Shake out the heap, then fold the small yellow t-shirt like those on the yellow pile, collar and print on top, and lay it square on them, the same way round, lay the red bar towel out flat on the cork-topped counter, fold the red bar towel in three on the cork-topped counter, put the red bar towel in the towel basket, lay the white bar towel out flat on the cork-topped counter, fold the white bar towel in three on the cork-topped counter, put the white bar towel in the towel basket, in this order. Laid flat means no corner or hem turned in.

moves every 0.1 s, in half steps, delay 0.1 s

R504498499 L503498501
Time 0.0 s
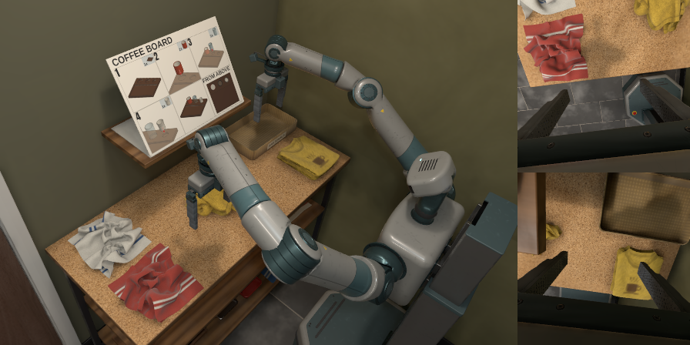C543 R529739584500600500561500579128e609695564 L489735453500600500561500579128e539683386

R521502495 L511504519
R545508488e556474544 L521514549e480504528
R572510482e588458558 L530524576e472508544
R586514478 L536528592e462516550
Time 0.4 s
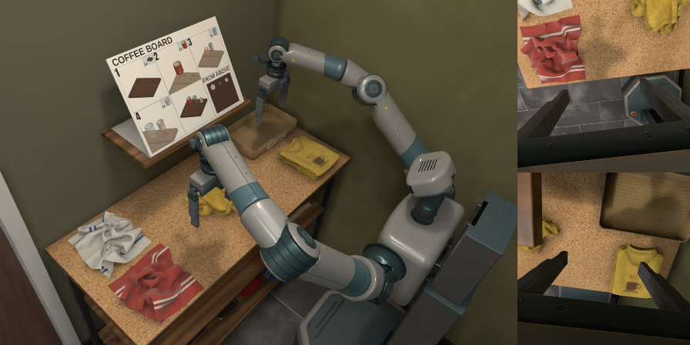C543 R533740583501600500562499579128e613692566 L490737457500600500561500579128e538683387

R590514475 L536530596e463516556
R587514472 L535532595e460520559
R586514473 L535532595e458524563
R587514475 L535532597e456528566
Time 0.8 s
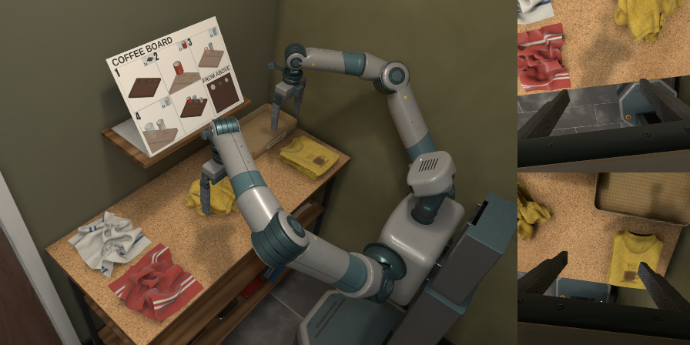C543 R549743578500600501561500579128e635683576 L497743475500600499561501579128e531686398

R587514475 L538532598e461526570
R588514474 L536532596e463526574
R504500502500500500500 L499490484500500500500e506496491
Le516490467
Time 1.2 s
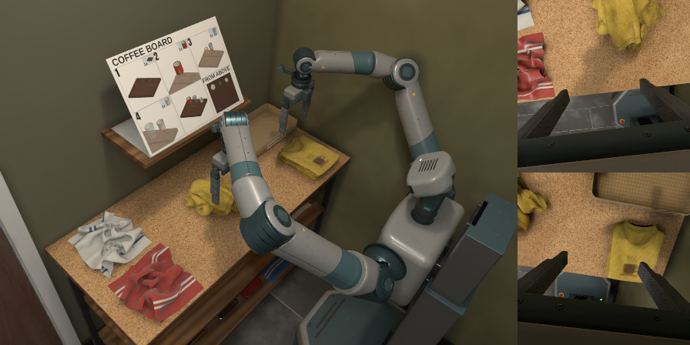C543 R554744576500600501561499579128e639681578 L502748489500600498562501579128e526689409

L482472437
R504498499
hold
B500502501
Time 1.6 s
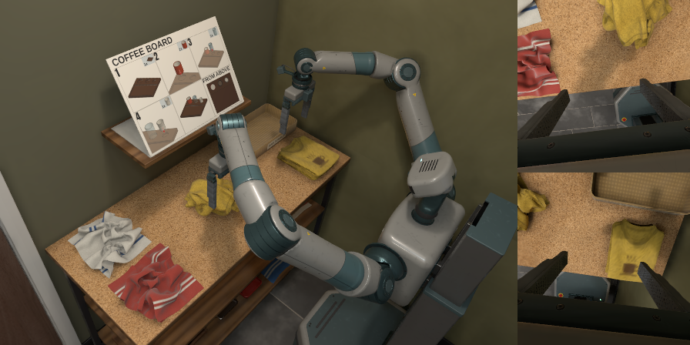C543 R554744576500600501562499579128e639681578 L499745481500600499561500579128e529687403

B500510500
B500523500
B500538499
B500550500
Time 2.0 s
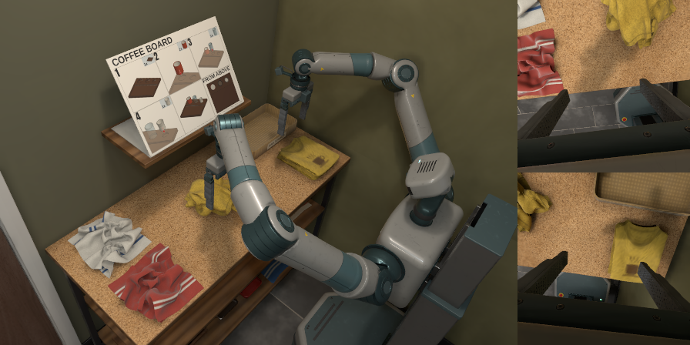C543 R550744571500600500562500579128e635682571 L495745476500600499561501579128e524687396

B500559500
B500564500
B500565499
B500561499
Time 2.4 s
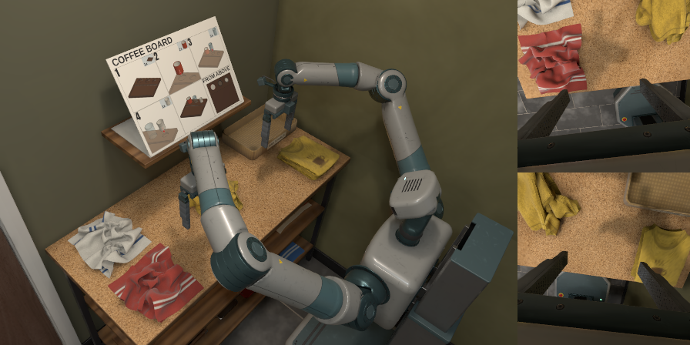C543 R535744553500600501562499579128e623681557 L480745458500600499561501579128e512687382

B500554499
B500544500
B500531500
B500516500
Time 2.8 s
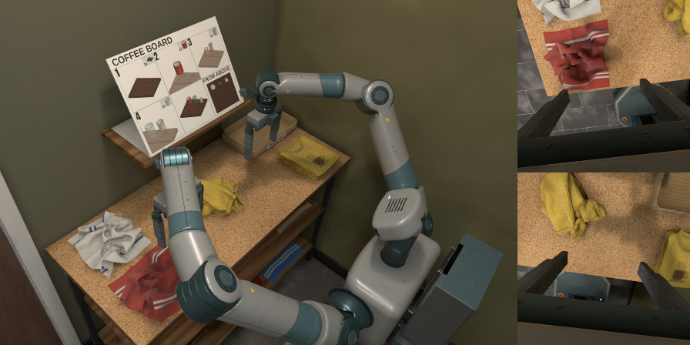C543 R522744536500600501562499579128e610681539 L467745441500600499561500579128e498687364

hold
hold
hold
hold
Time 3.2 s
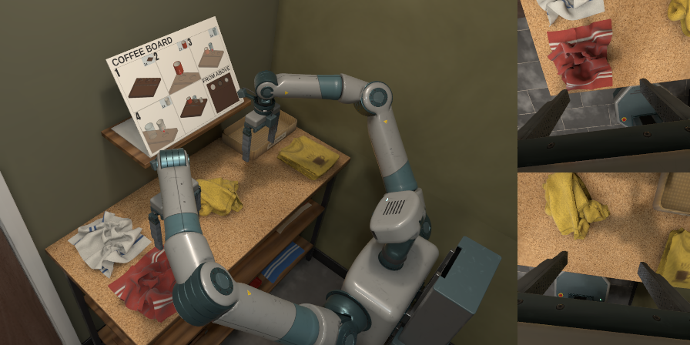C543 R522744536500600501562500579128e607681536 L467745441500600499562501579128e496687361

hold
hold
hold
hold
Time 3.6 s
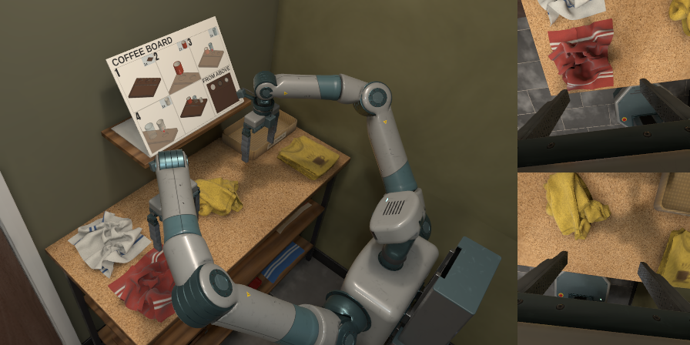C543 R521744535500600501562499579128e607681536 L466745440500600499561500579128e496687361

hold
L502496499
Re495498503 L502492499e496496505
L503486501e496490505
R503500501e495490506 L503480501e496484505
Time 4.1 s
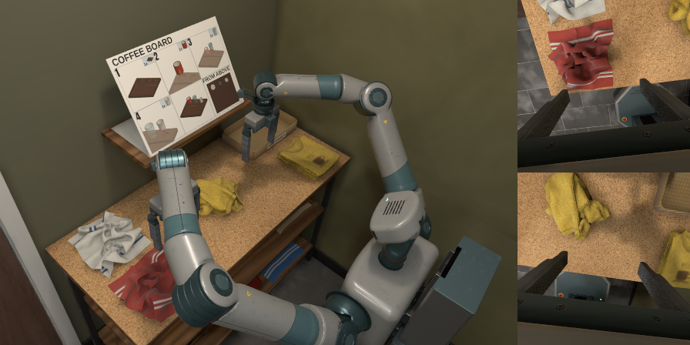C543 R521744535500600501562499579128e607681536 L466745440500600499561501579128e496686361

Re496488508 L503478501e499480506
Re494486509 L503472501e499476506
Re495482511 L503468501e499470506
Re495478511 L504464499e498466504
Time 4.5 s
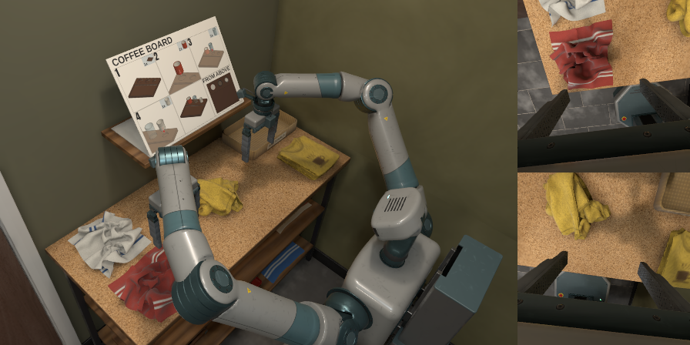C543 R521744535500600501562499579128e607678537 L466741440500600499561500579128e496682361

Re493474512 L504460499e496462505
Re493472512 L504456499e496460505
Re492470513 L503452501e496456505
Re492468513 L502450499e497454507
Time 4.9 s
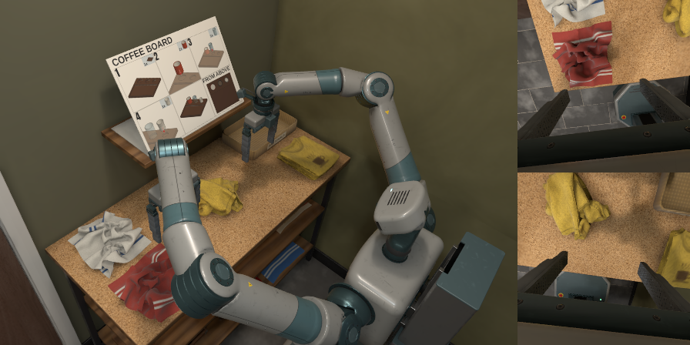C543 R521744535500600501562499579128e607674539 L466735440500600499561501579128e496677361

Re492468513 L502448499e497450507
Re490468514 L502446499e499450506
Re490468514 L503442501e497448507
Re488468515 L503440501e497448507
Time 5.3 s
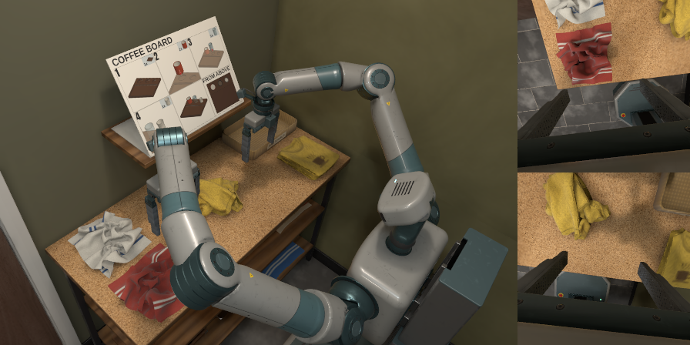C543 R522744535500600501562499579128e606666541 L466725440500600499561501579128e496667361

Re487466513 L503440501e497446507
Re487466513 L503440501e497446507
Re486466512 L504440499e500444507
Re486468512 L504440499e500446507
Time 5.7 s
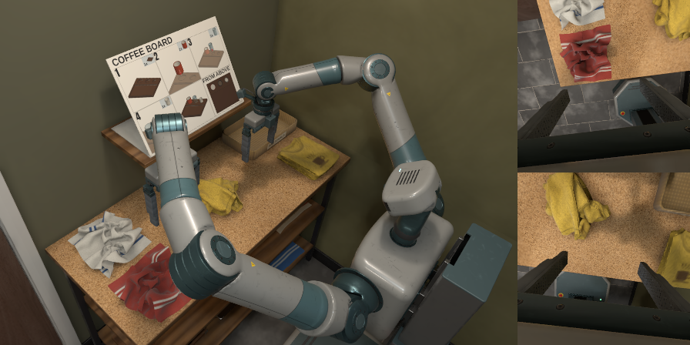C543 R522744535500600501562499579128e605661543 L466717440500600499561501579128e496660361

Re486470512 L504442499e499448506
Re486470512 L503444501e497450507
Re485470510 L503444501e497450507
Re485470510 L503448501e497450507
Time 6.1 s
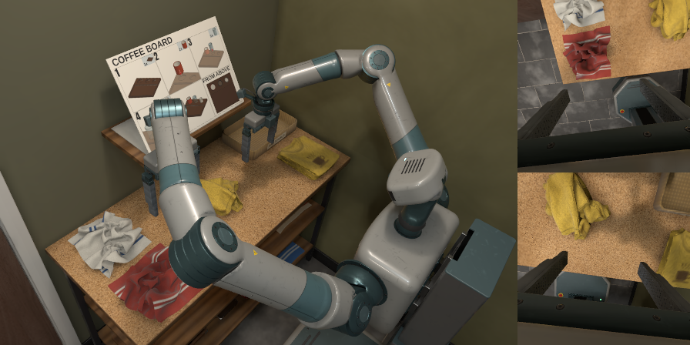C543 R521744535500600501562499579128e603654545 L466706440500600499561500579128e496648361

Re485470510 L504450499e496450505
Re482470510 L504452499e496450505
Re482470510 L502454499e493452505
Re482472510 L502456499e493454505
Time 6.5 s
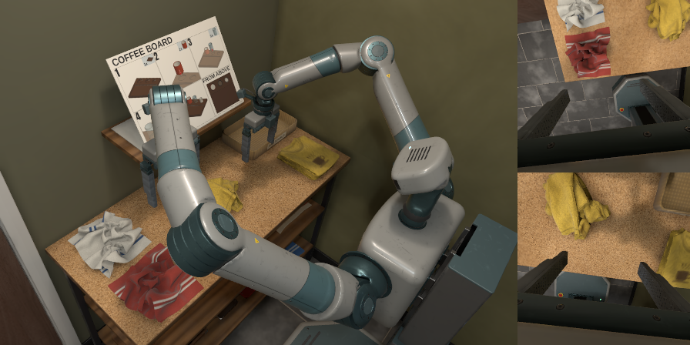C543 R522744535500600501562499579128e601648546 L466698440500600499561501579128e496639361

Re484478508 L502460499e495460506
Re487482506 L503464501e497466507
Re488486503 L503470501e497472507
L504472499e497476507
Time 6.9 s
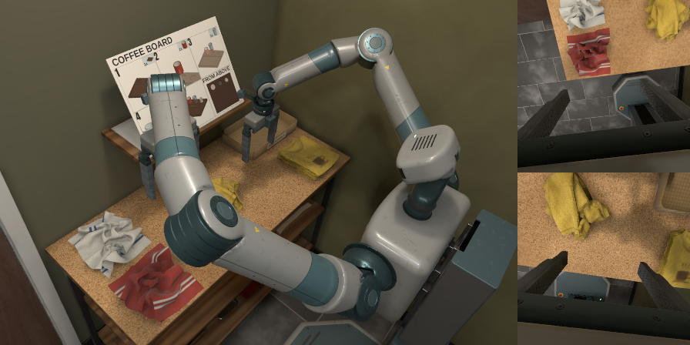C543 R522745535500600501562499579128e599644548 L466691440500600499561501579128e496633361

R502496499 L504476499e497482507
L504482499e497488507
L503488501e497492507
hold
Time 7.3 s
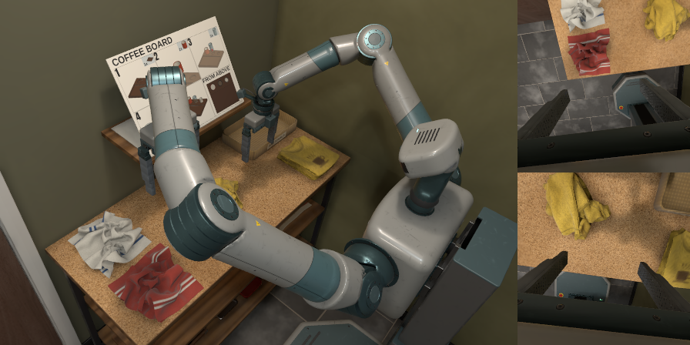C543 R521744535500600501562499579128e599642548 L466688440500600499561501579128e496630361

hold
hold
R504496499
L503496498
L502496496
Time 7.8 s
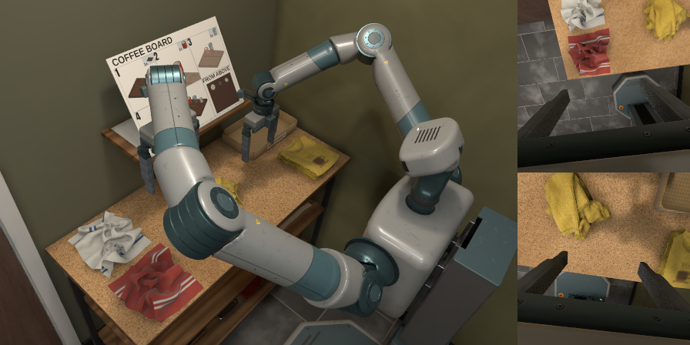C543 R521744535500600501562499579128e599642548 L466688440500600499561501579128e496630361

L500494493501498502500
R503498501 L498492487504496502500
L495488482504494502500
L493486476507492503500
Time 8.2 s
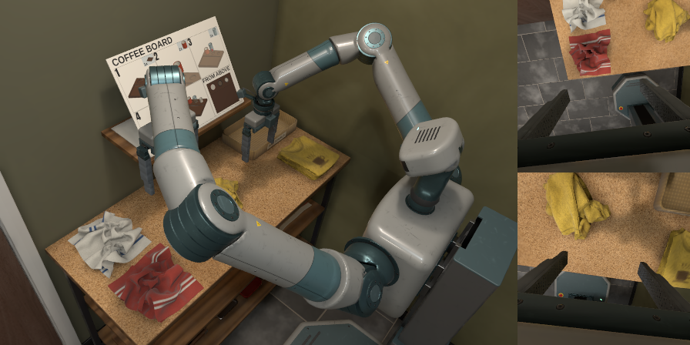C543 R522744535500600501562499579128e599642548 L465687438499600501560500580128e496630358

L491484470507492503500
L490482463508490504500
L488482457508488504500e512504458
L486480454511486505500e515504451
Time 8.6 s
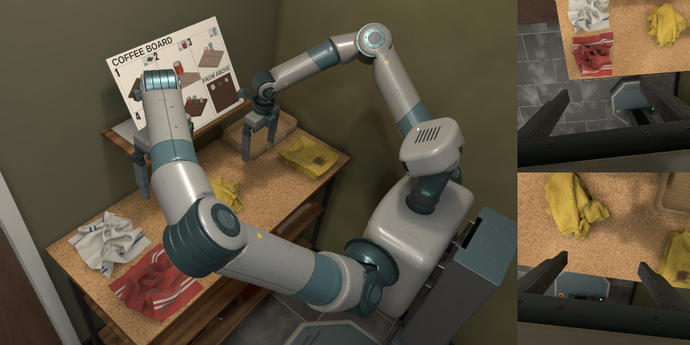C543 R521744535500600501562499579128e599642548 L463685432497600505555497583128e497631351

L485480450512486504500e518508444
L486480444513484505500e516514438
L486482440515484504500e517518433
L486484437516482506500e518524427
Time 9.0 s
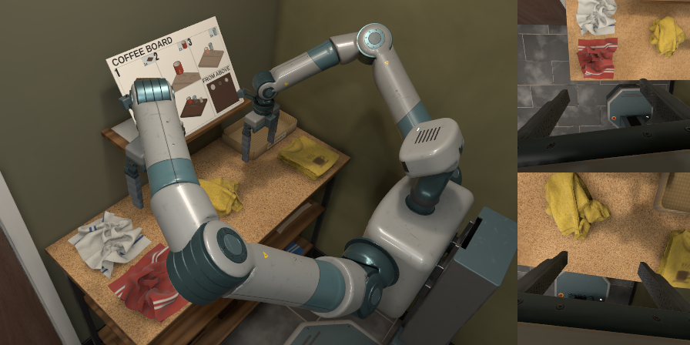C543 R522744535500600501562499579128e599642548 L460682423494599513548492587128e501633340

L486486437518482505500e519528424
L489488437519482504500e519536424
L490490436521482503500e519542422
L492494438523482501500e519550422
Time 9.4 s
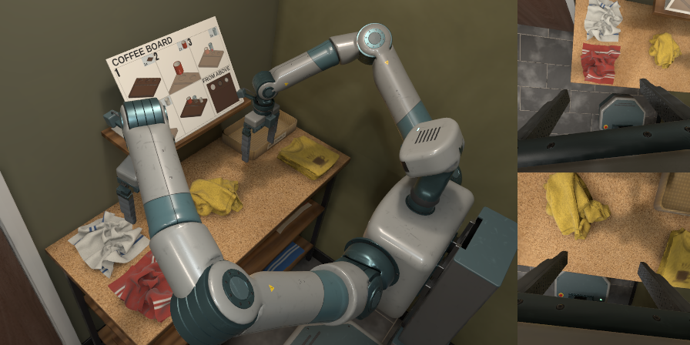C543 R521744535500600501562499579128e599642548 L457680414490597522540484590128e503637329

L493500440524484503500e519556422
L493504444526484502500e516564424
L497508449527484501500e515572427
L500510457528486498500e512580432
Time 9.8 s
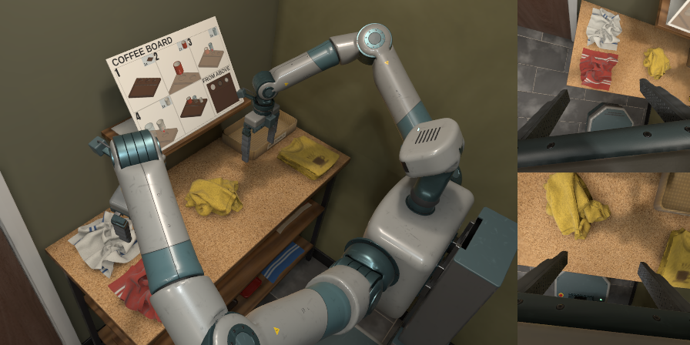C543 R521744535500600501562499579128e599642548 L455681403486592537530469590128e508650311

L502514464529488497500e509590436
L504518473529490497500e503594444
L503522483530490499500e499600452
L504524492529494497500e496602462
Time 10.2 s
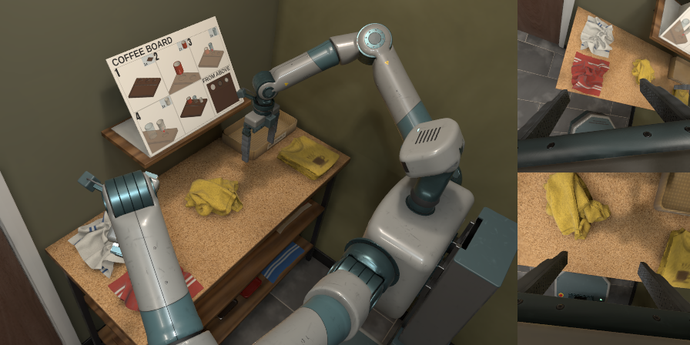C543 R521744535500600501562499579128e599642548 L455683398485585550524454586128e509662303

L507526500528498498500e491604472
L507528507526502499500e486602483
L509530513522506500500e479598495
L508534519516510502500e475592505
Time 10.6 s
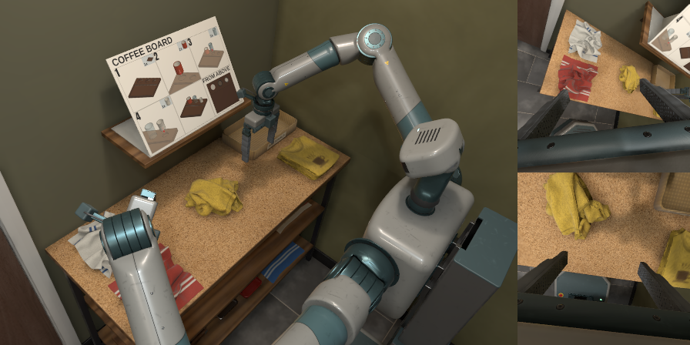C543 R521744535500600501562499579128e599642548 L455689398485575564523439576128e507685297

L506540520511514505500e472586512
Re493502497 L506544523505518507500e472580519
L504548524501520509500e470572527
L506548530496524512500e460566537
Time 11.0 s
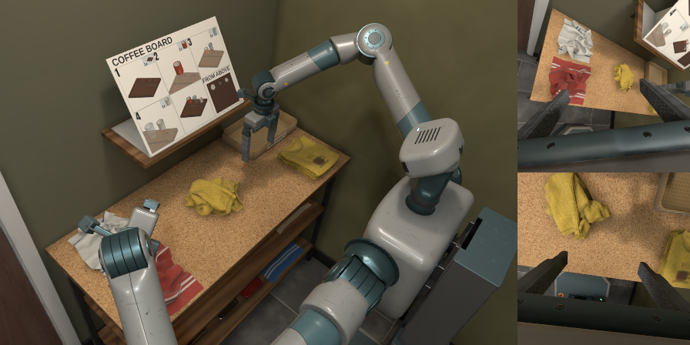C543 R521744535500600501562499579128e599642548 L456695401488572569529436571128e503696298

L508556540493530514500e456564545
L507556546490530514500e454554550
L512554553491530511500e452548557
L517552564490530507500e445544569
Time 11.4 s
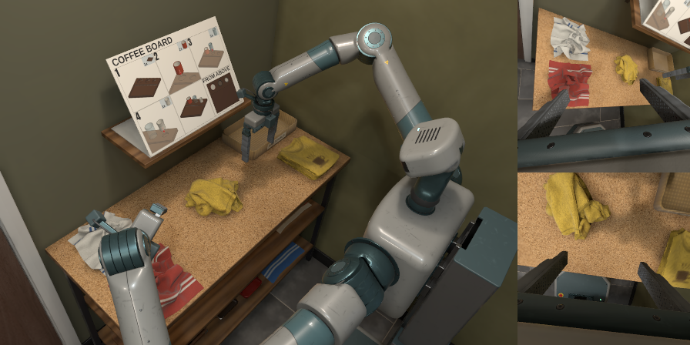C543 R521744535500600501562499579128e599642548 L456704407494573568545442568128e497707305

L523550576491528504500e444538574
L529550589490528500500e443530580
L538552598488526496500e444520584
L545552602487524495500e444512592
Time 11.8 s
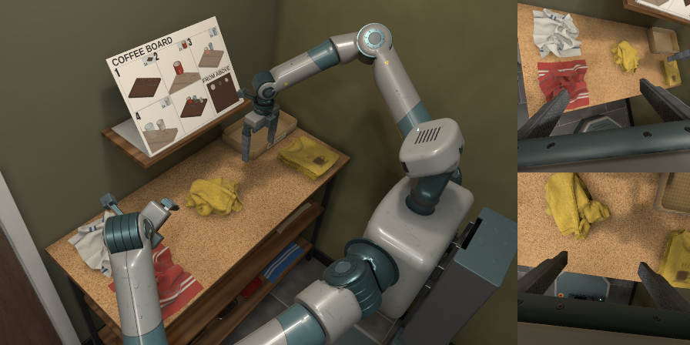C543 R521744535500600501562499579128e599642548 L459714420504577563557446562128e488713316

L553548602486522493500e447506592
L556544600486520493500e451496591
L560542595485518496500e455490591
L560538588483518497500e460484587
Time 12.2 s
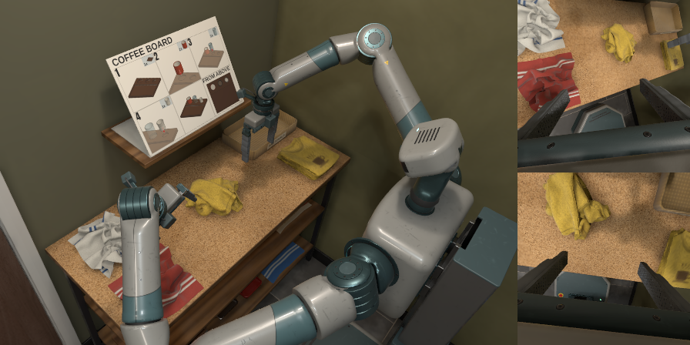C543 R521744535500600501562499579128e599642548 L468722437515582555563449559128e479715331

L560536580483518500500e464478585
L558534572481518501500e467470583
L557532565479516505500e470466581
L554530558480516506500e475462580
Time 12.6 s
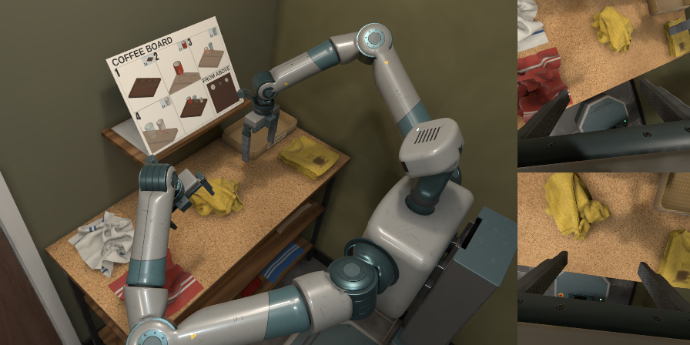C543 R521744535500600501562499579128e599642548 L477729451521588543569456557128e473711346

L551526550478514507500e479458582
Re495506503 L546526543480514509500e483456575
L542524537480512509500e485454571
L536524528481510511500e491454564
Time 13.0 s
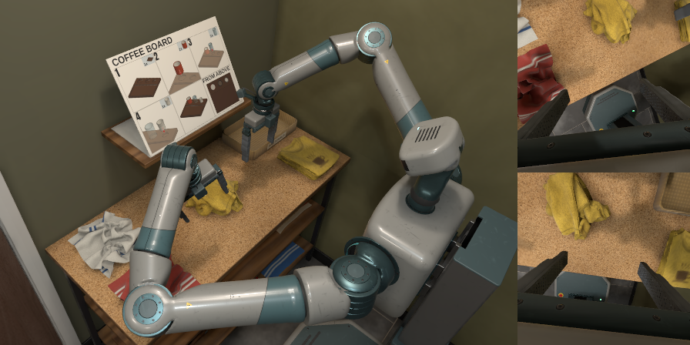C543 R521744535500600501562499579128e599641548 L485734459520593530576466556128e469703359

L530520523481508511500e493454561
L527520518482508512500e496452558
L522518514482508512500e498454554
L517514510483506514500e500454550
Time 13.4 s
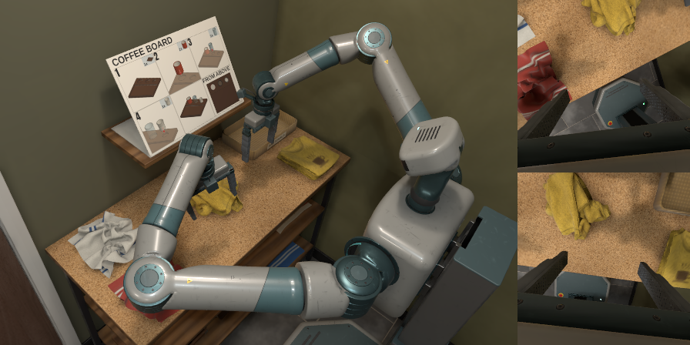C543 R522744535500600501562499579128e599642548 L491739464514598517581479555128e468693371

L514512507485504513500e502458545
L511510505486504512500e503462539
L508510502488504511500e504466534
L507508500488504511500e504468531
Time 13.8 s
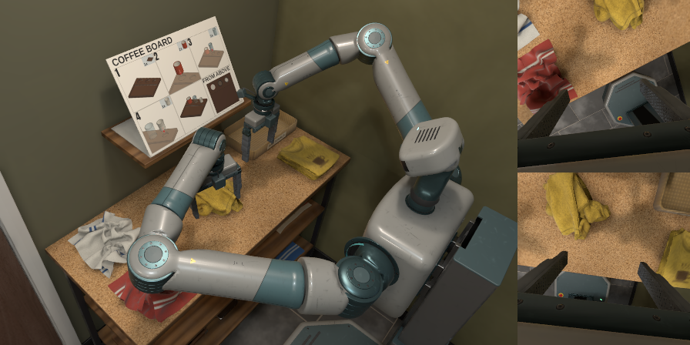C543 R522744535500600501562499579128e599642548 L492741465508599509583489554128e468688376

L504506499490502510500e505470528
L503504498491502508500
L503504498492500506500e504480519
L502502499493500505500e502488518
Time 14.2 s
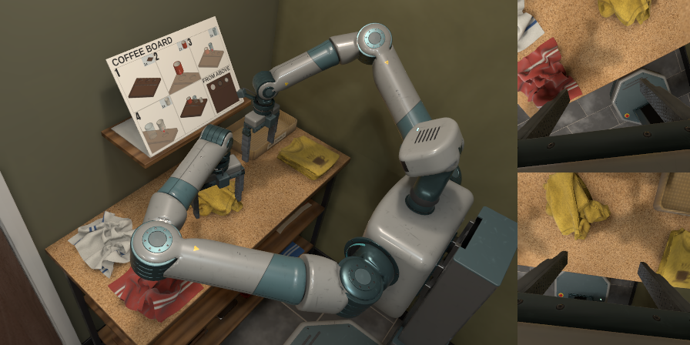C543 R522744535500600501562499579128e599642548 L493742465502600502584497553128e469682382

L502500499495500503500e502490513
L502500499e501494509
hold
hold
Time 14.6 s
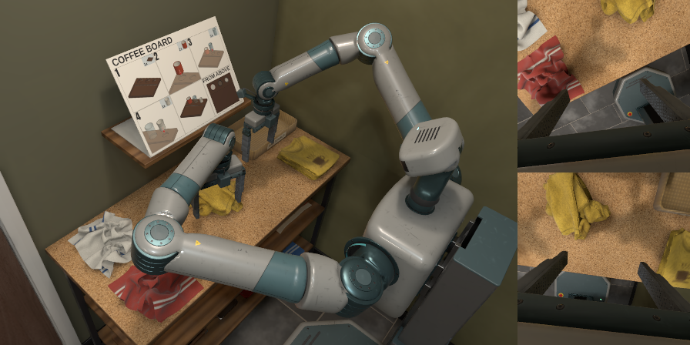C543 R522744535500600501562499579128e599642548 L492743465501600500584500554128e469680383

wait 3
L504496499
hold
hold
L503498498
hold
hold
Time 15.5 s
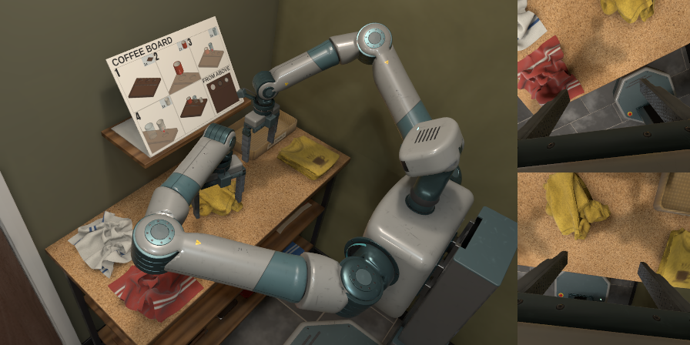C543 R522744535500600501562499579128e599642548 L493742464501600500584500553128e469679383

R499516488505500507493e495512506
R495534479512500514486e494518509
R493550468515500519500e491524511
R490550468515500521492e487526509
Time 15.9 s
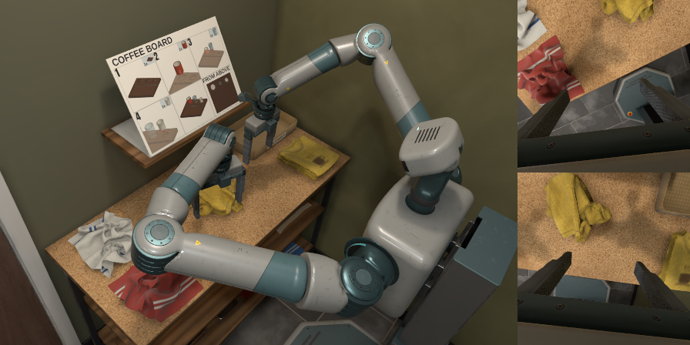C543 R521749532494600506562499579114e598644549 L493743464501600500584500553128e469680383

R489550466515500521500e482528510
R492552467515500521493e478532507
R491552465515498521500e473536506
R491552465515498521493e471542507
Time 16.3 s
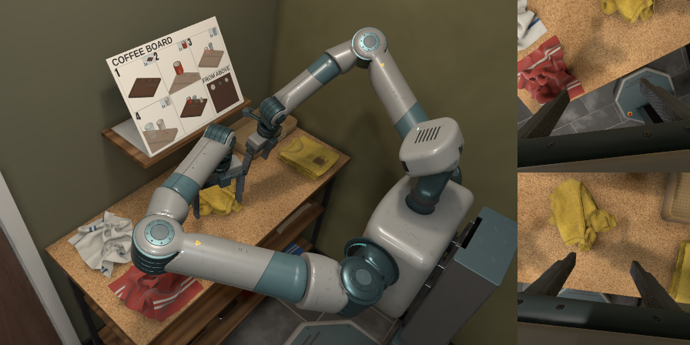C543 R519757528484598514562499578099e596646550 L493742464501600500584500553128e469679383

R491550465515498521500e468550510
R492550467515500521493e465556509
R492548467515500521500e460556501
R490548468515500521493
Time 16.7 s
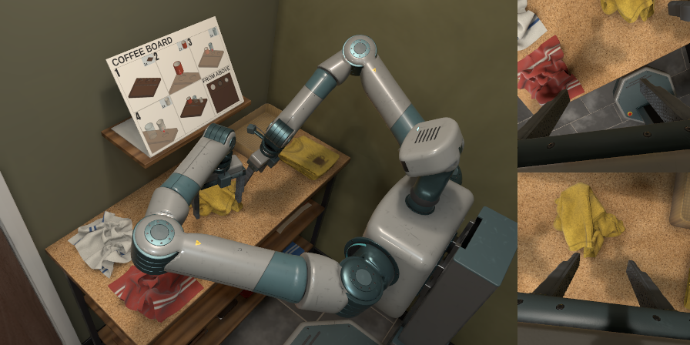C543 R517767521471593523562500579085e590656551 L493743464501600500584500553128e469680383

R491548465516500520500
R491548465516500520492
R491548465516500520500
R493546468514498520500
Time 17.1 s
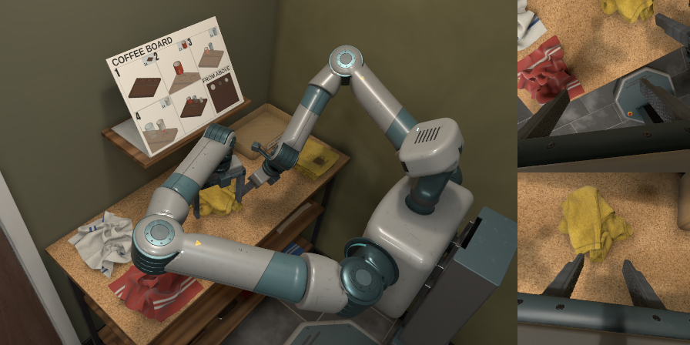C543 R515774516462587531562499579070e583662549 L493743464501600500585500553128e469680383

R494532477510498515500
R499516488
hold
hold
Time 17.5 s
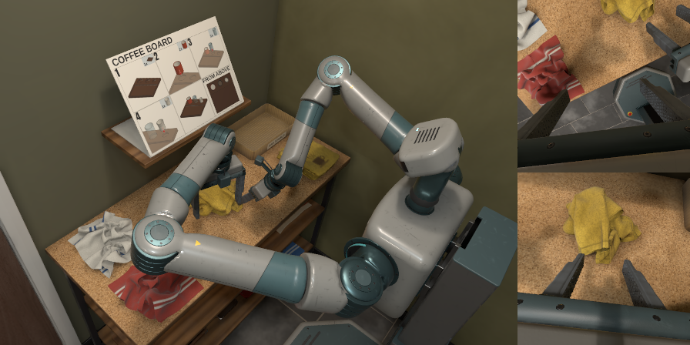C543 R514780513455582535561500579070e576670546 L493743464501600500585500553128e469680383

hold
hold
L503498501
R504496499
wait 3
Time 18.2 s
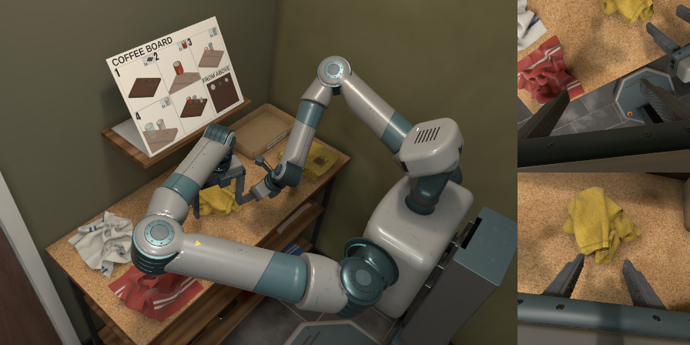C543 R514779513455582535561500579070e576670546 L493743464501600500584500553128e469680383

hold
R494502509495506496492e506514513
R488506518490512492483e514526524
R484510526488516489500e514528524
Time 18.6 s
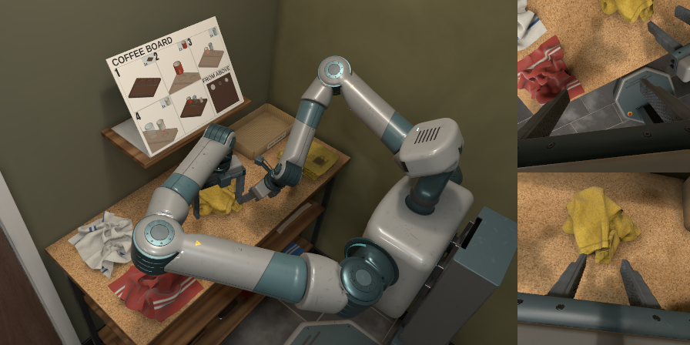C543 R513780514457583535563500577053e577671547 L493742464501600500585500553128e469679383

R483510528488518489491e510522518
R482510527488518489500
R482508527487518487492
R482508524487518487500
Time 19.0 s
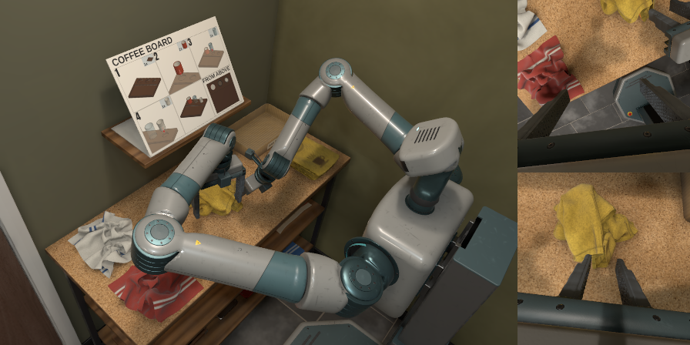C543 R510782518467589532571501570036e578674549 L493742464501600500585500553128e469679383

R482508527487518487491
R482510524488516489500
R484510526489516488500
R489512520
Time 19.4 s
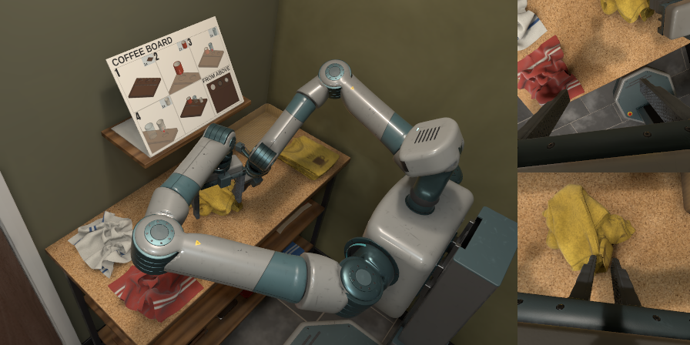C543 R507784522476593529577501563027e578675550 L493743464501600500584500553128e469679383

R492516513
R496518508
R497520507
R497520507
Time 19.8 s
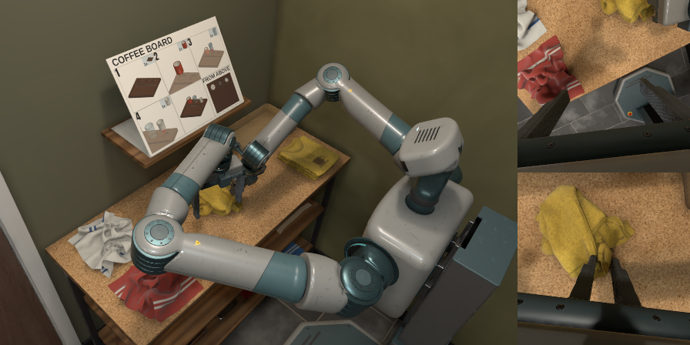C543 R505787525480594527579500561027e577678550 L493743464501600500584500553128e469679383

R497520507
R496520505
R498518504
R499514503
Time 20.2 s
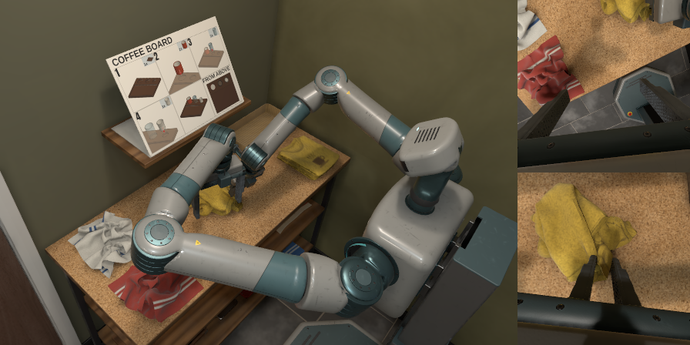C543 R504791526479594528579500561027e576682550 L493743464501600500584500553128e469679383

hold
hold
hold
R502498499500502500491
R499498498500502500482
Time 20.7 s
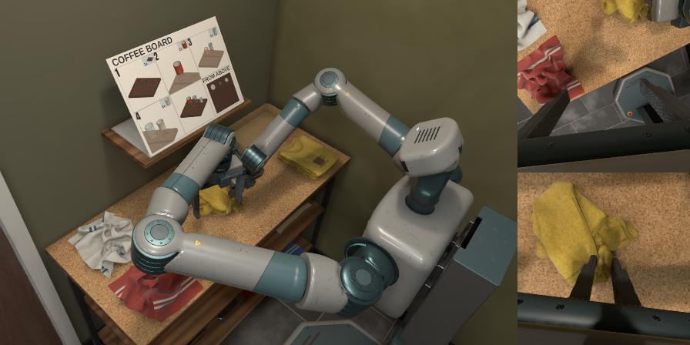C543 R504792526479594528579500561027e576682550 L493743464501600500584500553128e469679383

R497498495
R497498495500500500495
R497498495
R497498495
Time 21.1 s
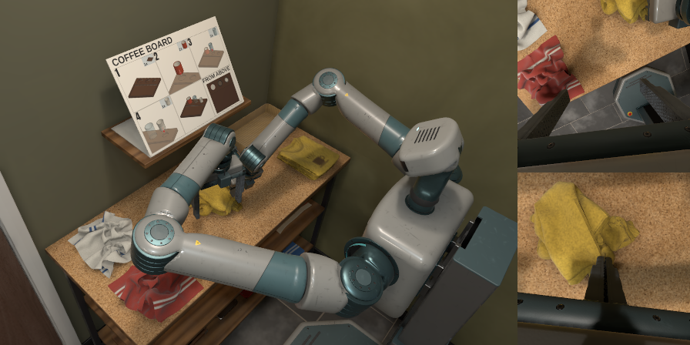C543 R503792525480594528580499560002e575683549 L493743464501600500584500553128e469679383

hold
hold
hold
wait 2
R506472498
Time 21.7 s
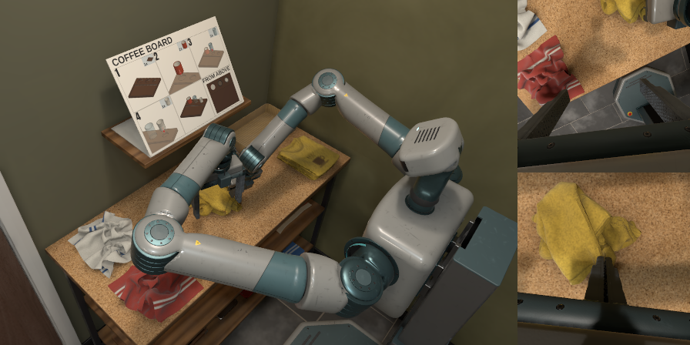C543 R502792525480594528580500560002e574683549 L493743464501600500585500553128e469679383

R511448498
R515428497e521450505
R519426496e522446504
R517424496
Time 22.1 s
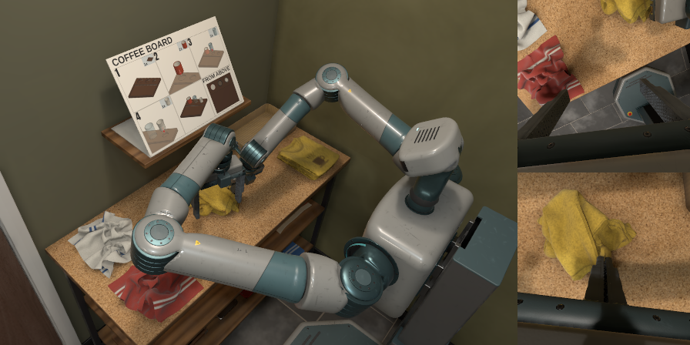C543 R504784525479594528580500560002e576678549 L493743464501600500585500553128e469679383

R517424496
R517426496
R518424498
R518418498500498500500
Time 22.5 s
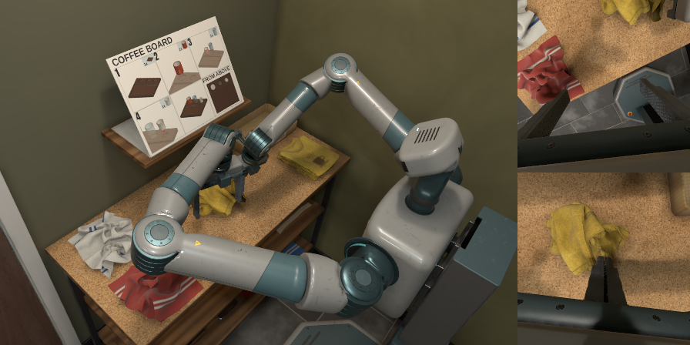C543 R506770524479594528580500560002e582667550 L493743464501600500584500553128e469680383

R519410496501494502500
R518404495501492502500
R519402496501492502500e539442500
R518402498501492502500
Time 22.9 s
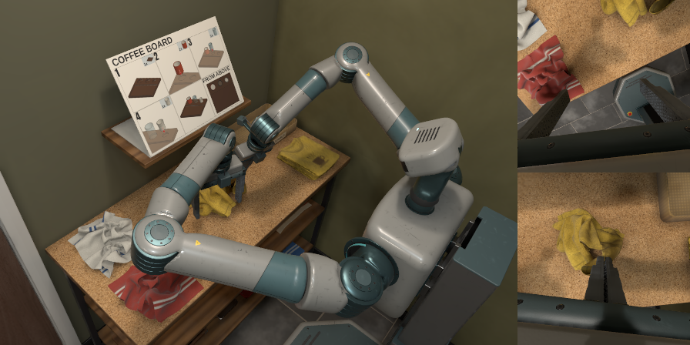C543 R509754523477593527577500563002e588658551 L493743464501600500585500553128e469680383

R518402498501492502500
R519402496503492501500
R518404495503492501500
R519402496501492502500e538454496
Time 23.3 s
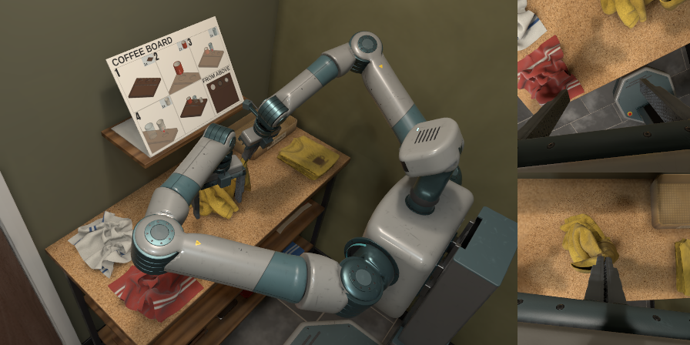C543 R512738523475593527574500567002e595648550 L493743464501600500584500553128e469680383

R519402496501492502500e540454495
R519402496501492502500
R519402496503492501500
R518402495502492503500
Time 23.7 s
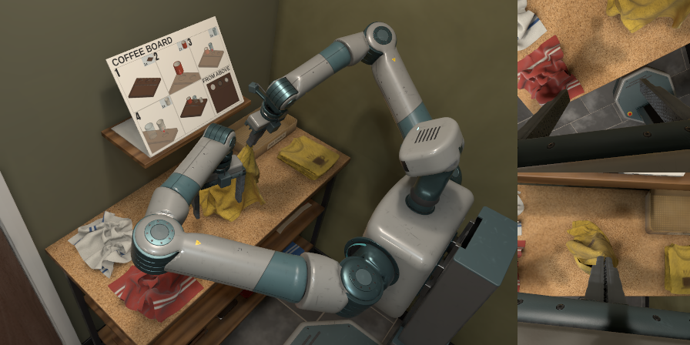C543 R515722522473593527571500570002e603641549 L493743464501600500585500553128e469679383

R518402495502492503500
R518404495502492503500e537464490
R519402496503492501500
R519402496503492501500
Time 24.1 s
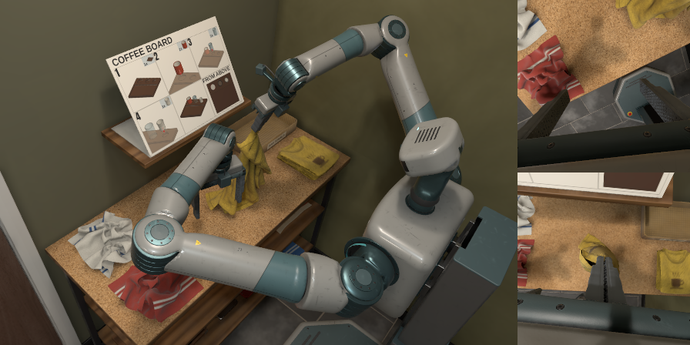C543 R517707522470592527568501573002e608636549 L493743464501600500584500553128e469679383

R519402496501492502500
R518402495501492502500
R519402496501492502500e529472485
R519402496504492502500
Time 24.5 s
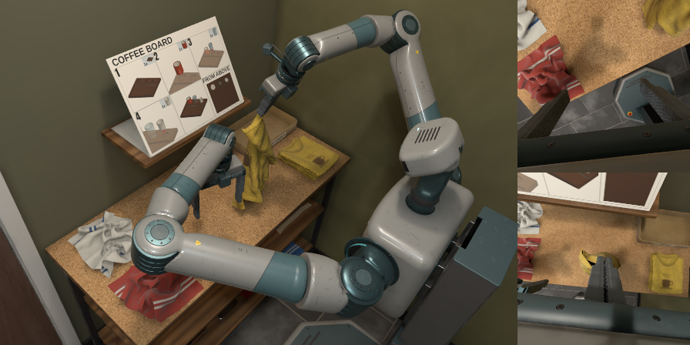C543 R520691521469591526564500577002e614630547 L493743464501600500584500553128e469679383

R518406495
R514434495501496502500
hold
R504490499500498500500
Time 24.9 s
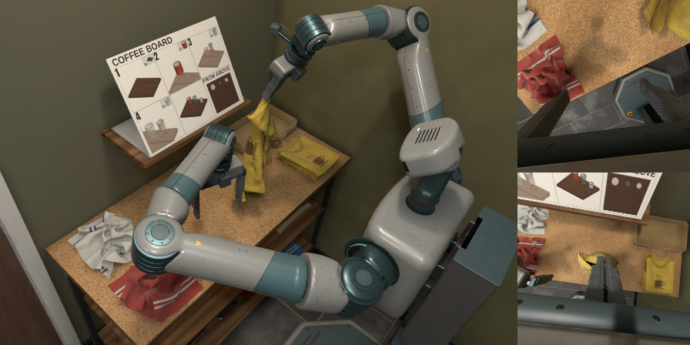C543 R522677520467591526562500579002e619626544 L493742464501600500584500553128e469680383

R503498501
hold
hold
hold
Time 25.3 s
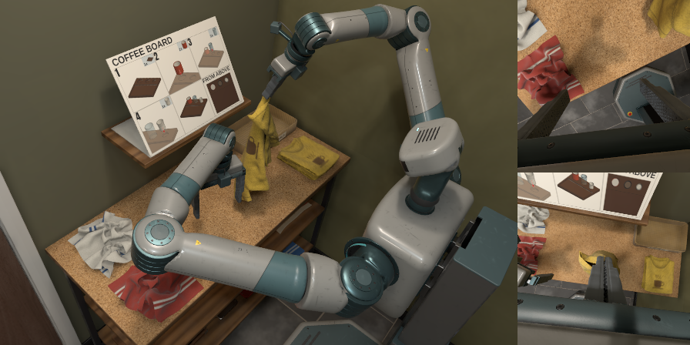C543 R522677520467591526561500579002e619625544 L493743464501600500585500553128e469680383

R503498498
R503498498
hold
hold
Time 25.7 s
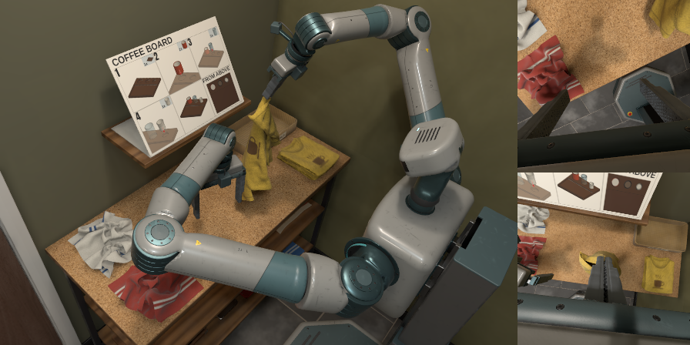C543 R522677520467591526561500579002e619625544 L493743464501600500585500553128e469680383

hold
hold
hold
hold
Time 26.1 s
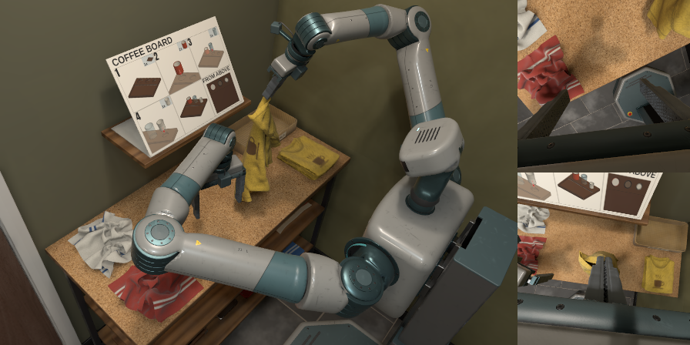C543 R522676520467591526561500579002e619625544 L493742464501600500584500553128e469680383

hold
hold
hold
hold
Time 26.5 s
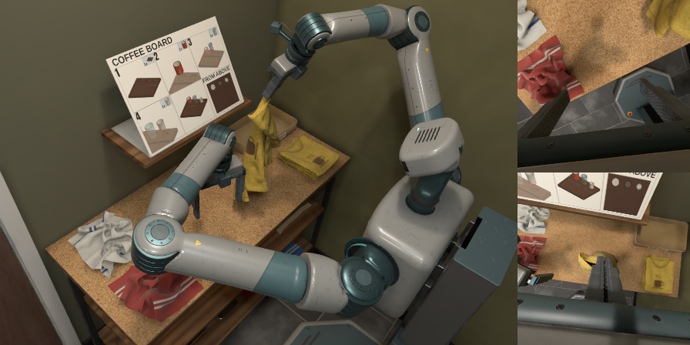C543 R522676520467591526561500579002e619625544 L493743464501600500584500553128e469680383

hold
hold
hold
L506498498512508504500
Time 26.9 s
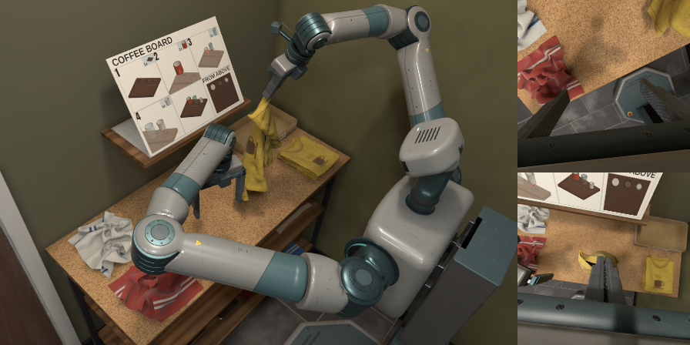C543 R522676520467591526561500579002e619625544 L493743464501600500584500553128e469680383

L509498499523514506500
L512500497533520506500
L512498497536520507500
L512500497536522507500
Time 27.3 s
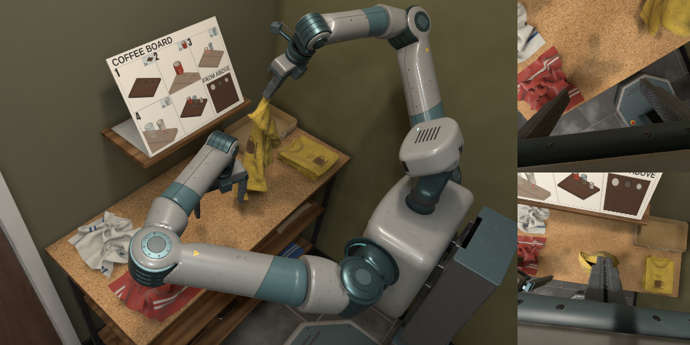C543 R523676520467591526561500579002e619625544 L494743464498599516589495545128e469683373

L513498498536522507500
L513498498536522507500
L515498497535520505500
L515496497535520505500
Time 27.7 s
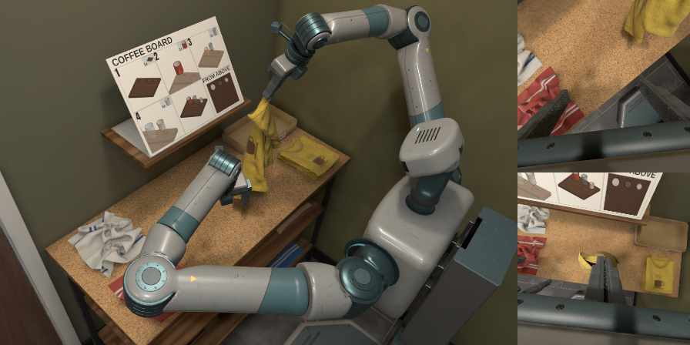C543 R522676520467591526561500579002e619625544 L496743464497594534594491533128e469687363

L515496497535520505500
L515494497538522506500
L515496497538522506500
L517494496536522507500
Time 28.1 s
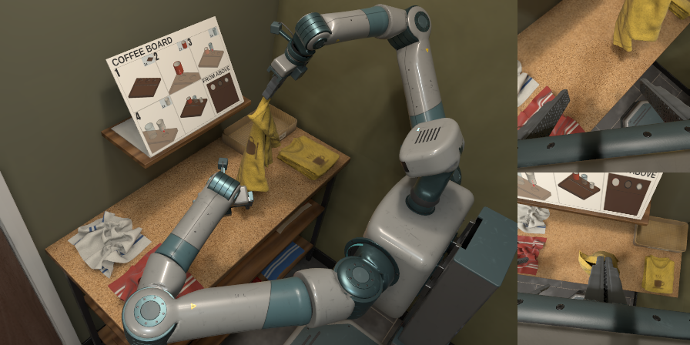C543 R522676520467591526561500579002e619625544 L498742463500585553598488519128e471693350

L517494496536522507500
L517492496536520507500
L517494496536520507500
L518492495536520507500
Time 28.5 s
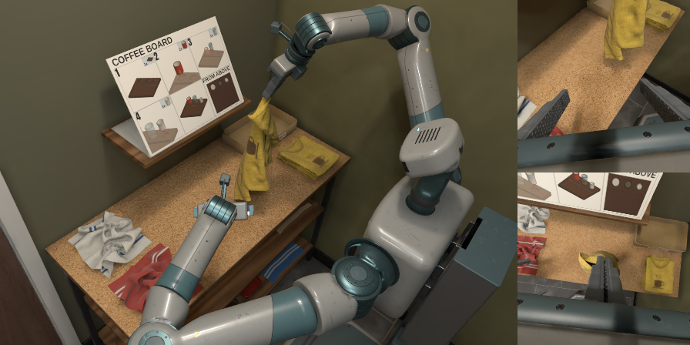C543 R522676520467591526561500579002e619626544 L500742463505572569599490504128e476700336

L518492495536522507500
L520492494536522507500
L518492495537522504500
L519492492537522504500
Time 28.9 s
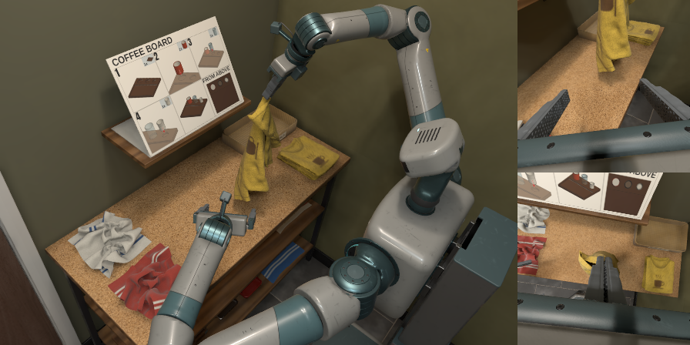C543 R522676520467591526561500579002e619626544 L503741462513554583599495487128e483705322

L516492492535520505500
L511494495525512505500
hold
hold
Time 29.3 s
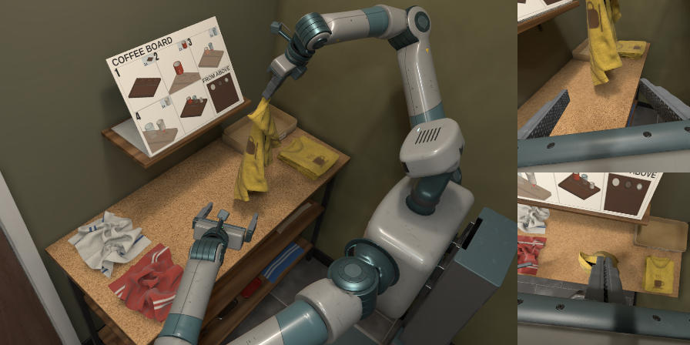C543 R522676520467591526561500579002e619626544 L505740461520541589598500478128e487707316

hold
hold
L504498499
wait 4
R506492491501488497500 L503506505500508500495
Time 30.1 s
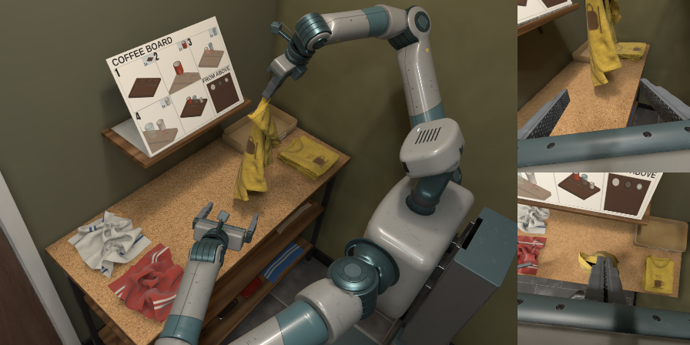C543 R522676520467591526561500579002e619626544 L505740461520540589598500478128e488707316

R509484484499478496500 L503512508500518500490
R510478479500468493500 L501518512502524499500
R510478479499466491500 L502516513503526501495e481520530
R511478478499466491500 L502518513503526501500e481522532
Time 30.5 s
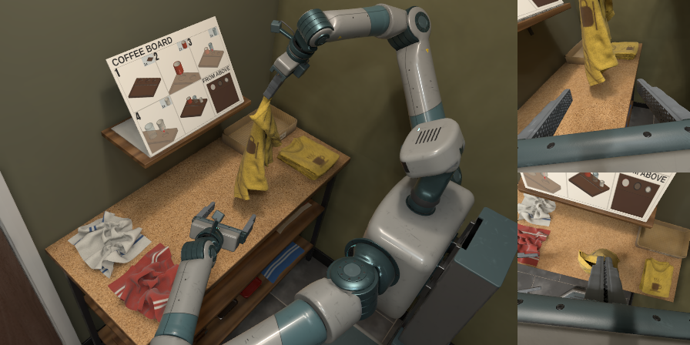C543 R523674517467592521549498587002e619627545 L505743462530540587594499467113e485710319

R512478475498466489500 L503516512503526501495
R512476475499466491500 L502518511502526499500
R512478475499466491500e489504498 L502518511502526499494
R511476478499466491500e491502497 L502518511503526498500
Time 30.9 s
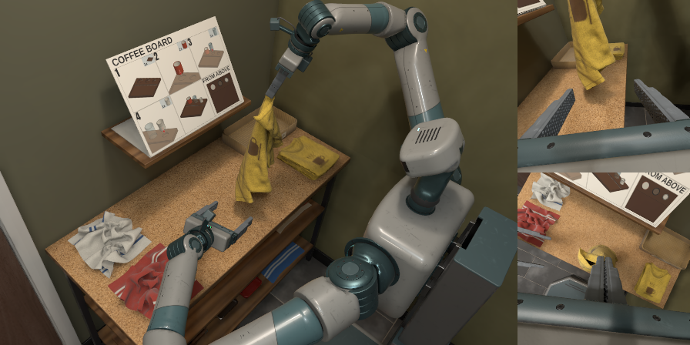C543 R524670513468594513530497595002e618627545 L505746464544539581588499453102e482714325

R513478477499466491500 L502516511503526498495
R513476477499466491500 L502516511502526499500
R513478477499466491500 L500518510502526499495
R513478479499466491500 L501518512502528499500
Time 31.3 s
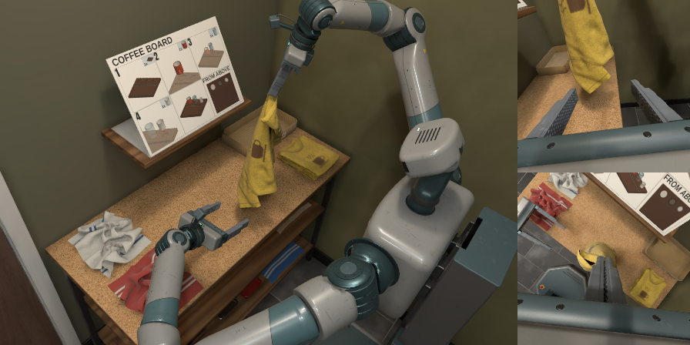C543 R526667509472596507510496599002e616628545 L504749466557537574580499439092e479719332

R513478479499466491500 L500518510502526499495
R513476479499468491500 L501518509502526499500
R513476477498466489500 L501518509503526501495e482520556
R513476477498466489500 L501518509503526501500e481518561
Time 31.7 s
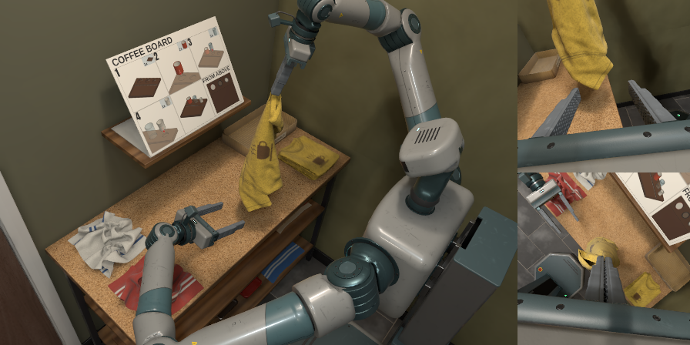C543 R527663505476597501490497599002e613628544 L504753467568535564569499428082e477724341

R513478477499466491500 L501518509502526499495
R514478478497466492500 L498518508500526500500
R514478478497468492500e479498487 L500518507502524499500
R512484485498478494500e483498490 L502512506500518500500
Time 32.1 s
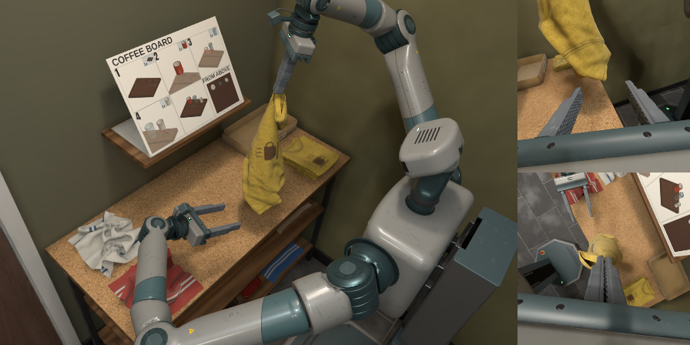C543 R529660502481598496472499596002e610629543 L503755468576534555558500419077e475726348

hold
L503500501
hold
hold
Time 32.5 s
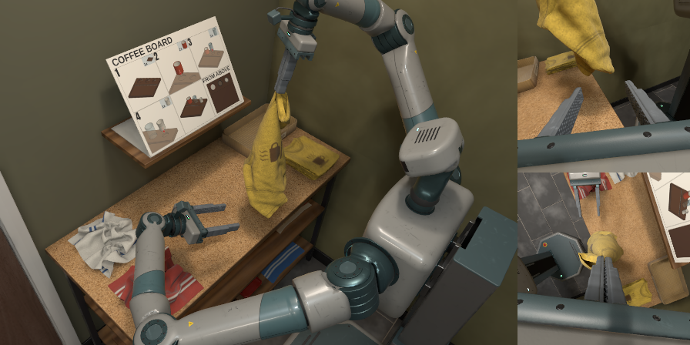C543 R529658500484599494466500594002e608628541 L503757469580534550553500415077e474727353

hold
hold
R504498502 L501498502
L501500502
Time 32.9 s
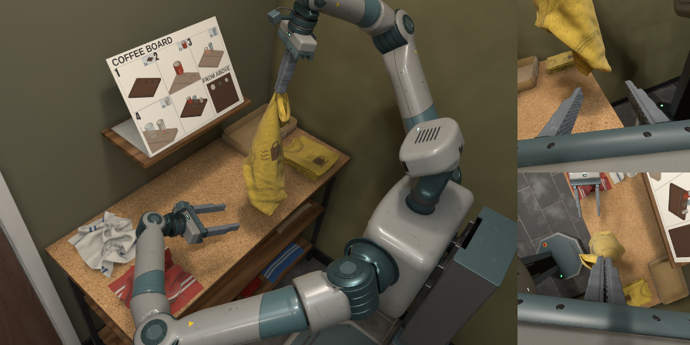C543 R529658500484598494466500594002e608628541 L503757469579534550554500416077e474727353

hold
hold
L503498501
hold
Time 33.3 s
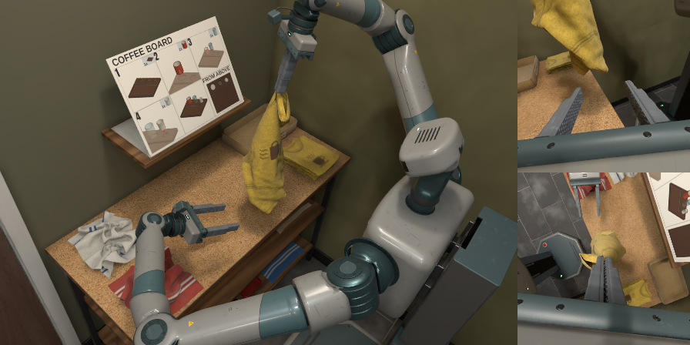C543 R529658500484598494466500594002e608628541 L503757469579534550554500416077e474728354

hold
hold
hold
hold
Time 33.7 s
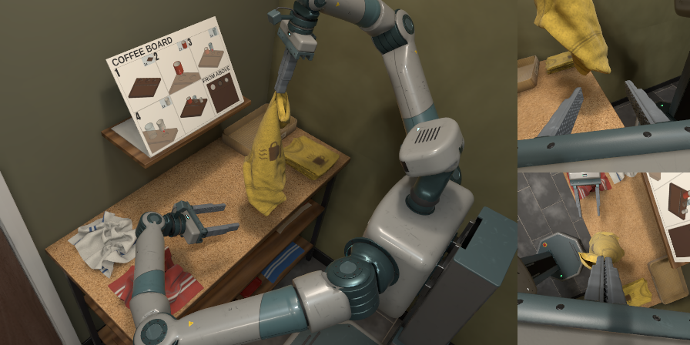C543 R529658500484598494466500594002e608628541 L503757469579534550554500416077e474728354

hold
hold
hold
hold
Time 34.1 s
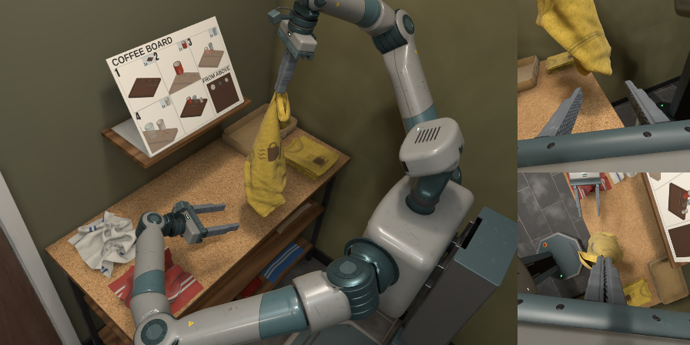C543 R529658500484598494466500594002e608628541 L503757469579534550554500416077e474727354

hold
hold
hold
hold
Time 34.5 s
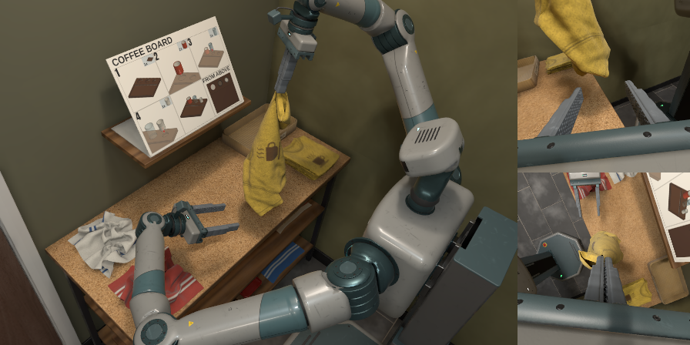C543 R529658500484598494466500594002e608628541 L503757469579534550554500416077e474727354

hold
hold
hold
hold
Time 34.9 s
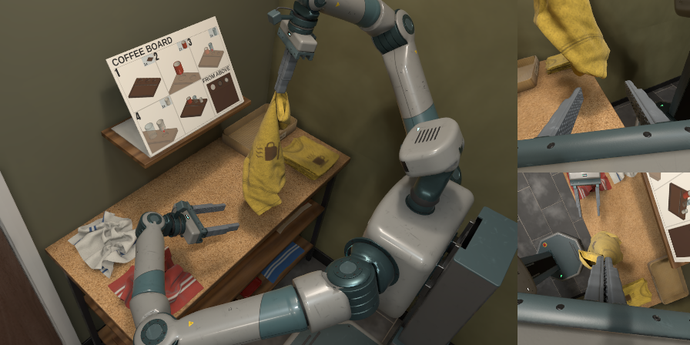C543 R529658500484598494466500594002e608628541 L503757469579534550554500416077e474727354

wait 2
L520504508502502499497
L536510517502504499493
L550516524
L553516524502504499497
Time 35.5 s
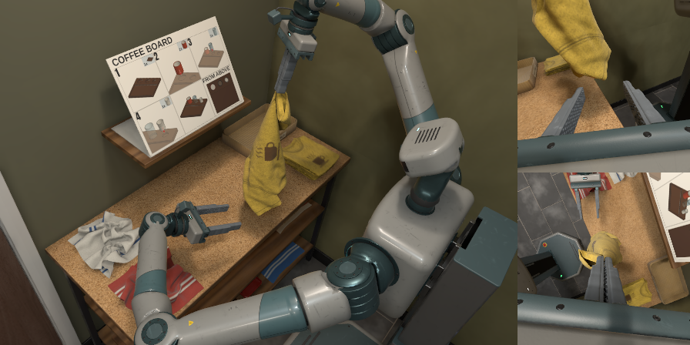C543 R529658500484599494466500594002e608628541 L507759471580533549552500415070e474729356

L553516524502504499500
L553516524503504498497e499518527
L553516524502504496500
L553514524501504497500
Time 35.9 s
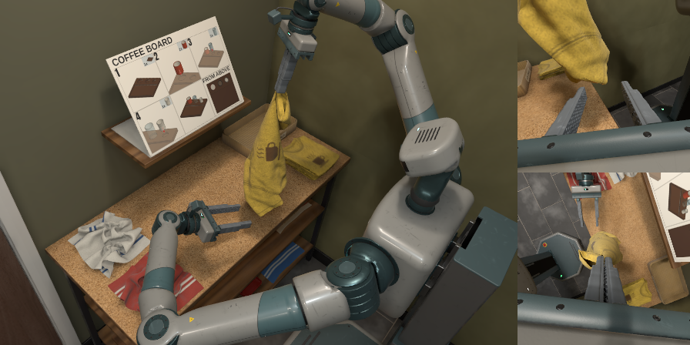C543 R529658500484598494466500594002e608628541 L516762475582531548550500414064e474733359

L547514523
L543512521500502500500
L541512521
L540512519
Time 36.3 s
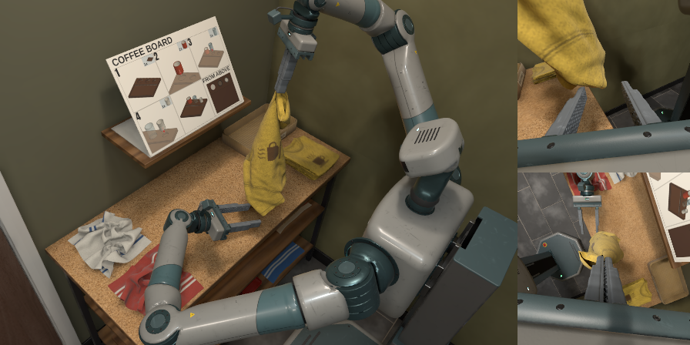C543 R529658500484598494466500594002e608628541 L522764479583531547549500413064e474735362

L538512520
L537510518e500508522
L526506514
L514502507
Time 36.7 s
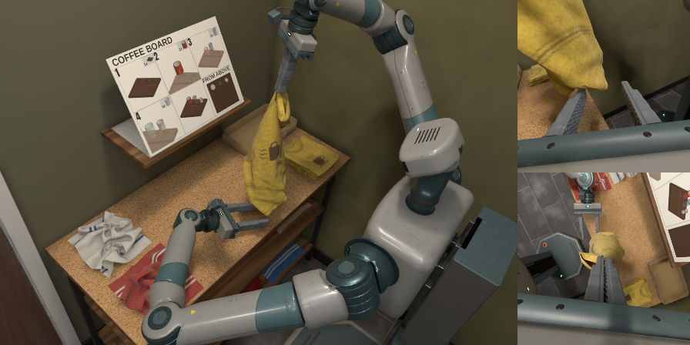C543 R529658500484598494466500594002e608628541 L529766482583530546549500413064e474737366

hold
hold
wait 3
L503500501500500500479
hold
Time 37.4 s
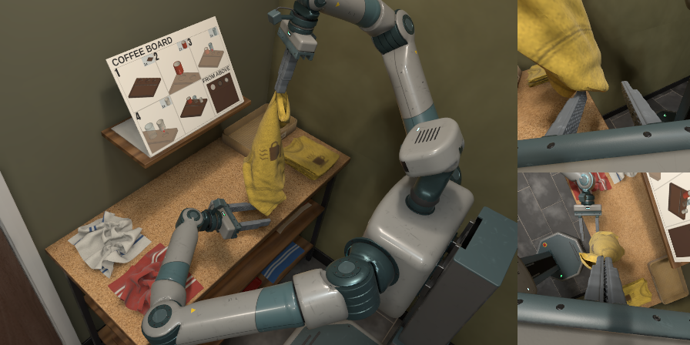C543 R530658500484598494466500594002e608628541 L529766483583530547549500413064e474737366

hold
hold
L502498499500500500478
hold
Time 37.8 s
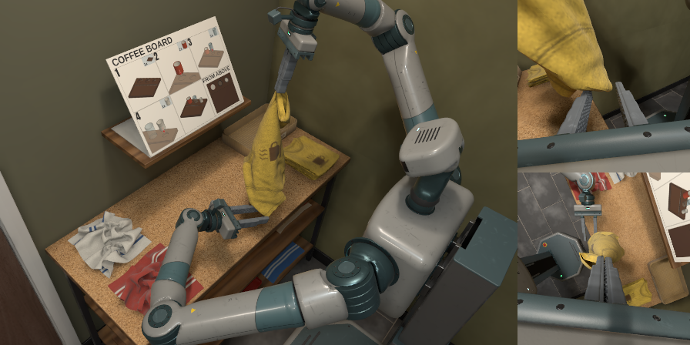C543 R529658500484598494466500594002e608628541 L529767483583530547549500413021e474737367

hold
hold
L503498501501500502490
L503498501501500502490
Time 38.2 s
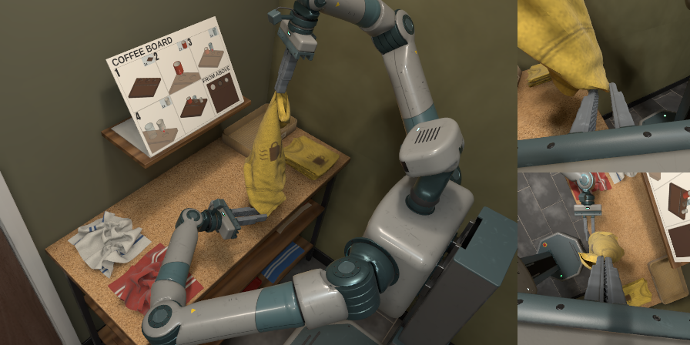C543 R529658500484598494466500594002e608628541 L529767482583530547549500413011e474737366

L503498501500500500494
L503498501500500500494
hold
hold
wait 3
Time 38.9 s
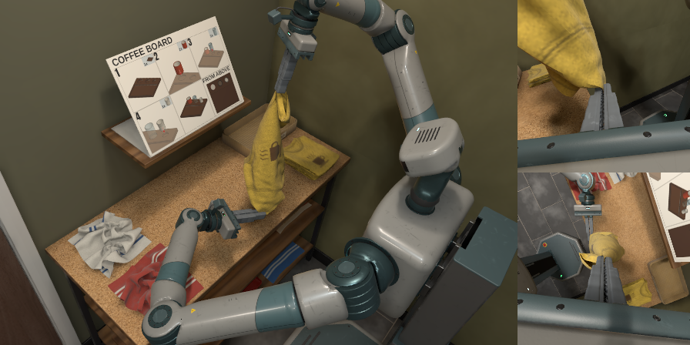C543 R530658500484598494466500594002e608628541 L529767483583530547549500413003e474738367

hold
hold
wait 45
R512502514500502500500 L482478481495494506500
R518504526500506500500 L461460464490486514500
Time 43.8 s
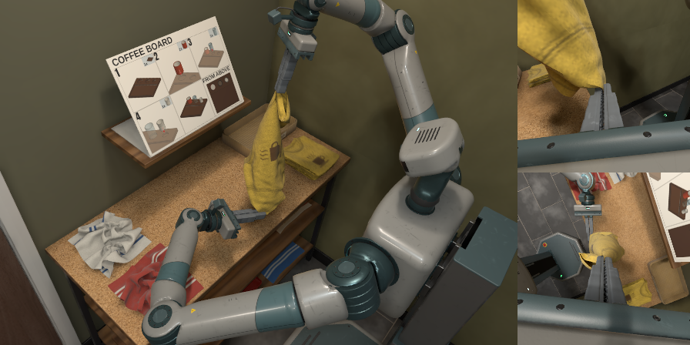C543 R530658500484598494466500594002e608628541 L529767483583530547549500413003e474738367

R525506536500510500500 L442442450486482519500e486416430
R528506537500512500500 L440438447485482520500
R528506537500512500500 L437438446485482520500
R527506540500512500500 L437440446485482520500
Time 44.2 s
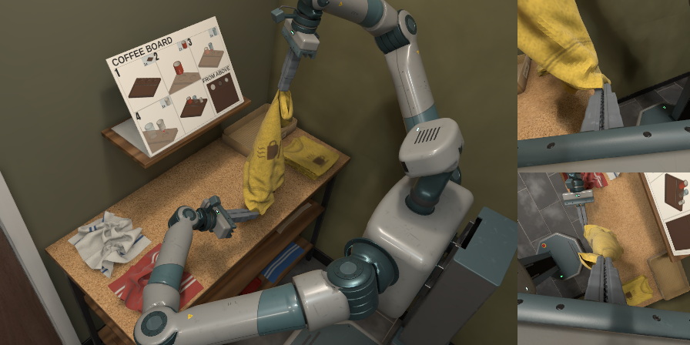C543 R533660506483598495471500596002e613630545 L520758475574542552557499418003e472723353

R527508540500512500500e529506521 L437440446485482520500
R527508540500512500500 L438438448485482520500
R527514540502512499500 L444428453483480521500
R527520540502514499500 L450420462480480521500
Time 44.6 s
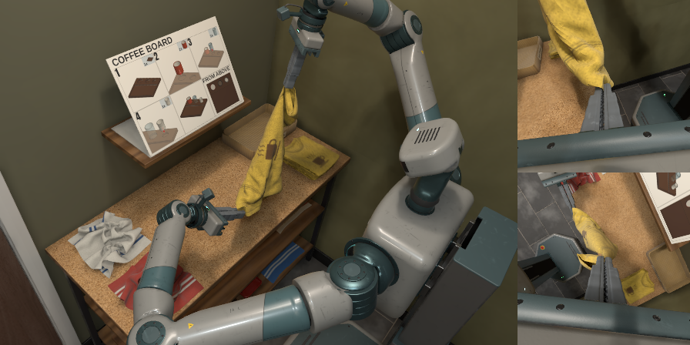C543 R537661513483598496478500598002e619631549 L508748466562555555566500425003e474711343

R526526542501514497500 L453414467479478519500e504426481
R526528545501514497500 L454412468476478519500e502428489
R528528544501514497500 L454410468476478519500e503430493
R528528541501516497500 L457410469476480519500e501434502
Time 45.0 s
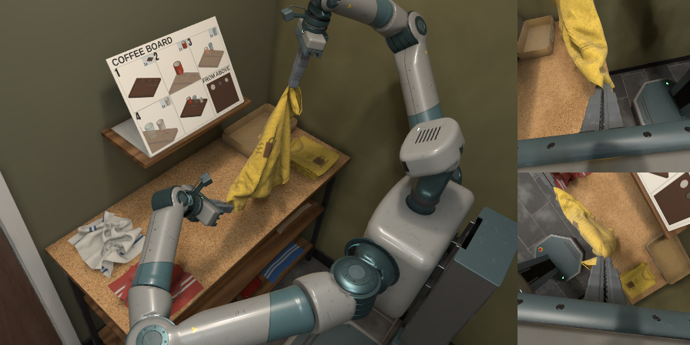C543 R541666520484599498486500599002e623634554 L500734460548569555576499435003e475698339

R528528541501516497500 L456410467476480519500e502432506
R525528541501516497500 L457408469476480519500
R522534536499514496500 L464412476475478517500
R516542530499514496500 L473416485474478515500
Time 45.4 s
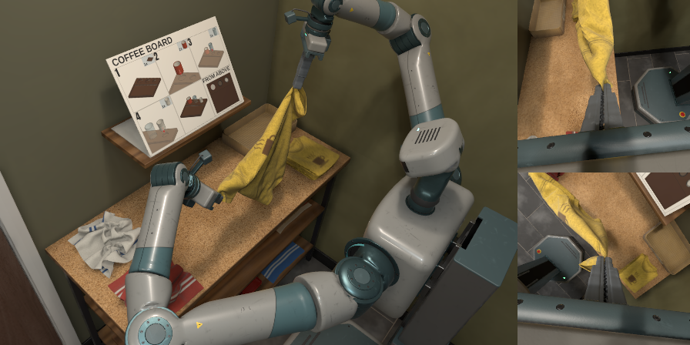C543 R544670526486599499494500600002e627636556 L492720455535579550582500443003e475690339

R511546524499514496500e508518516 L478418493473478514500
R510550522499516496500 L479418495473478514500
R510548522499516496500 L481418496473478514500
R512550521499514496500 L481418494473478514500
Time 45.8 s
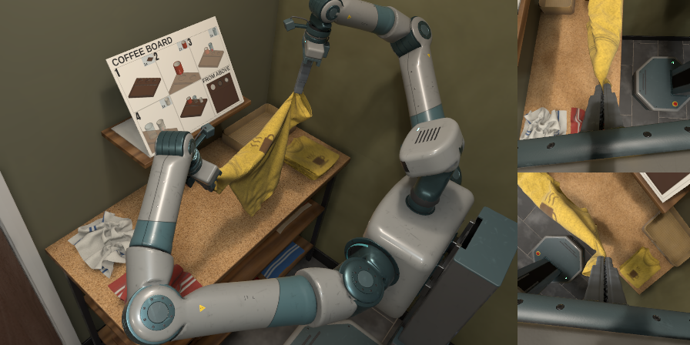C543 R546679531489599500504500600002e630640560 L487705453521589540590499456003e475675348

R512550521501514497500 L481418494473478514500
R511546519501514497500 L481422494475480512500e512422560
R507530514501510497500 L488444496481486508500
hold
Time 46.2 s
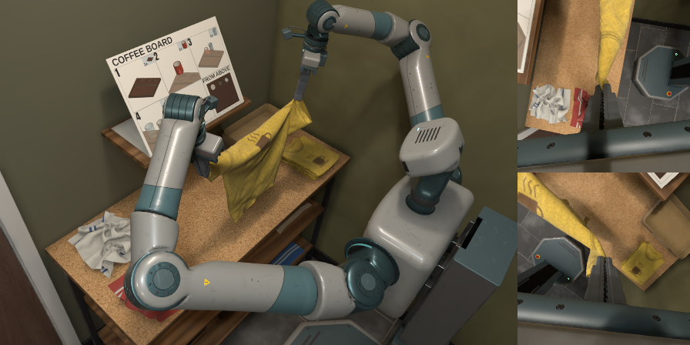C543 R548688535491600501512500599002e631644563 L483691452510596527595500468003e476663357

R503504501 L501490497
hold
hold
hold
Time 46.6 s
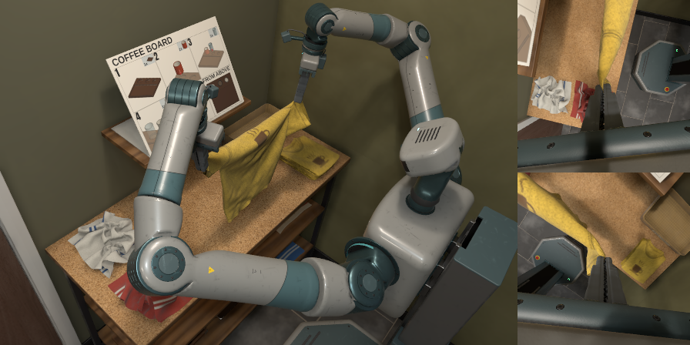C543 R548689535492600501513500599002e631644563 L483689452508596525595500470003e476661358

hold
hold
hold
hold
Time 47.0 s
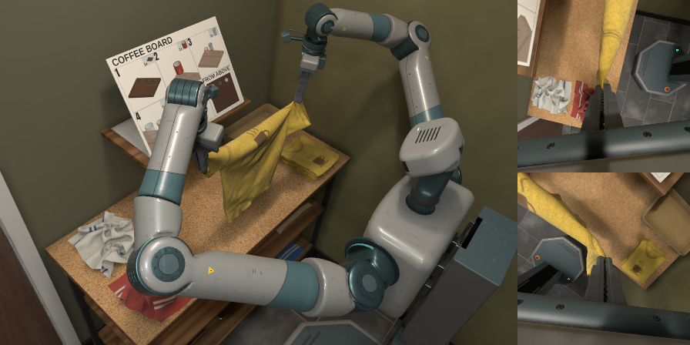C543 R548689535492600501513500599002e631644563 L483689452508596525595500469003e476661358

hold
hold
hold
hold
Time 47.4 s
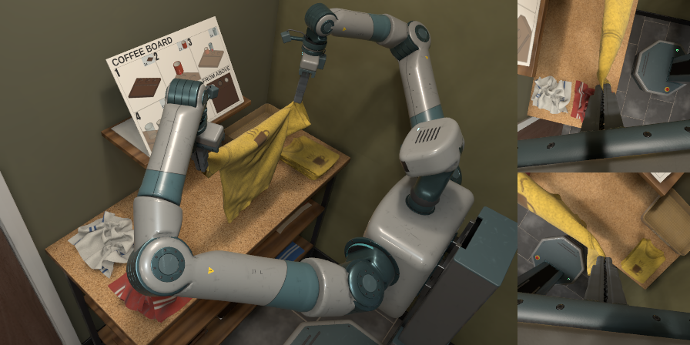C543 R548689535492600501513500599002e631644563 L483689452508596525595500469003e476661358

hold
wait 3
R504498502 L503498501
R505498504 L505498504 B499502500
R507498510 L506498508 B499505500
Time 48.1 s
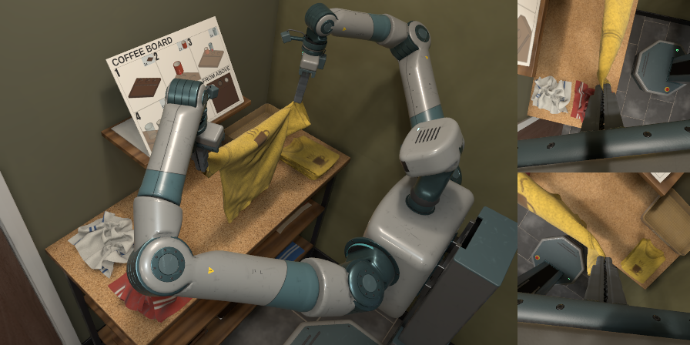C543 R548689536492600501513500599002e631645563 L483689452508596525595500469003e476661358

R508498512 L509498513 B498507500
R508496516 L508498516 B497509500
R512498521e512504504 L510498522 B497511500
R515498526 L514498527 B497513500
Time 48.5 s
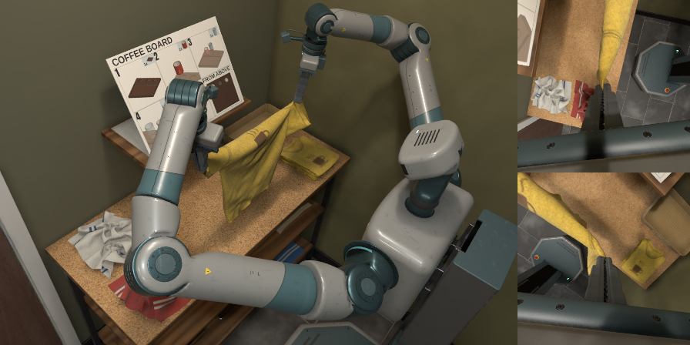C543 R548689535492600501513500599002e631646560 L483689451508596525595500469003e475661358

R515498529 L515498529 B496514500
R513498533 L514500531 B495515500
R515498533 L515498533 B495515500
R516498535 L516498535 B495515500
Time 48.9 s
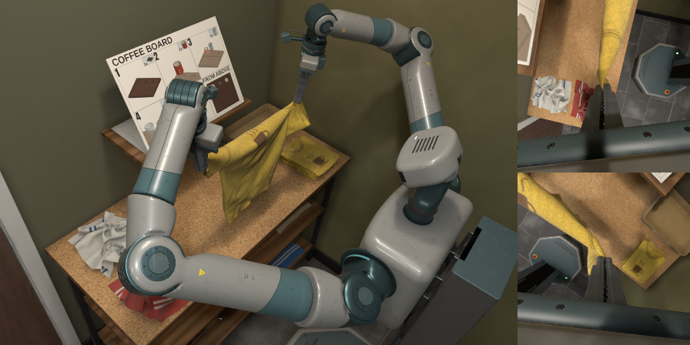C543 R548689535491600501513500599002e632647555 L482689451508597525595500469003e472659357

R518498536 L518498536 B495516500
R518498536 L518498536 B496516500
R515498533 L515498533 B496515500
R513498530 L513498530e503488532 B496513500
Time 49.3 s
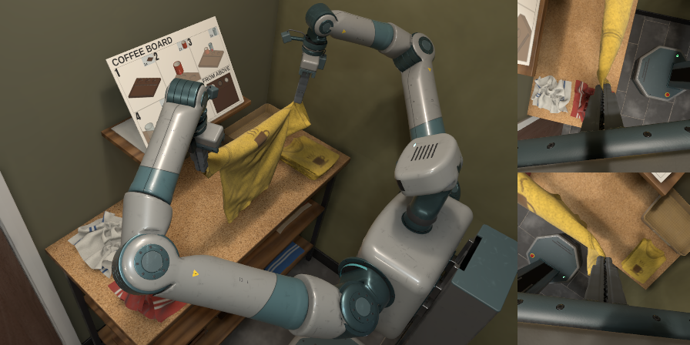C543 R548689535491600501513500599002e633649552 L483689451508597525595500469003e470658357

R514498527 L514498527 B496512500
R514498524 L513496523 B497510500
R512498518e508502502 L512498518 B498508500
R507498514 L507498514 B498506500
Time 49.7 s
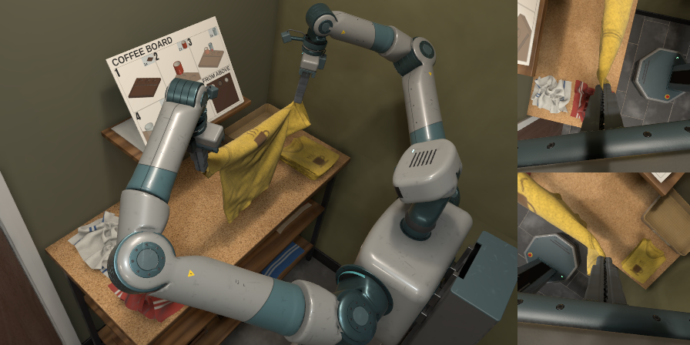C543 R548689535491600501513500599002e633650548 L483689451508597525595500469003e469657356

R504498509 L507500510 B499504500
hold
hold
hold
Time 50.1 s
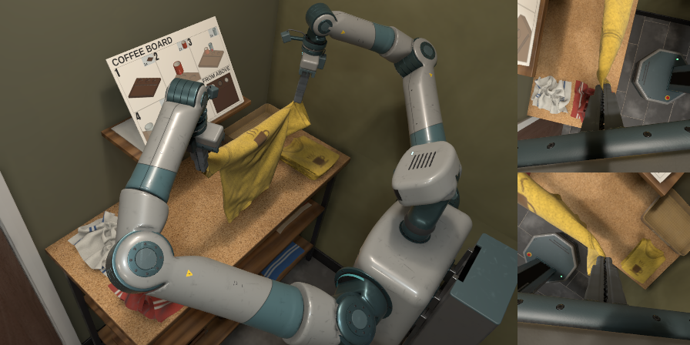C543 R548689536492600501513500599002e633650547 L483689452508596525595500469003e468656357

hold
R503498498
hold
hold
hold
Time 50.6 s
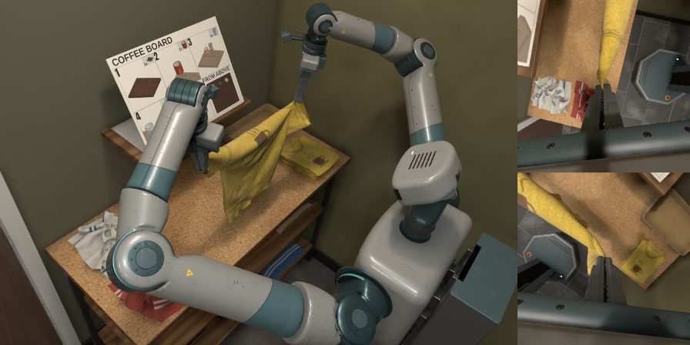C543 R548689536492600501513500599002e633650547 L483689452508596525595500469003e468656357

hold
hold
hold
hold
R546536461 L547536463
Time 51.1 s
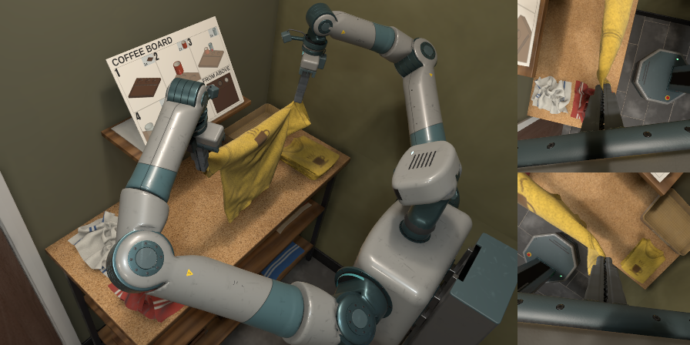C543 R548689536492600501513500599002e633650547 L483689452508596525595500469003e468656357

R590576426e577536520 L593574427
R628608401e605552526 L629606398
R632606398e598552520 L630606397
R594580429e565542514 L593580427
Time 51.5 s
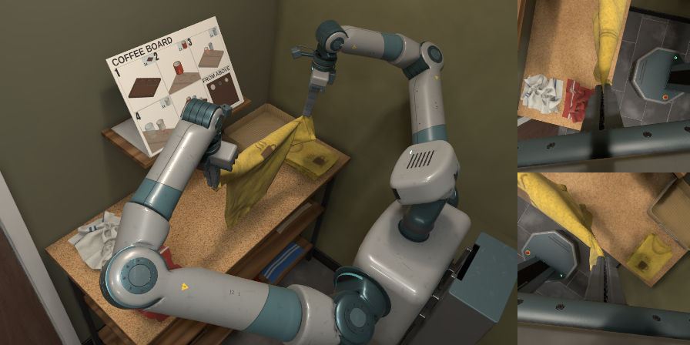C543 R559699527491600502514499599002e644654549 L494699443507596525595501470003e467660348

R529550475498500501500e523526509 L530550477501500502500
R406522569512500518500e465514509 L409522572515500519500e489522520
R292510656530500540500e419516512 L293510658531500539500e481530554
R211502719545500559500e384522511 L211504719544500554500e476544582
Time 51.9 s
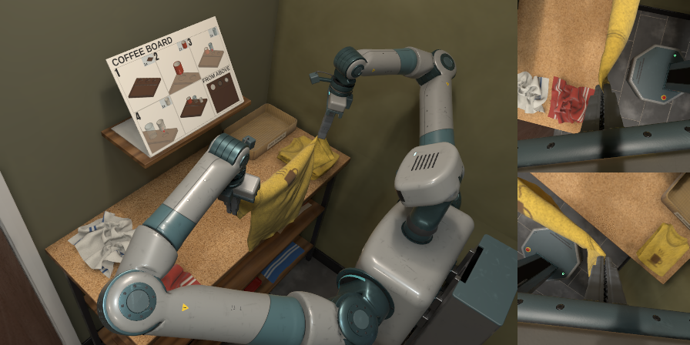C543 R562710524486599505513497599002e646660552 L498710441502595530595508470003e466666345

R197508730550500563500e377536511 L195510727546500561500e477554593
R283548667541500550500e412552514 L278550661535500548500
R390610587e459572521 L385610580
R479710522e497608531 L474712515
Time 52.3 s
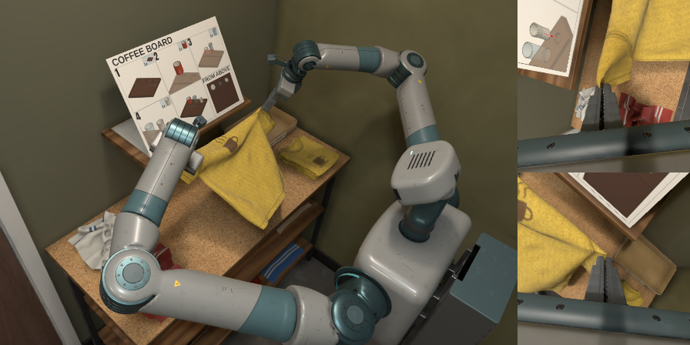C543 R517716559459587526517479596002e630667554 L453716475477584550588539474003e462675357

R518796488e501642533 L517798486
R549850462498500501500e503666529 L549852462500500500500
R573852440495500496500e504670519 L575852444497500495500
R590778426490500490500e514636510 L595778430493500490500e503626486
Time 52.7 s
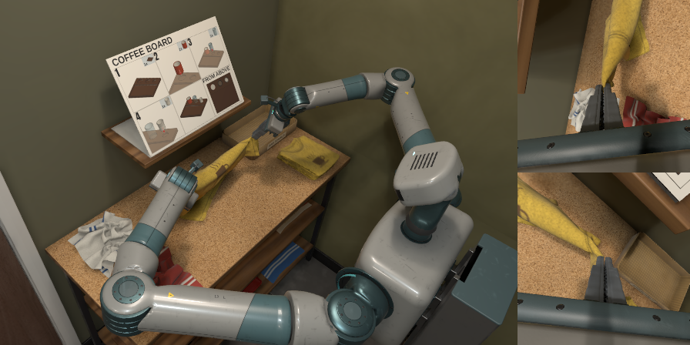C543 R519756558456585530518476595002e630685558 L453756474473582551587543476003e459695355

R594690424488498486500e514592503 L597688429493500486500e510606479
R568594447e510546500 L569592448494500487500
R539542471493500493500 L537542470494500492500
R510512490 L510512490
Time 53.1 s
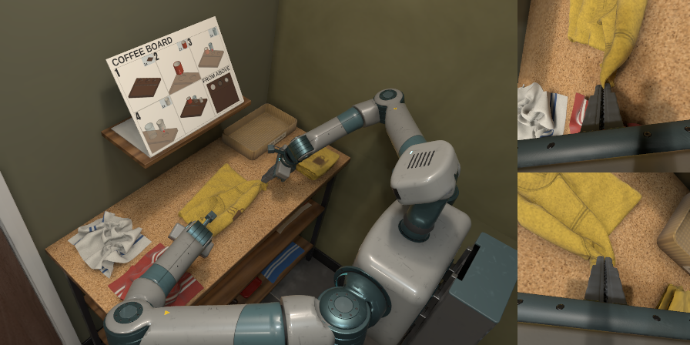C543 R534795547461589525516480597002e633704559 L469796462479586548590536474003e460716351

hold
hold
L502498499
hold
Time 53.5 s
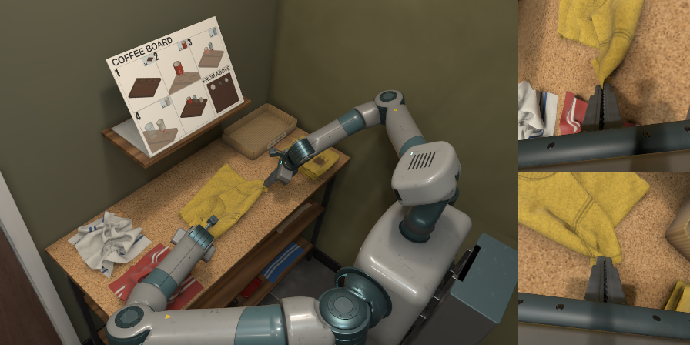C543 R534797546463590523517482597002e633704559 L469797462480586547590535474003e460716352

R502496496
R499496496 L502498496
R499496496
hold
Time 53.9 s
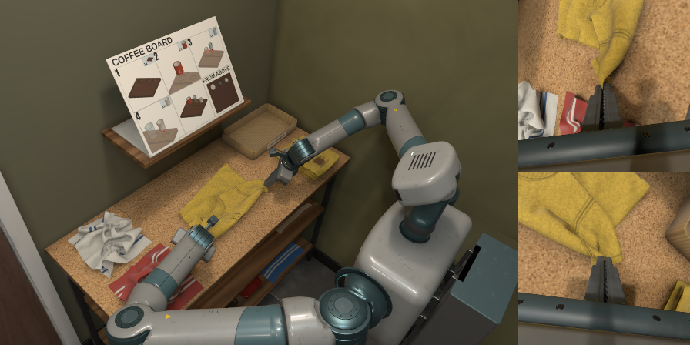C543 R534796546462590523517482597002e633704559 L469797462480586547590535474003e460716351

hold
hold
R508506494 L505506494
R513516491 L512514489
R521524488 L516522484
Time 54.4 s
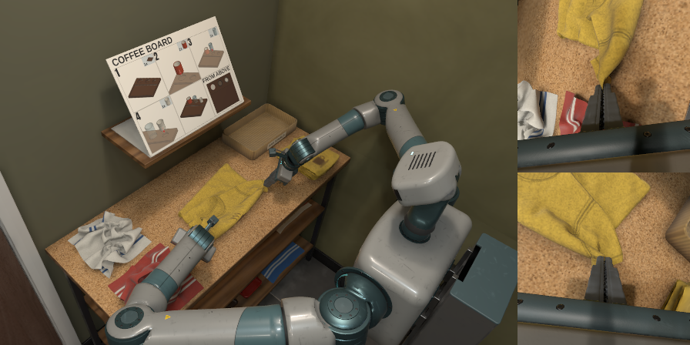C543 R534797545463590523517482597002e633705559 L469797462480586547590535474003e460717351

R519524489500500500517 L518524483500500500517
R515516490
L507508493
R503500498
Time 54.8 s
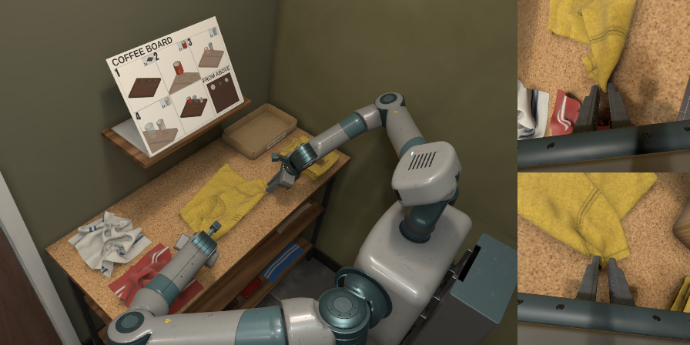C543 R537800544463590523517482597019e634707559 L472801459480586547590535473020e461719350

R502498499500500500519 L502500499500500500519
L502498499
R502494499501500502507 L507498495500500500507
R503474498 L509480496
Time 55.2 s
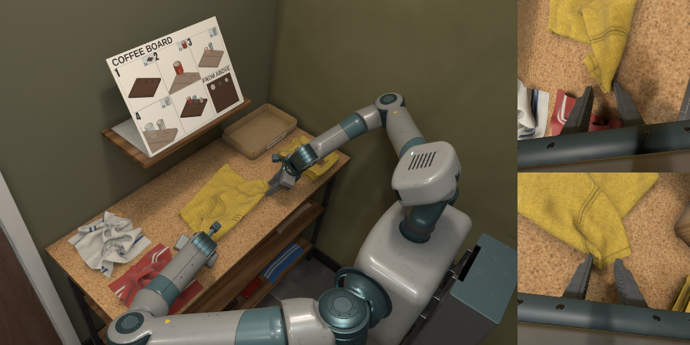C543 R537801544463590523516482597045e634707559 L471800460480586547590536474044e461719350

R504452495500500500506 L511458495500500500508
R504434492 L508436497
R503428491499500498506 L509428499499498498506
R493428490497504495500 L508430509494488492500
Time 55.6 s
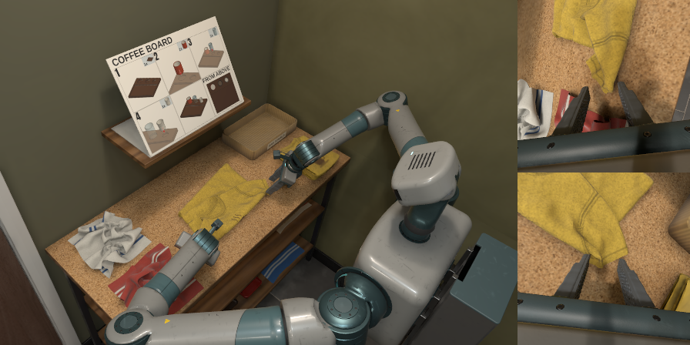C543 R538793543462590523517482597057e636702560 L472793459480586547590536474058e460715349

R482430488490508490507e464450498 L507430522488478486506e491450554
R473434485485512486500 L504432531485468481500e492446573
R471434486484514484506 L505434533482466481507
R470432484484516484500 L505432533481464479500
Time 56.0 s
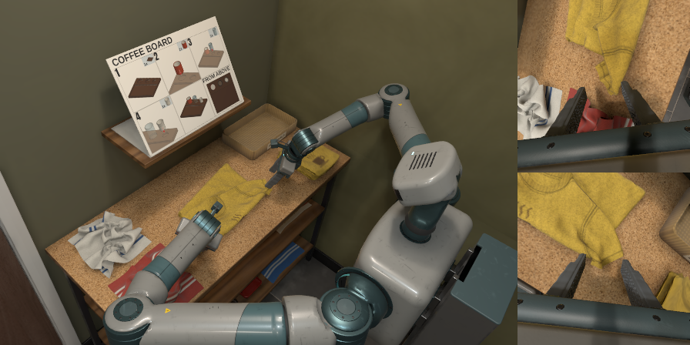C543 R535783542467592521520485597064e633696559 L473783462481589540594529482064e459709355

R470430484485516486507 L507430532481464479506
R472430483485514486500 L507430532483464478500
R472430483485514486506 L509432530484464480507
R470430484486514483500 L507432532482464481500
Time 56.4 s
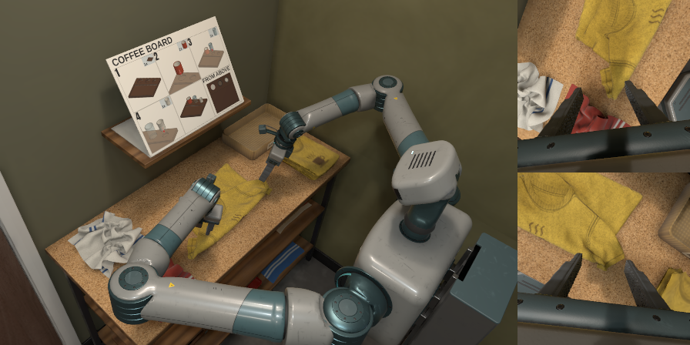C543 R529771539478597514528493596083e622687557 L474771468486596525599514502084e460699371

R470430484484514484506 L508430533482466481506
R470432484484514484500 L508430533481466479500e517456575
R473434485485514486500e445468479 L509434530484468480500
R481454486490510490500e457474483 L509452520488476486500
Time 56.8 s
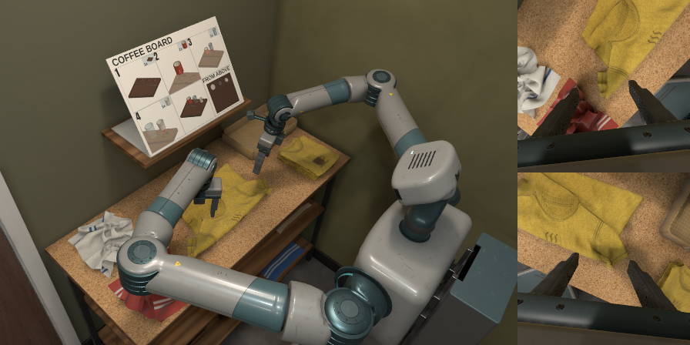C543 R525760537487599507535498594089e615683555 L475761473493599514598504519090e461693381

R490472492
R499492496
hold
hold
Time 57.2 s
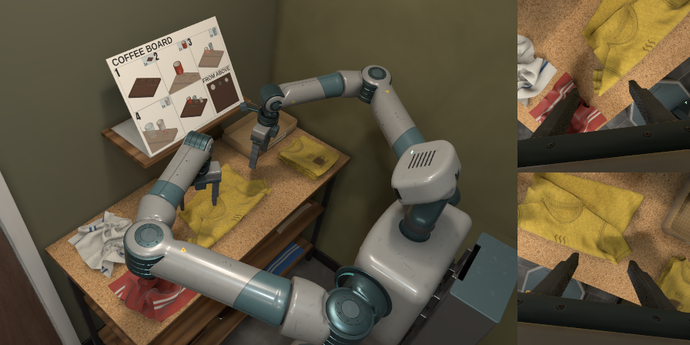C543 R522755536492600503539500592089e610679553 L476755476498600508596500530090e463689386

hold
hold
L499500498
R500500500
L499500498
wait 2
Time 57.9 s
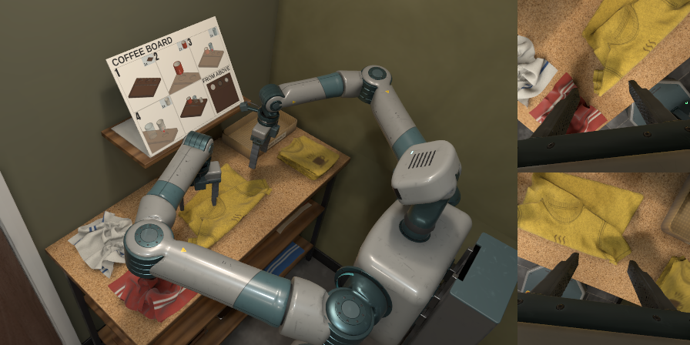C543 R522755536492600503539500592089e610679553 L476755476498600508596500530090e463689386

hold
L502524503498506501492
L504552509497514499485
L507576514494520499500
L506582515494522499492
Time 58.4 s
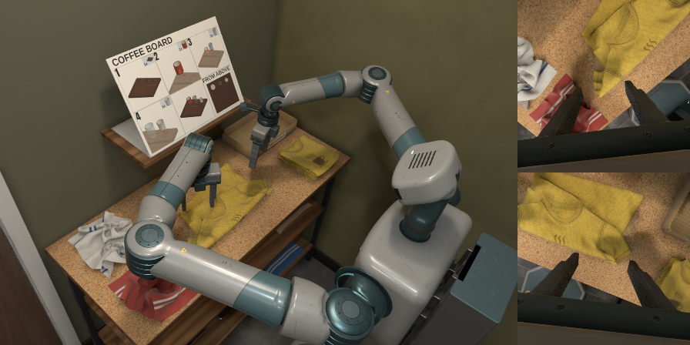C543 R522755536492600503539500592089e610679553 L476758477498600508596500527075e463691388

L507580514494522499500
L507580514496522501492
L507580514494522499500
L506580515496524501493e514544539
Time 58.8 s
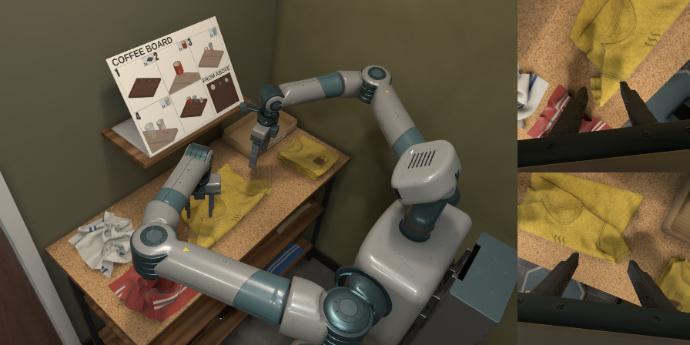C543 R522755536492600503539500592089e610679553 L477774480500600504599500512059e465702394

L506580515494522499500e516544538
L507578514496522501500e515538533
L506568508e514542527
L502554503e510534518
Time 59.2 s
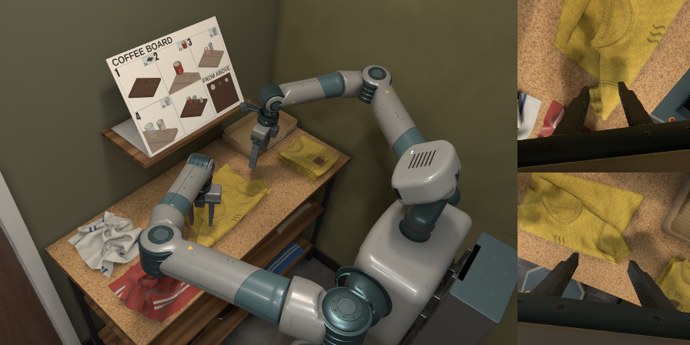C543 R522755536492600503539500592089e610680553 L478788483500600500600500499052e468708400

L502544499500502500500
L501542497
L501542497
L501540497
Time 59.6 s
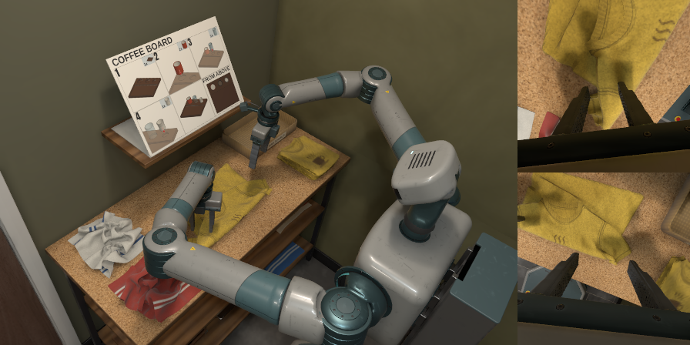C543 R522755536492600503539500592089e610679553 L478796483500600499600500497052e468712400

L502526499
L501514497
hold
hold
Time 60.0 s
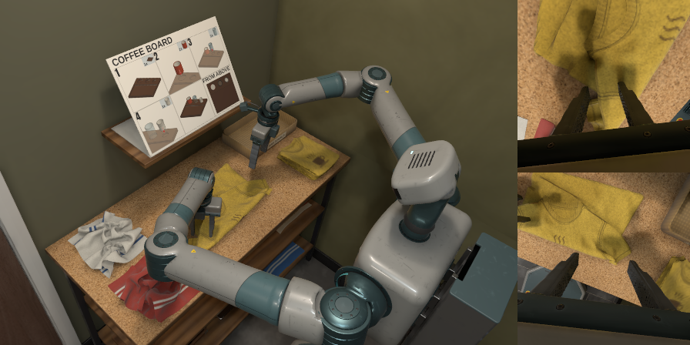C543 R522755536492600503539500592089e610679553 L478801483500600500600500497052e469715401

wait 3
L502496499
hold
hold
L503498498500500500491
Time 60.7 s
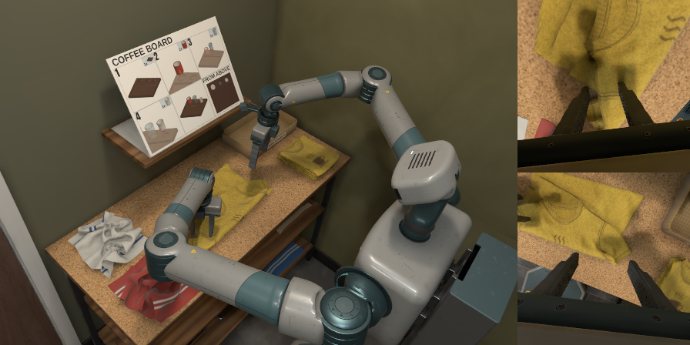C543 R522755536492600503539500592089e610679553 L478801483500600500600500497052e469715401

hold
hold
hold
L502498496501500502492
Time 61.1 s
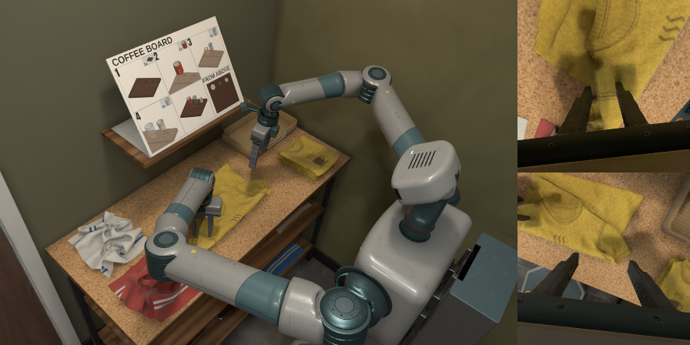C543 R522755536492600503539500592089e610679553 L478801483500600500600500497043e469715401

L503498498
hold
hold
hold
L501498497500500500491
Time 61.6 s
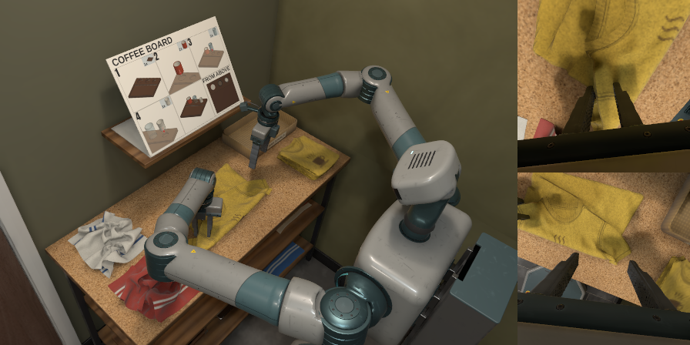C543 R522755536492600503539500592089e610679553 L479801483500600500600500497035e469715401

hold
L503498498
hold
L503500498500500500490
hold
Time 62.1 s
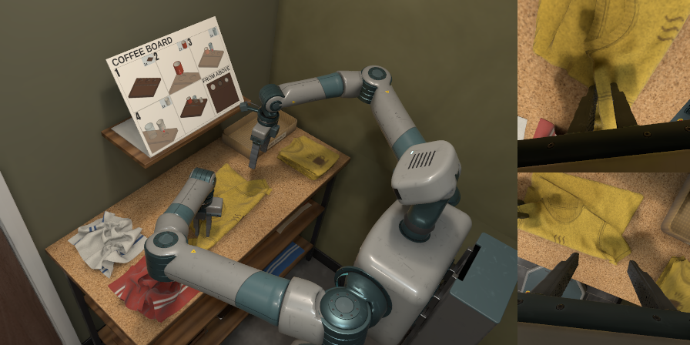C543 R522755536492600503539500592089e610679553 L479801483500600500600500497026e469715401

hold
hold
L503498498500500500492
L503498498500500500492
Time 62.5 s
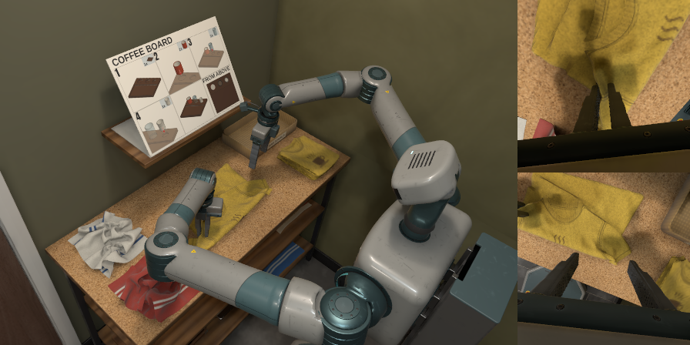C543 R522755536492600503539500592089e610679553 L479801483500600500600500497006e469716401

L503498498502500499504
hold
L501498497500500500495
L503498498
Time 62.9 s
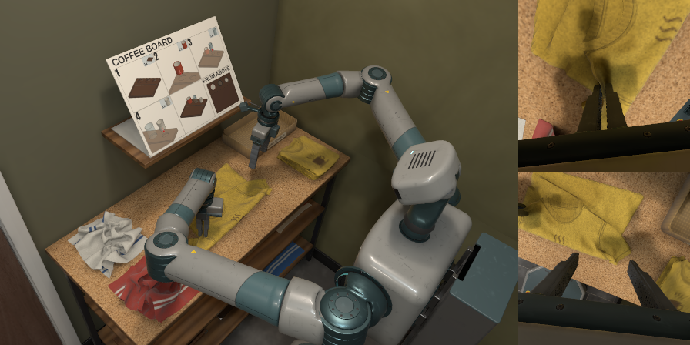C543 R522755536492600503539500592089e610679553 L479802483500600500600500497009e469716400

hold
hold
hold
hold
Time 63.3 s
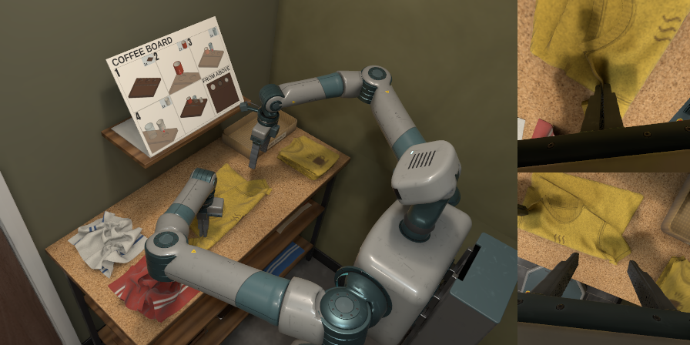C543 R522755536492600503539500592089e610679553 L480802483500600500600500497003e469716401

L501498497502500499490
hold
hold
L501498497500500500500
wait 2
R498510501501496502495 L500476500503504501500
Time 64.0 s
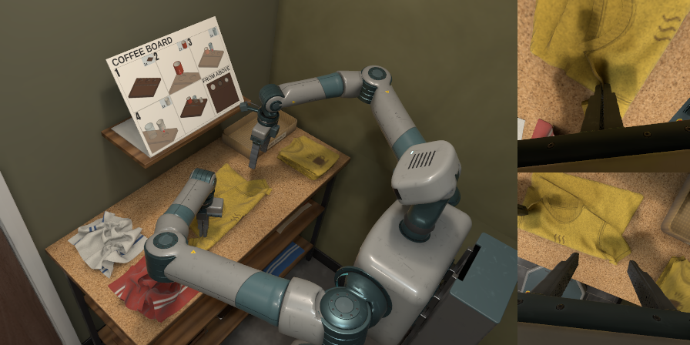C543 R522755536492600503539500592089e610679553 L480802483500600500600500497003e469716400

R495524506502490503490 L500454500503508501500
R491534508501486504500 L499436498504510499500e492464491
R491538511501486504494 L501434497504510499500
R491536511502486506500 L501434497504510499500
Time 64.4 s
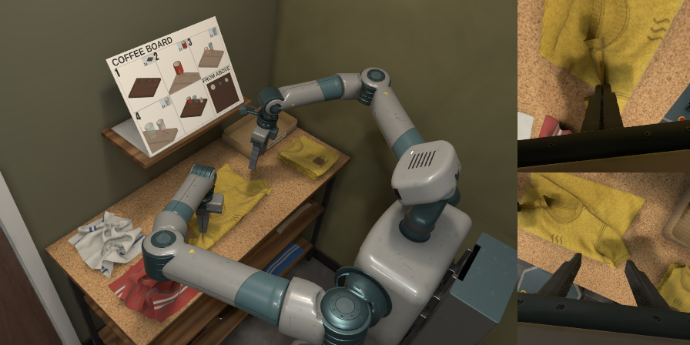C543 R521759537490599503533500594073e610681554 L479794483500600502600500493003e468713399

R492536510502486506495 L500432500504510499500
R492536510503484505500 L499430498504512499500
R491536508502484506495 L499430498504512499500
R490538510501486504500 L501432497504512499500
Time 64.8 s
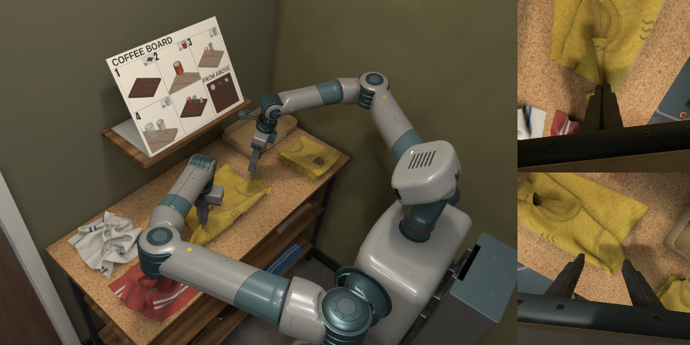C543 R519766540487599503524500597063e611687555 L479782483501600505599500486003e466705396

R490538510502486506494 L500432500504510499500
R491536511503486505500 L502432499504510499500e497466492
R492534510503486505500 L499436498504510499500e498464494
R496522508e494512499 L499452498
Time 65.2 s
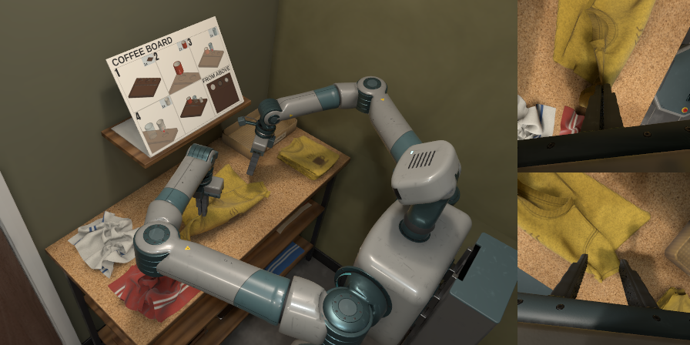C543 R517773542483599503516500599057e611691555 L479770484501600508598500480003e465699394

L501476497502504499500
hold
hold
hold
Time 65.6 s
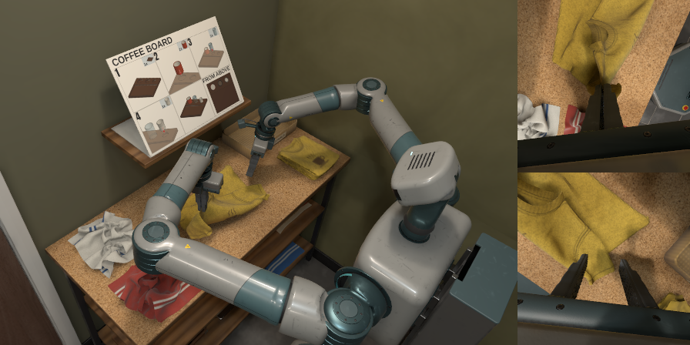C543 R517775543483598503514500599057e611691555 L479768484502600508598500478003e465697394

R501498497
hold
hold
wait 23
L504478499500502500500
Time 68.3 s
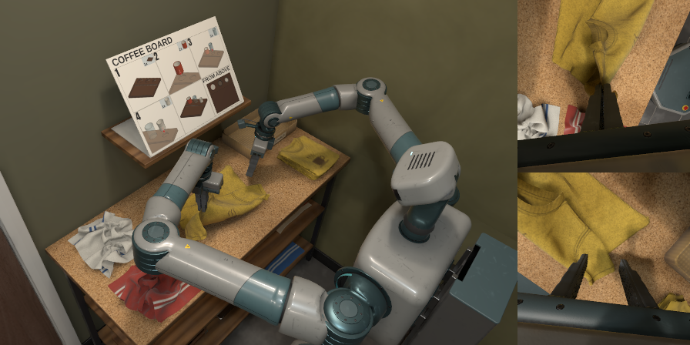C543 R517775543483598503514500599057e611691555 L479768484502600508598500478003e465697394

L507458500500504500500
L510442500500506500500
L512438499
L512440499500504500500
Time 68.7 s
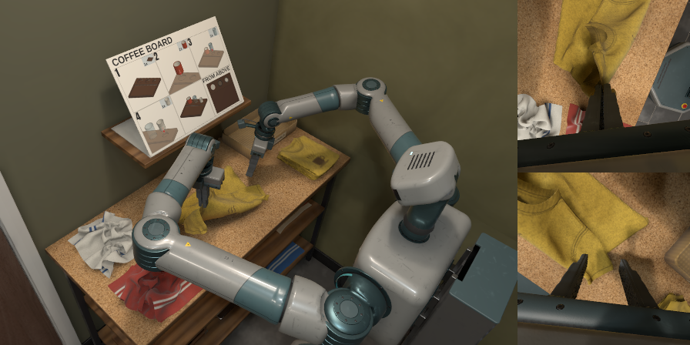C543 R517775543483598503514500599057e611691555 L480761484502600508597500476003e465694394

L511440502500504500500
L510440500500506500500
L510440500500506500500
L512438499500506500500
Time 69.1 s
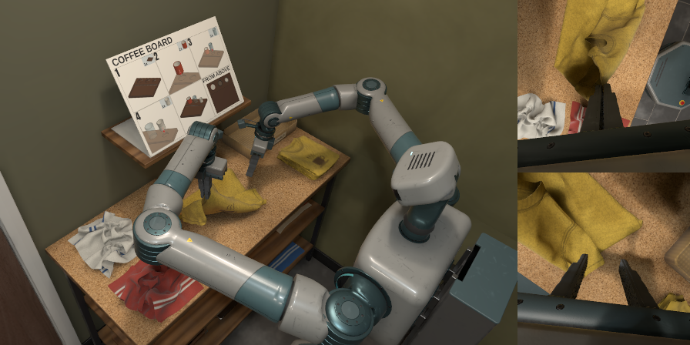C543 R517775543483598503514500599057e611691555 L482750485502600508596500473003e466688395

L511438502500506500500
L513440501e508466509
L510444500500504500500
L507458500
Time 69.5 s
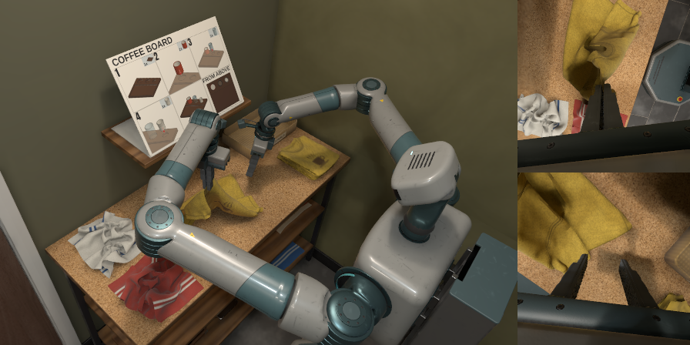C543 R517775543483598503514500599057e611691555 L483740485502600508596500471003e468682396

hold
hold
hold
hold
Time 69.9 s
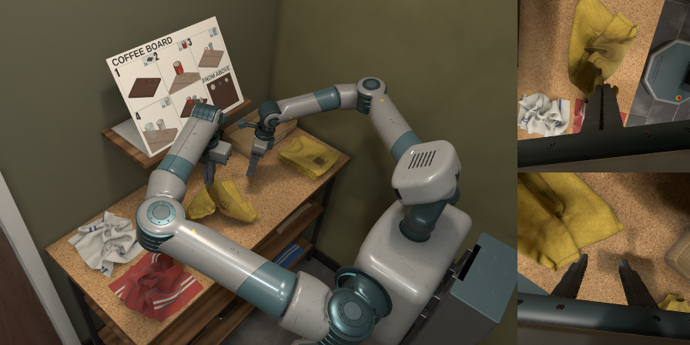C543 R517775543483598503514500599057e611691555 L484738485502600508595500470003e468681396

L502498496
hold
hold
hold
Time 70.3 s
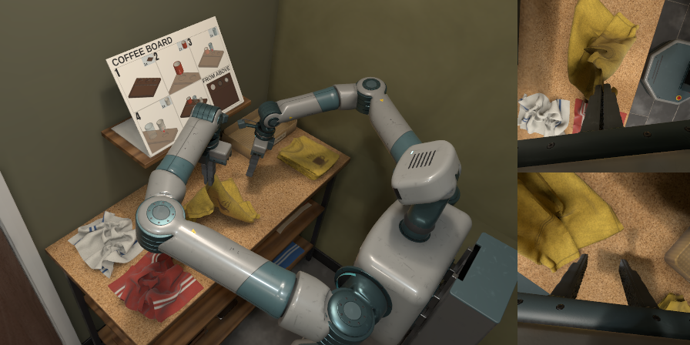C543 R517775543483598503514500599057e611691555 L484738485502600508595500470003e468681396

hold
L501498497
hold
hold
hold
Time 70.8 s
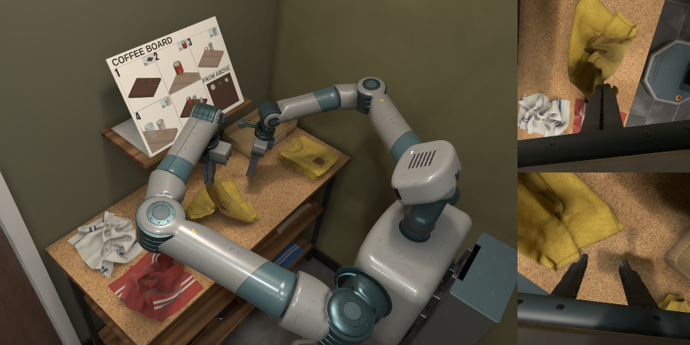C543 R517775543483598503514500599057e611691555 L484738485502600508595500470003e468681396

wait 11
R490504478498492508500
R476510458498486516500
R466514443499482523500
R464514440500480524500
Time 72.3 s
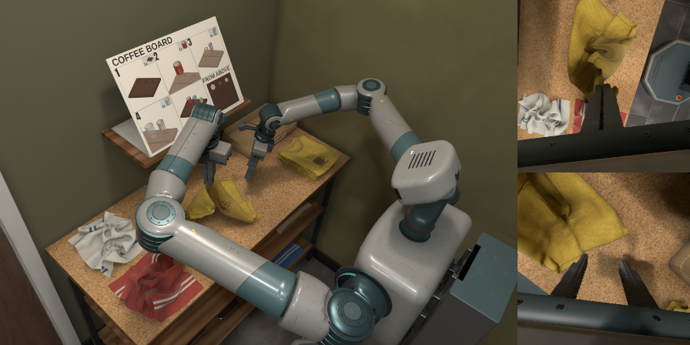C543 R514777538476597501508501600057e611693555 L484738485502600508595500470003e468681396

R464514440499480527500
R466516439498480526497
R464514440498482526500
R464514437498482526500
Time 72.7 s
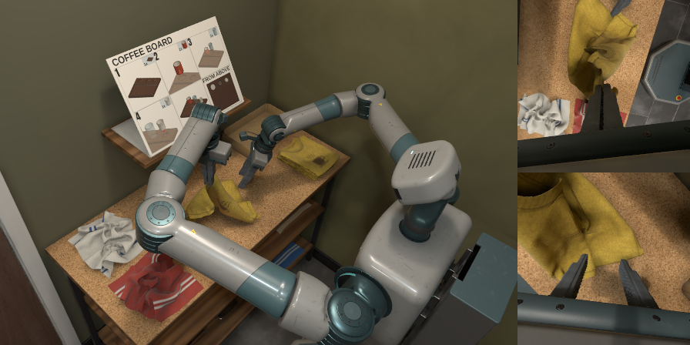C543 R508779528462593497496502600054e612698556 L484738485502600508595500470003e468681396

R463514438498480526500
R464516437498480526500
R466514439498480526500
R469514441500482524500
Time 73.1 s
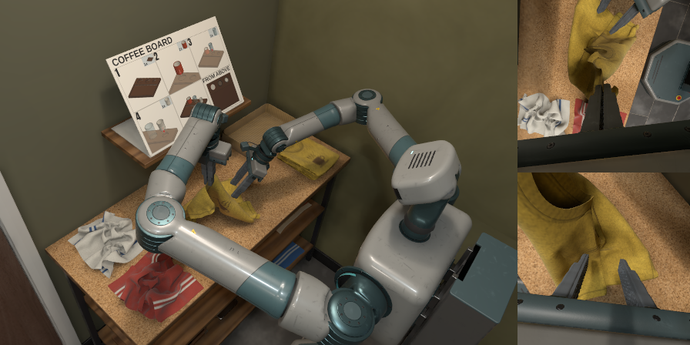C543 R502782519451587492486501599054e612703556 L484738485502600508595500470003e468681396

R478508457500488517500
R489502476500494510500
hold
hold
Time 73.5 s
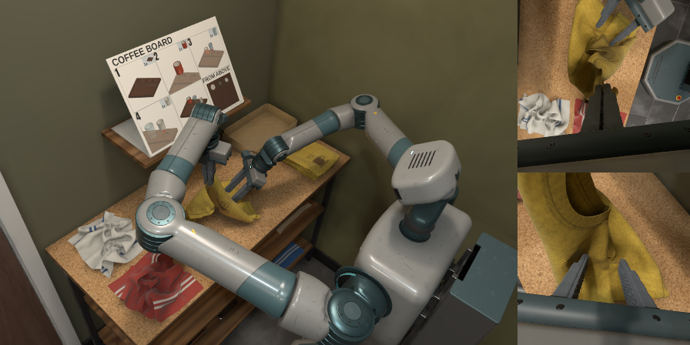C543 R498784513444582488479500598054e611708555 L484738485502600508595500470003e468681396

hold
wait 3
R492508496
R486516493
R478524489e469510490
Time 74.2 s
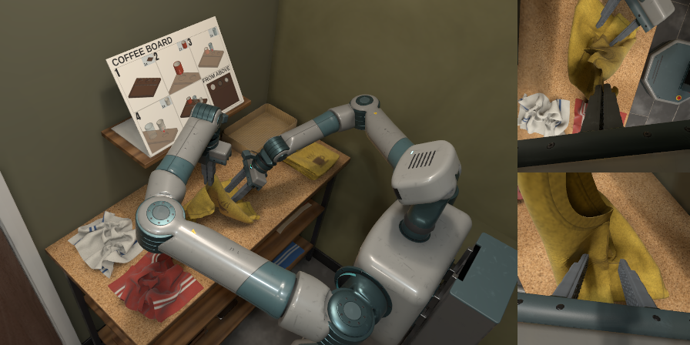C543 R497784512444582488479500598054e610709555 L484738485502600508595500470003e468681396

R478526489
R478526489
R478526489
R478526489
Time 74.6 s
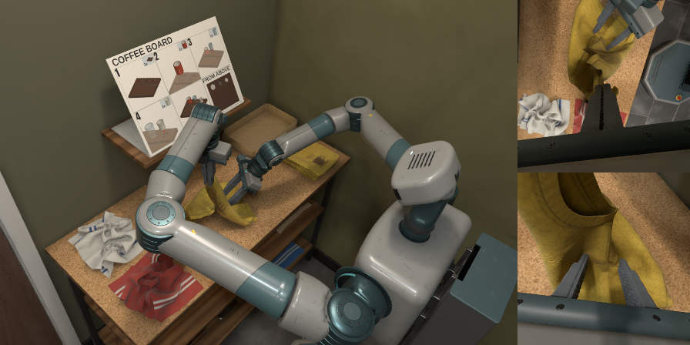C543 R494788511444582488479500598054e606710554 L484738485502600508595500470003e468681396

R479526490
R486516493
hold
hold
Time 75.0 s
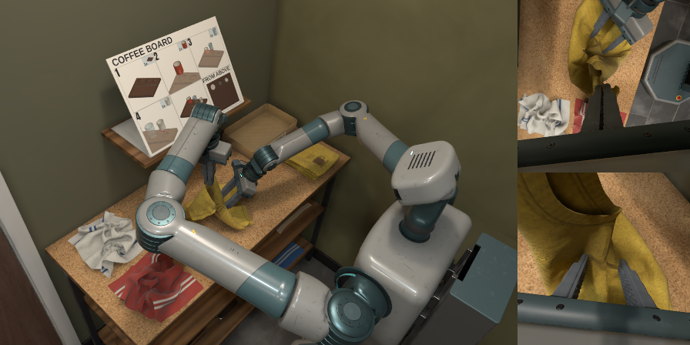C543 R490793510444582488479500598054e602713552 L484738485502600508595500470003e468681396

hold
hold
hold
hold
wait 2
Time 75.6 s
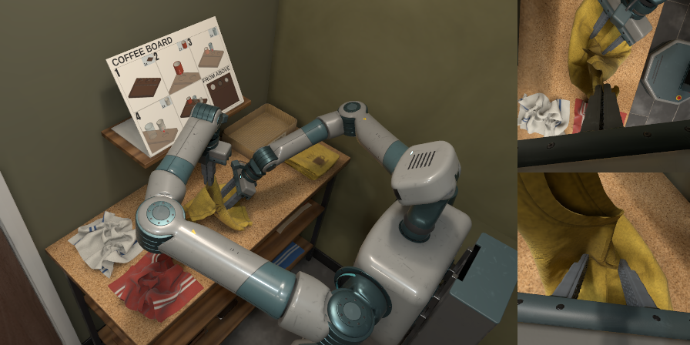C543 R490793510444582488479500598054e602713552 L484738485502600508595500470003e468681396

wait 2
R503496498
R516478502
R529456504
R542438508
R543434507497506499500
R532454505477534494500
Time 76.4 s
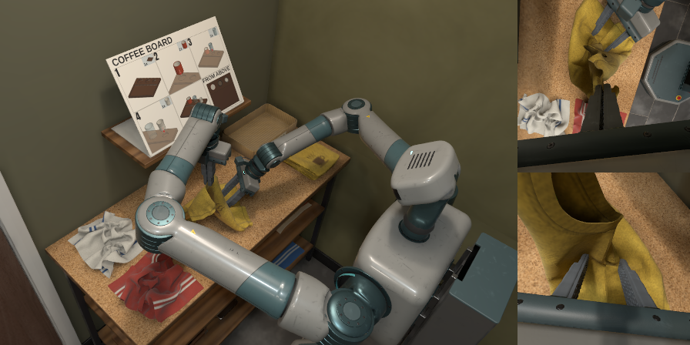C543 R494787511444582488479500598054e606710554 L484738485503600508595500470003e468681396

R517474500452568489500
R506494498434596485500
R502498499425606483500e505540497
R501498497425608483500
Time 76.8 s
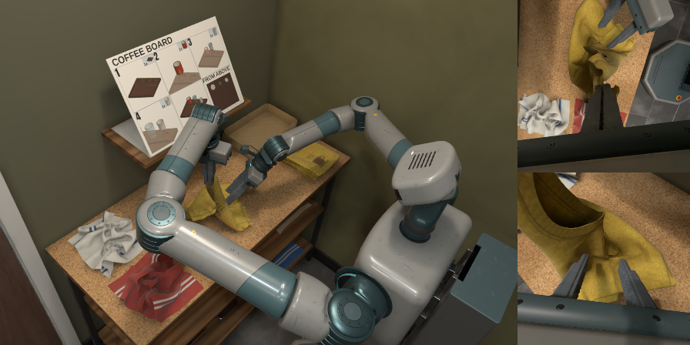C543 R498782511444582488519527595054e611713555 L484738485502600508595500470003e468681396

R501498497425610483500
R501498497425610483500
R501498497427610485500
R502498499427608485500e503540493
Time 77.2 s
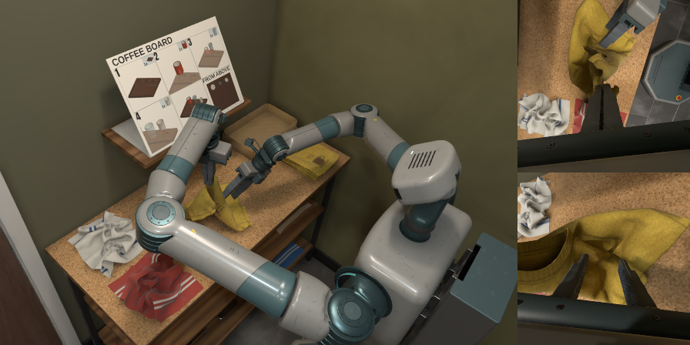C543 R498782511444582488571555545054e613720554 L484738485502600508595500470003e468681396

R502500499427608485500
R502498499425608483500
R501498497425610483500
R501498497425610483500
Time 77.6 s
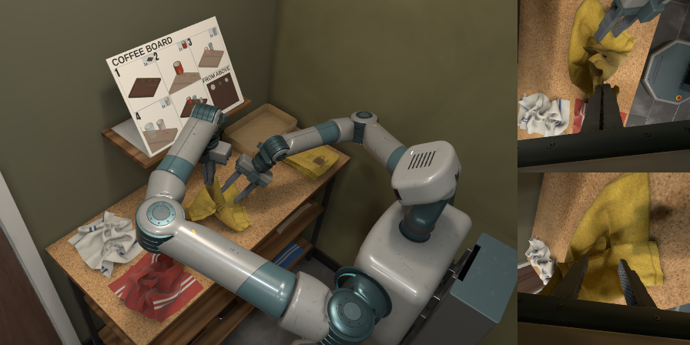C543 R498782511444582488581550470054e613726553 L484738485502600508595500470003e468681396

R501498497427610485500
R501498497427610485500e501540487
R501500497428602484500
R497502502441566484500
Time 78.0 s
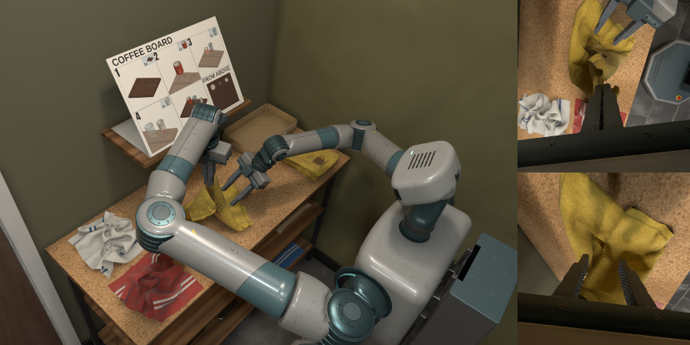C543 R498782511444582488544517412054e614733551 L484738485502600508595500470003e468681396

R496506508458526488500
R492506513468494493500
R492508513471482493500
R492508513472480495500
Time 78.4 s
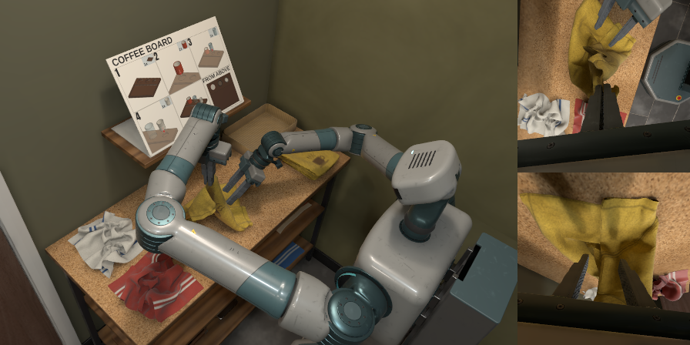C543 R497783513448582475528489405054e614735550 L484738485502600508595500470003e468681396

R493506512472480495500
R493506512472480495500
R493504512472480495500
hold
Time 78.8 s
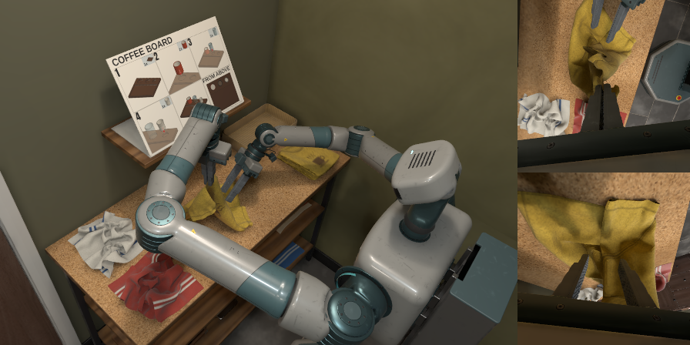C543 R496785515454578458537474411054e612737549 L484738485502600508595500470003e468681396

R498500504492492498500
R501498497
R501498497500500500500
hold
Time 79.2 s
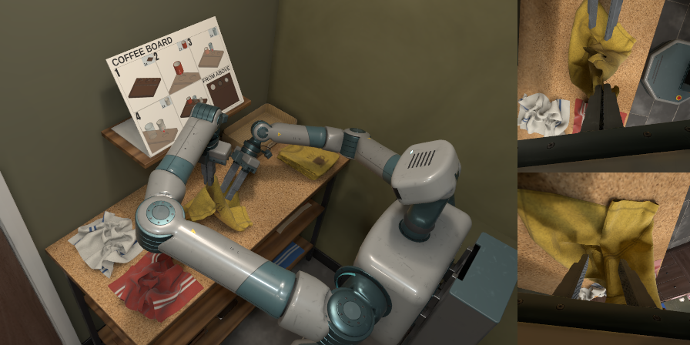C543 R495785516458575449543466416054e609738548 L484738485502600508595500470003e468681396

R502498499
hold
R497494492
R489492483
R483488475
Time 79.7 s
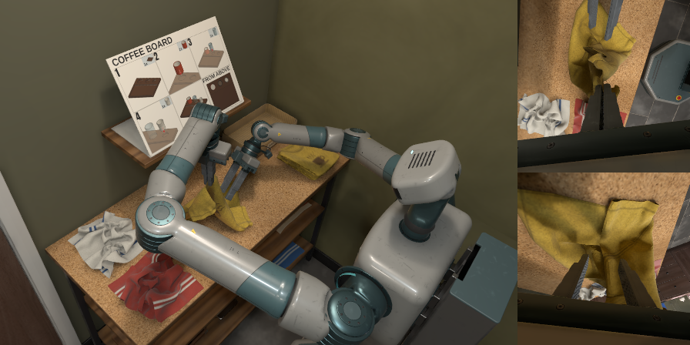C543 R495785516458575449542466416054e609738548 L484738485502600508595500470003e468681396

R479488473
R481494476
R485506479
R488516482
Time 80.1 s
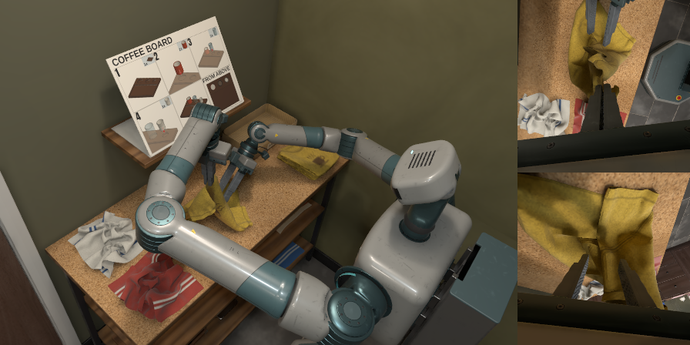C543 R491784512458575449542466416054e605737547 L484738485502600508595500470003e468681396

R490520482
R489520483
R489520483
R491514487
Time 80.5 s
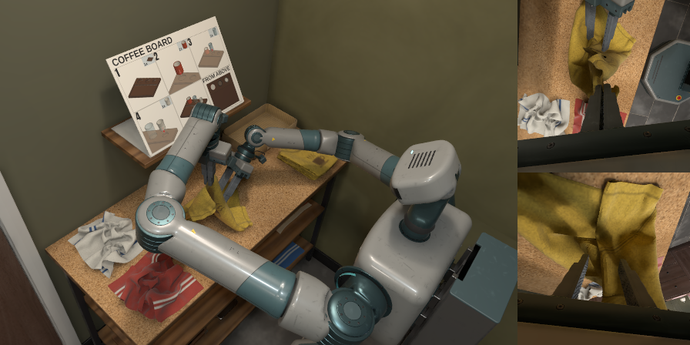C543 R489787510458575449542466416054e603739545 L484738485502600508595500470003e468681396

hold
hold
hold
hold
R499502496500500500491
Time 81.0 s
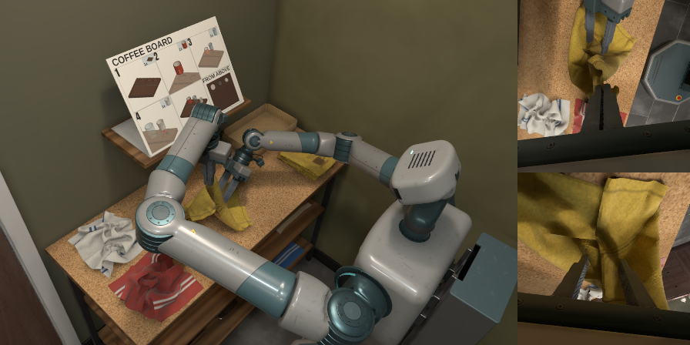C543 R488789508458575449542466416054e602740544 L484738485502600508595500470003e468681396

R497506492500500500482
R497506492
R498504494
hold
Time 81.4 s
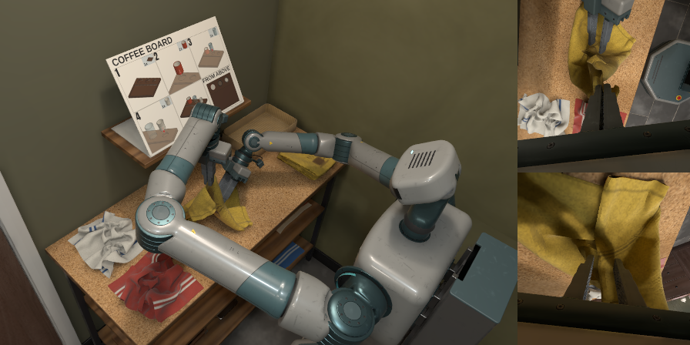C543 R487790508458575449542466416036e601741544 L484738485502600508595500470003e468681396

R501498497500500500490
hold
hold
hold
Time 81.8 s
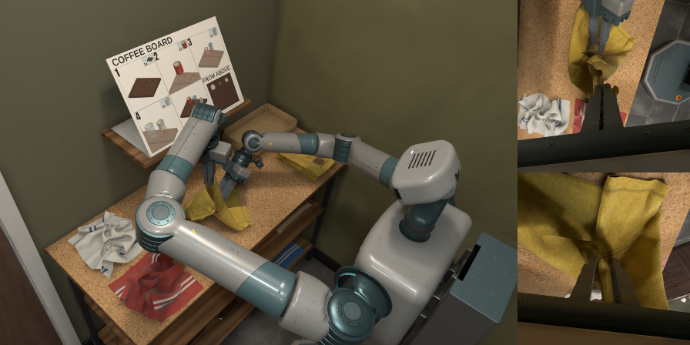C543 R487790508458575449542466416026e601741544 L484738485502600508595500470003e468681396

R501498497501500502490
R502498499501500502490
hold
R502498499
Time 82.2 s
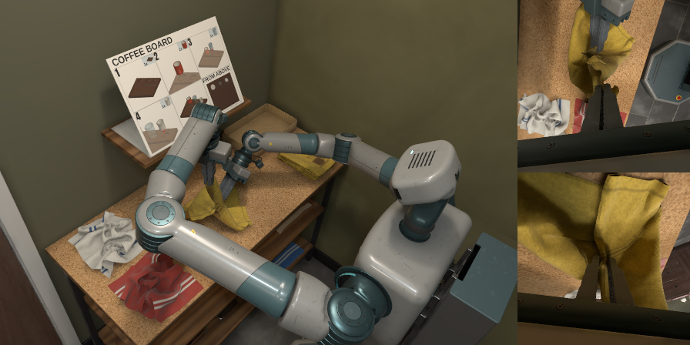C543 R487790508457575449542467416016e602741544 L484738485502600508595500470003e468681396

R501498497500500500492
hold
R501498497500500500503
hold
R502498499500500500495
hold
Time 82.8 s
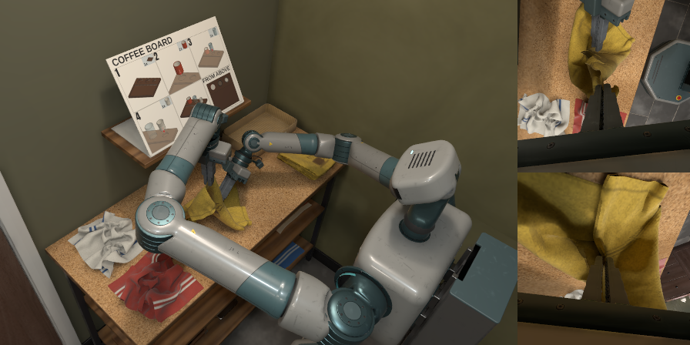C543 R487790508457575449542467416006e601741544 L484738485502600508595500470003e468681396

hold
hold
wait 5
R512480507
R524462518
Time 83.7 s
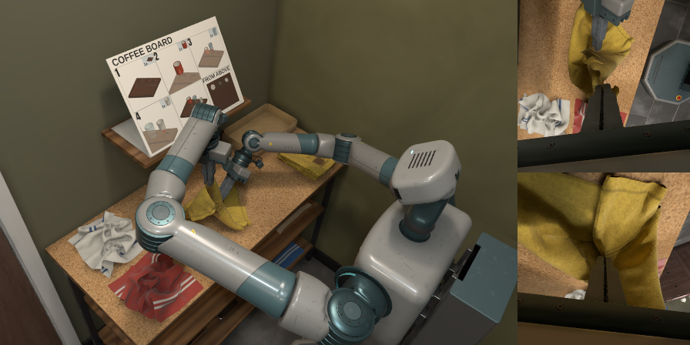C543 R488790508457575449542466416002e602741544 L484738485502600508595500470003e468681396

R532446526
R536444528
R534442528
R531446527
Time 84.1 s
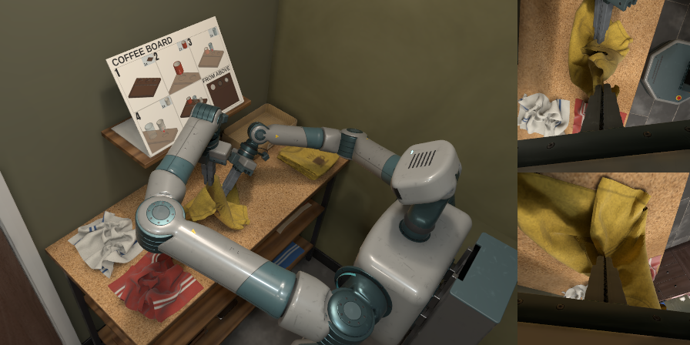C543 R493781513457575449542467416002e607736548 L484738485502600508595500470003e468681396

R522462519
R513480508
hold
hold
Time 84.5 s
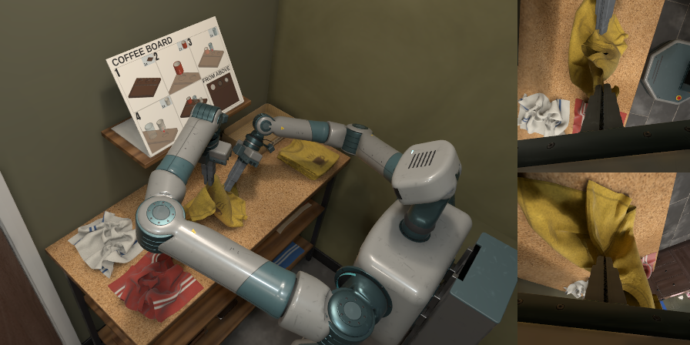C543 R496776515457575449542466416002e610734549 L484738485502600508595500470003e468681396

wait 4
R508470494514494500500 L504484485500498500500
R517444493529490497500 L508470473500496500500
R522418493541486496500 L512458460500494500500
R525414490543486495500 L514456457500492500500
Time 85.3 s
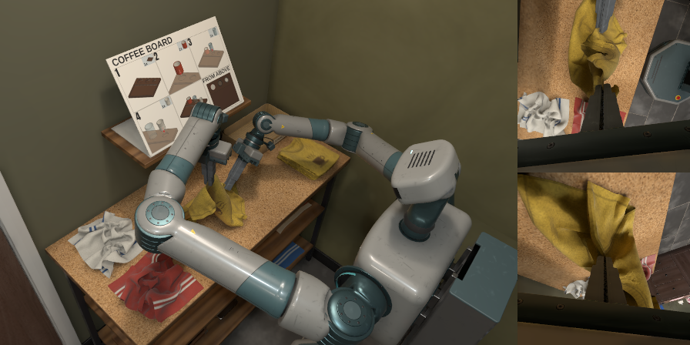C543 R497771515459579455545474414002e609727551 L484735483502600508596500471003e467679393

R523414491543484495500 L514456457499492498500
R523414494541484496500 L512456458499492498500
R523414494543484495500 L513456459499492498500
R523412494544486497500 L513456459500492500500
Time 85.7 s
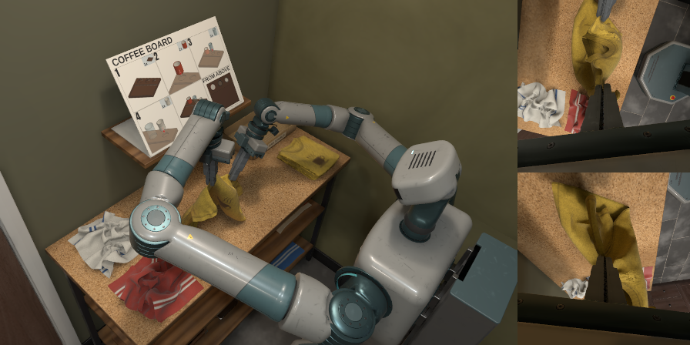C543 R501757514465589473552495415002e605714553 L486728476502600508597500476003e466675388

R522412493544486497500 L513456459500492500500
R523412494544486497500 L512456458500492500500e500474471
R523410494541486496500 L512456458500492500500e501472470
R523410494541486496500e471414486 L513456459500492500500
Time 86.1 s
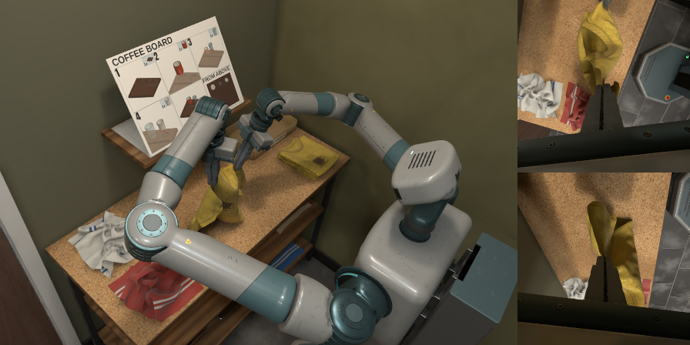C543 R504744513467594491558513420002e601703552 L488722470502600509598500480003e466672384

R523410494543484495500e470410481 L513458459499492498500
R518410495541484496500 L512454460499490498500
R502410492533476492500 L513450462500488500500
R482410488522470490500 L512442468503484501500
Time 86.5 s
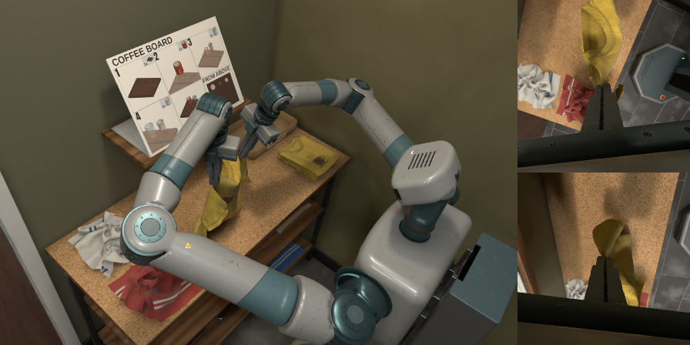C543 R508729513469594511565530430002e597688550 L490714464502600509599500485003e466667378

R468412485514464485500e451432461 L512440472503482501500
R463414484512462485500e459420458 L511438473502480499500
R463412484510462486500e460416452 L514438474502480499500
R464412486511462488500e465414449 L515436473502480499500
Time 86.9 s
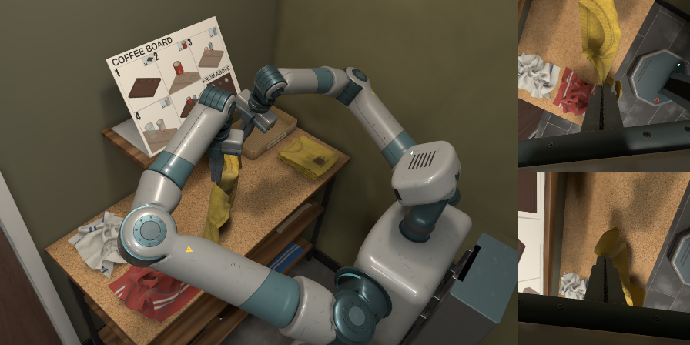C543 R502713510474595516581530450002e588672541 L492704458500599510600500497003e468660373

R464412486511462488500e465418444 L514436471503480501500
R464412486511462488500e461424439 L512436472503480501500
R464412486510462486500e461422432 L511438473503480501500
R462412487510460486500e462424427 L512438475502480499500
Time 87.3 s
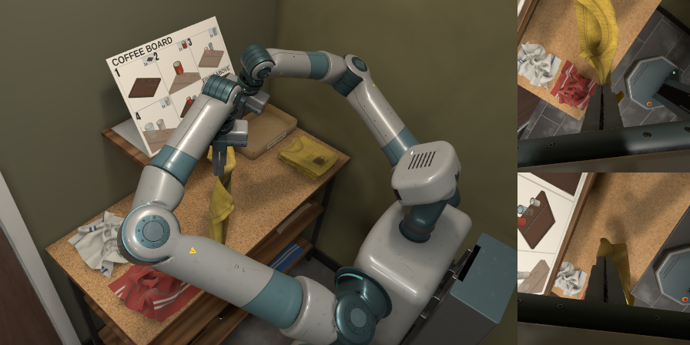C543 R496698508479596517592525472002e582658532 L494693453499599512600500508003e470654369

R462412487510460486500e464420418 L514438474503480501500
R465416488511464488500e461432418 L514440474503482501500
R477440491509474492500e471456440 L511456480503488501500
R489468495 L508476490500494500500
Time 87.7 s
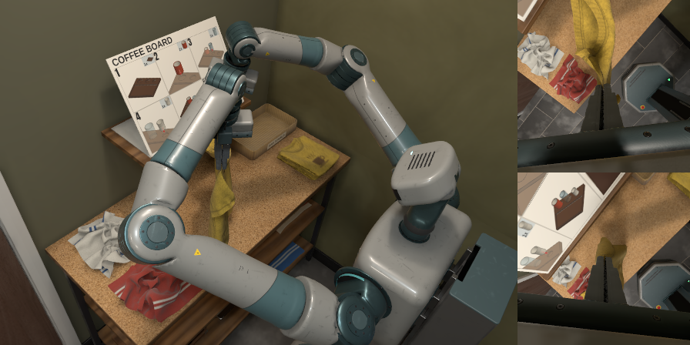C543 R489684506483597517598518494002e576646519 L495683449497599514598500519003e473648365

hold
L502498503
hold
hold
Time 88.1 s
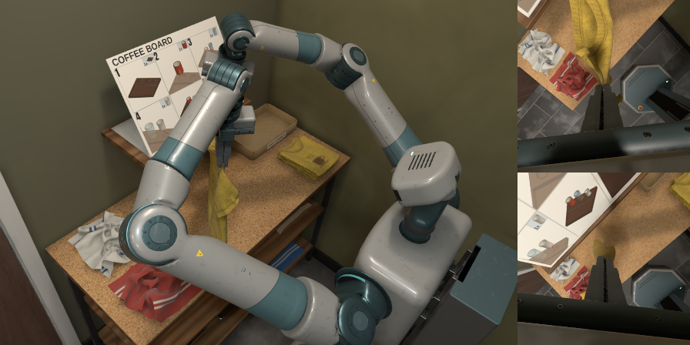C543 R488682506484597518599517498002e576645518 L495681449497599513598500521003e473648366

R505496497
R505496497
R506494498 L504498499
hold
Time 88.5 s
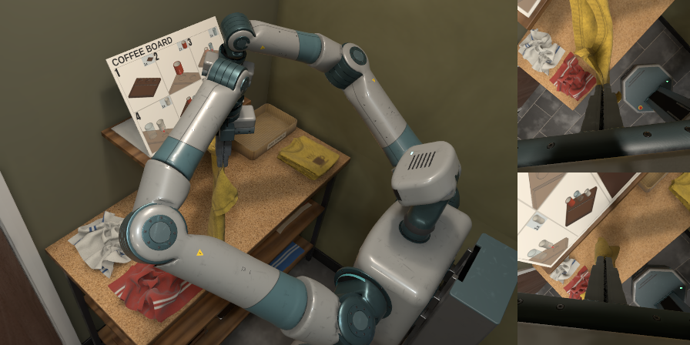C543 R488681506484597518599517498002e576645518 L496681448497599513598500521003e473648366

hold
hold
L504498499
hold
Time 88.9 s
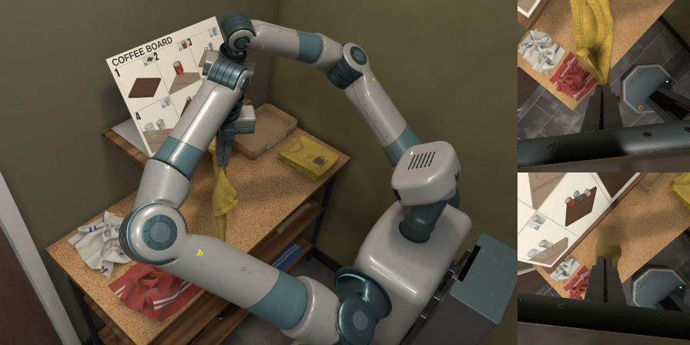C543 R488681506484597518599517498002e576645518 L496681448497599513598500521003e473648366

hold
R504432499e498458458 L504430499
R504386499e498428426 L504386499e542434512
R505442497e508446456 L506444498e528452495
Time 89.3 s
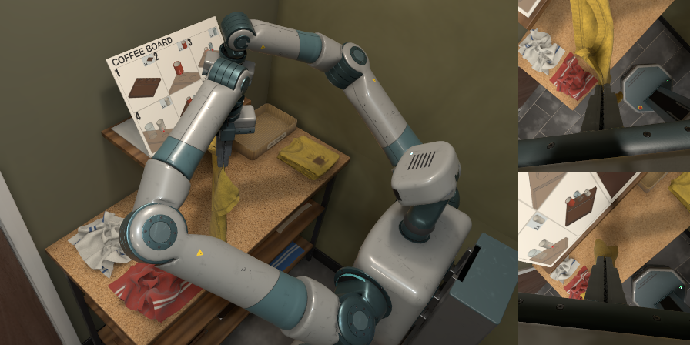C543 R488680506484597518599517498002e576644517 L496680448497599513598500521003e474647366

R507564495e512508521 L507568495501498502500e490512478
R503658501 L502658499e458566473
R497588507 L496584505e473540489
R499454506 L498450504e514480510
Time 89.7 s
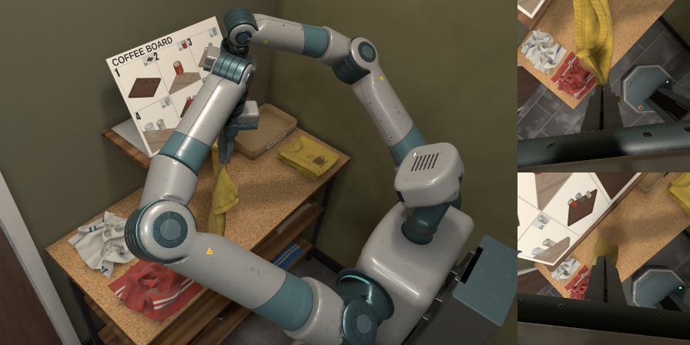C543 R489681505483597519598517498002e578639515 L497682448496599514598501522003e475644363

R506338498 L506338498e547428523
R515392490 L516396492e541438506
R513520491 L514520493e507490488
R504594499 L502592499e482526481
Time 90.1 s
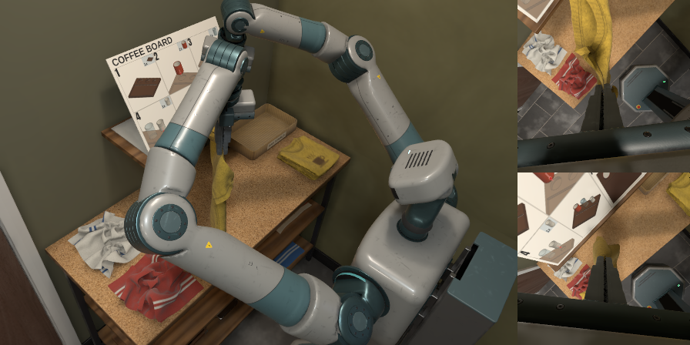C543 R488668506484597517599517498002e578634509 L496669449498599514598499521003e479638365

R494584509 L493578507
L495530506
hold
hold
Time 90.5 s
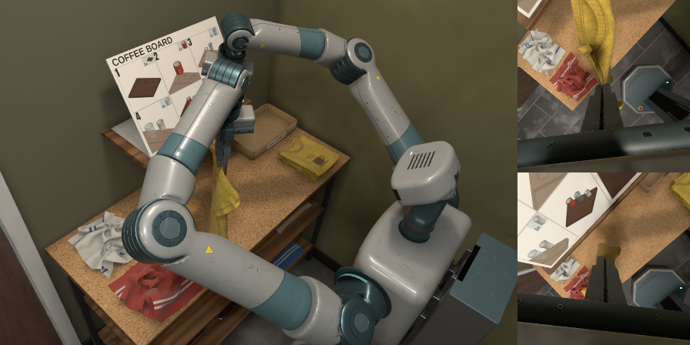C543 R487682506484597518599517498002e578639515 L495682449498599513598500521003e477641362

hold
hold
R501502504 L498500504
R499504506 L497502507
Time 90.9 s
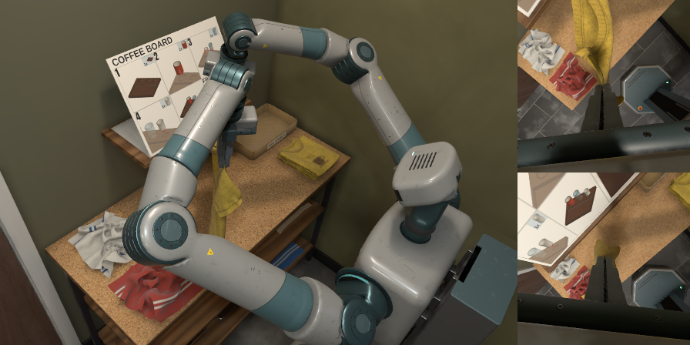C543 R489681505483597518599517498002e579639515 L496681448497599514598500521003e477641361

R501502504
hold
hold
hold
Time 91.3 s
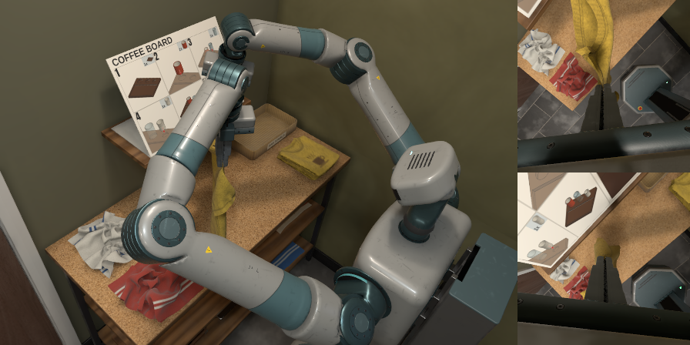C543 R488681506484597518599517498002e579639515 L496682449497599514598500521003e477641362

hold
hold
hold
hold
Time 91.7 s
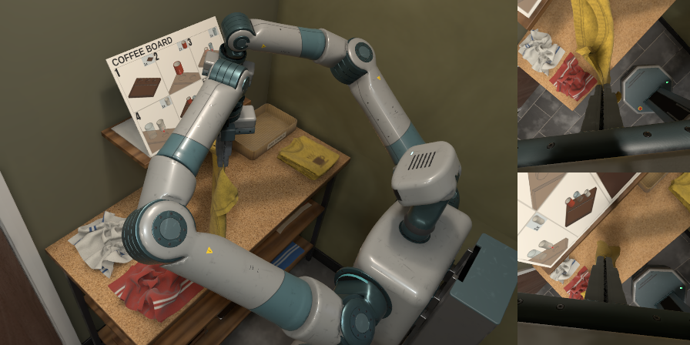C543 R488681506484597518599517498002e579640515 L496681449497599514598500521003e477641362

hold
hold
hold
hold
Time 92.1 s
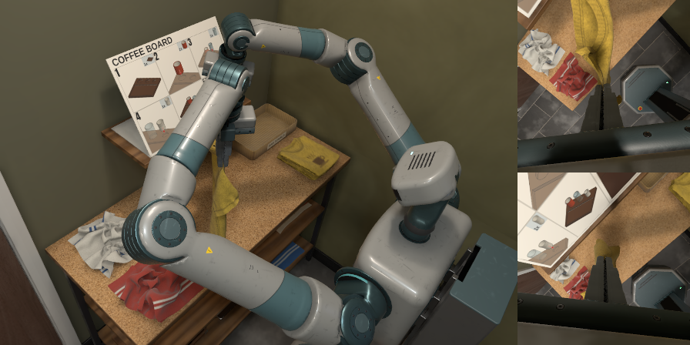C543 R488681506484597518599517498002e579639515 L496681449497599514598500521003e477641362

hold
hold
hold
hold
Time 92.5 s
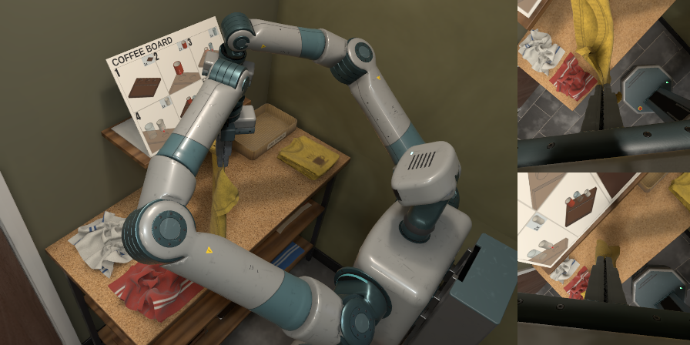C543 R488681506484597518599517498002e579639515 L496682449497599514598500521003e477641362

hold
hold
hold
hold
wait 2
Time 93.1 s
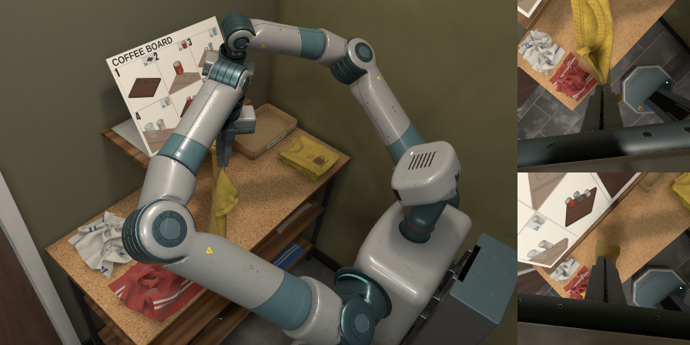C543 R488681506484597518599517498002e579640515 L496681449497599514598500521003e477641362

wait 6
R487500487504488499500 L505500494504490502500
R467500476509476499500 L508500490511482505500
R452502465512466497500 L509502484514474507500
R447502461513462498500 L508502483516472506500
R447502461513462498500 L508502483516472506500
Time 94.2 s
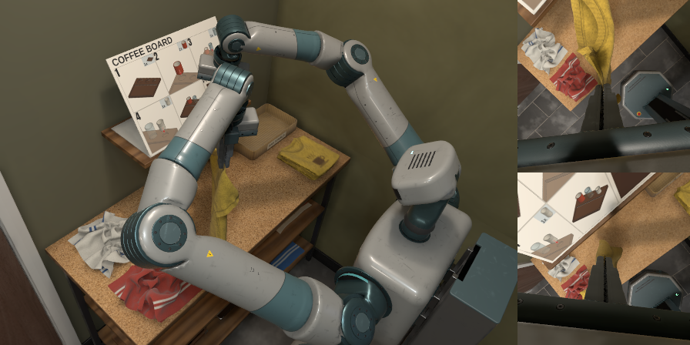C543 R484682504483597520598516509002e574640512 L496682448494598518596501529003e477641358

R448504466513462498500 L508502487513472505500
R448502466513462498500 L509502489514472507500
R449502464513462498500 L510502486514472507500
R449502464514462500500 L509500484514472507500
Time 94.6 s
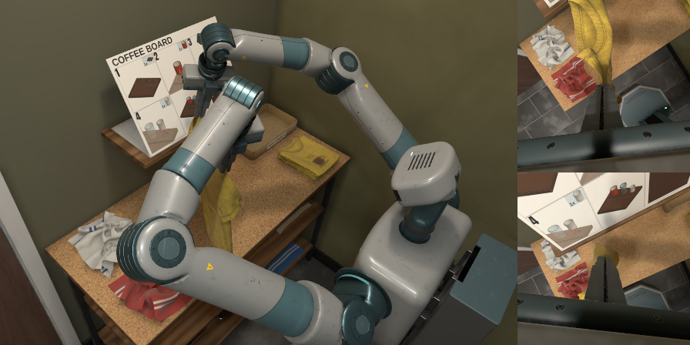C543 R473683496480595523593512535002e565642502 L497683445485596525588501547003e478640351

R450502462514464500500 L509500484514472507500
R451502461514464503500 L508502490512472507500e512486482
R455502458513466505500 L507502495509472506500e514480493
R459502458514466507500 L504502499507472507500
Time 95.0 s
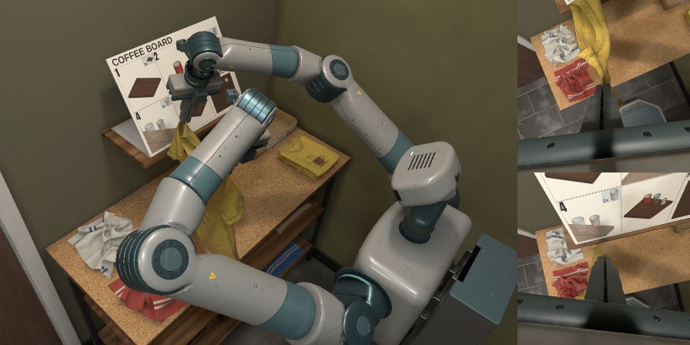C543 R463683490475593526583508555002e559644495 L498683442477593530579500561003e480637347

R461502457516468509500 L504502502506472508500
R461502457516468509500 L503504501506472508500
R458504453513468508500 L502502499506472508500
R458504453513468508500 L502502499507472507500
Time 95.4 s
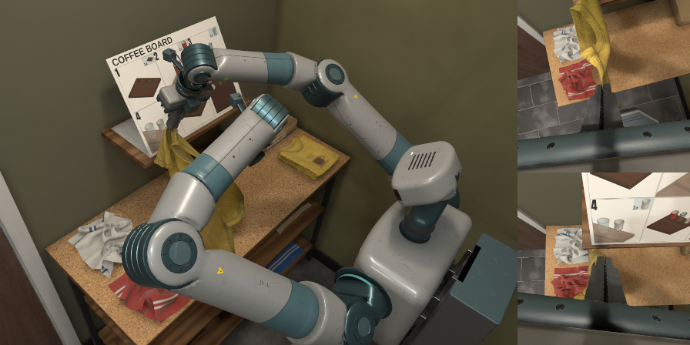C543 R456684482466590528571505570002e557645491 L498684442468590529568501573003e483633348

R458504453513468508500 L502502499507472507500
R460502455516466509500 L503504501506472505500
R462500458516468509500 L503502501505474507500
R474500469510478508500 L503500501503482505500
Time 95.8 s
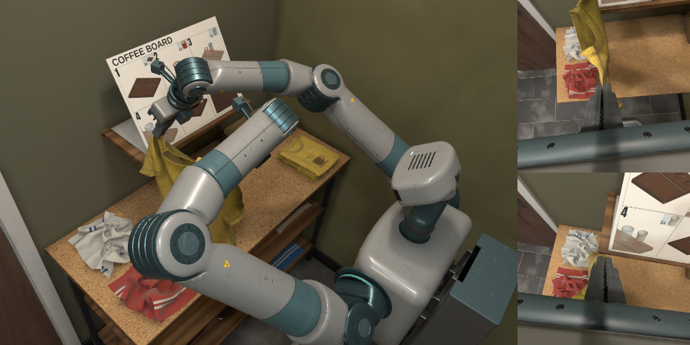C543 R448685475457586528556501583002e554646487 L497685442460588527555500584003e486630350

R489498483505488504500
L504498499501496502500
L504498499
hold
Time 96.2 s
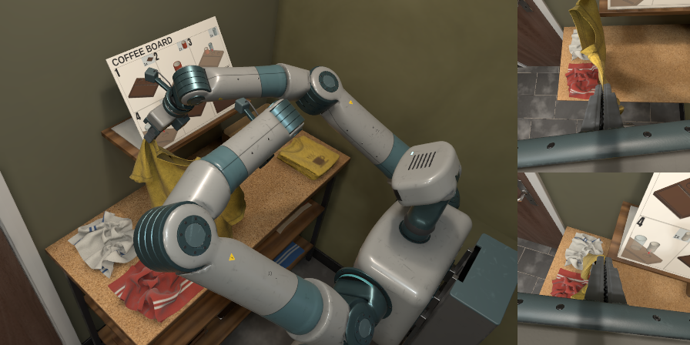C543 R445685471453584527550500587002e554646486 L497685442457587525550500587003e487629351

hold
R506498501
hold
hold
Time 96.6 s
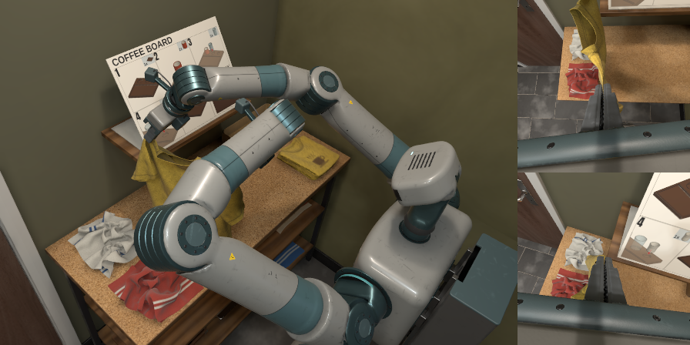C543 R445685472453584527550500587002e554646486 L497685442457587525549500587003e487629351

hold
hold
R502516499 L503516498
R499536496 L501536494
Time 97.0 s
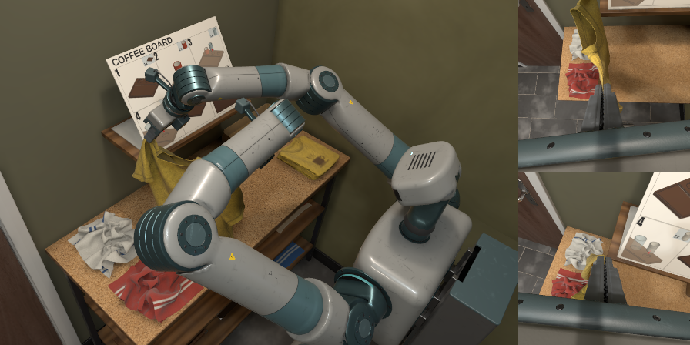C543 R445685472453584527550500587002e554646487 L497685442457587525549500587003e487629351

R497554492 L498552494
R498560494 L499558496e482520502
R510566510 L511564512e486514526
R526570531 L525572529e490510553
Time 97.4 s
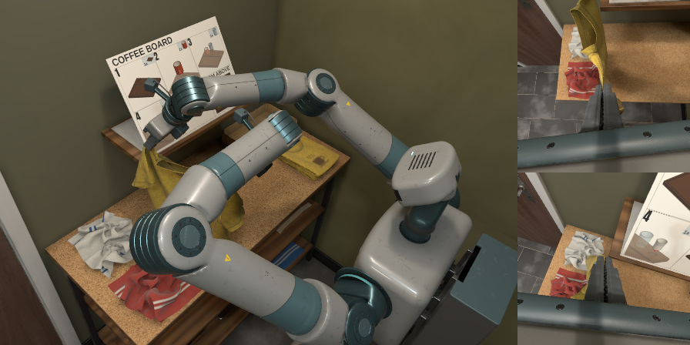C543 R444694471453584528550499587002e553650489 L497694441457587525549500587003e484632352

R537574547 L537576547e491510579
R541576557 L540578555e492512588
R539574553 L540574555e496512590
R537572550 L538570552
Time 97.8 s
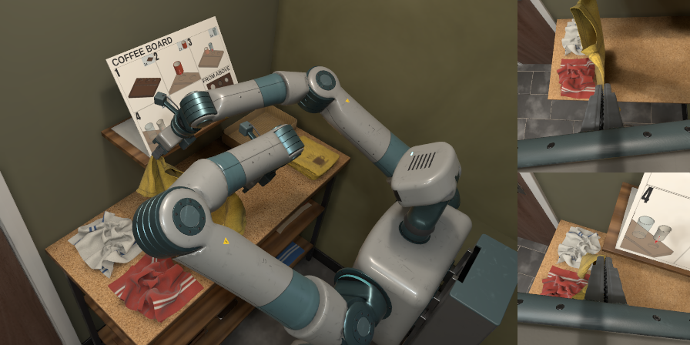C543 R450707478452583528550500587002e557655502 L502707449456587525549500587003e484633367

R537566547499498498500e526524560 L538568552502498499500
R538566549 L540566552
R539566551 L542566554
R539566553500498500500 L541566557500498500500
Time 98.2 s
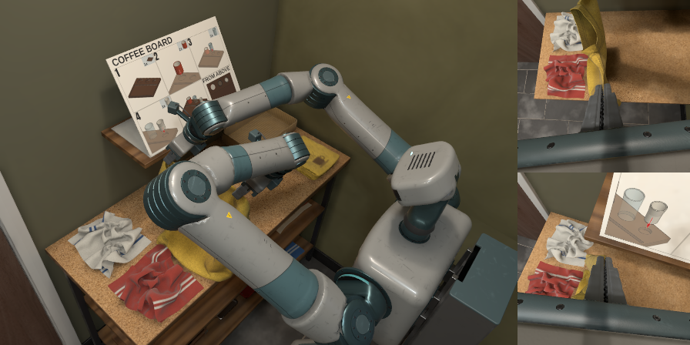C543 R455719486453584527549500587002e562658512 L508719458456587524548500587003e485635383

R537566557500498500500 L538568559
R536570563499498498500 L536570563499500498500
R535572566 L535572566e514542595
R533572567498500497500 L535570568499500496500e517546592
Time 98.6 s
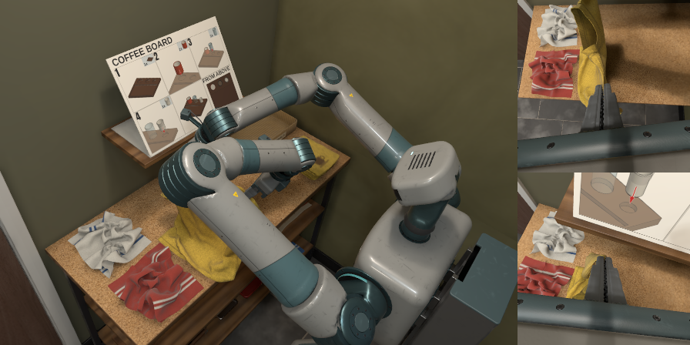C543 R461731497453584526548500588002e567664522 L514731468456587523548500588003e487641400

R533570567 L535570568
R533570567498500497500 L533570567
R533570567 L533572567501500497500
R533572567 L533572567
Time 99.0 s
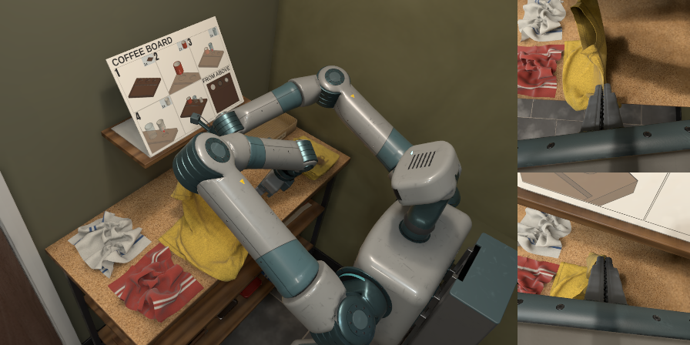C543 R467743508454585525548500588002e573671531 L519743480458588523548500588003e491649415

R532572568501500497500 L533574570499500496500
R531572571 L531574571e530562576
R531574571500498500500 L532574572499500496500
R531574571 L531574573
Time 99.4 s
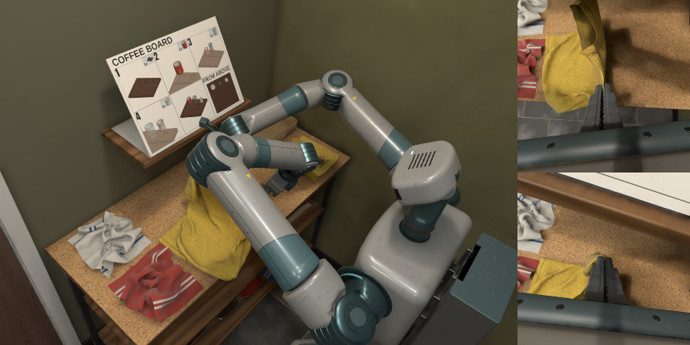C543 R472756520455586525548500588002e579679538 L525756492460589521547500588003e497659429

R531574571 L532574572499500496500
R530574572 L531574573
R528574570502498499500 L531574573499498496500
R527572569e527544522 L531572573499498496500e545574559
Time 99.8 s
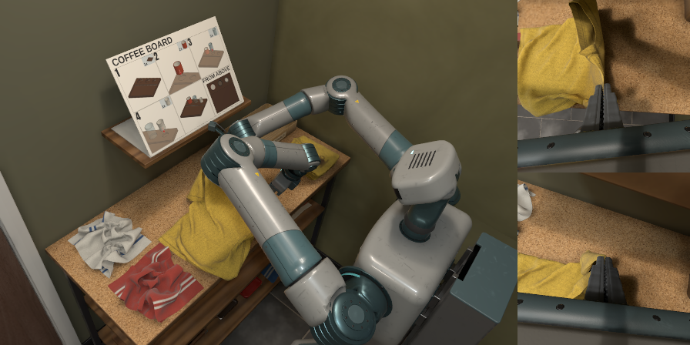C543 R477768531454586524547500588002e584686543 L529768503461590520547500588003e501669437

R529568565e525538519 L531566566
R530560562499500498500e527534518 L530560562501500497500
R531554559498500497500 L531554559501502497500e529584536
R532552558497500495500 L529552557499502496500e527594532
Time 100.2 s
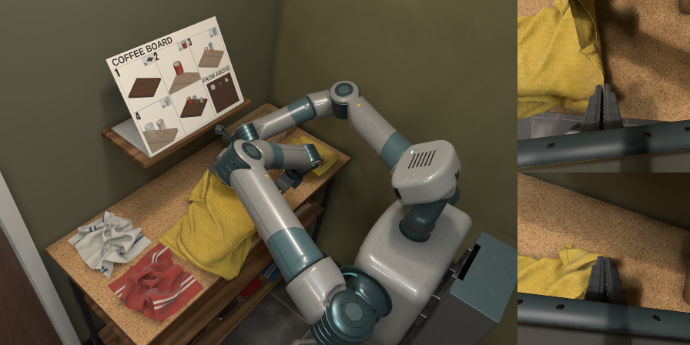C543 R481780543455586524547500588002e589692546 L535780516463591519546501589003e509680446

R529552557498500494500 L529552557499500496500e530598530
R529552557498500494500 L528552559499500496500e536596528
R529552557498500494500e508526504 L529552557e545590527
R531550556e513536505 L530550555501500497500e549586525
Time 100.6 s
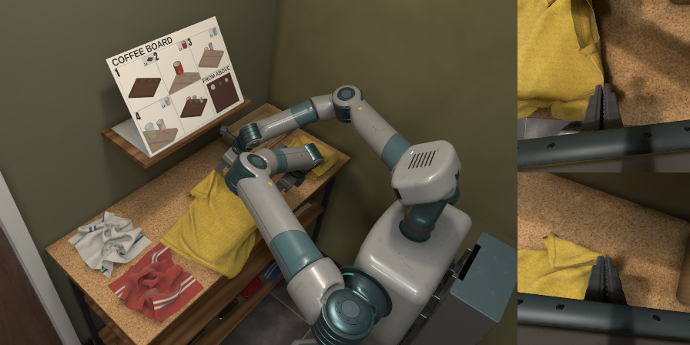C543 R486789553458588522547500588002e593697549 L540789526465592517546501589003e515695452

R526542545 L526540545e544580518
R520530533 L521532534e534580511
R516522523500500500500 L518522526502502499500e524598500
R514518520 L514520520e522610493
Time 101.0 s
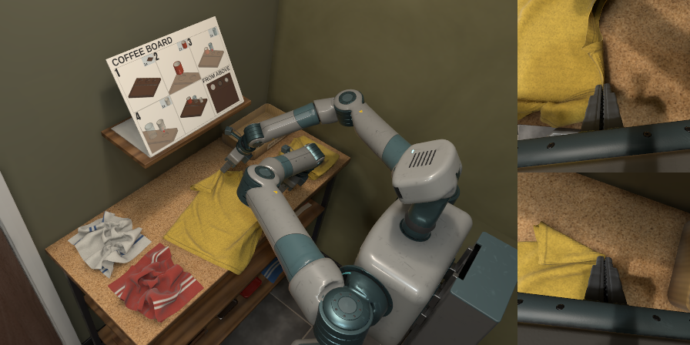C543 R491798563459589521547500588002e596703550 L545798535467593517546501589003e523713455

R511512512 L507514510503500501500e517590493
hold
hold
hold
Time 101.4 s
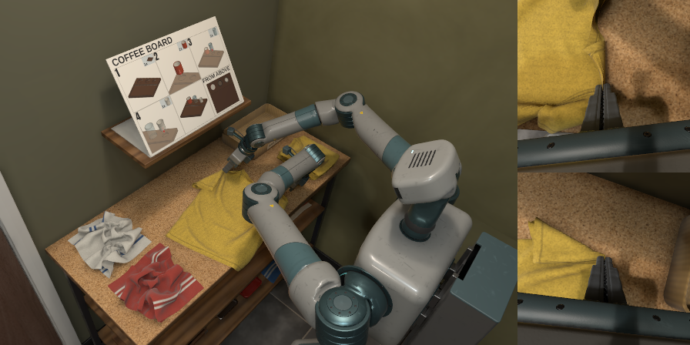C543 R493800565459589521547500588002e597704551 L546801537467593517547500588003e524723454

L501498497500500500500
hold
hold
R499498496
R498498494
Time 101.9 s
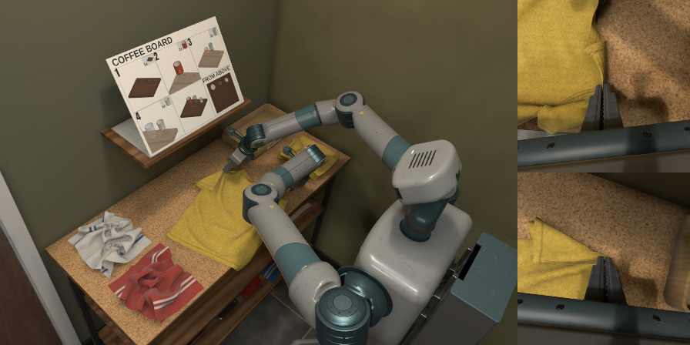C543 R493800565459589521547500588002e597704551 L546801538467593518547500588003e524724454

hold
hold
hold
hold
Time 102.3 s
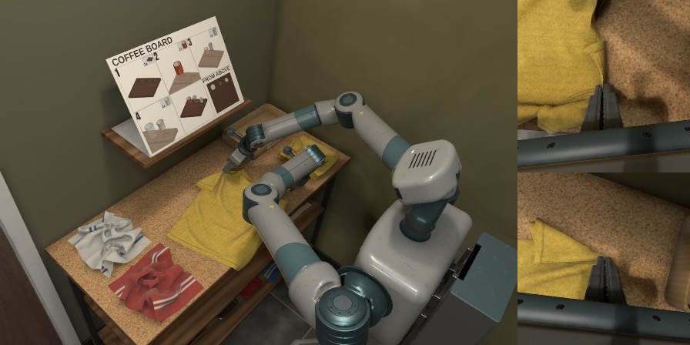C543 R492800565459589521547500588002e597704551 L546801537467593518547500588003e524724454

B503493500
B509481500
B515468500
B517464500
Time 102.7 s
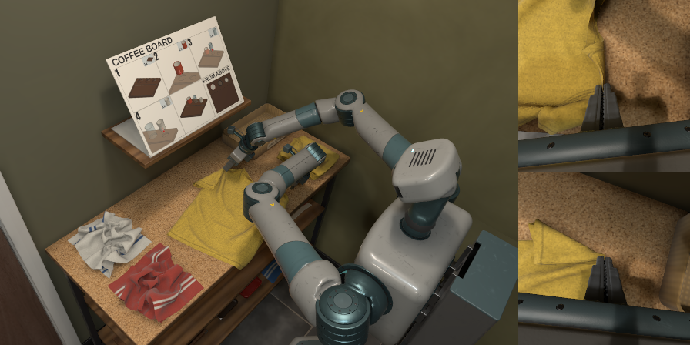C543 R493799568460589522547499588002e598704554 L547800541467593518547499588003e525724457

B515469500
B508484500
hold
hold
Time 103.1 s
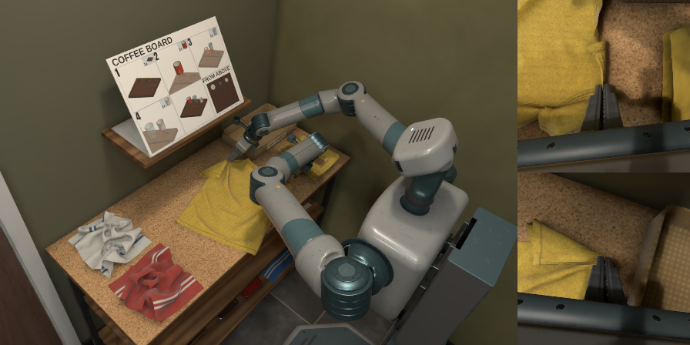C543 R496801582459589521547501588002e601704567 L550801554467593517546501589003e527723470

hold
hold
hold
hold
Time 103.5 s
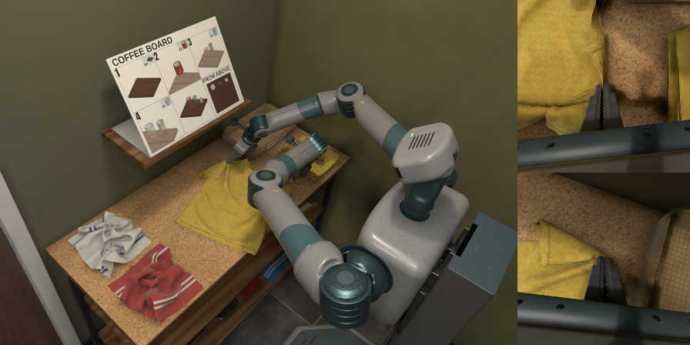C543 R496801580460589521547500588002e601704566 L549801553467593517547500588003e528724470

hold
hold
R498496494
hold
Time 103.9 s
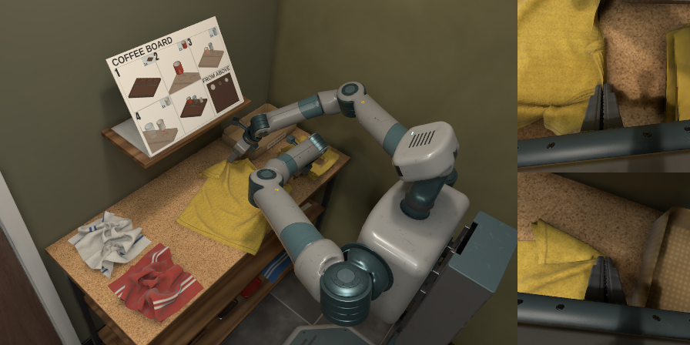C543 R496800580459589521547500588002e601704566 L549800553467593518547500588003e528724470

hold
hold
hold
hold
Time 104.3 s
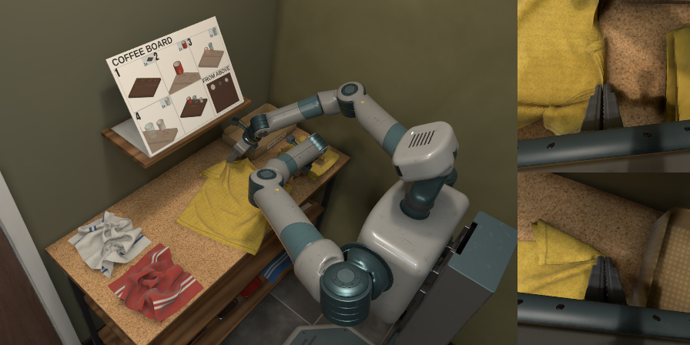C543 R496800580459589521547500588002e600704566 L549801553467593518547500588003e528724470

hold
hold
R501500497 L501502497
R501504497500500500511 L501504497500500500510
L501504497
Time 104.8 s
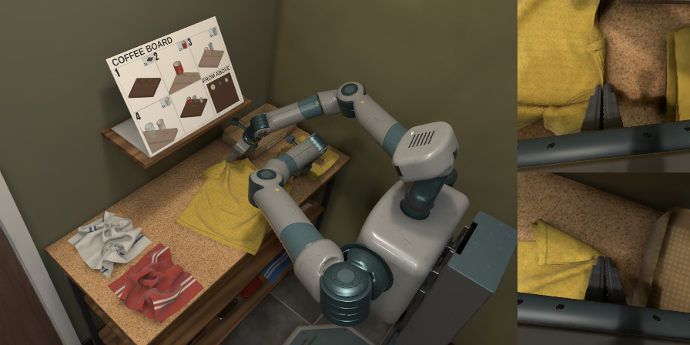C543 R496800580459589521547500588005e600704566 L549801553467593518547500588005e528724470

R501502497
hold
hold
hold
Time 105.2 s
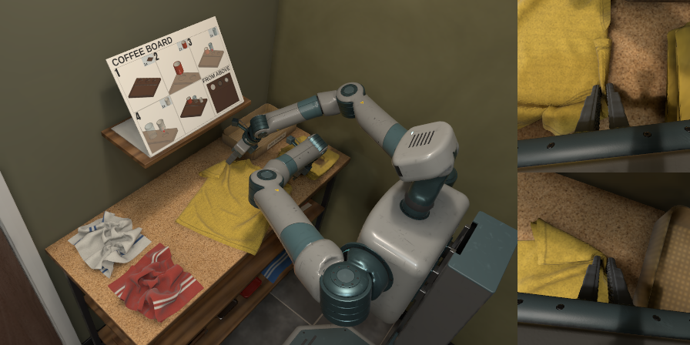C543 R496801580460589521547500588013e600704566 L549801553467593517547500588013e528724470

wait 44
R501498497500500500512 L501498497500500500513
hold
hold
hold
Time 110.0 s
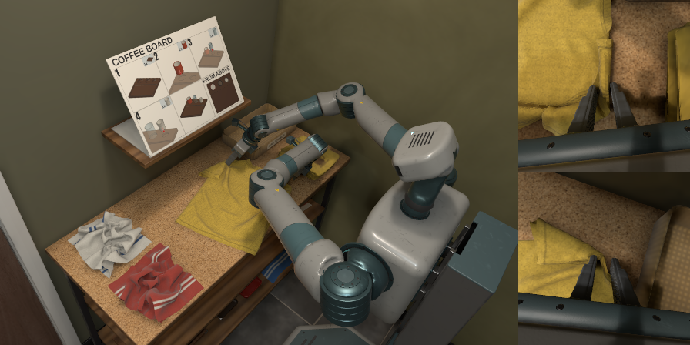C543 R496801580460589521547500588025e600704566 L549801553467593517547500588026e528724470

R502492496500500500507 L499494496500500500507
R508474494 L503474493
R516452492500500500506 L503450491500500500506
R522436490 L508432490
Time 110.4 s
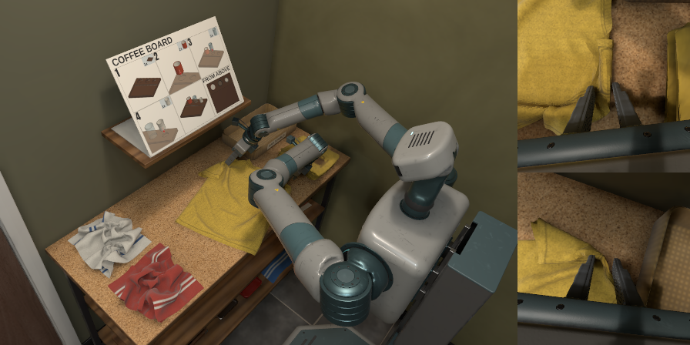C543 R497798580459589521547501588038e602702567 L550798553467593517547500588039e527723470

R524434489502500499511 L506428484502500499511
R524448489502502499500 L490436463499504498500
R521464485499504498511 L468444439498506497510e427470467
R521478485499504498500 L453452421497508495500e406470450
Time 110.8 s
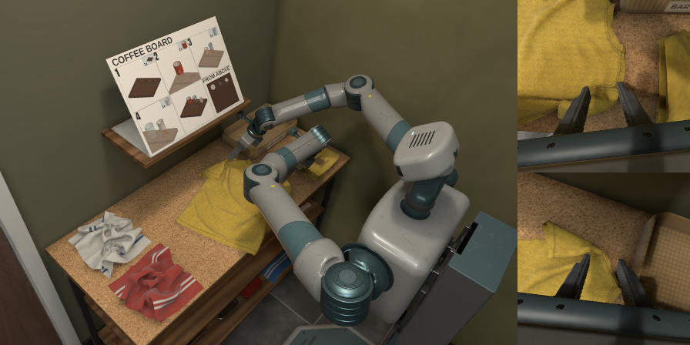C543 R501789578460589522548500588060e606697568 L549787548468593518548500588060e520717467

R519482485499504498510 L449454414497508495511
R520482484499504498500 L450456413495510493500
R521482485499504498511 L451456414495510493511
R523482484499504498500 L450456413494510495500
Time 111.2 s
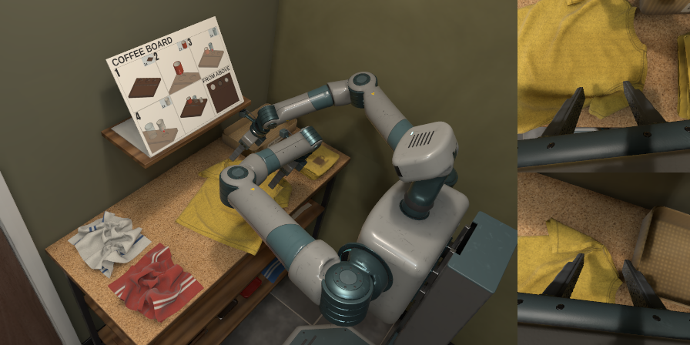C543 R504786576461589522550500587081e609694569 L540780534472594518553499585082e503713457

R521482485499504498511 L450456413494510495510
R521482485498506497500 L450456413494508495500e426472430
R521482485498506497510 L449456414495508493511
R521482485 L449456414495508493500
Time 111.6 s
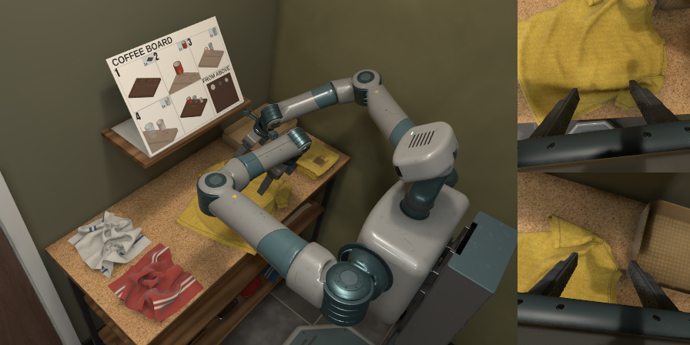C543 R507784574463590522552500585102e611692570 L531773520476595518558499582103e490708445

R523478480499504496505 L447456415493510493505
R525460461496502491500 L438454419493510493500
R530440441492502484505 L425454425490512492505
R531424425486500480500e487442487 L416454429490512490500
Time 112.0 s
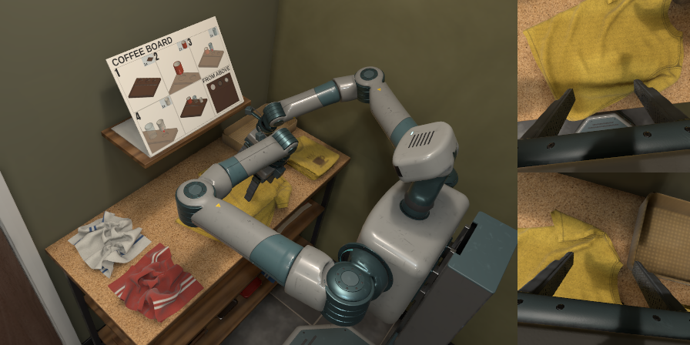C543 R511778569467592521554500584112e613688570 L521765507481597516563500578113e479705431

R533418417487500477506 L412452432489512488505
R533418417487500477500 L412452432489510488500
R535418416486500476505 L412452432489510491505
R535418416484500477500e482472488 L412452432489512491500e467472416
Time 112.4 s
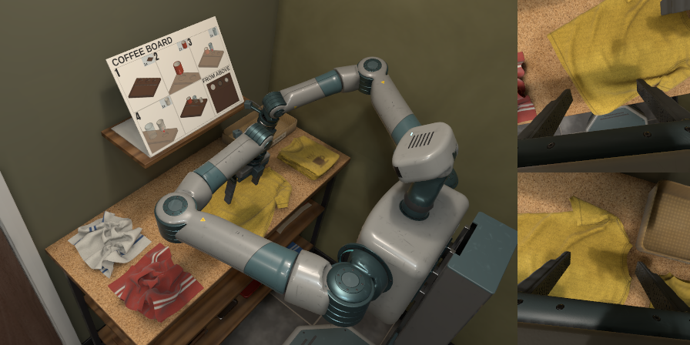C543 R516767557477596515554500584123e611680568 L507758497488599511567500574123e473702419

R535416416484500477505e477452480 L412452434490512490506
R535416416484500477500e474448476 L411450433490512490500
R532420420487500477500 L417454435492510491500
R524442443 L441468453494506495500
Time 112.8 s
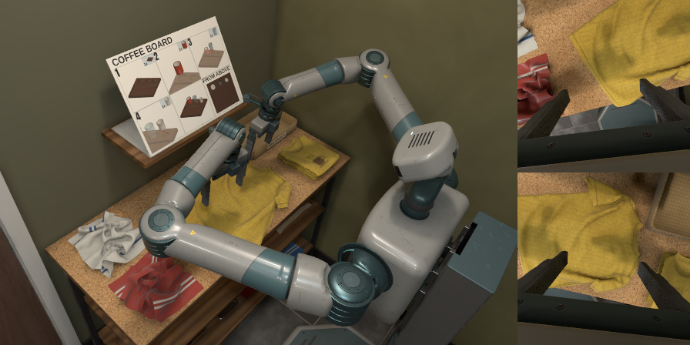C543 R522753544490599506554500584128e609671565 L492750486495600506572500569128e467697405

R514468467494500492500 L471482476
hold
L501498502498500501500
hold
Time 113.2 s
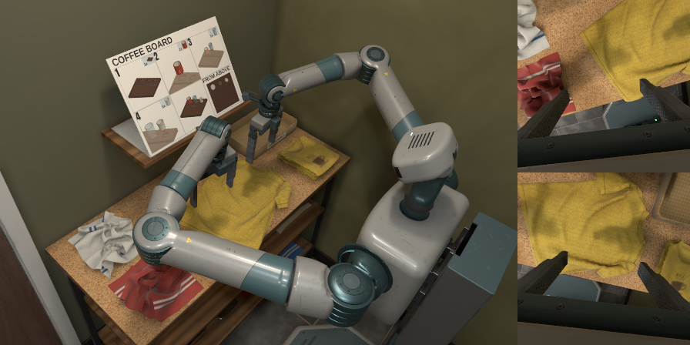C543 R524747538495600503554500584128e607667563 L487747482497600504574499568128e465695399

hold
L502498496
hold
R491508501502498503490 L496506498504508502490
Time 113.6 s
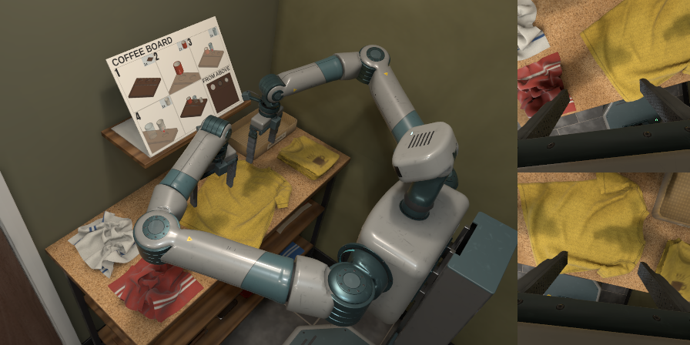C543 R524747538495600503554500584128e607667563 L487747482497600504574500568128e466695399

R476526507505494511500 L484522501508518504500
R461544510510490518482 L472536502512530507480
R455554512512488521500 L468544503514536507500
R452556511513488523489 L465544502514538507489
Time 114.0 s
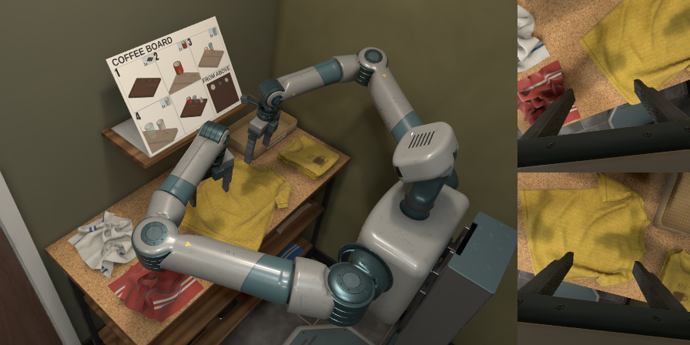C543 R518753540487599507550501586108e606671564 L483752482495599510583499556108e464699394

R452556511512488525500 L468544503516538509500
R452554511512488525490 L468542503516536509490
R453554513512488525500e489538505 L469544504516536509500
R451552514511488524490e488538503 L468544503516536509490
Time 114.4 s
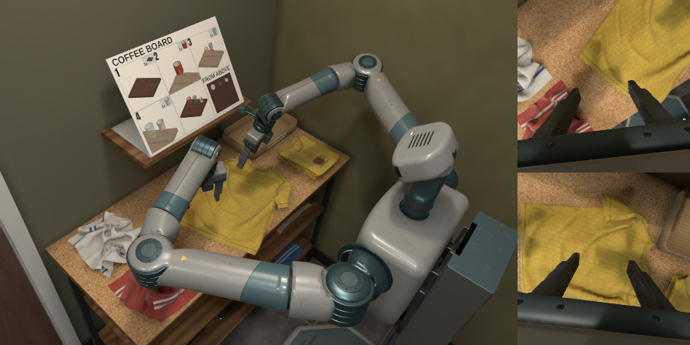C543 R510763542473595513544501590087e604677565 L477760483494598520593498537087e463706387

R452554511511488524500 L468544503516538509500
R449550513510488522493 L469546504516538506493
R445546518509488520500 L468546507515536504500
R440542526507490517493 L468550510514534500493
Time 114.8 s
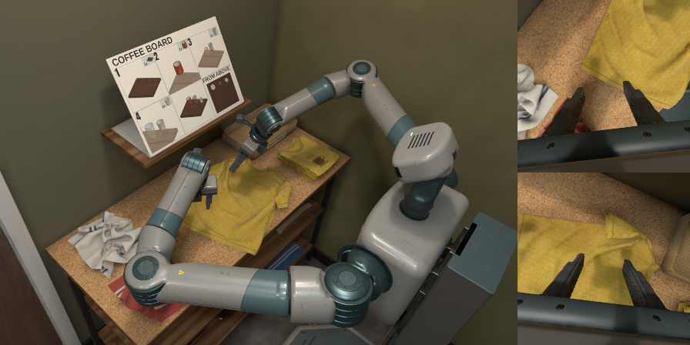C543 R501772544460590516537500593070e602684565 L471768484496595530599499515070e463712380

R440540529506490515500 L466552511514534500500
R440540529504488517493 L466552511514534500493
R440538529504488517500 L469552511514534500500e505534487
R440538529504488517493 L471550510514534500493
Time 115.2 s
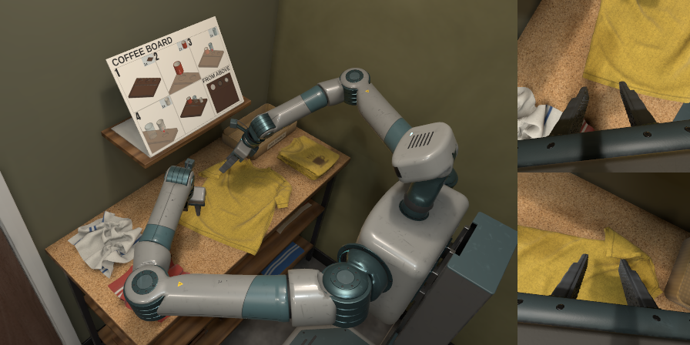C543 R490780550452586515531501595056e599692565 L466778486504593537600498494056e464719376

R439536527506488515500 L469552511514534500500
R439536527507488517493 L470552509514534500493
R439538527507488517500 L468552510514534500500
R451530524505492514500 L474542508513528501500
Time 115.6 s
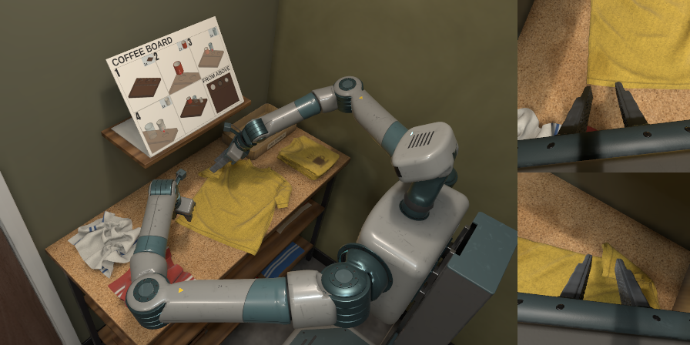C543 R479786554443581514524500597042e595700564 L460787488513589543597499474042e465725375

R470516516 L485524506508518502500
R489504505501498504500
hold
hold
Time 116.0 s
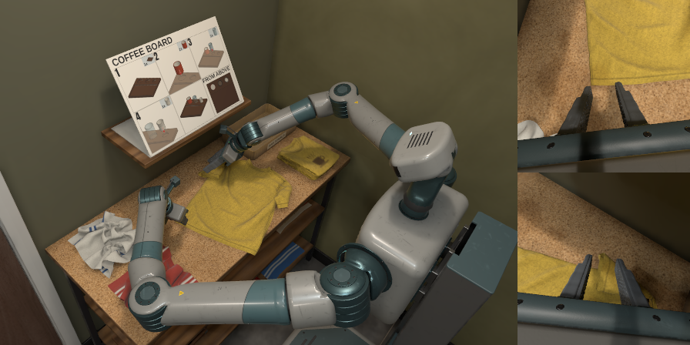C543 R475789556440579514522500598042e593702563 L458790489516588545594500466042e466727375

hold
hold
L502500499
R503498501
L502498499
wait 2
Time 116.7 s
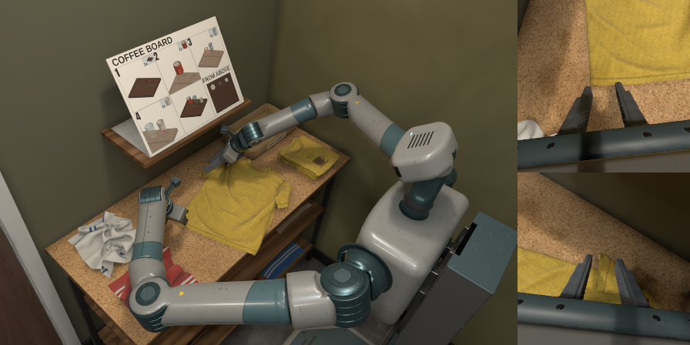C543 R475789557440579514522500598042e594703563 L458790489516588545594500466042e466727375

L502498499
hold
R502500499 L501500502
R496512501501500497500 L501510512
R486526505498500494500e465508480 L498522526
R480536506498500489500 L498532536e505514550
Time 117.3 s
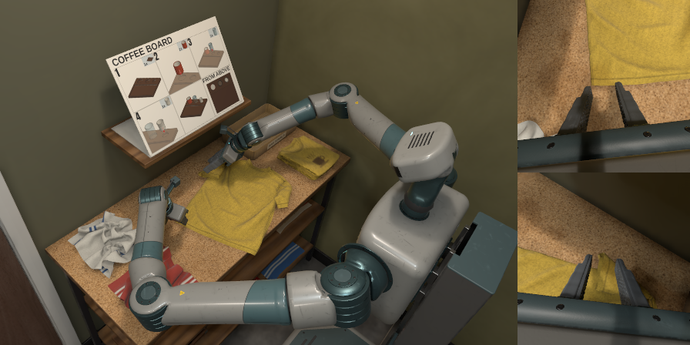C543 R475791557441580513522500598042e592703562 L458792490516588545594500466042e466728377

R476540507497500488500 L494538538
R477538506498500489500 L495536539498500501500
R481540504498500489500 L496536534
R488532503 L500528524
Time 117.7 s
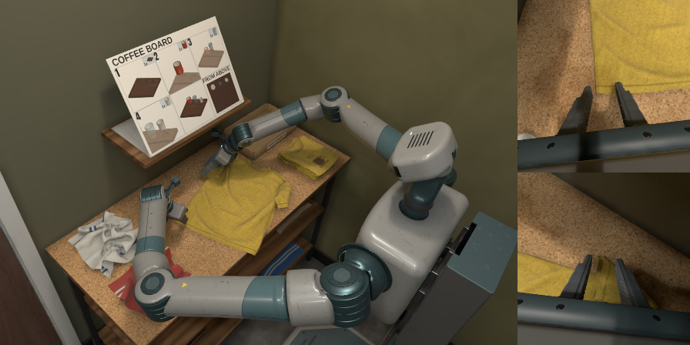C543 R470798558447584512522500598042e584706557 L457799497516588544594500466042e467731385

R494524502 L499522513
R500520500 L502518503
R502516499 L502516499
R503510501 L502512499
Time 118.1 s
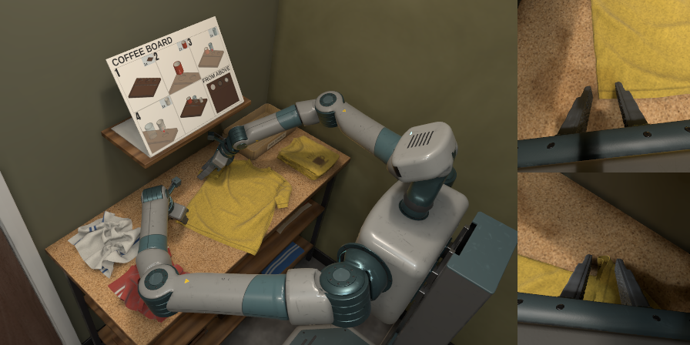C543 R469802559448585511522500598042e582708556 L456802499516588544594500466042e468732387

hold
hold
R503506501 L502508499
R503504501499500498493 L502506499500500500493
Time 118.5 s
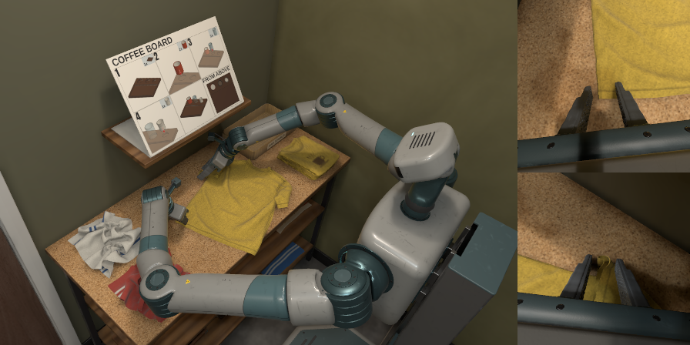C543 R469802559447584512522500598042e582709555 L456802499516588544594500466042e468733387

L504504499
R504502502499500498492 L506504498500500500493
R505502504 L508504497
R505502504500500500490 L508504497498500501490
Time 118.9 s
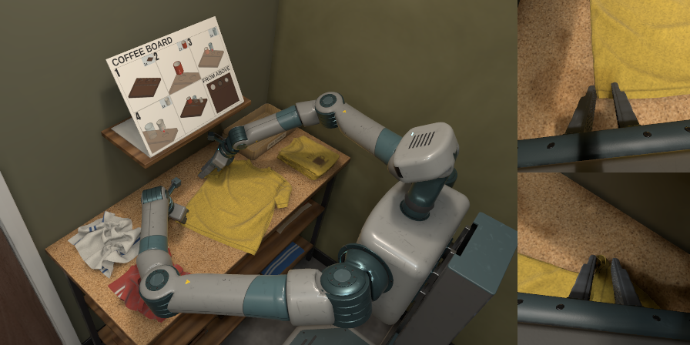C543 R469802559448585512522500598028e582709555 L457802499517588544594499466029e468733387

R505502507500500500490 L509504496498500501490
R505504504500500500494 L509504496499500503493
R505502507 L509504496
R505502504499502498495 L508504494500500500496
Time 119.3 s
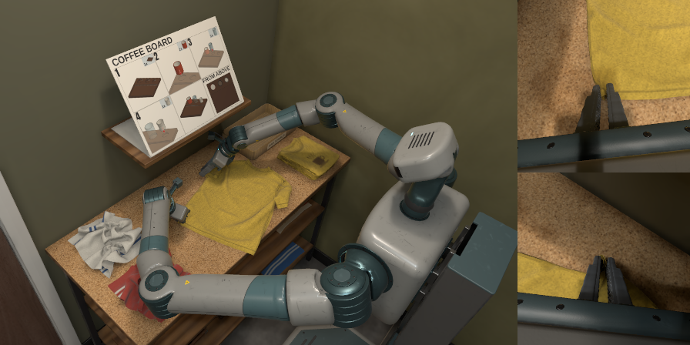C543 R469802560448584512521500598012e582709555 L458802498516588544594500466012e468733387

R505504507 L509504496
R506504505 L508504494500500500495
R506502505500500500500 L509504496
R506502505 L508504494
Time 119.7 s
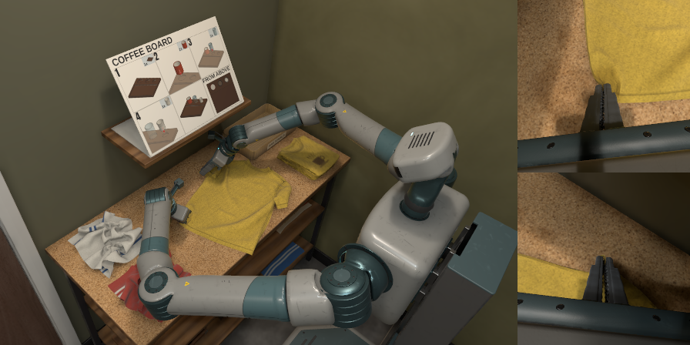C543 R470802561448585512522500598005e582709556 L459802498516588545594500466003e468733386

hold
R504504502
hold
hold
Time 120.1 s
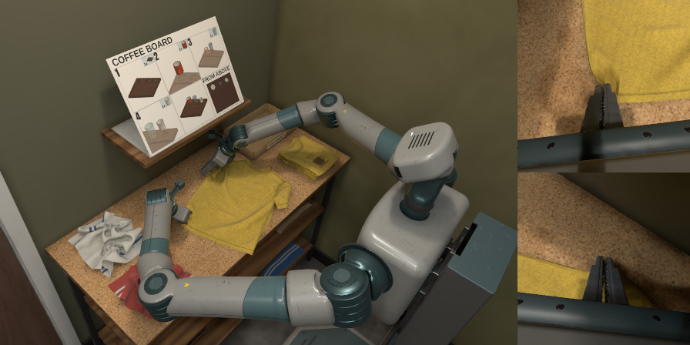C543 R470802561448585512522500598005e583709556 L459802498516588545594501466003e468733385

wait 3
R506494501502500506500 L506498498
R509484499502500511500 L507490495
R512476499503500515500 L508482494
R514468495504500517495 L508474494
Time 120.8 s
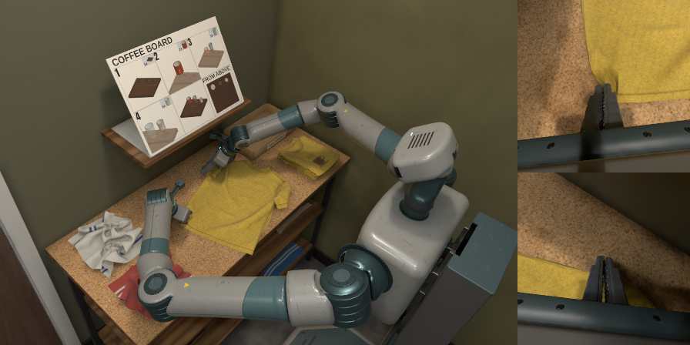C543 R470801561445583512522500598005e586708558 L460802497516588545594500466003e468733384

R520460494505506518500 L511470495
R524454489505510518500 L515472494
R528450488504514517500 L517474493
R530450487504514517500 L519476492499500498500
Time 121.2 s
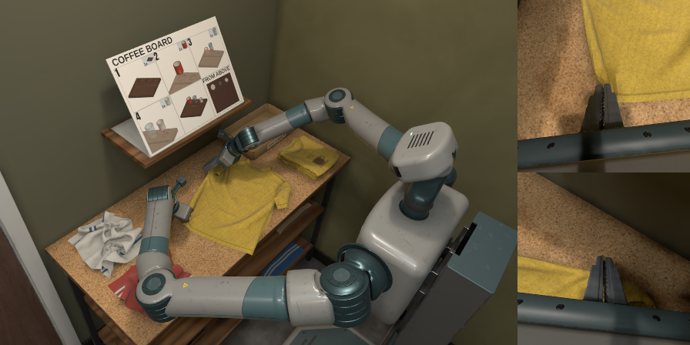C543 R473795561437576517525499597003e593707562 L461797497516588545594500466003e467731383

R534452486503516512500 L520478491
R540456485502520511500 L523480491
R545458484503522508500 L526482492
R546462483502524506500 L526484492
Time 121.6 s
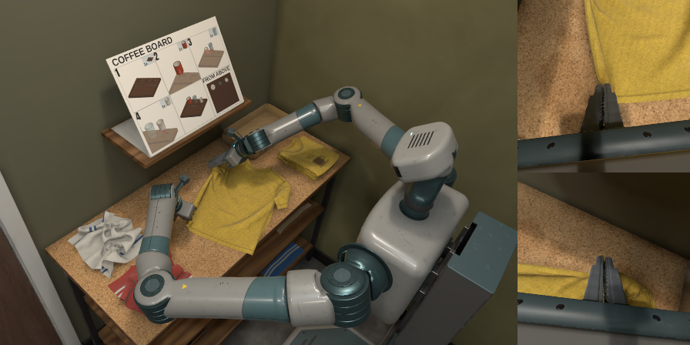C543 R479787558434571525535500594003e600708566 L464794495516588544594500466003e467730381

R549466483502526503500 L525486490
R554476483501526502500 L525490490
R557482481501526502500 L525492490e498494494
R559486479500526500500 L528494491
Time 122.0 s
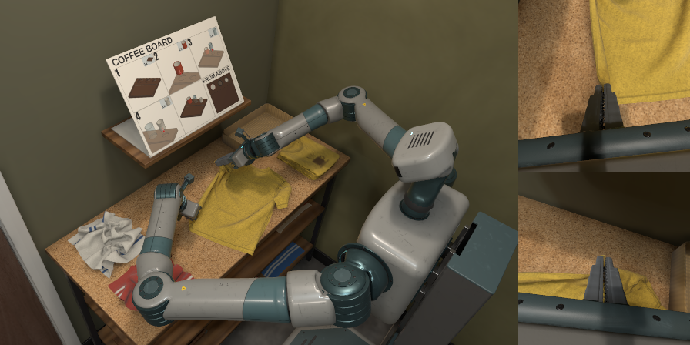C543 R486782556436569534547500588003e603708567 L468792494516588544594500466003e466729379

R557494478499528498500 L528498491
R559504479498528497500 L528502491
R559514479497528495500e486510493 L527506489
R559518479497526495500 L525506490
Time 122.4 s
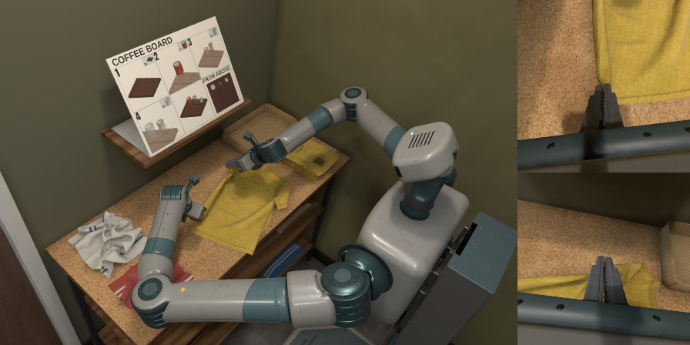C543 R497781552444570544562500579003e603710567 L473792493516588544594500466003e466729377

R554526480497526495500 L523510491
R553532481497526495500 L522512493
R549540483497524495500 L520514491
R546542483497524495500 L519516492
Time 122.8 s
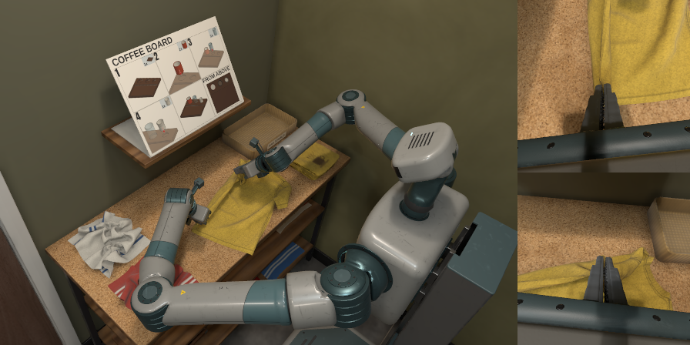C543 R506786549453572550573500569003e602713566 L476794491516588544594500466003e467730376

R539544486494522495500 L517518493
R533546487493520493500 L515520494
R528544491490520492500 L514520495
R526542492490518492500 L512520497
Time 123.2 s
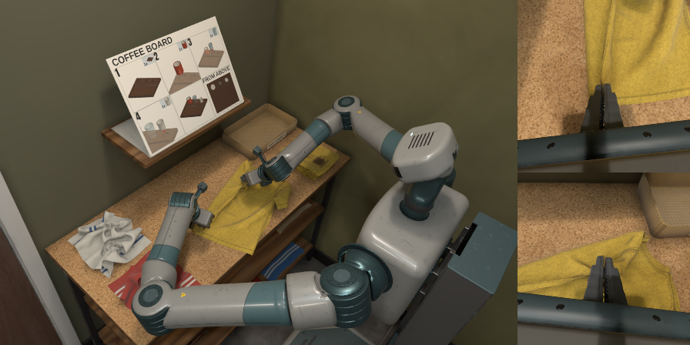C543 R512794546461576553581500559003e599719564 L479797490516588544594499466003e467732375

R518528495 L511514498
R509514496
hold
R503500498
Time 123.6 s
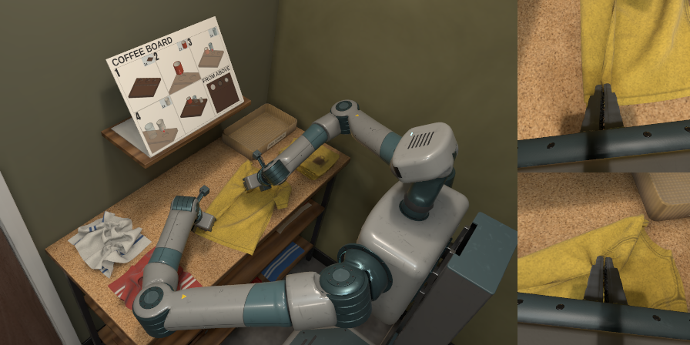C543 R515798545467579552584500554003e599721563 L480800490516588544594500466003e468733375

L502498499
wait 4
R504504499 L506502498
R506508498500500500511 L509504496500500500511
R508508497 L511506495
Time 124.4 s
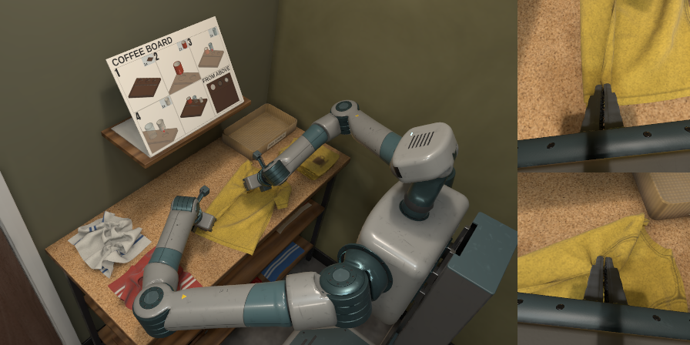C543 R515799545467579552584500554003e599721563 L480800490516588544594500466003e468733375

R506502498500502500515 L509502496500500500515
R506500498
R506496498 L506496498
R509480496 L508480494
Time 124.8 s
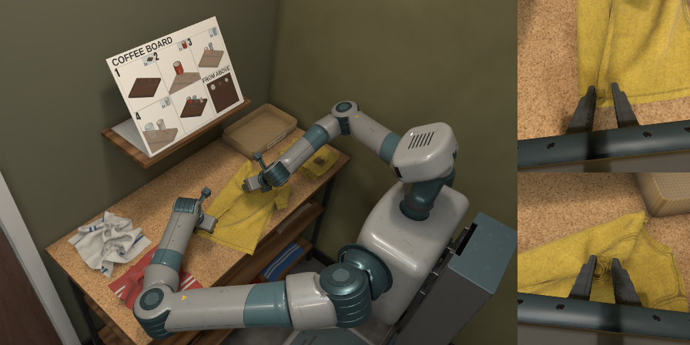C543 R516800545467579552585500553028e599722563 L482801489516588544594499466028e468734375

R514460495500500500503 L513462491501500502504
R515446494 L515448490e491470494
R522442493499500498515 L520444486498498501514e491468494
R537440490491500494500 L530440480491490501500
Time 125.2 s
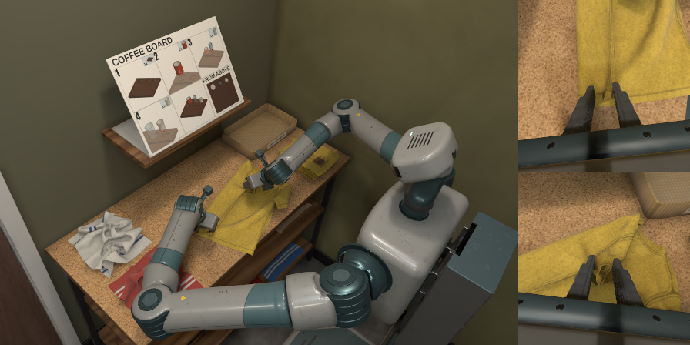C543 R518794544467579552585500553045e601718565 L483795488516588545594500466045e467730373

R553440486480500489514 L544440472484480501514
R567440481474500484500 L553438468479472502500
R573440479470500481514 L558438465477470501514
R573440479469500480500 L558436465477468501500
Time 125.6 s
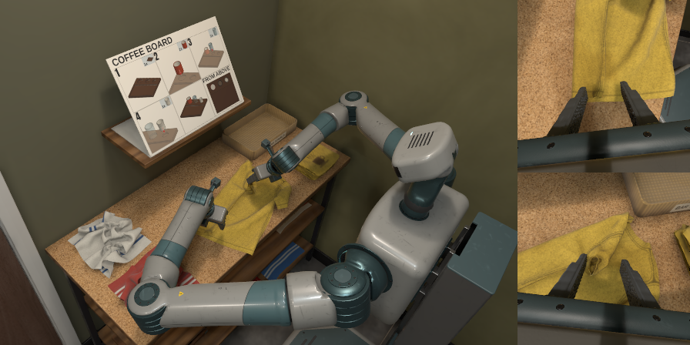C543 R525785542471584545585500553060e606712568 L489786484511591540597499475060e465725374

R572440478469500480514 L557436463474468501514
R572440478469500480500 L559436462474468501500
R574440477469500480514 L559436462474470501514
R575438478469500480500 L559436462475470502500
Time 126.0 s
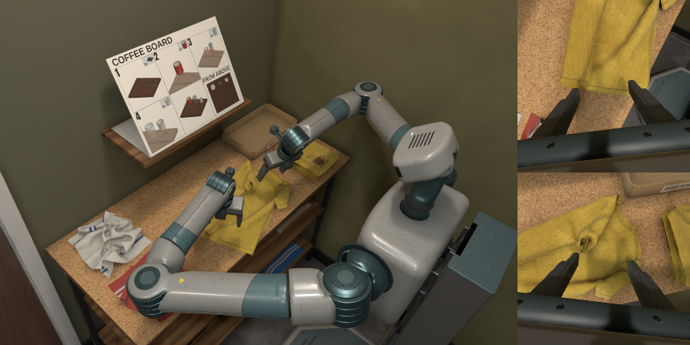C543 R537775539481594530584500554088e616704571 L498776478504596528600498494088e464718381

R570440479470500481500 L556438465475472502500e501444565
R549456483478500486500e533472506 L541456475482480502500
R527476489
L507492493
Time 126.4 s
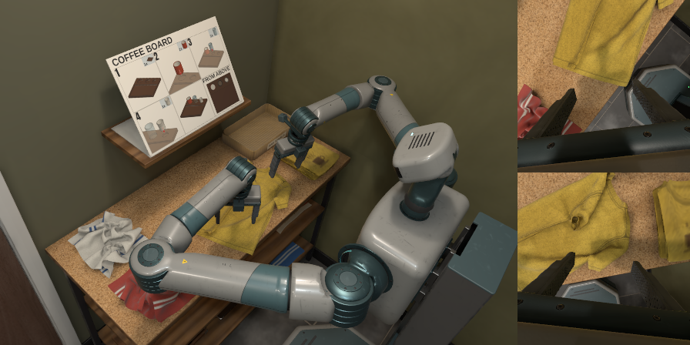C543 R549765535491599513584501554102e625697574 L508765472498599515599501512102e464708391

hold
L501500497499500498500
R502498499 L502498499
hold
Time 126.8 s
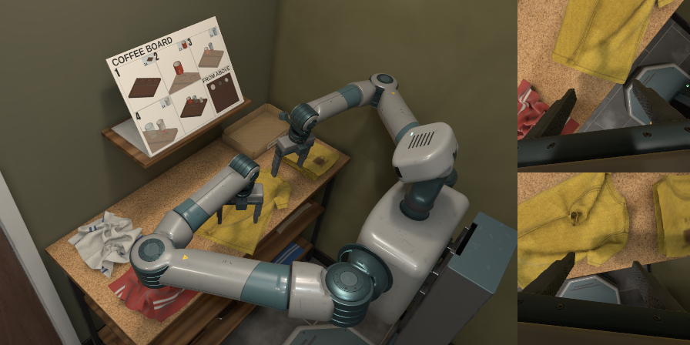C543 R549765535492599512584500553102e625697574 L508765472498599514599500513102e464708392

R498500501500502500491 L504502499500502500488
R486508512496512505500 L513518498499510506500
R472518524495524511491 L525538498495520511488
R463526535493532514500 L534552496493528514500
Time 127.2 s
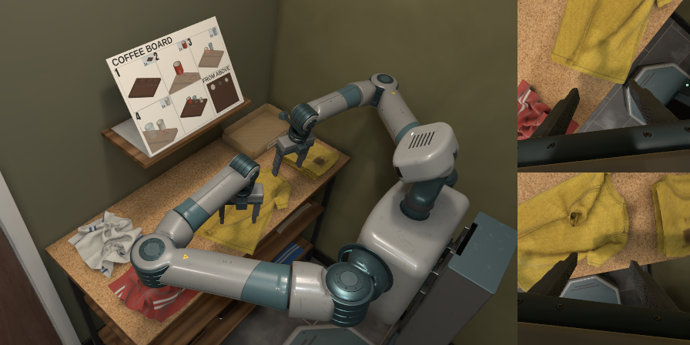C543 R548766536492599511586502551085e626698574 L509767472497599513600501510080e465709394

R459530540491536516491 L538556499493530514488
R458528541490536517500 L537558497493530514500
R458528538490536517491 L535558495493530514488
R458526538491536518500 L535558495491530516500
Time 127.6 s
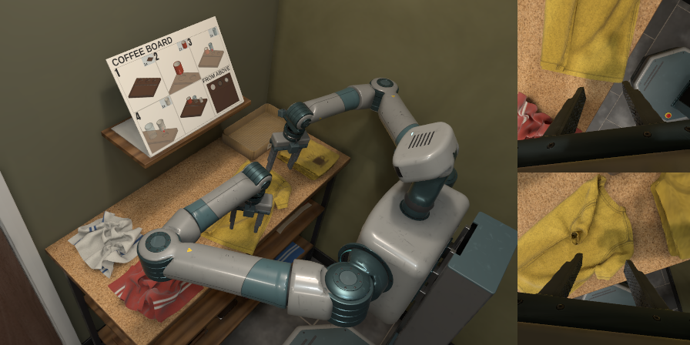C543 R541771543485599508594512531067e628703574 L515776472491599510599510492056e467714401

R458528538492536517491 L537556497491530516489
R457526539492536517500 L536556500493530514500
R457528539491536516491 L533558499493530514500
R455526538490536517500 L522562500
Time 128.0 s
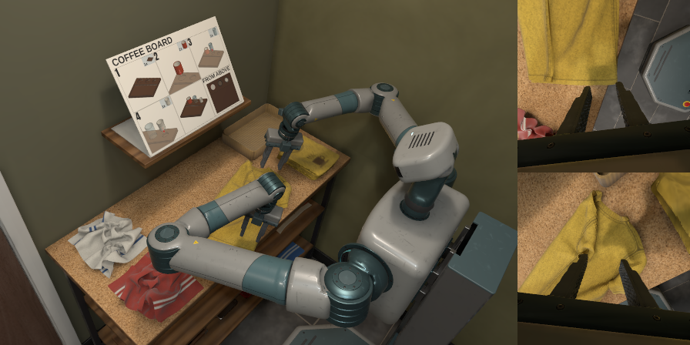C543 R534776550477597507597522510049e629708574 L521786472483598507595518474045e470719410

R457526539490536517491 L509566499
R457526539492536517500 L500570500
R458528538493534514500e492526496 L496568501500502500500
R464540529495524511500e487526495 L497554499
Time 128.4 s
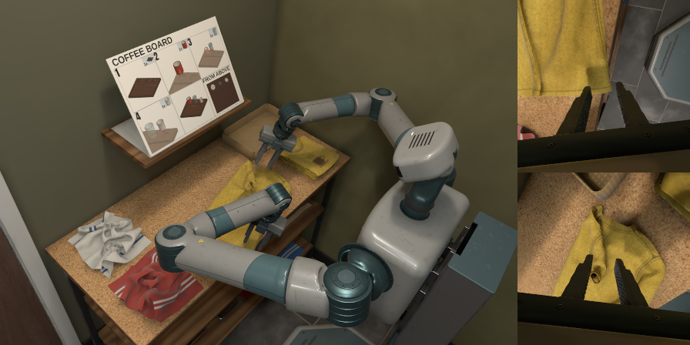C543 R526781557470595507594531488040e629713573 L523798472481598507592521468045e473726411

R473552521e484526494 L497534499
R480562516 L499518498
R480564514 L499512498
R482564512501500502500
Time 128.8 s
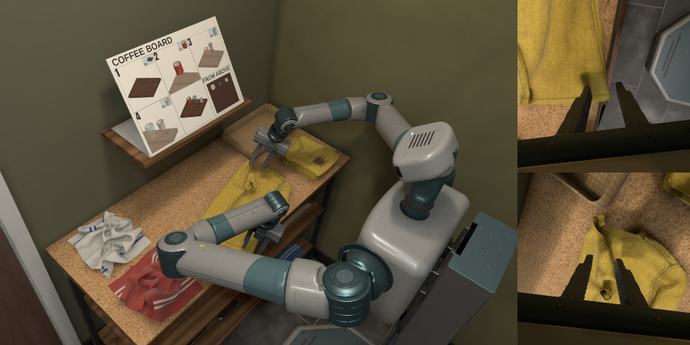C543 R522789561468594507592533479040e627716573 L522804472481598507592520467045e473729411

R482562510
R488544508
R492522503
hold
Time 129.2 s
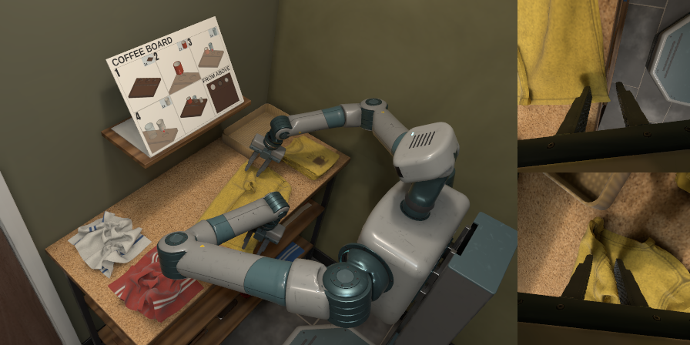C543 R519799563467594507592534479040e624721571 L522805472480598507592521467045e473729411

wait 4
R499496498
hold
hold
R499498498500500500490 L497500499498498489491
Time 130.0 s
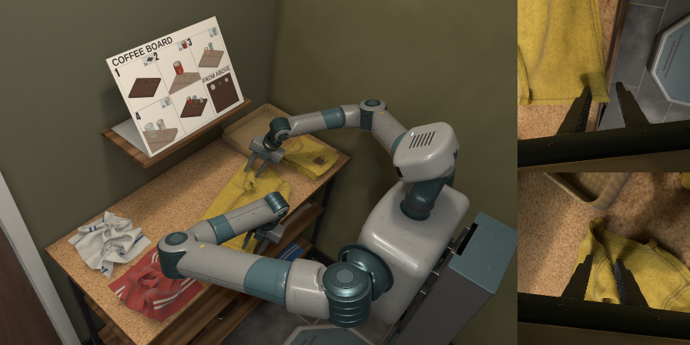C543 R518800564467594508592534480040e624722571 L522805472480598507592521467045e473729411

R499500498500500500490 L493498500494498480483
R499500498500500500490 L491496501491500472500
R499500496500500500490 L490498500490500471490
R501500497 L489498502493500476490
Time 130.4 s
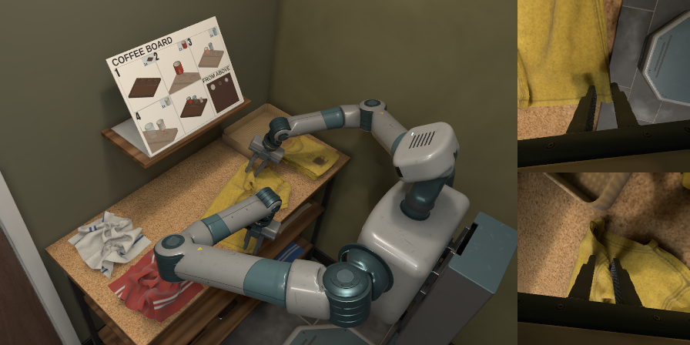C543 R518800564467594508592534479020e624722571 L521804473492600503594508466018e471728407

R501500497500500500490 L491500501495500482493
R499500498500500500490 L491502501
R499500498500500500497 L493502500499500496497
R499502498 L494502499
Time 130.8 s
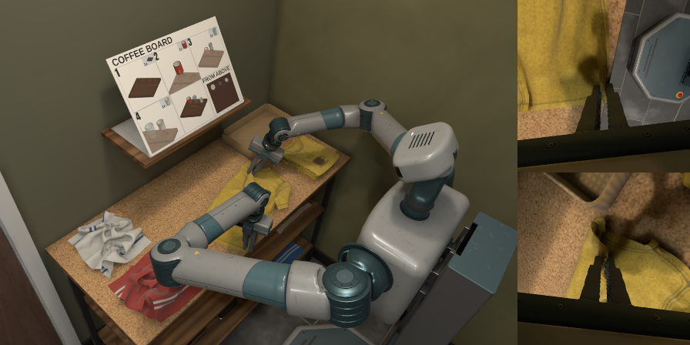C543 R518801564467594507592534479005e624722571 L519803473500600500594501466007e471728405

L494502499499500498495
R501502497 L494502499
R501502497 L493502500
hold
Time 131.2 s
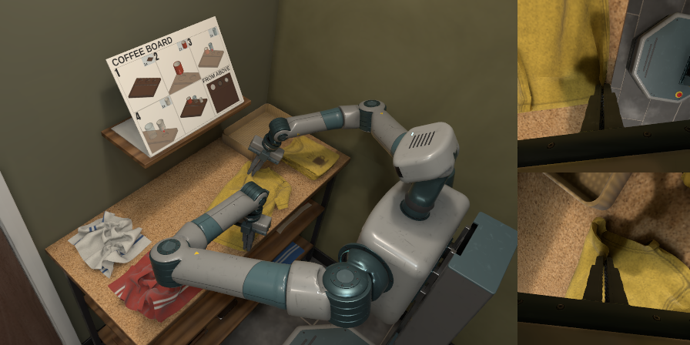C543 R518801564467594507592534479005e623722571 L519803474501600500594499466003e470727404

hold
hold
R497492499
R496486501
R494480502
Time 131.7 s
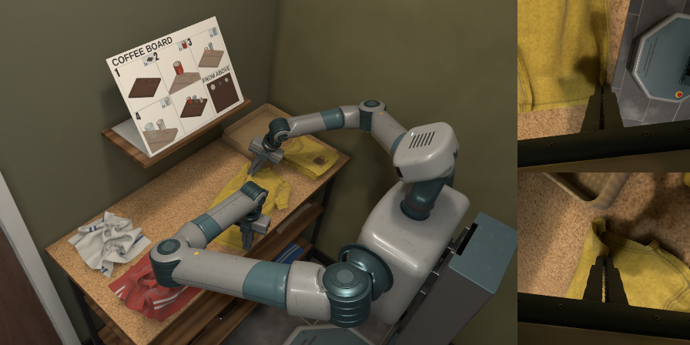C543 R518801564467594507592534479005e623723571 L518803474501600500594499466003e470727404

R495478503
R488482508501504502500
R482488512501508502500
R477494516501510502500
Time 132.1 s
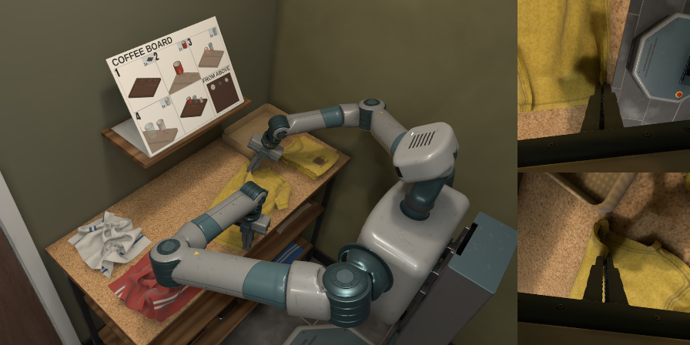C543 R516798565466594508591534479005e622721571 L518803474501600500594499466003e470727404

R474494518502510503500
R472494516502510503500
R474494518502510503500
R474494518502510503500
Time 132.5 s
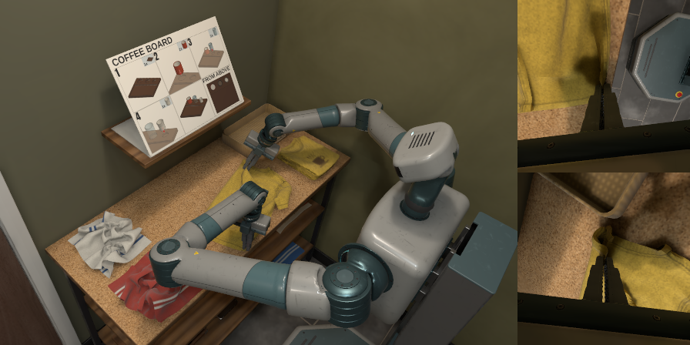C543 R512797568466593510590536474005e619721570 L518803474501600500594499466003e470727404

R475494517502510503500
R482496510
hold
R498498501
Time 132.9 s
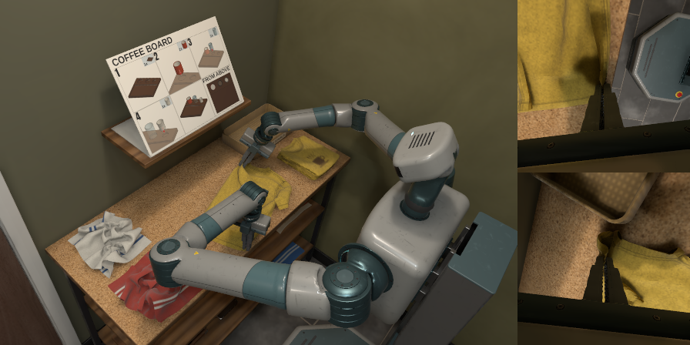C543 R508797571465593513588537469005e616722569 L518803474501600500594499466003e470727404

hold
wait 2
R505510497
R507520495500500500508
R508520494
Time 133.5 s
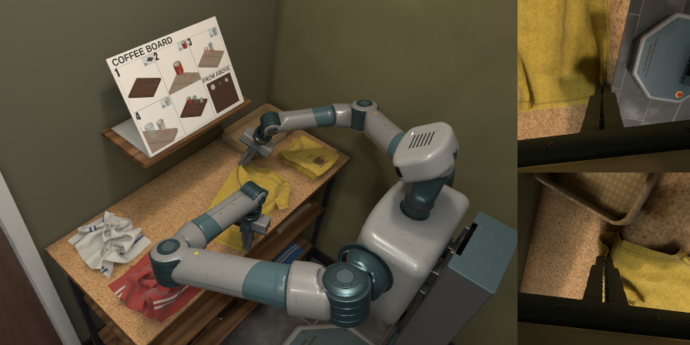C543 R508798571465593513587537469006e616723569 L518803474501600500594499466003e470727404

R505510497500500500513
R503500498
R505494497500500500503
R511476495
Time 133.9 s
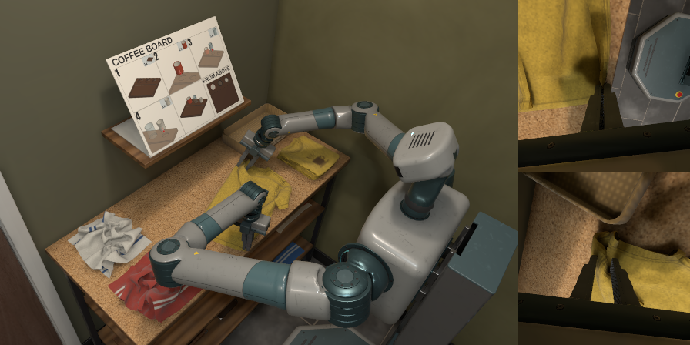C543 R509800571465593513587537469029e617723569 L518803474501600500594499466003e470727404

R514456493500500500503
R519438492
R523436487502500499506
R539454476504500492500e511464509
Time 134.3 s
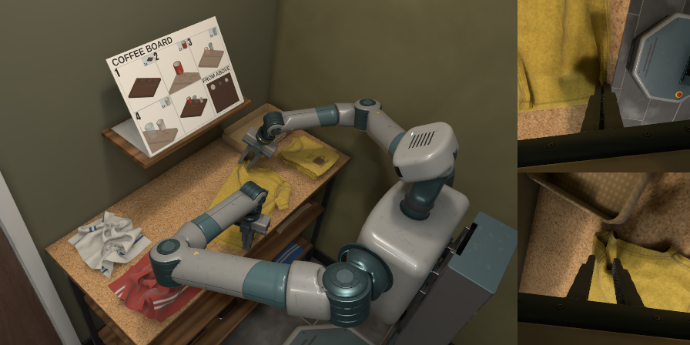C543 R511794570465593513587538469032e619721570 L518803474501600500594499466003e470727404

R559474462509500482505e503470505 Le498496501
R572488453515500475500
R576490448515498473505
R578492447517498472500
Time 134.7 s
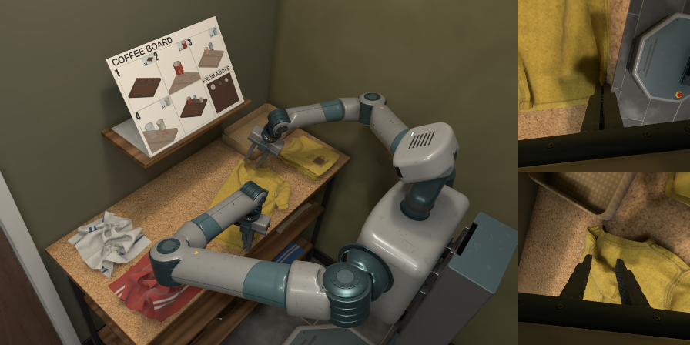C543 R521788564473595518591531471048e621715572 L518803474501600500594499466003e470727404

R578492447517498472506
R579492446517500472500
R579492446516500470505
R578490447516500470500
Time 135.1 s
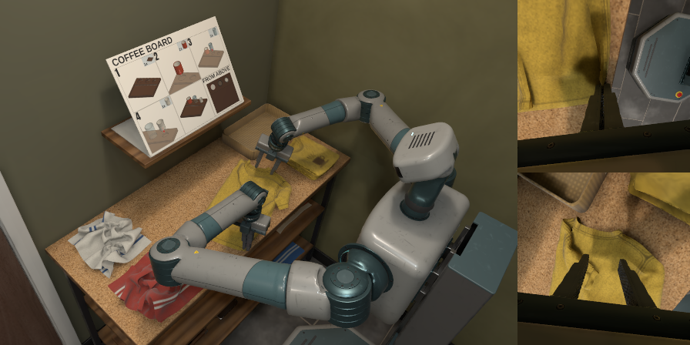C543 R534787555488595528595519474059e618712572 L518803474501600500594499466003e470726404

R578490447516498470505
R578490447517498472500e459486489
R574490449515498473500e455480487
R554492466511500480500e463482489
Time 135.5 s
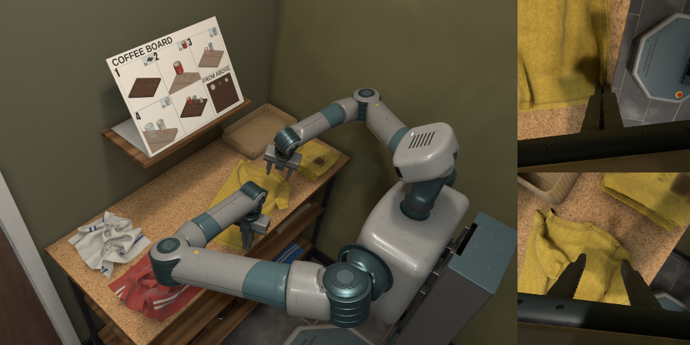C543 R547786547503593536597506477064e613710570 L518803474501600500594499466003e470726404

Re478490493
hold
hold
hold
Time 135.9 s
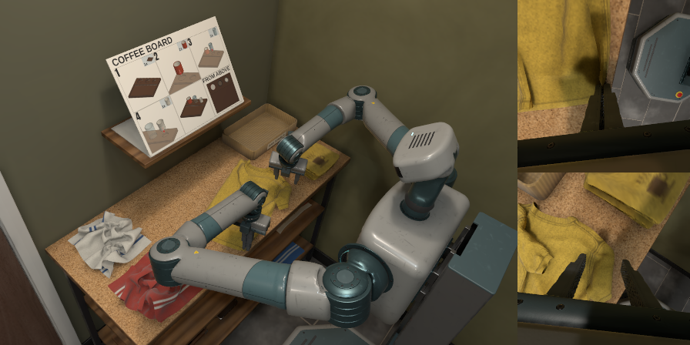C543 R552785543509591540597501476064e610708570 L518803474501600500594499466003e470726404

hold
R501498497
R501500494
hold
hold
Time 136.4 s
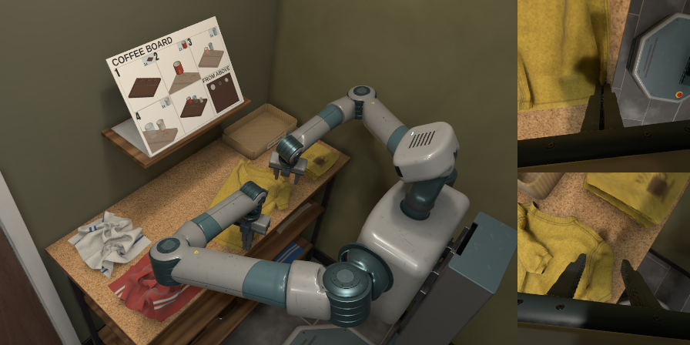C543 R552785543509591539597500476064e610708570 L518803474501600500594499466003e470726404

hold
R505514497502500499494
R509530496502500499487
R512542497
R512544497500500500493
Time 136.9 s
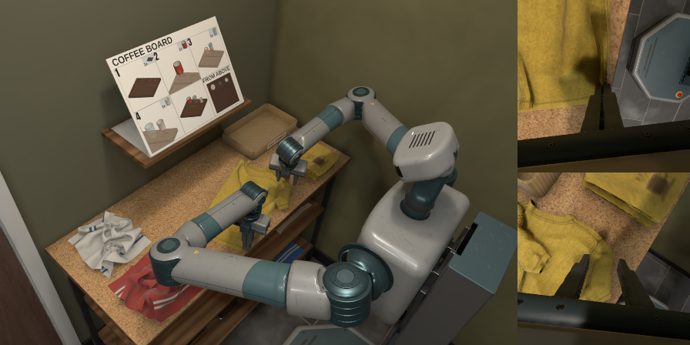C543 R553787543510591540597500476051e610710569 L518803474501600500594499466003e470726404

R514544495
R514544495
R512540497
R508534502
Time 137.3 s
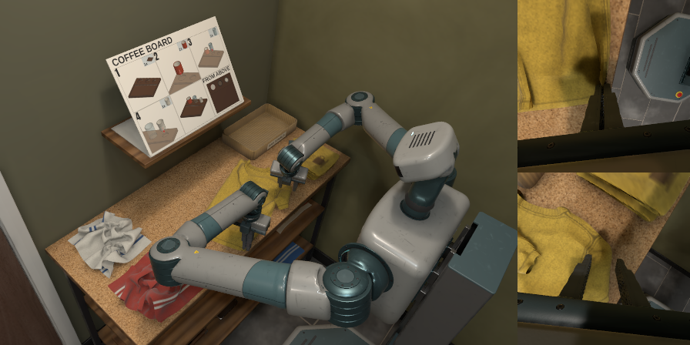C543 R555796542510591540597500476044e611716569 L518803474501600500594499466003e470726404

R507532503
R503530505500500500493
R501520504
R497510502500500500486
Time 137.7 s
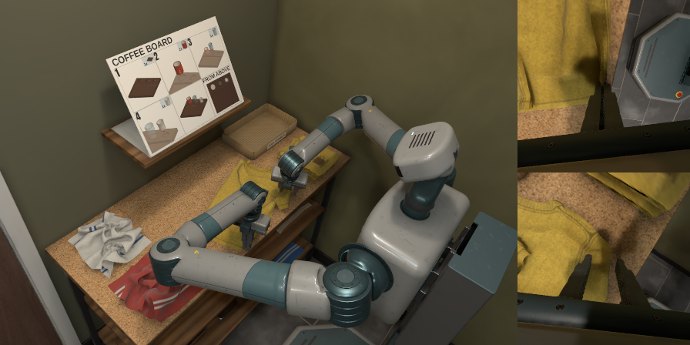C543 R556801543510591540597500476044e612718569 L518803474501600500594499466003e470726404

R494502499
R494502499500500500490
R493502500500500500490
R493502500500500500492
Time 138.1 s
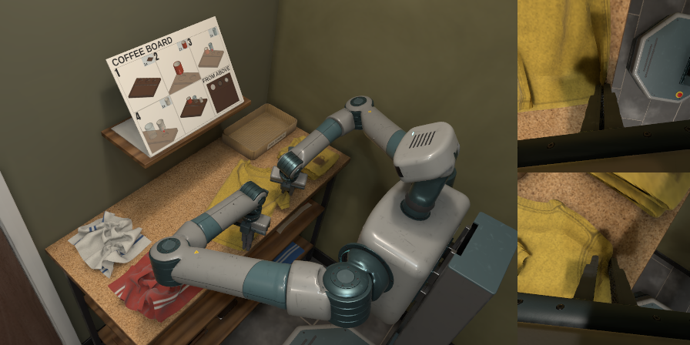C543 R555802543510591540597500476019e611719569 L518803474501600500594500466003e470726404

R491502501
R493502500500500500496
R493502500
R493500500500500500495
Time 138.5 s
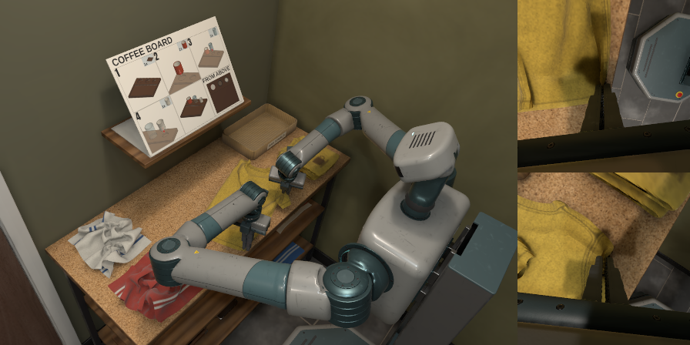C543 R554802544510591540597500476006e611719568 L518803474501600500594500466003e470726404

R493500500
R493500500
hold
hold
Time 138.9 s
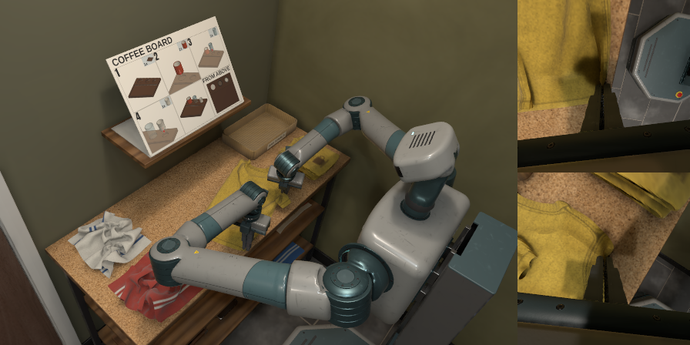C543 R553802544510591540597500476004e610719568 L518803474501600500594499466003e470726404

hold
R497492499 L499496498
R493484500 L498488497
R491476501 L496480498
R491472501 L496476498
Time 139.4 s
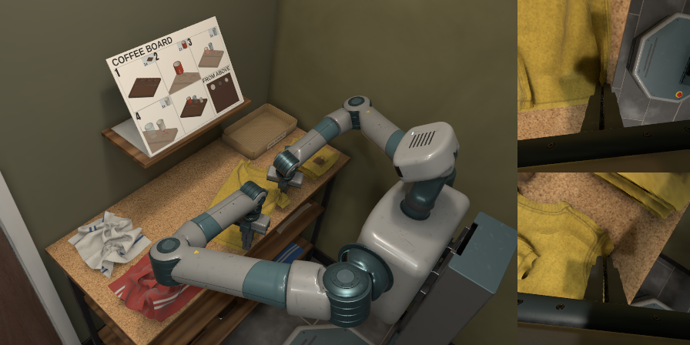C543 R552801544510591540597500476004e609718568 L518802474501600500594499466003e470725404

R489470502 L497476499
R488468503500502500500 L496478501
R485468503500504500500 L492480503
R483470504500506500500 L488480503
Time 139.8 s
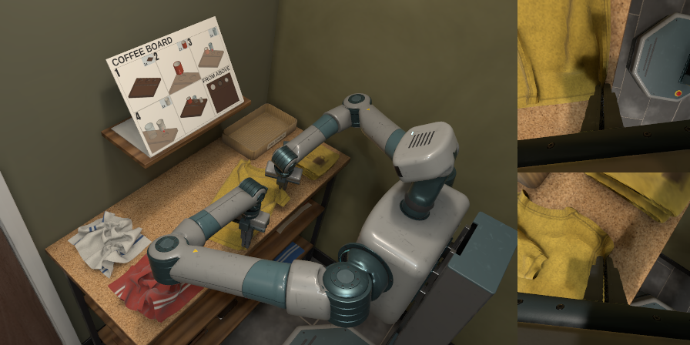C543 R550796545510591540597500476004e608715568 L517799474500600500594499466003e469723404

R480472506 L488482503
R477476506500506500500 L487486502
R477478506 L488488503
R476480507500506500500 L485490503
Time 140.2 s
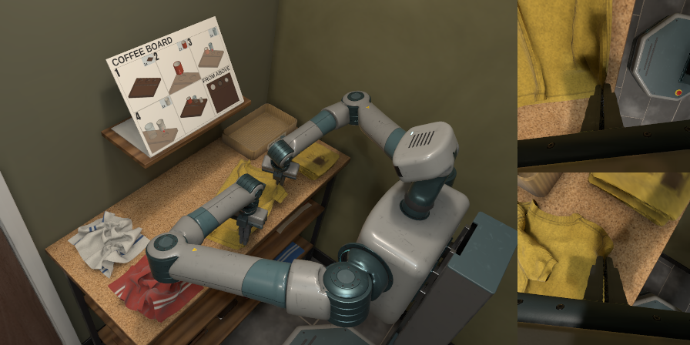C543 R547792546511591539596500473004e607713568 L515796475501600500594499466003e469722404

R474484508 L486490505
R472488509501506502500 L483494504
R470490509 L485496506
R470492509501506502500 L483498504
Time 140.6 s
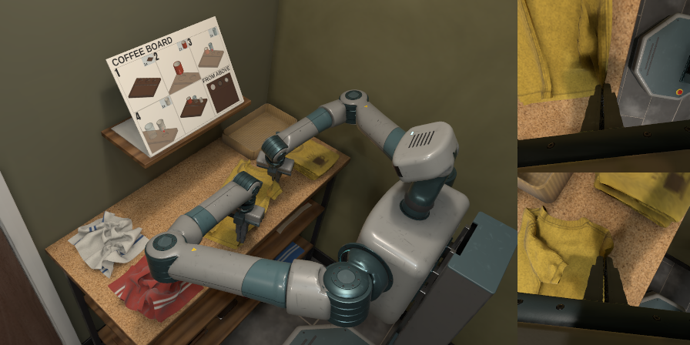C543 R542790548513591539595500470004e604712567 L512795476501600500594499466003e469721403

R470496509 L485500503
R472502509500506500500 L485504503
R472506509e472498488 L486506505
R472510509500506500500 L488508503
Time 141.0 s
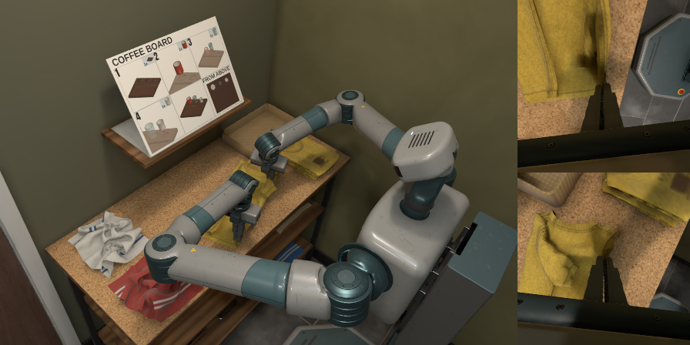C543 R536790550514591538594500467004e599711565 L509795477501600500594499466003e468721403

R474512508 L488508503
R477516506501506502500 L489508502
R480520506 L489510502
R482520505501506502500 L491510501501500502500
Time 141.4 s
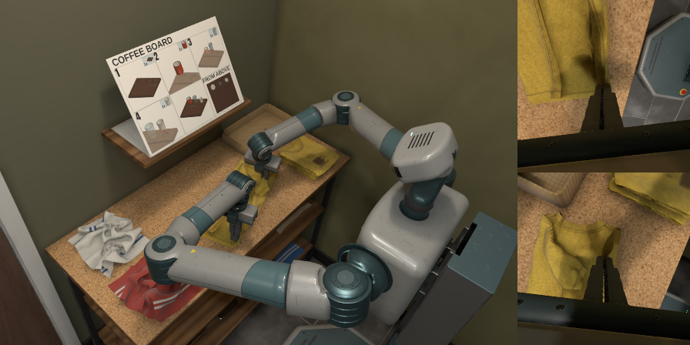C543 R532792551515591538593500464004e595712563 L507797478501600500594499466003e468722402

R483520504 L491510501
R485522503500506500500 L493510500
R488522503 L494510502
R491522504500504500500 L494510502
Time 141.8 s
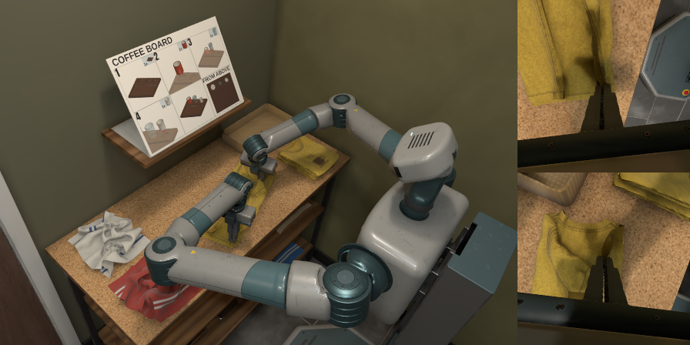C543 R529796552516591538592500461004e593715561 L505799478500600500594500466003e469723402

R494514502
hold
hold
R502498499500502500500
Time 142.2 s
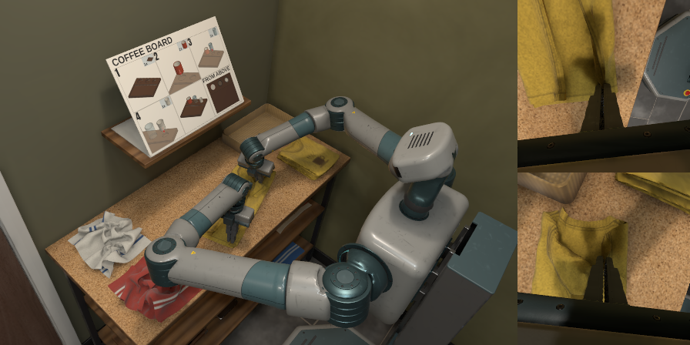C543 R528799553516591537592500460004e592716561 L504800479500600500594500466003e469723402

hold
hold
R499500498 L497502499
R499502498 L496504501
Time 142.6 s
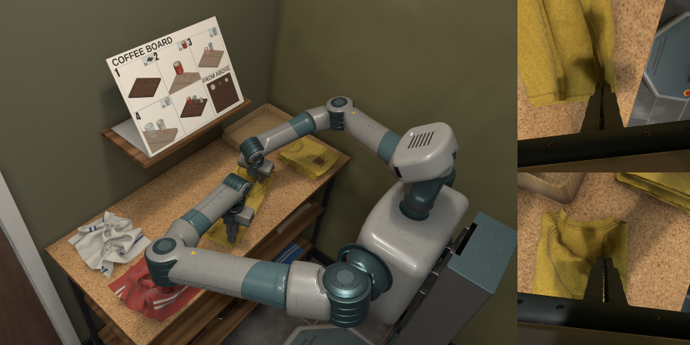C543 R527799553517591537591500459004e592716561 L504800479500600500594500466003e469723402

R499504498 L493508500
R498504501500500500510 L491508501500500500510
R498502501500500500509 L491506501
R496500501500500500514 L492502503500500500513
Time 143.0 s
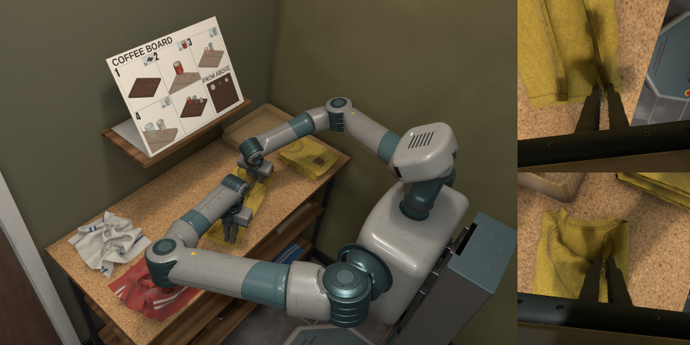C543 R527800553517591537591500459013e591716560 L503802479500600500594500466013e469724402

L492498503
R496494501501500502503 L492494503500500500503
R494476502 L488478501
R492456503500500500504 L484458498500500500503
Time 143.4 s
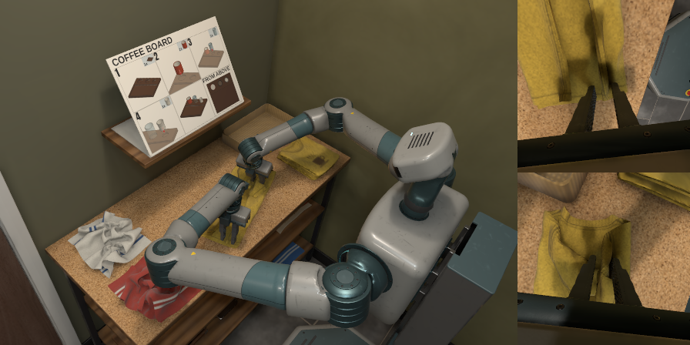C543 R526799553517591537591500459028e591716560 L501801479500600500594499466029e469723402

R491440501500500500500 L481444496
R493436500500498500509 L481438496500498500510e491460494
R492440488496486501500 L485442488503488501500
R493442478491474501510 L492444481507476500510
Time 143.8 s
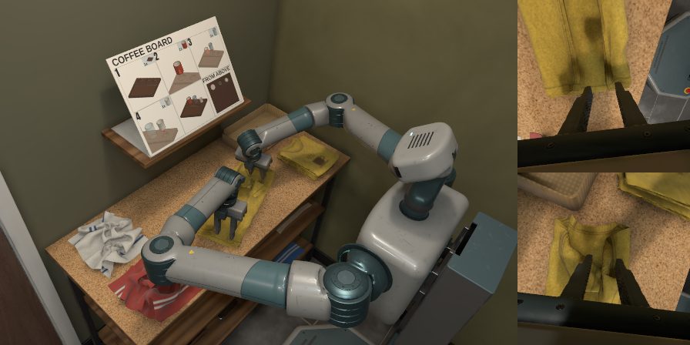C543 R524790554516591537592500460041e591712561 L498793479500600500594500467042e467719400

R495446467487464499500 L498448475510468500500
R496444462486460500509 L498448472510464500509
R495446460486460500500 L498450472510464500500
R496446462486460500510 L498450472509464499510
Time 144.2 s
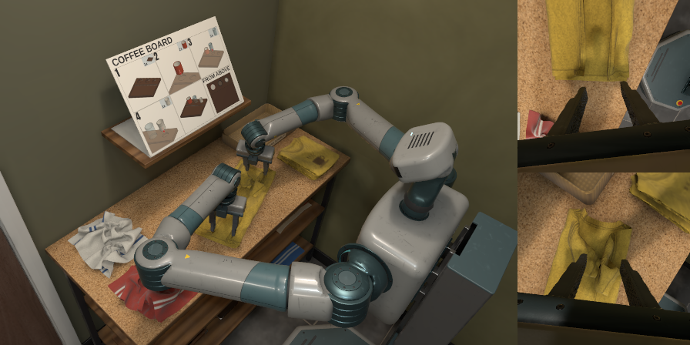C543 R523780548508594533598498483060e594705563 L497783475499600506599502487061e465714392

R494446463486460500500 L496450473509464499500
R496446462486460500510 L496448473509464499509
R496446462486460500500 L498448472509464499500
R497446461486462500509 L498448472509464499510
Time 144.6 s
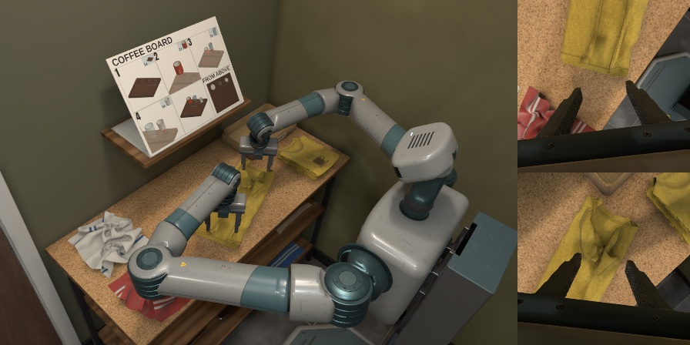C543 R522772542501596527600498504080e596701564 L496776471498599511600501506080e464711387

R497448461486460500500 L498450472509464499500
R497448463487462502500 L496452473510466500500
R499464474491474501500 L499466481507476500500
R500480486
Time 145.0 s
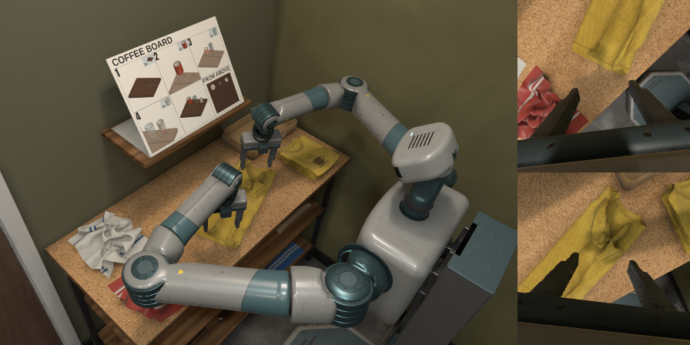C543 R521763535495598518596500528089e599696565 L495767466495598517596500528090e463707378

R501494494497496499500
hold
hold
hold
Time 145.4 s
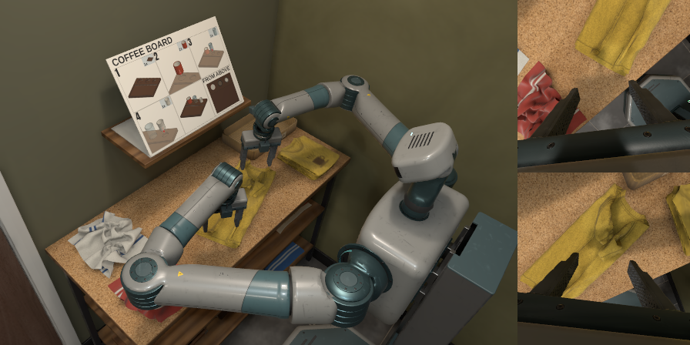C543 R521762535495598517595500530089e599696565 L495766466495598517595500530090e463707378

hold
hold
R503498501
R504498502
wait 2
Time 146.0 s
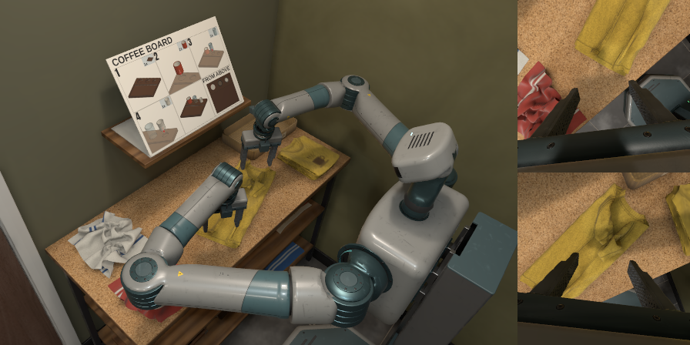C543 R521762535495598517595500530089e599696565 L495766466495598517596500530090e463707378

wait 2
R497498495 L499498496500498500500 B500500498
R492498491500498500500 L497498488 B500499495
R484498484 L492498481500496500500 B499499492
R477498480500494500500 L489498473500494500500 B499499489
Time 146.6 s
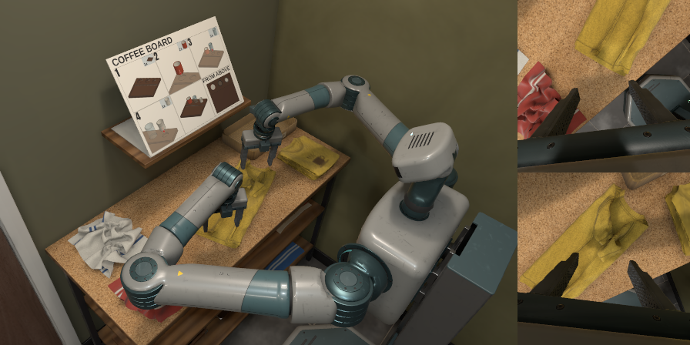C543 R521762536495598517595500530089e600696565 L495766466495598517596500530090e462707378

R469498473500494500500 L486498469500494500500e500492468 B499498486
R463498467501492502500 L483498461500492500500 B499498483
R458500466500490500500 L481498457498492501500 B499498480
R454500461500490500500 L477498453498490501500 B499498478
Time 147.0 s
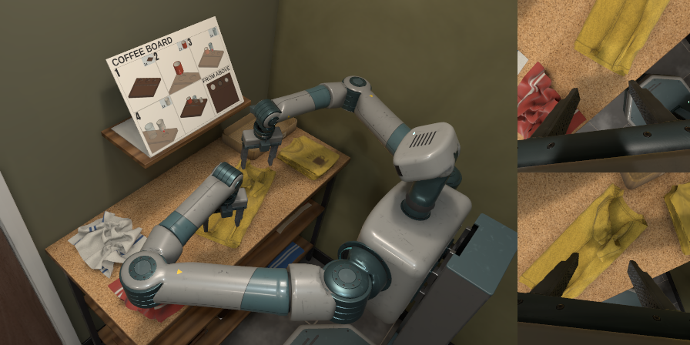C543 R522762536495598517596500529089e601696563 L496766466495598517596499529090e461706379

R449498457500490500500 L475496449500490500500 B499497477
R448498456501490502500 L474498448500488500500 B498497477
R447498454501488502500 L474498445500488500500 B498497476
R447498454501488502500 L474498445500488500500 B498497476
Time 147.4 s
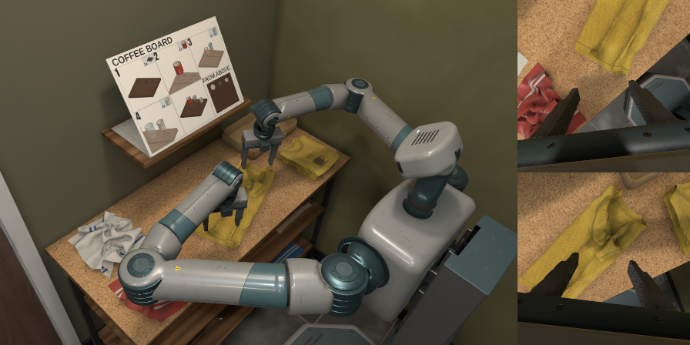C543 R522762536496598517596499529089e602696561 L496766467495598517596499529090e461706380

R449498457500488500500 L476498446500488500500 B499497477
R451498461498490501500 L476498451500490500500 B499497478
R455498463498490501500 L480498456498490501500 B499498480
R460498467499492503500 L482498459498492501500 B499498482
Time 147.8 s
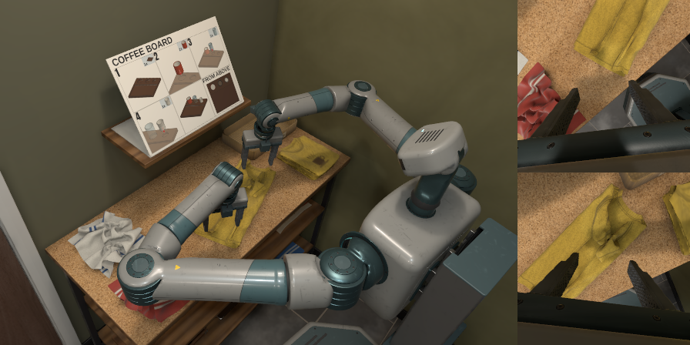C543 R522762536496599517596499529089e604696557 L496766467495598517596499529090e460706380

R467498469501492502500 L485498464498492501500 B499498485
R474498476501494502500 L487498470500494500500 B499498488
R482498484 L492498481 B499499492
R488498489500496500500 L495498486500498500500 B500499495
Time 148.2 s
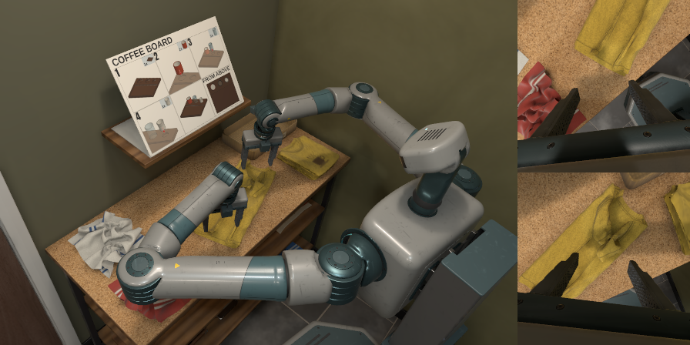C543 R522762536495598517596500529089e604696555 L496766466495598517596500530090e460706380

R494498495500498500500
R499498498
hold
hold
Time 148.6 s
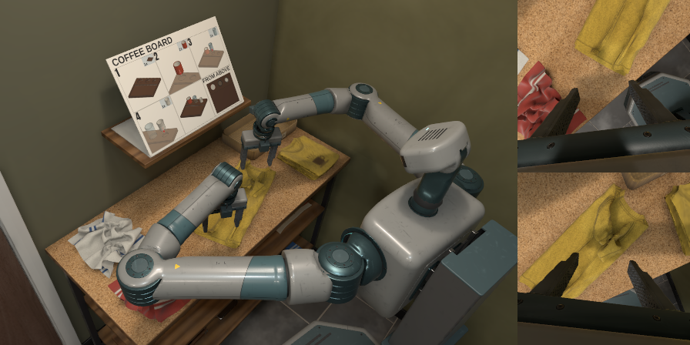C543 R521762535495598517595500530089e604696554 L495767466495598517596500530090e460706379

R479506487501488502496 L512508507505488504496
R454514478502478503492 L517520515509478506491
R433520468504468502500 L523532520513470508500
R428522465504466502495 L523534520513466508496
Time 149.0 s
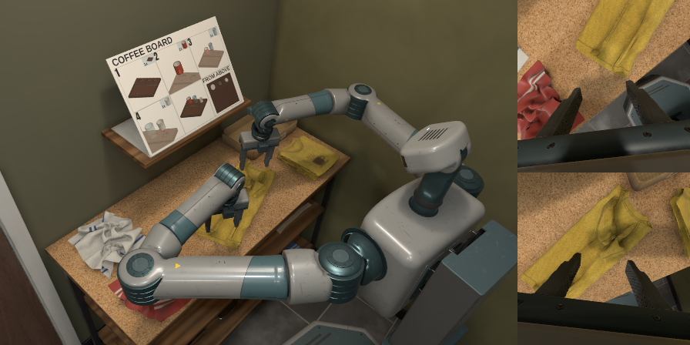C543 R516764533493598517593500537081e599698551 L497768467492598519593501537081e460708382

R428520465505466504500 L523532520513466508500
R429520464505466504496 L526532521513466508496
R429520466503466505500 L526530521514466510500
R429520464503466505496 L526532521512466511496
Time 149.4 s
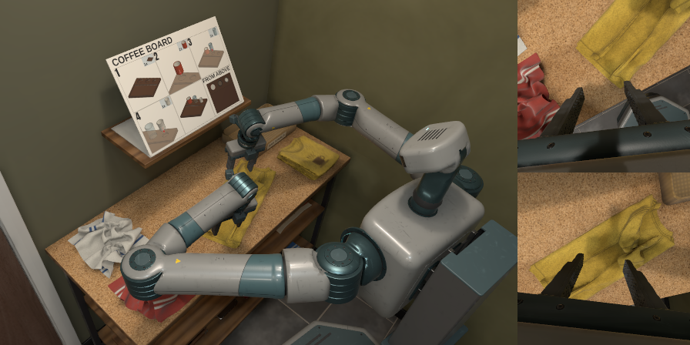C543 R505767528489598517585500553072e592699546 L500774470484596523585501553073e460712387

R428520465503466505500 L523532520512466511500
R428520465506466505496 L525532519511466509495
R429520466505466504500 L524532518514466510500
R432522461503466505497 L524530518514466510500
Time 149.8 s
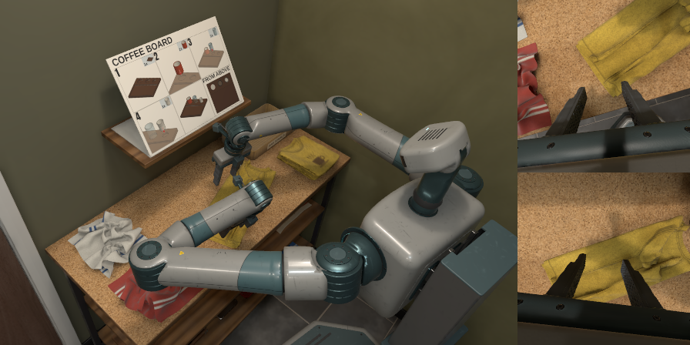C543 R492771522484597517573500569064e584702538 L504780474473593526572502569064e462719397

R447530447505468507500 L516530513513470513500e521544559
R462542429503470508500 L510528508511472517495e519540557
R475552418504472509500 L505526504512474521500e518526558
R481554411503474508495 L506526501512474521500e521520563
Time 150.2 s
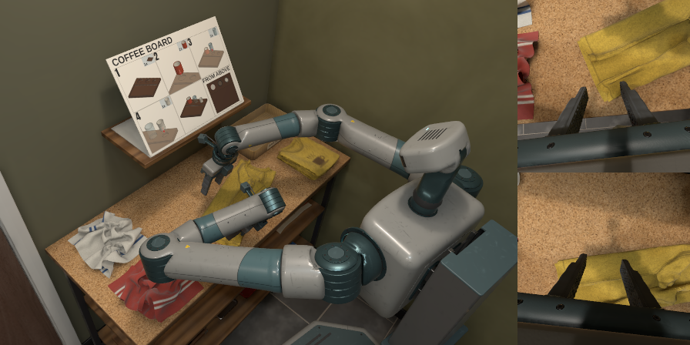C543 R481778512478596515557500582061e576707529 L506786476460588527557501582059e466728410

R482554410504474509500 L503524501512474521500e522508567
R481554409503474508500 L503526501510474522495e521508570
R481554411505474507500 L502524499510474522500e525502575
R483552415505476507500 L504524499509476520500e526484584
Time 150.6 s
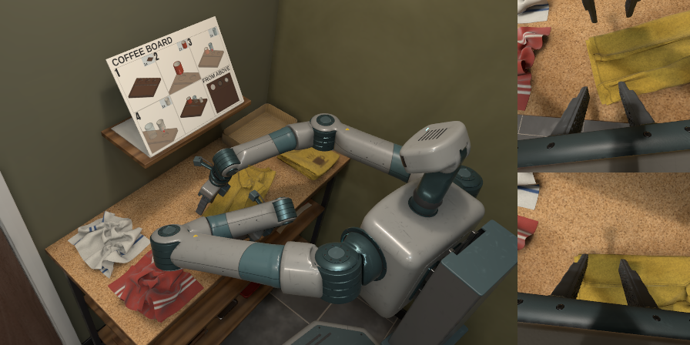C543 R478786499472595514545500589056e574711525 L506790476447581526545501589054e469730419

R488536440502482506500 L503516498507482514500e518474565
R496518466501490504497
hold
L502498499
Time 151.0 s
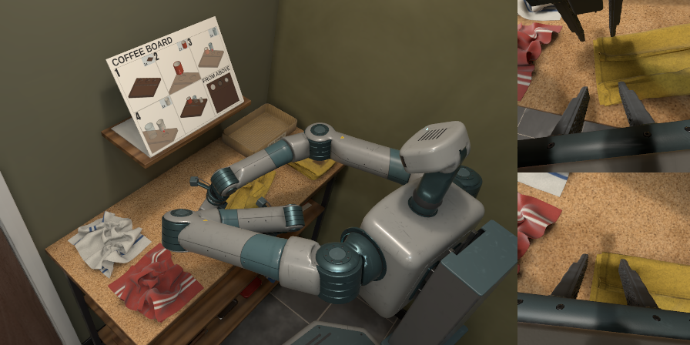C543 R475794488468594512534500594053e571716520 L507793476437574523534500594054e472727431

hold
hold
hold
hold
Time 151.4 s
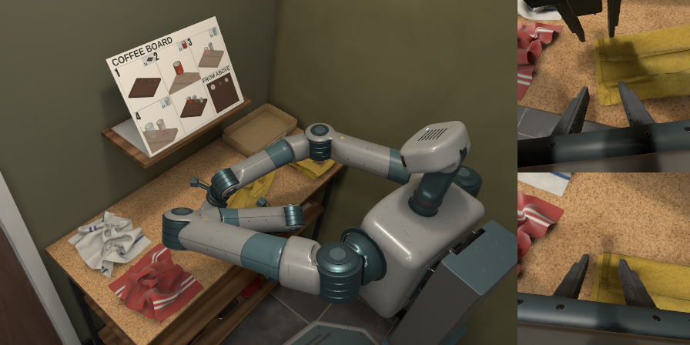C543 R475794488467594512534500594053e571716520 L506793476437574523534500594054e472727431

R503496501
R504496502
R502494503 L504498499
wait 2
R503498501 L503498501
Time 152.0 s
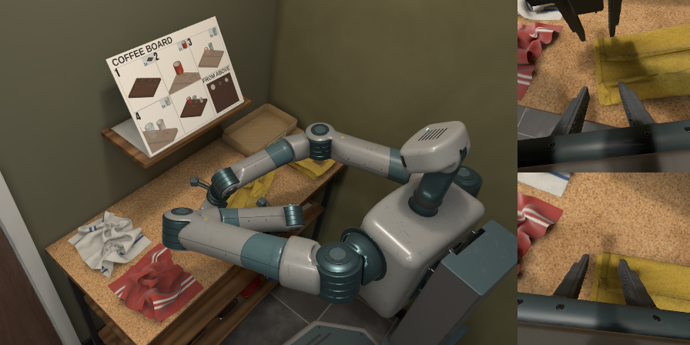C543 R475793488467594512534500594053e571716520 L507793476437574523534500594054e472727431

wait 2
R503510501 L500508500e500496500
R500524500500500500497 L498520501500500500496e498494501
R500534500 L496530501
R499536498 L496530501
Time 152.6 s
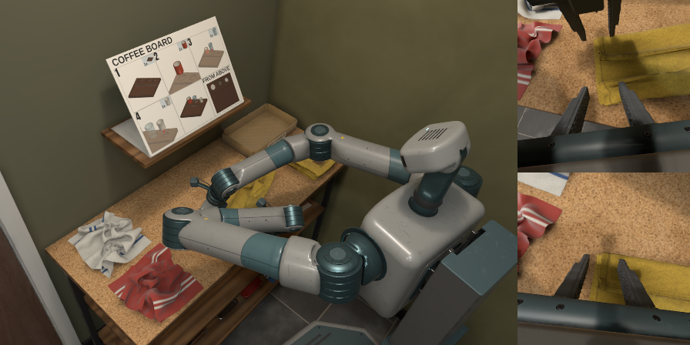C543 R475795488468594512534500594050e571717520 L506795477437574523534500594050e472727431

R500530500 L497526499
R502522499 L500518500
R502514499 L502514499
R502510499500500500493 L504512499500500500493
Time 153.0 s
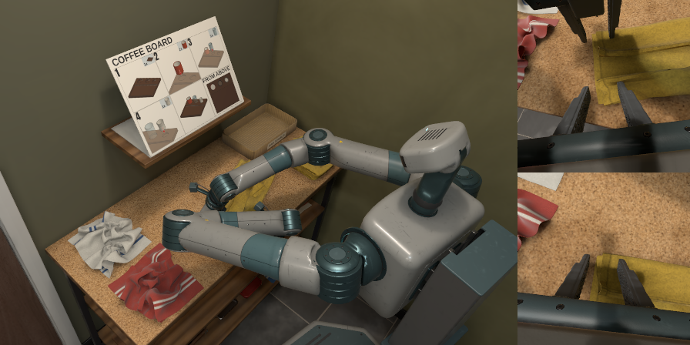C543 R474801488468594512534500594050e571721518 L505800477437574523534500594050e473729430

R503506501 L504508502
R505504504500500500492 L505504504500500500492
R506502505 L505502504
R505502507500500500490 L505502504498500501490
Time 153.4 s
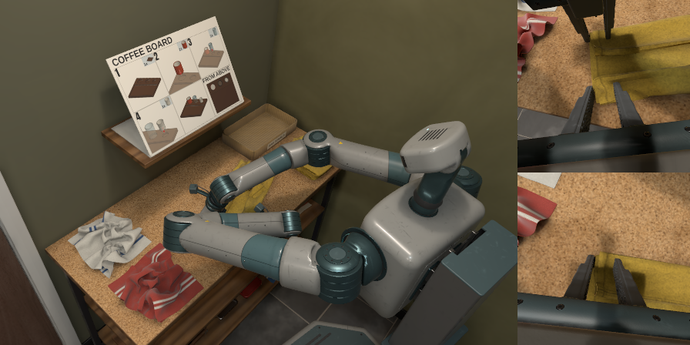C543 R474802488468594512534500594036e571721518 L506801477437574523534500594036e473730430

R505500507500500500490 L505502507498500501490
R505500507500500500494 L505502507498500501494
R506500508 L505502507499500498500e502494506
R505502507500500500492 L505502507499500498492
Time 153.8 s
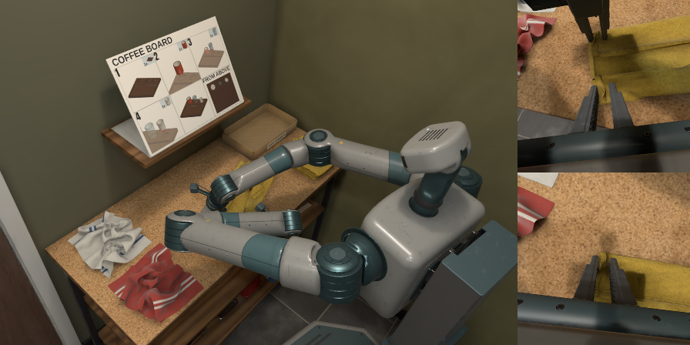C543 R475802489468594512534500594020e571721519 L506801478436574523534500594020e474730431

R506500508 L505502507
R505502507500500500496 L505502507500500500495
R506500508 L505502507
R505502507498500501495 L505502507
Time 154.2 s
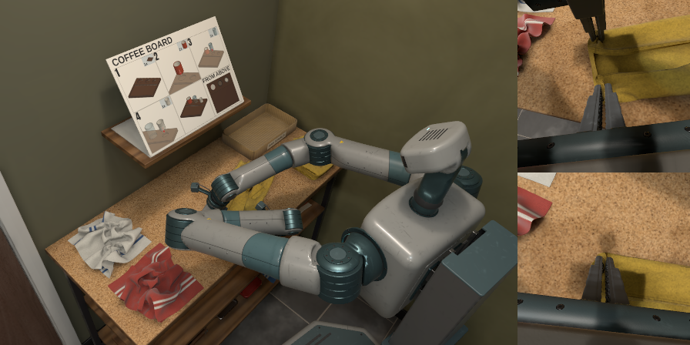C543 R475802491468594512534500594006e572721520 L506801479437574523534500594006e474729433

R506500508 L505502507
R506502508 L505502507
hold
L504502502
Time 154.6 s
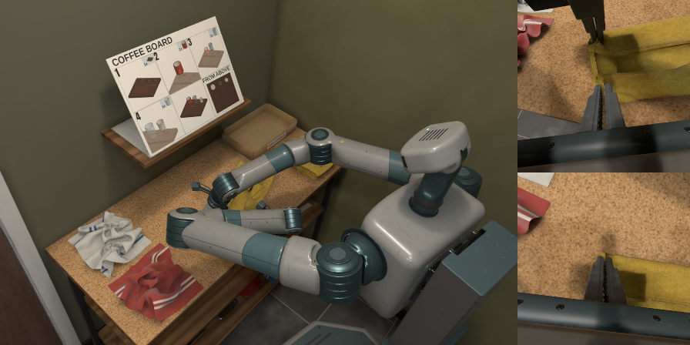C543 R476802492467594511534500594003e572721521 L507801480436574523534500594006e475730434

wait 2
R503490505 L505492504
R505482507502500499515 L505484504499500498512
R501482502503500498500 L503484501502500499500
R499488491506500498527 L500488493503500498518
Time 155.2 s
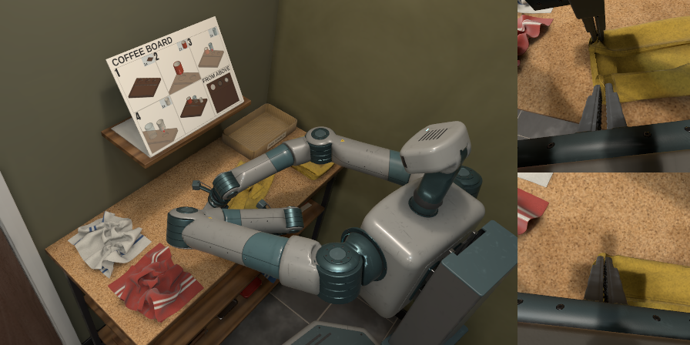C543 R476801493468594512534500594018e572720521 L507800481437574522534500594018e474729434

R498494482506500498500 L499494484508500497500
R496496481508500497518 L496496481508500497518
R498496482508500497500 L496498481508500497500
R496498483508500497500 L496500483506502498500
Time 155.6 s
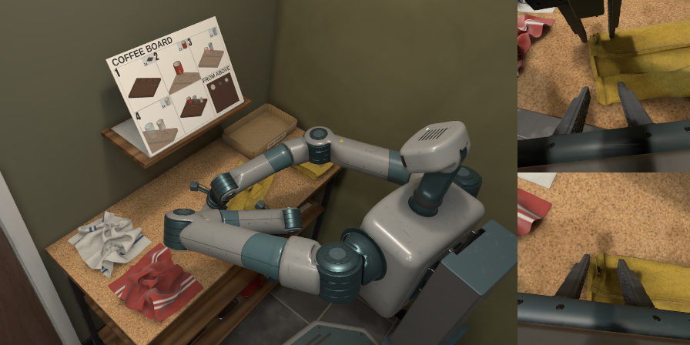C543 R475800490469594515534496594054e570719517 L506799478438574525534496594054e472729429

R498504489506500498500 L498504487506500498500e490498478
R500510493506500498500 L501510494506500498500e495502486
R503512498506500498500 L502512499506500498500
R503512501 L503514501506500498500
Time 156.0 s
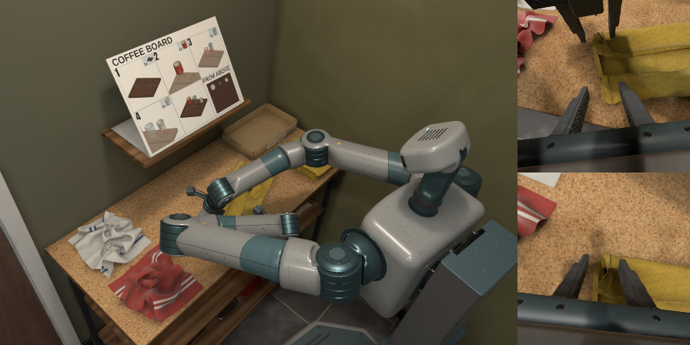C543 R474801488471594519534492594054e568719514 L506800477439574528534492594054e471729427

R503508501504500499500
hold
hold
hold
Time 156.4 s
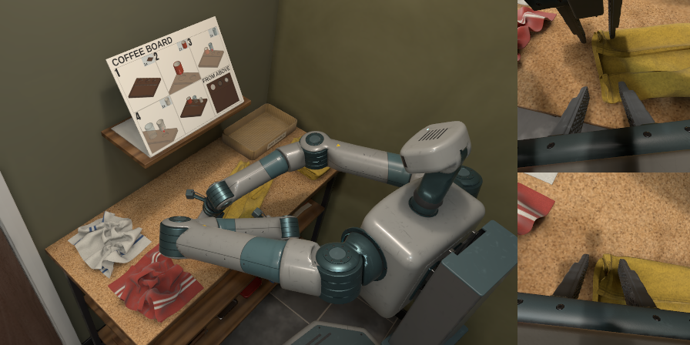C543 R474802488471593521534490594053e567719513 L505801477439574530534490594054e471730426

R504502502502500499495 L504504502502500499494
R505502504502500499489 L505504504503500498488
R506502508503500498500 L506504508505500497500
R507502510504500499492 L508504512505500497492
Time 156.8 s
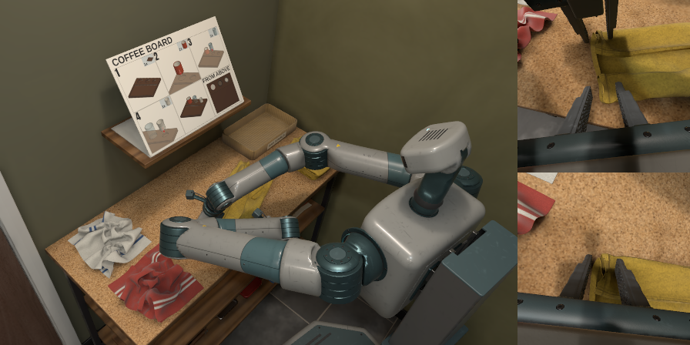C543 R474802488471593521534489594043e567719513 L505801476439573530533489594043e471730426

R506502513506500498500 L507504514507500495500
R507502514508500497490 L508504516507502495492
R508502516508502497490 L510502518509502496500
R507500514508500497493 L507502517509502496490
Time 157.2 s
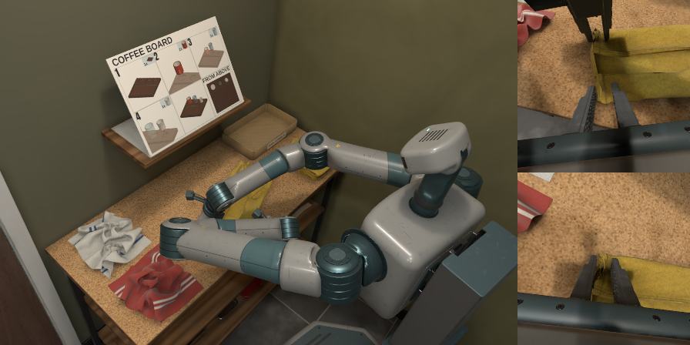C543 R475802489472593524533486593026e567719512 L506801478440573531533487593029e471731426

R507500514 L506502515509500496490
R506500513503500498493 L503502512505500497490
R504500509 L505502511503500498490
R503498505500500500496 L505500507502502499497
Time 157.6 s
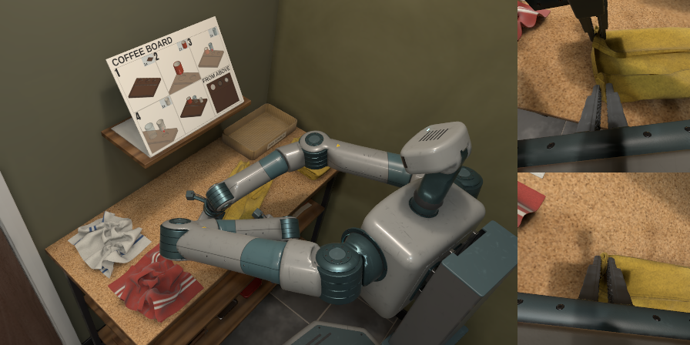C543 R476802492473593527533483593012e567718512 L507801480441573534533483593010e471731426

R505498504 L506500505
R505498504 L503500505
R505498504500500500495 L505498507
R503498505 L505498507
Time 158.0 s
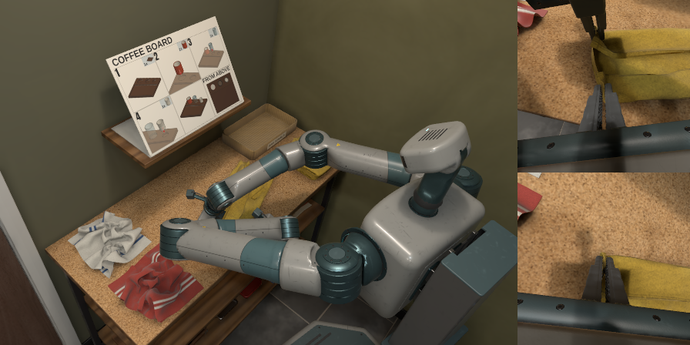C543 R476802493473593527533483593004e567718513 L507801481441573535534482593007e471731426

hold
R504498502
hold
hold
hold
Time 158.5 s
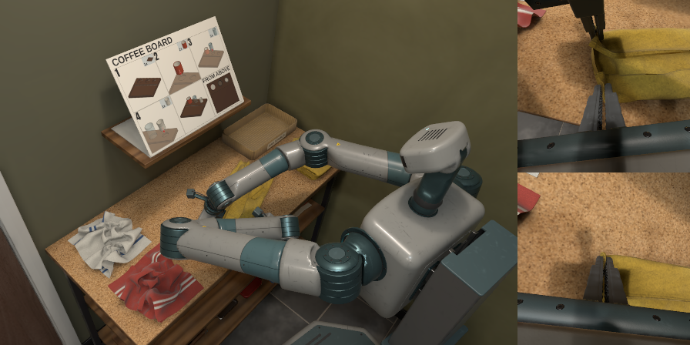C543 R476802493474593527533483593004e567718513 L507801482442573535534482592006e472731426

hold
hold
R502500499
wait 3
R502494492491500504500 L500494493491500504500e503488515
R499490484483500507500 L497490485481500508500
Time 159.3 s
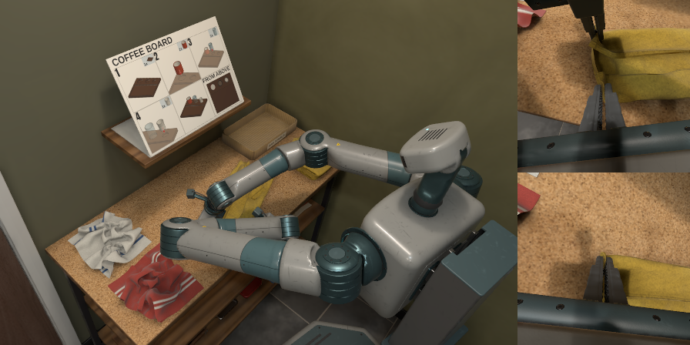C543 R476802493474593527533483593004e567718513 L507801482442573535534482593006e472731426

R495486479475500510500 L495486479472500509500
R494484477473500511500 L496484476472500509500
R491486470480500506500 L493488471480500506490
R490490463489500505500 L490492463
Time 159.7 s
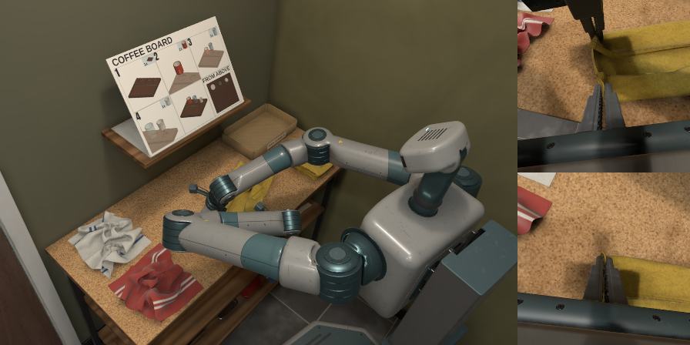C543 R475800490469594514534497594004e570719518 L506799478438574525534497594006e473729430

R488494457 L486496459e488492472
R487492460 L488494457
R493480476 L495480475
R501466494 L500466493
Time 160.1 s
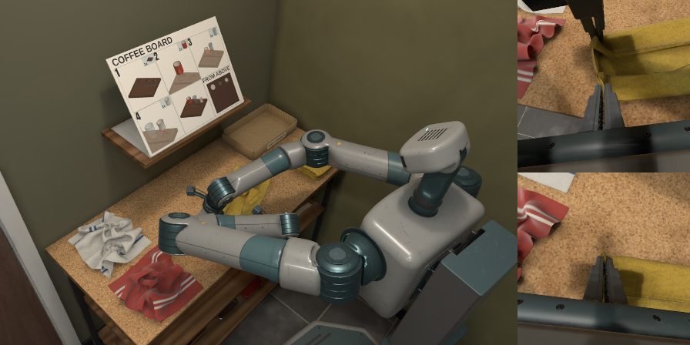C543 R472799482468594512534500594004e568719514 L503798471437575523534500594005e470727426

R506454508 L506456508e497472509
R509452513 L507452514498498501500e500458524
R511454519 L510454522e504440541
R514456527 L514456527e508430550
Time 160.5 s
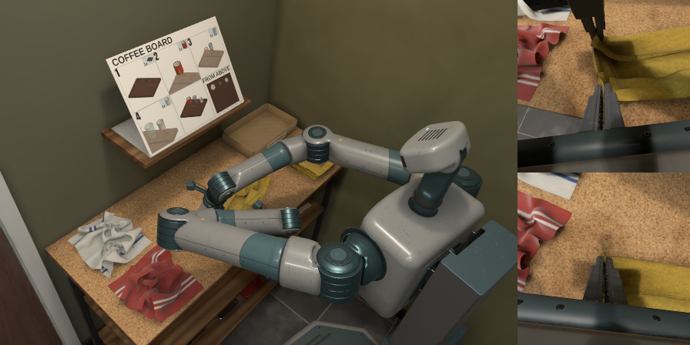C543 R473793484467594512534500594004e568716516 L504792473437574523534500594005e470723427

R515458536 L515458533e513424554
R517458539e515486529 L518460536e517422556
R516458538 L517458539e518420551
R518460541 L517460539e517434542
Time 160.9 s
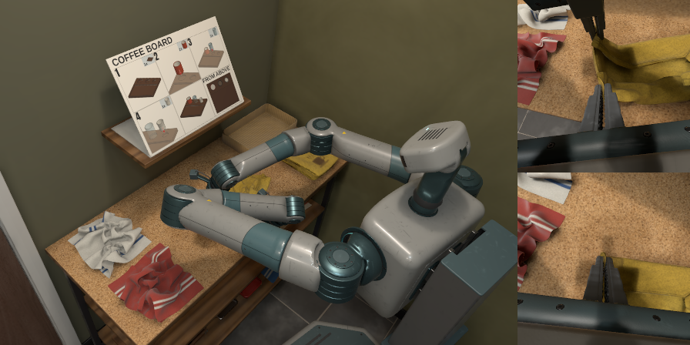C543 R475785491468594512534500594004e572711523 L507784479437574522534500594005e473708439

R521464549 L519464550e520454540
R524472561 L524472561
R527474569 L527476571e537450557
R529478575499500498500 L529476575e539450558
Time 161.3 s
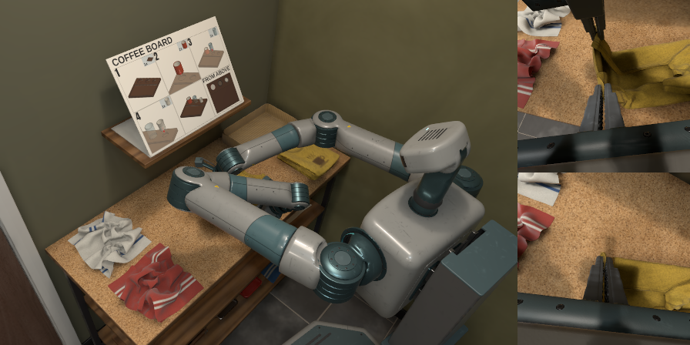C543 R479780500468594512534500594004e577708530 L510779489437575522533501594005e478701447

R529476575 L529474575e539452553
R529478575 L531478573e536476546
R529488575 L531488573
R530502579 L531502578
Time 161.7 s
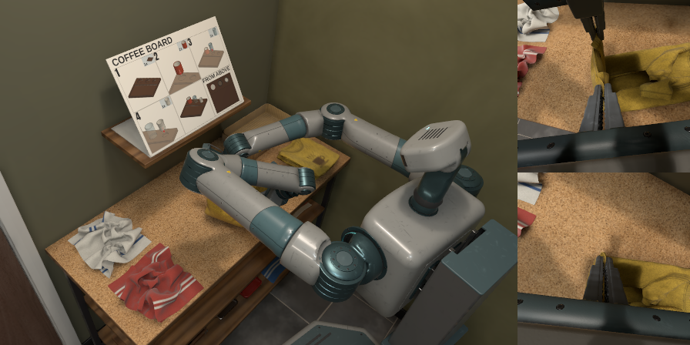C543 R483777511468594511534500594004e582706536 L514776500437574522533501594005e483695454

R532512582 L531512581
R532514582 L533514584
R532514582 L532514582e547516548
R532516580 L531514581e549514547
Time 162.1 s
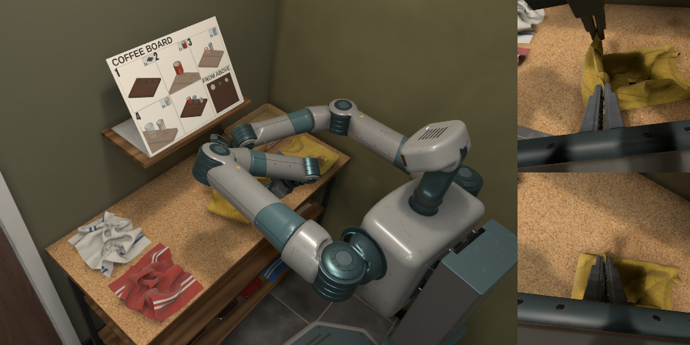C543 R488779527468594511534500594004e591707544 L520778516437575521533501594005e492697465

R531520573 L528520573503502501500e545516542
R526524567 L526524567
R523528562 L523528559
R522530557 L522530557
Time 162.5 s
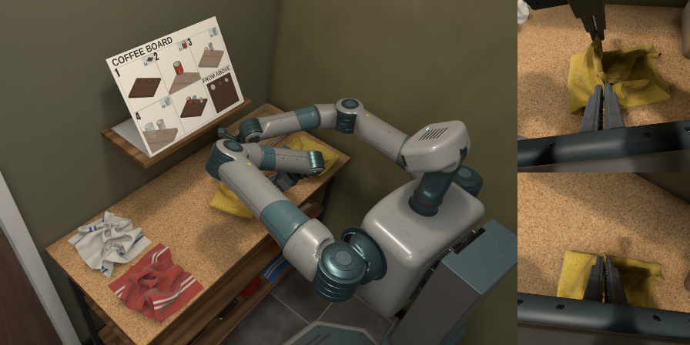C543 R493782538468594511534500594004e596709548 L524781526437574522533501594005e498699470

R522530557 L522530557
R523528555501500502500 L521528556
R517520539 L517520539
hold
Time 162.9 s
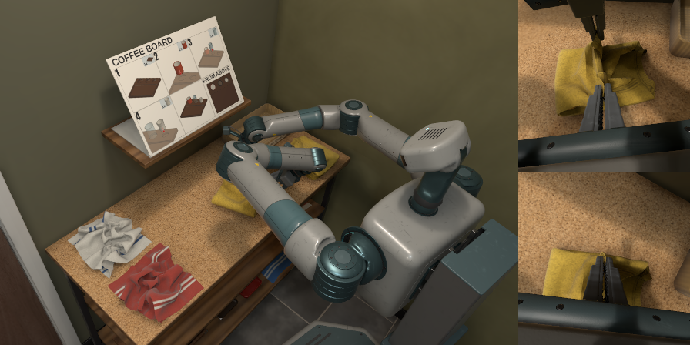C543 R497788549468594511534500594004e602713552 L528787537437574522534501594005e507705476

R502500503
hold
hold
hold
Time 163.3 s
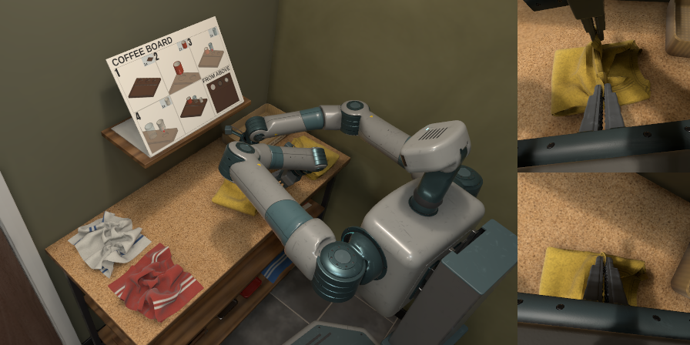C543 R497789549468594512534500594004e602713552 L528788538437574523534500594005e507705476

hold
hold
R499496496 L501498497
hold
hold
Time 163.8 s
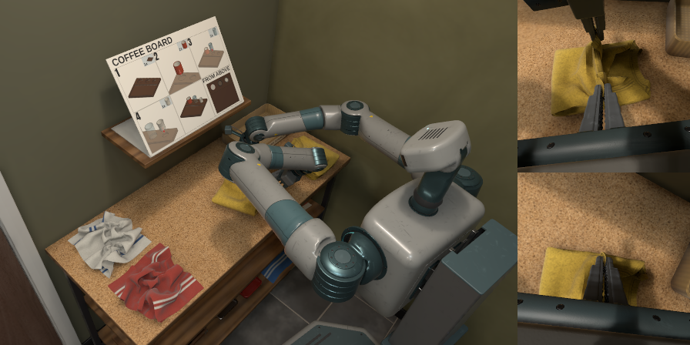C543 R497789549468594512534500594004e602713552 L528788538437574523534500594005e507705476

hold
hold
R507504517500506500500 L506506515
R515512536500510500500 L514512534e530512519
R520518551500514500500 L521518549e541518525
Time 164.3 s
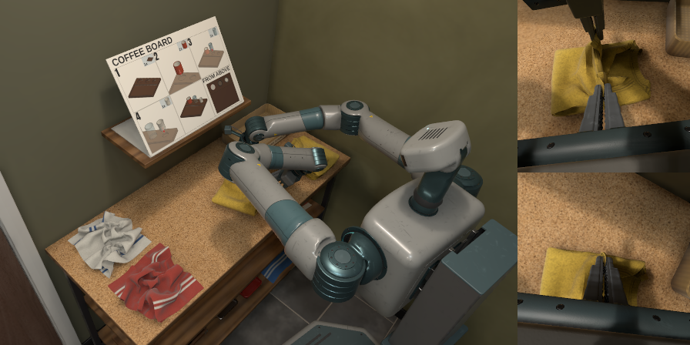C543 R497789549468594512534500594004e602713552 L528788538437574523534500594005e507706476

R524520554500514500500 L524520554e544516526
R522522550500514500500 L522524550
R522526546500516500500 L518524548
R518528544500516500500 L518526544
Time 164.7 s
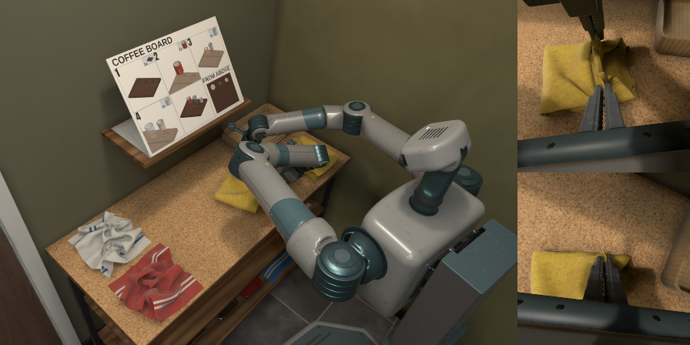C543 R501793560469594514543500590004e606715554 L532792548437574522534501594005e517709482

R517528539500514500500 L515524540
R512520528501510502500 L512518528
hold
hold
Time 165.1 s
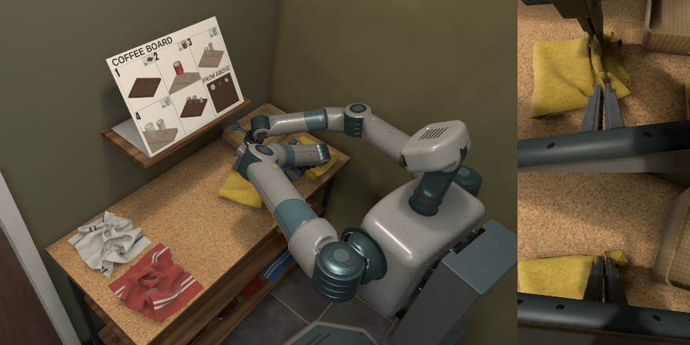C543 R503797566470594516549501587004e607717555 L534796555437574522534500594005e522713484

hold
hold
hold
hold
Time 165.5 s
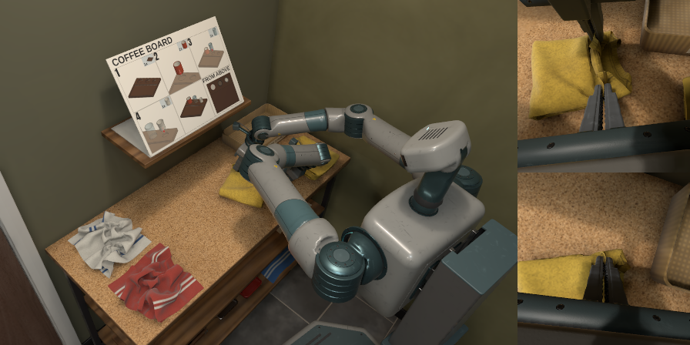C543 R503797566470594517550500587004e607717555 L534796555437574523534500594005e522713484

R503498501496502498510 L501498502497500502510
R505496504492506496518 L502496506495500503517
R505496507488508496500 L504498509493500505500
R506496508489508498516 L503496512493500505518
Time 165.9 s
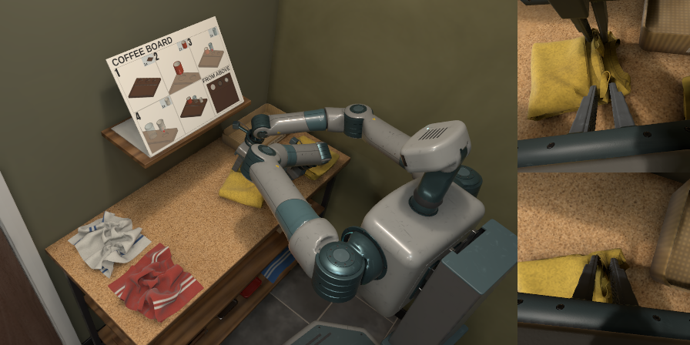C543 R504797567471595515551502586022e607717554 L534796556436574521534502594022e523713484

R507498510487506502500 L507498517490500507500
R508500512486504505516 L506498523487500506518
R510502515486502507500 L506498527485500506500
R510502515487500509500 L506500527485500506500
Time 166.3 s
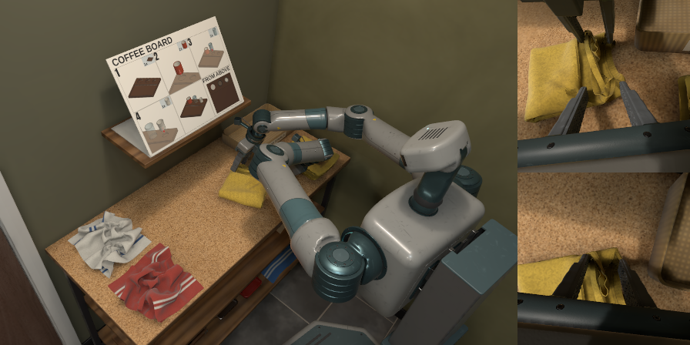C543 R505798569470595507554511583054e609719555 L535797560433573515533511594058e531715488

R507508510488500508500 L504506519487500506500
R502514503490500507500 L503514508489502505500
R501522497492500506500 L500520500489502505500
R501522497493500505500 L499522498491500504500
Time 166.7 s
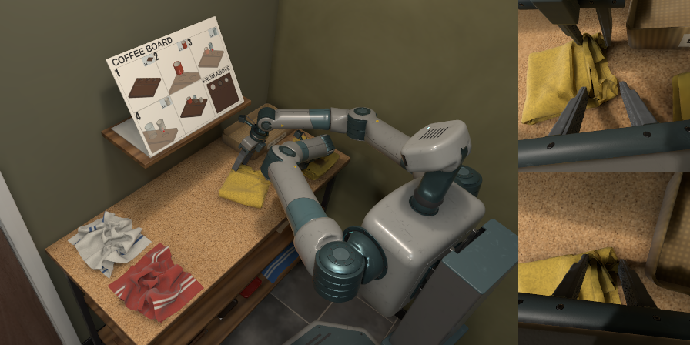C543 R506800571467594501554518582054e611721556 L536798563431572510533518592058e538717490

R501516497 L501516497492500503500
hold
hold
R501506497500500500500
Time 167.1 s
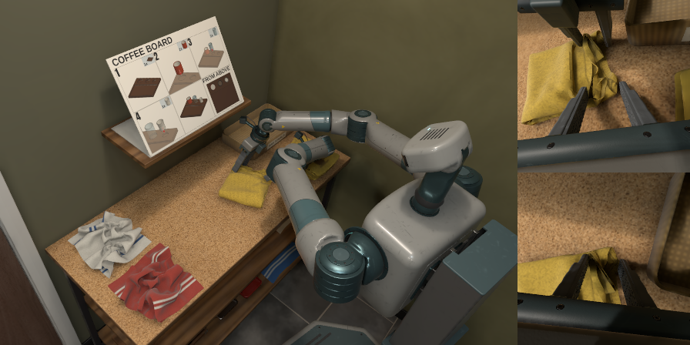C543 R506801571465594499553521582054e612724556 L536800563430571508532522592058e542720490

hold
R501506497
R501506497498500501490 L499506496499500498494
R498506494497500502490 L500506493494500499500
R497504492495500503496 L498506489493500500493
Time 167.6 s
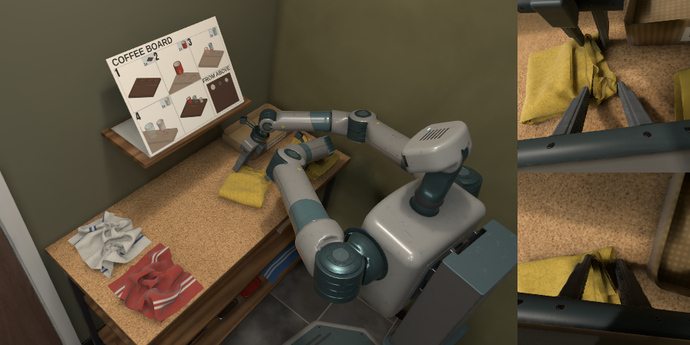C543 R506801571464593499553522582044e612724556 L536800563430571508532522592052e542720490

R495504489492500503500 L495506486489500502500
R494504487492500503492 L494504485489500502490
R493504486493500505500 L494504480487500502490
R494502487493500505495 L492502481487500502493
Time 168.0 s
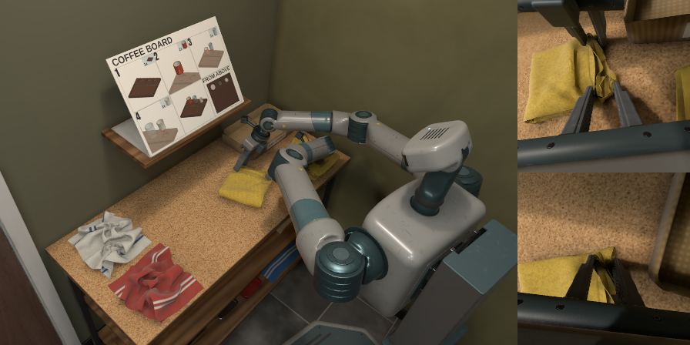C543 R505801570462592495553526581033e613725556 L536800562429570505533527591036e544720491

R493502486492498506500 L492504481485500503500e522504504
R493502486492498506490 L492502484488500503490e523504506
R494502487495500503490 L492502484491498504490e519506504
R496500491498500501493 L494498487494498502494
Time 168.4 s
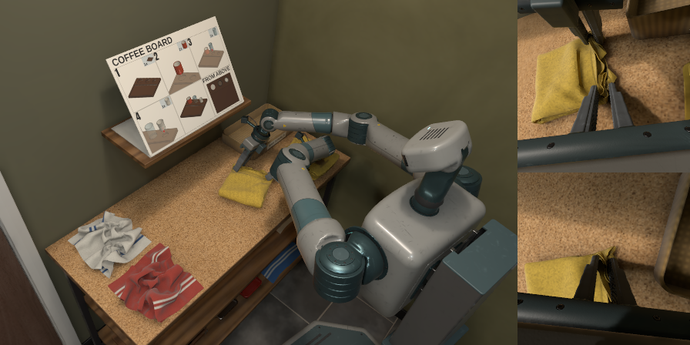C543 R504801569459591491552531580019e614726556 L535800560428569501532533589020e546720491

R496500491 L494498487
R496500491500500500493 L495496489500500500493
R496500491 L496494491500500500493
R498500489500500500495 L497494492
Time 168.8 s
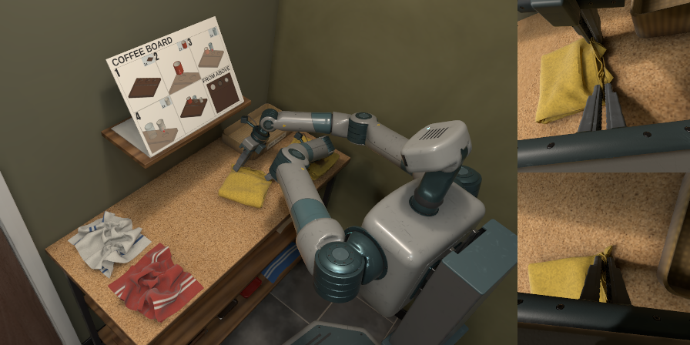C543 R503801568459591491551531580010e613726556 L534800558427569499532534588007e545720491

R496500491500500500495 L499494491500500500500
R496500491
hold
L499498496
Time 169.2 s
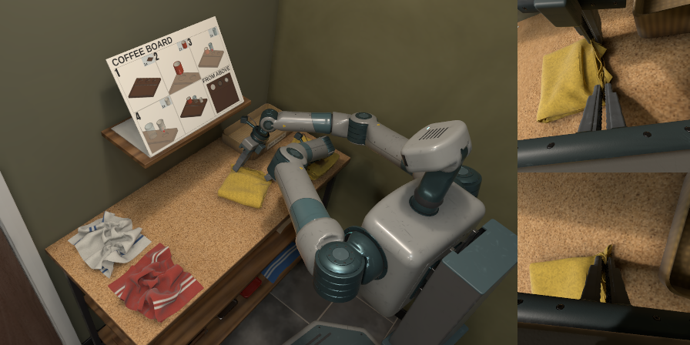C543 R503801567459591491552532580008e613726556 L534800558427568500532534588007e543719491

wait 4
L499498496
hold
L498498494
L499498496
hold
hold
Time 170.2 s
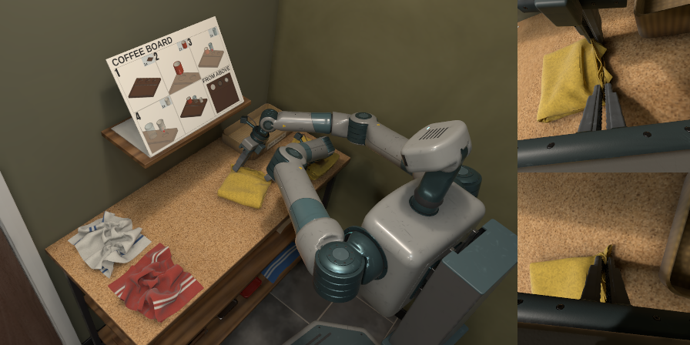C543 R503801567459591491552531580008e613726556 L534799557427568500532534588007e543719490

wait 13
R501486477505498497500 L501486480508500497500
R503470462511496495500 L502472464515498494500
R503454447516494492500 L502460450522498493500
R502446446517494493500 L502454446520498491500
R504434449516496492500 L503440444519500492500
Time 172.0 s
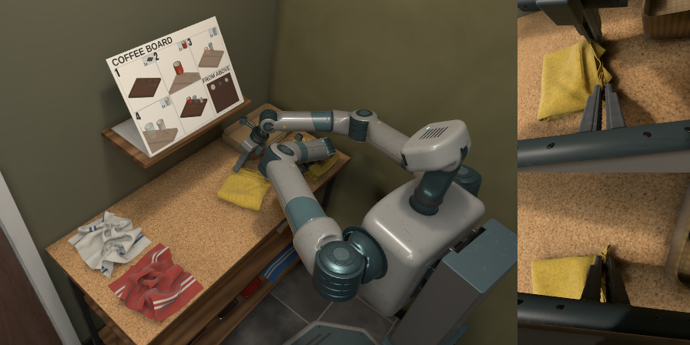C543 R503797563461592495551526582008e613723557 L534796553429570504532527591007e534715489

R505424453514500493500 L503426447516504492500e427442475
R506414455513504491500e486464497 L503414447514506493500e429432471
R507410454513506491500e475438495 L503410447513506491500e434428470
R507408454513508491500 L502408446512506492500e445414469
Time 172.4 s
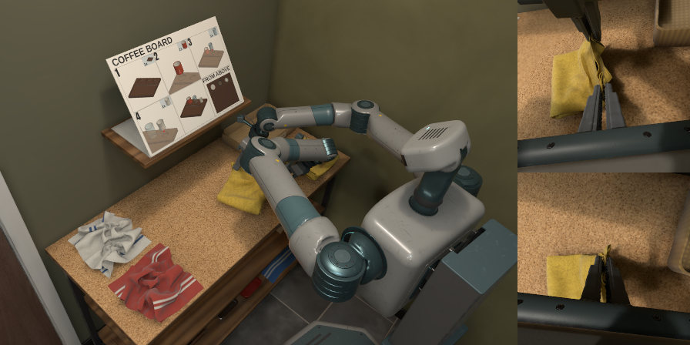C543 R504783554466594504552515584008e611713558 L535784544433573515536515592007e518702483

R507410457513508491500 L504408446512506492500e455408470
R518416463510510490500 L511414449510512493500e459414468
R529420475506514491500 L522420454507516493500e464432469
R539424483503518491500 L527422458504522492500e465440466
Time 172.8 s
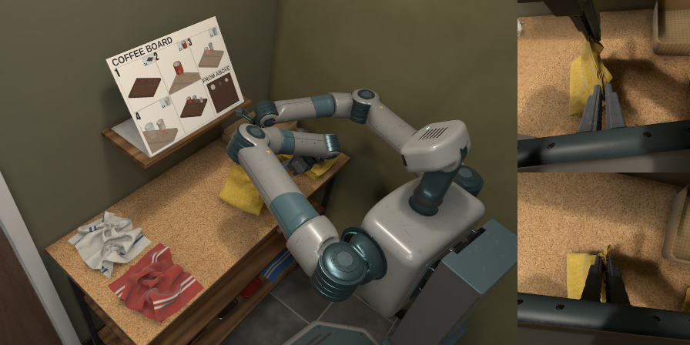C543 R506769547471595513557507582008e609700557 L536769535437574524542506591007e510687477

R543424485503518491500 L529424461504522492500e467446466
R543424485503518491500 L531424460504524492500e468444464
R543424485503520491500 L529426461504524492500
R545436496502524492500 L525436469501530494500
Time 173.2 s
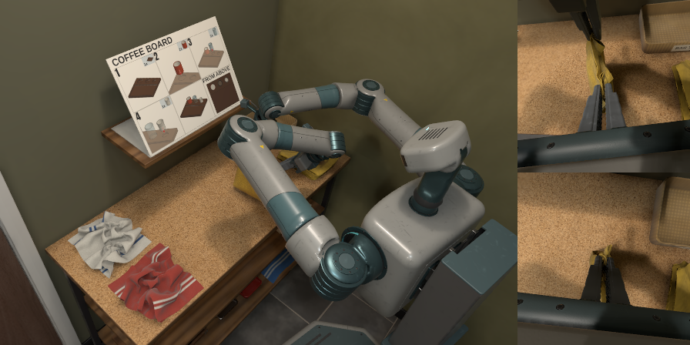C543 R513756545477596517565502576008e610691557 L541756529445576534554502584007e504677471

R546448507499530496500 L519450478499536496500
R548460518498532497500 L513458484499542498500
R550462519498534497500 L513462487497544499500
R550462519498534497500 L514462485497544499500
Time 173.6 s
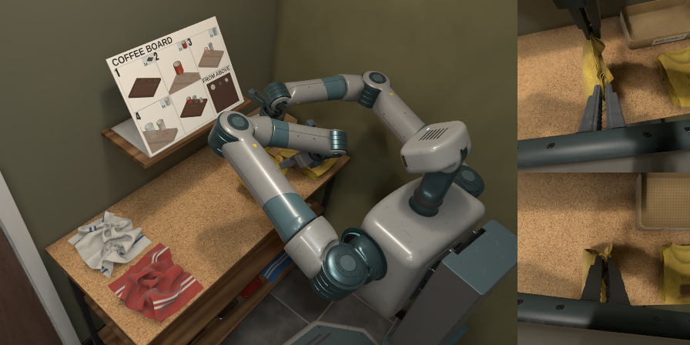C543 R519748546482596520575501566008e613686558 L544748525454577544569500573007e500673466

R551460518498536497500 L514462485496544498500e450494447
R551462518499534498500 L514460485498544497500e446498442
R547464516499532498500 L513462487498542497500
R532474512499524498500 L509474489499530498500
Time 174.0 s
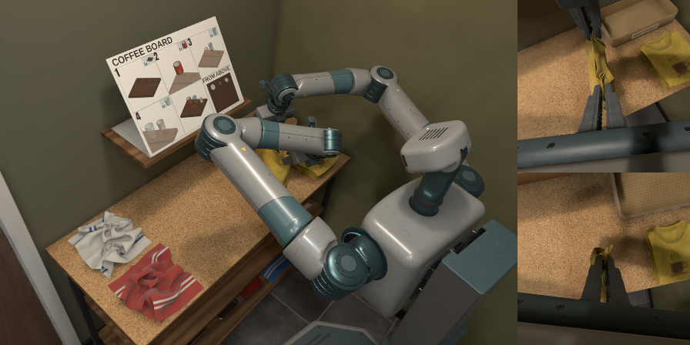C543 R529741550488597522588500547008e619681560 L546741523469579554587500550007e490669455

R518484505
hold
hold
hold
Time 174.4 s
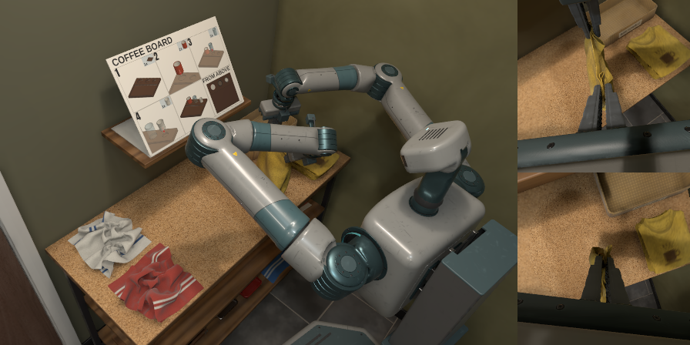C543 R532739551490597522592500540008e620680560 L547739522475579556591500541007e488669452

hold
hold
hold
hold
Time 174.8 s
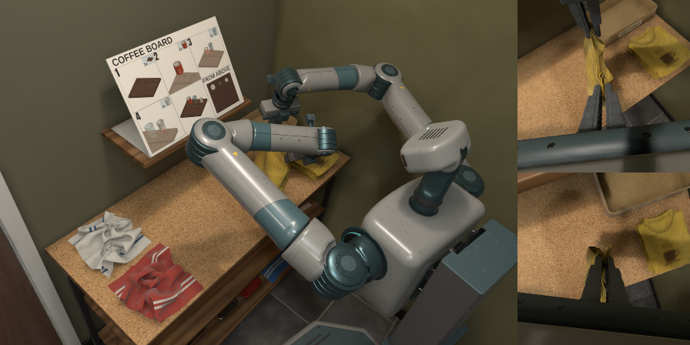C543 R532739551490597522592500540008e620680560 L547739522475579556591500541007e488669452

hold
hold
hold
hold
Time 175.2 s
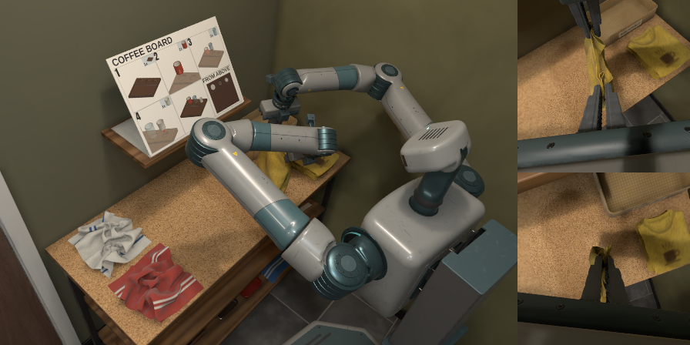C543 R532739551490597522592500540008e620680560 L547739522475579556591500541007e488669452

hold
hold
hold
hold
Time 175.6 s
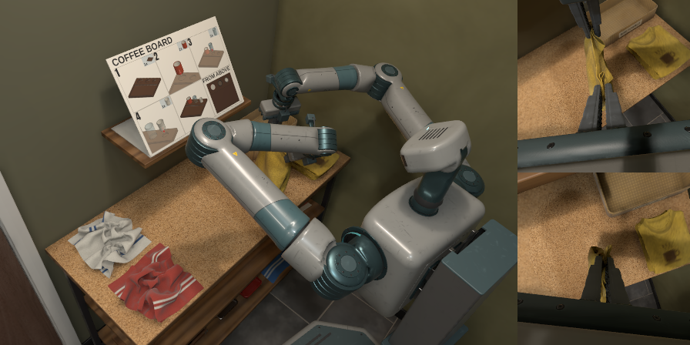C543 R532739551490597522592500540008e620680560 L547739522475579556591500541007e488669452

hold
B501503496
B503514485
B507529468
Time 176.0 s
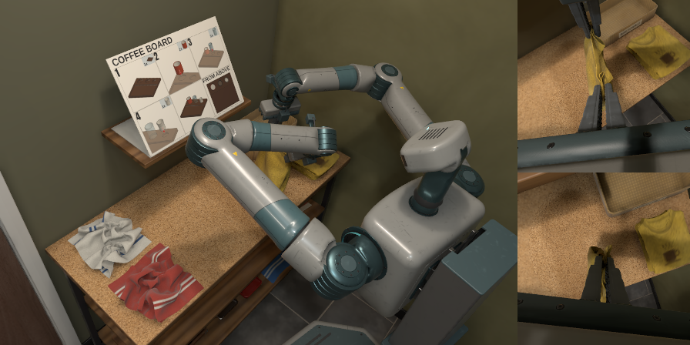C543 R533739551490597522592500539008e620680559 L547739522475579556591500540007e487669454

R495498496500500500500 B512543453
B515552442
B517558436
B517559435
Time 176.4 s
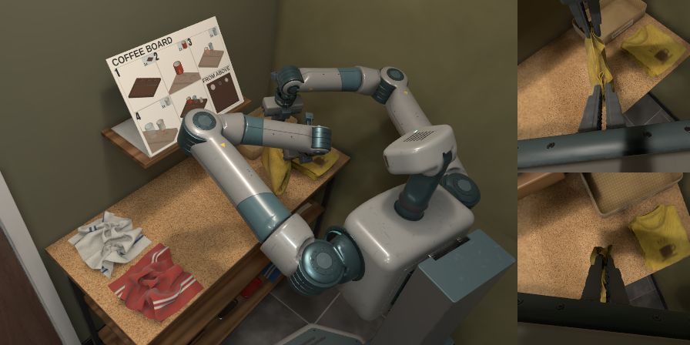C543 R535739555493597523596500529008e623680553 L546739524482579559595500530007e478669462

B516554439
B513545449
R506498498 B509533462
B505518479
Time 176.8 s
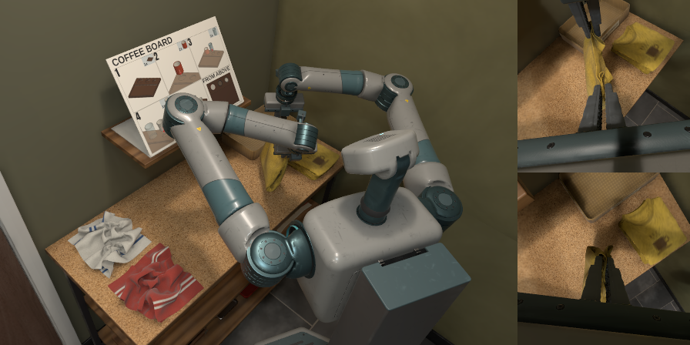C543 R539739561497597524599500511008e626680542 L544739528493579561599500512007e467669481

hold
hold
hold
hold
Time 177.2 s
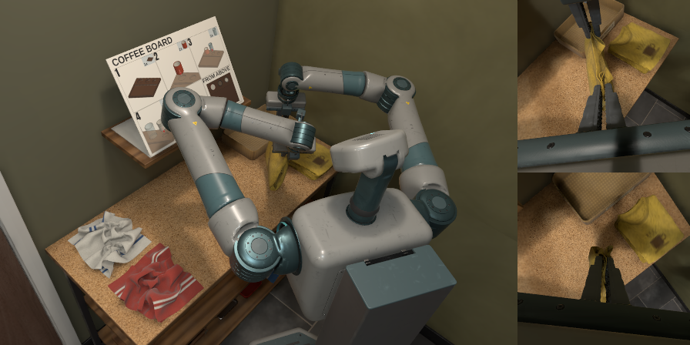C543 R541739561498597524600500508008e627680541 L545739529494579561600500509007e467669482

hold
hold
hold
hold
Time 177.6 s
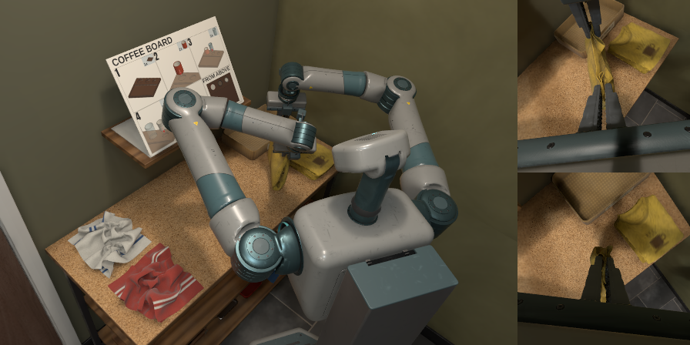C543 R540739561498597524600500509008e626680541 L545739529494579561600500509007e466669482

hold
hold
hold
hold
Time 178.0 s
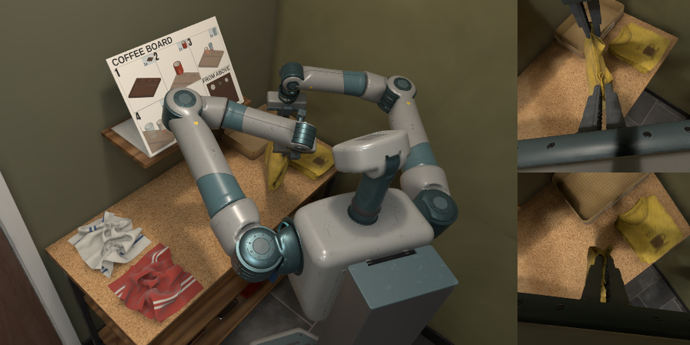C543 R540739561498597524600500509008e626680541 L545739529494579561600500509007e466669482

hold
hold
hold
hold
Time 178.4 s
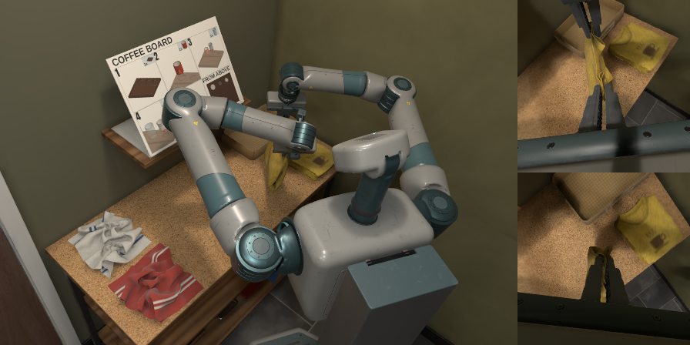C543 R540739561498597524600500509008e626680541 L545739529494579561600500509007e466669482

R515500504500504500500 L509500506500504500500
R531500513500510500500 L519500514500510500500
R550502524500516500500 L530502523500516500500
R562502530500520500500 L539502529500520500500
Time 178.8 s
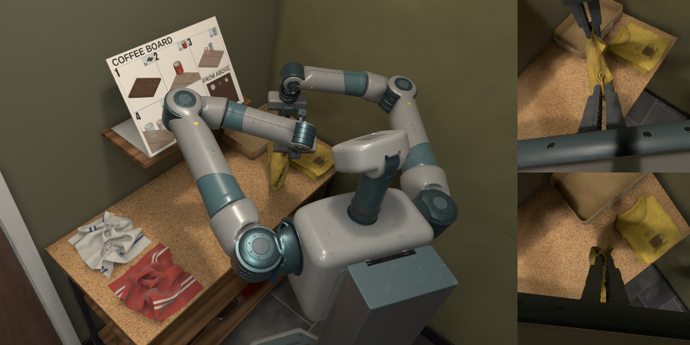C543 R543739563499597524600500506008e630680542 L546739530496579561600500506007e467670483

R572504535500524500500 L545504535502524499500
R582504539500526500500 L550504538502526499500
R589504541500528500500 L554504543502528499500
R593504543502530499500 L558504545502530499500e516514513
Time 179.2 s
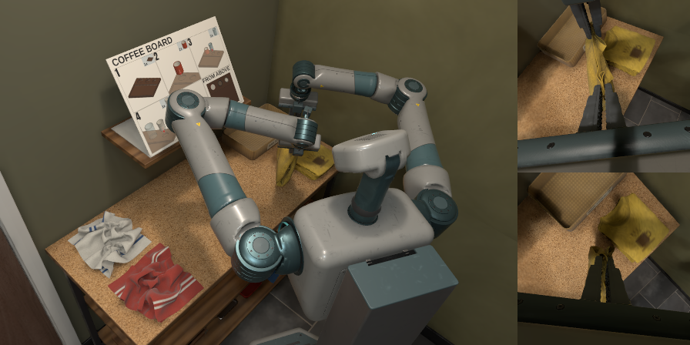C543 R555740569502597524600500492008e640681542 L554740537504579561600500493007e469673485

R598504545502532499500 L561504550502532499500e517516515
R601506545502532499500 L562504552502534499500
R601504545500534500500 L563504554502534499500
R601506545500534500500 L562506555502534499500
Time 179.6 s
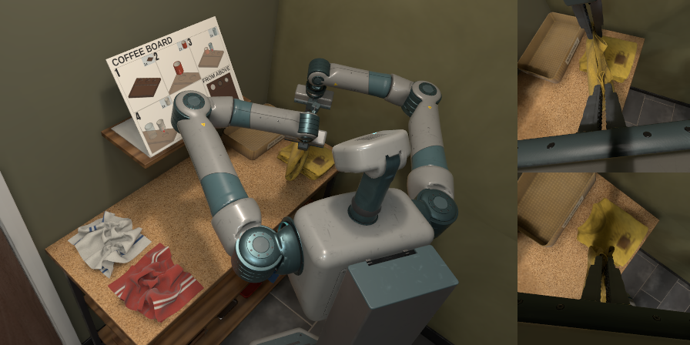C543 R572741577506597524597500474008e652683540 L565741546516579559597500474007e473675488

R598504545500534500500 L562506555502532499500
R596504541502532499500 L560504553502532499500
R591504537502530499500 L558504553502530499500e532520519
R586504534502528499500 L555502549502530499500
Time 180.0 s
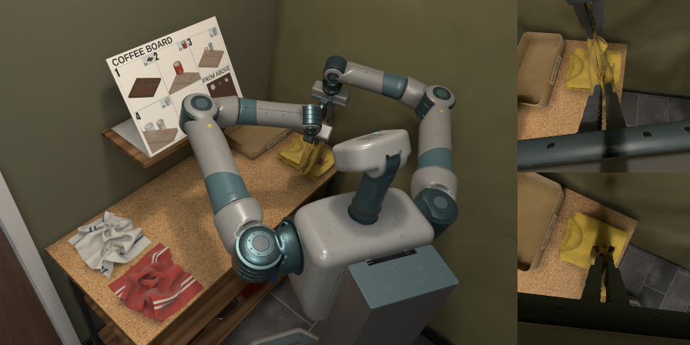C543 R589743585510597522590500456008e662685538 L575743555527579555590500457007e478679491

R576502530502526499500 L549502547502526499500
R570502528500524500500e526498492 L544502540502524499500
R559502523500520500500e520498494 L538502535502520499500
R548500518500516500500e520502494 L531502527502516499500
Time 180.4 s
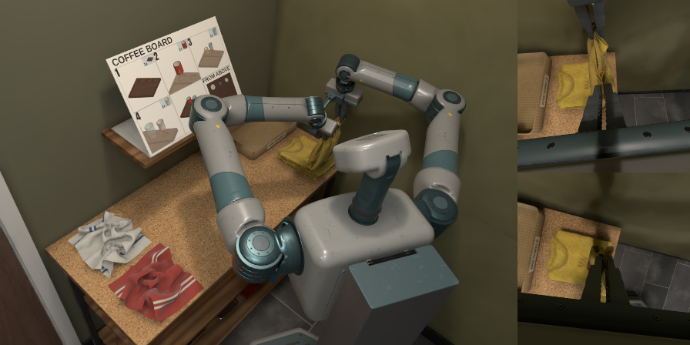C543 R602744590514597520582500443008e669685536 L584744564535579551582500443007e484682494

R530498509502510499500 L520498518502510499500
hold
hold
hold
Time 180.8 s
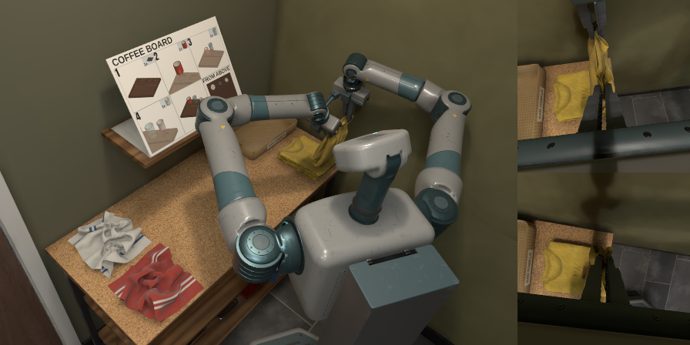C543 R608744592515597520579500439008e671685536 L588744567538579549579500438007e486683495

hold
hold
hold
R496496498500502500500
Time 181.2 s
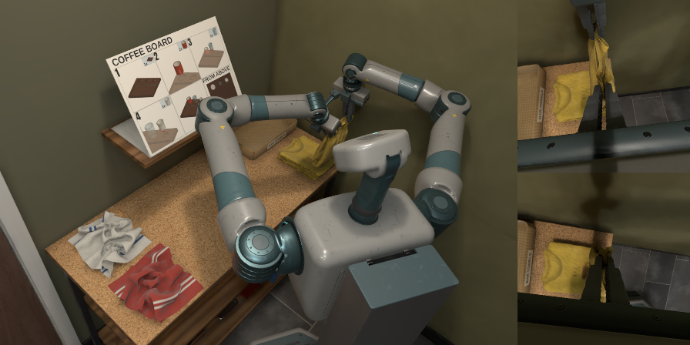C543 R608744592515597520579500439008e671685536 L587744567538578549579500439007e486683495

hold
hold
hold
R499498496
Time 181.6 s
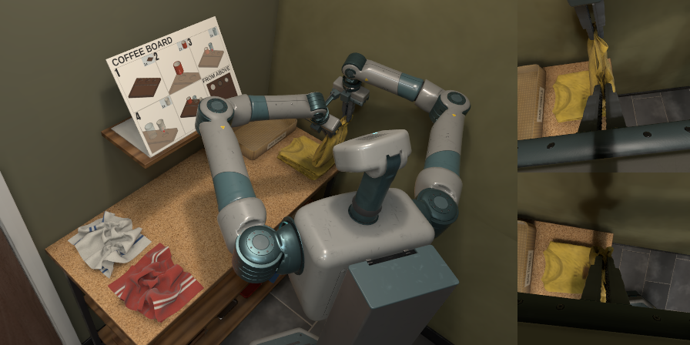C543 R607744592515597520579500438008e670685536 L587744567538578549579500439007e486683495

hold
hold
hold
hold
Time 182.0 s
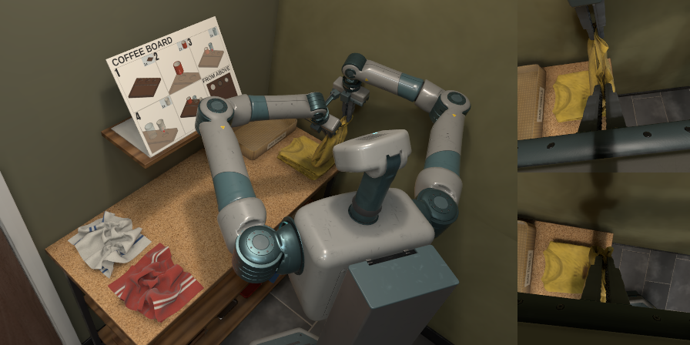C543 R607744592515597520579500438008e670685536 L588744567538578549579500439007e486683495

hold
hold
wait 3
R503498491 L505498489
R509502482 L509498482
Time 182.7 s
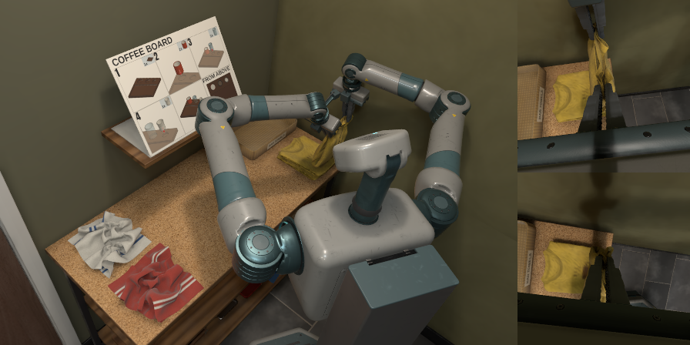C543 R607744592515597520579500438008e670685536 L587744567538578549579500439007e486683495

R513504477 L515498475
R515504475 L514498474
R515504475 L514498474
R513504477 L512500475
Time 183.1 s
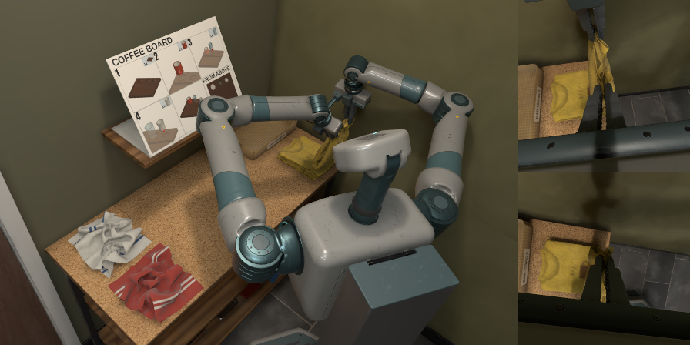C543 R610745589515597520579500438008e674686534 L590744564538578549579500439007e487683495

R508508480 L509502482
R505510487 L505506487
R503512491 L502510489
R502514492 L502512492
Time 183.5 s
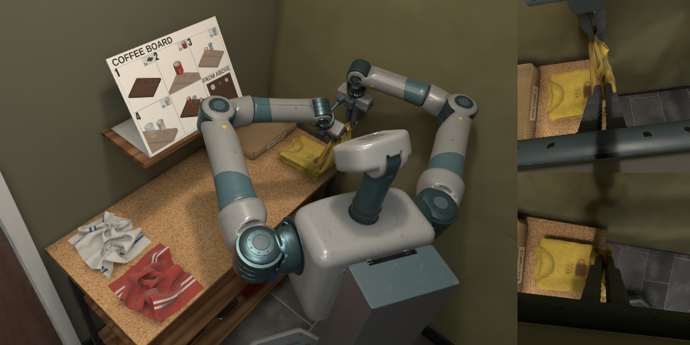C543 R611747586515597520579500439008e676687534 L592745561538578549579500439007e487683496

R498514494 L498514494
R496516498 L496514498
R494516502 L493516500
R491516504 L491516504e498512501
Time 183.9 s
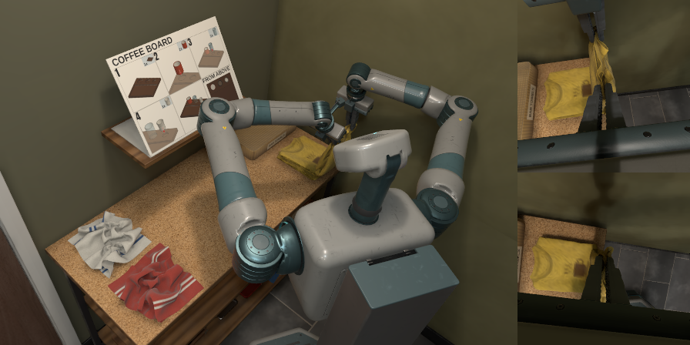C543 R611750586515597520579500438008e676689534 L592748560538578549579500439007e487685496

R479514512 L477516513500502500500e492510498
R467512523500502500500 L465512524
R457510529498504501500 L454510532500504500500
R452512533 L452512535
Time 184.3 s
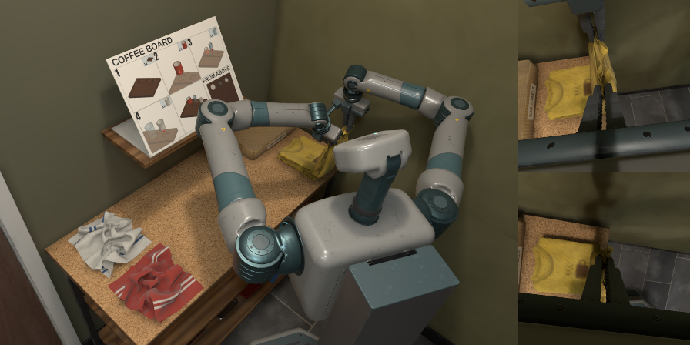C543 R608753589515597519579500438008e671690536 L588751563539578549578500438007e484686495

R450516537 L449518539498504501500
R450522541499502503500 L447524543
R447526543499504503500 L444528545499502503500
R449526542 L444528543499502503500
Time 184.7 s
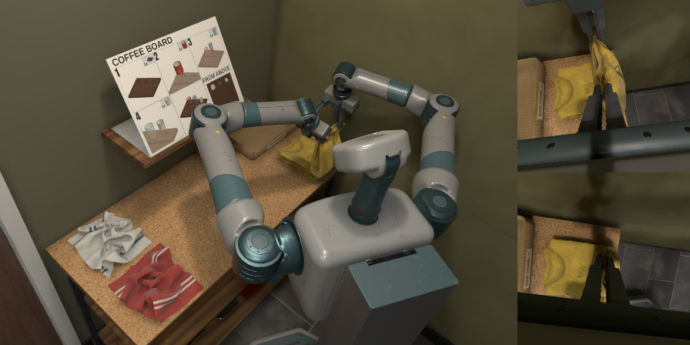C543 R600756595515597518578499437008e663691539 L580753570539579547577500436007e482689494

R461518529 L460520530
hold
hold
hold
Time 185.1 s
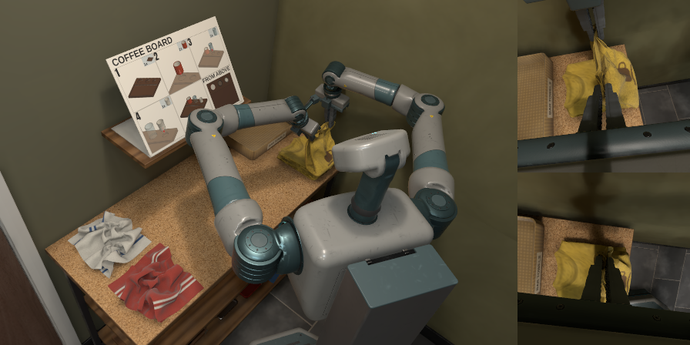C543 R594760601515597517577500436008e655693541 L573758576539580546577500436007e479693494

hold
hold
L496498498
hold
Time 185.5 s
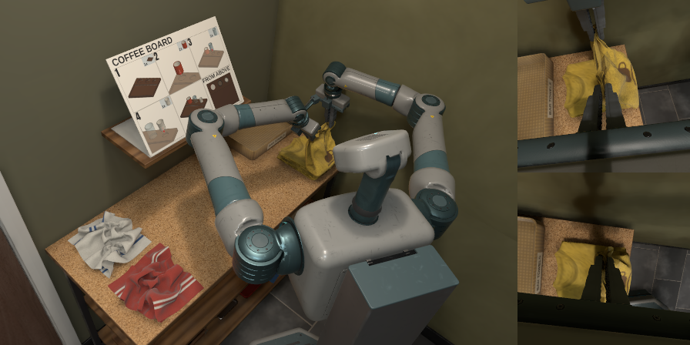C543 R594759601514597518577500436008e655693541 L573758576539580546577500436007e479693494

hold
hold
hold
hold
R485512510498502501500 L483514511500502500500e501512502
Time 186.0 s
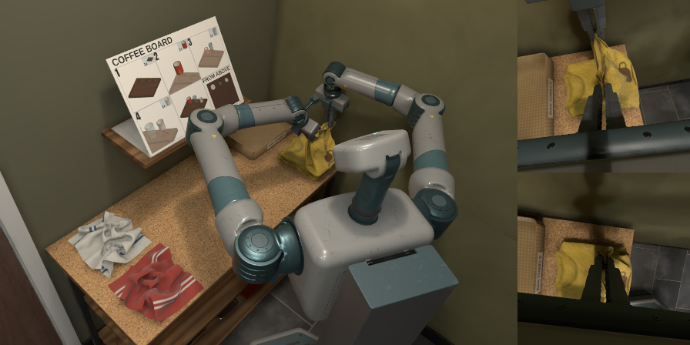C543 R594759601514597518577500436008e655693541 L573758576539580546577500436007e479693494

R470528523 L468532524498502501500e502526503
R458542534498504501500 L454546536498504501500e498536501
R456548535498504501500 L453552537498504501500
R461550531 L458552534498502501500
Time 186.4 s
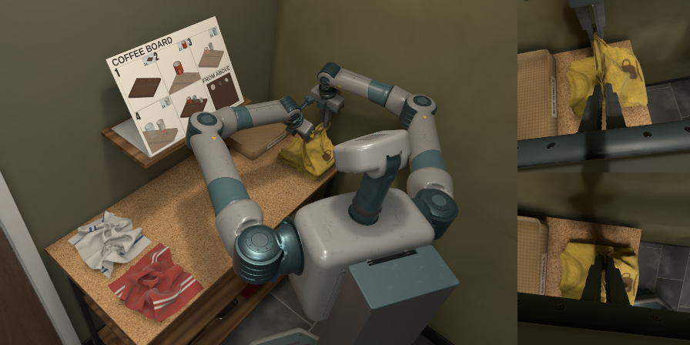C543 R588766606514598516576500435008e646697543 L567764582539581545575500434007e479697494

R465550526499502503500 L463554528
R468552524499500503500 L467556523499500503500
R470552523499500503500 L469558521498500504500
R474546518 L474552518
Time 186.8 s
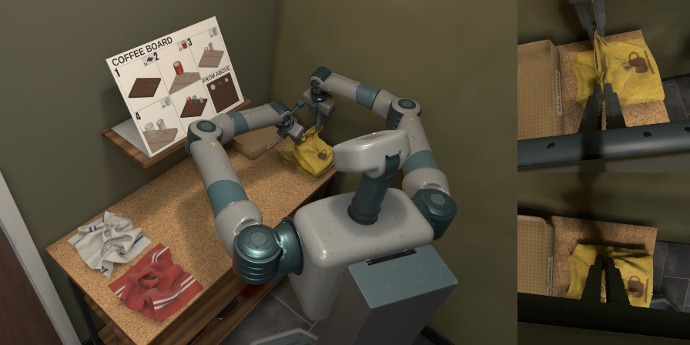C543 R583775611513598514575500434008e637702543 L561774586538582543575500434007e479705494

R477540513499500503500 L479544515
R484534508 L482538510498500501500
R487532506499500503500 L485534506
R491522504 L489524502499500503500
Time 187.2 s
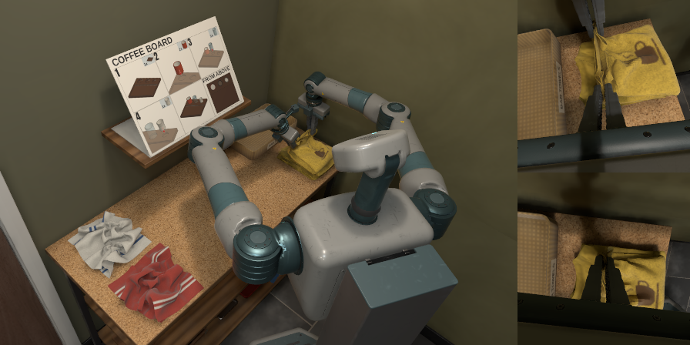C543 R579782613512598513576500435008e632706543 L558782589538583542575500434007e481710494

hold
hold
hold
hold
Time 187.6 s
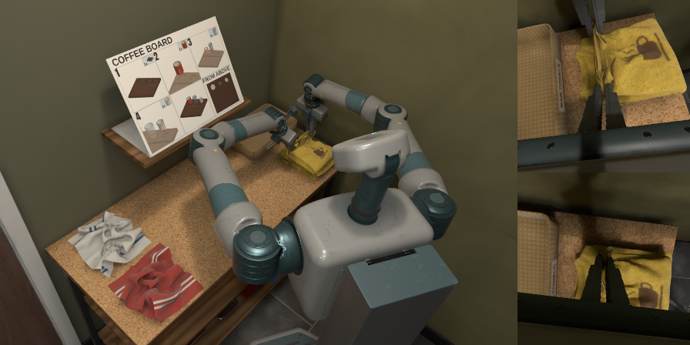C543 R579784614511598513576500435008e630707543 L558783589537583542575500434007e481711494

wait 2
R496502501500500500500 L496502501498498501500
R492506503498498501500 L491506504
R487510506 L486510507497496502500
R487510506498498501500 L486512507497496502500e514506503
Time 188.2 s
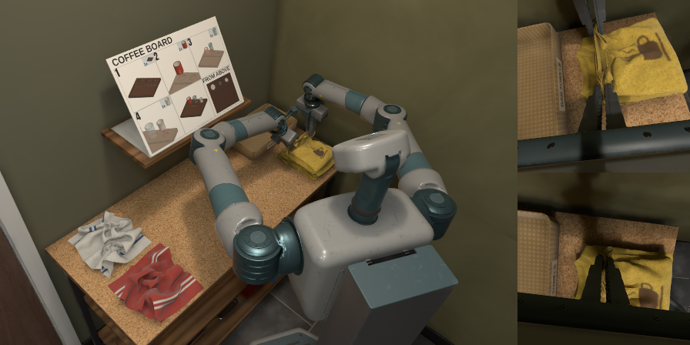C543 R578784614511599513576500435008e628708543 L557784590536583542576500435007e482711495

R485510506498496501500 L486512507497496502500e519504506
R486510505499496503510 L486510507497496502503
R487506506502498503500 L486506507501496504500
R489502505505500504500 L487502506503498505510
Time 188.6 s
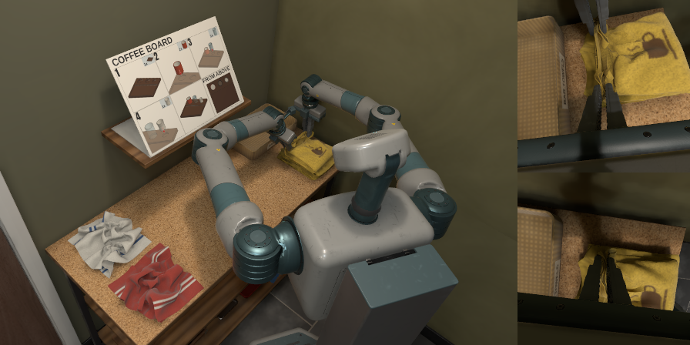C543 R576787616510599512578500437018e624709543 L554786592534585541577500437010e484711495

R489496505506500505500 L489496505505500507500
R489494505506500505512 L487494506506500505510
R489494505505500507500 L489494505505500507500
R489496505505500507510 L489496505506500505510
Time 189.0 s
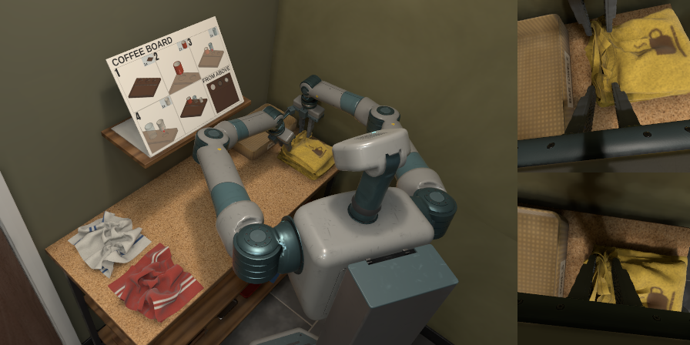C543 R574787618507599515578504437030e625709543 L553787594531585543577504437030e484710496

R489496505505500507500 L489496505505500507500
R489496505506500505510 L489496505506500505510
R489496505506500505500 L489494505505500507500
R489496505506500505510 L489494505506500505510
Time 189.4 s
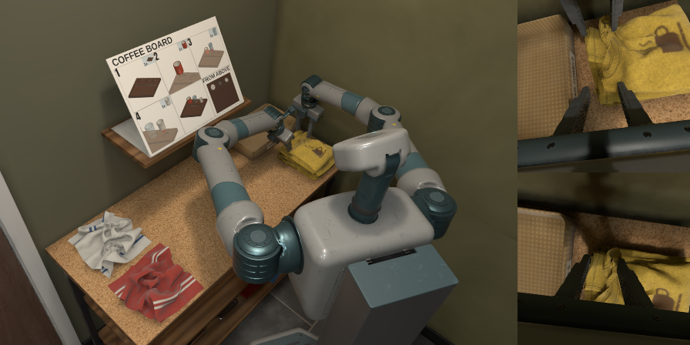C543 R572786619504598517577508437050e626709543 L551787595528585545577508437050e484710496

R489496505505500507500 L489494505505500507500
R491494504505500507500 L489496505506500505500
R492494503 L491496504
R494494502503500505500 L492496503502500503500
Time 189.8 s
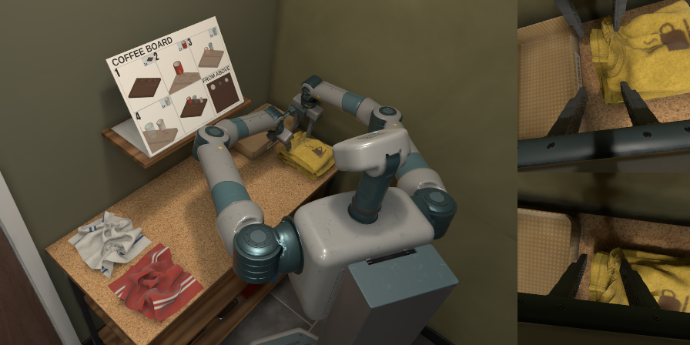C543 R570786621500598520577513437060e627710543 L549786597525584548577513437060e484709496

R494496502 L494494502502500503500
R494496502502500503500 L494494502
hold
L496498498
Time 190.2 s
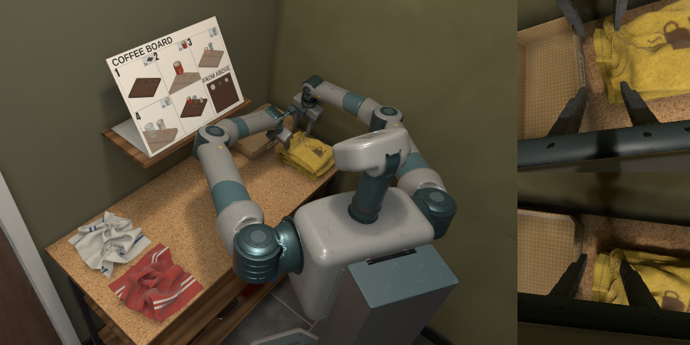C543 R570786622498598521577515438060e627710543 L548786597524584549577515437060e484708496

L498498497
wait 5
R499496496
hold
hold
hold
R504476492497500499500 L502476489497500499500
R509454489492498498500 L504454481494500499500
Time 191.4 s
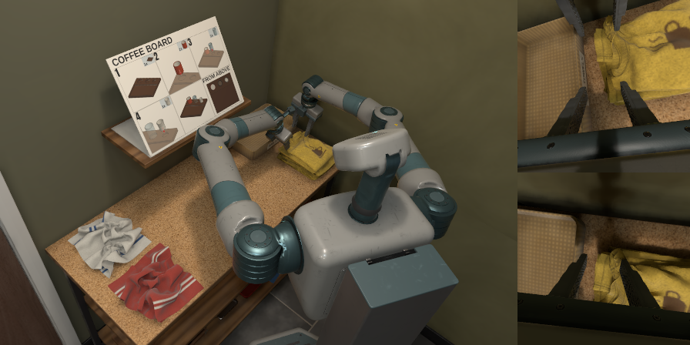C543 R569786622498598521577515438060e627709543 L548786597523584549577515438060e484708496

R514434485489498498500 L505434475492500498500
R514430481489498498500 L504432471491498497500e493458500
R513436477489500498500 L504436466489498498500
R513444469487498499500 L502444457487498499500
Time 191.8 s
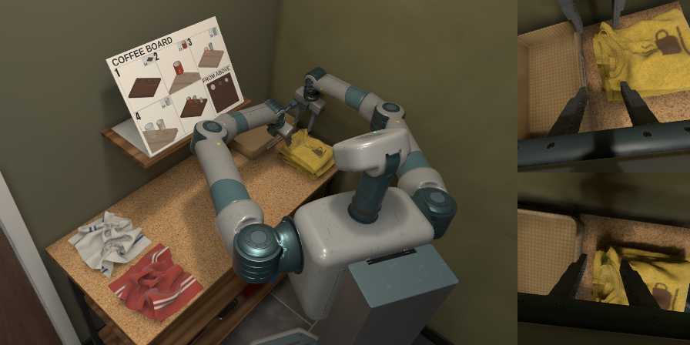C543 R571777620498599517577512438060e628705543 L548777594524585546577512437060e482703495

R514446467487498499500 L503448452484498498500
R513448462487498499500 L501448448484498498500
R515448461487498499500 L501448448484498501500
R515448461486498497497 L500450447484498501497
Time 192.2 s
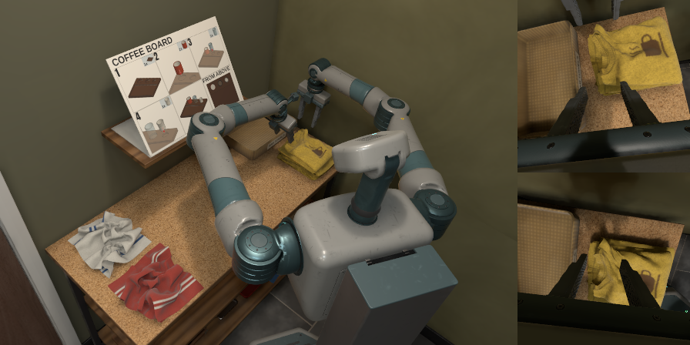C543 R573768615499600510578507438060e630701543 L549768587524589540578507438060e480696494

R513448462486498497500 L501450448484498501500
R512450465489498498500 L503452452486500500500
R508466473492500498500 L501466466490500500500
hold
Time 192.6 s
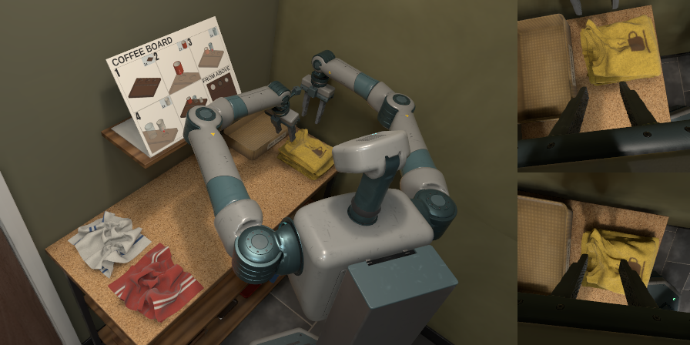C543 R576759609500600502579501438057e633696543 L549759578523592531578501438057e478688493

R502494492497500499500 L499494491
hold
hold
hold
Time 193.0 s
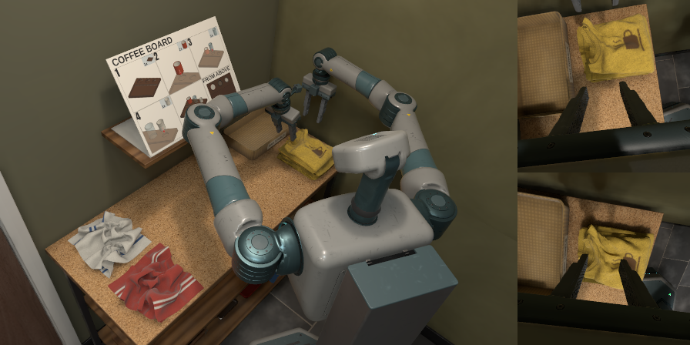C543 R576758608500600500579500438057e633695543 L549758577523593530578500438057e478688493

hold
R499512503503500501489 L506516508504500499489e509512506
R500530510506500501478 L514534520509500499478e518524512
R500544514507500500500 L519550528511500498500e521534513
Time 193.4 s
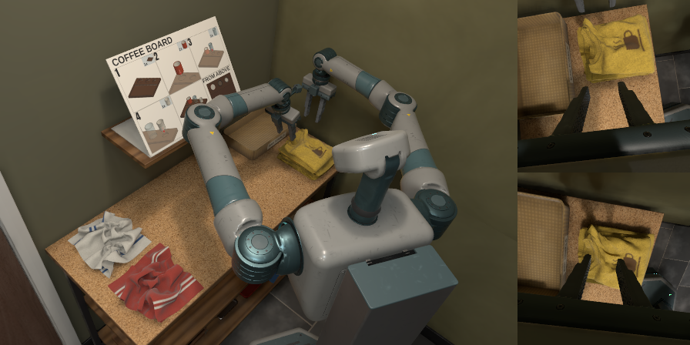C543 R576760609500600501579501438035e633696543 L550760578523592531578501438035e478689493

R500550514508500502488 L521552531512500497488
R500548514508500502500 L520550533515500497500
R499546513508500502489 L519550531515500497488
R499546513508500502500 L519550531515500497500
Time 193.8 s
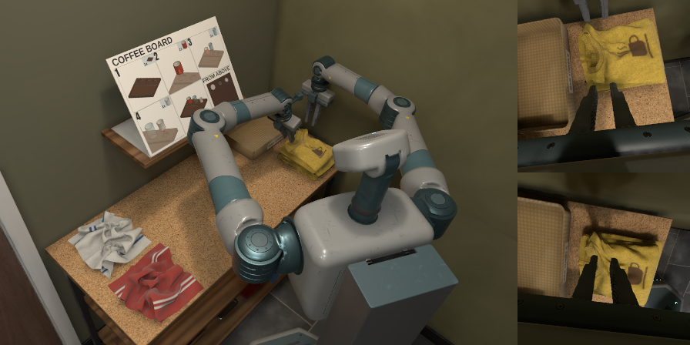C543 R577768612499600505579504439012e634701544 L554769584525589538578504438011e481695495

R499548513508500502488 L520550530513500498489
R500548514507500503500 L520550533513500498500
R499546513507500503500 L520548530513502498500
R498544508 L513544523511500498500
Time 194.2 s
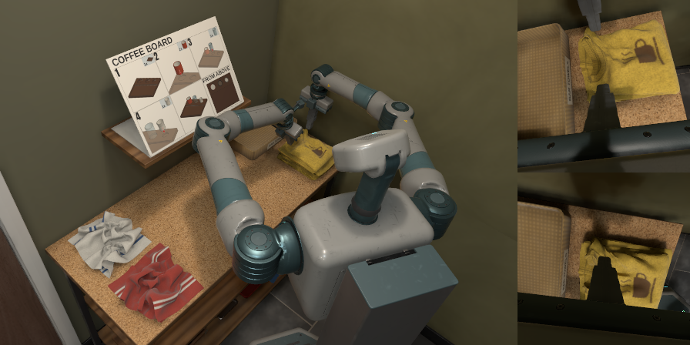C543 R577777615498600509579507439000e634705543 L557778590526586544578508438000e485703496

R498542504 L506540513
R497544499 L499538506e514530503
R497544499 L498536504e513530501
R496544498 L499536503e517528503
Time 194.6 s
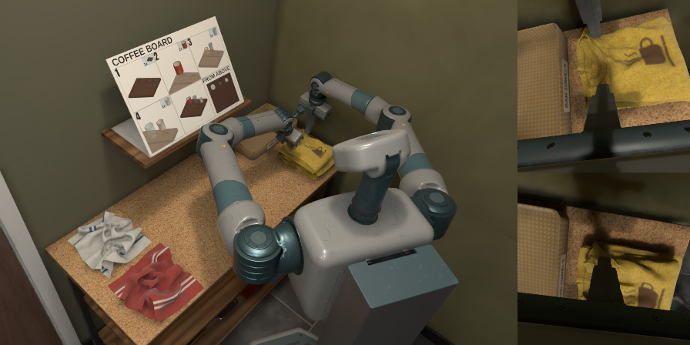C543 R576785616497599510579508439000e633710543 L558786592527585546578509439000e487708497

R497540499 L499534503e517528503
R494528502 L494524502
R490514507 L488512501
R485506510 L482502502
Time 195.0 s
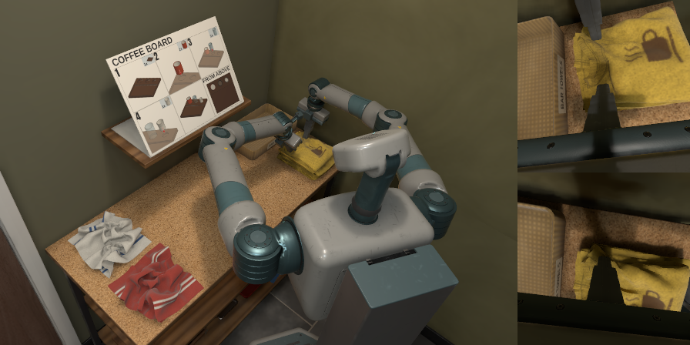C543 R576790616497599510579508439000e630713543 L558790593527584546578509439000e488711497

R485504513 L481502504
R483504514 L481502504500500500500
R483504514 L482502502
L486502500
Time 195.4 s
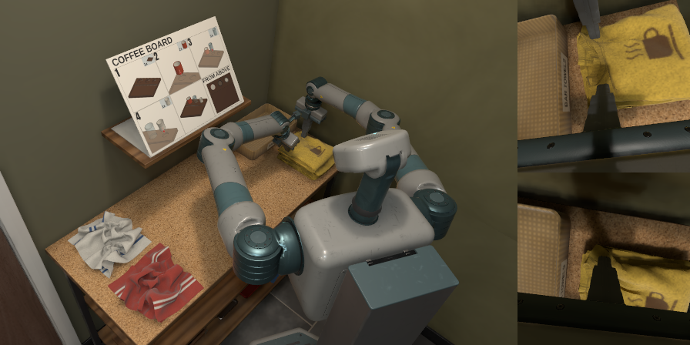C543 R573791619497599510579508439000e623713542 L555790594527584546578509438000e487711497

L490502500
hold
hold
hold
hold
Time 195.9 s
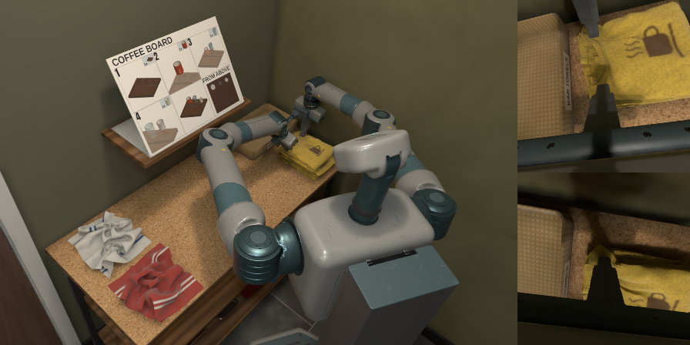C543 R573791620498599510579508439000e621713542 L554790594527584546578509438000e487712496

R498482497 L497484495
R499462496 L498466494
R501444494 L499450491
R505434489502500499510 L500442486500500500510
R506428477500496500509 L498438465496496501509e483452497
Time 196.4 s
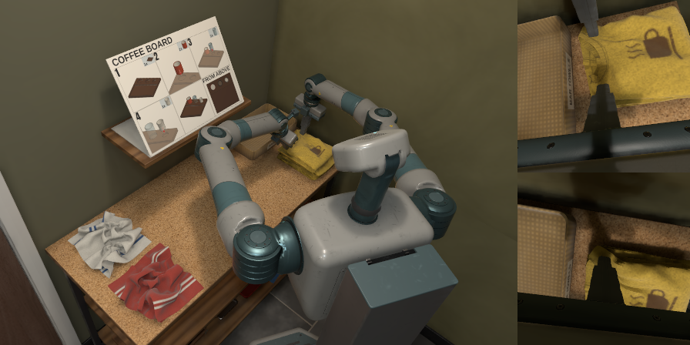C543 R572787620498599510579508439000e623711543 L554786594527584546579509439000e486709496

R506428462499492498505 L493436444489492502505e473444492
R506428452496490498500 L489434427485490503500
R506430448495490496508 L488434421485488503513
R506428448492488496500 L489434420484488501500
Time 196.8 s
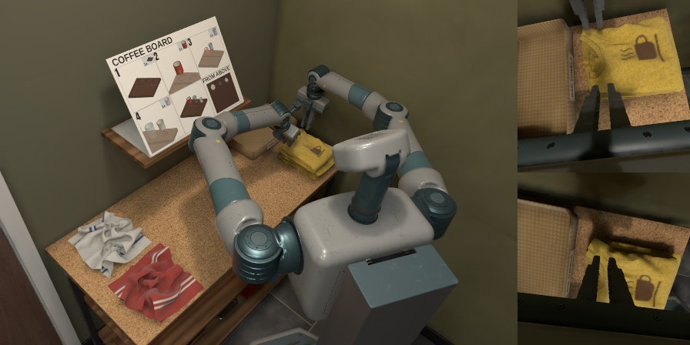C543 R574774614498599510581507442023e633703544 L553775585524587543581507442023e479697494

R506428448492488496508 L488434421484488501508
R506428448492488496500 L488434421482488502500e480442485
R506428448493488497507 L488434421483488504507e480438482
R507428449495488496500 L489434420483488504500e487440485
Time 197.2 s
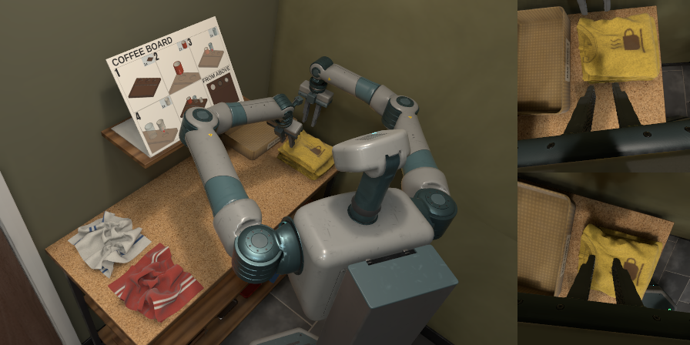C543 R575762606500600506585503448038e638696543 L551764572520591537585503448038e474686491

R508432451495488496500 L489438423485488503500e483450482
R504452463 L492454445487492502500e489468488
L496476469e497486495
hold
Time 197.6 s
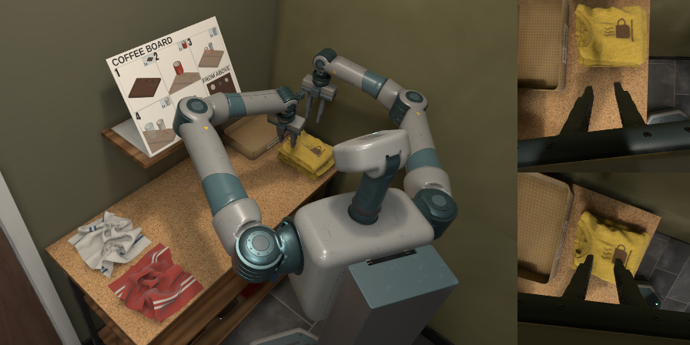C543 R576752599501600504588501453038e641692543 L549754561516594531588501453038e472679488

hold
L499498498500500500500
R498496489 L496498491500502500500
R485496460500508500500 L477496467498508501500
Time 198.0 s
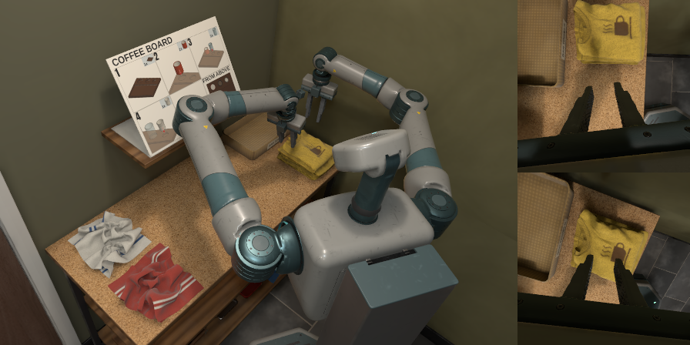C543 R576752599502600503588500453038e641692543 L549754561516594530588500453038e472679488

R469498427500516500500 L455498441498516504500
R456500399500522500500e503494501 L437498422496522505500
R451500388501524497500e497496499 L431498414496524505500
R452500387501526497500e493498500 L432498411493524505500
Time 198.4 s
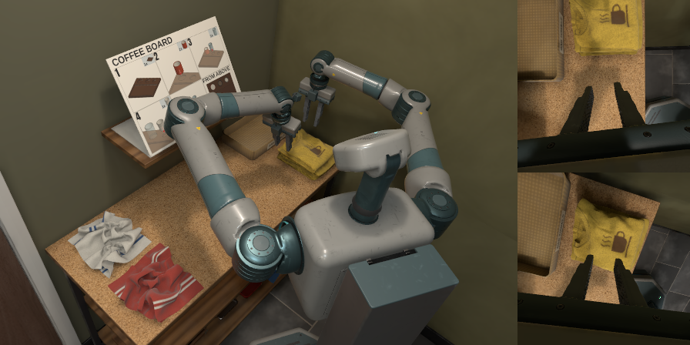C543 R572752590502600504585500447038e643692543 L544754554516595528585501447038e465678484

R454502386499526498503e488502501 L435498411493524505503
R453502389500526500500 L433498412495526506500
R453502389498524501500 L433500412495526506500e435498440
R452502387500524500500 L432498411495526506500e434498436
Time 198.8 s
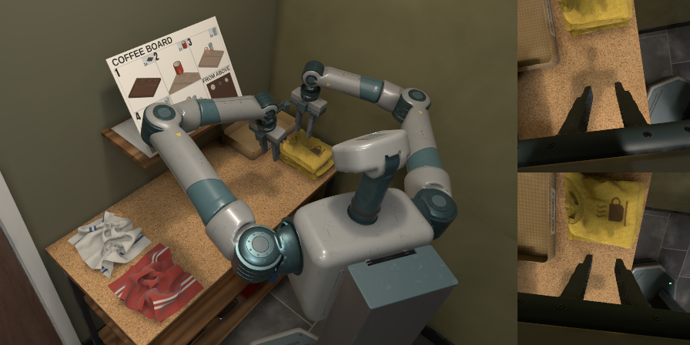C543 R562752569504600504575500433041e641690543 L531754537517596523574502433041e449678472

R452500387499524498500 L433498412495524506500e439498435
R452500387499526498500 L433498412495524506500e441504434
R453500389499526498500 L433500412495524506500e444506432
R453502389500524500500 L433498412493524505500e447504430
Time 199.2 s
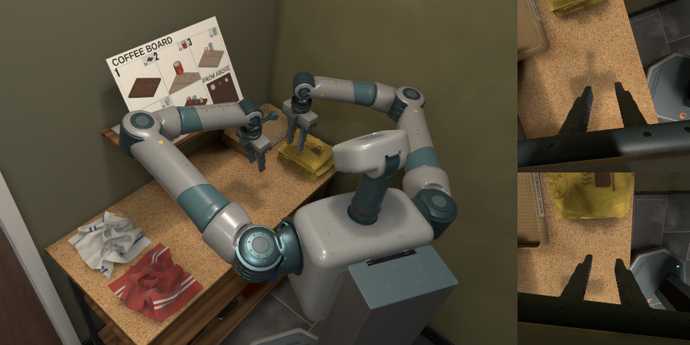C543 R555753553505600504565500424041e637690543 L520754525517597518565503424041e441677463

R453502389500524500500 L433498412493524505500
R455502391500524500500 L434498414495526506500
R456500389500524500503 L433500412493526507503
R456502389500524500500 L434500414493526507500
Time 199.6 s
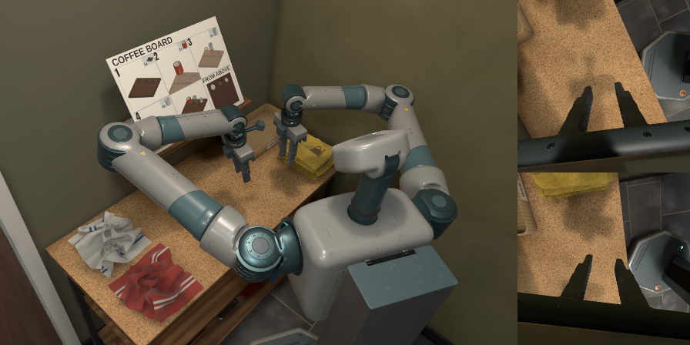C543 R546753532506600504552500415041e624688542 L507754508516598512552502415042e429678446

R456500389500524500500 L434498414493524507500
R455502391499526498500 L436498413495524506500
R458500396499524498500 L436498417495522506500e464510415
R471500425498518501500 L455498441496516505500e478506443
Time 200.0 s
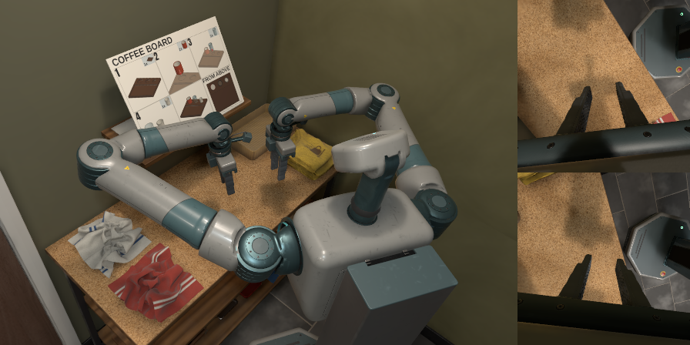C543 R539754516506600504541501409044e614688541 L497754496515599508540501409044e423680435

R487500460498508501500 Le492498474
R499500488 L499498491
hold
hold
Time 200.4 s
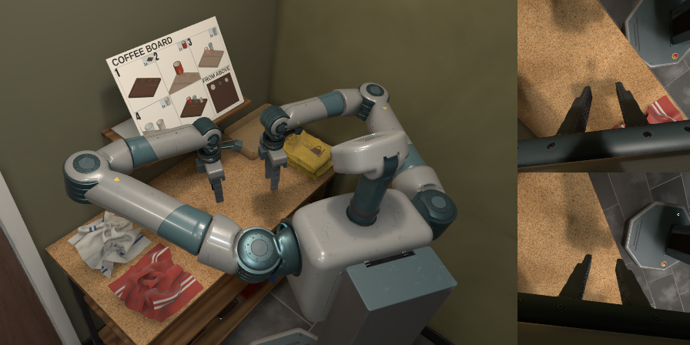C543 R535754506507600503534500406044e607687539 L491754488513599505534500406044e420680428

L501498497500500500500
hold
B499501503
B495505513
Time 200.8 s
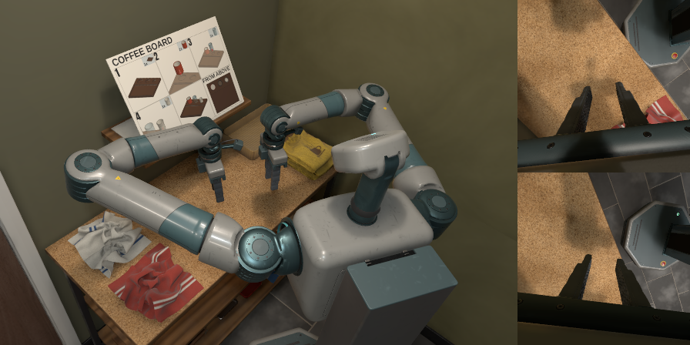C543 R534754506507600502534500406044e607687539 L491754488513599505534500406044e420680427

B488510527
B482515542
B476520554
B471523565
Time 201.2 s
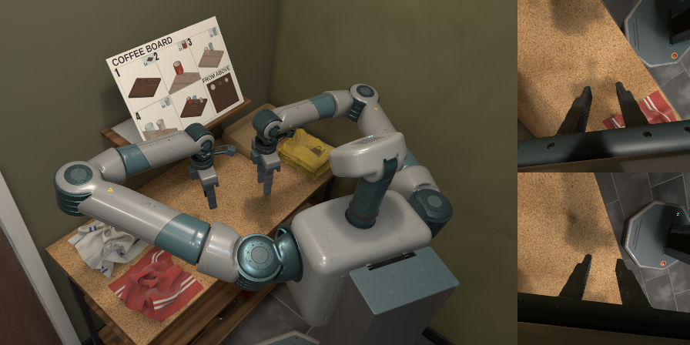C543 R523754496506600502542500409044e589687533 L482754474512599506542500409044e415680401

L501498497 B467526572
B466527577
B465527579
B466526578
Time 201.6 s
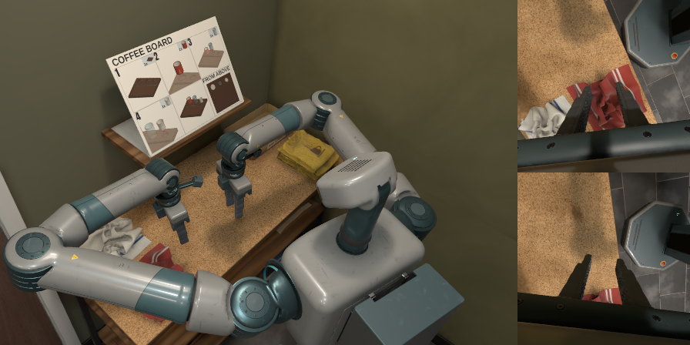C543 R500754464506600504560500420044e556687515 L463754435511599509560500420044e414680349

B468525573
B471523566
B475519556
B481515544
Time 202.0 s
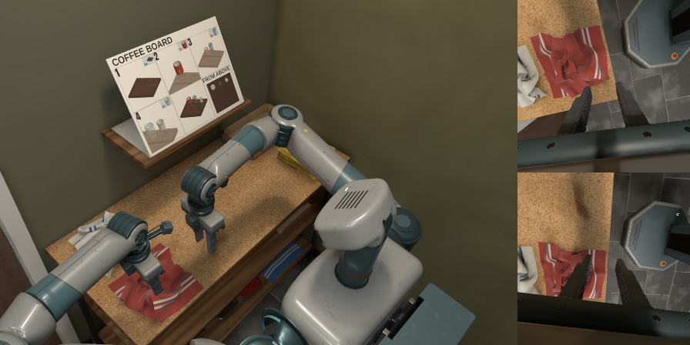C543 R484754431505600505575500434044e530687493 L454754394509599511575500433044e422680304

B488511529
B495506515
hold
hold
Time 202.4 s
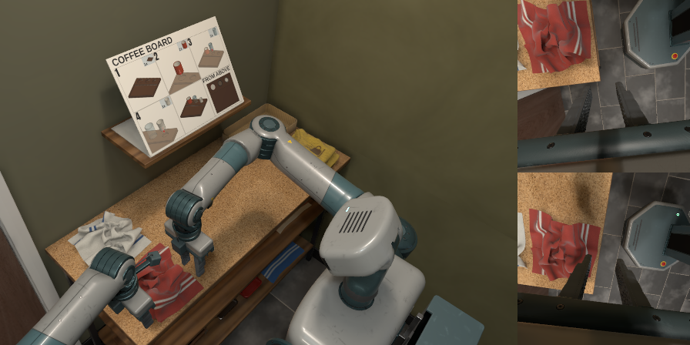C543 R480754418505600506579500439044e524688486 L453754380508599512579500439044e426680291

hold
hold
hold
hold
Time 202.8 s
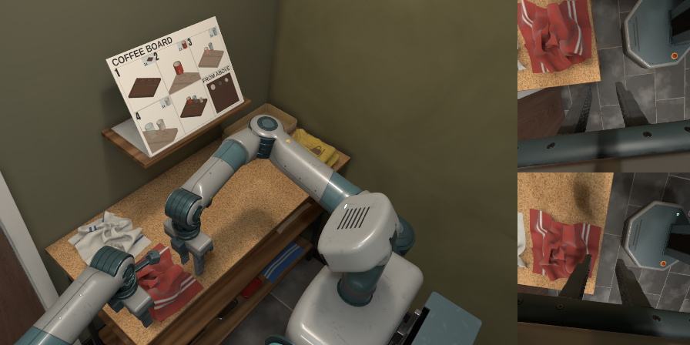C543 R480754419505600506579500439044e523687486 L453754380508599511579500439044e426680291

hold
hold
hold
hold
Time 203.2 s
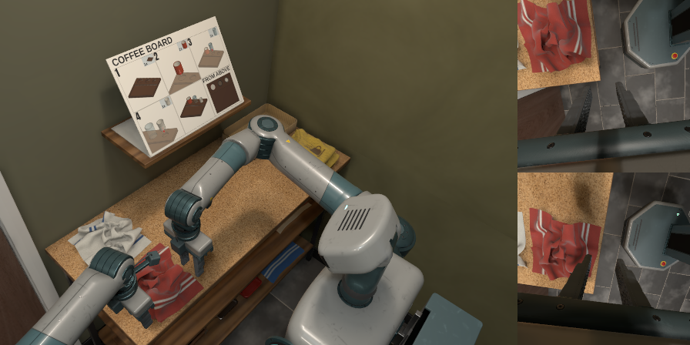C543 R480754419505600506579500439044e523687486 L453754380508599511579500439044e426680291

hold
R480516528503500498497 L480516528502500499497
R458534555507500495500 L456532556505500497500
R438550579510500493500 L439548580507500495500
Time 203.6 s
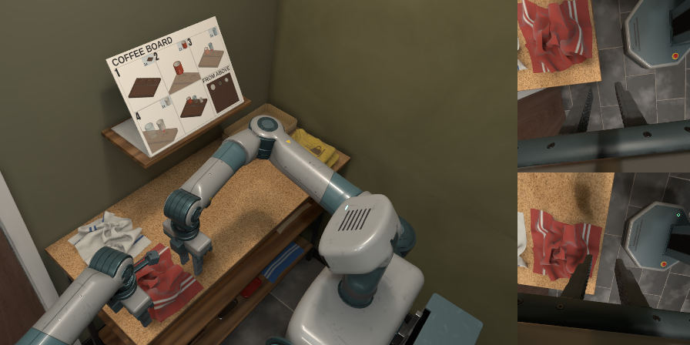C543 R478755420505600507579500439041e523688486 L451755382509599512579500439041e426681291

R434552584510500493496 L432552588507500495496
R434552584510500493500 L432552585507500495500e485528566
R435550583511500495500 L434550584508500497500
R435550583513500494500 L434550584508500497500
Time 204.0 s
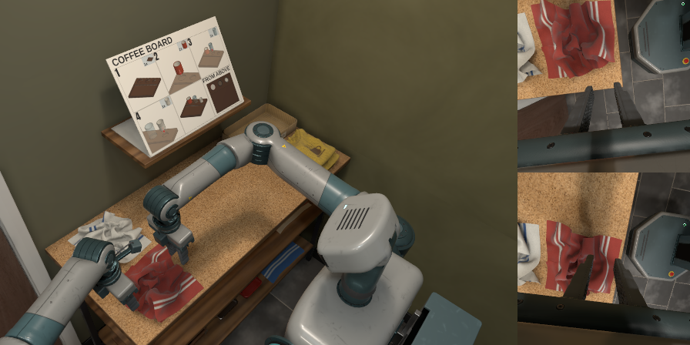C543 R467764434510599512579499439037e522693485 L439764396513598515579499439037e423686301

R434550581513500494496 L435550586508498497496
R433550582513500494500 L432552585508498497500
R434550581511500495500 L434552584508498497500
R446552573 L443552573e497542570
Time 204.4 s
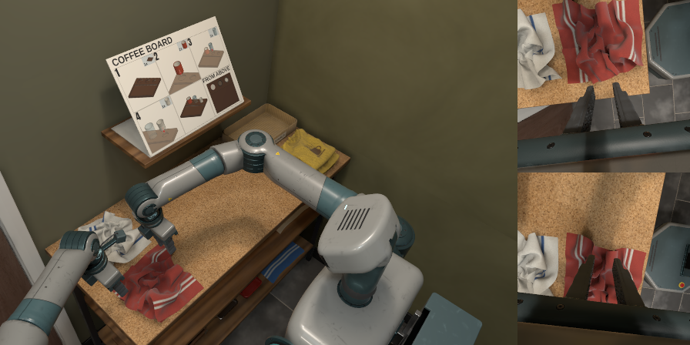C543 R455773448515597518579499439033e518697481 L428773411516597518579499439033e421692313

R458554563 L454554560e500536563
R464554554 L464554551e502534559
R468556549 L467556547
R468558549 L465556545
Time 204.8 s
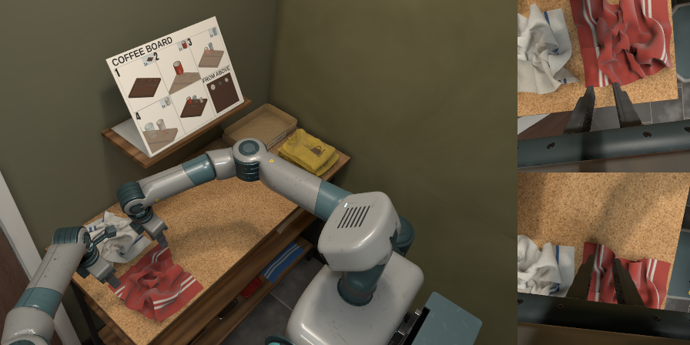C543 R447784460516597520579499439033e514704476 L419784422516597520579499439033e421700326

R468554546 L466552542501500502500
R479538533 L477538530
hold
R501502504
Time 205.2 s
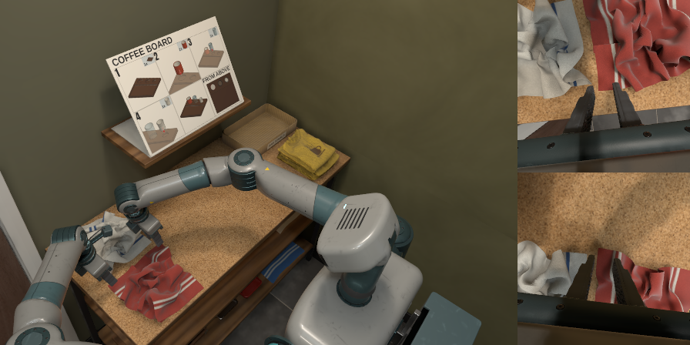C543 R442792467516597520579499439033e513709474 L414792428517597520579499439033e422706333

hold
hold
hold
hold
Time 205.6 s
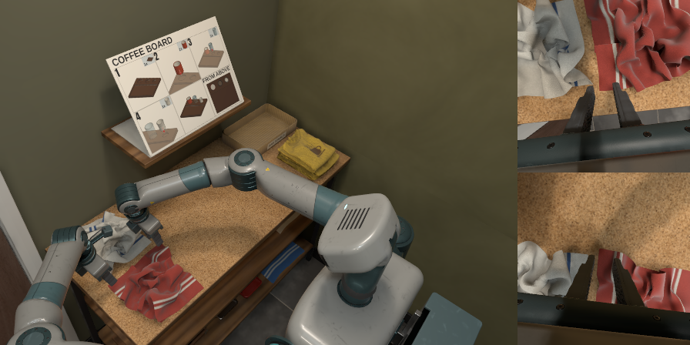C543 R442791467516597520579500439033e513709474 L414791428516597520579500439033e422706333

R504500502 L504498502
L503498505
hold
R504498502
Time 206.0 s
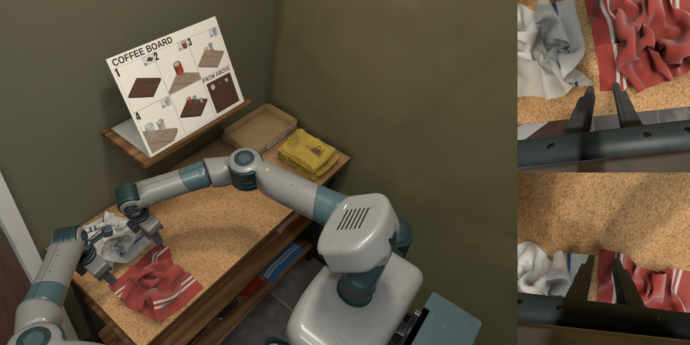C543 R442792467516597520579500439033e513709474 L414792428516597520579500439033e422706333

hold
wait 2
R504514502499500498500 L506514501499500498500
R505530504498500497500 L506530501497500495500
R508544504 L507544503495500493500e507528532
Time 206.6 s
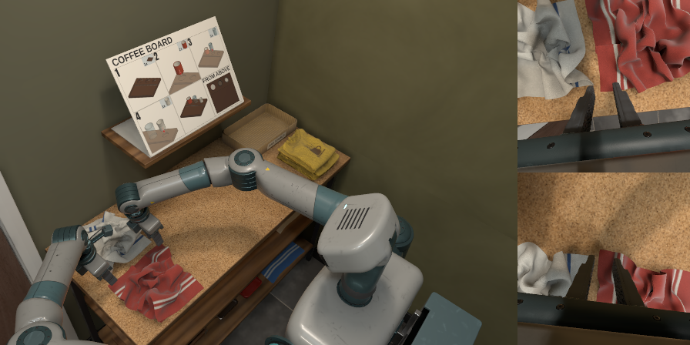C543 R442793467516597520579500439033e513711473 L414793429516597520579499439033e422707335

R506546505498500497500 L507544503495500493500
R506538505 L507536503
R506528505499500498500 L507528503
R508520504 L507520503
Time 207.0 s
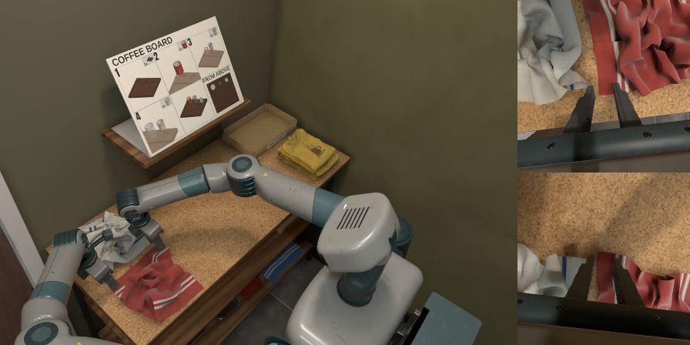C543 R443800468518597519579497439033e512714472 L415800429520596518579495439033e423710338

R507518503 L507518503
hold
R504504502500500500494 L504504502498500501494
R506504501 L504502499
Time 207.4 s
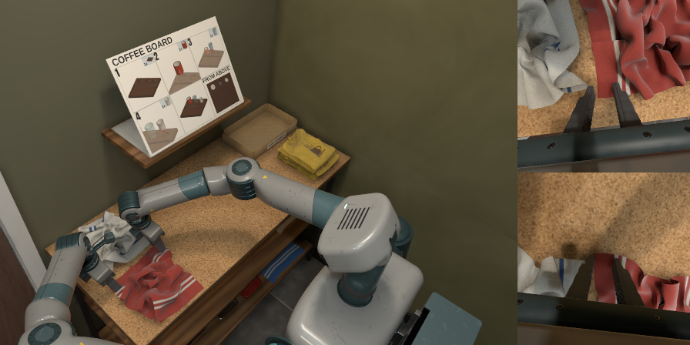C543 R443803468518597519579497439031e512716472 L416803429520596518579495439033e423712339

R508504497500500500492 L506502498500500500489
R509504496 L508502497
R511504495500500500496 L509502496500500500483
R511504495 L511502495
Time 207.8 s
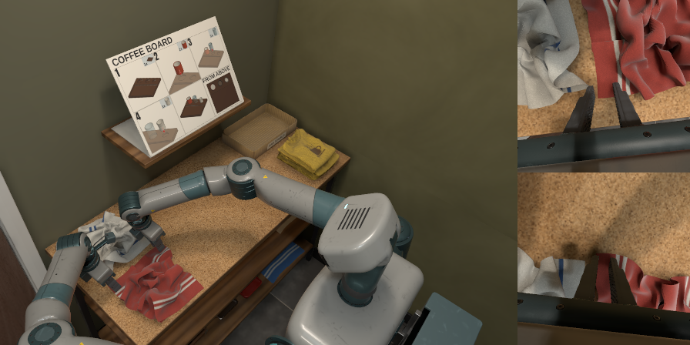C543 R444803468518597519579497439016e513716472 L416803429519596518579495439020e423712338

R511504495499500498494 L508502494499500498493
R511504495 L510502493
R511504495499500498497 L510502493500500500497
R511504495 L510502493
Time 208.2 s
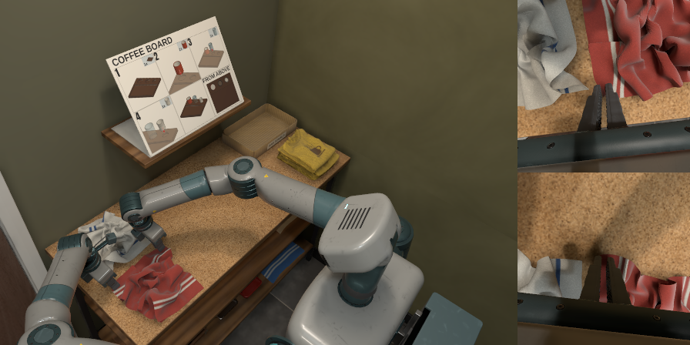C543 R445803468518596519579497439004e513716473 L417803428520596518579495439003e423712337

R511504495500500500495 L510502493
R511504495 L511502495
R510504493 L511502495
hold
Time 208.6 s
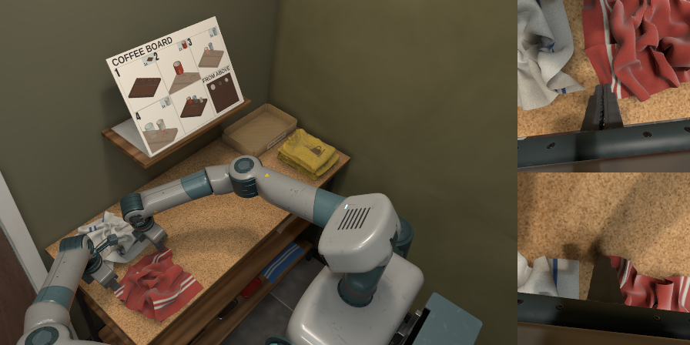C543 R446803467518596519579497439000e514716474 L418803428519596518579495439003e423712336

L505502497
hold
hold
R505490497499500503500
R501476494502500503515
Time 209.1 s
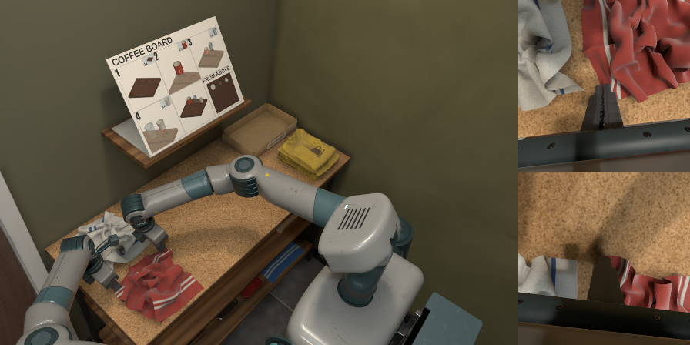C543 R446803466518597519579497439000e514716474 L418803428519596518579495439003e423712336

R501466494503500505500
R499464496502500503530
R501468497
R501472497
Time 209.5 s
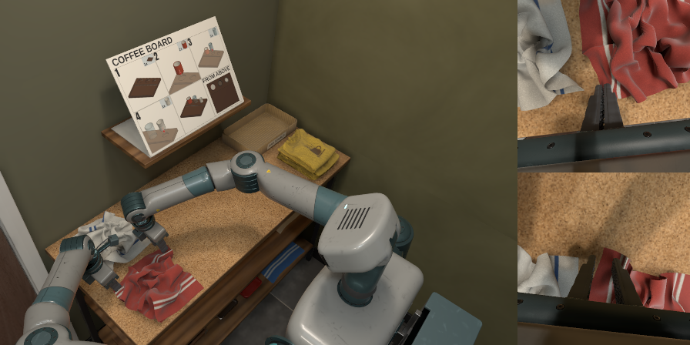C543 R446798466516597521579500439030e515712476 L418803427519596518579495439003e423712336

R502480499
R503490498
R506508501
R508522502
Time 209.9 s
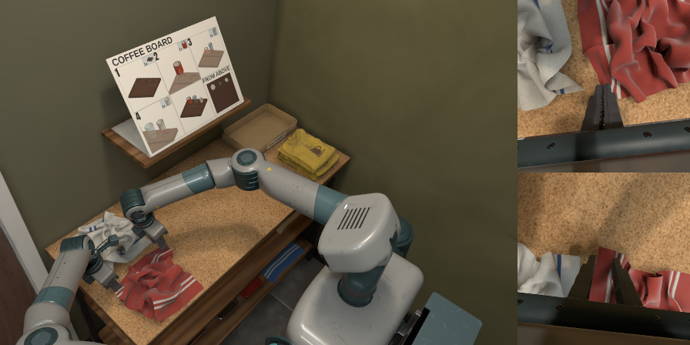C543 R446795465516597520579500439030e515711476 L418803428519596518579495439003e423712336

R511534505
R511534505
R509528503
R507518503
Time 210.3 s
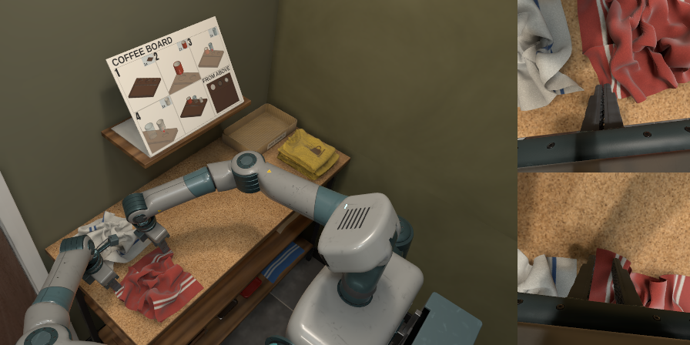C543 R447801466516597520579500439030e515714476 L418803428519596518579495439003e423712336

R507512503
R506510501
R506508501
R506506501500500500492
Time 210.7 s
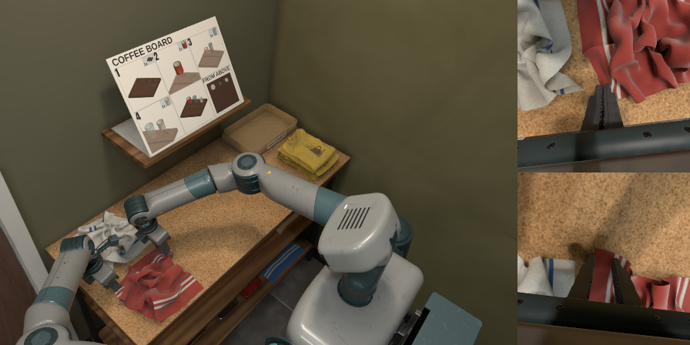C543 R447803466516597520579500439030e516715477 L419803427519596518579495439003e423712336

R507504500
R508504497499500498492
R508504497
R509504496499500498496
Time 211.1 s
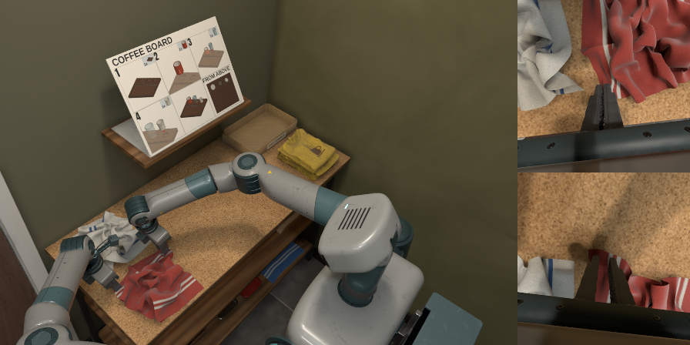C543 R448803466516597520579500439017e516715477 L419803427519596518579495439003e423712336

R511506495
R511506495500500500495
R511504495
R511504495500500500497
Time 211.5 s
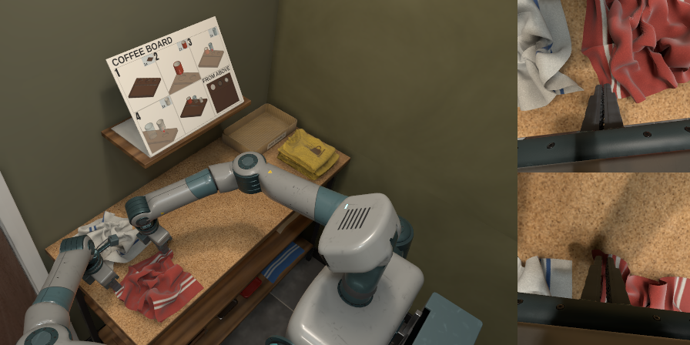C543 R449803465515597520579500439008e516715478 L419803427519596518579495439003e423712336

R512504497
R511504498
R511504498
R509504496
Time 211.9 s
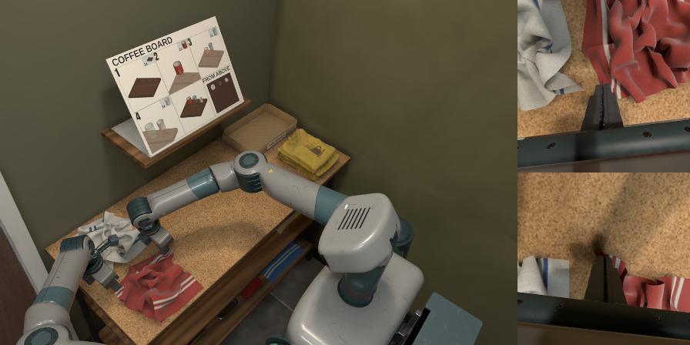C543 R450803465515597520579500439003e517715478 L419803427519596518579495439003e423712336

hold
hold
hold
R508488497 L507486495501502502500
R509472496499504498500 L510470490502504503500
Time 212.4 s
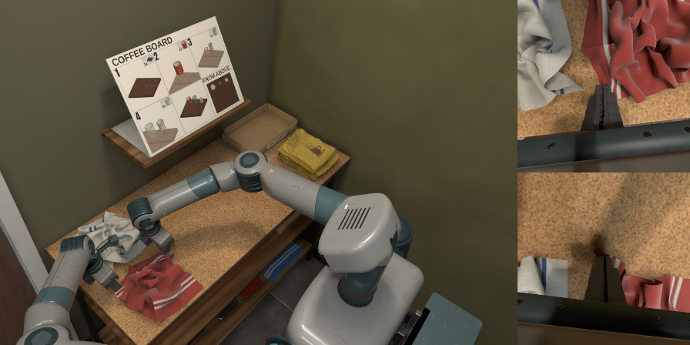C543 R450803464515597520579500439003e517715479 L419803427519596518579495439003e423712336

R511456495500506500500 L512456489505506507500
R512448492 L515448487505504507500e494468477
R514440488500496500500 L526440478503496505500e494458466
R514434485500486500500 L536432468501488502500
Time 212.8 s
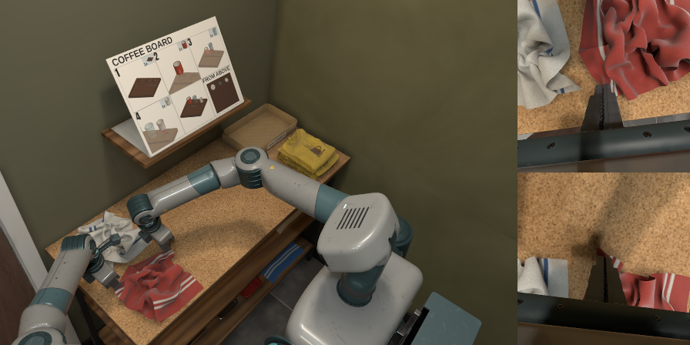C543 R451796463516597520578500437002e518710481 L420796425517597520578499437003e421706330

R512426482500480500500 L545428460500480500500
R515424480500478500500 L547426456500478500500
R514424478500476500500 L547424456500476500500
R513428479500476500500 L547426456499476498500
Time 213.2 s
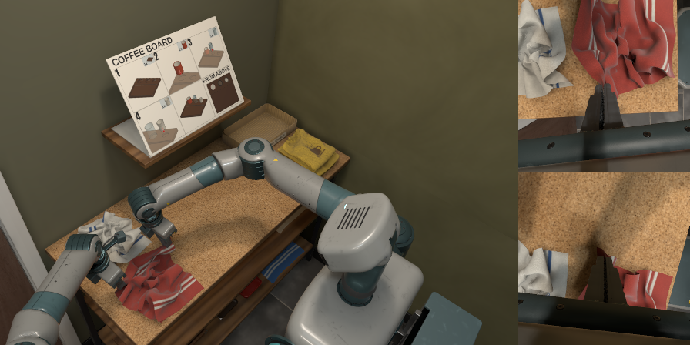C543 R453786461514597522583501445002e519704483 L426786420514597522583500445003e421700322

R503438486500470500500 L548438465499472498500e502460464
R492452491499466498500 L547450473499466498500e503464469
R481460494499460498500 L547460480499462498500e503468483
R477464494499460498500 L545462481499460498500e503472483
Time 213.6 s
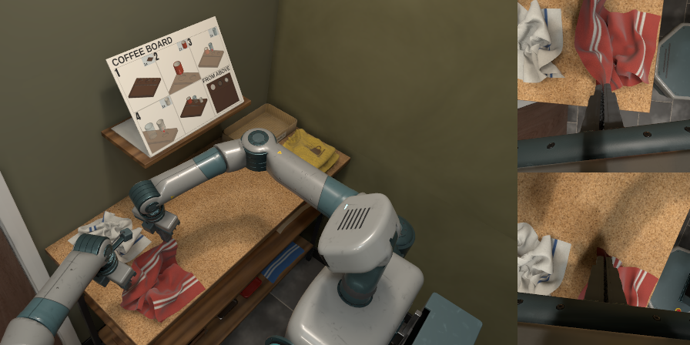C543 R453774458509597524593500462002e520697483 L434774413509597524593501462003e421691313

R477462494500460500500 L545464481499460498500e503476486
R477462494500460500500 L545464481500458500500e503476491
R478462493501458502500 L547464480499458498500e504474495
R477462494501458502500 L548462482500458500500
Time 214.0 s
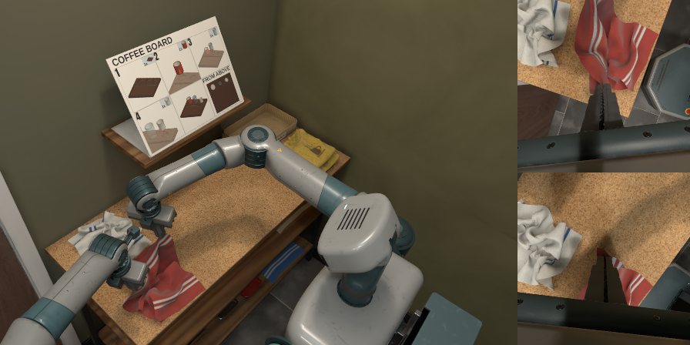C543 R449768457504597525599500485002e519692482 L442768410503597526599501486003e422686311

R477464494500458500500 L547464480499460498500
R476464492500460500500 L546464483500460500500
R475468488500458500500 L543468492499458498500
R473470485500458500500 L541470506499458498500
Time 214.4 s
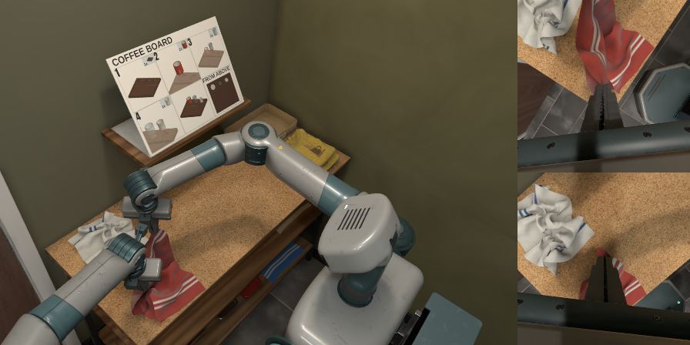C543 R445763456498597526600500507002e519690481 L448763407498597526600500507003e422683310

R473472482500456500500 L539472515499456498500
R473474482500456500500 L537474518500456500500
R473474482499456503500 L537474518500456500500e508468558
R472474480499456503500 L538474517500456500500
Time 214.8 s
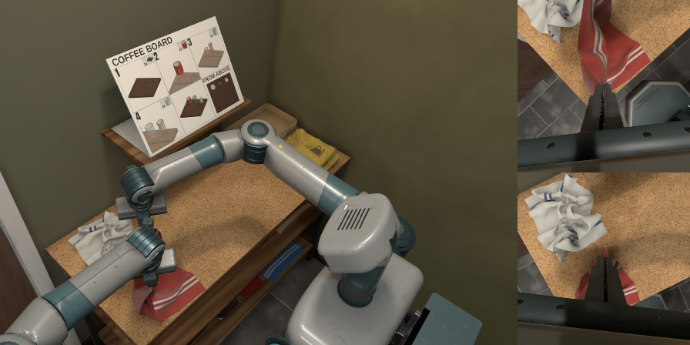C543 R439759453492597524595500532002e518687480 L454758408492597525595500532003e423678317

R472474480499456503500 L538474517499456498500
R472474480500456500500 L538474517499456498500
R472474480500456500500 L537476516499456498500
R472472480500456500500 L537474516500458500500
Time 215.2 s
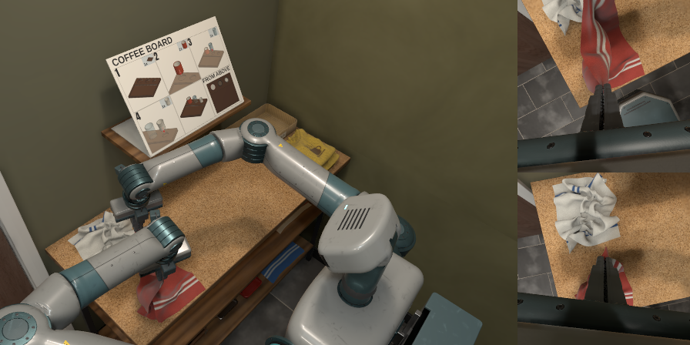C543 R434754449485597521581500558002e517685478 L461754411485597521581500558003e425671329

R474474479500456500500 L537474516500458500500
R475474481501458502500 L537474516500460500500
R484482487501472502500 L527482511500470500500
hold
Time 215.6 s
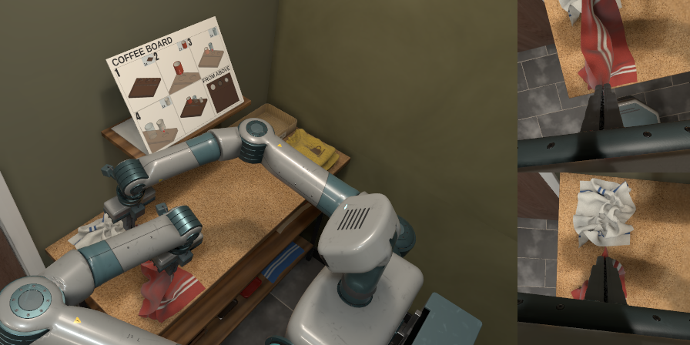C543 R429750446481597517566500575002e516684477 L466750414481597517567500575003e428667337

R501496497498496501500
L503498501
hold
R502498499500500500500
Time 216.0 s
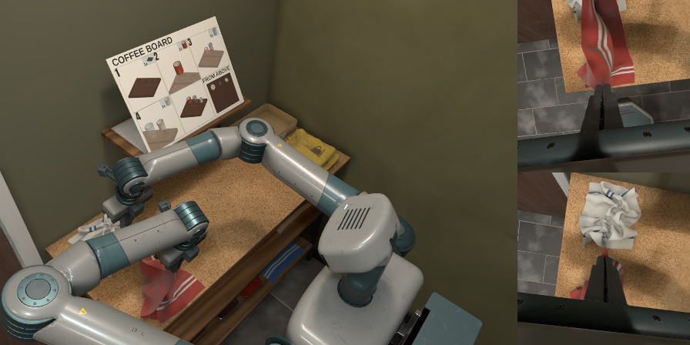C543 R428749445479597515561500579002e516684477 L468749414480597516561500579003e429666340

R503498501
hold
L504498499
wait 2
R503496501 L503496501
R503488501e498490497 L503488501e502486503
R502474499e498478497 L503476501e502474503
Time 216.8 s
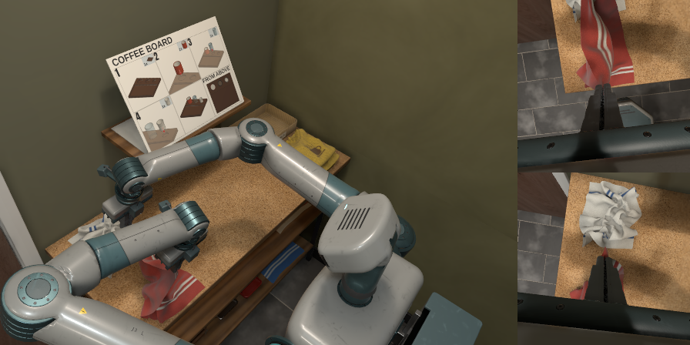C543 R428749446479597515561500579002e516684477 L468749414480597516561500579003e429665340

R503460498e498462497 L503460501e501460504
R504448499e498454497 L504448499e499454503
R504436499e498446497 L503436498e500446500
R503430501e498442497 L503430498e502440499
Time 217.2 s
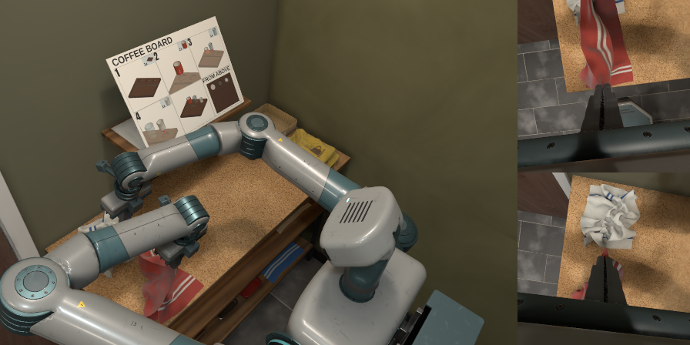C543 R428743445479597516561500579002e516676477 L468742415480597516561500579003e429657340

R503430501e498440497 L502430499e502440499
R503436501e498444497 L503436501e499444503
R503440501e498446497 L503442501e499448503
R503442501e498448497 L503444501e499450503
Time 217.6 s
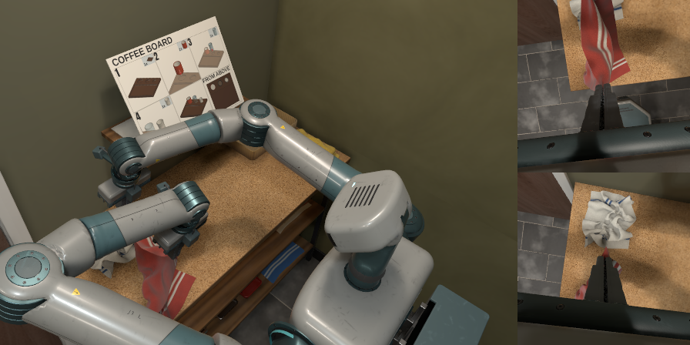C543 R428731445479597516561500579002e516665476 L468731414480597516561500579003e429646340

R503442501e498450497 L503444501e499450503
R503442498e498450497 L503444501e499448503
R503444498e498450497 L503444501e499448503
R504442499e498448497 L503442501e499448503
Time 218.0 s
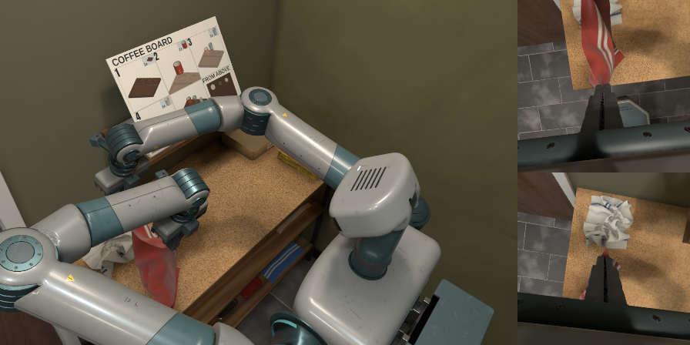C543 R428722445479597515561500579002e516656476 L468722415480597516561500579003e429637340

R503444501e498448497 L503444501e499450503
R503442501e498448497 L503444498e499450503
R503444501e498450497 L503444498e499450503
R504442499e498450497 L503442498e499448503
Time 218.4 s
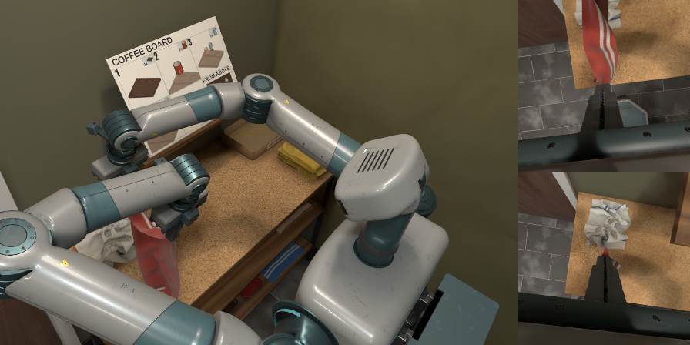C543 R428714445479597516561500579002e516649476 L468713415480597516561500579003e429630340

R504444499e496450498 L503444501e499450503
R504450499e496452498 L503452501e499454506
R503464501e496462498 L503464501e497464507
R503478501 L503478501e498480504
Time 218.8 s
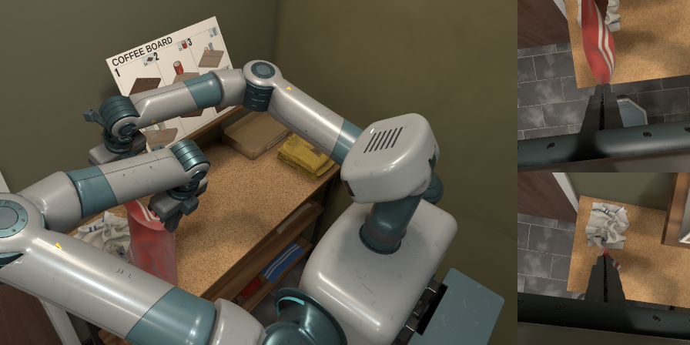C543 R428703445479597516561500579002e516637477 L468703414480597516561500579003e429619340

hold
hold
hold
hold
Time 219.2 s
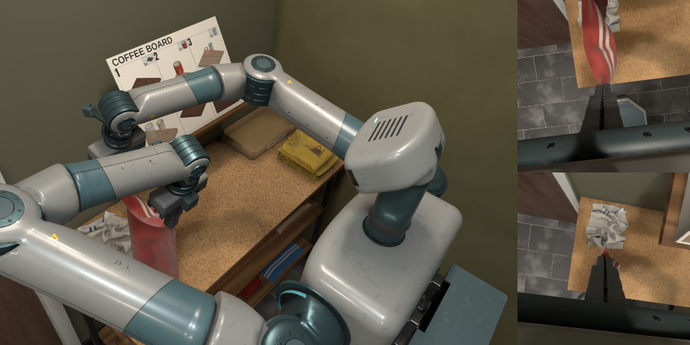C543 R428702445479597515561500579002e516636477 L468702415480597516561500579003e429618340

hold
hold
hold
hold
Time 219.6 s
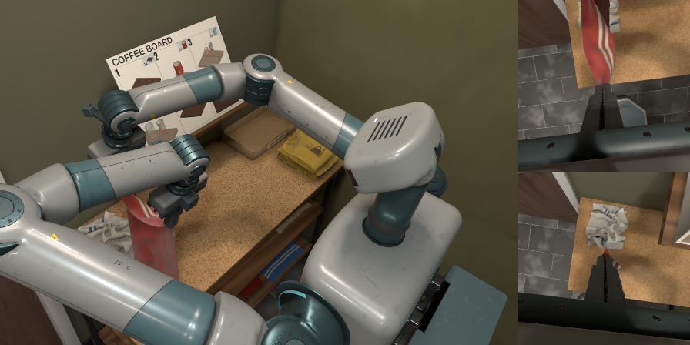C543 R428702445479597516561500579002e516636477 L468702415480597516561500579003e429618340

hold
hold
hold
hold
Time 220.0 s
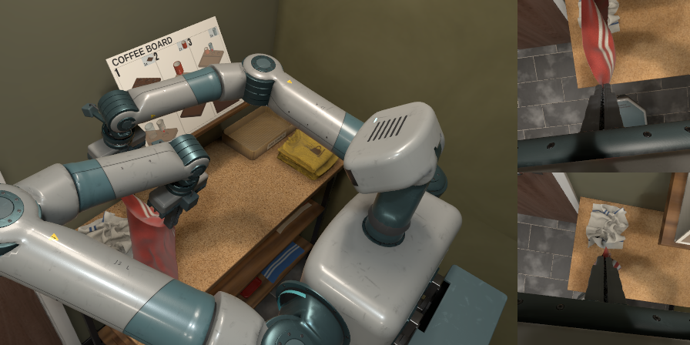C543 R428702445479597515561500579002e516636477 L468702415480597516561500579003e429618340

hold
hold
hold
hold
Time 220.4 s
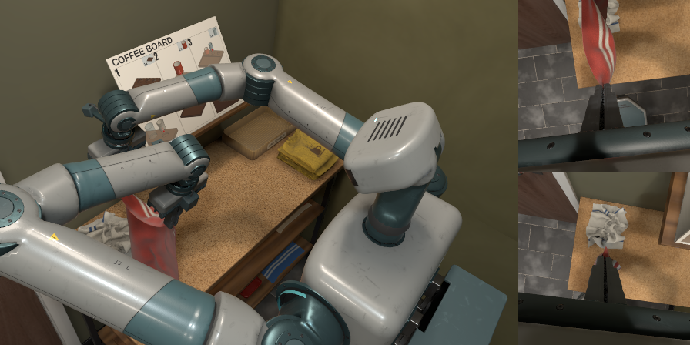C543 R428702445479597516561500579002e516636477 L468702415480597516561500579003e429618340

hold
hold
hold
hold
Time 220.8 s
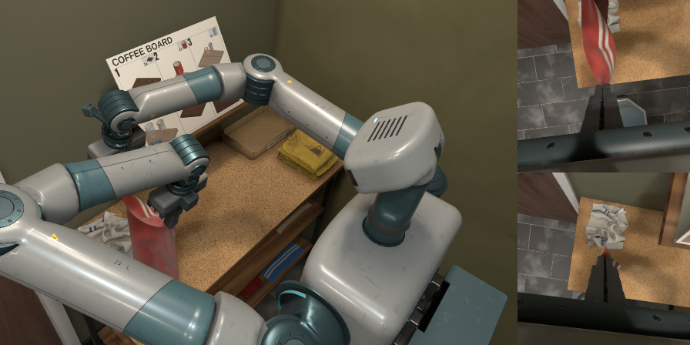C543 R428702445479597515561500579002e516636477 L468702415480597516561500579003e429618340

hold
hold
hold
R527496518 L527496515
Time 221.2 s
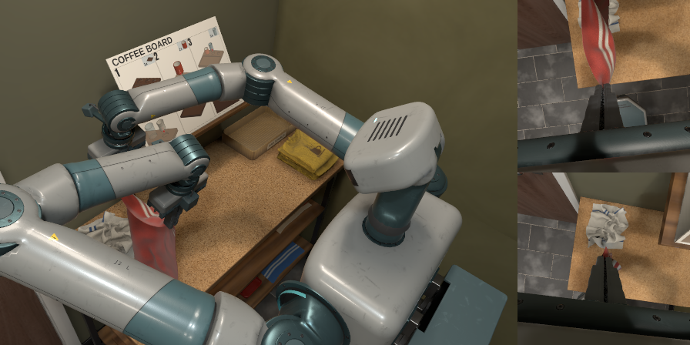C543 R428702445479597515561500579002e516636477 L468702415480597516561500579003e429618340

R550496538500502500500 L550496531498502501500
R572496555500504500500 L570496546
R579496562 L578498554498504501500
R579496562500504500500 L578498554500504500500
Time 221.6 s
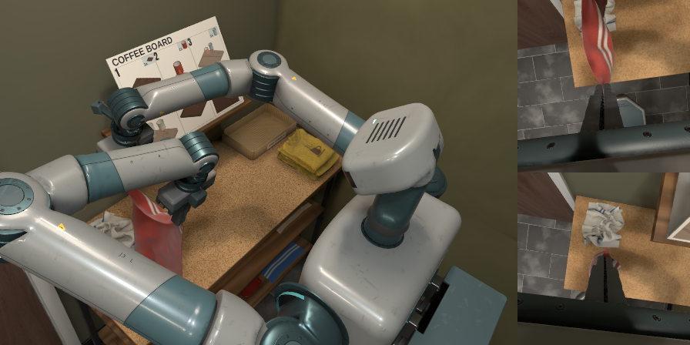C543 R433702450479597516562500579002e521636483 L473701418480597516562500578003e432616348

R574496559500504500500 L574498549499504498500
R572498555499504498500 L570496546501504497500
R572498555499504498500 L570496546501504497500e541494574
R574496556499504498500 L570498546502506499500
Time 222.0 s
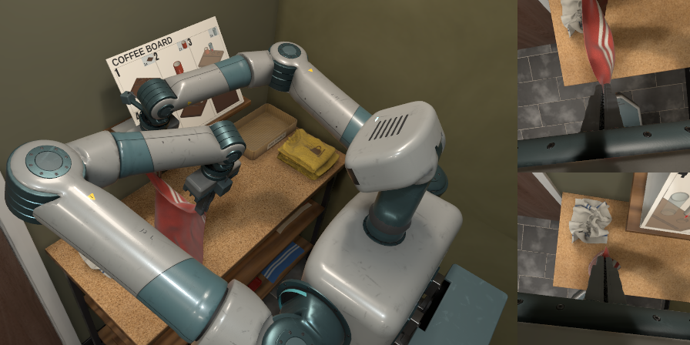C543 R448702462479596516564501577002e536635496 L488701428481597515564501577003e440615366

R574496556502504499500 L573498547
R575496558502506499500 L573498547500504500500
R573498557 L573498547499504498500
R573496557499504498500 L571498548499504498500
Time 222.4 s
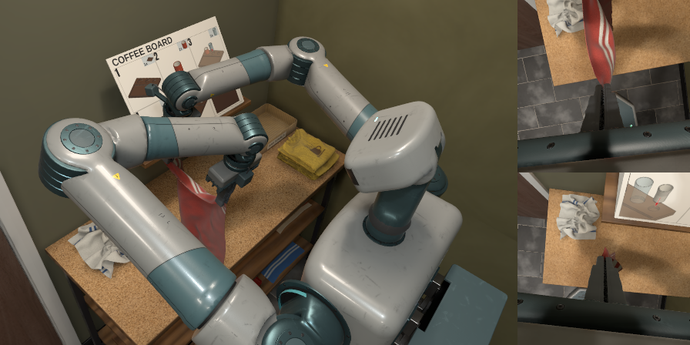C543 R460701472480596517566500575002e548635505 L500701437481597516566501575003e448614378

R572496555499504498500 L572498545499504498500
R572496555 L570496546500504500500
R573498554502504499500 L572496545502504499500
R573498554502504499500e579502531 L572496545502504499500
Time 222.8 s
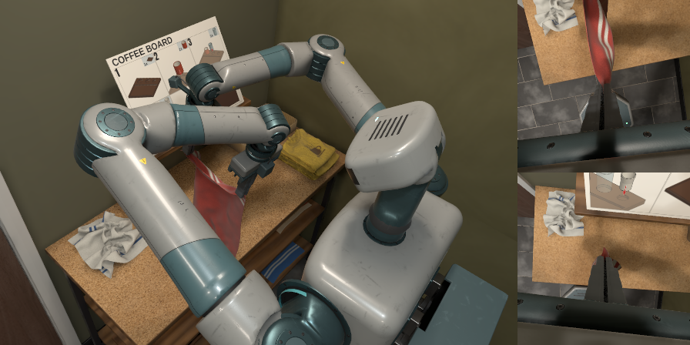C543 R472701482480597517567501574002e562636511 L512701445482597515567501574003e458615389

R573496554502506499500e576500526 L572498545502506499500
R572496555e580504525 L569498545
R572496555500504500500e581506523 L569498545500504500500
R572496555500504500500 L569496545500504500500
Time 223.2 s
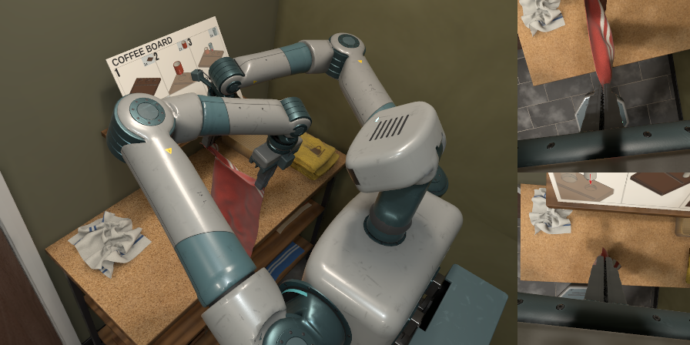C543 R485701492481596518569500572002e576637516 L524701453483597516569501572003e468616399

R567496551500504500500 L568496543499504498500
R548496535 L549498529
L526498514502502499500
hold
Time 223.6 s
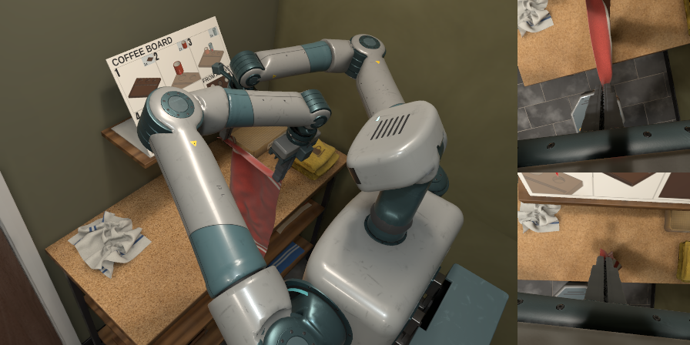C543 R495701500481596518571501571002e587638518 L534701461483597515571501571003e476617405

hold
hold
hold
R504498499 L503498498
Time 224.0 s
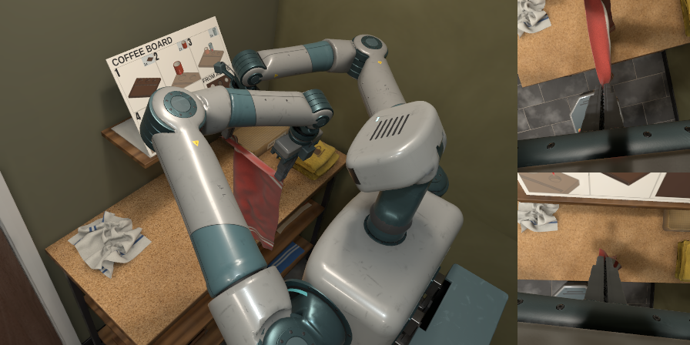C543 R495701500481597518571500571002e587637518 L534701460484597516571500570003e476617404

L502498496
R503496498
hold
L498498494
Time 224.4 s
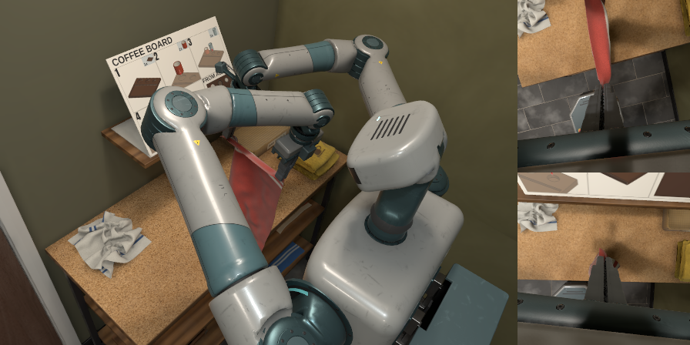C543 R496701500481597518571500571002e587637518 L535701461483597516571501570003e476617404

hold
hold
R502498496 L502498496
hold
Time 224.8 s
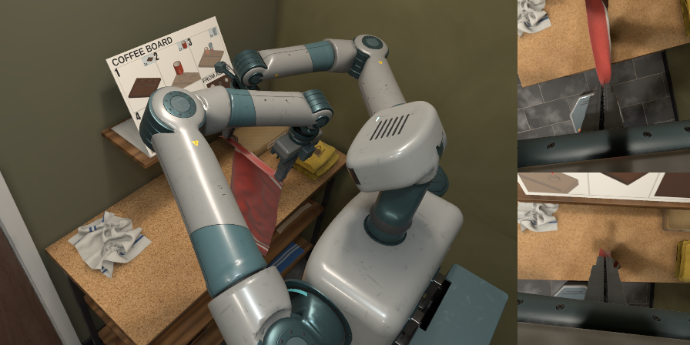C543 R496701500481597518571500571002e587637518 L534701460483597516571501570003e476617404

hold
hold
hold
hold
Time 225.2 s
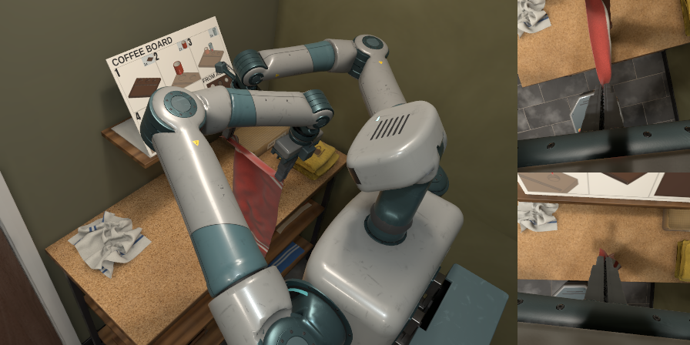C543 R496701500481597518571500571002e587637518 L534701460483597516571501570003e476617404

R501496497e496506498 L501496497e502502496
Re496510498 Le504506495
Re496516498 Le503512493
Re496520498 Le500518493
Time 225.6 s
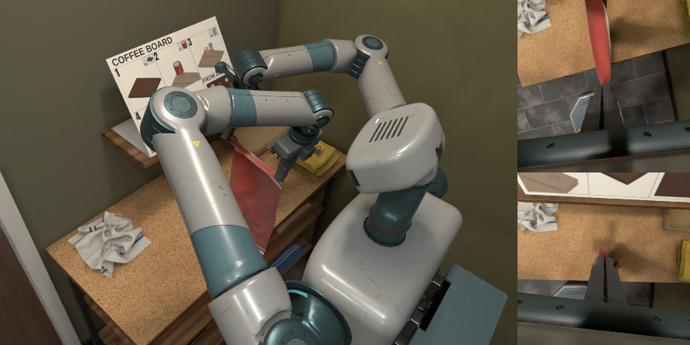C543 R496701500481597518571500571002e587638518 L534701460483597516571501570003e476617404

Re497524495 Le500522493
Re497526495 Le500526490
Re497528495 Le502528489
Re495528493 Le502530489
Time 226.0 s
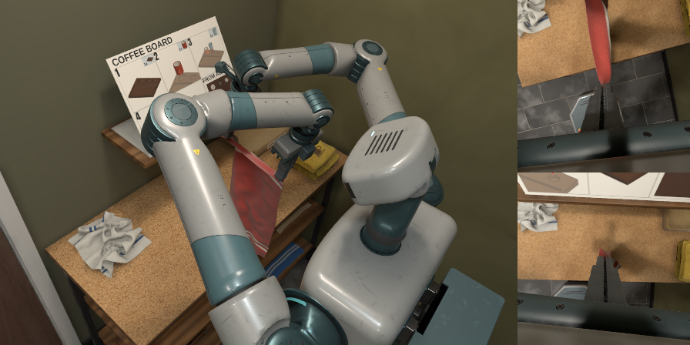C543 R496701500481597518571500571002e587643517 L534701461484597516571500570003e477621402

Re494528495 Le503530491
Re494528495 Le503530491
Re494528495 Le503528491
Re494526495 Le504526492
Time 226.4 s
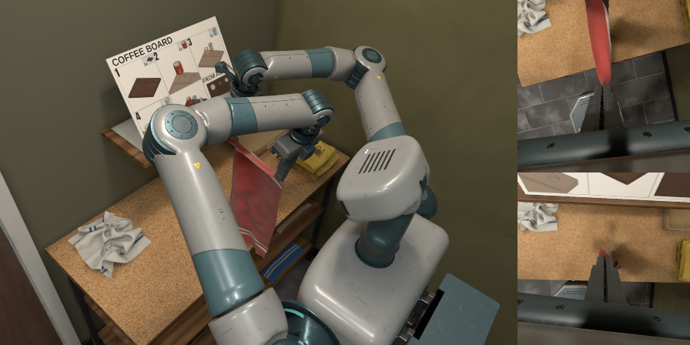C543 R496700500481597518571500571002e587647516 L534701460484597516571500570003e477625400

Re495522496 Le504524495
R499498496e495518496 L501500494e502520496
Re496514498 Le502516499
hold
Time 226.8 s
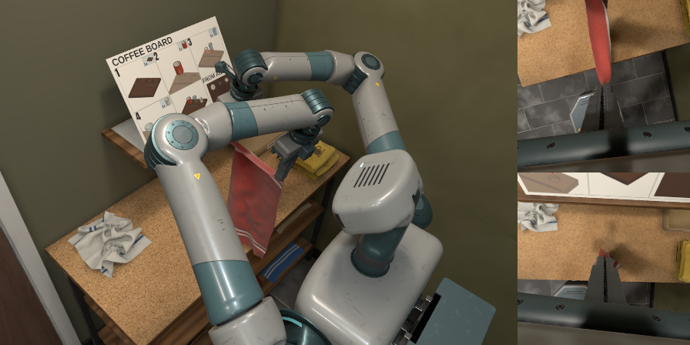C543 R496700500481597518571500571002e587650515 L534701460483597516571501570003e478628399

hold
hold
hold
hold
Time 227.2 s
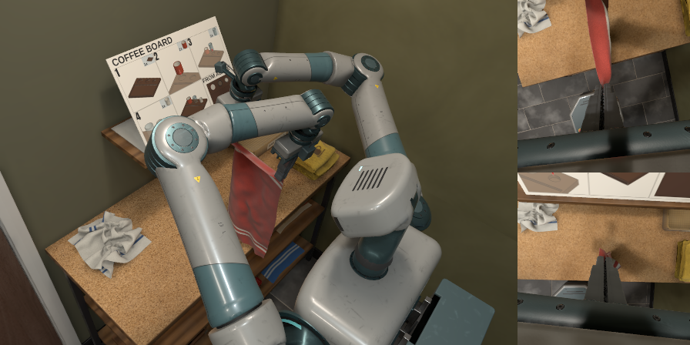C543 R495700500481597518571500571002e587650515 L534701460483597516571501570003e478628399

B500498500
B501492502
B501483504
B502473506
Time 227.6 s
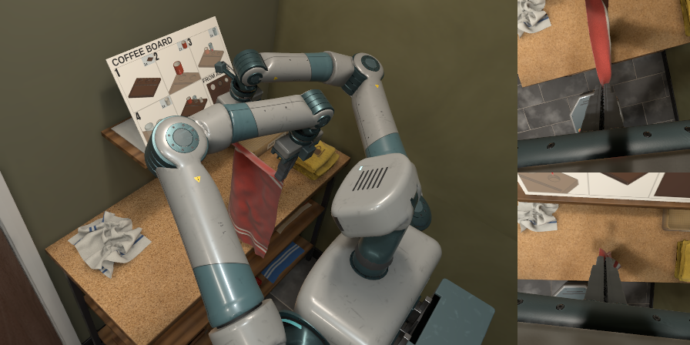C543 R496700501481596518571500571002e588650518 L535700461484597516571500571003e480628401

B503464508
B504456510
R504500502 B504449511
B504444512
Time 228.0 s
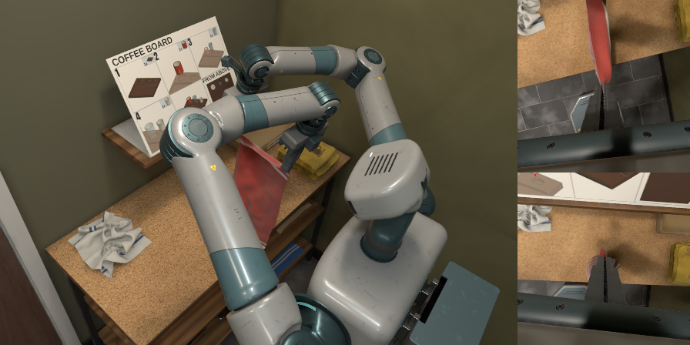C543 R501701512481597518569500572002e593650533 L541701474483597516569500572003e488629413

B505440514
B506437514
B506436514
B505436514
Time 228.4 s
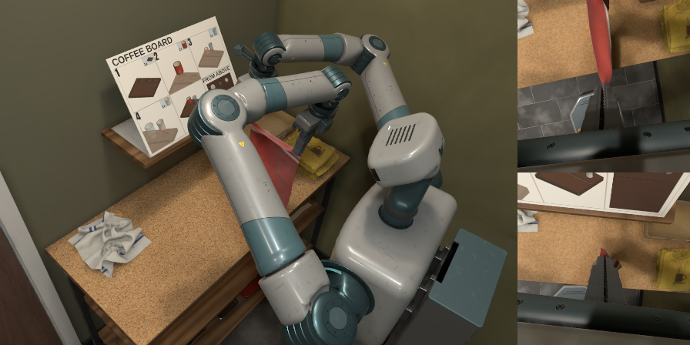C543 R508701530480597517566500575002e599650555 L550701493482597515566501575003e499628430

L501498497 B505438514
B505441513
B505445512
B504451511
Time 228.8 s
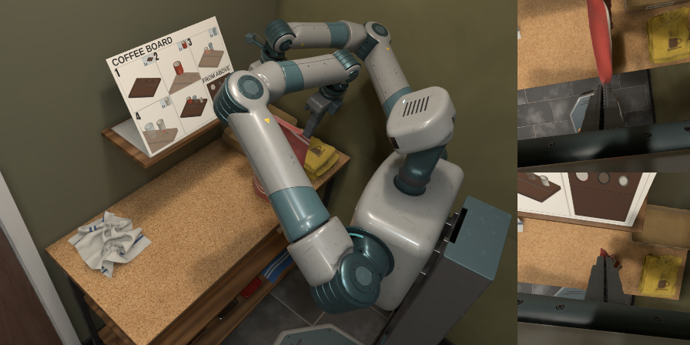C543 R515701549479597516563501578002e604650576 L558701514482597514563501577003e509628448

B504458510
B503467508
B502475506
B501485503
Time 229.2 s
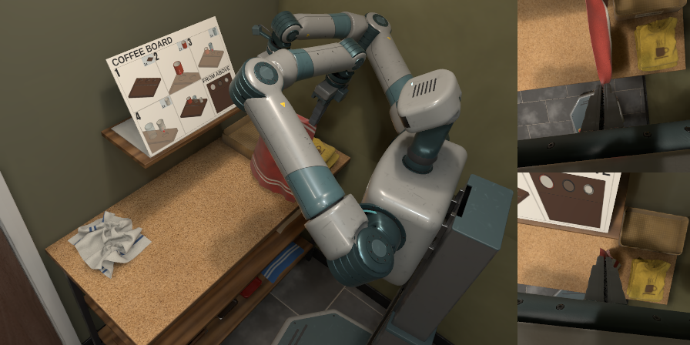C543 R519701561479597515561501579002e607650589 L562701527481597513561501579003e514628458

B500493501
hold
hold
hold
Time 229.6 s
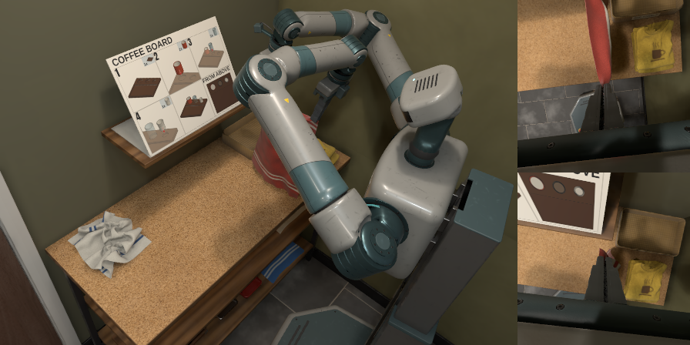C543 R519701563479597516561500579002e607650590 L563701528482597514561501579003e515628460

hold
hold
hold
R501496494
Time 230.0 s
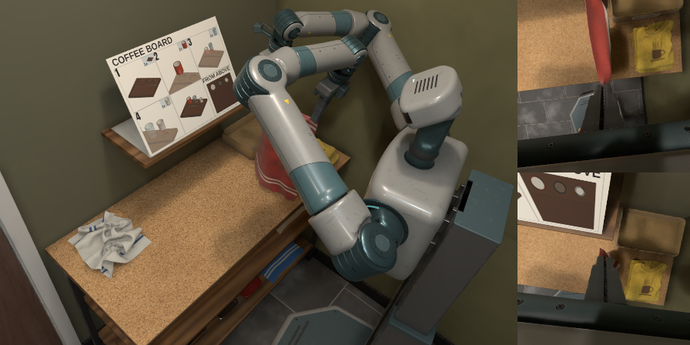C543 R519701563479597516561500579002e608650590 L563701529482597513561501579003e515628460

hold
hold
hold
L501498497
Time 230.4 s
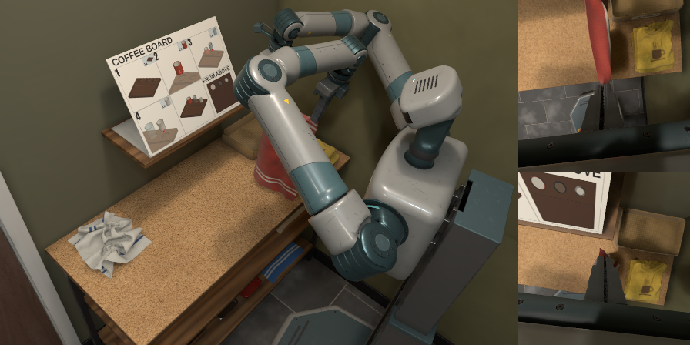C543 R519700563479597516561500579002e608650590 L563701528482597514561501579003e515628460

hold
hold
hold
hold
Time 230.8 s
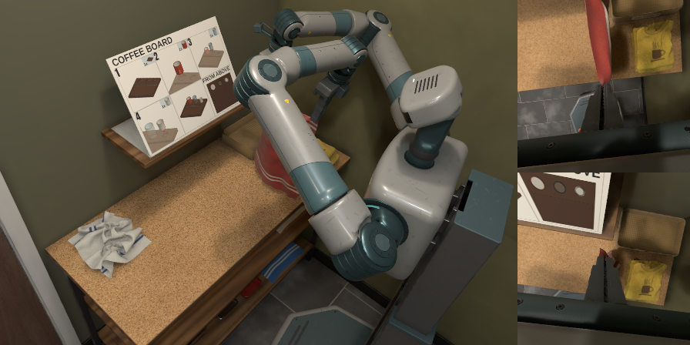C543 R519701563479597516561500579002e608650590 L563701529481597514561501579003e515628460

hold
hold
hold
hold
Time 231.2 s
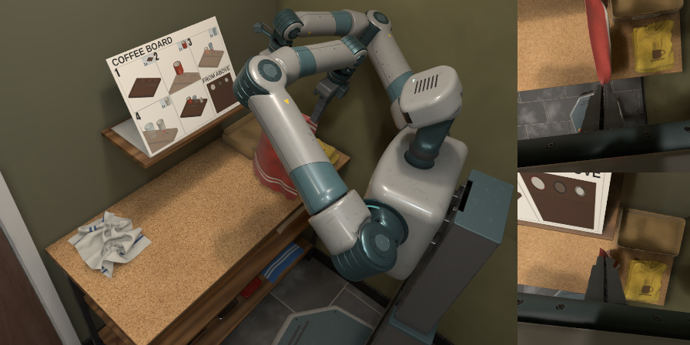C543 R519701563479597516561500579002e608650590 L563701529482597514561501579003e515628460

hold
hold
hold
hold
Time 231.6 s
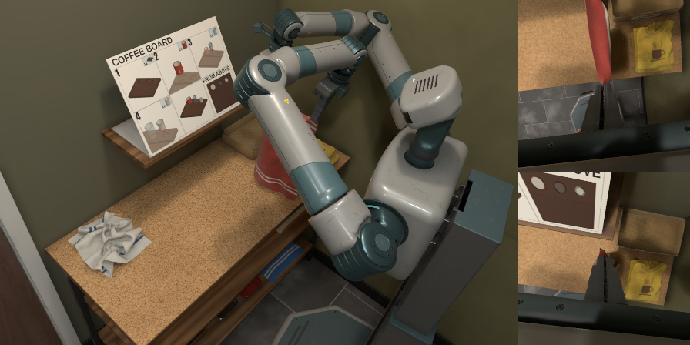C543 R519701563479597516561500579002e608650590 L563701529482597514561501579003e515628460

hold
hold
hold
hold
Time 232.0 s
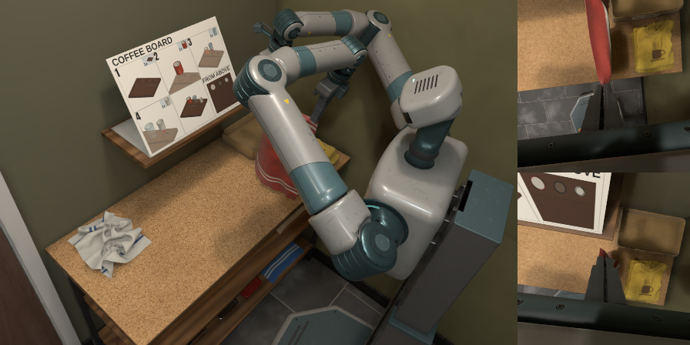C543 R519701563479597516561500579002e608650590 L563701529482597514561501579003e515628460

hold
hold
hold
hold
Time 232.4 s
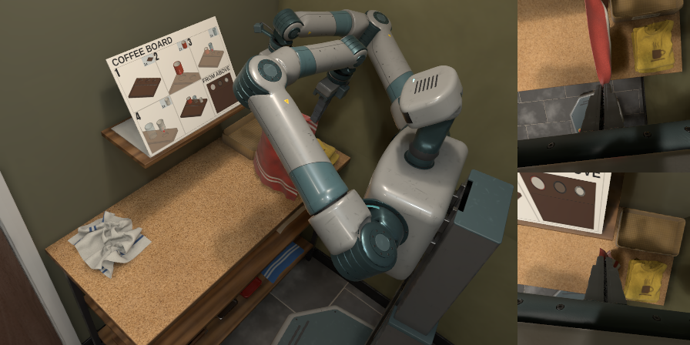C543 R519701563479597516561500579002e608650590 L563701529482597514561501579003e515628460

hold
hold
hold
hold
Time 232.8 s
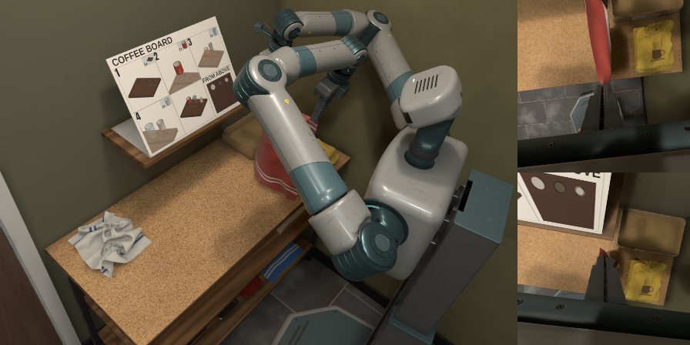C543 R519701563479597516561500579002e608650590 L563701529482597514561501579003e515628460

hold
hold
hold
hold
hold
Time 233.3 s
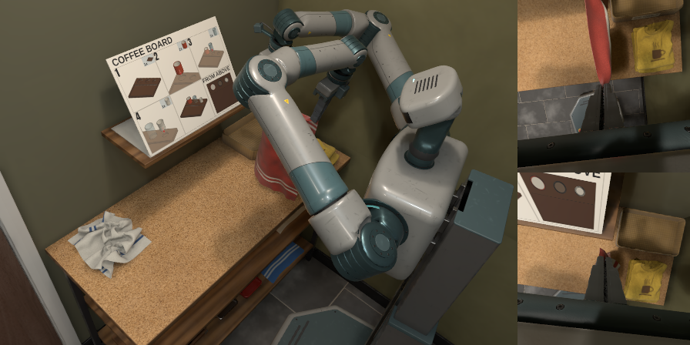C543 R519701563479597516561500579002e608650590 L563701529482597514561501579003e515628460

hold
hold
hold
hold
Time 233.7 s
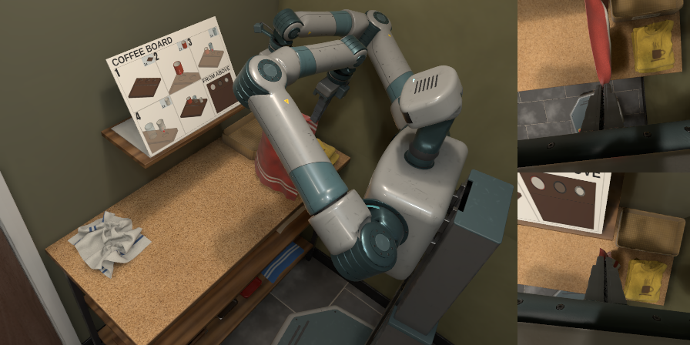C543 R519701563479597516561500579002e608650590 L563701529482597514561501579003e515628460

R499500496 L499500496
R491512487 L494512487
R481526476 L484524480
R474536469 L476534472
R468540464 L470540467499498498500
R461550454 L462552455
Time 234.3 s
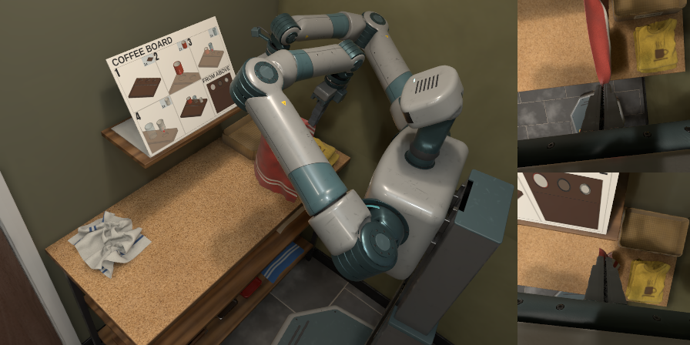C543 R517704560479597516561500579002e604651590 L561704527481597514561501579003e512630458

R453564442 L456564443
R448574434501498502500 L448574434499500498500
R444576429 L446578428
R444576429e423530468 L444578429
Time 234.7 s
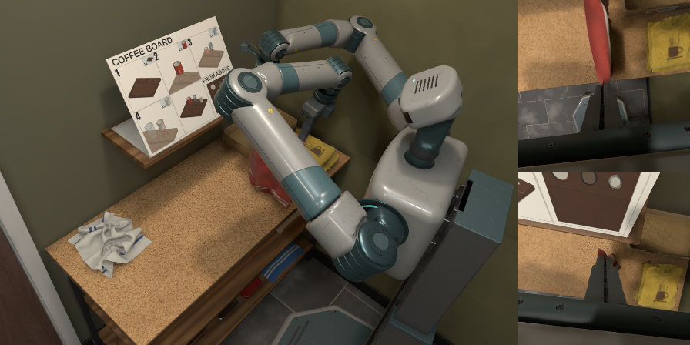C543 R508716551479596516560500580002e591657586 L552716517482598513560500580003e501637451

R444578429502500503500 L446578428499500498500
R443580427 L443580427
R441586424 L441586424498500497500e438552438
R439588421 L439590421
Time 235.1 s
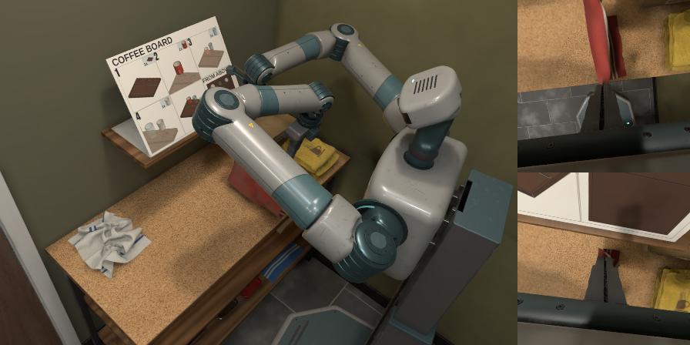C543 R498730539478596517560500580002e577663579 L542730505483598513561500579003e490645442

R437590422502500503500 L439590421
R439590421 L439590421499500498500
R440590422 L440590422
R438590424 L438590424497500499500
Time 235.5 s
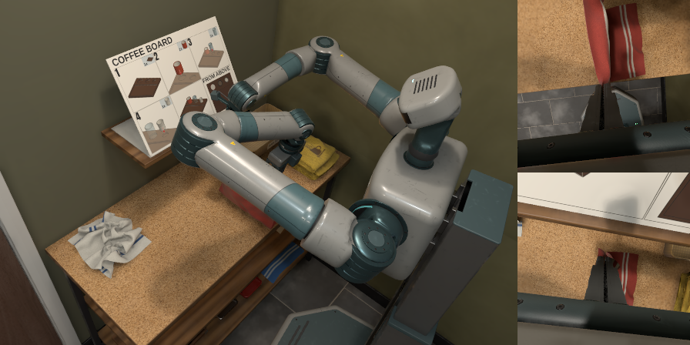C543 R489744528478596518561499580002e566669572 L533744494484598512561500579003e482653433

R437590425501500504500 L438590424
R437590425 L437590425497500499500
R438590424 L438592424e463566407
R438590424 L437592425499500498500e470558407
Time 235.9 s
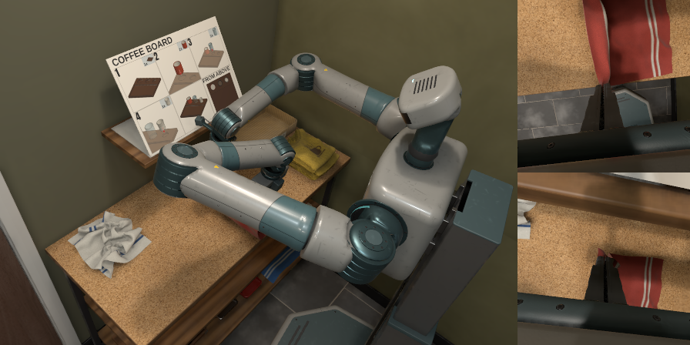C543 R476762514477596518561500579002e551682557 L520762480485598511561500579003e473667416

R438588426502498503500 L438590424
R442582433 L443582430
R447574437 L449574436
R452568441501500504500 L452568441
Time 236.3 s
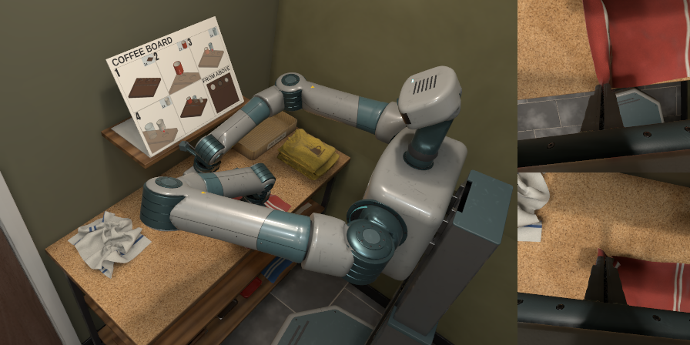C543 R465777501476595519560499580002e542692542 L510777468486598511561500579003e469677400

R453566442 L453566442
R453566442501500504500 L453566442e498536429
R455562444 L453564442e500530437
R462552451 L461554449
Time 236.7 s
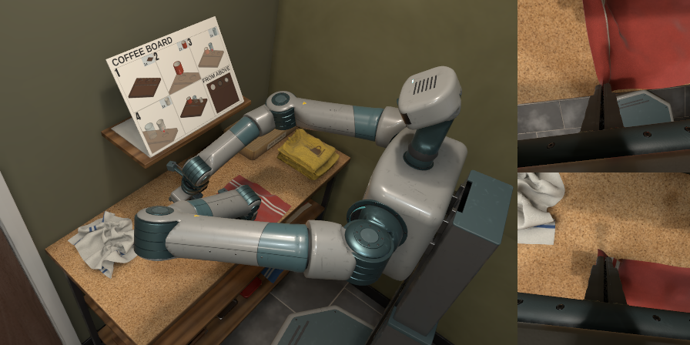C543 R457789491475595519560500580002e537701527 L501789458486598511561500579003e468683388

R470542460 L467542459
R475532466 L473532468
R477528470 L478530471e505528458
R477528470 L477530470e508540448
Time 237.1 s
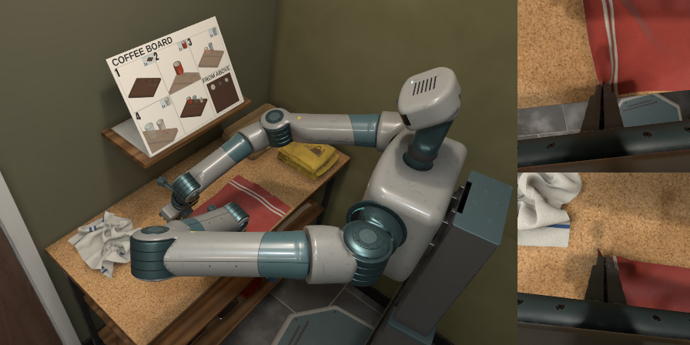C543 R451796485475595519560500580002e535705518 L495796451486598511561500579003e469686381

R478528471501500502500 L478528471
R485518479 L484520477
R495508489
hold
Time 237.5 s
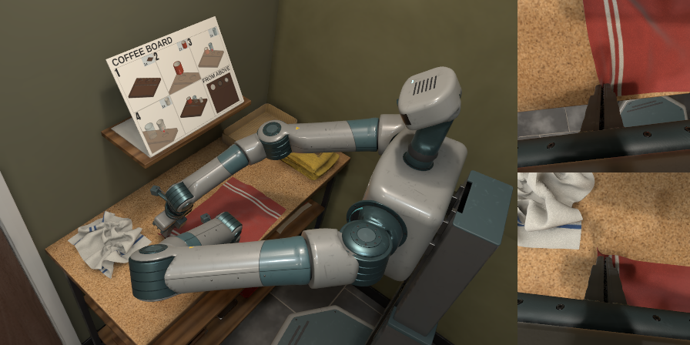C543 R447801480475595520560499580002e534709508 L491801446486598511561500579003e470691373

hold
hold
hold
hold
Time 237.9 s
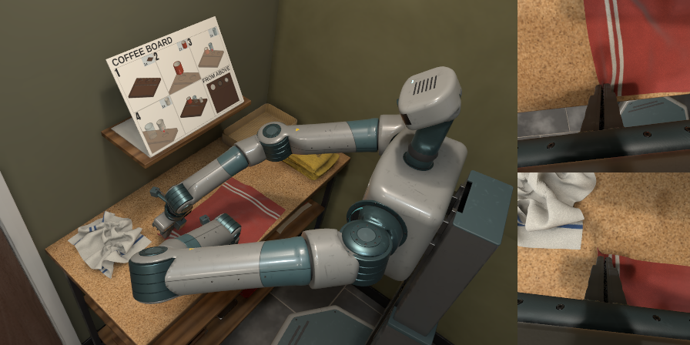C543 R447801480474595520560500580002e534709508 L491801446486598510561500579003e470691373

R502496499
R500496500
hold
L501498502
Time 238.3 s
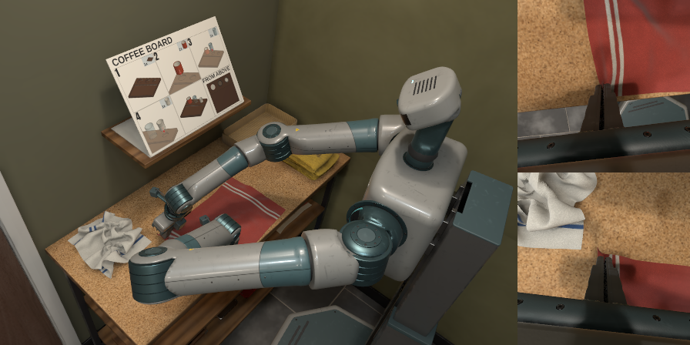C543 R447801480474595520560500580002e534709507 L491801446486598511561500579003e470691373

hold
hold
hold
R502498499500500500506 L501498497500500500507
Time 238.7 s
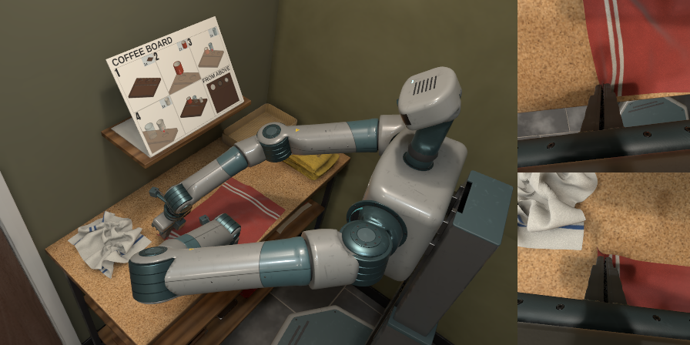C543 R446801479474595520560500580002e534709507 L491801446486598511561500579003e470691373

R501498497500500500511 L498498494500500500517
R499498496 L495498489
R499498496500500500506 L495500489500500500510
R499498496 L494500487
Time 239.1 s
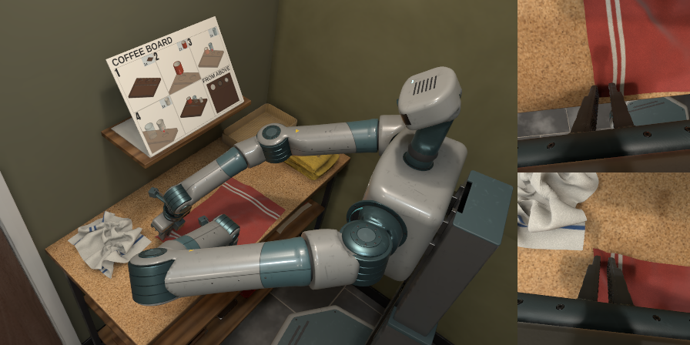C543 R446801479474595520560500580019e534709506 L490801445486598511561500579030e470691372

R501498494498500501507 L493500490500500500510
R499498496 L493500490
R499496496 L493496490
R501486497 L495486489
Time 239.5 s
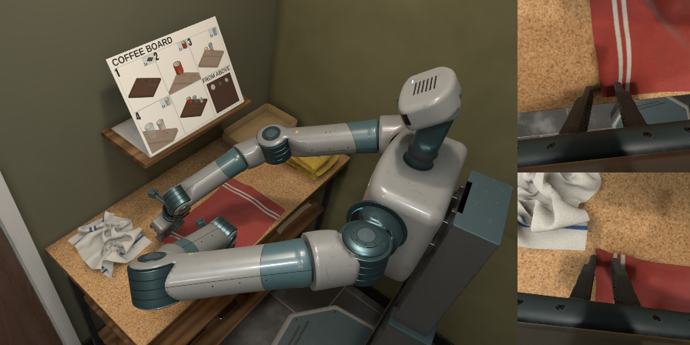C543 R445801478474595519560500580026e533709505 L488802443486598511561500579040e470691370

R503474498 L495472489
R510454500 L502454496
R518438502501500502504 L511440505500500500496
R526428502 L516428513e497456509
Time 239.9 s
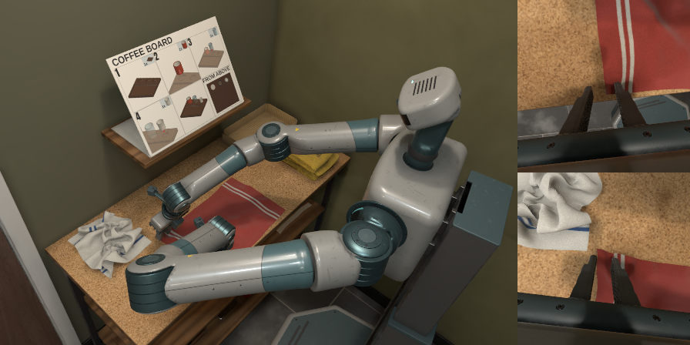C543 R446796477474595519560500580030e533706508 L488795442486598511561500579036e471687366

R529426507500500500500 L522428519e495454518
R543436524498500497500 L538436537497500499500
R558450545497500495500 L557448555496500498500
R570460564497500495500 L573454571495500496500
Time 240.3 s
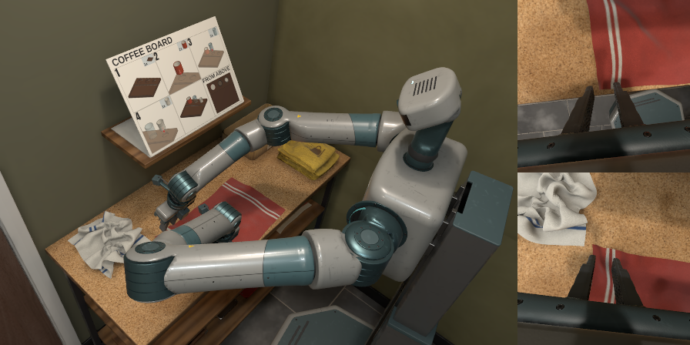C543 R452784480474595519560500580030e534698520 L493784447487599510561500579036e469680372

R576464572497500495503 L577458578497500495500e492484609
R577464574495500493500 L579458577497500495500
R577464571 L578458575497500495500
R577466571497502492500 L578460572497500495500
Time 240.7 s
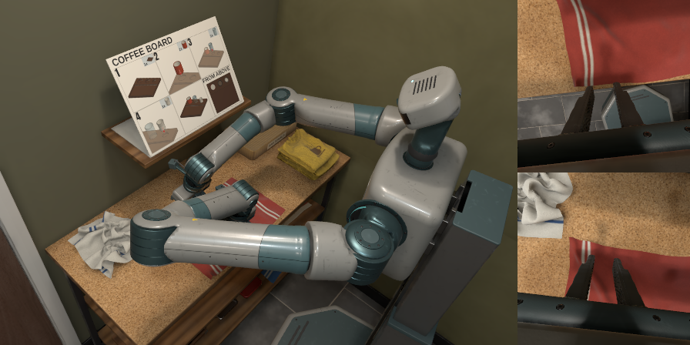C543 R463779491476596517560501580033e538694534 L504778458489599508561500580036e468678387

R577466571497502492500 L578458575497500495500
R576466572495500493500 L578458575497500495500e518480611
R573466569495500493500 L574460573497500495500
R553476549 L554472551
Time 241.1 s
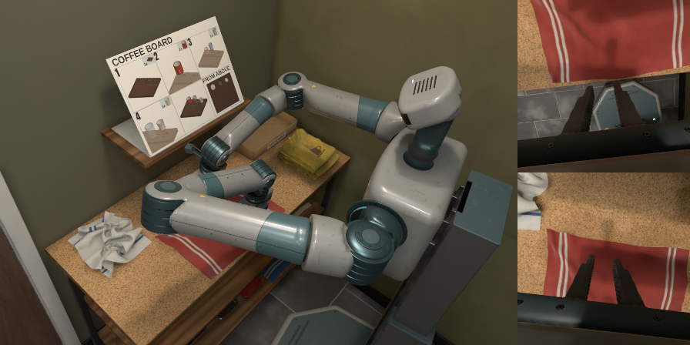C543 R477773504479597515560501580033e549688553 L519771473492599506561501580036e471674410

R530486526 L530486526
hold
hold
L501498497
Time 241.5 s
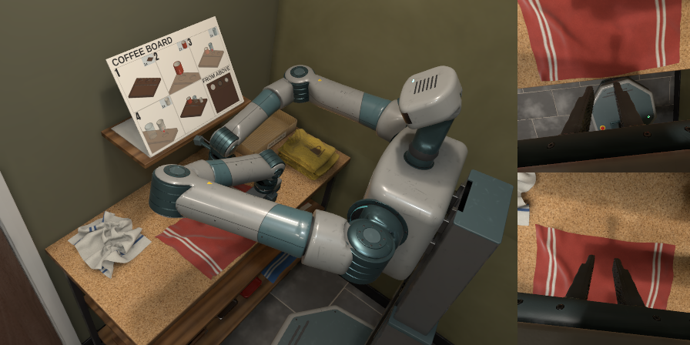C543 R480771508480597514560500580033e552687557 L522769476492600505561501580036e472674415

hold
hold
hold
R503498501 L503498501
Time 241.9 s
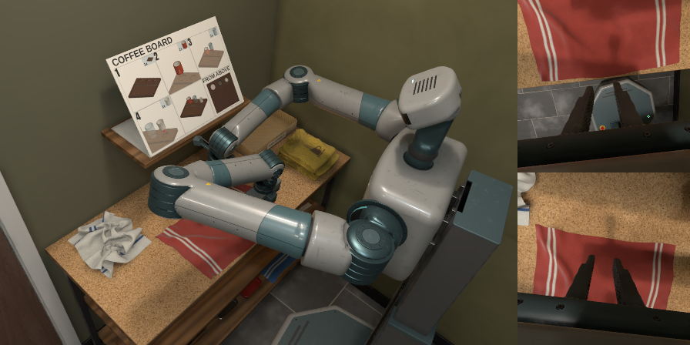C543 R480771508481597514560500580033e551687557 L522769476493600505561500580036e472674415

hold
hold
R519516535501500502500 L524518535
R538532571 L545536569
R554546601502500503500 L564552597
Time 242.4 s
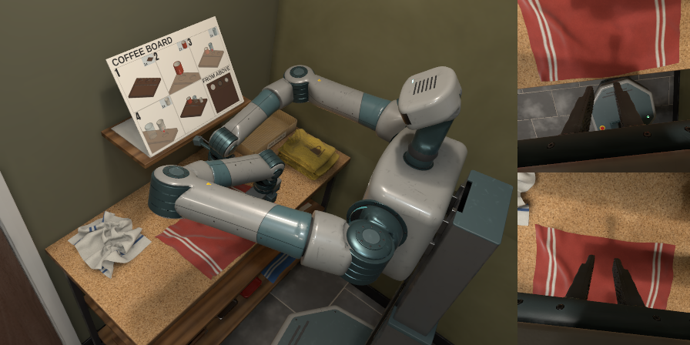C543 R481773510481597515560500580033e555688560 L524770478493600506561500580036e474676421

R558548610 L569552608e549548619
R557548609502500503500 L568554606501500502500
R557548604502500503503 L568552604
R555546603 L564554601
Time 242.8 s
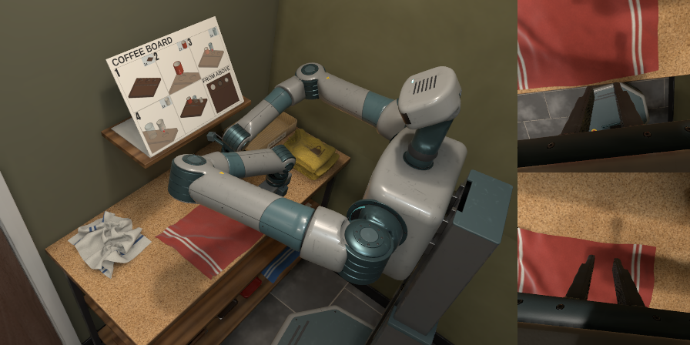C543 R491781528479596516560500580034e568692573 L535780496492600505561501579036e483685441

R557546604502500503500 L566552600
R557548604 L564554601e576550591
R551548600502500503500 L562552598504500502500
R532548572 L543552570
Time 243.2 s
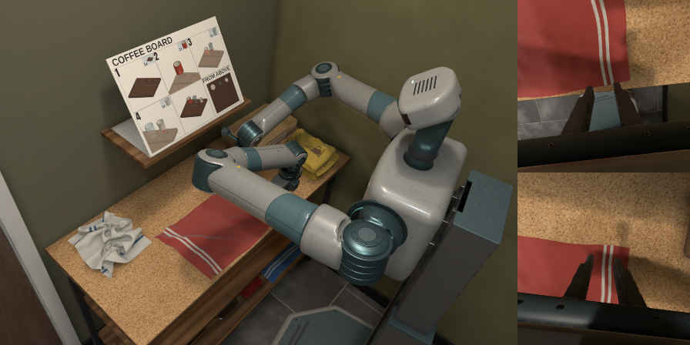C543 R500790546477596516560501580036e582695582 L546789514492600504561501580036e496693457

R513548540 L519552535
R495544513 L500550510
R488544503 L494546499
R489534502 L494536499
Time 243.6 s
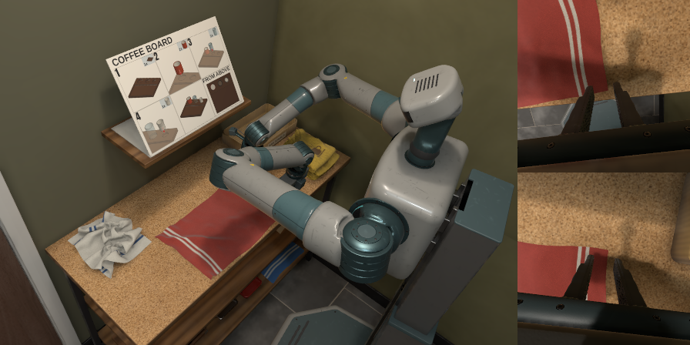C543 R503797554476596517560501580036e585698583 L550797521491599505560501580036e501699460

R495524503 L499526498
R499514503 L500516500
R498510501 L502512499
R497506499 L501508497500500500500
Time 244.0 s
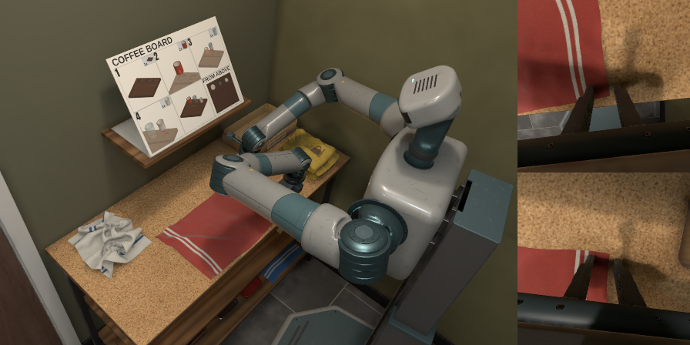C543 R502803555476596517560501580036e584701582 L549803521491599506561501580036e502703460

R498502497500500500494 L501504497500500500494
R499502496 L499504496
R498502494500500500492 L497502495500500500494
R497502492 L495502493
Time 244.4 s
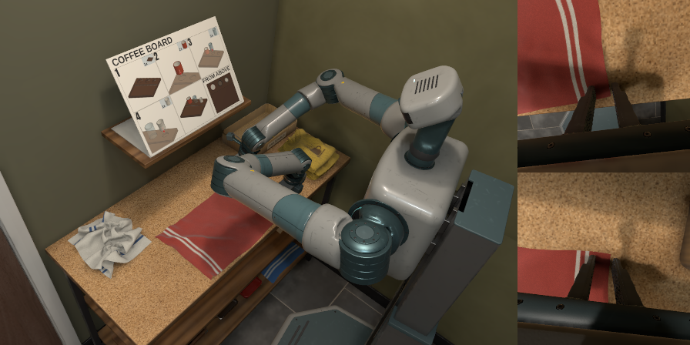C543 R501803555476596517560501580024e584702581 L549803521491599506561501579025e502703460

R496502491502500499490 L494502492500500500490
R495502489502500499490 L493502490500500500490
R496502491500500500497 L495504489502500499497
R494502492 L495504489
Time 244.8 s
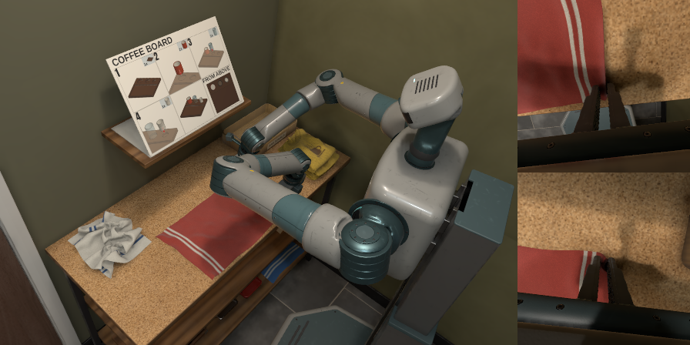C543 R501803554476596517560501580013e583702581 L548803520491599505561501579014e501703459

R494502492500500500496 L495504489500500500495
R496502491 L495504489e496496498
R496502491 L495504489
R494502492 L494504487
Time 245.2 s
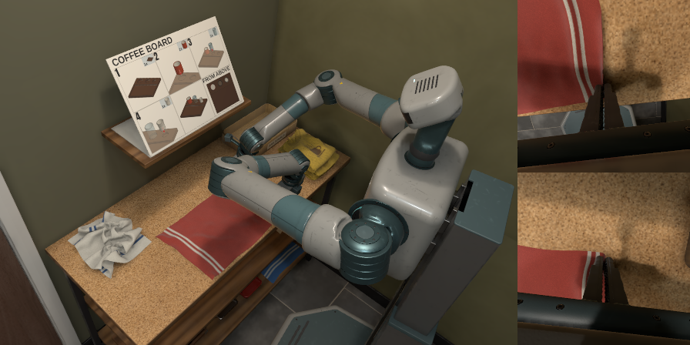C543 R500803553476596517560501580005e582702580 L548803519491599506561501579004e500703458

R494502492 L494504487
hold
hold
R499504496
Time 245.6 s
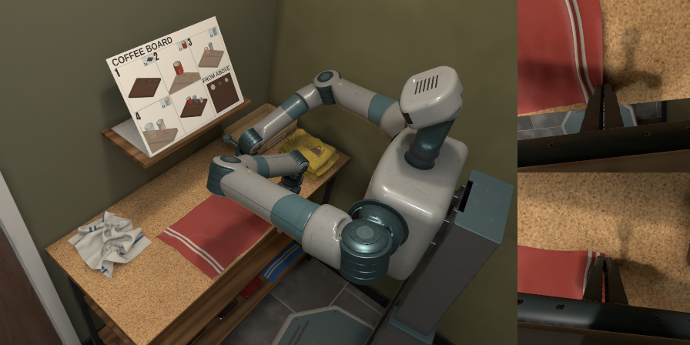C543 R499803552477596517560500580005e581702580 L547803518491599506561501579004e499702458

hold
hold
R496478491503502498500 L495476489503500498500
R492454484507502495500 L490450482507500495500
R484432477508502494495 L483428475508500494495
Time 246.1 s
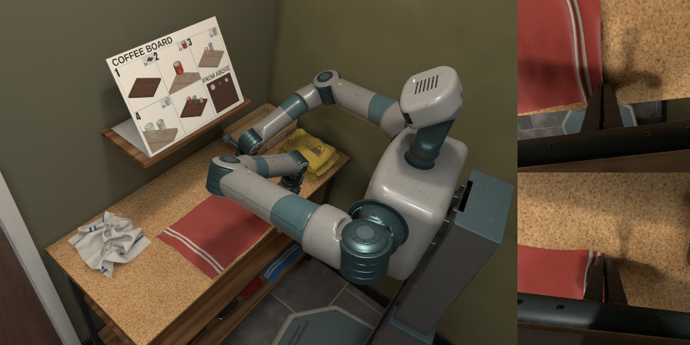C543 R499802551477596518561499580003e581702579 L547802518492599506561500579003e499702457

R483428471508502494500 L480424467508500494500
R479432466508504494500 L478430464508500494500e453456449
R476438461508504494500 L476438461507502493500e452456443
R471444457508504494500 L470444455507502493500
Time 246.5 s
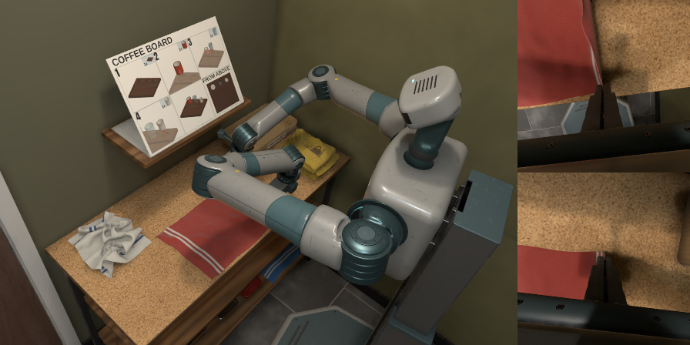C543 R495790547481595523562494578002e575696577 L543790513495599512561493579002e491695450

R467452452508502494500 L465452449507502493500
R464458447508502494500 L463458445508500494500
R462464444508502494500 L461466442508500494500
R459474440508504494500 L459474440505500494500
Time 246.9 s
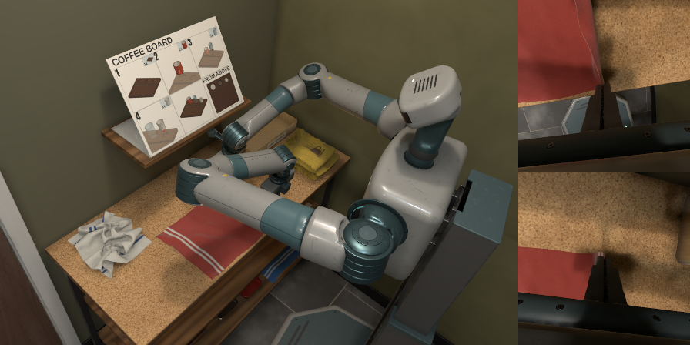C543 R489782538485595528563488577002e563691568 L536781504499599517561487578002e480688435

R459480440508504494500 L458482439505502494500e460488409
R460490438508504494500 L458492439507502493500e465494405
R459498440508502494500 L457502437508502494500e467498402
R461510439507502495500 L458510439508500494500
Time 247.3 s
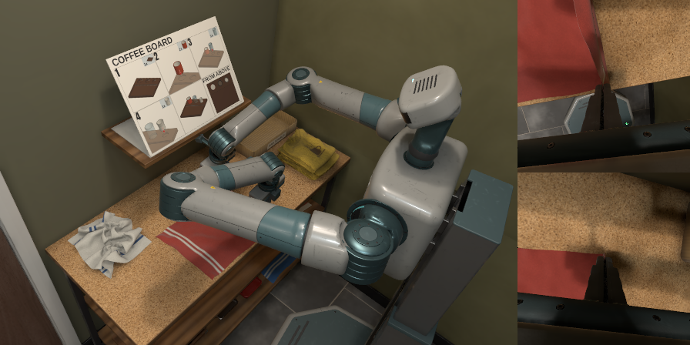C543 R481780528489594532564482575002e552690557 L528779494503598521561481577002e474686419

R462518441508502494500 L461518439508500494500
R463526445509502496500 L462526444508500494500
R465532449509502496500 L466536446507502493500
R470540453508504497500 L466542450507502495500
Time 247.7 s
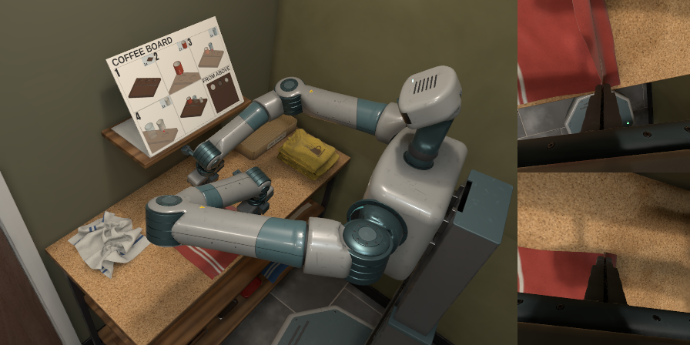C543 R475783519492593536564477573002e545693547 L522783485506597525561476576002e471688406

R474546458507504495500 L470550455507500495500
R477550463507502495500 L474554462508500494500e500532432
R480556467507502495500 L477560467508500494500
R482558474508502497500 L482562474508502494500
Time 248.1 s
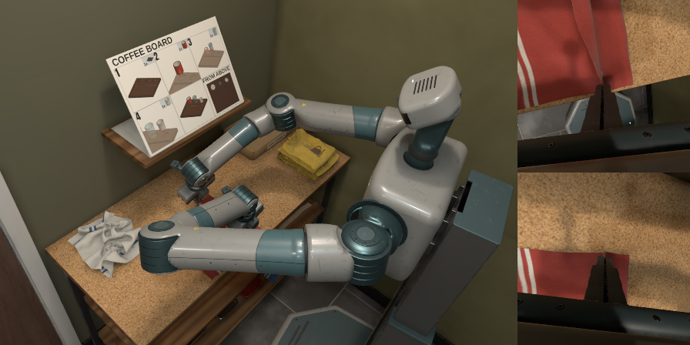C543 R470793511497591540565471571002e538700530 L516793477510595530560470574002e470695390

R489558481508502497500 L488560479508500494500
R495540489 L494542487
hold
hold
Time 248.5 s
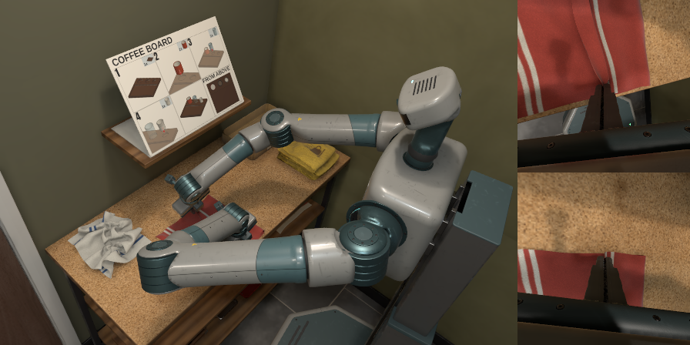C543 R468800509498590544565468569002e536706521 L514801474513593533559466573002e471701384

R504498502500500500500 L504500502
hold
hold
hold
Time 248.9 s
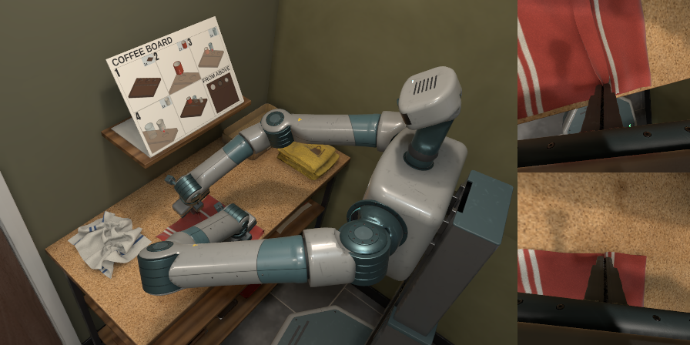C543 R468800509498590544565468569002e536706521 L514801474513593533559466573002e471701384

hold
R499500498500500500510 L499498496500502500510
R495502493500500500520 L497500492500502500521
R492502488 L492502488
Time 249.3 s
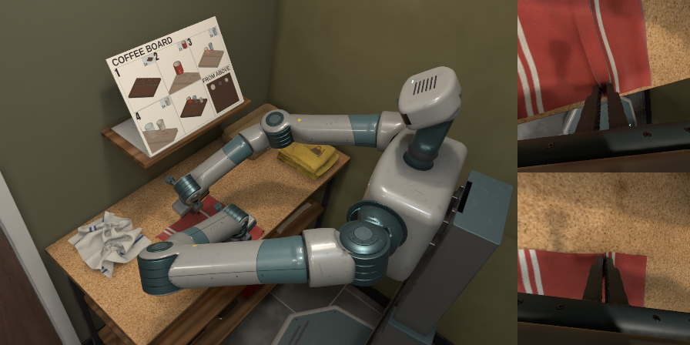C543 R467801509499590544565468569022e536707519 L514801473513593533560466573023e471701383

R491502487500500500512 L491502487500500500511
R491500487 L491502487
R491506487 L491506487
R490502485 L490504485
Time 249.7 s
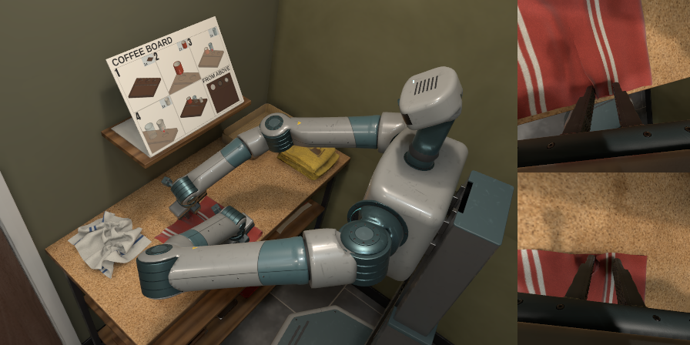C543 R465801506499590544565467569034e535707516 L512801472513593534560466572033e471700381

R489500483 L489500483498500501503
R489498483 L488498482
R488492482498500501503 L486492480e498482487
R487474470493498507503 L481474472492498506500
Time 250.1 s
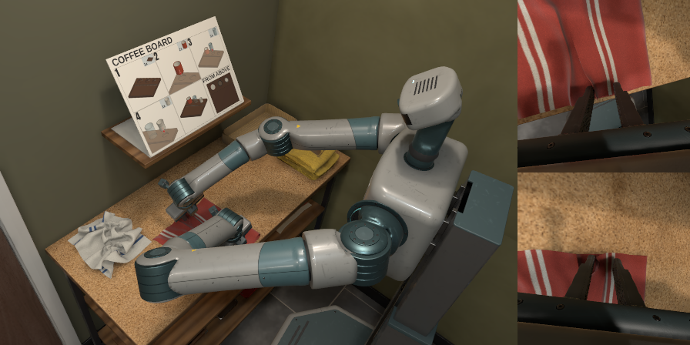C543 R463801504499590544565467569035e534708512 L510801469513594533560466572036e471699378

R482454456486494512500 L472452463486498512500
R481436447480492516500 L470436455480496516500
R481436443478492517500 L467434452476498519500
R474458440480492516500 L464458447477496516500e494444502
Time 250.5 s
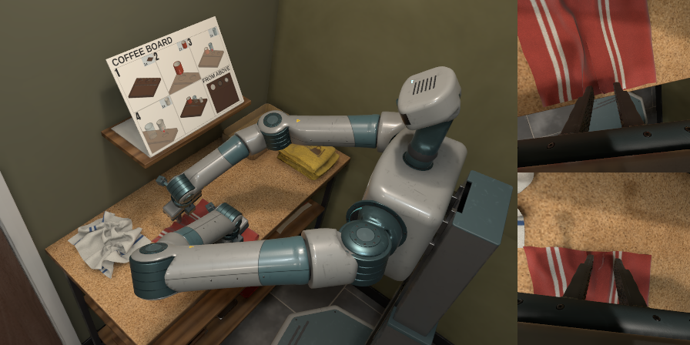C543 R459792495490593535564479574037e534702517 L504792462505597524561478576036e469690376

R467484438483492514500 L461484442480498514500e497460492
R462504437486494512500 L458506439482498512500
R459512436486494512500 L457512437483498511500
R461512435486494512500 L458514439483498511500
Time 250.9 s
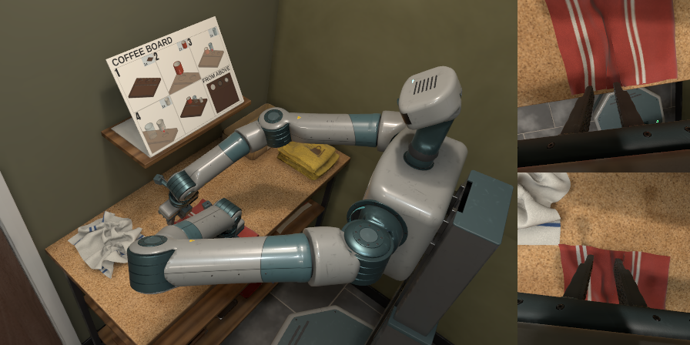C543 R453791485482595526562491578037e533702513 L497791452497599514561491579036e469684374

R465512442487494513500 L462512444485498510500
R476506458490496510500 L476508461490498510500
R488502479495498506500
hold
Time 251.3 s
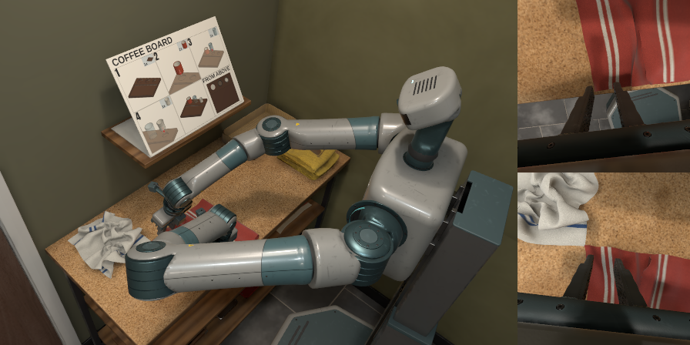C543 R448793477476595519561499580037e533704508 L492793444492599507560499580036e470684371

L503498501
hold
R503498501 L502500499
R497504492501500502500 L499506498
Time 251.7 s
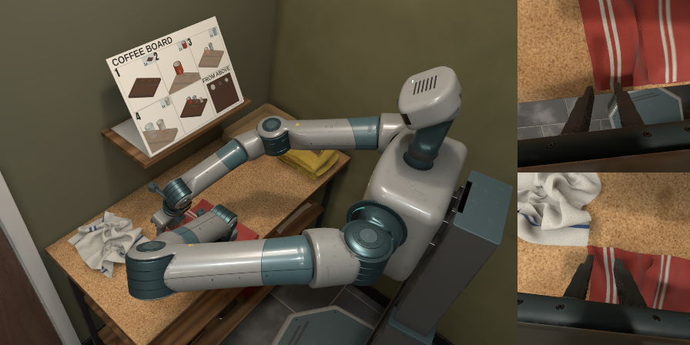C543 R447793477476595519560499580037e533704508 L492793444492599507560499580036e470684371

R490510482501500502497 L497512495
R486516473 L495518493
R485518474502500503500 L496520491e500504500
R489520483 L497522495e501510504
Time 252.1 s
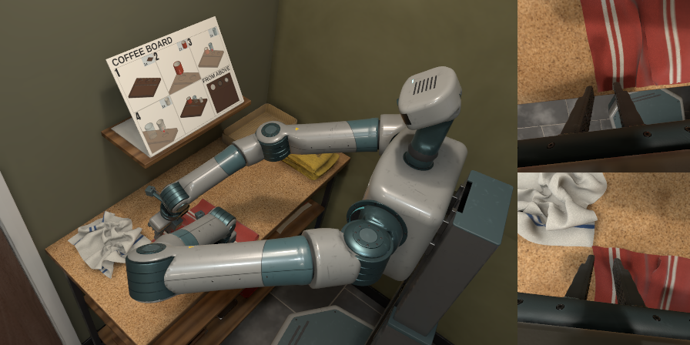C543 R445796473475595520560499580034e532706501 L491796443492599507560499580036e470685370

R492522496 L497524499
R495524506 L501526504
R496524505 L501526504
R496520505 L502522503
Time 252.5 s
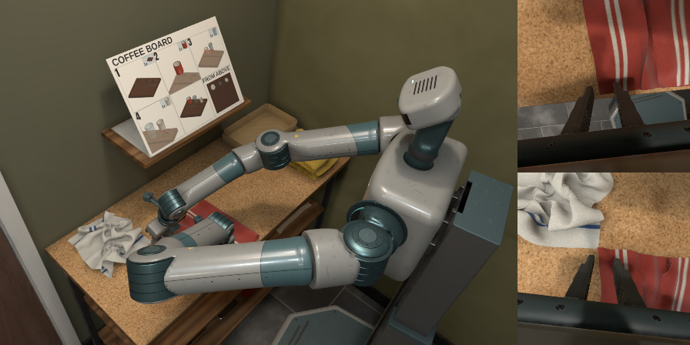C543 R443800473475595520561499580034e533709496 L490800443492599507560499580036e470688372

R498516504 L501516502500500500500
R501512504 L503514501
R502508503 L501512502
R502504503
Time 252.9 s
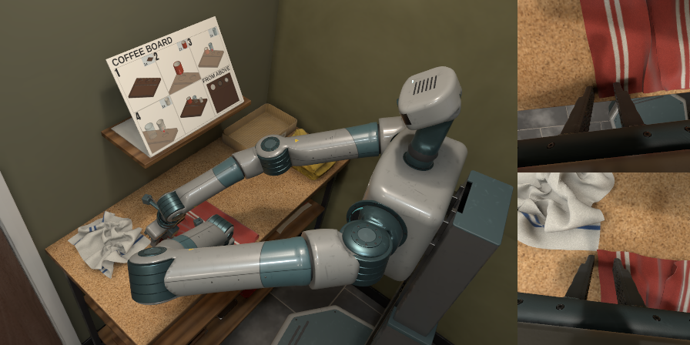C543 R442803473475595520561499580034e533711494 L490803443492599507560499580036e470690372

R502504503500500500495 L501502502500500500493
R503502505
R506502505498500501494 L504502502498500501494
R507502507 L505502504
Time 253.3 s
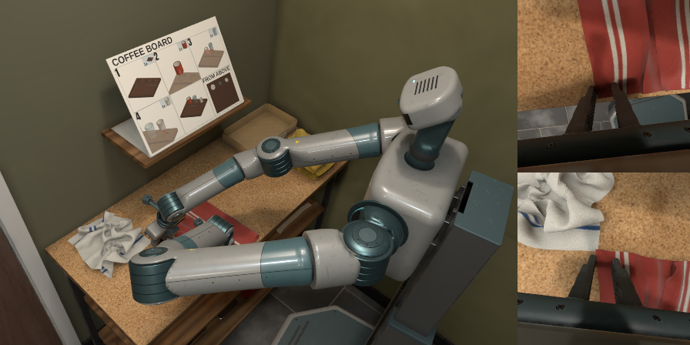C543 R442803473475595520560499580023e533711493 L490803443492599507560499580024e470690372

R508502509498500501490 L506502505498500501490
R508504509500500500490 L507502507500500500490
R508504509500500500497 L507502507500500500497
R510504510 L507502507
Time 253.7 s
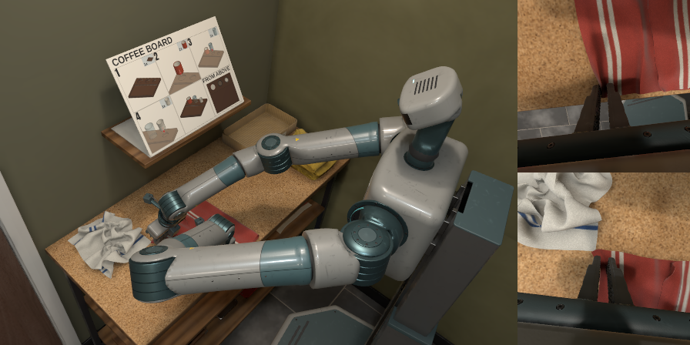C543 R443803474474594520560500580011e533711496 L491803444492599507560499580010e470691373

R510504510500500500495 L507502507500500500497
R510504510 L507502507
R508504509500500500495 L507504507500500500495
R510504510 L509504506
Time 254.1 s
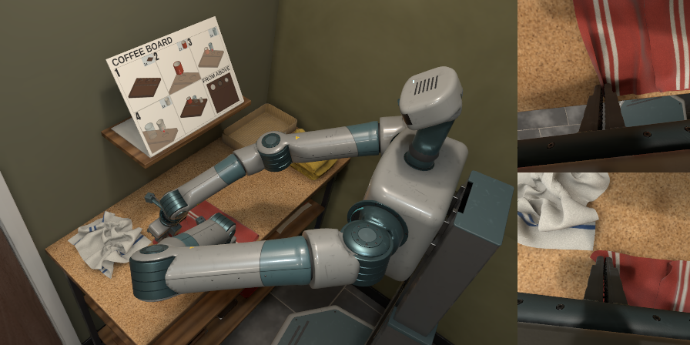C543 R444803475474594520560500580002e533711499 L491803445492599507560499580002e470691375

R510504510 L509502506
hold
hold
hold
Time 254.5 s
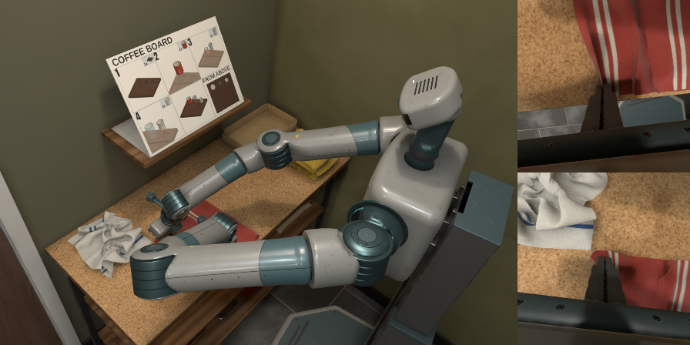C543 R444803476474594520560500580002e533710500 L492803446492599507560499580003e470691375

hold
R506478508498500501500 L497476492497500502500e497478499
R508454512495500503500 L493450486493500505500e495456496
R514432520492498506500 L497428492492500506500
R521424524492498506500 L513424508492498506500
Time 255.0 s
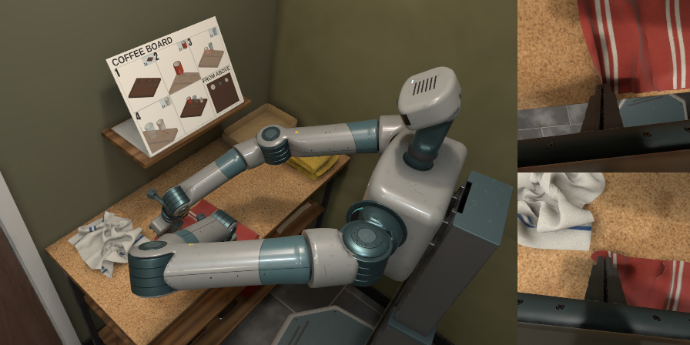C543 R445798477472594518560502580002e533707508 L491797445490599505560502580003e469686375

R529428531492498506500 L524430525492498506500
R529434536493498505500 L531438535492498506500
R531442542492498503500 L533444541491500504500
R534448547492496503500 L536450546491500504500e497470582
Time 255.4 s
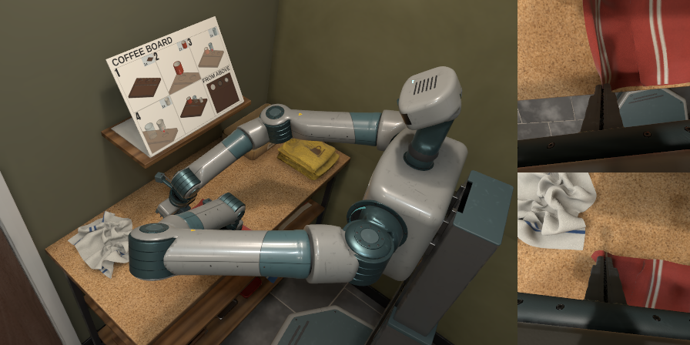C543 R449788482469594514559507581002e535701520 L494787449487599501560507580003e469681381

R539454551493496505500 L538456549492500506500
R542460554493496505500 L543464553492498506500
R543470556493498505500 L546474553492498506500
R544478557493498505500 L545482556493498505500e513492598
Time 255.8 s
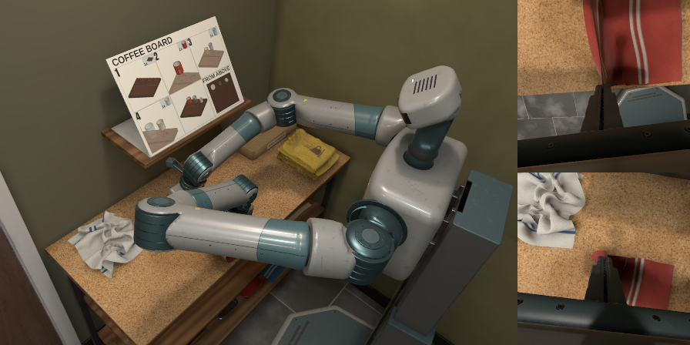C543 R455781490466594510556512582002e539696535 L500780457484599496559513580003e469677395

R544490557492498506500 L545492556493500505500
R545496559492498506500 L545500556493500505500
R544506557492498506500 L545508556493500505500
R543514556493498505500 L544516554492498506500
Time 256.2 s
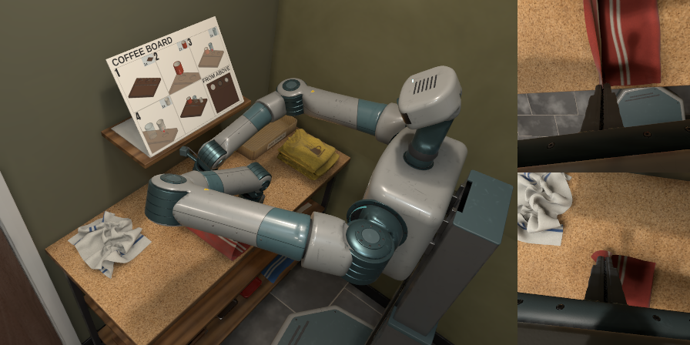C543 R462779499464593505555517582002e547695549 L508779467481598492558517579003e471676411

R539526553493496505500 L542526551492498506500
R538534552493496505500 L540534548495498506500
R534542547493496505500 L536542546495500506500
R531546542495498506500 L534548540495500506500e536538575
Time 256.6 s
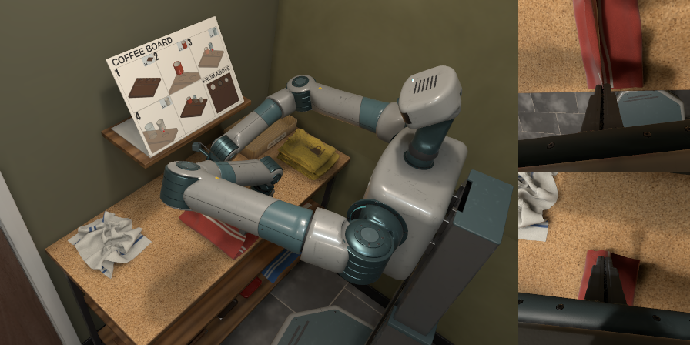C543 R469785509461592500553522582002e558699562 L515785477478597487556523579003e478683430

R528552537495498506500 L530554533493500505500
R524556532495498506500 L526558528493500505500
R520560525492498506500 L520562523493500505500
R515560519495498506500 L517562518493500505500
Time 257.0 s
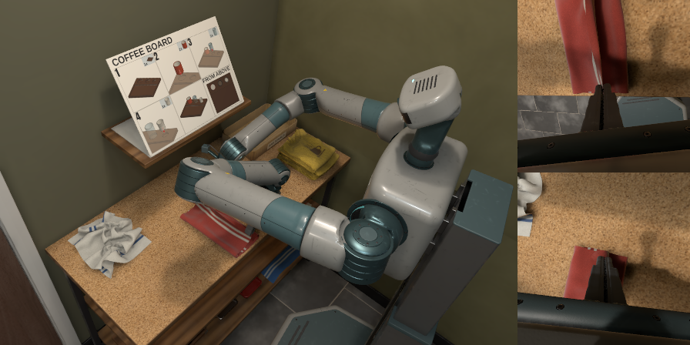C543 R474794515458591496551527582002e565705567 L520794482475595483556529578003e484690441

R510544510496498505500 L511544509
hold
hold
R501502497500500500500
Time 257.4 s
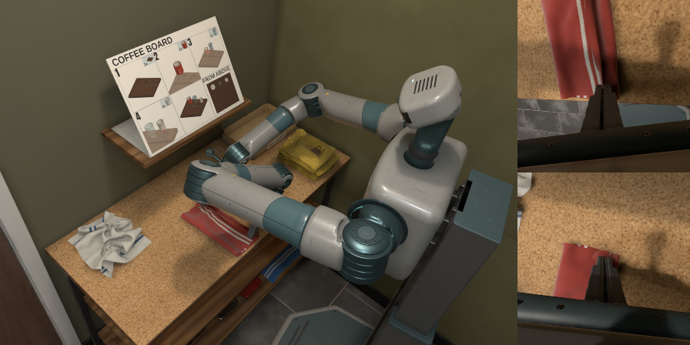C543 R475800517456590494549529582002e568709568 L521800484473595481555531578003e487695444

R499502498 L499500496500500500500
hold
R500500500502500499510 L501500497500500500510
R502500503505502497508 L504500499505500497508
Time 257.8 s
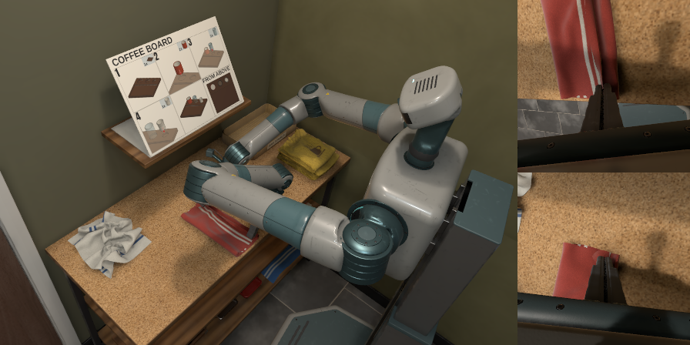C543 R475800517457590494549529582012e568709568 L521800484473595481555531578011e487695444

R505498504510504493508 L507498503510500493509
R507496507513506491500 L507496507514502488500
R507494507517506489521 L507494507515502487510
R508492509517508489500 L508494509515502487500
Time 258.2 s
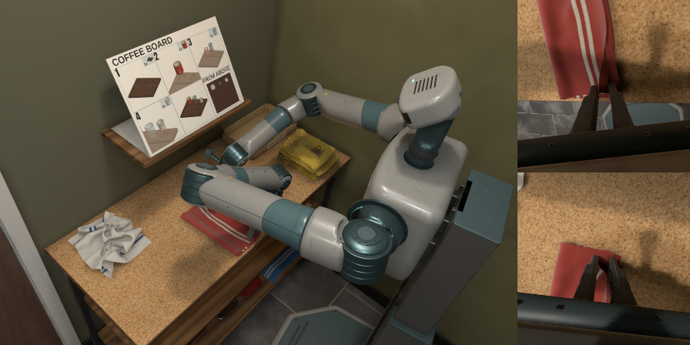C543 R476800518461592501553522582030e565707566 L522800485478597488557523579030e484695440

R510492508517508489507 L508492509517502489508
R513488513517508489500 L511488512518502488500
R515484514517506486507 L512484514518502488507e479492461
R516478516517508486500 L516480516520502486500
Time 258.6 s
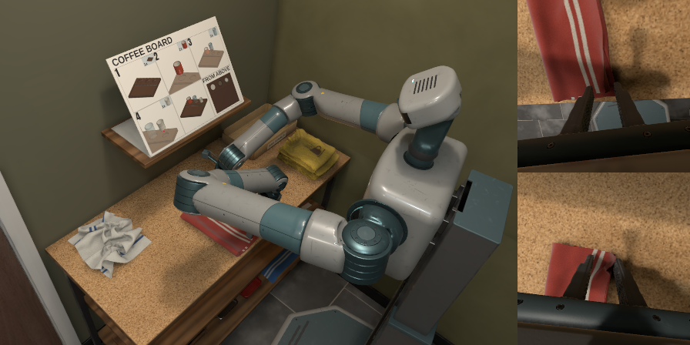C543 R477798520467594511557510581044e561704563 L523798487485599498559511580045e481695434

R515474514517508486500 L516476516518502488500
R517462503512506489500 L513462505513502491500
R518448490504502492500 L508446494
R518436480498500494500 L507434486
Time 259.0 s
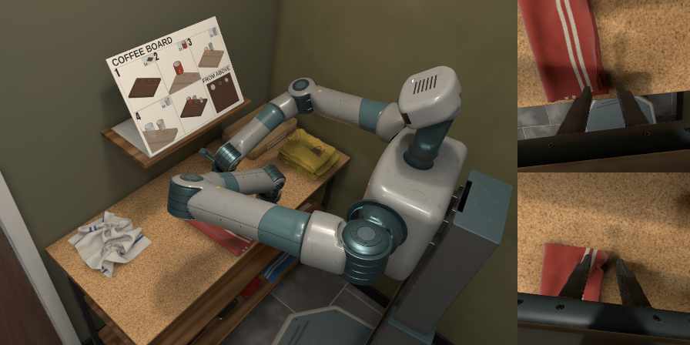C543 R479794522474595519561501580044e558701561 L525794489491599506560501580045e479693430

R519436478497500495500 L506432484
R513454484 L504452488
L502474492
L502494496499500498500
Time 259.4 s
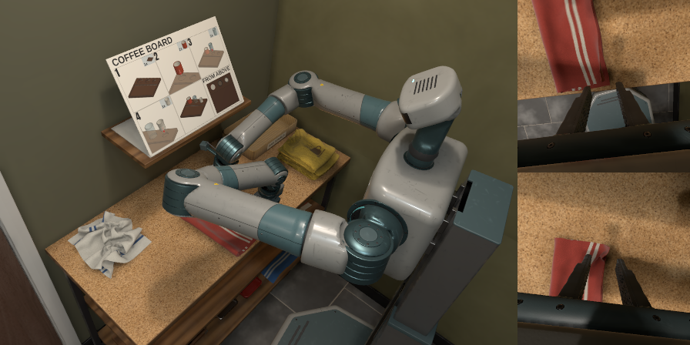C543 R482784519476596518561500580044e557694562 L526784487491599506560500580045e477686427

hold
hold
R502496499
hold
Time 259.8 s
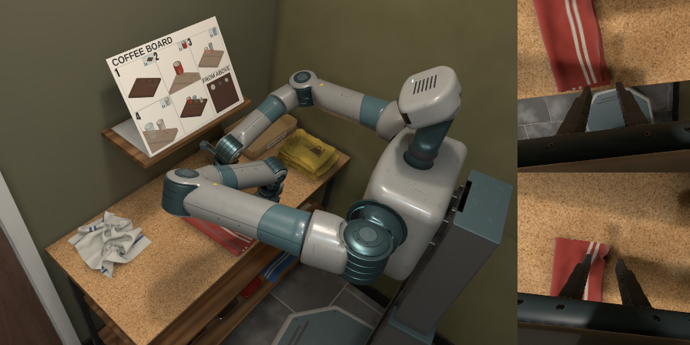C543 R482784519476596518561500580044e557694562 L526784487492599506560500580045e476686426

R501496497 L501498497
R499496496 L499500496
hold
hold
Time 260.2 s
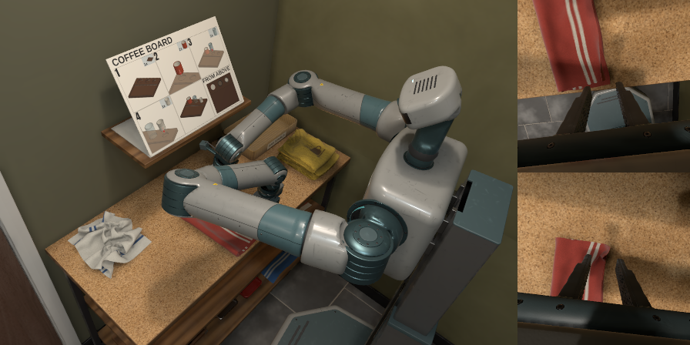C543 R482784519476596517560500580044e557694562 L526784487492599506560500580045e476686426

hold
hold
R505494494499500498500 L483488461500498500500e486486461
R509492489 L464478423500496500497e471474418
R512488485498500497500 L447470391500494500500e462466381
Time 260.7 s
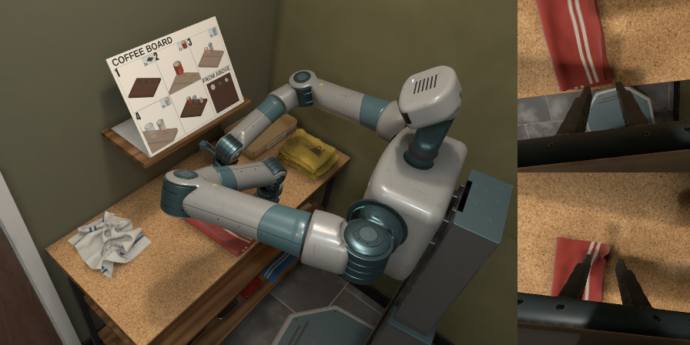C543 R482783518477596517561500580044e557693562 L523783482492599506560500580043e474684421

R512488482 L446470382500492500500e465464371
R510488483498500497500 L446470382500492500500e473466364
R514490481498500497500 L446470385500492500500e480466361
R526492468496496491500e497498495 L447468386498494501500e489466355
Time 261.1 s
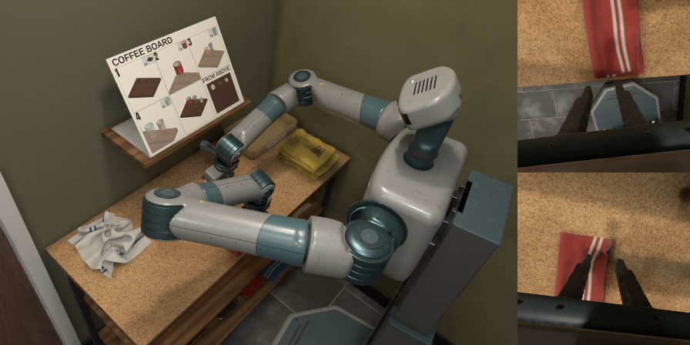C543 R483782515478596516561500580044e557693562 L515779464492599506557499582042e470680404

R540498449495494486500e487506485 L446470385498494501500e496466352
R550502435496490483500 L446470385498494501497e507470347
R553502428496490483500 L446468385500492500500e520468344
R554500430495490482500 L446468385498492501500e528472343
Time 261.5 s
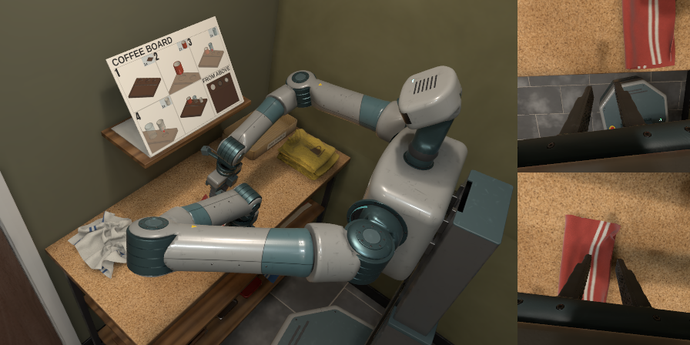C543 R489782507485598513557498582044e555693560 L505774445491599506554500584039e469674378

R555502431493490483500 L446470385498492501500e540472345
R555500431493490483500 L447470386498492501500
R556502433495490482503 L447470386
R555500431495490482500 L448470388498494501497
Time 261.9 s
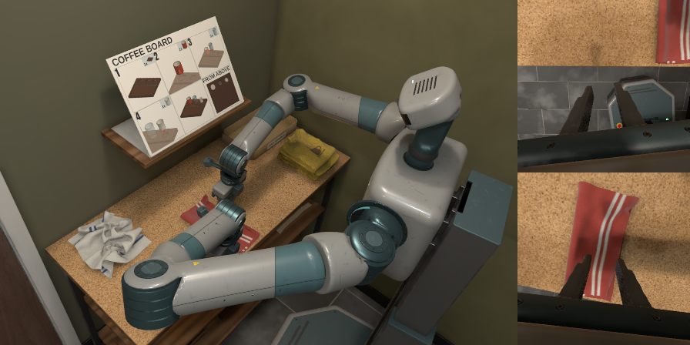C543 R499782494495600509551495586047e551695555 L494768423491599506549499587039e478669343

R553500435495490482500 L448470392497494499500e577518361
R537500455 L465478424e556516404
R520500477 L483488461
R507500495499498498500 L496496491498498501500
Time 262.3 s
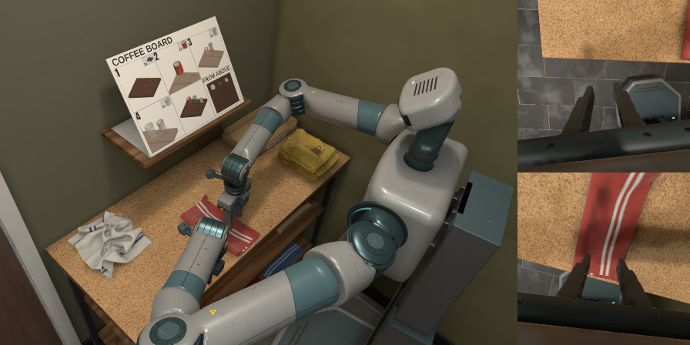C543 R506782484503600507547493588047e548696551 L487764408491599505547499588036e488671324

R504500502
hold
hold
hold
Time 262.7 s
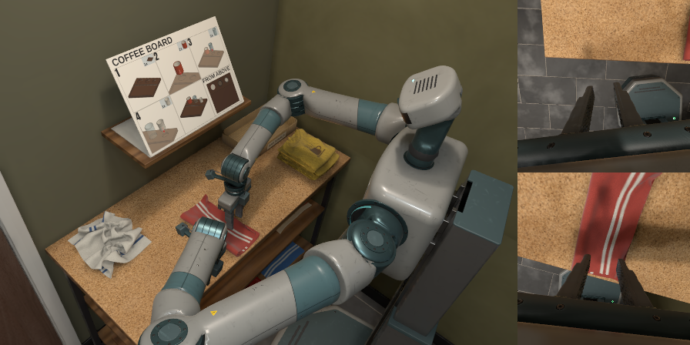C543 R506783485503600506546493588047e548696550 L486764408491599505546500589036e488671324

hold
hold
hold
hold
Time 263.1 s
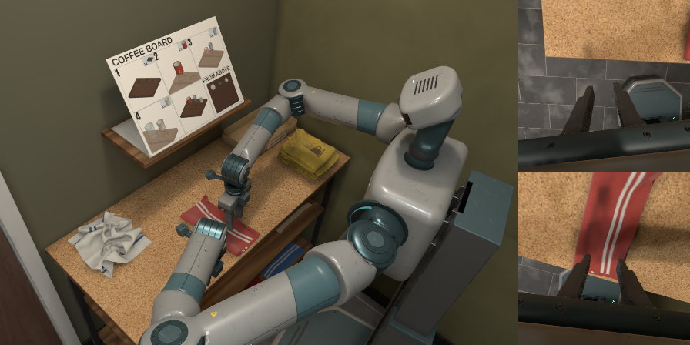C543 R506783485503600506546493588047e548696550 L486764408491599505546500589036e488671324

hold
R504502502 L504496502
hold
L502496503
R502498503
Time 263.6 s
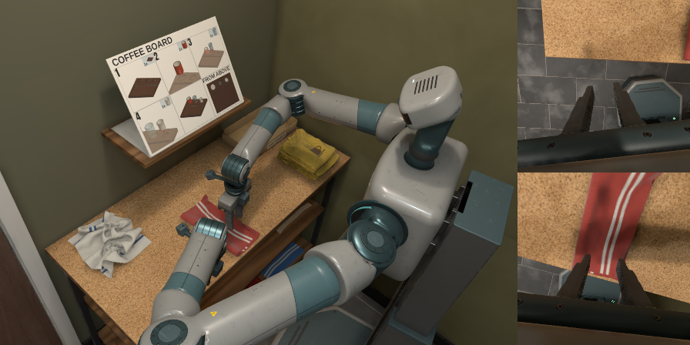C543 R506783485503600506546493588047e548696551 L486764408491599505546500589036e488671325

hold
hold
R503498501 B500501499
B503508494
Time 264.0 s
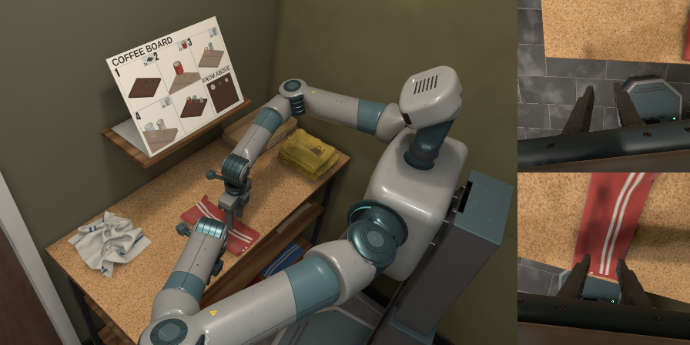C543 R506783485503600506546493588047e548696551 L486764409491599505546500589036e488671325

B510521485
B517536474
B522547466
B524552462
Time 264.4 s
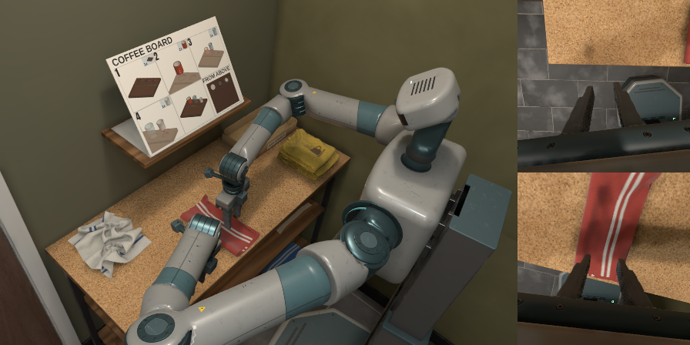C543 R503783485503600506550494586047e546696549 L480763410490599505550501587036e477671325

B524552462
B521545467
B516533475
B509518486
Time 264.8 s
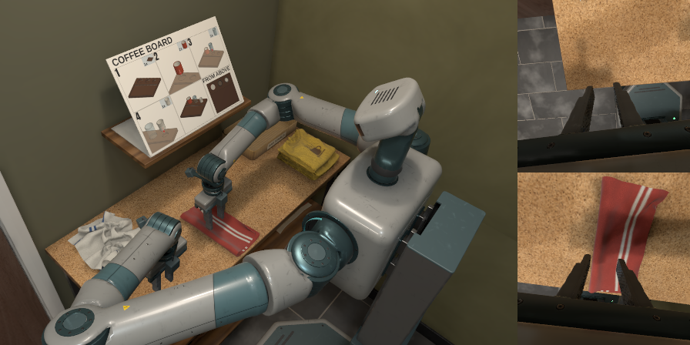C543 R488783483504600506558493581047e540696543 L458765410492599506558500581036e448671328

hold
hold
hold
hold
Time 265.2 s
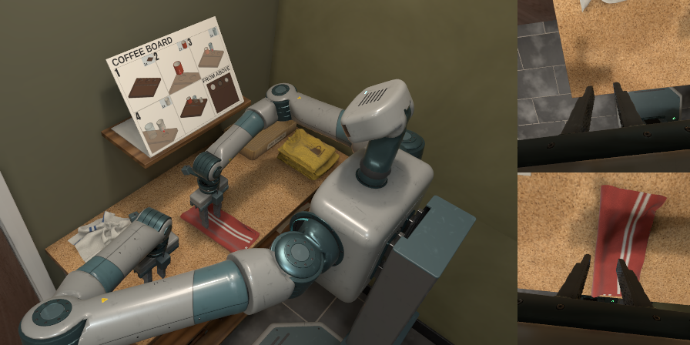C543 R487783485504600506561493579047e540696542 L455764413492599506561500579036e442671330

hold
hold
hold
hold
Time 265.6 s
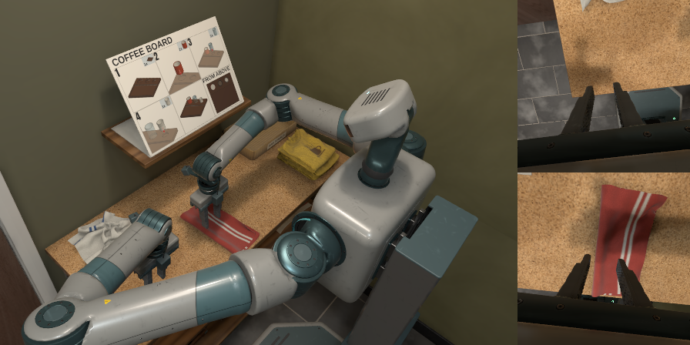C543 R486783484504600506560493579047e539696542 L454764412492599506560500580036e442671329

hold
hold
hold
R502504499
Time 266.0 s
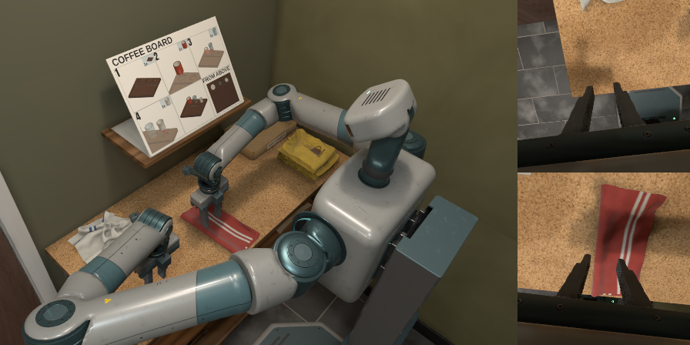C543 R487783484504600506560493579047e539696542 L454764412492599506561500580036e442671329

R503526501500498500500
R506554501500496500500
R506574501502496499500
R504578499502494499500
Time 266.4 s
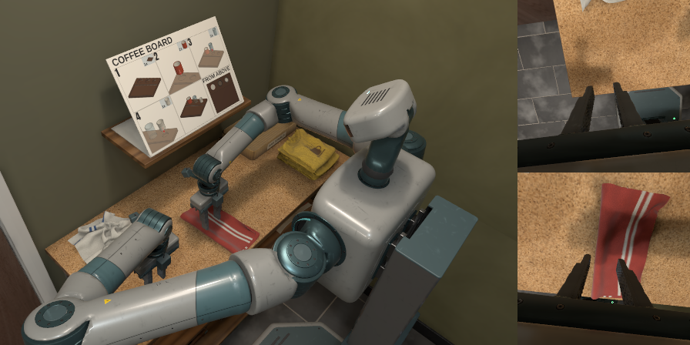C543 R486787484504600506560493580047e539698541 L454764412492599506561500580036e442671329

R503564501
R503546501
R501530502
R503524501
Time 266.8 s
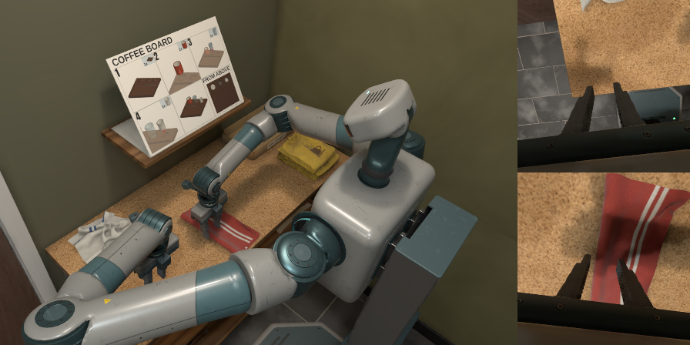C543 R487799484505600507558492581047e539705539 L454764412492599506561500580036e442671329

R503520501
R503514501
R503508501
R503506501
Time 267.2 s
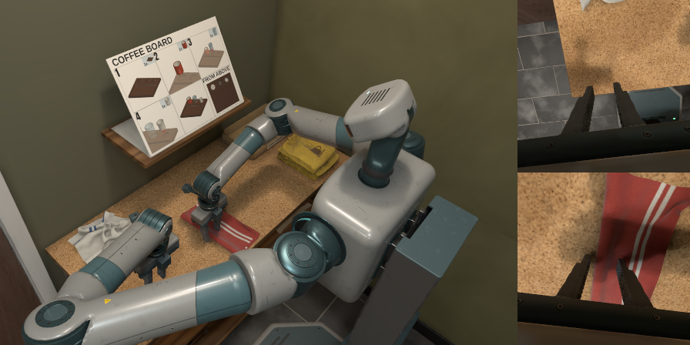C543 R487803484505600507558492581047e539708538 L454764412492599506561500580036e442671329

hold
R503502501500500500495
R504500502
R505500504502500499494
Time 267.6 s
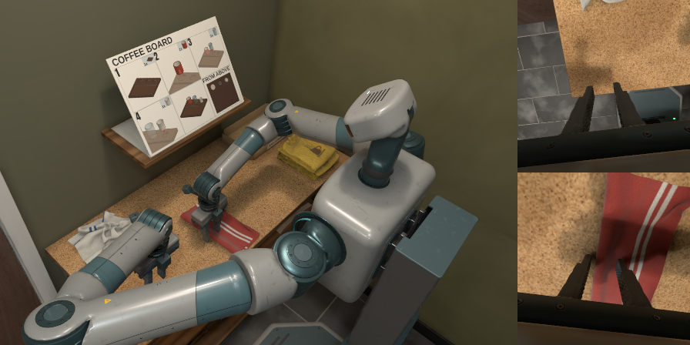C543 R487803484505600507558492581042e539708538 L454764412492599506561500580036e442671329

R507500507503500498500
R508500509505500497494
R510500510
R508500509503500498490
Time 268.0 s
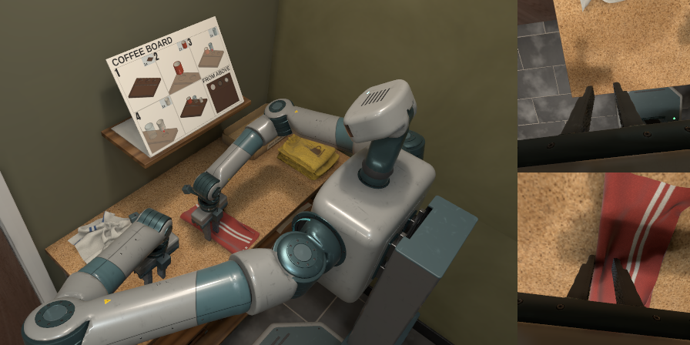C543 R487803485506600508557490581031e539708538 L454764412492599506560500580036e442671329

R508500509503502498490
R508498509505500497497
R508498509505500497500
R508500509505500497490
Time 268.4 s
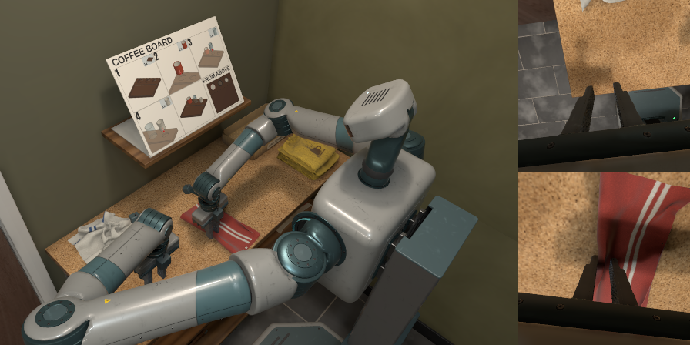C543 R488803486507599510557488581019e539707538 L454764412492599506561500580036e442671329

R507498507
R507498507503500498497
hold
R506498505502500499495
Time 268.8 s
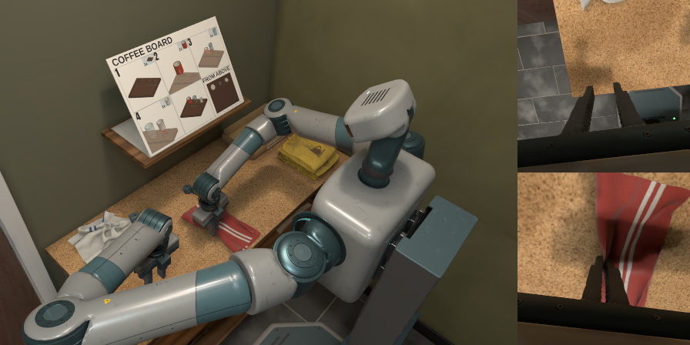C543 R489803488509599512557486581006e539707538 L454764412492599506561500580036e442671329

R505496504
R506498505
R505498504
hold
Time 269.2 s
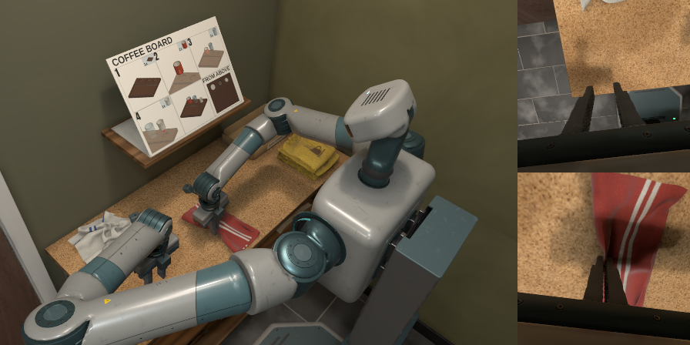C543 R490803488509599512557485580004e539707538 L454764412492599506561500580036e442671329

hold
hold
R505484504499500503500
R507468507496500505500
R510456510493500505500
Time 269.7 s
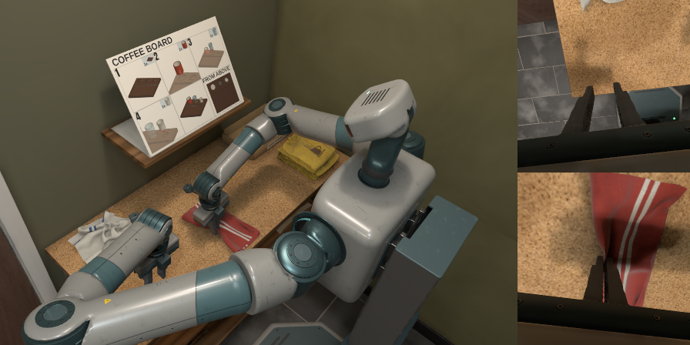C543 R490803489509599512557485581004e539707538 L454764412492599506561500580036e442671329

R511450512492500506500
R515442519492502506500
R521434527492504506500
R525428534490506507500
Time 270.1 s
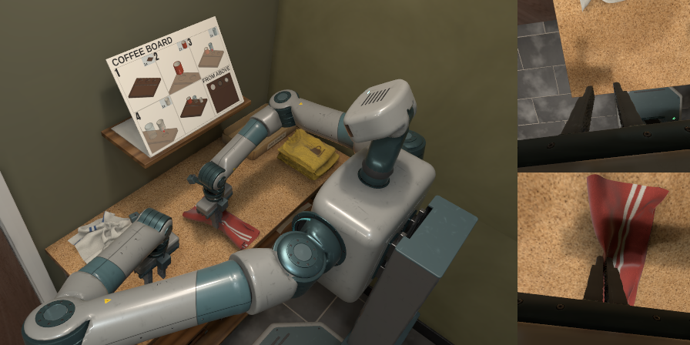C543 R491795491505599509558490581004e543702544 L454764412492599506561500580036e442671329

R526426535490506507500
R526428535492508506500
R525432534494510502500
R524434532496510501500
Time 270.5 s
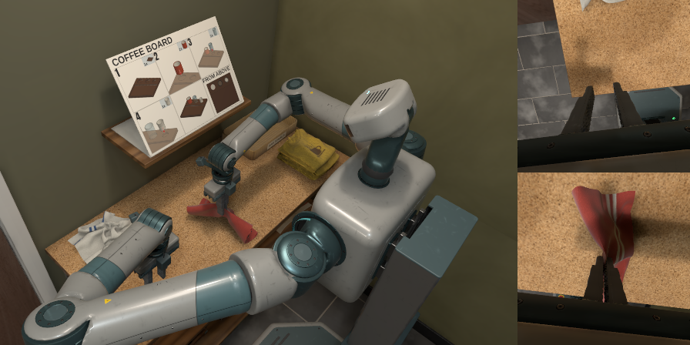C543 R495783497501600503561497579004e552695553 L454764412492599506561500580036e442671329

R524434532497512502500
R524434532497512502500
R526438531497512502500
R517456522
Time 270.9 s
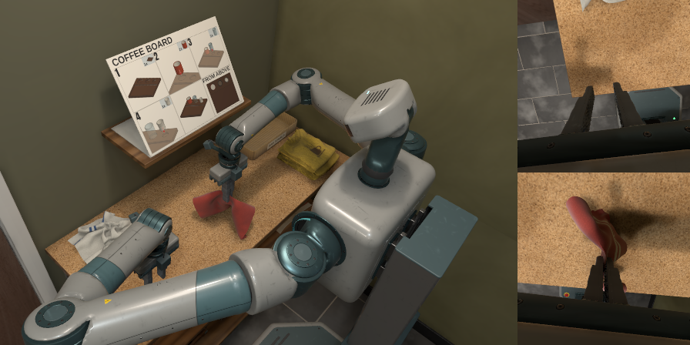C543 R499772502500600501566499575004e559688559 L454764412492599506561500580036e442671329

hold
hold
hold
hold
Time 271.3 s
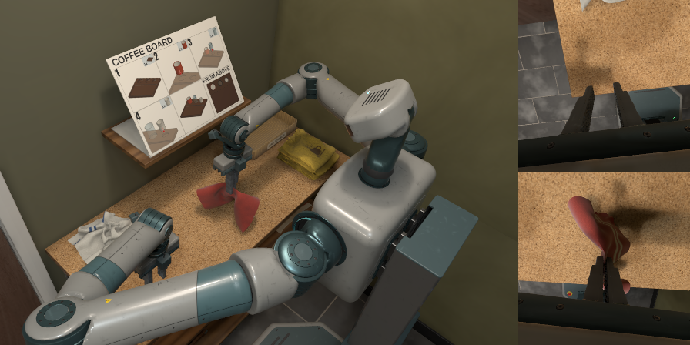C543 R501766505500600500569500573004e563685562 L454764412492599506561500580036e442671329

hold
hold
hold
hold
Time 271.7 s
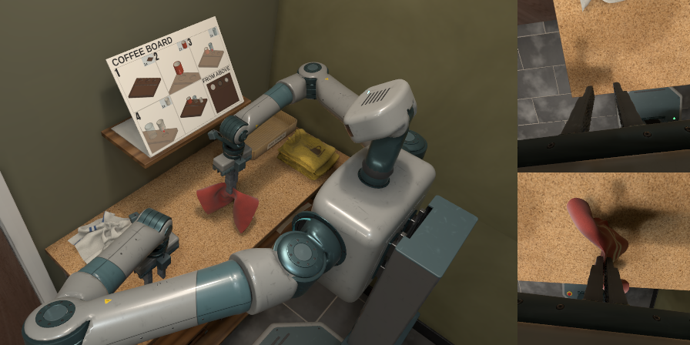C543 R501766505500600500569500573004e563685562 L454764412492599506561500580036e442671329

hold
hold
hold
hold
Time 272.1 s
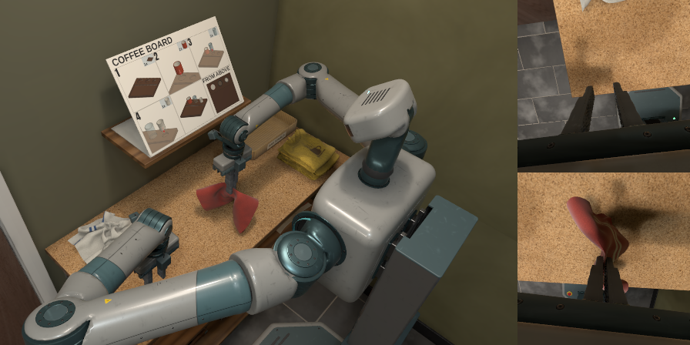C543 R501767505500600500569500573004e563685562 L454764412492599506561500580036e442671329

hold
hold
hold
hold
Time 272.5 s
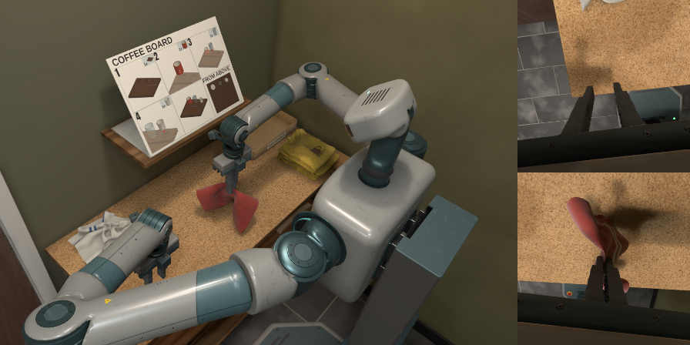C543 R501767505500600500569500573004e563685562 L454764412492599506561500580036e442671329

hold
hold
hold
hold
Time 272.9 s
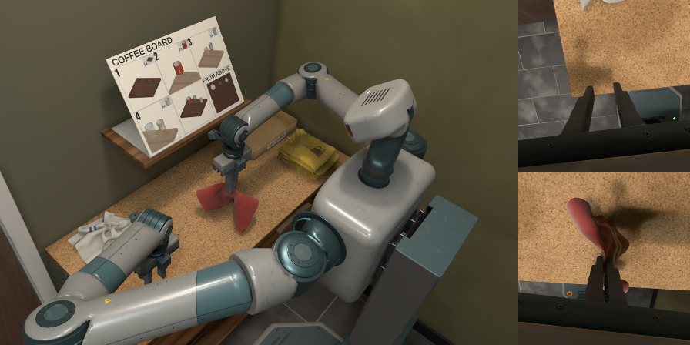C543 R501767505500600500569500573004e563685561 L454764412492599506561500580036e442671329

hold
hold
hold
hold
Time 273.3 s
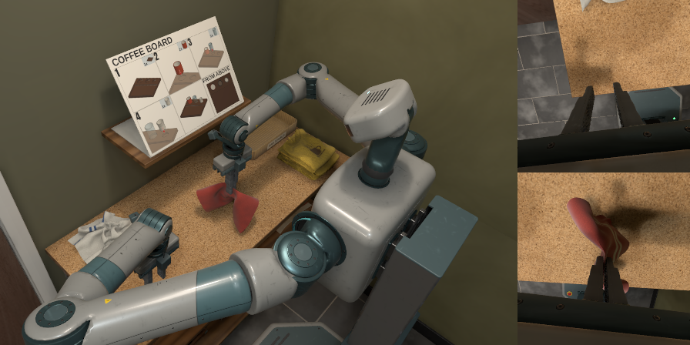C543 R501767505500600500569500573004e563685562 L454764412492599506561500580036e442671329

hold
R521478527501514502500
R539460553502526503500
R552442576502536503500
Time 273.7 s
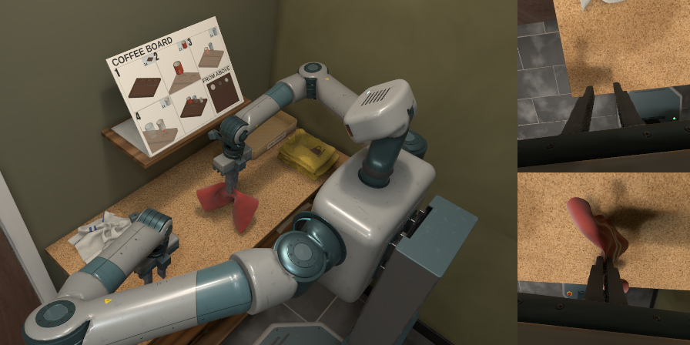C543 R501766505500600500570500572004e563685562 L454764412492599506561500580036e442671329

R557440580504538502500
R555438581504538502500e580458535
R554440579504538502500e581458530 Le498496504
R552440580504538502500
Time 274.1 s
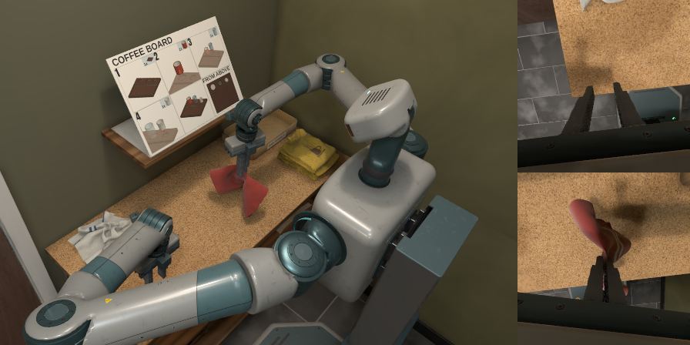C543 R510756518498600502583500555004e578679569 L455764412492599506561500580036e442671329

R555444581503540501500
R560454588506542501500
R564468594507546500500
R567480602507548500500
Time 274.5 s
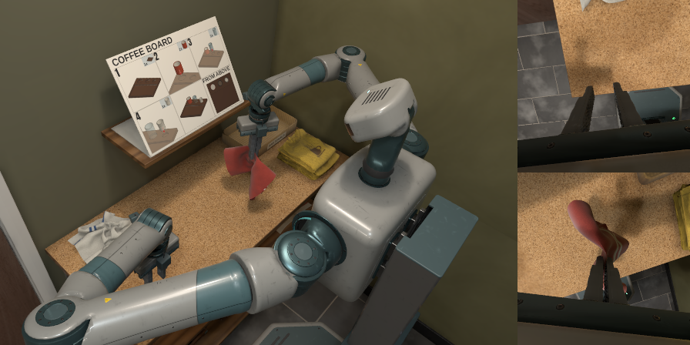C543 R519747532498600505594501535004e593673573 L454764412492599506561500580036e442671329

R565484603507548500500e586490509
R565484603507548500500e581490505
R567484602509548499500e580492504
R567482602509550499500e576498501
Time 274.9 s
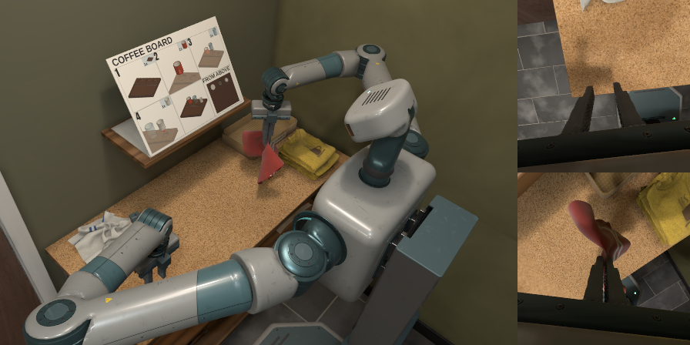C543 R531744552500600509600500504004e613671575 L454764412492599506561500580036e442671329

R564484601509548499500e569496499
R551488600506544498500
R536494599503540498500
R523498598501538497500
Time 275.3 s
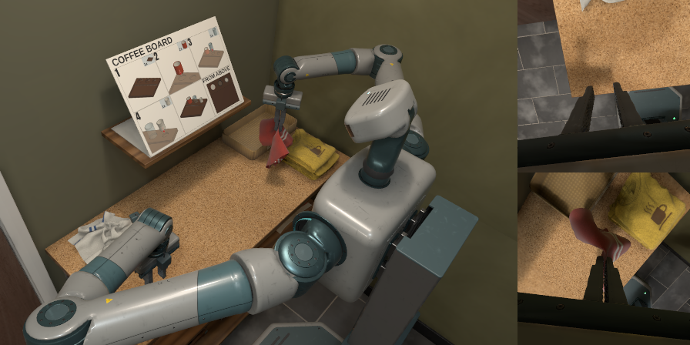C543 R541741569504599513597500477004e623671575 L455764412492599506561500580036e442672329

R516498598501536497500
R516498598501536497500
R513498598501534497500
R501500601496530498500
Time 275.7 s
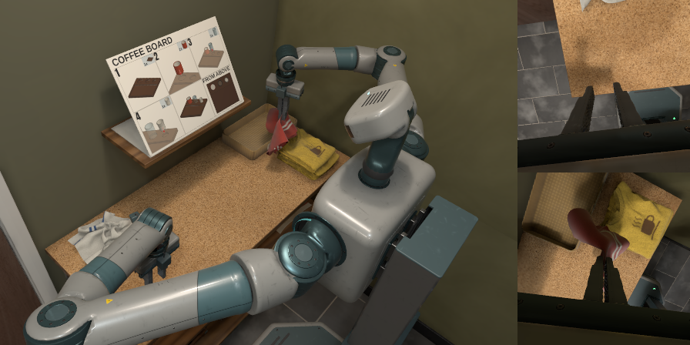C543 R544741586508599510590497456004e624672575 L454764412492599506561500580036e442672329

R483504603493526500500
R469506608492522503500e436502502
R464506604493520505500e426504502
R463510588493514505500e428506498
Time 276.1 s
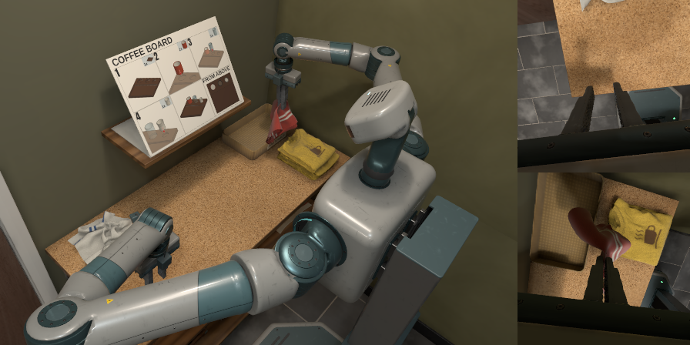C543 R542742602510599505583495444004e618672575 L455764412492599506561500580036e442672329

R463516566495508506500e428510498
R462520550496502505500
R461522546497500507500
R462522543496500505500
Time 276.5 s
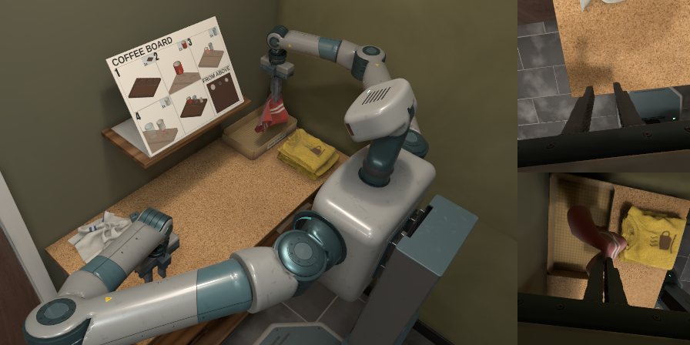C543 R535745616507600499579494439004e604674575 L454764412492599506561500580036e442671329

R464522544496500505500
R474514530498500504500
hold
hold
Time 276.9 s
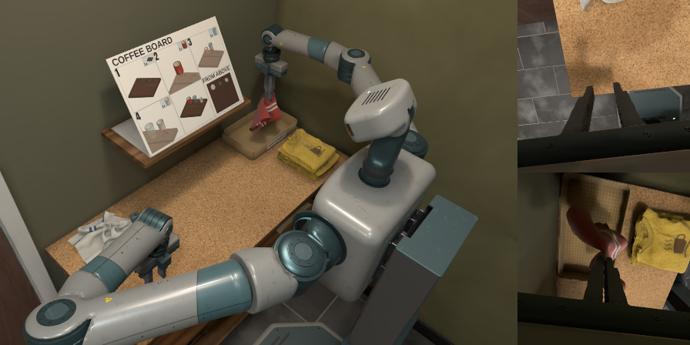C543 R530749623505600496579494439004e595676573 L454764412492599506561500580036e442671329

hold
hold
hold
R499498498
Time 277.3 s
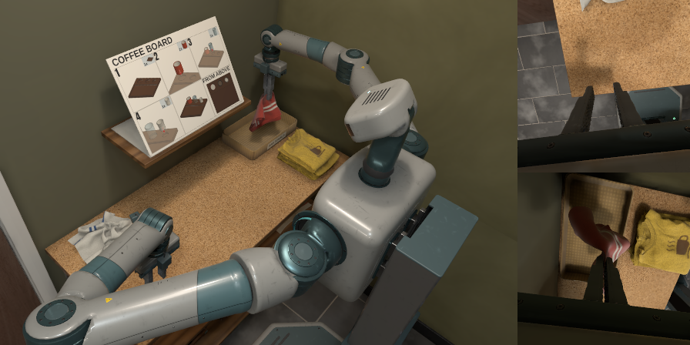C543 R530749623504600497579495439004e595676573 L455764412492599506561500580036e442671329

hold
hold
hold
hold
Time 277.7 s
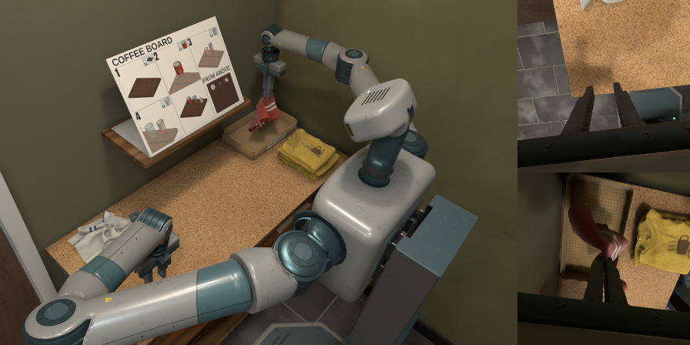C543 R529749623504600497579495439004e595676573 L454764412492599506561500580036e442671329

hold
hold
hold
hold
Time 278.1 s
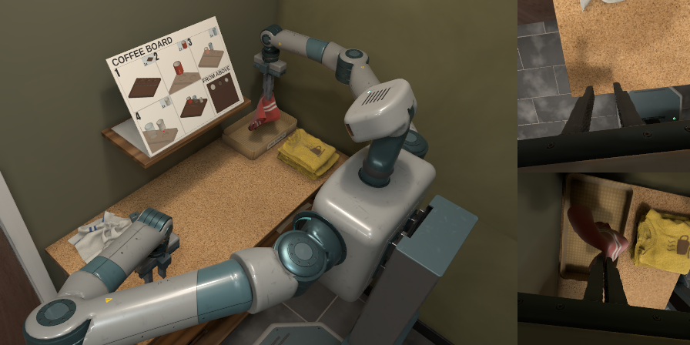C543 R529749623504600497579495439004e595676573 L454764412492599506561500580036e442671329

hold
hold
hold
hold
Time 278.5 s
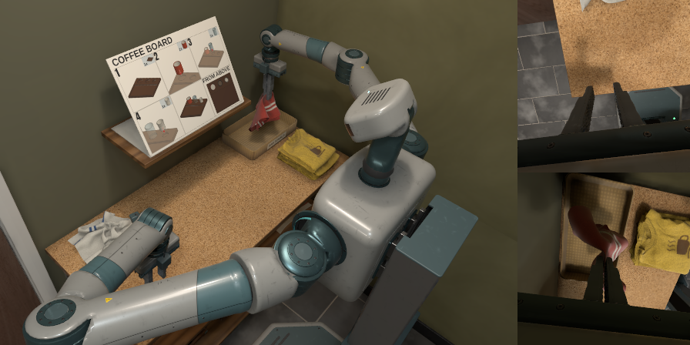C543 R529749623504600497579495439004e595676573 L454764412492599506561500580036e442671329

hold
hold
hold
hold
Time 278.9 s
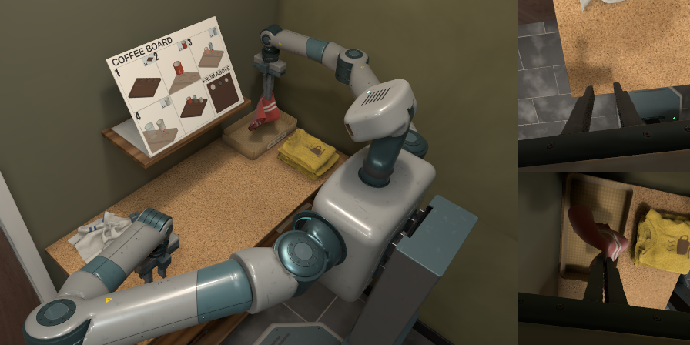C543 R529749623504600497579495439004e595676573 L454764412492599506561500580036e442671329

hold
hold
hold
hold
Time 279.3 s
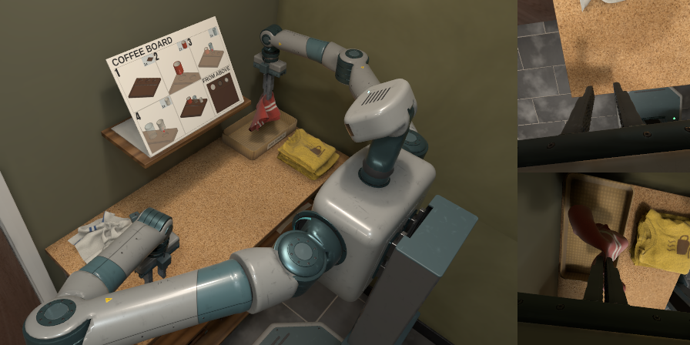C543 R529749623504600497579495439004e595676573 L454764412492599506561500580036e442671329

hold
hold
hold
R508518497
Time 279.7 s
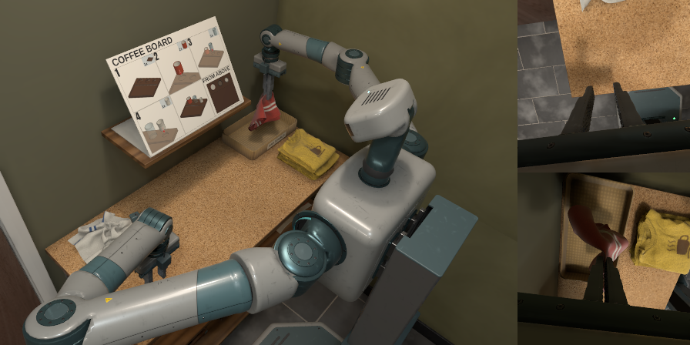C543 R529749623504600497579495439004e595676573 L454764412492599506561500580036e442671329

R514536495
R520554494499500498500
R520556494
R519558492
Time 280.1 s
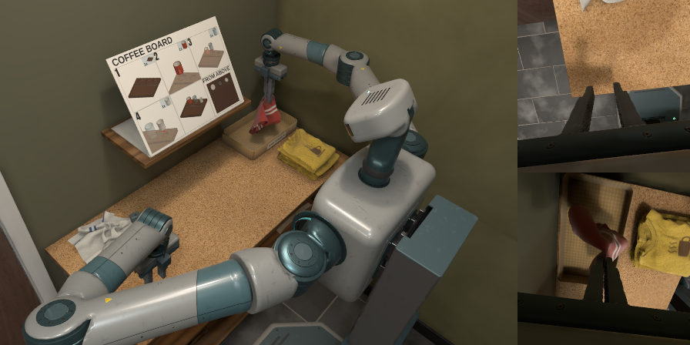C543 R531755623505600497579494439004e596680574 L454764412492599506561500580036e442671329

R517554493499502498500
R513550494500502500500
R509544496
R505542497501500502500
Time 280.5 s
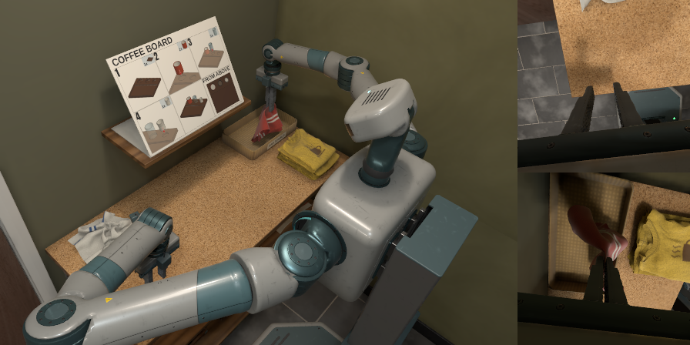C543 R534765622505600496579493439004e598685574 L454764412492599506561500580036e442671329

R502538499502500503500
R495536503503500505500
R488532508505500507500
R483530511506500508500
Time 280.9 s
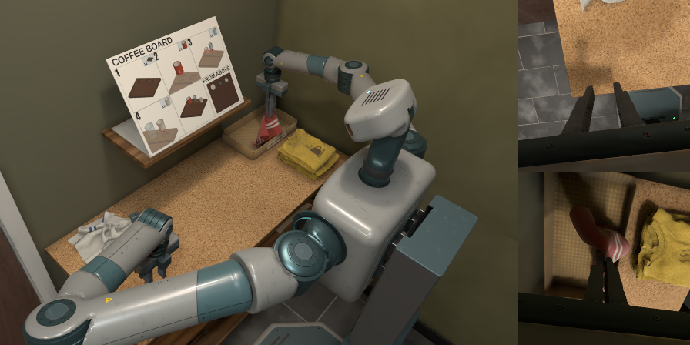C543 R533772622504600497579495439004e598688573 L454764412492599506561500580036e442671329

R483532511507500507500
R483532511508500509500
R482530512508500509500
R480530514507500510500
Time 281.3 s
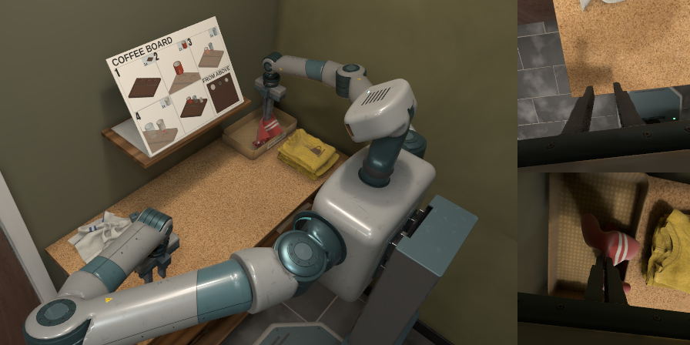C543 R531777624500600500579500439004e597690573 L454764412492599506561500580036e442671329

R477532516507500510500
R475532520507500510500
R473534521507500510500
R473532521508500509500
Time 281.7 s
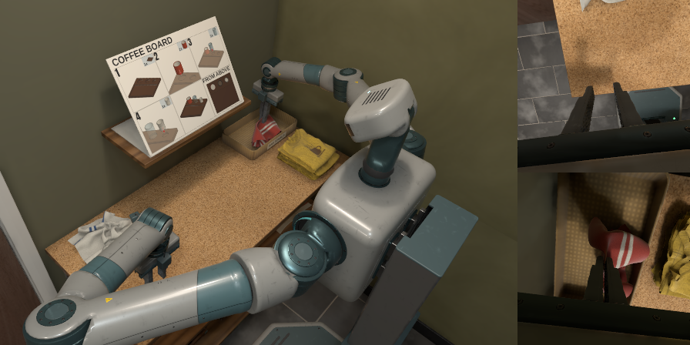C543 R527783627495600504579507440004e595694572 L454764412492599506561500580036e442671329

R474530518510502510500
R483520511
R493510505
hold
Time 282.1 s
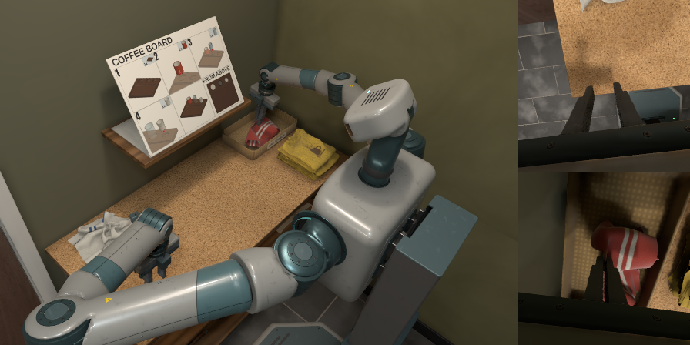C543 R522788631490599508578513439004e591698571 L454764412492599506561500580036e442671329

R502498499
hold
hold
hold
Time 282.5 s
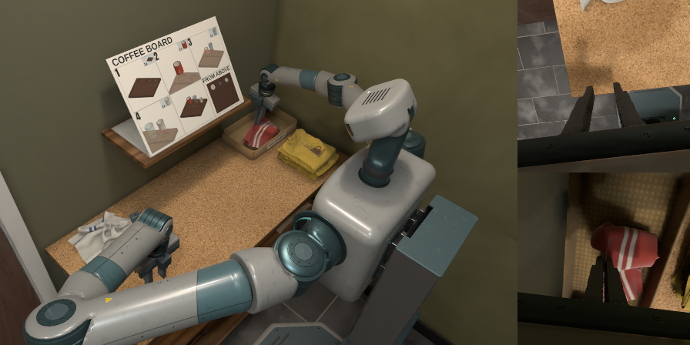C543 R522789631489599509578514439004e591698571 L454764412492599506561500580036e442671329

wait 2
R497508502501500502500
R490518507502500503500
R487528509503500505500
R485530510503500505500
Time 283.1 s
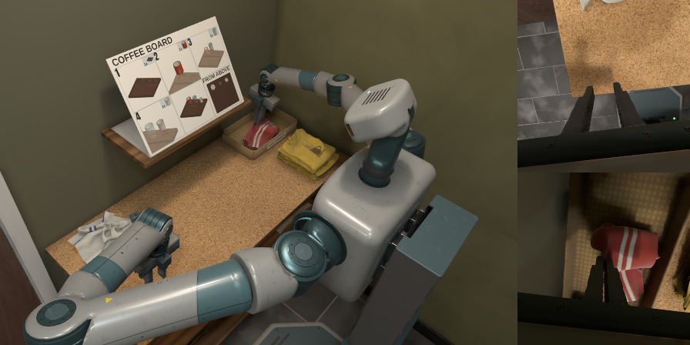C543 R521791632488599509578515440004e588700569 L454764412492599506561500580036e442671329

R488528508503500505500
R490524507503500505500
R493522505
R493520505505500504500
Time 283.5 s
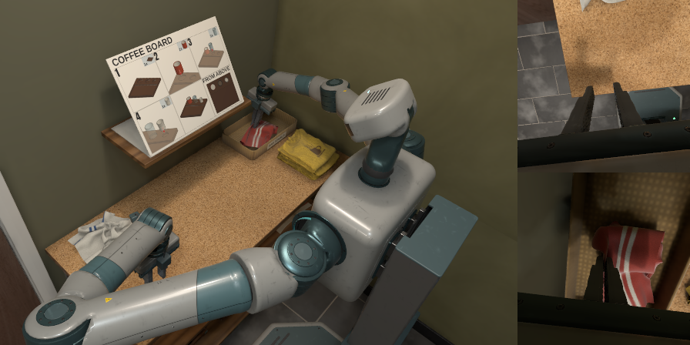C543 R519795634486598510578518440004e586703568 L454764412492599506561500580036e442671329

R493520505
R496520505
R497514502502500503500
hold
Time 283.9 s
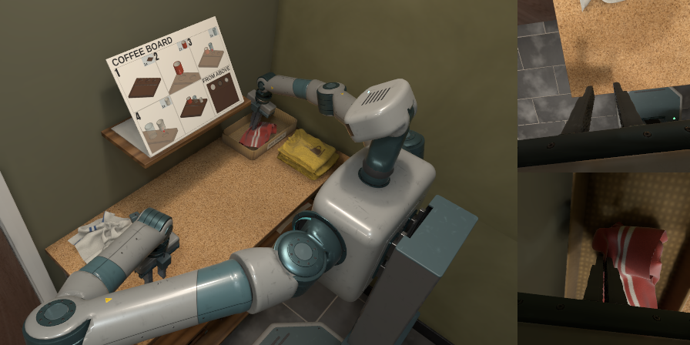C543 R517799635484598512578520440004e582706566 L454764412492599506561500580036e442671329

hold
hold
hold
R497498499501500502510
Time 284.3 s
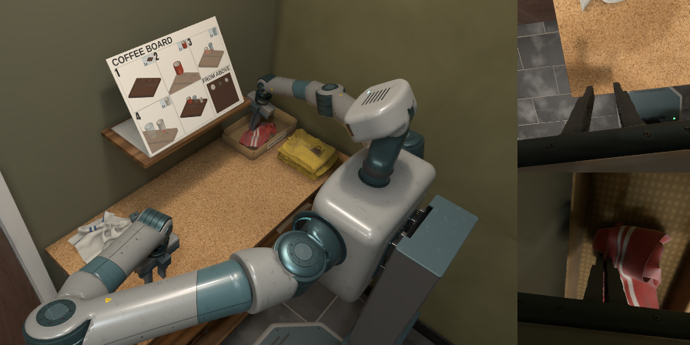C543 R517800635483598513578521441004e583706566 L454764412492599506561500580036e442671329

R492496503501500502522
R489494505502500503500
R488492508502500503512
R490492510502500503500
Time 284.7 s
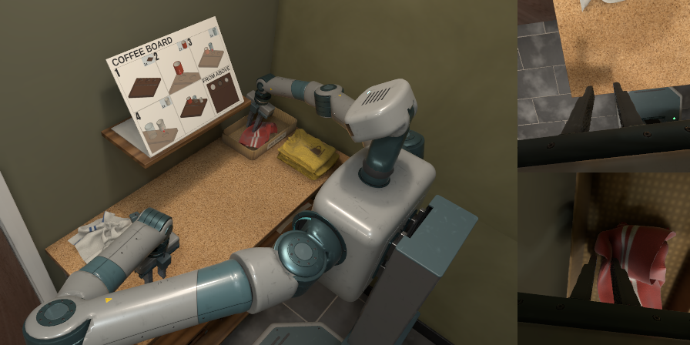C543 R516800636483598513578522441026e581707565 L454764412492599506561500580036e442671329

R490490507502500503500
R491482504
R495472503
R497464502
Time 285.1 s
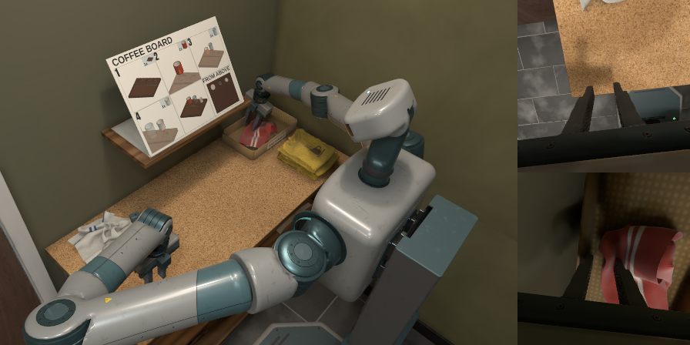C543 R513798638481597515577524441038e577706564 L454764412492599506561500580036e442671329

R502458499500498500503
R517444486498486497500
R534430472494472492504
R551422461493460486500
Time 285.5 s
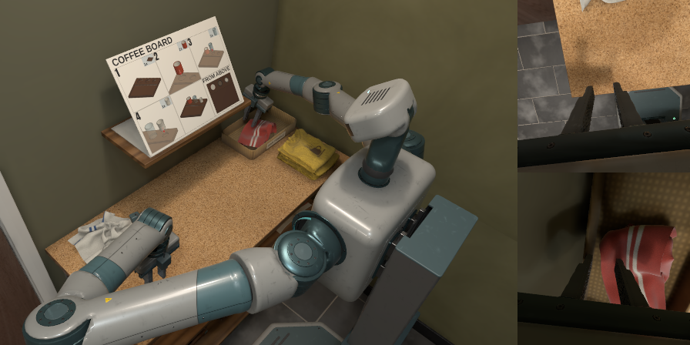C543 R514791637481597513580523444044e584701568 L454764412492599506561500580036e442671329

R554422458493456486500
R545440467494454487500
R532462476499452491505
R519480482503452493500
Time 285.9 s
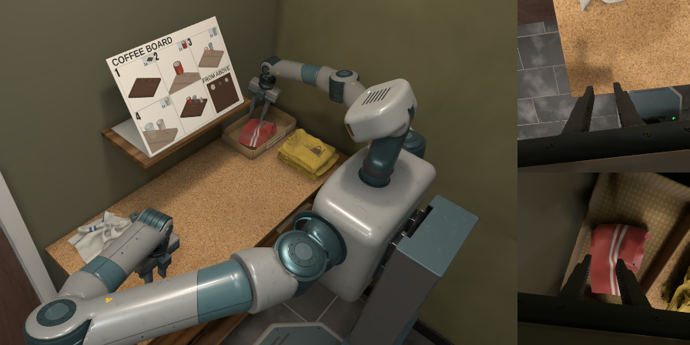C543 R521780632486599507591516462044e593694572 L455764412492599506561500580036e442671329

R516486484504450495503
R517486486504452495500
R518486488504452495503
R515486487505452497500
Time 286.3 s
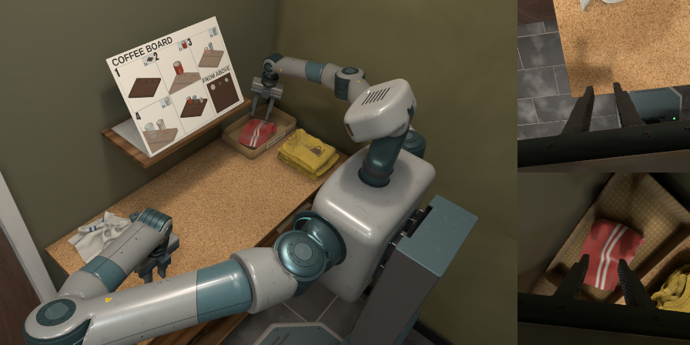C543 R524777629488599505599512494055e598692573 L454764412492599506561500580036e442671329

R515486487505452497503
R517486489507452495500
R517486489507452495503
R517486486507452495500
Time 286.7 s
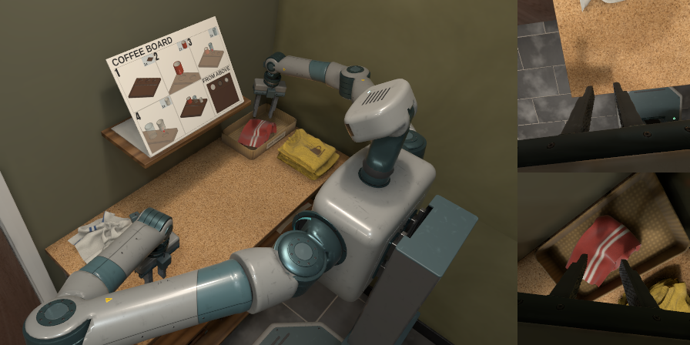C543 R527775627489599505597509523061e602691574 L454764412492599506561500580036e442671329

R517486486504452495503e511488502
R515486487504452495500e508488502
R515486487504450495503e508488502
R517488489505450497500
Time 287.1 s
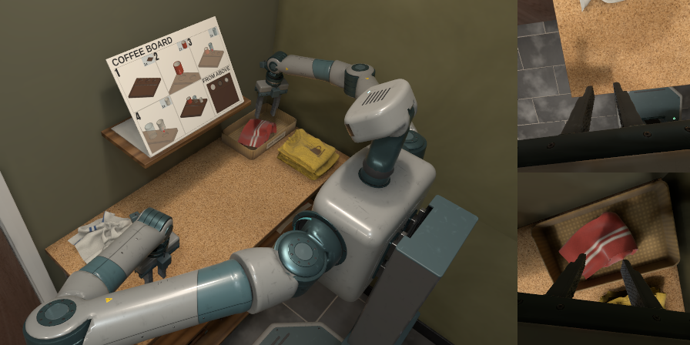C543 R529773626490599505588506546064e604689574 L454764412492599506561500580036e442671329

R517486489505452497503
R517486489505452497500
R515486487505456497500
R510490490505468497500
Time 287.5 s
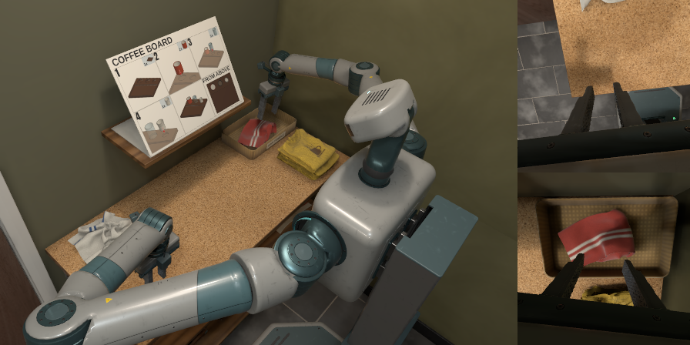C543 R531771624491599506572503570070e608687575 L454764412492599506561500580036e442671329

hold
hold
hold
hold
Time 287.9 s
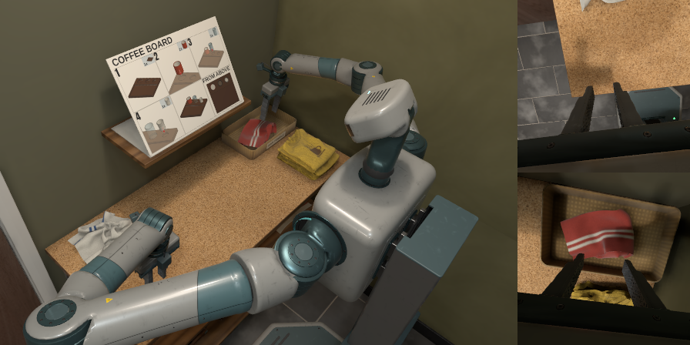C543 R532770623492599507561500579070e610687575 L454764412492599506561500580036e442671329

hold
R502498496
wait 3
R480520477503492501492
R461542457506484498485
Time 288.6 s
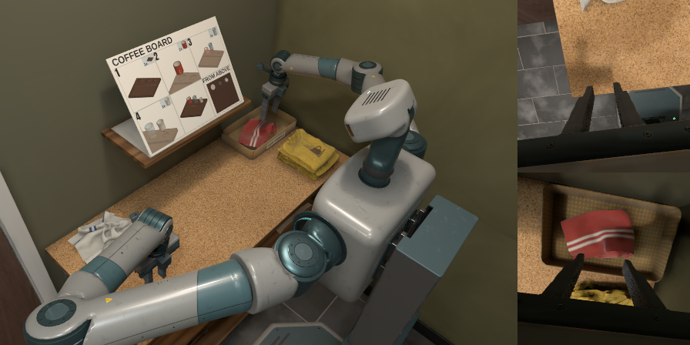C543 R533770623492599507561500579070e610687575 L454764412492599506561500580036e442671329

R442562440509478499500
R440566437509478499493
R438566438509480499500
R442566440509480499500
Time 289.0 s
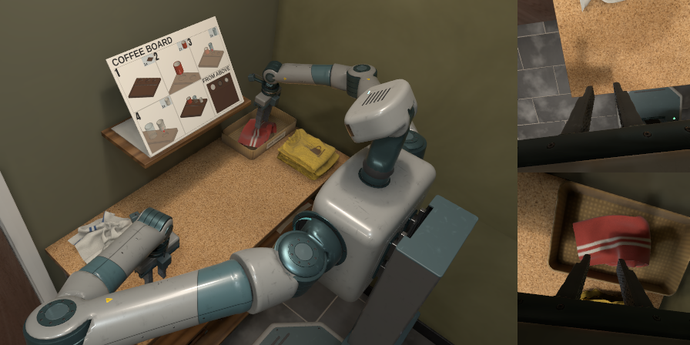C543 R524779615491599510553496585048e606691574 L454764412492599506561500580036e442671329

R457566459507486500500
R477570480
R492570496
R498568504
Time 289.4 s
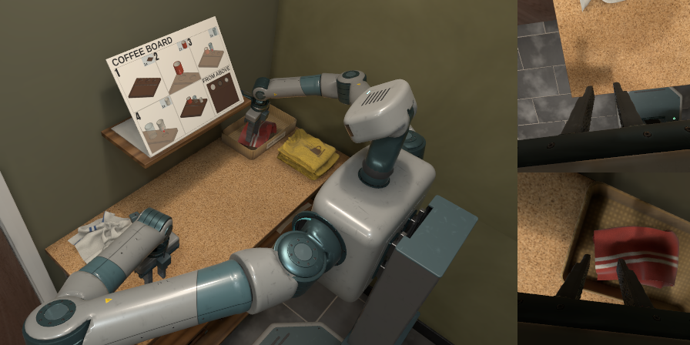C543 R516792608491599513545492589048e598698572 L454764412492599506561500580036e442671329

R498552504
R498534501
R500518500
R502512499
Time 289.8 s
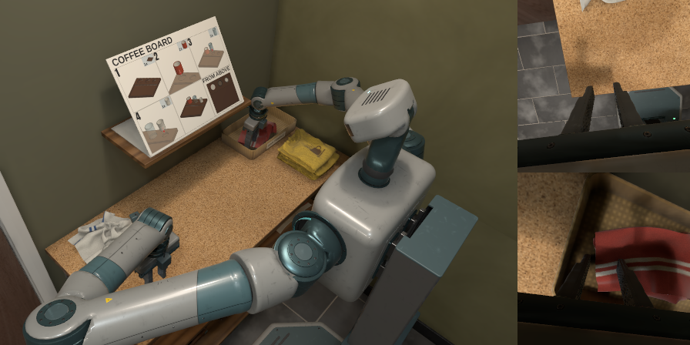C543 R515801608491599513545492589048e595702571 L454764412492599506561500580036e442671329

hold
hold
hold
R502504499
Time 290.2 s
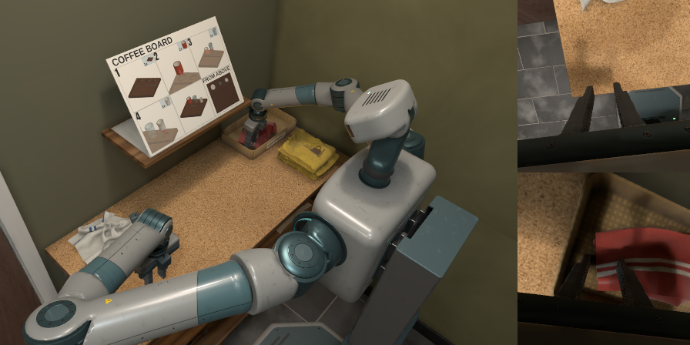C543 R515802608491599513545492589048e595703570 L454764412492599506561500580036e442671329

R502502499500500500494
R503502501
R504502502500500500494
R505502504502500499500
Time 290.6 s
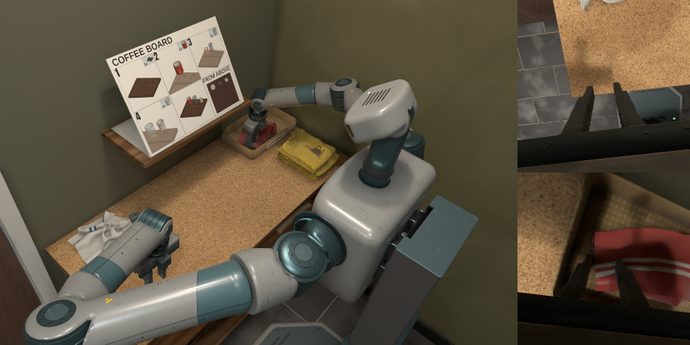C543 R515802609491599514545491589037e595703570 L454764412492599506561500580036e442671329

R505502504502500499490
R506502505503500498490
R506502505502498499497
R507502507502498499500
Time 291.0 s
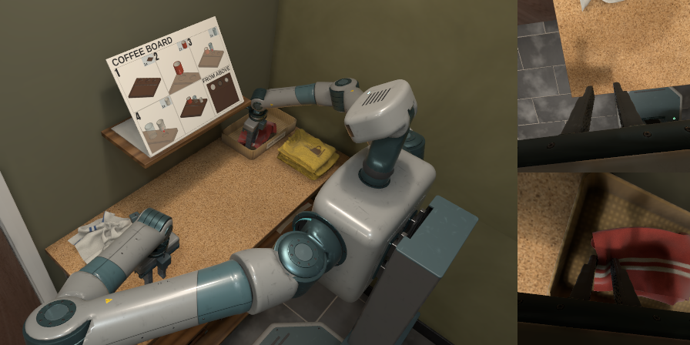C543 R516802610492599515545490589024e595702570 L454764412492599506561500580036e442671329

R507502507503500501493
R507502507504500499500
R507502507503500498494
R507502507503500498500
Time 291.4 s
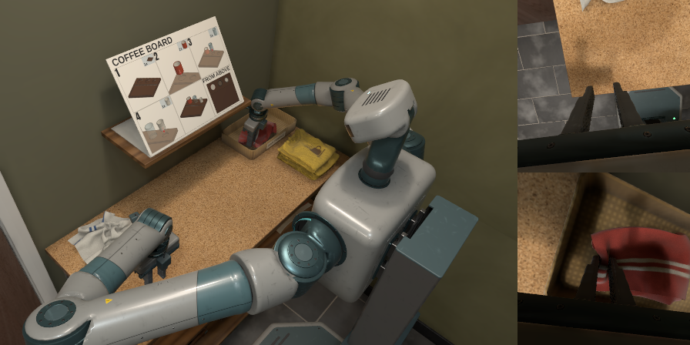C543 R516801611493598517544488589013e595702570 L454764412492599506561500580036e442671329

R508502509502500499493
R507502507502500499494
R508504509
R507506507
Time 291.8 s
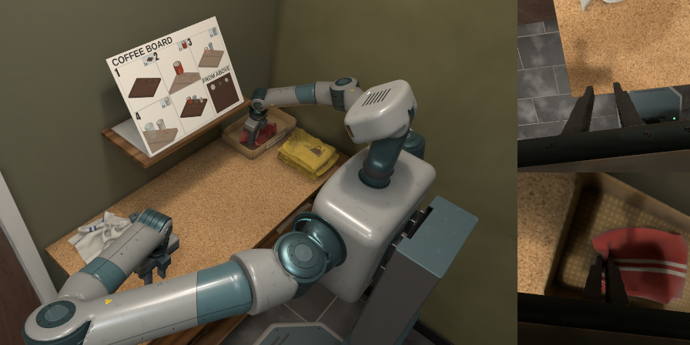C543 R517801612493598518544487589007e595702571 L454764412492599506561500580036e442671329

R507504507
hold
hold
hold
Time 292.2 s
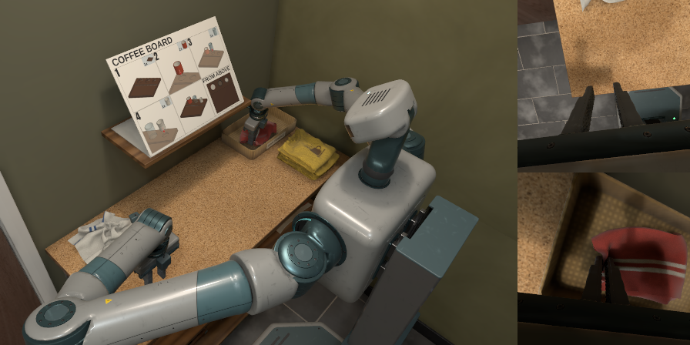C543 R517801612493598518544487589007e595702570 L454764412492599506561500580036e442671329

R508484509498504501500
R509464513497506502500
R510446518493508505500
R507438514493506505495
R508436516493506505500
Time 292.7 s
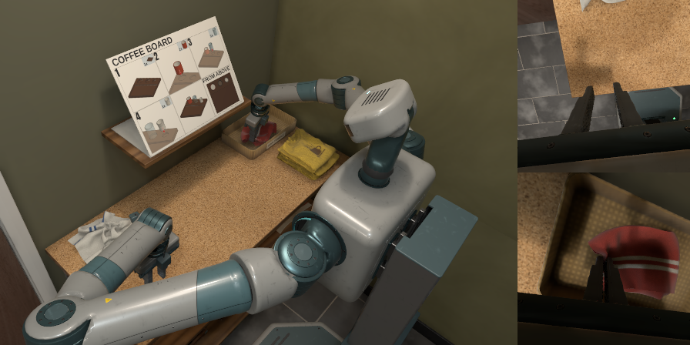C543 R518796615493598516547489588004e597699572 L454764413492599506561500580036e442671329

R508436516493506505500
R510428522497510502500e500464507
R516420530502514499500
R521412534504516495500
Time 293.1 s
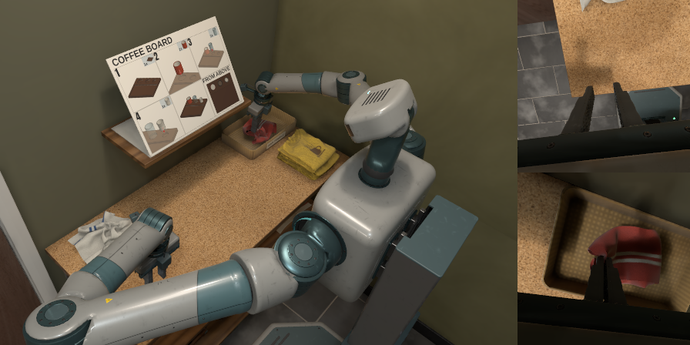C543 R519785618491599514551493586003e599693573 L454764412492599506561500580036e442671329

R522410536505518494500
R520410537507518495500
R519414535507516495500
R514440524505512497500
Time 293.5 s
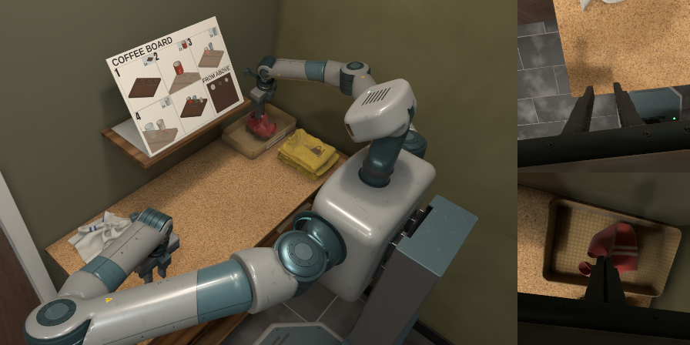C543 R522771624495598517558489581003e600687574 L454764412492599506561500580036e442671329

R508466512
R504490502
hold
hold
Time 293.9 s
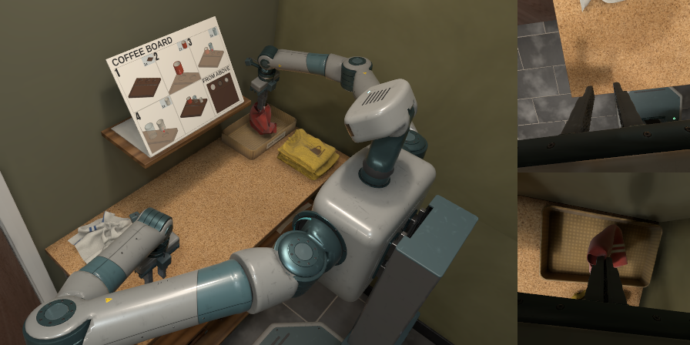C543 R524764627497598519562487577003e600683574 L454764412492599506561500580036e442671329

hold
hold
R507476503500504500500
R510452508500510500500
R512432514500512500500
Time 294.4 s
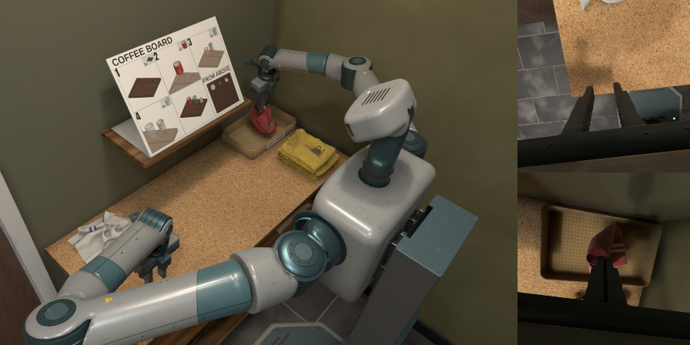C543 R524761628498598519563487576003e601682574 L454764412492599506561500580036e442671329

R515428514500514500500
R515428514500514500500
R513428513500514500500
R511426509498512501500
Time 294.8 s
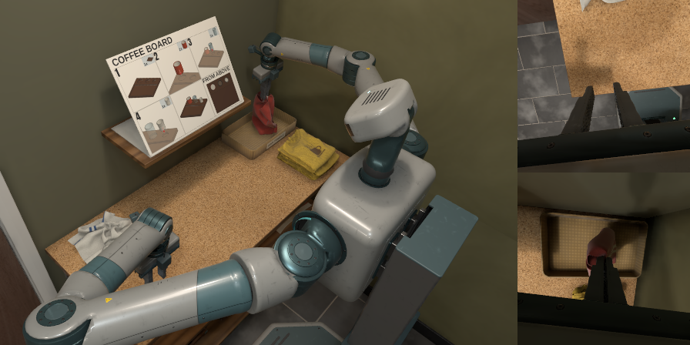C543 R526751630499598519569487572003e601678574 L454764412492599506561500580036e442671329

R509422506497508502500
R509418503498506504500
R509420503498504504500
R507444500
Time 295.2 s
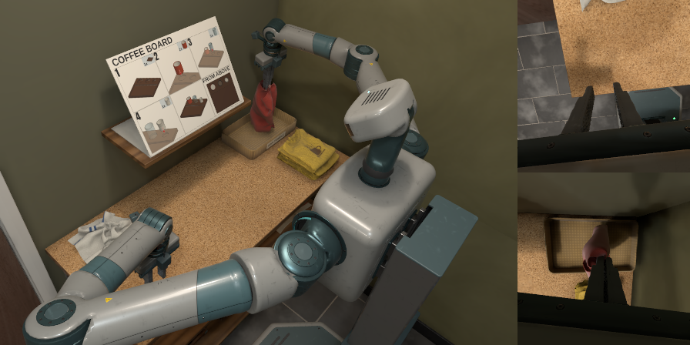C543 R528738631498598518572489568003e602673574 L454764412492599506561500580036e442671329

R503470501498502501500
hold
hold
hold
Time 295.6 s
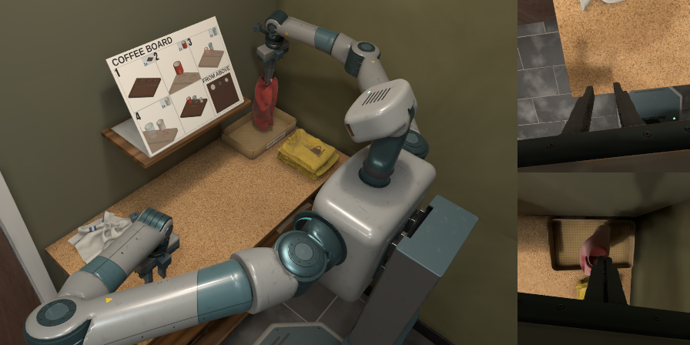C543 R528733632498599517573490568003e602670574 L454764412492599506561500580036e442671329

hold
hold
hold
hold
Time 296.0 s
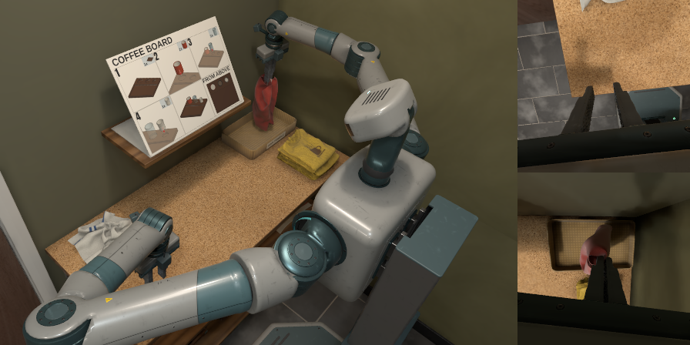C543 R528733632498599517573490568003e602670574 L454764412492599506561500580036e442671329

hold
hold
hold
hold
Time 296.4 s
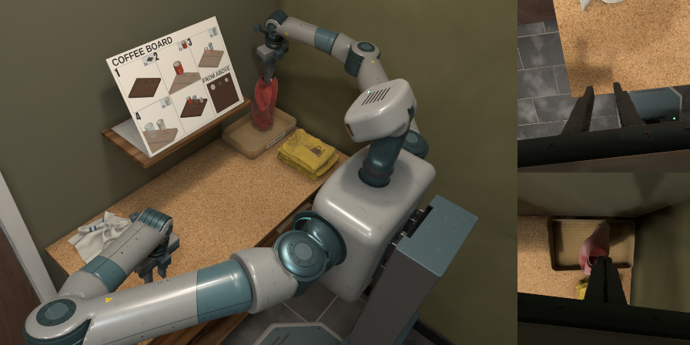C543 R528733632498599517573490568003e602670574 L454764412492599506561500580036e442671329

hold
hold
hold
hold
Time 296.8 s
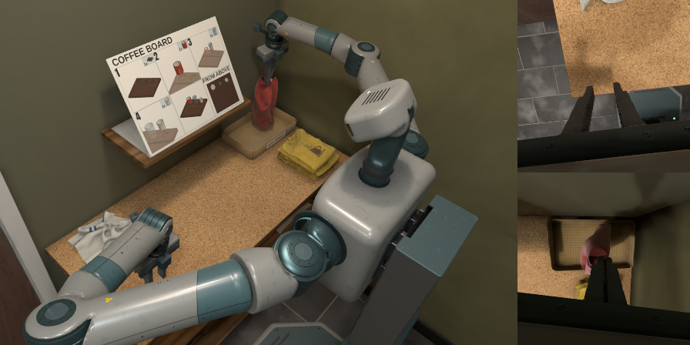C543 R528733632498599517573490568003e602670574 L454764412492599506561500580036e442671329

hold
hold
hold
hold
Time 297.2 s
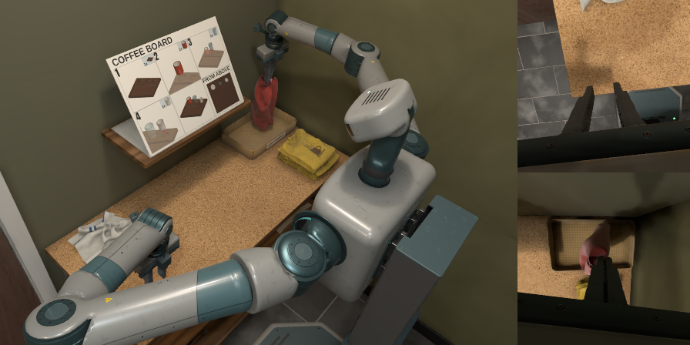C543 R528733632498599517573490568003e602670574 L454764412492599506561500580036e442671329

hold
hold
hold
hold
hold
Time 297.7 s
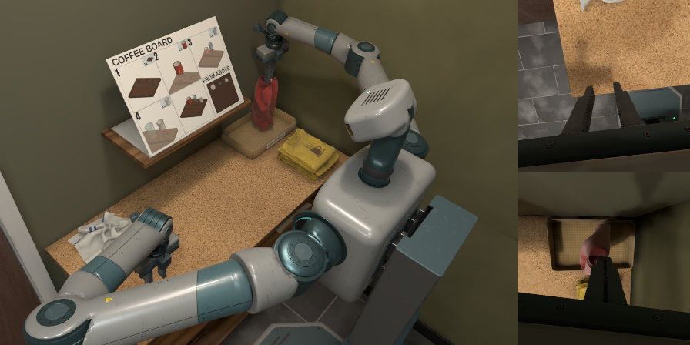C543 R528733632498599517573490568003e602670574 L454764412492599506561500580036e442671329

hold
R510466476499502496500
R519434453499502488500
R525406437499502484500
R529406429496500481500
R533430417496500483500e509458496
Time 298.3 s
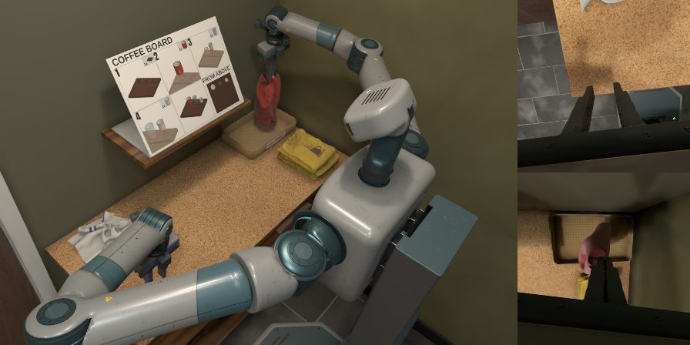C543 R531723625504598517573485567003e604663574 L454764412492599506561500580036e442671329

R536458403497500488500
R541480393496502491500
R544488388494502492500
R544488388494502492500
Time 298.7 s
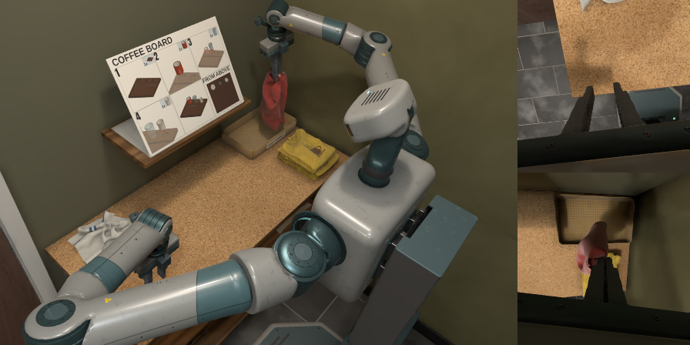C543 R535716611510598517572481567003e609660574 L454764412492599506561500580036e442671329

R540490385497500492500
R526498385
R512508386498500497500
R500516386
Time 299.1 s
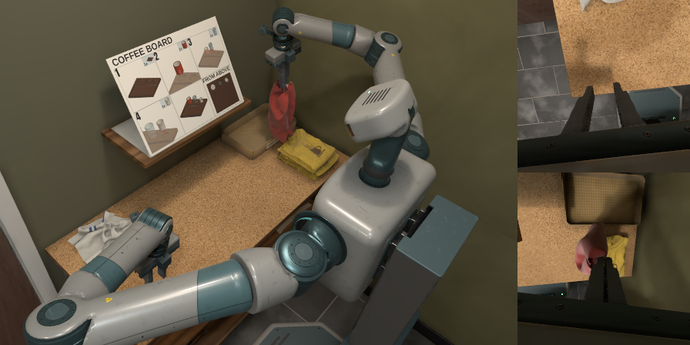C543 R542714590514598516571479567003e617660574 L454764412492599506561500580036e442671329

R496518387e483498500
R494518385
R494520388
R491536402497500502500
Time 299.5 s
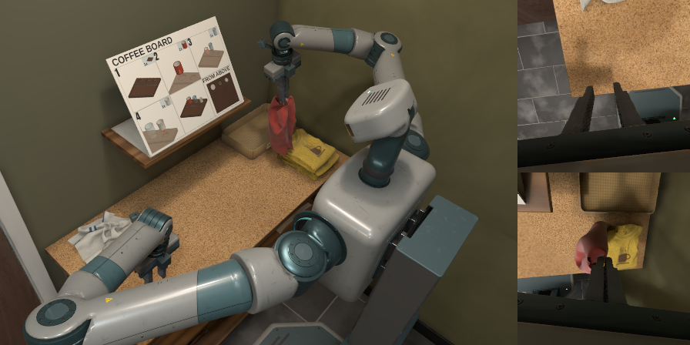C543 R541717574515598515571479567003e615659574 L454764412492599506561500580036e442671329

R488554421496500505500
R486568437496500508500
R486572444496500508500
R486572444497500509500e482528502
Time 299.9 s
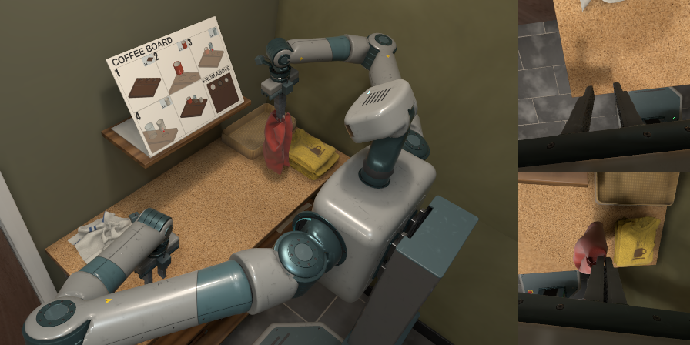C543 R538727558512598514571482568003e611664574 L454764412492599506561500580036e442671329

R484572441497500509500
R472578434
R462584427499500506500
R452588422501500504500
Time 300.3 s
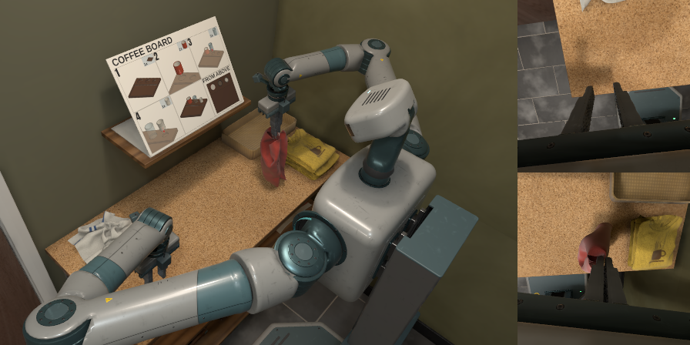C543 R535740548508599513572486568003e605669574 L455764412492599506561500580036e442671329

R448590420503500505500
R448590420
R449590421503500505500
R449590421
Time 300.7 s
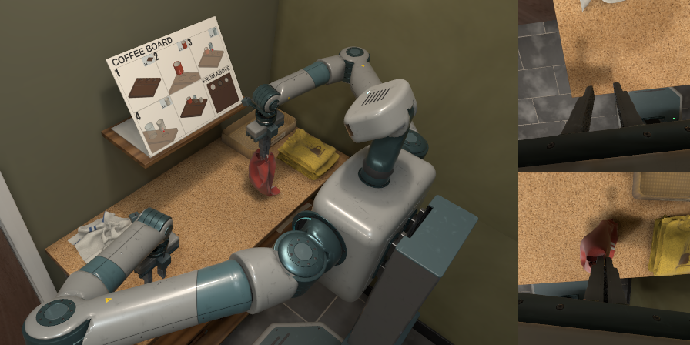C543 R525755535506599514572486568003e589678572 L454764412492599506561500580036e442671329

R448588420503500505500e403554467
R446582418503500505500
R444572417
R444566417503500505500
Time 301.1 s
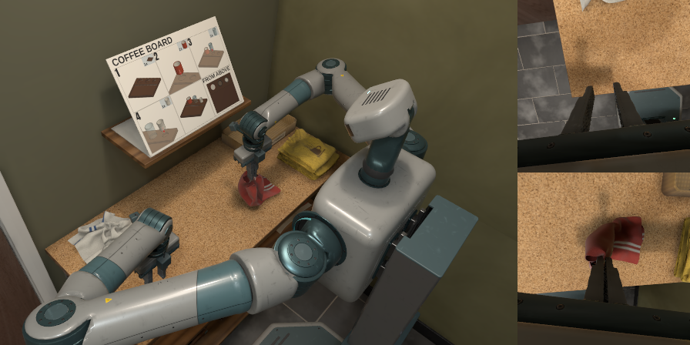C543 R516770522504599516573486567003e572688566 L454764412492599506561500580036e442671329

R441562417
R444564417503500505500
R443564416
R444564417502500506500
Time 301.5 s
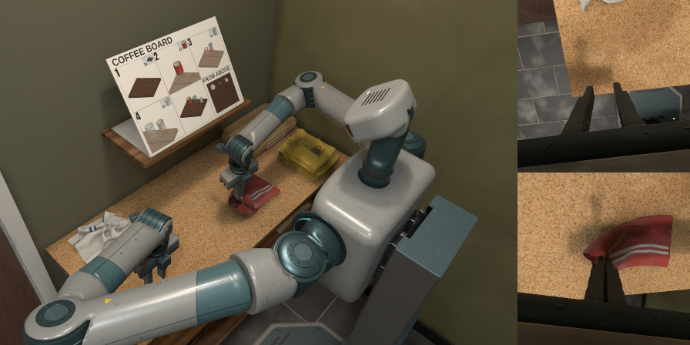C543 R507780509503598518573485567003e560694559 L454764412492599506561500580036e442671329

R441562417502500506500
R441552417
R441542417499500506500
R441534417
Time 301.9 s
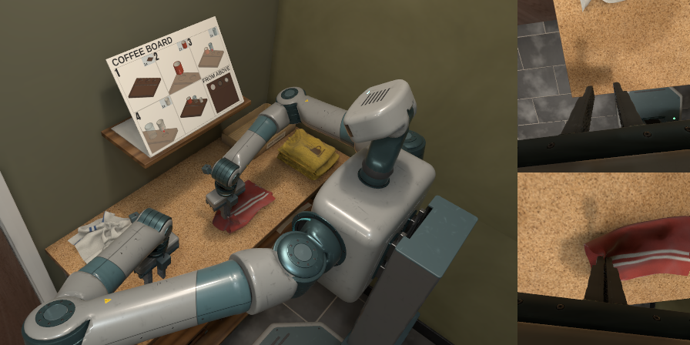C543 R495792493501598519573486567003e544705544 L454764412492599506561500580036e442671329

R442532418496498505500
R442530418
R445528423498498504500
R462520444498500504500
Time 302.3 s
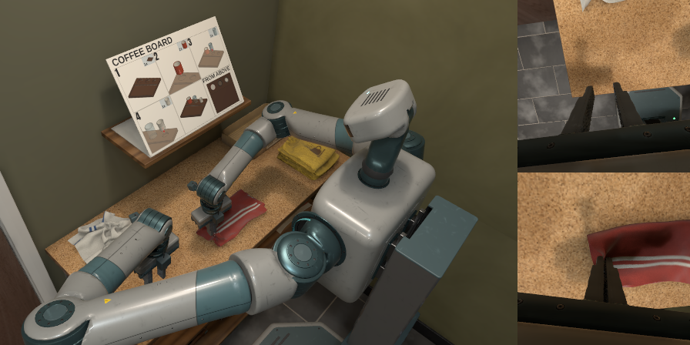C543 R486797481499598518573488567003e536709534 L454764412492599506561500580036e442671329

hold
hold
R503498501
hold
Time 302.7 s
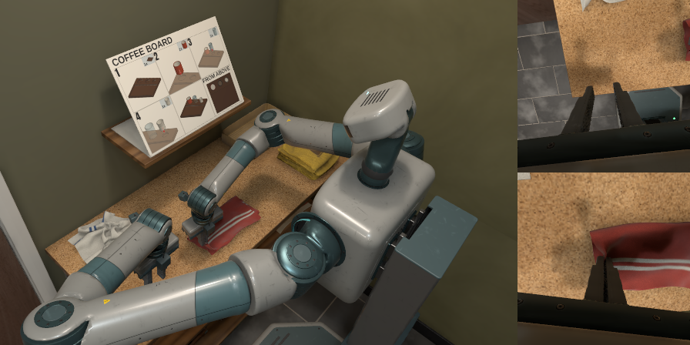C543 R480800474498598517573490567003e532711528 L454764412492599506561500580036e442671329

hold
hold
hold
R498496497498500504510
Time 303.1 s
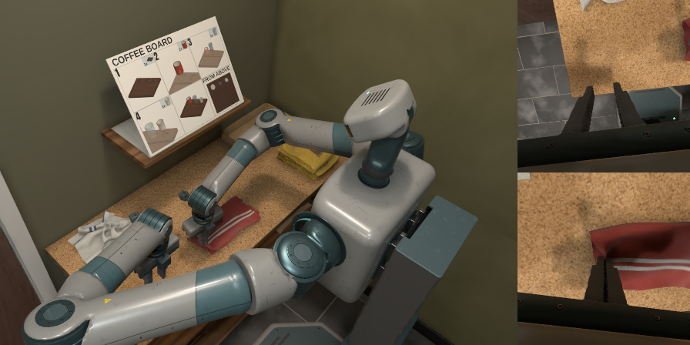C543 R480800474498598517573490567003e532712528 L454764412492599506561500580036e442671329

R495496493495498506520 L504496499
R492496491493498507500
R490496490491498508511 L503498498
R489494488491498508500 L503498498
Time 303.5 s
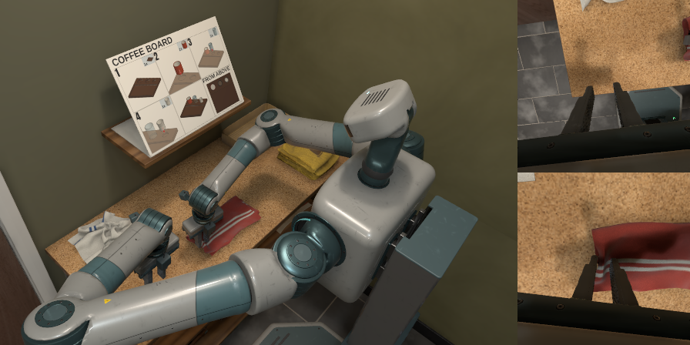C543 R479800473495599514573494568033e533712529 L454764412492599506561500580036e442671329

R491492487491498508503 L502498496
R490486485
R490480485498500504503 L504498499500502500500
R489474483 L508500509503514501500
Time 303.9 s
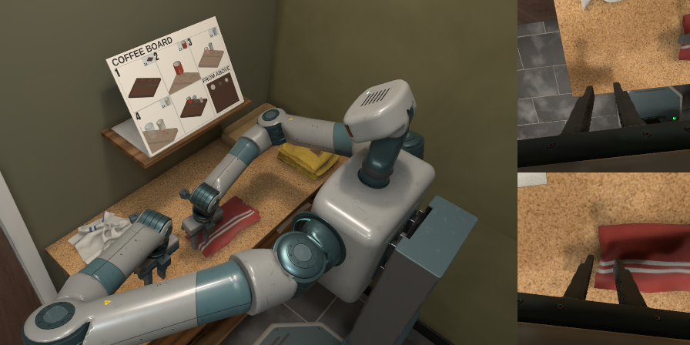C543 R477798471491599510572500569040e534712529 L454764411492599506561500580036e442671328

R493470486500502500500 L515502519504530502503
R511460498500514500500 L520504525506540501500
R533448514500526500504 L522504529506544501500
R551440526500538500500 L521504531507544500500
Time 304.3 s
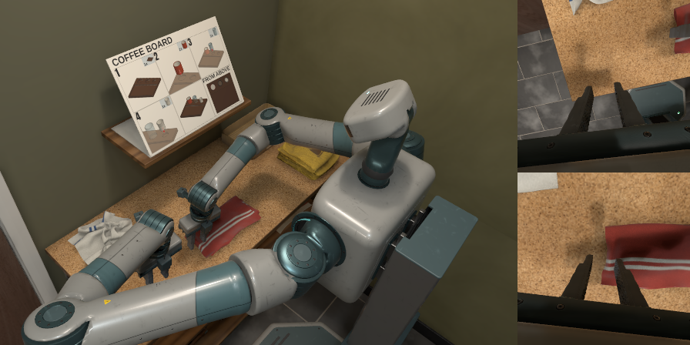C543 R476793469491599511575500566044e533709530 L456765414493599510573499569039e441672330

R558438528498540501500 L523502530508544502500
R558438528500542500500 L523502530508544502500
R555440528500542500500 L522504529507544503503
R547454523502542499500 L522504529506544501500e490496521
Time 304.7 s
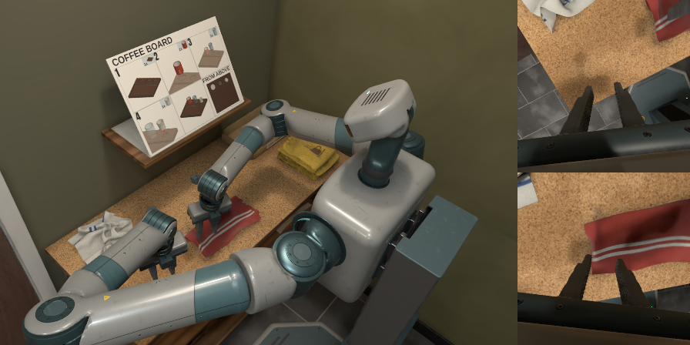C543 R486783474493599512588501547044e537705537 L460766420496599516588497547039e440672332

R539470522502544499503 L522504529506544501500e490496521
R532482519500544500500 L522504529507544500500e492494517
R530486519500544500500 L522504529508544502500
R531486517499544498500 L524504528508542502500
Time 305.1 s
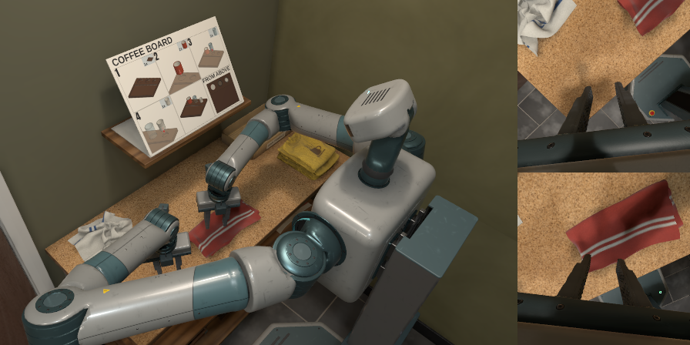C543 R492778477496599514597501522047e540705540 L463767424500598520597496523042e439672335

R530486516499544498500 L524504528508542502503
R528484517500544500500 L524504528506544501500
R528486517500544500500 L522504529506544501500
R530486519502544499500 L522504529506544501500
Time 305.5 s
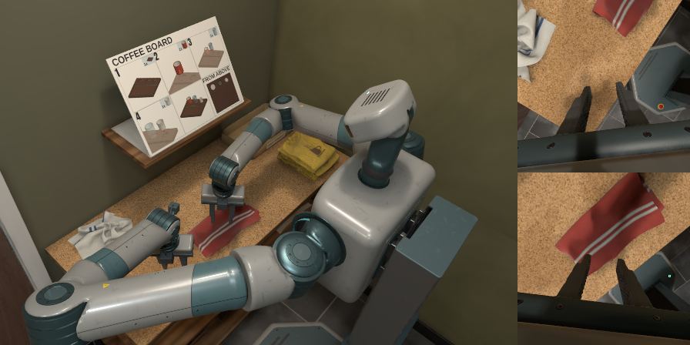C543 R496775480500599514600501496047e543706543 L466768429505597523600496497045e438672339

R530486519500544500500e515496514 L522504529508544502500
R528486517500544500500e514486517 L524504528508544502500
R528484517500544500500e512478518 L524502528508544502500
R530486516500544500500e512478518 L524502528507542500503
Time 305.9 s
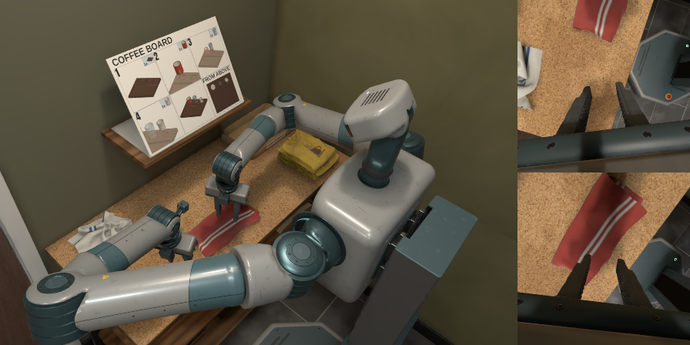C543 R500773483503599513597501474047e545706545 L469769433510596525596497474045e437672342

R528486517500544500500e517492518 L522504526506542501500
R530486516500542500500e520496518 L524504528506544501500
R527486515500540500500e517488518 L521504524506542501500
R522490511500528500500e511486512 L517502518506530501500
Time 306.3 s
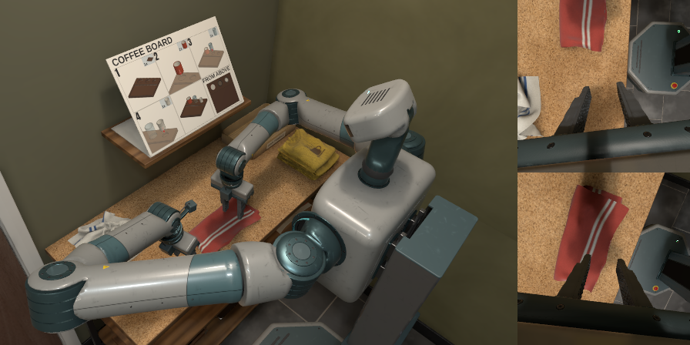C543 R505771485506599512586501450047e548703548 L473770438516596525587499450048e435671348

R512494507e505488507
hold
hold
R502498499500500500500
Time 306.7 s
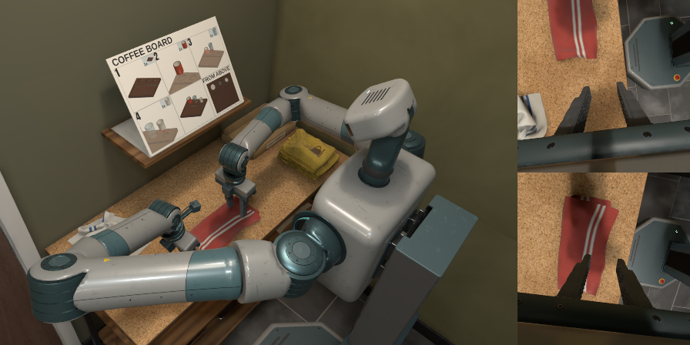C543 R507770487508599511580501439047e549701549 L475770440519595525579500439048e434671351

R504502502500500500503 L506500505
R511516512 L517514525501500502500
R519532524503500501500 L529532546504500502500
R524544532504500502500 L538544563506500501500e485534588
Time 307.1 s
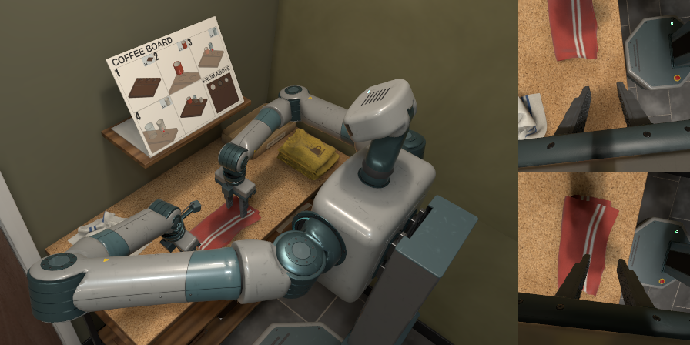C543 R508772488508599512579500439050e551702550 L476772442519595525579501439048e433673355

R525548536505500504503 L541548571506500501500e485540592
R526550535505500504500e525520512 L542548573507500503500e491544593
R525550534e532522515 L543550570507500503500
R525548534504500502500e536526514 L542548568507500503500
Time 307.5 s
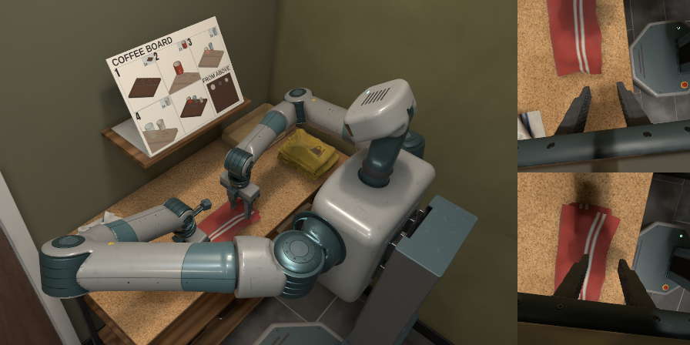C543 R512780494507599514579503439053e556706553 L482780454518594528579503439048e431680371

R524548535504500502500e538528513 L542548568507500503500
R526550535507500503500e535526512 L541550571507500503500
R524550535505500504503 L542550568507500503500
R520550525 L532550551506500501500
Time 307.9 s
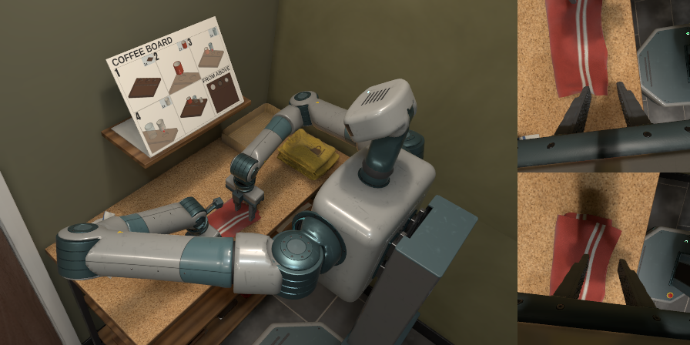C543 R515789499506598517579506440053e562710555 L489789465517594531579506439048e433690385

R514552517 L523548533
R508550509 L516548520
R506550505 L512546514
R505538504 L511536509
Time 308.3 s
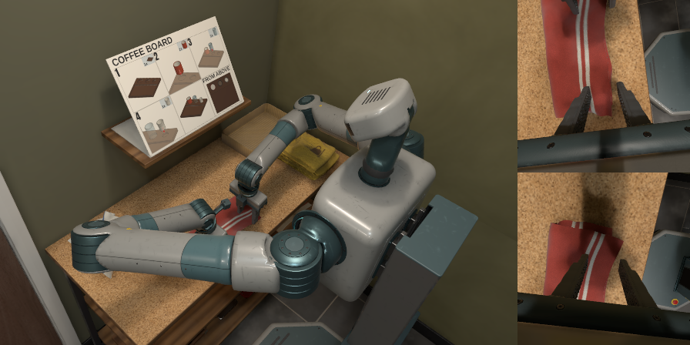C543 R517797502505598518579507440056e565714556 L492796471516593533579507439048e434696390

R505524504 L507522507
R504514502 L505512504
R503508501 L504508502
L503506501
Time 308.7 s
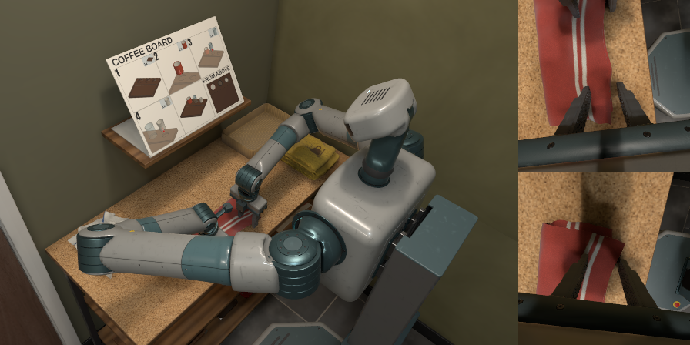C543 R518802503505598518579507440056e567717555 L494802473516593533579508439048e435701392

R502502499502500499493 L503502501501500502494
R498500501503500501500 L500500500
R497500502502500503488 L498500501502500503494
R495498506503500505500 L497500502
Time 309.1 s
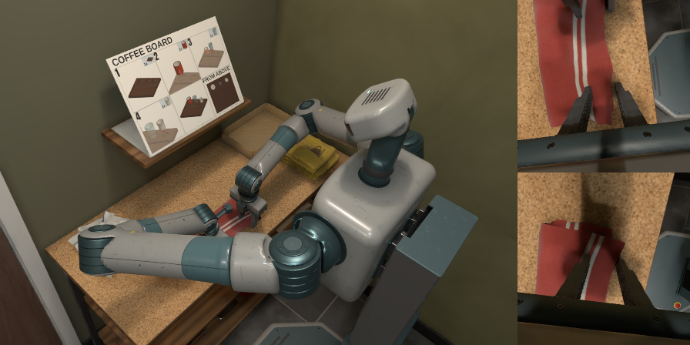C543 R518803503505598519579507440042e566717555 L494802473516593534579508439036e435702392

R495498506503500505490 L495500503502500503492
R493498507503500505490 L493498505502500503500
R492498506502500503493 L493498505502500503496
R492498506503500505500 L495498503502500503500
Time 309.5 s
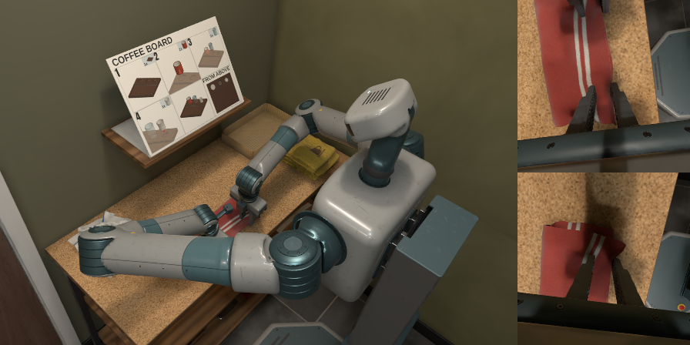C543 R517803504502598520579510440025e566717555 L493802474514593535579511440024e435702392

R493498505503500505494 L496500505503500505493
R493498505 L496500505
R495498506502500503492 L496498505503500505495
R495498506502500503500 L495498506
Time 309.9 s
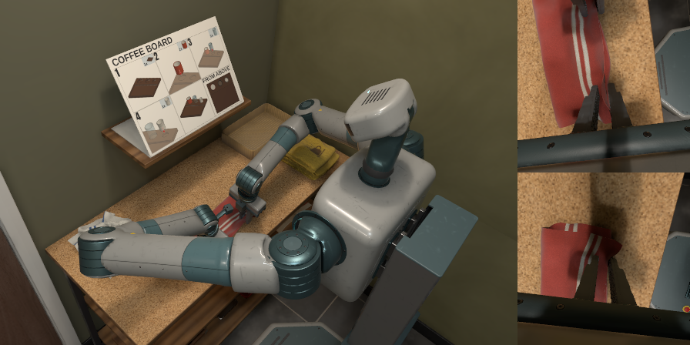C543 R515803505500598522579513440019e566717555 L492802475512592536579513440017e436702391

R495500506503500505493 L493498505502500503495
R495498503502500503493 L495498503
R495500503 L495498503
R495502503
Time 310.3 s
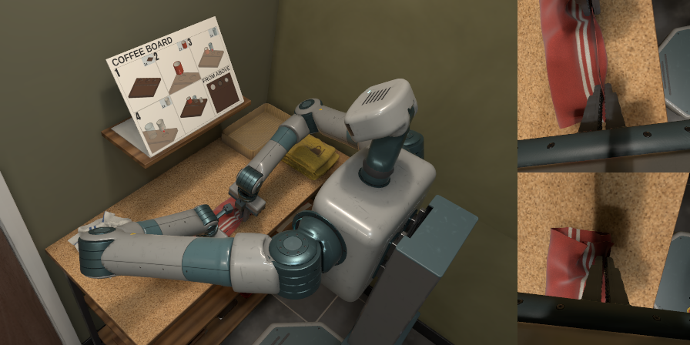C543 R514802506498597523579516440006e566717555 L491802476511592537578515440006e436703391

L495498503501500502495
R499500503500500500495
hold
hold
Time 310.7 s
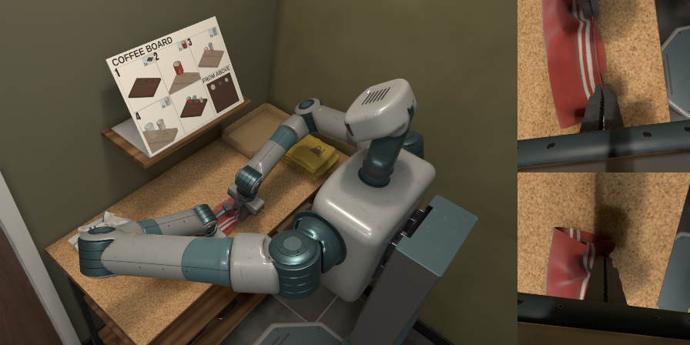C543 R513802507498597523579516440002e566717555 L490802476510592538578516440004e436703391

L502500499
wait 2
R507498495498500497513
R513498491495500493529
R515496487493500490500
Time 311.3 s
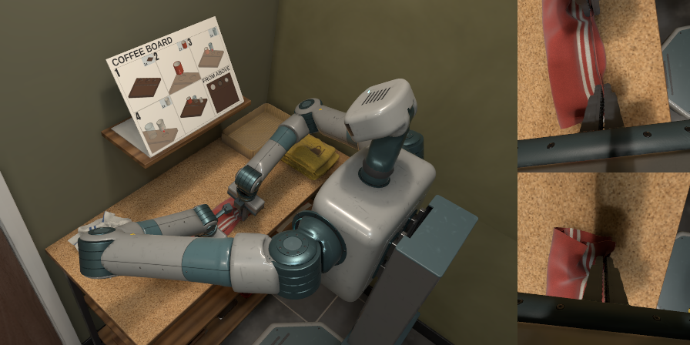C543 R514802507499597522579515440029e566717555 L490802476510592538578516440004e436703391

R517496486492500488515
R517496486492500488500
R518494488492500488500
R514486488
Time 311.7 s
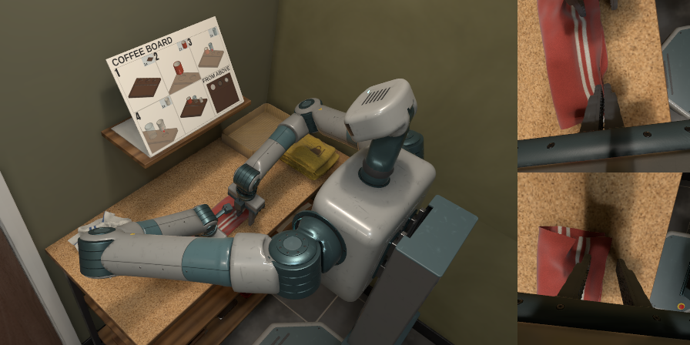C543 R516802505505598518579507440046e566716555 L490802476510592538578516440004e436703391

R508474490498500497504
R502466492
R500464493
R501474494
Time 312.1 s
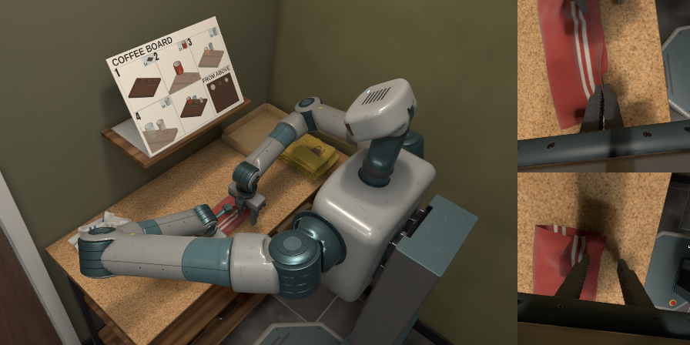C543 R517798503508598516580504440050e565714556 L490802476510592538578516440004e436703391

hold
hold
hold
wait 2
R492498506
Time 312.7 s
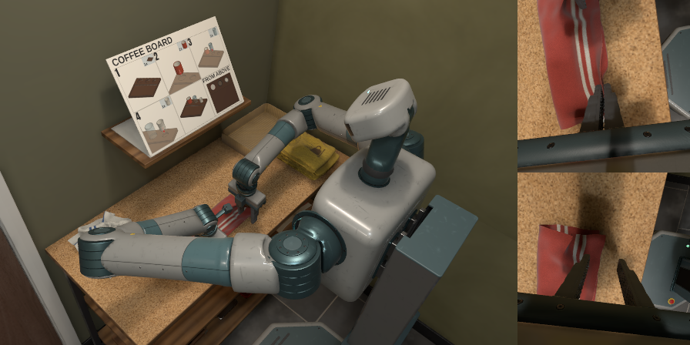C543 R517796503508598516580504440050e565713556 L490802476510592538578516440004e436703391

R482496512499500498500
R474496518
R475498517
R483508514
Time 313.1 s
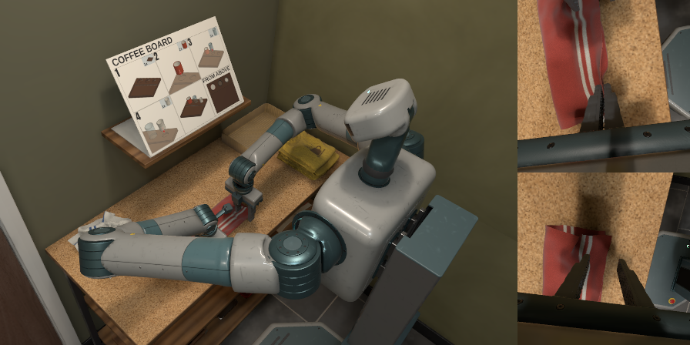C543 R514796505509598516580503440050e564712556 L490802476510592538578516440004e436703391

R494518509
R503528505
R505530504
R505524504
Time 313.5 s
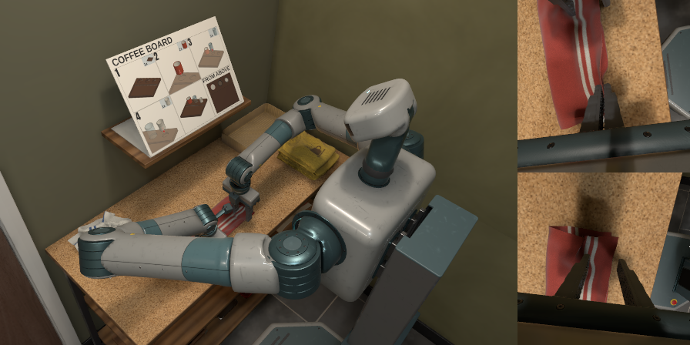C543 R513800506509598516580503440050e564714555 L490802476510592538578516440004e436703391

R504516502
R503512501
R503510501
hold
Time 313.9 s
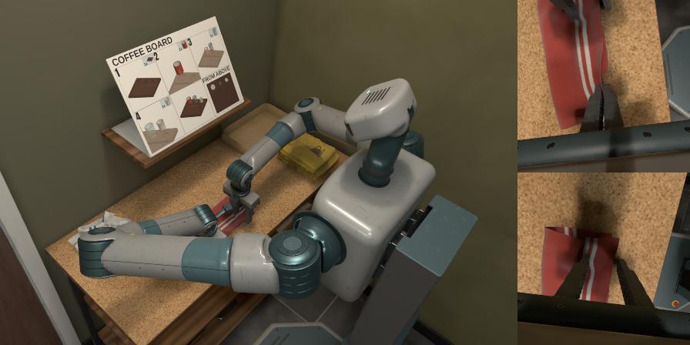C543 R513802507509598516580503440050e565716555 L490802476510592538578516440004e436703391

R503502501500500500493
R500500500
R497498502501500502489
R495498503
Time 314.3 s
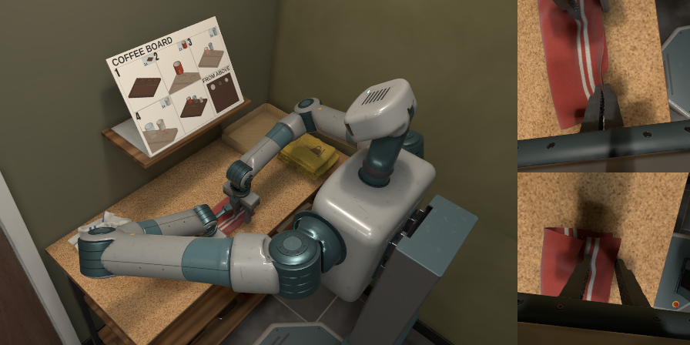C543 R513803507509598516580503439037e565716555 L490802476510592538578516440004e436703391

R493498505502500503490
R496498505501500502490
R495498503501500502497
R496498505501500502500
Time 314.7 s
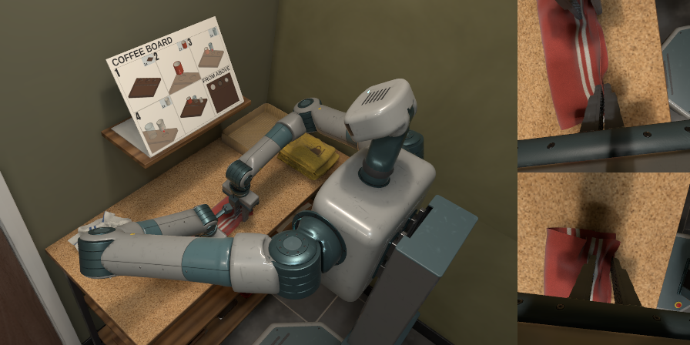C543 R512803508507598517580504440024e565716555 L490802476510592538578516440004e436703391

R493500505502500503493
R493500505
R493500505501500502494
R495498506501500502500
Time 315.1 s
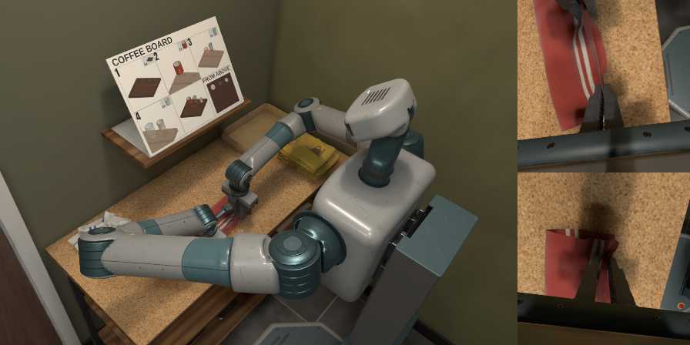C543 R511803509506598518579506440013e565716555 L490802476510592538578516440004e436703391

R495500506501500502493
R496500505501500502493
R498500504501500502495
R497500502501500502495
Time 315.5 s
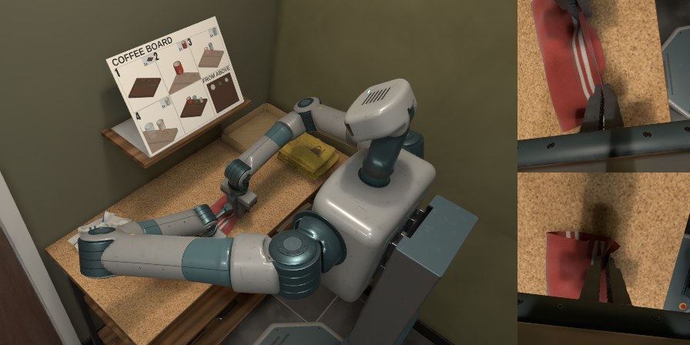C543 R510803510506598518579507440010e565715555 L490802476510592538578516440004e436703391

R497500502501500502495
hold
hold
R501500502
hold
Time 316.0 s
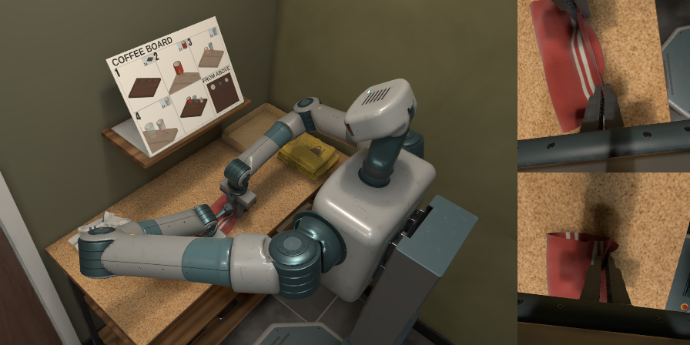C543 R509803510505598518579507440010e564715555 L490802476510592538578516440004e436703391

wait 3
R501482502503496505500e499486506 L500482500500496500500
R498466504507492510500e500476510 L500466500501492502500
R495450503509490513500 L498454501501488502500
R495444503509488513500 L500448500502488503500
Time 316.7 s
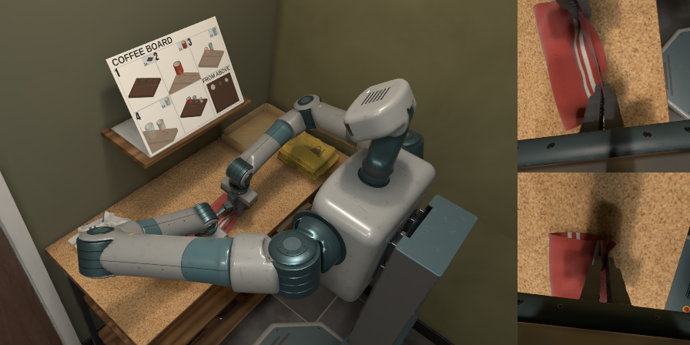C543 R508798511500598521581513443010e565712556 L490798476508592539580517443004e435701391

R492436506510486515500 L501440502503484508500e495478503
R488426508510480515500 L501430502505480511500e497478509
R485420510508478516500 L502422503507478514500
R485420510507476514500 L502420503507476514500
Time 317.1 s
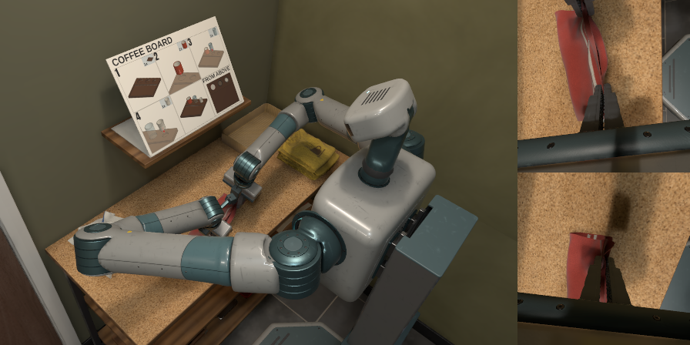C543 R506787512489596526585523452009e565705559 L489787477499591542585522452004e434698391

R484426508506476513500 L507424500506476513500
R485432506505476511500 L511432498503476512500
R483438504504476509500 L511438495502476511500
R486440505503476508500 L514440495502474511500
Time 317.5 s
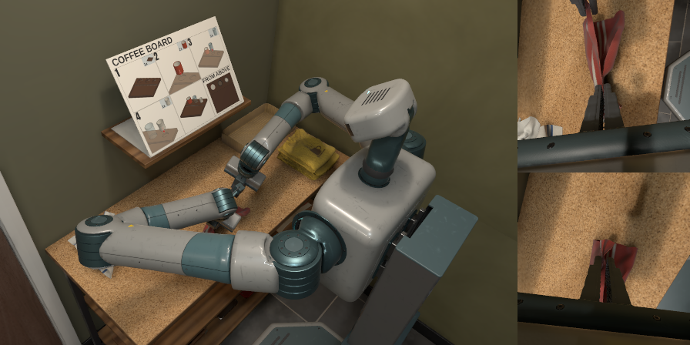C543 R504776513479594527588530464009e567699562 L490776477489589544588529464004e435696394

R486440505503476508500 L514442495502474511500
R485440503503476508500 L515442494502474511500e510480561
R484440501501474509500 L514440495501474509500
R485442503503476508500 L513442494503476508500
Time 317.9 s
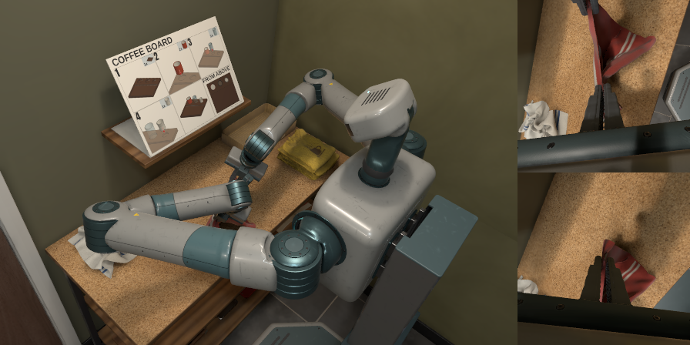C543 R501766514471592525591535478009e570692564 L492766476477588543591535478004e436694403

R491458501502484506500 L509460496502484506500
Re506480505 L507478495
L502494496
hold
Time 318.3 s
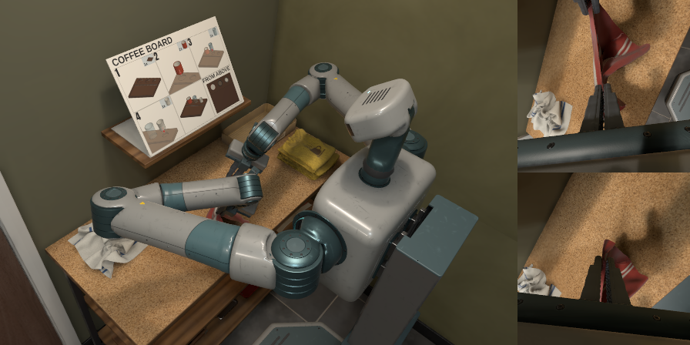C543 R499760514466591523592538486009e572687566 L494760476471586541592538486004e438691411

hold
hold
hold
hold
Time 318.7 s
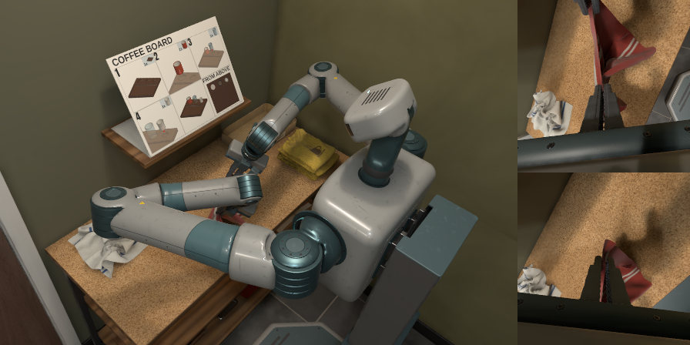C543 R499760514466591523592538486009e572686566 L494760476471586541592538486004e438691411

hold
hold
hold
hold
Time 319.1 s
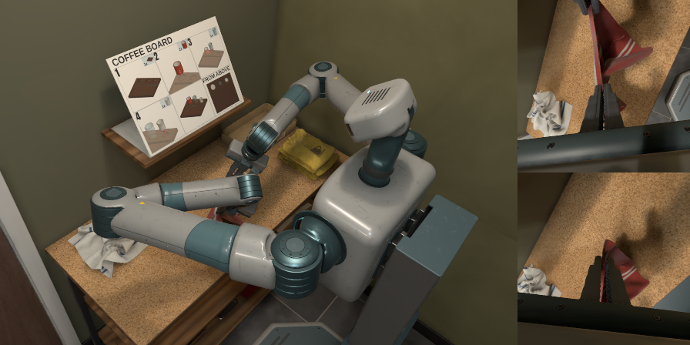C543 R499760514466591523592538486009e572686566 L494760476471586541592538486004e438691411

hold
hold
hold
hold
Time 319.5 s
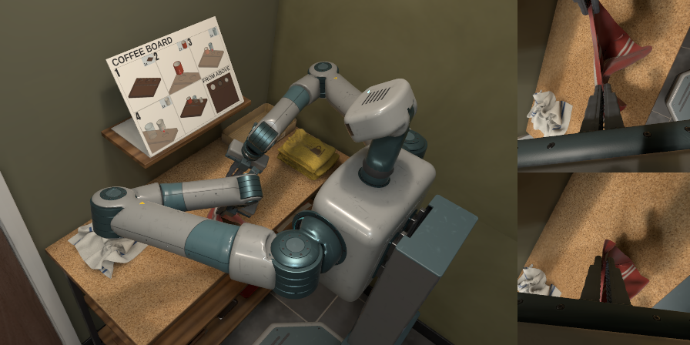C543 R499760514466591523592538486009e572686566 L494760476471586541592538486004e438691411

hold
hold
hold
hold
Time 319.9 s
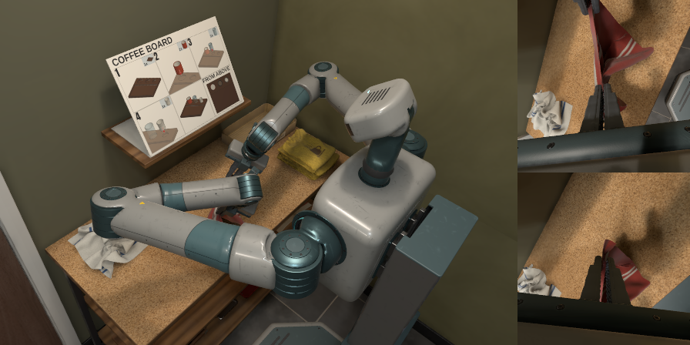C543 R499760514466591523592538486009e572686566 L494760476471586541592538486004e438691411

hold
hold
hold
hold
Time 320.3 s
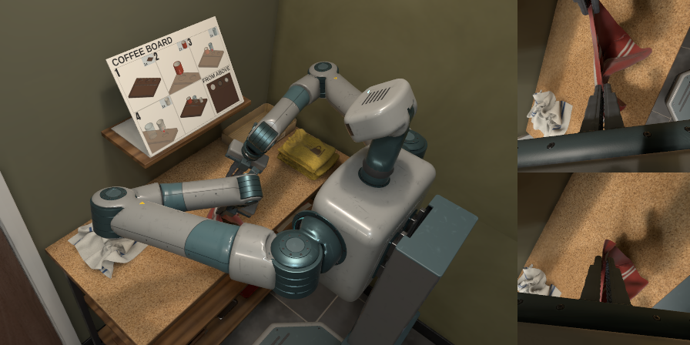C543 R499760514466591523592538486009e572686566 L494760476471586541592538486004e438691411

hold
hold
hold
R497510499500504500500 L490510500500504500500
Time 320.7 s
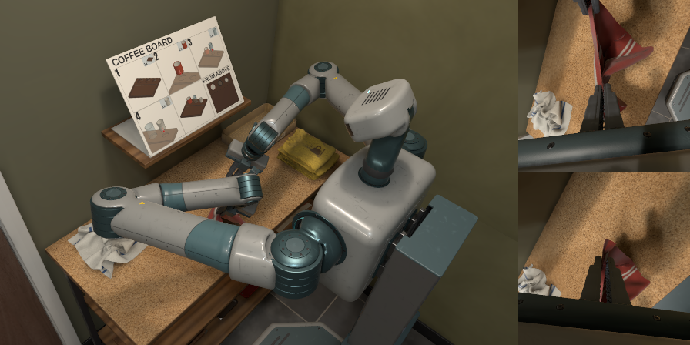C543 R499760514466591523592538486009e572686566 L494760476471586541592538486004e438691411

R494522499499510498500 L479522502499510498500
R490534500501516497500 L468534503499514498500
R488536496501518497500 L461536500501518497500
R480542482501520497500 L453542488501520497500
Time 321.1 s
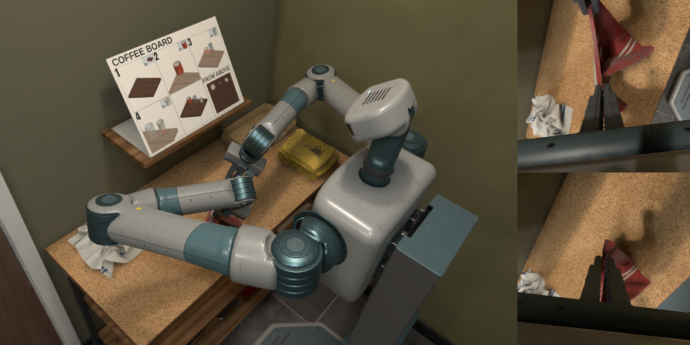C543 R497765514469592525591537479009e569690564 L489765476474587542591537479004e436692404

R475546466501522497500 L444546475501522497500
R468552454499522498500 L438550462501524497500
R467552448499522498500 L434552456501524497500e486494376
R474550438499524498500 L442550447499524496500
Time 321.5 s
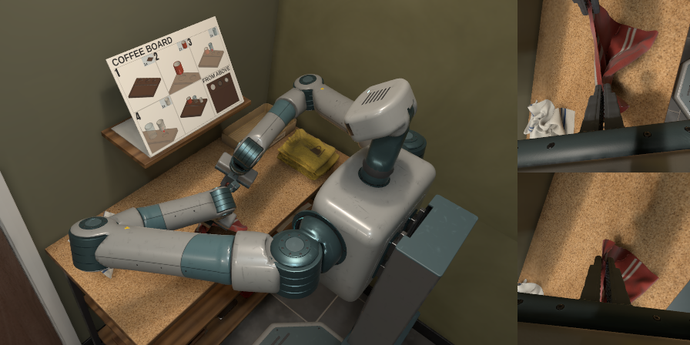C543 R492774508474592528588535467009e559698557 L479774472482588545588535467004e433693385

R484548426499524498500 L451548439501524497500
R488546419499524498500 L458546432499524498500
R490546415498522497500 L460544428499522498500
R491546416498520494500 L466546429497520495500
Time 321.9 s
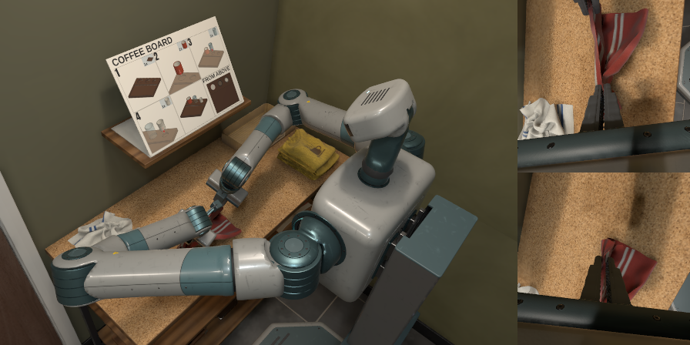C543 R489782495480593531583533455009e547707546 L471782461490588547583533455004e433692365

R495546419495518493500 L472548430494518492500
R498548419494516492500 L477548431493516490500e509482436
R498548422493514490500 L479546434493514490500e508480448
R497544432493510490500 L482540442493510490500e510492454
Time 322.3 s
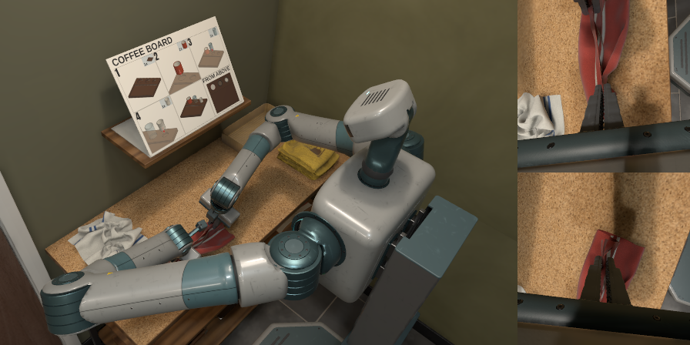C543 R488790481488595530579528446009e539715534 L466790449499590544580528446004e435690352

R496536445492506491500 L487536449493508490500e510500462
R496530455493504493500 L490532456493506490500e510506472
R495528457492504491500 L490530461493504493500e508506476
R493530458493504490500 L490530461493504493500e509510477
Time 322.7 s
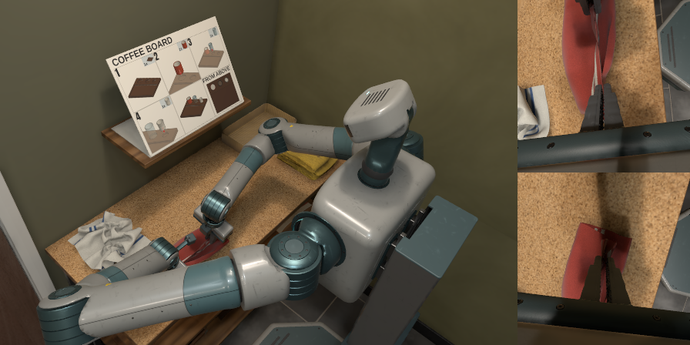C543 R487796473493596527579522442009e536719528 L464796442506591541579522442004e436690347

R495528460494504492500 L490528463493504493500
R497520471 L494518473
R500508486497502499500
L502500496497500499500
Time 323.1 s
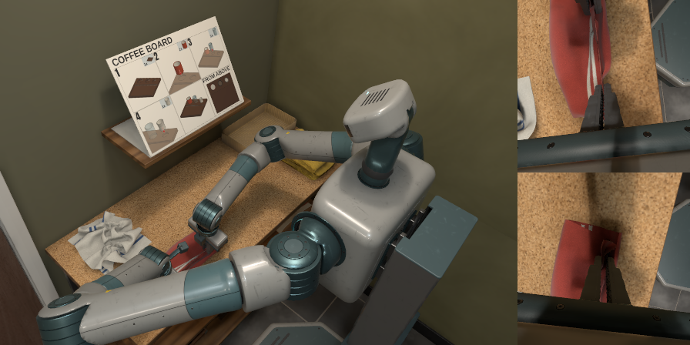C543 R485801467498597524578516440009e533723521 L462801436510592538578516440004e437691343

hold
hold
hold
hold
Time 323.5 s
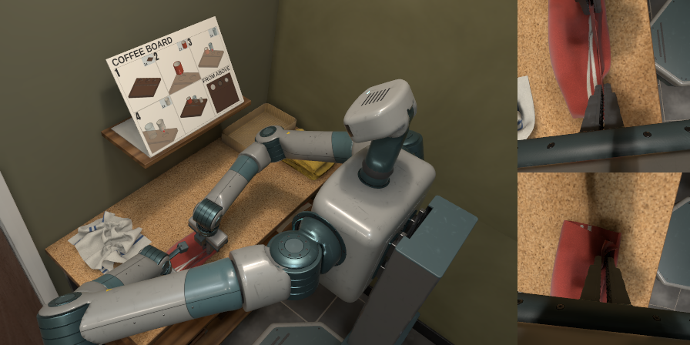C543 R485801467498597523578516440009e533723521 L462801436510592537578516440004e437690343

hold
hold
R504500502
hold
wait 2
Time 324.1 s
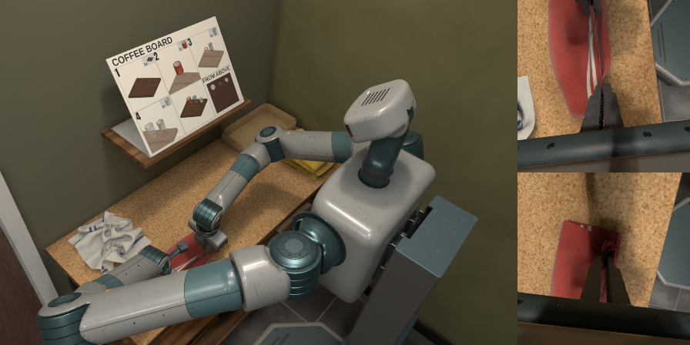C543 R485801467498597523578516440009e533723521 L462801436510592537578516440004e437690343

R508498497495498496510
R511496495488498493517
R514496493484500491500
R516496492482500491514
R517496489483500490500
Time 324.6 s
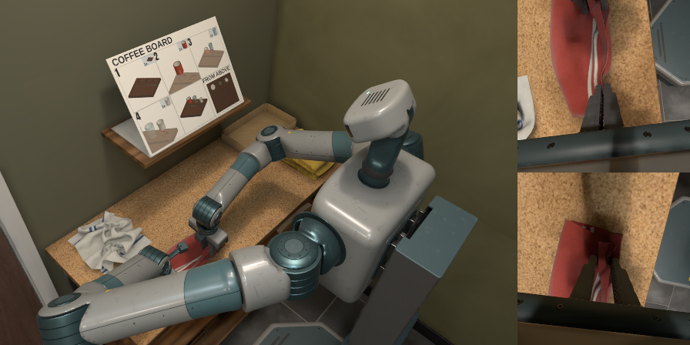C543 R486801467501598519579511440026e535723523 L462801436510592537578516440004e437690343

R515494490484498491505
R512484489488500493500
R509470492492500498506
R509460492494500502500
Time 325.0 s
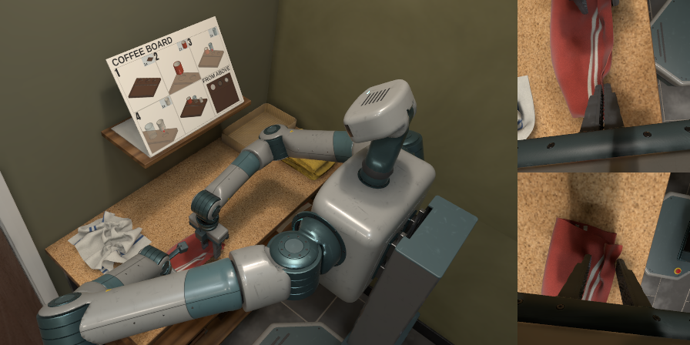C543 R489799465506599509579501439051e537724526 L462801436510592537578516440004e437690343

R507456493497500502505
R507456493497500502500
R505458494497500502500
R504470495
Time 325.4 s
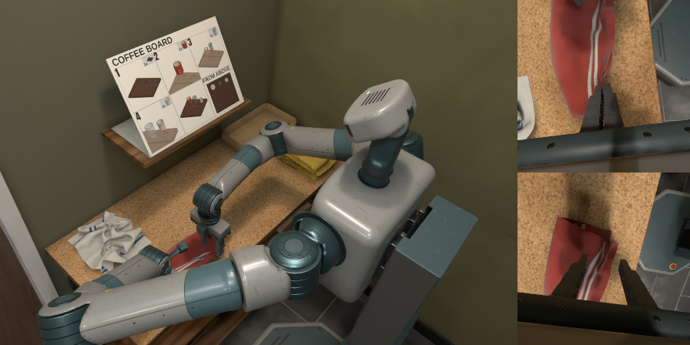C543 R490793463505600507579500439056e537722527 L462801436510592537578516440004e437690343

hold
hold
hold
hold
L507498495497500495510
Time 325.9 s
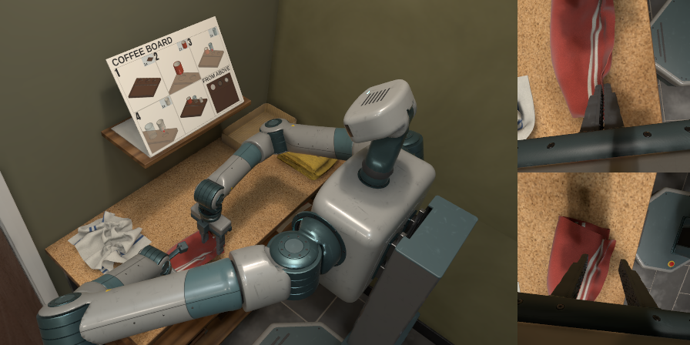C543 R490789463504600506579500439056e536720528 L462801436510592537578516440004e437690343

L512498492493500490523e498500508
L515498490491500487500e497498507
L516496492491500487514e499504506
L516496492490500485500
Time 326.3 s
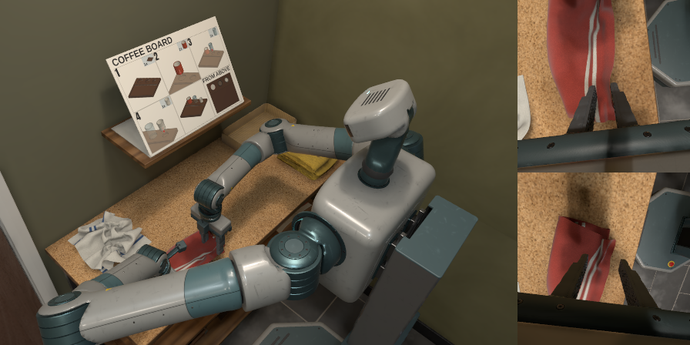C543 R490789463504600506579500439056e536720528 L463801435514593535579510440027e437690344

L515492490489500488500
L504480485487500495500
L491466477487500502497
L483456471486500507500
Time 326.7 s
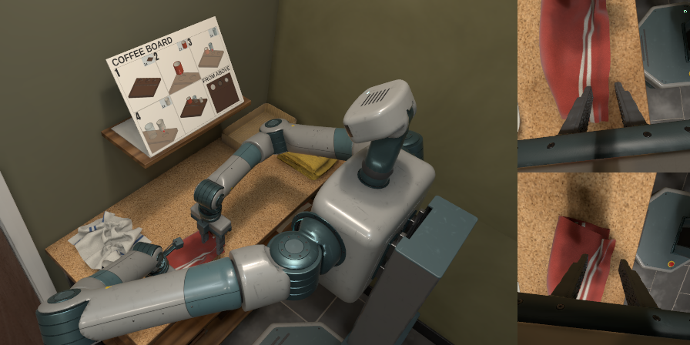C543 R490789463504600506579500439056e536720528 L465800433521593529580501439041e436689345

L479452469485500510500
L480452470486500512500
L478454471486500512500
L485468481490500507500
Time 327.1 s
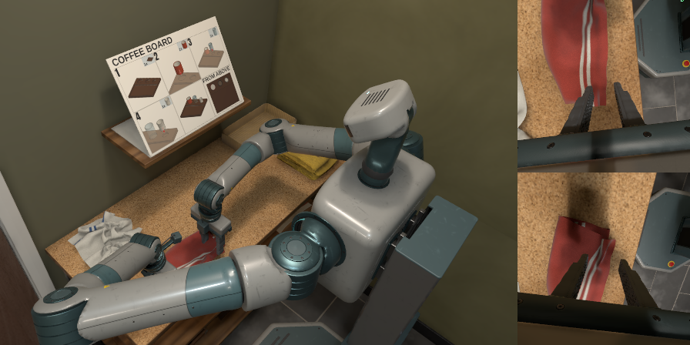C543 R490789463504600506579500439056e536720528 L461792428516596521580500439038e437684342

L493482490
hold
hold
hold
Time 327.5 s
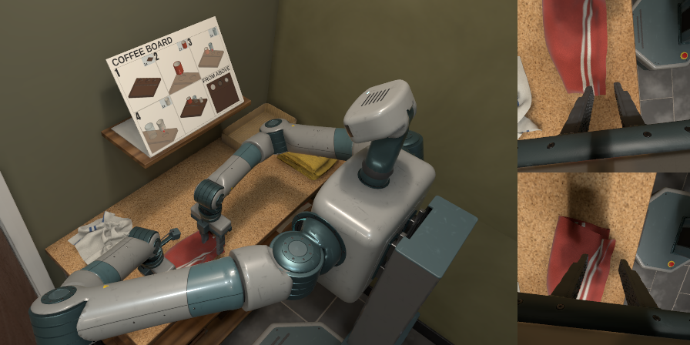C543 R490789463504600506579500439056e536720528 L459788426513598517580500439038e437681341

R509504506505500497496 L499510498498496501496
R515510512508500494493 L497522495498492501493
R517514515512500492500 L494534495500490500500
R518516516513500491497 L493536493500488500497
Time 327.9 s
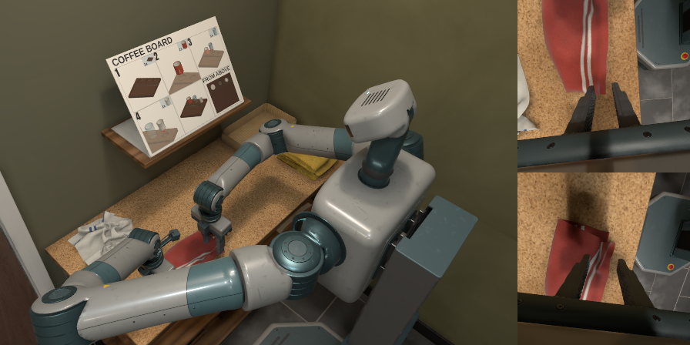C543 R491791464506599508579500439049e536720527 L458791425512598517581500442031e437682341

R518516516513500491500 L493536493501488502500
R518516516513500491500 L494534492501490502500
R513516513 L498530497500492500500e498514511
R510518508 L500524500500496500500e496508512
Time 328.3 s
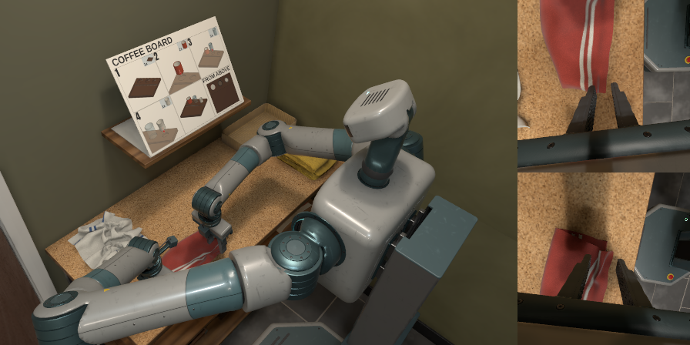C543 R494794467512598516579500439046e534721525 L456798424511598518585500447028e437686341

R506520505 L505520504
R505522504 L505520504
R505522504 L505520504
R504520502 L504518502
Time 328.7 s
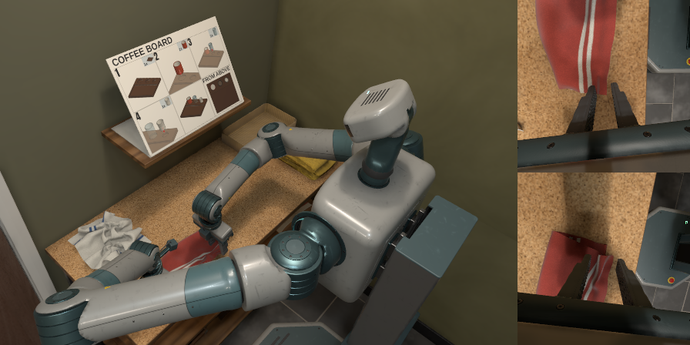C543 R494797467513598517579500439046e535722525 L457801425511598518585500448028e437687343

R504514502 L504512502
R503506501500500500491 L504504502500500500494
L501500502
R503498501500500500489 L499498503500500500489e502510499
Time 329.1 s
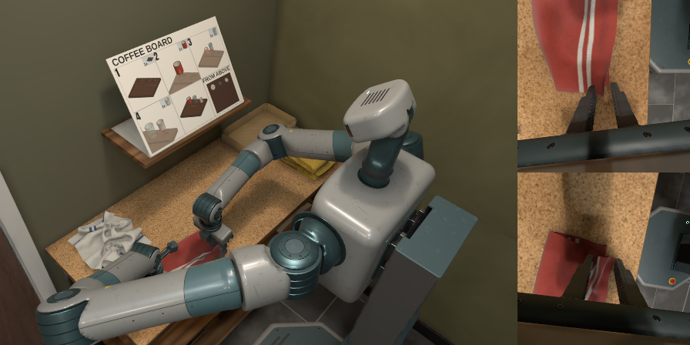C543 R494800468513598517579500439037e536723525 L457803425511598518585500448022e436689344

L497498502e501508502
R503498501500500500490 L495498503500500500492
L495498503500500500492
R503498501500500500491 L496498505501500502497
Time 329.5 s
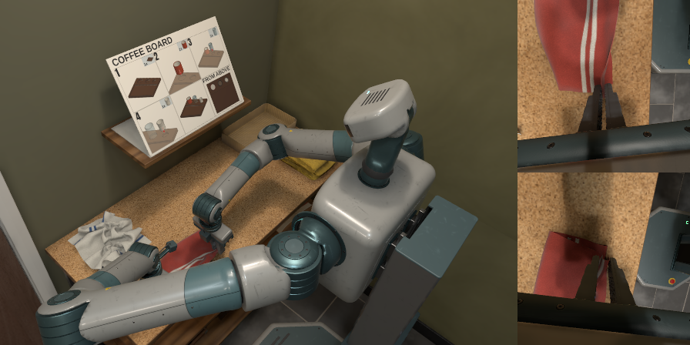C543 R495800468513598517579500439017e536723524 L456803425511598518585500448007e437689344

L496498505
R502498499500500500495 L496498505
L495498503
L497498502
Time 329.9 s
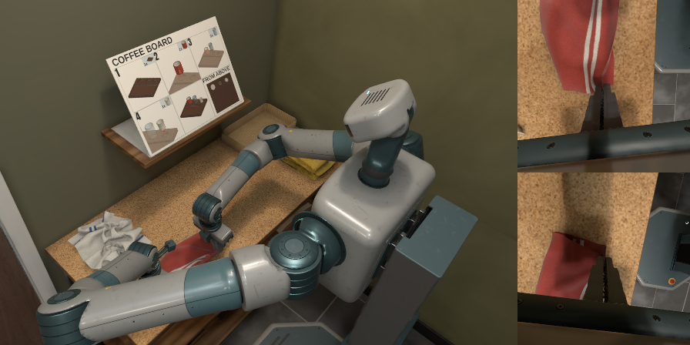C543 R494800468513598517579500439003e535723524 L455803426511598518585500448002e437689344

L498498501
L501498502
hold
hold
R495478506501504502500 L499470503500510500500
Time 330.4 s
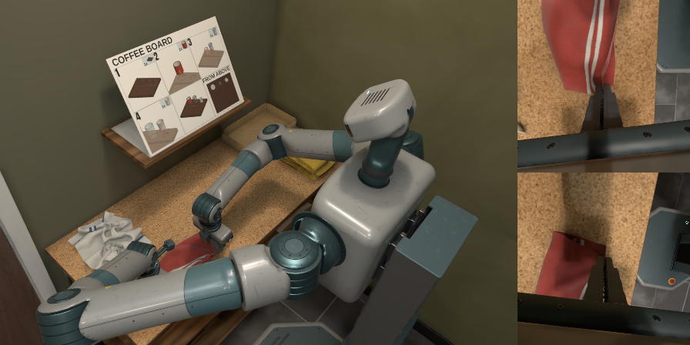C543 R494800468513598517579500439003e535723524 L454803426511598518585500448002e436689345

R486456512500508500500 L496442505500520500500
R478438517498510501500 L494418509500526500500
R479432519500510500500e481442515 L496414508500526500500
R479426522500502500500e478426517 L500412507498514501500
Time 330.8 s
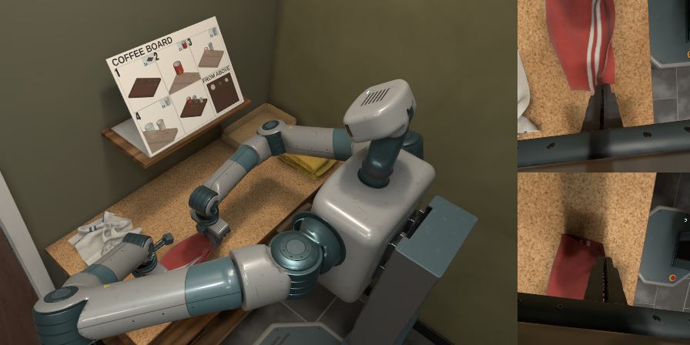C543 R491792470514598516576500435003e534718526 L453793427513598517578500438002e436683343

R480418523501492502500e478420517 L506412505498498501500
R478412525500484500500e482424517 L511410505500486500500
R481410525500482500500e488428518 L512410504500482500500
R479410526500480500500e488414518 L512410504499480498500
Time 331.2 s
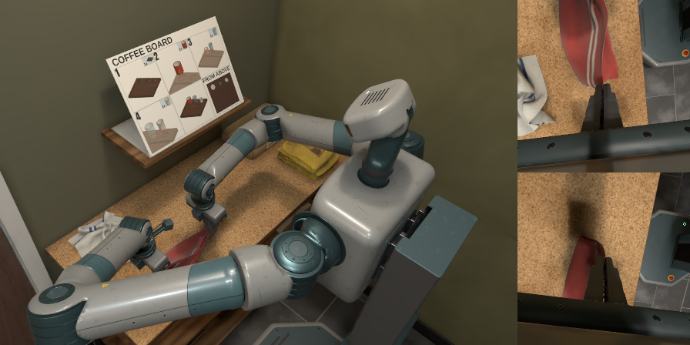C543 R488780473512598517580500439003e532708529 L453780428512598517580501440002e437678341

R479410526500480500500e488408515 L512410504499480498500
R478412527502476499500e492414513 L519412506497476499500
R478414527502474499500e494428509 L527414504497474499500
R476414529502470499500e497438507 L532416505496470501500
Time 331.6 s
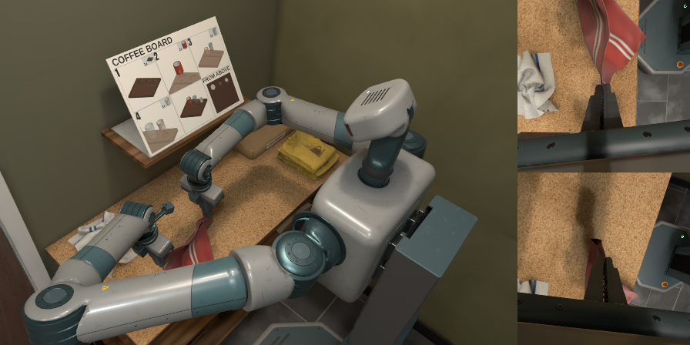C543 R484765478510598518587500450003e530693532 L455765429510598518587500450002e438672337

R477414530502470499500e497420507 L533416506496470501500
R477414530502468499500e499408506 L533416506497468502500e500478507
R479420529503470501500e501414504 L532422505496470501500e501464509
R485442520502478499500 L524442500
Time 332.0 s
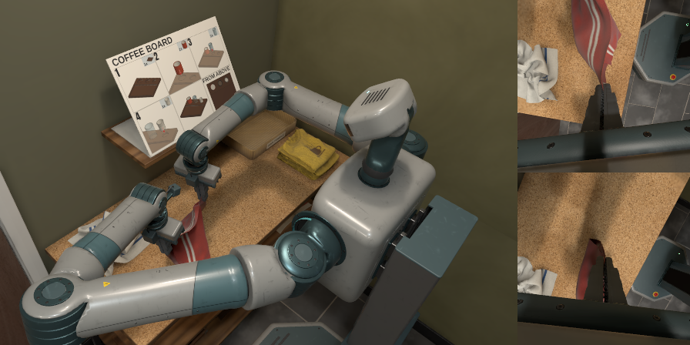C543 R479749484507597521595500469003e530676533 L461749430505598518595500469002e439666337

L513468501497490499500
hold
hold
hold
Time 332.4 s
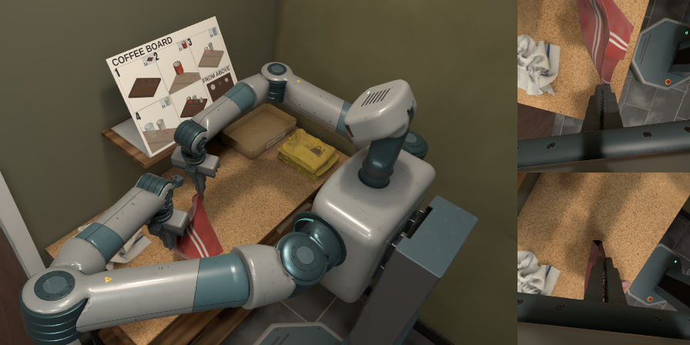C543 R477745485506597522596500473003e530673533 L462745430505598517596500473002e439662338

hold
hold
B496493506
B490480517
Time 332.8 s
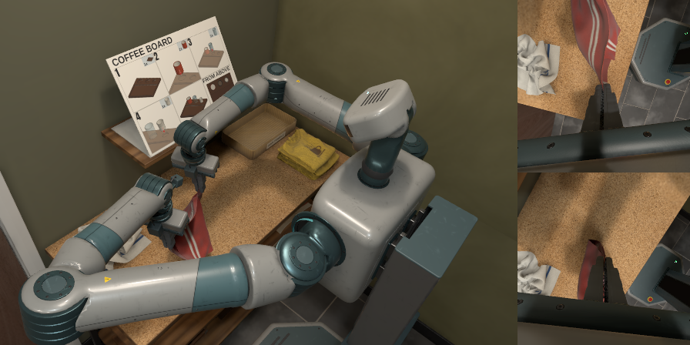C543 R477745485506597522596500473003e530673533 L463745430505598517596500473002e439662338

B484464530
B479454538
L513494505 B477449541
B477451539
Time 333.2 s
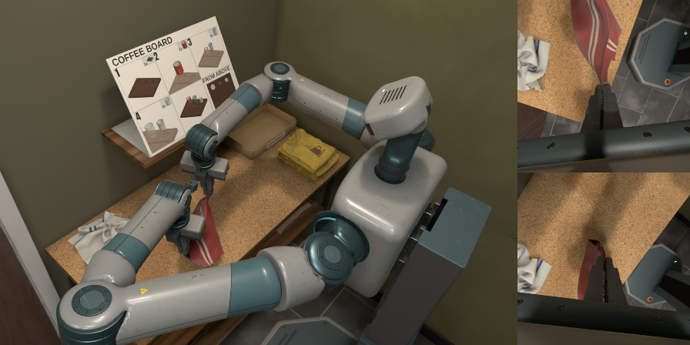C543 R488745482504597522599500483003e535673536 L479745426503598517599500483002e464662332

B482460533
R493502497500500500500 B488475522
B496490510
hold
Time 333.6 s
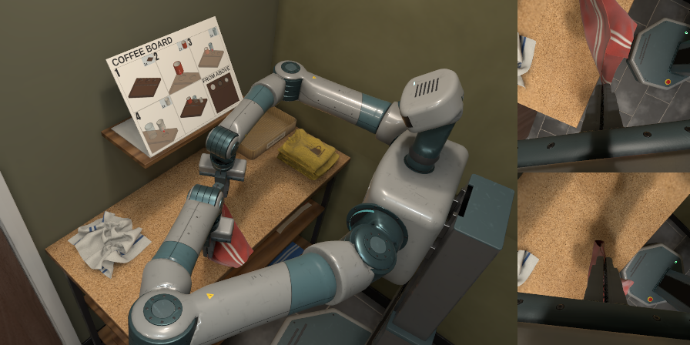C543 R496745481502597522599500490003e538673537 L490745424502599517600500490002e482662329

hold
hold
hold
hold
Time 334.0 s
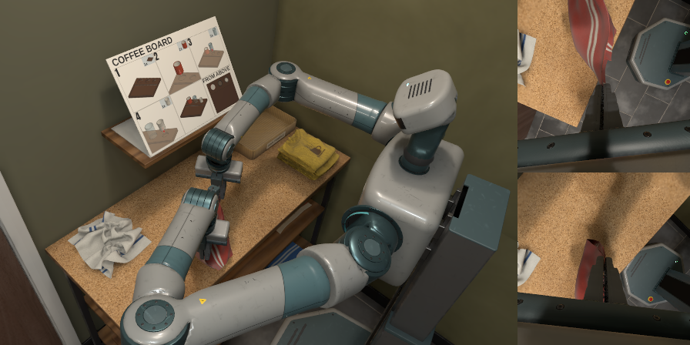C543 R494745480502597523599500490003e538673537 L489745423502598517600500490002e481662329

hold
hold
hold
L502498499
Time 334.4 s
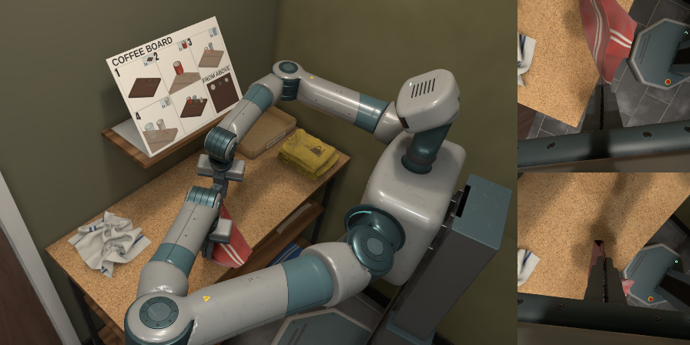C543 R494745480502597523599500490003e538673537 L489745424502598517599500490002e481662329

hold
hold
hold
hold
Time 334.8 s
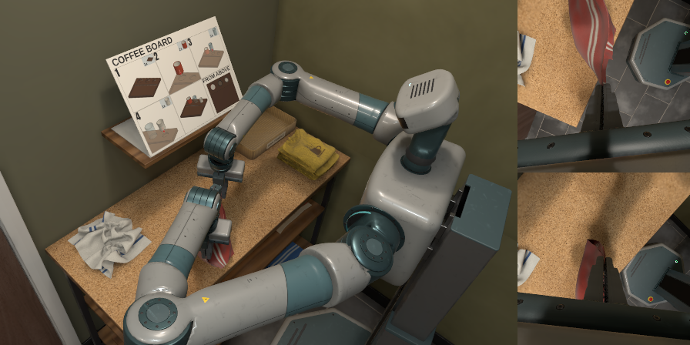C543 R495745480502597523599500490003e538673537 L489745424502598517599500490002e481662329

hold
hold
hold
hold
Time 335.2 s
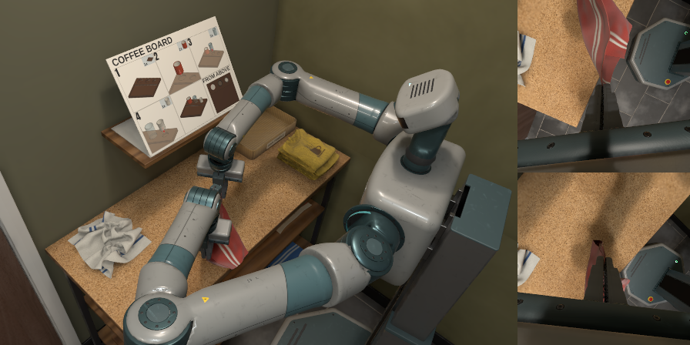C543 R494745480502597523599500490003e538673537 L489745424502598517599500490002e481662329

hold
hold
hold
hold
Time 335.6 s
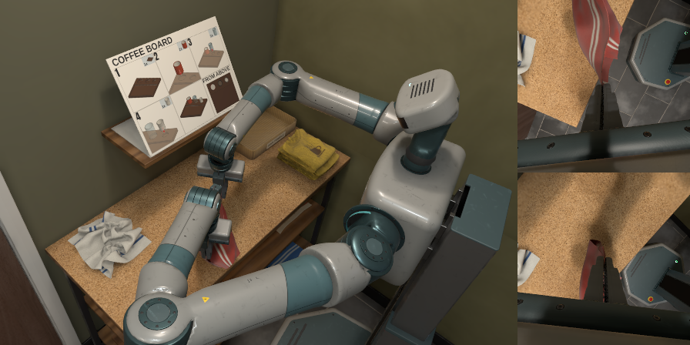C543 R494745480502597523599500490003e538673537 L489745424502598517599500490002e481662329

hold
hold
R477504501500486500500 L503504508500486500500
R450510505500472500500 L502510513500472500500
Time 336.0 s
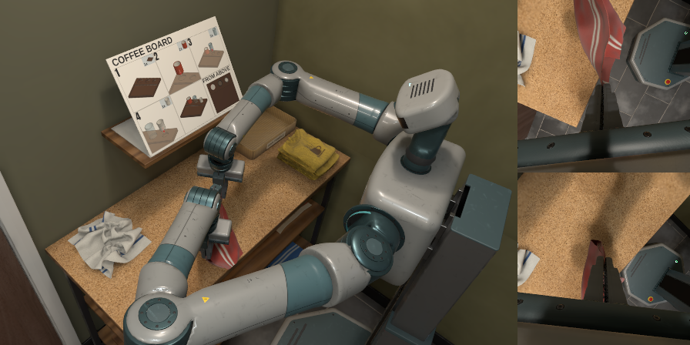C543 R494745480502597523600500491003e538673537 L489745424502598517600500491002e481662329

R427516506501462502500 L502516518500462500500
R421518508501458502500 L501516519500458500500
R422516507501456502500 L504516519500458500500
R422516507501456502500 L504516519498458501500
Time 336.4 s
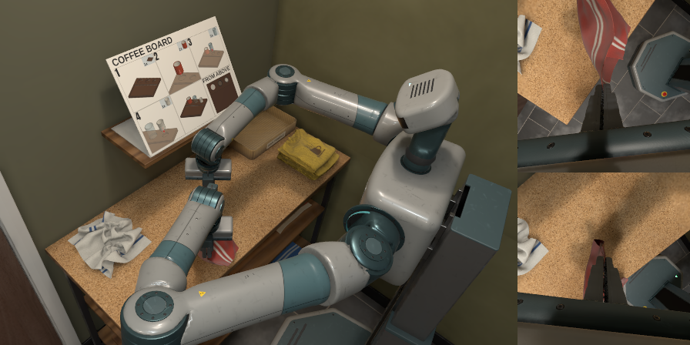C543 R482748481498597523599500511003e536674534 L489748426499598517599499512002e480663332

R422516507502456503500 L504516519498458501500
R423516504502458503500 L505516521500458500500e482502534
R430516497502458503500 L507516524500458500500e480502542
R436516488502456503500 L511516527500458500500e479502551
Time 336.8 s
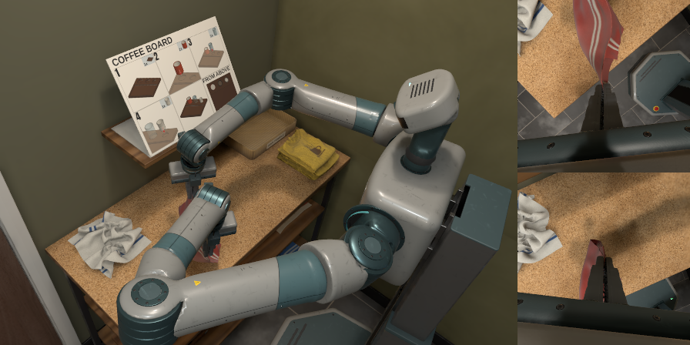C543 R467751482491597522592499538003e533676527 L489751430494599516592500539002e476664340

R442516482502454503500 L513516530500456500500
R445516479502454503500 L514516531500456500500
R447516478502456503500 L513516533501456502500
R445516477501456504500 L511516531501456502500
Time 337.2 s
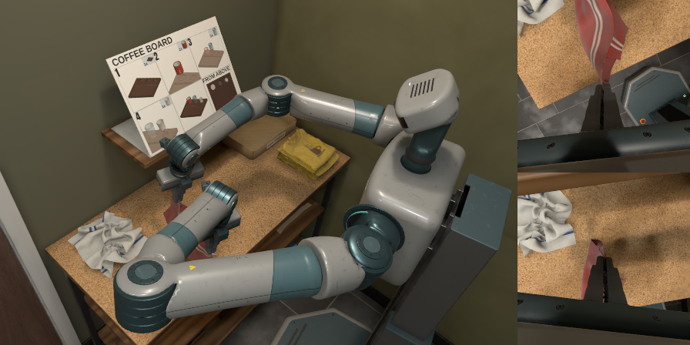C543 R457755479485597521579499561003e531678521 L491755435490599513579500561002e472665349

R444514478501456504500 L511516531500456500500
R448518480502458503500 L514518531500458500500
R472530498502470503500 L518532534500470500500e483522565
R498546516 L522546536e484530562
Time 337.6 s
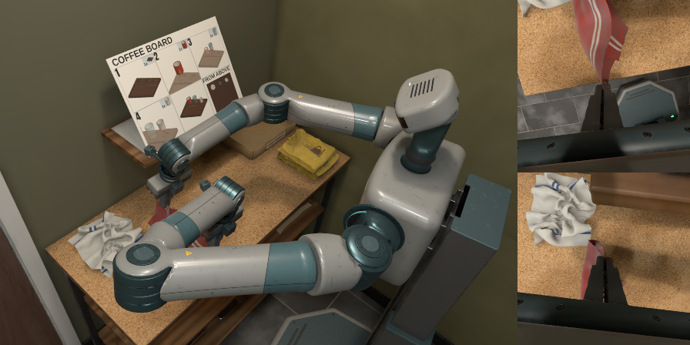C543 R449758476480596517564500577003e529680517 L492757440487599511564500577002e470667357

R520558533 L528560537e485540563
R530564540 L530562540
R537568550 L538568549
R545570559 L545570559
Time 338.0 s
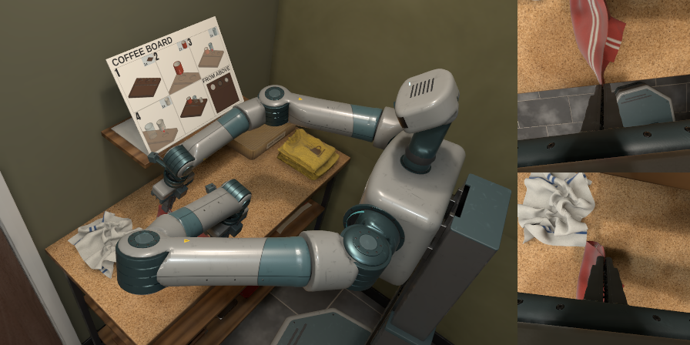C543 R451769482478596517561500579003e532686523 L497769447486599510560500580002e467675371

R552574569 L552574569
R555572574 L554574572e502564610
R559572576 L559572576500500500500e509566613
R563568578 L563570578499500498500e514566609
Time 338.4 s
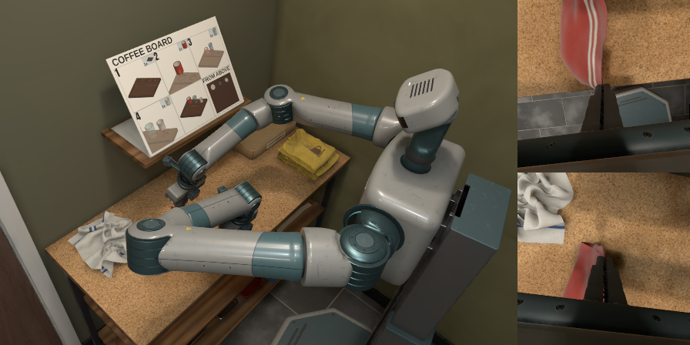C543 R460782494478596517561500579003e538693535 L505782459486599510560501580002e466686390

R565568581 L564568580e522572606
R565568581501500502500 L562566581499500498500e528566605
R559558576 L560558578501500497500e531558595
R556548571 L556548571
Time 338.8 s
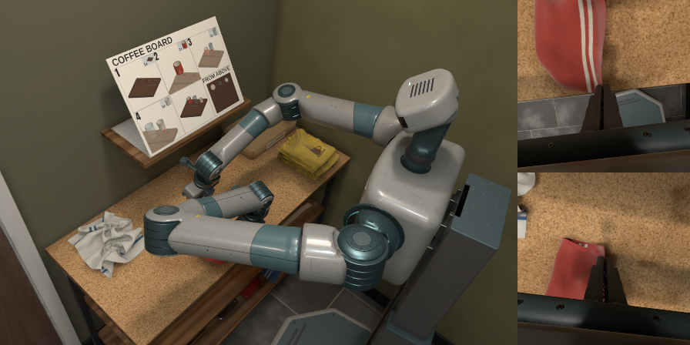C543 R469792506477596517561500579003e544697545 L515792471487599509560501580002e470695404

R552540566 L554540565501500497500
R551536560 L548534559499500498500
R535524541 L534524542
R519512521
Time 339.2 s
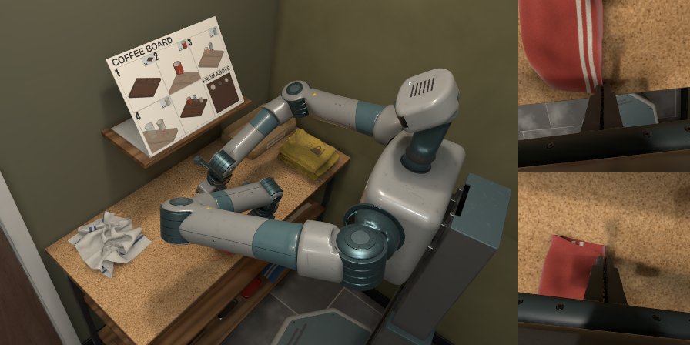C543 R479800518476596517561501579003e554701556 L524800483489599508560501580002e477704421

L506502505
hold
hold
hold
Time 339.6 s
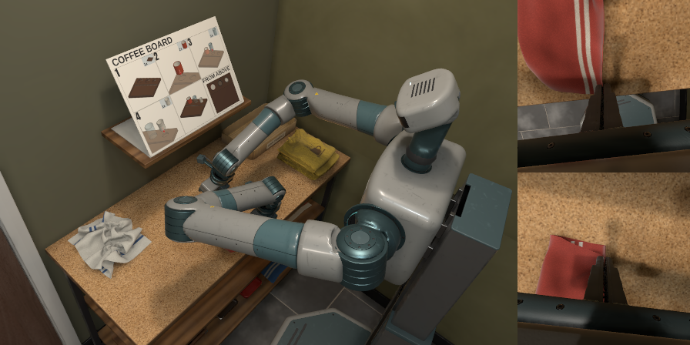C543 R479800518477596517561501579003e555701557 L525801484489599508560501580002e477705421

hold
L501498497
hold
hold
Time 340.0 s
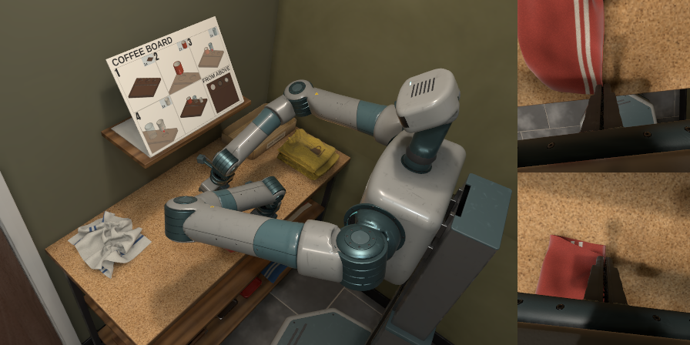C543 R479800518476596517561501579003e555701557 L525801484489599508560500580002e477705421

hold
L500500500
hold
R503502501502500499510
R505502504502500499508
R506498505500500500510
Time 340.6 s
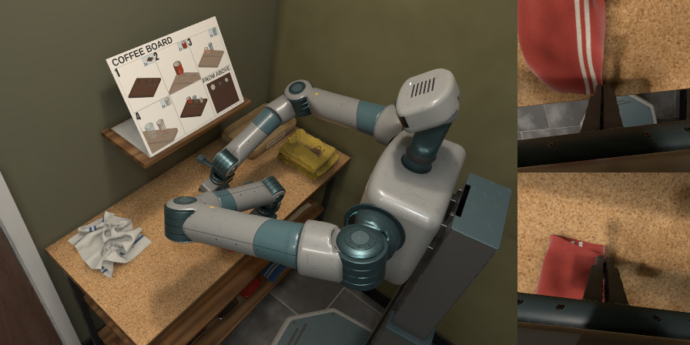C543 R479801519477596517561500579013e555701557 L524801484489599508560500580002e477705421

R508492509
R510490510500500500517
R510492510
R510490510
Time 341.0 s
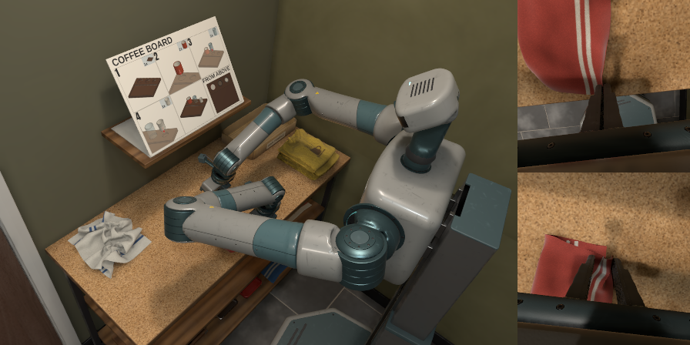C543 R480800520477596517561501579034e556700558 L524801484489599508560500580002e477705421

R513480505
R517464500 L503496501
R518454495499500498500 L515486514500492500500
R518448495 L530474530500484500500e514494539
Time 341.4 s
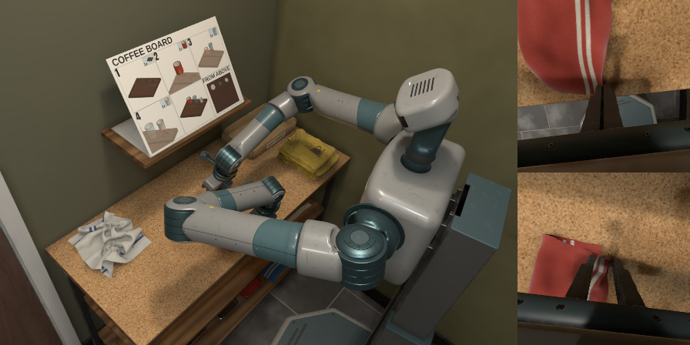C543 R483796521477596517561500579034e558697561 L524801484489599508560500580002e477705422

R518448495498500497500 L541466542500478500500e523496555
R519450496498500497503 L543464548500478500500e526494560
R518450495 L543462548500476500500e527496557
R518452495498500497500 L543464548500476500500e529496557
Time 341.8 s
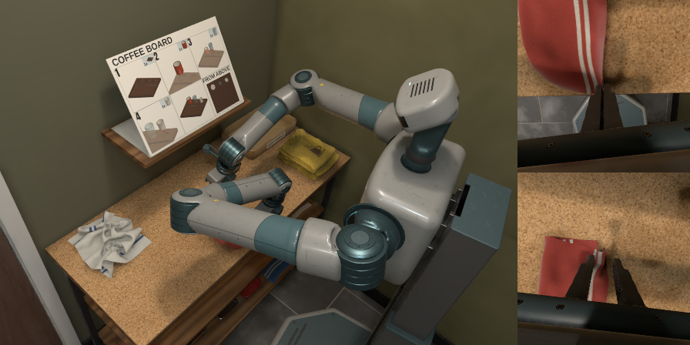C543 R485789521478596516561500579036e559693563 L530796490488599507552500586002e480704429

R514466495 L544478547500478500500e533504555
R508480497 L544496547500480500500e536514553
L546510546500480500500
L544514547503480501500
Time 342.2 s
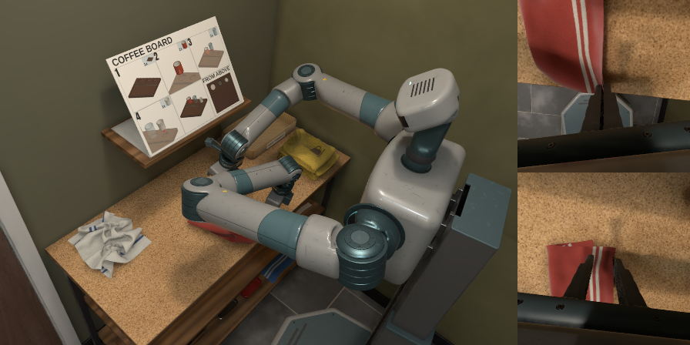C543 R487783520479597515561500579037e560689565 L538792499488599505539501592002e488706441

L547514548503482501500
L547512548503482501500
L545512549500482500500
L542512544500482500500
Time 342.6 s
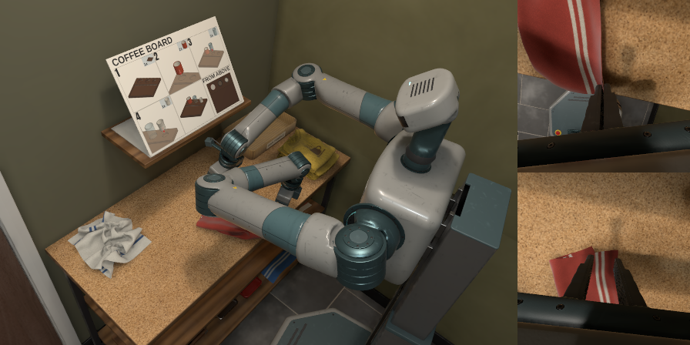C543 R487783520480597515561500579037e560689565 L546795508487599504528500596002e496710449

L530508530e533512531
Le516502516
L504498502503498501500
L501498497
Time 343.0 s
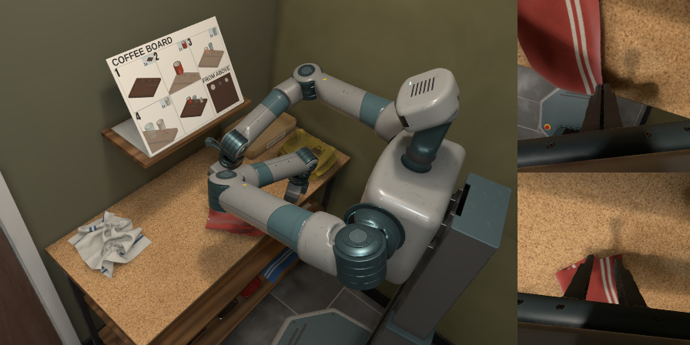C543 R487783521480597515561500579037e560689565 L550797513487599502522501598002e500712453

L501498497
hold
hold
hold
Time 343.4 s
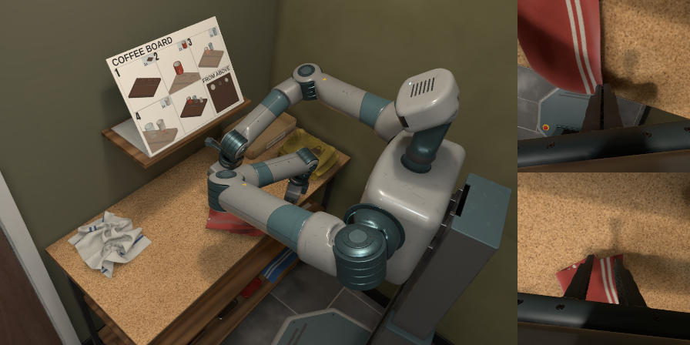C543 R487783520480597515561500579037e560689565 L550796513487599503522500598002e500712453

R499498496
R500498493
hold
hold
hold
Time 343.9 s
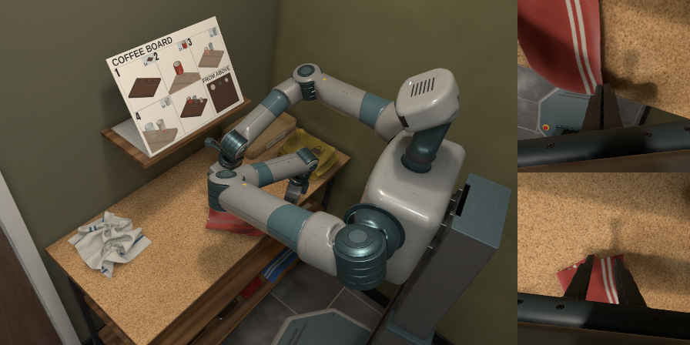C543 R487783520480597515561500579037e559689564 L550796513487599503522500598002e500712453

R513512508500490500500
R525528519500482500497
R537542526499474498500
R539546529499472498500
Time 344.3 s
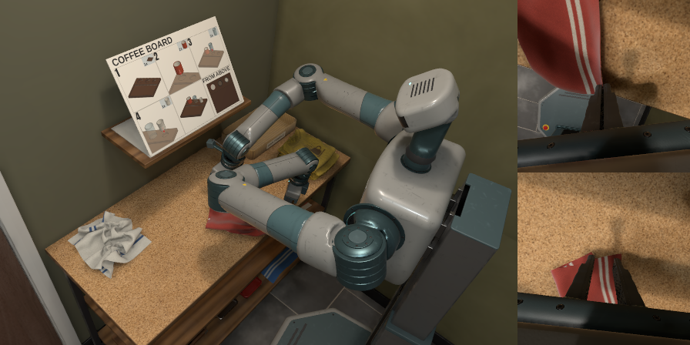C543 R489786522479597514556500583034e561690566 L550796513487599503522500598002e500712453

R538546527499472498500
R535546527499474498500
R524542518
R508538509500490500500
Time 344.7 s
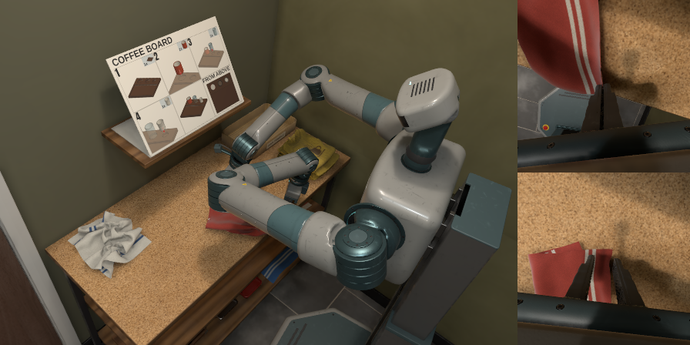C543 R496795527478597509541500591034e569694572 L550796513487599503522500598002e500712453

R497534502
R494532502
R496526501
R496518501
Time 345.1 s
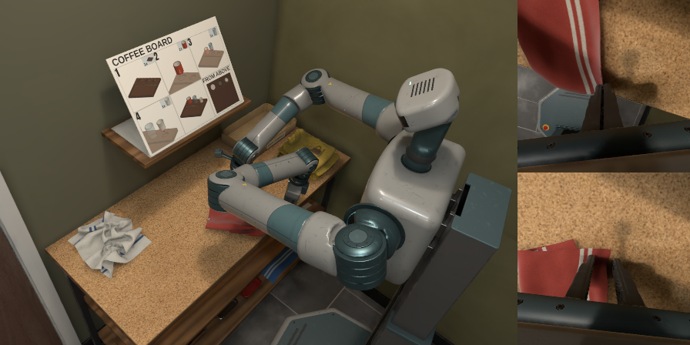C543 R495801528478597509539501592034e569698571 L550796513487599503522500598002e500712453

R497514499
R497512499
hold
R499504496500500500494
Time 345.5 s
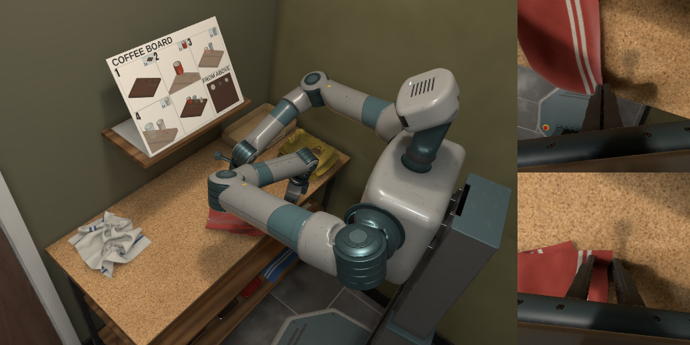C543 R495803528478597509539501592033e569699570 L550796513487599503522500598002e500712453

hold
R500500493500502500494
R499500491
R499500491502500499492
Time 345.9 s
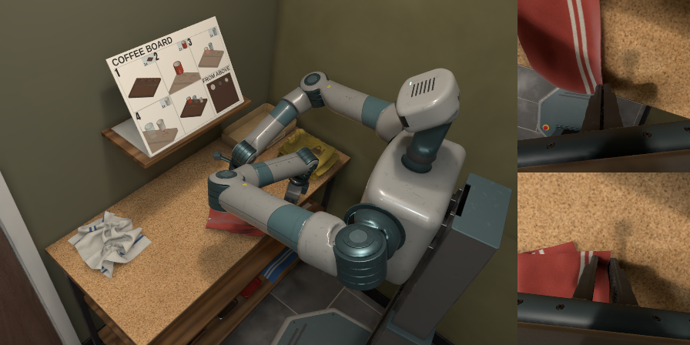C543 R495803528478597509540501592022e568700570 L550796513487599503522500598002e500712453

R499500491
R499500491502500499496
R499500491
R498502489500500500494
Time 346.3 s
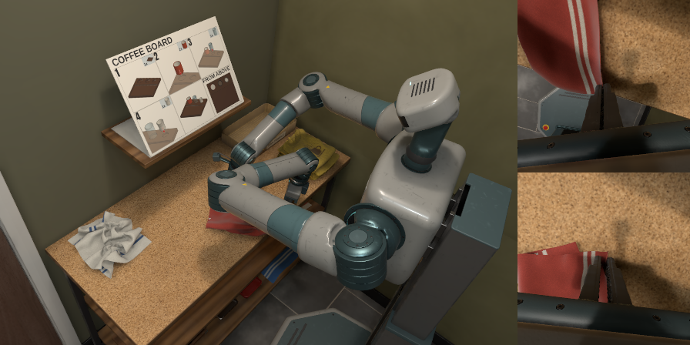C543 R494803527478597509540500592011e567700569 L550796513487599503522500598002e500712453

R498502489500500500494
R498502489
R498502489
hold
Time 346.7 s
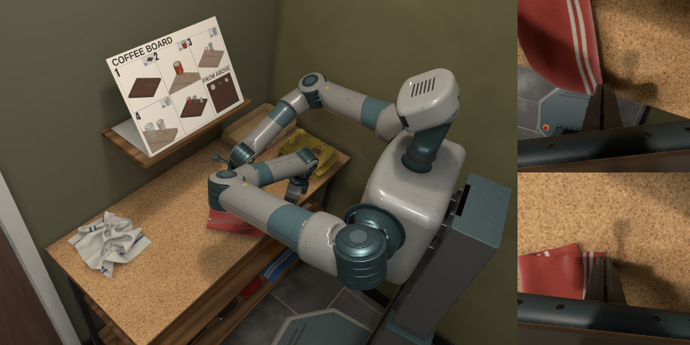C543 R494803526478597509539500592002e567700569 L550796513487599503522500598002e500712453

R499502491
hold
hold
R501502497
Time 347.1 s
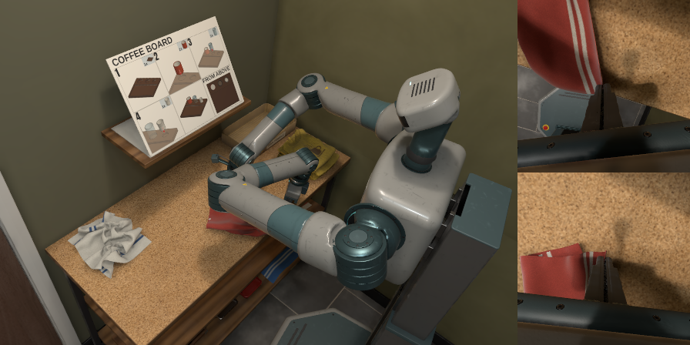C543 R493803525478597509539500592002e566700568 L550796513487599503522500598002e500712453

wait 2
R498470494500492500500 L495476489
R496440491500482500500 L489454481499502503500
R494412487500476500500 L485436474499504503500
R493406483500476500500 L484432470499506503500
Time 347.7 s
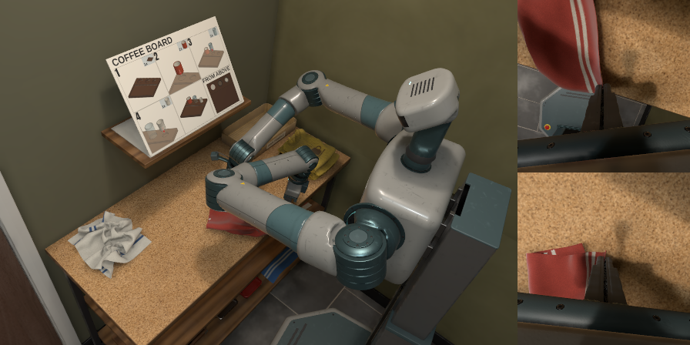C543 R493796524477597508532500595002e566695569 L549791511486599503523500597002e497708452

R487408477500486500500 L479428461501508502500
R476410472501500502500 L467426452499512503500e455446465
R469412465501508502500 L462422444501512502500e448438456
R467414462501512502500e466452475 L458422439499514503500
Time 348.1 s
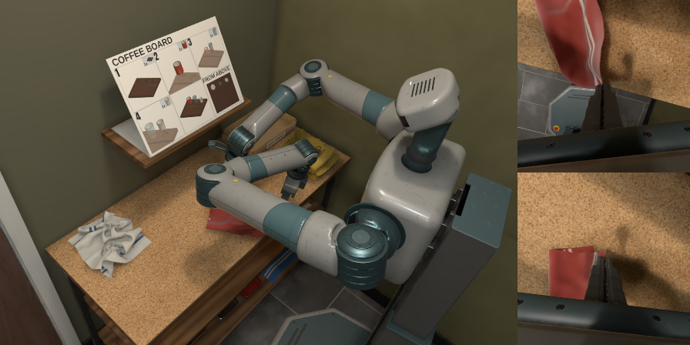C543 R490782521476597507528500596002e565688570 L545780505485599505527500596002e492702449

R469414461500514500500 L460422438498512501500
R471414464501514502500 L460422438498514501500
R471414464500514500500 L461422439498512501500
R468414464501512502500 L458422439501514502500
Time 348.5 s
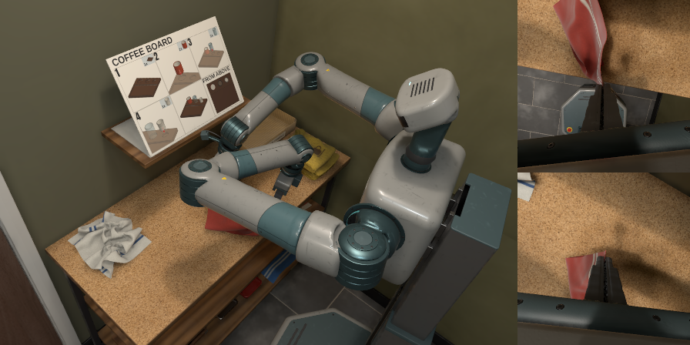C543 R484766514476597509536500593002e559677565 L537765494484599506536500593002e482689438

R465410459501512502500 L455416434499512503500
R460406452501514502500 L449410428499514503500
R458402449501514502500 L445406426498512501500
R457402447501514502500 L444404425500512500500
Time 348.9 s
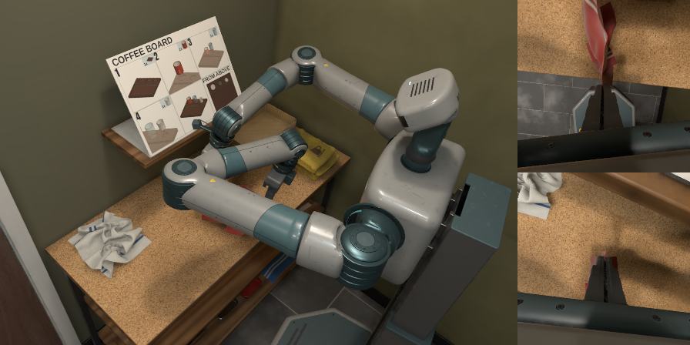C543 R477751507476597511543500590002e552669558 L528751483484598508543500590002e474678424

R455404448501512502500 L444404425500512500500
R455404448501512502500e462446437 L444404425499514503500
R457404447501512502500e465444434 L444404425499514503500
R458402449501514502500 L445404426499514503500
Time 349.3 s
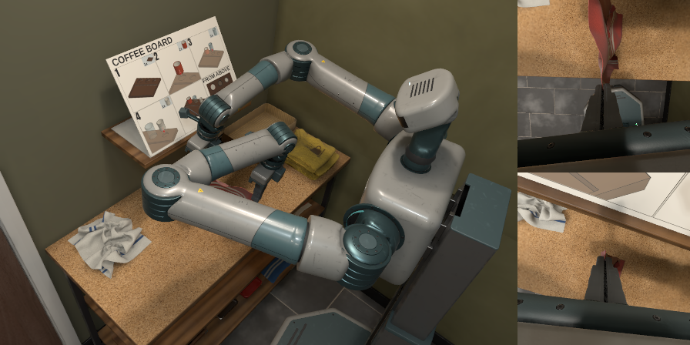C543 R469735498477596514550500587002e546659548 L518735470484598510550500587002e469667405

R458404449499514503500 L444404429498512501500
R456408450501512502500 L446408431498510501500e498446380
R456410450500510500500 L445410433499510503500
R455410448500508500500 L445412433501510502500
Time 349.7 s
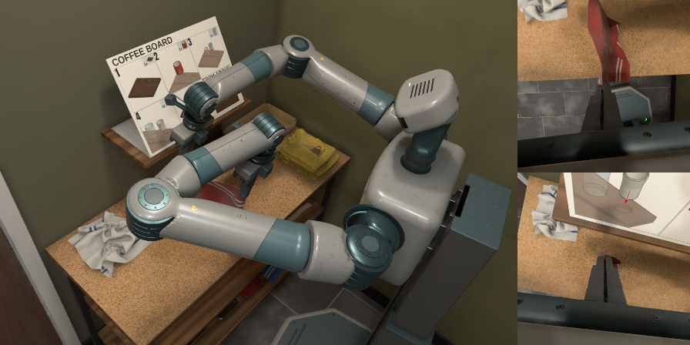C543 R462721491477596515555500583002e542653539 L509721459484598511555500583002e468659389

R458410449498510501500 L445410433501510502500
R459412450499510503500 L449414436501508502500
R469426458 L460426448499506503500
R476440468 L472442463
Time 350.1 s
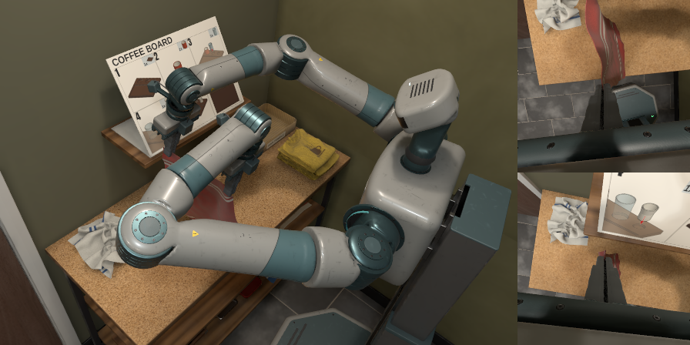C543 R453704481478596516560500580002e537644522 L499705447484598513560499580002e470652365

R484454477 L481452476
R488458482 L486458483
R492470488 L492470488
hold
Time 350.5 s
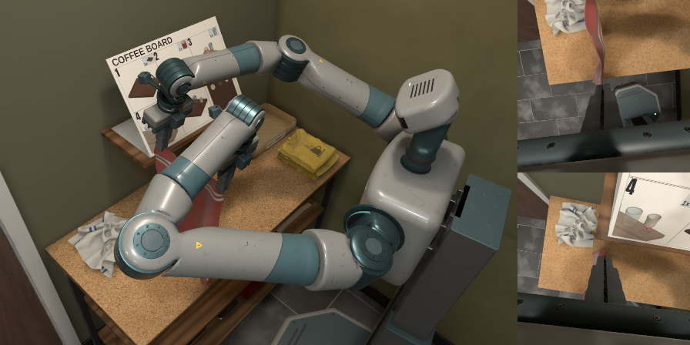C543 R451698478478596516561500579002e536642516 L496698443484598513561500579002e472650361

L502494496
R503498501
hold
hold
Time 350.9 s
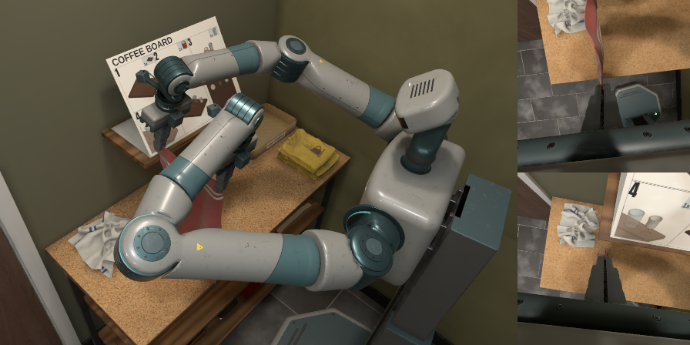C543 R450697477478596516561501580002e535641514 L495697443484598512561500580002e472649360

hold
R506498501 L506498501
R507498503
hold
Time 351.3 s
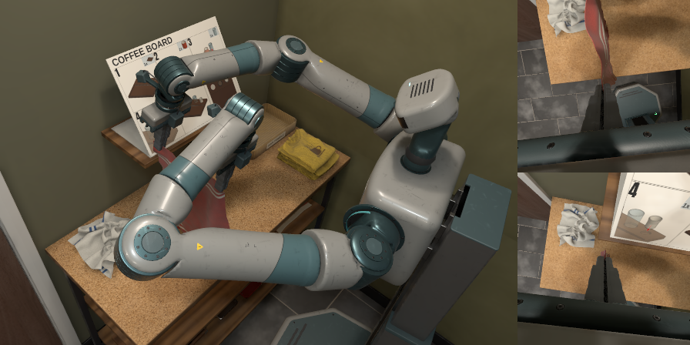C543 R450697477478596516561501580002e535641514 L495697443484598512561500580002e472649360

hold
hold
hold
hold
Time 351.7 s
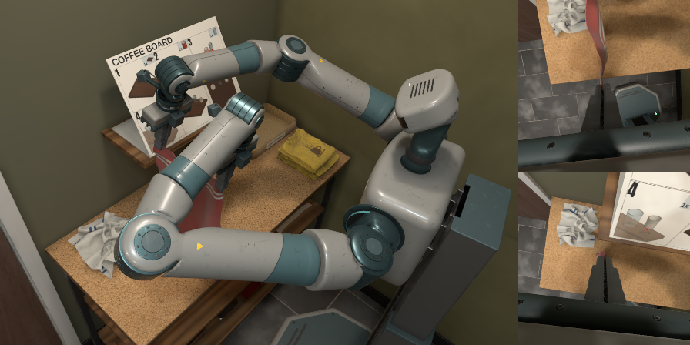C543 R450697477478596516561501580002e535641515 L496697443484598512561500580002e472649360

hold
hold
hold
hold
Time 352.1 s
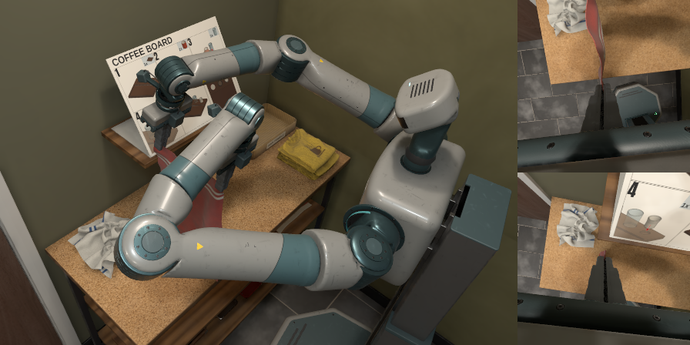C543 R450697477478596516561501580002e535641515 L496697443484598512561500580002e472649360

hold
hold
hold
hold
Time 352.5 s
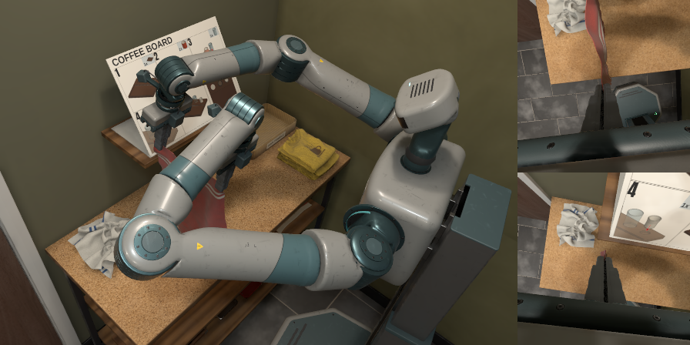C543 R450697477478596516561501580002e535641515 L496697443484598512561500580002e472649360

hold
hold
hold
hold
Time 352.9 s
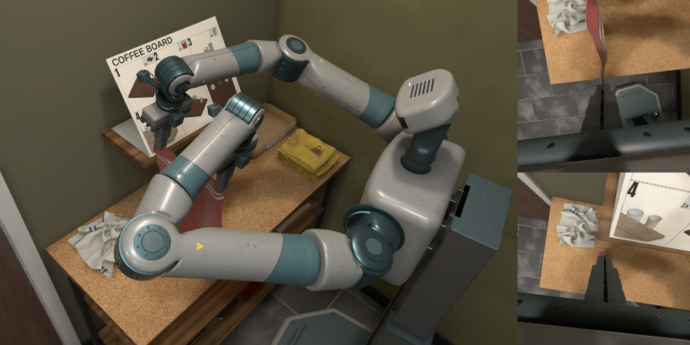C543 R450697477478596516561501580002e535641515 L496697443484598512561500580002e472649360

hold
hold
hold
hold
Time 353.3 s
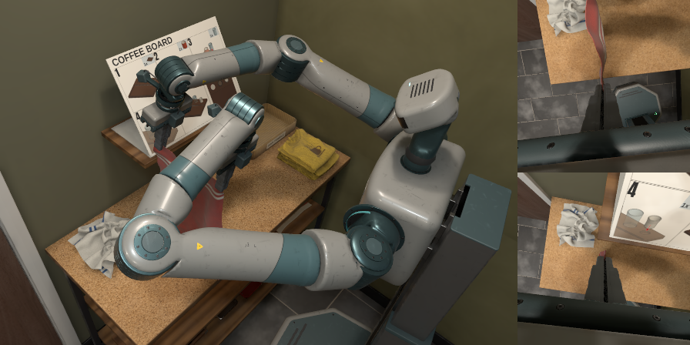C543 R450697477478596516561501580002e535641515 L496697443484598512561500580002e472649360

hold
hold
hold
hold
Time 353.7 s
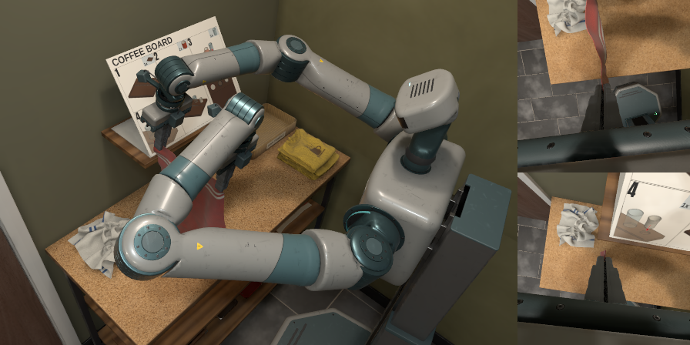C543 R450697477478596516561501580002e535641515 L496697443484598512561500580002e472649360

hold
hold
hold
hold
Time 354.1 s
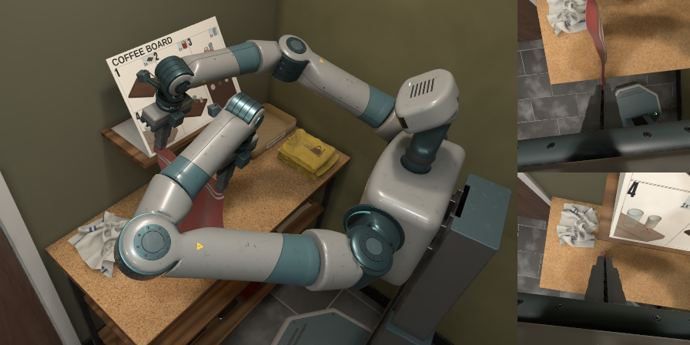C543 R450697477478596516561501580002e535641515 L496697443484598512561500580002e472649360

hold
hold
hold
hold
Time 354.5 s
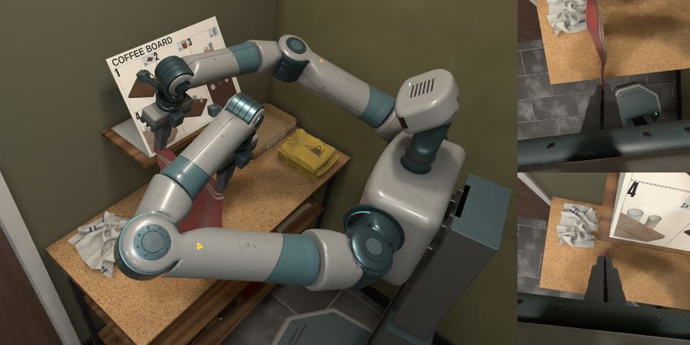C543 R450697477478596516561501580002e535641515 L496697443484598512561500580002e472649360

hold
hold
hold
hold
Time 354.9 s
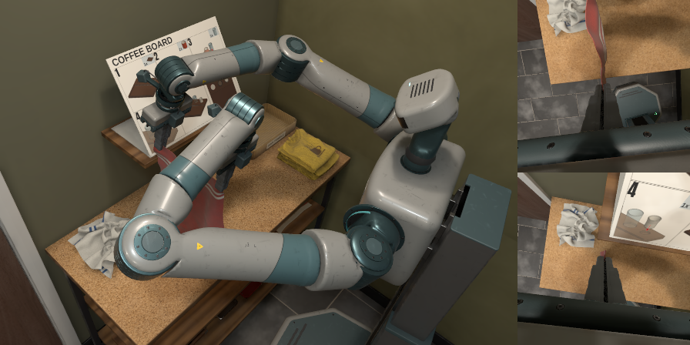C543 R450697477478596516561501580002e535641515 L496697443484598512561500580002e472649360

hold
hold
hold
hold
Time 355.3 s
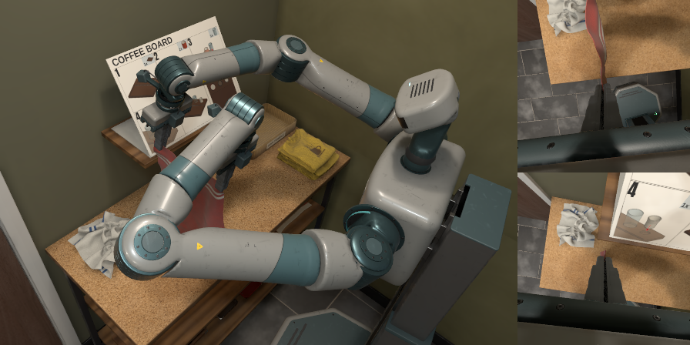C543 R450697477478596516561501580002e535641515 L496697443484598512561500580002e472649360

hold
hold
hold
hold
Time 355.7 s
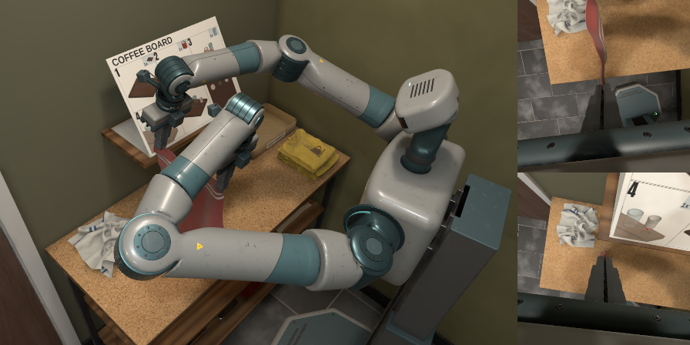C543 R450697477478596516561501580002e535641515 L496697443484598512561500580002e472649360

hold
R491498487 L491500487
R476500472 L478500474
R464500462 L464500462
R464502457 L462500458
R475502471 L474502472
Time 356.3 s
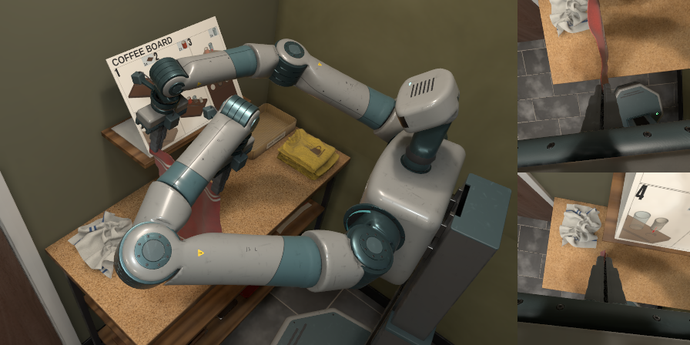C543 R446697473478596516561500580002e532643505 L491697438484598512561500580002e473652352

R490504490 L490506490
R508514512 L508514512
R518526526 L520526525
R523536533 L525534529
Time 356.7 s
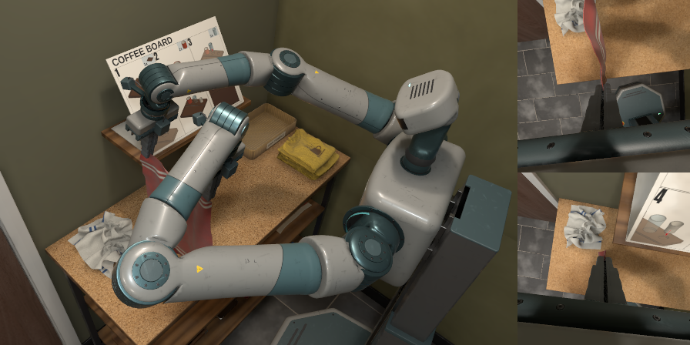C543 R444699471478596517561500580002e532645505 L489699436484598513561500580002e473654352

R524540532 L526540531
R533546541 L533548538
R544556550 L544556550e482512566
R550562563 L552562562499500498500
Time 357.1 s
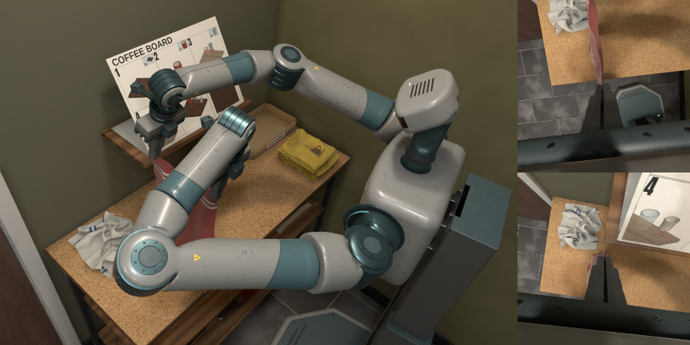C543 R448707477477596517561501580002e534647516 L493706442483598512560500580002e471656360

R553564568 L553564568
R553564568 L553564568
R554564565 L553564563
R552564562 L553564563
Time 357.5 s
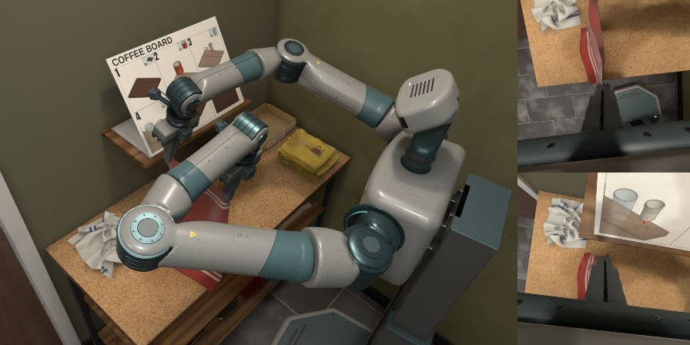C543 R456718488477596516561501580002e539652532 L502718453484598511560501580002e468659377

R552564562 L554566562501500497500
R553568563 L553568563
R553572563 L552572562
R552574562 L552572562
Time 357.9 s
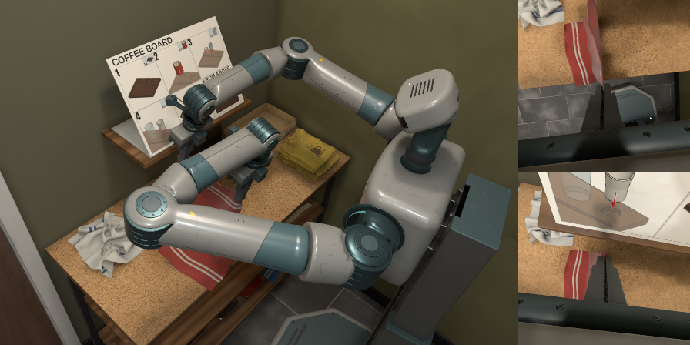C543 R464729499477596516561501580002e545657545 L510729464485598511560500580002e467666393

R551574560 L552574562499502498500
R551574560503500501500 L551574560
R551574560 L551574560
R551576560 L549574558
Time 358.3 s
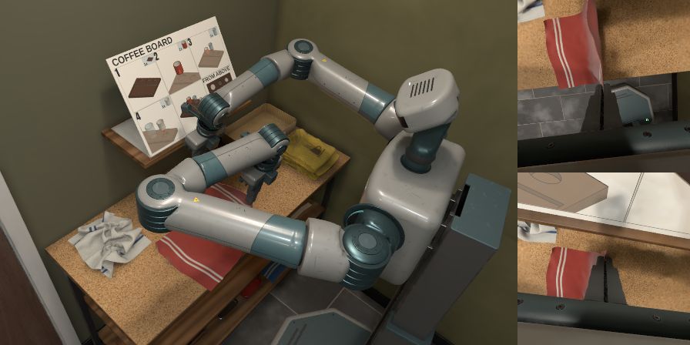C543 R472742509477596517560500580002e551664555 L518742474486598510561500580002e469675409

R549576561 L551574560500500500500
R548576559 L548576559
R546574561e540540545 L546576561499500498500e528554570
R543574560e541540542 L543576560501500497500
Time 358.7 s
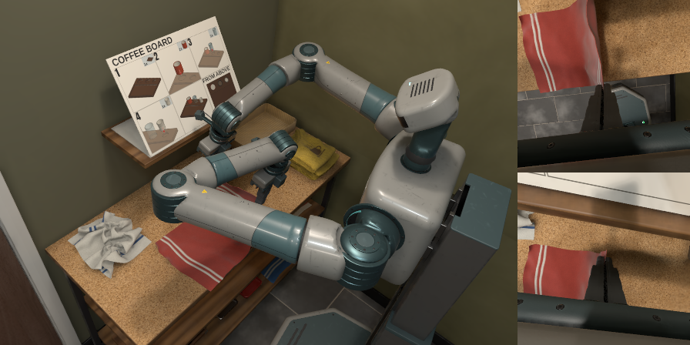C543 R480756519477596517561500580002e558671564 L526756485486599509561501580002e474685423

R542574561e543540541 L542574558501500497500
R542574558 L542574558501500497500
R542574558 L542574558
R543574560 L543574560501500497500
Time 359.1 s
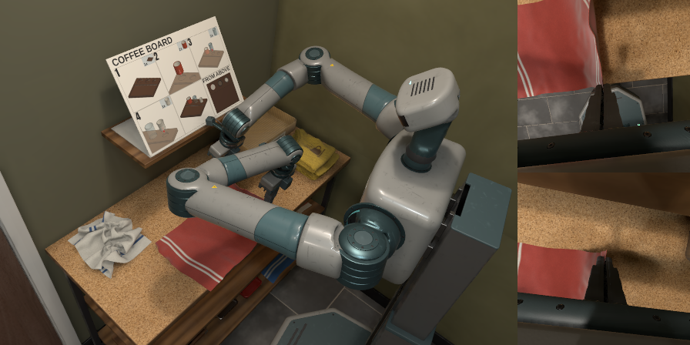C543 R488769530477596517560500580002e566678571 L533769495488599509560501580002e481694434

R541574560 L542574558501500497500
R539570558 L538570556
R535566556 L537566555
R534562554 L534562554499500498500
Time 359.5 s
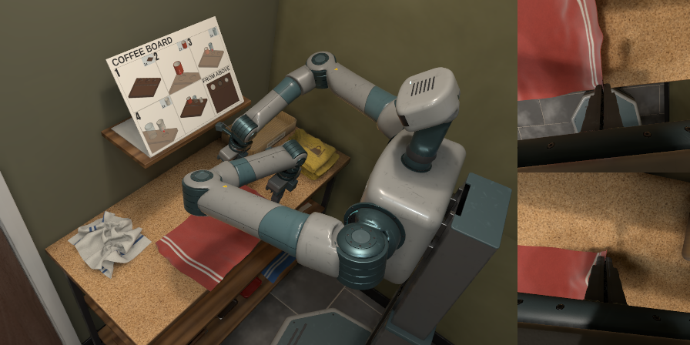C543 R494781540477596517560500580002e574685576 L540782505489599508560500580002e488704443

R532562553 L533560552
R533562552 L533560552e545536542
R530558552 L532558551e546534539
R530550545 L529548546502502499500e541526535
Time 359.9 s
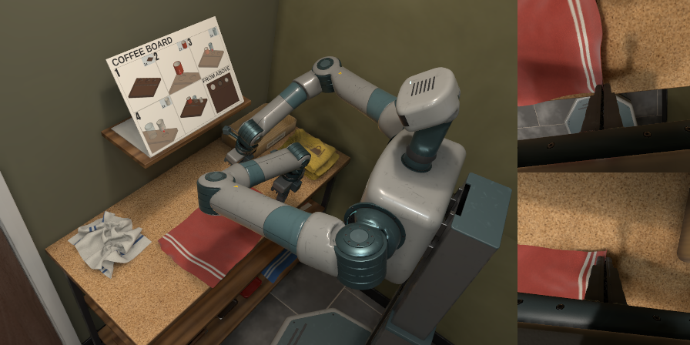C543 R500793550477596517560500580002e580691580 L546792515490599506560501580002e497710451

R523536537 L525538536501502497500e535524527
R523530530 L521530531
R520524525 L518526526501500497500
R515516519 L512516518
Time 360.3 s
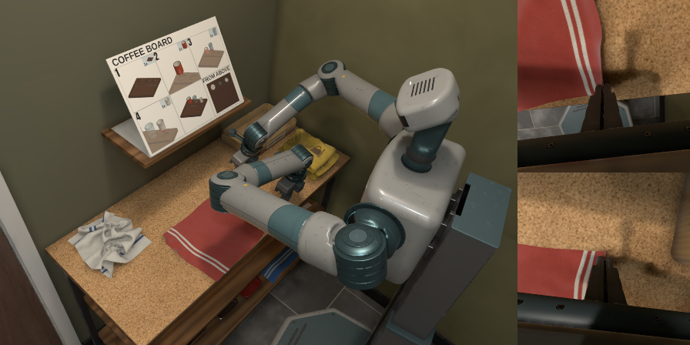C543 R504800557477596517560500580002e585694582 L550800521491599506561501579002e503714455

L508508509
hold
hold
R501498497
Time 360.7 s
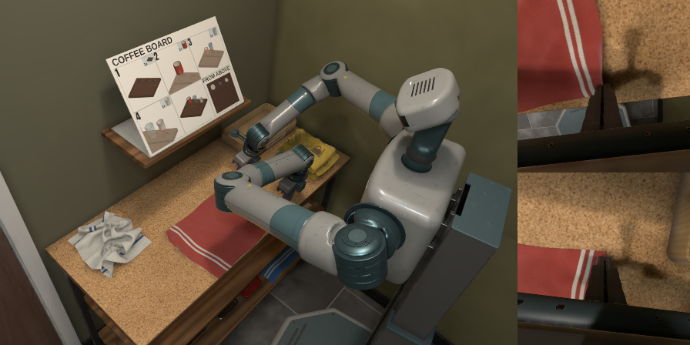C543 R505801559477596517560500580002e586694582 L552801524492599506561500580002e504715456

hold
hold
R499498496 L499498496
Re493496497 L497498495
R498498494
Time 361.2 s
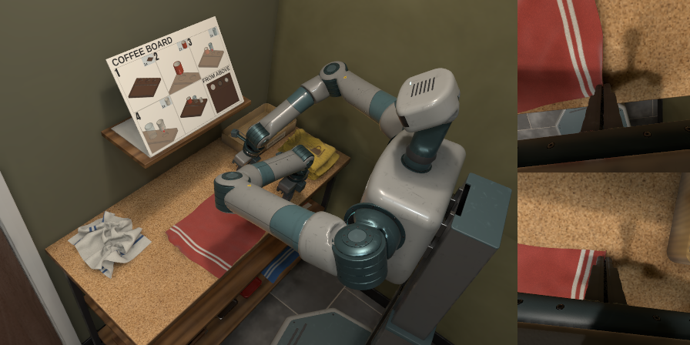C543 R505802558477596517561500580002e586694582 L551801523492599506561500580002e504715456

hold
hold
hold
R505498504500500500510 L504498502500500500510
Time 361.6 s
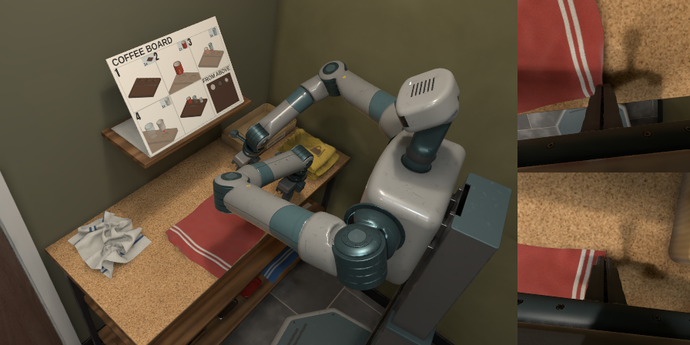C543 R505802558477596517561500580002e585694582 L551801523492599506561500580002e504715455

R507498507500500500522 L508498504500500500522
R510498510 L511498509
R510496510501500502512 L512498511500500500512
R511496512 L511498512
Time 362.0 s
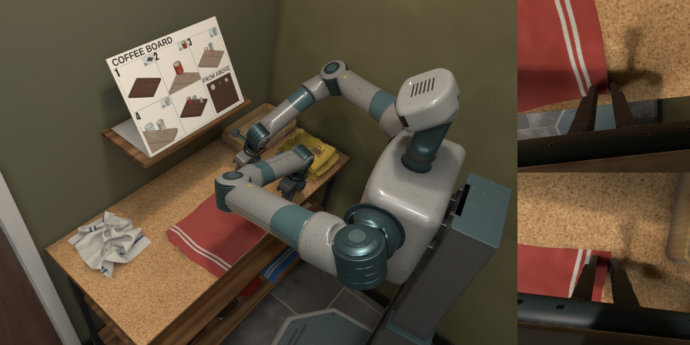C543 R506802560477596517560500580036e587694582 L552801525492599506561500580036e505715457

R511496512 L510498510
L507498507
R506496501 L504496502
R504482492 L502482496
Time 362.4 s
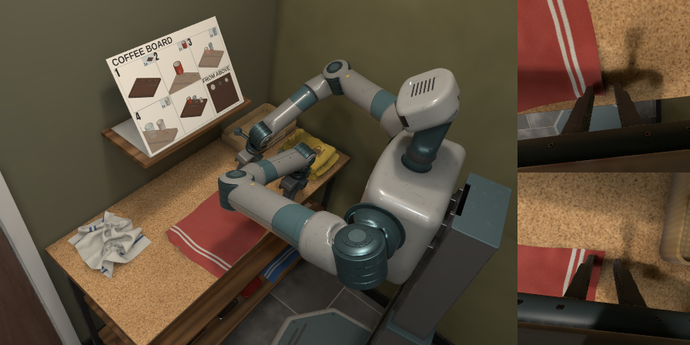C543 R508801562476596518561500580036e589693583 L554801527492599506561500580036e507715458

R505464489 L500464493
R505450487 L500450493
R508450487 L500450493
R508464490 L501464494
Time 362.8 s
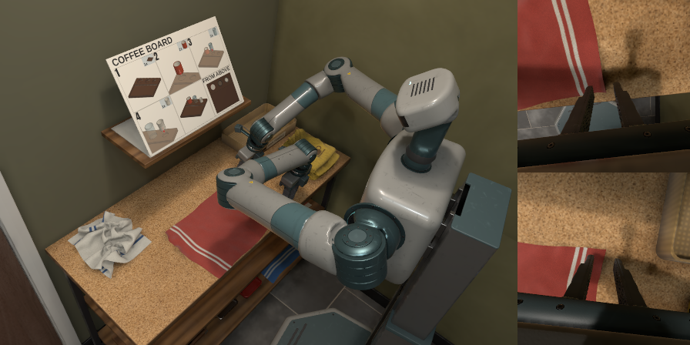C543 R508796560476596518561500580036e589691584 L554796526492599506561500580036e506713458

hold
hold
L501498497
hold
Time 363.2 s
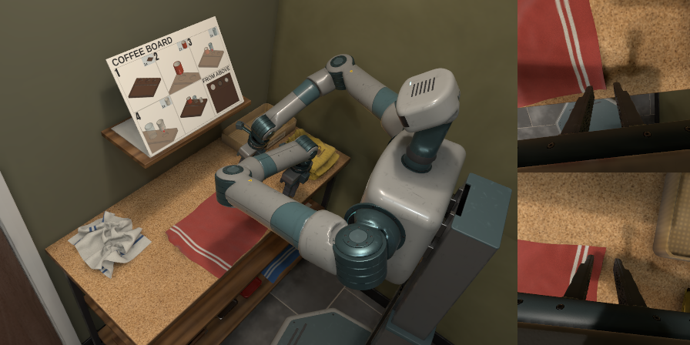C543 R509793560476596518561500580036e590689585 L553793526492599506561500580036e505711458

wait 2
R482486466 L482488466e474490479
R461474435 L461476435e443478452
R444464407 L443466408
R440462401 L437464400
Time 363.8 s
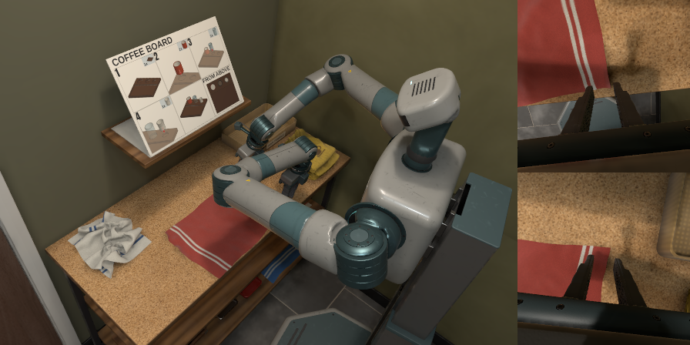C543 R505791554476596517561501580036e583688582 L550790520492599506561500580036e497708452

R440464401e416486451 L440464401
R441466402e414488445 L441466402
R439474399 L437474400
R434484392 L431484395
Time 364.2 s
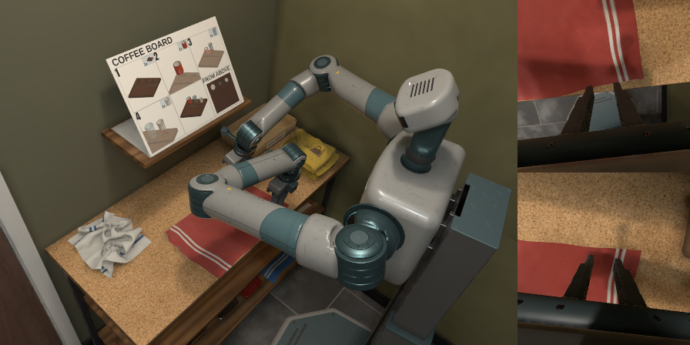C543 R494785538476596518561500580036e569686573 L539785504492599507561500579036e485704437

R429490389 L427492390e438480387
R426494388 L425494389
R426494388500500500500 L425494389
R429494389 L427496390
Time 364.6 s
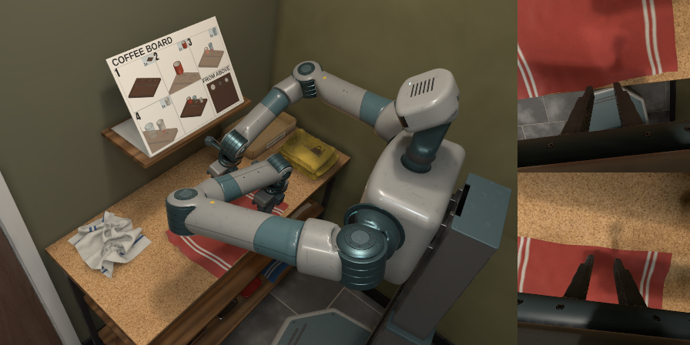C543 R484784522477596518561500580036e558687563 L528783488492599507561500580036e477702423

R429494389 L427496390
R428494391 L428496391e469476366
R434498400 L432498401e479476377
R440502412 L440502412e487480388
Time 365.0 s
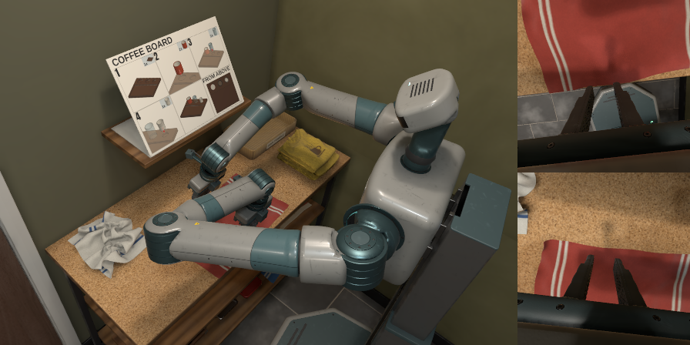C543 R469783501477596518561500579036e541690542 L513783467492599507561500579036e468698394

R448506420 L446508421e493486398
R449506426 L449508426
R449506426 L449508426
R452506429 L452506429
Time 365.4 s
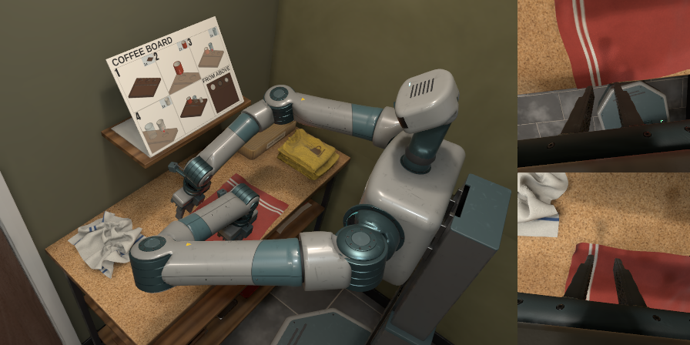C543 R461784489477596518561500579036e536692531 L505784455492599506561500579036e467696381

R468504449 L466504450
R485502474 L485502474
L498500494
hold
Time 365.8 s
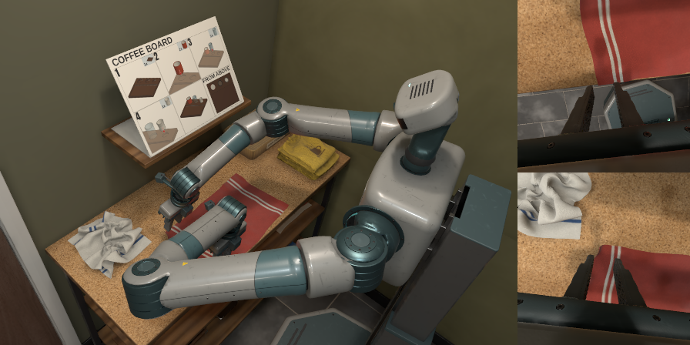C543 R454785479477596518561500579036e532695519 L498785445492599507561500579036e468695368

hold
hold
L502498499
R498512497 L499514498
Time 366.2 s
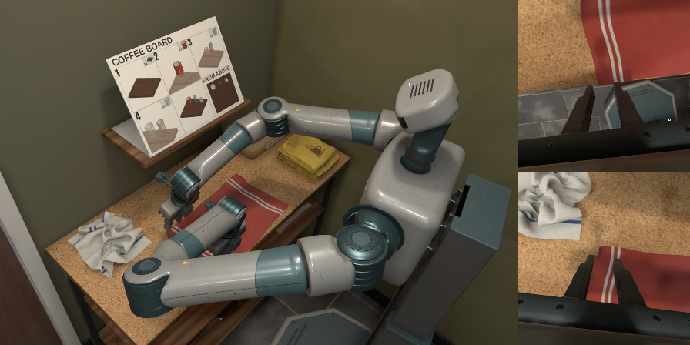C543 R454785479477596518561500580036e532695520 L498785445492599506561500580036e468695368

R489540495 L493540493
R485560496 L490562492
R486562500 L491564494e507532495
R487552506 L493556500e506528505
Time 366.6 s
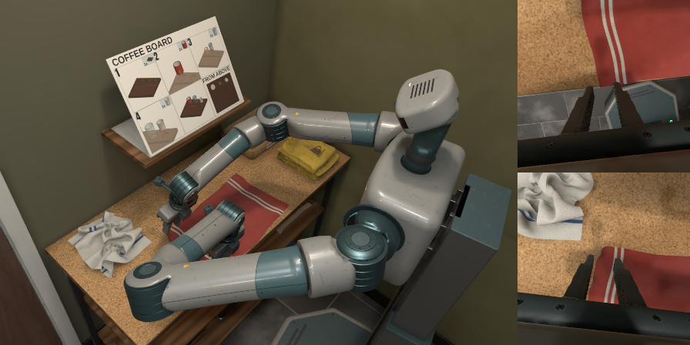C543 R452792478477596518561500579036e531700515 L496792444492600506561500580036e469700367

R491548508 L498550504e505526511
R492540510 L499542503
R496530508 L501530502
R496516505 L499518503
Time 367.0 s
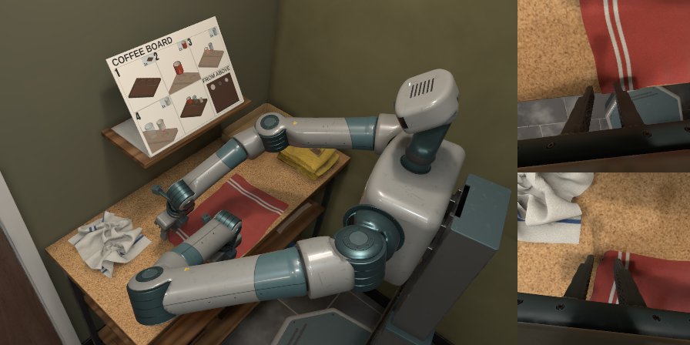C543 R449801480477596518561500579036e532705511 L495801445492600506561500580036e470704368

R499512503 L501514502
R501508502 L503510501
R501504502 L503506501
R502502503500500500493 L504502502500500500493
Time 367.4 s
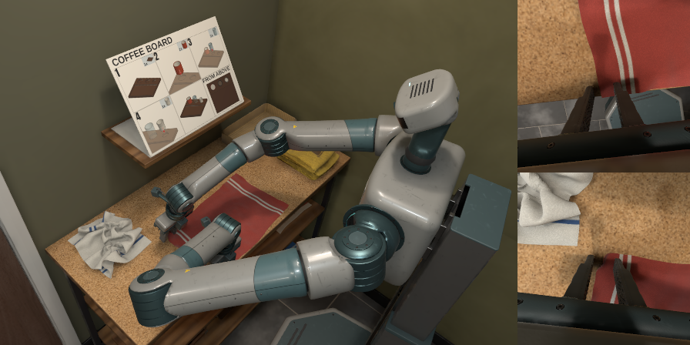C543 R449803480477596518561500580036e532707510 L495803445492599506561500580036e470705368

R503502505 L503502505
R506502505498500501493 L505502507500500500489
R507502507 L505502507
R508502509498500501491 L506502508498500501492
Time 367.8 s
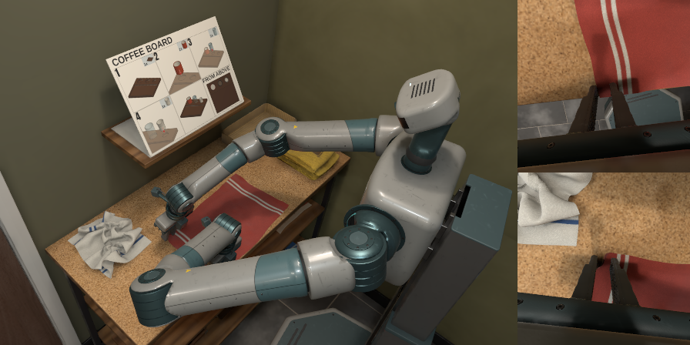C543 R449803480477596518561500580023e532707511 L496803445492600506561500579023e470705368

R508502509 L507502507
R507502507500500500497 L508502509500500500494
R508502509 L507502507
R508502509500500500495 L507502507501500502496
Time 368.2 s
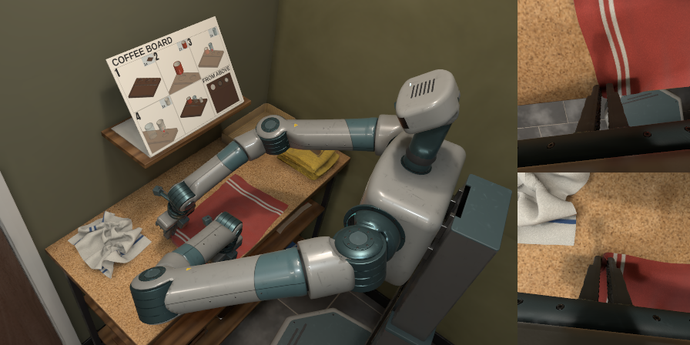C543 R450803481476596517560500580011e532706513 L496803446492600506561500579011e470705370

R510502510 L507502507
R510502510 L508502509498500501495
R510502510 L508502509
hold
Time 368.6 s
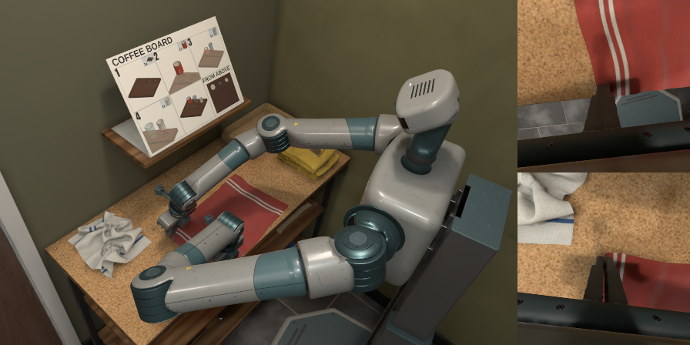C543 R451803483476596517560501580004e533706515 L497803447492599506561500579000e470706372

R506502505 L505502504
hold
hold
hold
L502490496502500499514
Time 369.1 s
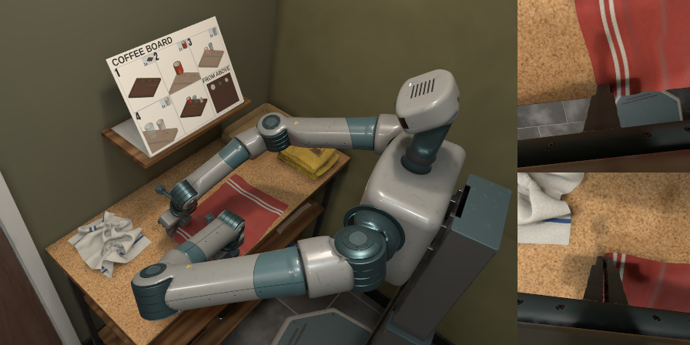C543 R451803483476596517560501580004e533706516 L497803448492600506561501579000e470706372

L499480491502500499526
L494470487
L494464487501500502512
L495464486
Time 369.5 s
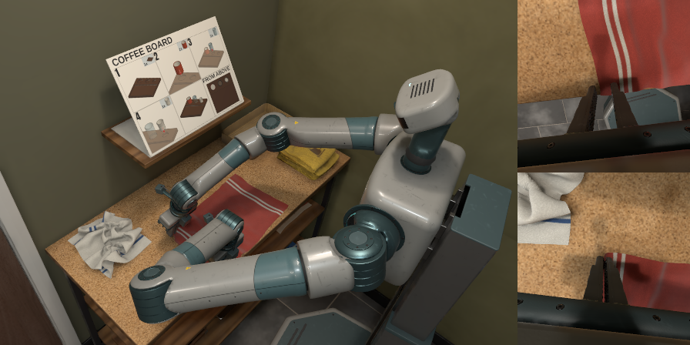C543 R451803483476596517560500580004e533706516 L496800446492599507561500579038e470704369

L497466488e497474488
R504502502 L499476491
hold
hold
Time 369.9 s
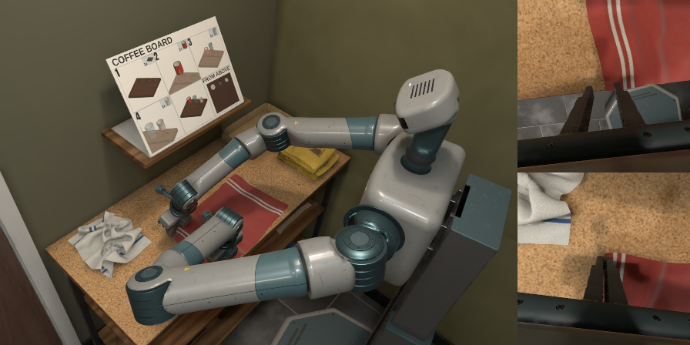C543 R451803483476596517560500580004e533706516 L496795444492599507561500579038e469700367

hold
hold
hold
L502498503
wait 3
L507510514498500501500
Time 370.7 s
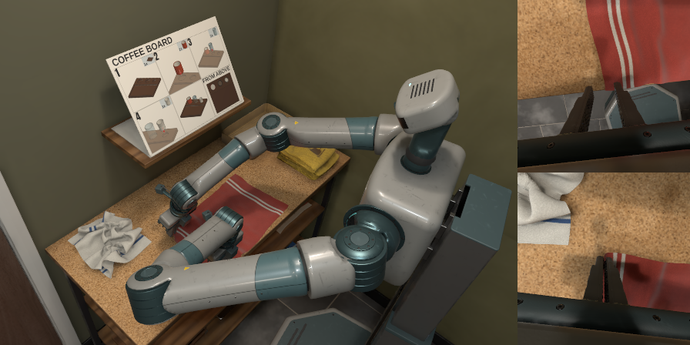C543 R451803483476596517560500580004e533706516 L496795445492599507561500579038e469700367

L511524527
L511534527
L506534515498500501500
L501526504
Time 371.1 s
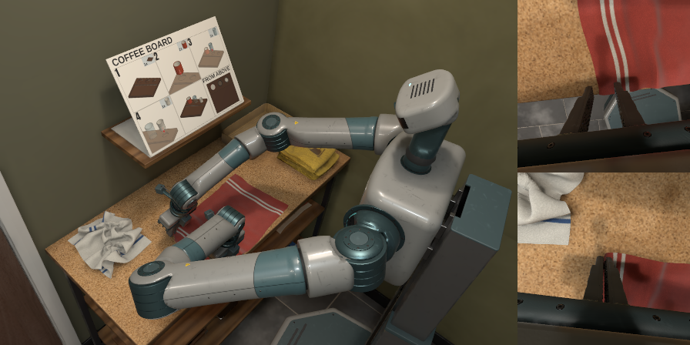C543 R451803483476596517560501580004e533706516 L497800448491599506561501580038e470704372

L501520502
L501514502
L501512502
L499508503
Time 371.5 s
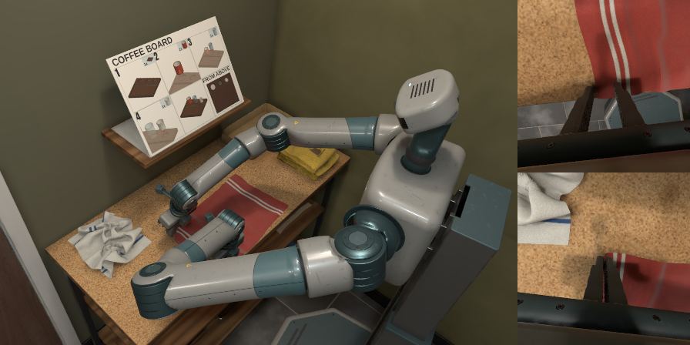C543 R451803483476596517560500580004e533706516 L497803448491599505561501579038e470706373

L501504502500500500494
L502504503
L505504504498500501490
L506502505498500501490
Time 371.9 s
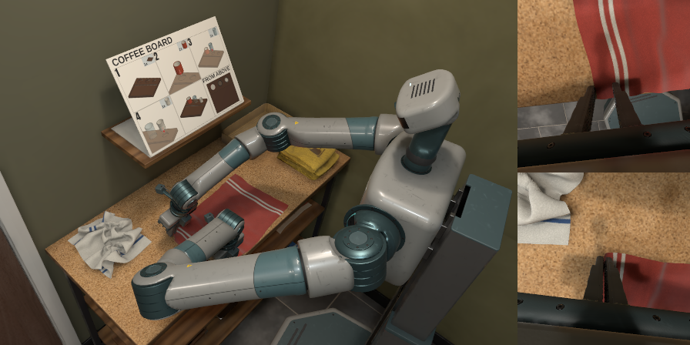C543 R451803483476596517560500580004e533706516 L497803449492599506561501579022e470706373

L506502505498500501497
L506504505
L506504505500500500495
L507504507
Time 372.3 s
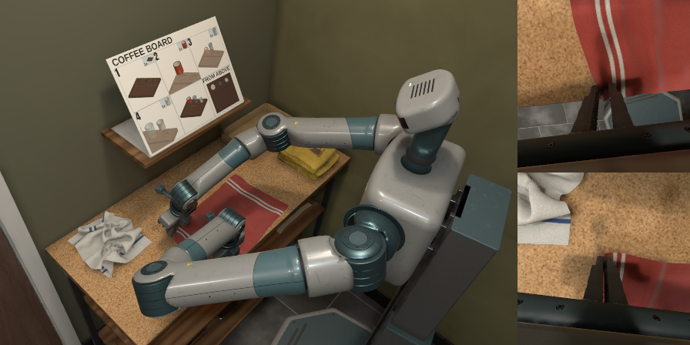C543 R451803483476596517560500580004e533706516 L498803450491599505561501579014e470707374

L506504505500500500496
L507504507
L506502505500498500497
L507502507
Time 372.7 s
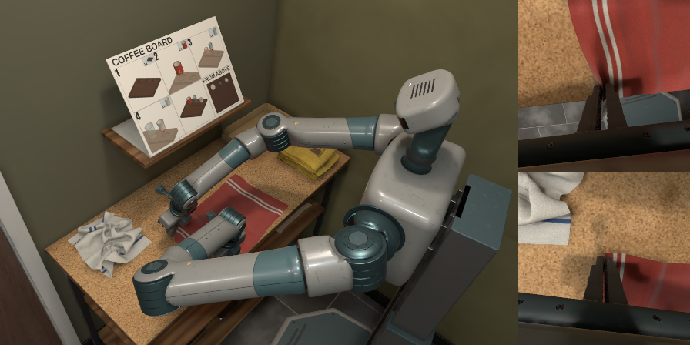C543 R451803483476596517560500580004e533706516 L498803451492600505561501579003e470707375

L507504507500500500495
L507504507
L509502506
hold
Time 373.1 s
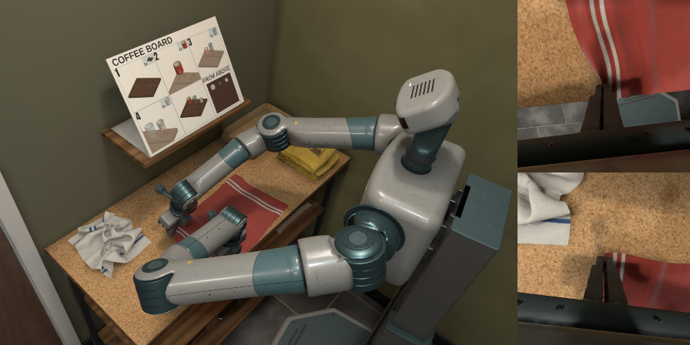C543 R451803483476596517560500580004e533706516 L499803452492600505561501579003e470707377

hold
hold
hold
R507478507498500501500 L506476505498498501500e496484515
R513454513495498503500 L511450512497498502500e492470527
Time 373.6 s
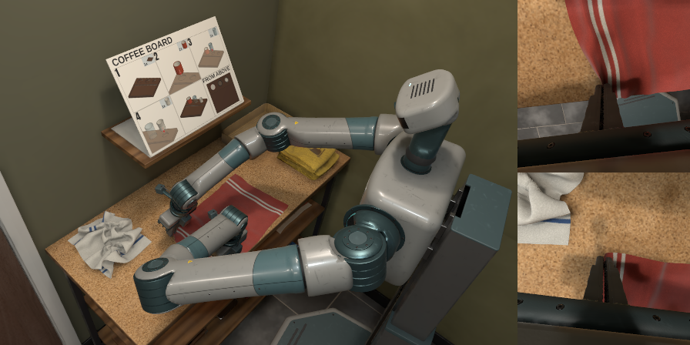C543 R451803484476596517560500580003e533706516 L499803452492600505561501580003e470707377

R517434522493498505495 L516430520495498506500e487460538
R524430528493498505500 L521428524493500505500e492462552
R527434532493498505500 L525434529492500506500
R529440536493498505500 L527440532492500506500
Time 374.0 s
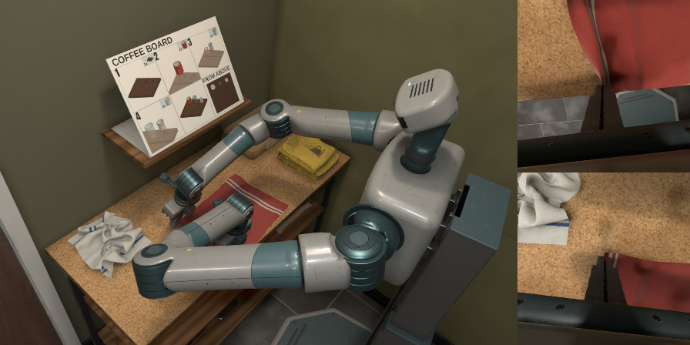C543 R454792488473595514559505580002e536698528 L502791456489599502560505580003e468701385

R532446544493498505500 L530448537492500506500
R537452547493498505500 L534454542492498506500
R539458553493498505500 L535460548492498506500
R542466554492496506500 L539466551492498506500
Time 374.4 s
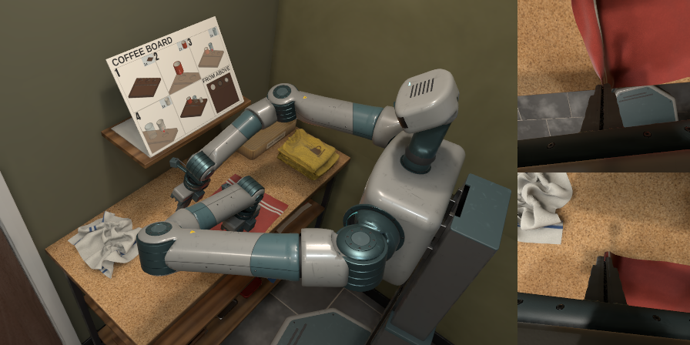C543 R460783495470595510558510581002e541692542 L507783463486599498559510580003e469697398

R544476557491496504500 L540474552493500505500
R545482559492498503500 L542482554495500506500e519494589
R545492559493498505500 L540492555495500506500e525500590
R544500557493498505500 L542500554493498507500e529502592
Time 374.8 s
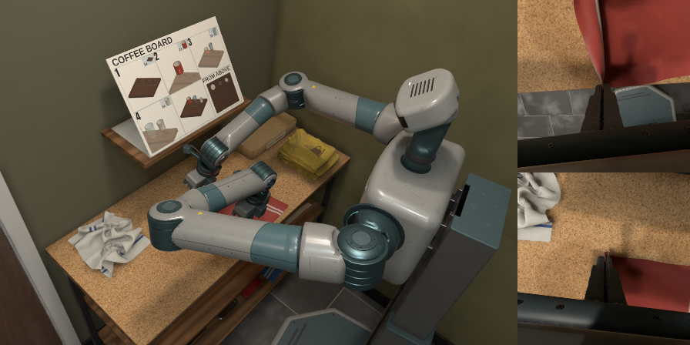C543 R466780504468595505556515581002e548690552 L513780471483598494559515580003e471696409

R544510557493498505500 L540510552492498506500
R543518556493498505500 L539518551493500505500
R542526554493498505500 L538526549493500505500
R539534551493496505500 L536532546495500506500
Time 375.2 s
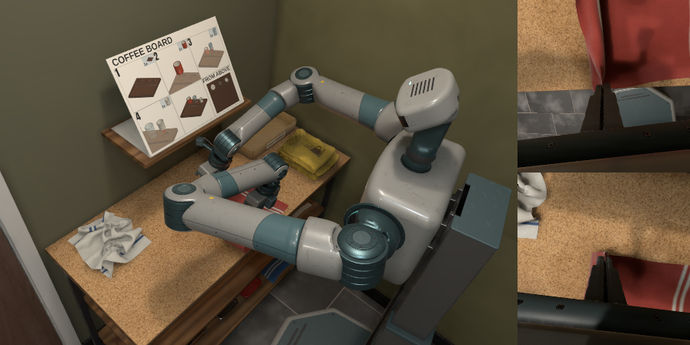C543 R474783515465594501555520581002e560692565 L520783481480597489558521579003e478699427

R536540546493496505500 L534540542495498506500
R533546541492496506500 L530546537495500506500
R529550536492498506500 L524552532493500505500
R526556531493498507500 L522556529493500505500
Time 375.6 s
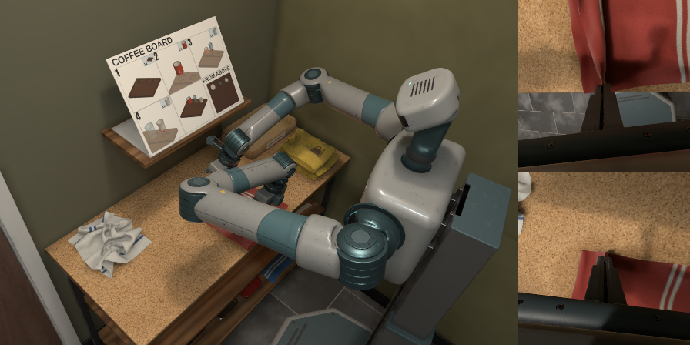C543 R479789522462593497552524582002e567695570 L525789487477596485556526579003e484703436

R520560523495498506500 L517558522495498506500e540538541
R517558518495498506500 L516558516495498506500e535534534
R510540510 L508542509
hold
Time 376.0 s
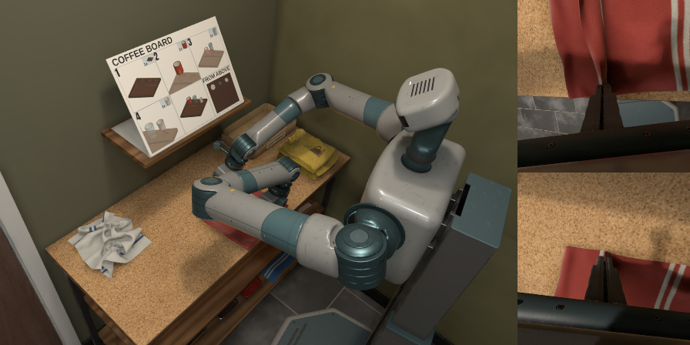C543 R483800526459591492551529581002e575703574 L528800491474595481555531578003e492710444

hold
hold
hold
R501500497
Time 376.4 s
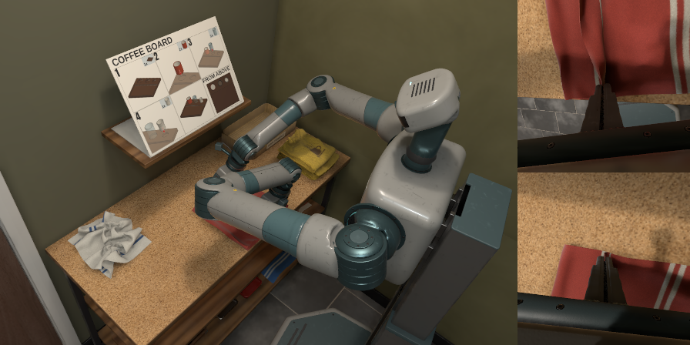C543 R483801527459591492551530581002e575704574 L528800492473594481555531578003e492710445

hold
R501500497
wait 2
R486476480505502497500 L491480480504502495500
R474452462508502494500 L479456461509502492500
R461432447512504489500e424452455 L467436448515502490500
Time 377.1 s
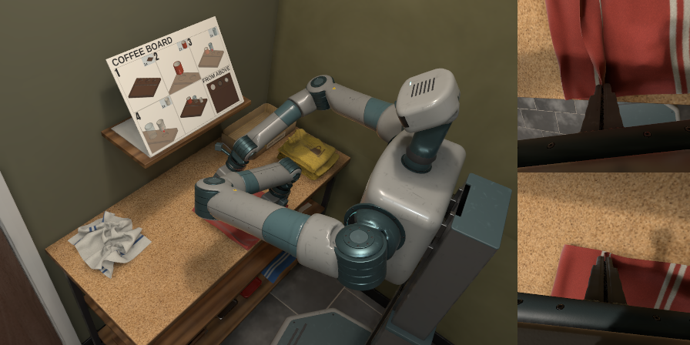C543 R483801526459591493551529581002e575704573 L528800492473595481555531578003e492710444

R461426442514504488500 L463428443515500490500
R462430444515506487500 L465430444515502487500
R463432445518506488500 L463432445515502487500
R461436447518508488500 L461434447517502486500e443454384
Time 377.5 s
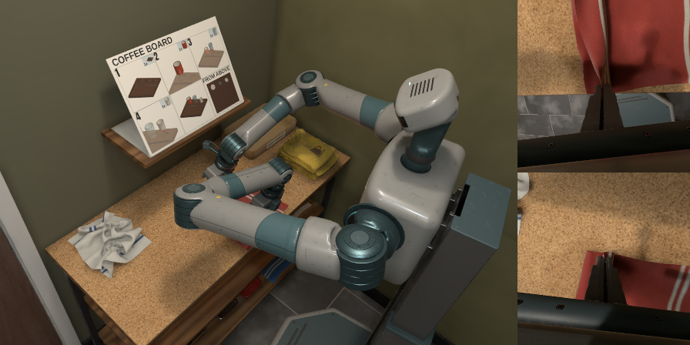C543 R475788516466594502555519582002e559693563 L521788482480598492558519579003e477701425

R461438447518508488500 L461440447517502486500
R467458452517506489500 L467458452514502488500
R475478459513504491500 L474480458512502489500
R479496466512504492500 L479496466510502493500
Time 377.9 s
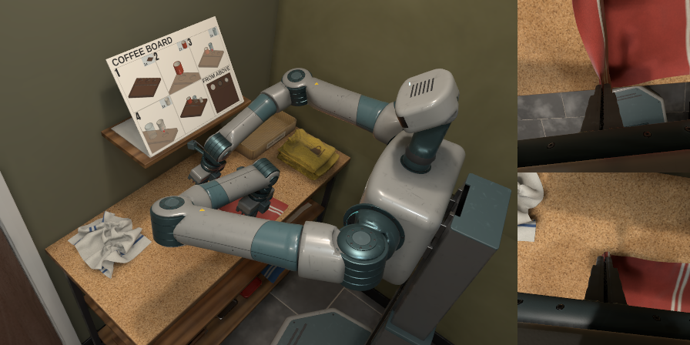C543 R468779508473595512559506580002e547688551 L514779473488599501560506580002e470696406

R483500475 L482502474508500494500
R495500493501500502500 L495502493500500500500
R512502514493496507500 L513504513492498506500
R526514531486494512500 L526514531483498511500
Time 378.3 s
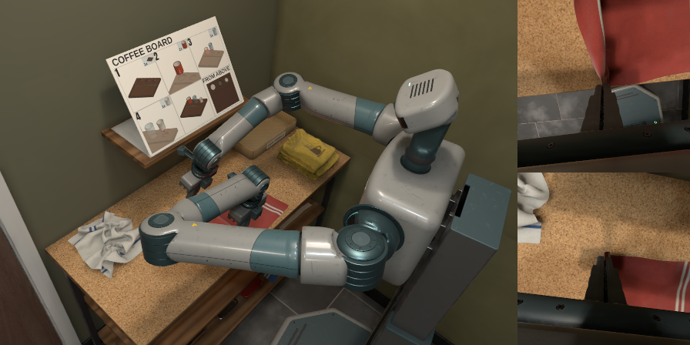C543 R465779504476596516560502580002e543688546 L511779469491599505560501580002e469696399

R531526539483494511500 L531524539483498514500
R531534539483494511500 L531534539483498514500
R528536534483494511500 L528536534485498513500
R526536531483494511500 L527538530486498512500e539520589
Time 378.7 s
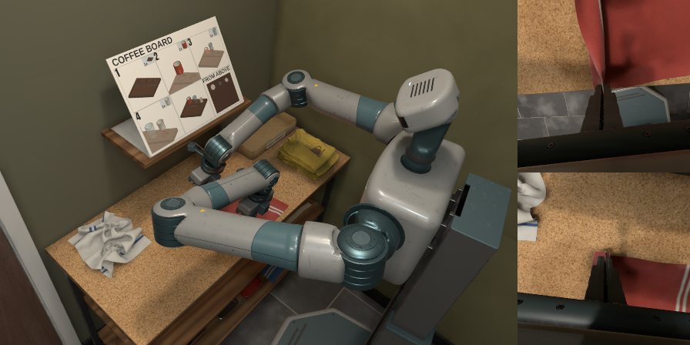C543 R470784510468595506557514581002e554692559 L516783476483598494559515580002e475700419

R527536530483494511500 L526536531486498512500
R527538530486494512500 L527536532486498512500
R527536532488496511500 L527536532488498511500
R526536531488496511500 L526536531487498509500
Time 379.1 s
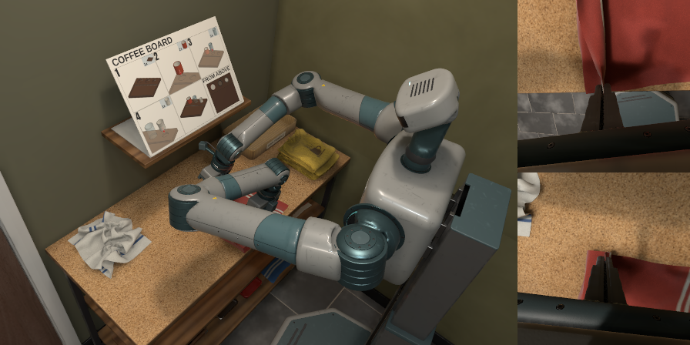C543 R475790516462592497553524582002e564698567 L521790481477596486556525579002e482703433

R525534529487496509500 L525536529487500509500
R525536529487494509500 L525534529488500511500
R525534529488496508500 L524534528490500510500
R521528524490496507500 L520528523491498508500
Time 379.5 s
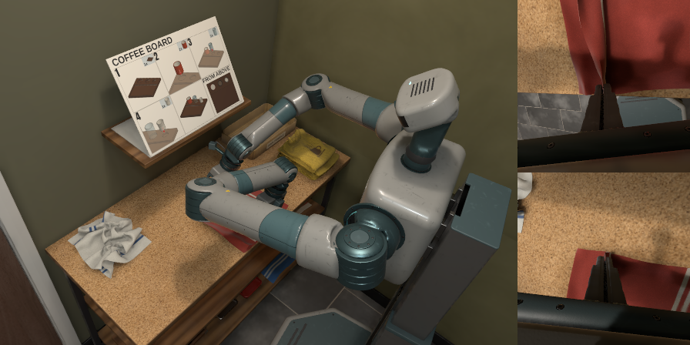C543 R479797521457590489549533581002e574703573 L525796487472593478554535577002e490708444

R516518516493498507500 L514520517
R510514510496498505500 L512514511496500505500
R508510509496498505500 L508510509498500504500
L509506506
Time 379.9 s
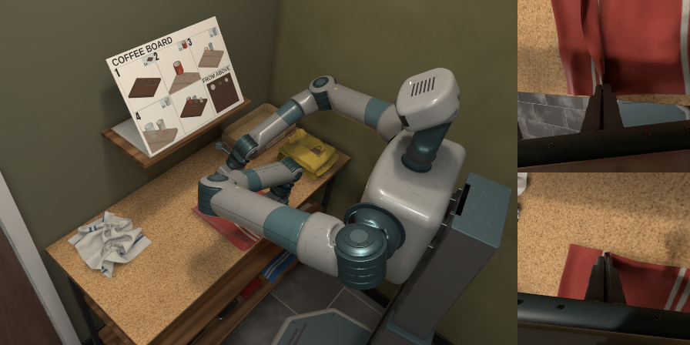C543 R481800525454588485546538580002e578706575 L527800490469591474552539576003e495711448

L504502502498500501500
hold
hold
hold
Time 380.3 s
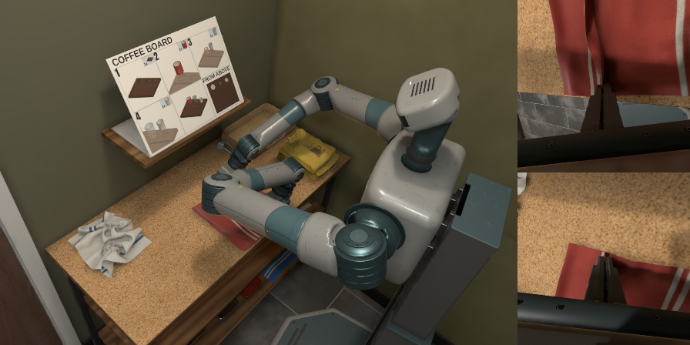C543 R482801526454587483546539580002e579706576 L528801491468591473552541575003e496711449

hold
hold
L499498496
hold
hold
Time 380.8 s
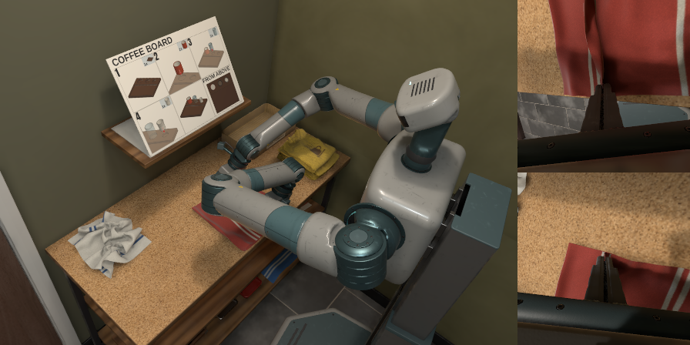C543 R482801525454587484546539580002e579706576 L528801491468591473552541575003e496711449

hold
hold
R503496501508502494510 L503498501508500494510
R505496504514506488514 L504498502515502490514
R505496504520508484500 L505498504521502485500
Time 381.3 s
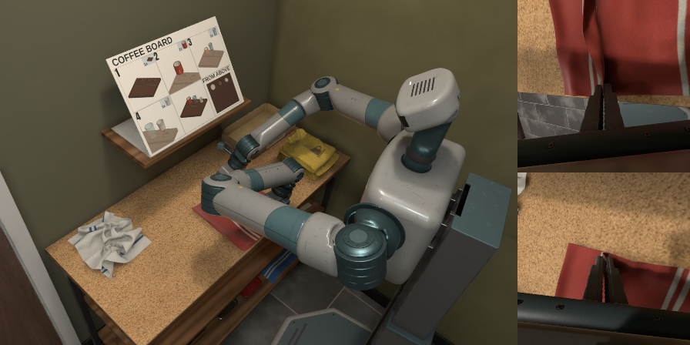C543 R482801526455588485547537580016e578705575 L528801491469592475553538576016e494711447

R507498503522508483510 L507498503522502483510
R507496507523508484500 L507496507522502483500e466498453
R508496509523508484510 L510496508522504483510e468500454
R510494510523508484500 L510494510523504484500e470502453
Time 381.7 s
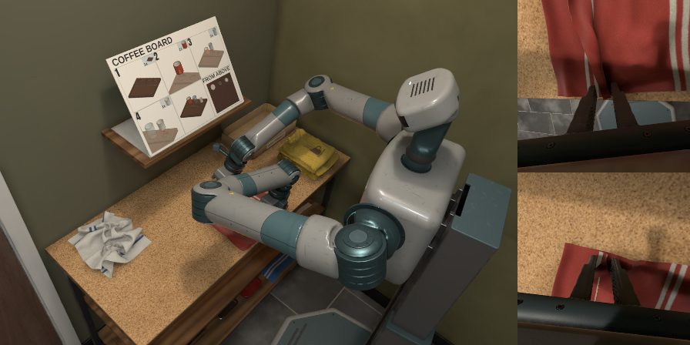C543 R483801527463593499553522582036e571702571 L529801492478597487557523579036e489711439

R512494511522508483500 L511494509523502484500e471506450
R512494511519508485500e464480476 L511494512519502485500
R513494513515506490500e473484482 L513496513515502487500
R513492515513506491500 L515496514512502489500
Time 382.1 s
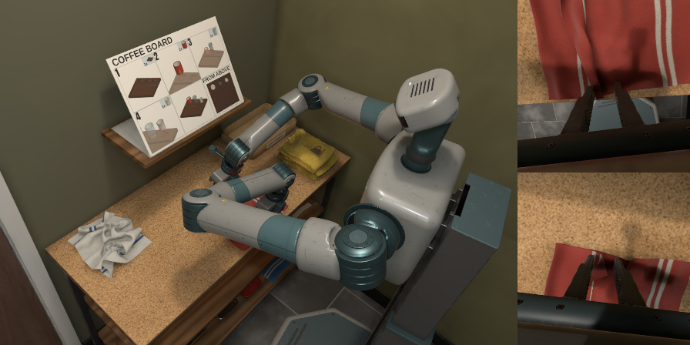C543 R485800529472595511559508581036e565699567 L531800494487599500560508580037e485712433

R516494516512504492500 L516496516512502492500
hold
L506496505505500497500
R502498499
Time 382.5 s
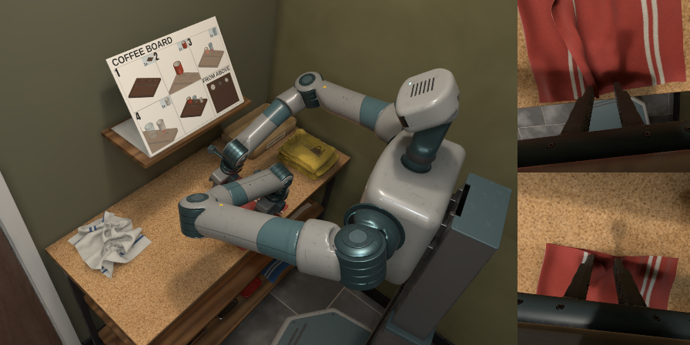C543 R487800532476596517560501580036e563698566 L533800497491599505561501580037e484713431

R502498499
hold
hold
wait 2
R502484496 L499486496500500500497
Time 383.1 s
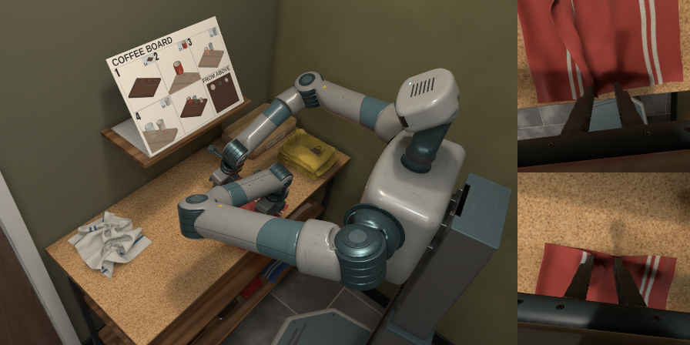C543 R487800532476596517560500580036e563698566 L533800497492599506560500580037e484713431

R504472495 L495472493
R505460494 L494460492500500500494
R508460497 L490460490500500500489
R524468518 L469468487501500502500
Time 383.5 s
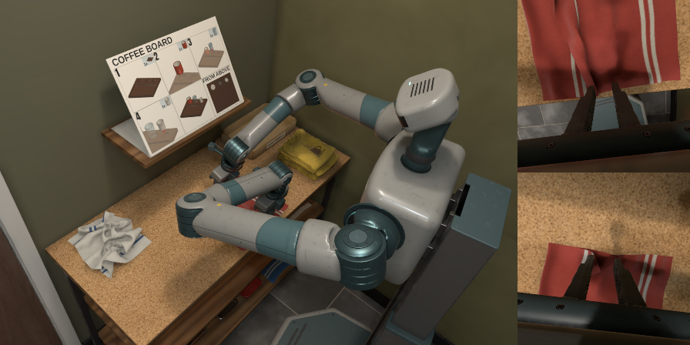C543 R487795531476596517560500580036e564695568 L532794496492600506560500580023e482710430

R539478543 L446478481502500503493
R553486563 L427488477503500505500
R557490570 L424490477503500505493e468472447
R559490569 L421490476503500505500e471472447
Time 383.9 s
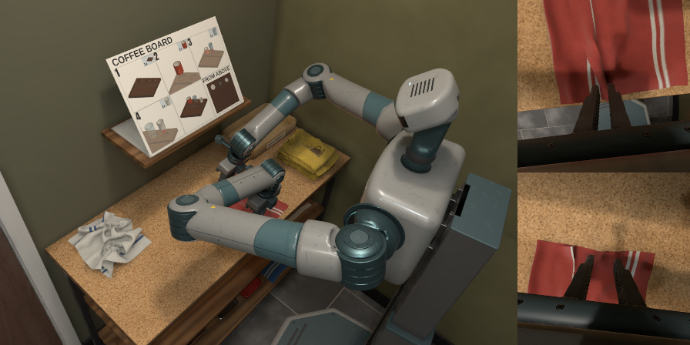C543 R493792538476596517560501580036e570692572 L523792493490599507560500580007e479707424

R559490569 L421490476503500505493
R559490569 L420490475503500505500
R555490567 L424490477503500505500
R540492545 L445492484
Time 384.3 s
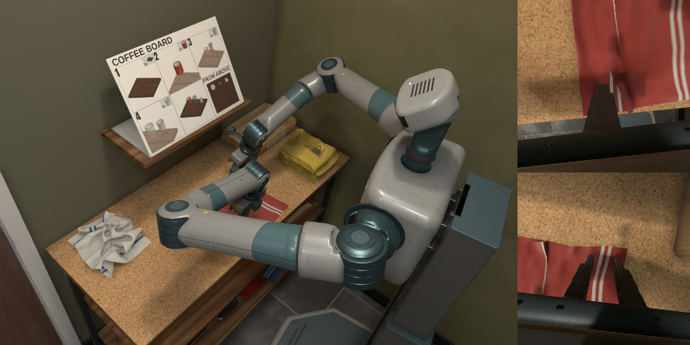C543 R504790552476596517560501580036e585689582 L508790489487599509560500580000e473702413

R521494524
L492498496501500502500
R502498499
hold
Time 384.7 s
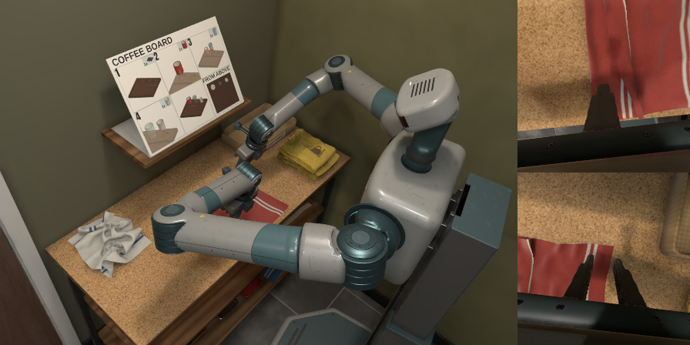C543 R507790555476596517560501580036e589689584 L504790488487599510560500580000e472701410

L503500498
R507498503 L513512501501500502500
R511498509 L523526506502500503500
R516498516 L530536509503500505500
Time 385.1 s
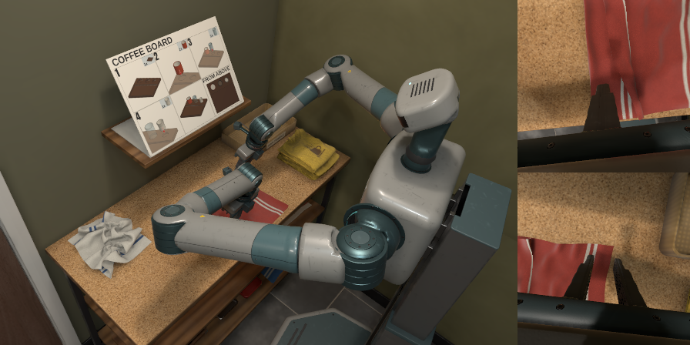C543 R508790556476596517560500580036e589689584 L505792489486598511560500580000e473703411

R515496519 L530538511503500505500
R515496519 L523534509
R514496517 L514528507
R516498516 L506524505
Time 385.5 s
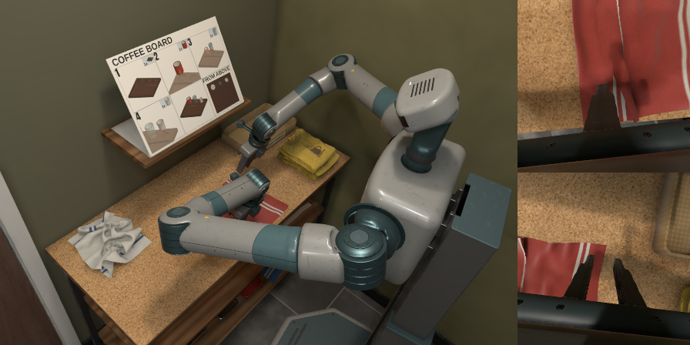C543 R510790559476596517560501580036e592688585 L509797490484598512560501580000e475708414

R517496518 L503522508e507510510
R517496518 L500516517501500502500
R515496519 L496506529502500503500
R517498518 L494500538
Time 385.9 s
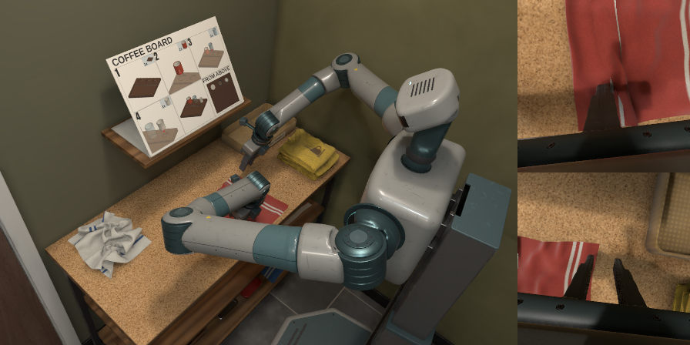C543 R512789562476596517560501580036e595688587 L509801493483598512560501580000e476710416

R516498516 L493498539504500502500
R511498509 L493498539504500502500
L493498539505500504500
L486498536
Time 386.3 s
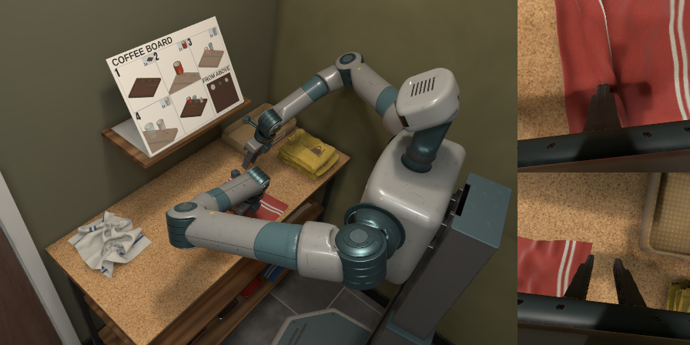C543 R515790565476596517560501580036e599688588 L508801501482597514560500580000e479710422

L480498535502500503500
L474498532502500503500
L474498532e506492520
L474498532502500503500
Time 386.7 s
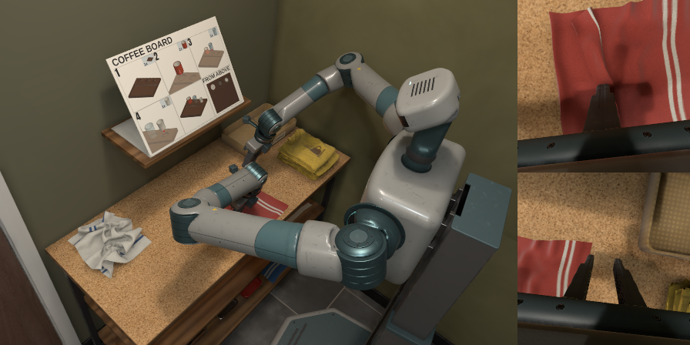C543 R515790565476596517560500580036e599688588 L504801507480597515560500580000e480710425

L474496532502500503500
L474498532502500503500
L474498530
L482498520
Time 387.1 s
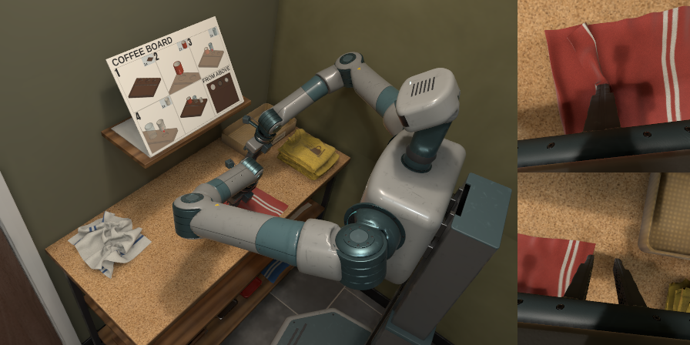C543 R515790565476596517560500580036e599688588 L500801512479596515560501580000e481709428

L491498508503500501500
hold
R501496497
hold
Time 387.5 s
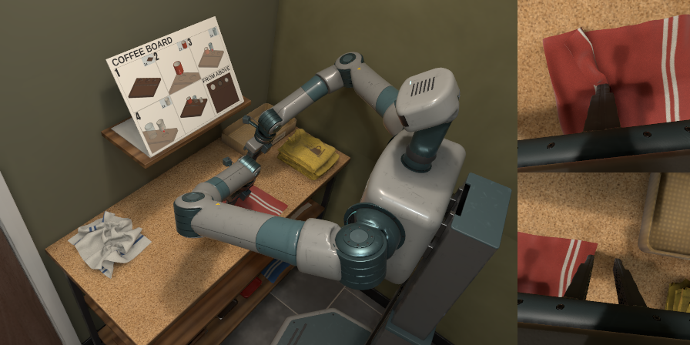C543 R515790565476596517560500580036e599688588 L498801514479596516560500580000e482709429

hold
L502498499
hold
hold
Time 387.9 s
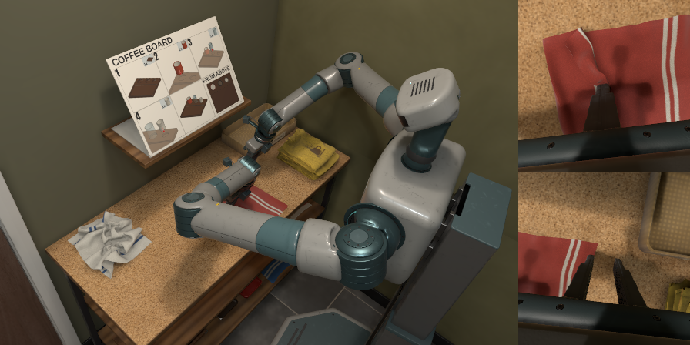C543 R515789565476596517560500580036e599687588 L499801514478596516560500580000e482709429

hold
hold
hold
hold
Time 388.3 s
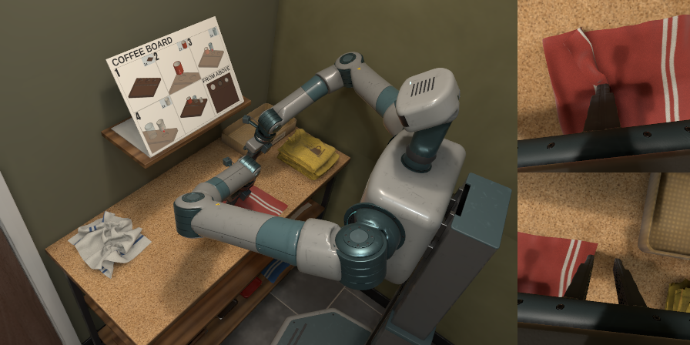C543 R515789565476596517560500580036e599687588 L499801514478596516560500580000e482709429

hold
hold
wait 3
L510496490
L520496486499500498500
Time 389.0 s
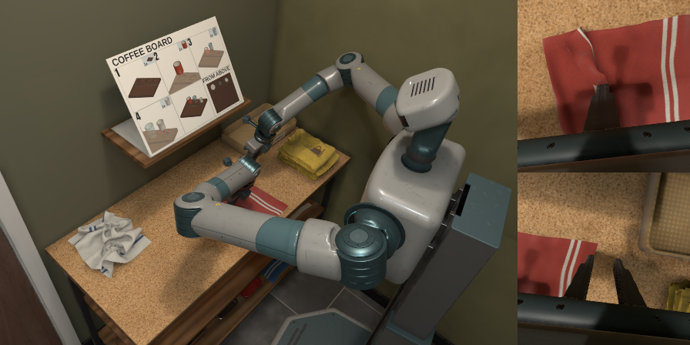C543 R515789565476596517560500580036e599687588 L499801514478596516560500580000e482709429

L526496482
L529492478498500497500
L527480469497500495500e492490491
Re491496497 L530464458495500493510e485478486
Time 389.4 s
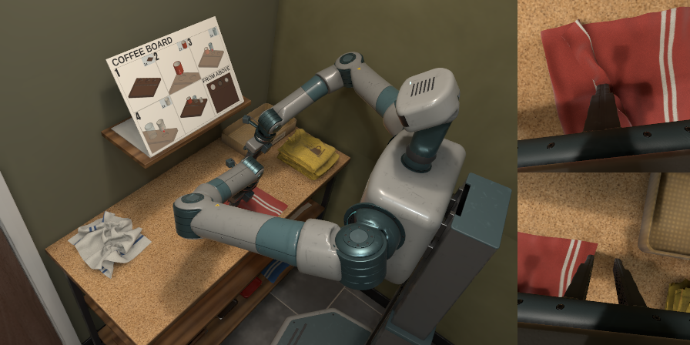C543 R515789565476596517560500580036e599687588 L502801512479597516560500580000e481710428

L532456454495500493500e483474482
L537456451494500495510e485478481
L539458451494500495500e487480485
L541460453495500493510e487478485
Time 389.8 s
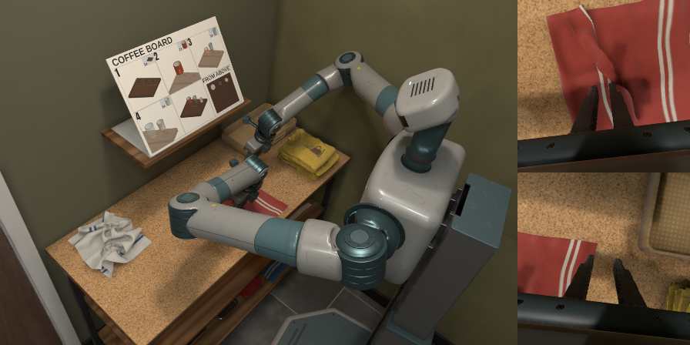C543 R515790565476596517560500580036e598687588 L507795505483598513560500580020e479706425

L539460451497500495500e488482482
L536462454497500495500e490482485
L528472466
hold
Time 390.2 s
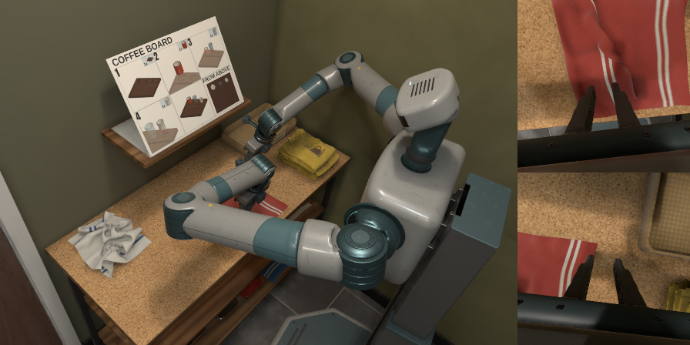C543 R515789565476596517560500580036e598687588 L514787497486598511561500580030e476702421

hold
L501498497
hold
R497496492 L503498498
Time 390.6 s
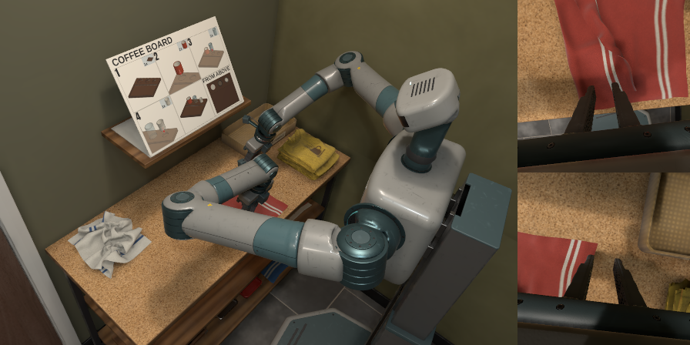C543 R515790565476596517560500580036e598687588 L516786495486598511561500580030e476702421

R476494465 L511500502499498498500
R451492434 L522502507498494497500
R432490411 L530502511497492495500
R425488404 L531502513497492495503
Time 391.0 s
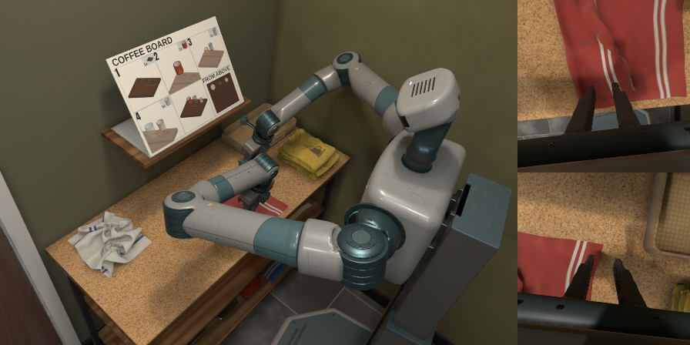C543 R510789559476596517560501580036e590688585 L518787496487599509559500581030e477703424

R424488402 L533502514497492495500
R425488401500500500505 L533502514497492495500
R428494401e399510433 L535502515497492495500
R427498400500500500504e404512430 L532502515497492495500
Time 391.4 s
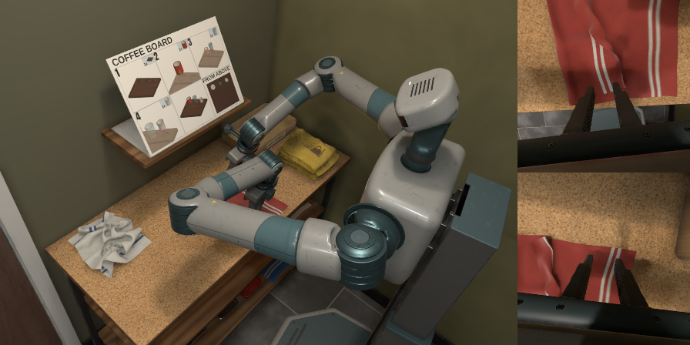C543 R498788545477596518561500580041e577689578 L522787499489599507556500583033e480704428

R425502401e404514423 L533502514498494494500
R425502401500500500505 L532502515498492494500
R427502400 L533502514497492495500
R430502405 L532502515498492497500
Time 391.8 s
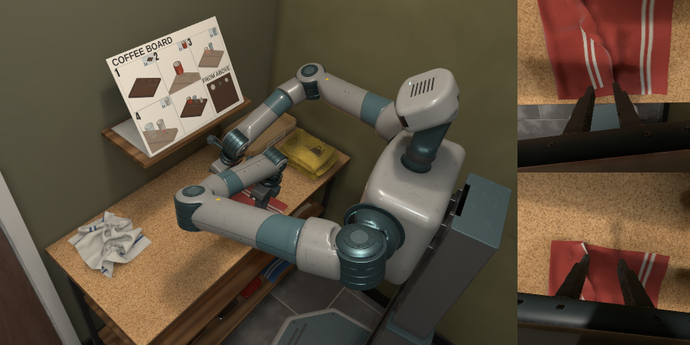C543 R485788529477596517561500579050e561691566 L528788501492600505552500586033e482706432

R452500433 L523500509
R475500464
hold
hold
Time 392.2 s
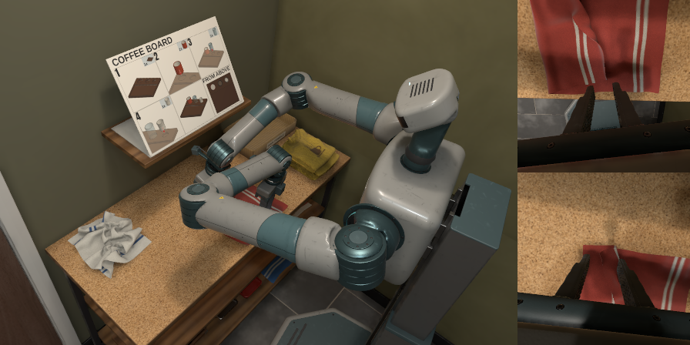C543 R475788516477596518561500579050e551693555 L532788503494600503549500587033e485708435

hold
hold
R502498499
hold
R503498501
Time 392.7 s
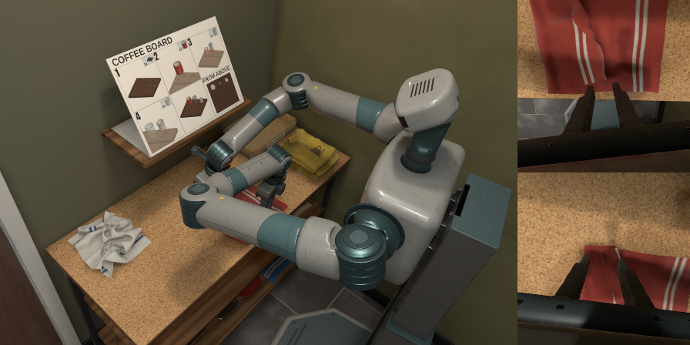C543 R475789516477596517561500580050e551693555 L532788503494600503549500587033e485708435

hold
hold
hold
R504504499499488498492 L497506502501498502500
R508512497496476498485 L493514505503498505500
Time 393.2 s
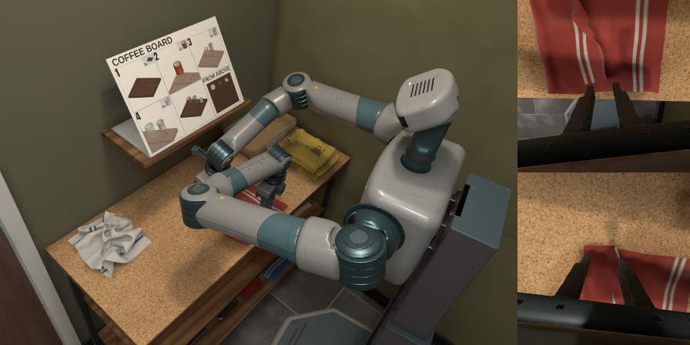C543 R476789516477596517561500580050e552693556 L532788503494600503549500587033e485708435

R511518498495468496500 L490522507505496507500
R511520498494466495492 L491522508504496509497
R511520498494464495500 L490522510504496509500
R509522496494466495500 L491522508504496509500
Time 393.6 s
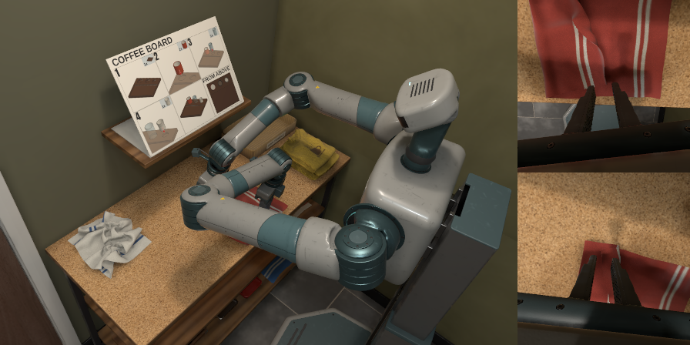C543 R477792516477597510545501589027e554694558 L530792505490599505547500588030e486710436

R506524498495476496500 L491524504505498507500e504508502
R502526499 L494528502
R496528501 L496528501
R494528499 L497530499
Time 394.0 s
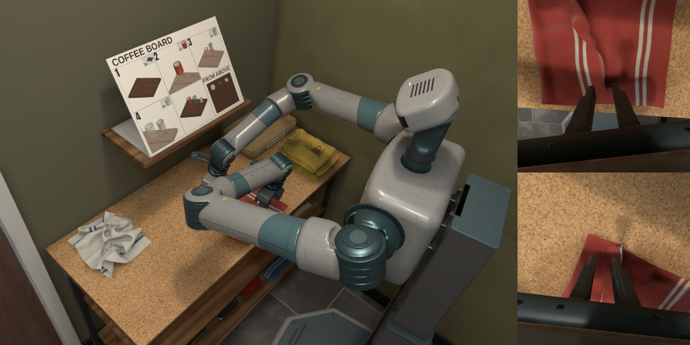C543 R478796516478597505533503594027e555697559 L528797506486599507546500589030e487712436

R494524499 L497524499
R496518498 L498518501
R497512499 L500510500
R499512498 L500508500
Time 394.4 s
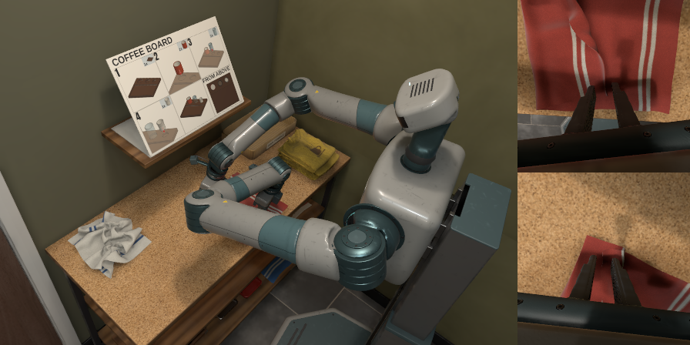C543 R476801516478598505533503594027e555699557 L528801506486599507546500589030e488714436

hold
hold
L502500499
hold
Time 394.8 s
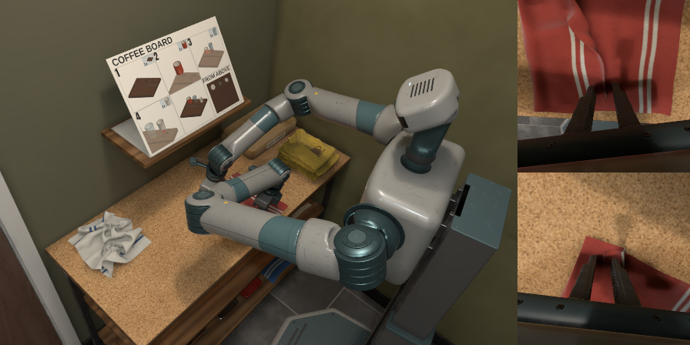C543 R476802516478597505533503594027e554700557 L528802506486599507546500589030e488715436

hold
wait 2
R502500499500500500496 L502500499500500500495
hold
R504500502500500500495 L502500499500500500495
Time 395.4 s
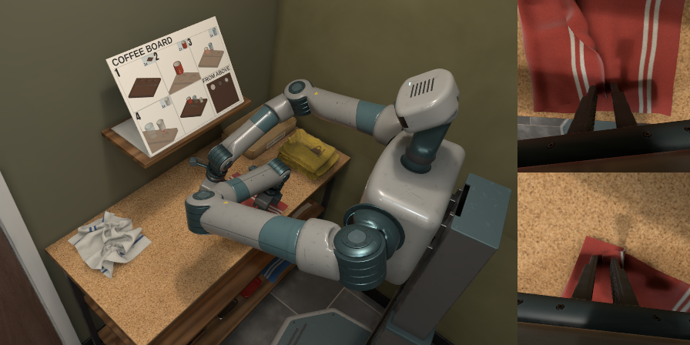C543 R476802516478597505533503594023e554700557 L528802507486599507546500589025e488715436

L502498499
R503498505501500502495 L502498499500500500495
R503498505
R503498505500500500495 L502498499500500500495
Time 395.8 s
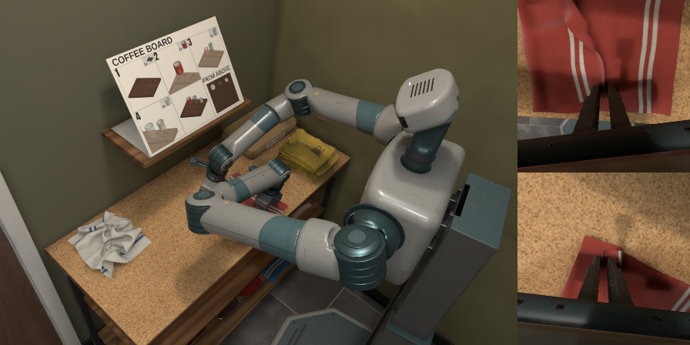C543 R476802517478597505533503594013e555700558 L528802507486599507546500589015e488715436

R503498505
R503500505500500500497
R503500505
R503500505 L501498497500500500490
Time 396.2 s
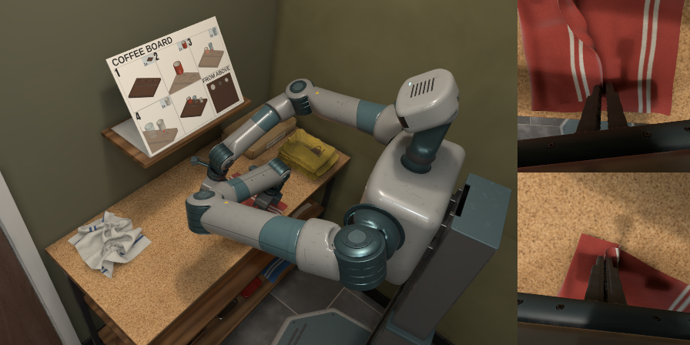C543 R477802518478597505533503594002e556700558 L528802507486599507546500589010e488715436

hold
R503500505
hold
hold
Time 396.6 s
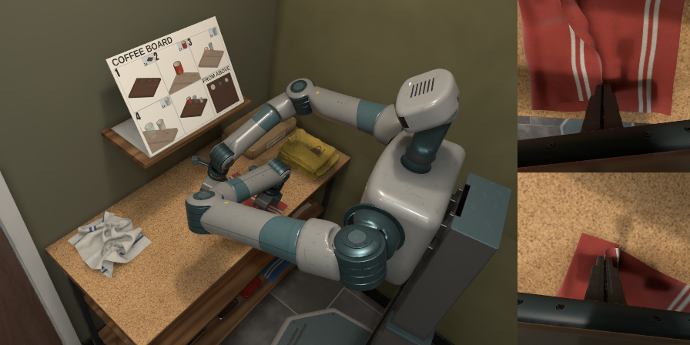C543 R477802519478597505533503594002e556700559 L528802507486599507546500589002e488715436

hold
hold
R497478495504508502500 L495476475500502500500
R494456492505516504500 L488454450499504498500
R489438488506522505500 L482436428e452454443
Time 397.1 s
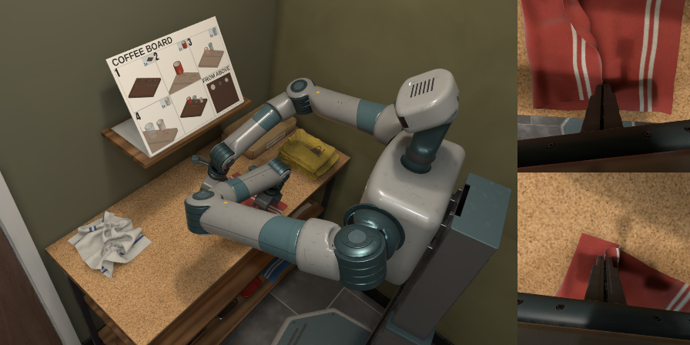C543 R477800519477597507537502593002e556699559 L527799504487599507547500588002e486713434

R488434486507522507500 L480434421498506497500
R485436481506520505500 L477440424498508497500
R483442478505518504500 L472444430498510497500
R478444474504518502500 L469448434497510499500
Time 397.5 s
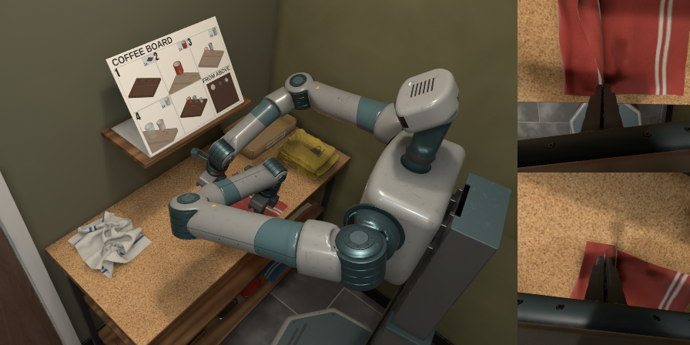C543 R474789517475596513548501588002e553693557 L523789491489599507550500586002e478705423

R476448472502516503500 L468450435497512499500
R476448472502516503500 L471450435497512499500
R476450472502514503500 L469452437499512498500
R477458470502512503500 L471462440498510497500e475462432
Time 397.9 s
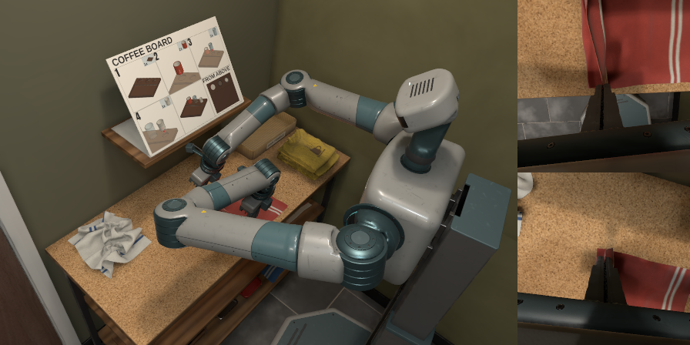C543 R470781512475595517556500583002e549689553 L517780481489599507556500583002e472699411

R476470468502510503500 L470472445498508497500
R475480466502508503500 L472482449498506497500
R474484469502506503500 L474484455496506498500
R483488478 L485490467
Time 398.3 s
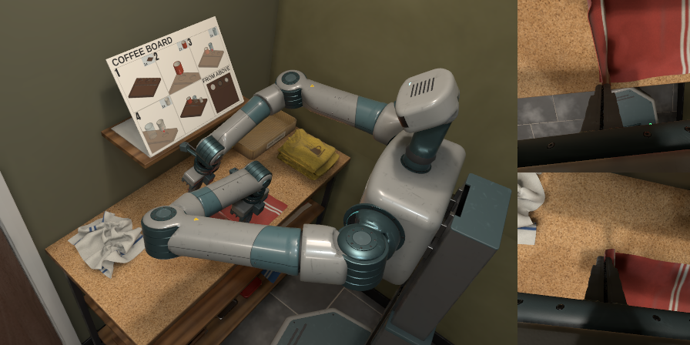C543 R465777506475595519560500580002e544687547 L512777472491599507560500580002e469694400

L493494483
hold
L504498499
hold
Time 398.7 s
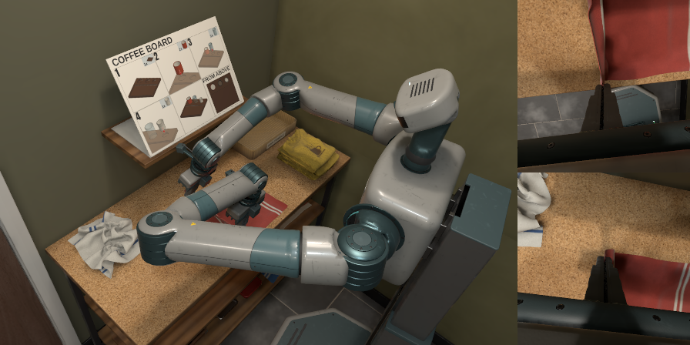C543 R464776505475595519560500580002e543687545 L510776470491599506560500580002e468693398

hold
hold
hold
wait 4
R503494505 L507496503
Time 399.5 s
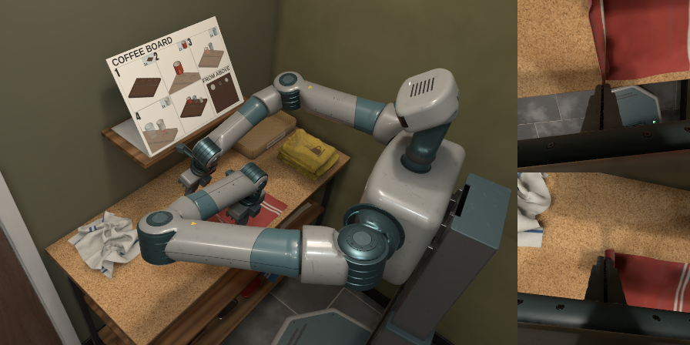C543 R464776505474595519560500580002e543687545 L510776470491599506560500580002e468693398

R515474519496498508500 L517476515495500506500
R528450534492496513500 L530452533491498511500
R542432547488494518500 L542432547485498517500
R548424552486492519500 L548424552484496518500e530438632
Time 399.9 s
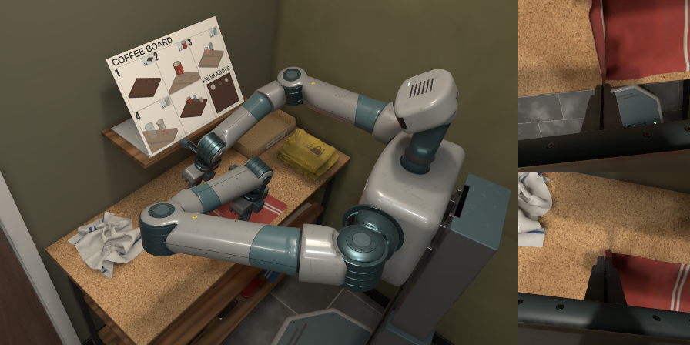C543 R468770508469594515559506581002e549683554 L513770473486599502560506580002e470689408

R552422554485492517500 L550422556484496518500e537434632
R553422556486492515500e592464592 L552420554485496517500e546438628
R553420556485492513500e600462587 L553420556485498517500e553444624
R552424554485492510500 L552424554487498516500e557444611
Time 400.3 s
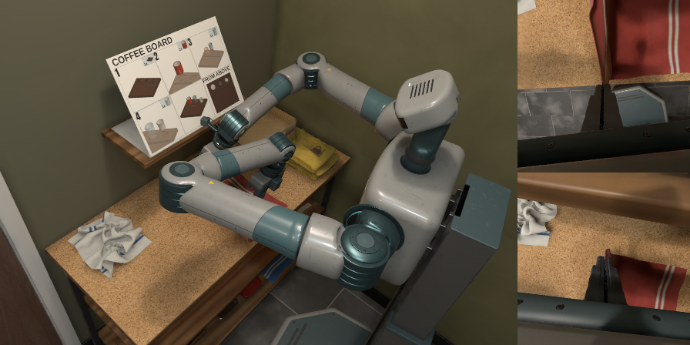C543 R476757518460591506554518582002e564677570 L522757483476597493557520580002e477678430

R538446537488494508500 L538448537e547462579
R521472520 L522472519e523480537
Le505496507
R498496497 L498496494500500500500
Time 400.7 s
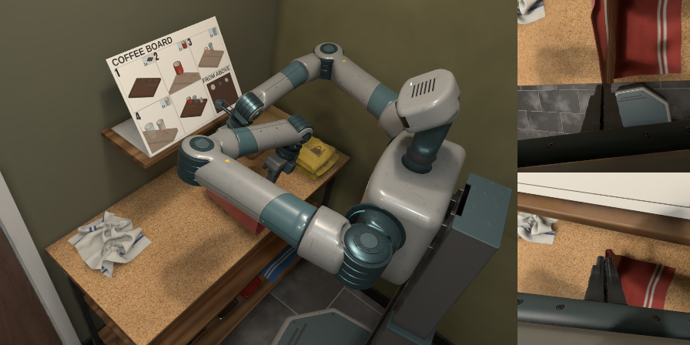C543 R481750523457590500551525582002e574674577 L527750489471595489555526579002e483673440

L498500494
hold
hold
hold
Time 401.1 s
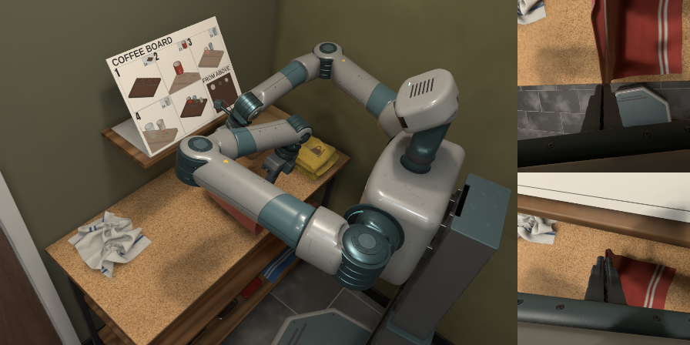C543 R481750523457590500551524582002e574674577 L526750488471595489555526579002e483673441

hold
hold
hold
hold
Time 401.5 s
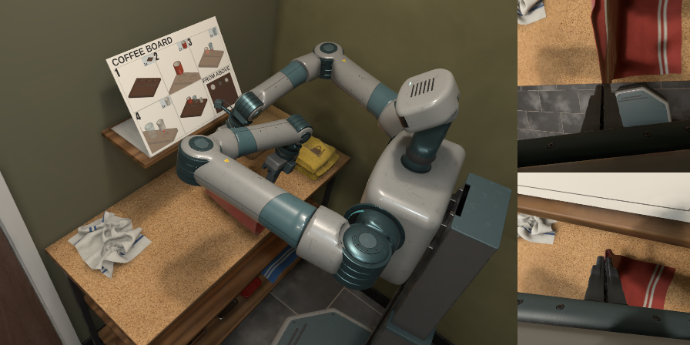C543 R481750523457590500551524582002e574674577 L526750488471595489555526579002e483673441

hold
hold
hold
hold
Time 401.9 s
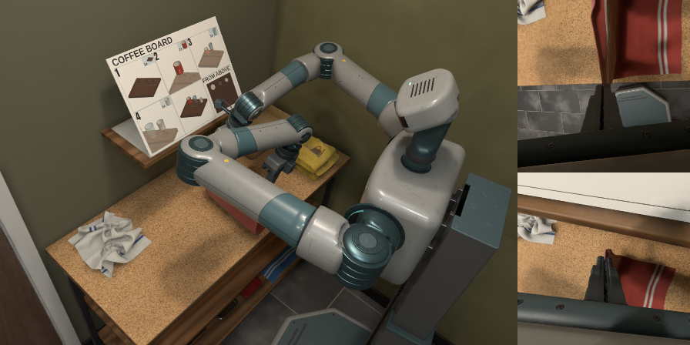C543 R481750523457590500551525582002e574674577 L526750488471595489555526579002e483673441

hold
hold
hold
R481526476505502497500 L483526475504500495500
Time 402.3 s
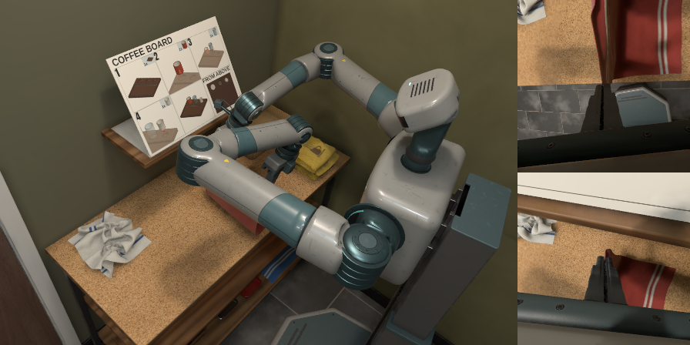C543 R481750523457590500551524582002e574674577 L526750488471595489555526579002e483673441

R462554455512506492500 L464554454509502489500
R446578435515508490500 L448578434513502484500
R440582430517508489500 L442584428512504482500
R447578437513506491500 L449580436512502485500
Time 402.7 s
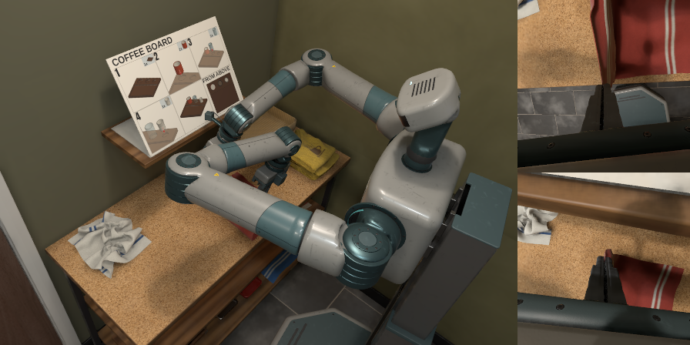C543 R473761515462592507555516582002e560679566 L519761480478598495558517580002e474681424

R456576446510504490500 L459576443508502487500
R462572451508504490500 L465572449507502488500
R466568458504504492500 L470570455505502489500
R488556486499500498500 L490558485498500497500
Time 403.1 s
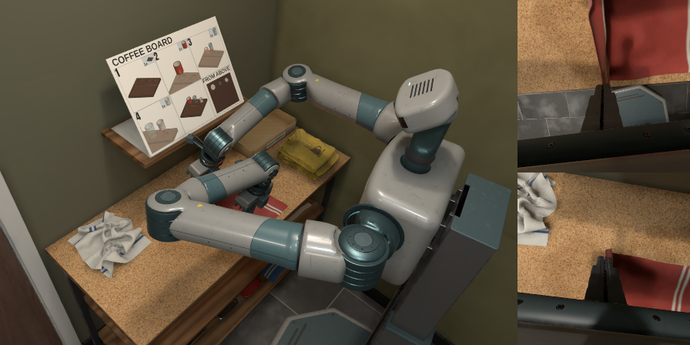C543 R466774506469594513558508581002e548687552 L511774471486599500560509580002e469691406

R512542518492496506500 L514544517491498504500
R531534542488494511500 L533534541485498510500
R535534548485494513500 L539534546483498511500e534518603
R533538541486496512500 L535538541486498512500
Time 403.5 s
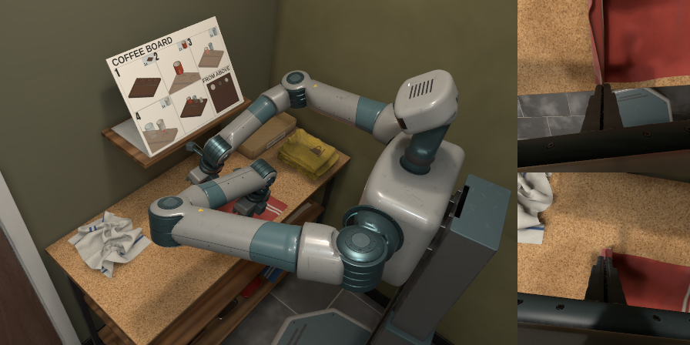C543 R468782510465594507556515582002e553692558 L514782475482598493558516580002e473696416

R527540532488496511500 L531540535488498511500
R526540531488494511500 L529542531487500509500
R524540532488494511500 L530540533487500509500
R525538534490496510500 L530538533488498508500
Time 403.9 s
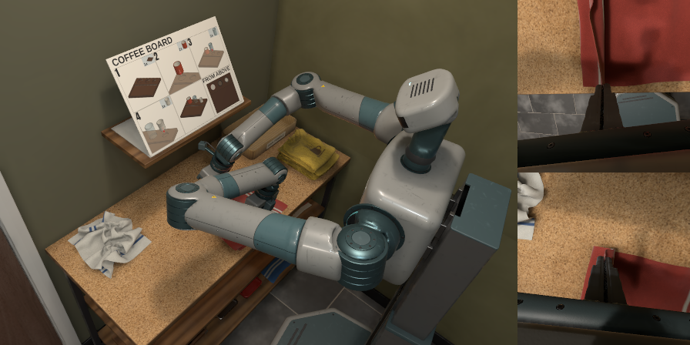C543 R473789515460592499552524582002e563698566 L518789480477596486557525579002e480701430

R523534530491496508500 L530534533490498510500
R522530529491496508500 L526530531491498508500
R521528527491496508500 L526530528491500508500
R521530527491496508500 L524528528490500507500
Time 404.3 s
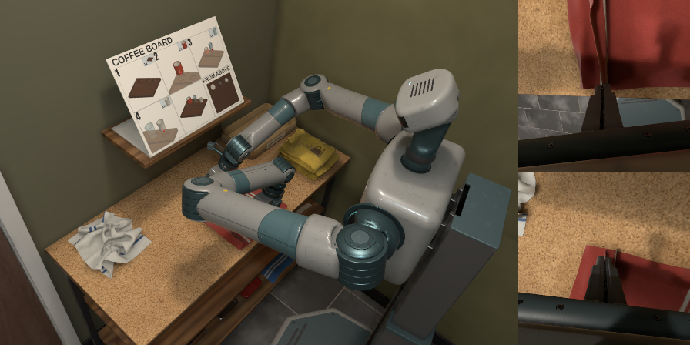C543 R477795521456589493549531582002e571703571 L523795486472594480554532577002e487705440

R520528525492496506500 L526528528490500507500
R519522524493498505500 L524520528
R517514522495498503500e525504515 L523514523496498505500
R515506519496498505500e521500513 L519506521498498504500
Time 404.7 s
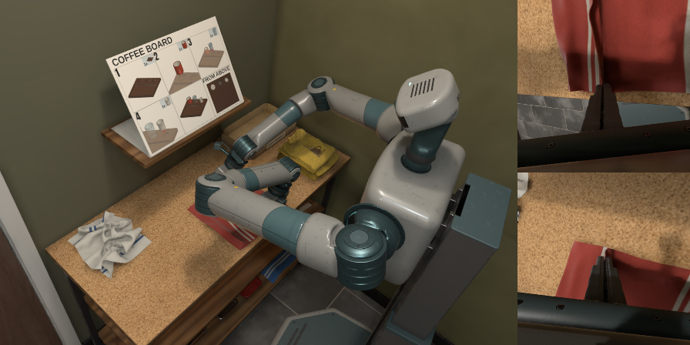C543 R480800525454588488546536581002e577706574 L526799491470592476553538576002e493709447

R514504517 L520506518497498502500
R515504519498500504500 L518504519497500502500
R514506517 L518504516497500502500
R511504512 L513502513
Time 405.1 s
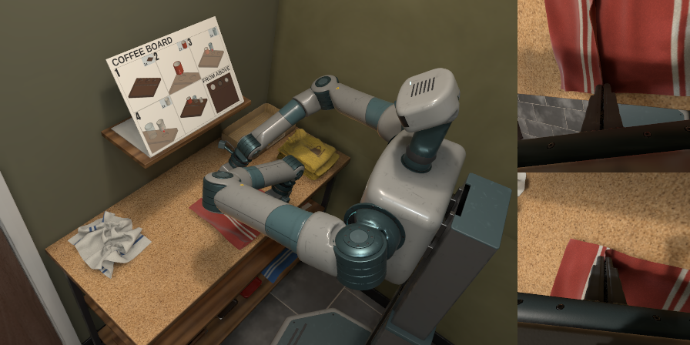C543 R482801528452587486545538581002e581705577 L529801494468591474552540576002e498710451

hold
hold
hold
R499498498500500500500
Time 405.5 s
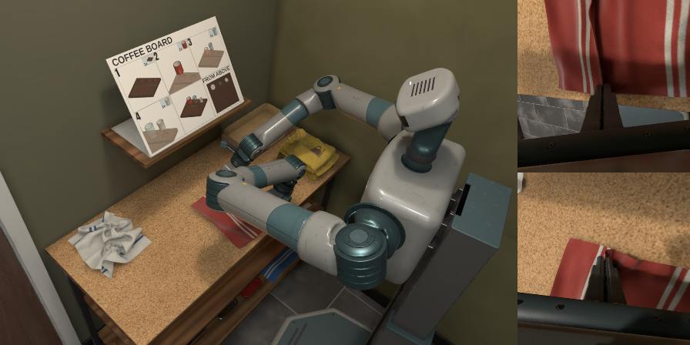C543 R483801529452586486545538581002e582706577 L529801495468591474552540575002e499711452

R499498498500500500507 L504496499502500499510
R501498502507502495500 L507496503507500495507
R504498502515506490508 L506496505514502488504
R507496503520508486500 L506496505519502485500
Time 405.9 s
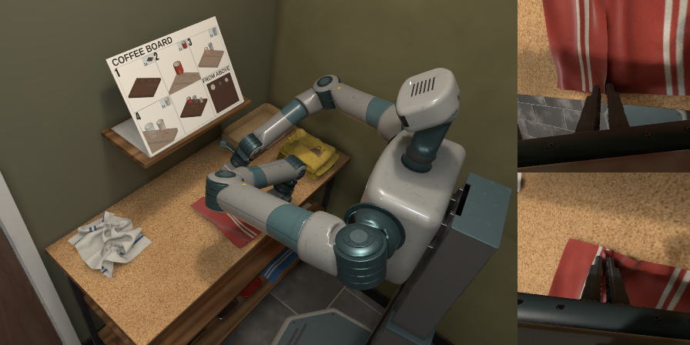C543 R483801530454588489547535581016e580705576 L530801495470592476553537576016e497711451

R506498505521510485510 L506496505522504483510e462494458
R507496507522510483500 L507496507523502484500
R510496510522510483510 L510494510523502484510
R512494511522510483500 L510494510522502483500
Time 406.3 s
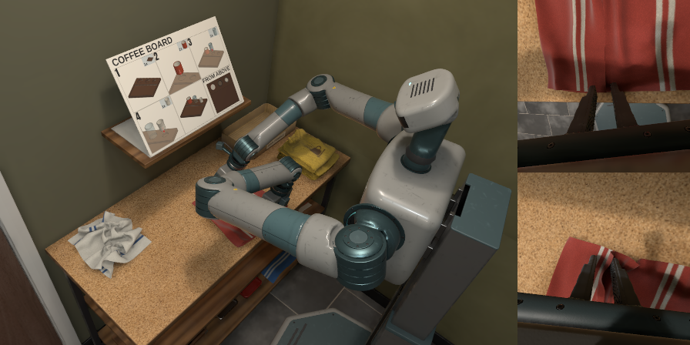C543 R484801531461592500553522582035e576703574 L531801497478597488557523579036e493710446

R511492509521508485500 L511492509522504483500
R511482505519508485500 L510482508519504485500
R511470502515506487500 L508472504517502489500
R510460500511506488500 L507462503513502491500
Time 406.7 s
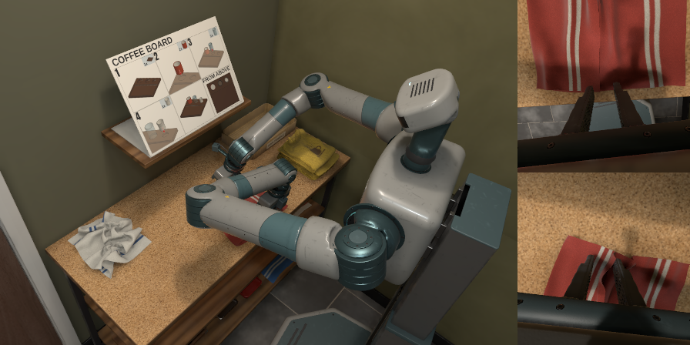C543 R486800533470594513558508581036e569700570 L533799498487599500560508580036e487711438

R511460502509504489500 L508460502512500492500
R509470499 L507470500508500494500
hold
hold
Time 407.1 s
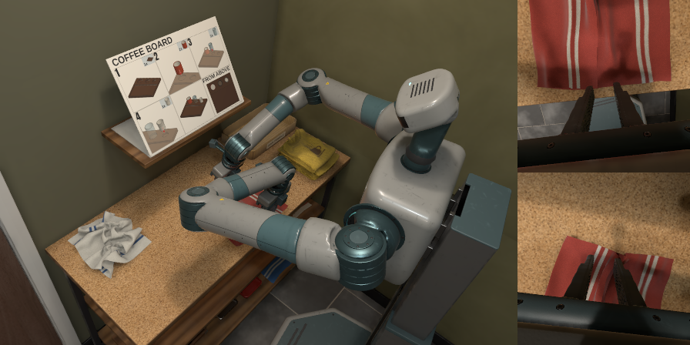C543 R487794533475595518560501580036e566695569 L533794499491599506560501580036e484709434

hold
hold
R520494523 L517496522
R540492548 L535492544e528496549
R556488568 L549488566
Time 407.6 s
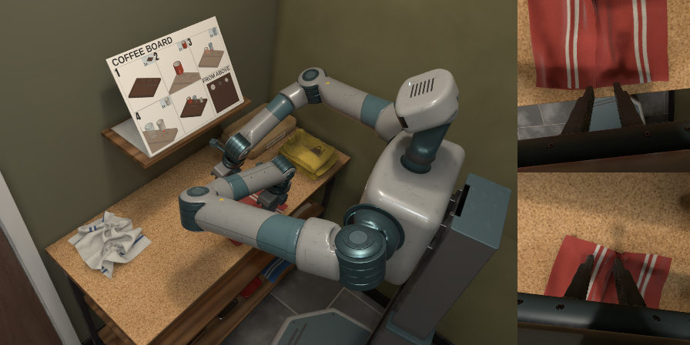C543 R490793536476595518560500580036e568694571 L536793502492599506560500580036e486709436

R562488574499500498500 L554488572
R562488574 L554488572
R560488570 L553488568
R558488572 L551488567
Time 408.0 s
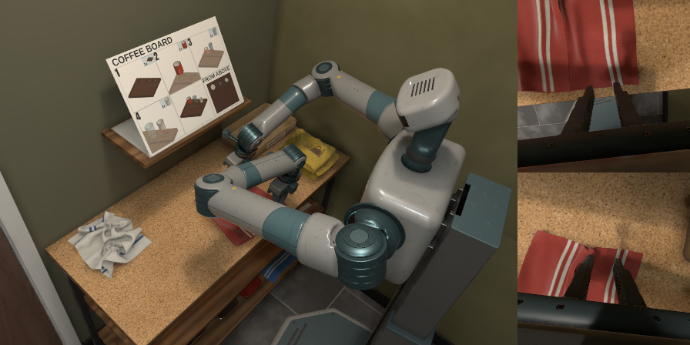C543 R499792547476595518560500580036e577692578 L544792513491599506560501580036e492709446

R555488567499500498500e565480535 L548488564e552496559
R540490548 L536490546
R523494523
hold
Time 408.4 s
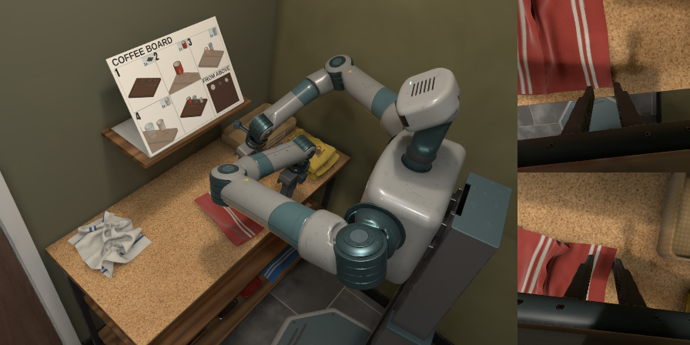C543 R508790558476596517560501580036e590689585 L552790523491599506560501580036e502708456

hold
hold
hold
hold
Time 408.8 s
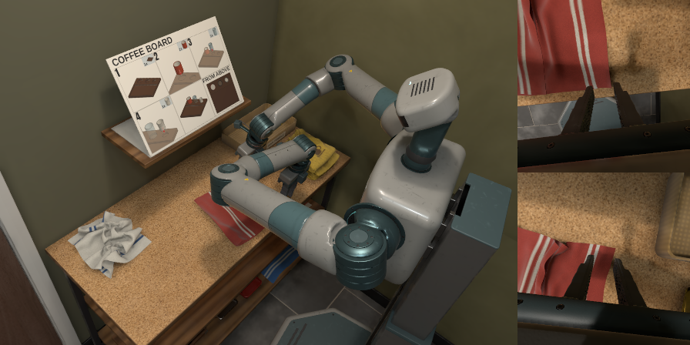C543 R507790558477596517560500580036e590689585 L551790523491599506560500580036e502708456

hold
L502498499
hold
hold
hold
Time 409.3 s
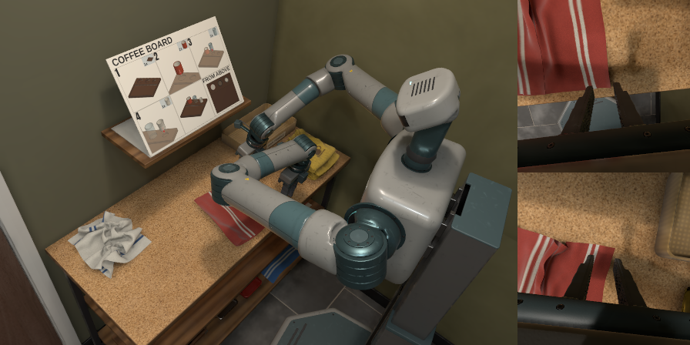C543 R508790558477596517560500580036e590689585 L551790523491599506560500580036e502708457

R511514509503508501496 L511516505502500499495
R520530518504514502500 L516532513
R517542522504514502500 L516544513
R506540515 L507542510
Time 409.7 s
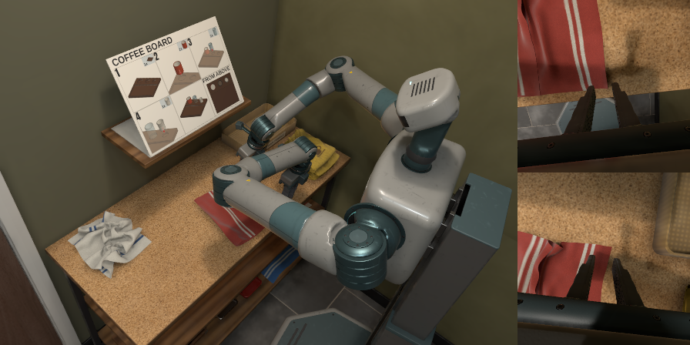C543 R510794561477595520565500576032e591691585 L553794525492599506560500580031e504711458

R496538508 L501540504
R491534504 L497538499
R493528505 L498530497
R497520502 L499522498
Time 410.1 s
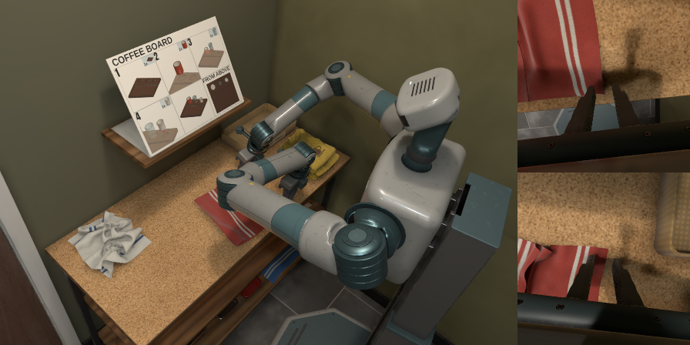C543 R509801562477595521566499575032e590695584 L553801526492599506560500580031e506716457

R498512501 L500514500
R499510498 L500512500
R499506498
R499504498500500500495 L501502497500500500495
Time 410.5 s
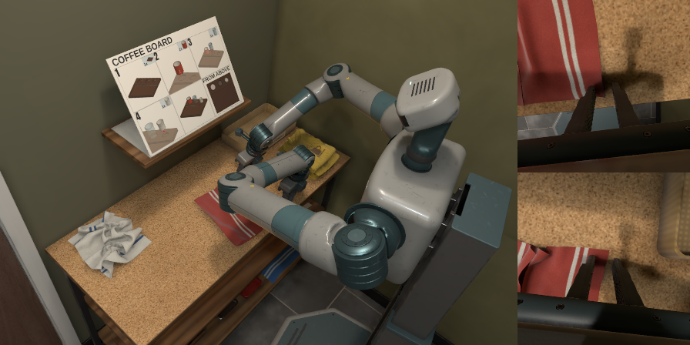C543 R508803563477595521566500575032e589697583 L553803526492599507560500580031e507717457

R498504497 L499502496
R498504497502502499494 L498502494502500499494
R497504495 L497502492
R497504495502500499493 L496502491502500499495
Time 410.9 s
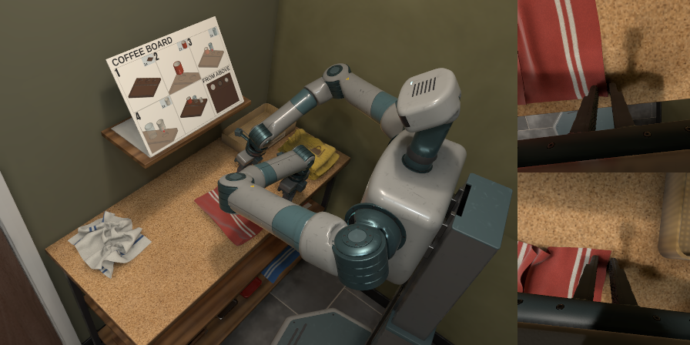C543 R508803563477595521566499575021e589697583 L553803526492599507560499580021e506717457

R495504493 L496502491
R497504492500500500496 L494502492500500500493
R496504491 L494502492
R497504492500500500497 L495502493500500500497
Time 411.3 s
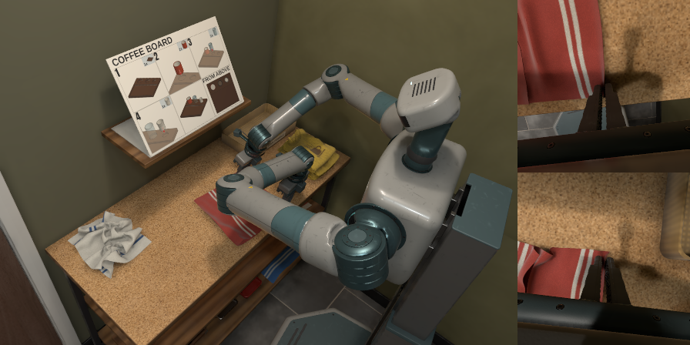C543 R507803562477595521566499575009e588697582 L552803525492599507560499580007e505717456

R496504491 L496502491
R496504491 L496502491e494494499
R496504491 L495502489e493496497
R496504491 L494502492
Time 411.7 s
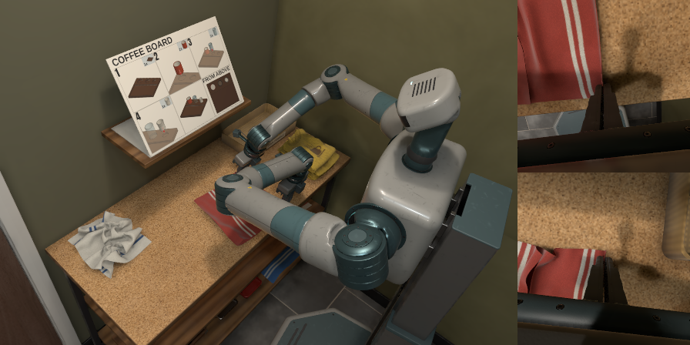C543 R506803561477595521566499575004e587697582 L551803524492599507560499580002e504716455

L494502492
hold
hold
hold
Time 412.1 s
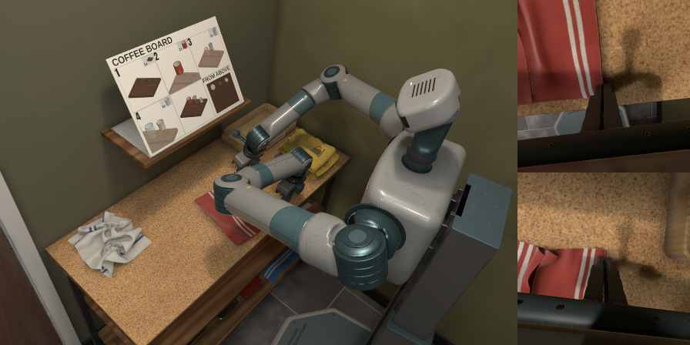C543 R506803560477595521566499575004e586697582 L551803523492599507560499580002e504716455

R509496496500504500500 L500494490498506501500
R519488499500508500500 L502486484498514501500
R526480499501512502500 L503478479498520501500
R528474502499514503495 L504472478500520500500
R530474501499514503500 L506472477500520500500
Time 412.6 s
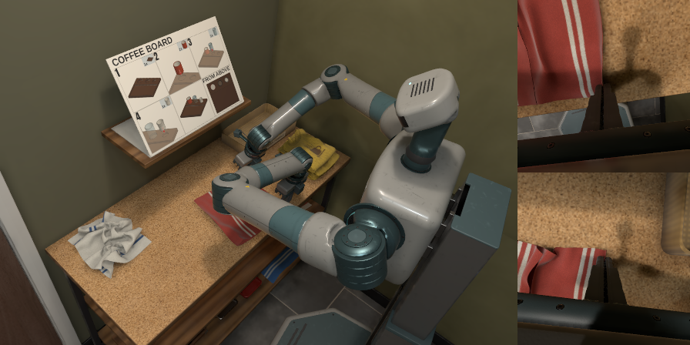C543 R508802561478595522569499573002e588697583 L551802522492599507565500576002e502715454

R526472499501512502500 L503472476500520500500
R507462486504510499500 L491462470502514499500
R485450467505506497500e458474485 L476450461503508498500
R466440453505504494500 L466440450505502494500
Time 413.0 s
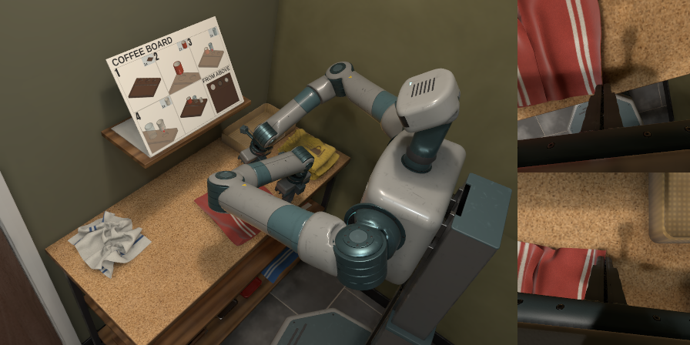C543 R512796560478594524574500567002e589694584 L551796517493599508574499568002e497710451

R461438447505504494500 L461438447505502494500e442462443
R462440451505504494500 L462442451505502494500e442460440
R464446454505502494500 L464446457504502495500
R465448459504502495500 L465450459504500495500
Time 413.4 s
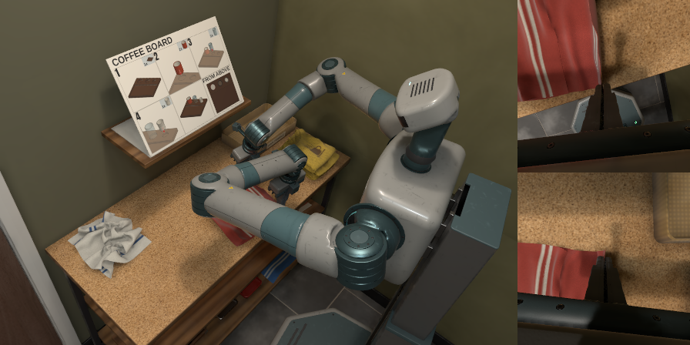C543 R505786552482594528575495566002e579688579 L544786509497599512574494567002e487704441

R465450459504502495500 L465450459502500496500
R462450458505502497500 L464452457502500496500
R463452460505502497500 L463452460502500496500
R475466471 L474466469502500496500
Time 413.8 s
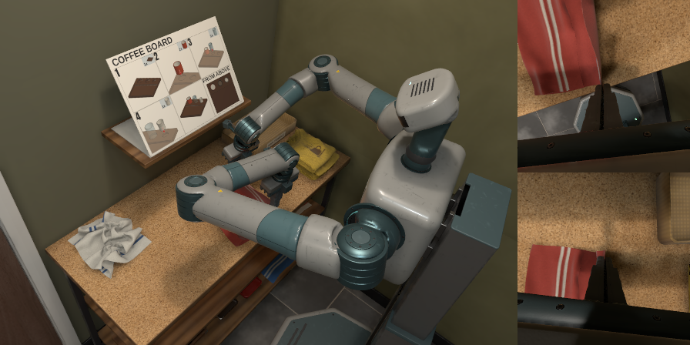C543 R499778545485594530576492565002e570684574 L538778503499599514574491566002e480699431

R487480485
hold
hold
hold
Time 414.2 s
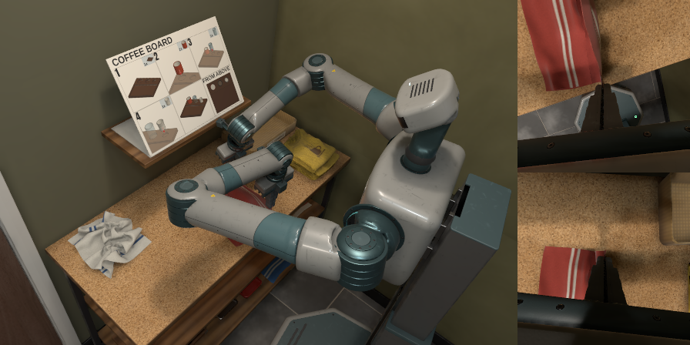C543 R496775543486594531576490564002e568683572 L535775500501599515574489566002e478697428

hold
hold
hold
hold
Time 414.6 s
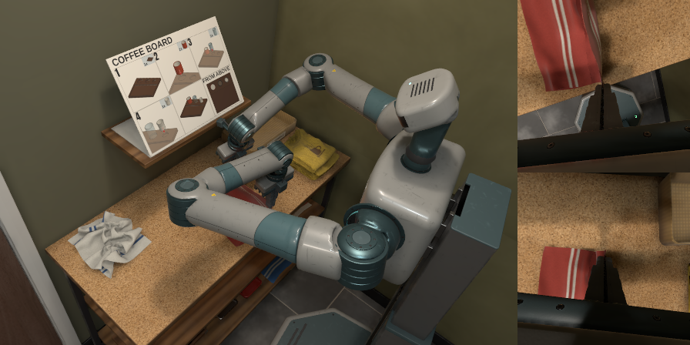C543 R496775543486594531576491564002e568683572 L535775500501599514574490566002e478697428

R493502490502504496500 L489504488503502498500
R482508481505506494500 L477510477505504494500
R474520472507508493500 L466520468507504493500
R469528468510506493500 L466528468509504492500
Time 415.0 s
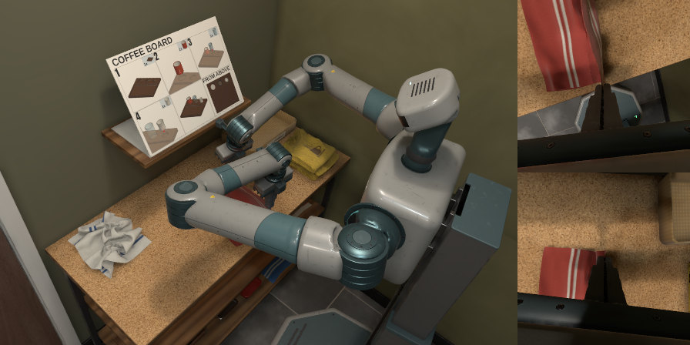C543 R494776542488594532577488563002e563684569 L533776498503599516575487565002e476699422

R471534471510504493500 L470534470509502492500
R472536473510504493500 L474536472509502492500
R475536474510504493500 L475538474509502492500
R474536472510504493500 L472538473509502492500
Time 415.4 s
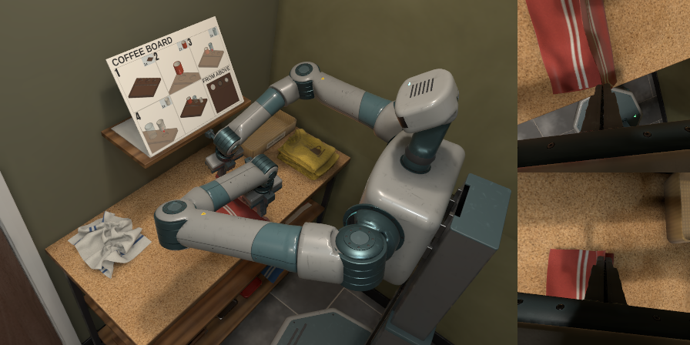C543 R489782537494592538578481559002e554689560 L527782493508598521575480563002e473704410

R474536472508504494500 L472538473508502490500e492522435
R474536472508504494500 L472536473508500490500
R475536474507504493500 L473536475509500492500
R473534475507504493500 L475536474507500493500
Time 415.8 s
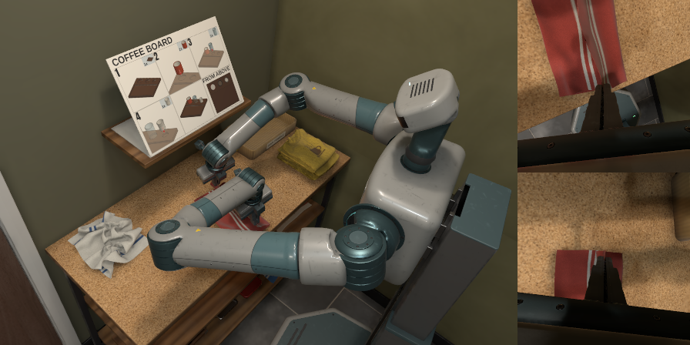C543 R484789532499591542579475556002e547694550 L522788489514596525574473562002e472708399

R473534475507504493500 L473536475507502493500
R473532475508502494500 L473534475507502493500
R477526477507502495500 L477528477507502493500
R482520481505502497500 L481518479
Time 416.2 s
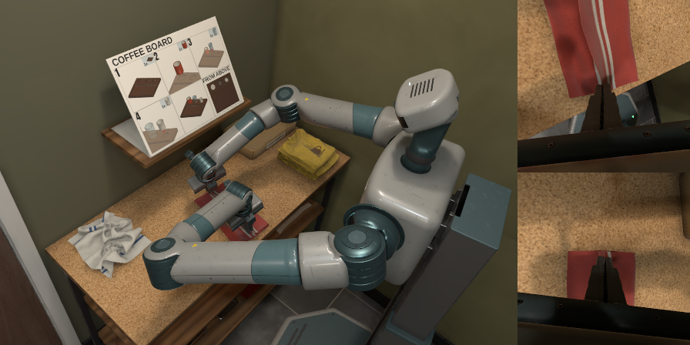C543 R479795528504589546579469553002e541699538 L518795485519594529573467560002e472712389

R484512484503502498500 L483512482503500498500
R486512483503502498500 L484510484503500498500
R484510484503500498500 L484512484
R484510484503500498500 L484510484502500496500
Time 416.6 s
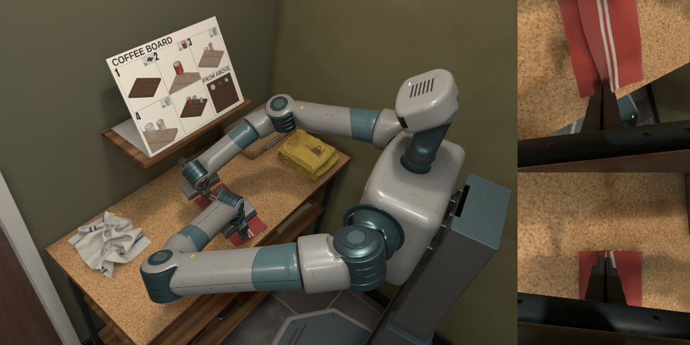C543 R476798525506588548579466552002e538702531 L514797482521593531573464559002e472712383

R489506488 L489506488
L494502495
hold
hold
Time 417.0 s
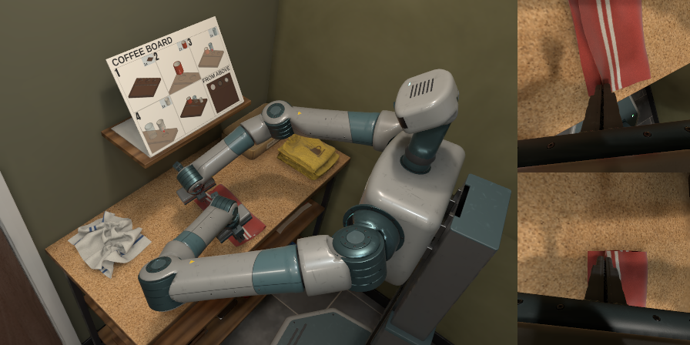C543 R474799523507587549578465551002e537703528 L512799480522592532572463558002e472713381

hold
hold
hold
R498496497491496508500 L499498496492498510500
R494496495484492516510 L495498493484498518507
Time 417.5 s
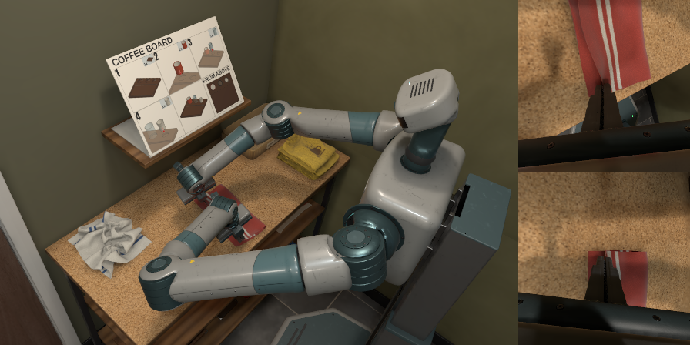C543 R474799523507587549578465552002e537703529 L512799480522592531572463558002e472712382

R494494495479490522507 L494496492480496523500e493476558
R495494496480490521504 L494494495480496523506e494476559
R495494496482490520500 L495494493481498522500
R494494492484492518506 L495494493482498520506
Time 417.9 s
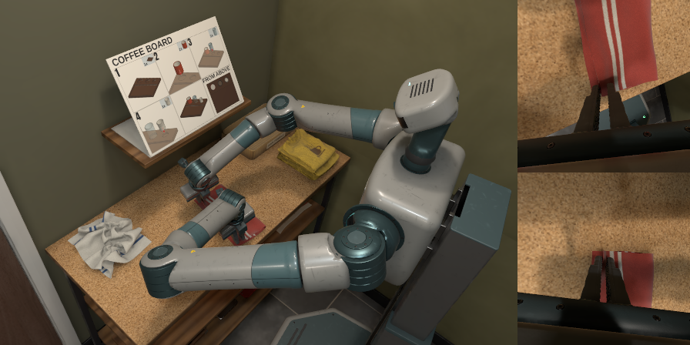C543 R473798522494592539578480559014e542701540 L511798479509597522575479563014e471709391

R495494493485492517500 L494496492484498518500
R495492493487492516506 L495494493485498517506
R497492495486492515500 L494492495487498516500
R498488494487494513500 L498488494487498513500
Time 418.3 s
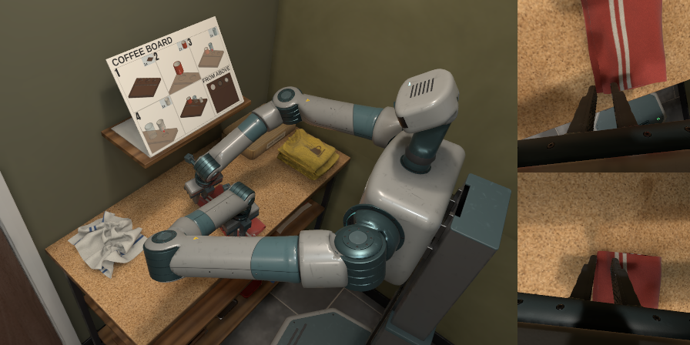C543 R471798521484594532577492563026e546700546 L509798478500599514575491565026e471707397

R503478491 L498478494490498510500
R508466487496498505504 L503466493495500506504
R513458484 L504458495
R514458485 L505458494500500500500
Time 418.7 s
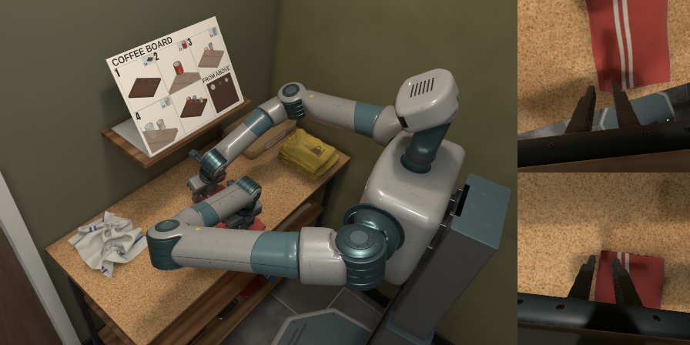C543 R471794520477594526575500566030e549698551 L509794477493599508575500566030e471704402

R512468489 L505470497
hold
R503494498
hold
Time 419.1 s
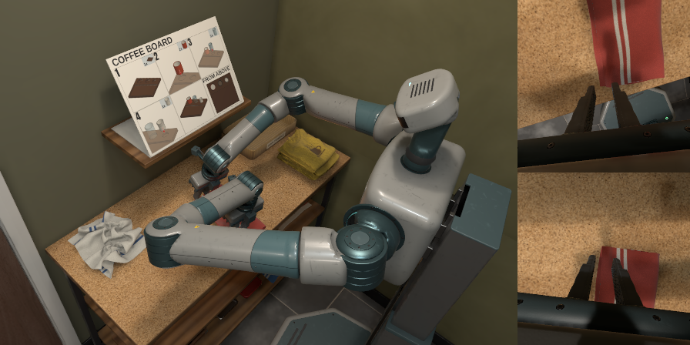C543 R473789518477594526575500566030e549695552 L510789476493599508575500566030e470702402

hold
L502498499
R506498501500500500507 L504498502501500502507
R525498512496500498500 L517498525506500505500
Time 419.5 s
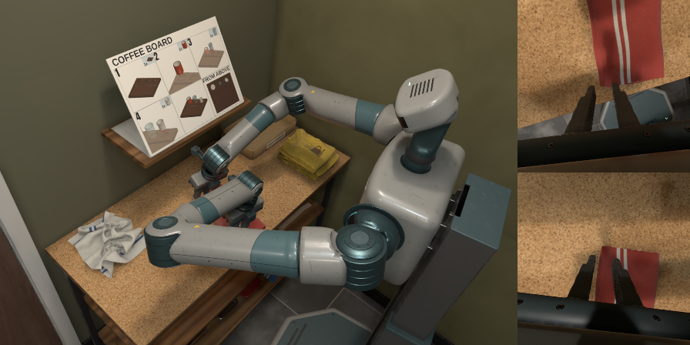C543 R473789518477594526575500566037e549695552 L510789476493599508575500566037e470702402

R550498527493498493506 L533498548510498510506e513512551
R568498539489498491500 L546498568513498513500e521518570
R574498544489496491507 L551498574515496514507e526520577
R575498543489498491500 L552498576517496515500e530524576
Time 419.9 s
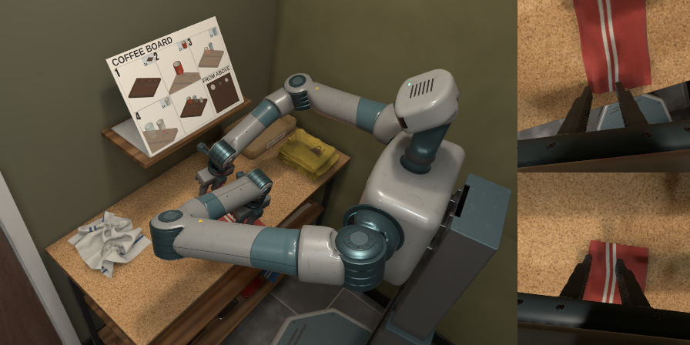C543 R482789523481596521574500567050e556694560 L515789486487598514574500567050e473704411

R573498540489498491506 L551498574517496515506
R572496538489498488500 L550498573517498515500
R566496537490496490500 L545496569516498516500
R550496527493498493500 L533496548512498511500
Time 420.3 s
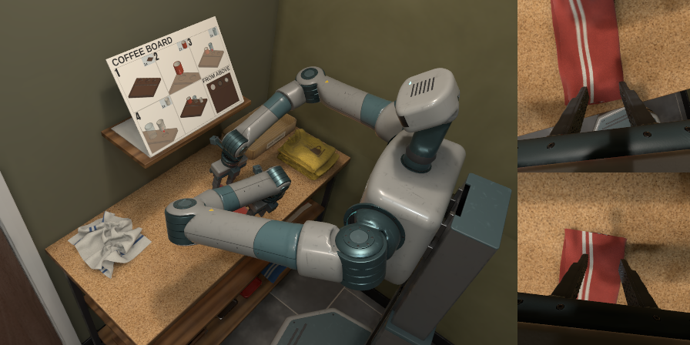C543 R493789529486598515573500568056e564693568 L523789497479595522573500568056e478708421

hold
L505498504
hold
hold
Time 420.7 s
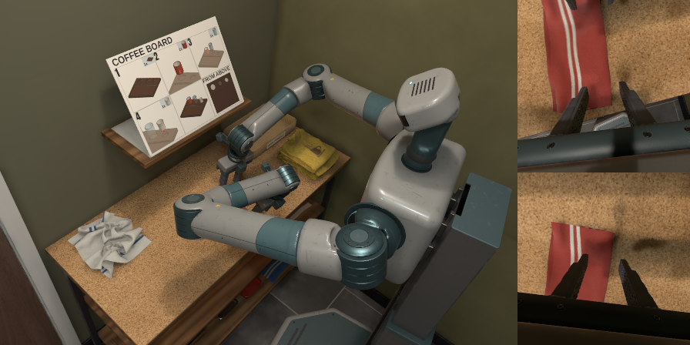C543 R497789532487598512573501568056e569693572 L526789502475593526572500569056e482710428

hold
hold
R503514501495500503497 L500514500496502505497
R503528501493502507500 L497528502491504508500
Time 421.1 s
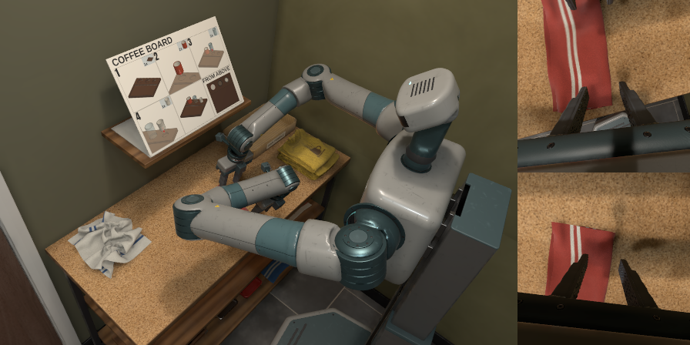C543 R497789532487598512573501568054e569693572 L526789502475593526573500569055e482710428

R502544503493502507500 L493542505e516512523
R499546503 L491544508496502505500
R498548504 L490546510
R494544502 L490542510
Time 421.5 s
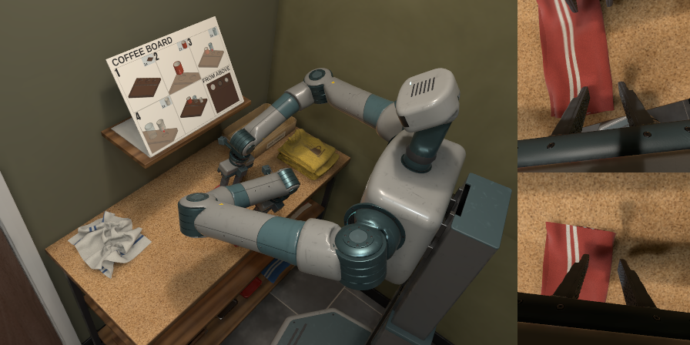C543 R497797533484598509574506567053e572698573 L524797503472593523574506567053e484713431

R496534501 L492532506
R497522499 L495520503
R500512500 L498512501
R503510501 L498510501
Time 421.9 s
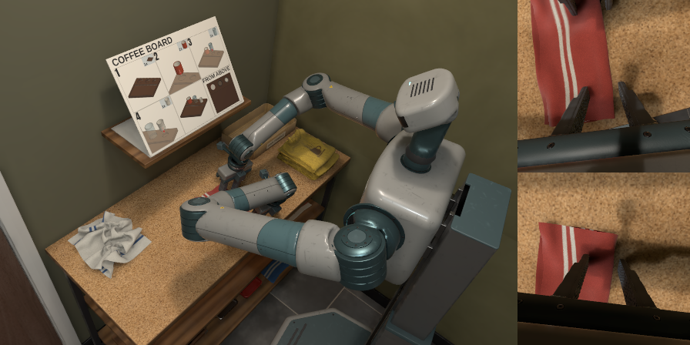C543 R497802533484598509574506568053e571702572 L523802504472593523574506567053e485716431

hold
R501502497500500500493 L499502498500500500494
R498500497498500501500 L498500497498500501500
R495500493498500504491 L497500495497500502493
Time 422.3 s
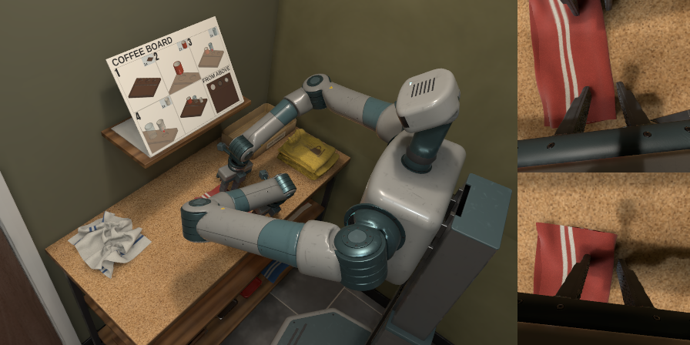C543 R497803534484598509574506568046e571702571 L523802505472593523574506567047e485716431

R494500492 L493500493
R493500490496500505490 L492500491498500504490
R490500490496500505490 L490500490498500504490
R490500490496500505494 L492500488496500505495
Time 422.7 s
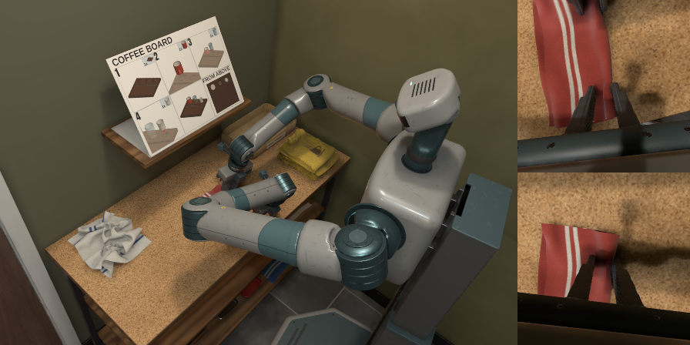C543 R496803533483598508574508567031e572702572 L522802504471593521574508567030e485716431

R489500488496500505500 L492500488
R489500488496500505490 L490502490495498503490
R489500488496500505500 L490502490
R490500490496500505490 L492500491496500505492e500492507
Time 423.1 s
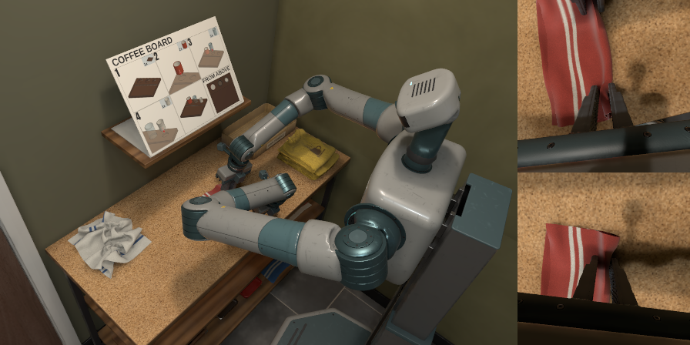C543 R494803531481598506573511567021e572703572 L521802503469593519573511567019e485716431

R492500491496500505490 L493500490e499490506
R493500493496500505496 L493502490496500505494
R495500493 L493502490
R495500493 L494500492498500501495
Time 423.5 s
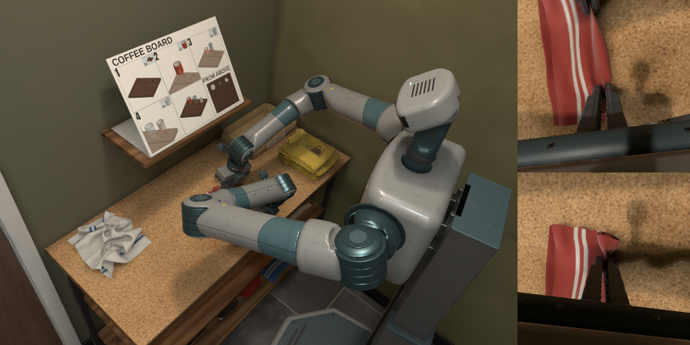C543 R493803530478598503573514567007e572704572 L519802502466592518573514567009e485714432

R495500493 L494500492500500500495
R495500493
hold
hold
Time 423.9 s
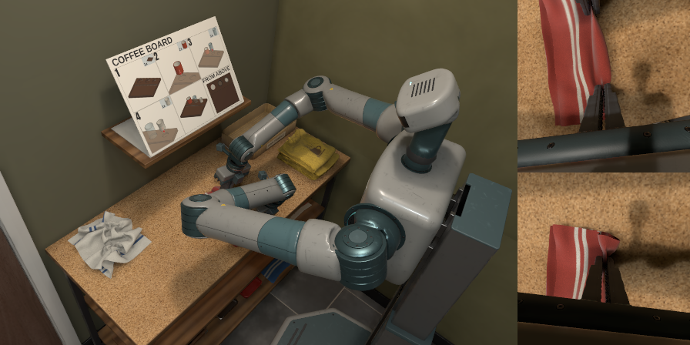C543 R492803530478597503573514567007e572704571 L519802501466592518573514567005e485714432

hold
R495486493498500501500 L495488489498500501500
R489470488 L489474483497500502500
R484458484498502504495 L481462479495502503500
R482454481496502505500 L481458479495502503500
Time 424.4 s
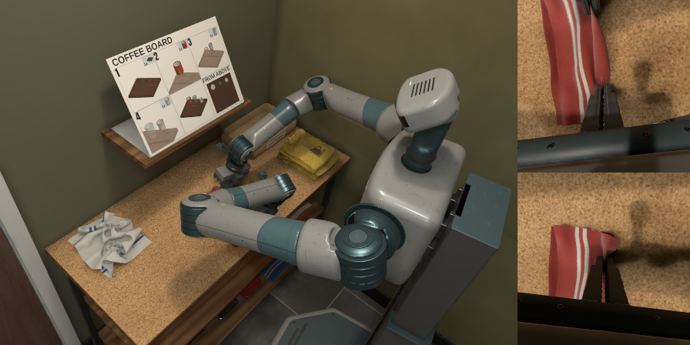C543 R491801529477597502573515567005e571702571 L517800500465592517573515567003e484712431

R483454482496502505500 L481456479495502503500
R484452484496502505500 L484456480496502505500
R492444484496506505500e495472503 L484448480496506505500e483456492
R494436485495512506500 L483438475495510506500
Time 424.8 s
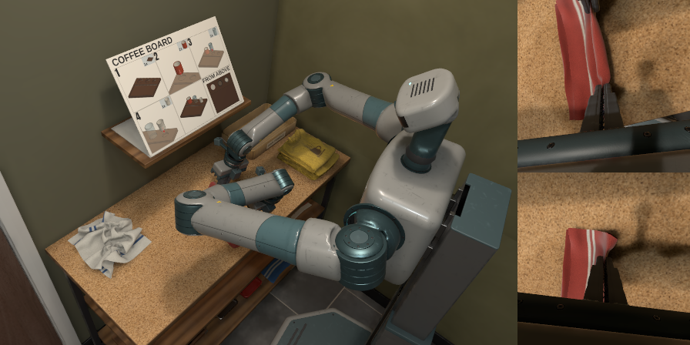C543 R488793526475597501573519565003e571699572 L514793497463592515574519565003e481706429

R498428487493516507500 L482428474493516507500
R503426486493518507500 L484426472494518509500
R504426488494518509500 L484426472494518509500
R503428491496520508500 L482428474494518509500
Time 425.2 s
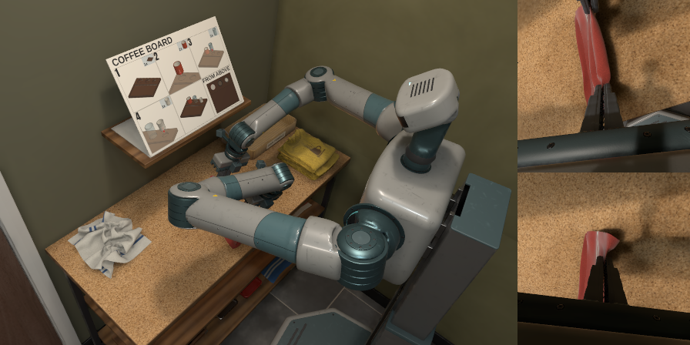C543 R488783524471596499577524559003e572695574 L511783493461591516578523559003e478698428

R505436497496524508500 L478434481494522509500e481434479
R508444504497530509500 L470442491494530509500e484436477
R511450512497534509500 L464450498495534511500e480438467
R513452515497538509500 L466454499495536511500e481440465
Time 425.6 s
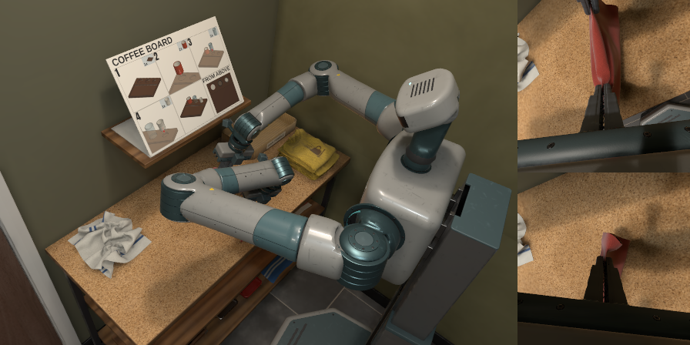C543 R489771524466594502584530545003e576690577 L506770490458589519584530545003e474685423

R513452515497538509500e515488512 L466454499497538509500
R513452515498538511500e515486512 L467452501497538509500
R513450515498536511500 L465450502498538511500
R515456514497538509500 L467454501498536511500
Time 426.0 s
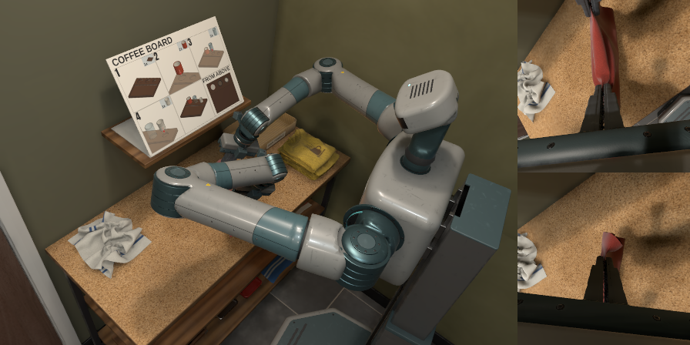C543 R491763527461592508590536525003e578687579 L500763491458587526590536525003e471675416

R515454514497538509500 L467452501498536511500
R513456515497536509500 L468454500497534509500
R510468510498524508500 L477466499497526507500
hold
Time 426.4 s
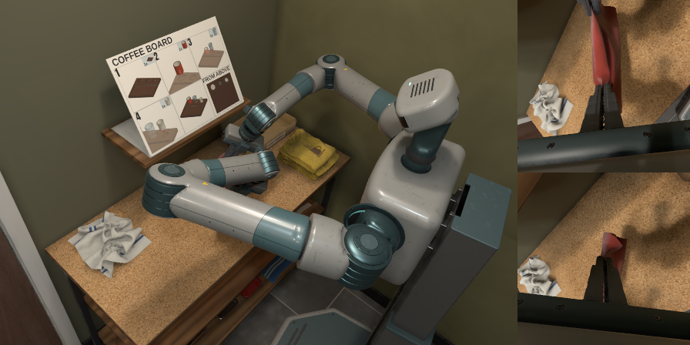C543 R493755530458590515591542505003e580686580 L495755491459585534591542505003e470667408

R503492501501504502500
R502496499500502500500
R502498499
hold
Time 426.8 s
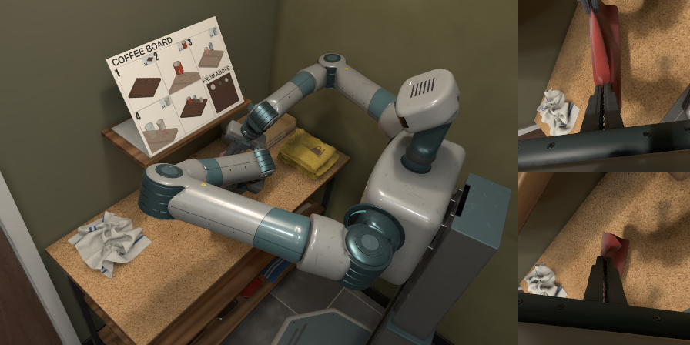C543 R493754530458589516590543502003e580686580 L494754491460585535591542501003e469666408

hold
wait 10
B500501498
B501504491
B502509478
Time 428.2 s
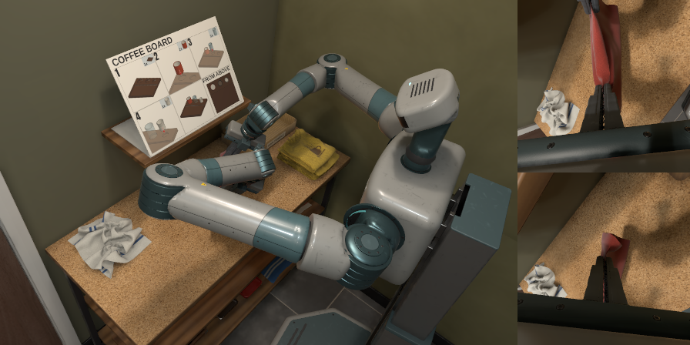C543 R493754530458589516590543501003e581686580 L494754491460585535591542501003e469666408

B503515465
B504521452
B505526442
B507529432
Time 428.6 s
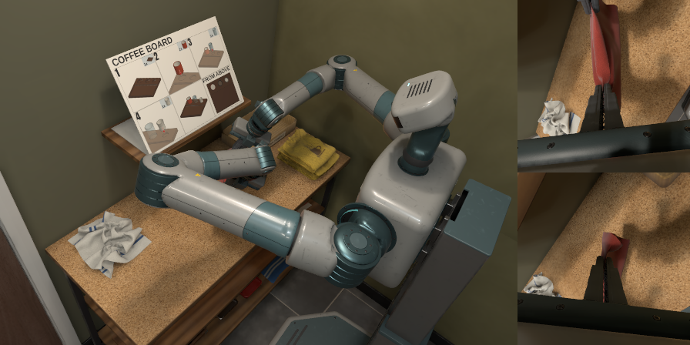C543 R501754539460589521590543491003e595686577 L497754500464585539590542491003e463666422

B508532426
B508533421
B508534419
B508534419
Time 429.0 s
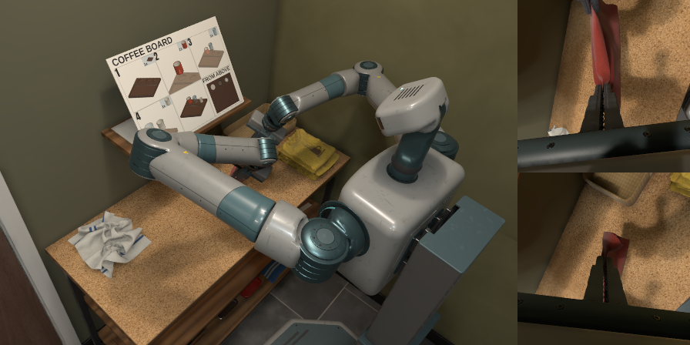C543 R518754551465589529586543472003e619686569 L506754514473585546586542473003e456666446

B508534422
B507531427
B507528434
B506524443
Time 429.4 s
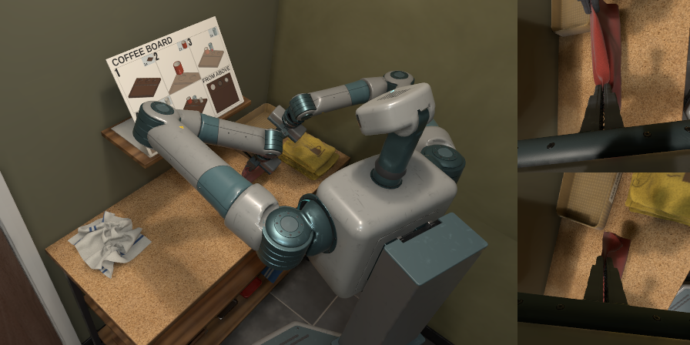C543 R535754559471589535579543456003e635686560 L516754525482585550580542456003e454666465

B504519454
B503514467
B502508480
hold
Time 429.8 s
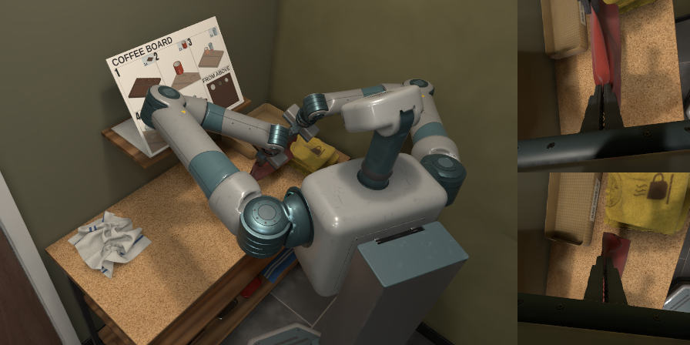C543 R549754563477589539572543446003e649686549 L525754532490585552572542446003e455666482

hold
hold
hold
hold
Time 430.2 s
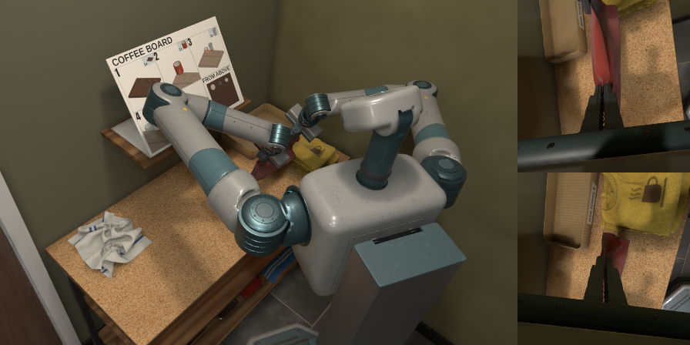C543 R550754564477589539572543445003e649686549 L526754533490585552572542445003e455666482

hold
hold
hold
hold
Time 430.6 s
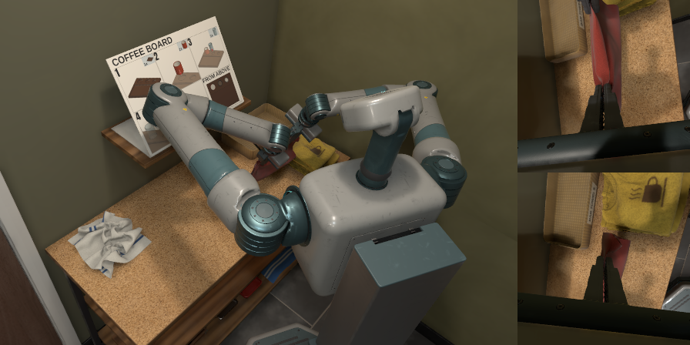C543 R550754564477589539572543445003e649686549 L526754533490585552572542445003e455666482

hold
hold
hold
hold
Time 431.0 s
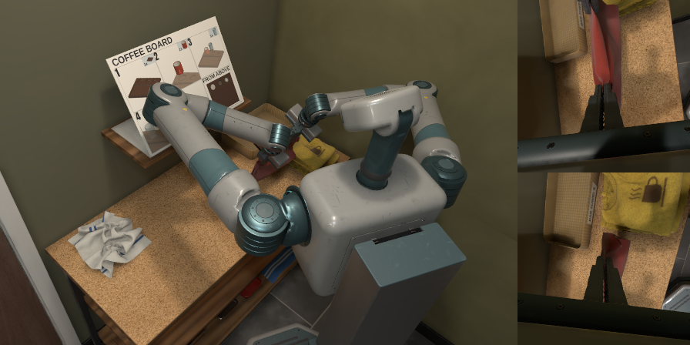C543 R550754564477589539572543445003e649686549 L526754533490585552572542445003e455666482

R501494530505500507500 L500494532505500507500
R501490565511500512500 L501490565511500512500
R503486593514502517500 L503488593514500517500
R504486601515502519500 L503488600515502519500e554494536
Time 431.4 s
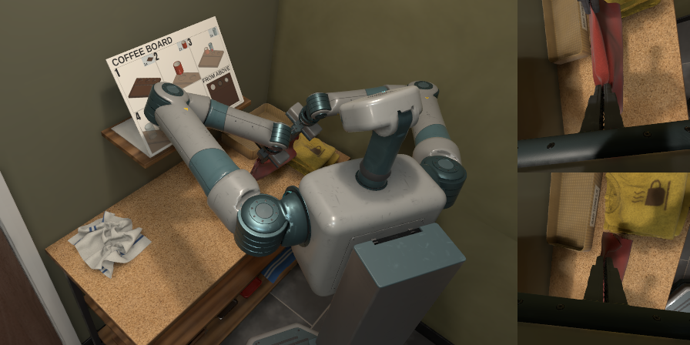C543 R550753570474587542570547446003e653687548 L526753539487583555570547446003e459666485

R504486601515502519500 L501486601515502519500
R503486600515500519500 L501486601515502519500
R505490603515500519500 L503492604515500519500
R507498606514500517500 L508500608514500517500
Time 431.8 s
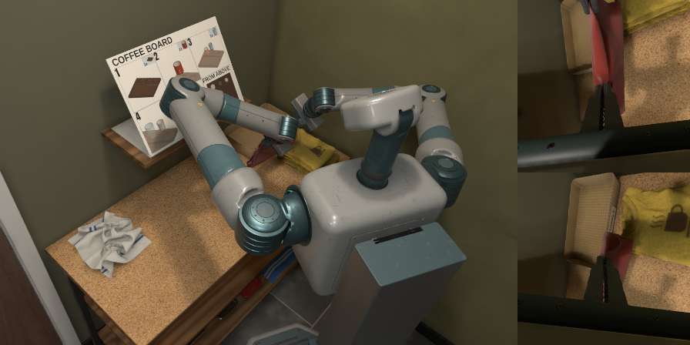C543 R550752588465580549564558450003e659689547 L527752557479576561564558450003e469665491

R511504611514500517500 L511504611514500517500e573524540
R512506613514500517500 L512506613514500517500e574524537
R512506613514500517500 L510508614514500517500e577524535
R509506613513500515500e494518499 L508508611513500515500
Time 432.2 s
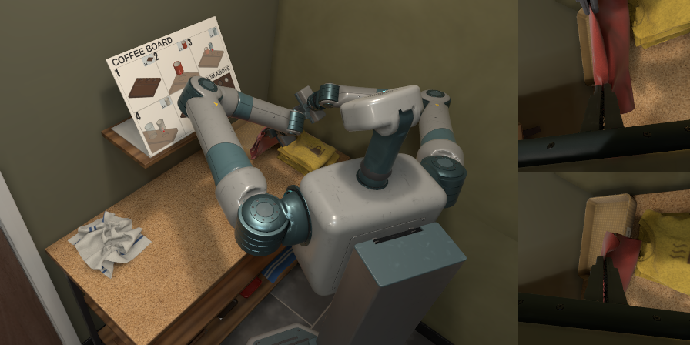C543 R552753607458573554559567455003e662693545 L529753576471569567558568455003e481669498

R497510602512500514500e478520503 L494510601512500514500
R479514590512500514500e458524507 L479514590511500512500
R466518579511500512500 L468518580511502512500
R461518575511502512500 L462518576511502512500
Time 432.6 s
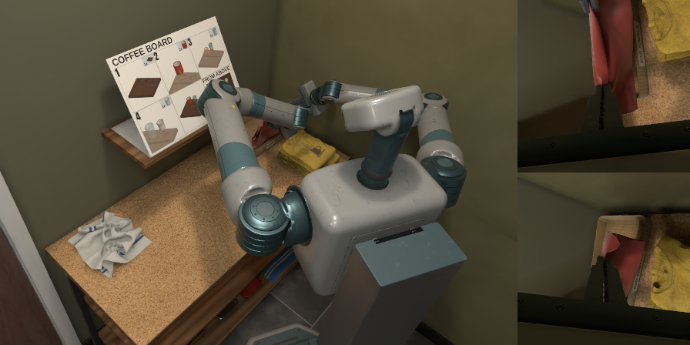C543 R552755625452566558553575459003e657696546 L528755594466562570553575459003e490674501

R461516575511500512500 L461518575511502512500
R461520575508502512500 L461520575510500510500
R450526568507500510500 L450528568508500509500
R437534560506500508500 L438536562507500507500e524554503
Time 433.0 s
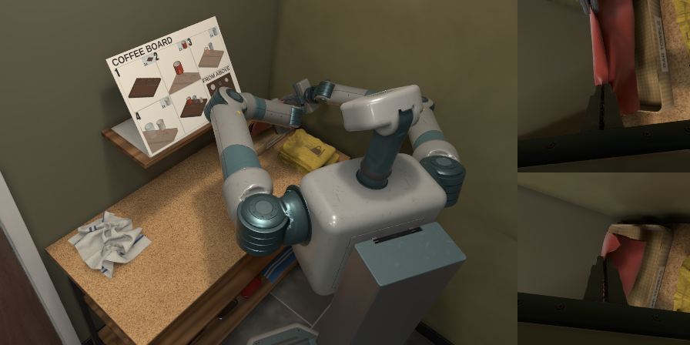C543 R546759638448560561548580463003e646700547 L522759607462556574547580463003e496682502

R425542553506500505500 L423542555506500505500
R424544549505502504500 L424542549505502504500
R440538536504502502500 L443540537
R460532523504502502500 L463536523
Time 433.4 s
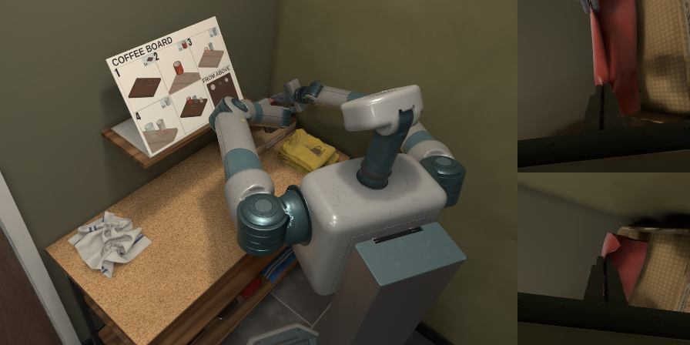C543 R534766648446556563545582465003e626704547 L510766617461553575545582465003e497690502

R476526511 L477530513e511560495
R483526504 L483528507501500502500
R490518500 L485518503
R492508496
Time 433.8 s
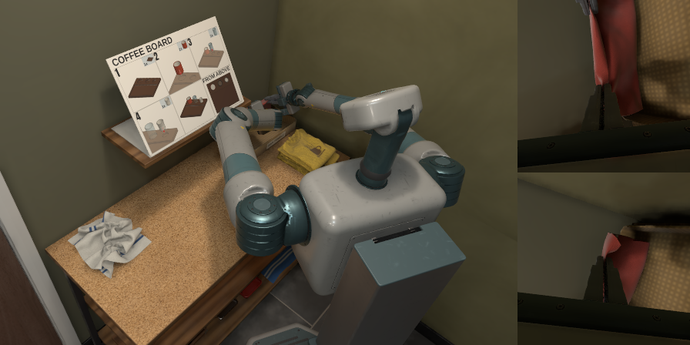C543 R530772652446555563544583466003e617708545 L506772621461553575544583465003e498698501

hold
L499498496
hold
hold
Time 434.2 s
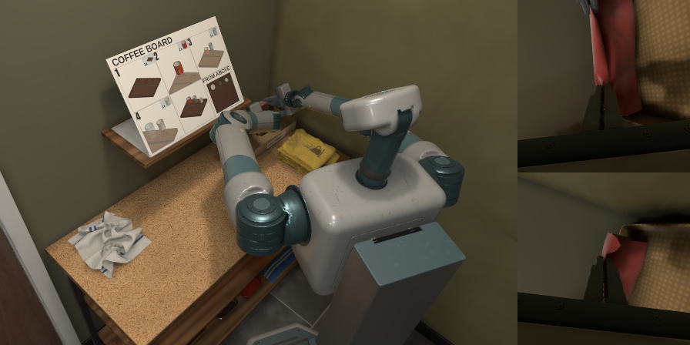C543 R529773652446555564544583466003e616708545 L505773621461552576544583466003e498698501

hold
hold
hold
hold
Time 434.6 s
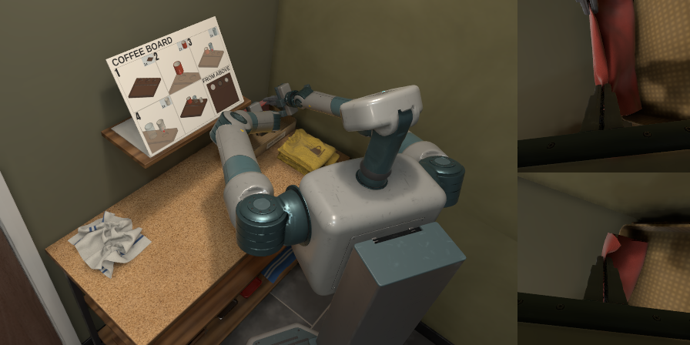C543 R529773652446555564544583466003e616708545 L506773621461552576544583465003e498698501

hold
hold
hold
hold
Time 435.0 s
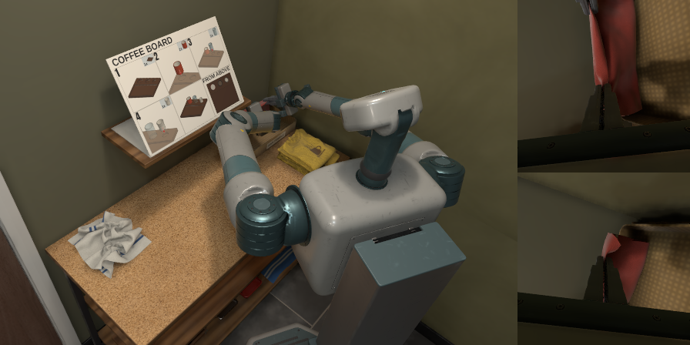C543 R529773652446555564544583466003e616708545 L506773621461552576544583466003e498698501

R492496496503500505500 L491498501505500504500
R485496503507500510500 L483500507508500509500
R477496509512500514500 L477502513511500512500
R478498510512500514500 L477502513509500513500
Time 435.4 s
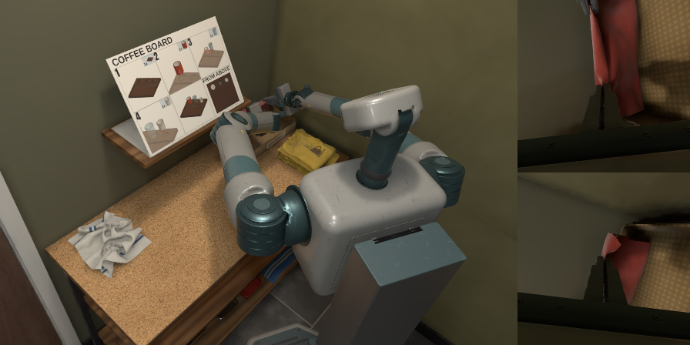C543 R527773653444552564542585467003e612711543 L504773622459549577542585468003e500700501

R488510503 L486510507e527542494
R500522493503502501500 L496520498501500502500e519542492
R509524484498502494500 L506524491498500497500
R514522481496502491500 L510522486495500493500
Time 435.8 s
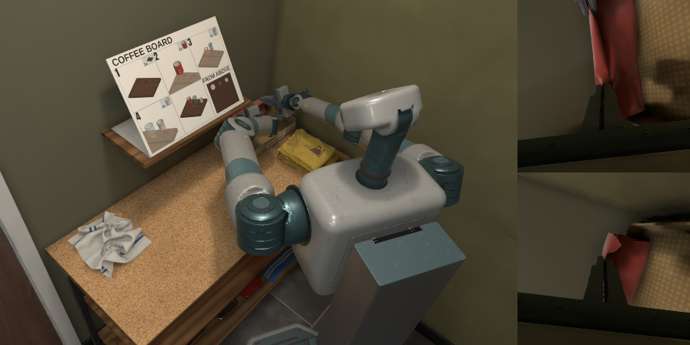C543 R525775656442547566538588471003e605716540 L502775624457545578538587470003e502705500

R515516480493500490500 L514520485493500490500
R519518478492500488500 L515520483492500488500
R519516478492500488500 L515520483492500488500
R519516478492500488500 L515518483493500490500
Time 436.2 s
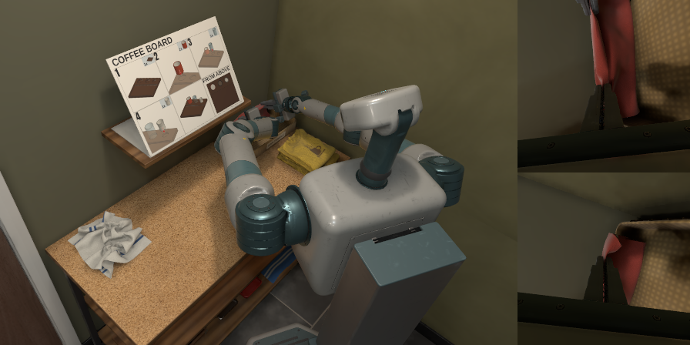C543 R527780654445553565542584468003e606715540 L504779622460550577542584467003e501706500

R514508481 L510512486
L504506492497500495500
hold
hold
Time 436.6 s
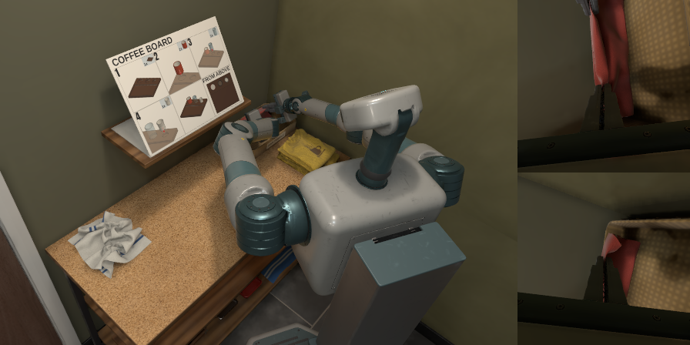C543 R530783652447558563547581464003e608714541 L506782621462555575546581464003e501707500

R500494490
R500494490500500500500
hold
hold
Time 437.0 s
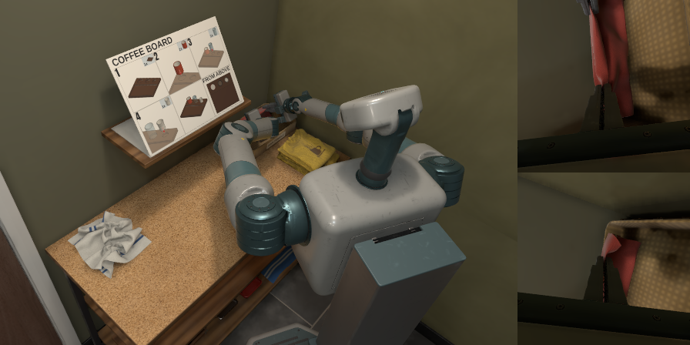C543 R529783652447558562547581464003e607714541 L506782621463555575547581464003e501707500

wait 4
L498496494
hold
hold
hold
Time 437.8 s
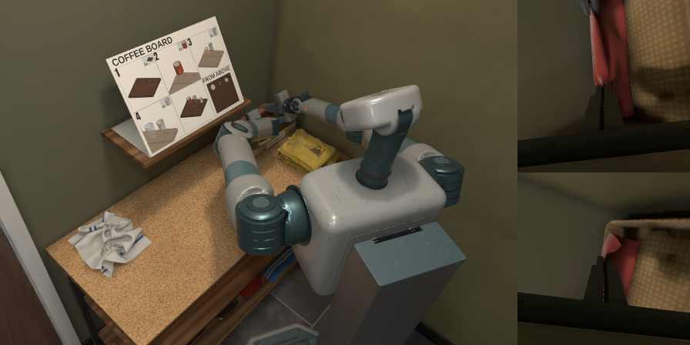C543 R529783652447558562547581464003e607714541 L506782621463555575547581464003e500707500

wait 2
R509500484495500493500 L507504488497498495500
R517508479492500488500 L513512484490498490500
R524512474489500483500 L520516479487500485500
R527516472486500483500 L521518478486500483500
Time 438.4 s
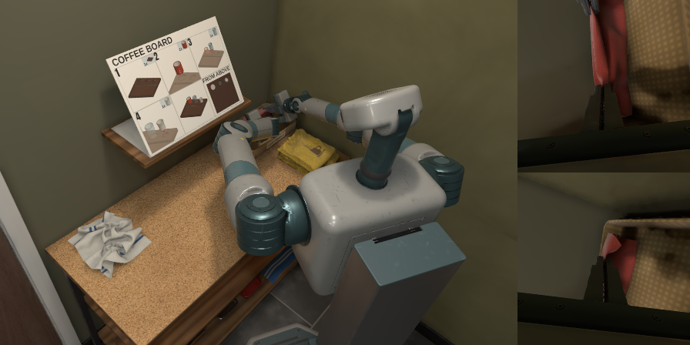C543 R531784651450561561550578462003e609713542 L507784619464559573550578462003e500707500

R527516472486500483500 L523518477488500482500
R525516473486500483500 L525518476488500482500
R527516472488500482500 L525520476489500483500
R527516472488500482500 L526518475487500485500
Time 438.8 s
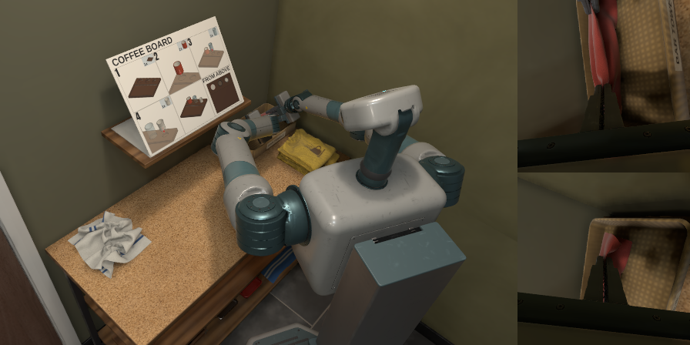C543 R534787648455570556556571457003e609711543 L511787617470566569556570457003e498706499

R530516470488500482500 L526520475487500485500
R529514471488500482500 L526516475487500485500
R521508478 L519512482492500488500
L509504489495500493500
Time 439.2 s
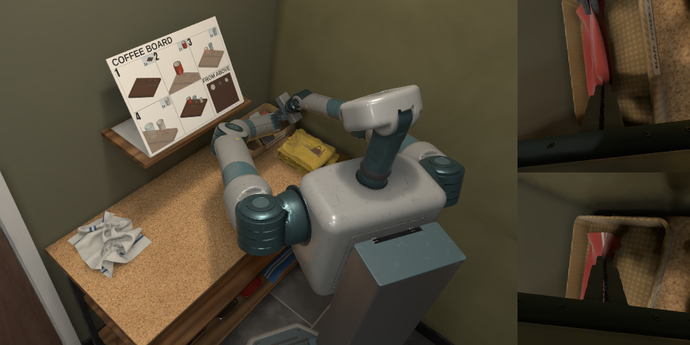C543 R539791645462578551563561452003e610710543 L515790613476574563562562452003e498707499

hold
hold
R502494492
hold
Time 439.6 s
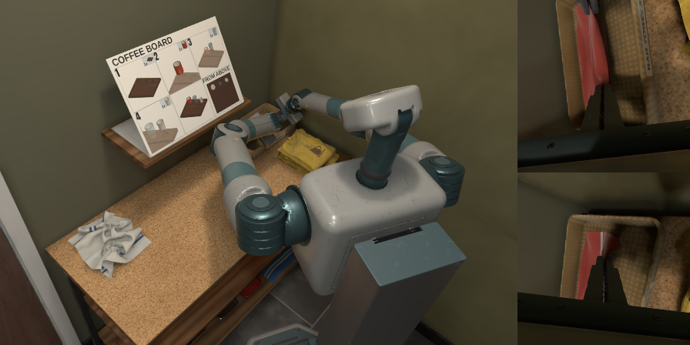C543 R540792644464580549564559451003e609709543 L517791612478575562564559451003e497707499

hold
hold
R507504488497502495500 L504504492497500495500
R512510485493502490500 L511512488493500490500
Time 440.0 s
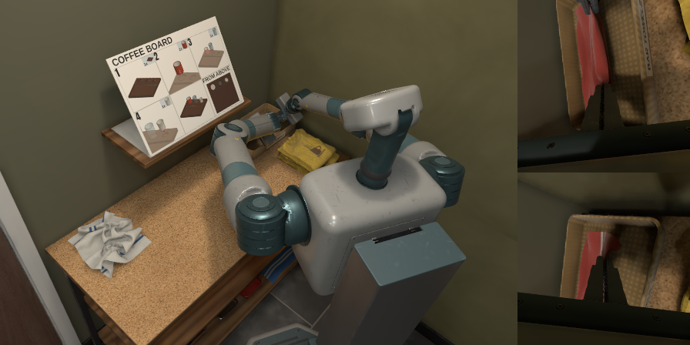C543 R540792644464580549564559451003e610709543 L517791612478576562564559451003e497707499

R516518482490500485500 L515518483491500487500
R515516480490500485500 L515520483491500487500
R512510482 L508512487493500490500
R507502486 L504506492
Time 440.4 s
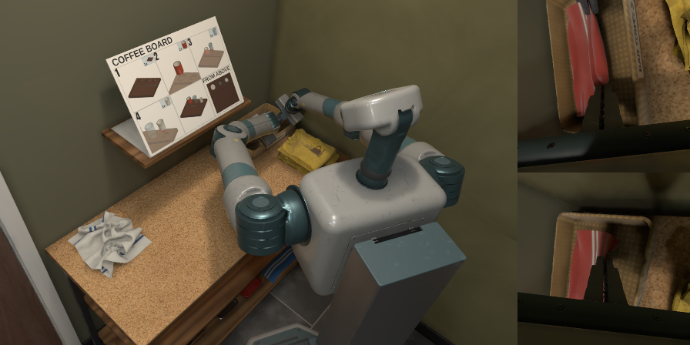C543 R542795642471585544568551447003e602710541 L519795610484580558568551448003e498709498

hold
R505496489499500498500
hold
hold
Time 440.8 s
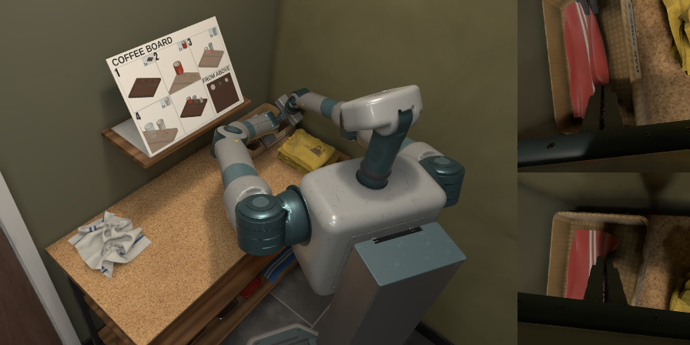C543 R543796642472585544569550447003e601710541 L520795610485581557569550447003e498709498

hold
hold
R502494489500500500510 L499496496500500500506
R502492489500500500506
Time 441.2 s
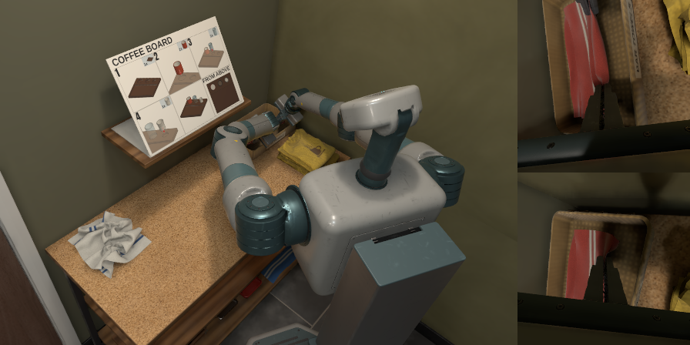C543 R543796642472586543569549447013e599710540 L519795610485581557569550447003e498709498

R502494489
hold
R503494491503500501497
hold
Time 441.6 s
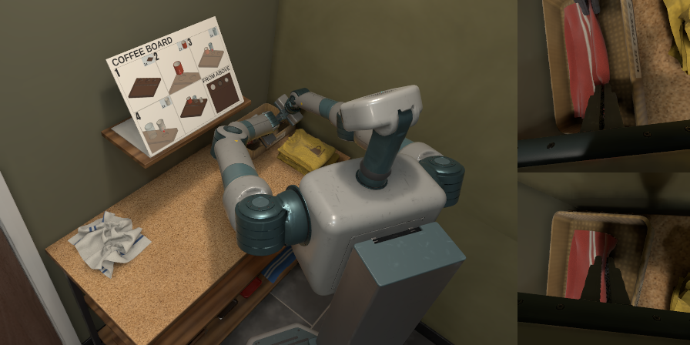C543 R543796642472586543569549447004e598710540 L519795610485581557569550447008e498709498

R505494489500500500505
R505494489500500500500
R502494489
hold
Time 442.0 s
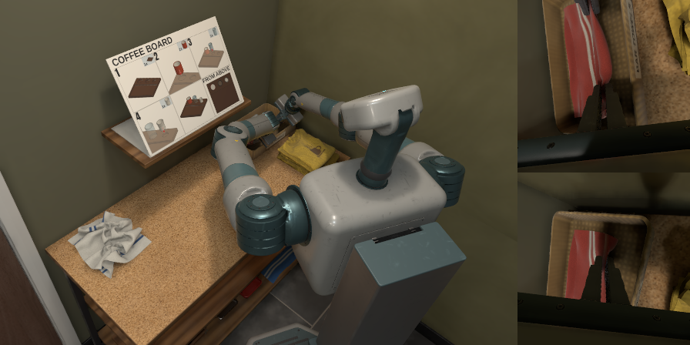C543 R543796642472585544569550447008e600710540 L519795610485581557569550447008e498709498

hold
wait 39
R502494489500500500508 L499498496500500500508
hold
hold
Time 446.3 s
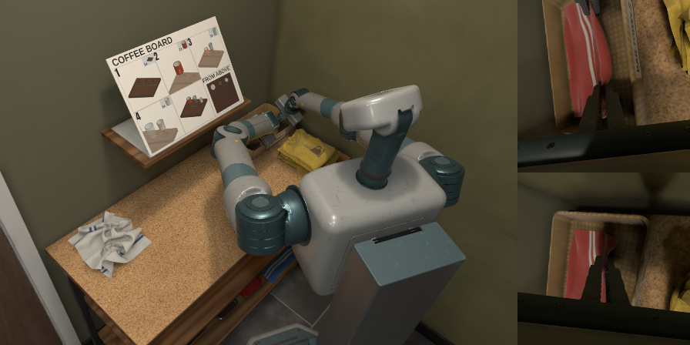C543 R543796642472585544569550447016e600710540 L519795610485581557569550447016e498709498

R503494491
hold
R503492491 L501494494
R505490489500500500503 L501492494500500500503e508494502
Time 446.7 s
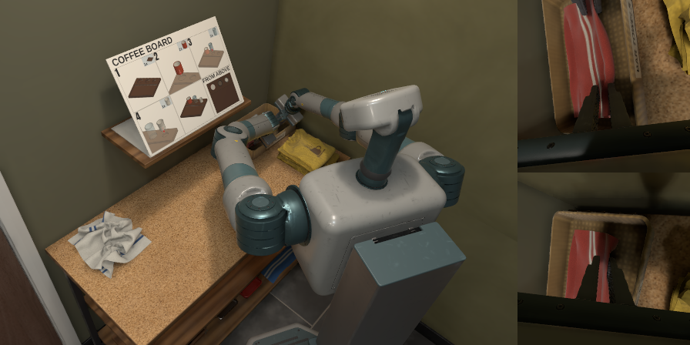C543 R543796642472585543569550447016e600710540 L519795610485581557569550447016e498709498

R510476486503500501500 L505480489501500502500
R516460482504500502500 L512466485502500503500
R523448477e602452537 L520452479502500503500
R527442472503500505500e592448532 L524442479503500505500
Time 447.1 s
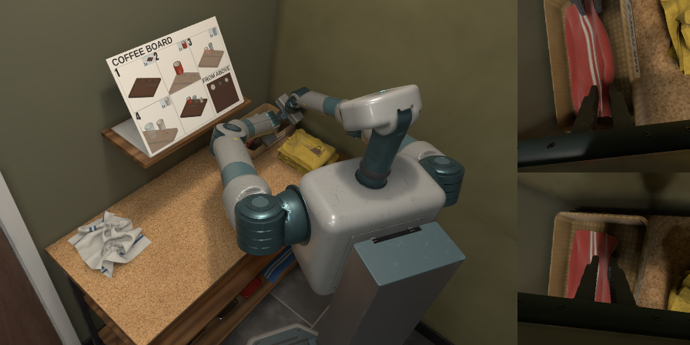C543 R544793641472585545569550448019e608708543 L520793609484581557568551447019e496706499

R527438469502500506500 L528440474503500505500
R528432464503500508503 L527434469503500505500
R531430460503498508500 L530434463503500505503
R533430456503498505500 L532430461505500507500
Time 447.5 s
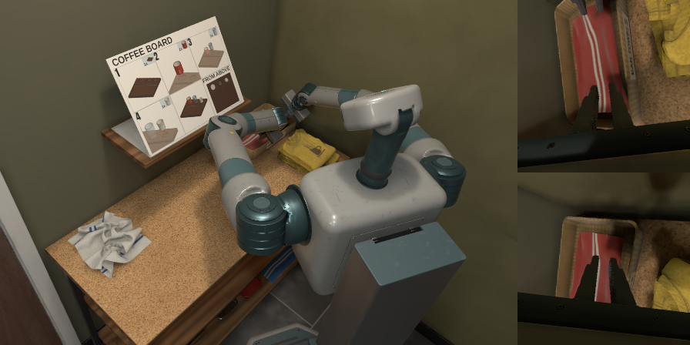C543 R549782636469583547567554449022e630695549 L525782605482578559567554449021e491698499

R534428458503500505500 L532432459505500507500e489456505
R534428458503500505500 L532430459505500507500e491454504
R527442465503500505500 L527444465e495462503
R516464477 L516464477
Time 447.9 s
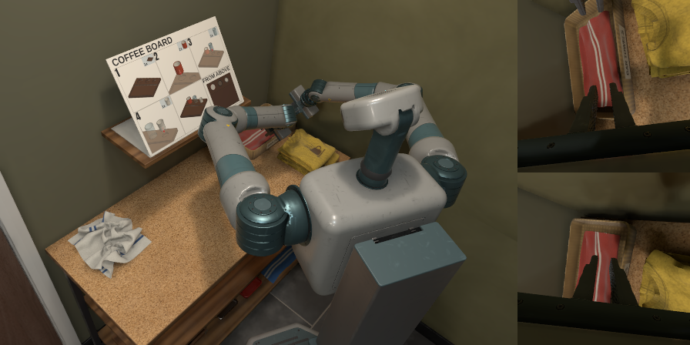C543 R555771630466580549565558450022e645687549 L531771598479576562564558450022e488690500

hold
R499496496 L498496497500500500500
hold
hold
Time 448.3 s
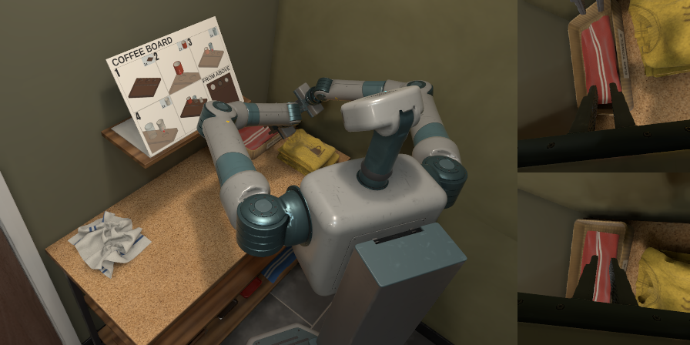C543 R556768628465580549564558451022e647686549 L532768597478576562564559450022e488689500

R500494464497500495500 L500496464497500495500
R499492431492500491503 L499492431493500490500
R497490403489500488500 L497490403491500487500
R497488396490500485500e503472501 L495490397490500485503e433488473
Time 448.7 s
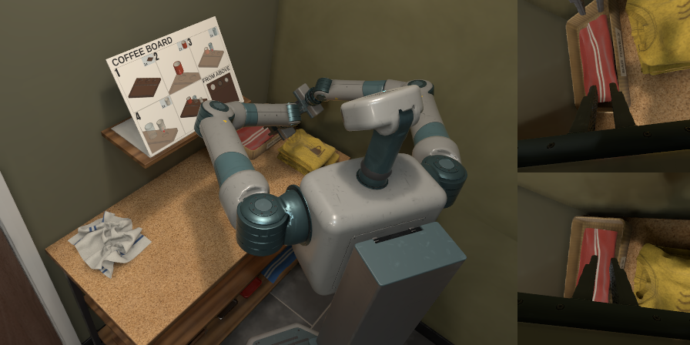C543 R556768622467582547566555449025e648684549 L532767591481578560566556449022e481688497

R497488396490500485500e498472501 L497490396488500486500e438486472
R498490397490500485500e492472503 L498492397488500486500e438488470
R499492399488500486500 L500492396488500486500e440492468
R498494397487502485503 L495494397487498485500e441494467
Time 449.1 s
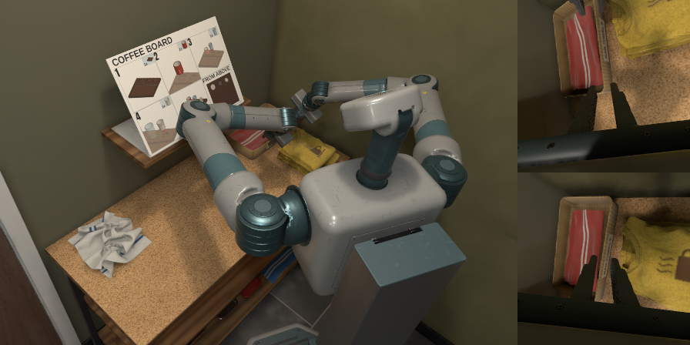C543 R555766605474587542570547446025e649679549 L532766574487582556570547446025e470685492

R488500397484510484500 L472502398490490482500
R478508394484520484500 L447512401491482480503
R467516392482526484500 L428520401491476477500
R465518391482530484503 L420524404493474476500
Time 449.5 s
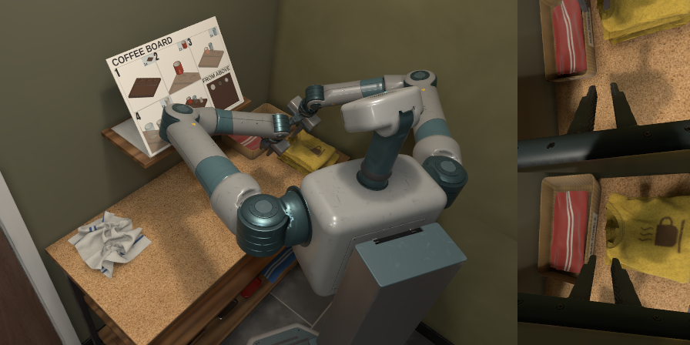C543 R553767587484592536569536438028e642677550 L527767557493586551577537449028e456687483

R466518393482530484500 L422526403493474476500e406526412
R470518392482532484500 L422524403493472476500e414522409
R469518390482530484500 L425522404493472476500
R469518390482530484503 L425522404494472477500
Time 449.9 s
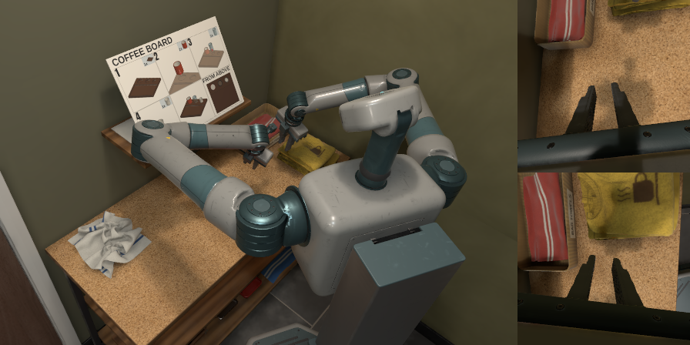C543 R547770570499596527560523423031e627678550 L513771541498588547589523461028e440691468

R467518392482530484500 L423524405494474477500
R468516393482530484500e403518486 L424524406494474477500
R469516390482530484500 L424524406493474476500e433510376
R471514397483530485500 L429520410494474477500
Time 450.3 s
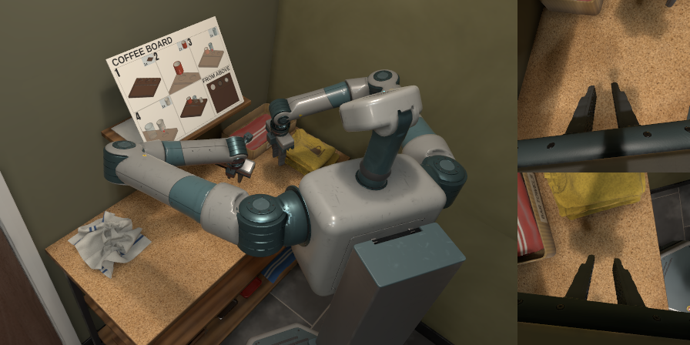C543 R542773554511598518548510413034e616680549 L501775527502590544596511473028e430695453

R481510426488522489500 L452512436494482485500
L476506465
R500500490
hold
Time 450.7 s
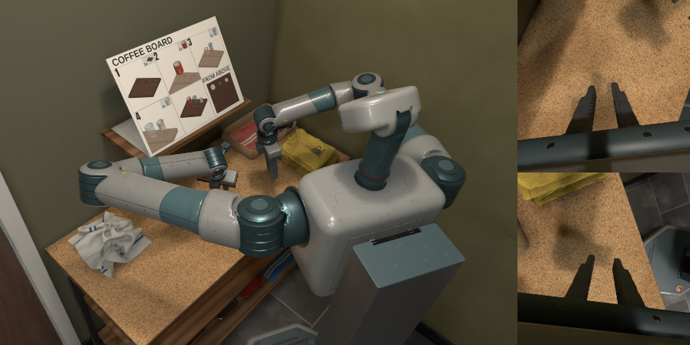C543 R538775540520598508536500407034e605683547 L491778515507590542599500484028e422695436

hold
R501498497
hold
hold
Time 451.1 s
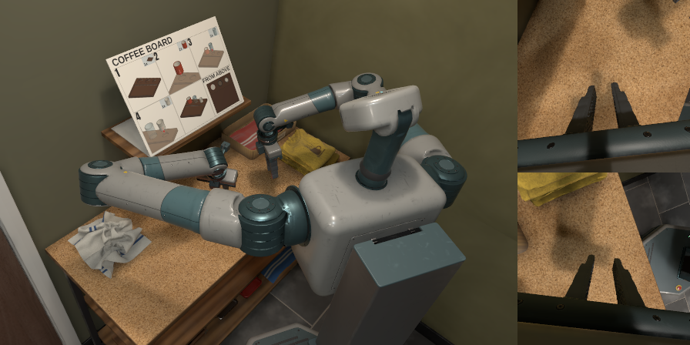C543 R538775540520598507536500407034e605683547 L491778515507591541599500484028e422695436

L504500499
hold
hold
hold
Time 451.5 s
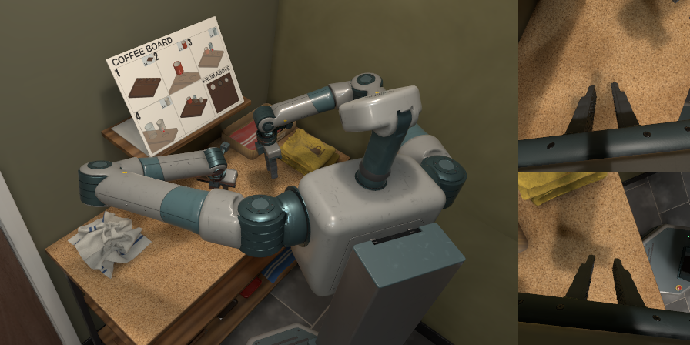C543 R538775540520598508536500407034e605683547 L491778515507591541599500484028e422696437

hold
B499501503
B497503512
B493507525
B489511538
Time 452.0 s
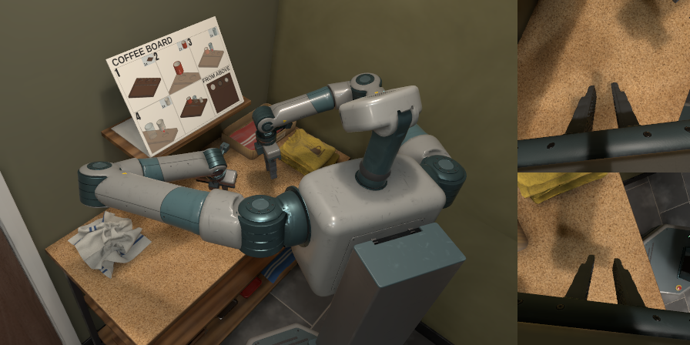C543 R535775538519598508538500407034e599683546 L489778513506591541599500487028e421696430

B485514551
B482516562
B479518570
B477520576
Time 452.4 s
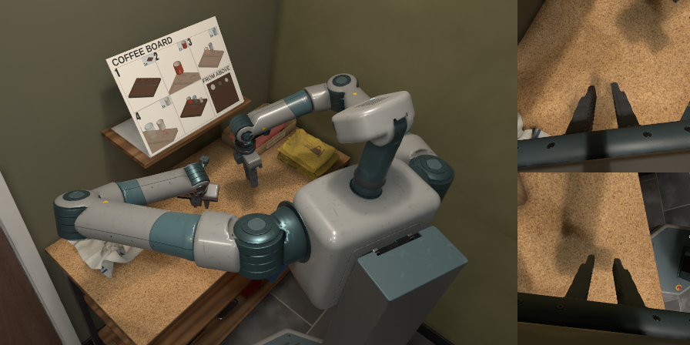C543 R515775524518598510549500413034e581683541 L473778493500591542600500499028e417696405

B476521579
B476521581
B477521579
B478520575
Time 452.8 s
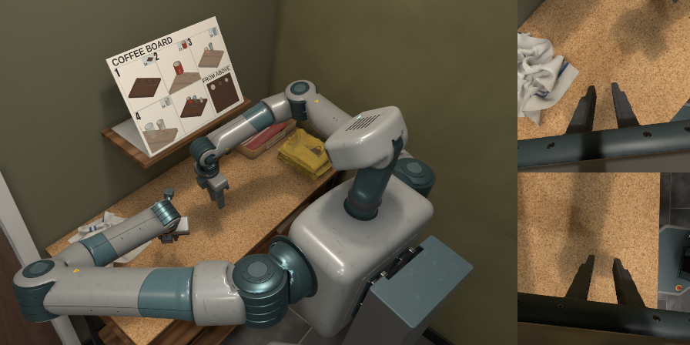C543 R484775490515598515569500428034e539683520 L451778449490591541597500524028e419696344

B480518567
B482515559
B486512548
B490510536
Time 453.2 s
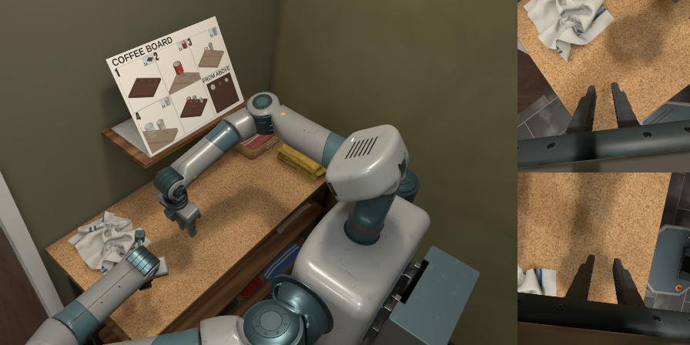C543 R467775460512598517581500442034e517683501 L442778414483591539591500541028e429696308

B494506522
hold
hold
hold
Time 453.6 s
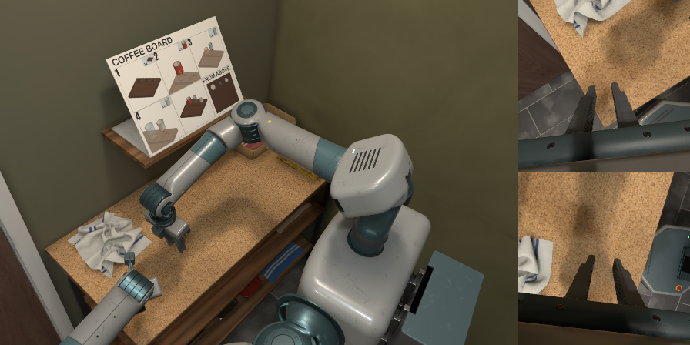C543 R463775450511598518584500446034e513683496 L440778403481591538589500546028e432696299

hold
hold
R499504513 L481506518501500502504
R496512529 L460514541503500501506
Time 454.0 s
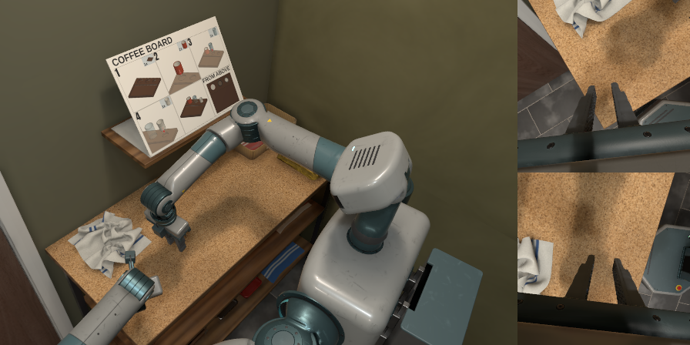C543 R463775451511598518584500446034e513683497 L440778404481591537589500546028e432696300

R492520544498502501500 L442522561504500502500
R491520547 L439524566
R492520544 L437524564502500503500e490508553
R492518542499502503500 L438522562504500502504
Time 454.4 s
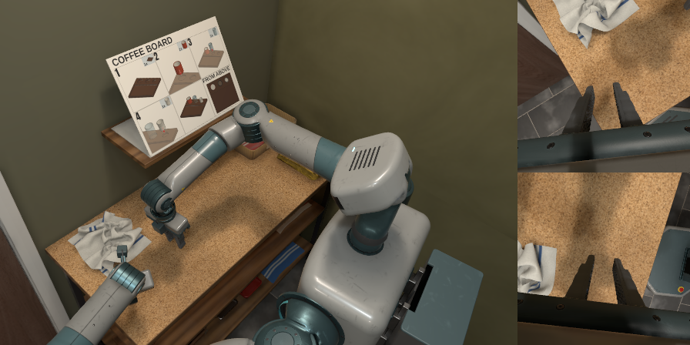C543 R461778458511598517584500446034e515685499 L431782414480590539589500546034e430698308

R490518543 L438522562505498504500
R492518544 L438522562
R492518544500502500500 L439522563503498505500
R492518542498502501500 L441522559
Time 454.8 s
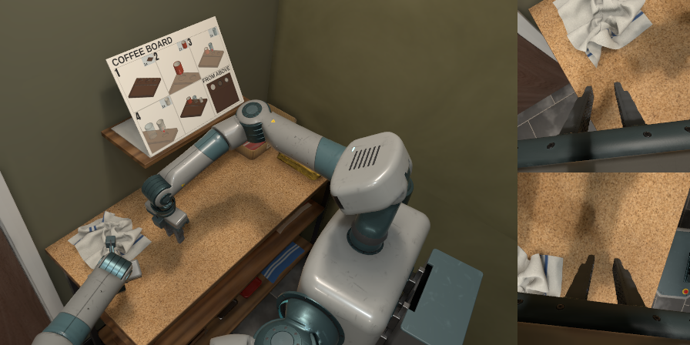C543 R460781464511598517583500445034e517686501 L421786423479589540589500547038e429699315

R496512529 L459514543502500503500e499510544
L480506521e498500526
L496498505
R502496499
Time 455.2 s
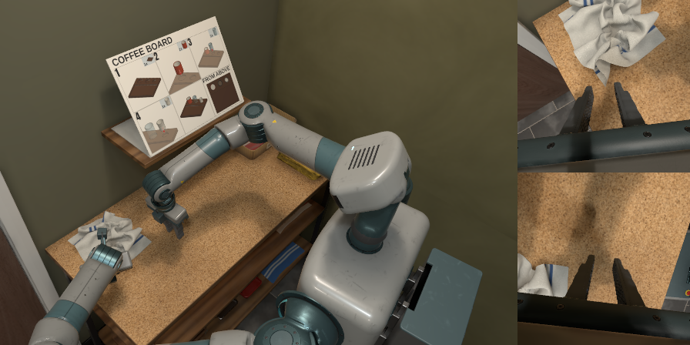C543 R459784470511598516583500444034e519688503 L413789431478588541589500547038e429701323

hold
L502502503500500500490
L506518515496500498500
L509536530491500494500
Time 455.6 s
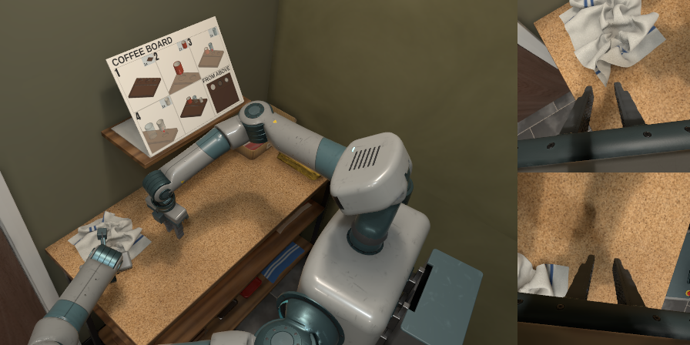C543 R458784470510598516583500444034e519688503 L413789431478588541588500547033e429701323

L507544532
L501542526
L497536517
L496530512
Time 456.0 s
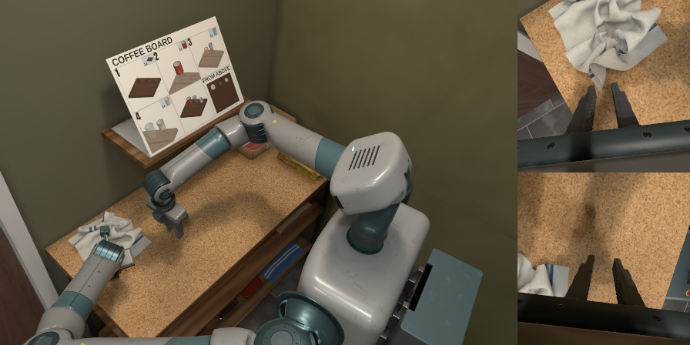C543 R458784470510598516583500444034e519688503 L413797436480591538588500547028e430705331

L497524509
L498518508
L497512507
L499510506
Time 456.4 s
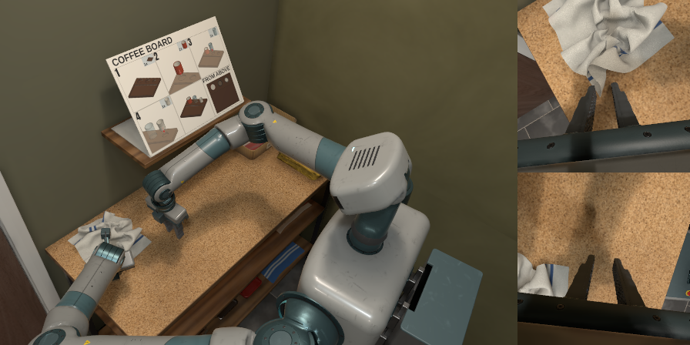C543 R458784470510598516583500444034e519688503 L413801437480590538588500547028e431707333

hold
hold
hold
hold
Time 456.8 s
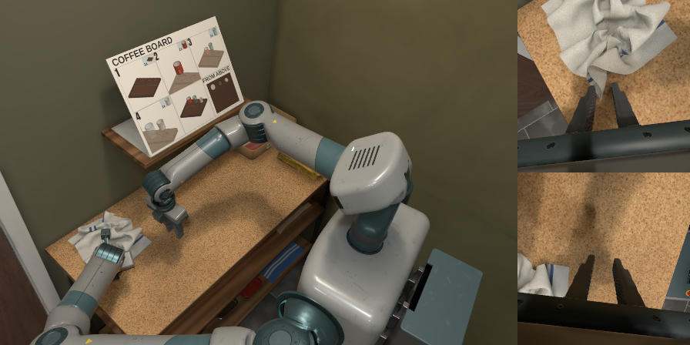C543 R458784470510598516583500444034e519688503 L412802438480590538588500547028e431708334

L502498499498500501495
L499498498498500501490
L498498497
L498498497500500500496
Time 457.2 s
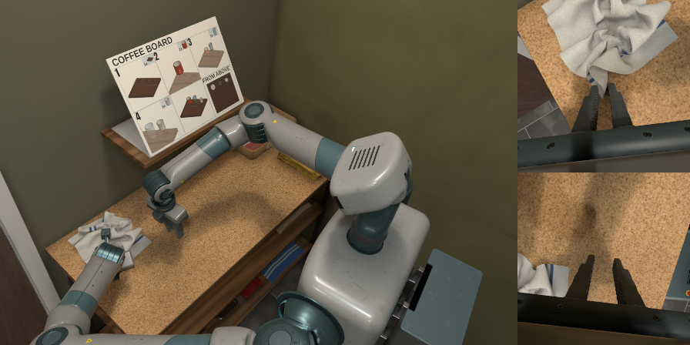C543 R458784470510598516583500444034e519688503 L412802438480591537588500547018e431708334

L497498495
L497498495500500500494
L497498495
L498498497500500500497
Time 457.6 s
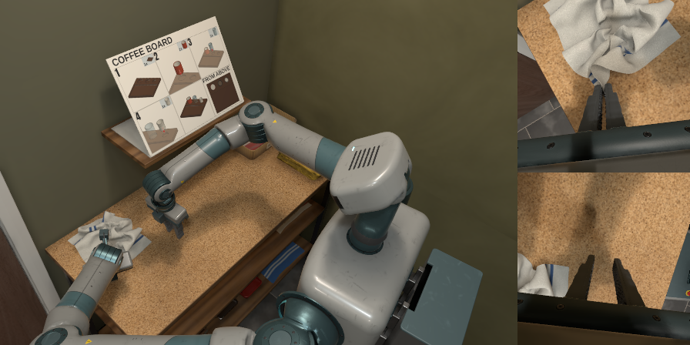C543 R458784470510598516583500444034e519688503 L411802437480591537588500547007e431708334

L496498498
L496498498
L496498498
L498496497
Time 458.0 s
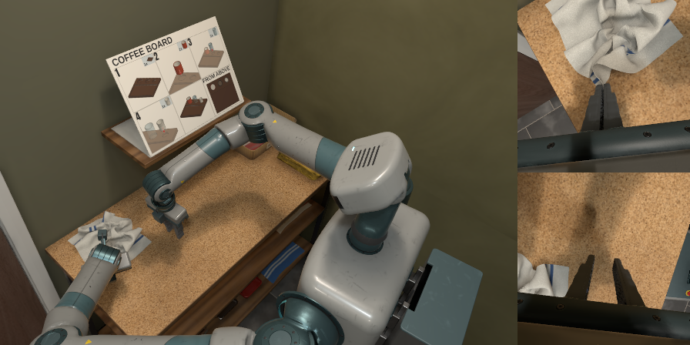C543 R458784470510598516583500444034e519688503 L410802437480591537588500547002e431708334

L498496497
hold
L502498499
hold
hold
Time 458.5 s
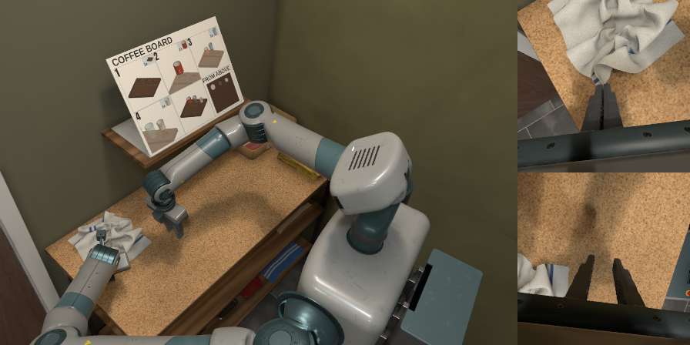C543 R458784470510598516583500444034e519688503 L409802437480591537588500547002e431708333

L504488495500508500500
L505478489500516500500
L503470483501522502500e492472481
R499500498 L504470481500524500500
R481506496503500498500 L504476478497530499500
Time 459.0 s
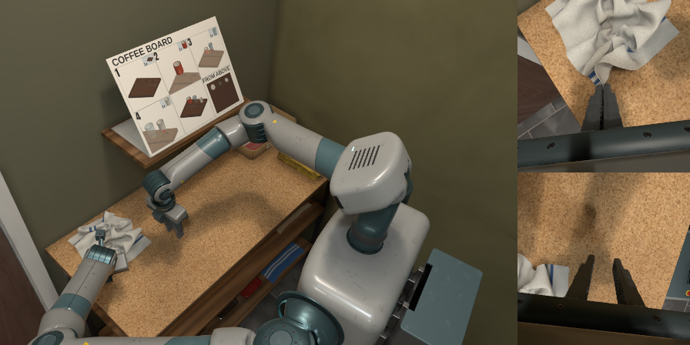C543 R458784470510598516583500444034e519688503 L410800435483591539591500540002e430705331

R461512495505500497500 L500482476494536499500
R442516493508500494500 L498486472493540500500
R437518492508500494500 L497490471493542500500
R436518491508500494500 L499490470493542500500
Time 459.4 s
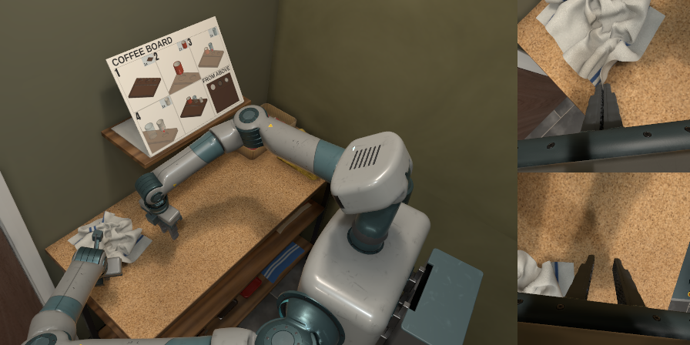C543 R453786470512598518583500444034e514690497 L409797431490591539598501522002e429701328

R437518492508500497497 L499488470492544498500
R437518492508500497500 L500488468492544498500
R437518492508500497500 L500488471494542499500
R437518492509498496500 L501492480496528501500
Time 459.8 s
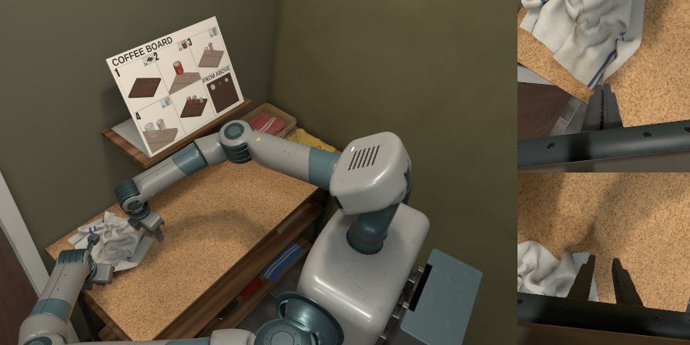C543 R440790468517596522583499444031e503695479 L409795425502593536600500493002e429699325

R439516493509498496500 L502496489497514499500
R461510495
R480504499
hold
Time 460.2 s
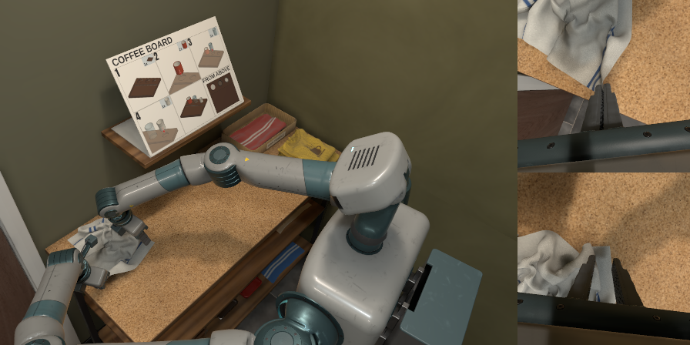C543 R431792467520595526583498444031e497700465 L408795423506594534599500484002e429699325

hold
hold
hold
hold
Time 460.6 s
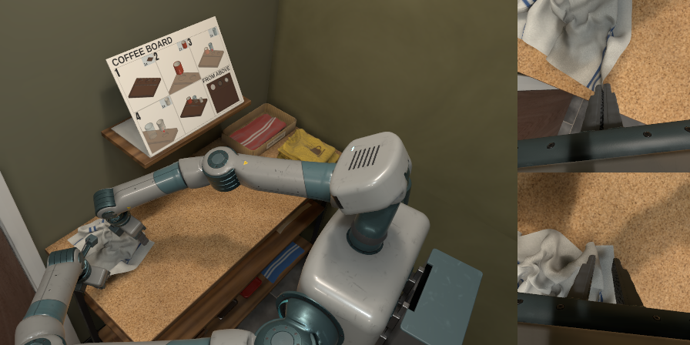C543 R430793467519594527583499444031e497700463 L409794424506594534599500484002e429699325

R504496499
R507496500
hold
hold
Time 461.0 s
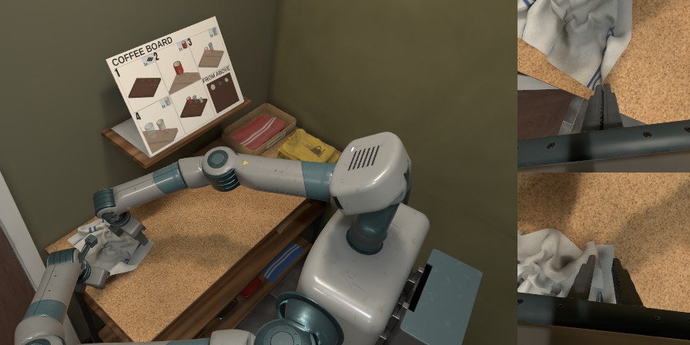C543 R430792467519594527583499444031e497700464 L408795423506594534599500484002e429699325

hold
hold
R513502498498490501500 L503496501
R524506496498478501500
R531508496498468501500
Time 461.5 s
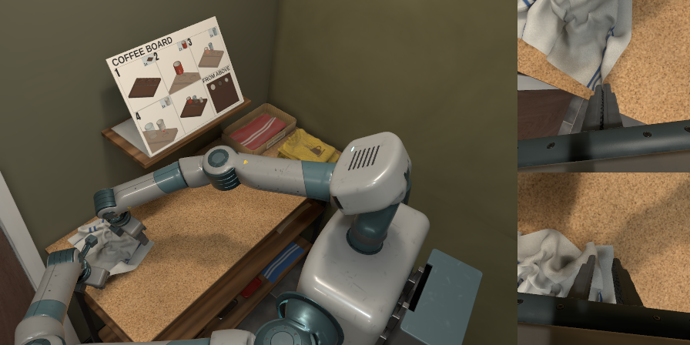C543 R431793467518595527585499447031e498699467 L408795423506594534599500484002e429699325

R533510495497466502500
R525518498498476501500
R517526503497488499500
R510532508
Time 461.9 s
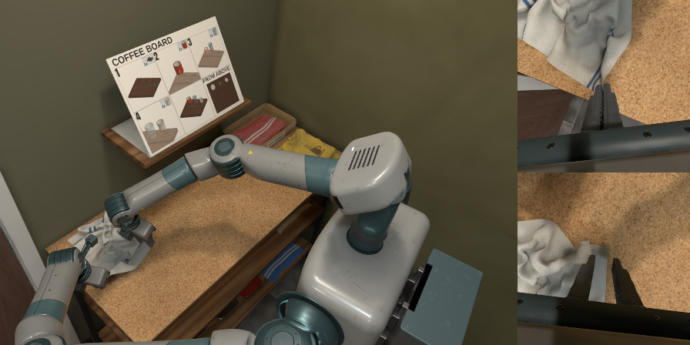C543 R435795466512595529592500462031e501699475 L409794424506594534599500484002e429699325

R507532510
R507526510
R507520507
R506514505
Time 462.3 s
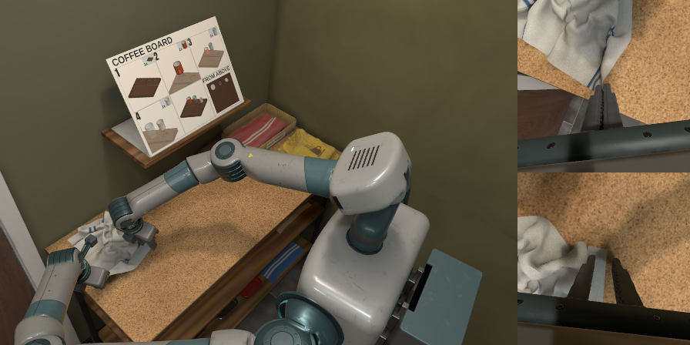C543 R436801468513595528593499462031e502702474 L408794423506594534599500484002e429699325

R505512504
hold
R504502502500500500494
R502502503
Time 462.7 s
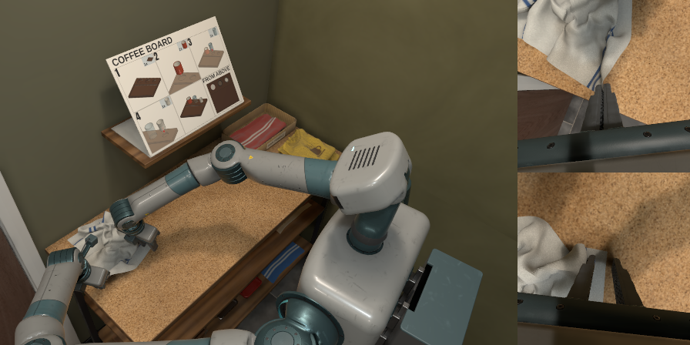C543 R436803468512595528593499462030e502703474 L408794423506594534599500484002e429699325

R499502503500500500491
R499502503
R499502503500500500493
R498502504
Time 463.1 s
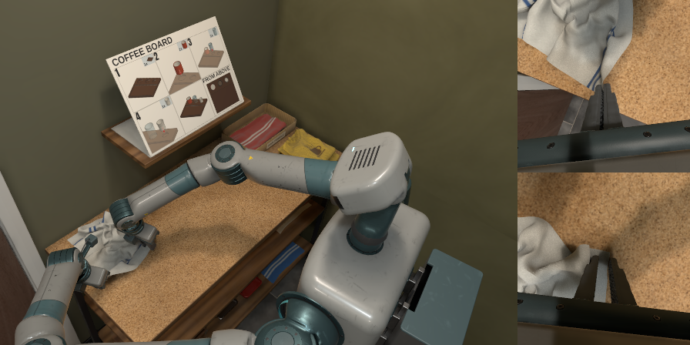C543 R436803469512595529593499462013e502703473 L408794423506594534599500484002e429699325

R497502502500500500496
R497502502
R498502504500500500496
R498502504
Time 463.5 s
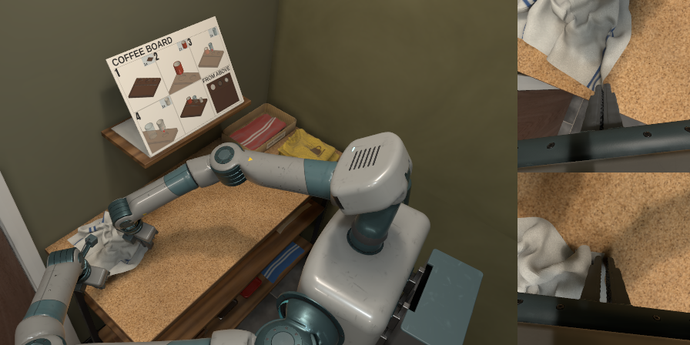C543 R434803469512595529593499462002e501704472 L408794423506594534599500484002e429699325

R498502504500500500495 L503498501
R497502502
R497502502
hold
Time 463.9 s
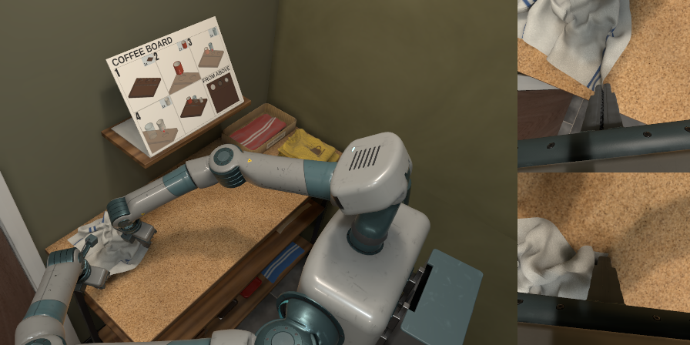C543 R433803469513595529593499462000e501704470 L408794423506594534599500484002e429699325

hold
hold
R509502499
R515500497
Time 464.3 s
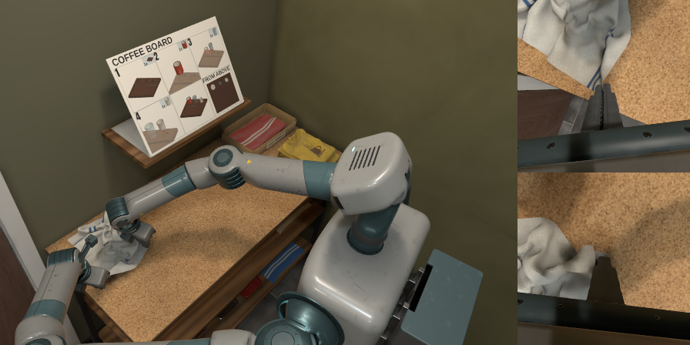C543 R433803470513595529593499462000e501704470 L408794423506594534599500484002e429699325

R521500495499500503500
R523500494
R523500494
R520498494500500500510
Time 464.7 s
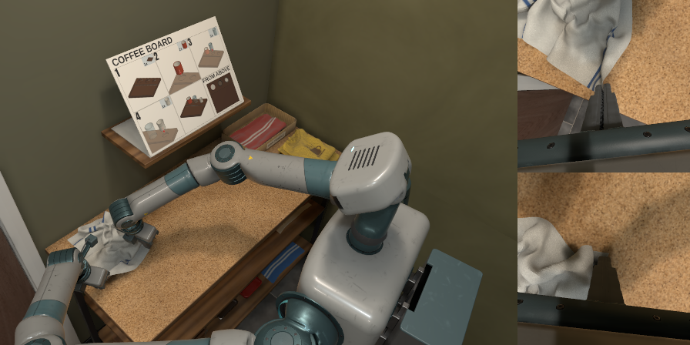C543 R436803469511595529593500463000e502703474 L408794423506594534599500484002e429699325

R515490494
R511480498500500500521
R506480501
R506484501500500500515
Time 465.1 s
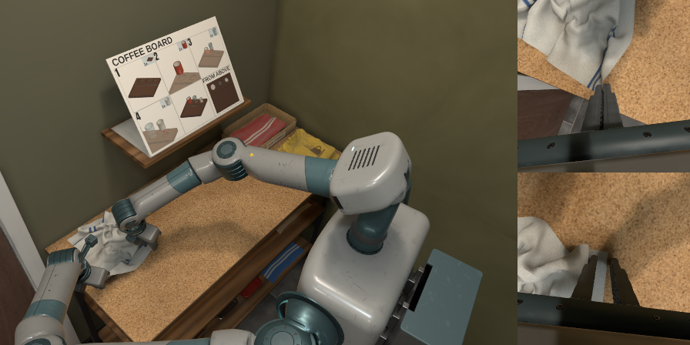C543 R437801468511595529593501463024e503701476 L408794423506594534599500484002e429699325

R504494499
hold
hold
hold
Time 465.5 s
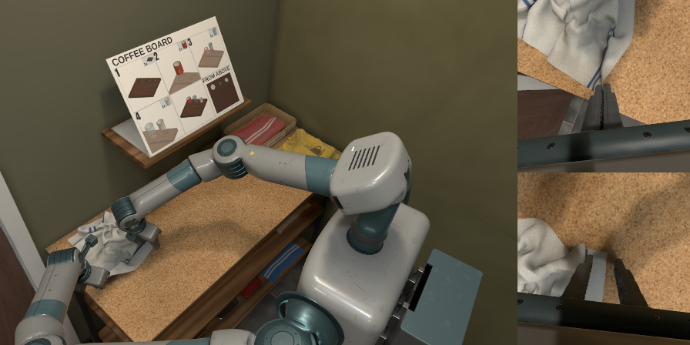C543 R437800468511595529593500463039e503701476 L408794423506594534599500484002e429699325

hold
R499504503498496501500
R495508503497494502500
R496512505497494502500
R499510503
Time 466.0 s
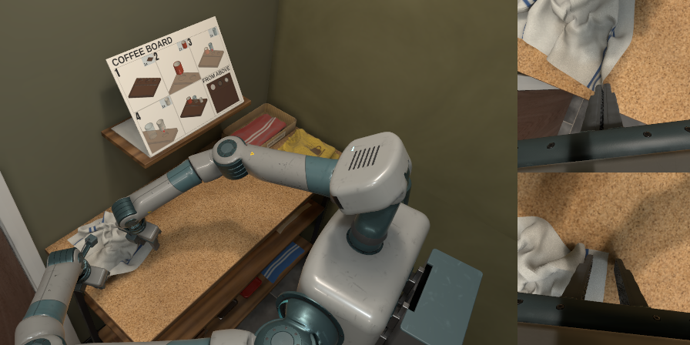C543 R436802468510595528594500465039e503701476 L408794423506594534599500484002e429699325

R503508501
R503506501
hold
R503500501500500500493
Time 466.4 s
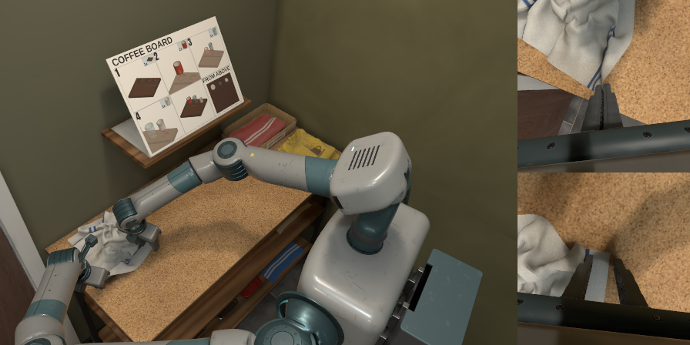C543 R436803468510596528594501466039e503702476 L408794423506594534599500484002e429699325

R501500502
R499500503500500500494
R498500504
R498500504500500500492
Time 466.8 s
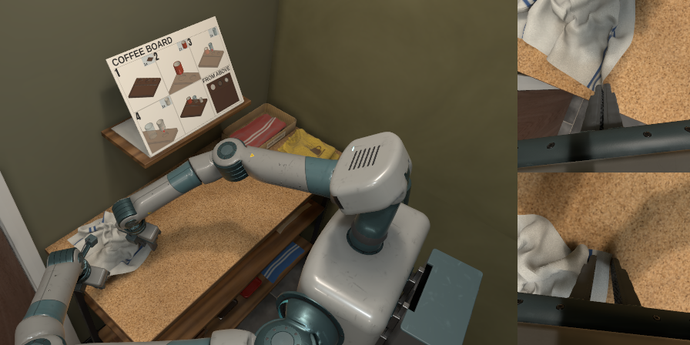C543 R436803469510596528594501466027e503702476 L408794423506594534599500484002e429699325

R495500503
R497500502500500500497
R495500503
R497500502500500500494
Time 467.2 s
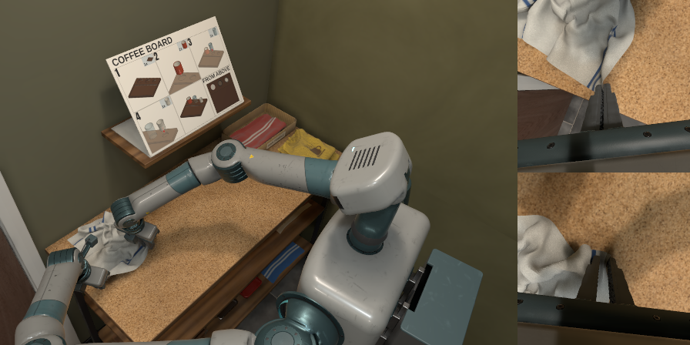C543 R435803469510596528594500466015e502703475 L408794423506594534599500484002e429699325

R495500503
R497500502500500500497
R497500502
R497500502
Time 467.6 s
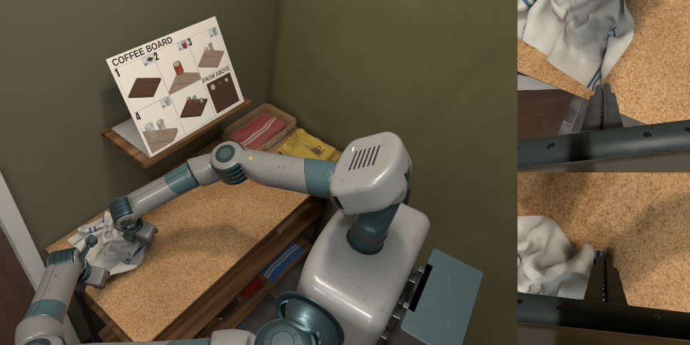C543 R433803470510596528594500466003e502703473 L408794423506594534599500484002e429699325

R497500502
R497500502
R499500503
R501500502
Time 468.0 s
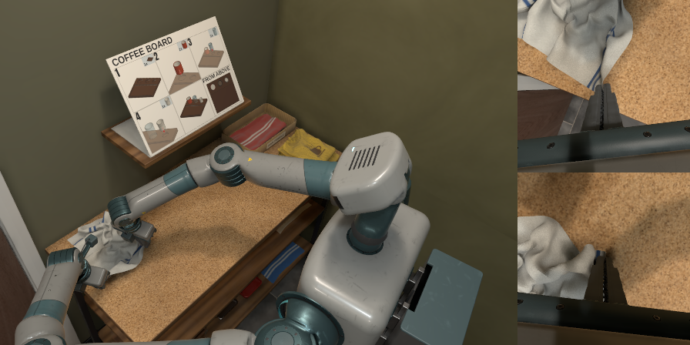C543 R432803470510596528594500466003e501704472 L408794423506594534599500484002e429699325

hold
hold
R505476497500496500500 L509480492498500501500e498484494
R504452492500494500500 L515464483498498501500e495474486
R505428489500490500500 L520448477497496502500e494462477
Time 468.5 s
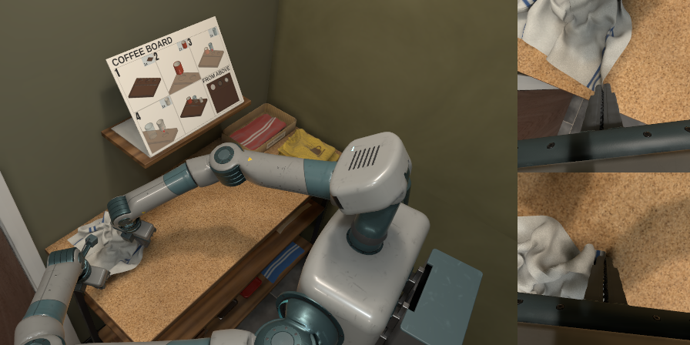C543 R432800470510595528594500467003e501701473 L409792422505594534599500485002e428697323

R507422488498490501500 L522446473496496501500e496466476
R507420488500490500500 L524444474496496501500e495464479
R505422489500490500500 L522444473496496501500
R497418485500484500500 L530438470494492499500
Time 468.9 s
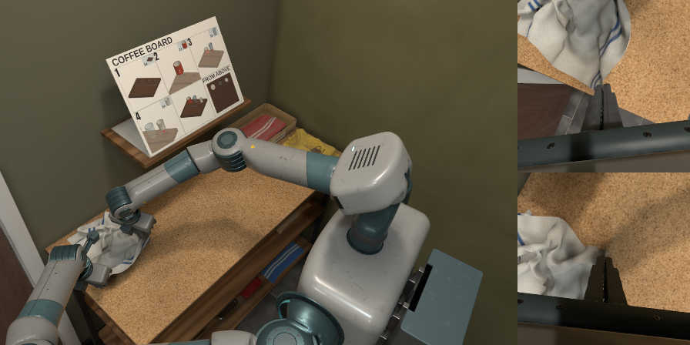C543 R432787468507596529596501473003e502692478 L412783418503595532599501487002e427690318

R490414478499478498500 L538428464494486499500
R484410472499474498500 L545420460494480499500
R484410470500472500500 L547418456496478501500
R483410468500470500500 L547418456496478498500
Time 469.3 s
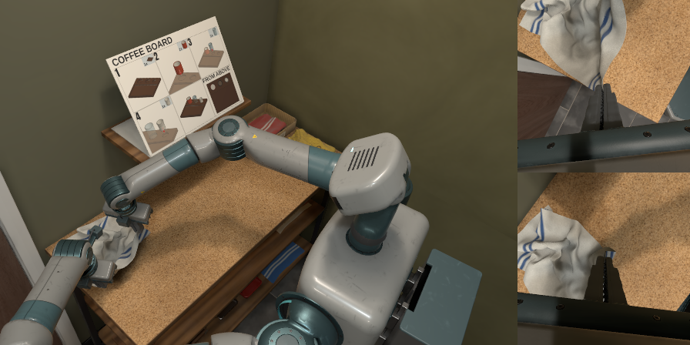C543 R430773463504596529599500487003e501683479 L419771411500596529600501497002e428682310

R483410471500470500500 L546418457496478498500
R481410472500470500500 L547418458494478499500e508452466
R481410469500470500500 L548418460494478499500e509448470
R479408461500468500500 L549414462494474499500
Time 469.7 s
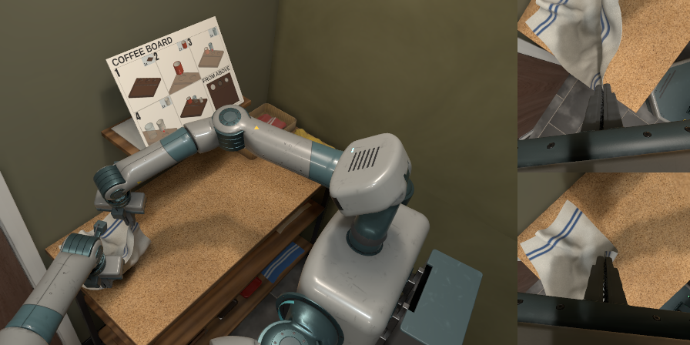C543 R427760459499596530600500502003e501676478 L425759405497596527600501509002e429676304

R476404454499464498500 L551408465496470498500
R474402448497460499500 L553404468496466498500
R473402446497460499500 L553404468496464498500
R473404446498460501500 L555404470495464496500
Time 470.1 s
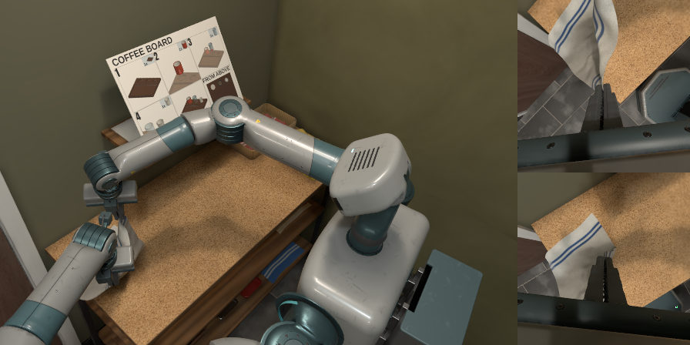C543 R422744451493596528597500524003e500667475 L433744398493597525596500527002e431668298

R473404446500460500500 L553402471496464498500e511442495
R474404445500458500500 L553402471496464498500e512438497
R474404445497458499500 L551404472496464498500e513436498
R478408450498462501500 L545410477496466498500
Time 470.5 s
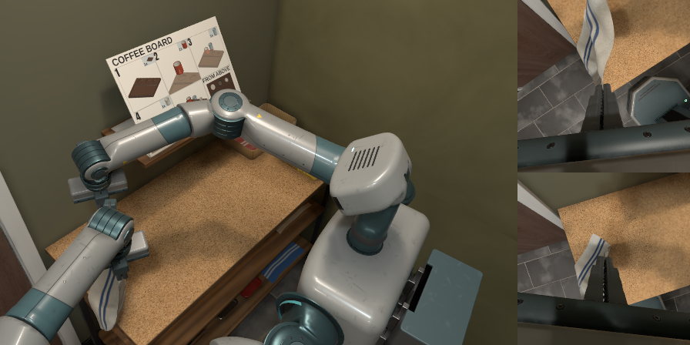C543 R417728441487596525589500546003e499658470 L442727393488597521588500547002e433658296

R480414453498466501500 L536416485498468497500
R483418454500470500500 L529418493498470497500
R484420455500472500500 L527420494498470497500
R483420454500472500500 L527420494499470498500
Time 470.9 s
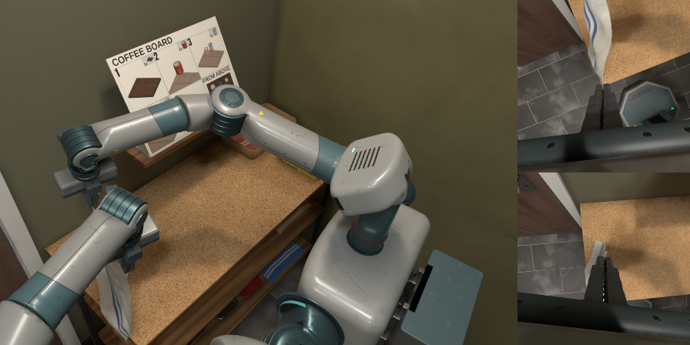C543 R412711432482596521576500565003e498650462 L448711390486597517576500564002e436646297

R484420455501470502500 L526420492497470499500
R486422454501470502500 L527420494497470499500e516444513
R486424459501472502500 L525424495499472498500e518446512
R491448470500480500500 L519446496499480498500
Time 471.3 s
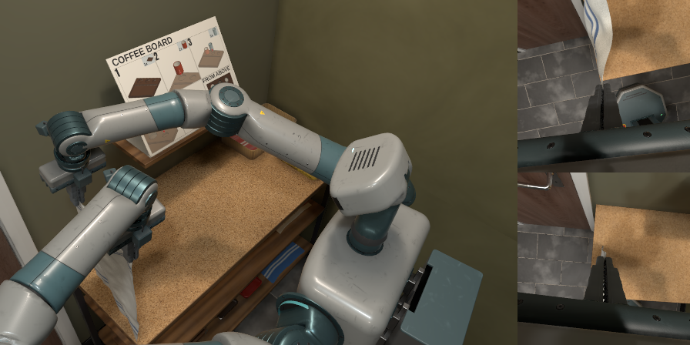C543 R409698424479596518564500577003e498644454 L452698389483598514564500577002e439637299

R497470485
L504492499
hold
hold
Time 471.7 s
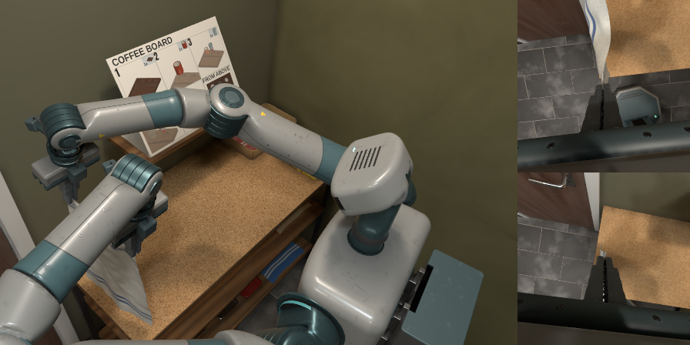C543 R408695422478596517560500580003e497642451 L452695388483598513560500580002e440634299

hold
hold
L506498501
R507498503 L507498503
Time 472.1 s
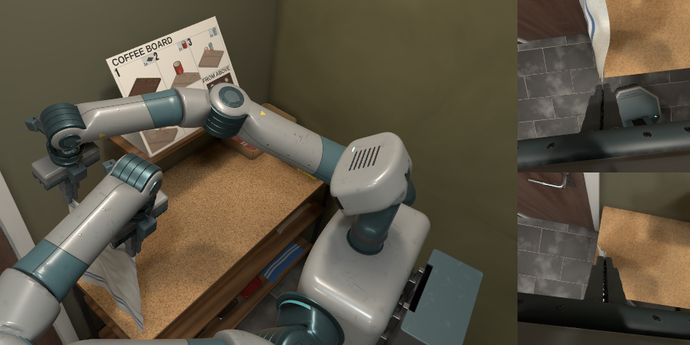C543 R408695422478596517560500580003e497642452 L453695388483598513560500580002e440634299

hold
hold
hold
hold
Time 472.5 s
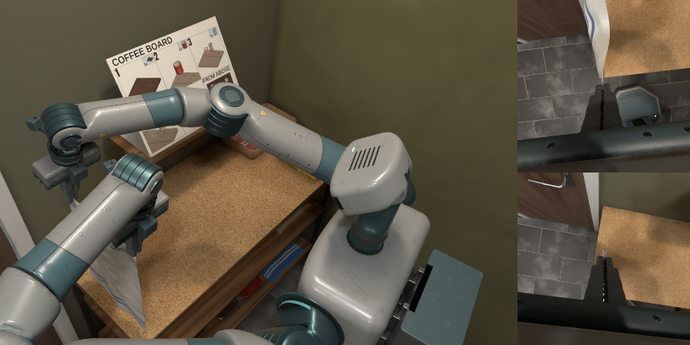C543 R408695423478596517560500580003e498642452 L453695389483598513560500580002e440634300

hold
hold
hold
hold
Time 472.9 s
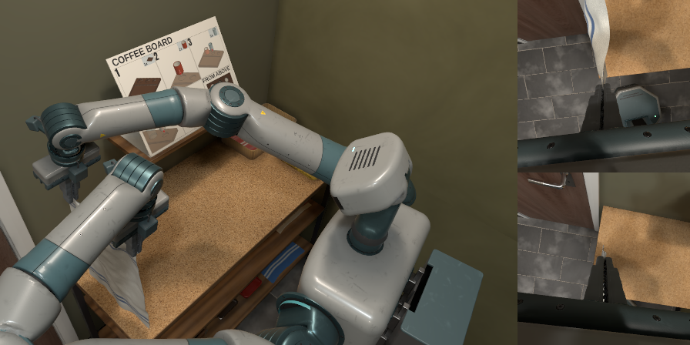C543 R408695423478596517560500580003e498642452 L453695389483598513560500580002e440634300

hold
hold
hold
hold
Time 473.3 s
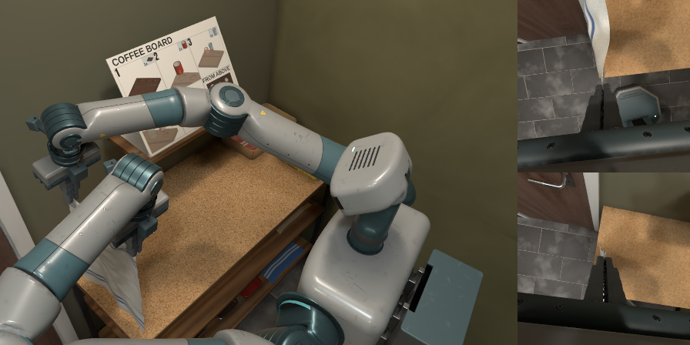C543 R408695423478596517560500580003e498642452 L453695389483598513560500580002e440634300

hold
hold
hold
hold
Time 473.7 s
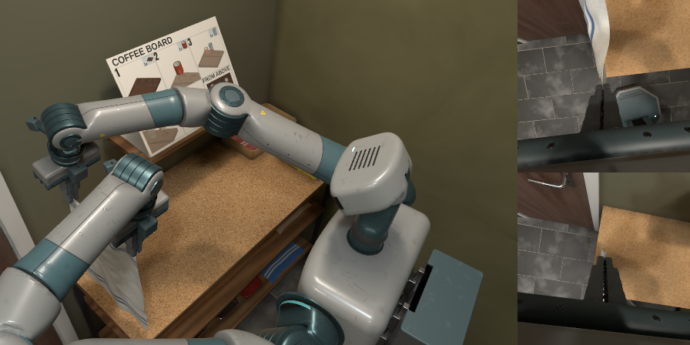C543 R408695423478596517560500580003e498642452 L453695389483598513560500580002e440634300

hold
hold
hold
hold
hold
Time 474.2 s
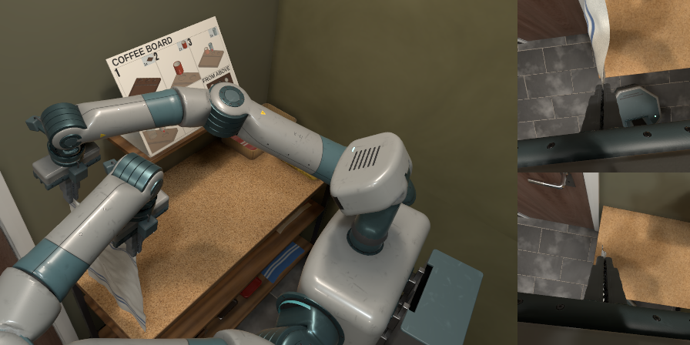C543 R408695423478596517560500580003e498642452 L453695389483598513560500580002e440634300

hold
hold
hold
R497502499 L496498498
R489508498 L491500494
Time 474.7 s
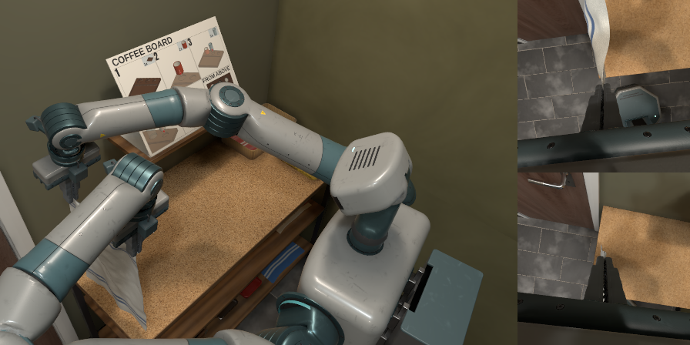C543 R408695423478596517560500580003e498642452 L453695389483598513561500580002e440634300

R483514497501500502500 L486502493
R481516496 L484502491
R481516496502500503500 L486502493
R481512496 L488502493
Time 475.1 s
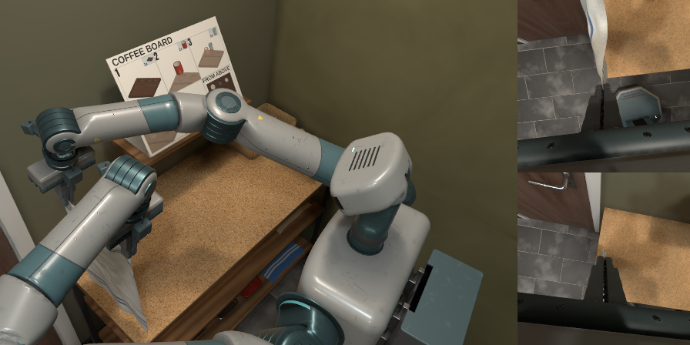C543 R405697422478596517560500580003e496644449 L450695387484598513561500580002e439635298

R487508499 L492502496
R496508501 L497504499
R510518510 L508516509
R519528521 L518528519
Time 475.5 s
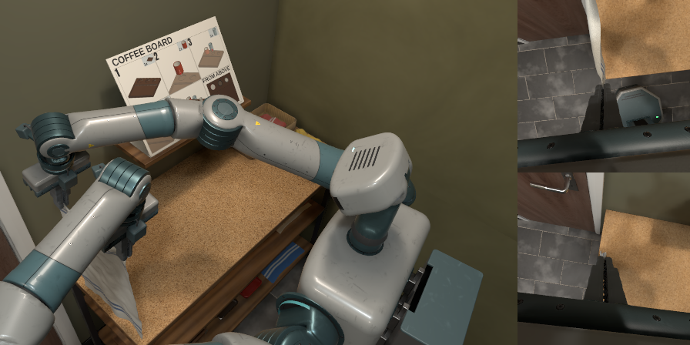C543 R402700422477596518560500580003e495646446 L448697387484598513560500580002e439637297

R525536529 L524538528
R527542532 L527540532
R535548541 L534548542
R544556550501500502500 L545556552
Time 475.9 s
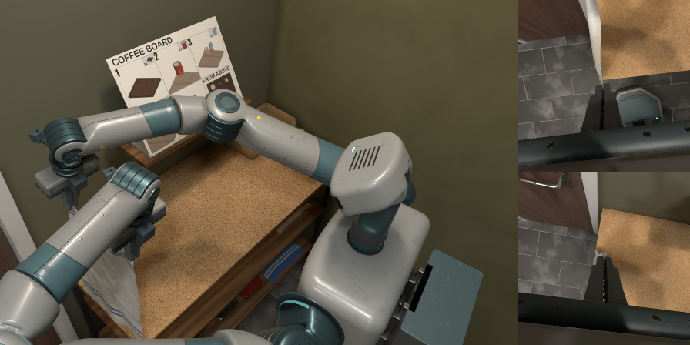C543 R406707427476596518560500580003e497649457 L452704392483598512560500580002e437638304

R551562560 L551562560e482506587
R554564565499500503500 L554564565499500498500
R555564567499500503500 L554564565
R554564565501500502500 L554564562
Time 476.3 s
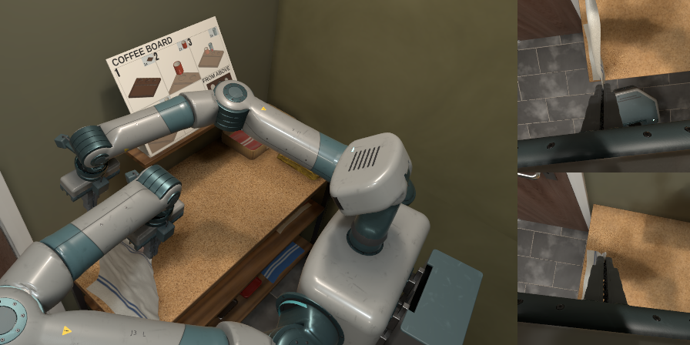C543 R414718437475595518560501580003e502652473 L460715402484598512560501580002e434639320

R553564563501500502500 L554564562
R552564562e533524570 L553564560499500498500
R553568563501500502500e535528568 L553568563
R553572563501500502500 L553572563
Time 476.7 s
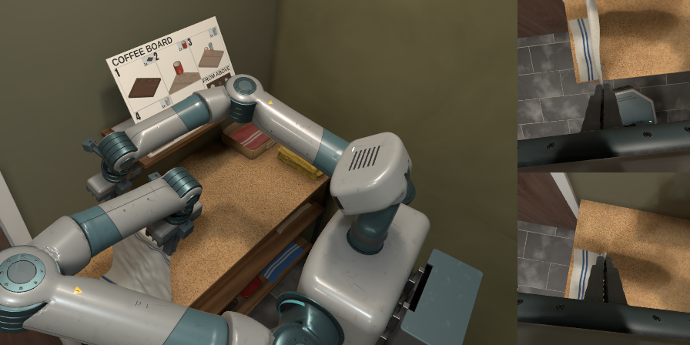C543 R422728447474595519560501580003e506656484 L468725411484598511560501580002e433642333

R553576563502500503500 L553576563
R553576563 L553574563502500499500
R553576560 L553576563501500497500e509552598
R552576562503500501500 L553576560e515552596
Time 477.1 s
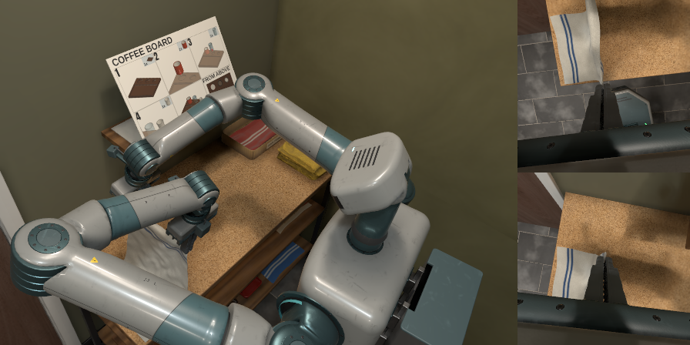C543 R431743459472594520560501580003e515662498 L477740424485598511560501580002e434651356

R552576562 L552576562
R552578562501500502500 L552576559
R549574561 L549574561501500497500
R549574561500500500500 L548574559
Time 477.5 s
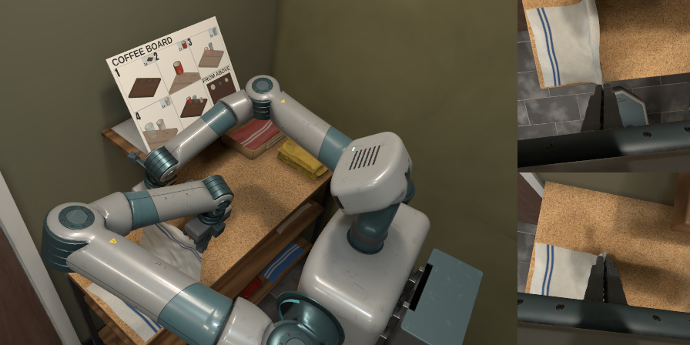C543 R440756469471593521560501580003e523670507 L486753434486598510560500580002e438660372

R546572561 L546574561499500498500
R546574561 L546574561499500498500
R545574559 L546572561e536558570
R546574561499500498500 L545574559501500497500
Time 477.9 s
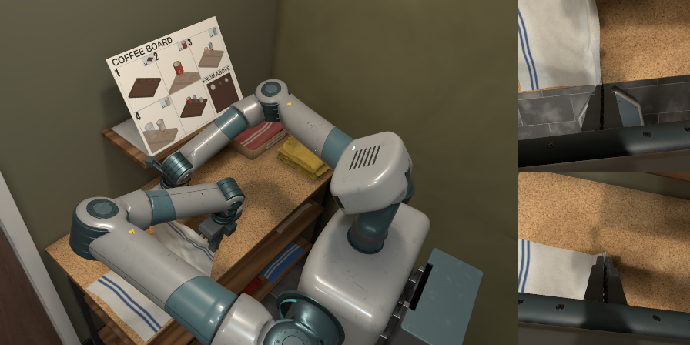C543 R447768479472594521560500580003e528675512 L493764444487599509560501580002e442669382

R546574561 L545572559
R543572560 L545574559501502497500
R540568555 L541570557
R536562553499500498500 L540566555499500498500
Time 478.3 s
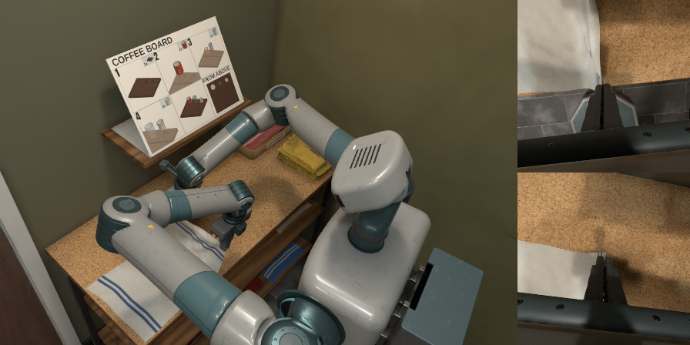C543 R455782491472594520560501580003e538684519 L501779455489599508561501580002e451682396

R534558550 L536562553e547554548
R534556550 L536562553e546550543
R535558548 L535562551502500499500e547548541
R533554548 L535558551
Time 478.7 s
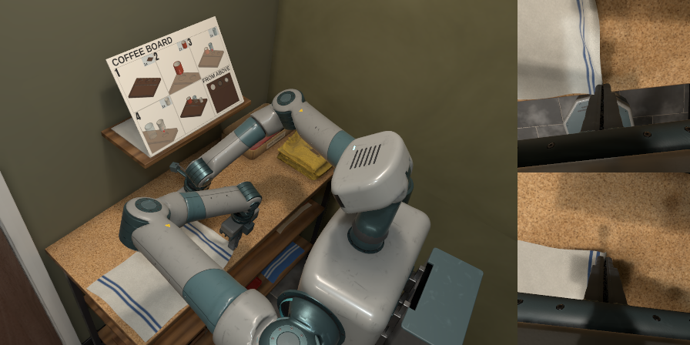C543 R461792499473594520560501580003e545689523 L507790465489599507560501580002e460691404

R527544540499500498500 L532550544501500497500
R520532530 L529542539
R519522524498500497500 L524534532501500497500
R517520518 L522530529499500498500
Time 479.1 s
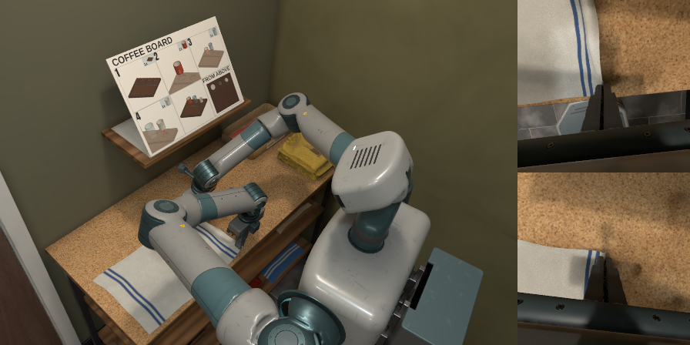C543 R465799506474595519560501580003e549693525 L512798472491599506560500580002e467698409

R511512512 L515520519
hold
R503498501 L503500501
hold
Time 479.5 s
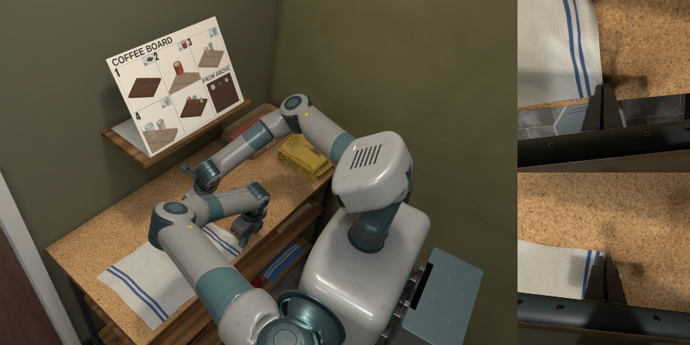C543 R466801508475595518560501580003e550694525 L514801475491599506560501580002e470701411

L501496497502500499500
hold
hold
R498498497
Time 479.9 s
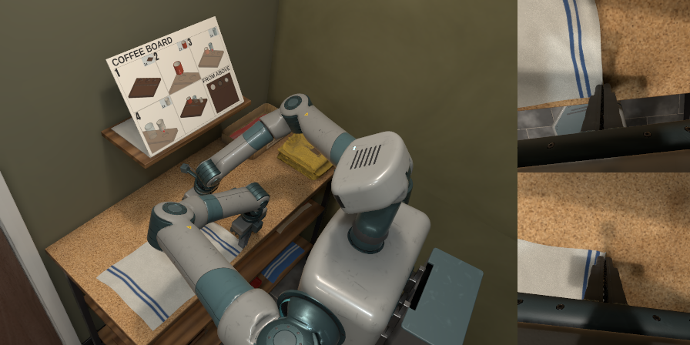C543 R466801508475595518560501580003e550694525 L514801475492599506560500580002e470701411

R497498495
R495498493e486496493 L501498497
Re489496495
hold
R501498497
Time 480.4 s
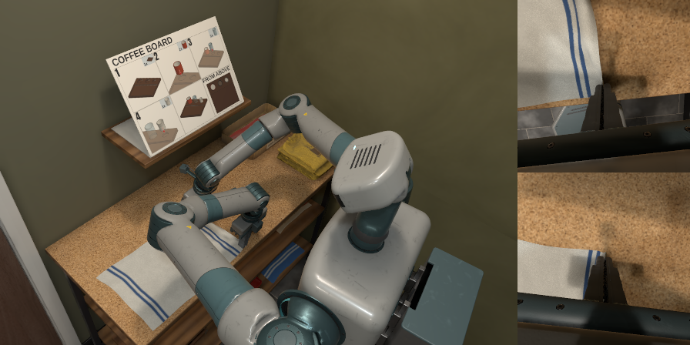C543 R465801507475595518560501580003e549693524 L514801475492599506560500580002e470700410

hold
hold
R503500501 L503502501
R505504504500500500510 L504506502500500500511
R508506509 L507506507
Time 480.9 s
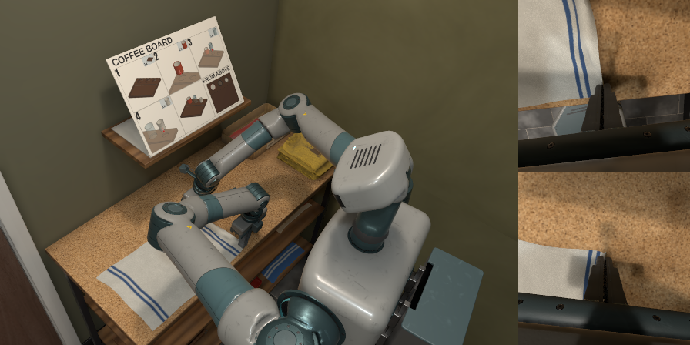C543 R466802508475595518560501580008e549693525 L514802475492599506560500580002e470701411

R510502510500500500517 L508502509500500500523e513518505
R512500511 L511498509
R512496511502500499513 L512498511500500500536
R512498511 L511498512
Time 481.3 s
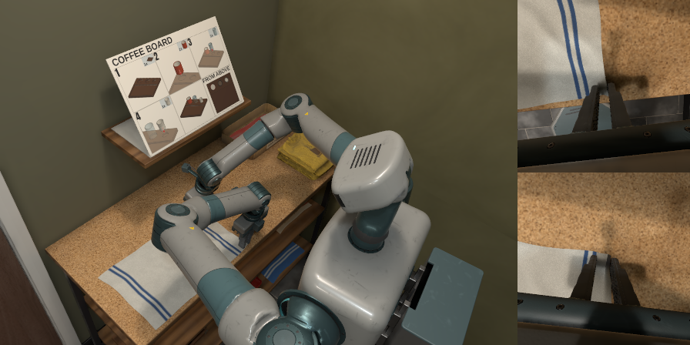C543 R467802510475595518560501580038e551693525 L516802477492599506560500580038e472703412

R511496512 L511498512
L507498507
R505496504 L504496502
R505482494 L502482496
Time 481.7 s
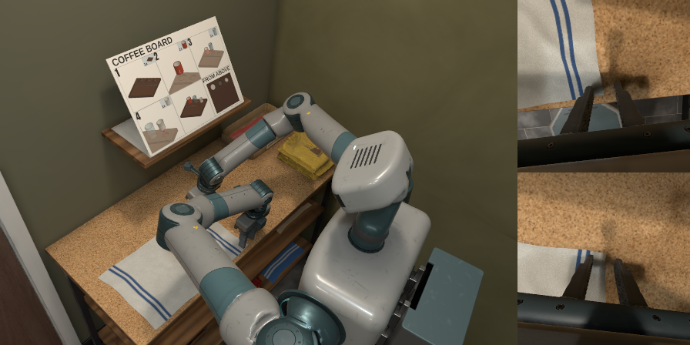C543 R469802512475595518560500580038e552693526 L517802479492599506560501580038e474703413

R508466490 L501466494
R510452486 L502452492
R510450486 L503450493
R508460490 L503462493
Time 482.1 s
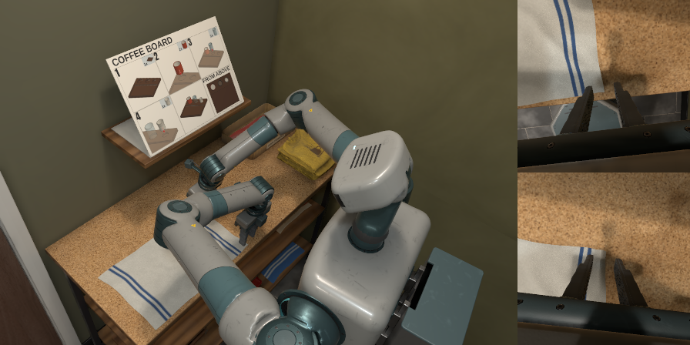C543 R470796510475595519560500580038e554689527 L518796478492599506560500580038e472700413

hold
hold
hold
hold
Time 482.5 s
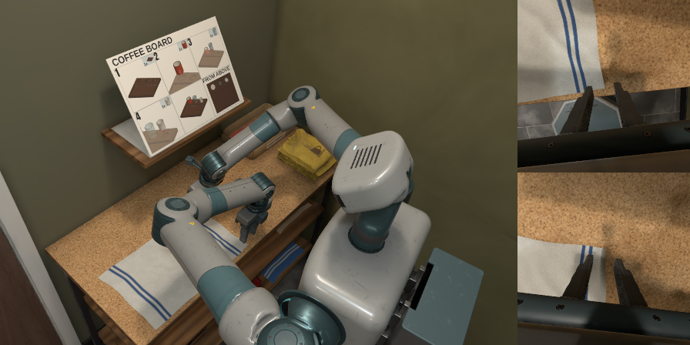C543 R470793510475595519560500580038e555688528 L518793478492599506560500580038e472698412

hold
hold
L498498494
hold
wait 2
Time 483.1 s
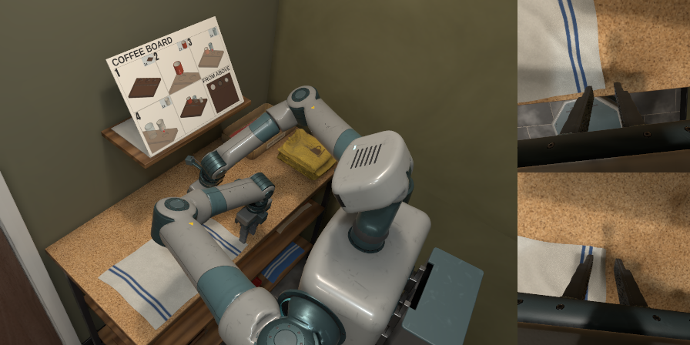C543 R470793510475595519560500580038e555688528 L517793478492599506560500580038e471698412

hold
R480488467 L475488464
R459478436499500498500 L451478432e432472450
R440470408 L429470403
R434468400 L424468395
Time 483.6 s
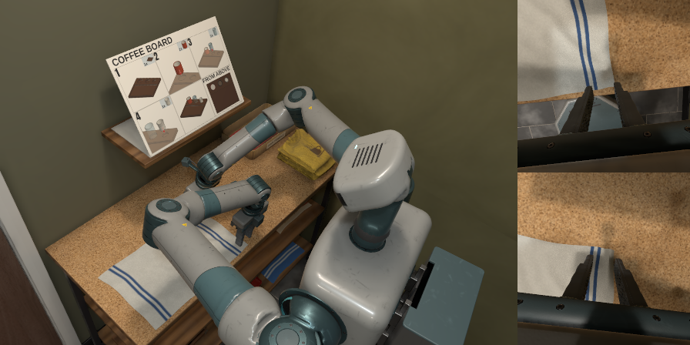C543 R466792504475595518560500580038e551688526 L513792472491599506560500580038e467697409

R435468401499500498500 L425470394500500500500
R437468405e418492447 L428470394e418466411
R434478402e412496439 L426478395e424470406
R427486400499500498500 L424486395e428474401
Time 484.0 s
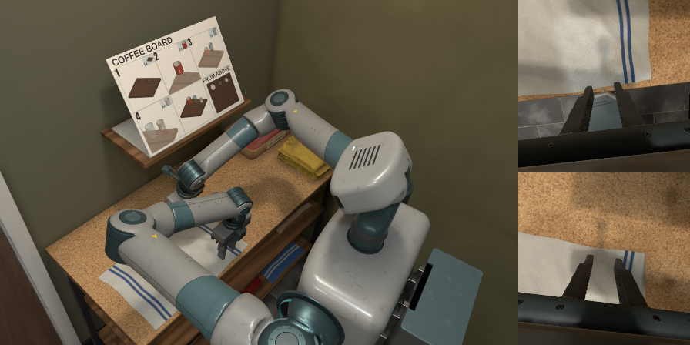C543 R455787488476596518560500580038e538687519 L499787454491599507561500580038e451691395

R421494394 L421496391e434484395
R418496394498500497500 L418498391e436484389
R420496393 L421496391e442480387
R420496393 L421498391
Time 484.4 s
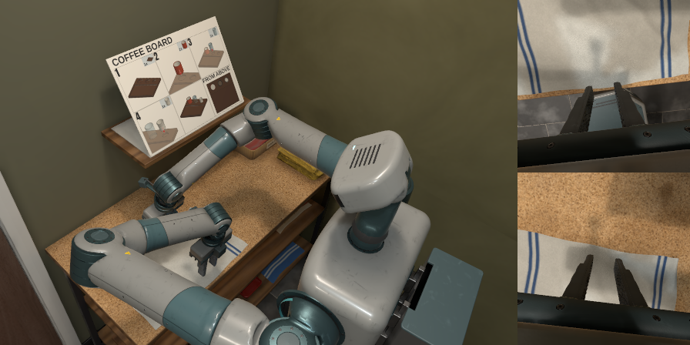C543 R441786471478596517560500580038e522687506 L486786437491599507560500580038e439687377

R420494393497500499500 L422496393
R420496397 L424498395
R427500407497500499500 L430502405e470488385
R434506417499500498500 L438506416e480488403
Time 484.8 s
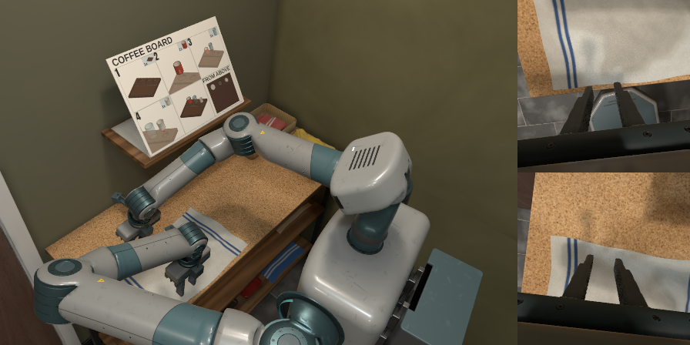C543 R427785453480597515560500580038e509690490 L472785419491599507561500580038e431684356

R439508425499500498500 L444508425e484488409
R442510428499500498500 L447510430e488496411
R443508430497500499500 L447508430e492492414
R447508432497500499500 L451508434
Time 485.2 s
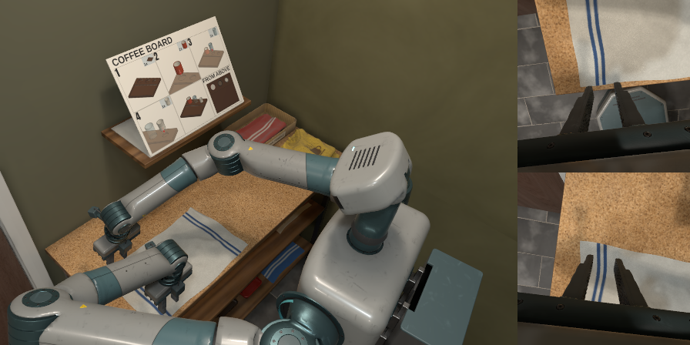C543 R416787440482597514561500580038e500694473 L462787406492599507561500580038e427682339

R463504453 L466506453
hold
L498500494
hold
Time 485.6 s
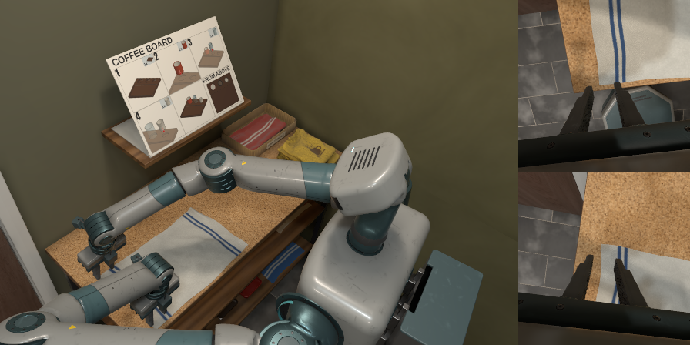C543 R410788432482597514561500580038e495697459 L456788398492599507561500580038e426681328

hold
hold
hold
hold
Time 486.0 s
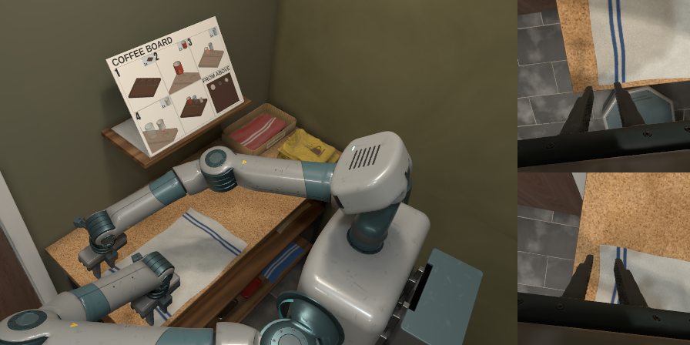C543 R410788432482597514561500580038e495697460 L456788398492599506561500580038e426681328

hold
hold
R503516501505500507500 L496518501501500502500
R503534501508500512500 L488536501502500503500
R501548502 L488550501
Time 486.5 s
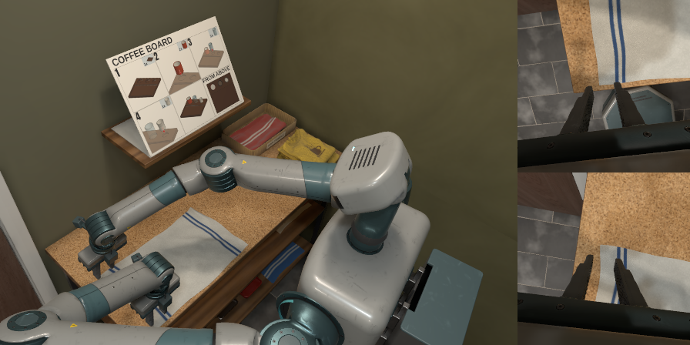C543 R410790433480597515561500580038e495698460 L455790398491599507561500580038e427683328

R495546506505500507500 L492548503
R493544507 L498546504
R493540507 L498542504
R496532508 L499534503e502522511
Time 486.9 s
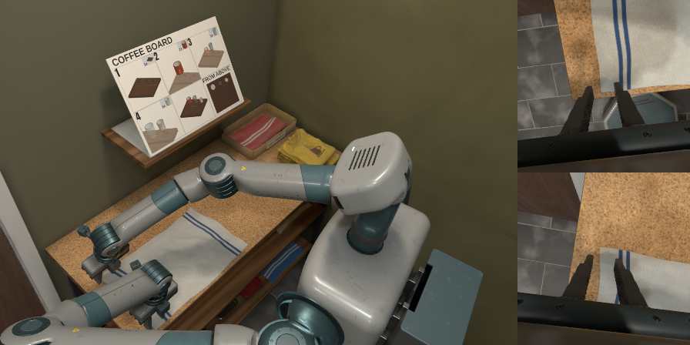C543 R408797433477596517561500580038e496702457 L454797399490599507560500580038e427688329

R497522507 L501524502
R499514506 L501516502
R499510503 L501512502
R503506501
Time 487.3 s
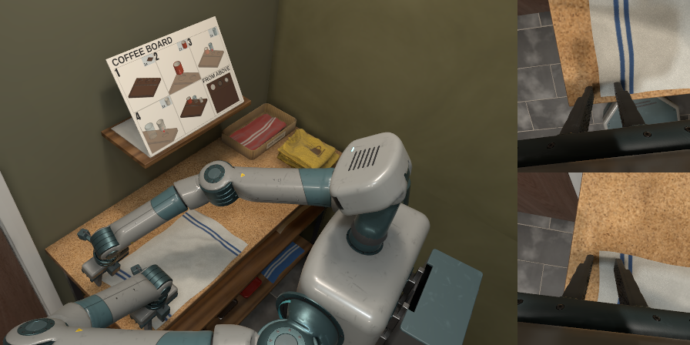C543 R407802434477596517560500580038e496706454 L453803399490599507561500580038e427692330

R503502501500500500494 L503502501500500500495
R505502504 L504502502
R506502505500500500491 L505502504500500500489
R506502505 L506502505
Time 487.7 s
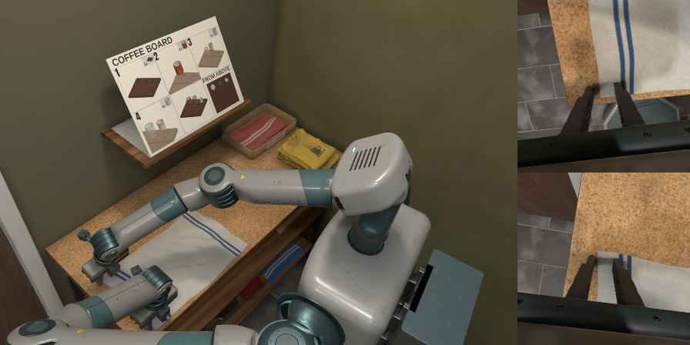C543 R407803434477596518560500580032e496706454 L453803399490599508561500580038e427692330

R507502507500500500494 L507502507500500500484
R508502509 L507502507
R508502509498500501492 L507502507498500501487
R508502509 L506502505
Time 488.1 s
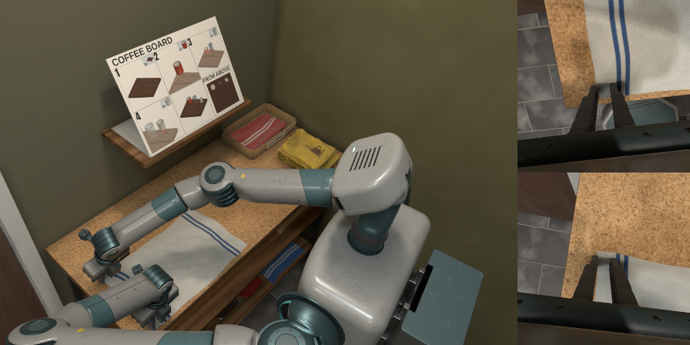C543 R408803435477596518560500580021e496706455 L454803400491599508561499580022e427692331

R508502509500500500496 L507502507498500501493
R508502509 L507502507
R508502509500500500496 L507502507500500500496
R508502509 L509502506
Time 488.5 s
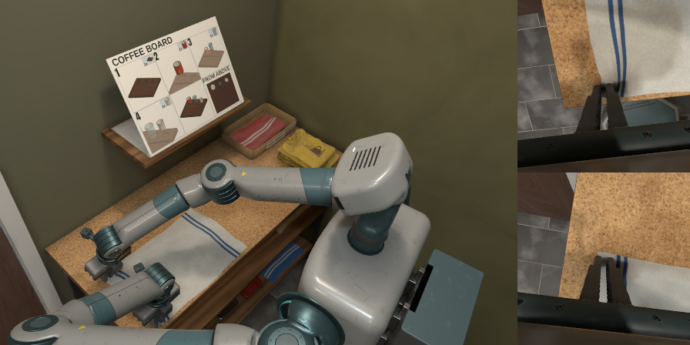C543 R408803436476596517560500580010e497706457 L455803401490599507561500580010e428692332

R508502509500500500495 L509502506
R508502509 L510502508
R508502509 L509504506
L508504504
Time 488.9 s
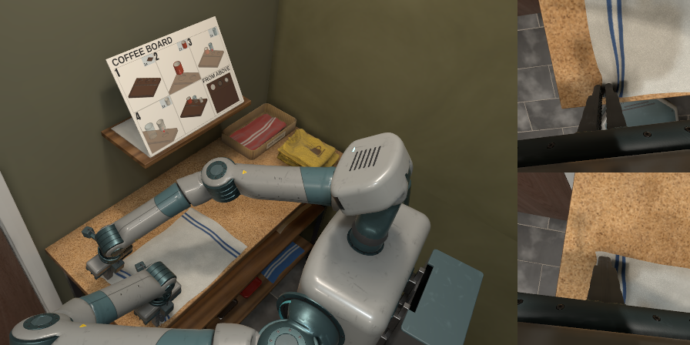C543 R409803437476596517560500580000e497705459 L455803402490599507561500580008e428693334

R506502505
L506502501500500500500
hold
hold
R504490502497500495510
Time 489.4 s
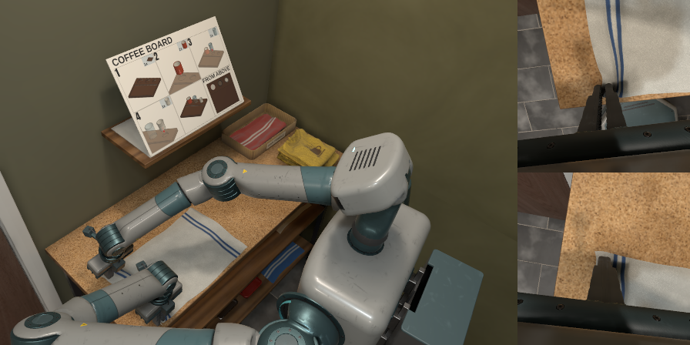C543 R410803438476596517560500580000e497705459 L456803403490599507561500580008e428693334

R504480502493500490524
R501476497490500485500
R499478496486500483516
R499482491484500480500
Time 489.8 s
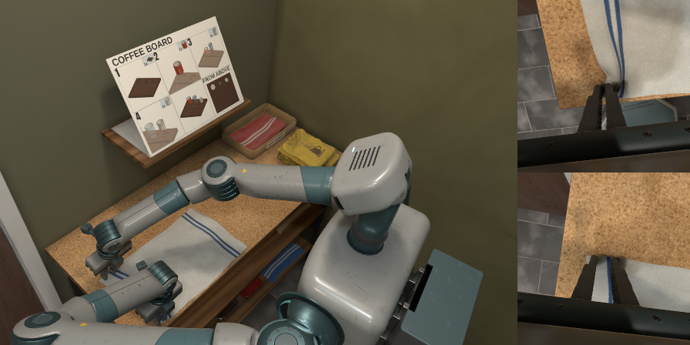C543 R409800438482597514560500580038e496705457 L456803403490599507561500580008e428693334

R500486493484500480500
R503490493
R505494497495500493500
hold
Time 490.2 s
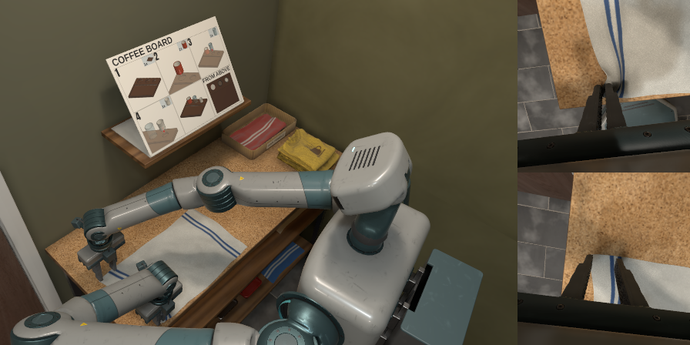C543 R409799436493600505560500580040e494706448 L456803403490599508561500580008e428693334

hold
hold
hold
hold
R507496503
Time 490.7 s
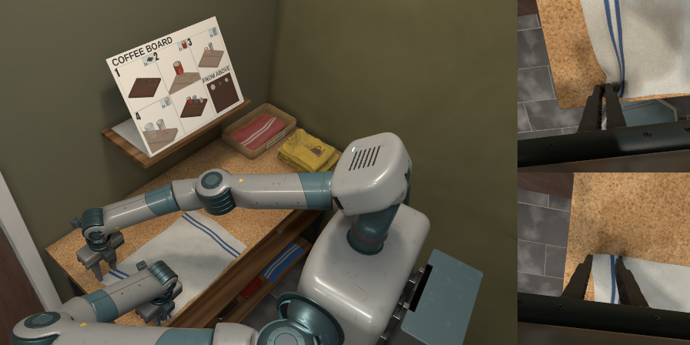C543 R409799436493600505560500580040e494706447 L456803403490599508561500580008e428693334

hold
hold
hold
R507496500
hold
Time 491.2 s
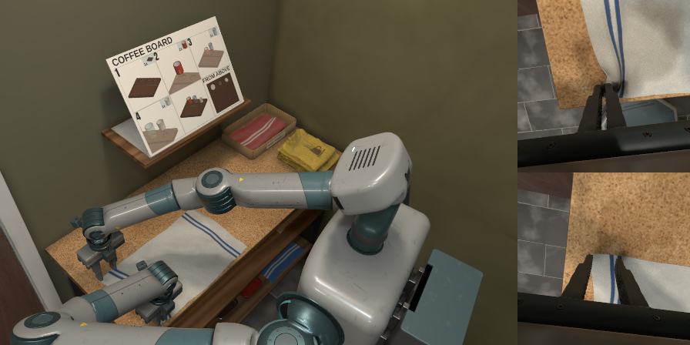C543 R409798437493600505560500580040e494706448 L456803403490599508561500580008e428693334

hold
R503504493500494500500
R502512484500486500500
R500518476500480500500
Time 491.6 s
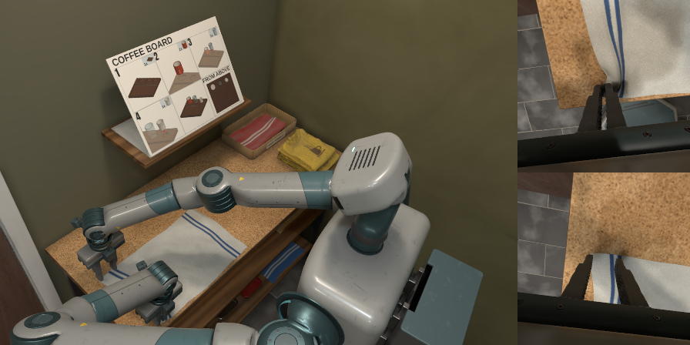C543 R409798437493600505560500580040e495706448 L456803403490599508561500580008e428693334

R500518476500480500500
R502516484
R504512492
R504508499
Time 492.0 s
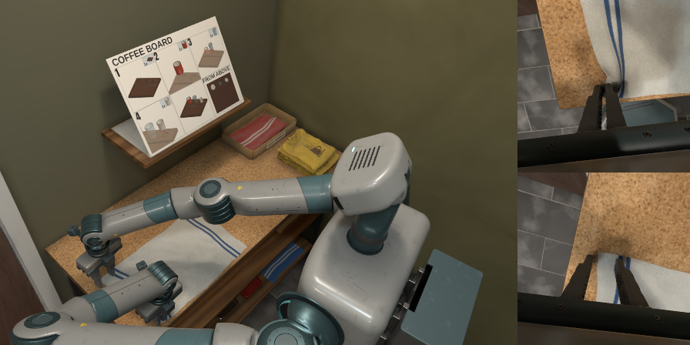C543 R408802432493600504551500586040e494709439 L456803403490599508561500580008e428693334

R508508502
hold
R508500502500500500493
hold
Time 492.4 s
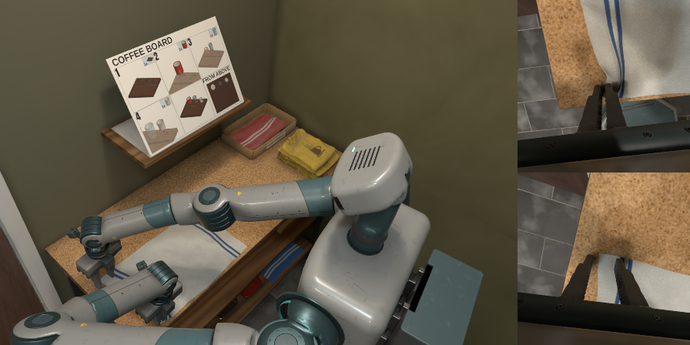C543 R408803433492600505550500586040e494710436 L456803403490599508561500580008e428693334

R509502503500500500494
R511500505
R512500507498500501490
R513500508498500501490
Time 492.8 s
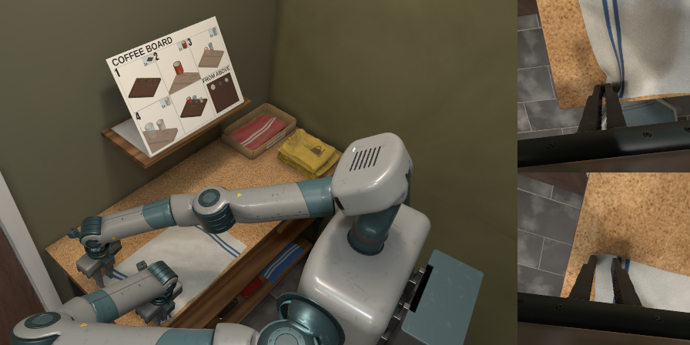C543 R408803433493600505550499586019e494710438 L456803403490599508561500580008e428693334

R513502508498500501497
R511502509
R511502509500500500494
R511502509
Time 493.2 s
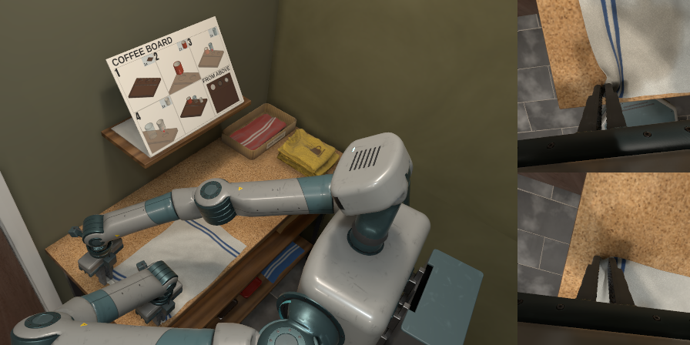C543 R409803434492600504550500586009e495709442 L456803403490599508561500580008e428693334

R511502509500500500497
R512502511
R511502509
R512502511
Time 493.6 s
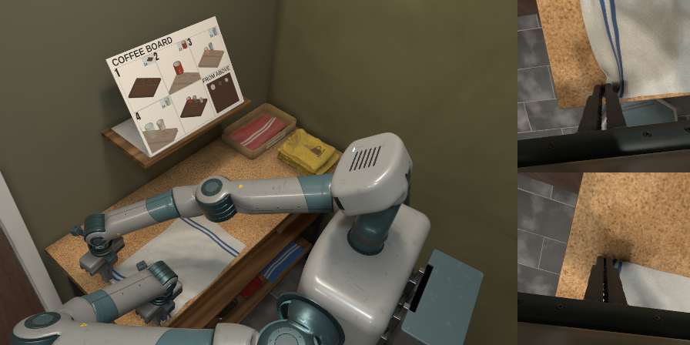C543 R410803435493600504550500587003e495709445 L456803403490599508561500580008e428693334

R511502509
hold
hold
hold
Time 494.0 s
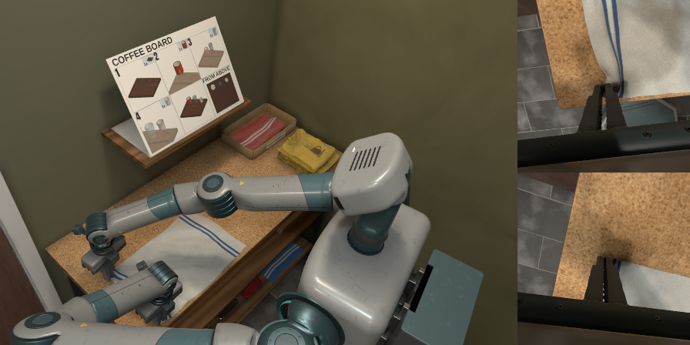C543 R410803436492600504550500587003e495709448 L456803403490599508561500580008e428693334

R511490512502502503500 L509492506
R516480520503506505500 L515482512
R519470528505508507500 L522472519
R522464529503510508500 L525466522e500480529
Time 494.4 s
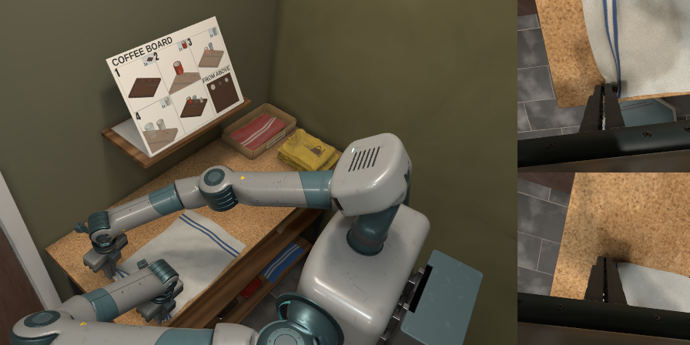C543 R412801439491599506552500585003e496706456 L457801404490599507561500580003e428692336

R528454534503510512500 L530456530498500501495
R535444541502510513500 L536446536497500502500
R543436548503510515500 L544440543495500503500
R545438552502510513500 L543438546495498503500
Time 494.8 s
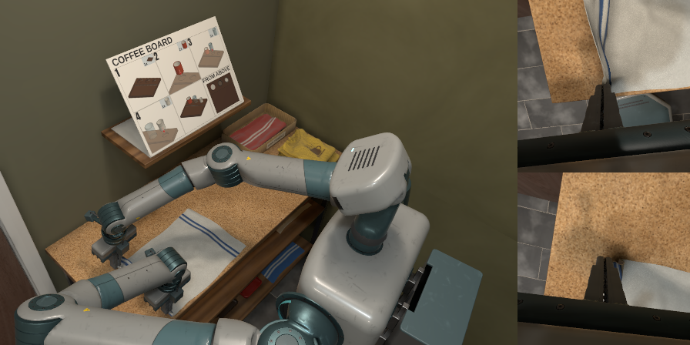C543 R416793445483598509557502582003e501699474 L463793410489599506561502580002e428687343

R542446547502506513500 L541446542495498503500
R536454543500502510500 L538452537495500503500
R532460536501500509500 L534460535495500503500e513472561
R532462536500500507500 L534462535495500503500
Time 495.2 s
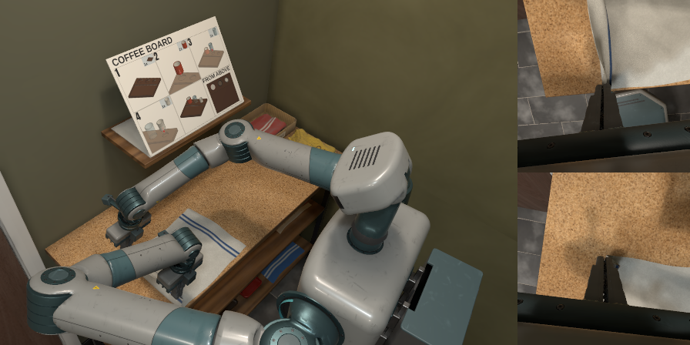C543 R422786452477597510559505581003e506693485 L468785416487599504560505580002e429684351

R532462536501498509500 L532462536495498503500
R531464535498498508500 L533464534495500503500
R524474525 L524474525
R513486513499500503500
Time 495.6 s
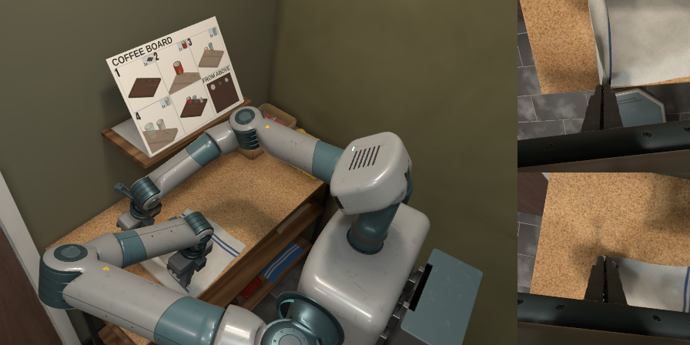C543 R428779458472595510558509581003e513687497 L474779422485599501560508580002e433679364

hold
L499498498
hold
L502498499
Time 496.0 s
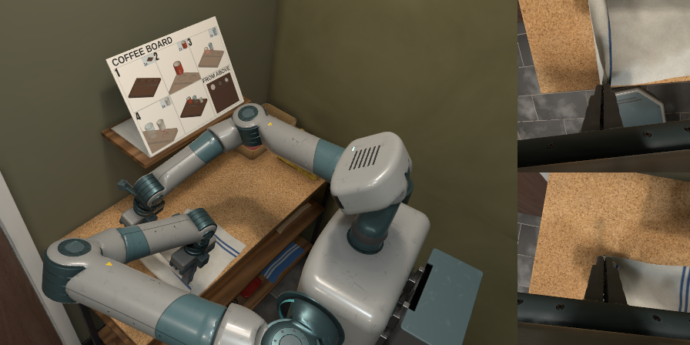C543 R428779459471595510558509581003e514687497 L474778423485599501560508580002e433678364

hold
R502498499 L503498501
R499500498 L503498501
hold
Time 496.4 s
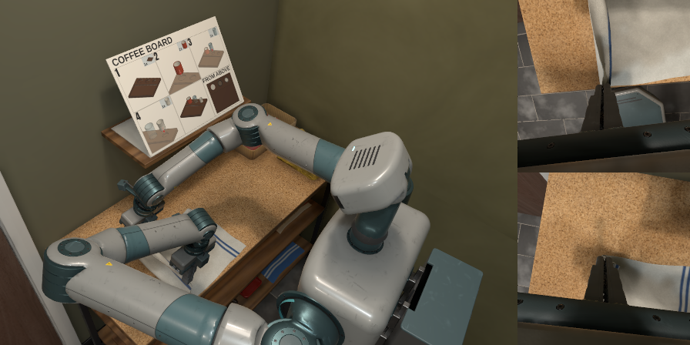C543 R428779459471595510558509581003e514687497 L474778423485599501560509580002e433678364

L503498501
hold
hold
R507512503495498506500 L507516503493498505500
R513526508491496511500 L512532507488498511500
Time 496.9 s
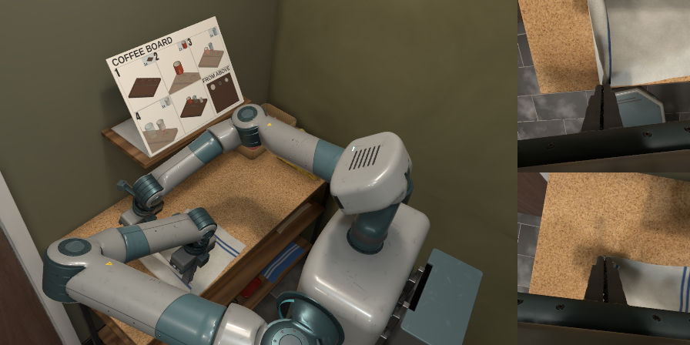C543 R428779459471595510558509581003e514687497 L474778423485599501560509580002e433678365

R518536516488494515500 L517542515485498513500
R521534524488494515500 L521538524486498512500
R522534526489494512500 L522534526487498509500
R521532524488494511500 L524532525488498511500
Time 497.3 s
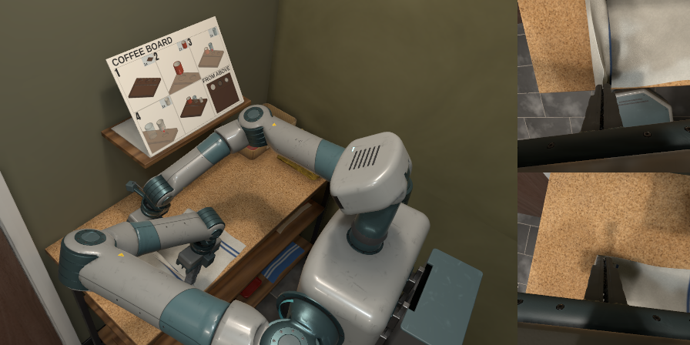C543 R430785462464593503554518582003e522693505 L477785426479597492558519579002e439684377

R523532523488494511500 L523532523488498511500
R523532523488496511500 L523532523488498511500e543524567
R525534526488496511500 L524534528488498511500
R526536531490496510500 L526536531488498508500
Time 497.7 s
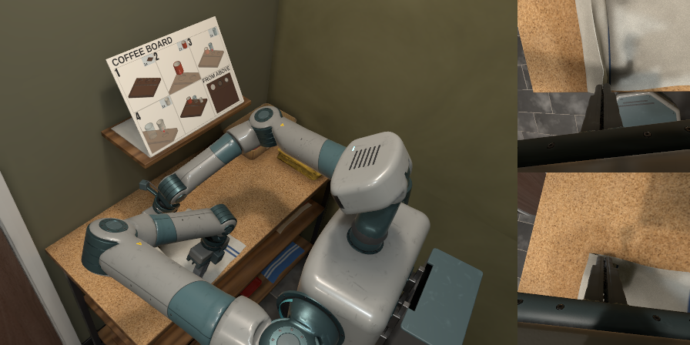C543 R433790465459591497551526582003e528697510 L480790430474596486556527579002e444687386

R528536534490494510500 L527538532488498508500
R529536531491494508500 L527536530488498508500
R524528525492496506500 L524528525
R520518518 L519518521
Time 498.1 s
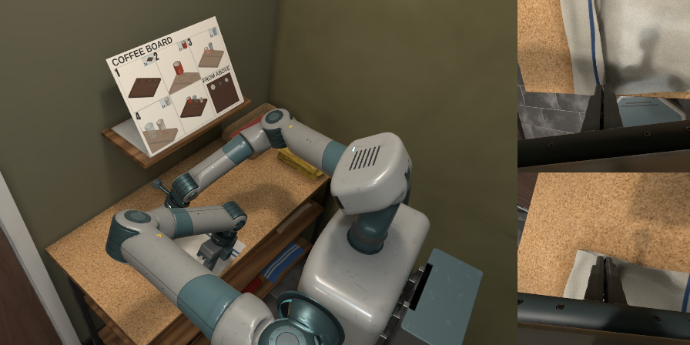C543 R438797472454588489546534582003e539704516 L485797436469592477553537577002e455694399

R514510517e508500504 L513510515501500502500
R513508513 L512508514
R512508514 L512508514
R513508513 L513508513
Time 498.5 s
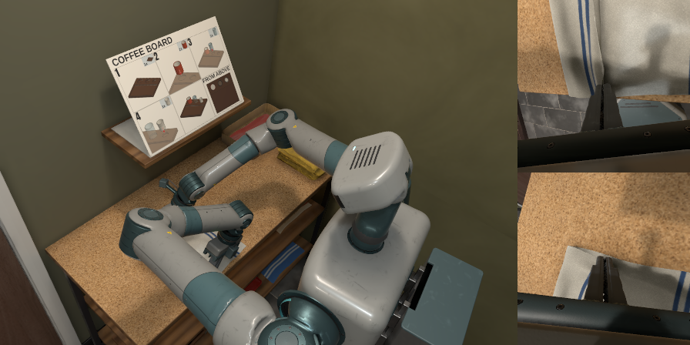C543 R441800475453587487546536581003e541703518 L487800439468592477552537577002e458696401

R510504510 L510504510
hold
hold
hold
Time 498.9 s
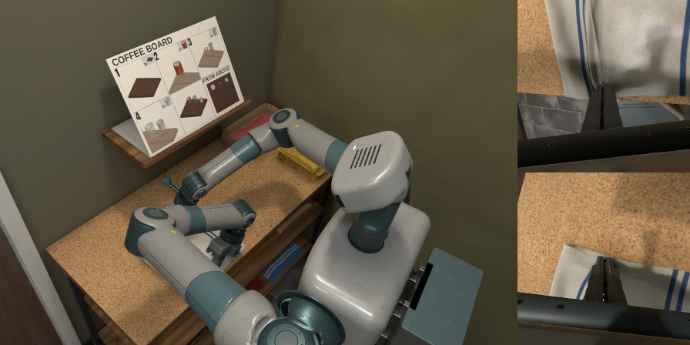C543 R442801477453587487546536581003e542704518 L489801441468592477552537577002e460697403

hold
hold
R501498494 L499498496
hold
R500498493
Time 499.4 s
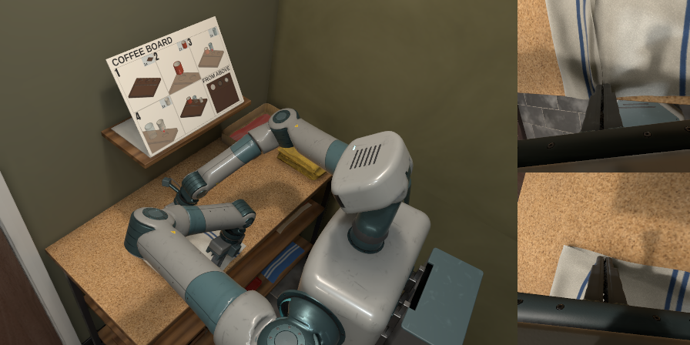C543 R442801477453587488546536581003e542704518 L489801441468592477552537577002e460697402

R499498496
hold
hold
hold
R501496497507504495506 L501498497507502495510
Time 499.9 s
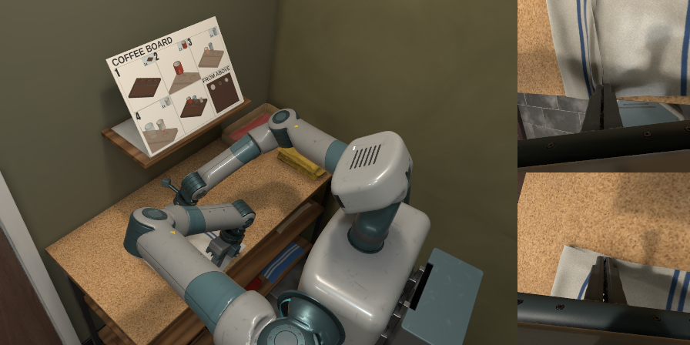C543 R442801476453587488546536581003e542704518 L489800441468592477552537577002e459697402

R501496497513506491511 L501496497513502491512
R499494496518508488500 L499494496518502488500
R499492496520508486513 L499494496519502485513
R498490494520508486500 L499492496519502485500
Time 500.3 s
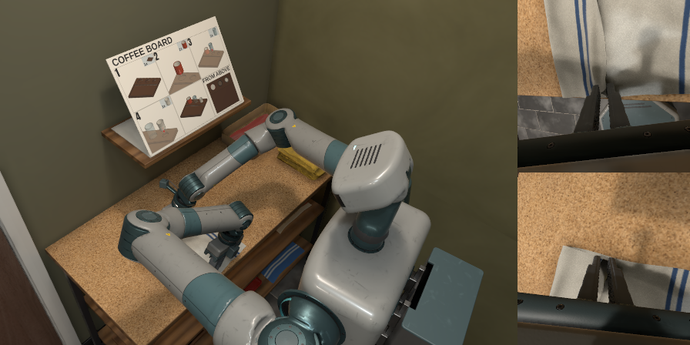C543 R442801476457590495550528582026e537702515 L489800441473595484555529578026e454696397

R498490494520508486513 L498492494519504485513e458492449
R497490492519508485500 L497490492521504485500e457492444
R497490492520508484500 L496490491521504485500e456494438
R498490494522510483500 L497490492522502483500e457502433
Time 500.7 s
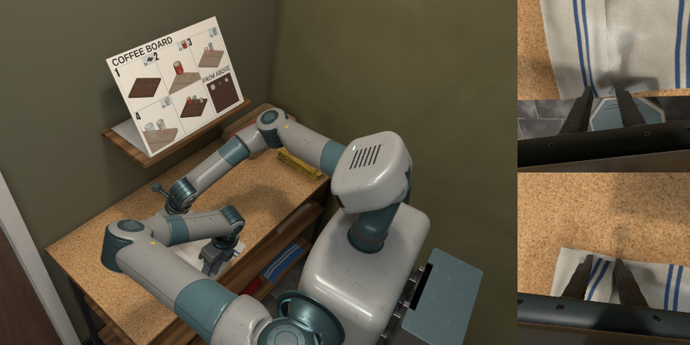C543 R441799476465593507556515582040e529699510 L488799440481598496559515580040e447695388

R500488493521510485500 L498488494522502483500e459502433
R505474494515506490500 L502476496515502487500
R512458492 L507460495
R520448491503500498500 L509448499
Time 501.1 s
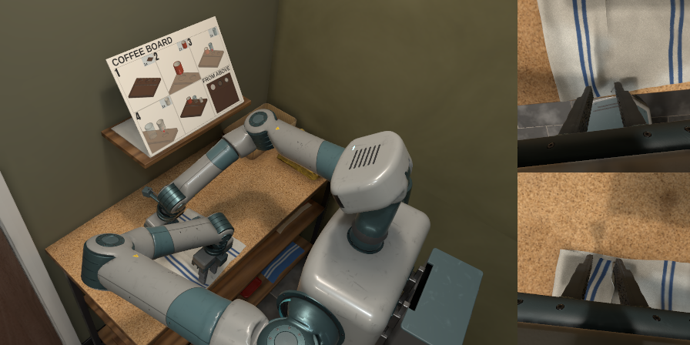C543 R441797475473595519560501580040e523695506 L488797439490599507560501580040e441694379

R520446491 L511448498
R514462493 L506462498
R507480495 L505480497500500500500
R502494496 L501494497
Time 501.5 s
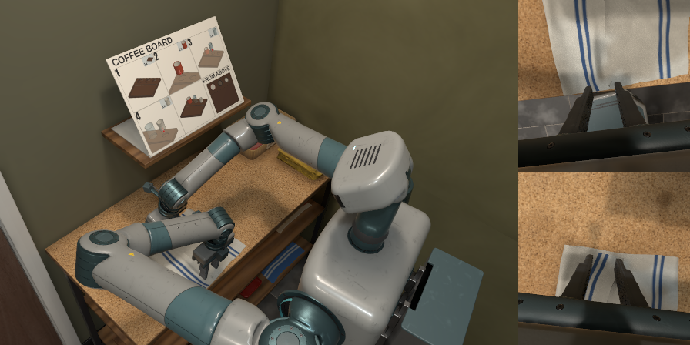C543 R444789474473594519560501580040e524691507 L489789439490599507560500580040e440690379

hold
hold
R524502532 L525504534
R548508564500498500500 L549510566499500498500e545518569
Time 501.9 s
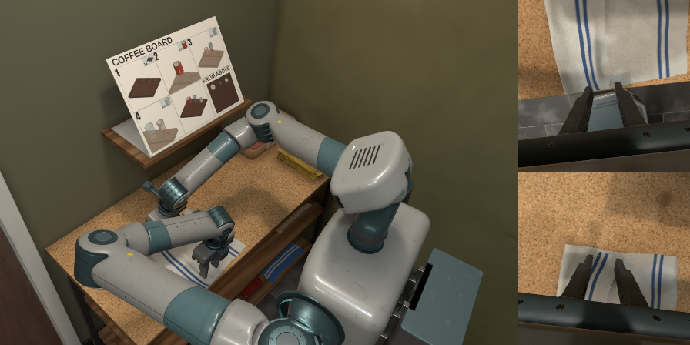C543 R444789473474595519560500580040e525691508 L489789439490599507560500580040e441690380

R567512595499496498500 L570514595e564524594
R574516602499496498497 L575514604e574526597
R573514600499496498500 L574514605499500498500e577528592
R571514597499496498500 L571514601499500498497e580528586
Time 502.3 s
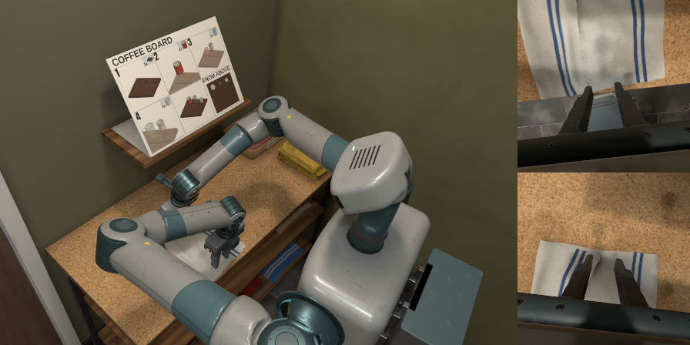C543 R453791486474595518559500581038e535690516 L498791452491599506560501580040e449693392

R570514595499496498500 L572514599501500497497e585530582
R566514590499496498500 L569514594501500497500e584528574
R548510564 L549510566
L525504534
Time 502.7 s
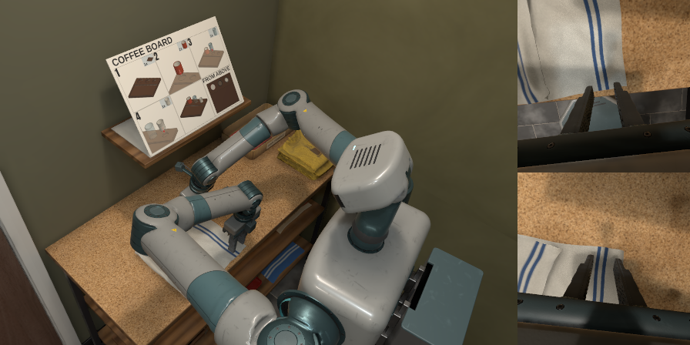C543 R466794505474595517556501583037e552690527 L512794471493600504560501580037e467698408

R506498505
hold
hold
R502498499
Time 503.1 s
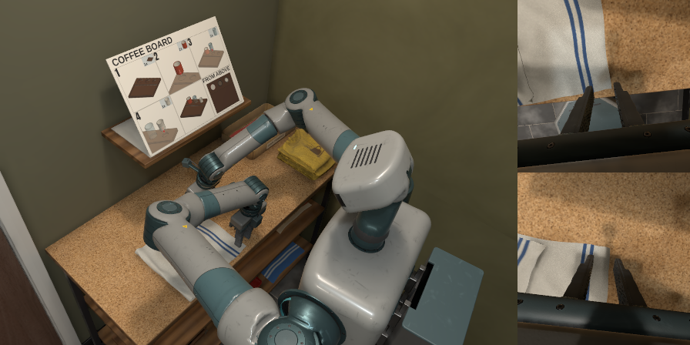C543 R468794507474595517556501583037e553690527 L513795474493600505560501580037e467698409

hold
hold
hold
hold
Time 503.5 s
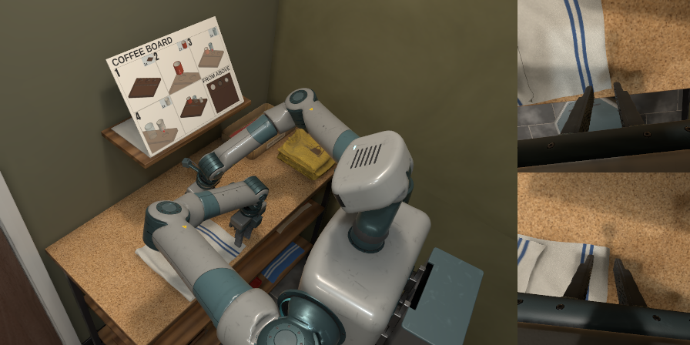C543 R468794507474595517556501583037e553690527 L514795474493600505560500580037e467698409

hold
hold
R498510501 L501512502
R497522502 L501524504
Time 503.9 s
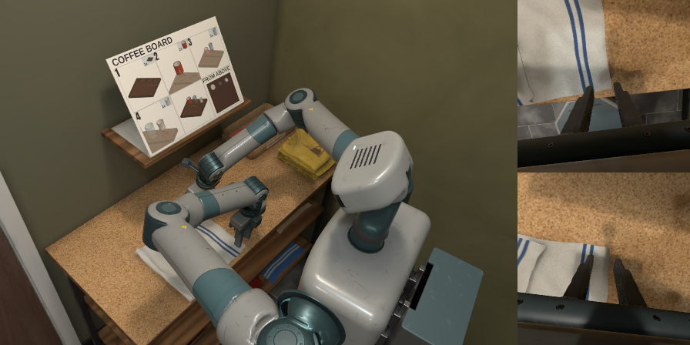C543 R468794507474595517556501583037e553690527 L513795474493600505560500580037e467698409

R496534505 L501536504
R496534505 L499536506
R496528505 L499530503
R496520501 L500522500
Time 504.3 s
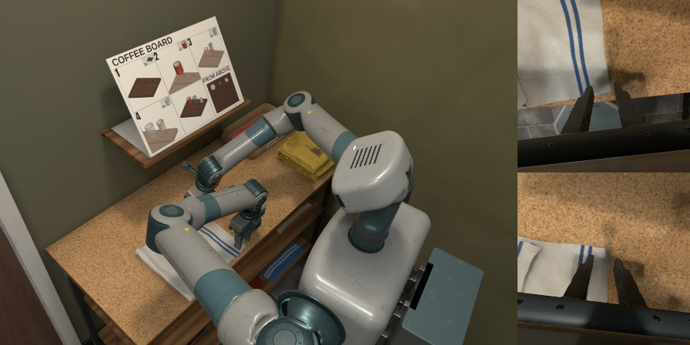C543 R467799509474595517556501583037e552693526 L513800475493600505560500580037e469702409

R496514501 L502514499
R497512499 L499512498
hold
R501502497500500500493 L501504497500500500496
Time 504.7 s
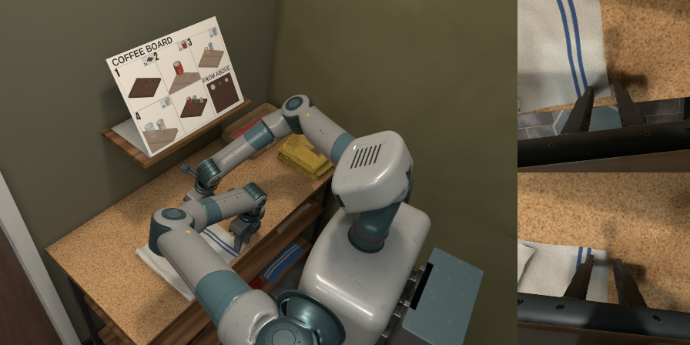C543 R466803509474595517556501583037e551695525 L513803476493600505560500580037e470705409

R501502497 L499502496
R499502496500500500495 L498502494500500500494
R498502494 L497502492
R497502492502500499492 L497502492500500500492
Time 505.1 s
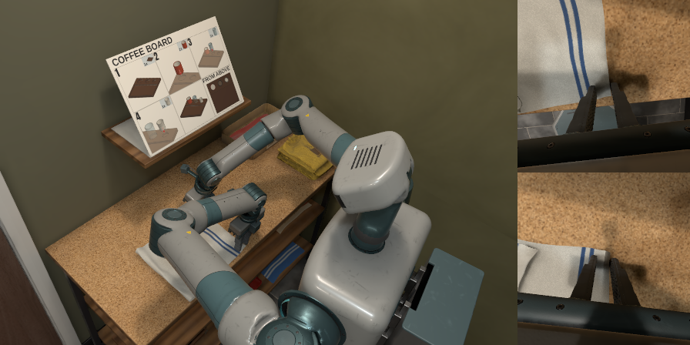C543 R466803509474595516556501583025e551695525 L513803475493600504560501580027e470705409

R496502491 L496502491
R497502492500500500497 L496502491502500499496
R497502492500500500500 L493502490
R497502492500500500496 L493502490501500502495
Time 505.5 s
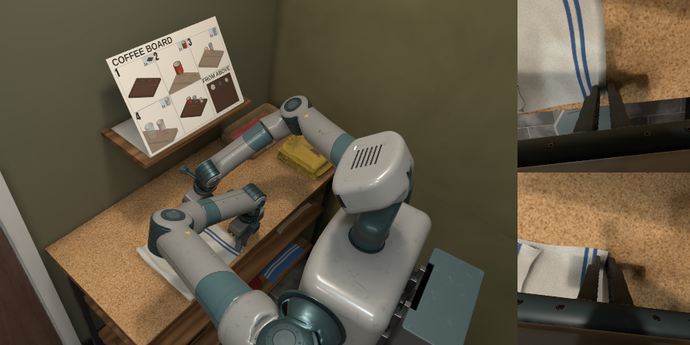C543 R465803508474595517556501583014e550695525 L513803475493600504560501580015e469705409

R496502491 L493502490
R496502491500500500497 L496502491500500500497
R496502491 L495504489
R496502491 L496504491500500500495
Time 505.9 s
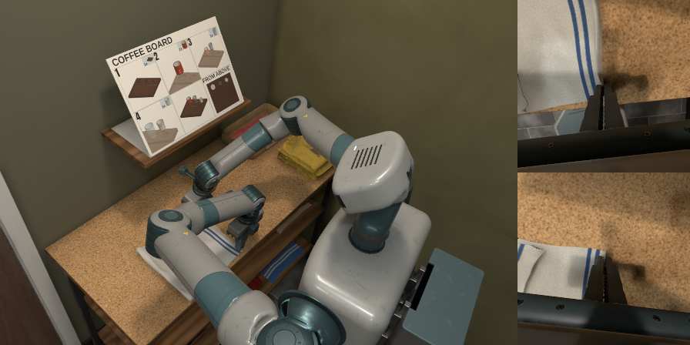C543 R465803507474595517556501583003e550695524 L512803474492600505560501580004e468705408

R496502491500500500495 L495502489
R496502491 L495502489
hold
hold
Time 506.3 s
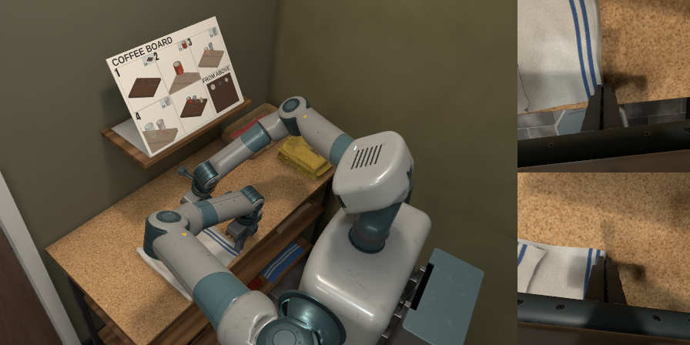C543 R464803506474595517556501583002e549696524 L511803472492600505560501580003e467704407

hold
hold
R496494491 L495494489e493490497
R492486484500502500500 L492484484
R488476479 L488474479
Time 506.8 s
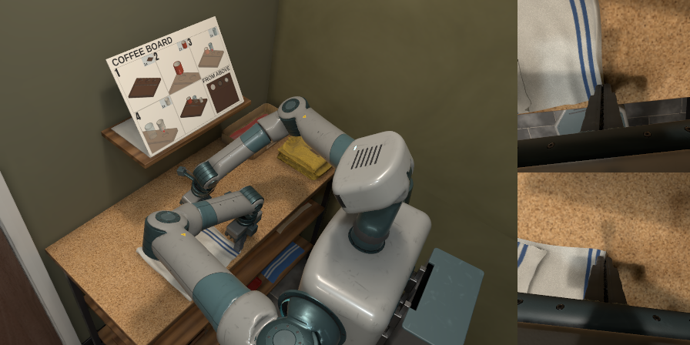C543 R464803505474595516556501583002e548695523 L510803472492600505560501580003e466703407

R484470477502504499500 L486466476502500499500
R481460469504504499500 L483460468503500498500
R476452461504506499500 L477452460
R470446455507508500500 L471446454506500498500
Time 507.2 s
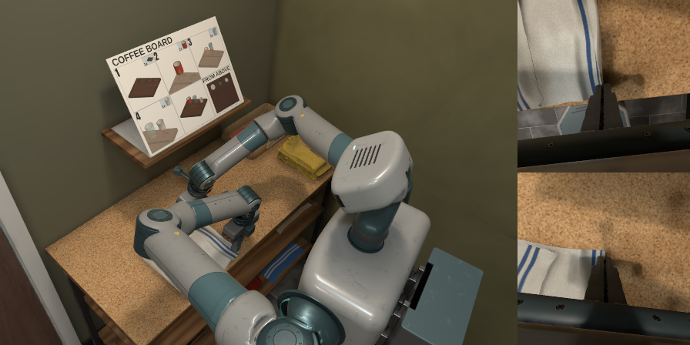C543 R461798501475595518558500582002e544693522 L507798468493600506560499580003e460699402

R470446455506508498500 L471444450506500498500
R471450454506506498500 L472448451506502498500e450462452
R474452458506504498500 L473452453505502497500e451462449
R475456459507504495500e453474469 L472454456504502495500
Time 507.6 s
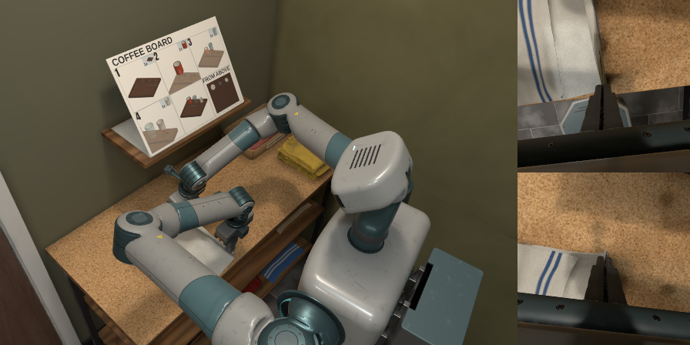C543 R456790495476595522561497579002e539690519 L503790461493599510561496580003e453694396

R476458461507502495500e450476466 L472454456505500494500
R473458460507502495500e448472463 L472454456505500494500
R474462458507502495500e449482460 L471458454505500494500
R471474454510504493500 L471474450508502494500
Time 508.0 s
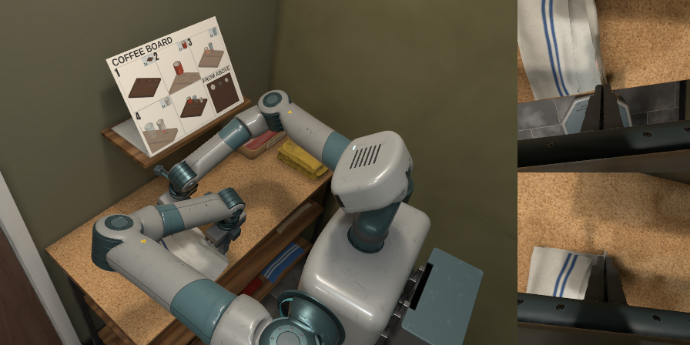C543 R451782488479594526562492578002e529684513 L497781453497599514561491579003e443687384

R469492451512506492500 L468490449512502492500
R469516451513506491500 L468516449512502489500
R468534454515506490500 L466536450514502488500
R471542457515506490500 L468548454514502488500
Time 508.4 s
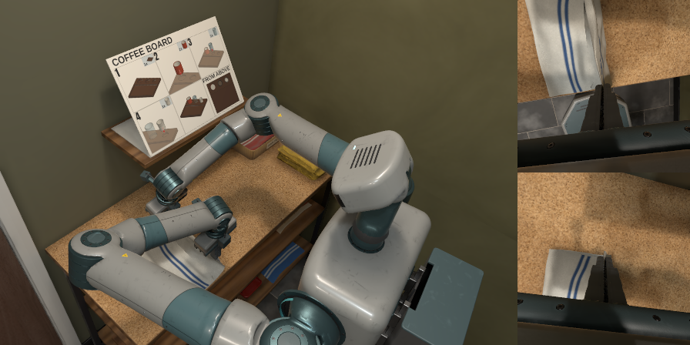C543 R446782480485593532564484575002e518685502 L492780445502598520561483577003e436689370

R471544457513506491500 L471550454515502490500
R472544459514506493500 L472548456515502490500
R473542460514504493500 L472544456515502490500
R474540462516504492500 L471544457515502490500e485536406
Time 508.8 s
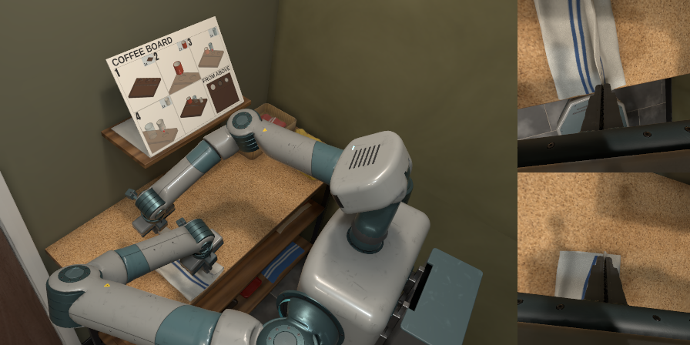C543 R440790473492591540565475571002e508692488 L486789438508596528561473575003e432697354

R475536464513504491500 L472542459513502491500e489532413
R479528469510504493500 L476534465510500493500e493520432
R483518475 L482522474507500495500
R488512482 L488512479
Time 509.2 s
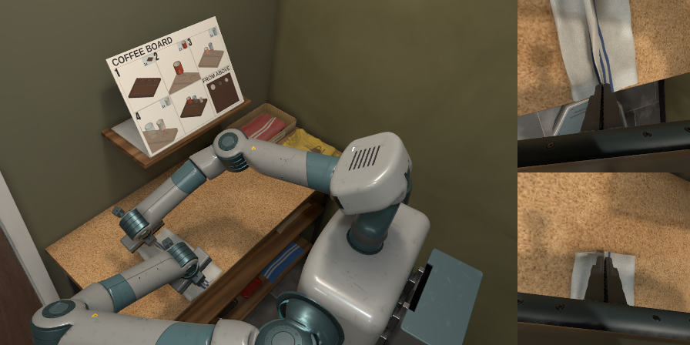C543 R436795467497589546565467568002e502697478 L482795432513593534560465572003e430701343

R492510484503500501500 L490510482
R489510483 L490510482501500497500
R489508483 L490510482
R491506487 L493506486
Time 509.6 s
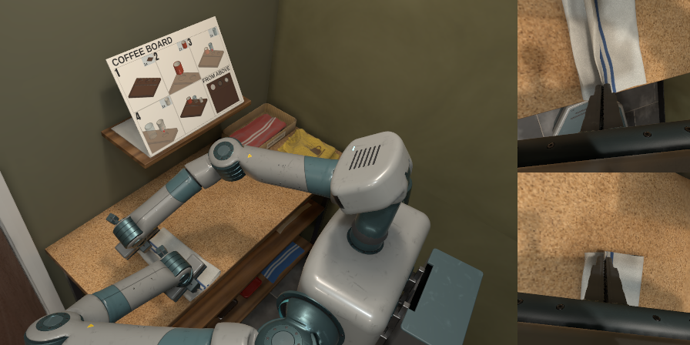C543 R433798464498588548565465567002e500700470 L479798428514592535559463572003e430702336

hold
hold
R504498502
hold
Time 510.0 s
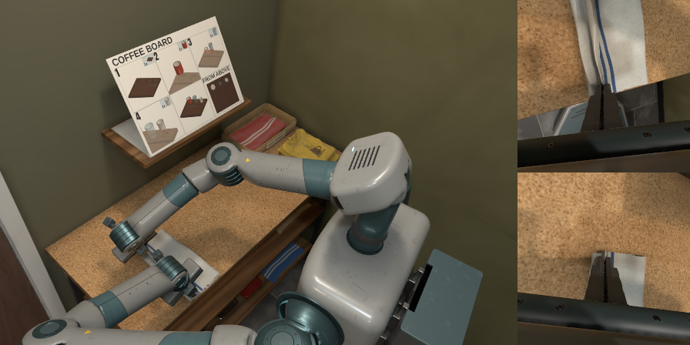C543 R432799463498588548565465567002e499701469 L478799426515592536559463572003e430702335

hold
hold
R504498502 L504500502
R503498505
hold
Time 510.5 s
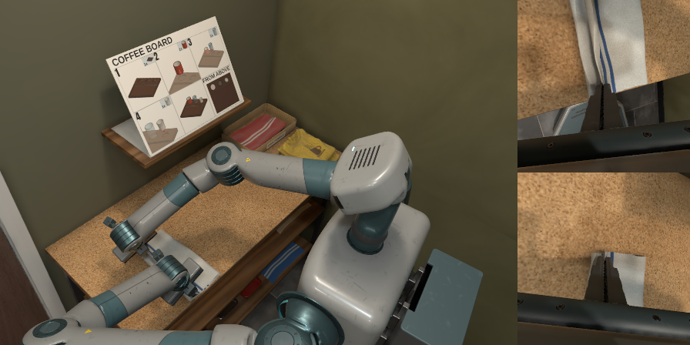C543 R432799463498588548565465567002e500701470 L478799427515592536559463572003e430702336

L506498501
hold
hold
hold
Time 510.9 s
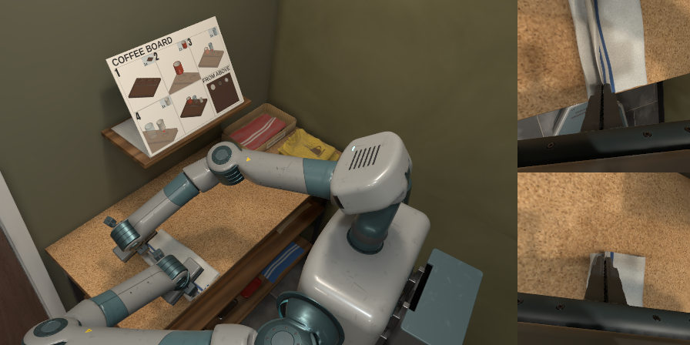C543 R433799463498588548565465567002e500701470 L478799427515592536559463572003e430702336

R503496501495498503510 L503496501493500505510
R503496501488496508512 L503496501488500511511
R504494502485494513500 L503494501483498514500
R504494502483492514513 L504494502481498515514
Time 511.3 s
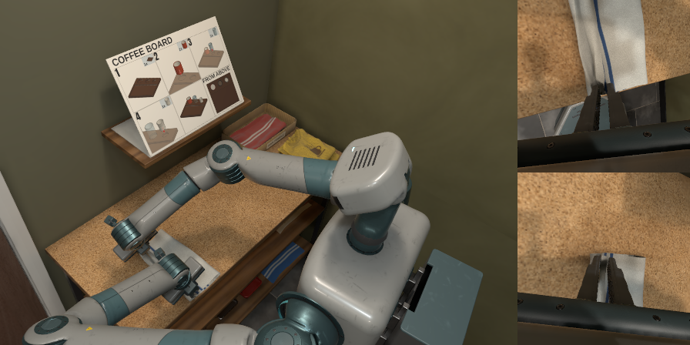C543 R432799463495589544565469569014e501699474 L478798427512594532560468573014e430701340

R505492504481492515500 L504492502480498514500
R505490504480492514513 L505492504480498516512
R508490504479492515500 L506492505480496516500
R506490505479490515500 L507492507478496517500e516478584
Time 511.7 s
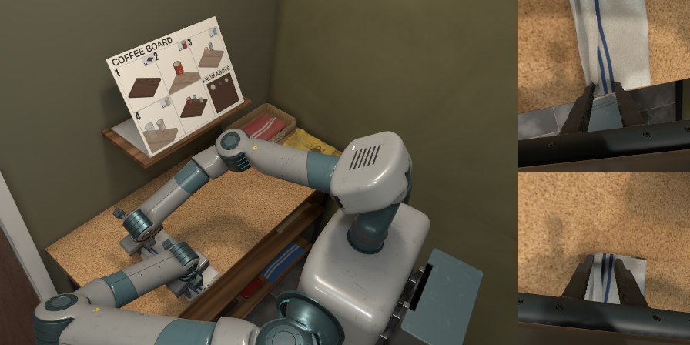C543 R433798464486593534564482575040e507697485 L478797427503598521561481577040e431698351

R506490505478490517500 L506490505477496516500e519474584
R506488501480492516500 L504488502477498516504
R508478497485494510500 L504478499483498511500
R512466492492496506504 L505466497
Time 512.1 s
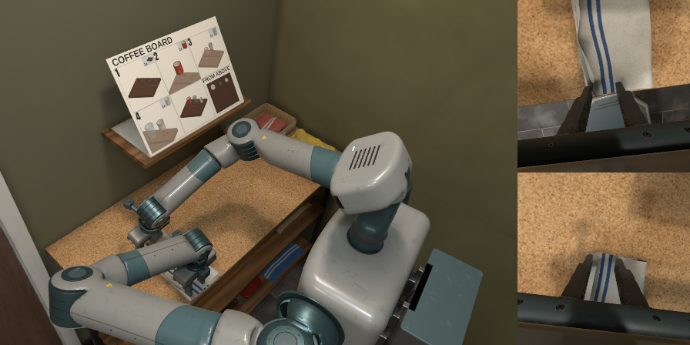C543 R434796465475594522561498579040e514696495 L479796428494599509561497579044e434694364

R514456488 L504456495
R515454487 L505456494
R510466490 L504468495
hold
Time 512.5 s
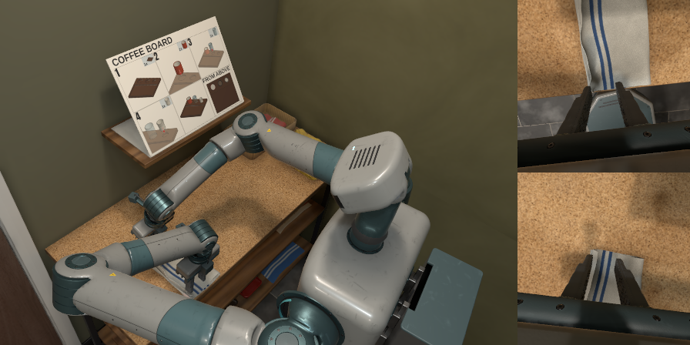C543 R435789463473594519560501580040e515692498 L480789428492599507560500580044e434690364

hold
hold
hold
L502498499
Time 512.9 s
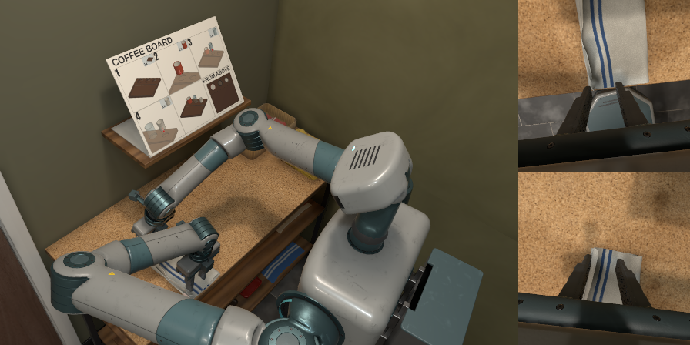C543 R436788463474594519560500580044e515692498 L480788428492599506560500580044e434689364

hold
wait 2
R527500511497500495504 L512500525506500508505
R553500524493500490508 L525500551511500517509
R574500537491500487500 L537502572516500523500e537514583
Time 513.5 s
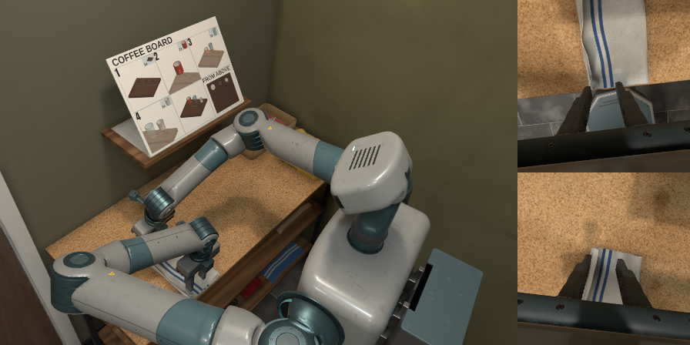C543 R437788463475595519560500580052e518691501 L480788429490599508560500580053e435690368

R579500541488500486504 L540500577517500525504
R577502539488500486500 L537500576519500524500
R572502535490502485500 L536500570517500522500
R552500523 L524500549513500515500
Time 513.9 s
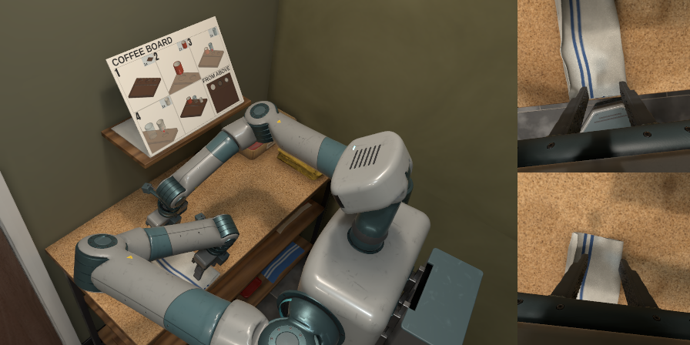C543 R449789470481597513560501580056e524690508 L486789441478596516560500580057e441692379

R528498510
R510498500499500498500 L503498505
hold
hold
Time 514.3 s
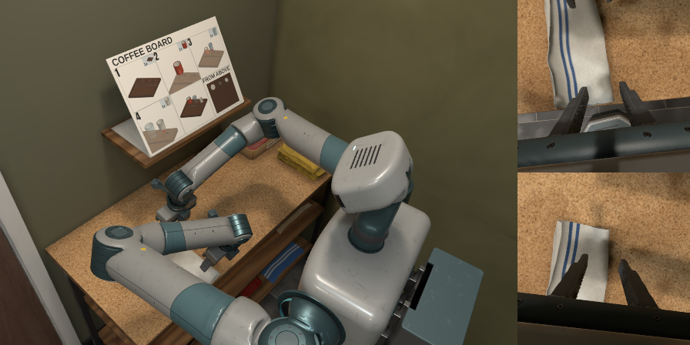C543 R455789473486598510560500580056e529690512 L489789447472593521560500580057e445695386

hold
hold
L501498497501500502500
hold
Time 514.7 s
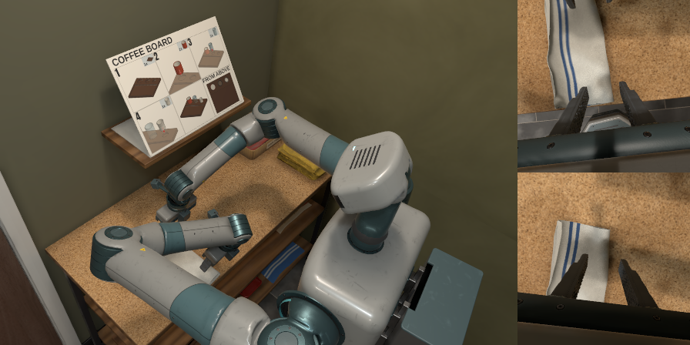C543 R455789473486598510561501580056e529690512 L489789447472593521560500580057e445695386

L499500496
R501498497
hold
hold
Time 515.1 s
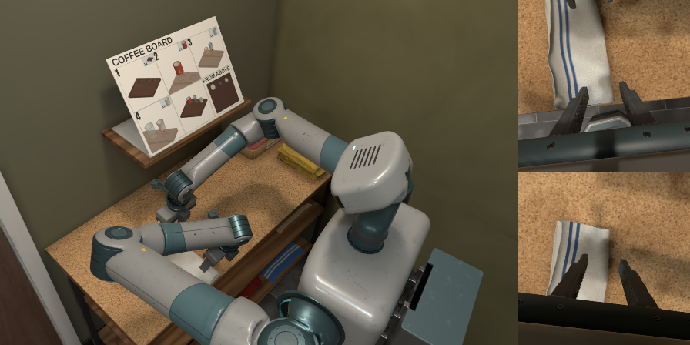C543 R455789473486598510561501580056e529690512 L489789447471593522560500580057e445695386

R488502501502500503481
R476504504505500507462
R467506508508500509500
R465504509510500510474
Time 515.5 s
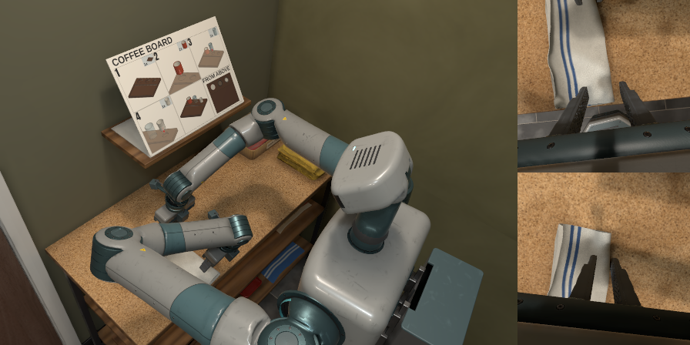C543 R453790473484598512560501580018e528691511 L489789447471593522560500580057e445695386

R465504509510500510500
R467506508508500512500
R473516511
R483526511503500505500
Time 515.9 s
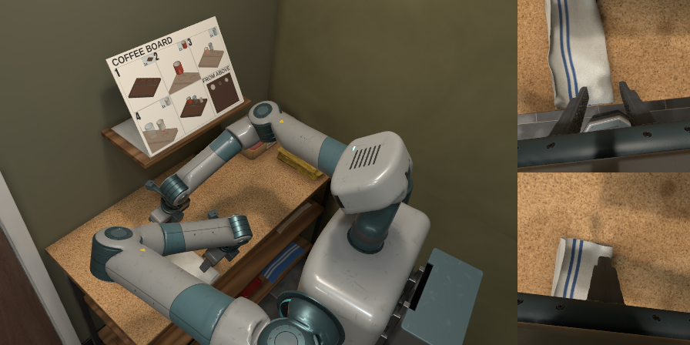C543 R447791475478596517561500580000e526692509 L489789447471593522560500580057e445695386

R489534512
R492534510
R497530509
R503524508
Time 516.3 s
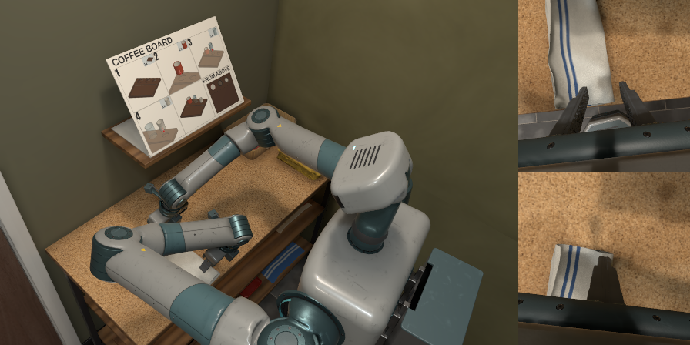C543 R444797478477596517561500580000e525696507 L489789447471593522560500580057e445695386

R507522507
R507520507
R506514505
R505508507
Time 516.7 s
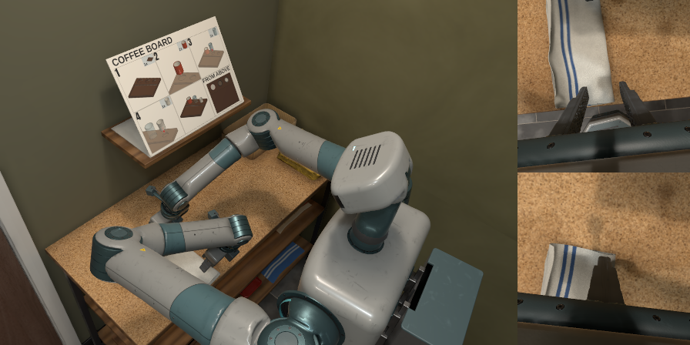C543 R445801479477596517561500580000e526698507 L489789447471593522560500580057e445695386

R505502504
R505500504
hold
hold
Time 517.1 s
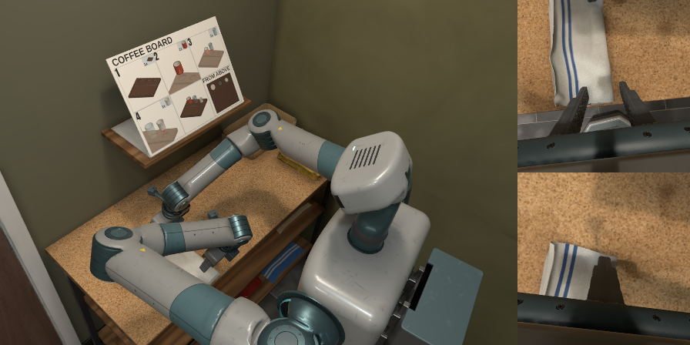C543 R446802480477596517561500580000e526699508 L489789447471593522560500580057e445695386

hold
R505482497500500500510
R507464493499500498520
R510448490e497464507
R513446487498500497518
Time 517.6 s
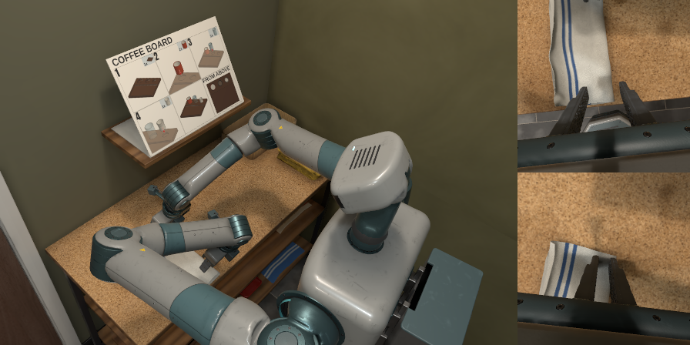C543 R447799480477596517561500580020e527696509 L489789447471593522560500580057e445695386

R523456477495500493500
R532466469493500490518
R539474461491500487500
R539476461490500485500
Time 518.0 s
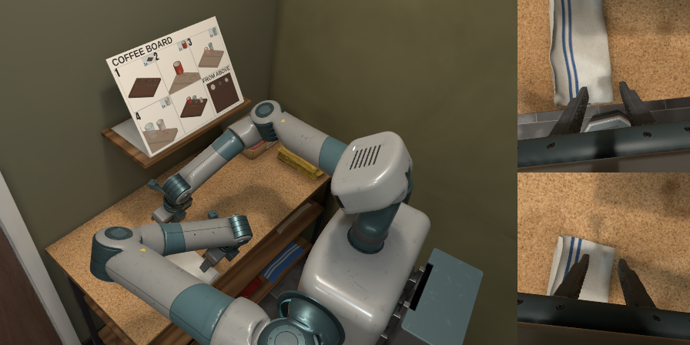C543 R450792476481597514560500580056e527691511 L489789447471593522560500580057e445695386

R529482471
hold
hold
hold
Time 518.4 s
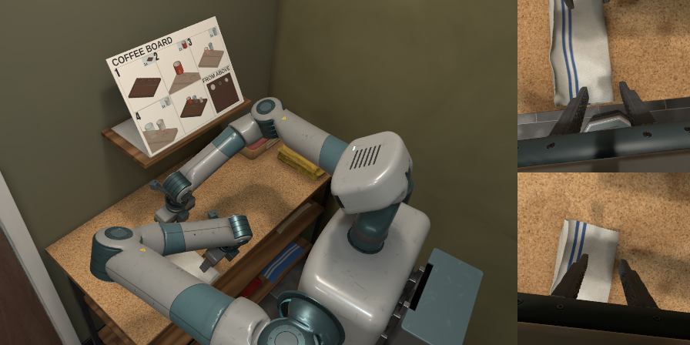C543 R455789472486598511560500580056e528690511 L489789447471593522560500580057e445695386

hold
R503514505495500503500 L497512502495502503500
R507528510490502507500 L493528505492504506500e517508522
R505542514 L488542508492504506500
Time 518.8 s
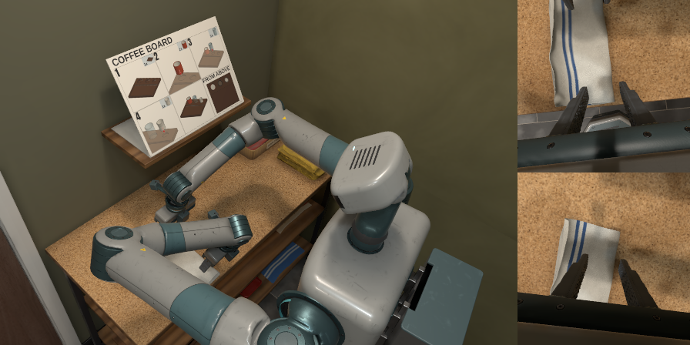C543 R455790472485598509560502580056e528690511 L489790447470593521561502579057e446695386

R500546510 L488544511
R495548503 L487544509498500501500
R494546502 L487542506
R494532499 L491532504
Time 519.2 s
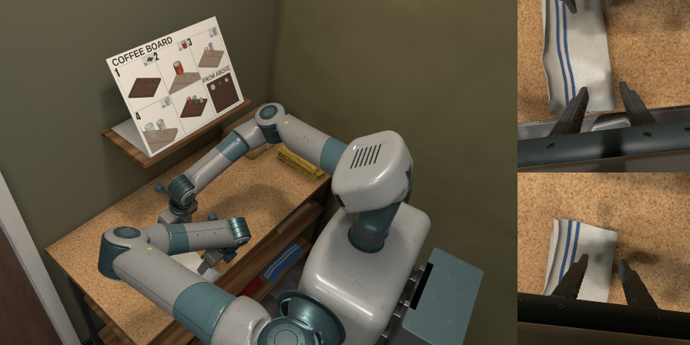C543 R455798474483598506561505579056e531695512 L486798449469593518562506579057e448698388

R497520499 L494522502
R500512500 L497512502
R500510500 L498510501
hold
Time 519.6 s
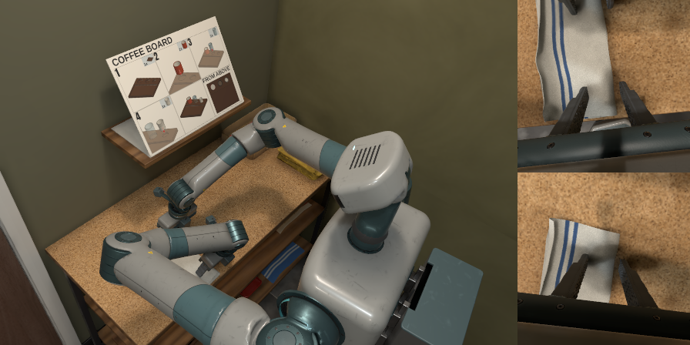C543 R454803474483598506561505579056e530699511 L485802450469593518562505579057e449702388

R499502498498500501492 L499502498500500500493
R498500494 L497500495498500501500
R497500492497500502493 L495500493497500502492
R496500491498500504500 L493500490e502492506
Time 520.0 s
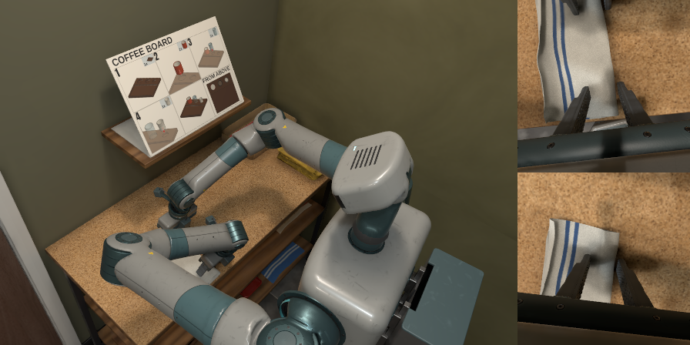C543 R454803474483598506561506579042e530699511 L485802450468593517562506579042e449702388

R495500489496500505490 L493500490498500504490e502492506
R491500487496500505490 L491500487496500505490
R492500488495500503493 L494500487495500503494
R491500487495500503500 L493500486495500503500
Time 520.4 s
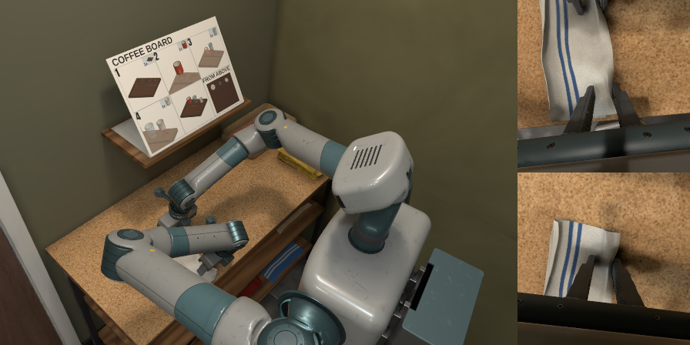C543 R453803473481598504561509579028e531700511 L484802449466593516562509578026e449701389

R494500487495500503490 L494500487497500502492
R494500487495500503500 L493502486497500502500
R494500487495500503494 L494500487497500502492
R494500487496500505500 L494500487495500503500
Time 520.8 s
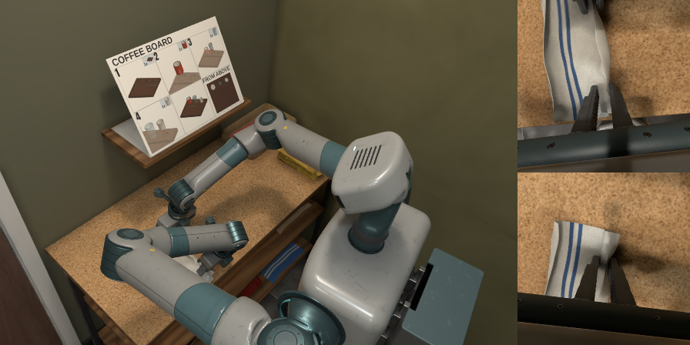C543 R452803471479598501561512578013e531701511 L483802447465593514561511578013e449700389

R493500490498500504494 L492502488495500503495
R493500490498500504494 L493502490
R494500492
R497500492 L496502491
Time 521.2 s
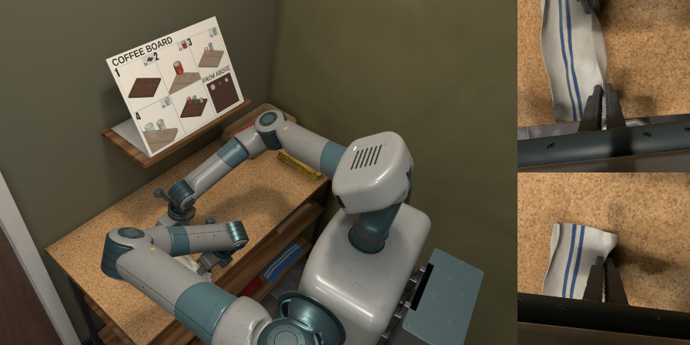C543 R451803470478597500561514578005e531701511 L482802446464592512561514578006e449700390

R497500492 L497502492
R498500494500500500495 L497502492
L498502494500500500495
L499500496
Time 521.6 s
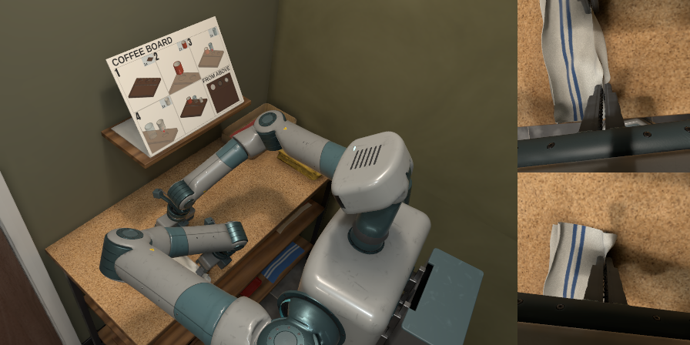C543 R450803470477597499561514578003e531701511 L481802445464592512561514578004e449700389

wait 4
R497486492498502501500 L496488491498500501500
R491470487 L492474484497500502500
R486458480497502502500 L485462479
R484454477495500503500 L484458477495500503500
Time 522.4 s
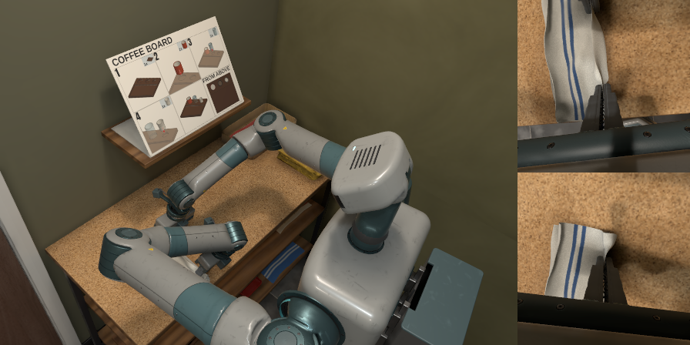C543 R450802469477597499561515578003e531701511 L480801444463592511561515578003e448699389

R486454476495500503500 L486458476495502503500e488462493
R488452479495502503500 L487456477496502505500
R493444486495508506500 L485446479495508506500
R497436492495514506500 L484436480495514506500
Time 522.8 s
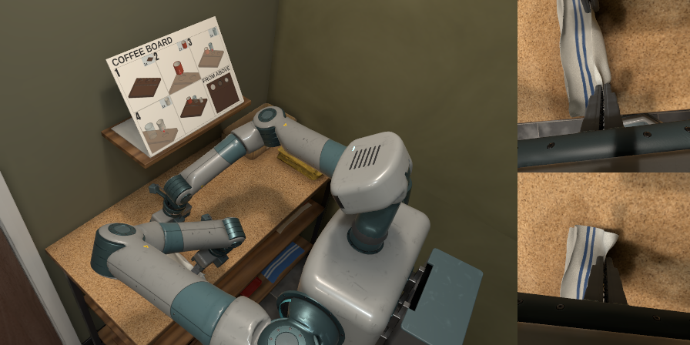C543 R447793465475597496561519577003e530696512 L478793440461592509562518577003e445691387

R501428497493518507500 L484428480492518506500
R503426498493520507500e511484512 L485426479492520506500e487430487
R504426499493520507500e518466519 L485426479493520507500
R506428501493522507500e513460515 L484428480493522507500
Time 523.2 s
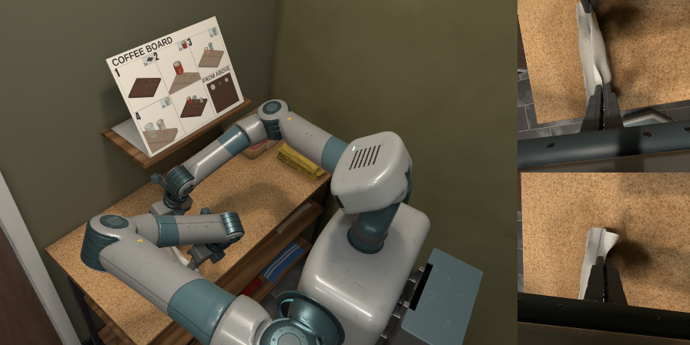C543 R447781464471595495568524569003e533692515 L475781437459591510568524569003e443679384

R510436508493528507500e516466516 L479436487494528509500
R515444514495534506500 L475446495494534509500
R521454520496540508500 L472454502496538508500
R521454524497540509500 L469456504497540509500
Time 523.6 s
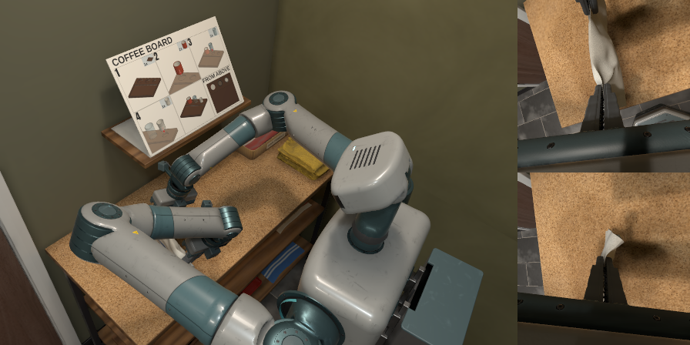C543 R448772466466594497576529558003e536687518 L472772435457589513576529558003e442671382

R523456523497542509500 L470454506497540509500
R521454524498542508500 L472454505497542509500
R523456523497542507500 L472454505497542509500
R523456523497540507500 L473456504498542508500e488446455
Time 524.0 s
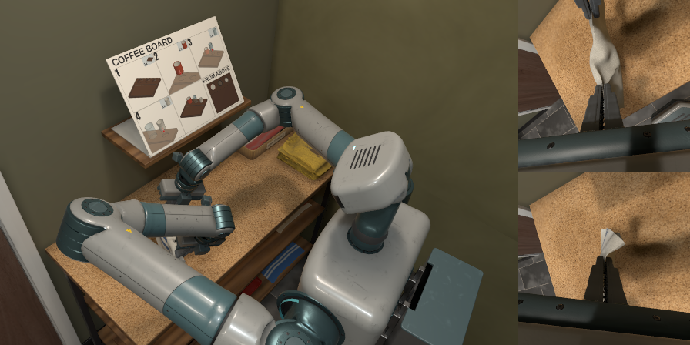C543 R452763471461592505587535535003e542684522 L466763437456587523587535535003e439660374

R523456523496540508500 L473456504498540508500
R523456523498540508500 L475456505498540508500
R524456525498542508500 L472456505497540509500
R522456521498540508500 L473458504496540508500
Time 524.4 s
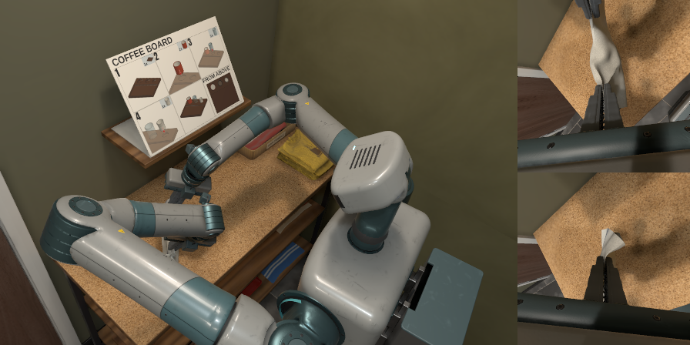C543 R456756475459590513591540513003e545682524 L461756438459585532591540513003e437651367

R516468516499528506500 L482468502497528507500
R509484506499514503500
hold
hold
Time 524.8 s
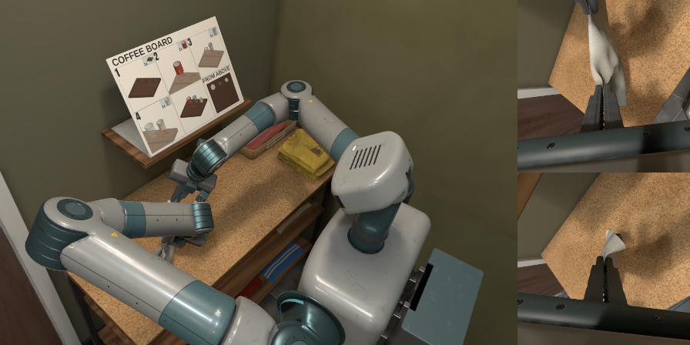C543 R458751478458589518590543499003e546681524 L458751439461584537590543498003e437647362

R502498499
hold
hold
hold
hold
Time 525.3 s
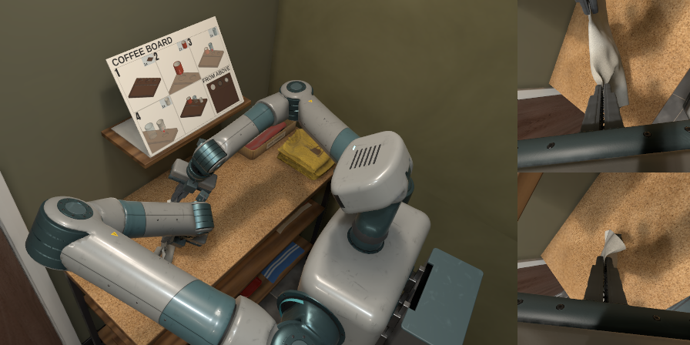C543 R458752478458589518590543499003e546681524 L458751439461584537590543498003e437647362

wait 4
B502498494
B505495483
B508491469
L502500503 B512487456
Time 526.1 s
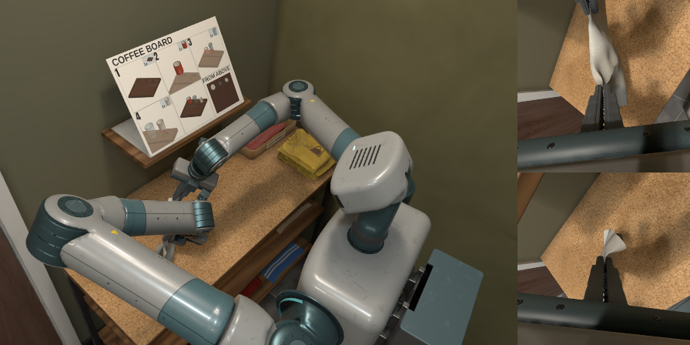C543 R461751482459589520590542496003e553681528 L459751443462584538590543496003e436647371

B515483444
B517480434
B519478427
B520476422
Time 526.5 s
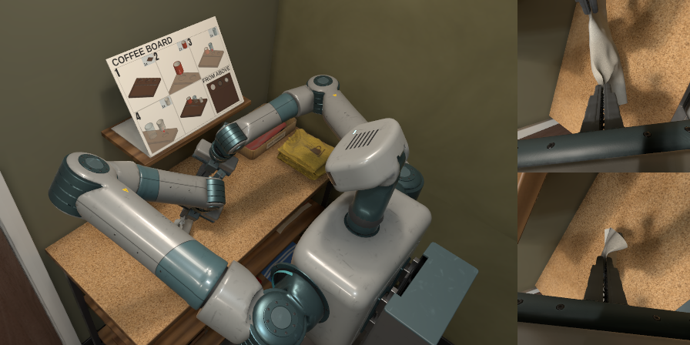C543 R476752506462589525589542483003e572681537 L470752468468584543589543483003e436647396

B521476420
B520476420
B520477422
B518478428
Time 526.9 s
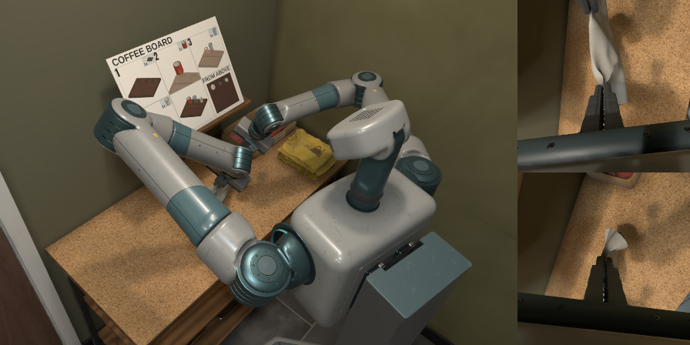C543 R508752539468589533583543464003e608681548 L493752503478584549583543464003e444647440

B516481436
B514484446
B511487457
B508491471
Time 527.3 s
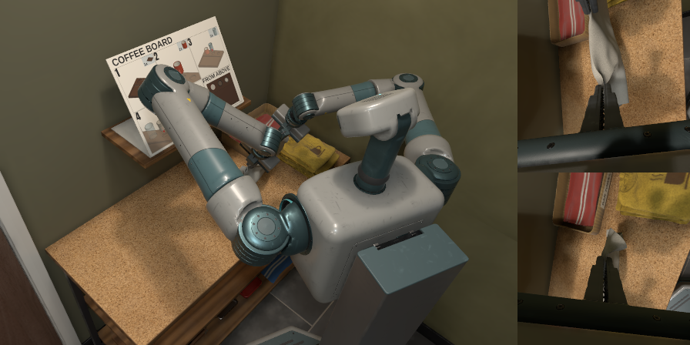C543 R540752560475589538575543449003e639681550 L519752527487584552575543449003e459647474

B504496485
hold
hold
hold
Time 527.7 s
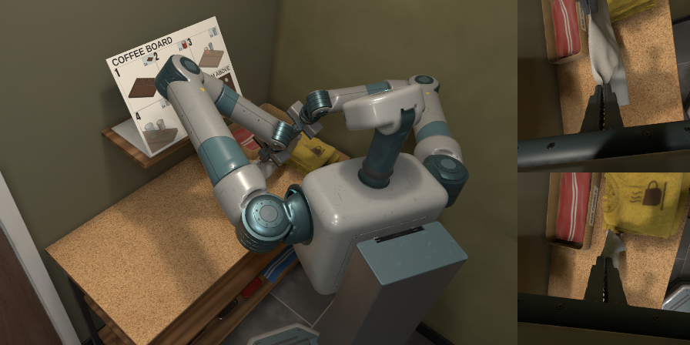C543 R550752564477589539572543445003e648681549 L526751533490584553572543445003e464647484

R502500499500502500500
hold
hold
hold
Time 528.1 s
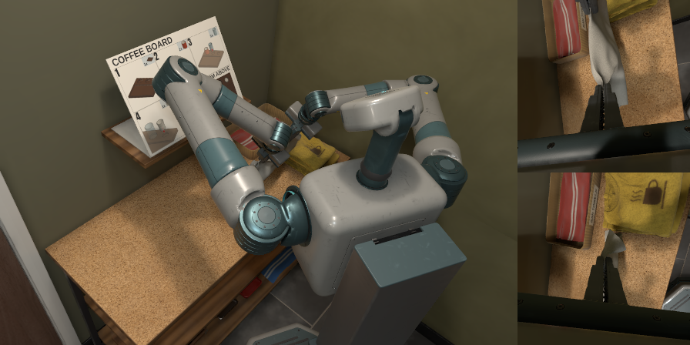C543 R550752564477589539572542445003e648681549 L526751533490584553572543445003e464647484

hold
hold
hold
hold
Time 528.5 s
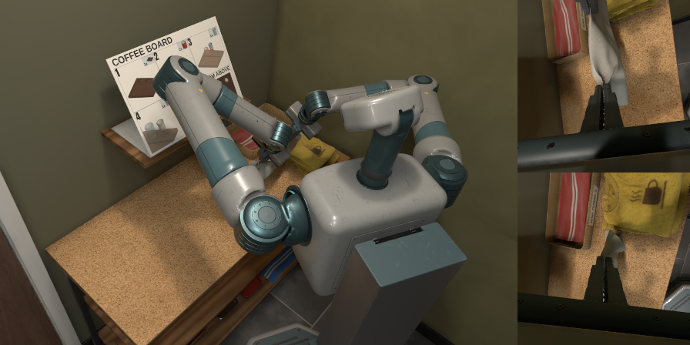C543 R550752564478589539572543445003e648681549 L526751533490584553572543445003e464647484

hold
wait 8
R499494530505500507500 L499496530505500507500
R498492562509500513500 L498492564509500513500
R499488590512500518500 L497490592512500518500
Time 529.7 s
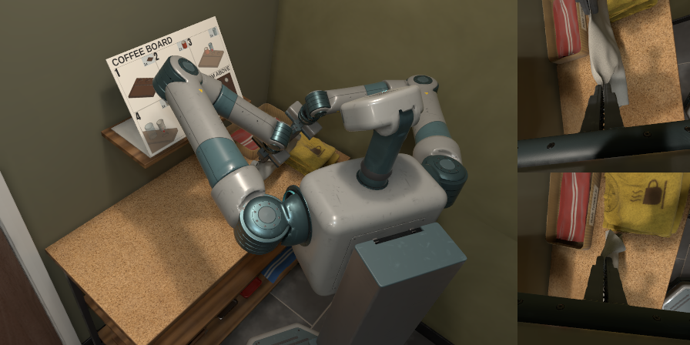C543 R549752565477589540572543445003e648681549 L526751534490584553572544445003e464647484

R500488597515500519500 L499488598514500517500e549500529
R499486598515500519500 L499488598514500517500
R499488595515500519500 L498488596517500518500
R501492601515500519500 L501492601515500519500
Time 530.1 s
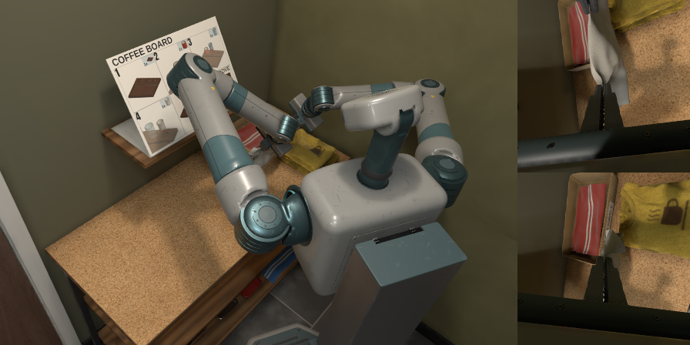C543 R549750583467582547566555449003e656685548 L526750552480578560566556449003e475647490

R504498606515500519500e524520493 L504500606514500517500e561526536
R509504613514500517500 L509506613513500515500e566532537
R512508613514500517500 L510508614513500515500e568538536
R512506613513500515500 L512506613513502515500e558560535
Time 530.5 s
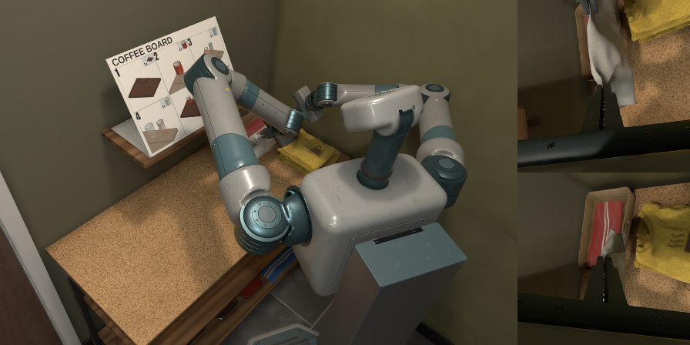C543 R550750602459575553560565454003e660688546 L527750571473571565560565454003e486652496

R508506611513500515500 L509506610513502515500e549574532
R495508600513500515500 L495508600515502514500
R479514587513500515500 L478514588513500513500e522578519
R466514579512500514500 L466516581513500513500e511578512
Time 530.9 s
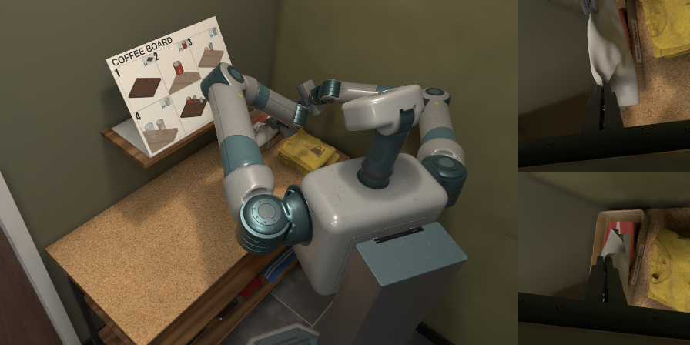C543 R552752621453567557554573459003e659692546 L528752590467564570554573459003e493663501

R461516575512500514500 L462518576512500514500e514574510
R460514576511500512500 L461518575512502514500e520572511
R460518573511500512500 L462518572511502512500
R453522566509500513500 L453524566511500512500
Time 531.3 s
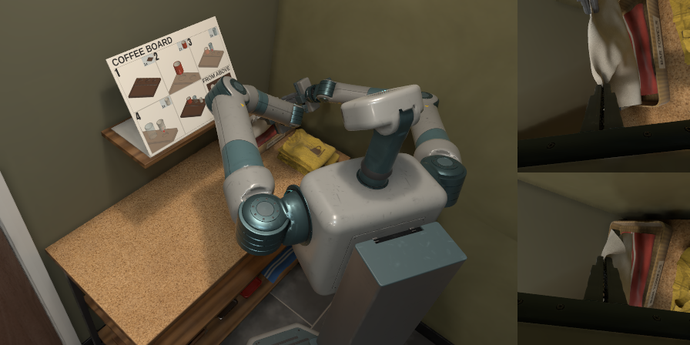C543 R546755634448560561548579463003e649696547 L522755603462556573548580463003e496674502

R441530555509500513500 L442530557510500510500e506582501
R432536549510502510500 L434538549510500510500e493596493
R430538543508502509500 L431538545508500509500e494592492
R443534534507502507500 L443536534507502507500
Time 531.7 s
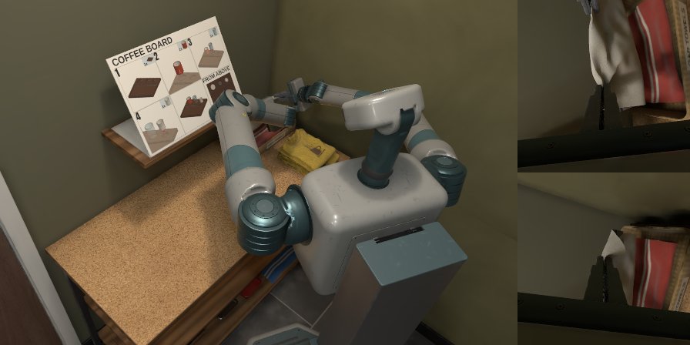C543 R538760644444554563543584467003e639701548 L515760613459551576543584467003e496683502

R461528521 L460528523
R475524512503500505500 L475526512503502505500
R480520506 L482522510502500503500
R487512502 L486516505
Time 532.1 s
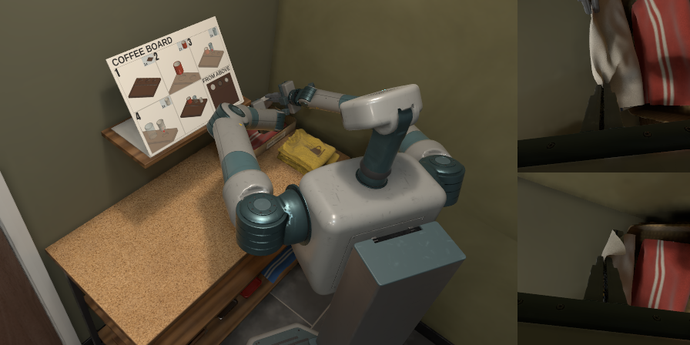C543 R530767650443550565540586469003e623706546 L506766619458547577540586469003e497694501

hold
hold
hold
hold
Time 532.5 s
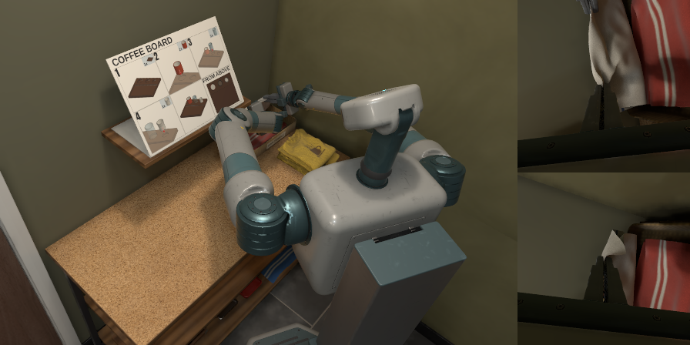C543 R529768651443550565540586469003e621705546 L505768620458547577540587469003e497695501

hold
hold
hold
hold
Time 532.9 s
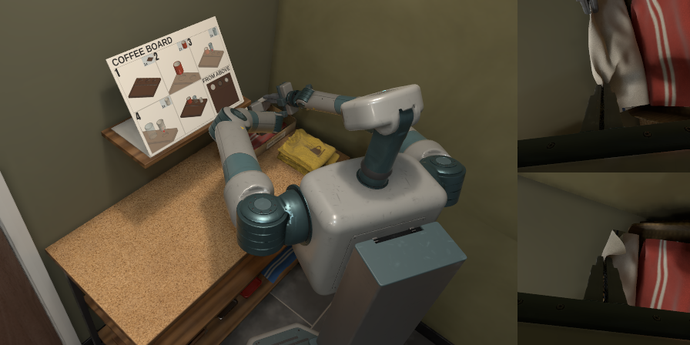C543 R529768651443550565540586469003e621705546 L505768620458547577540587469003e497695501

hold
hold
hold
hold
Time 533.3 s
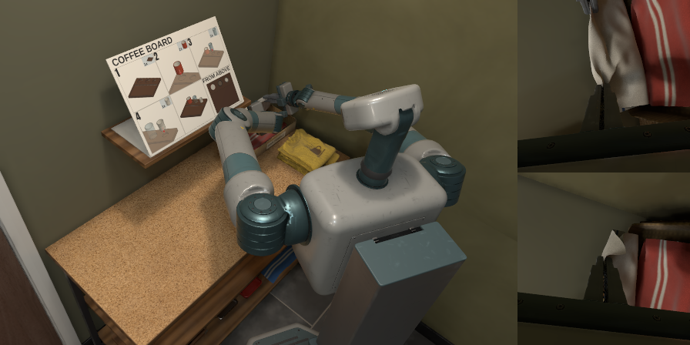C543 R529768651443550565540586469003e621705546 L505768620458547577540587469003e497695501

R491502497505500504500 L491502504503500505500
R482508502508500509500 L482506510507500507500
R481514504 L482512510507500507500e518546495
R488516501e447494493 L488514503e512544492
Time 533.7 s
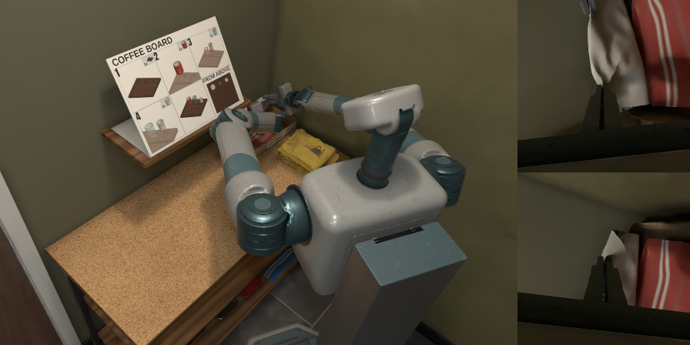C543 R527769652441547566538588471003e619707546 L504769621457545578538588471003e498697501

R494516492500502500500e450476498 L494516499500500500500e508538494
R499512488e451466499 L497514495499500498500e512526497
R507510486497500495500e457460500 L503516493497500495500
R516510484494500492500e463458503 L511518488494500492500
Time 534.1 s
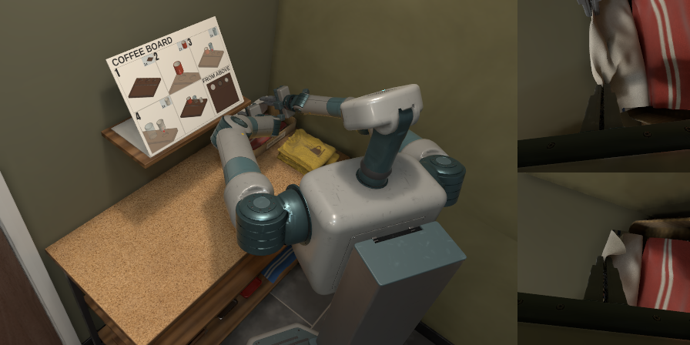C543 R525773653441546566537589472003e611705545 L502772622456544578537588472003e499702500

R519512482494502487500e468454503 L514518485492500488500
R521516478490502485500e473460499 L516518484491500487500
R519516475491500487500e477472501 L514516485492500488500
R519514478491500487500e484482498 L513514487493500490500
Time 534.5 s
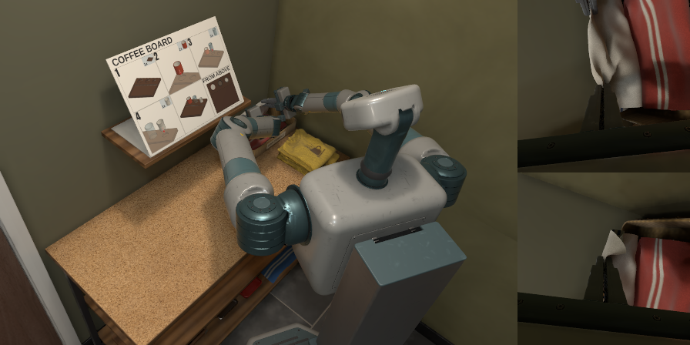C543 R527775652443551565541586469003e606698545 L505775620459549577542585468003e498702500

R519512478493502490500e494488502 L511512488494500492500
R512506482495502493500e494494499 L508506490495500493500
Re494500499
R505498489
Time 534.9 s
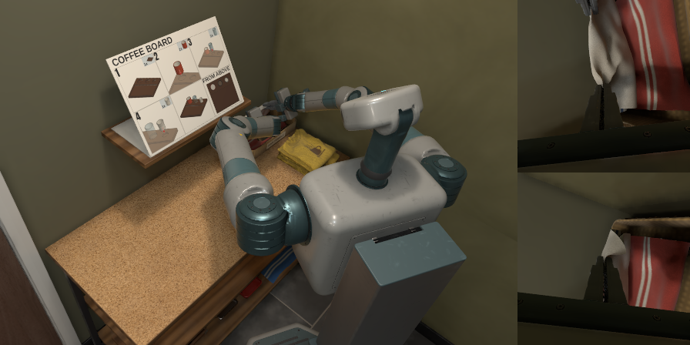C543 R530778650447557563546582465003e605694546 L507778619461554575546581465003e498702500

hold
hold
hold
hold
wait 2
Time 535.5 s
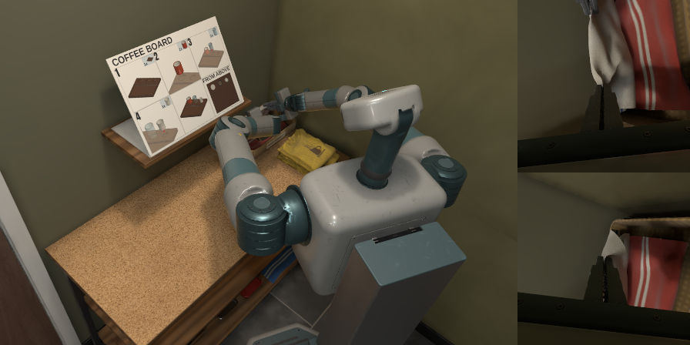C543 R530778650447558562547581465003e605694546 L507778618462555574547581465003e498702500

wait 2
R508504487502508492500 L503504491497500495500
R515510483502514484500 L510510486493500490500
R520514479499514481500 L515514483489500488500
R520514477496508483500 L518516483489500488500
R523516477493504486500 L519516482491500487500
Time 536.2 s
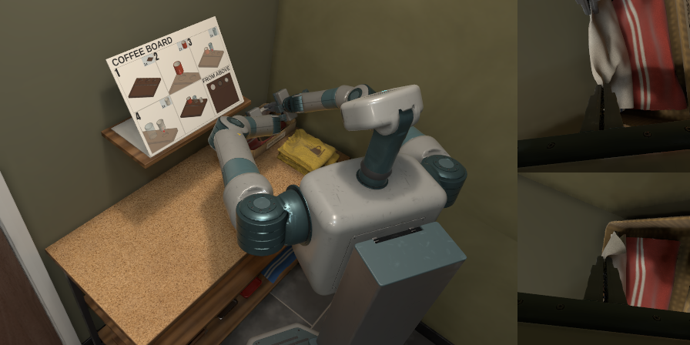C543 R532780649456561565550577462003e604692546 L508780617464559572551577462003e497702500

R524518474490500485500 L521518481491500487500
R524520471487500485500 L521520478490500485500
R525522469484496484500 L521522478487500485500
R525524466482496484500 L523524477486500483500
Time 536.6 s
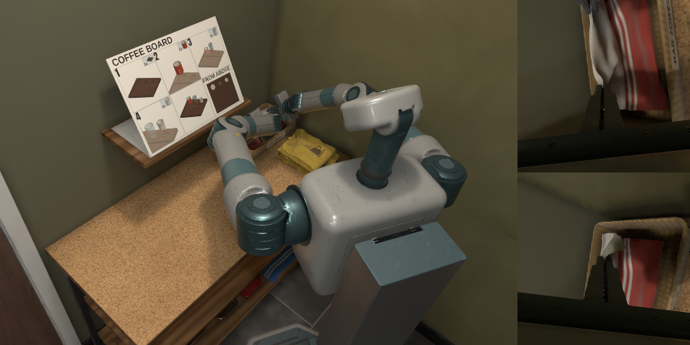C543 R535784647462568562556571457003e604691546 L512784614469566568557571457003e496703499

R528526466480494485500e530544501 L528524476486502480500
R527522472481494486500e522546497 L526524478488500482500
R524520474483496490500e514544495 L523522480489500483500
R520518479486496490500 L518522483490500485500
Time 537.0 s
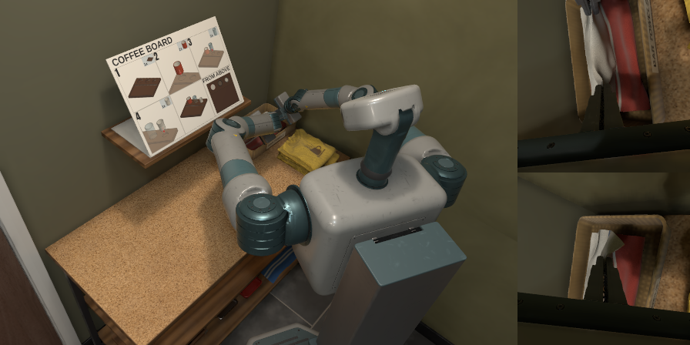C543 R540789642466578553563560452003e609696546 L516788611477574563563561452003e495704499

R518518480487496492500 L516518484491500487500
R513512484490496492500 L513514487493500490500
R508506487
R503500491
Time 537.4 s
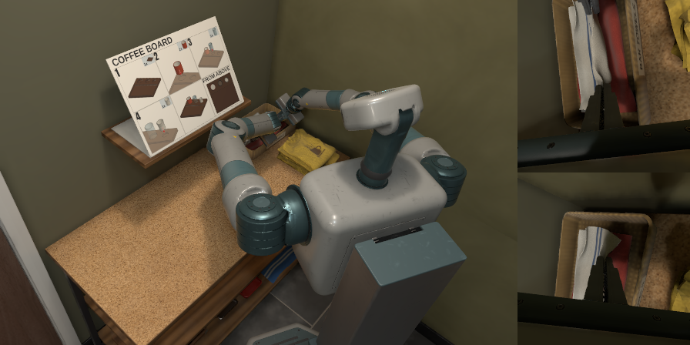C543 R542792640469583546567554449003e609700546 L519792609482579559567554449003e495705499

hold
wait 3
R500494493
R502492489
hold
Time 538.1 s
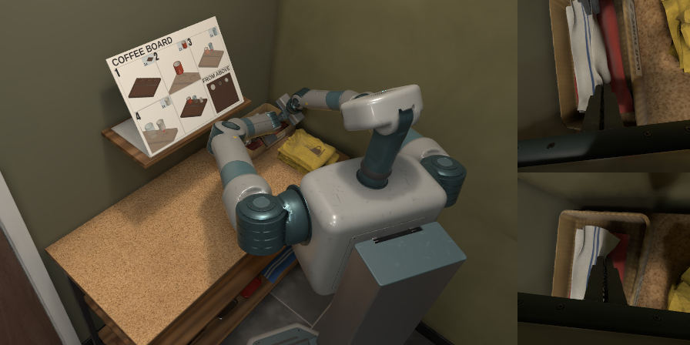C543 R542792640469583546567553449003e609699546 L519792609482579559568553449003e495705499

hold
hold
hold
hold
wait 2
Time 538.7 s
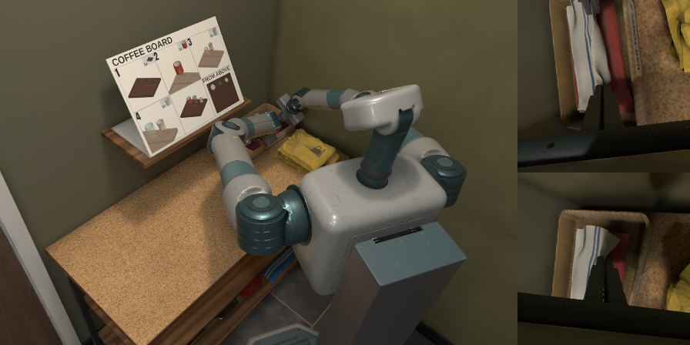C543 R543792640469583546567553449003e610699546 L519792609482579559568553449003e495705499

R501502494498500497500 L499504496498500497500
R500508493495500493510 L499512496495500493510
R499510491495500493506 L499512496495500493506
hold
hold
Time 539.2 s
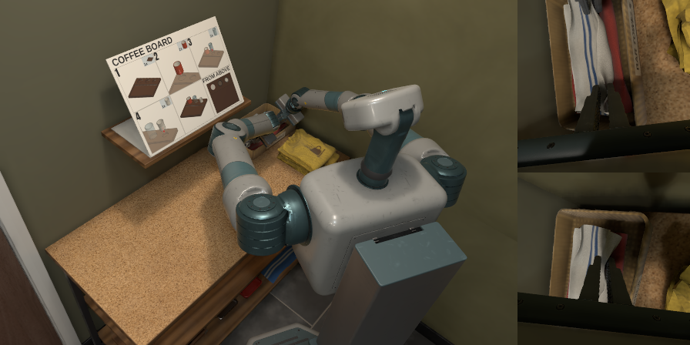C543 R543794640471585544569550448008e606702544 L519794609484581557569550448008e496707498

hold
hold
hold
hold
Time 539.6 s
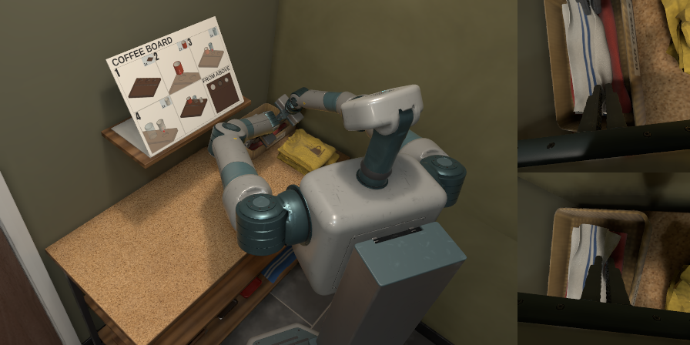C543 R543794640472585544569550448008e606702544 L519794609485581557569550448008e496707498

hold
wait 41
R503496493500500500508 L499496496500500500508
hold
hold
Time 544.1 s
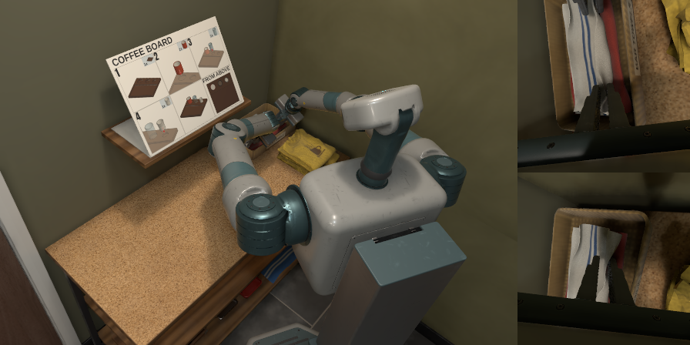C543 R543794640472585544569550448016e606702544 L519794609485581557569550448016e496707498

R500494493
hold
R502492492 L499496496
R503488491501500502503 L501492494501500502503
R511472488 L508476490
R518456483502500503504 L516458484502502503504e489472505
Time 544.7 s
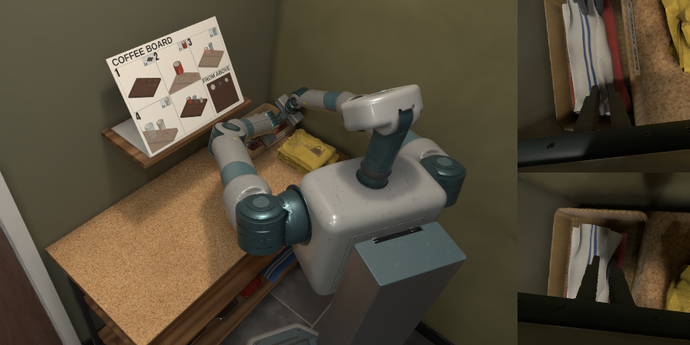C543 R543794639471585543569550448016e606701545 L519794609485581557569550448016e496706498

R524444479503500505500 L521446478503502505500
R525438473503500505500e568438522 L523440477503500505500
R526436468503500505500e572442516 L526438470503500505500
R528434464503500505500e578446512 L529434468503500505500
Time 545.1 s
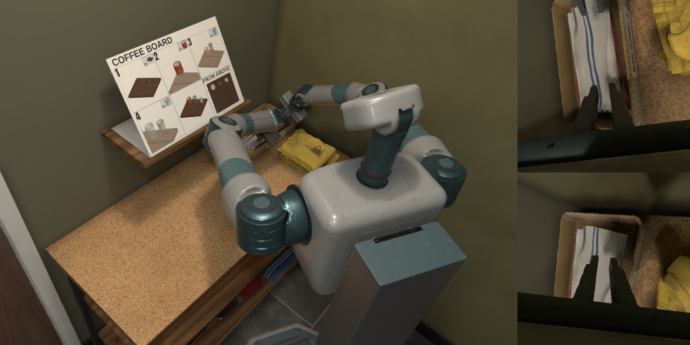C543 R546786637469584545568553448020e617690549 L522786606483579558568553448020e492700499

R531432460505500507500e582450510 L530434463503500505500
R532432459505500507500e584462506 L530432463505500507500
R531430460505500507500e583466501 L529432461505500507500
R527434462503500505500 L528436464505500507500
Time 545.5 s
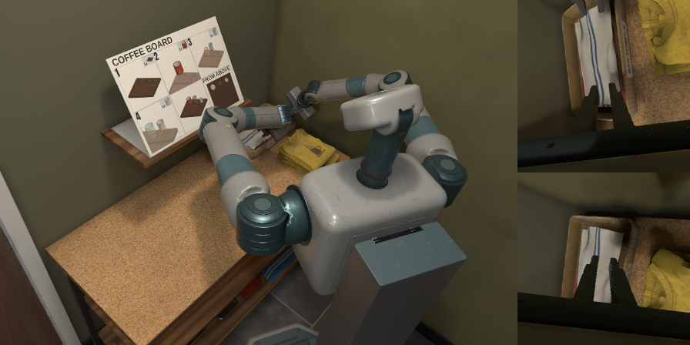C543 R552774631466581548565557450020e635678551 L528774600480577561566557450020e488690499

R519454470 L518454473
R508474483
R502492492
hold
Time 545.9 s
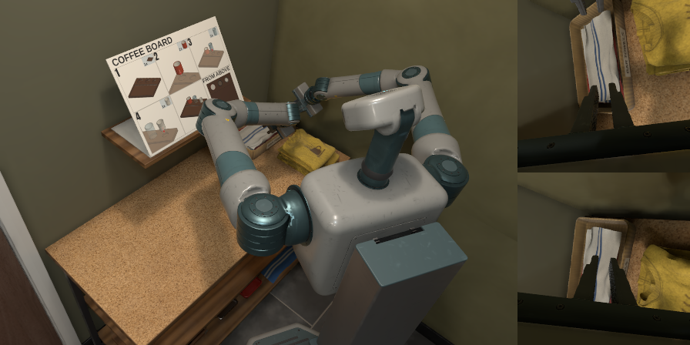C543 R555767627465580549564559451020e641674550 L531767596478575562564559451020e487687499

L501498497
R499498496501500502500
hold
R499498496
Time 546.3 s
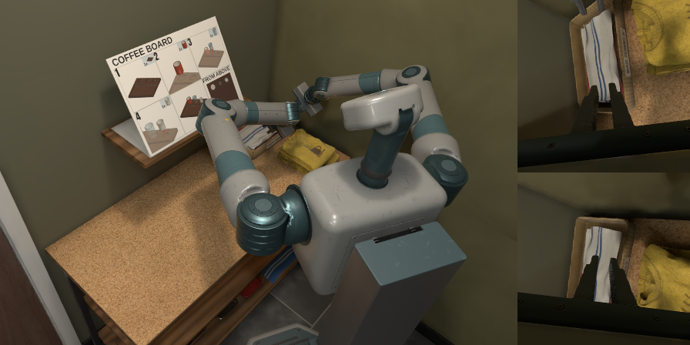C543 R555767627465580549564559451020e642674550 L531767596478576562564559451020e487687500

L502498496
hold
hold
R501484463497500495528 L501484463497500495529
R504470427493500490540 L502470428493500490540e450476483
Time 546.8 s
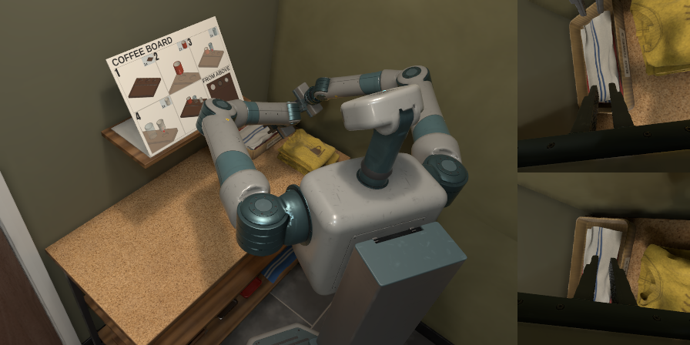C543 R555767627464580549564559451020e642674550 L532767596478576562564559451021e487687500

R503458398491500487540 L502458400491500487540e433462476
R504456388490500485537 L501456391490500485534e434462475
R501462388490500485500 L501462391490500485500
R499470389488500486518 L499470389488500486517
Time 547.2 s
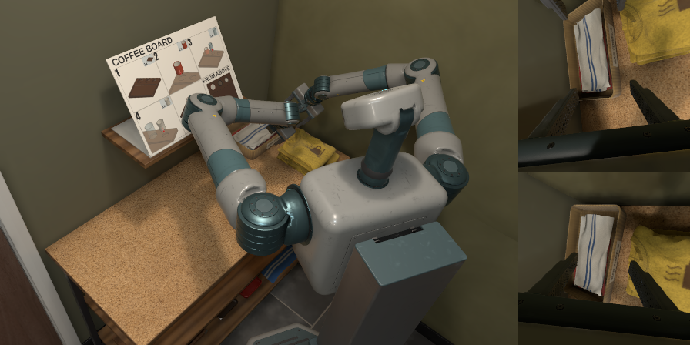C543 R555760609471585545568551448093e646665549 L532760578485580558569551448094e475680495

R499474389488500486500e489456495 L498474390488500486500
R498474387488500486517 L497474389489500488517
R497474386490500485500 L496474387489500488500
R498476390490500485500e482480498 L496474391489500488500e448482466
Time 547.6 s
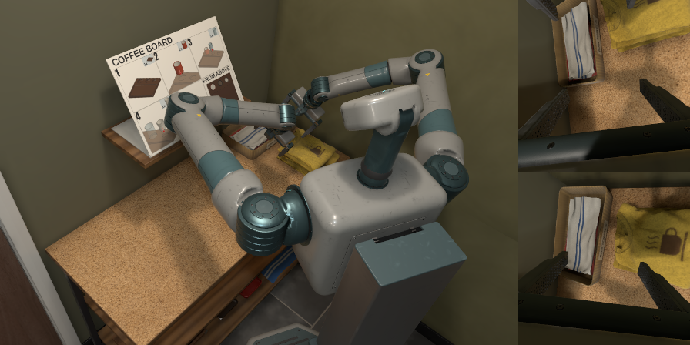C543 R555756593476589540571544445128e645659548 L532756563490584554572543445128e466677490

R498482422e481476496 L498482422
hold
hold
R501500497
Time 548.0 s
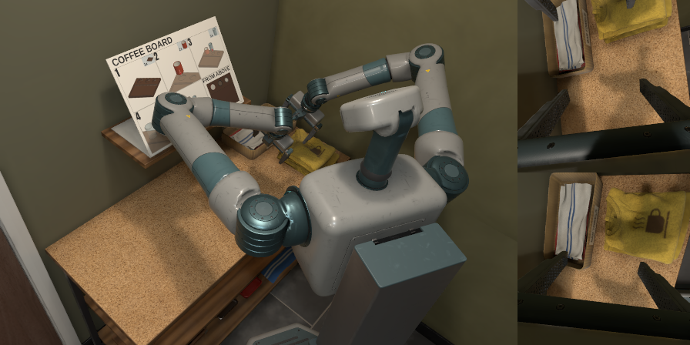C543 R555753581481591537573538444128e643654547 L531754551494586550574538444128e459675486

hold
hold
hold
L498498497
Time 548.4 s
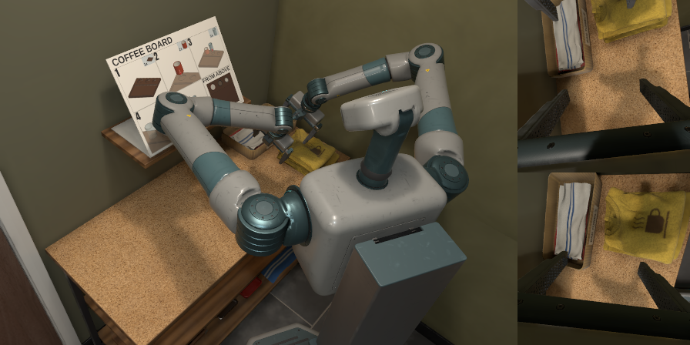C543 R555754581481591537574538444128e643654547 L531754551494586550574538444128e459675486

R499500498
hold
hold
hold
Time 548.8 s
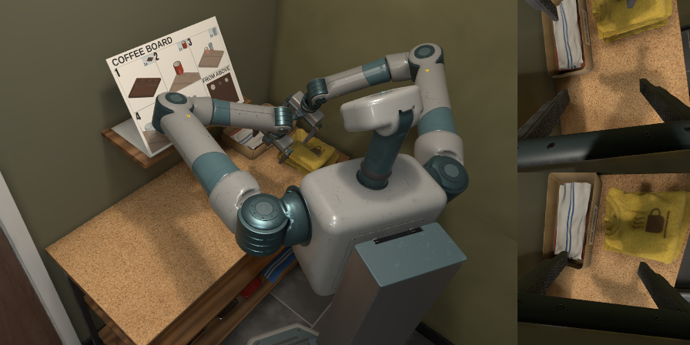C543 R555754582481591537574538444128e643654547 L531754551494586550574538444128e459675486

L498498497
hold
hold
hold
hold
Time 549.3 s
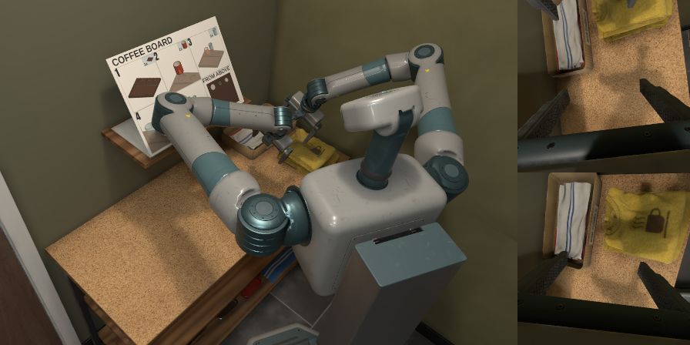C543 R555754581481591537574538444128e643654547 L531754551494586550574538444128e459675486

hold
hold
L501498497
hold
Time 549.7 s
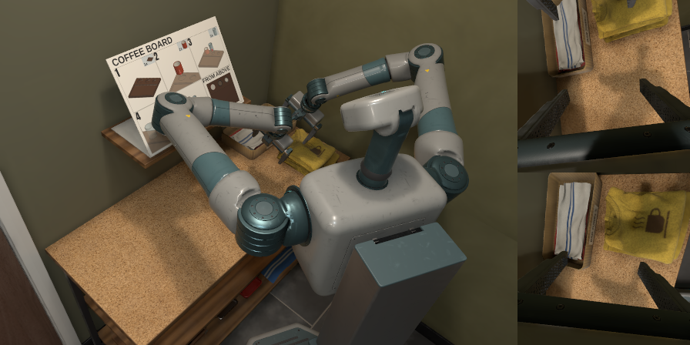C543 R555754581481591537574538444128e643654547 L531754551494586550574538444128e459675486

hold
hold
hold
hold
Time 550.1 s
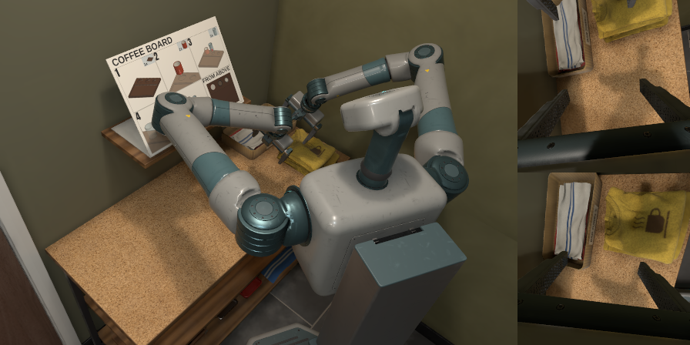C543 R555754581481591537574538444128e643654547 L531754551494586550574538444128e459675486

done
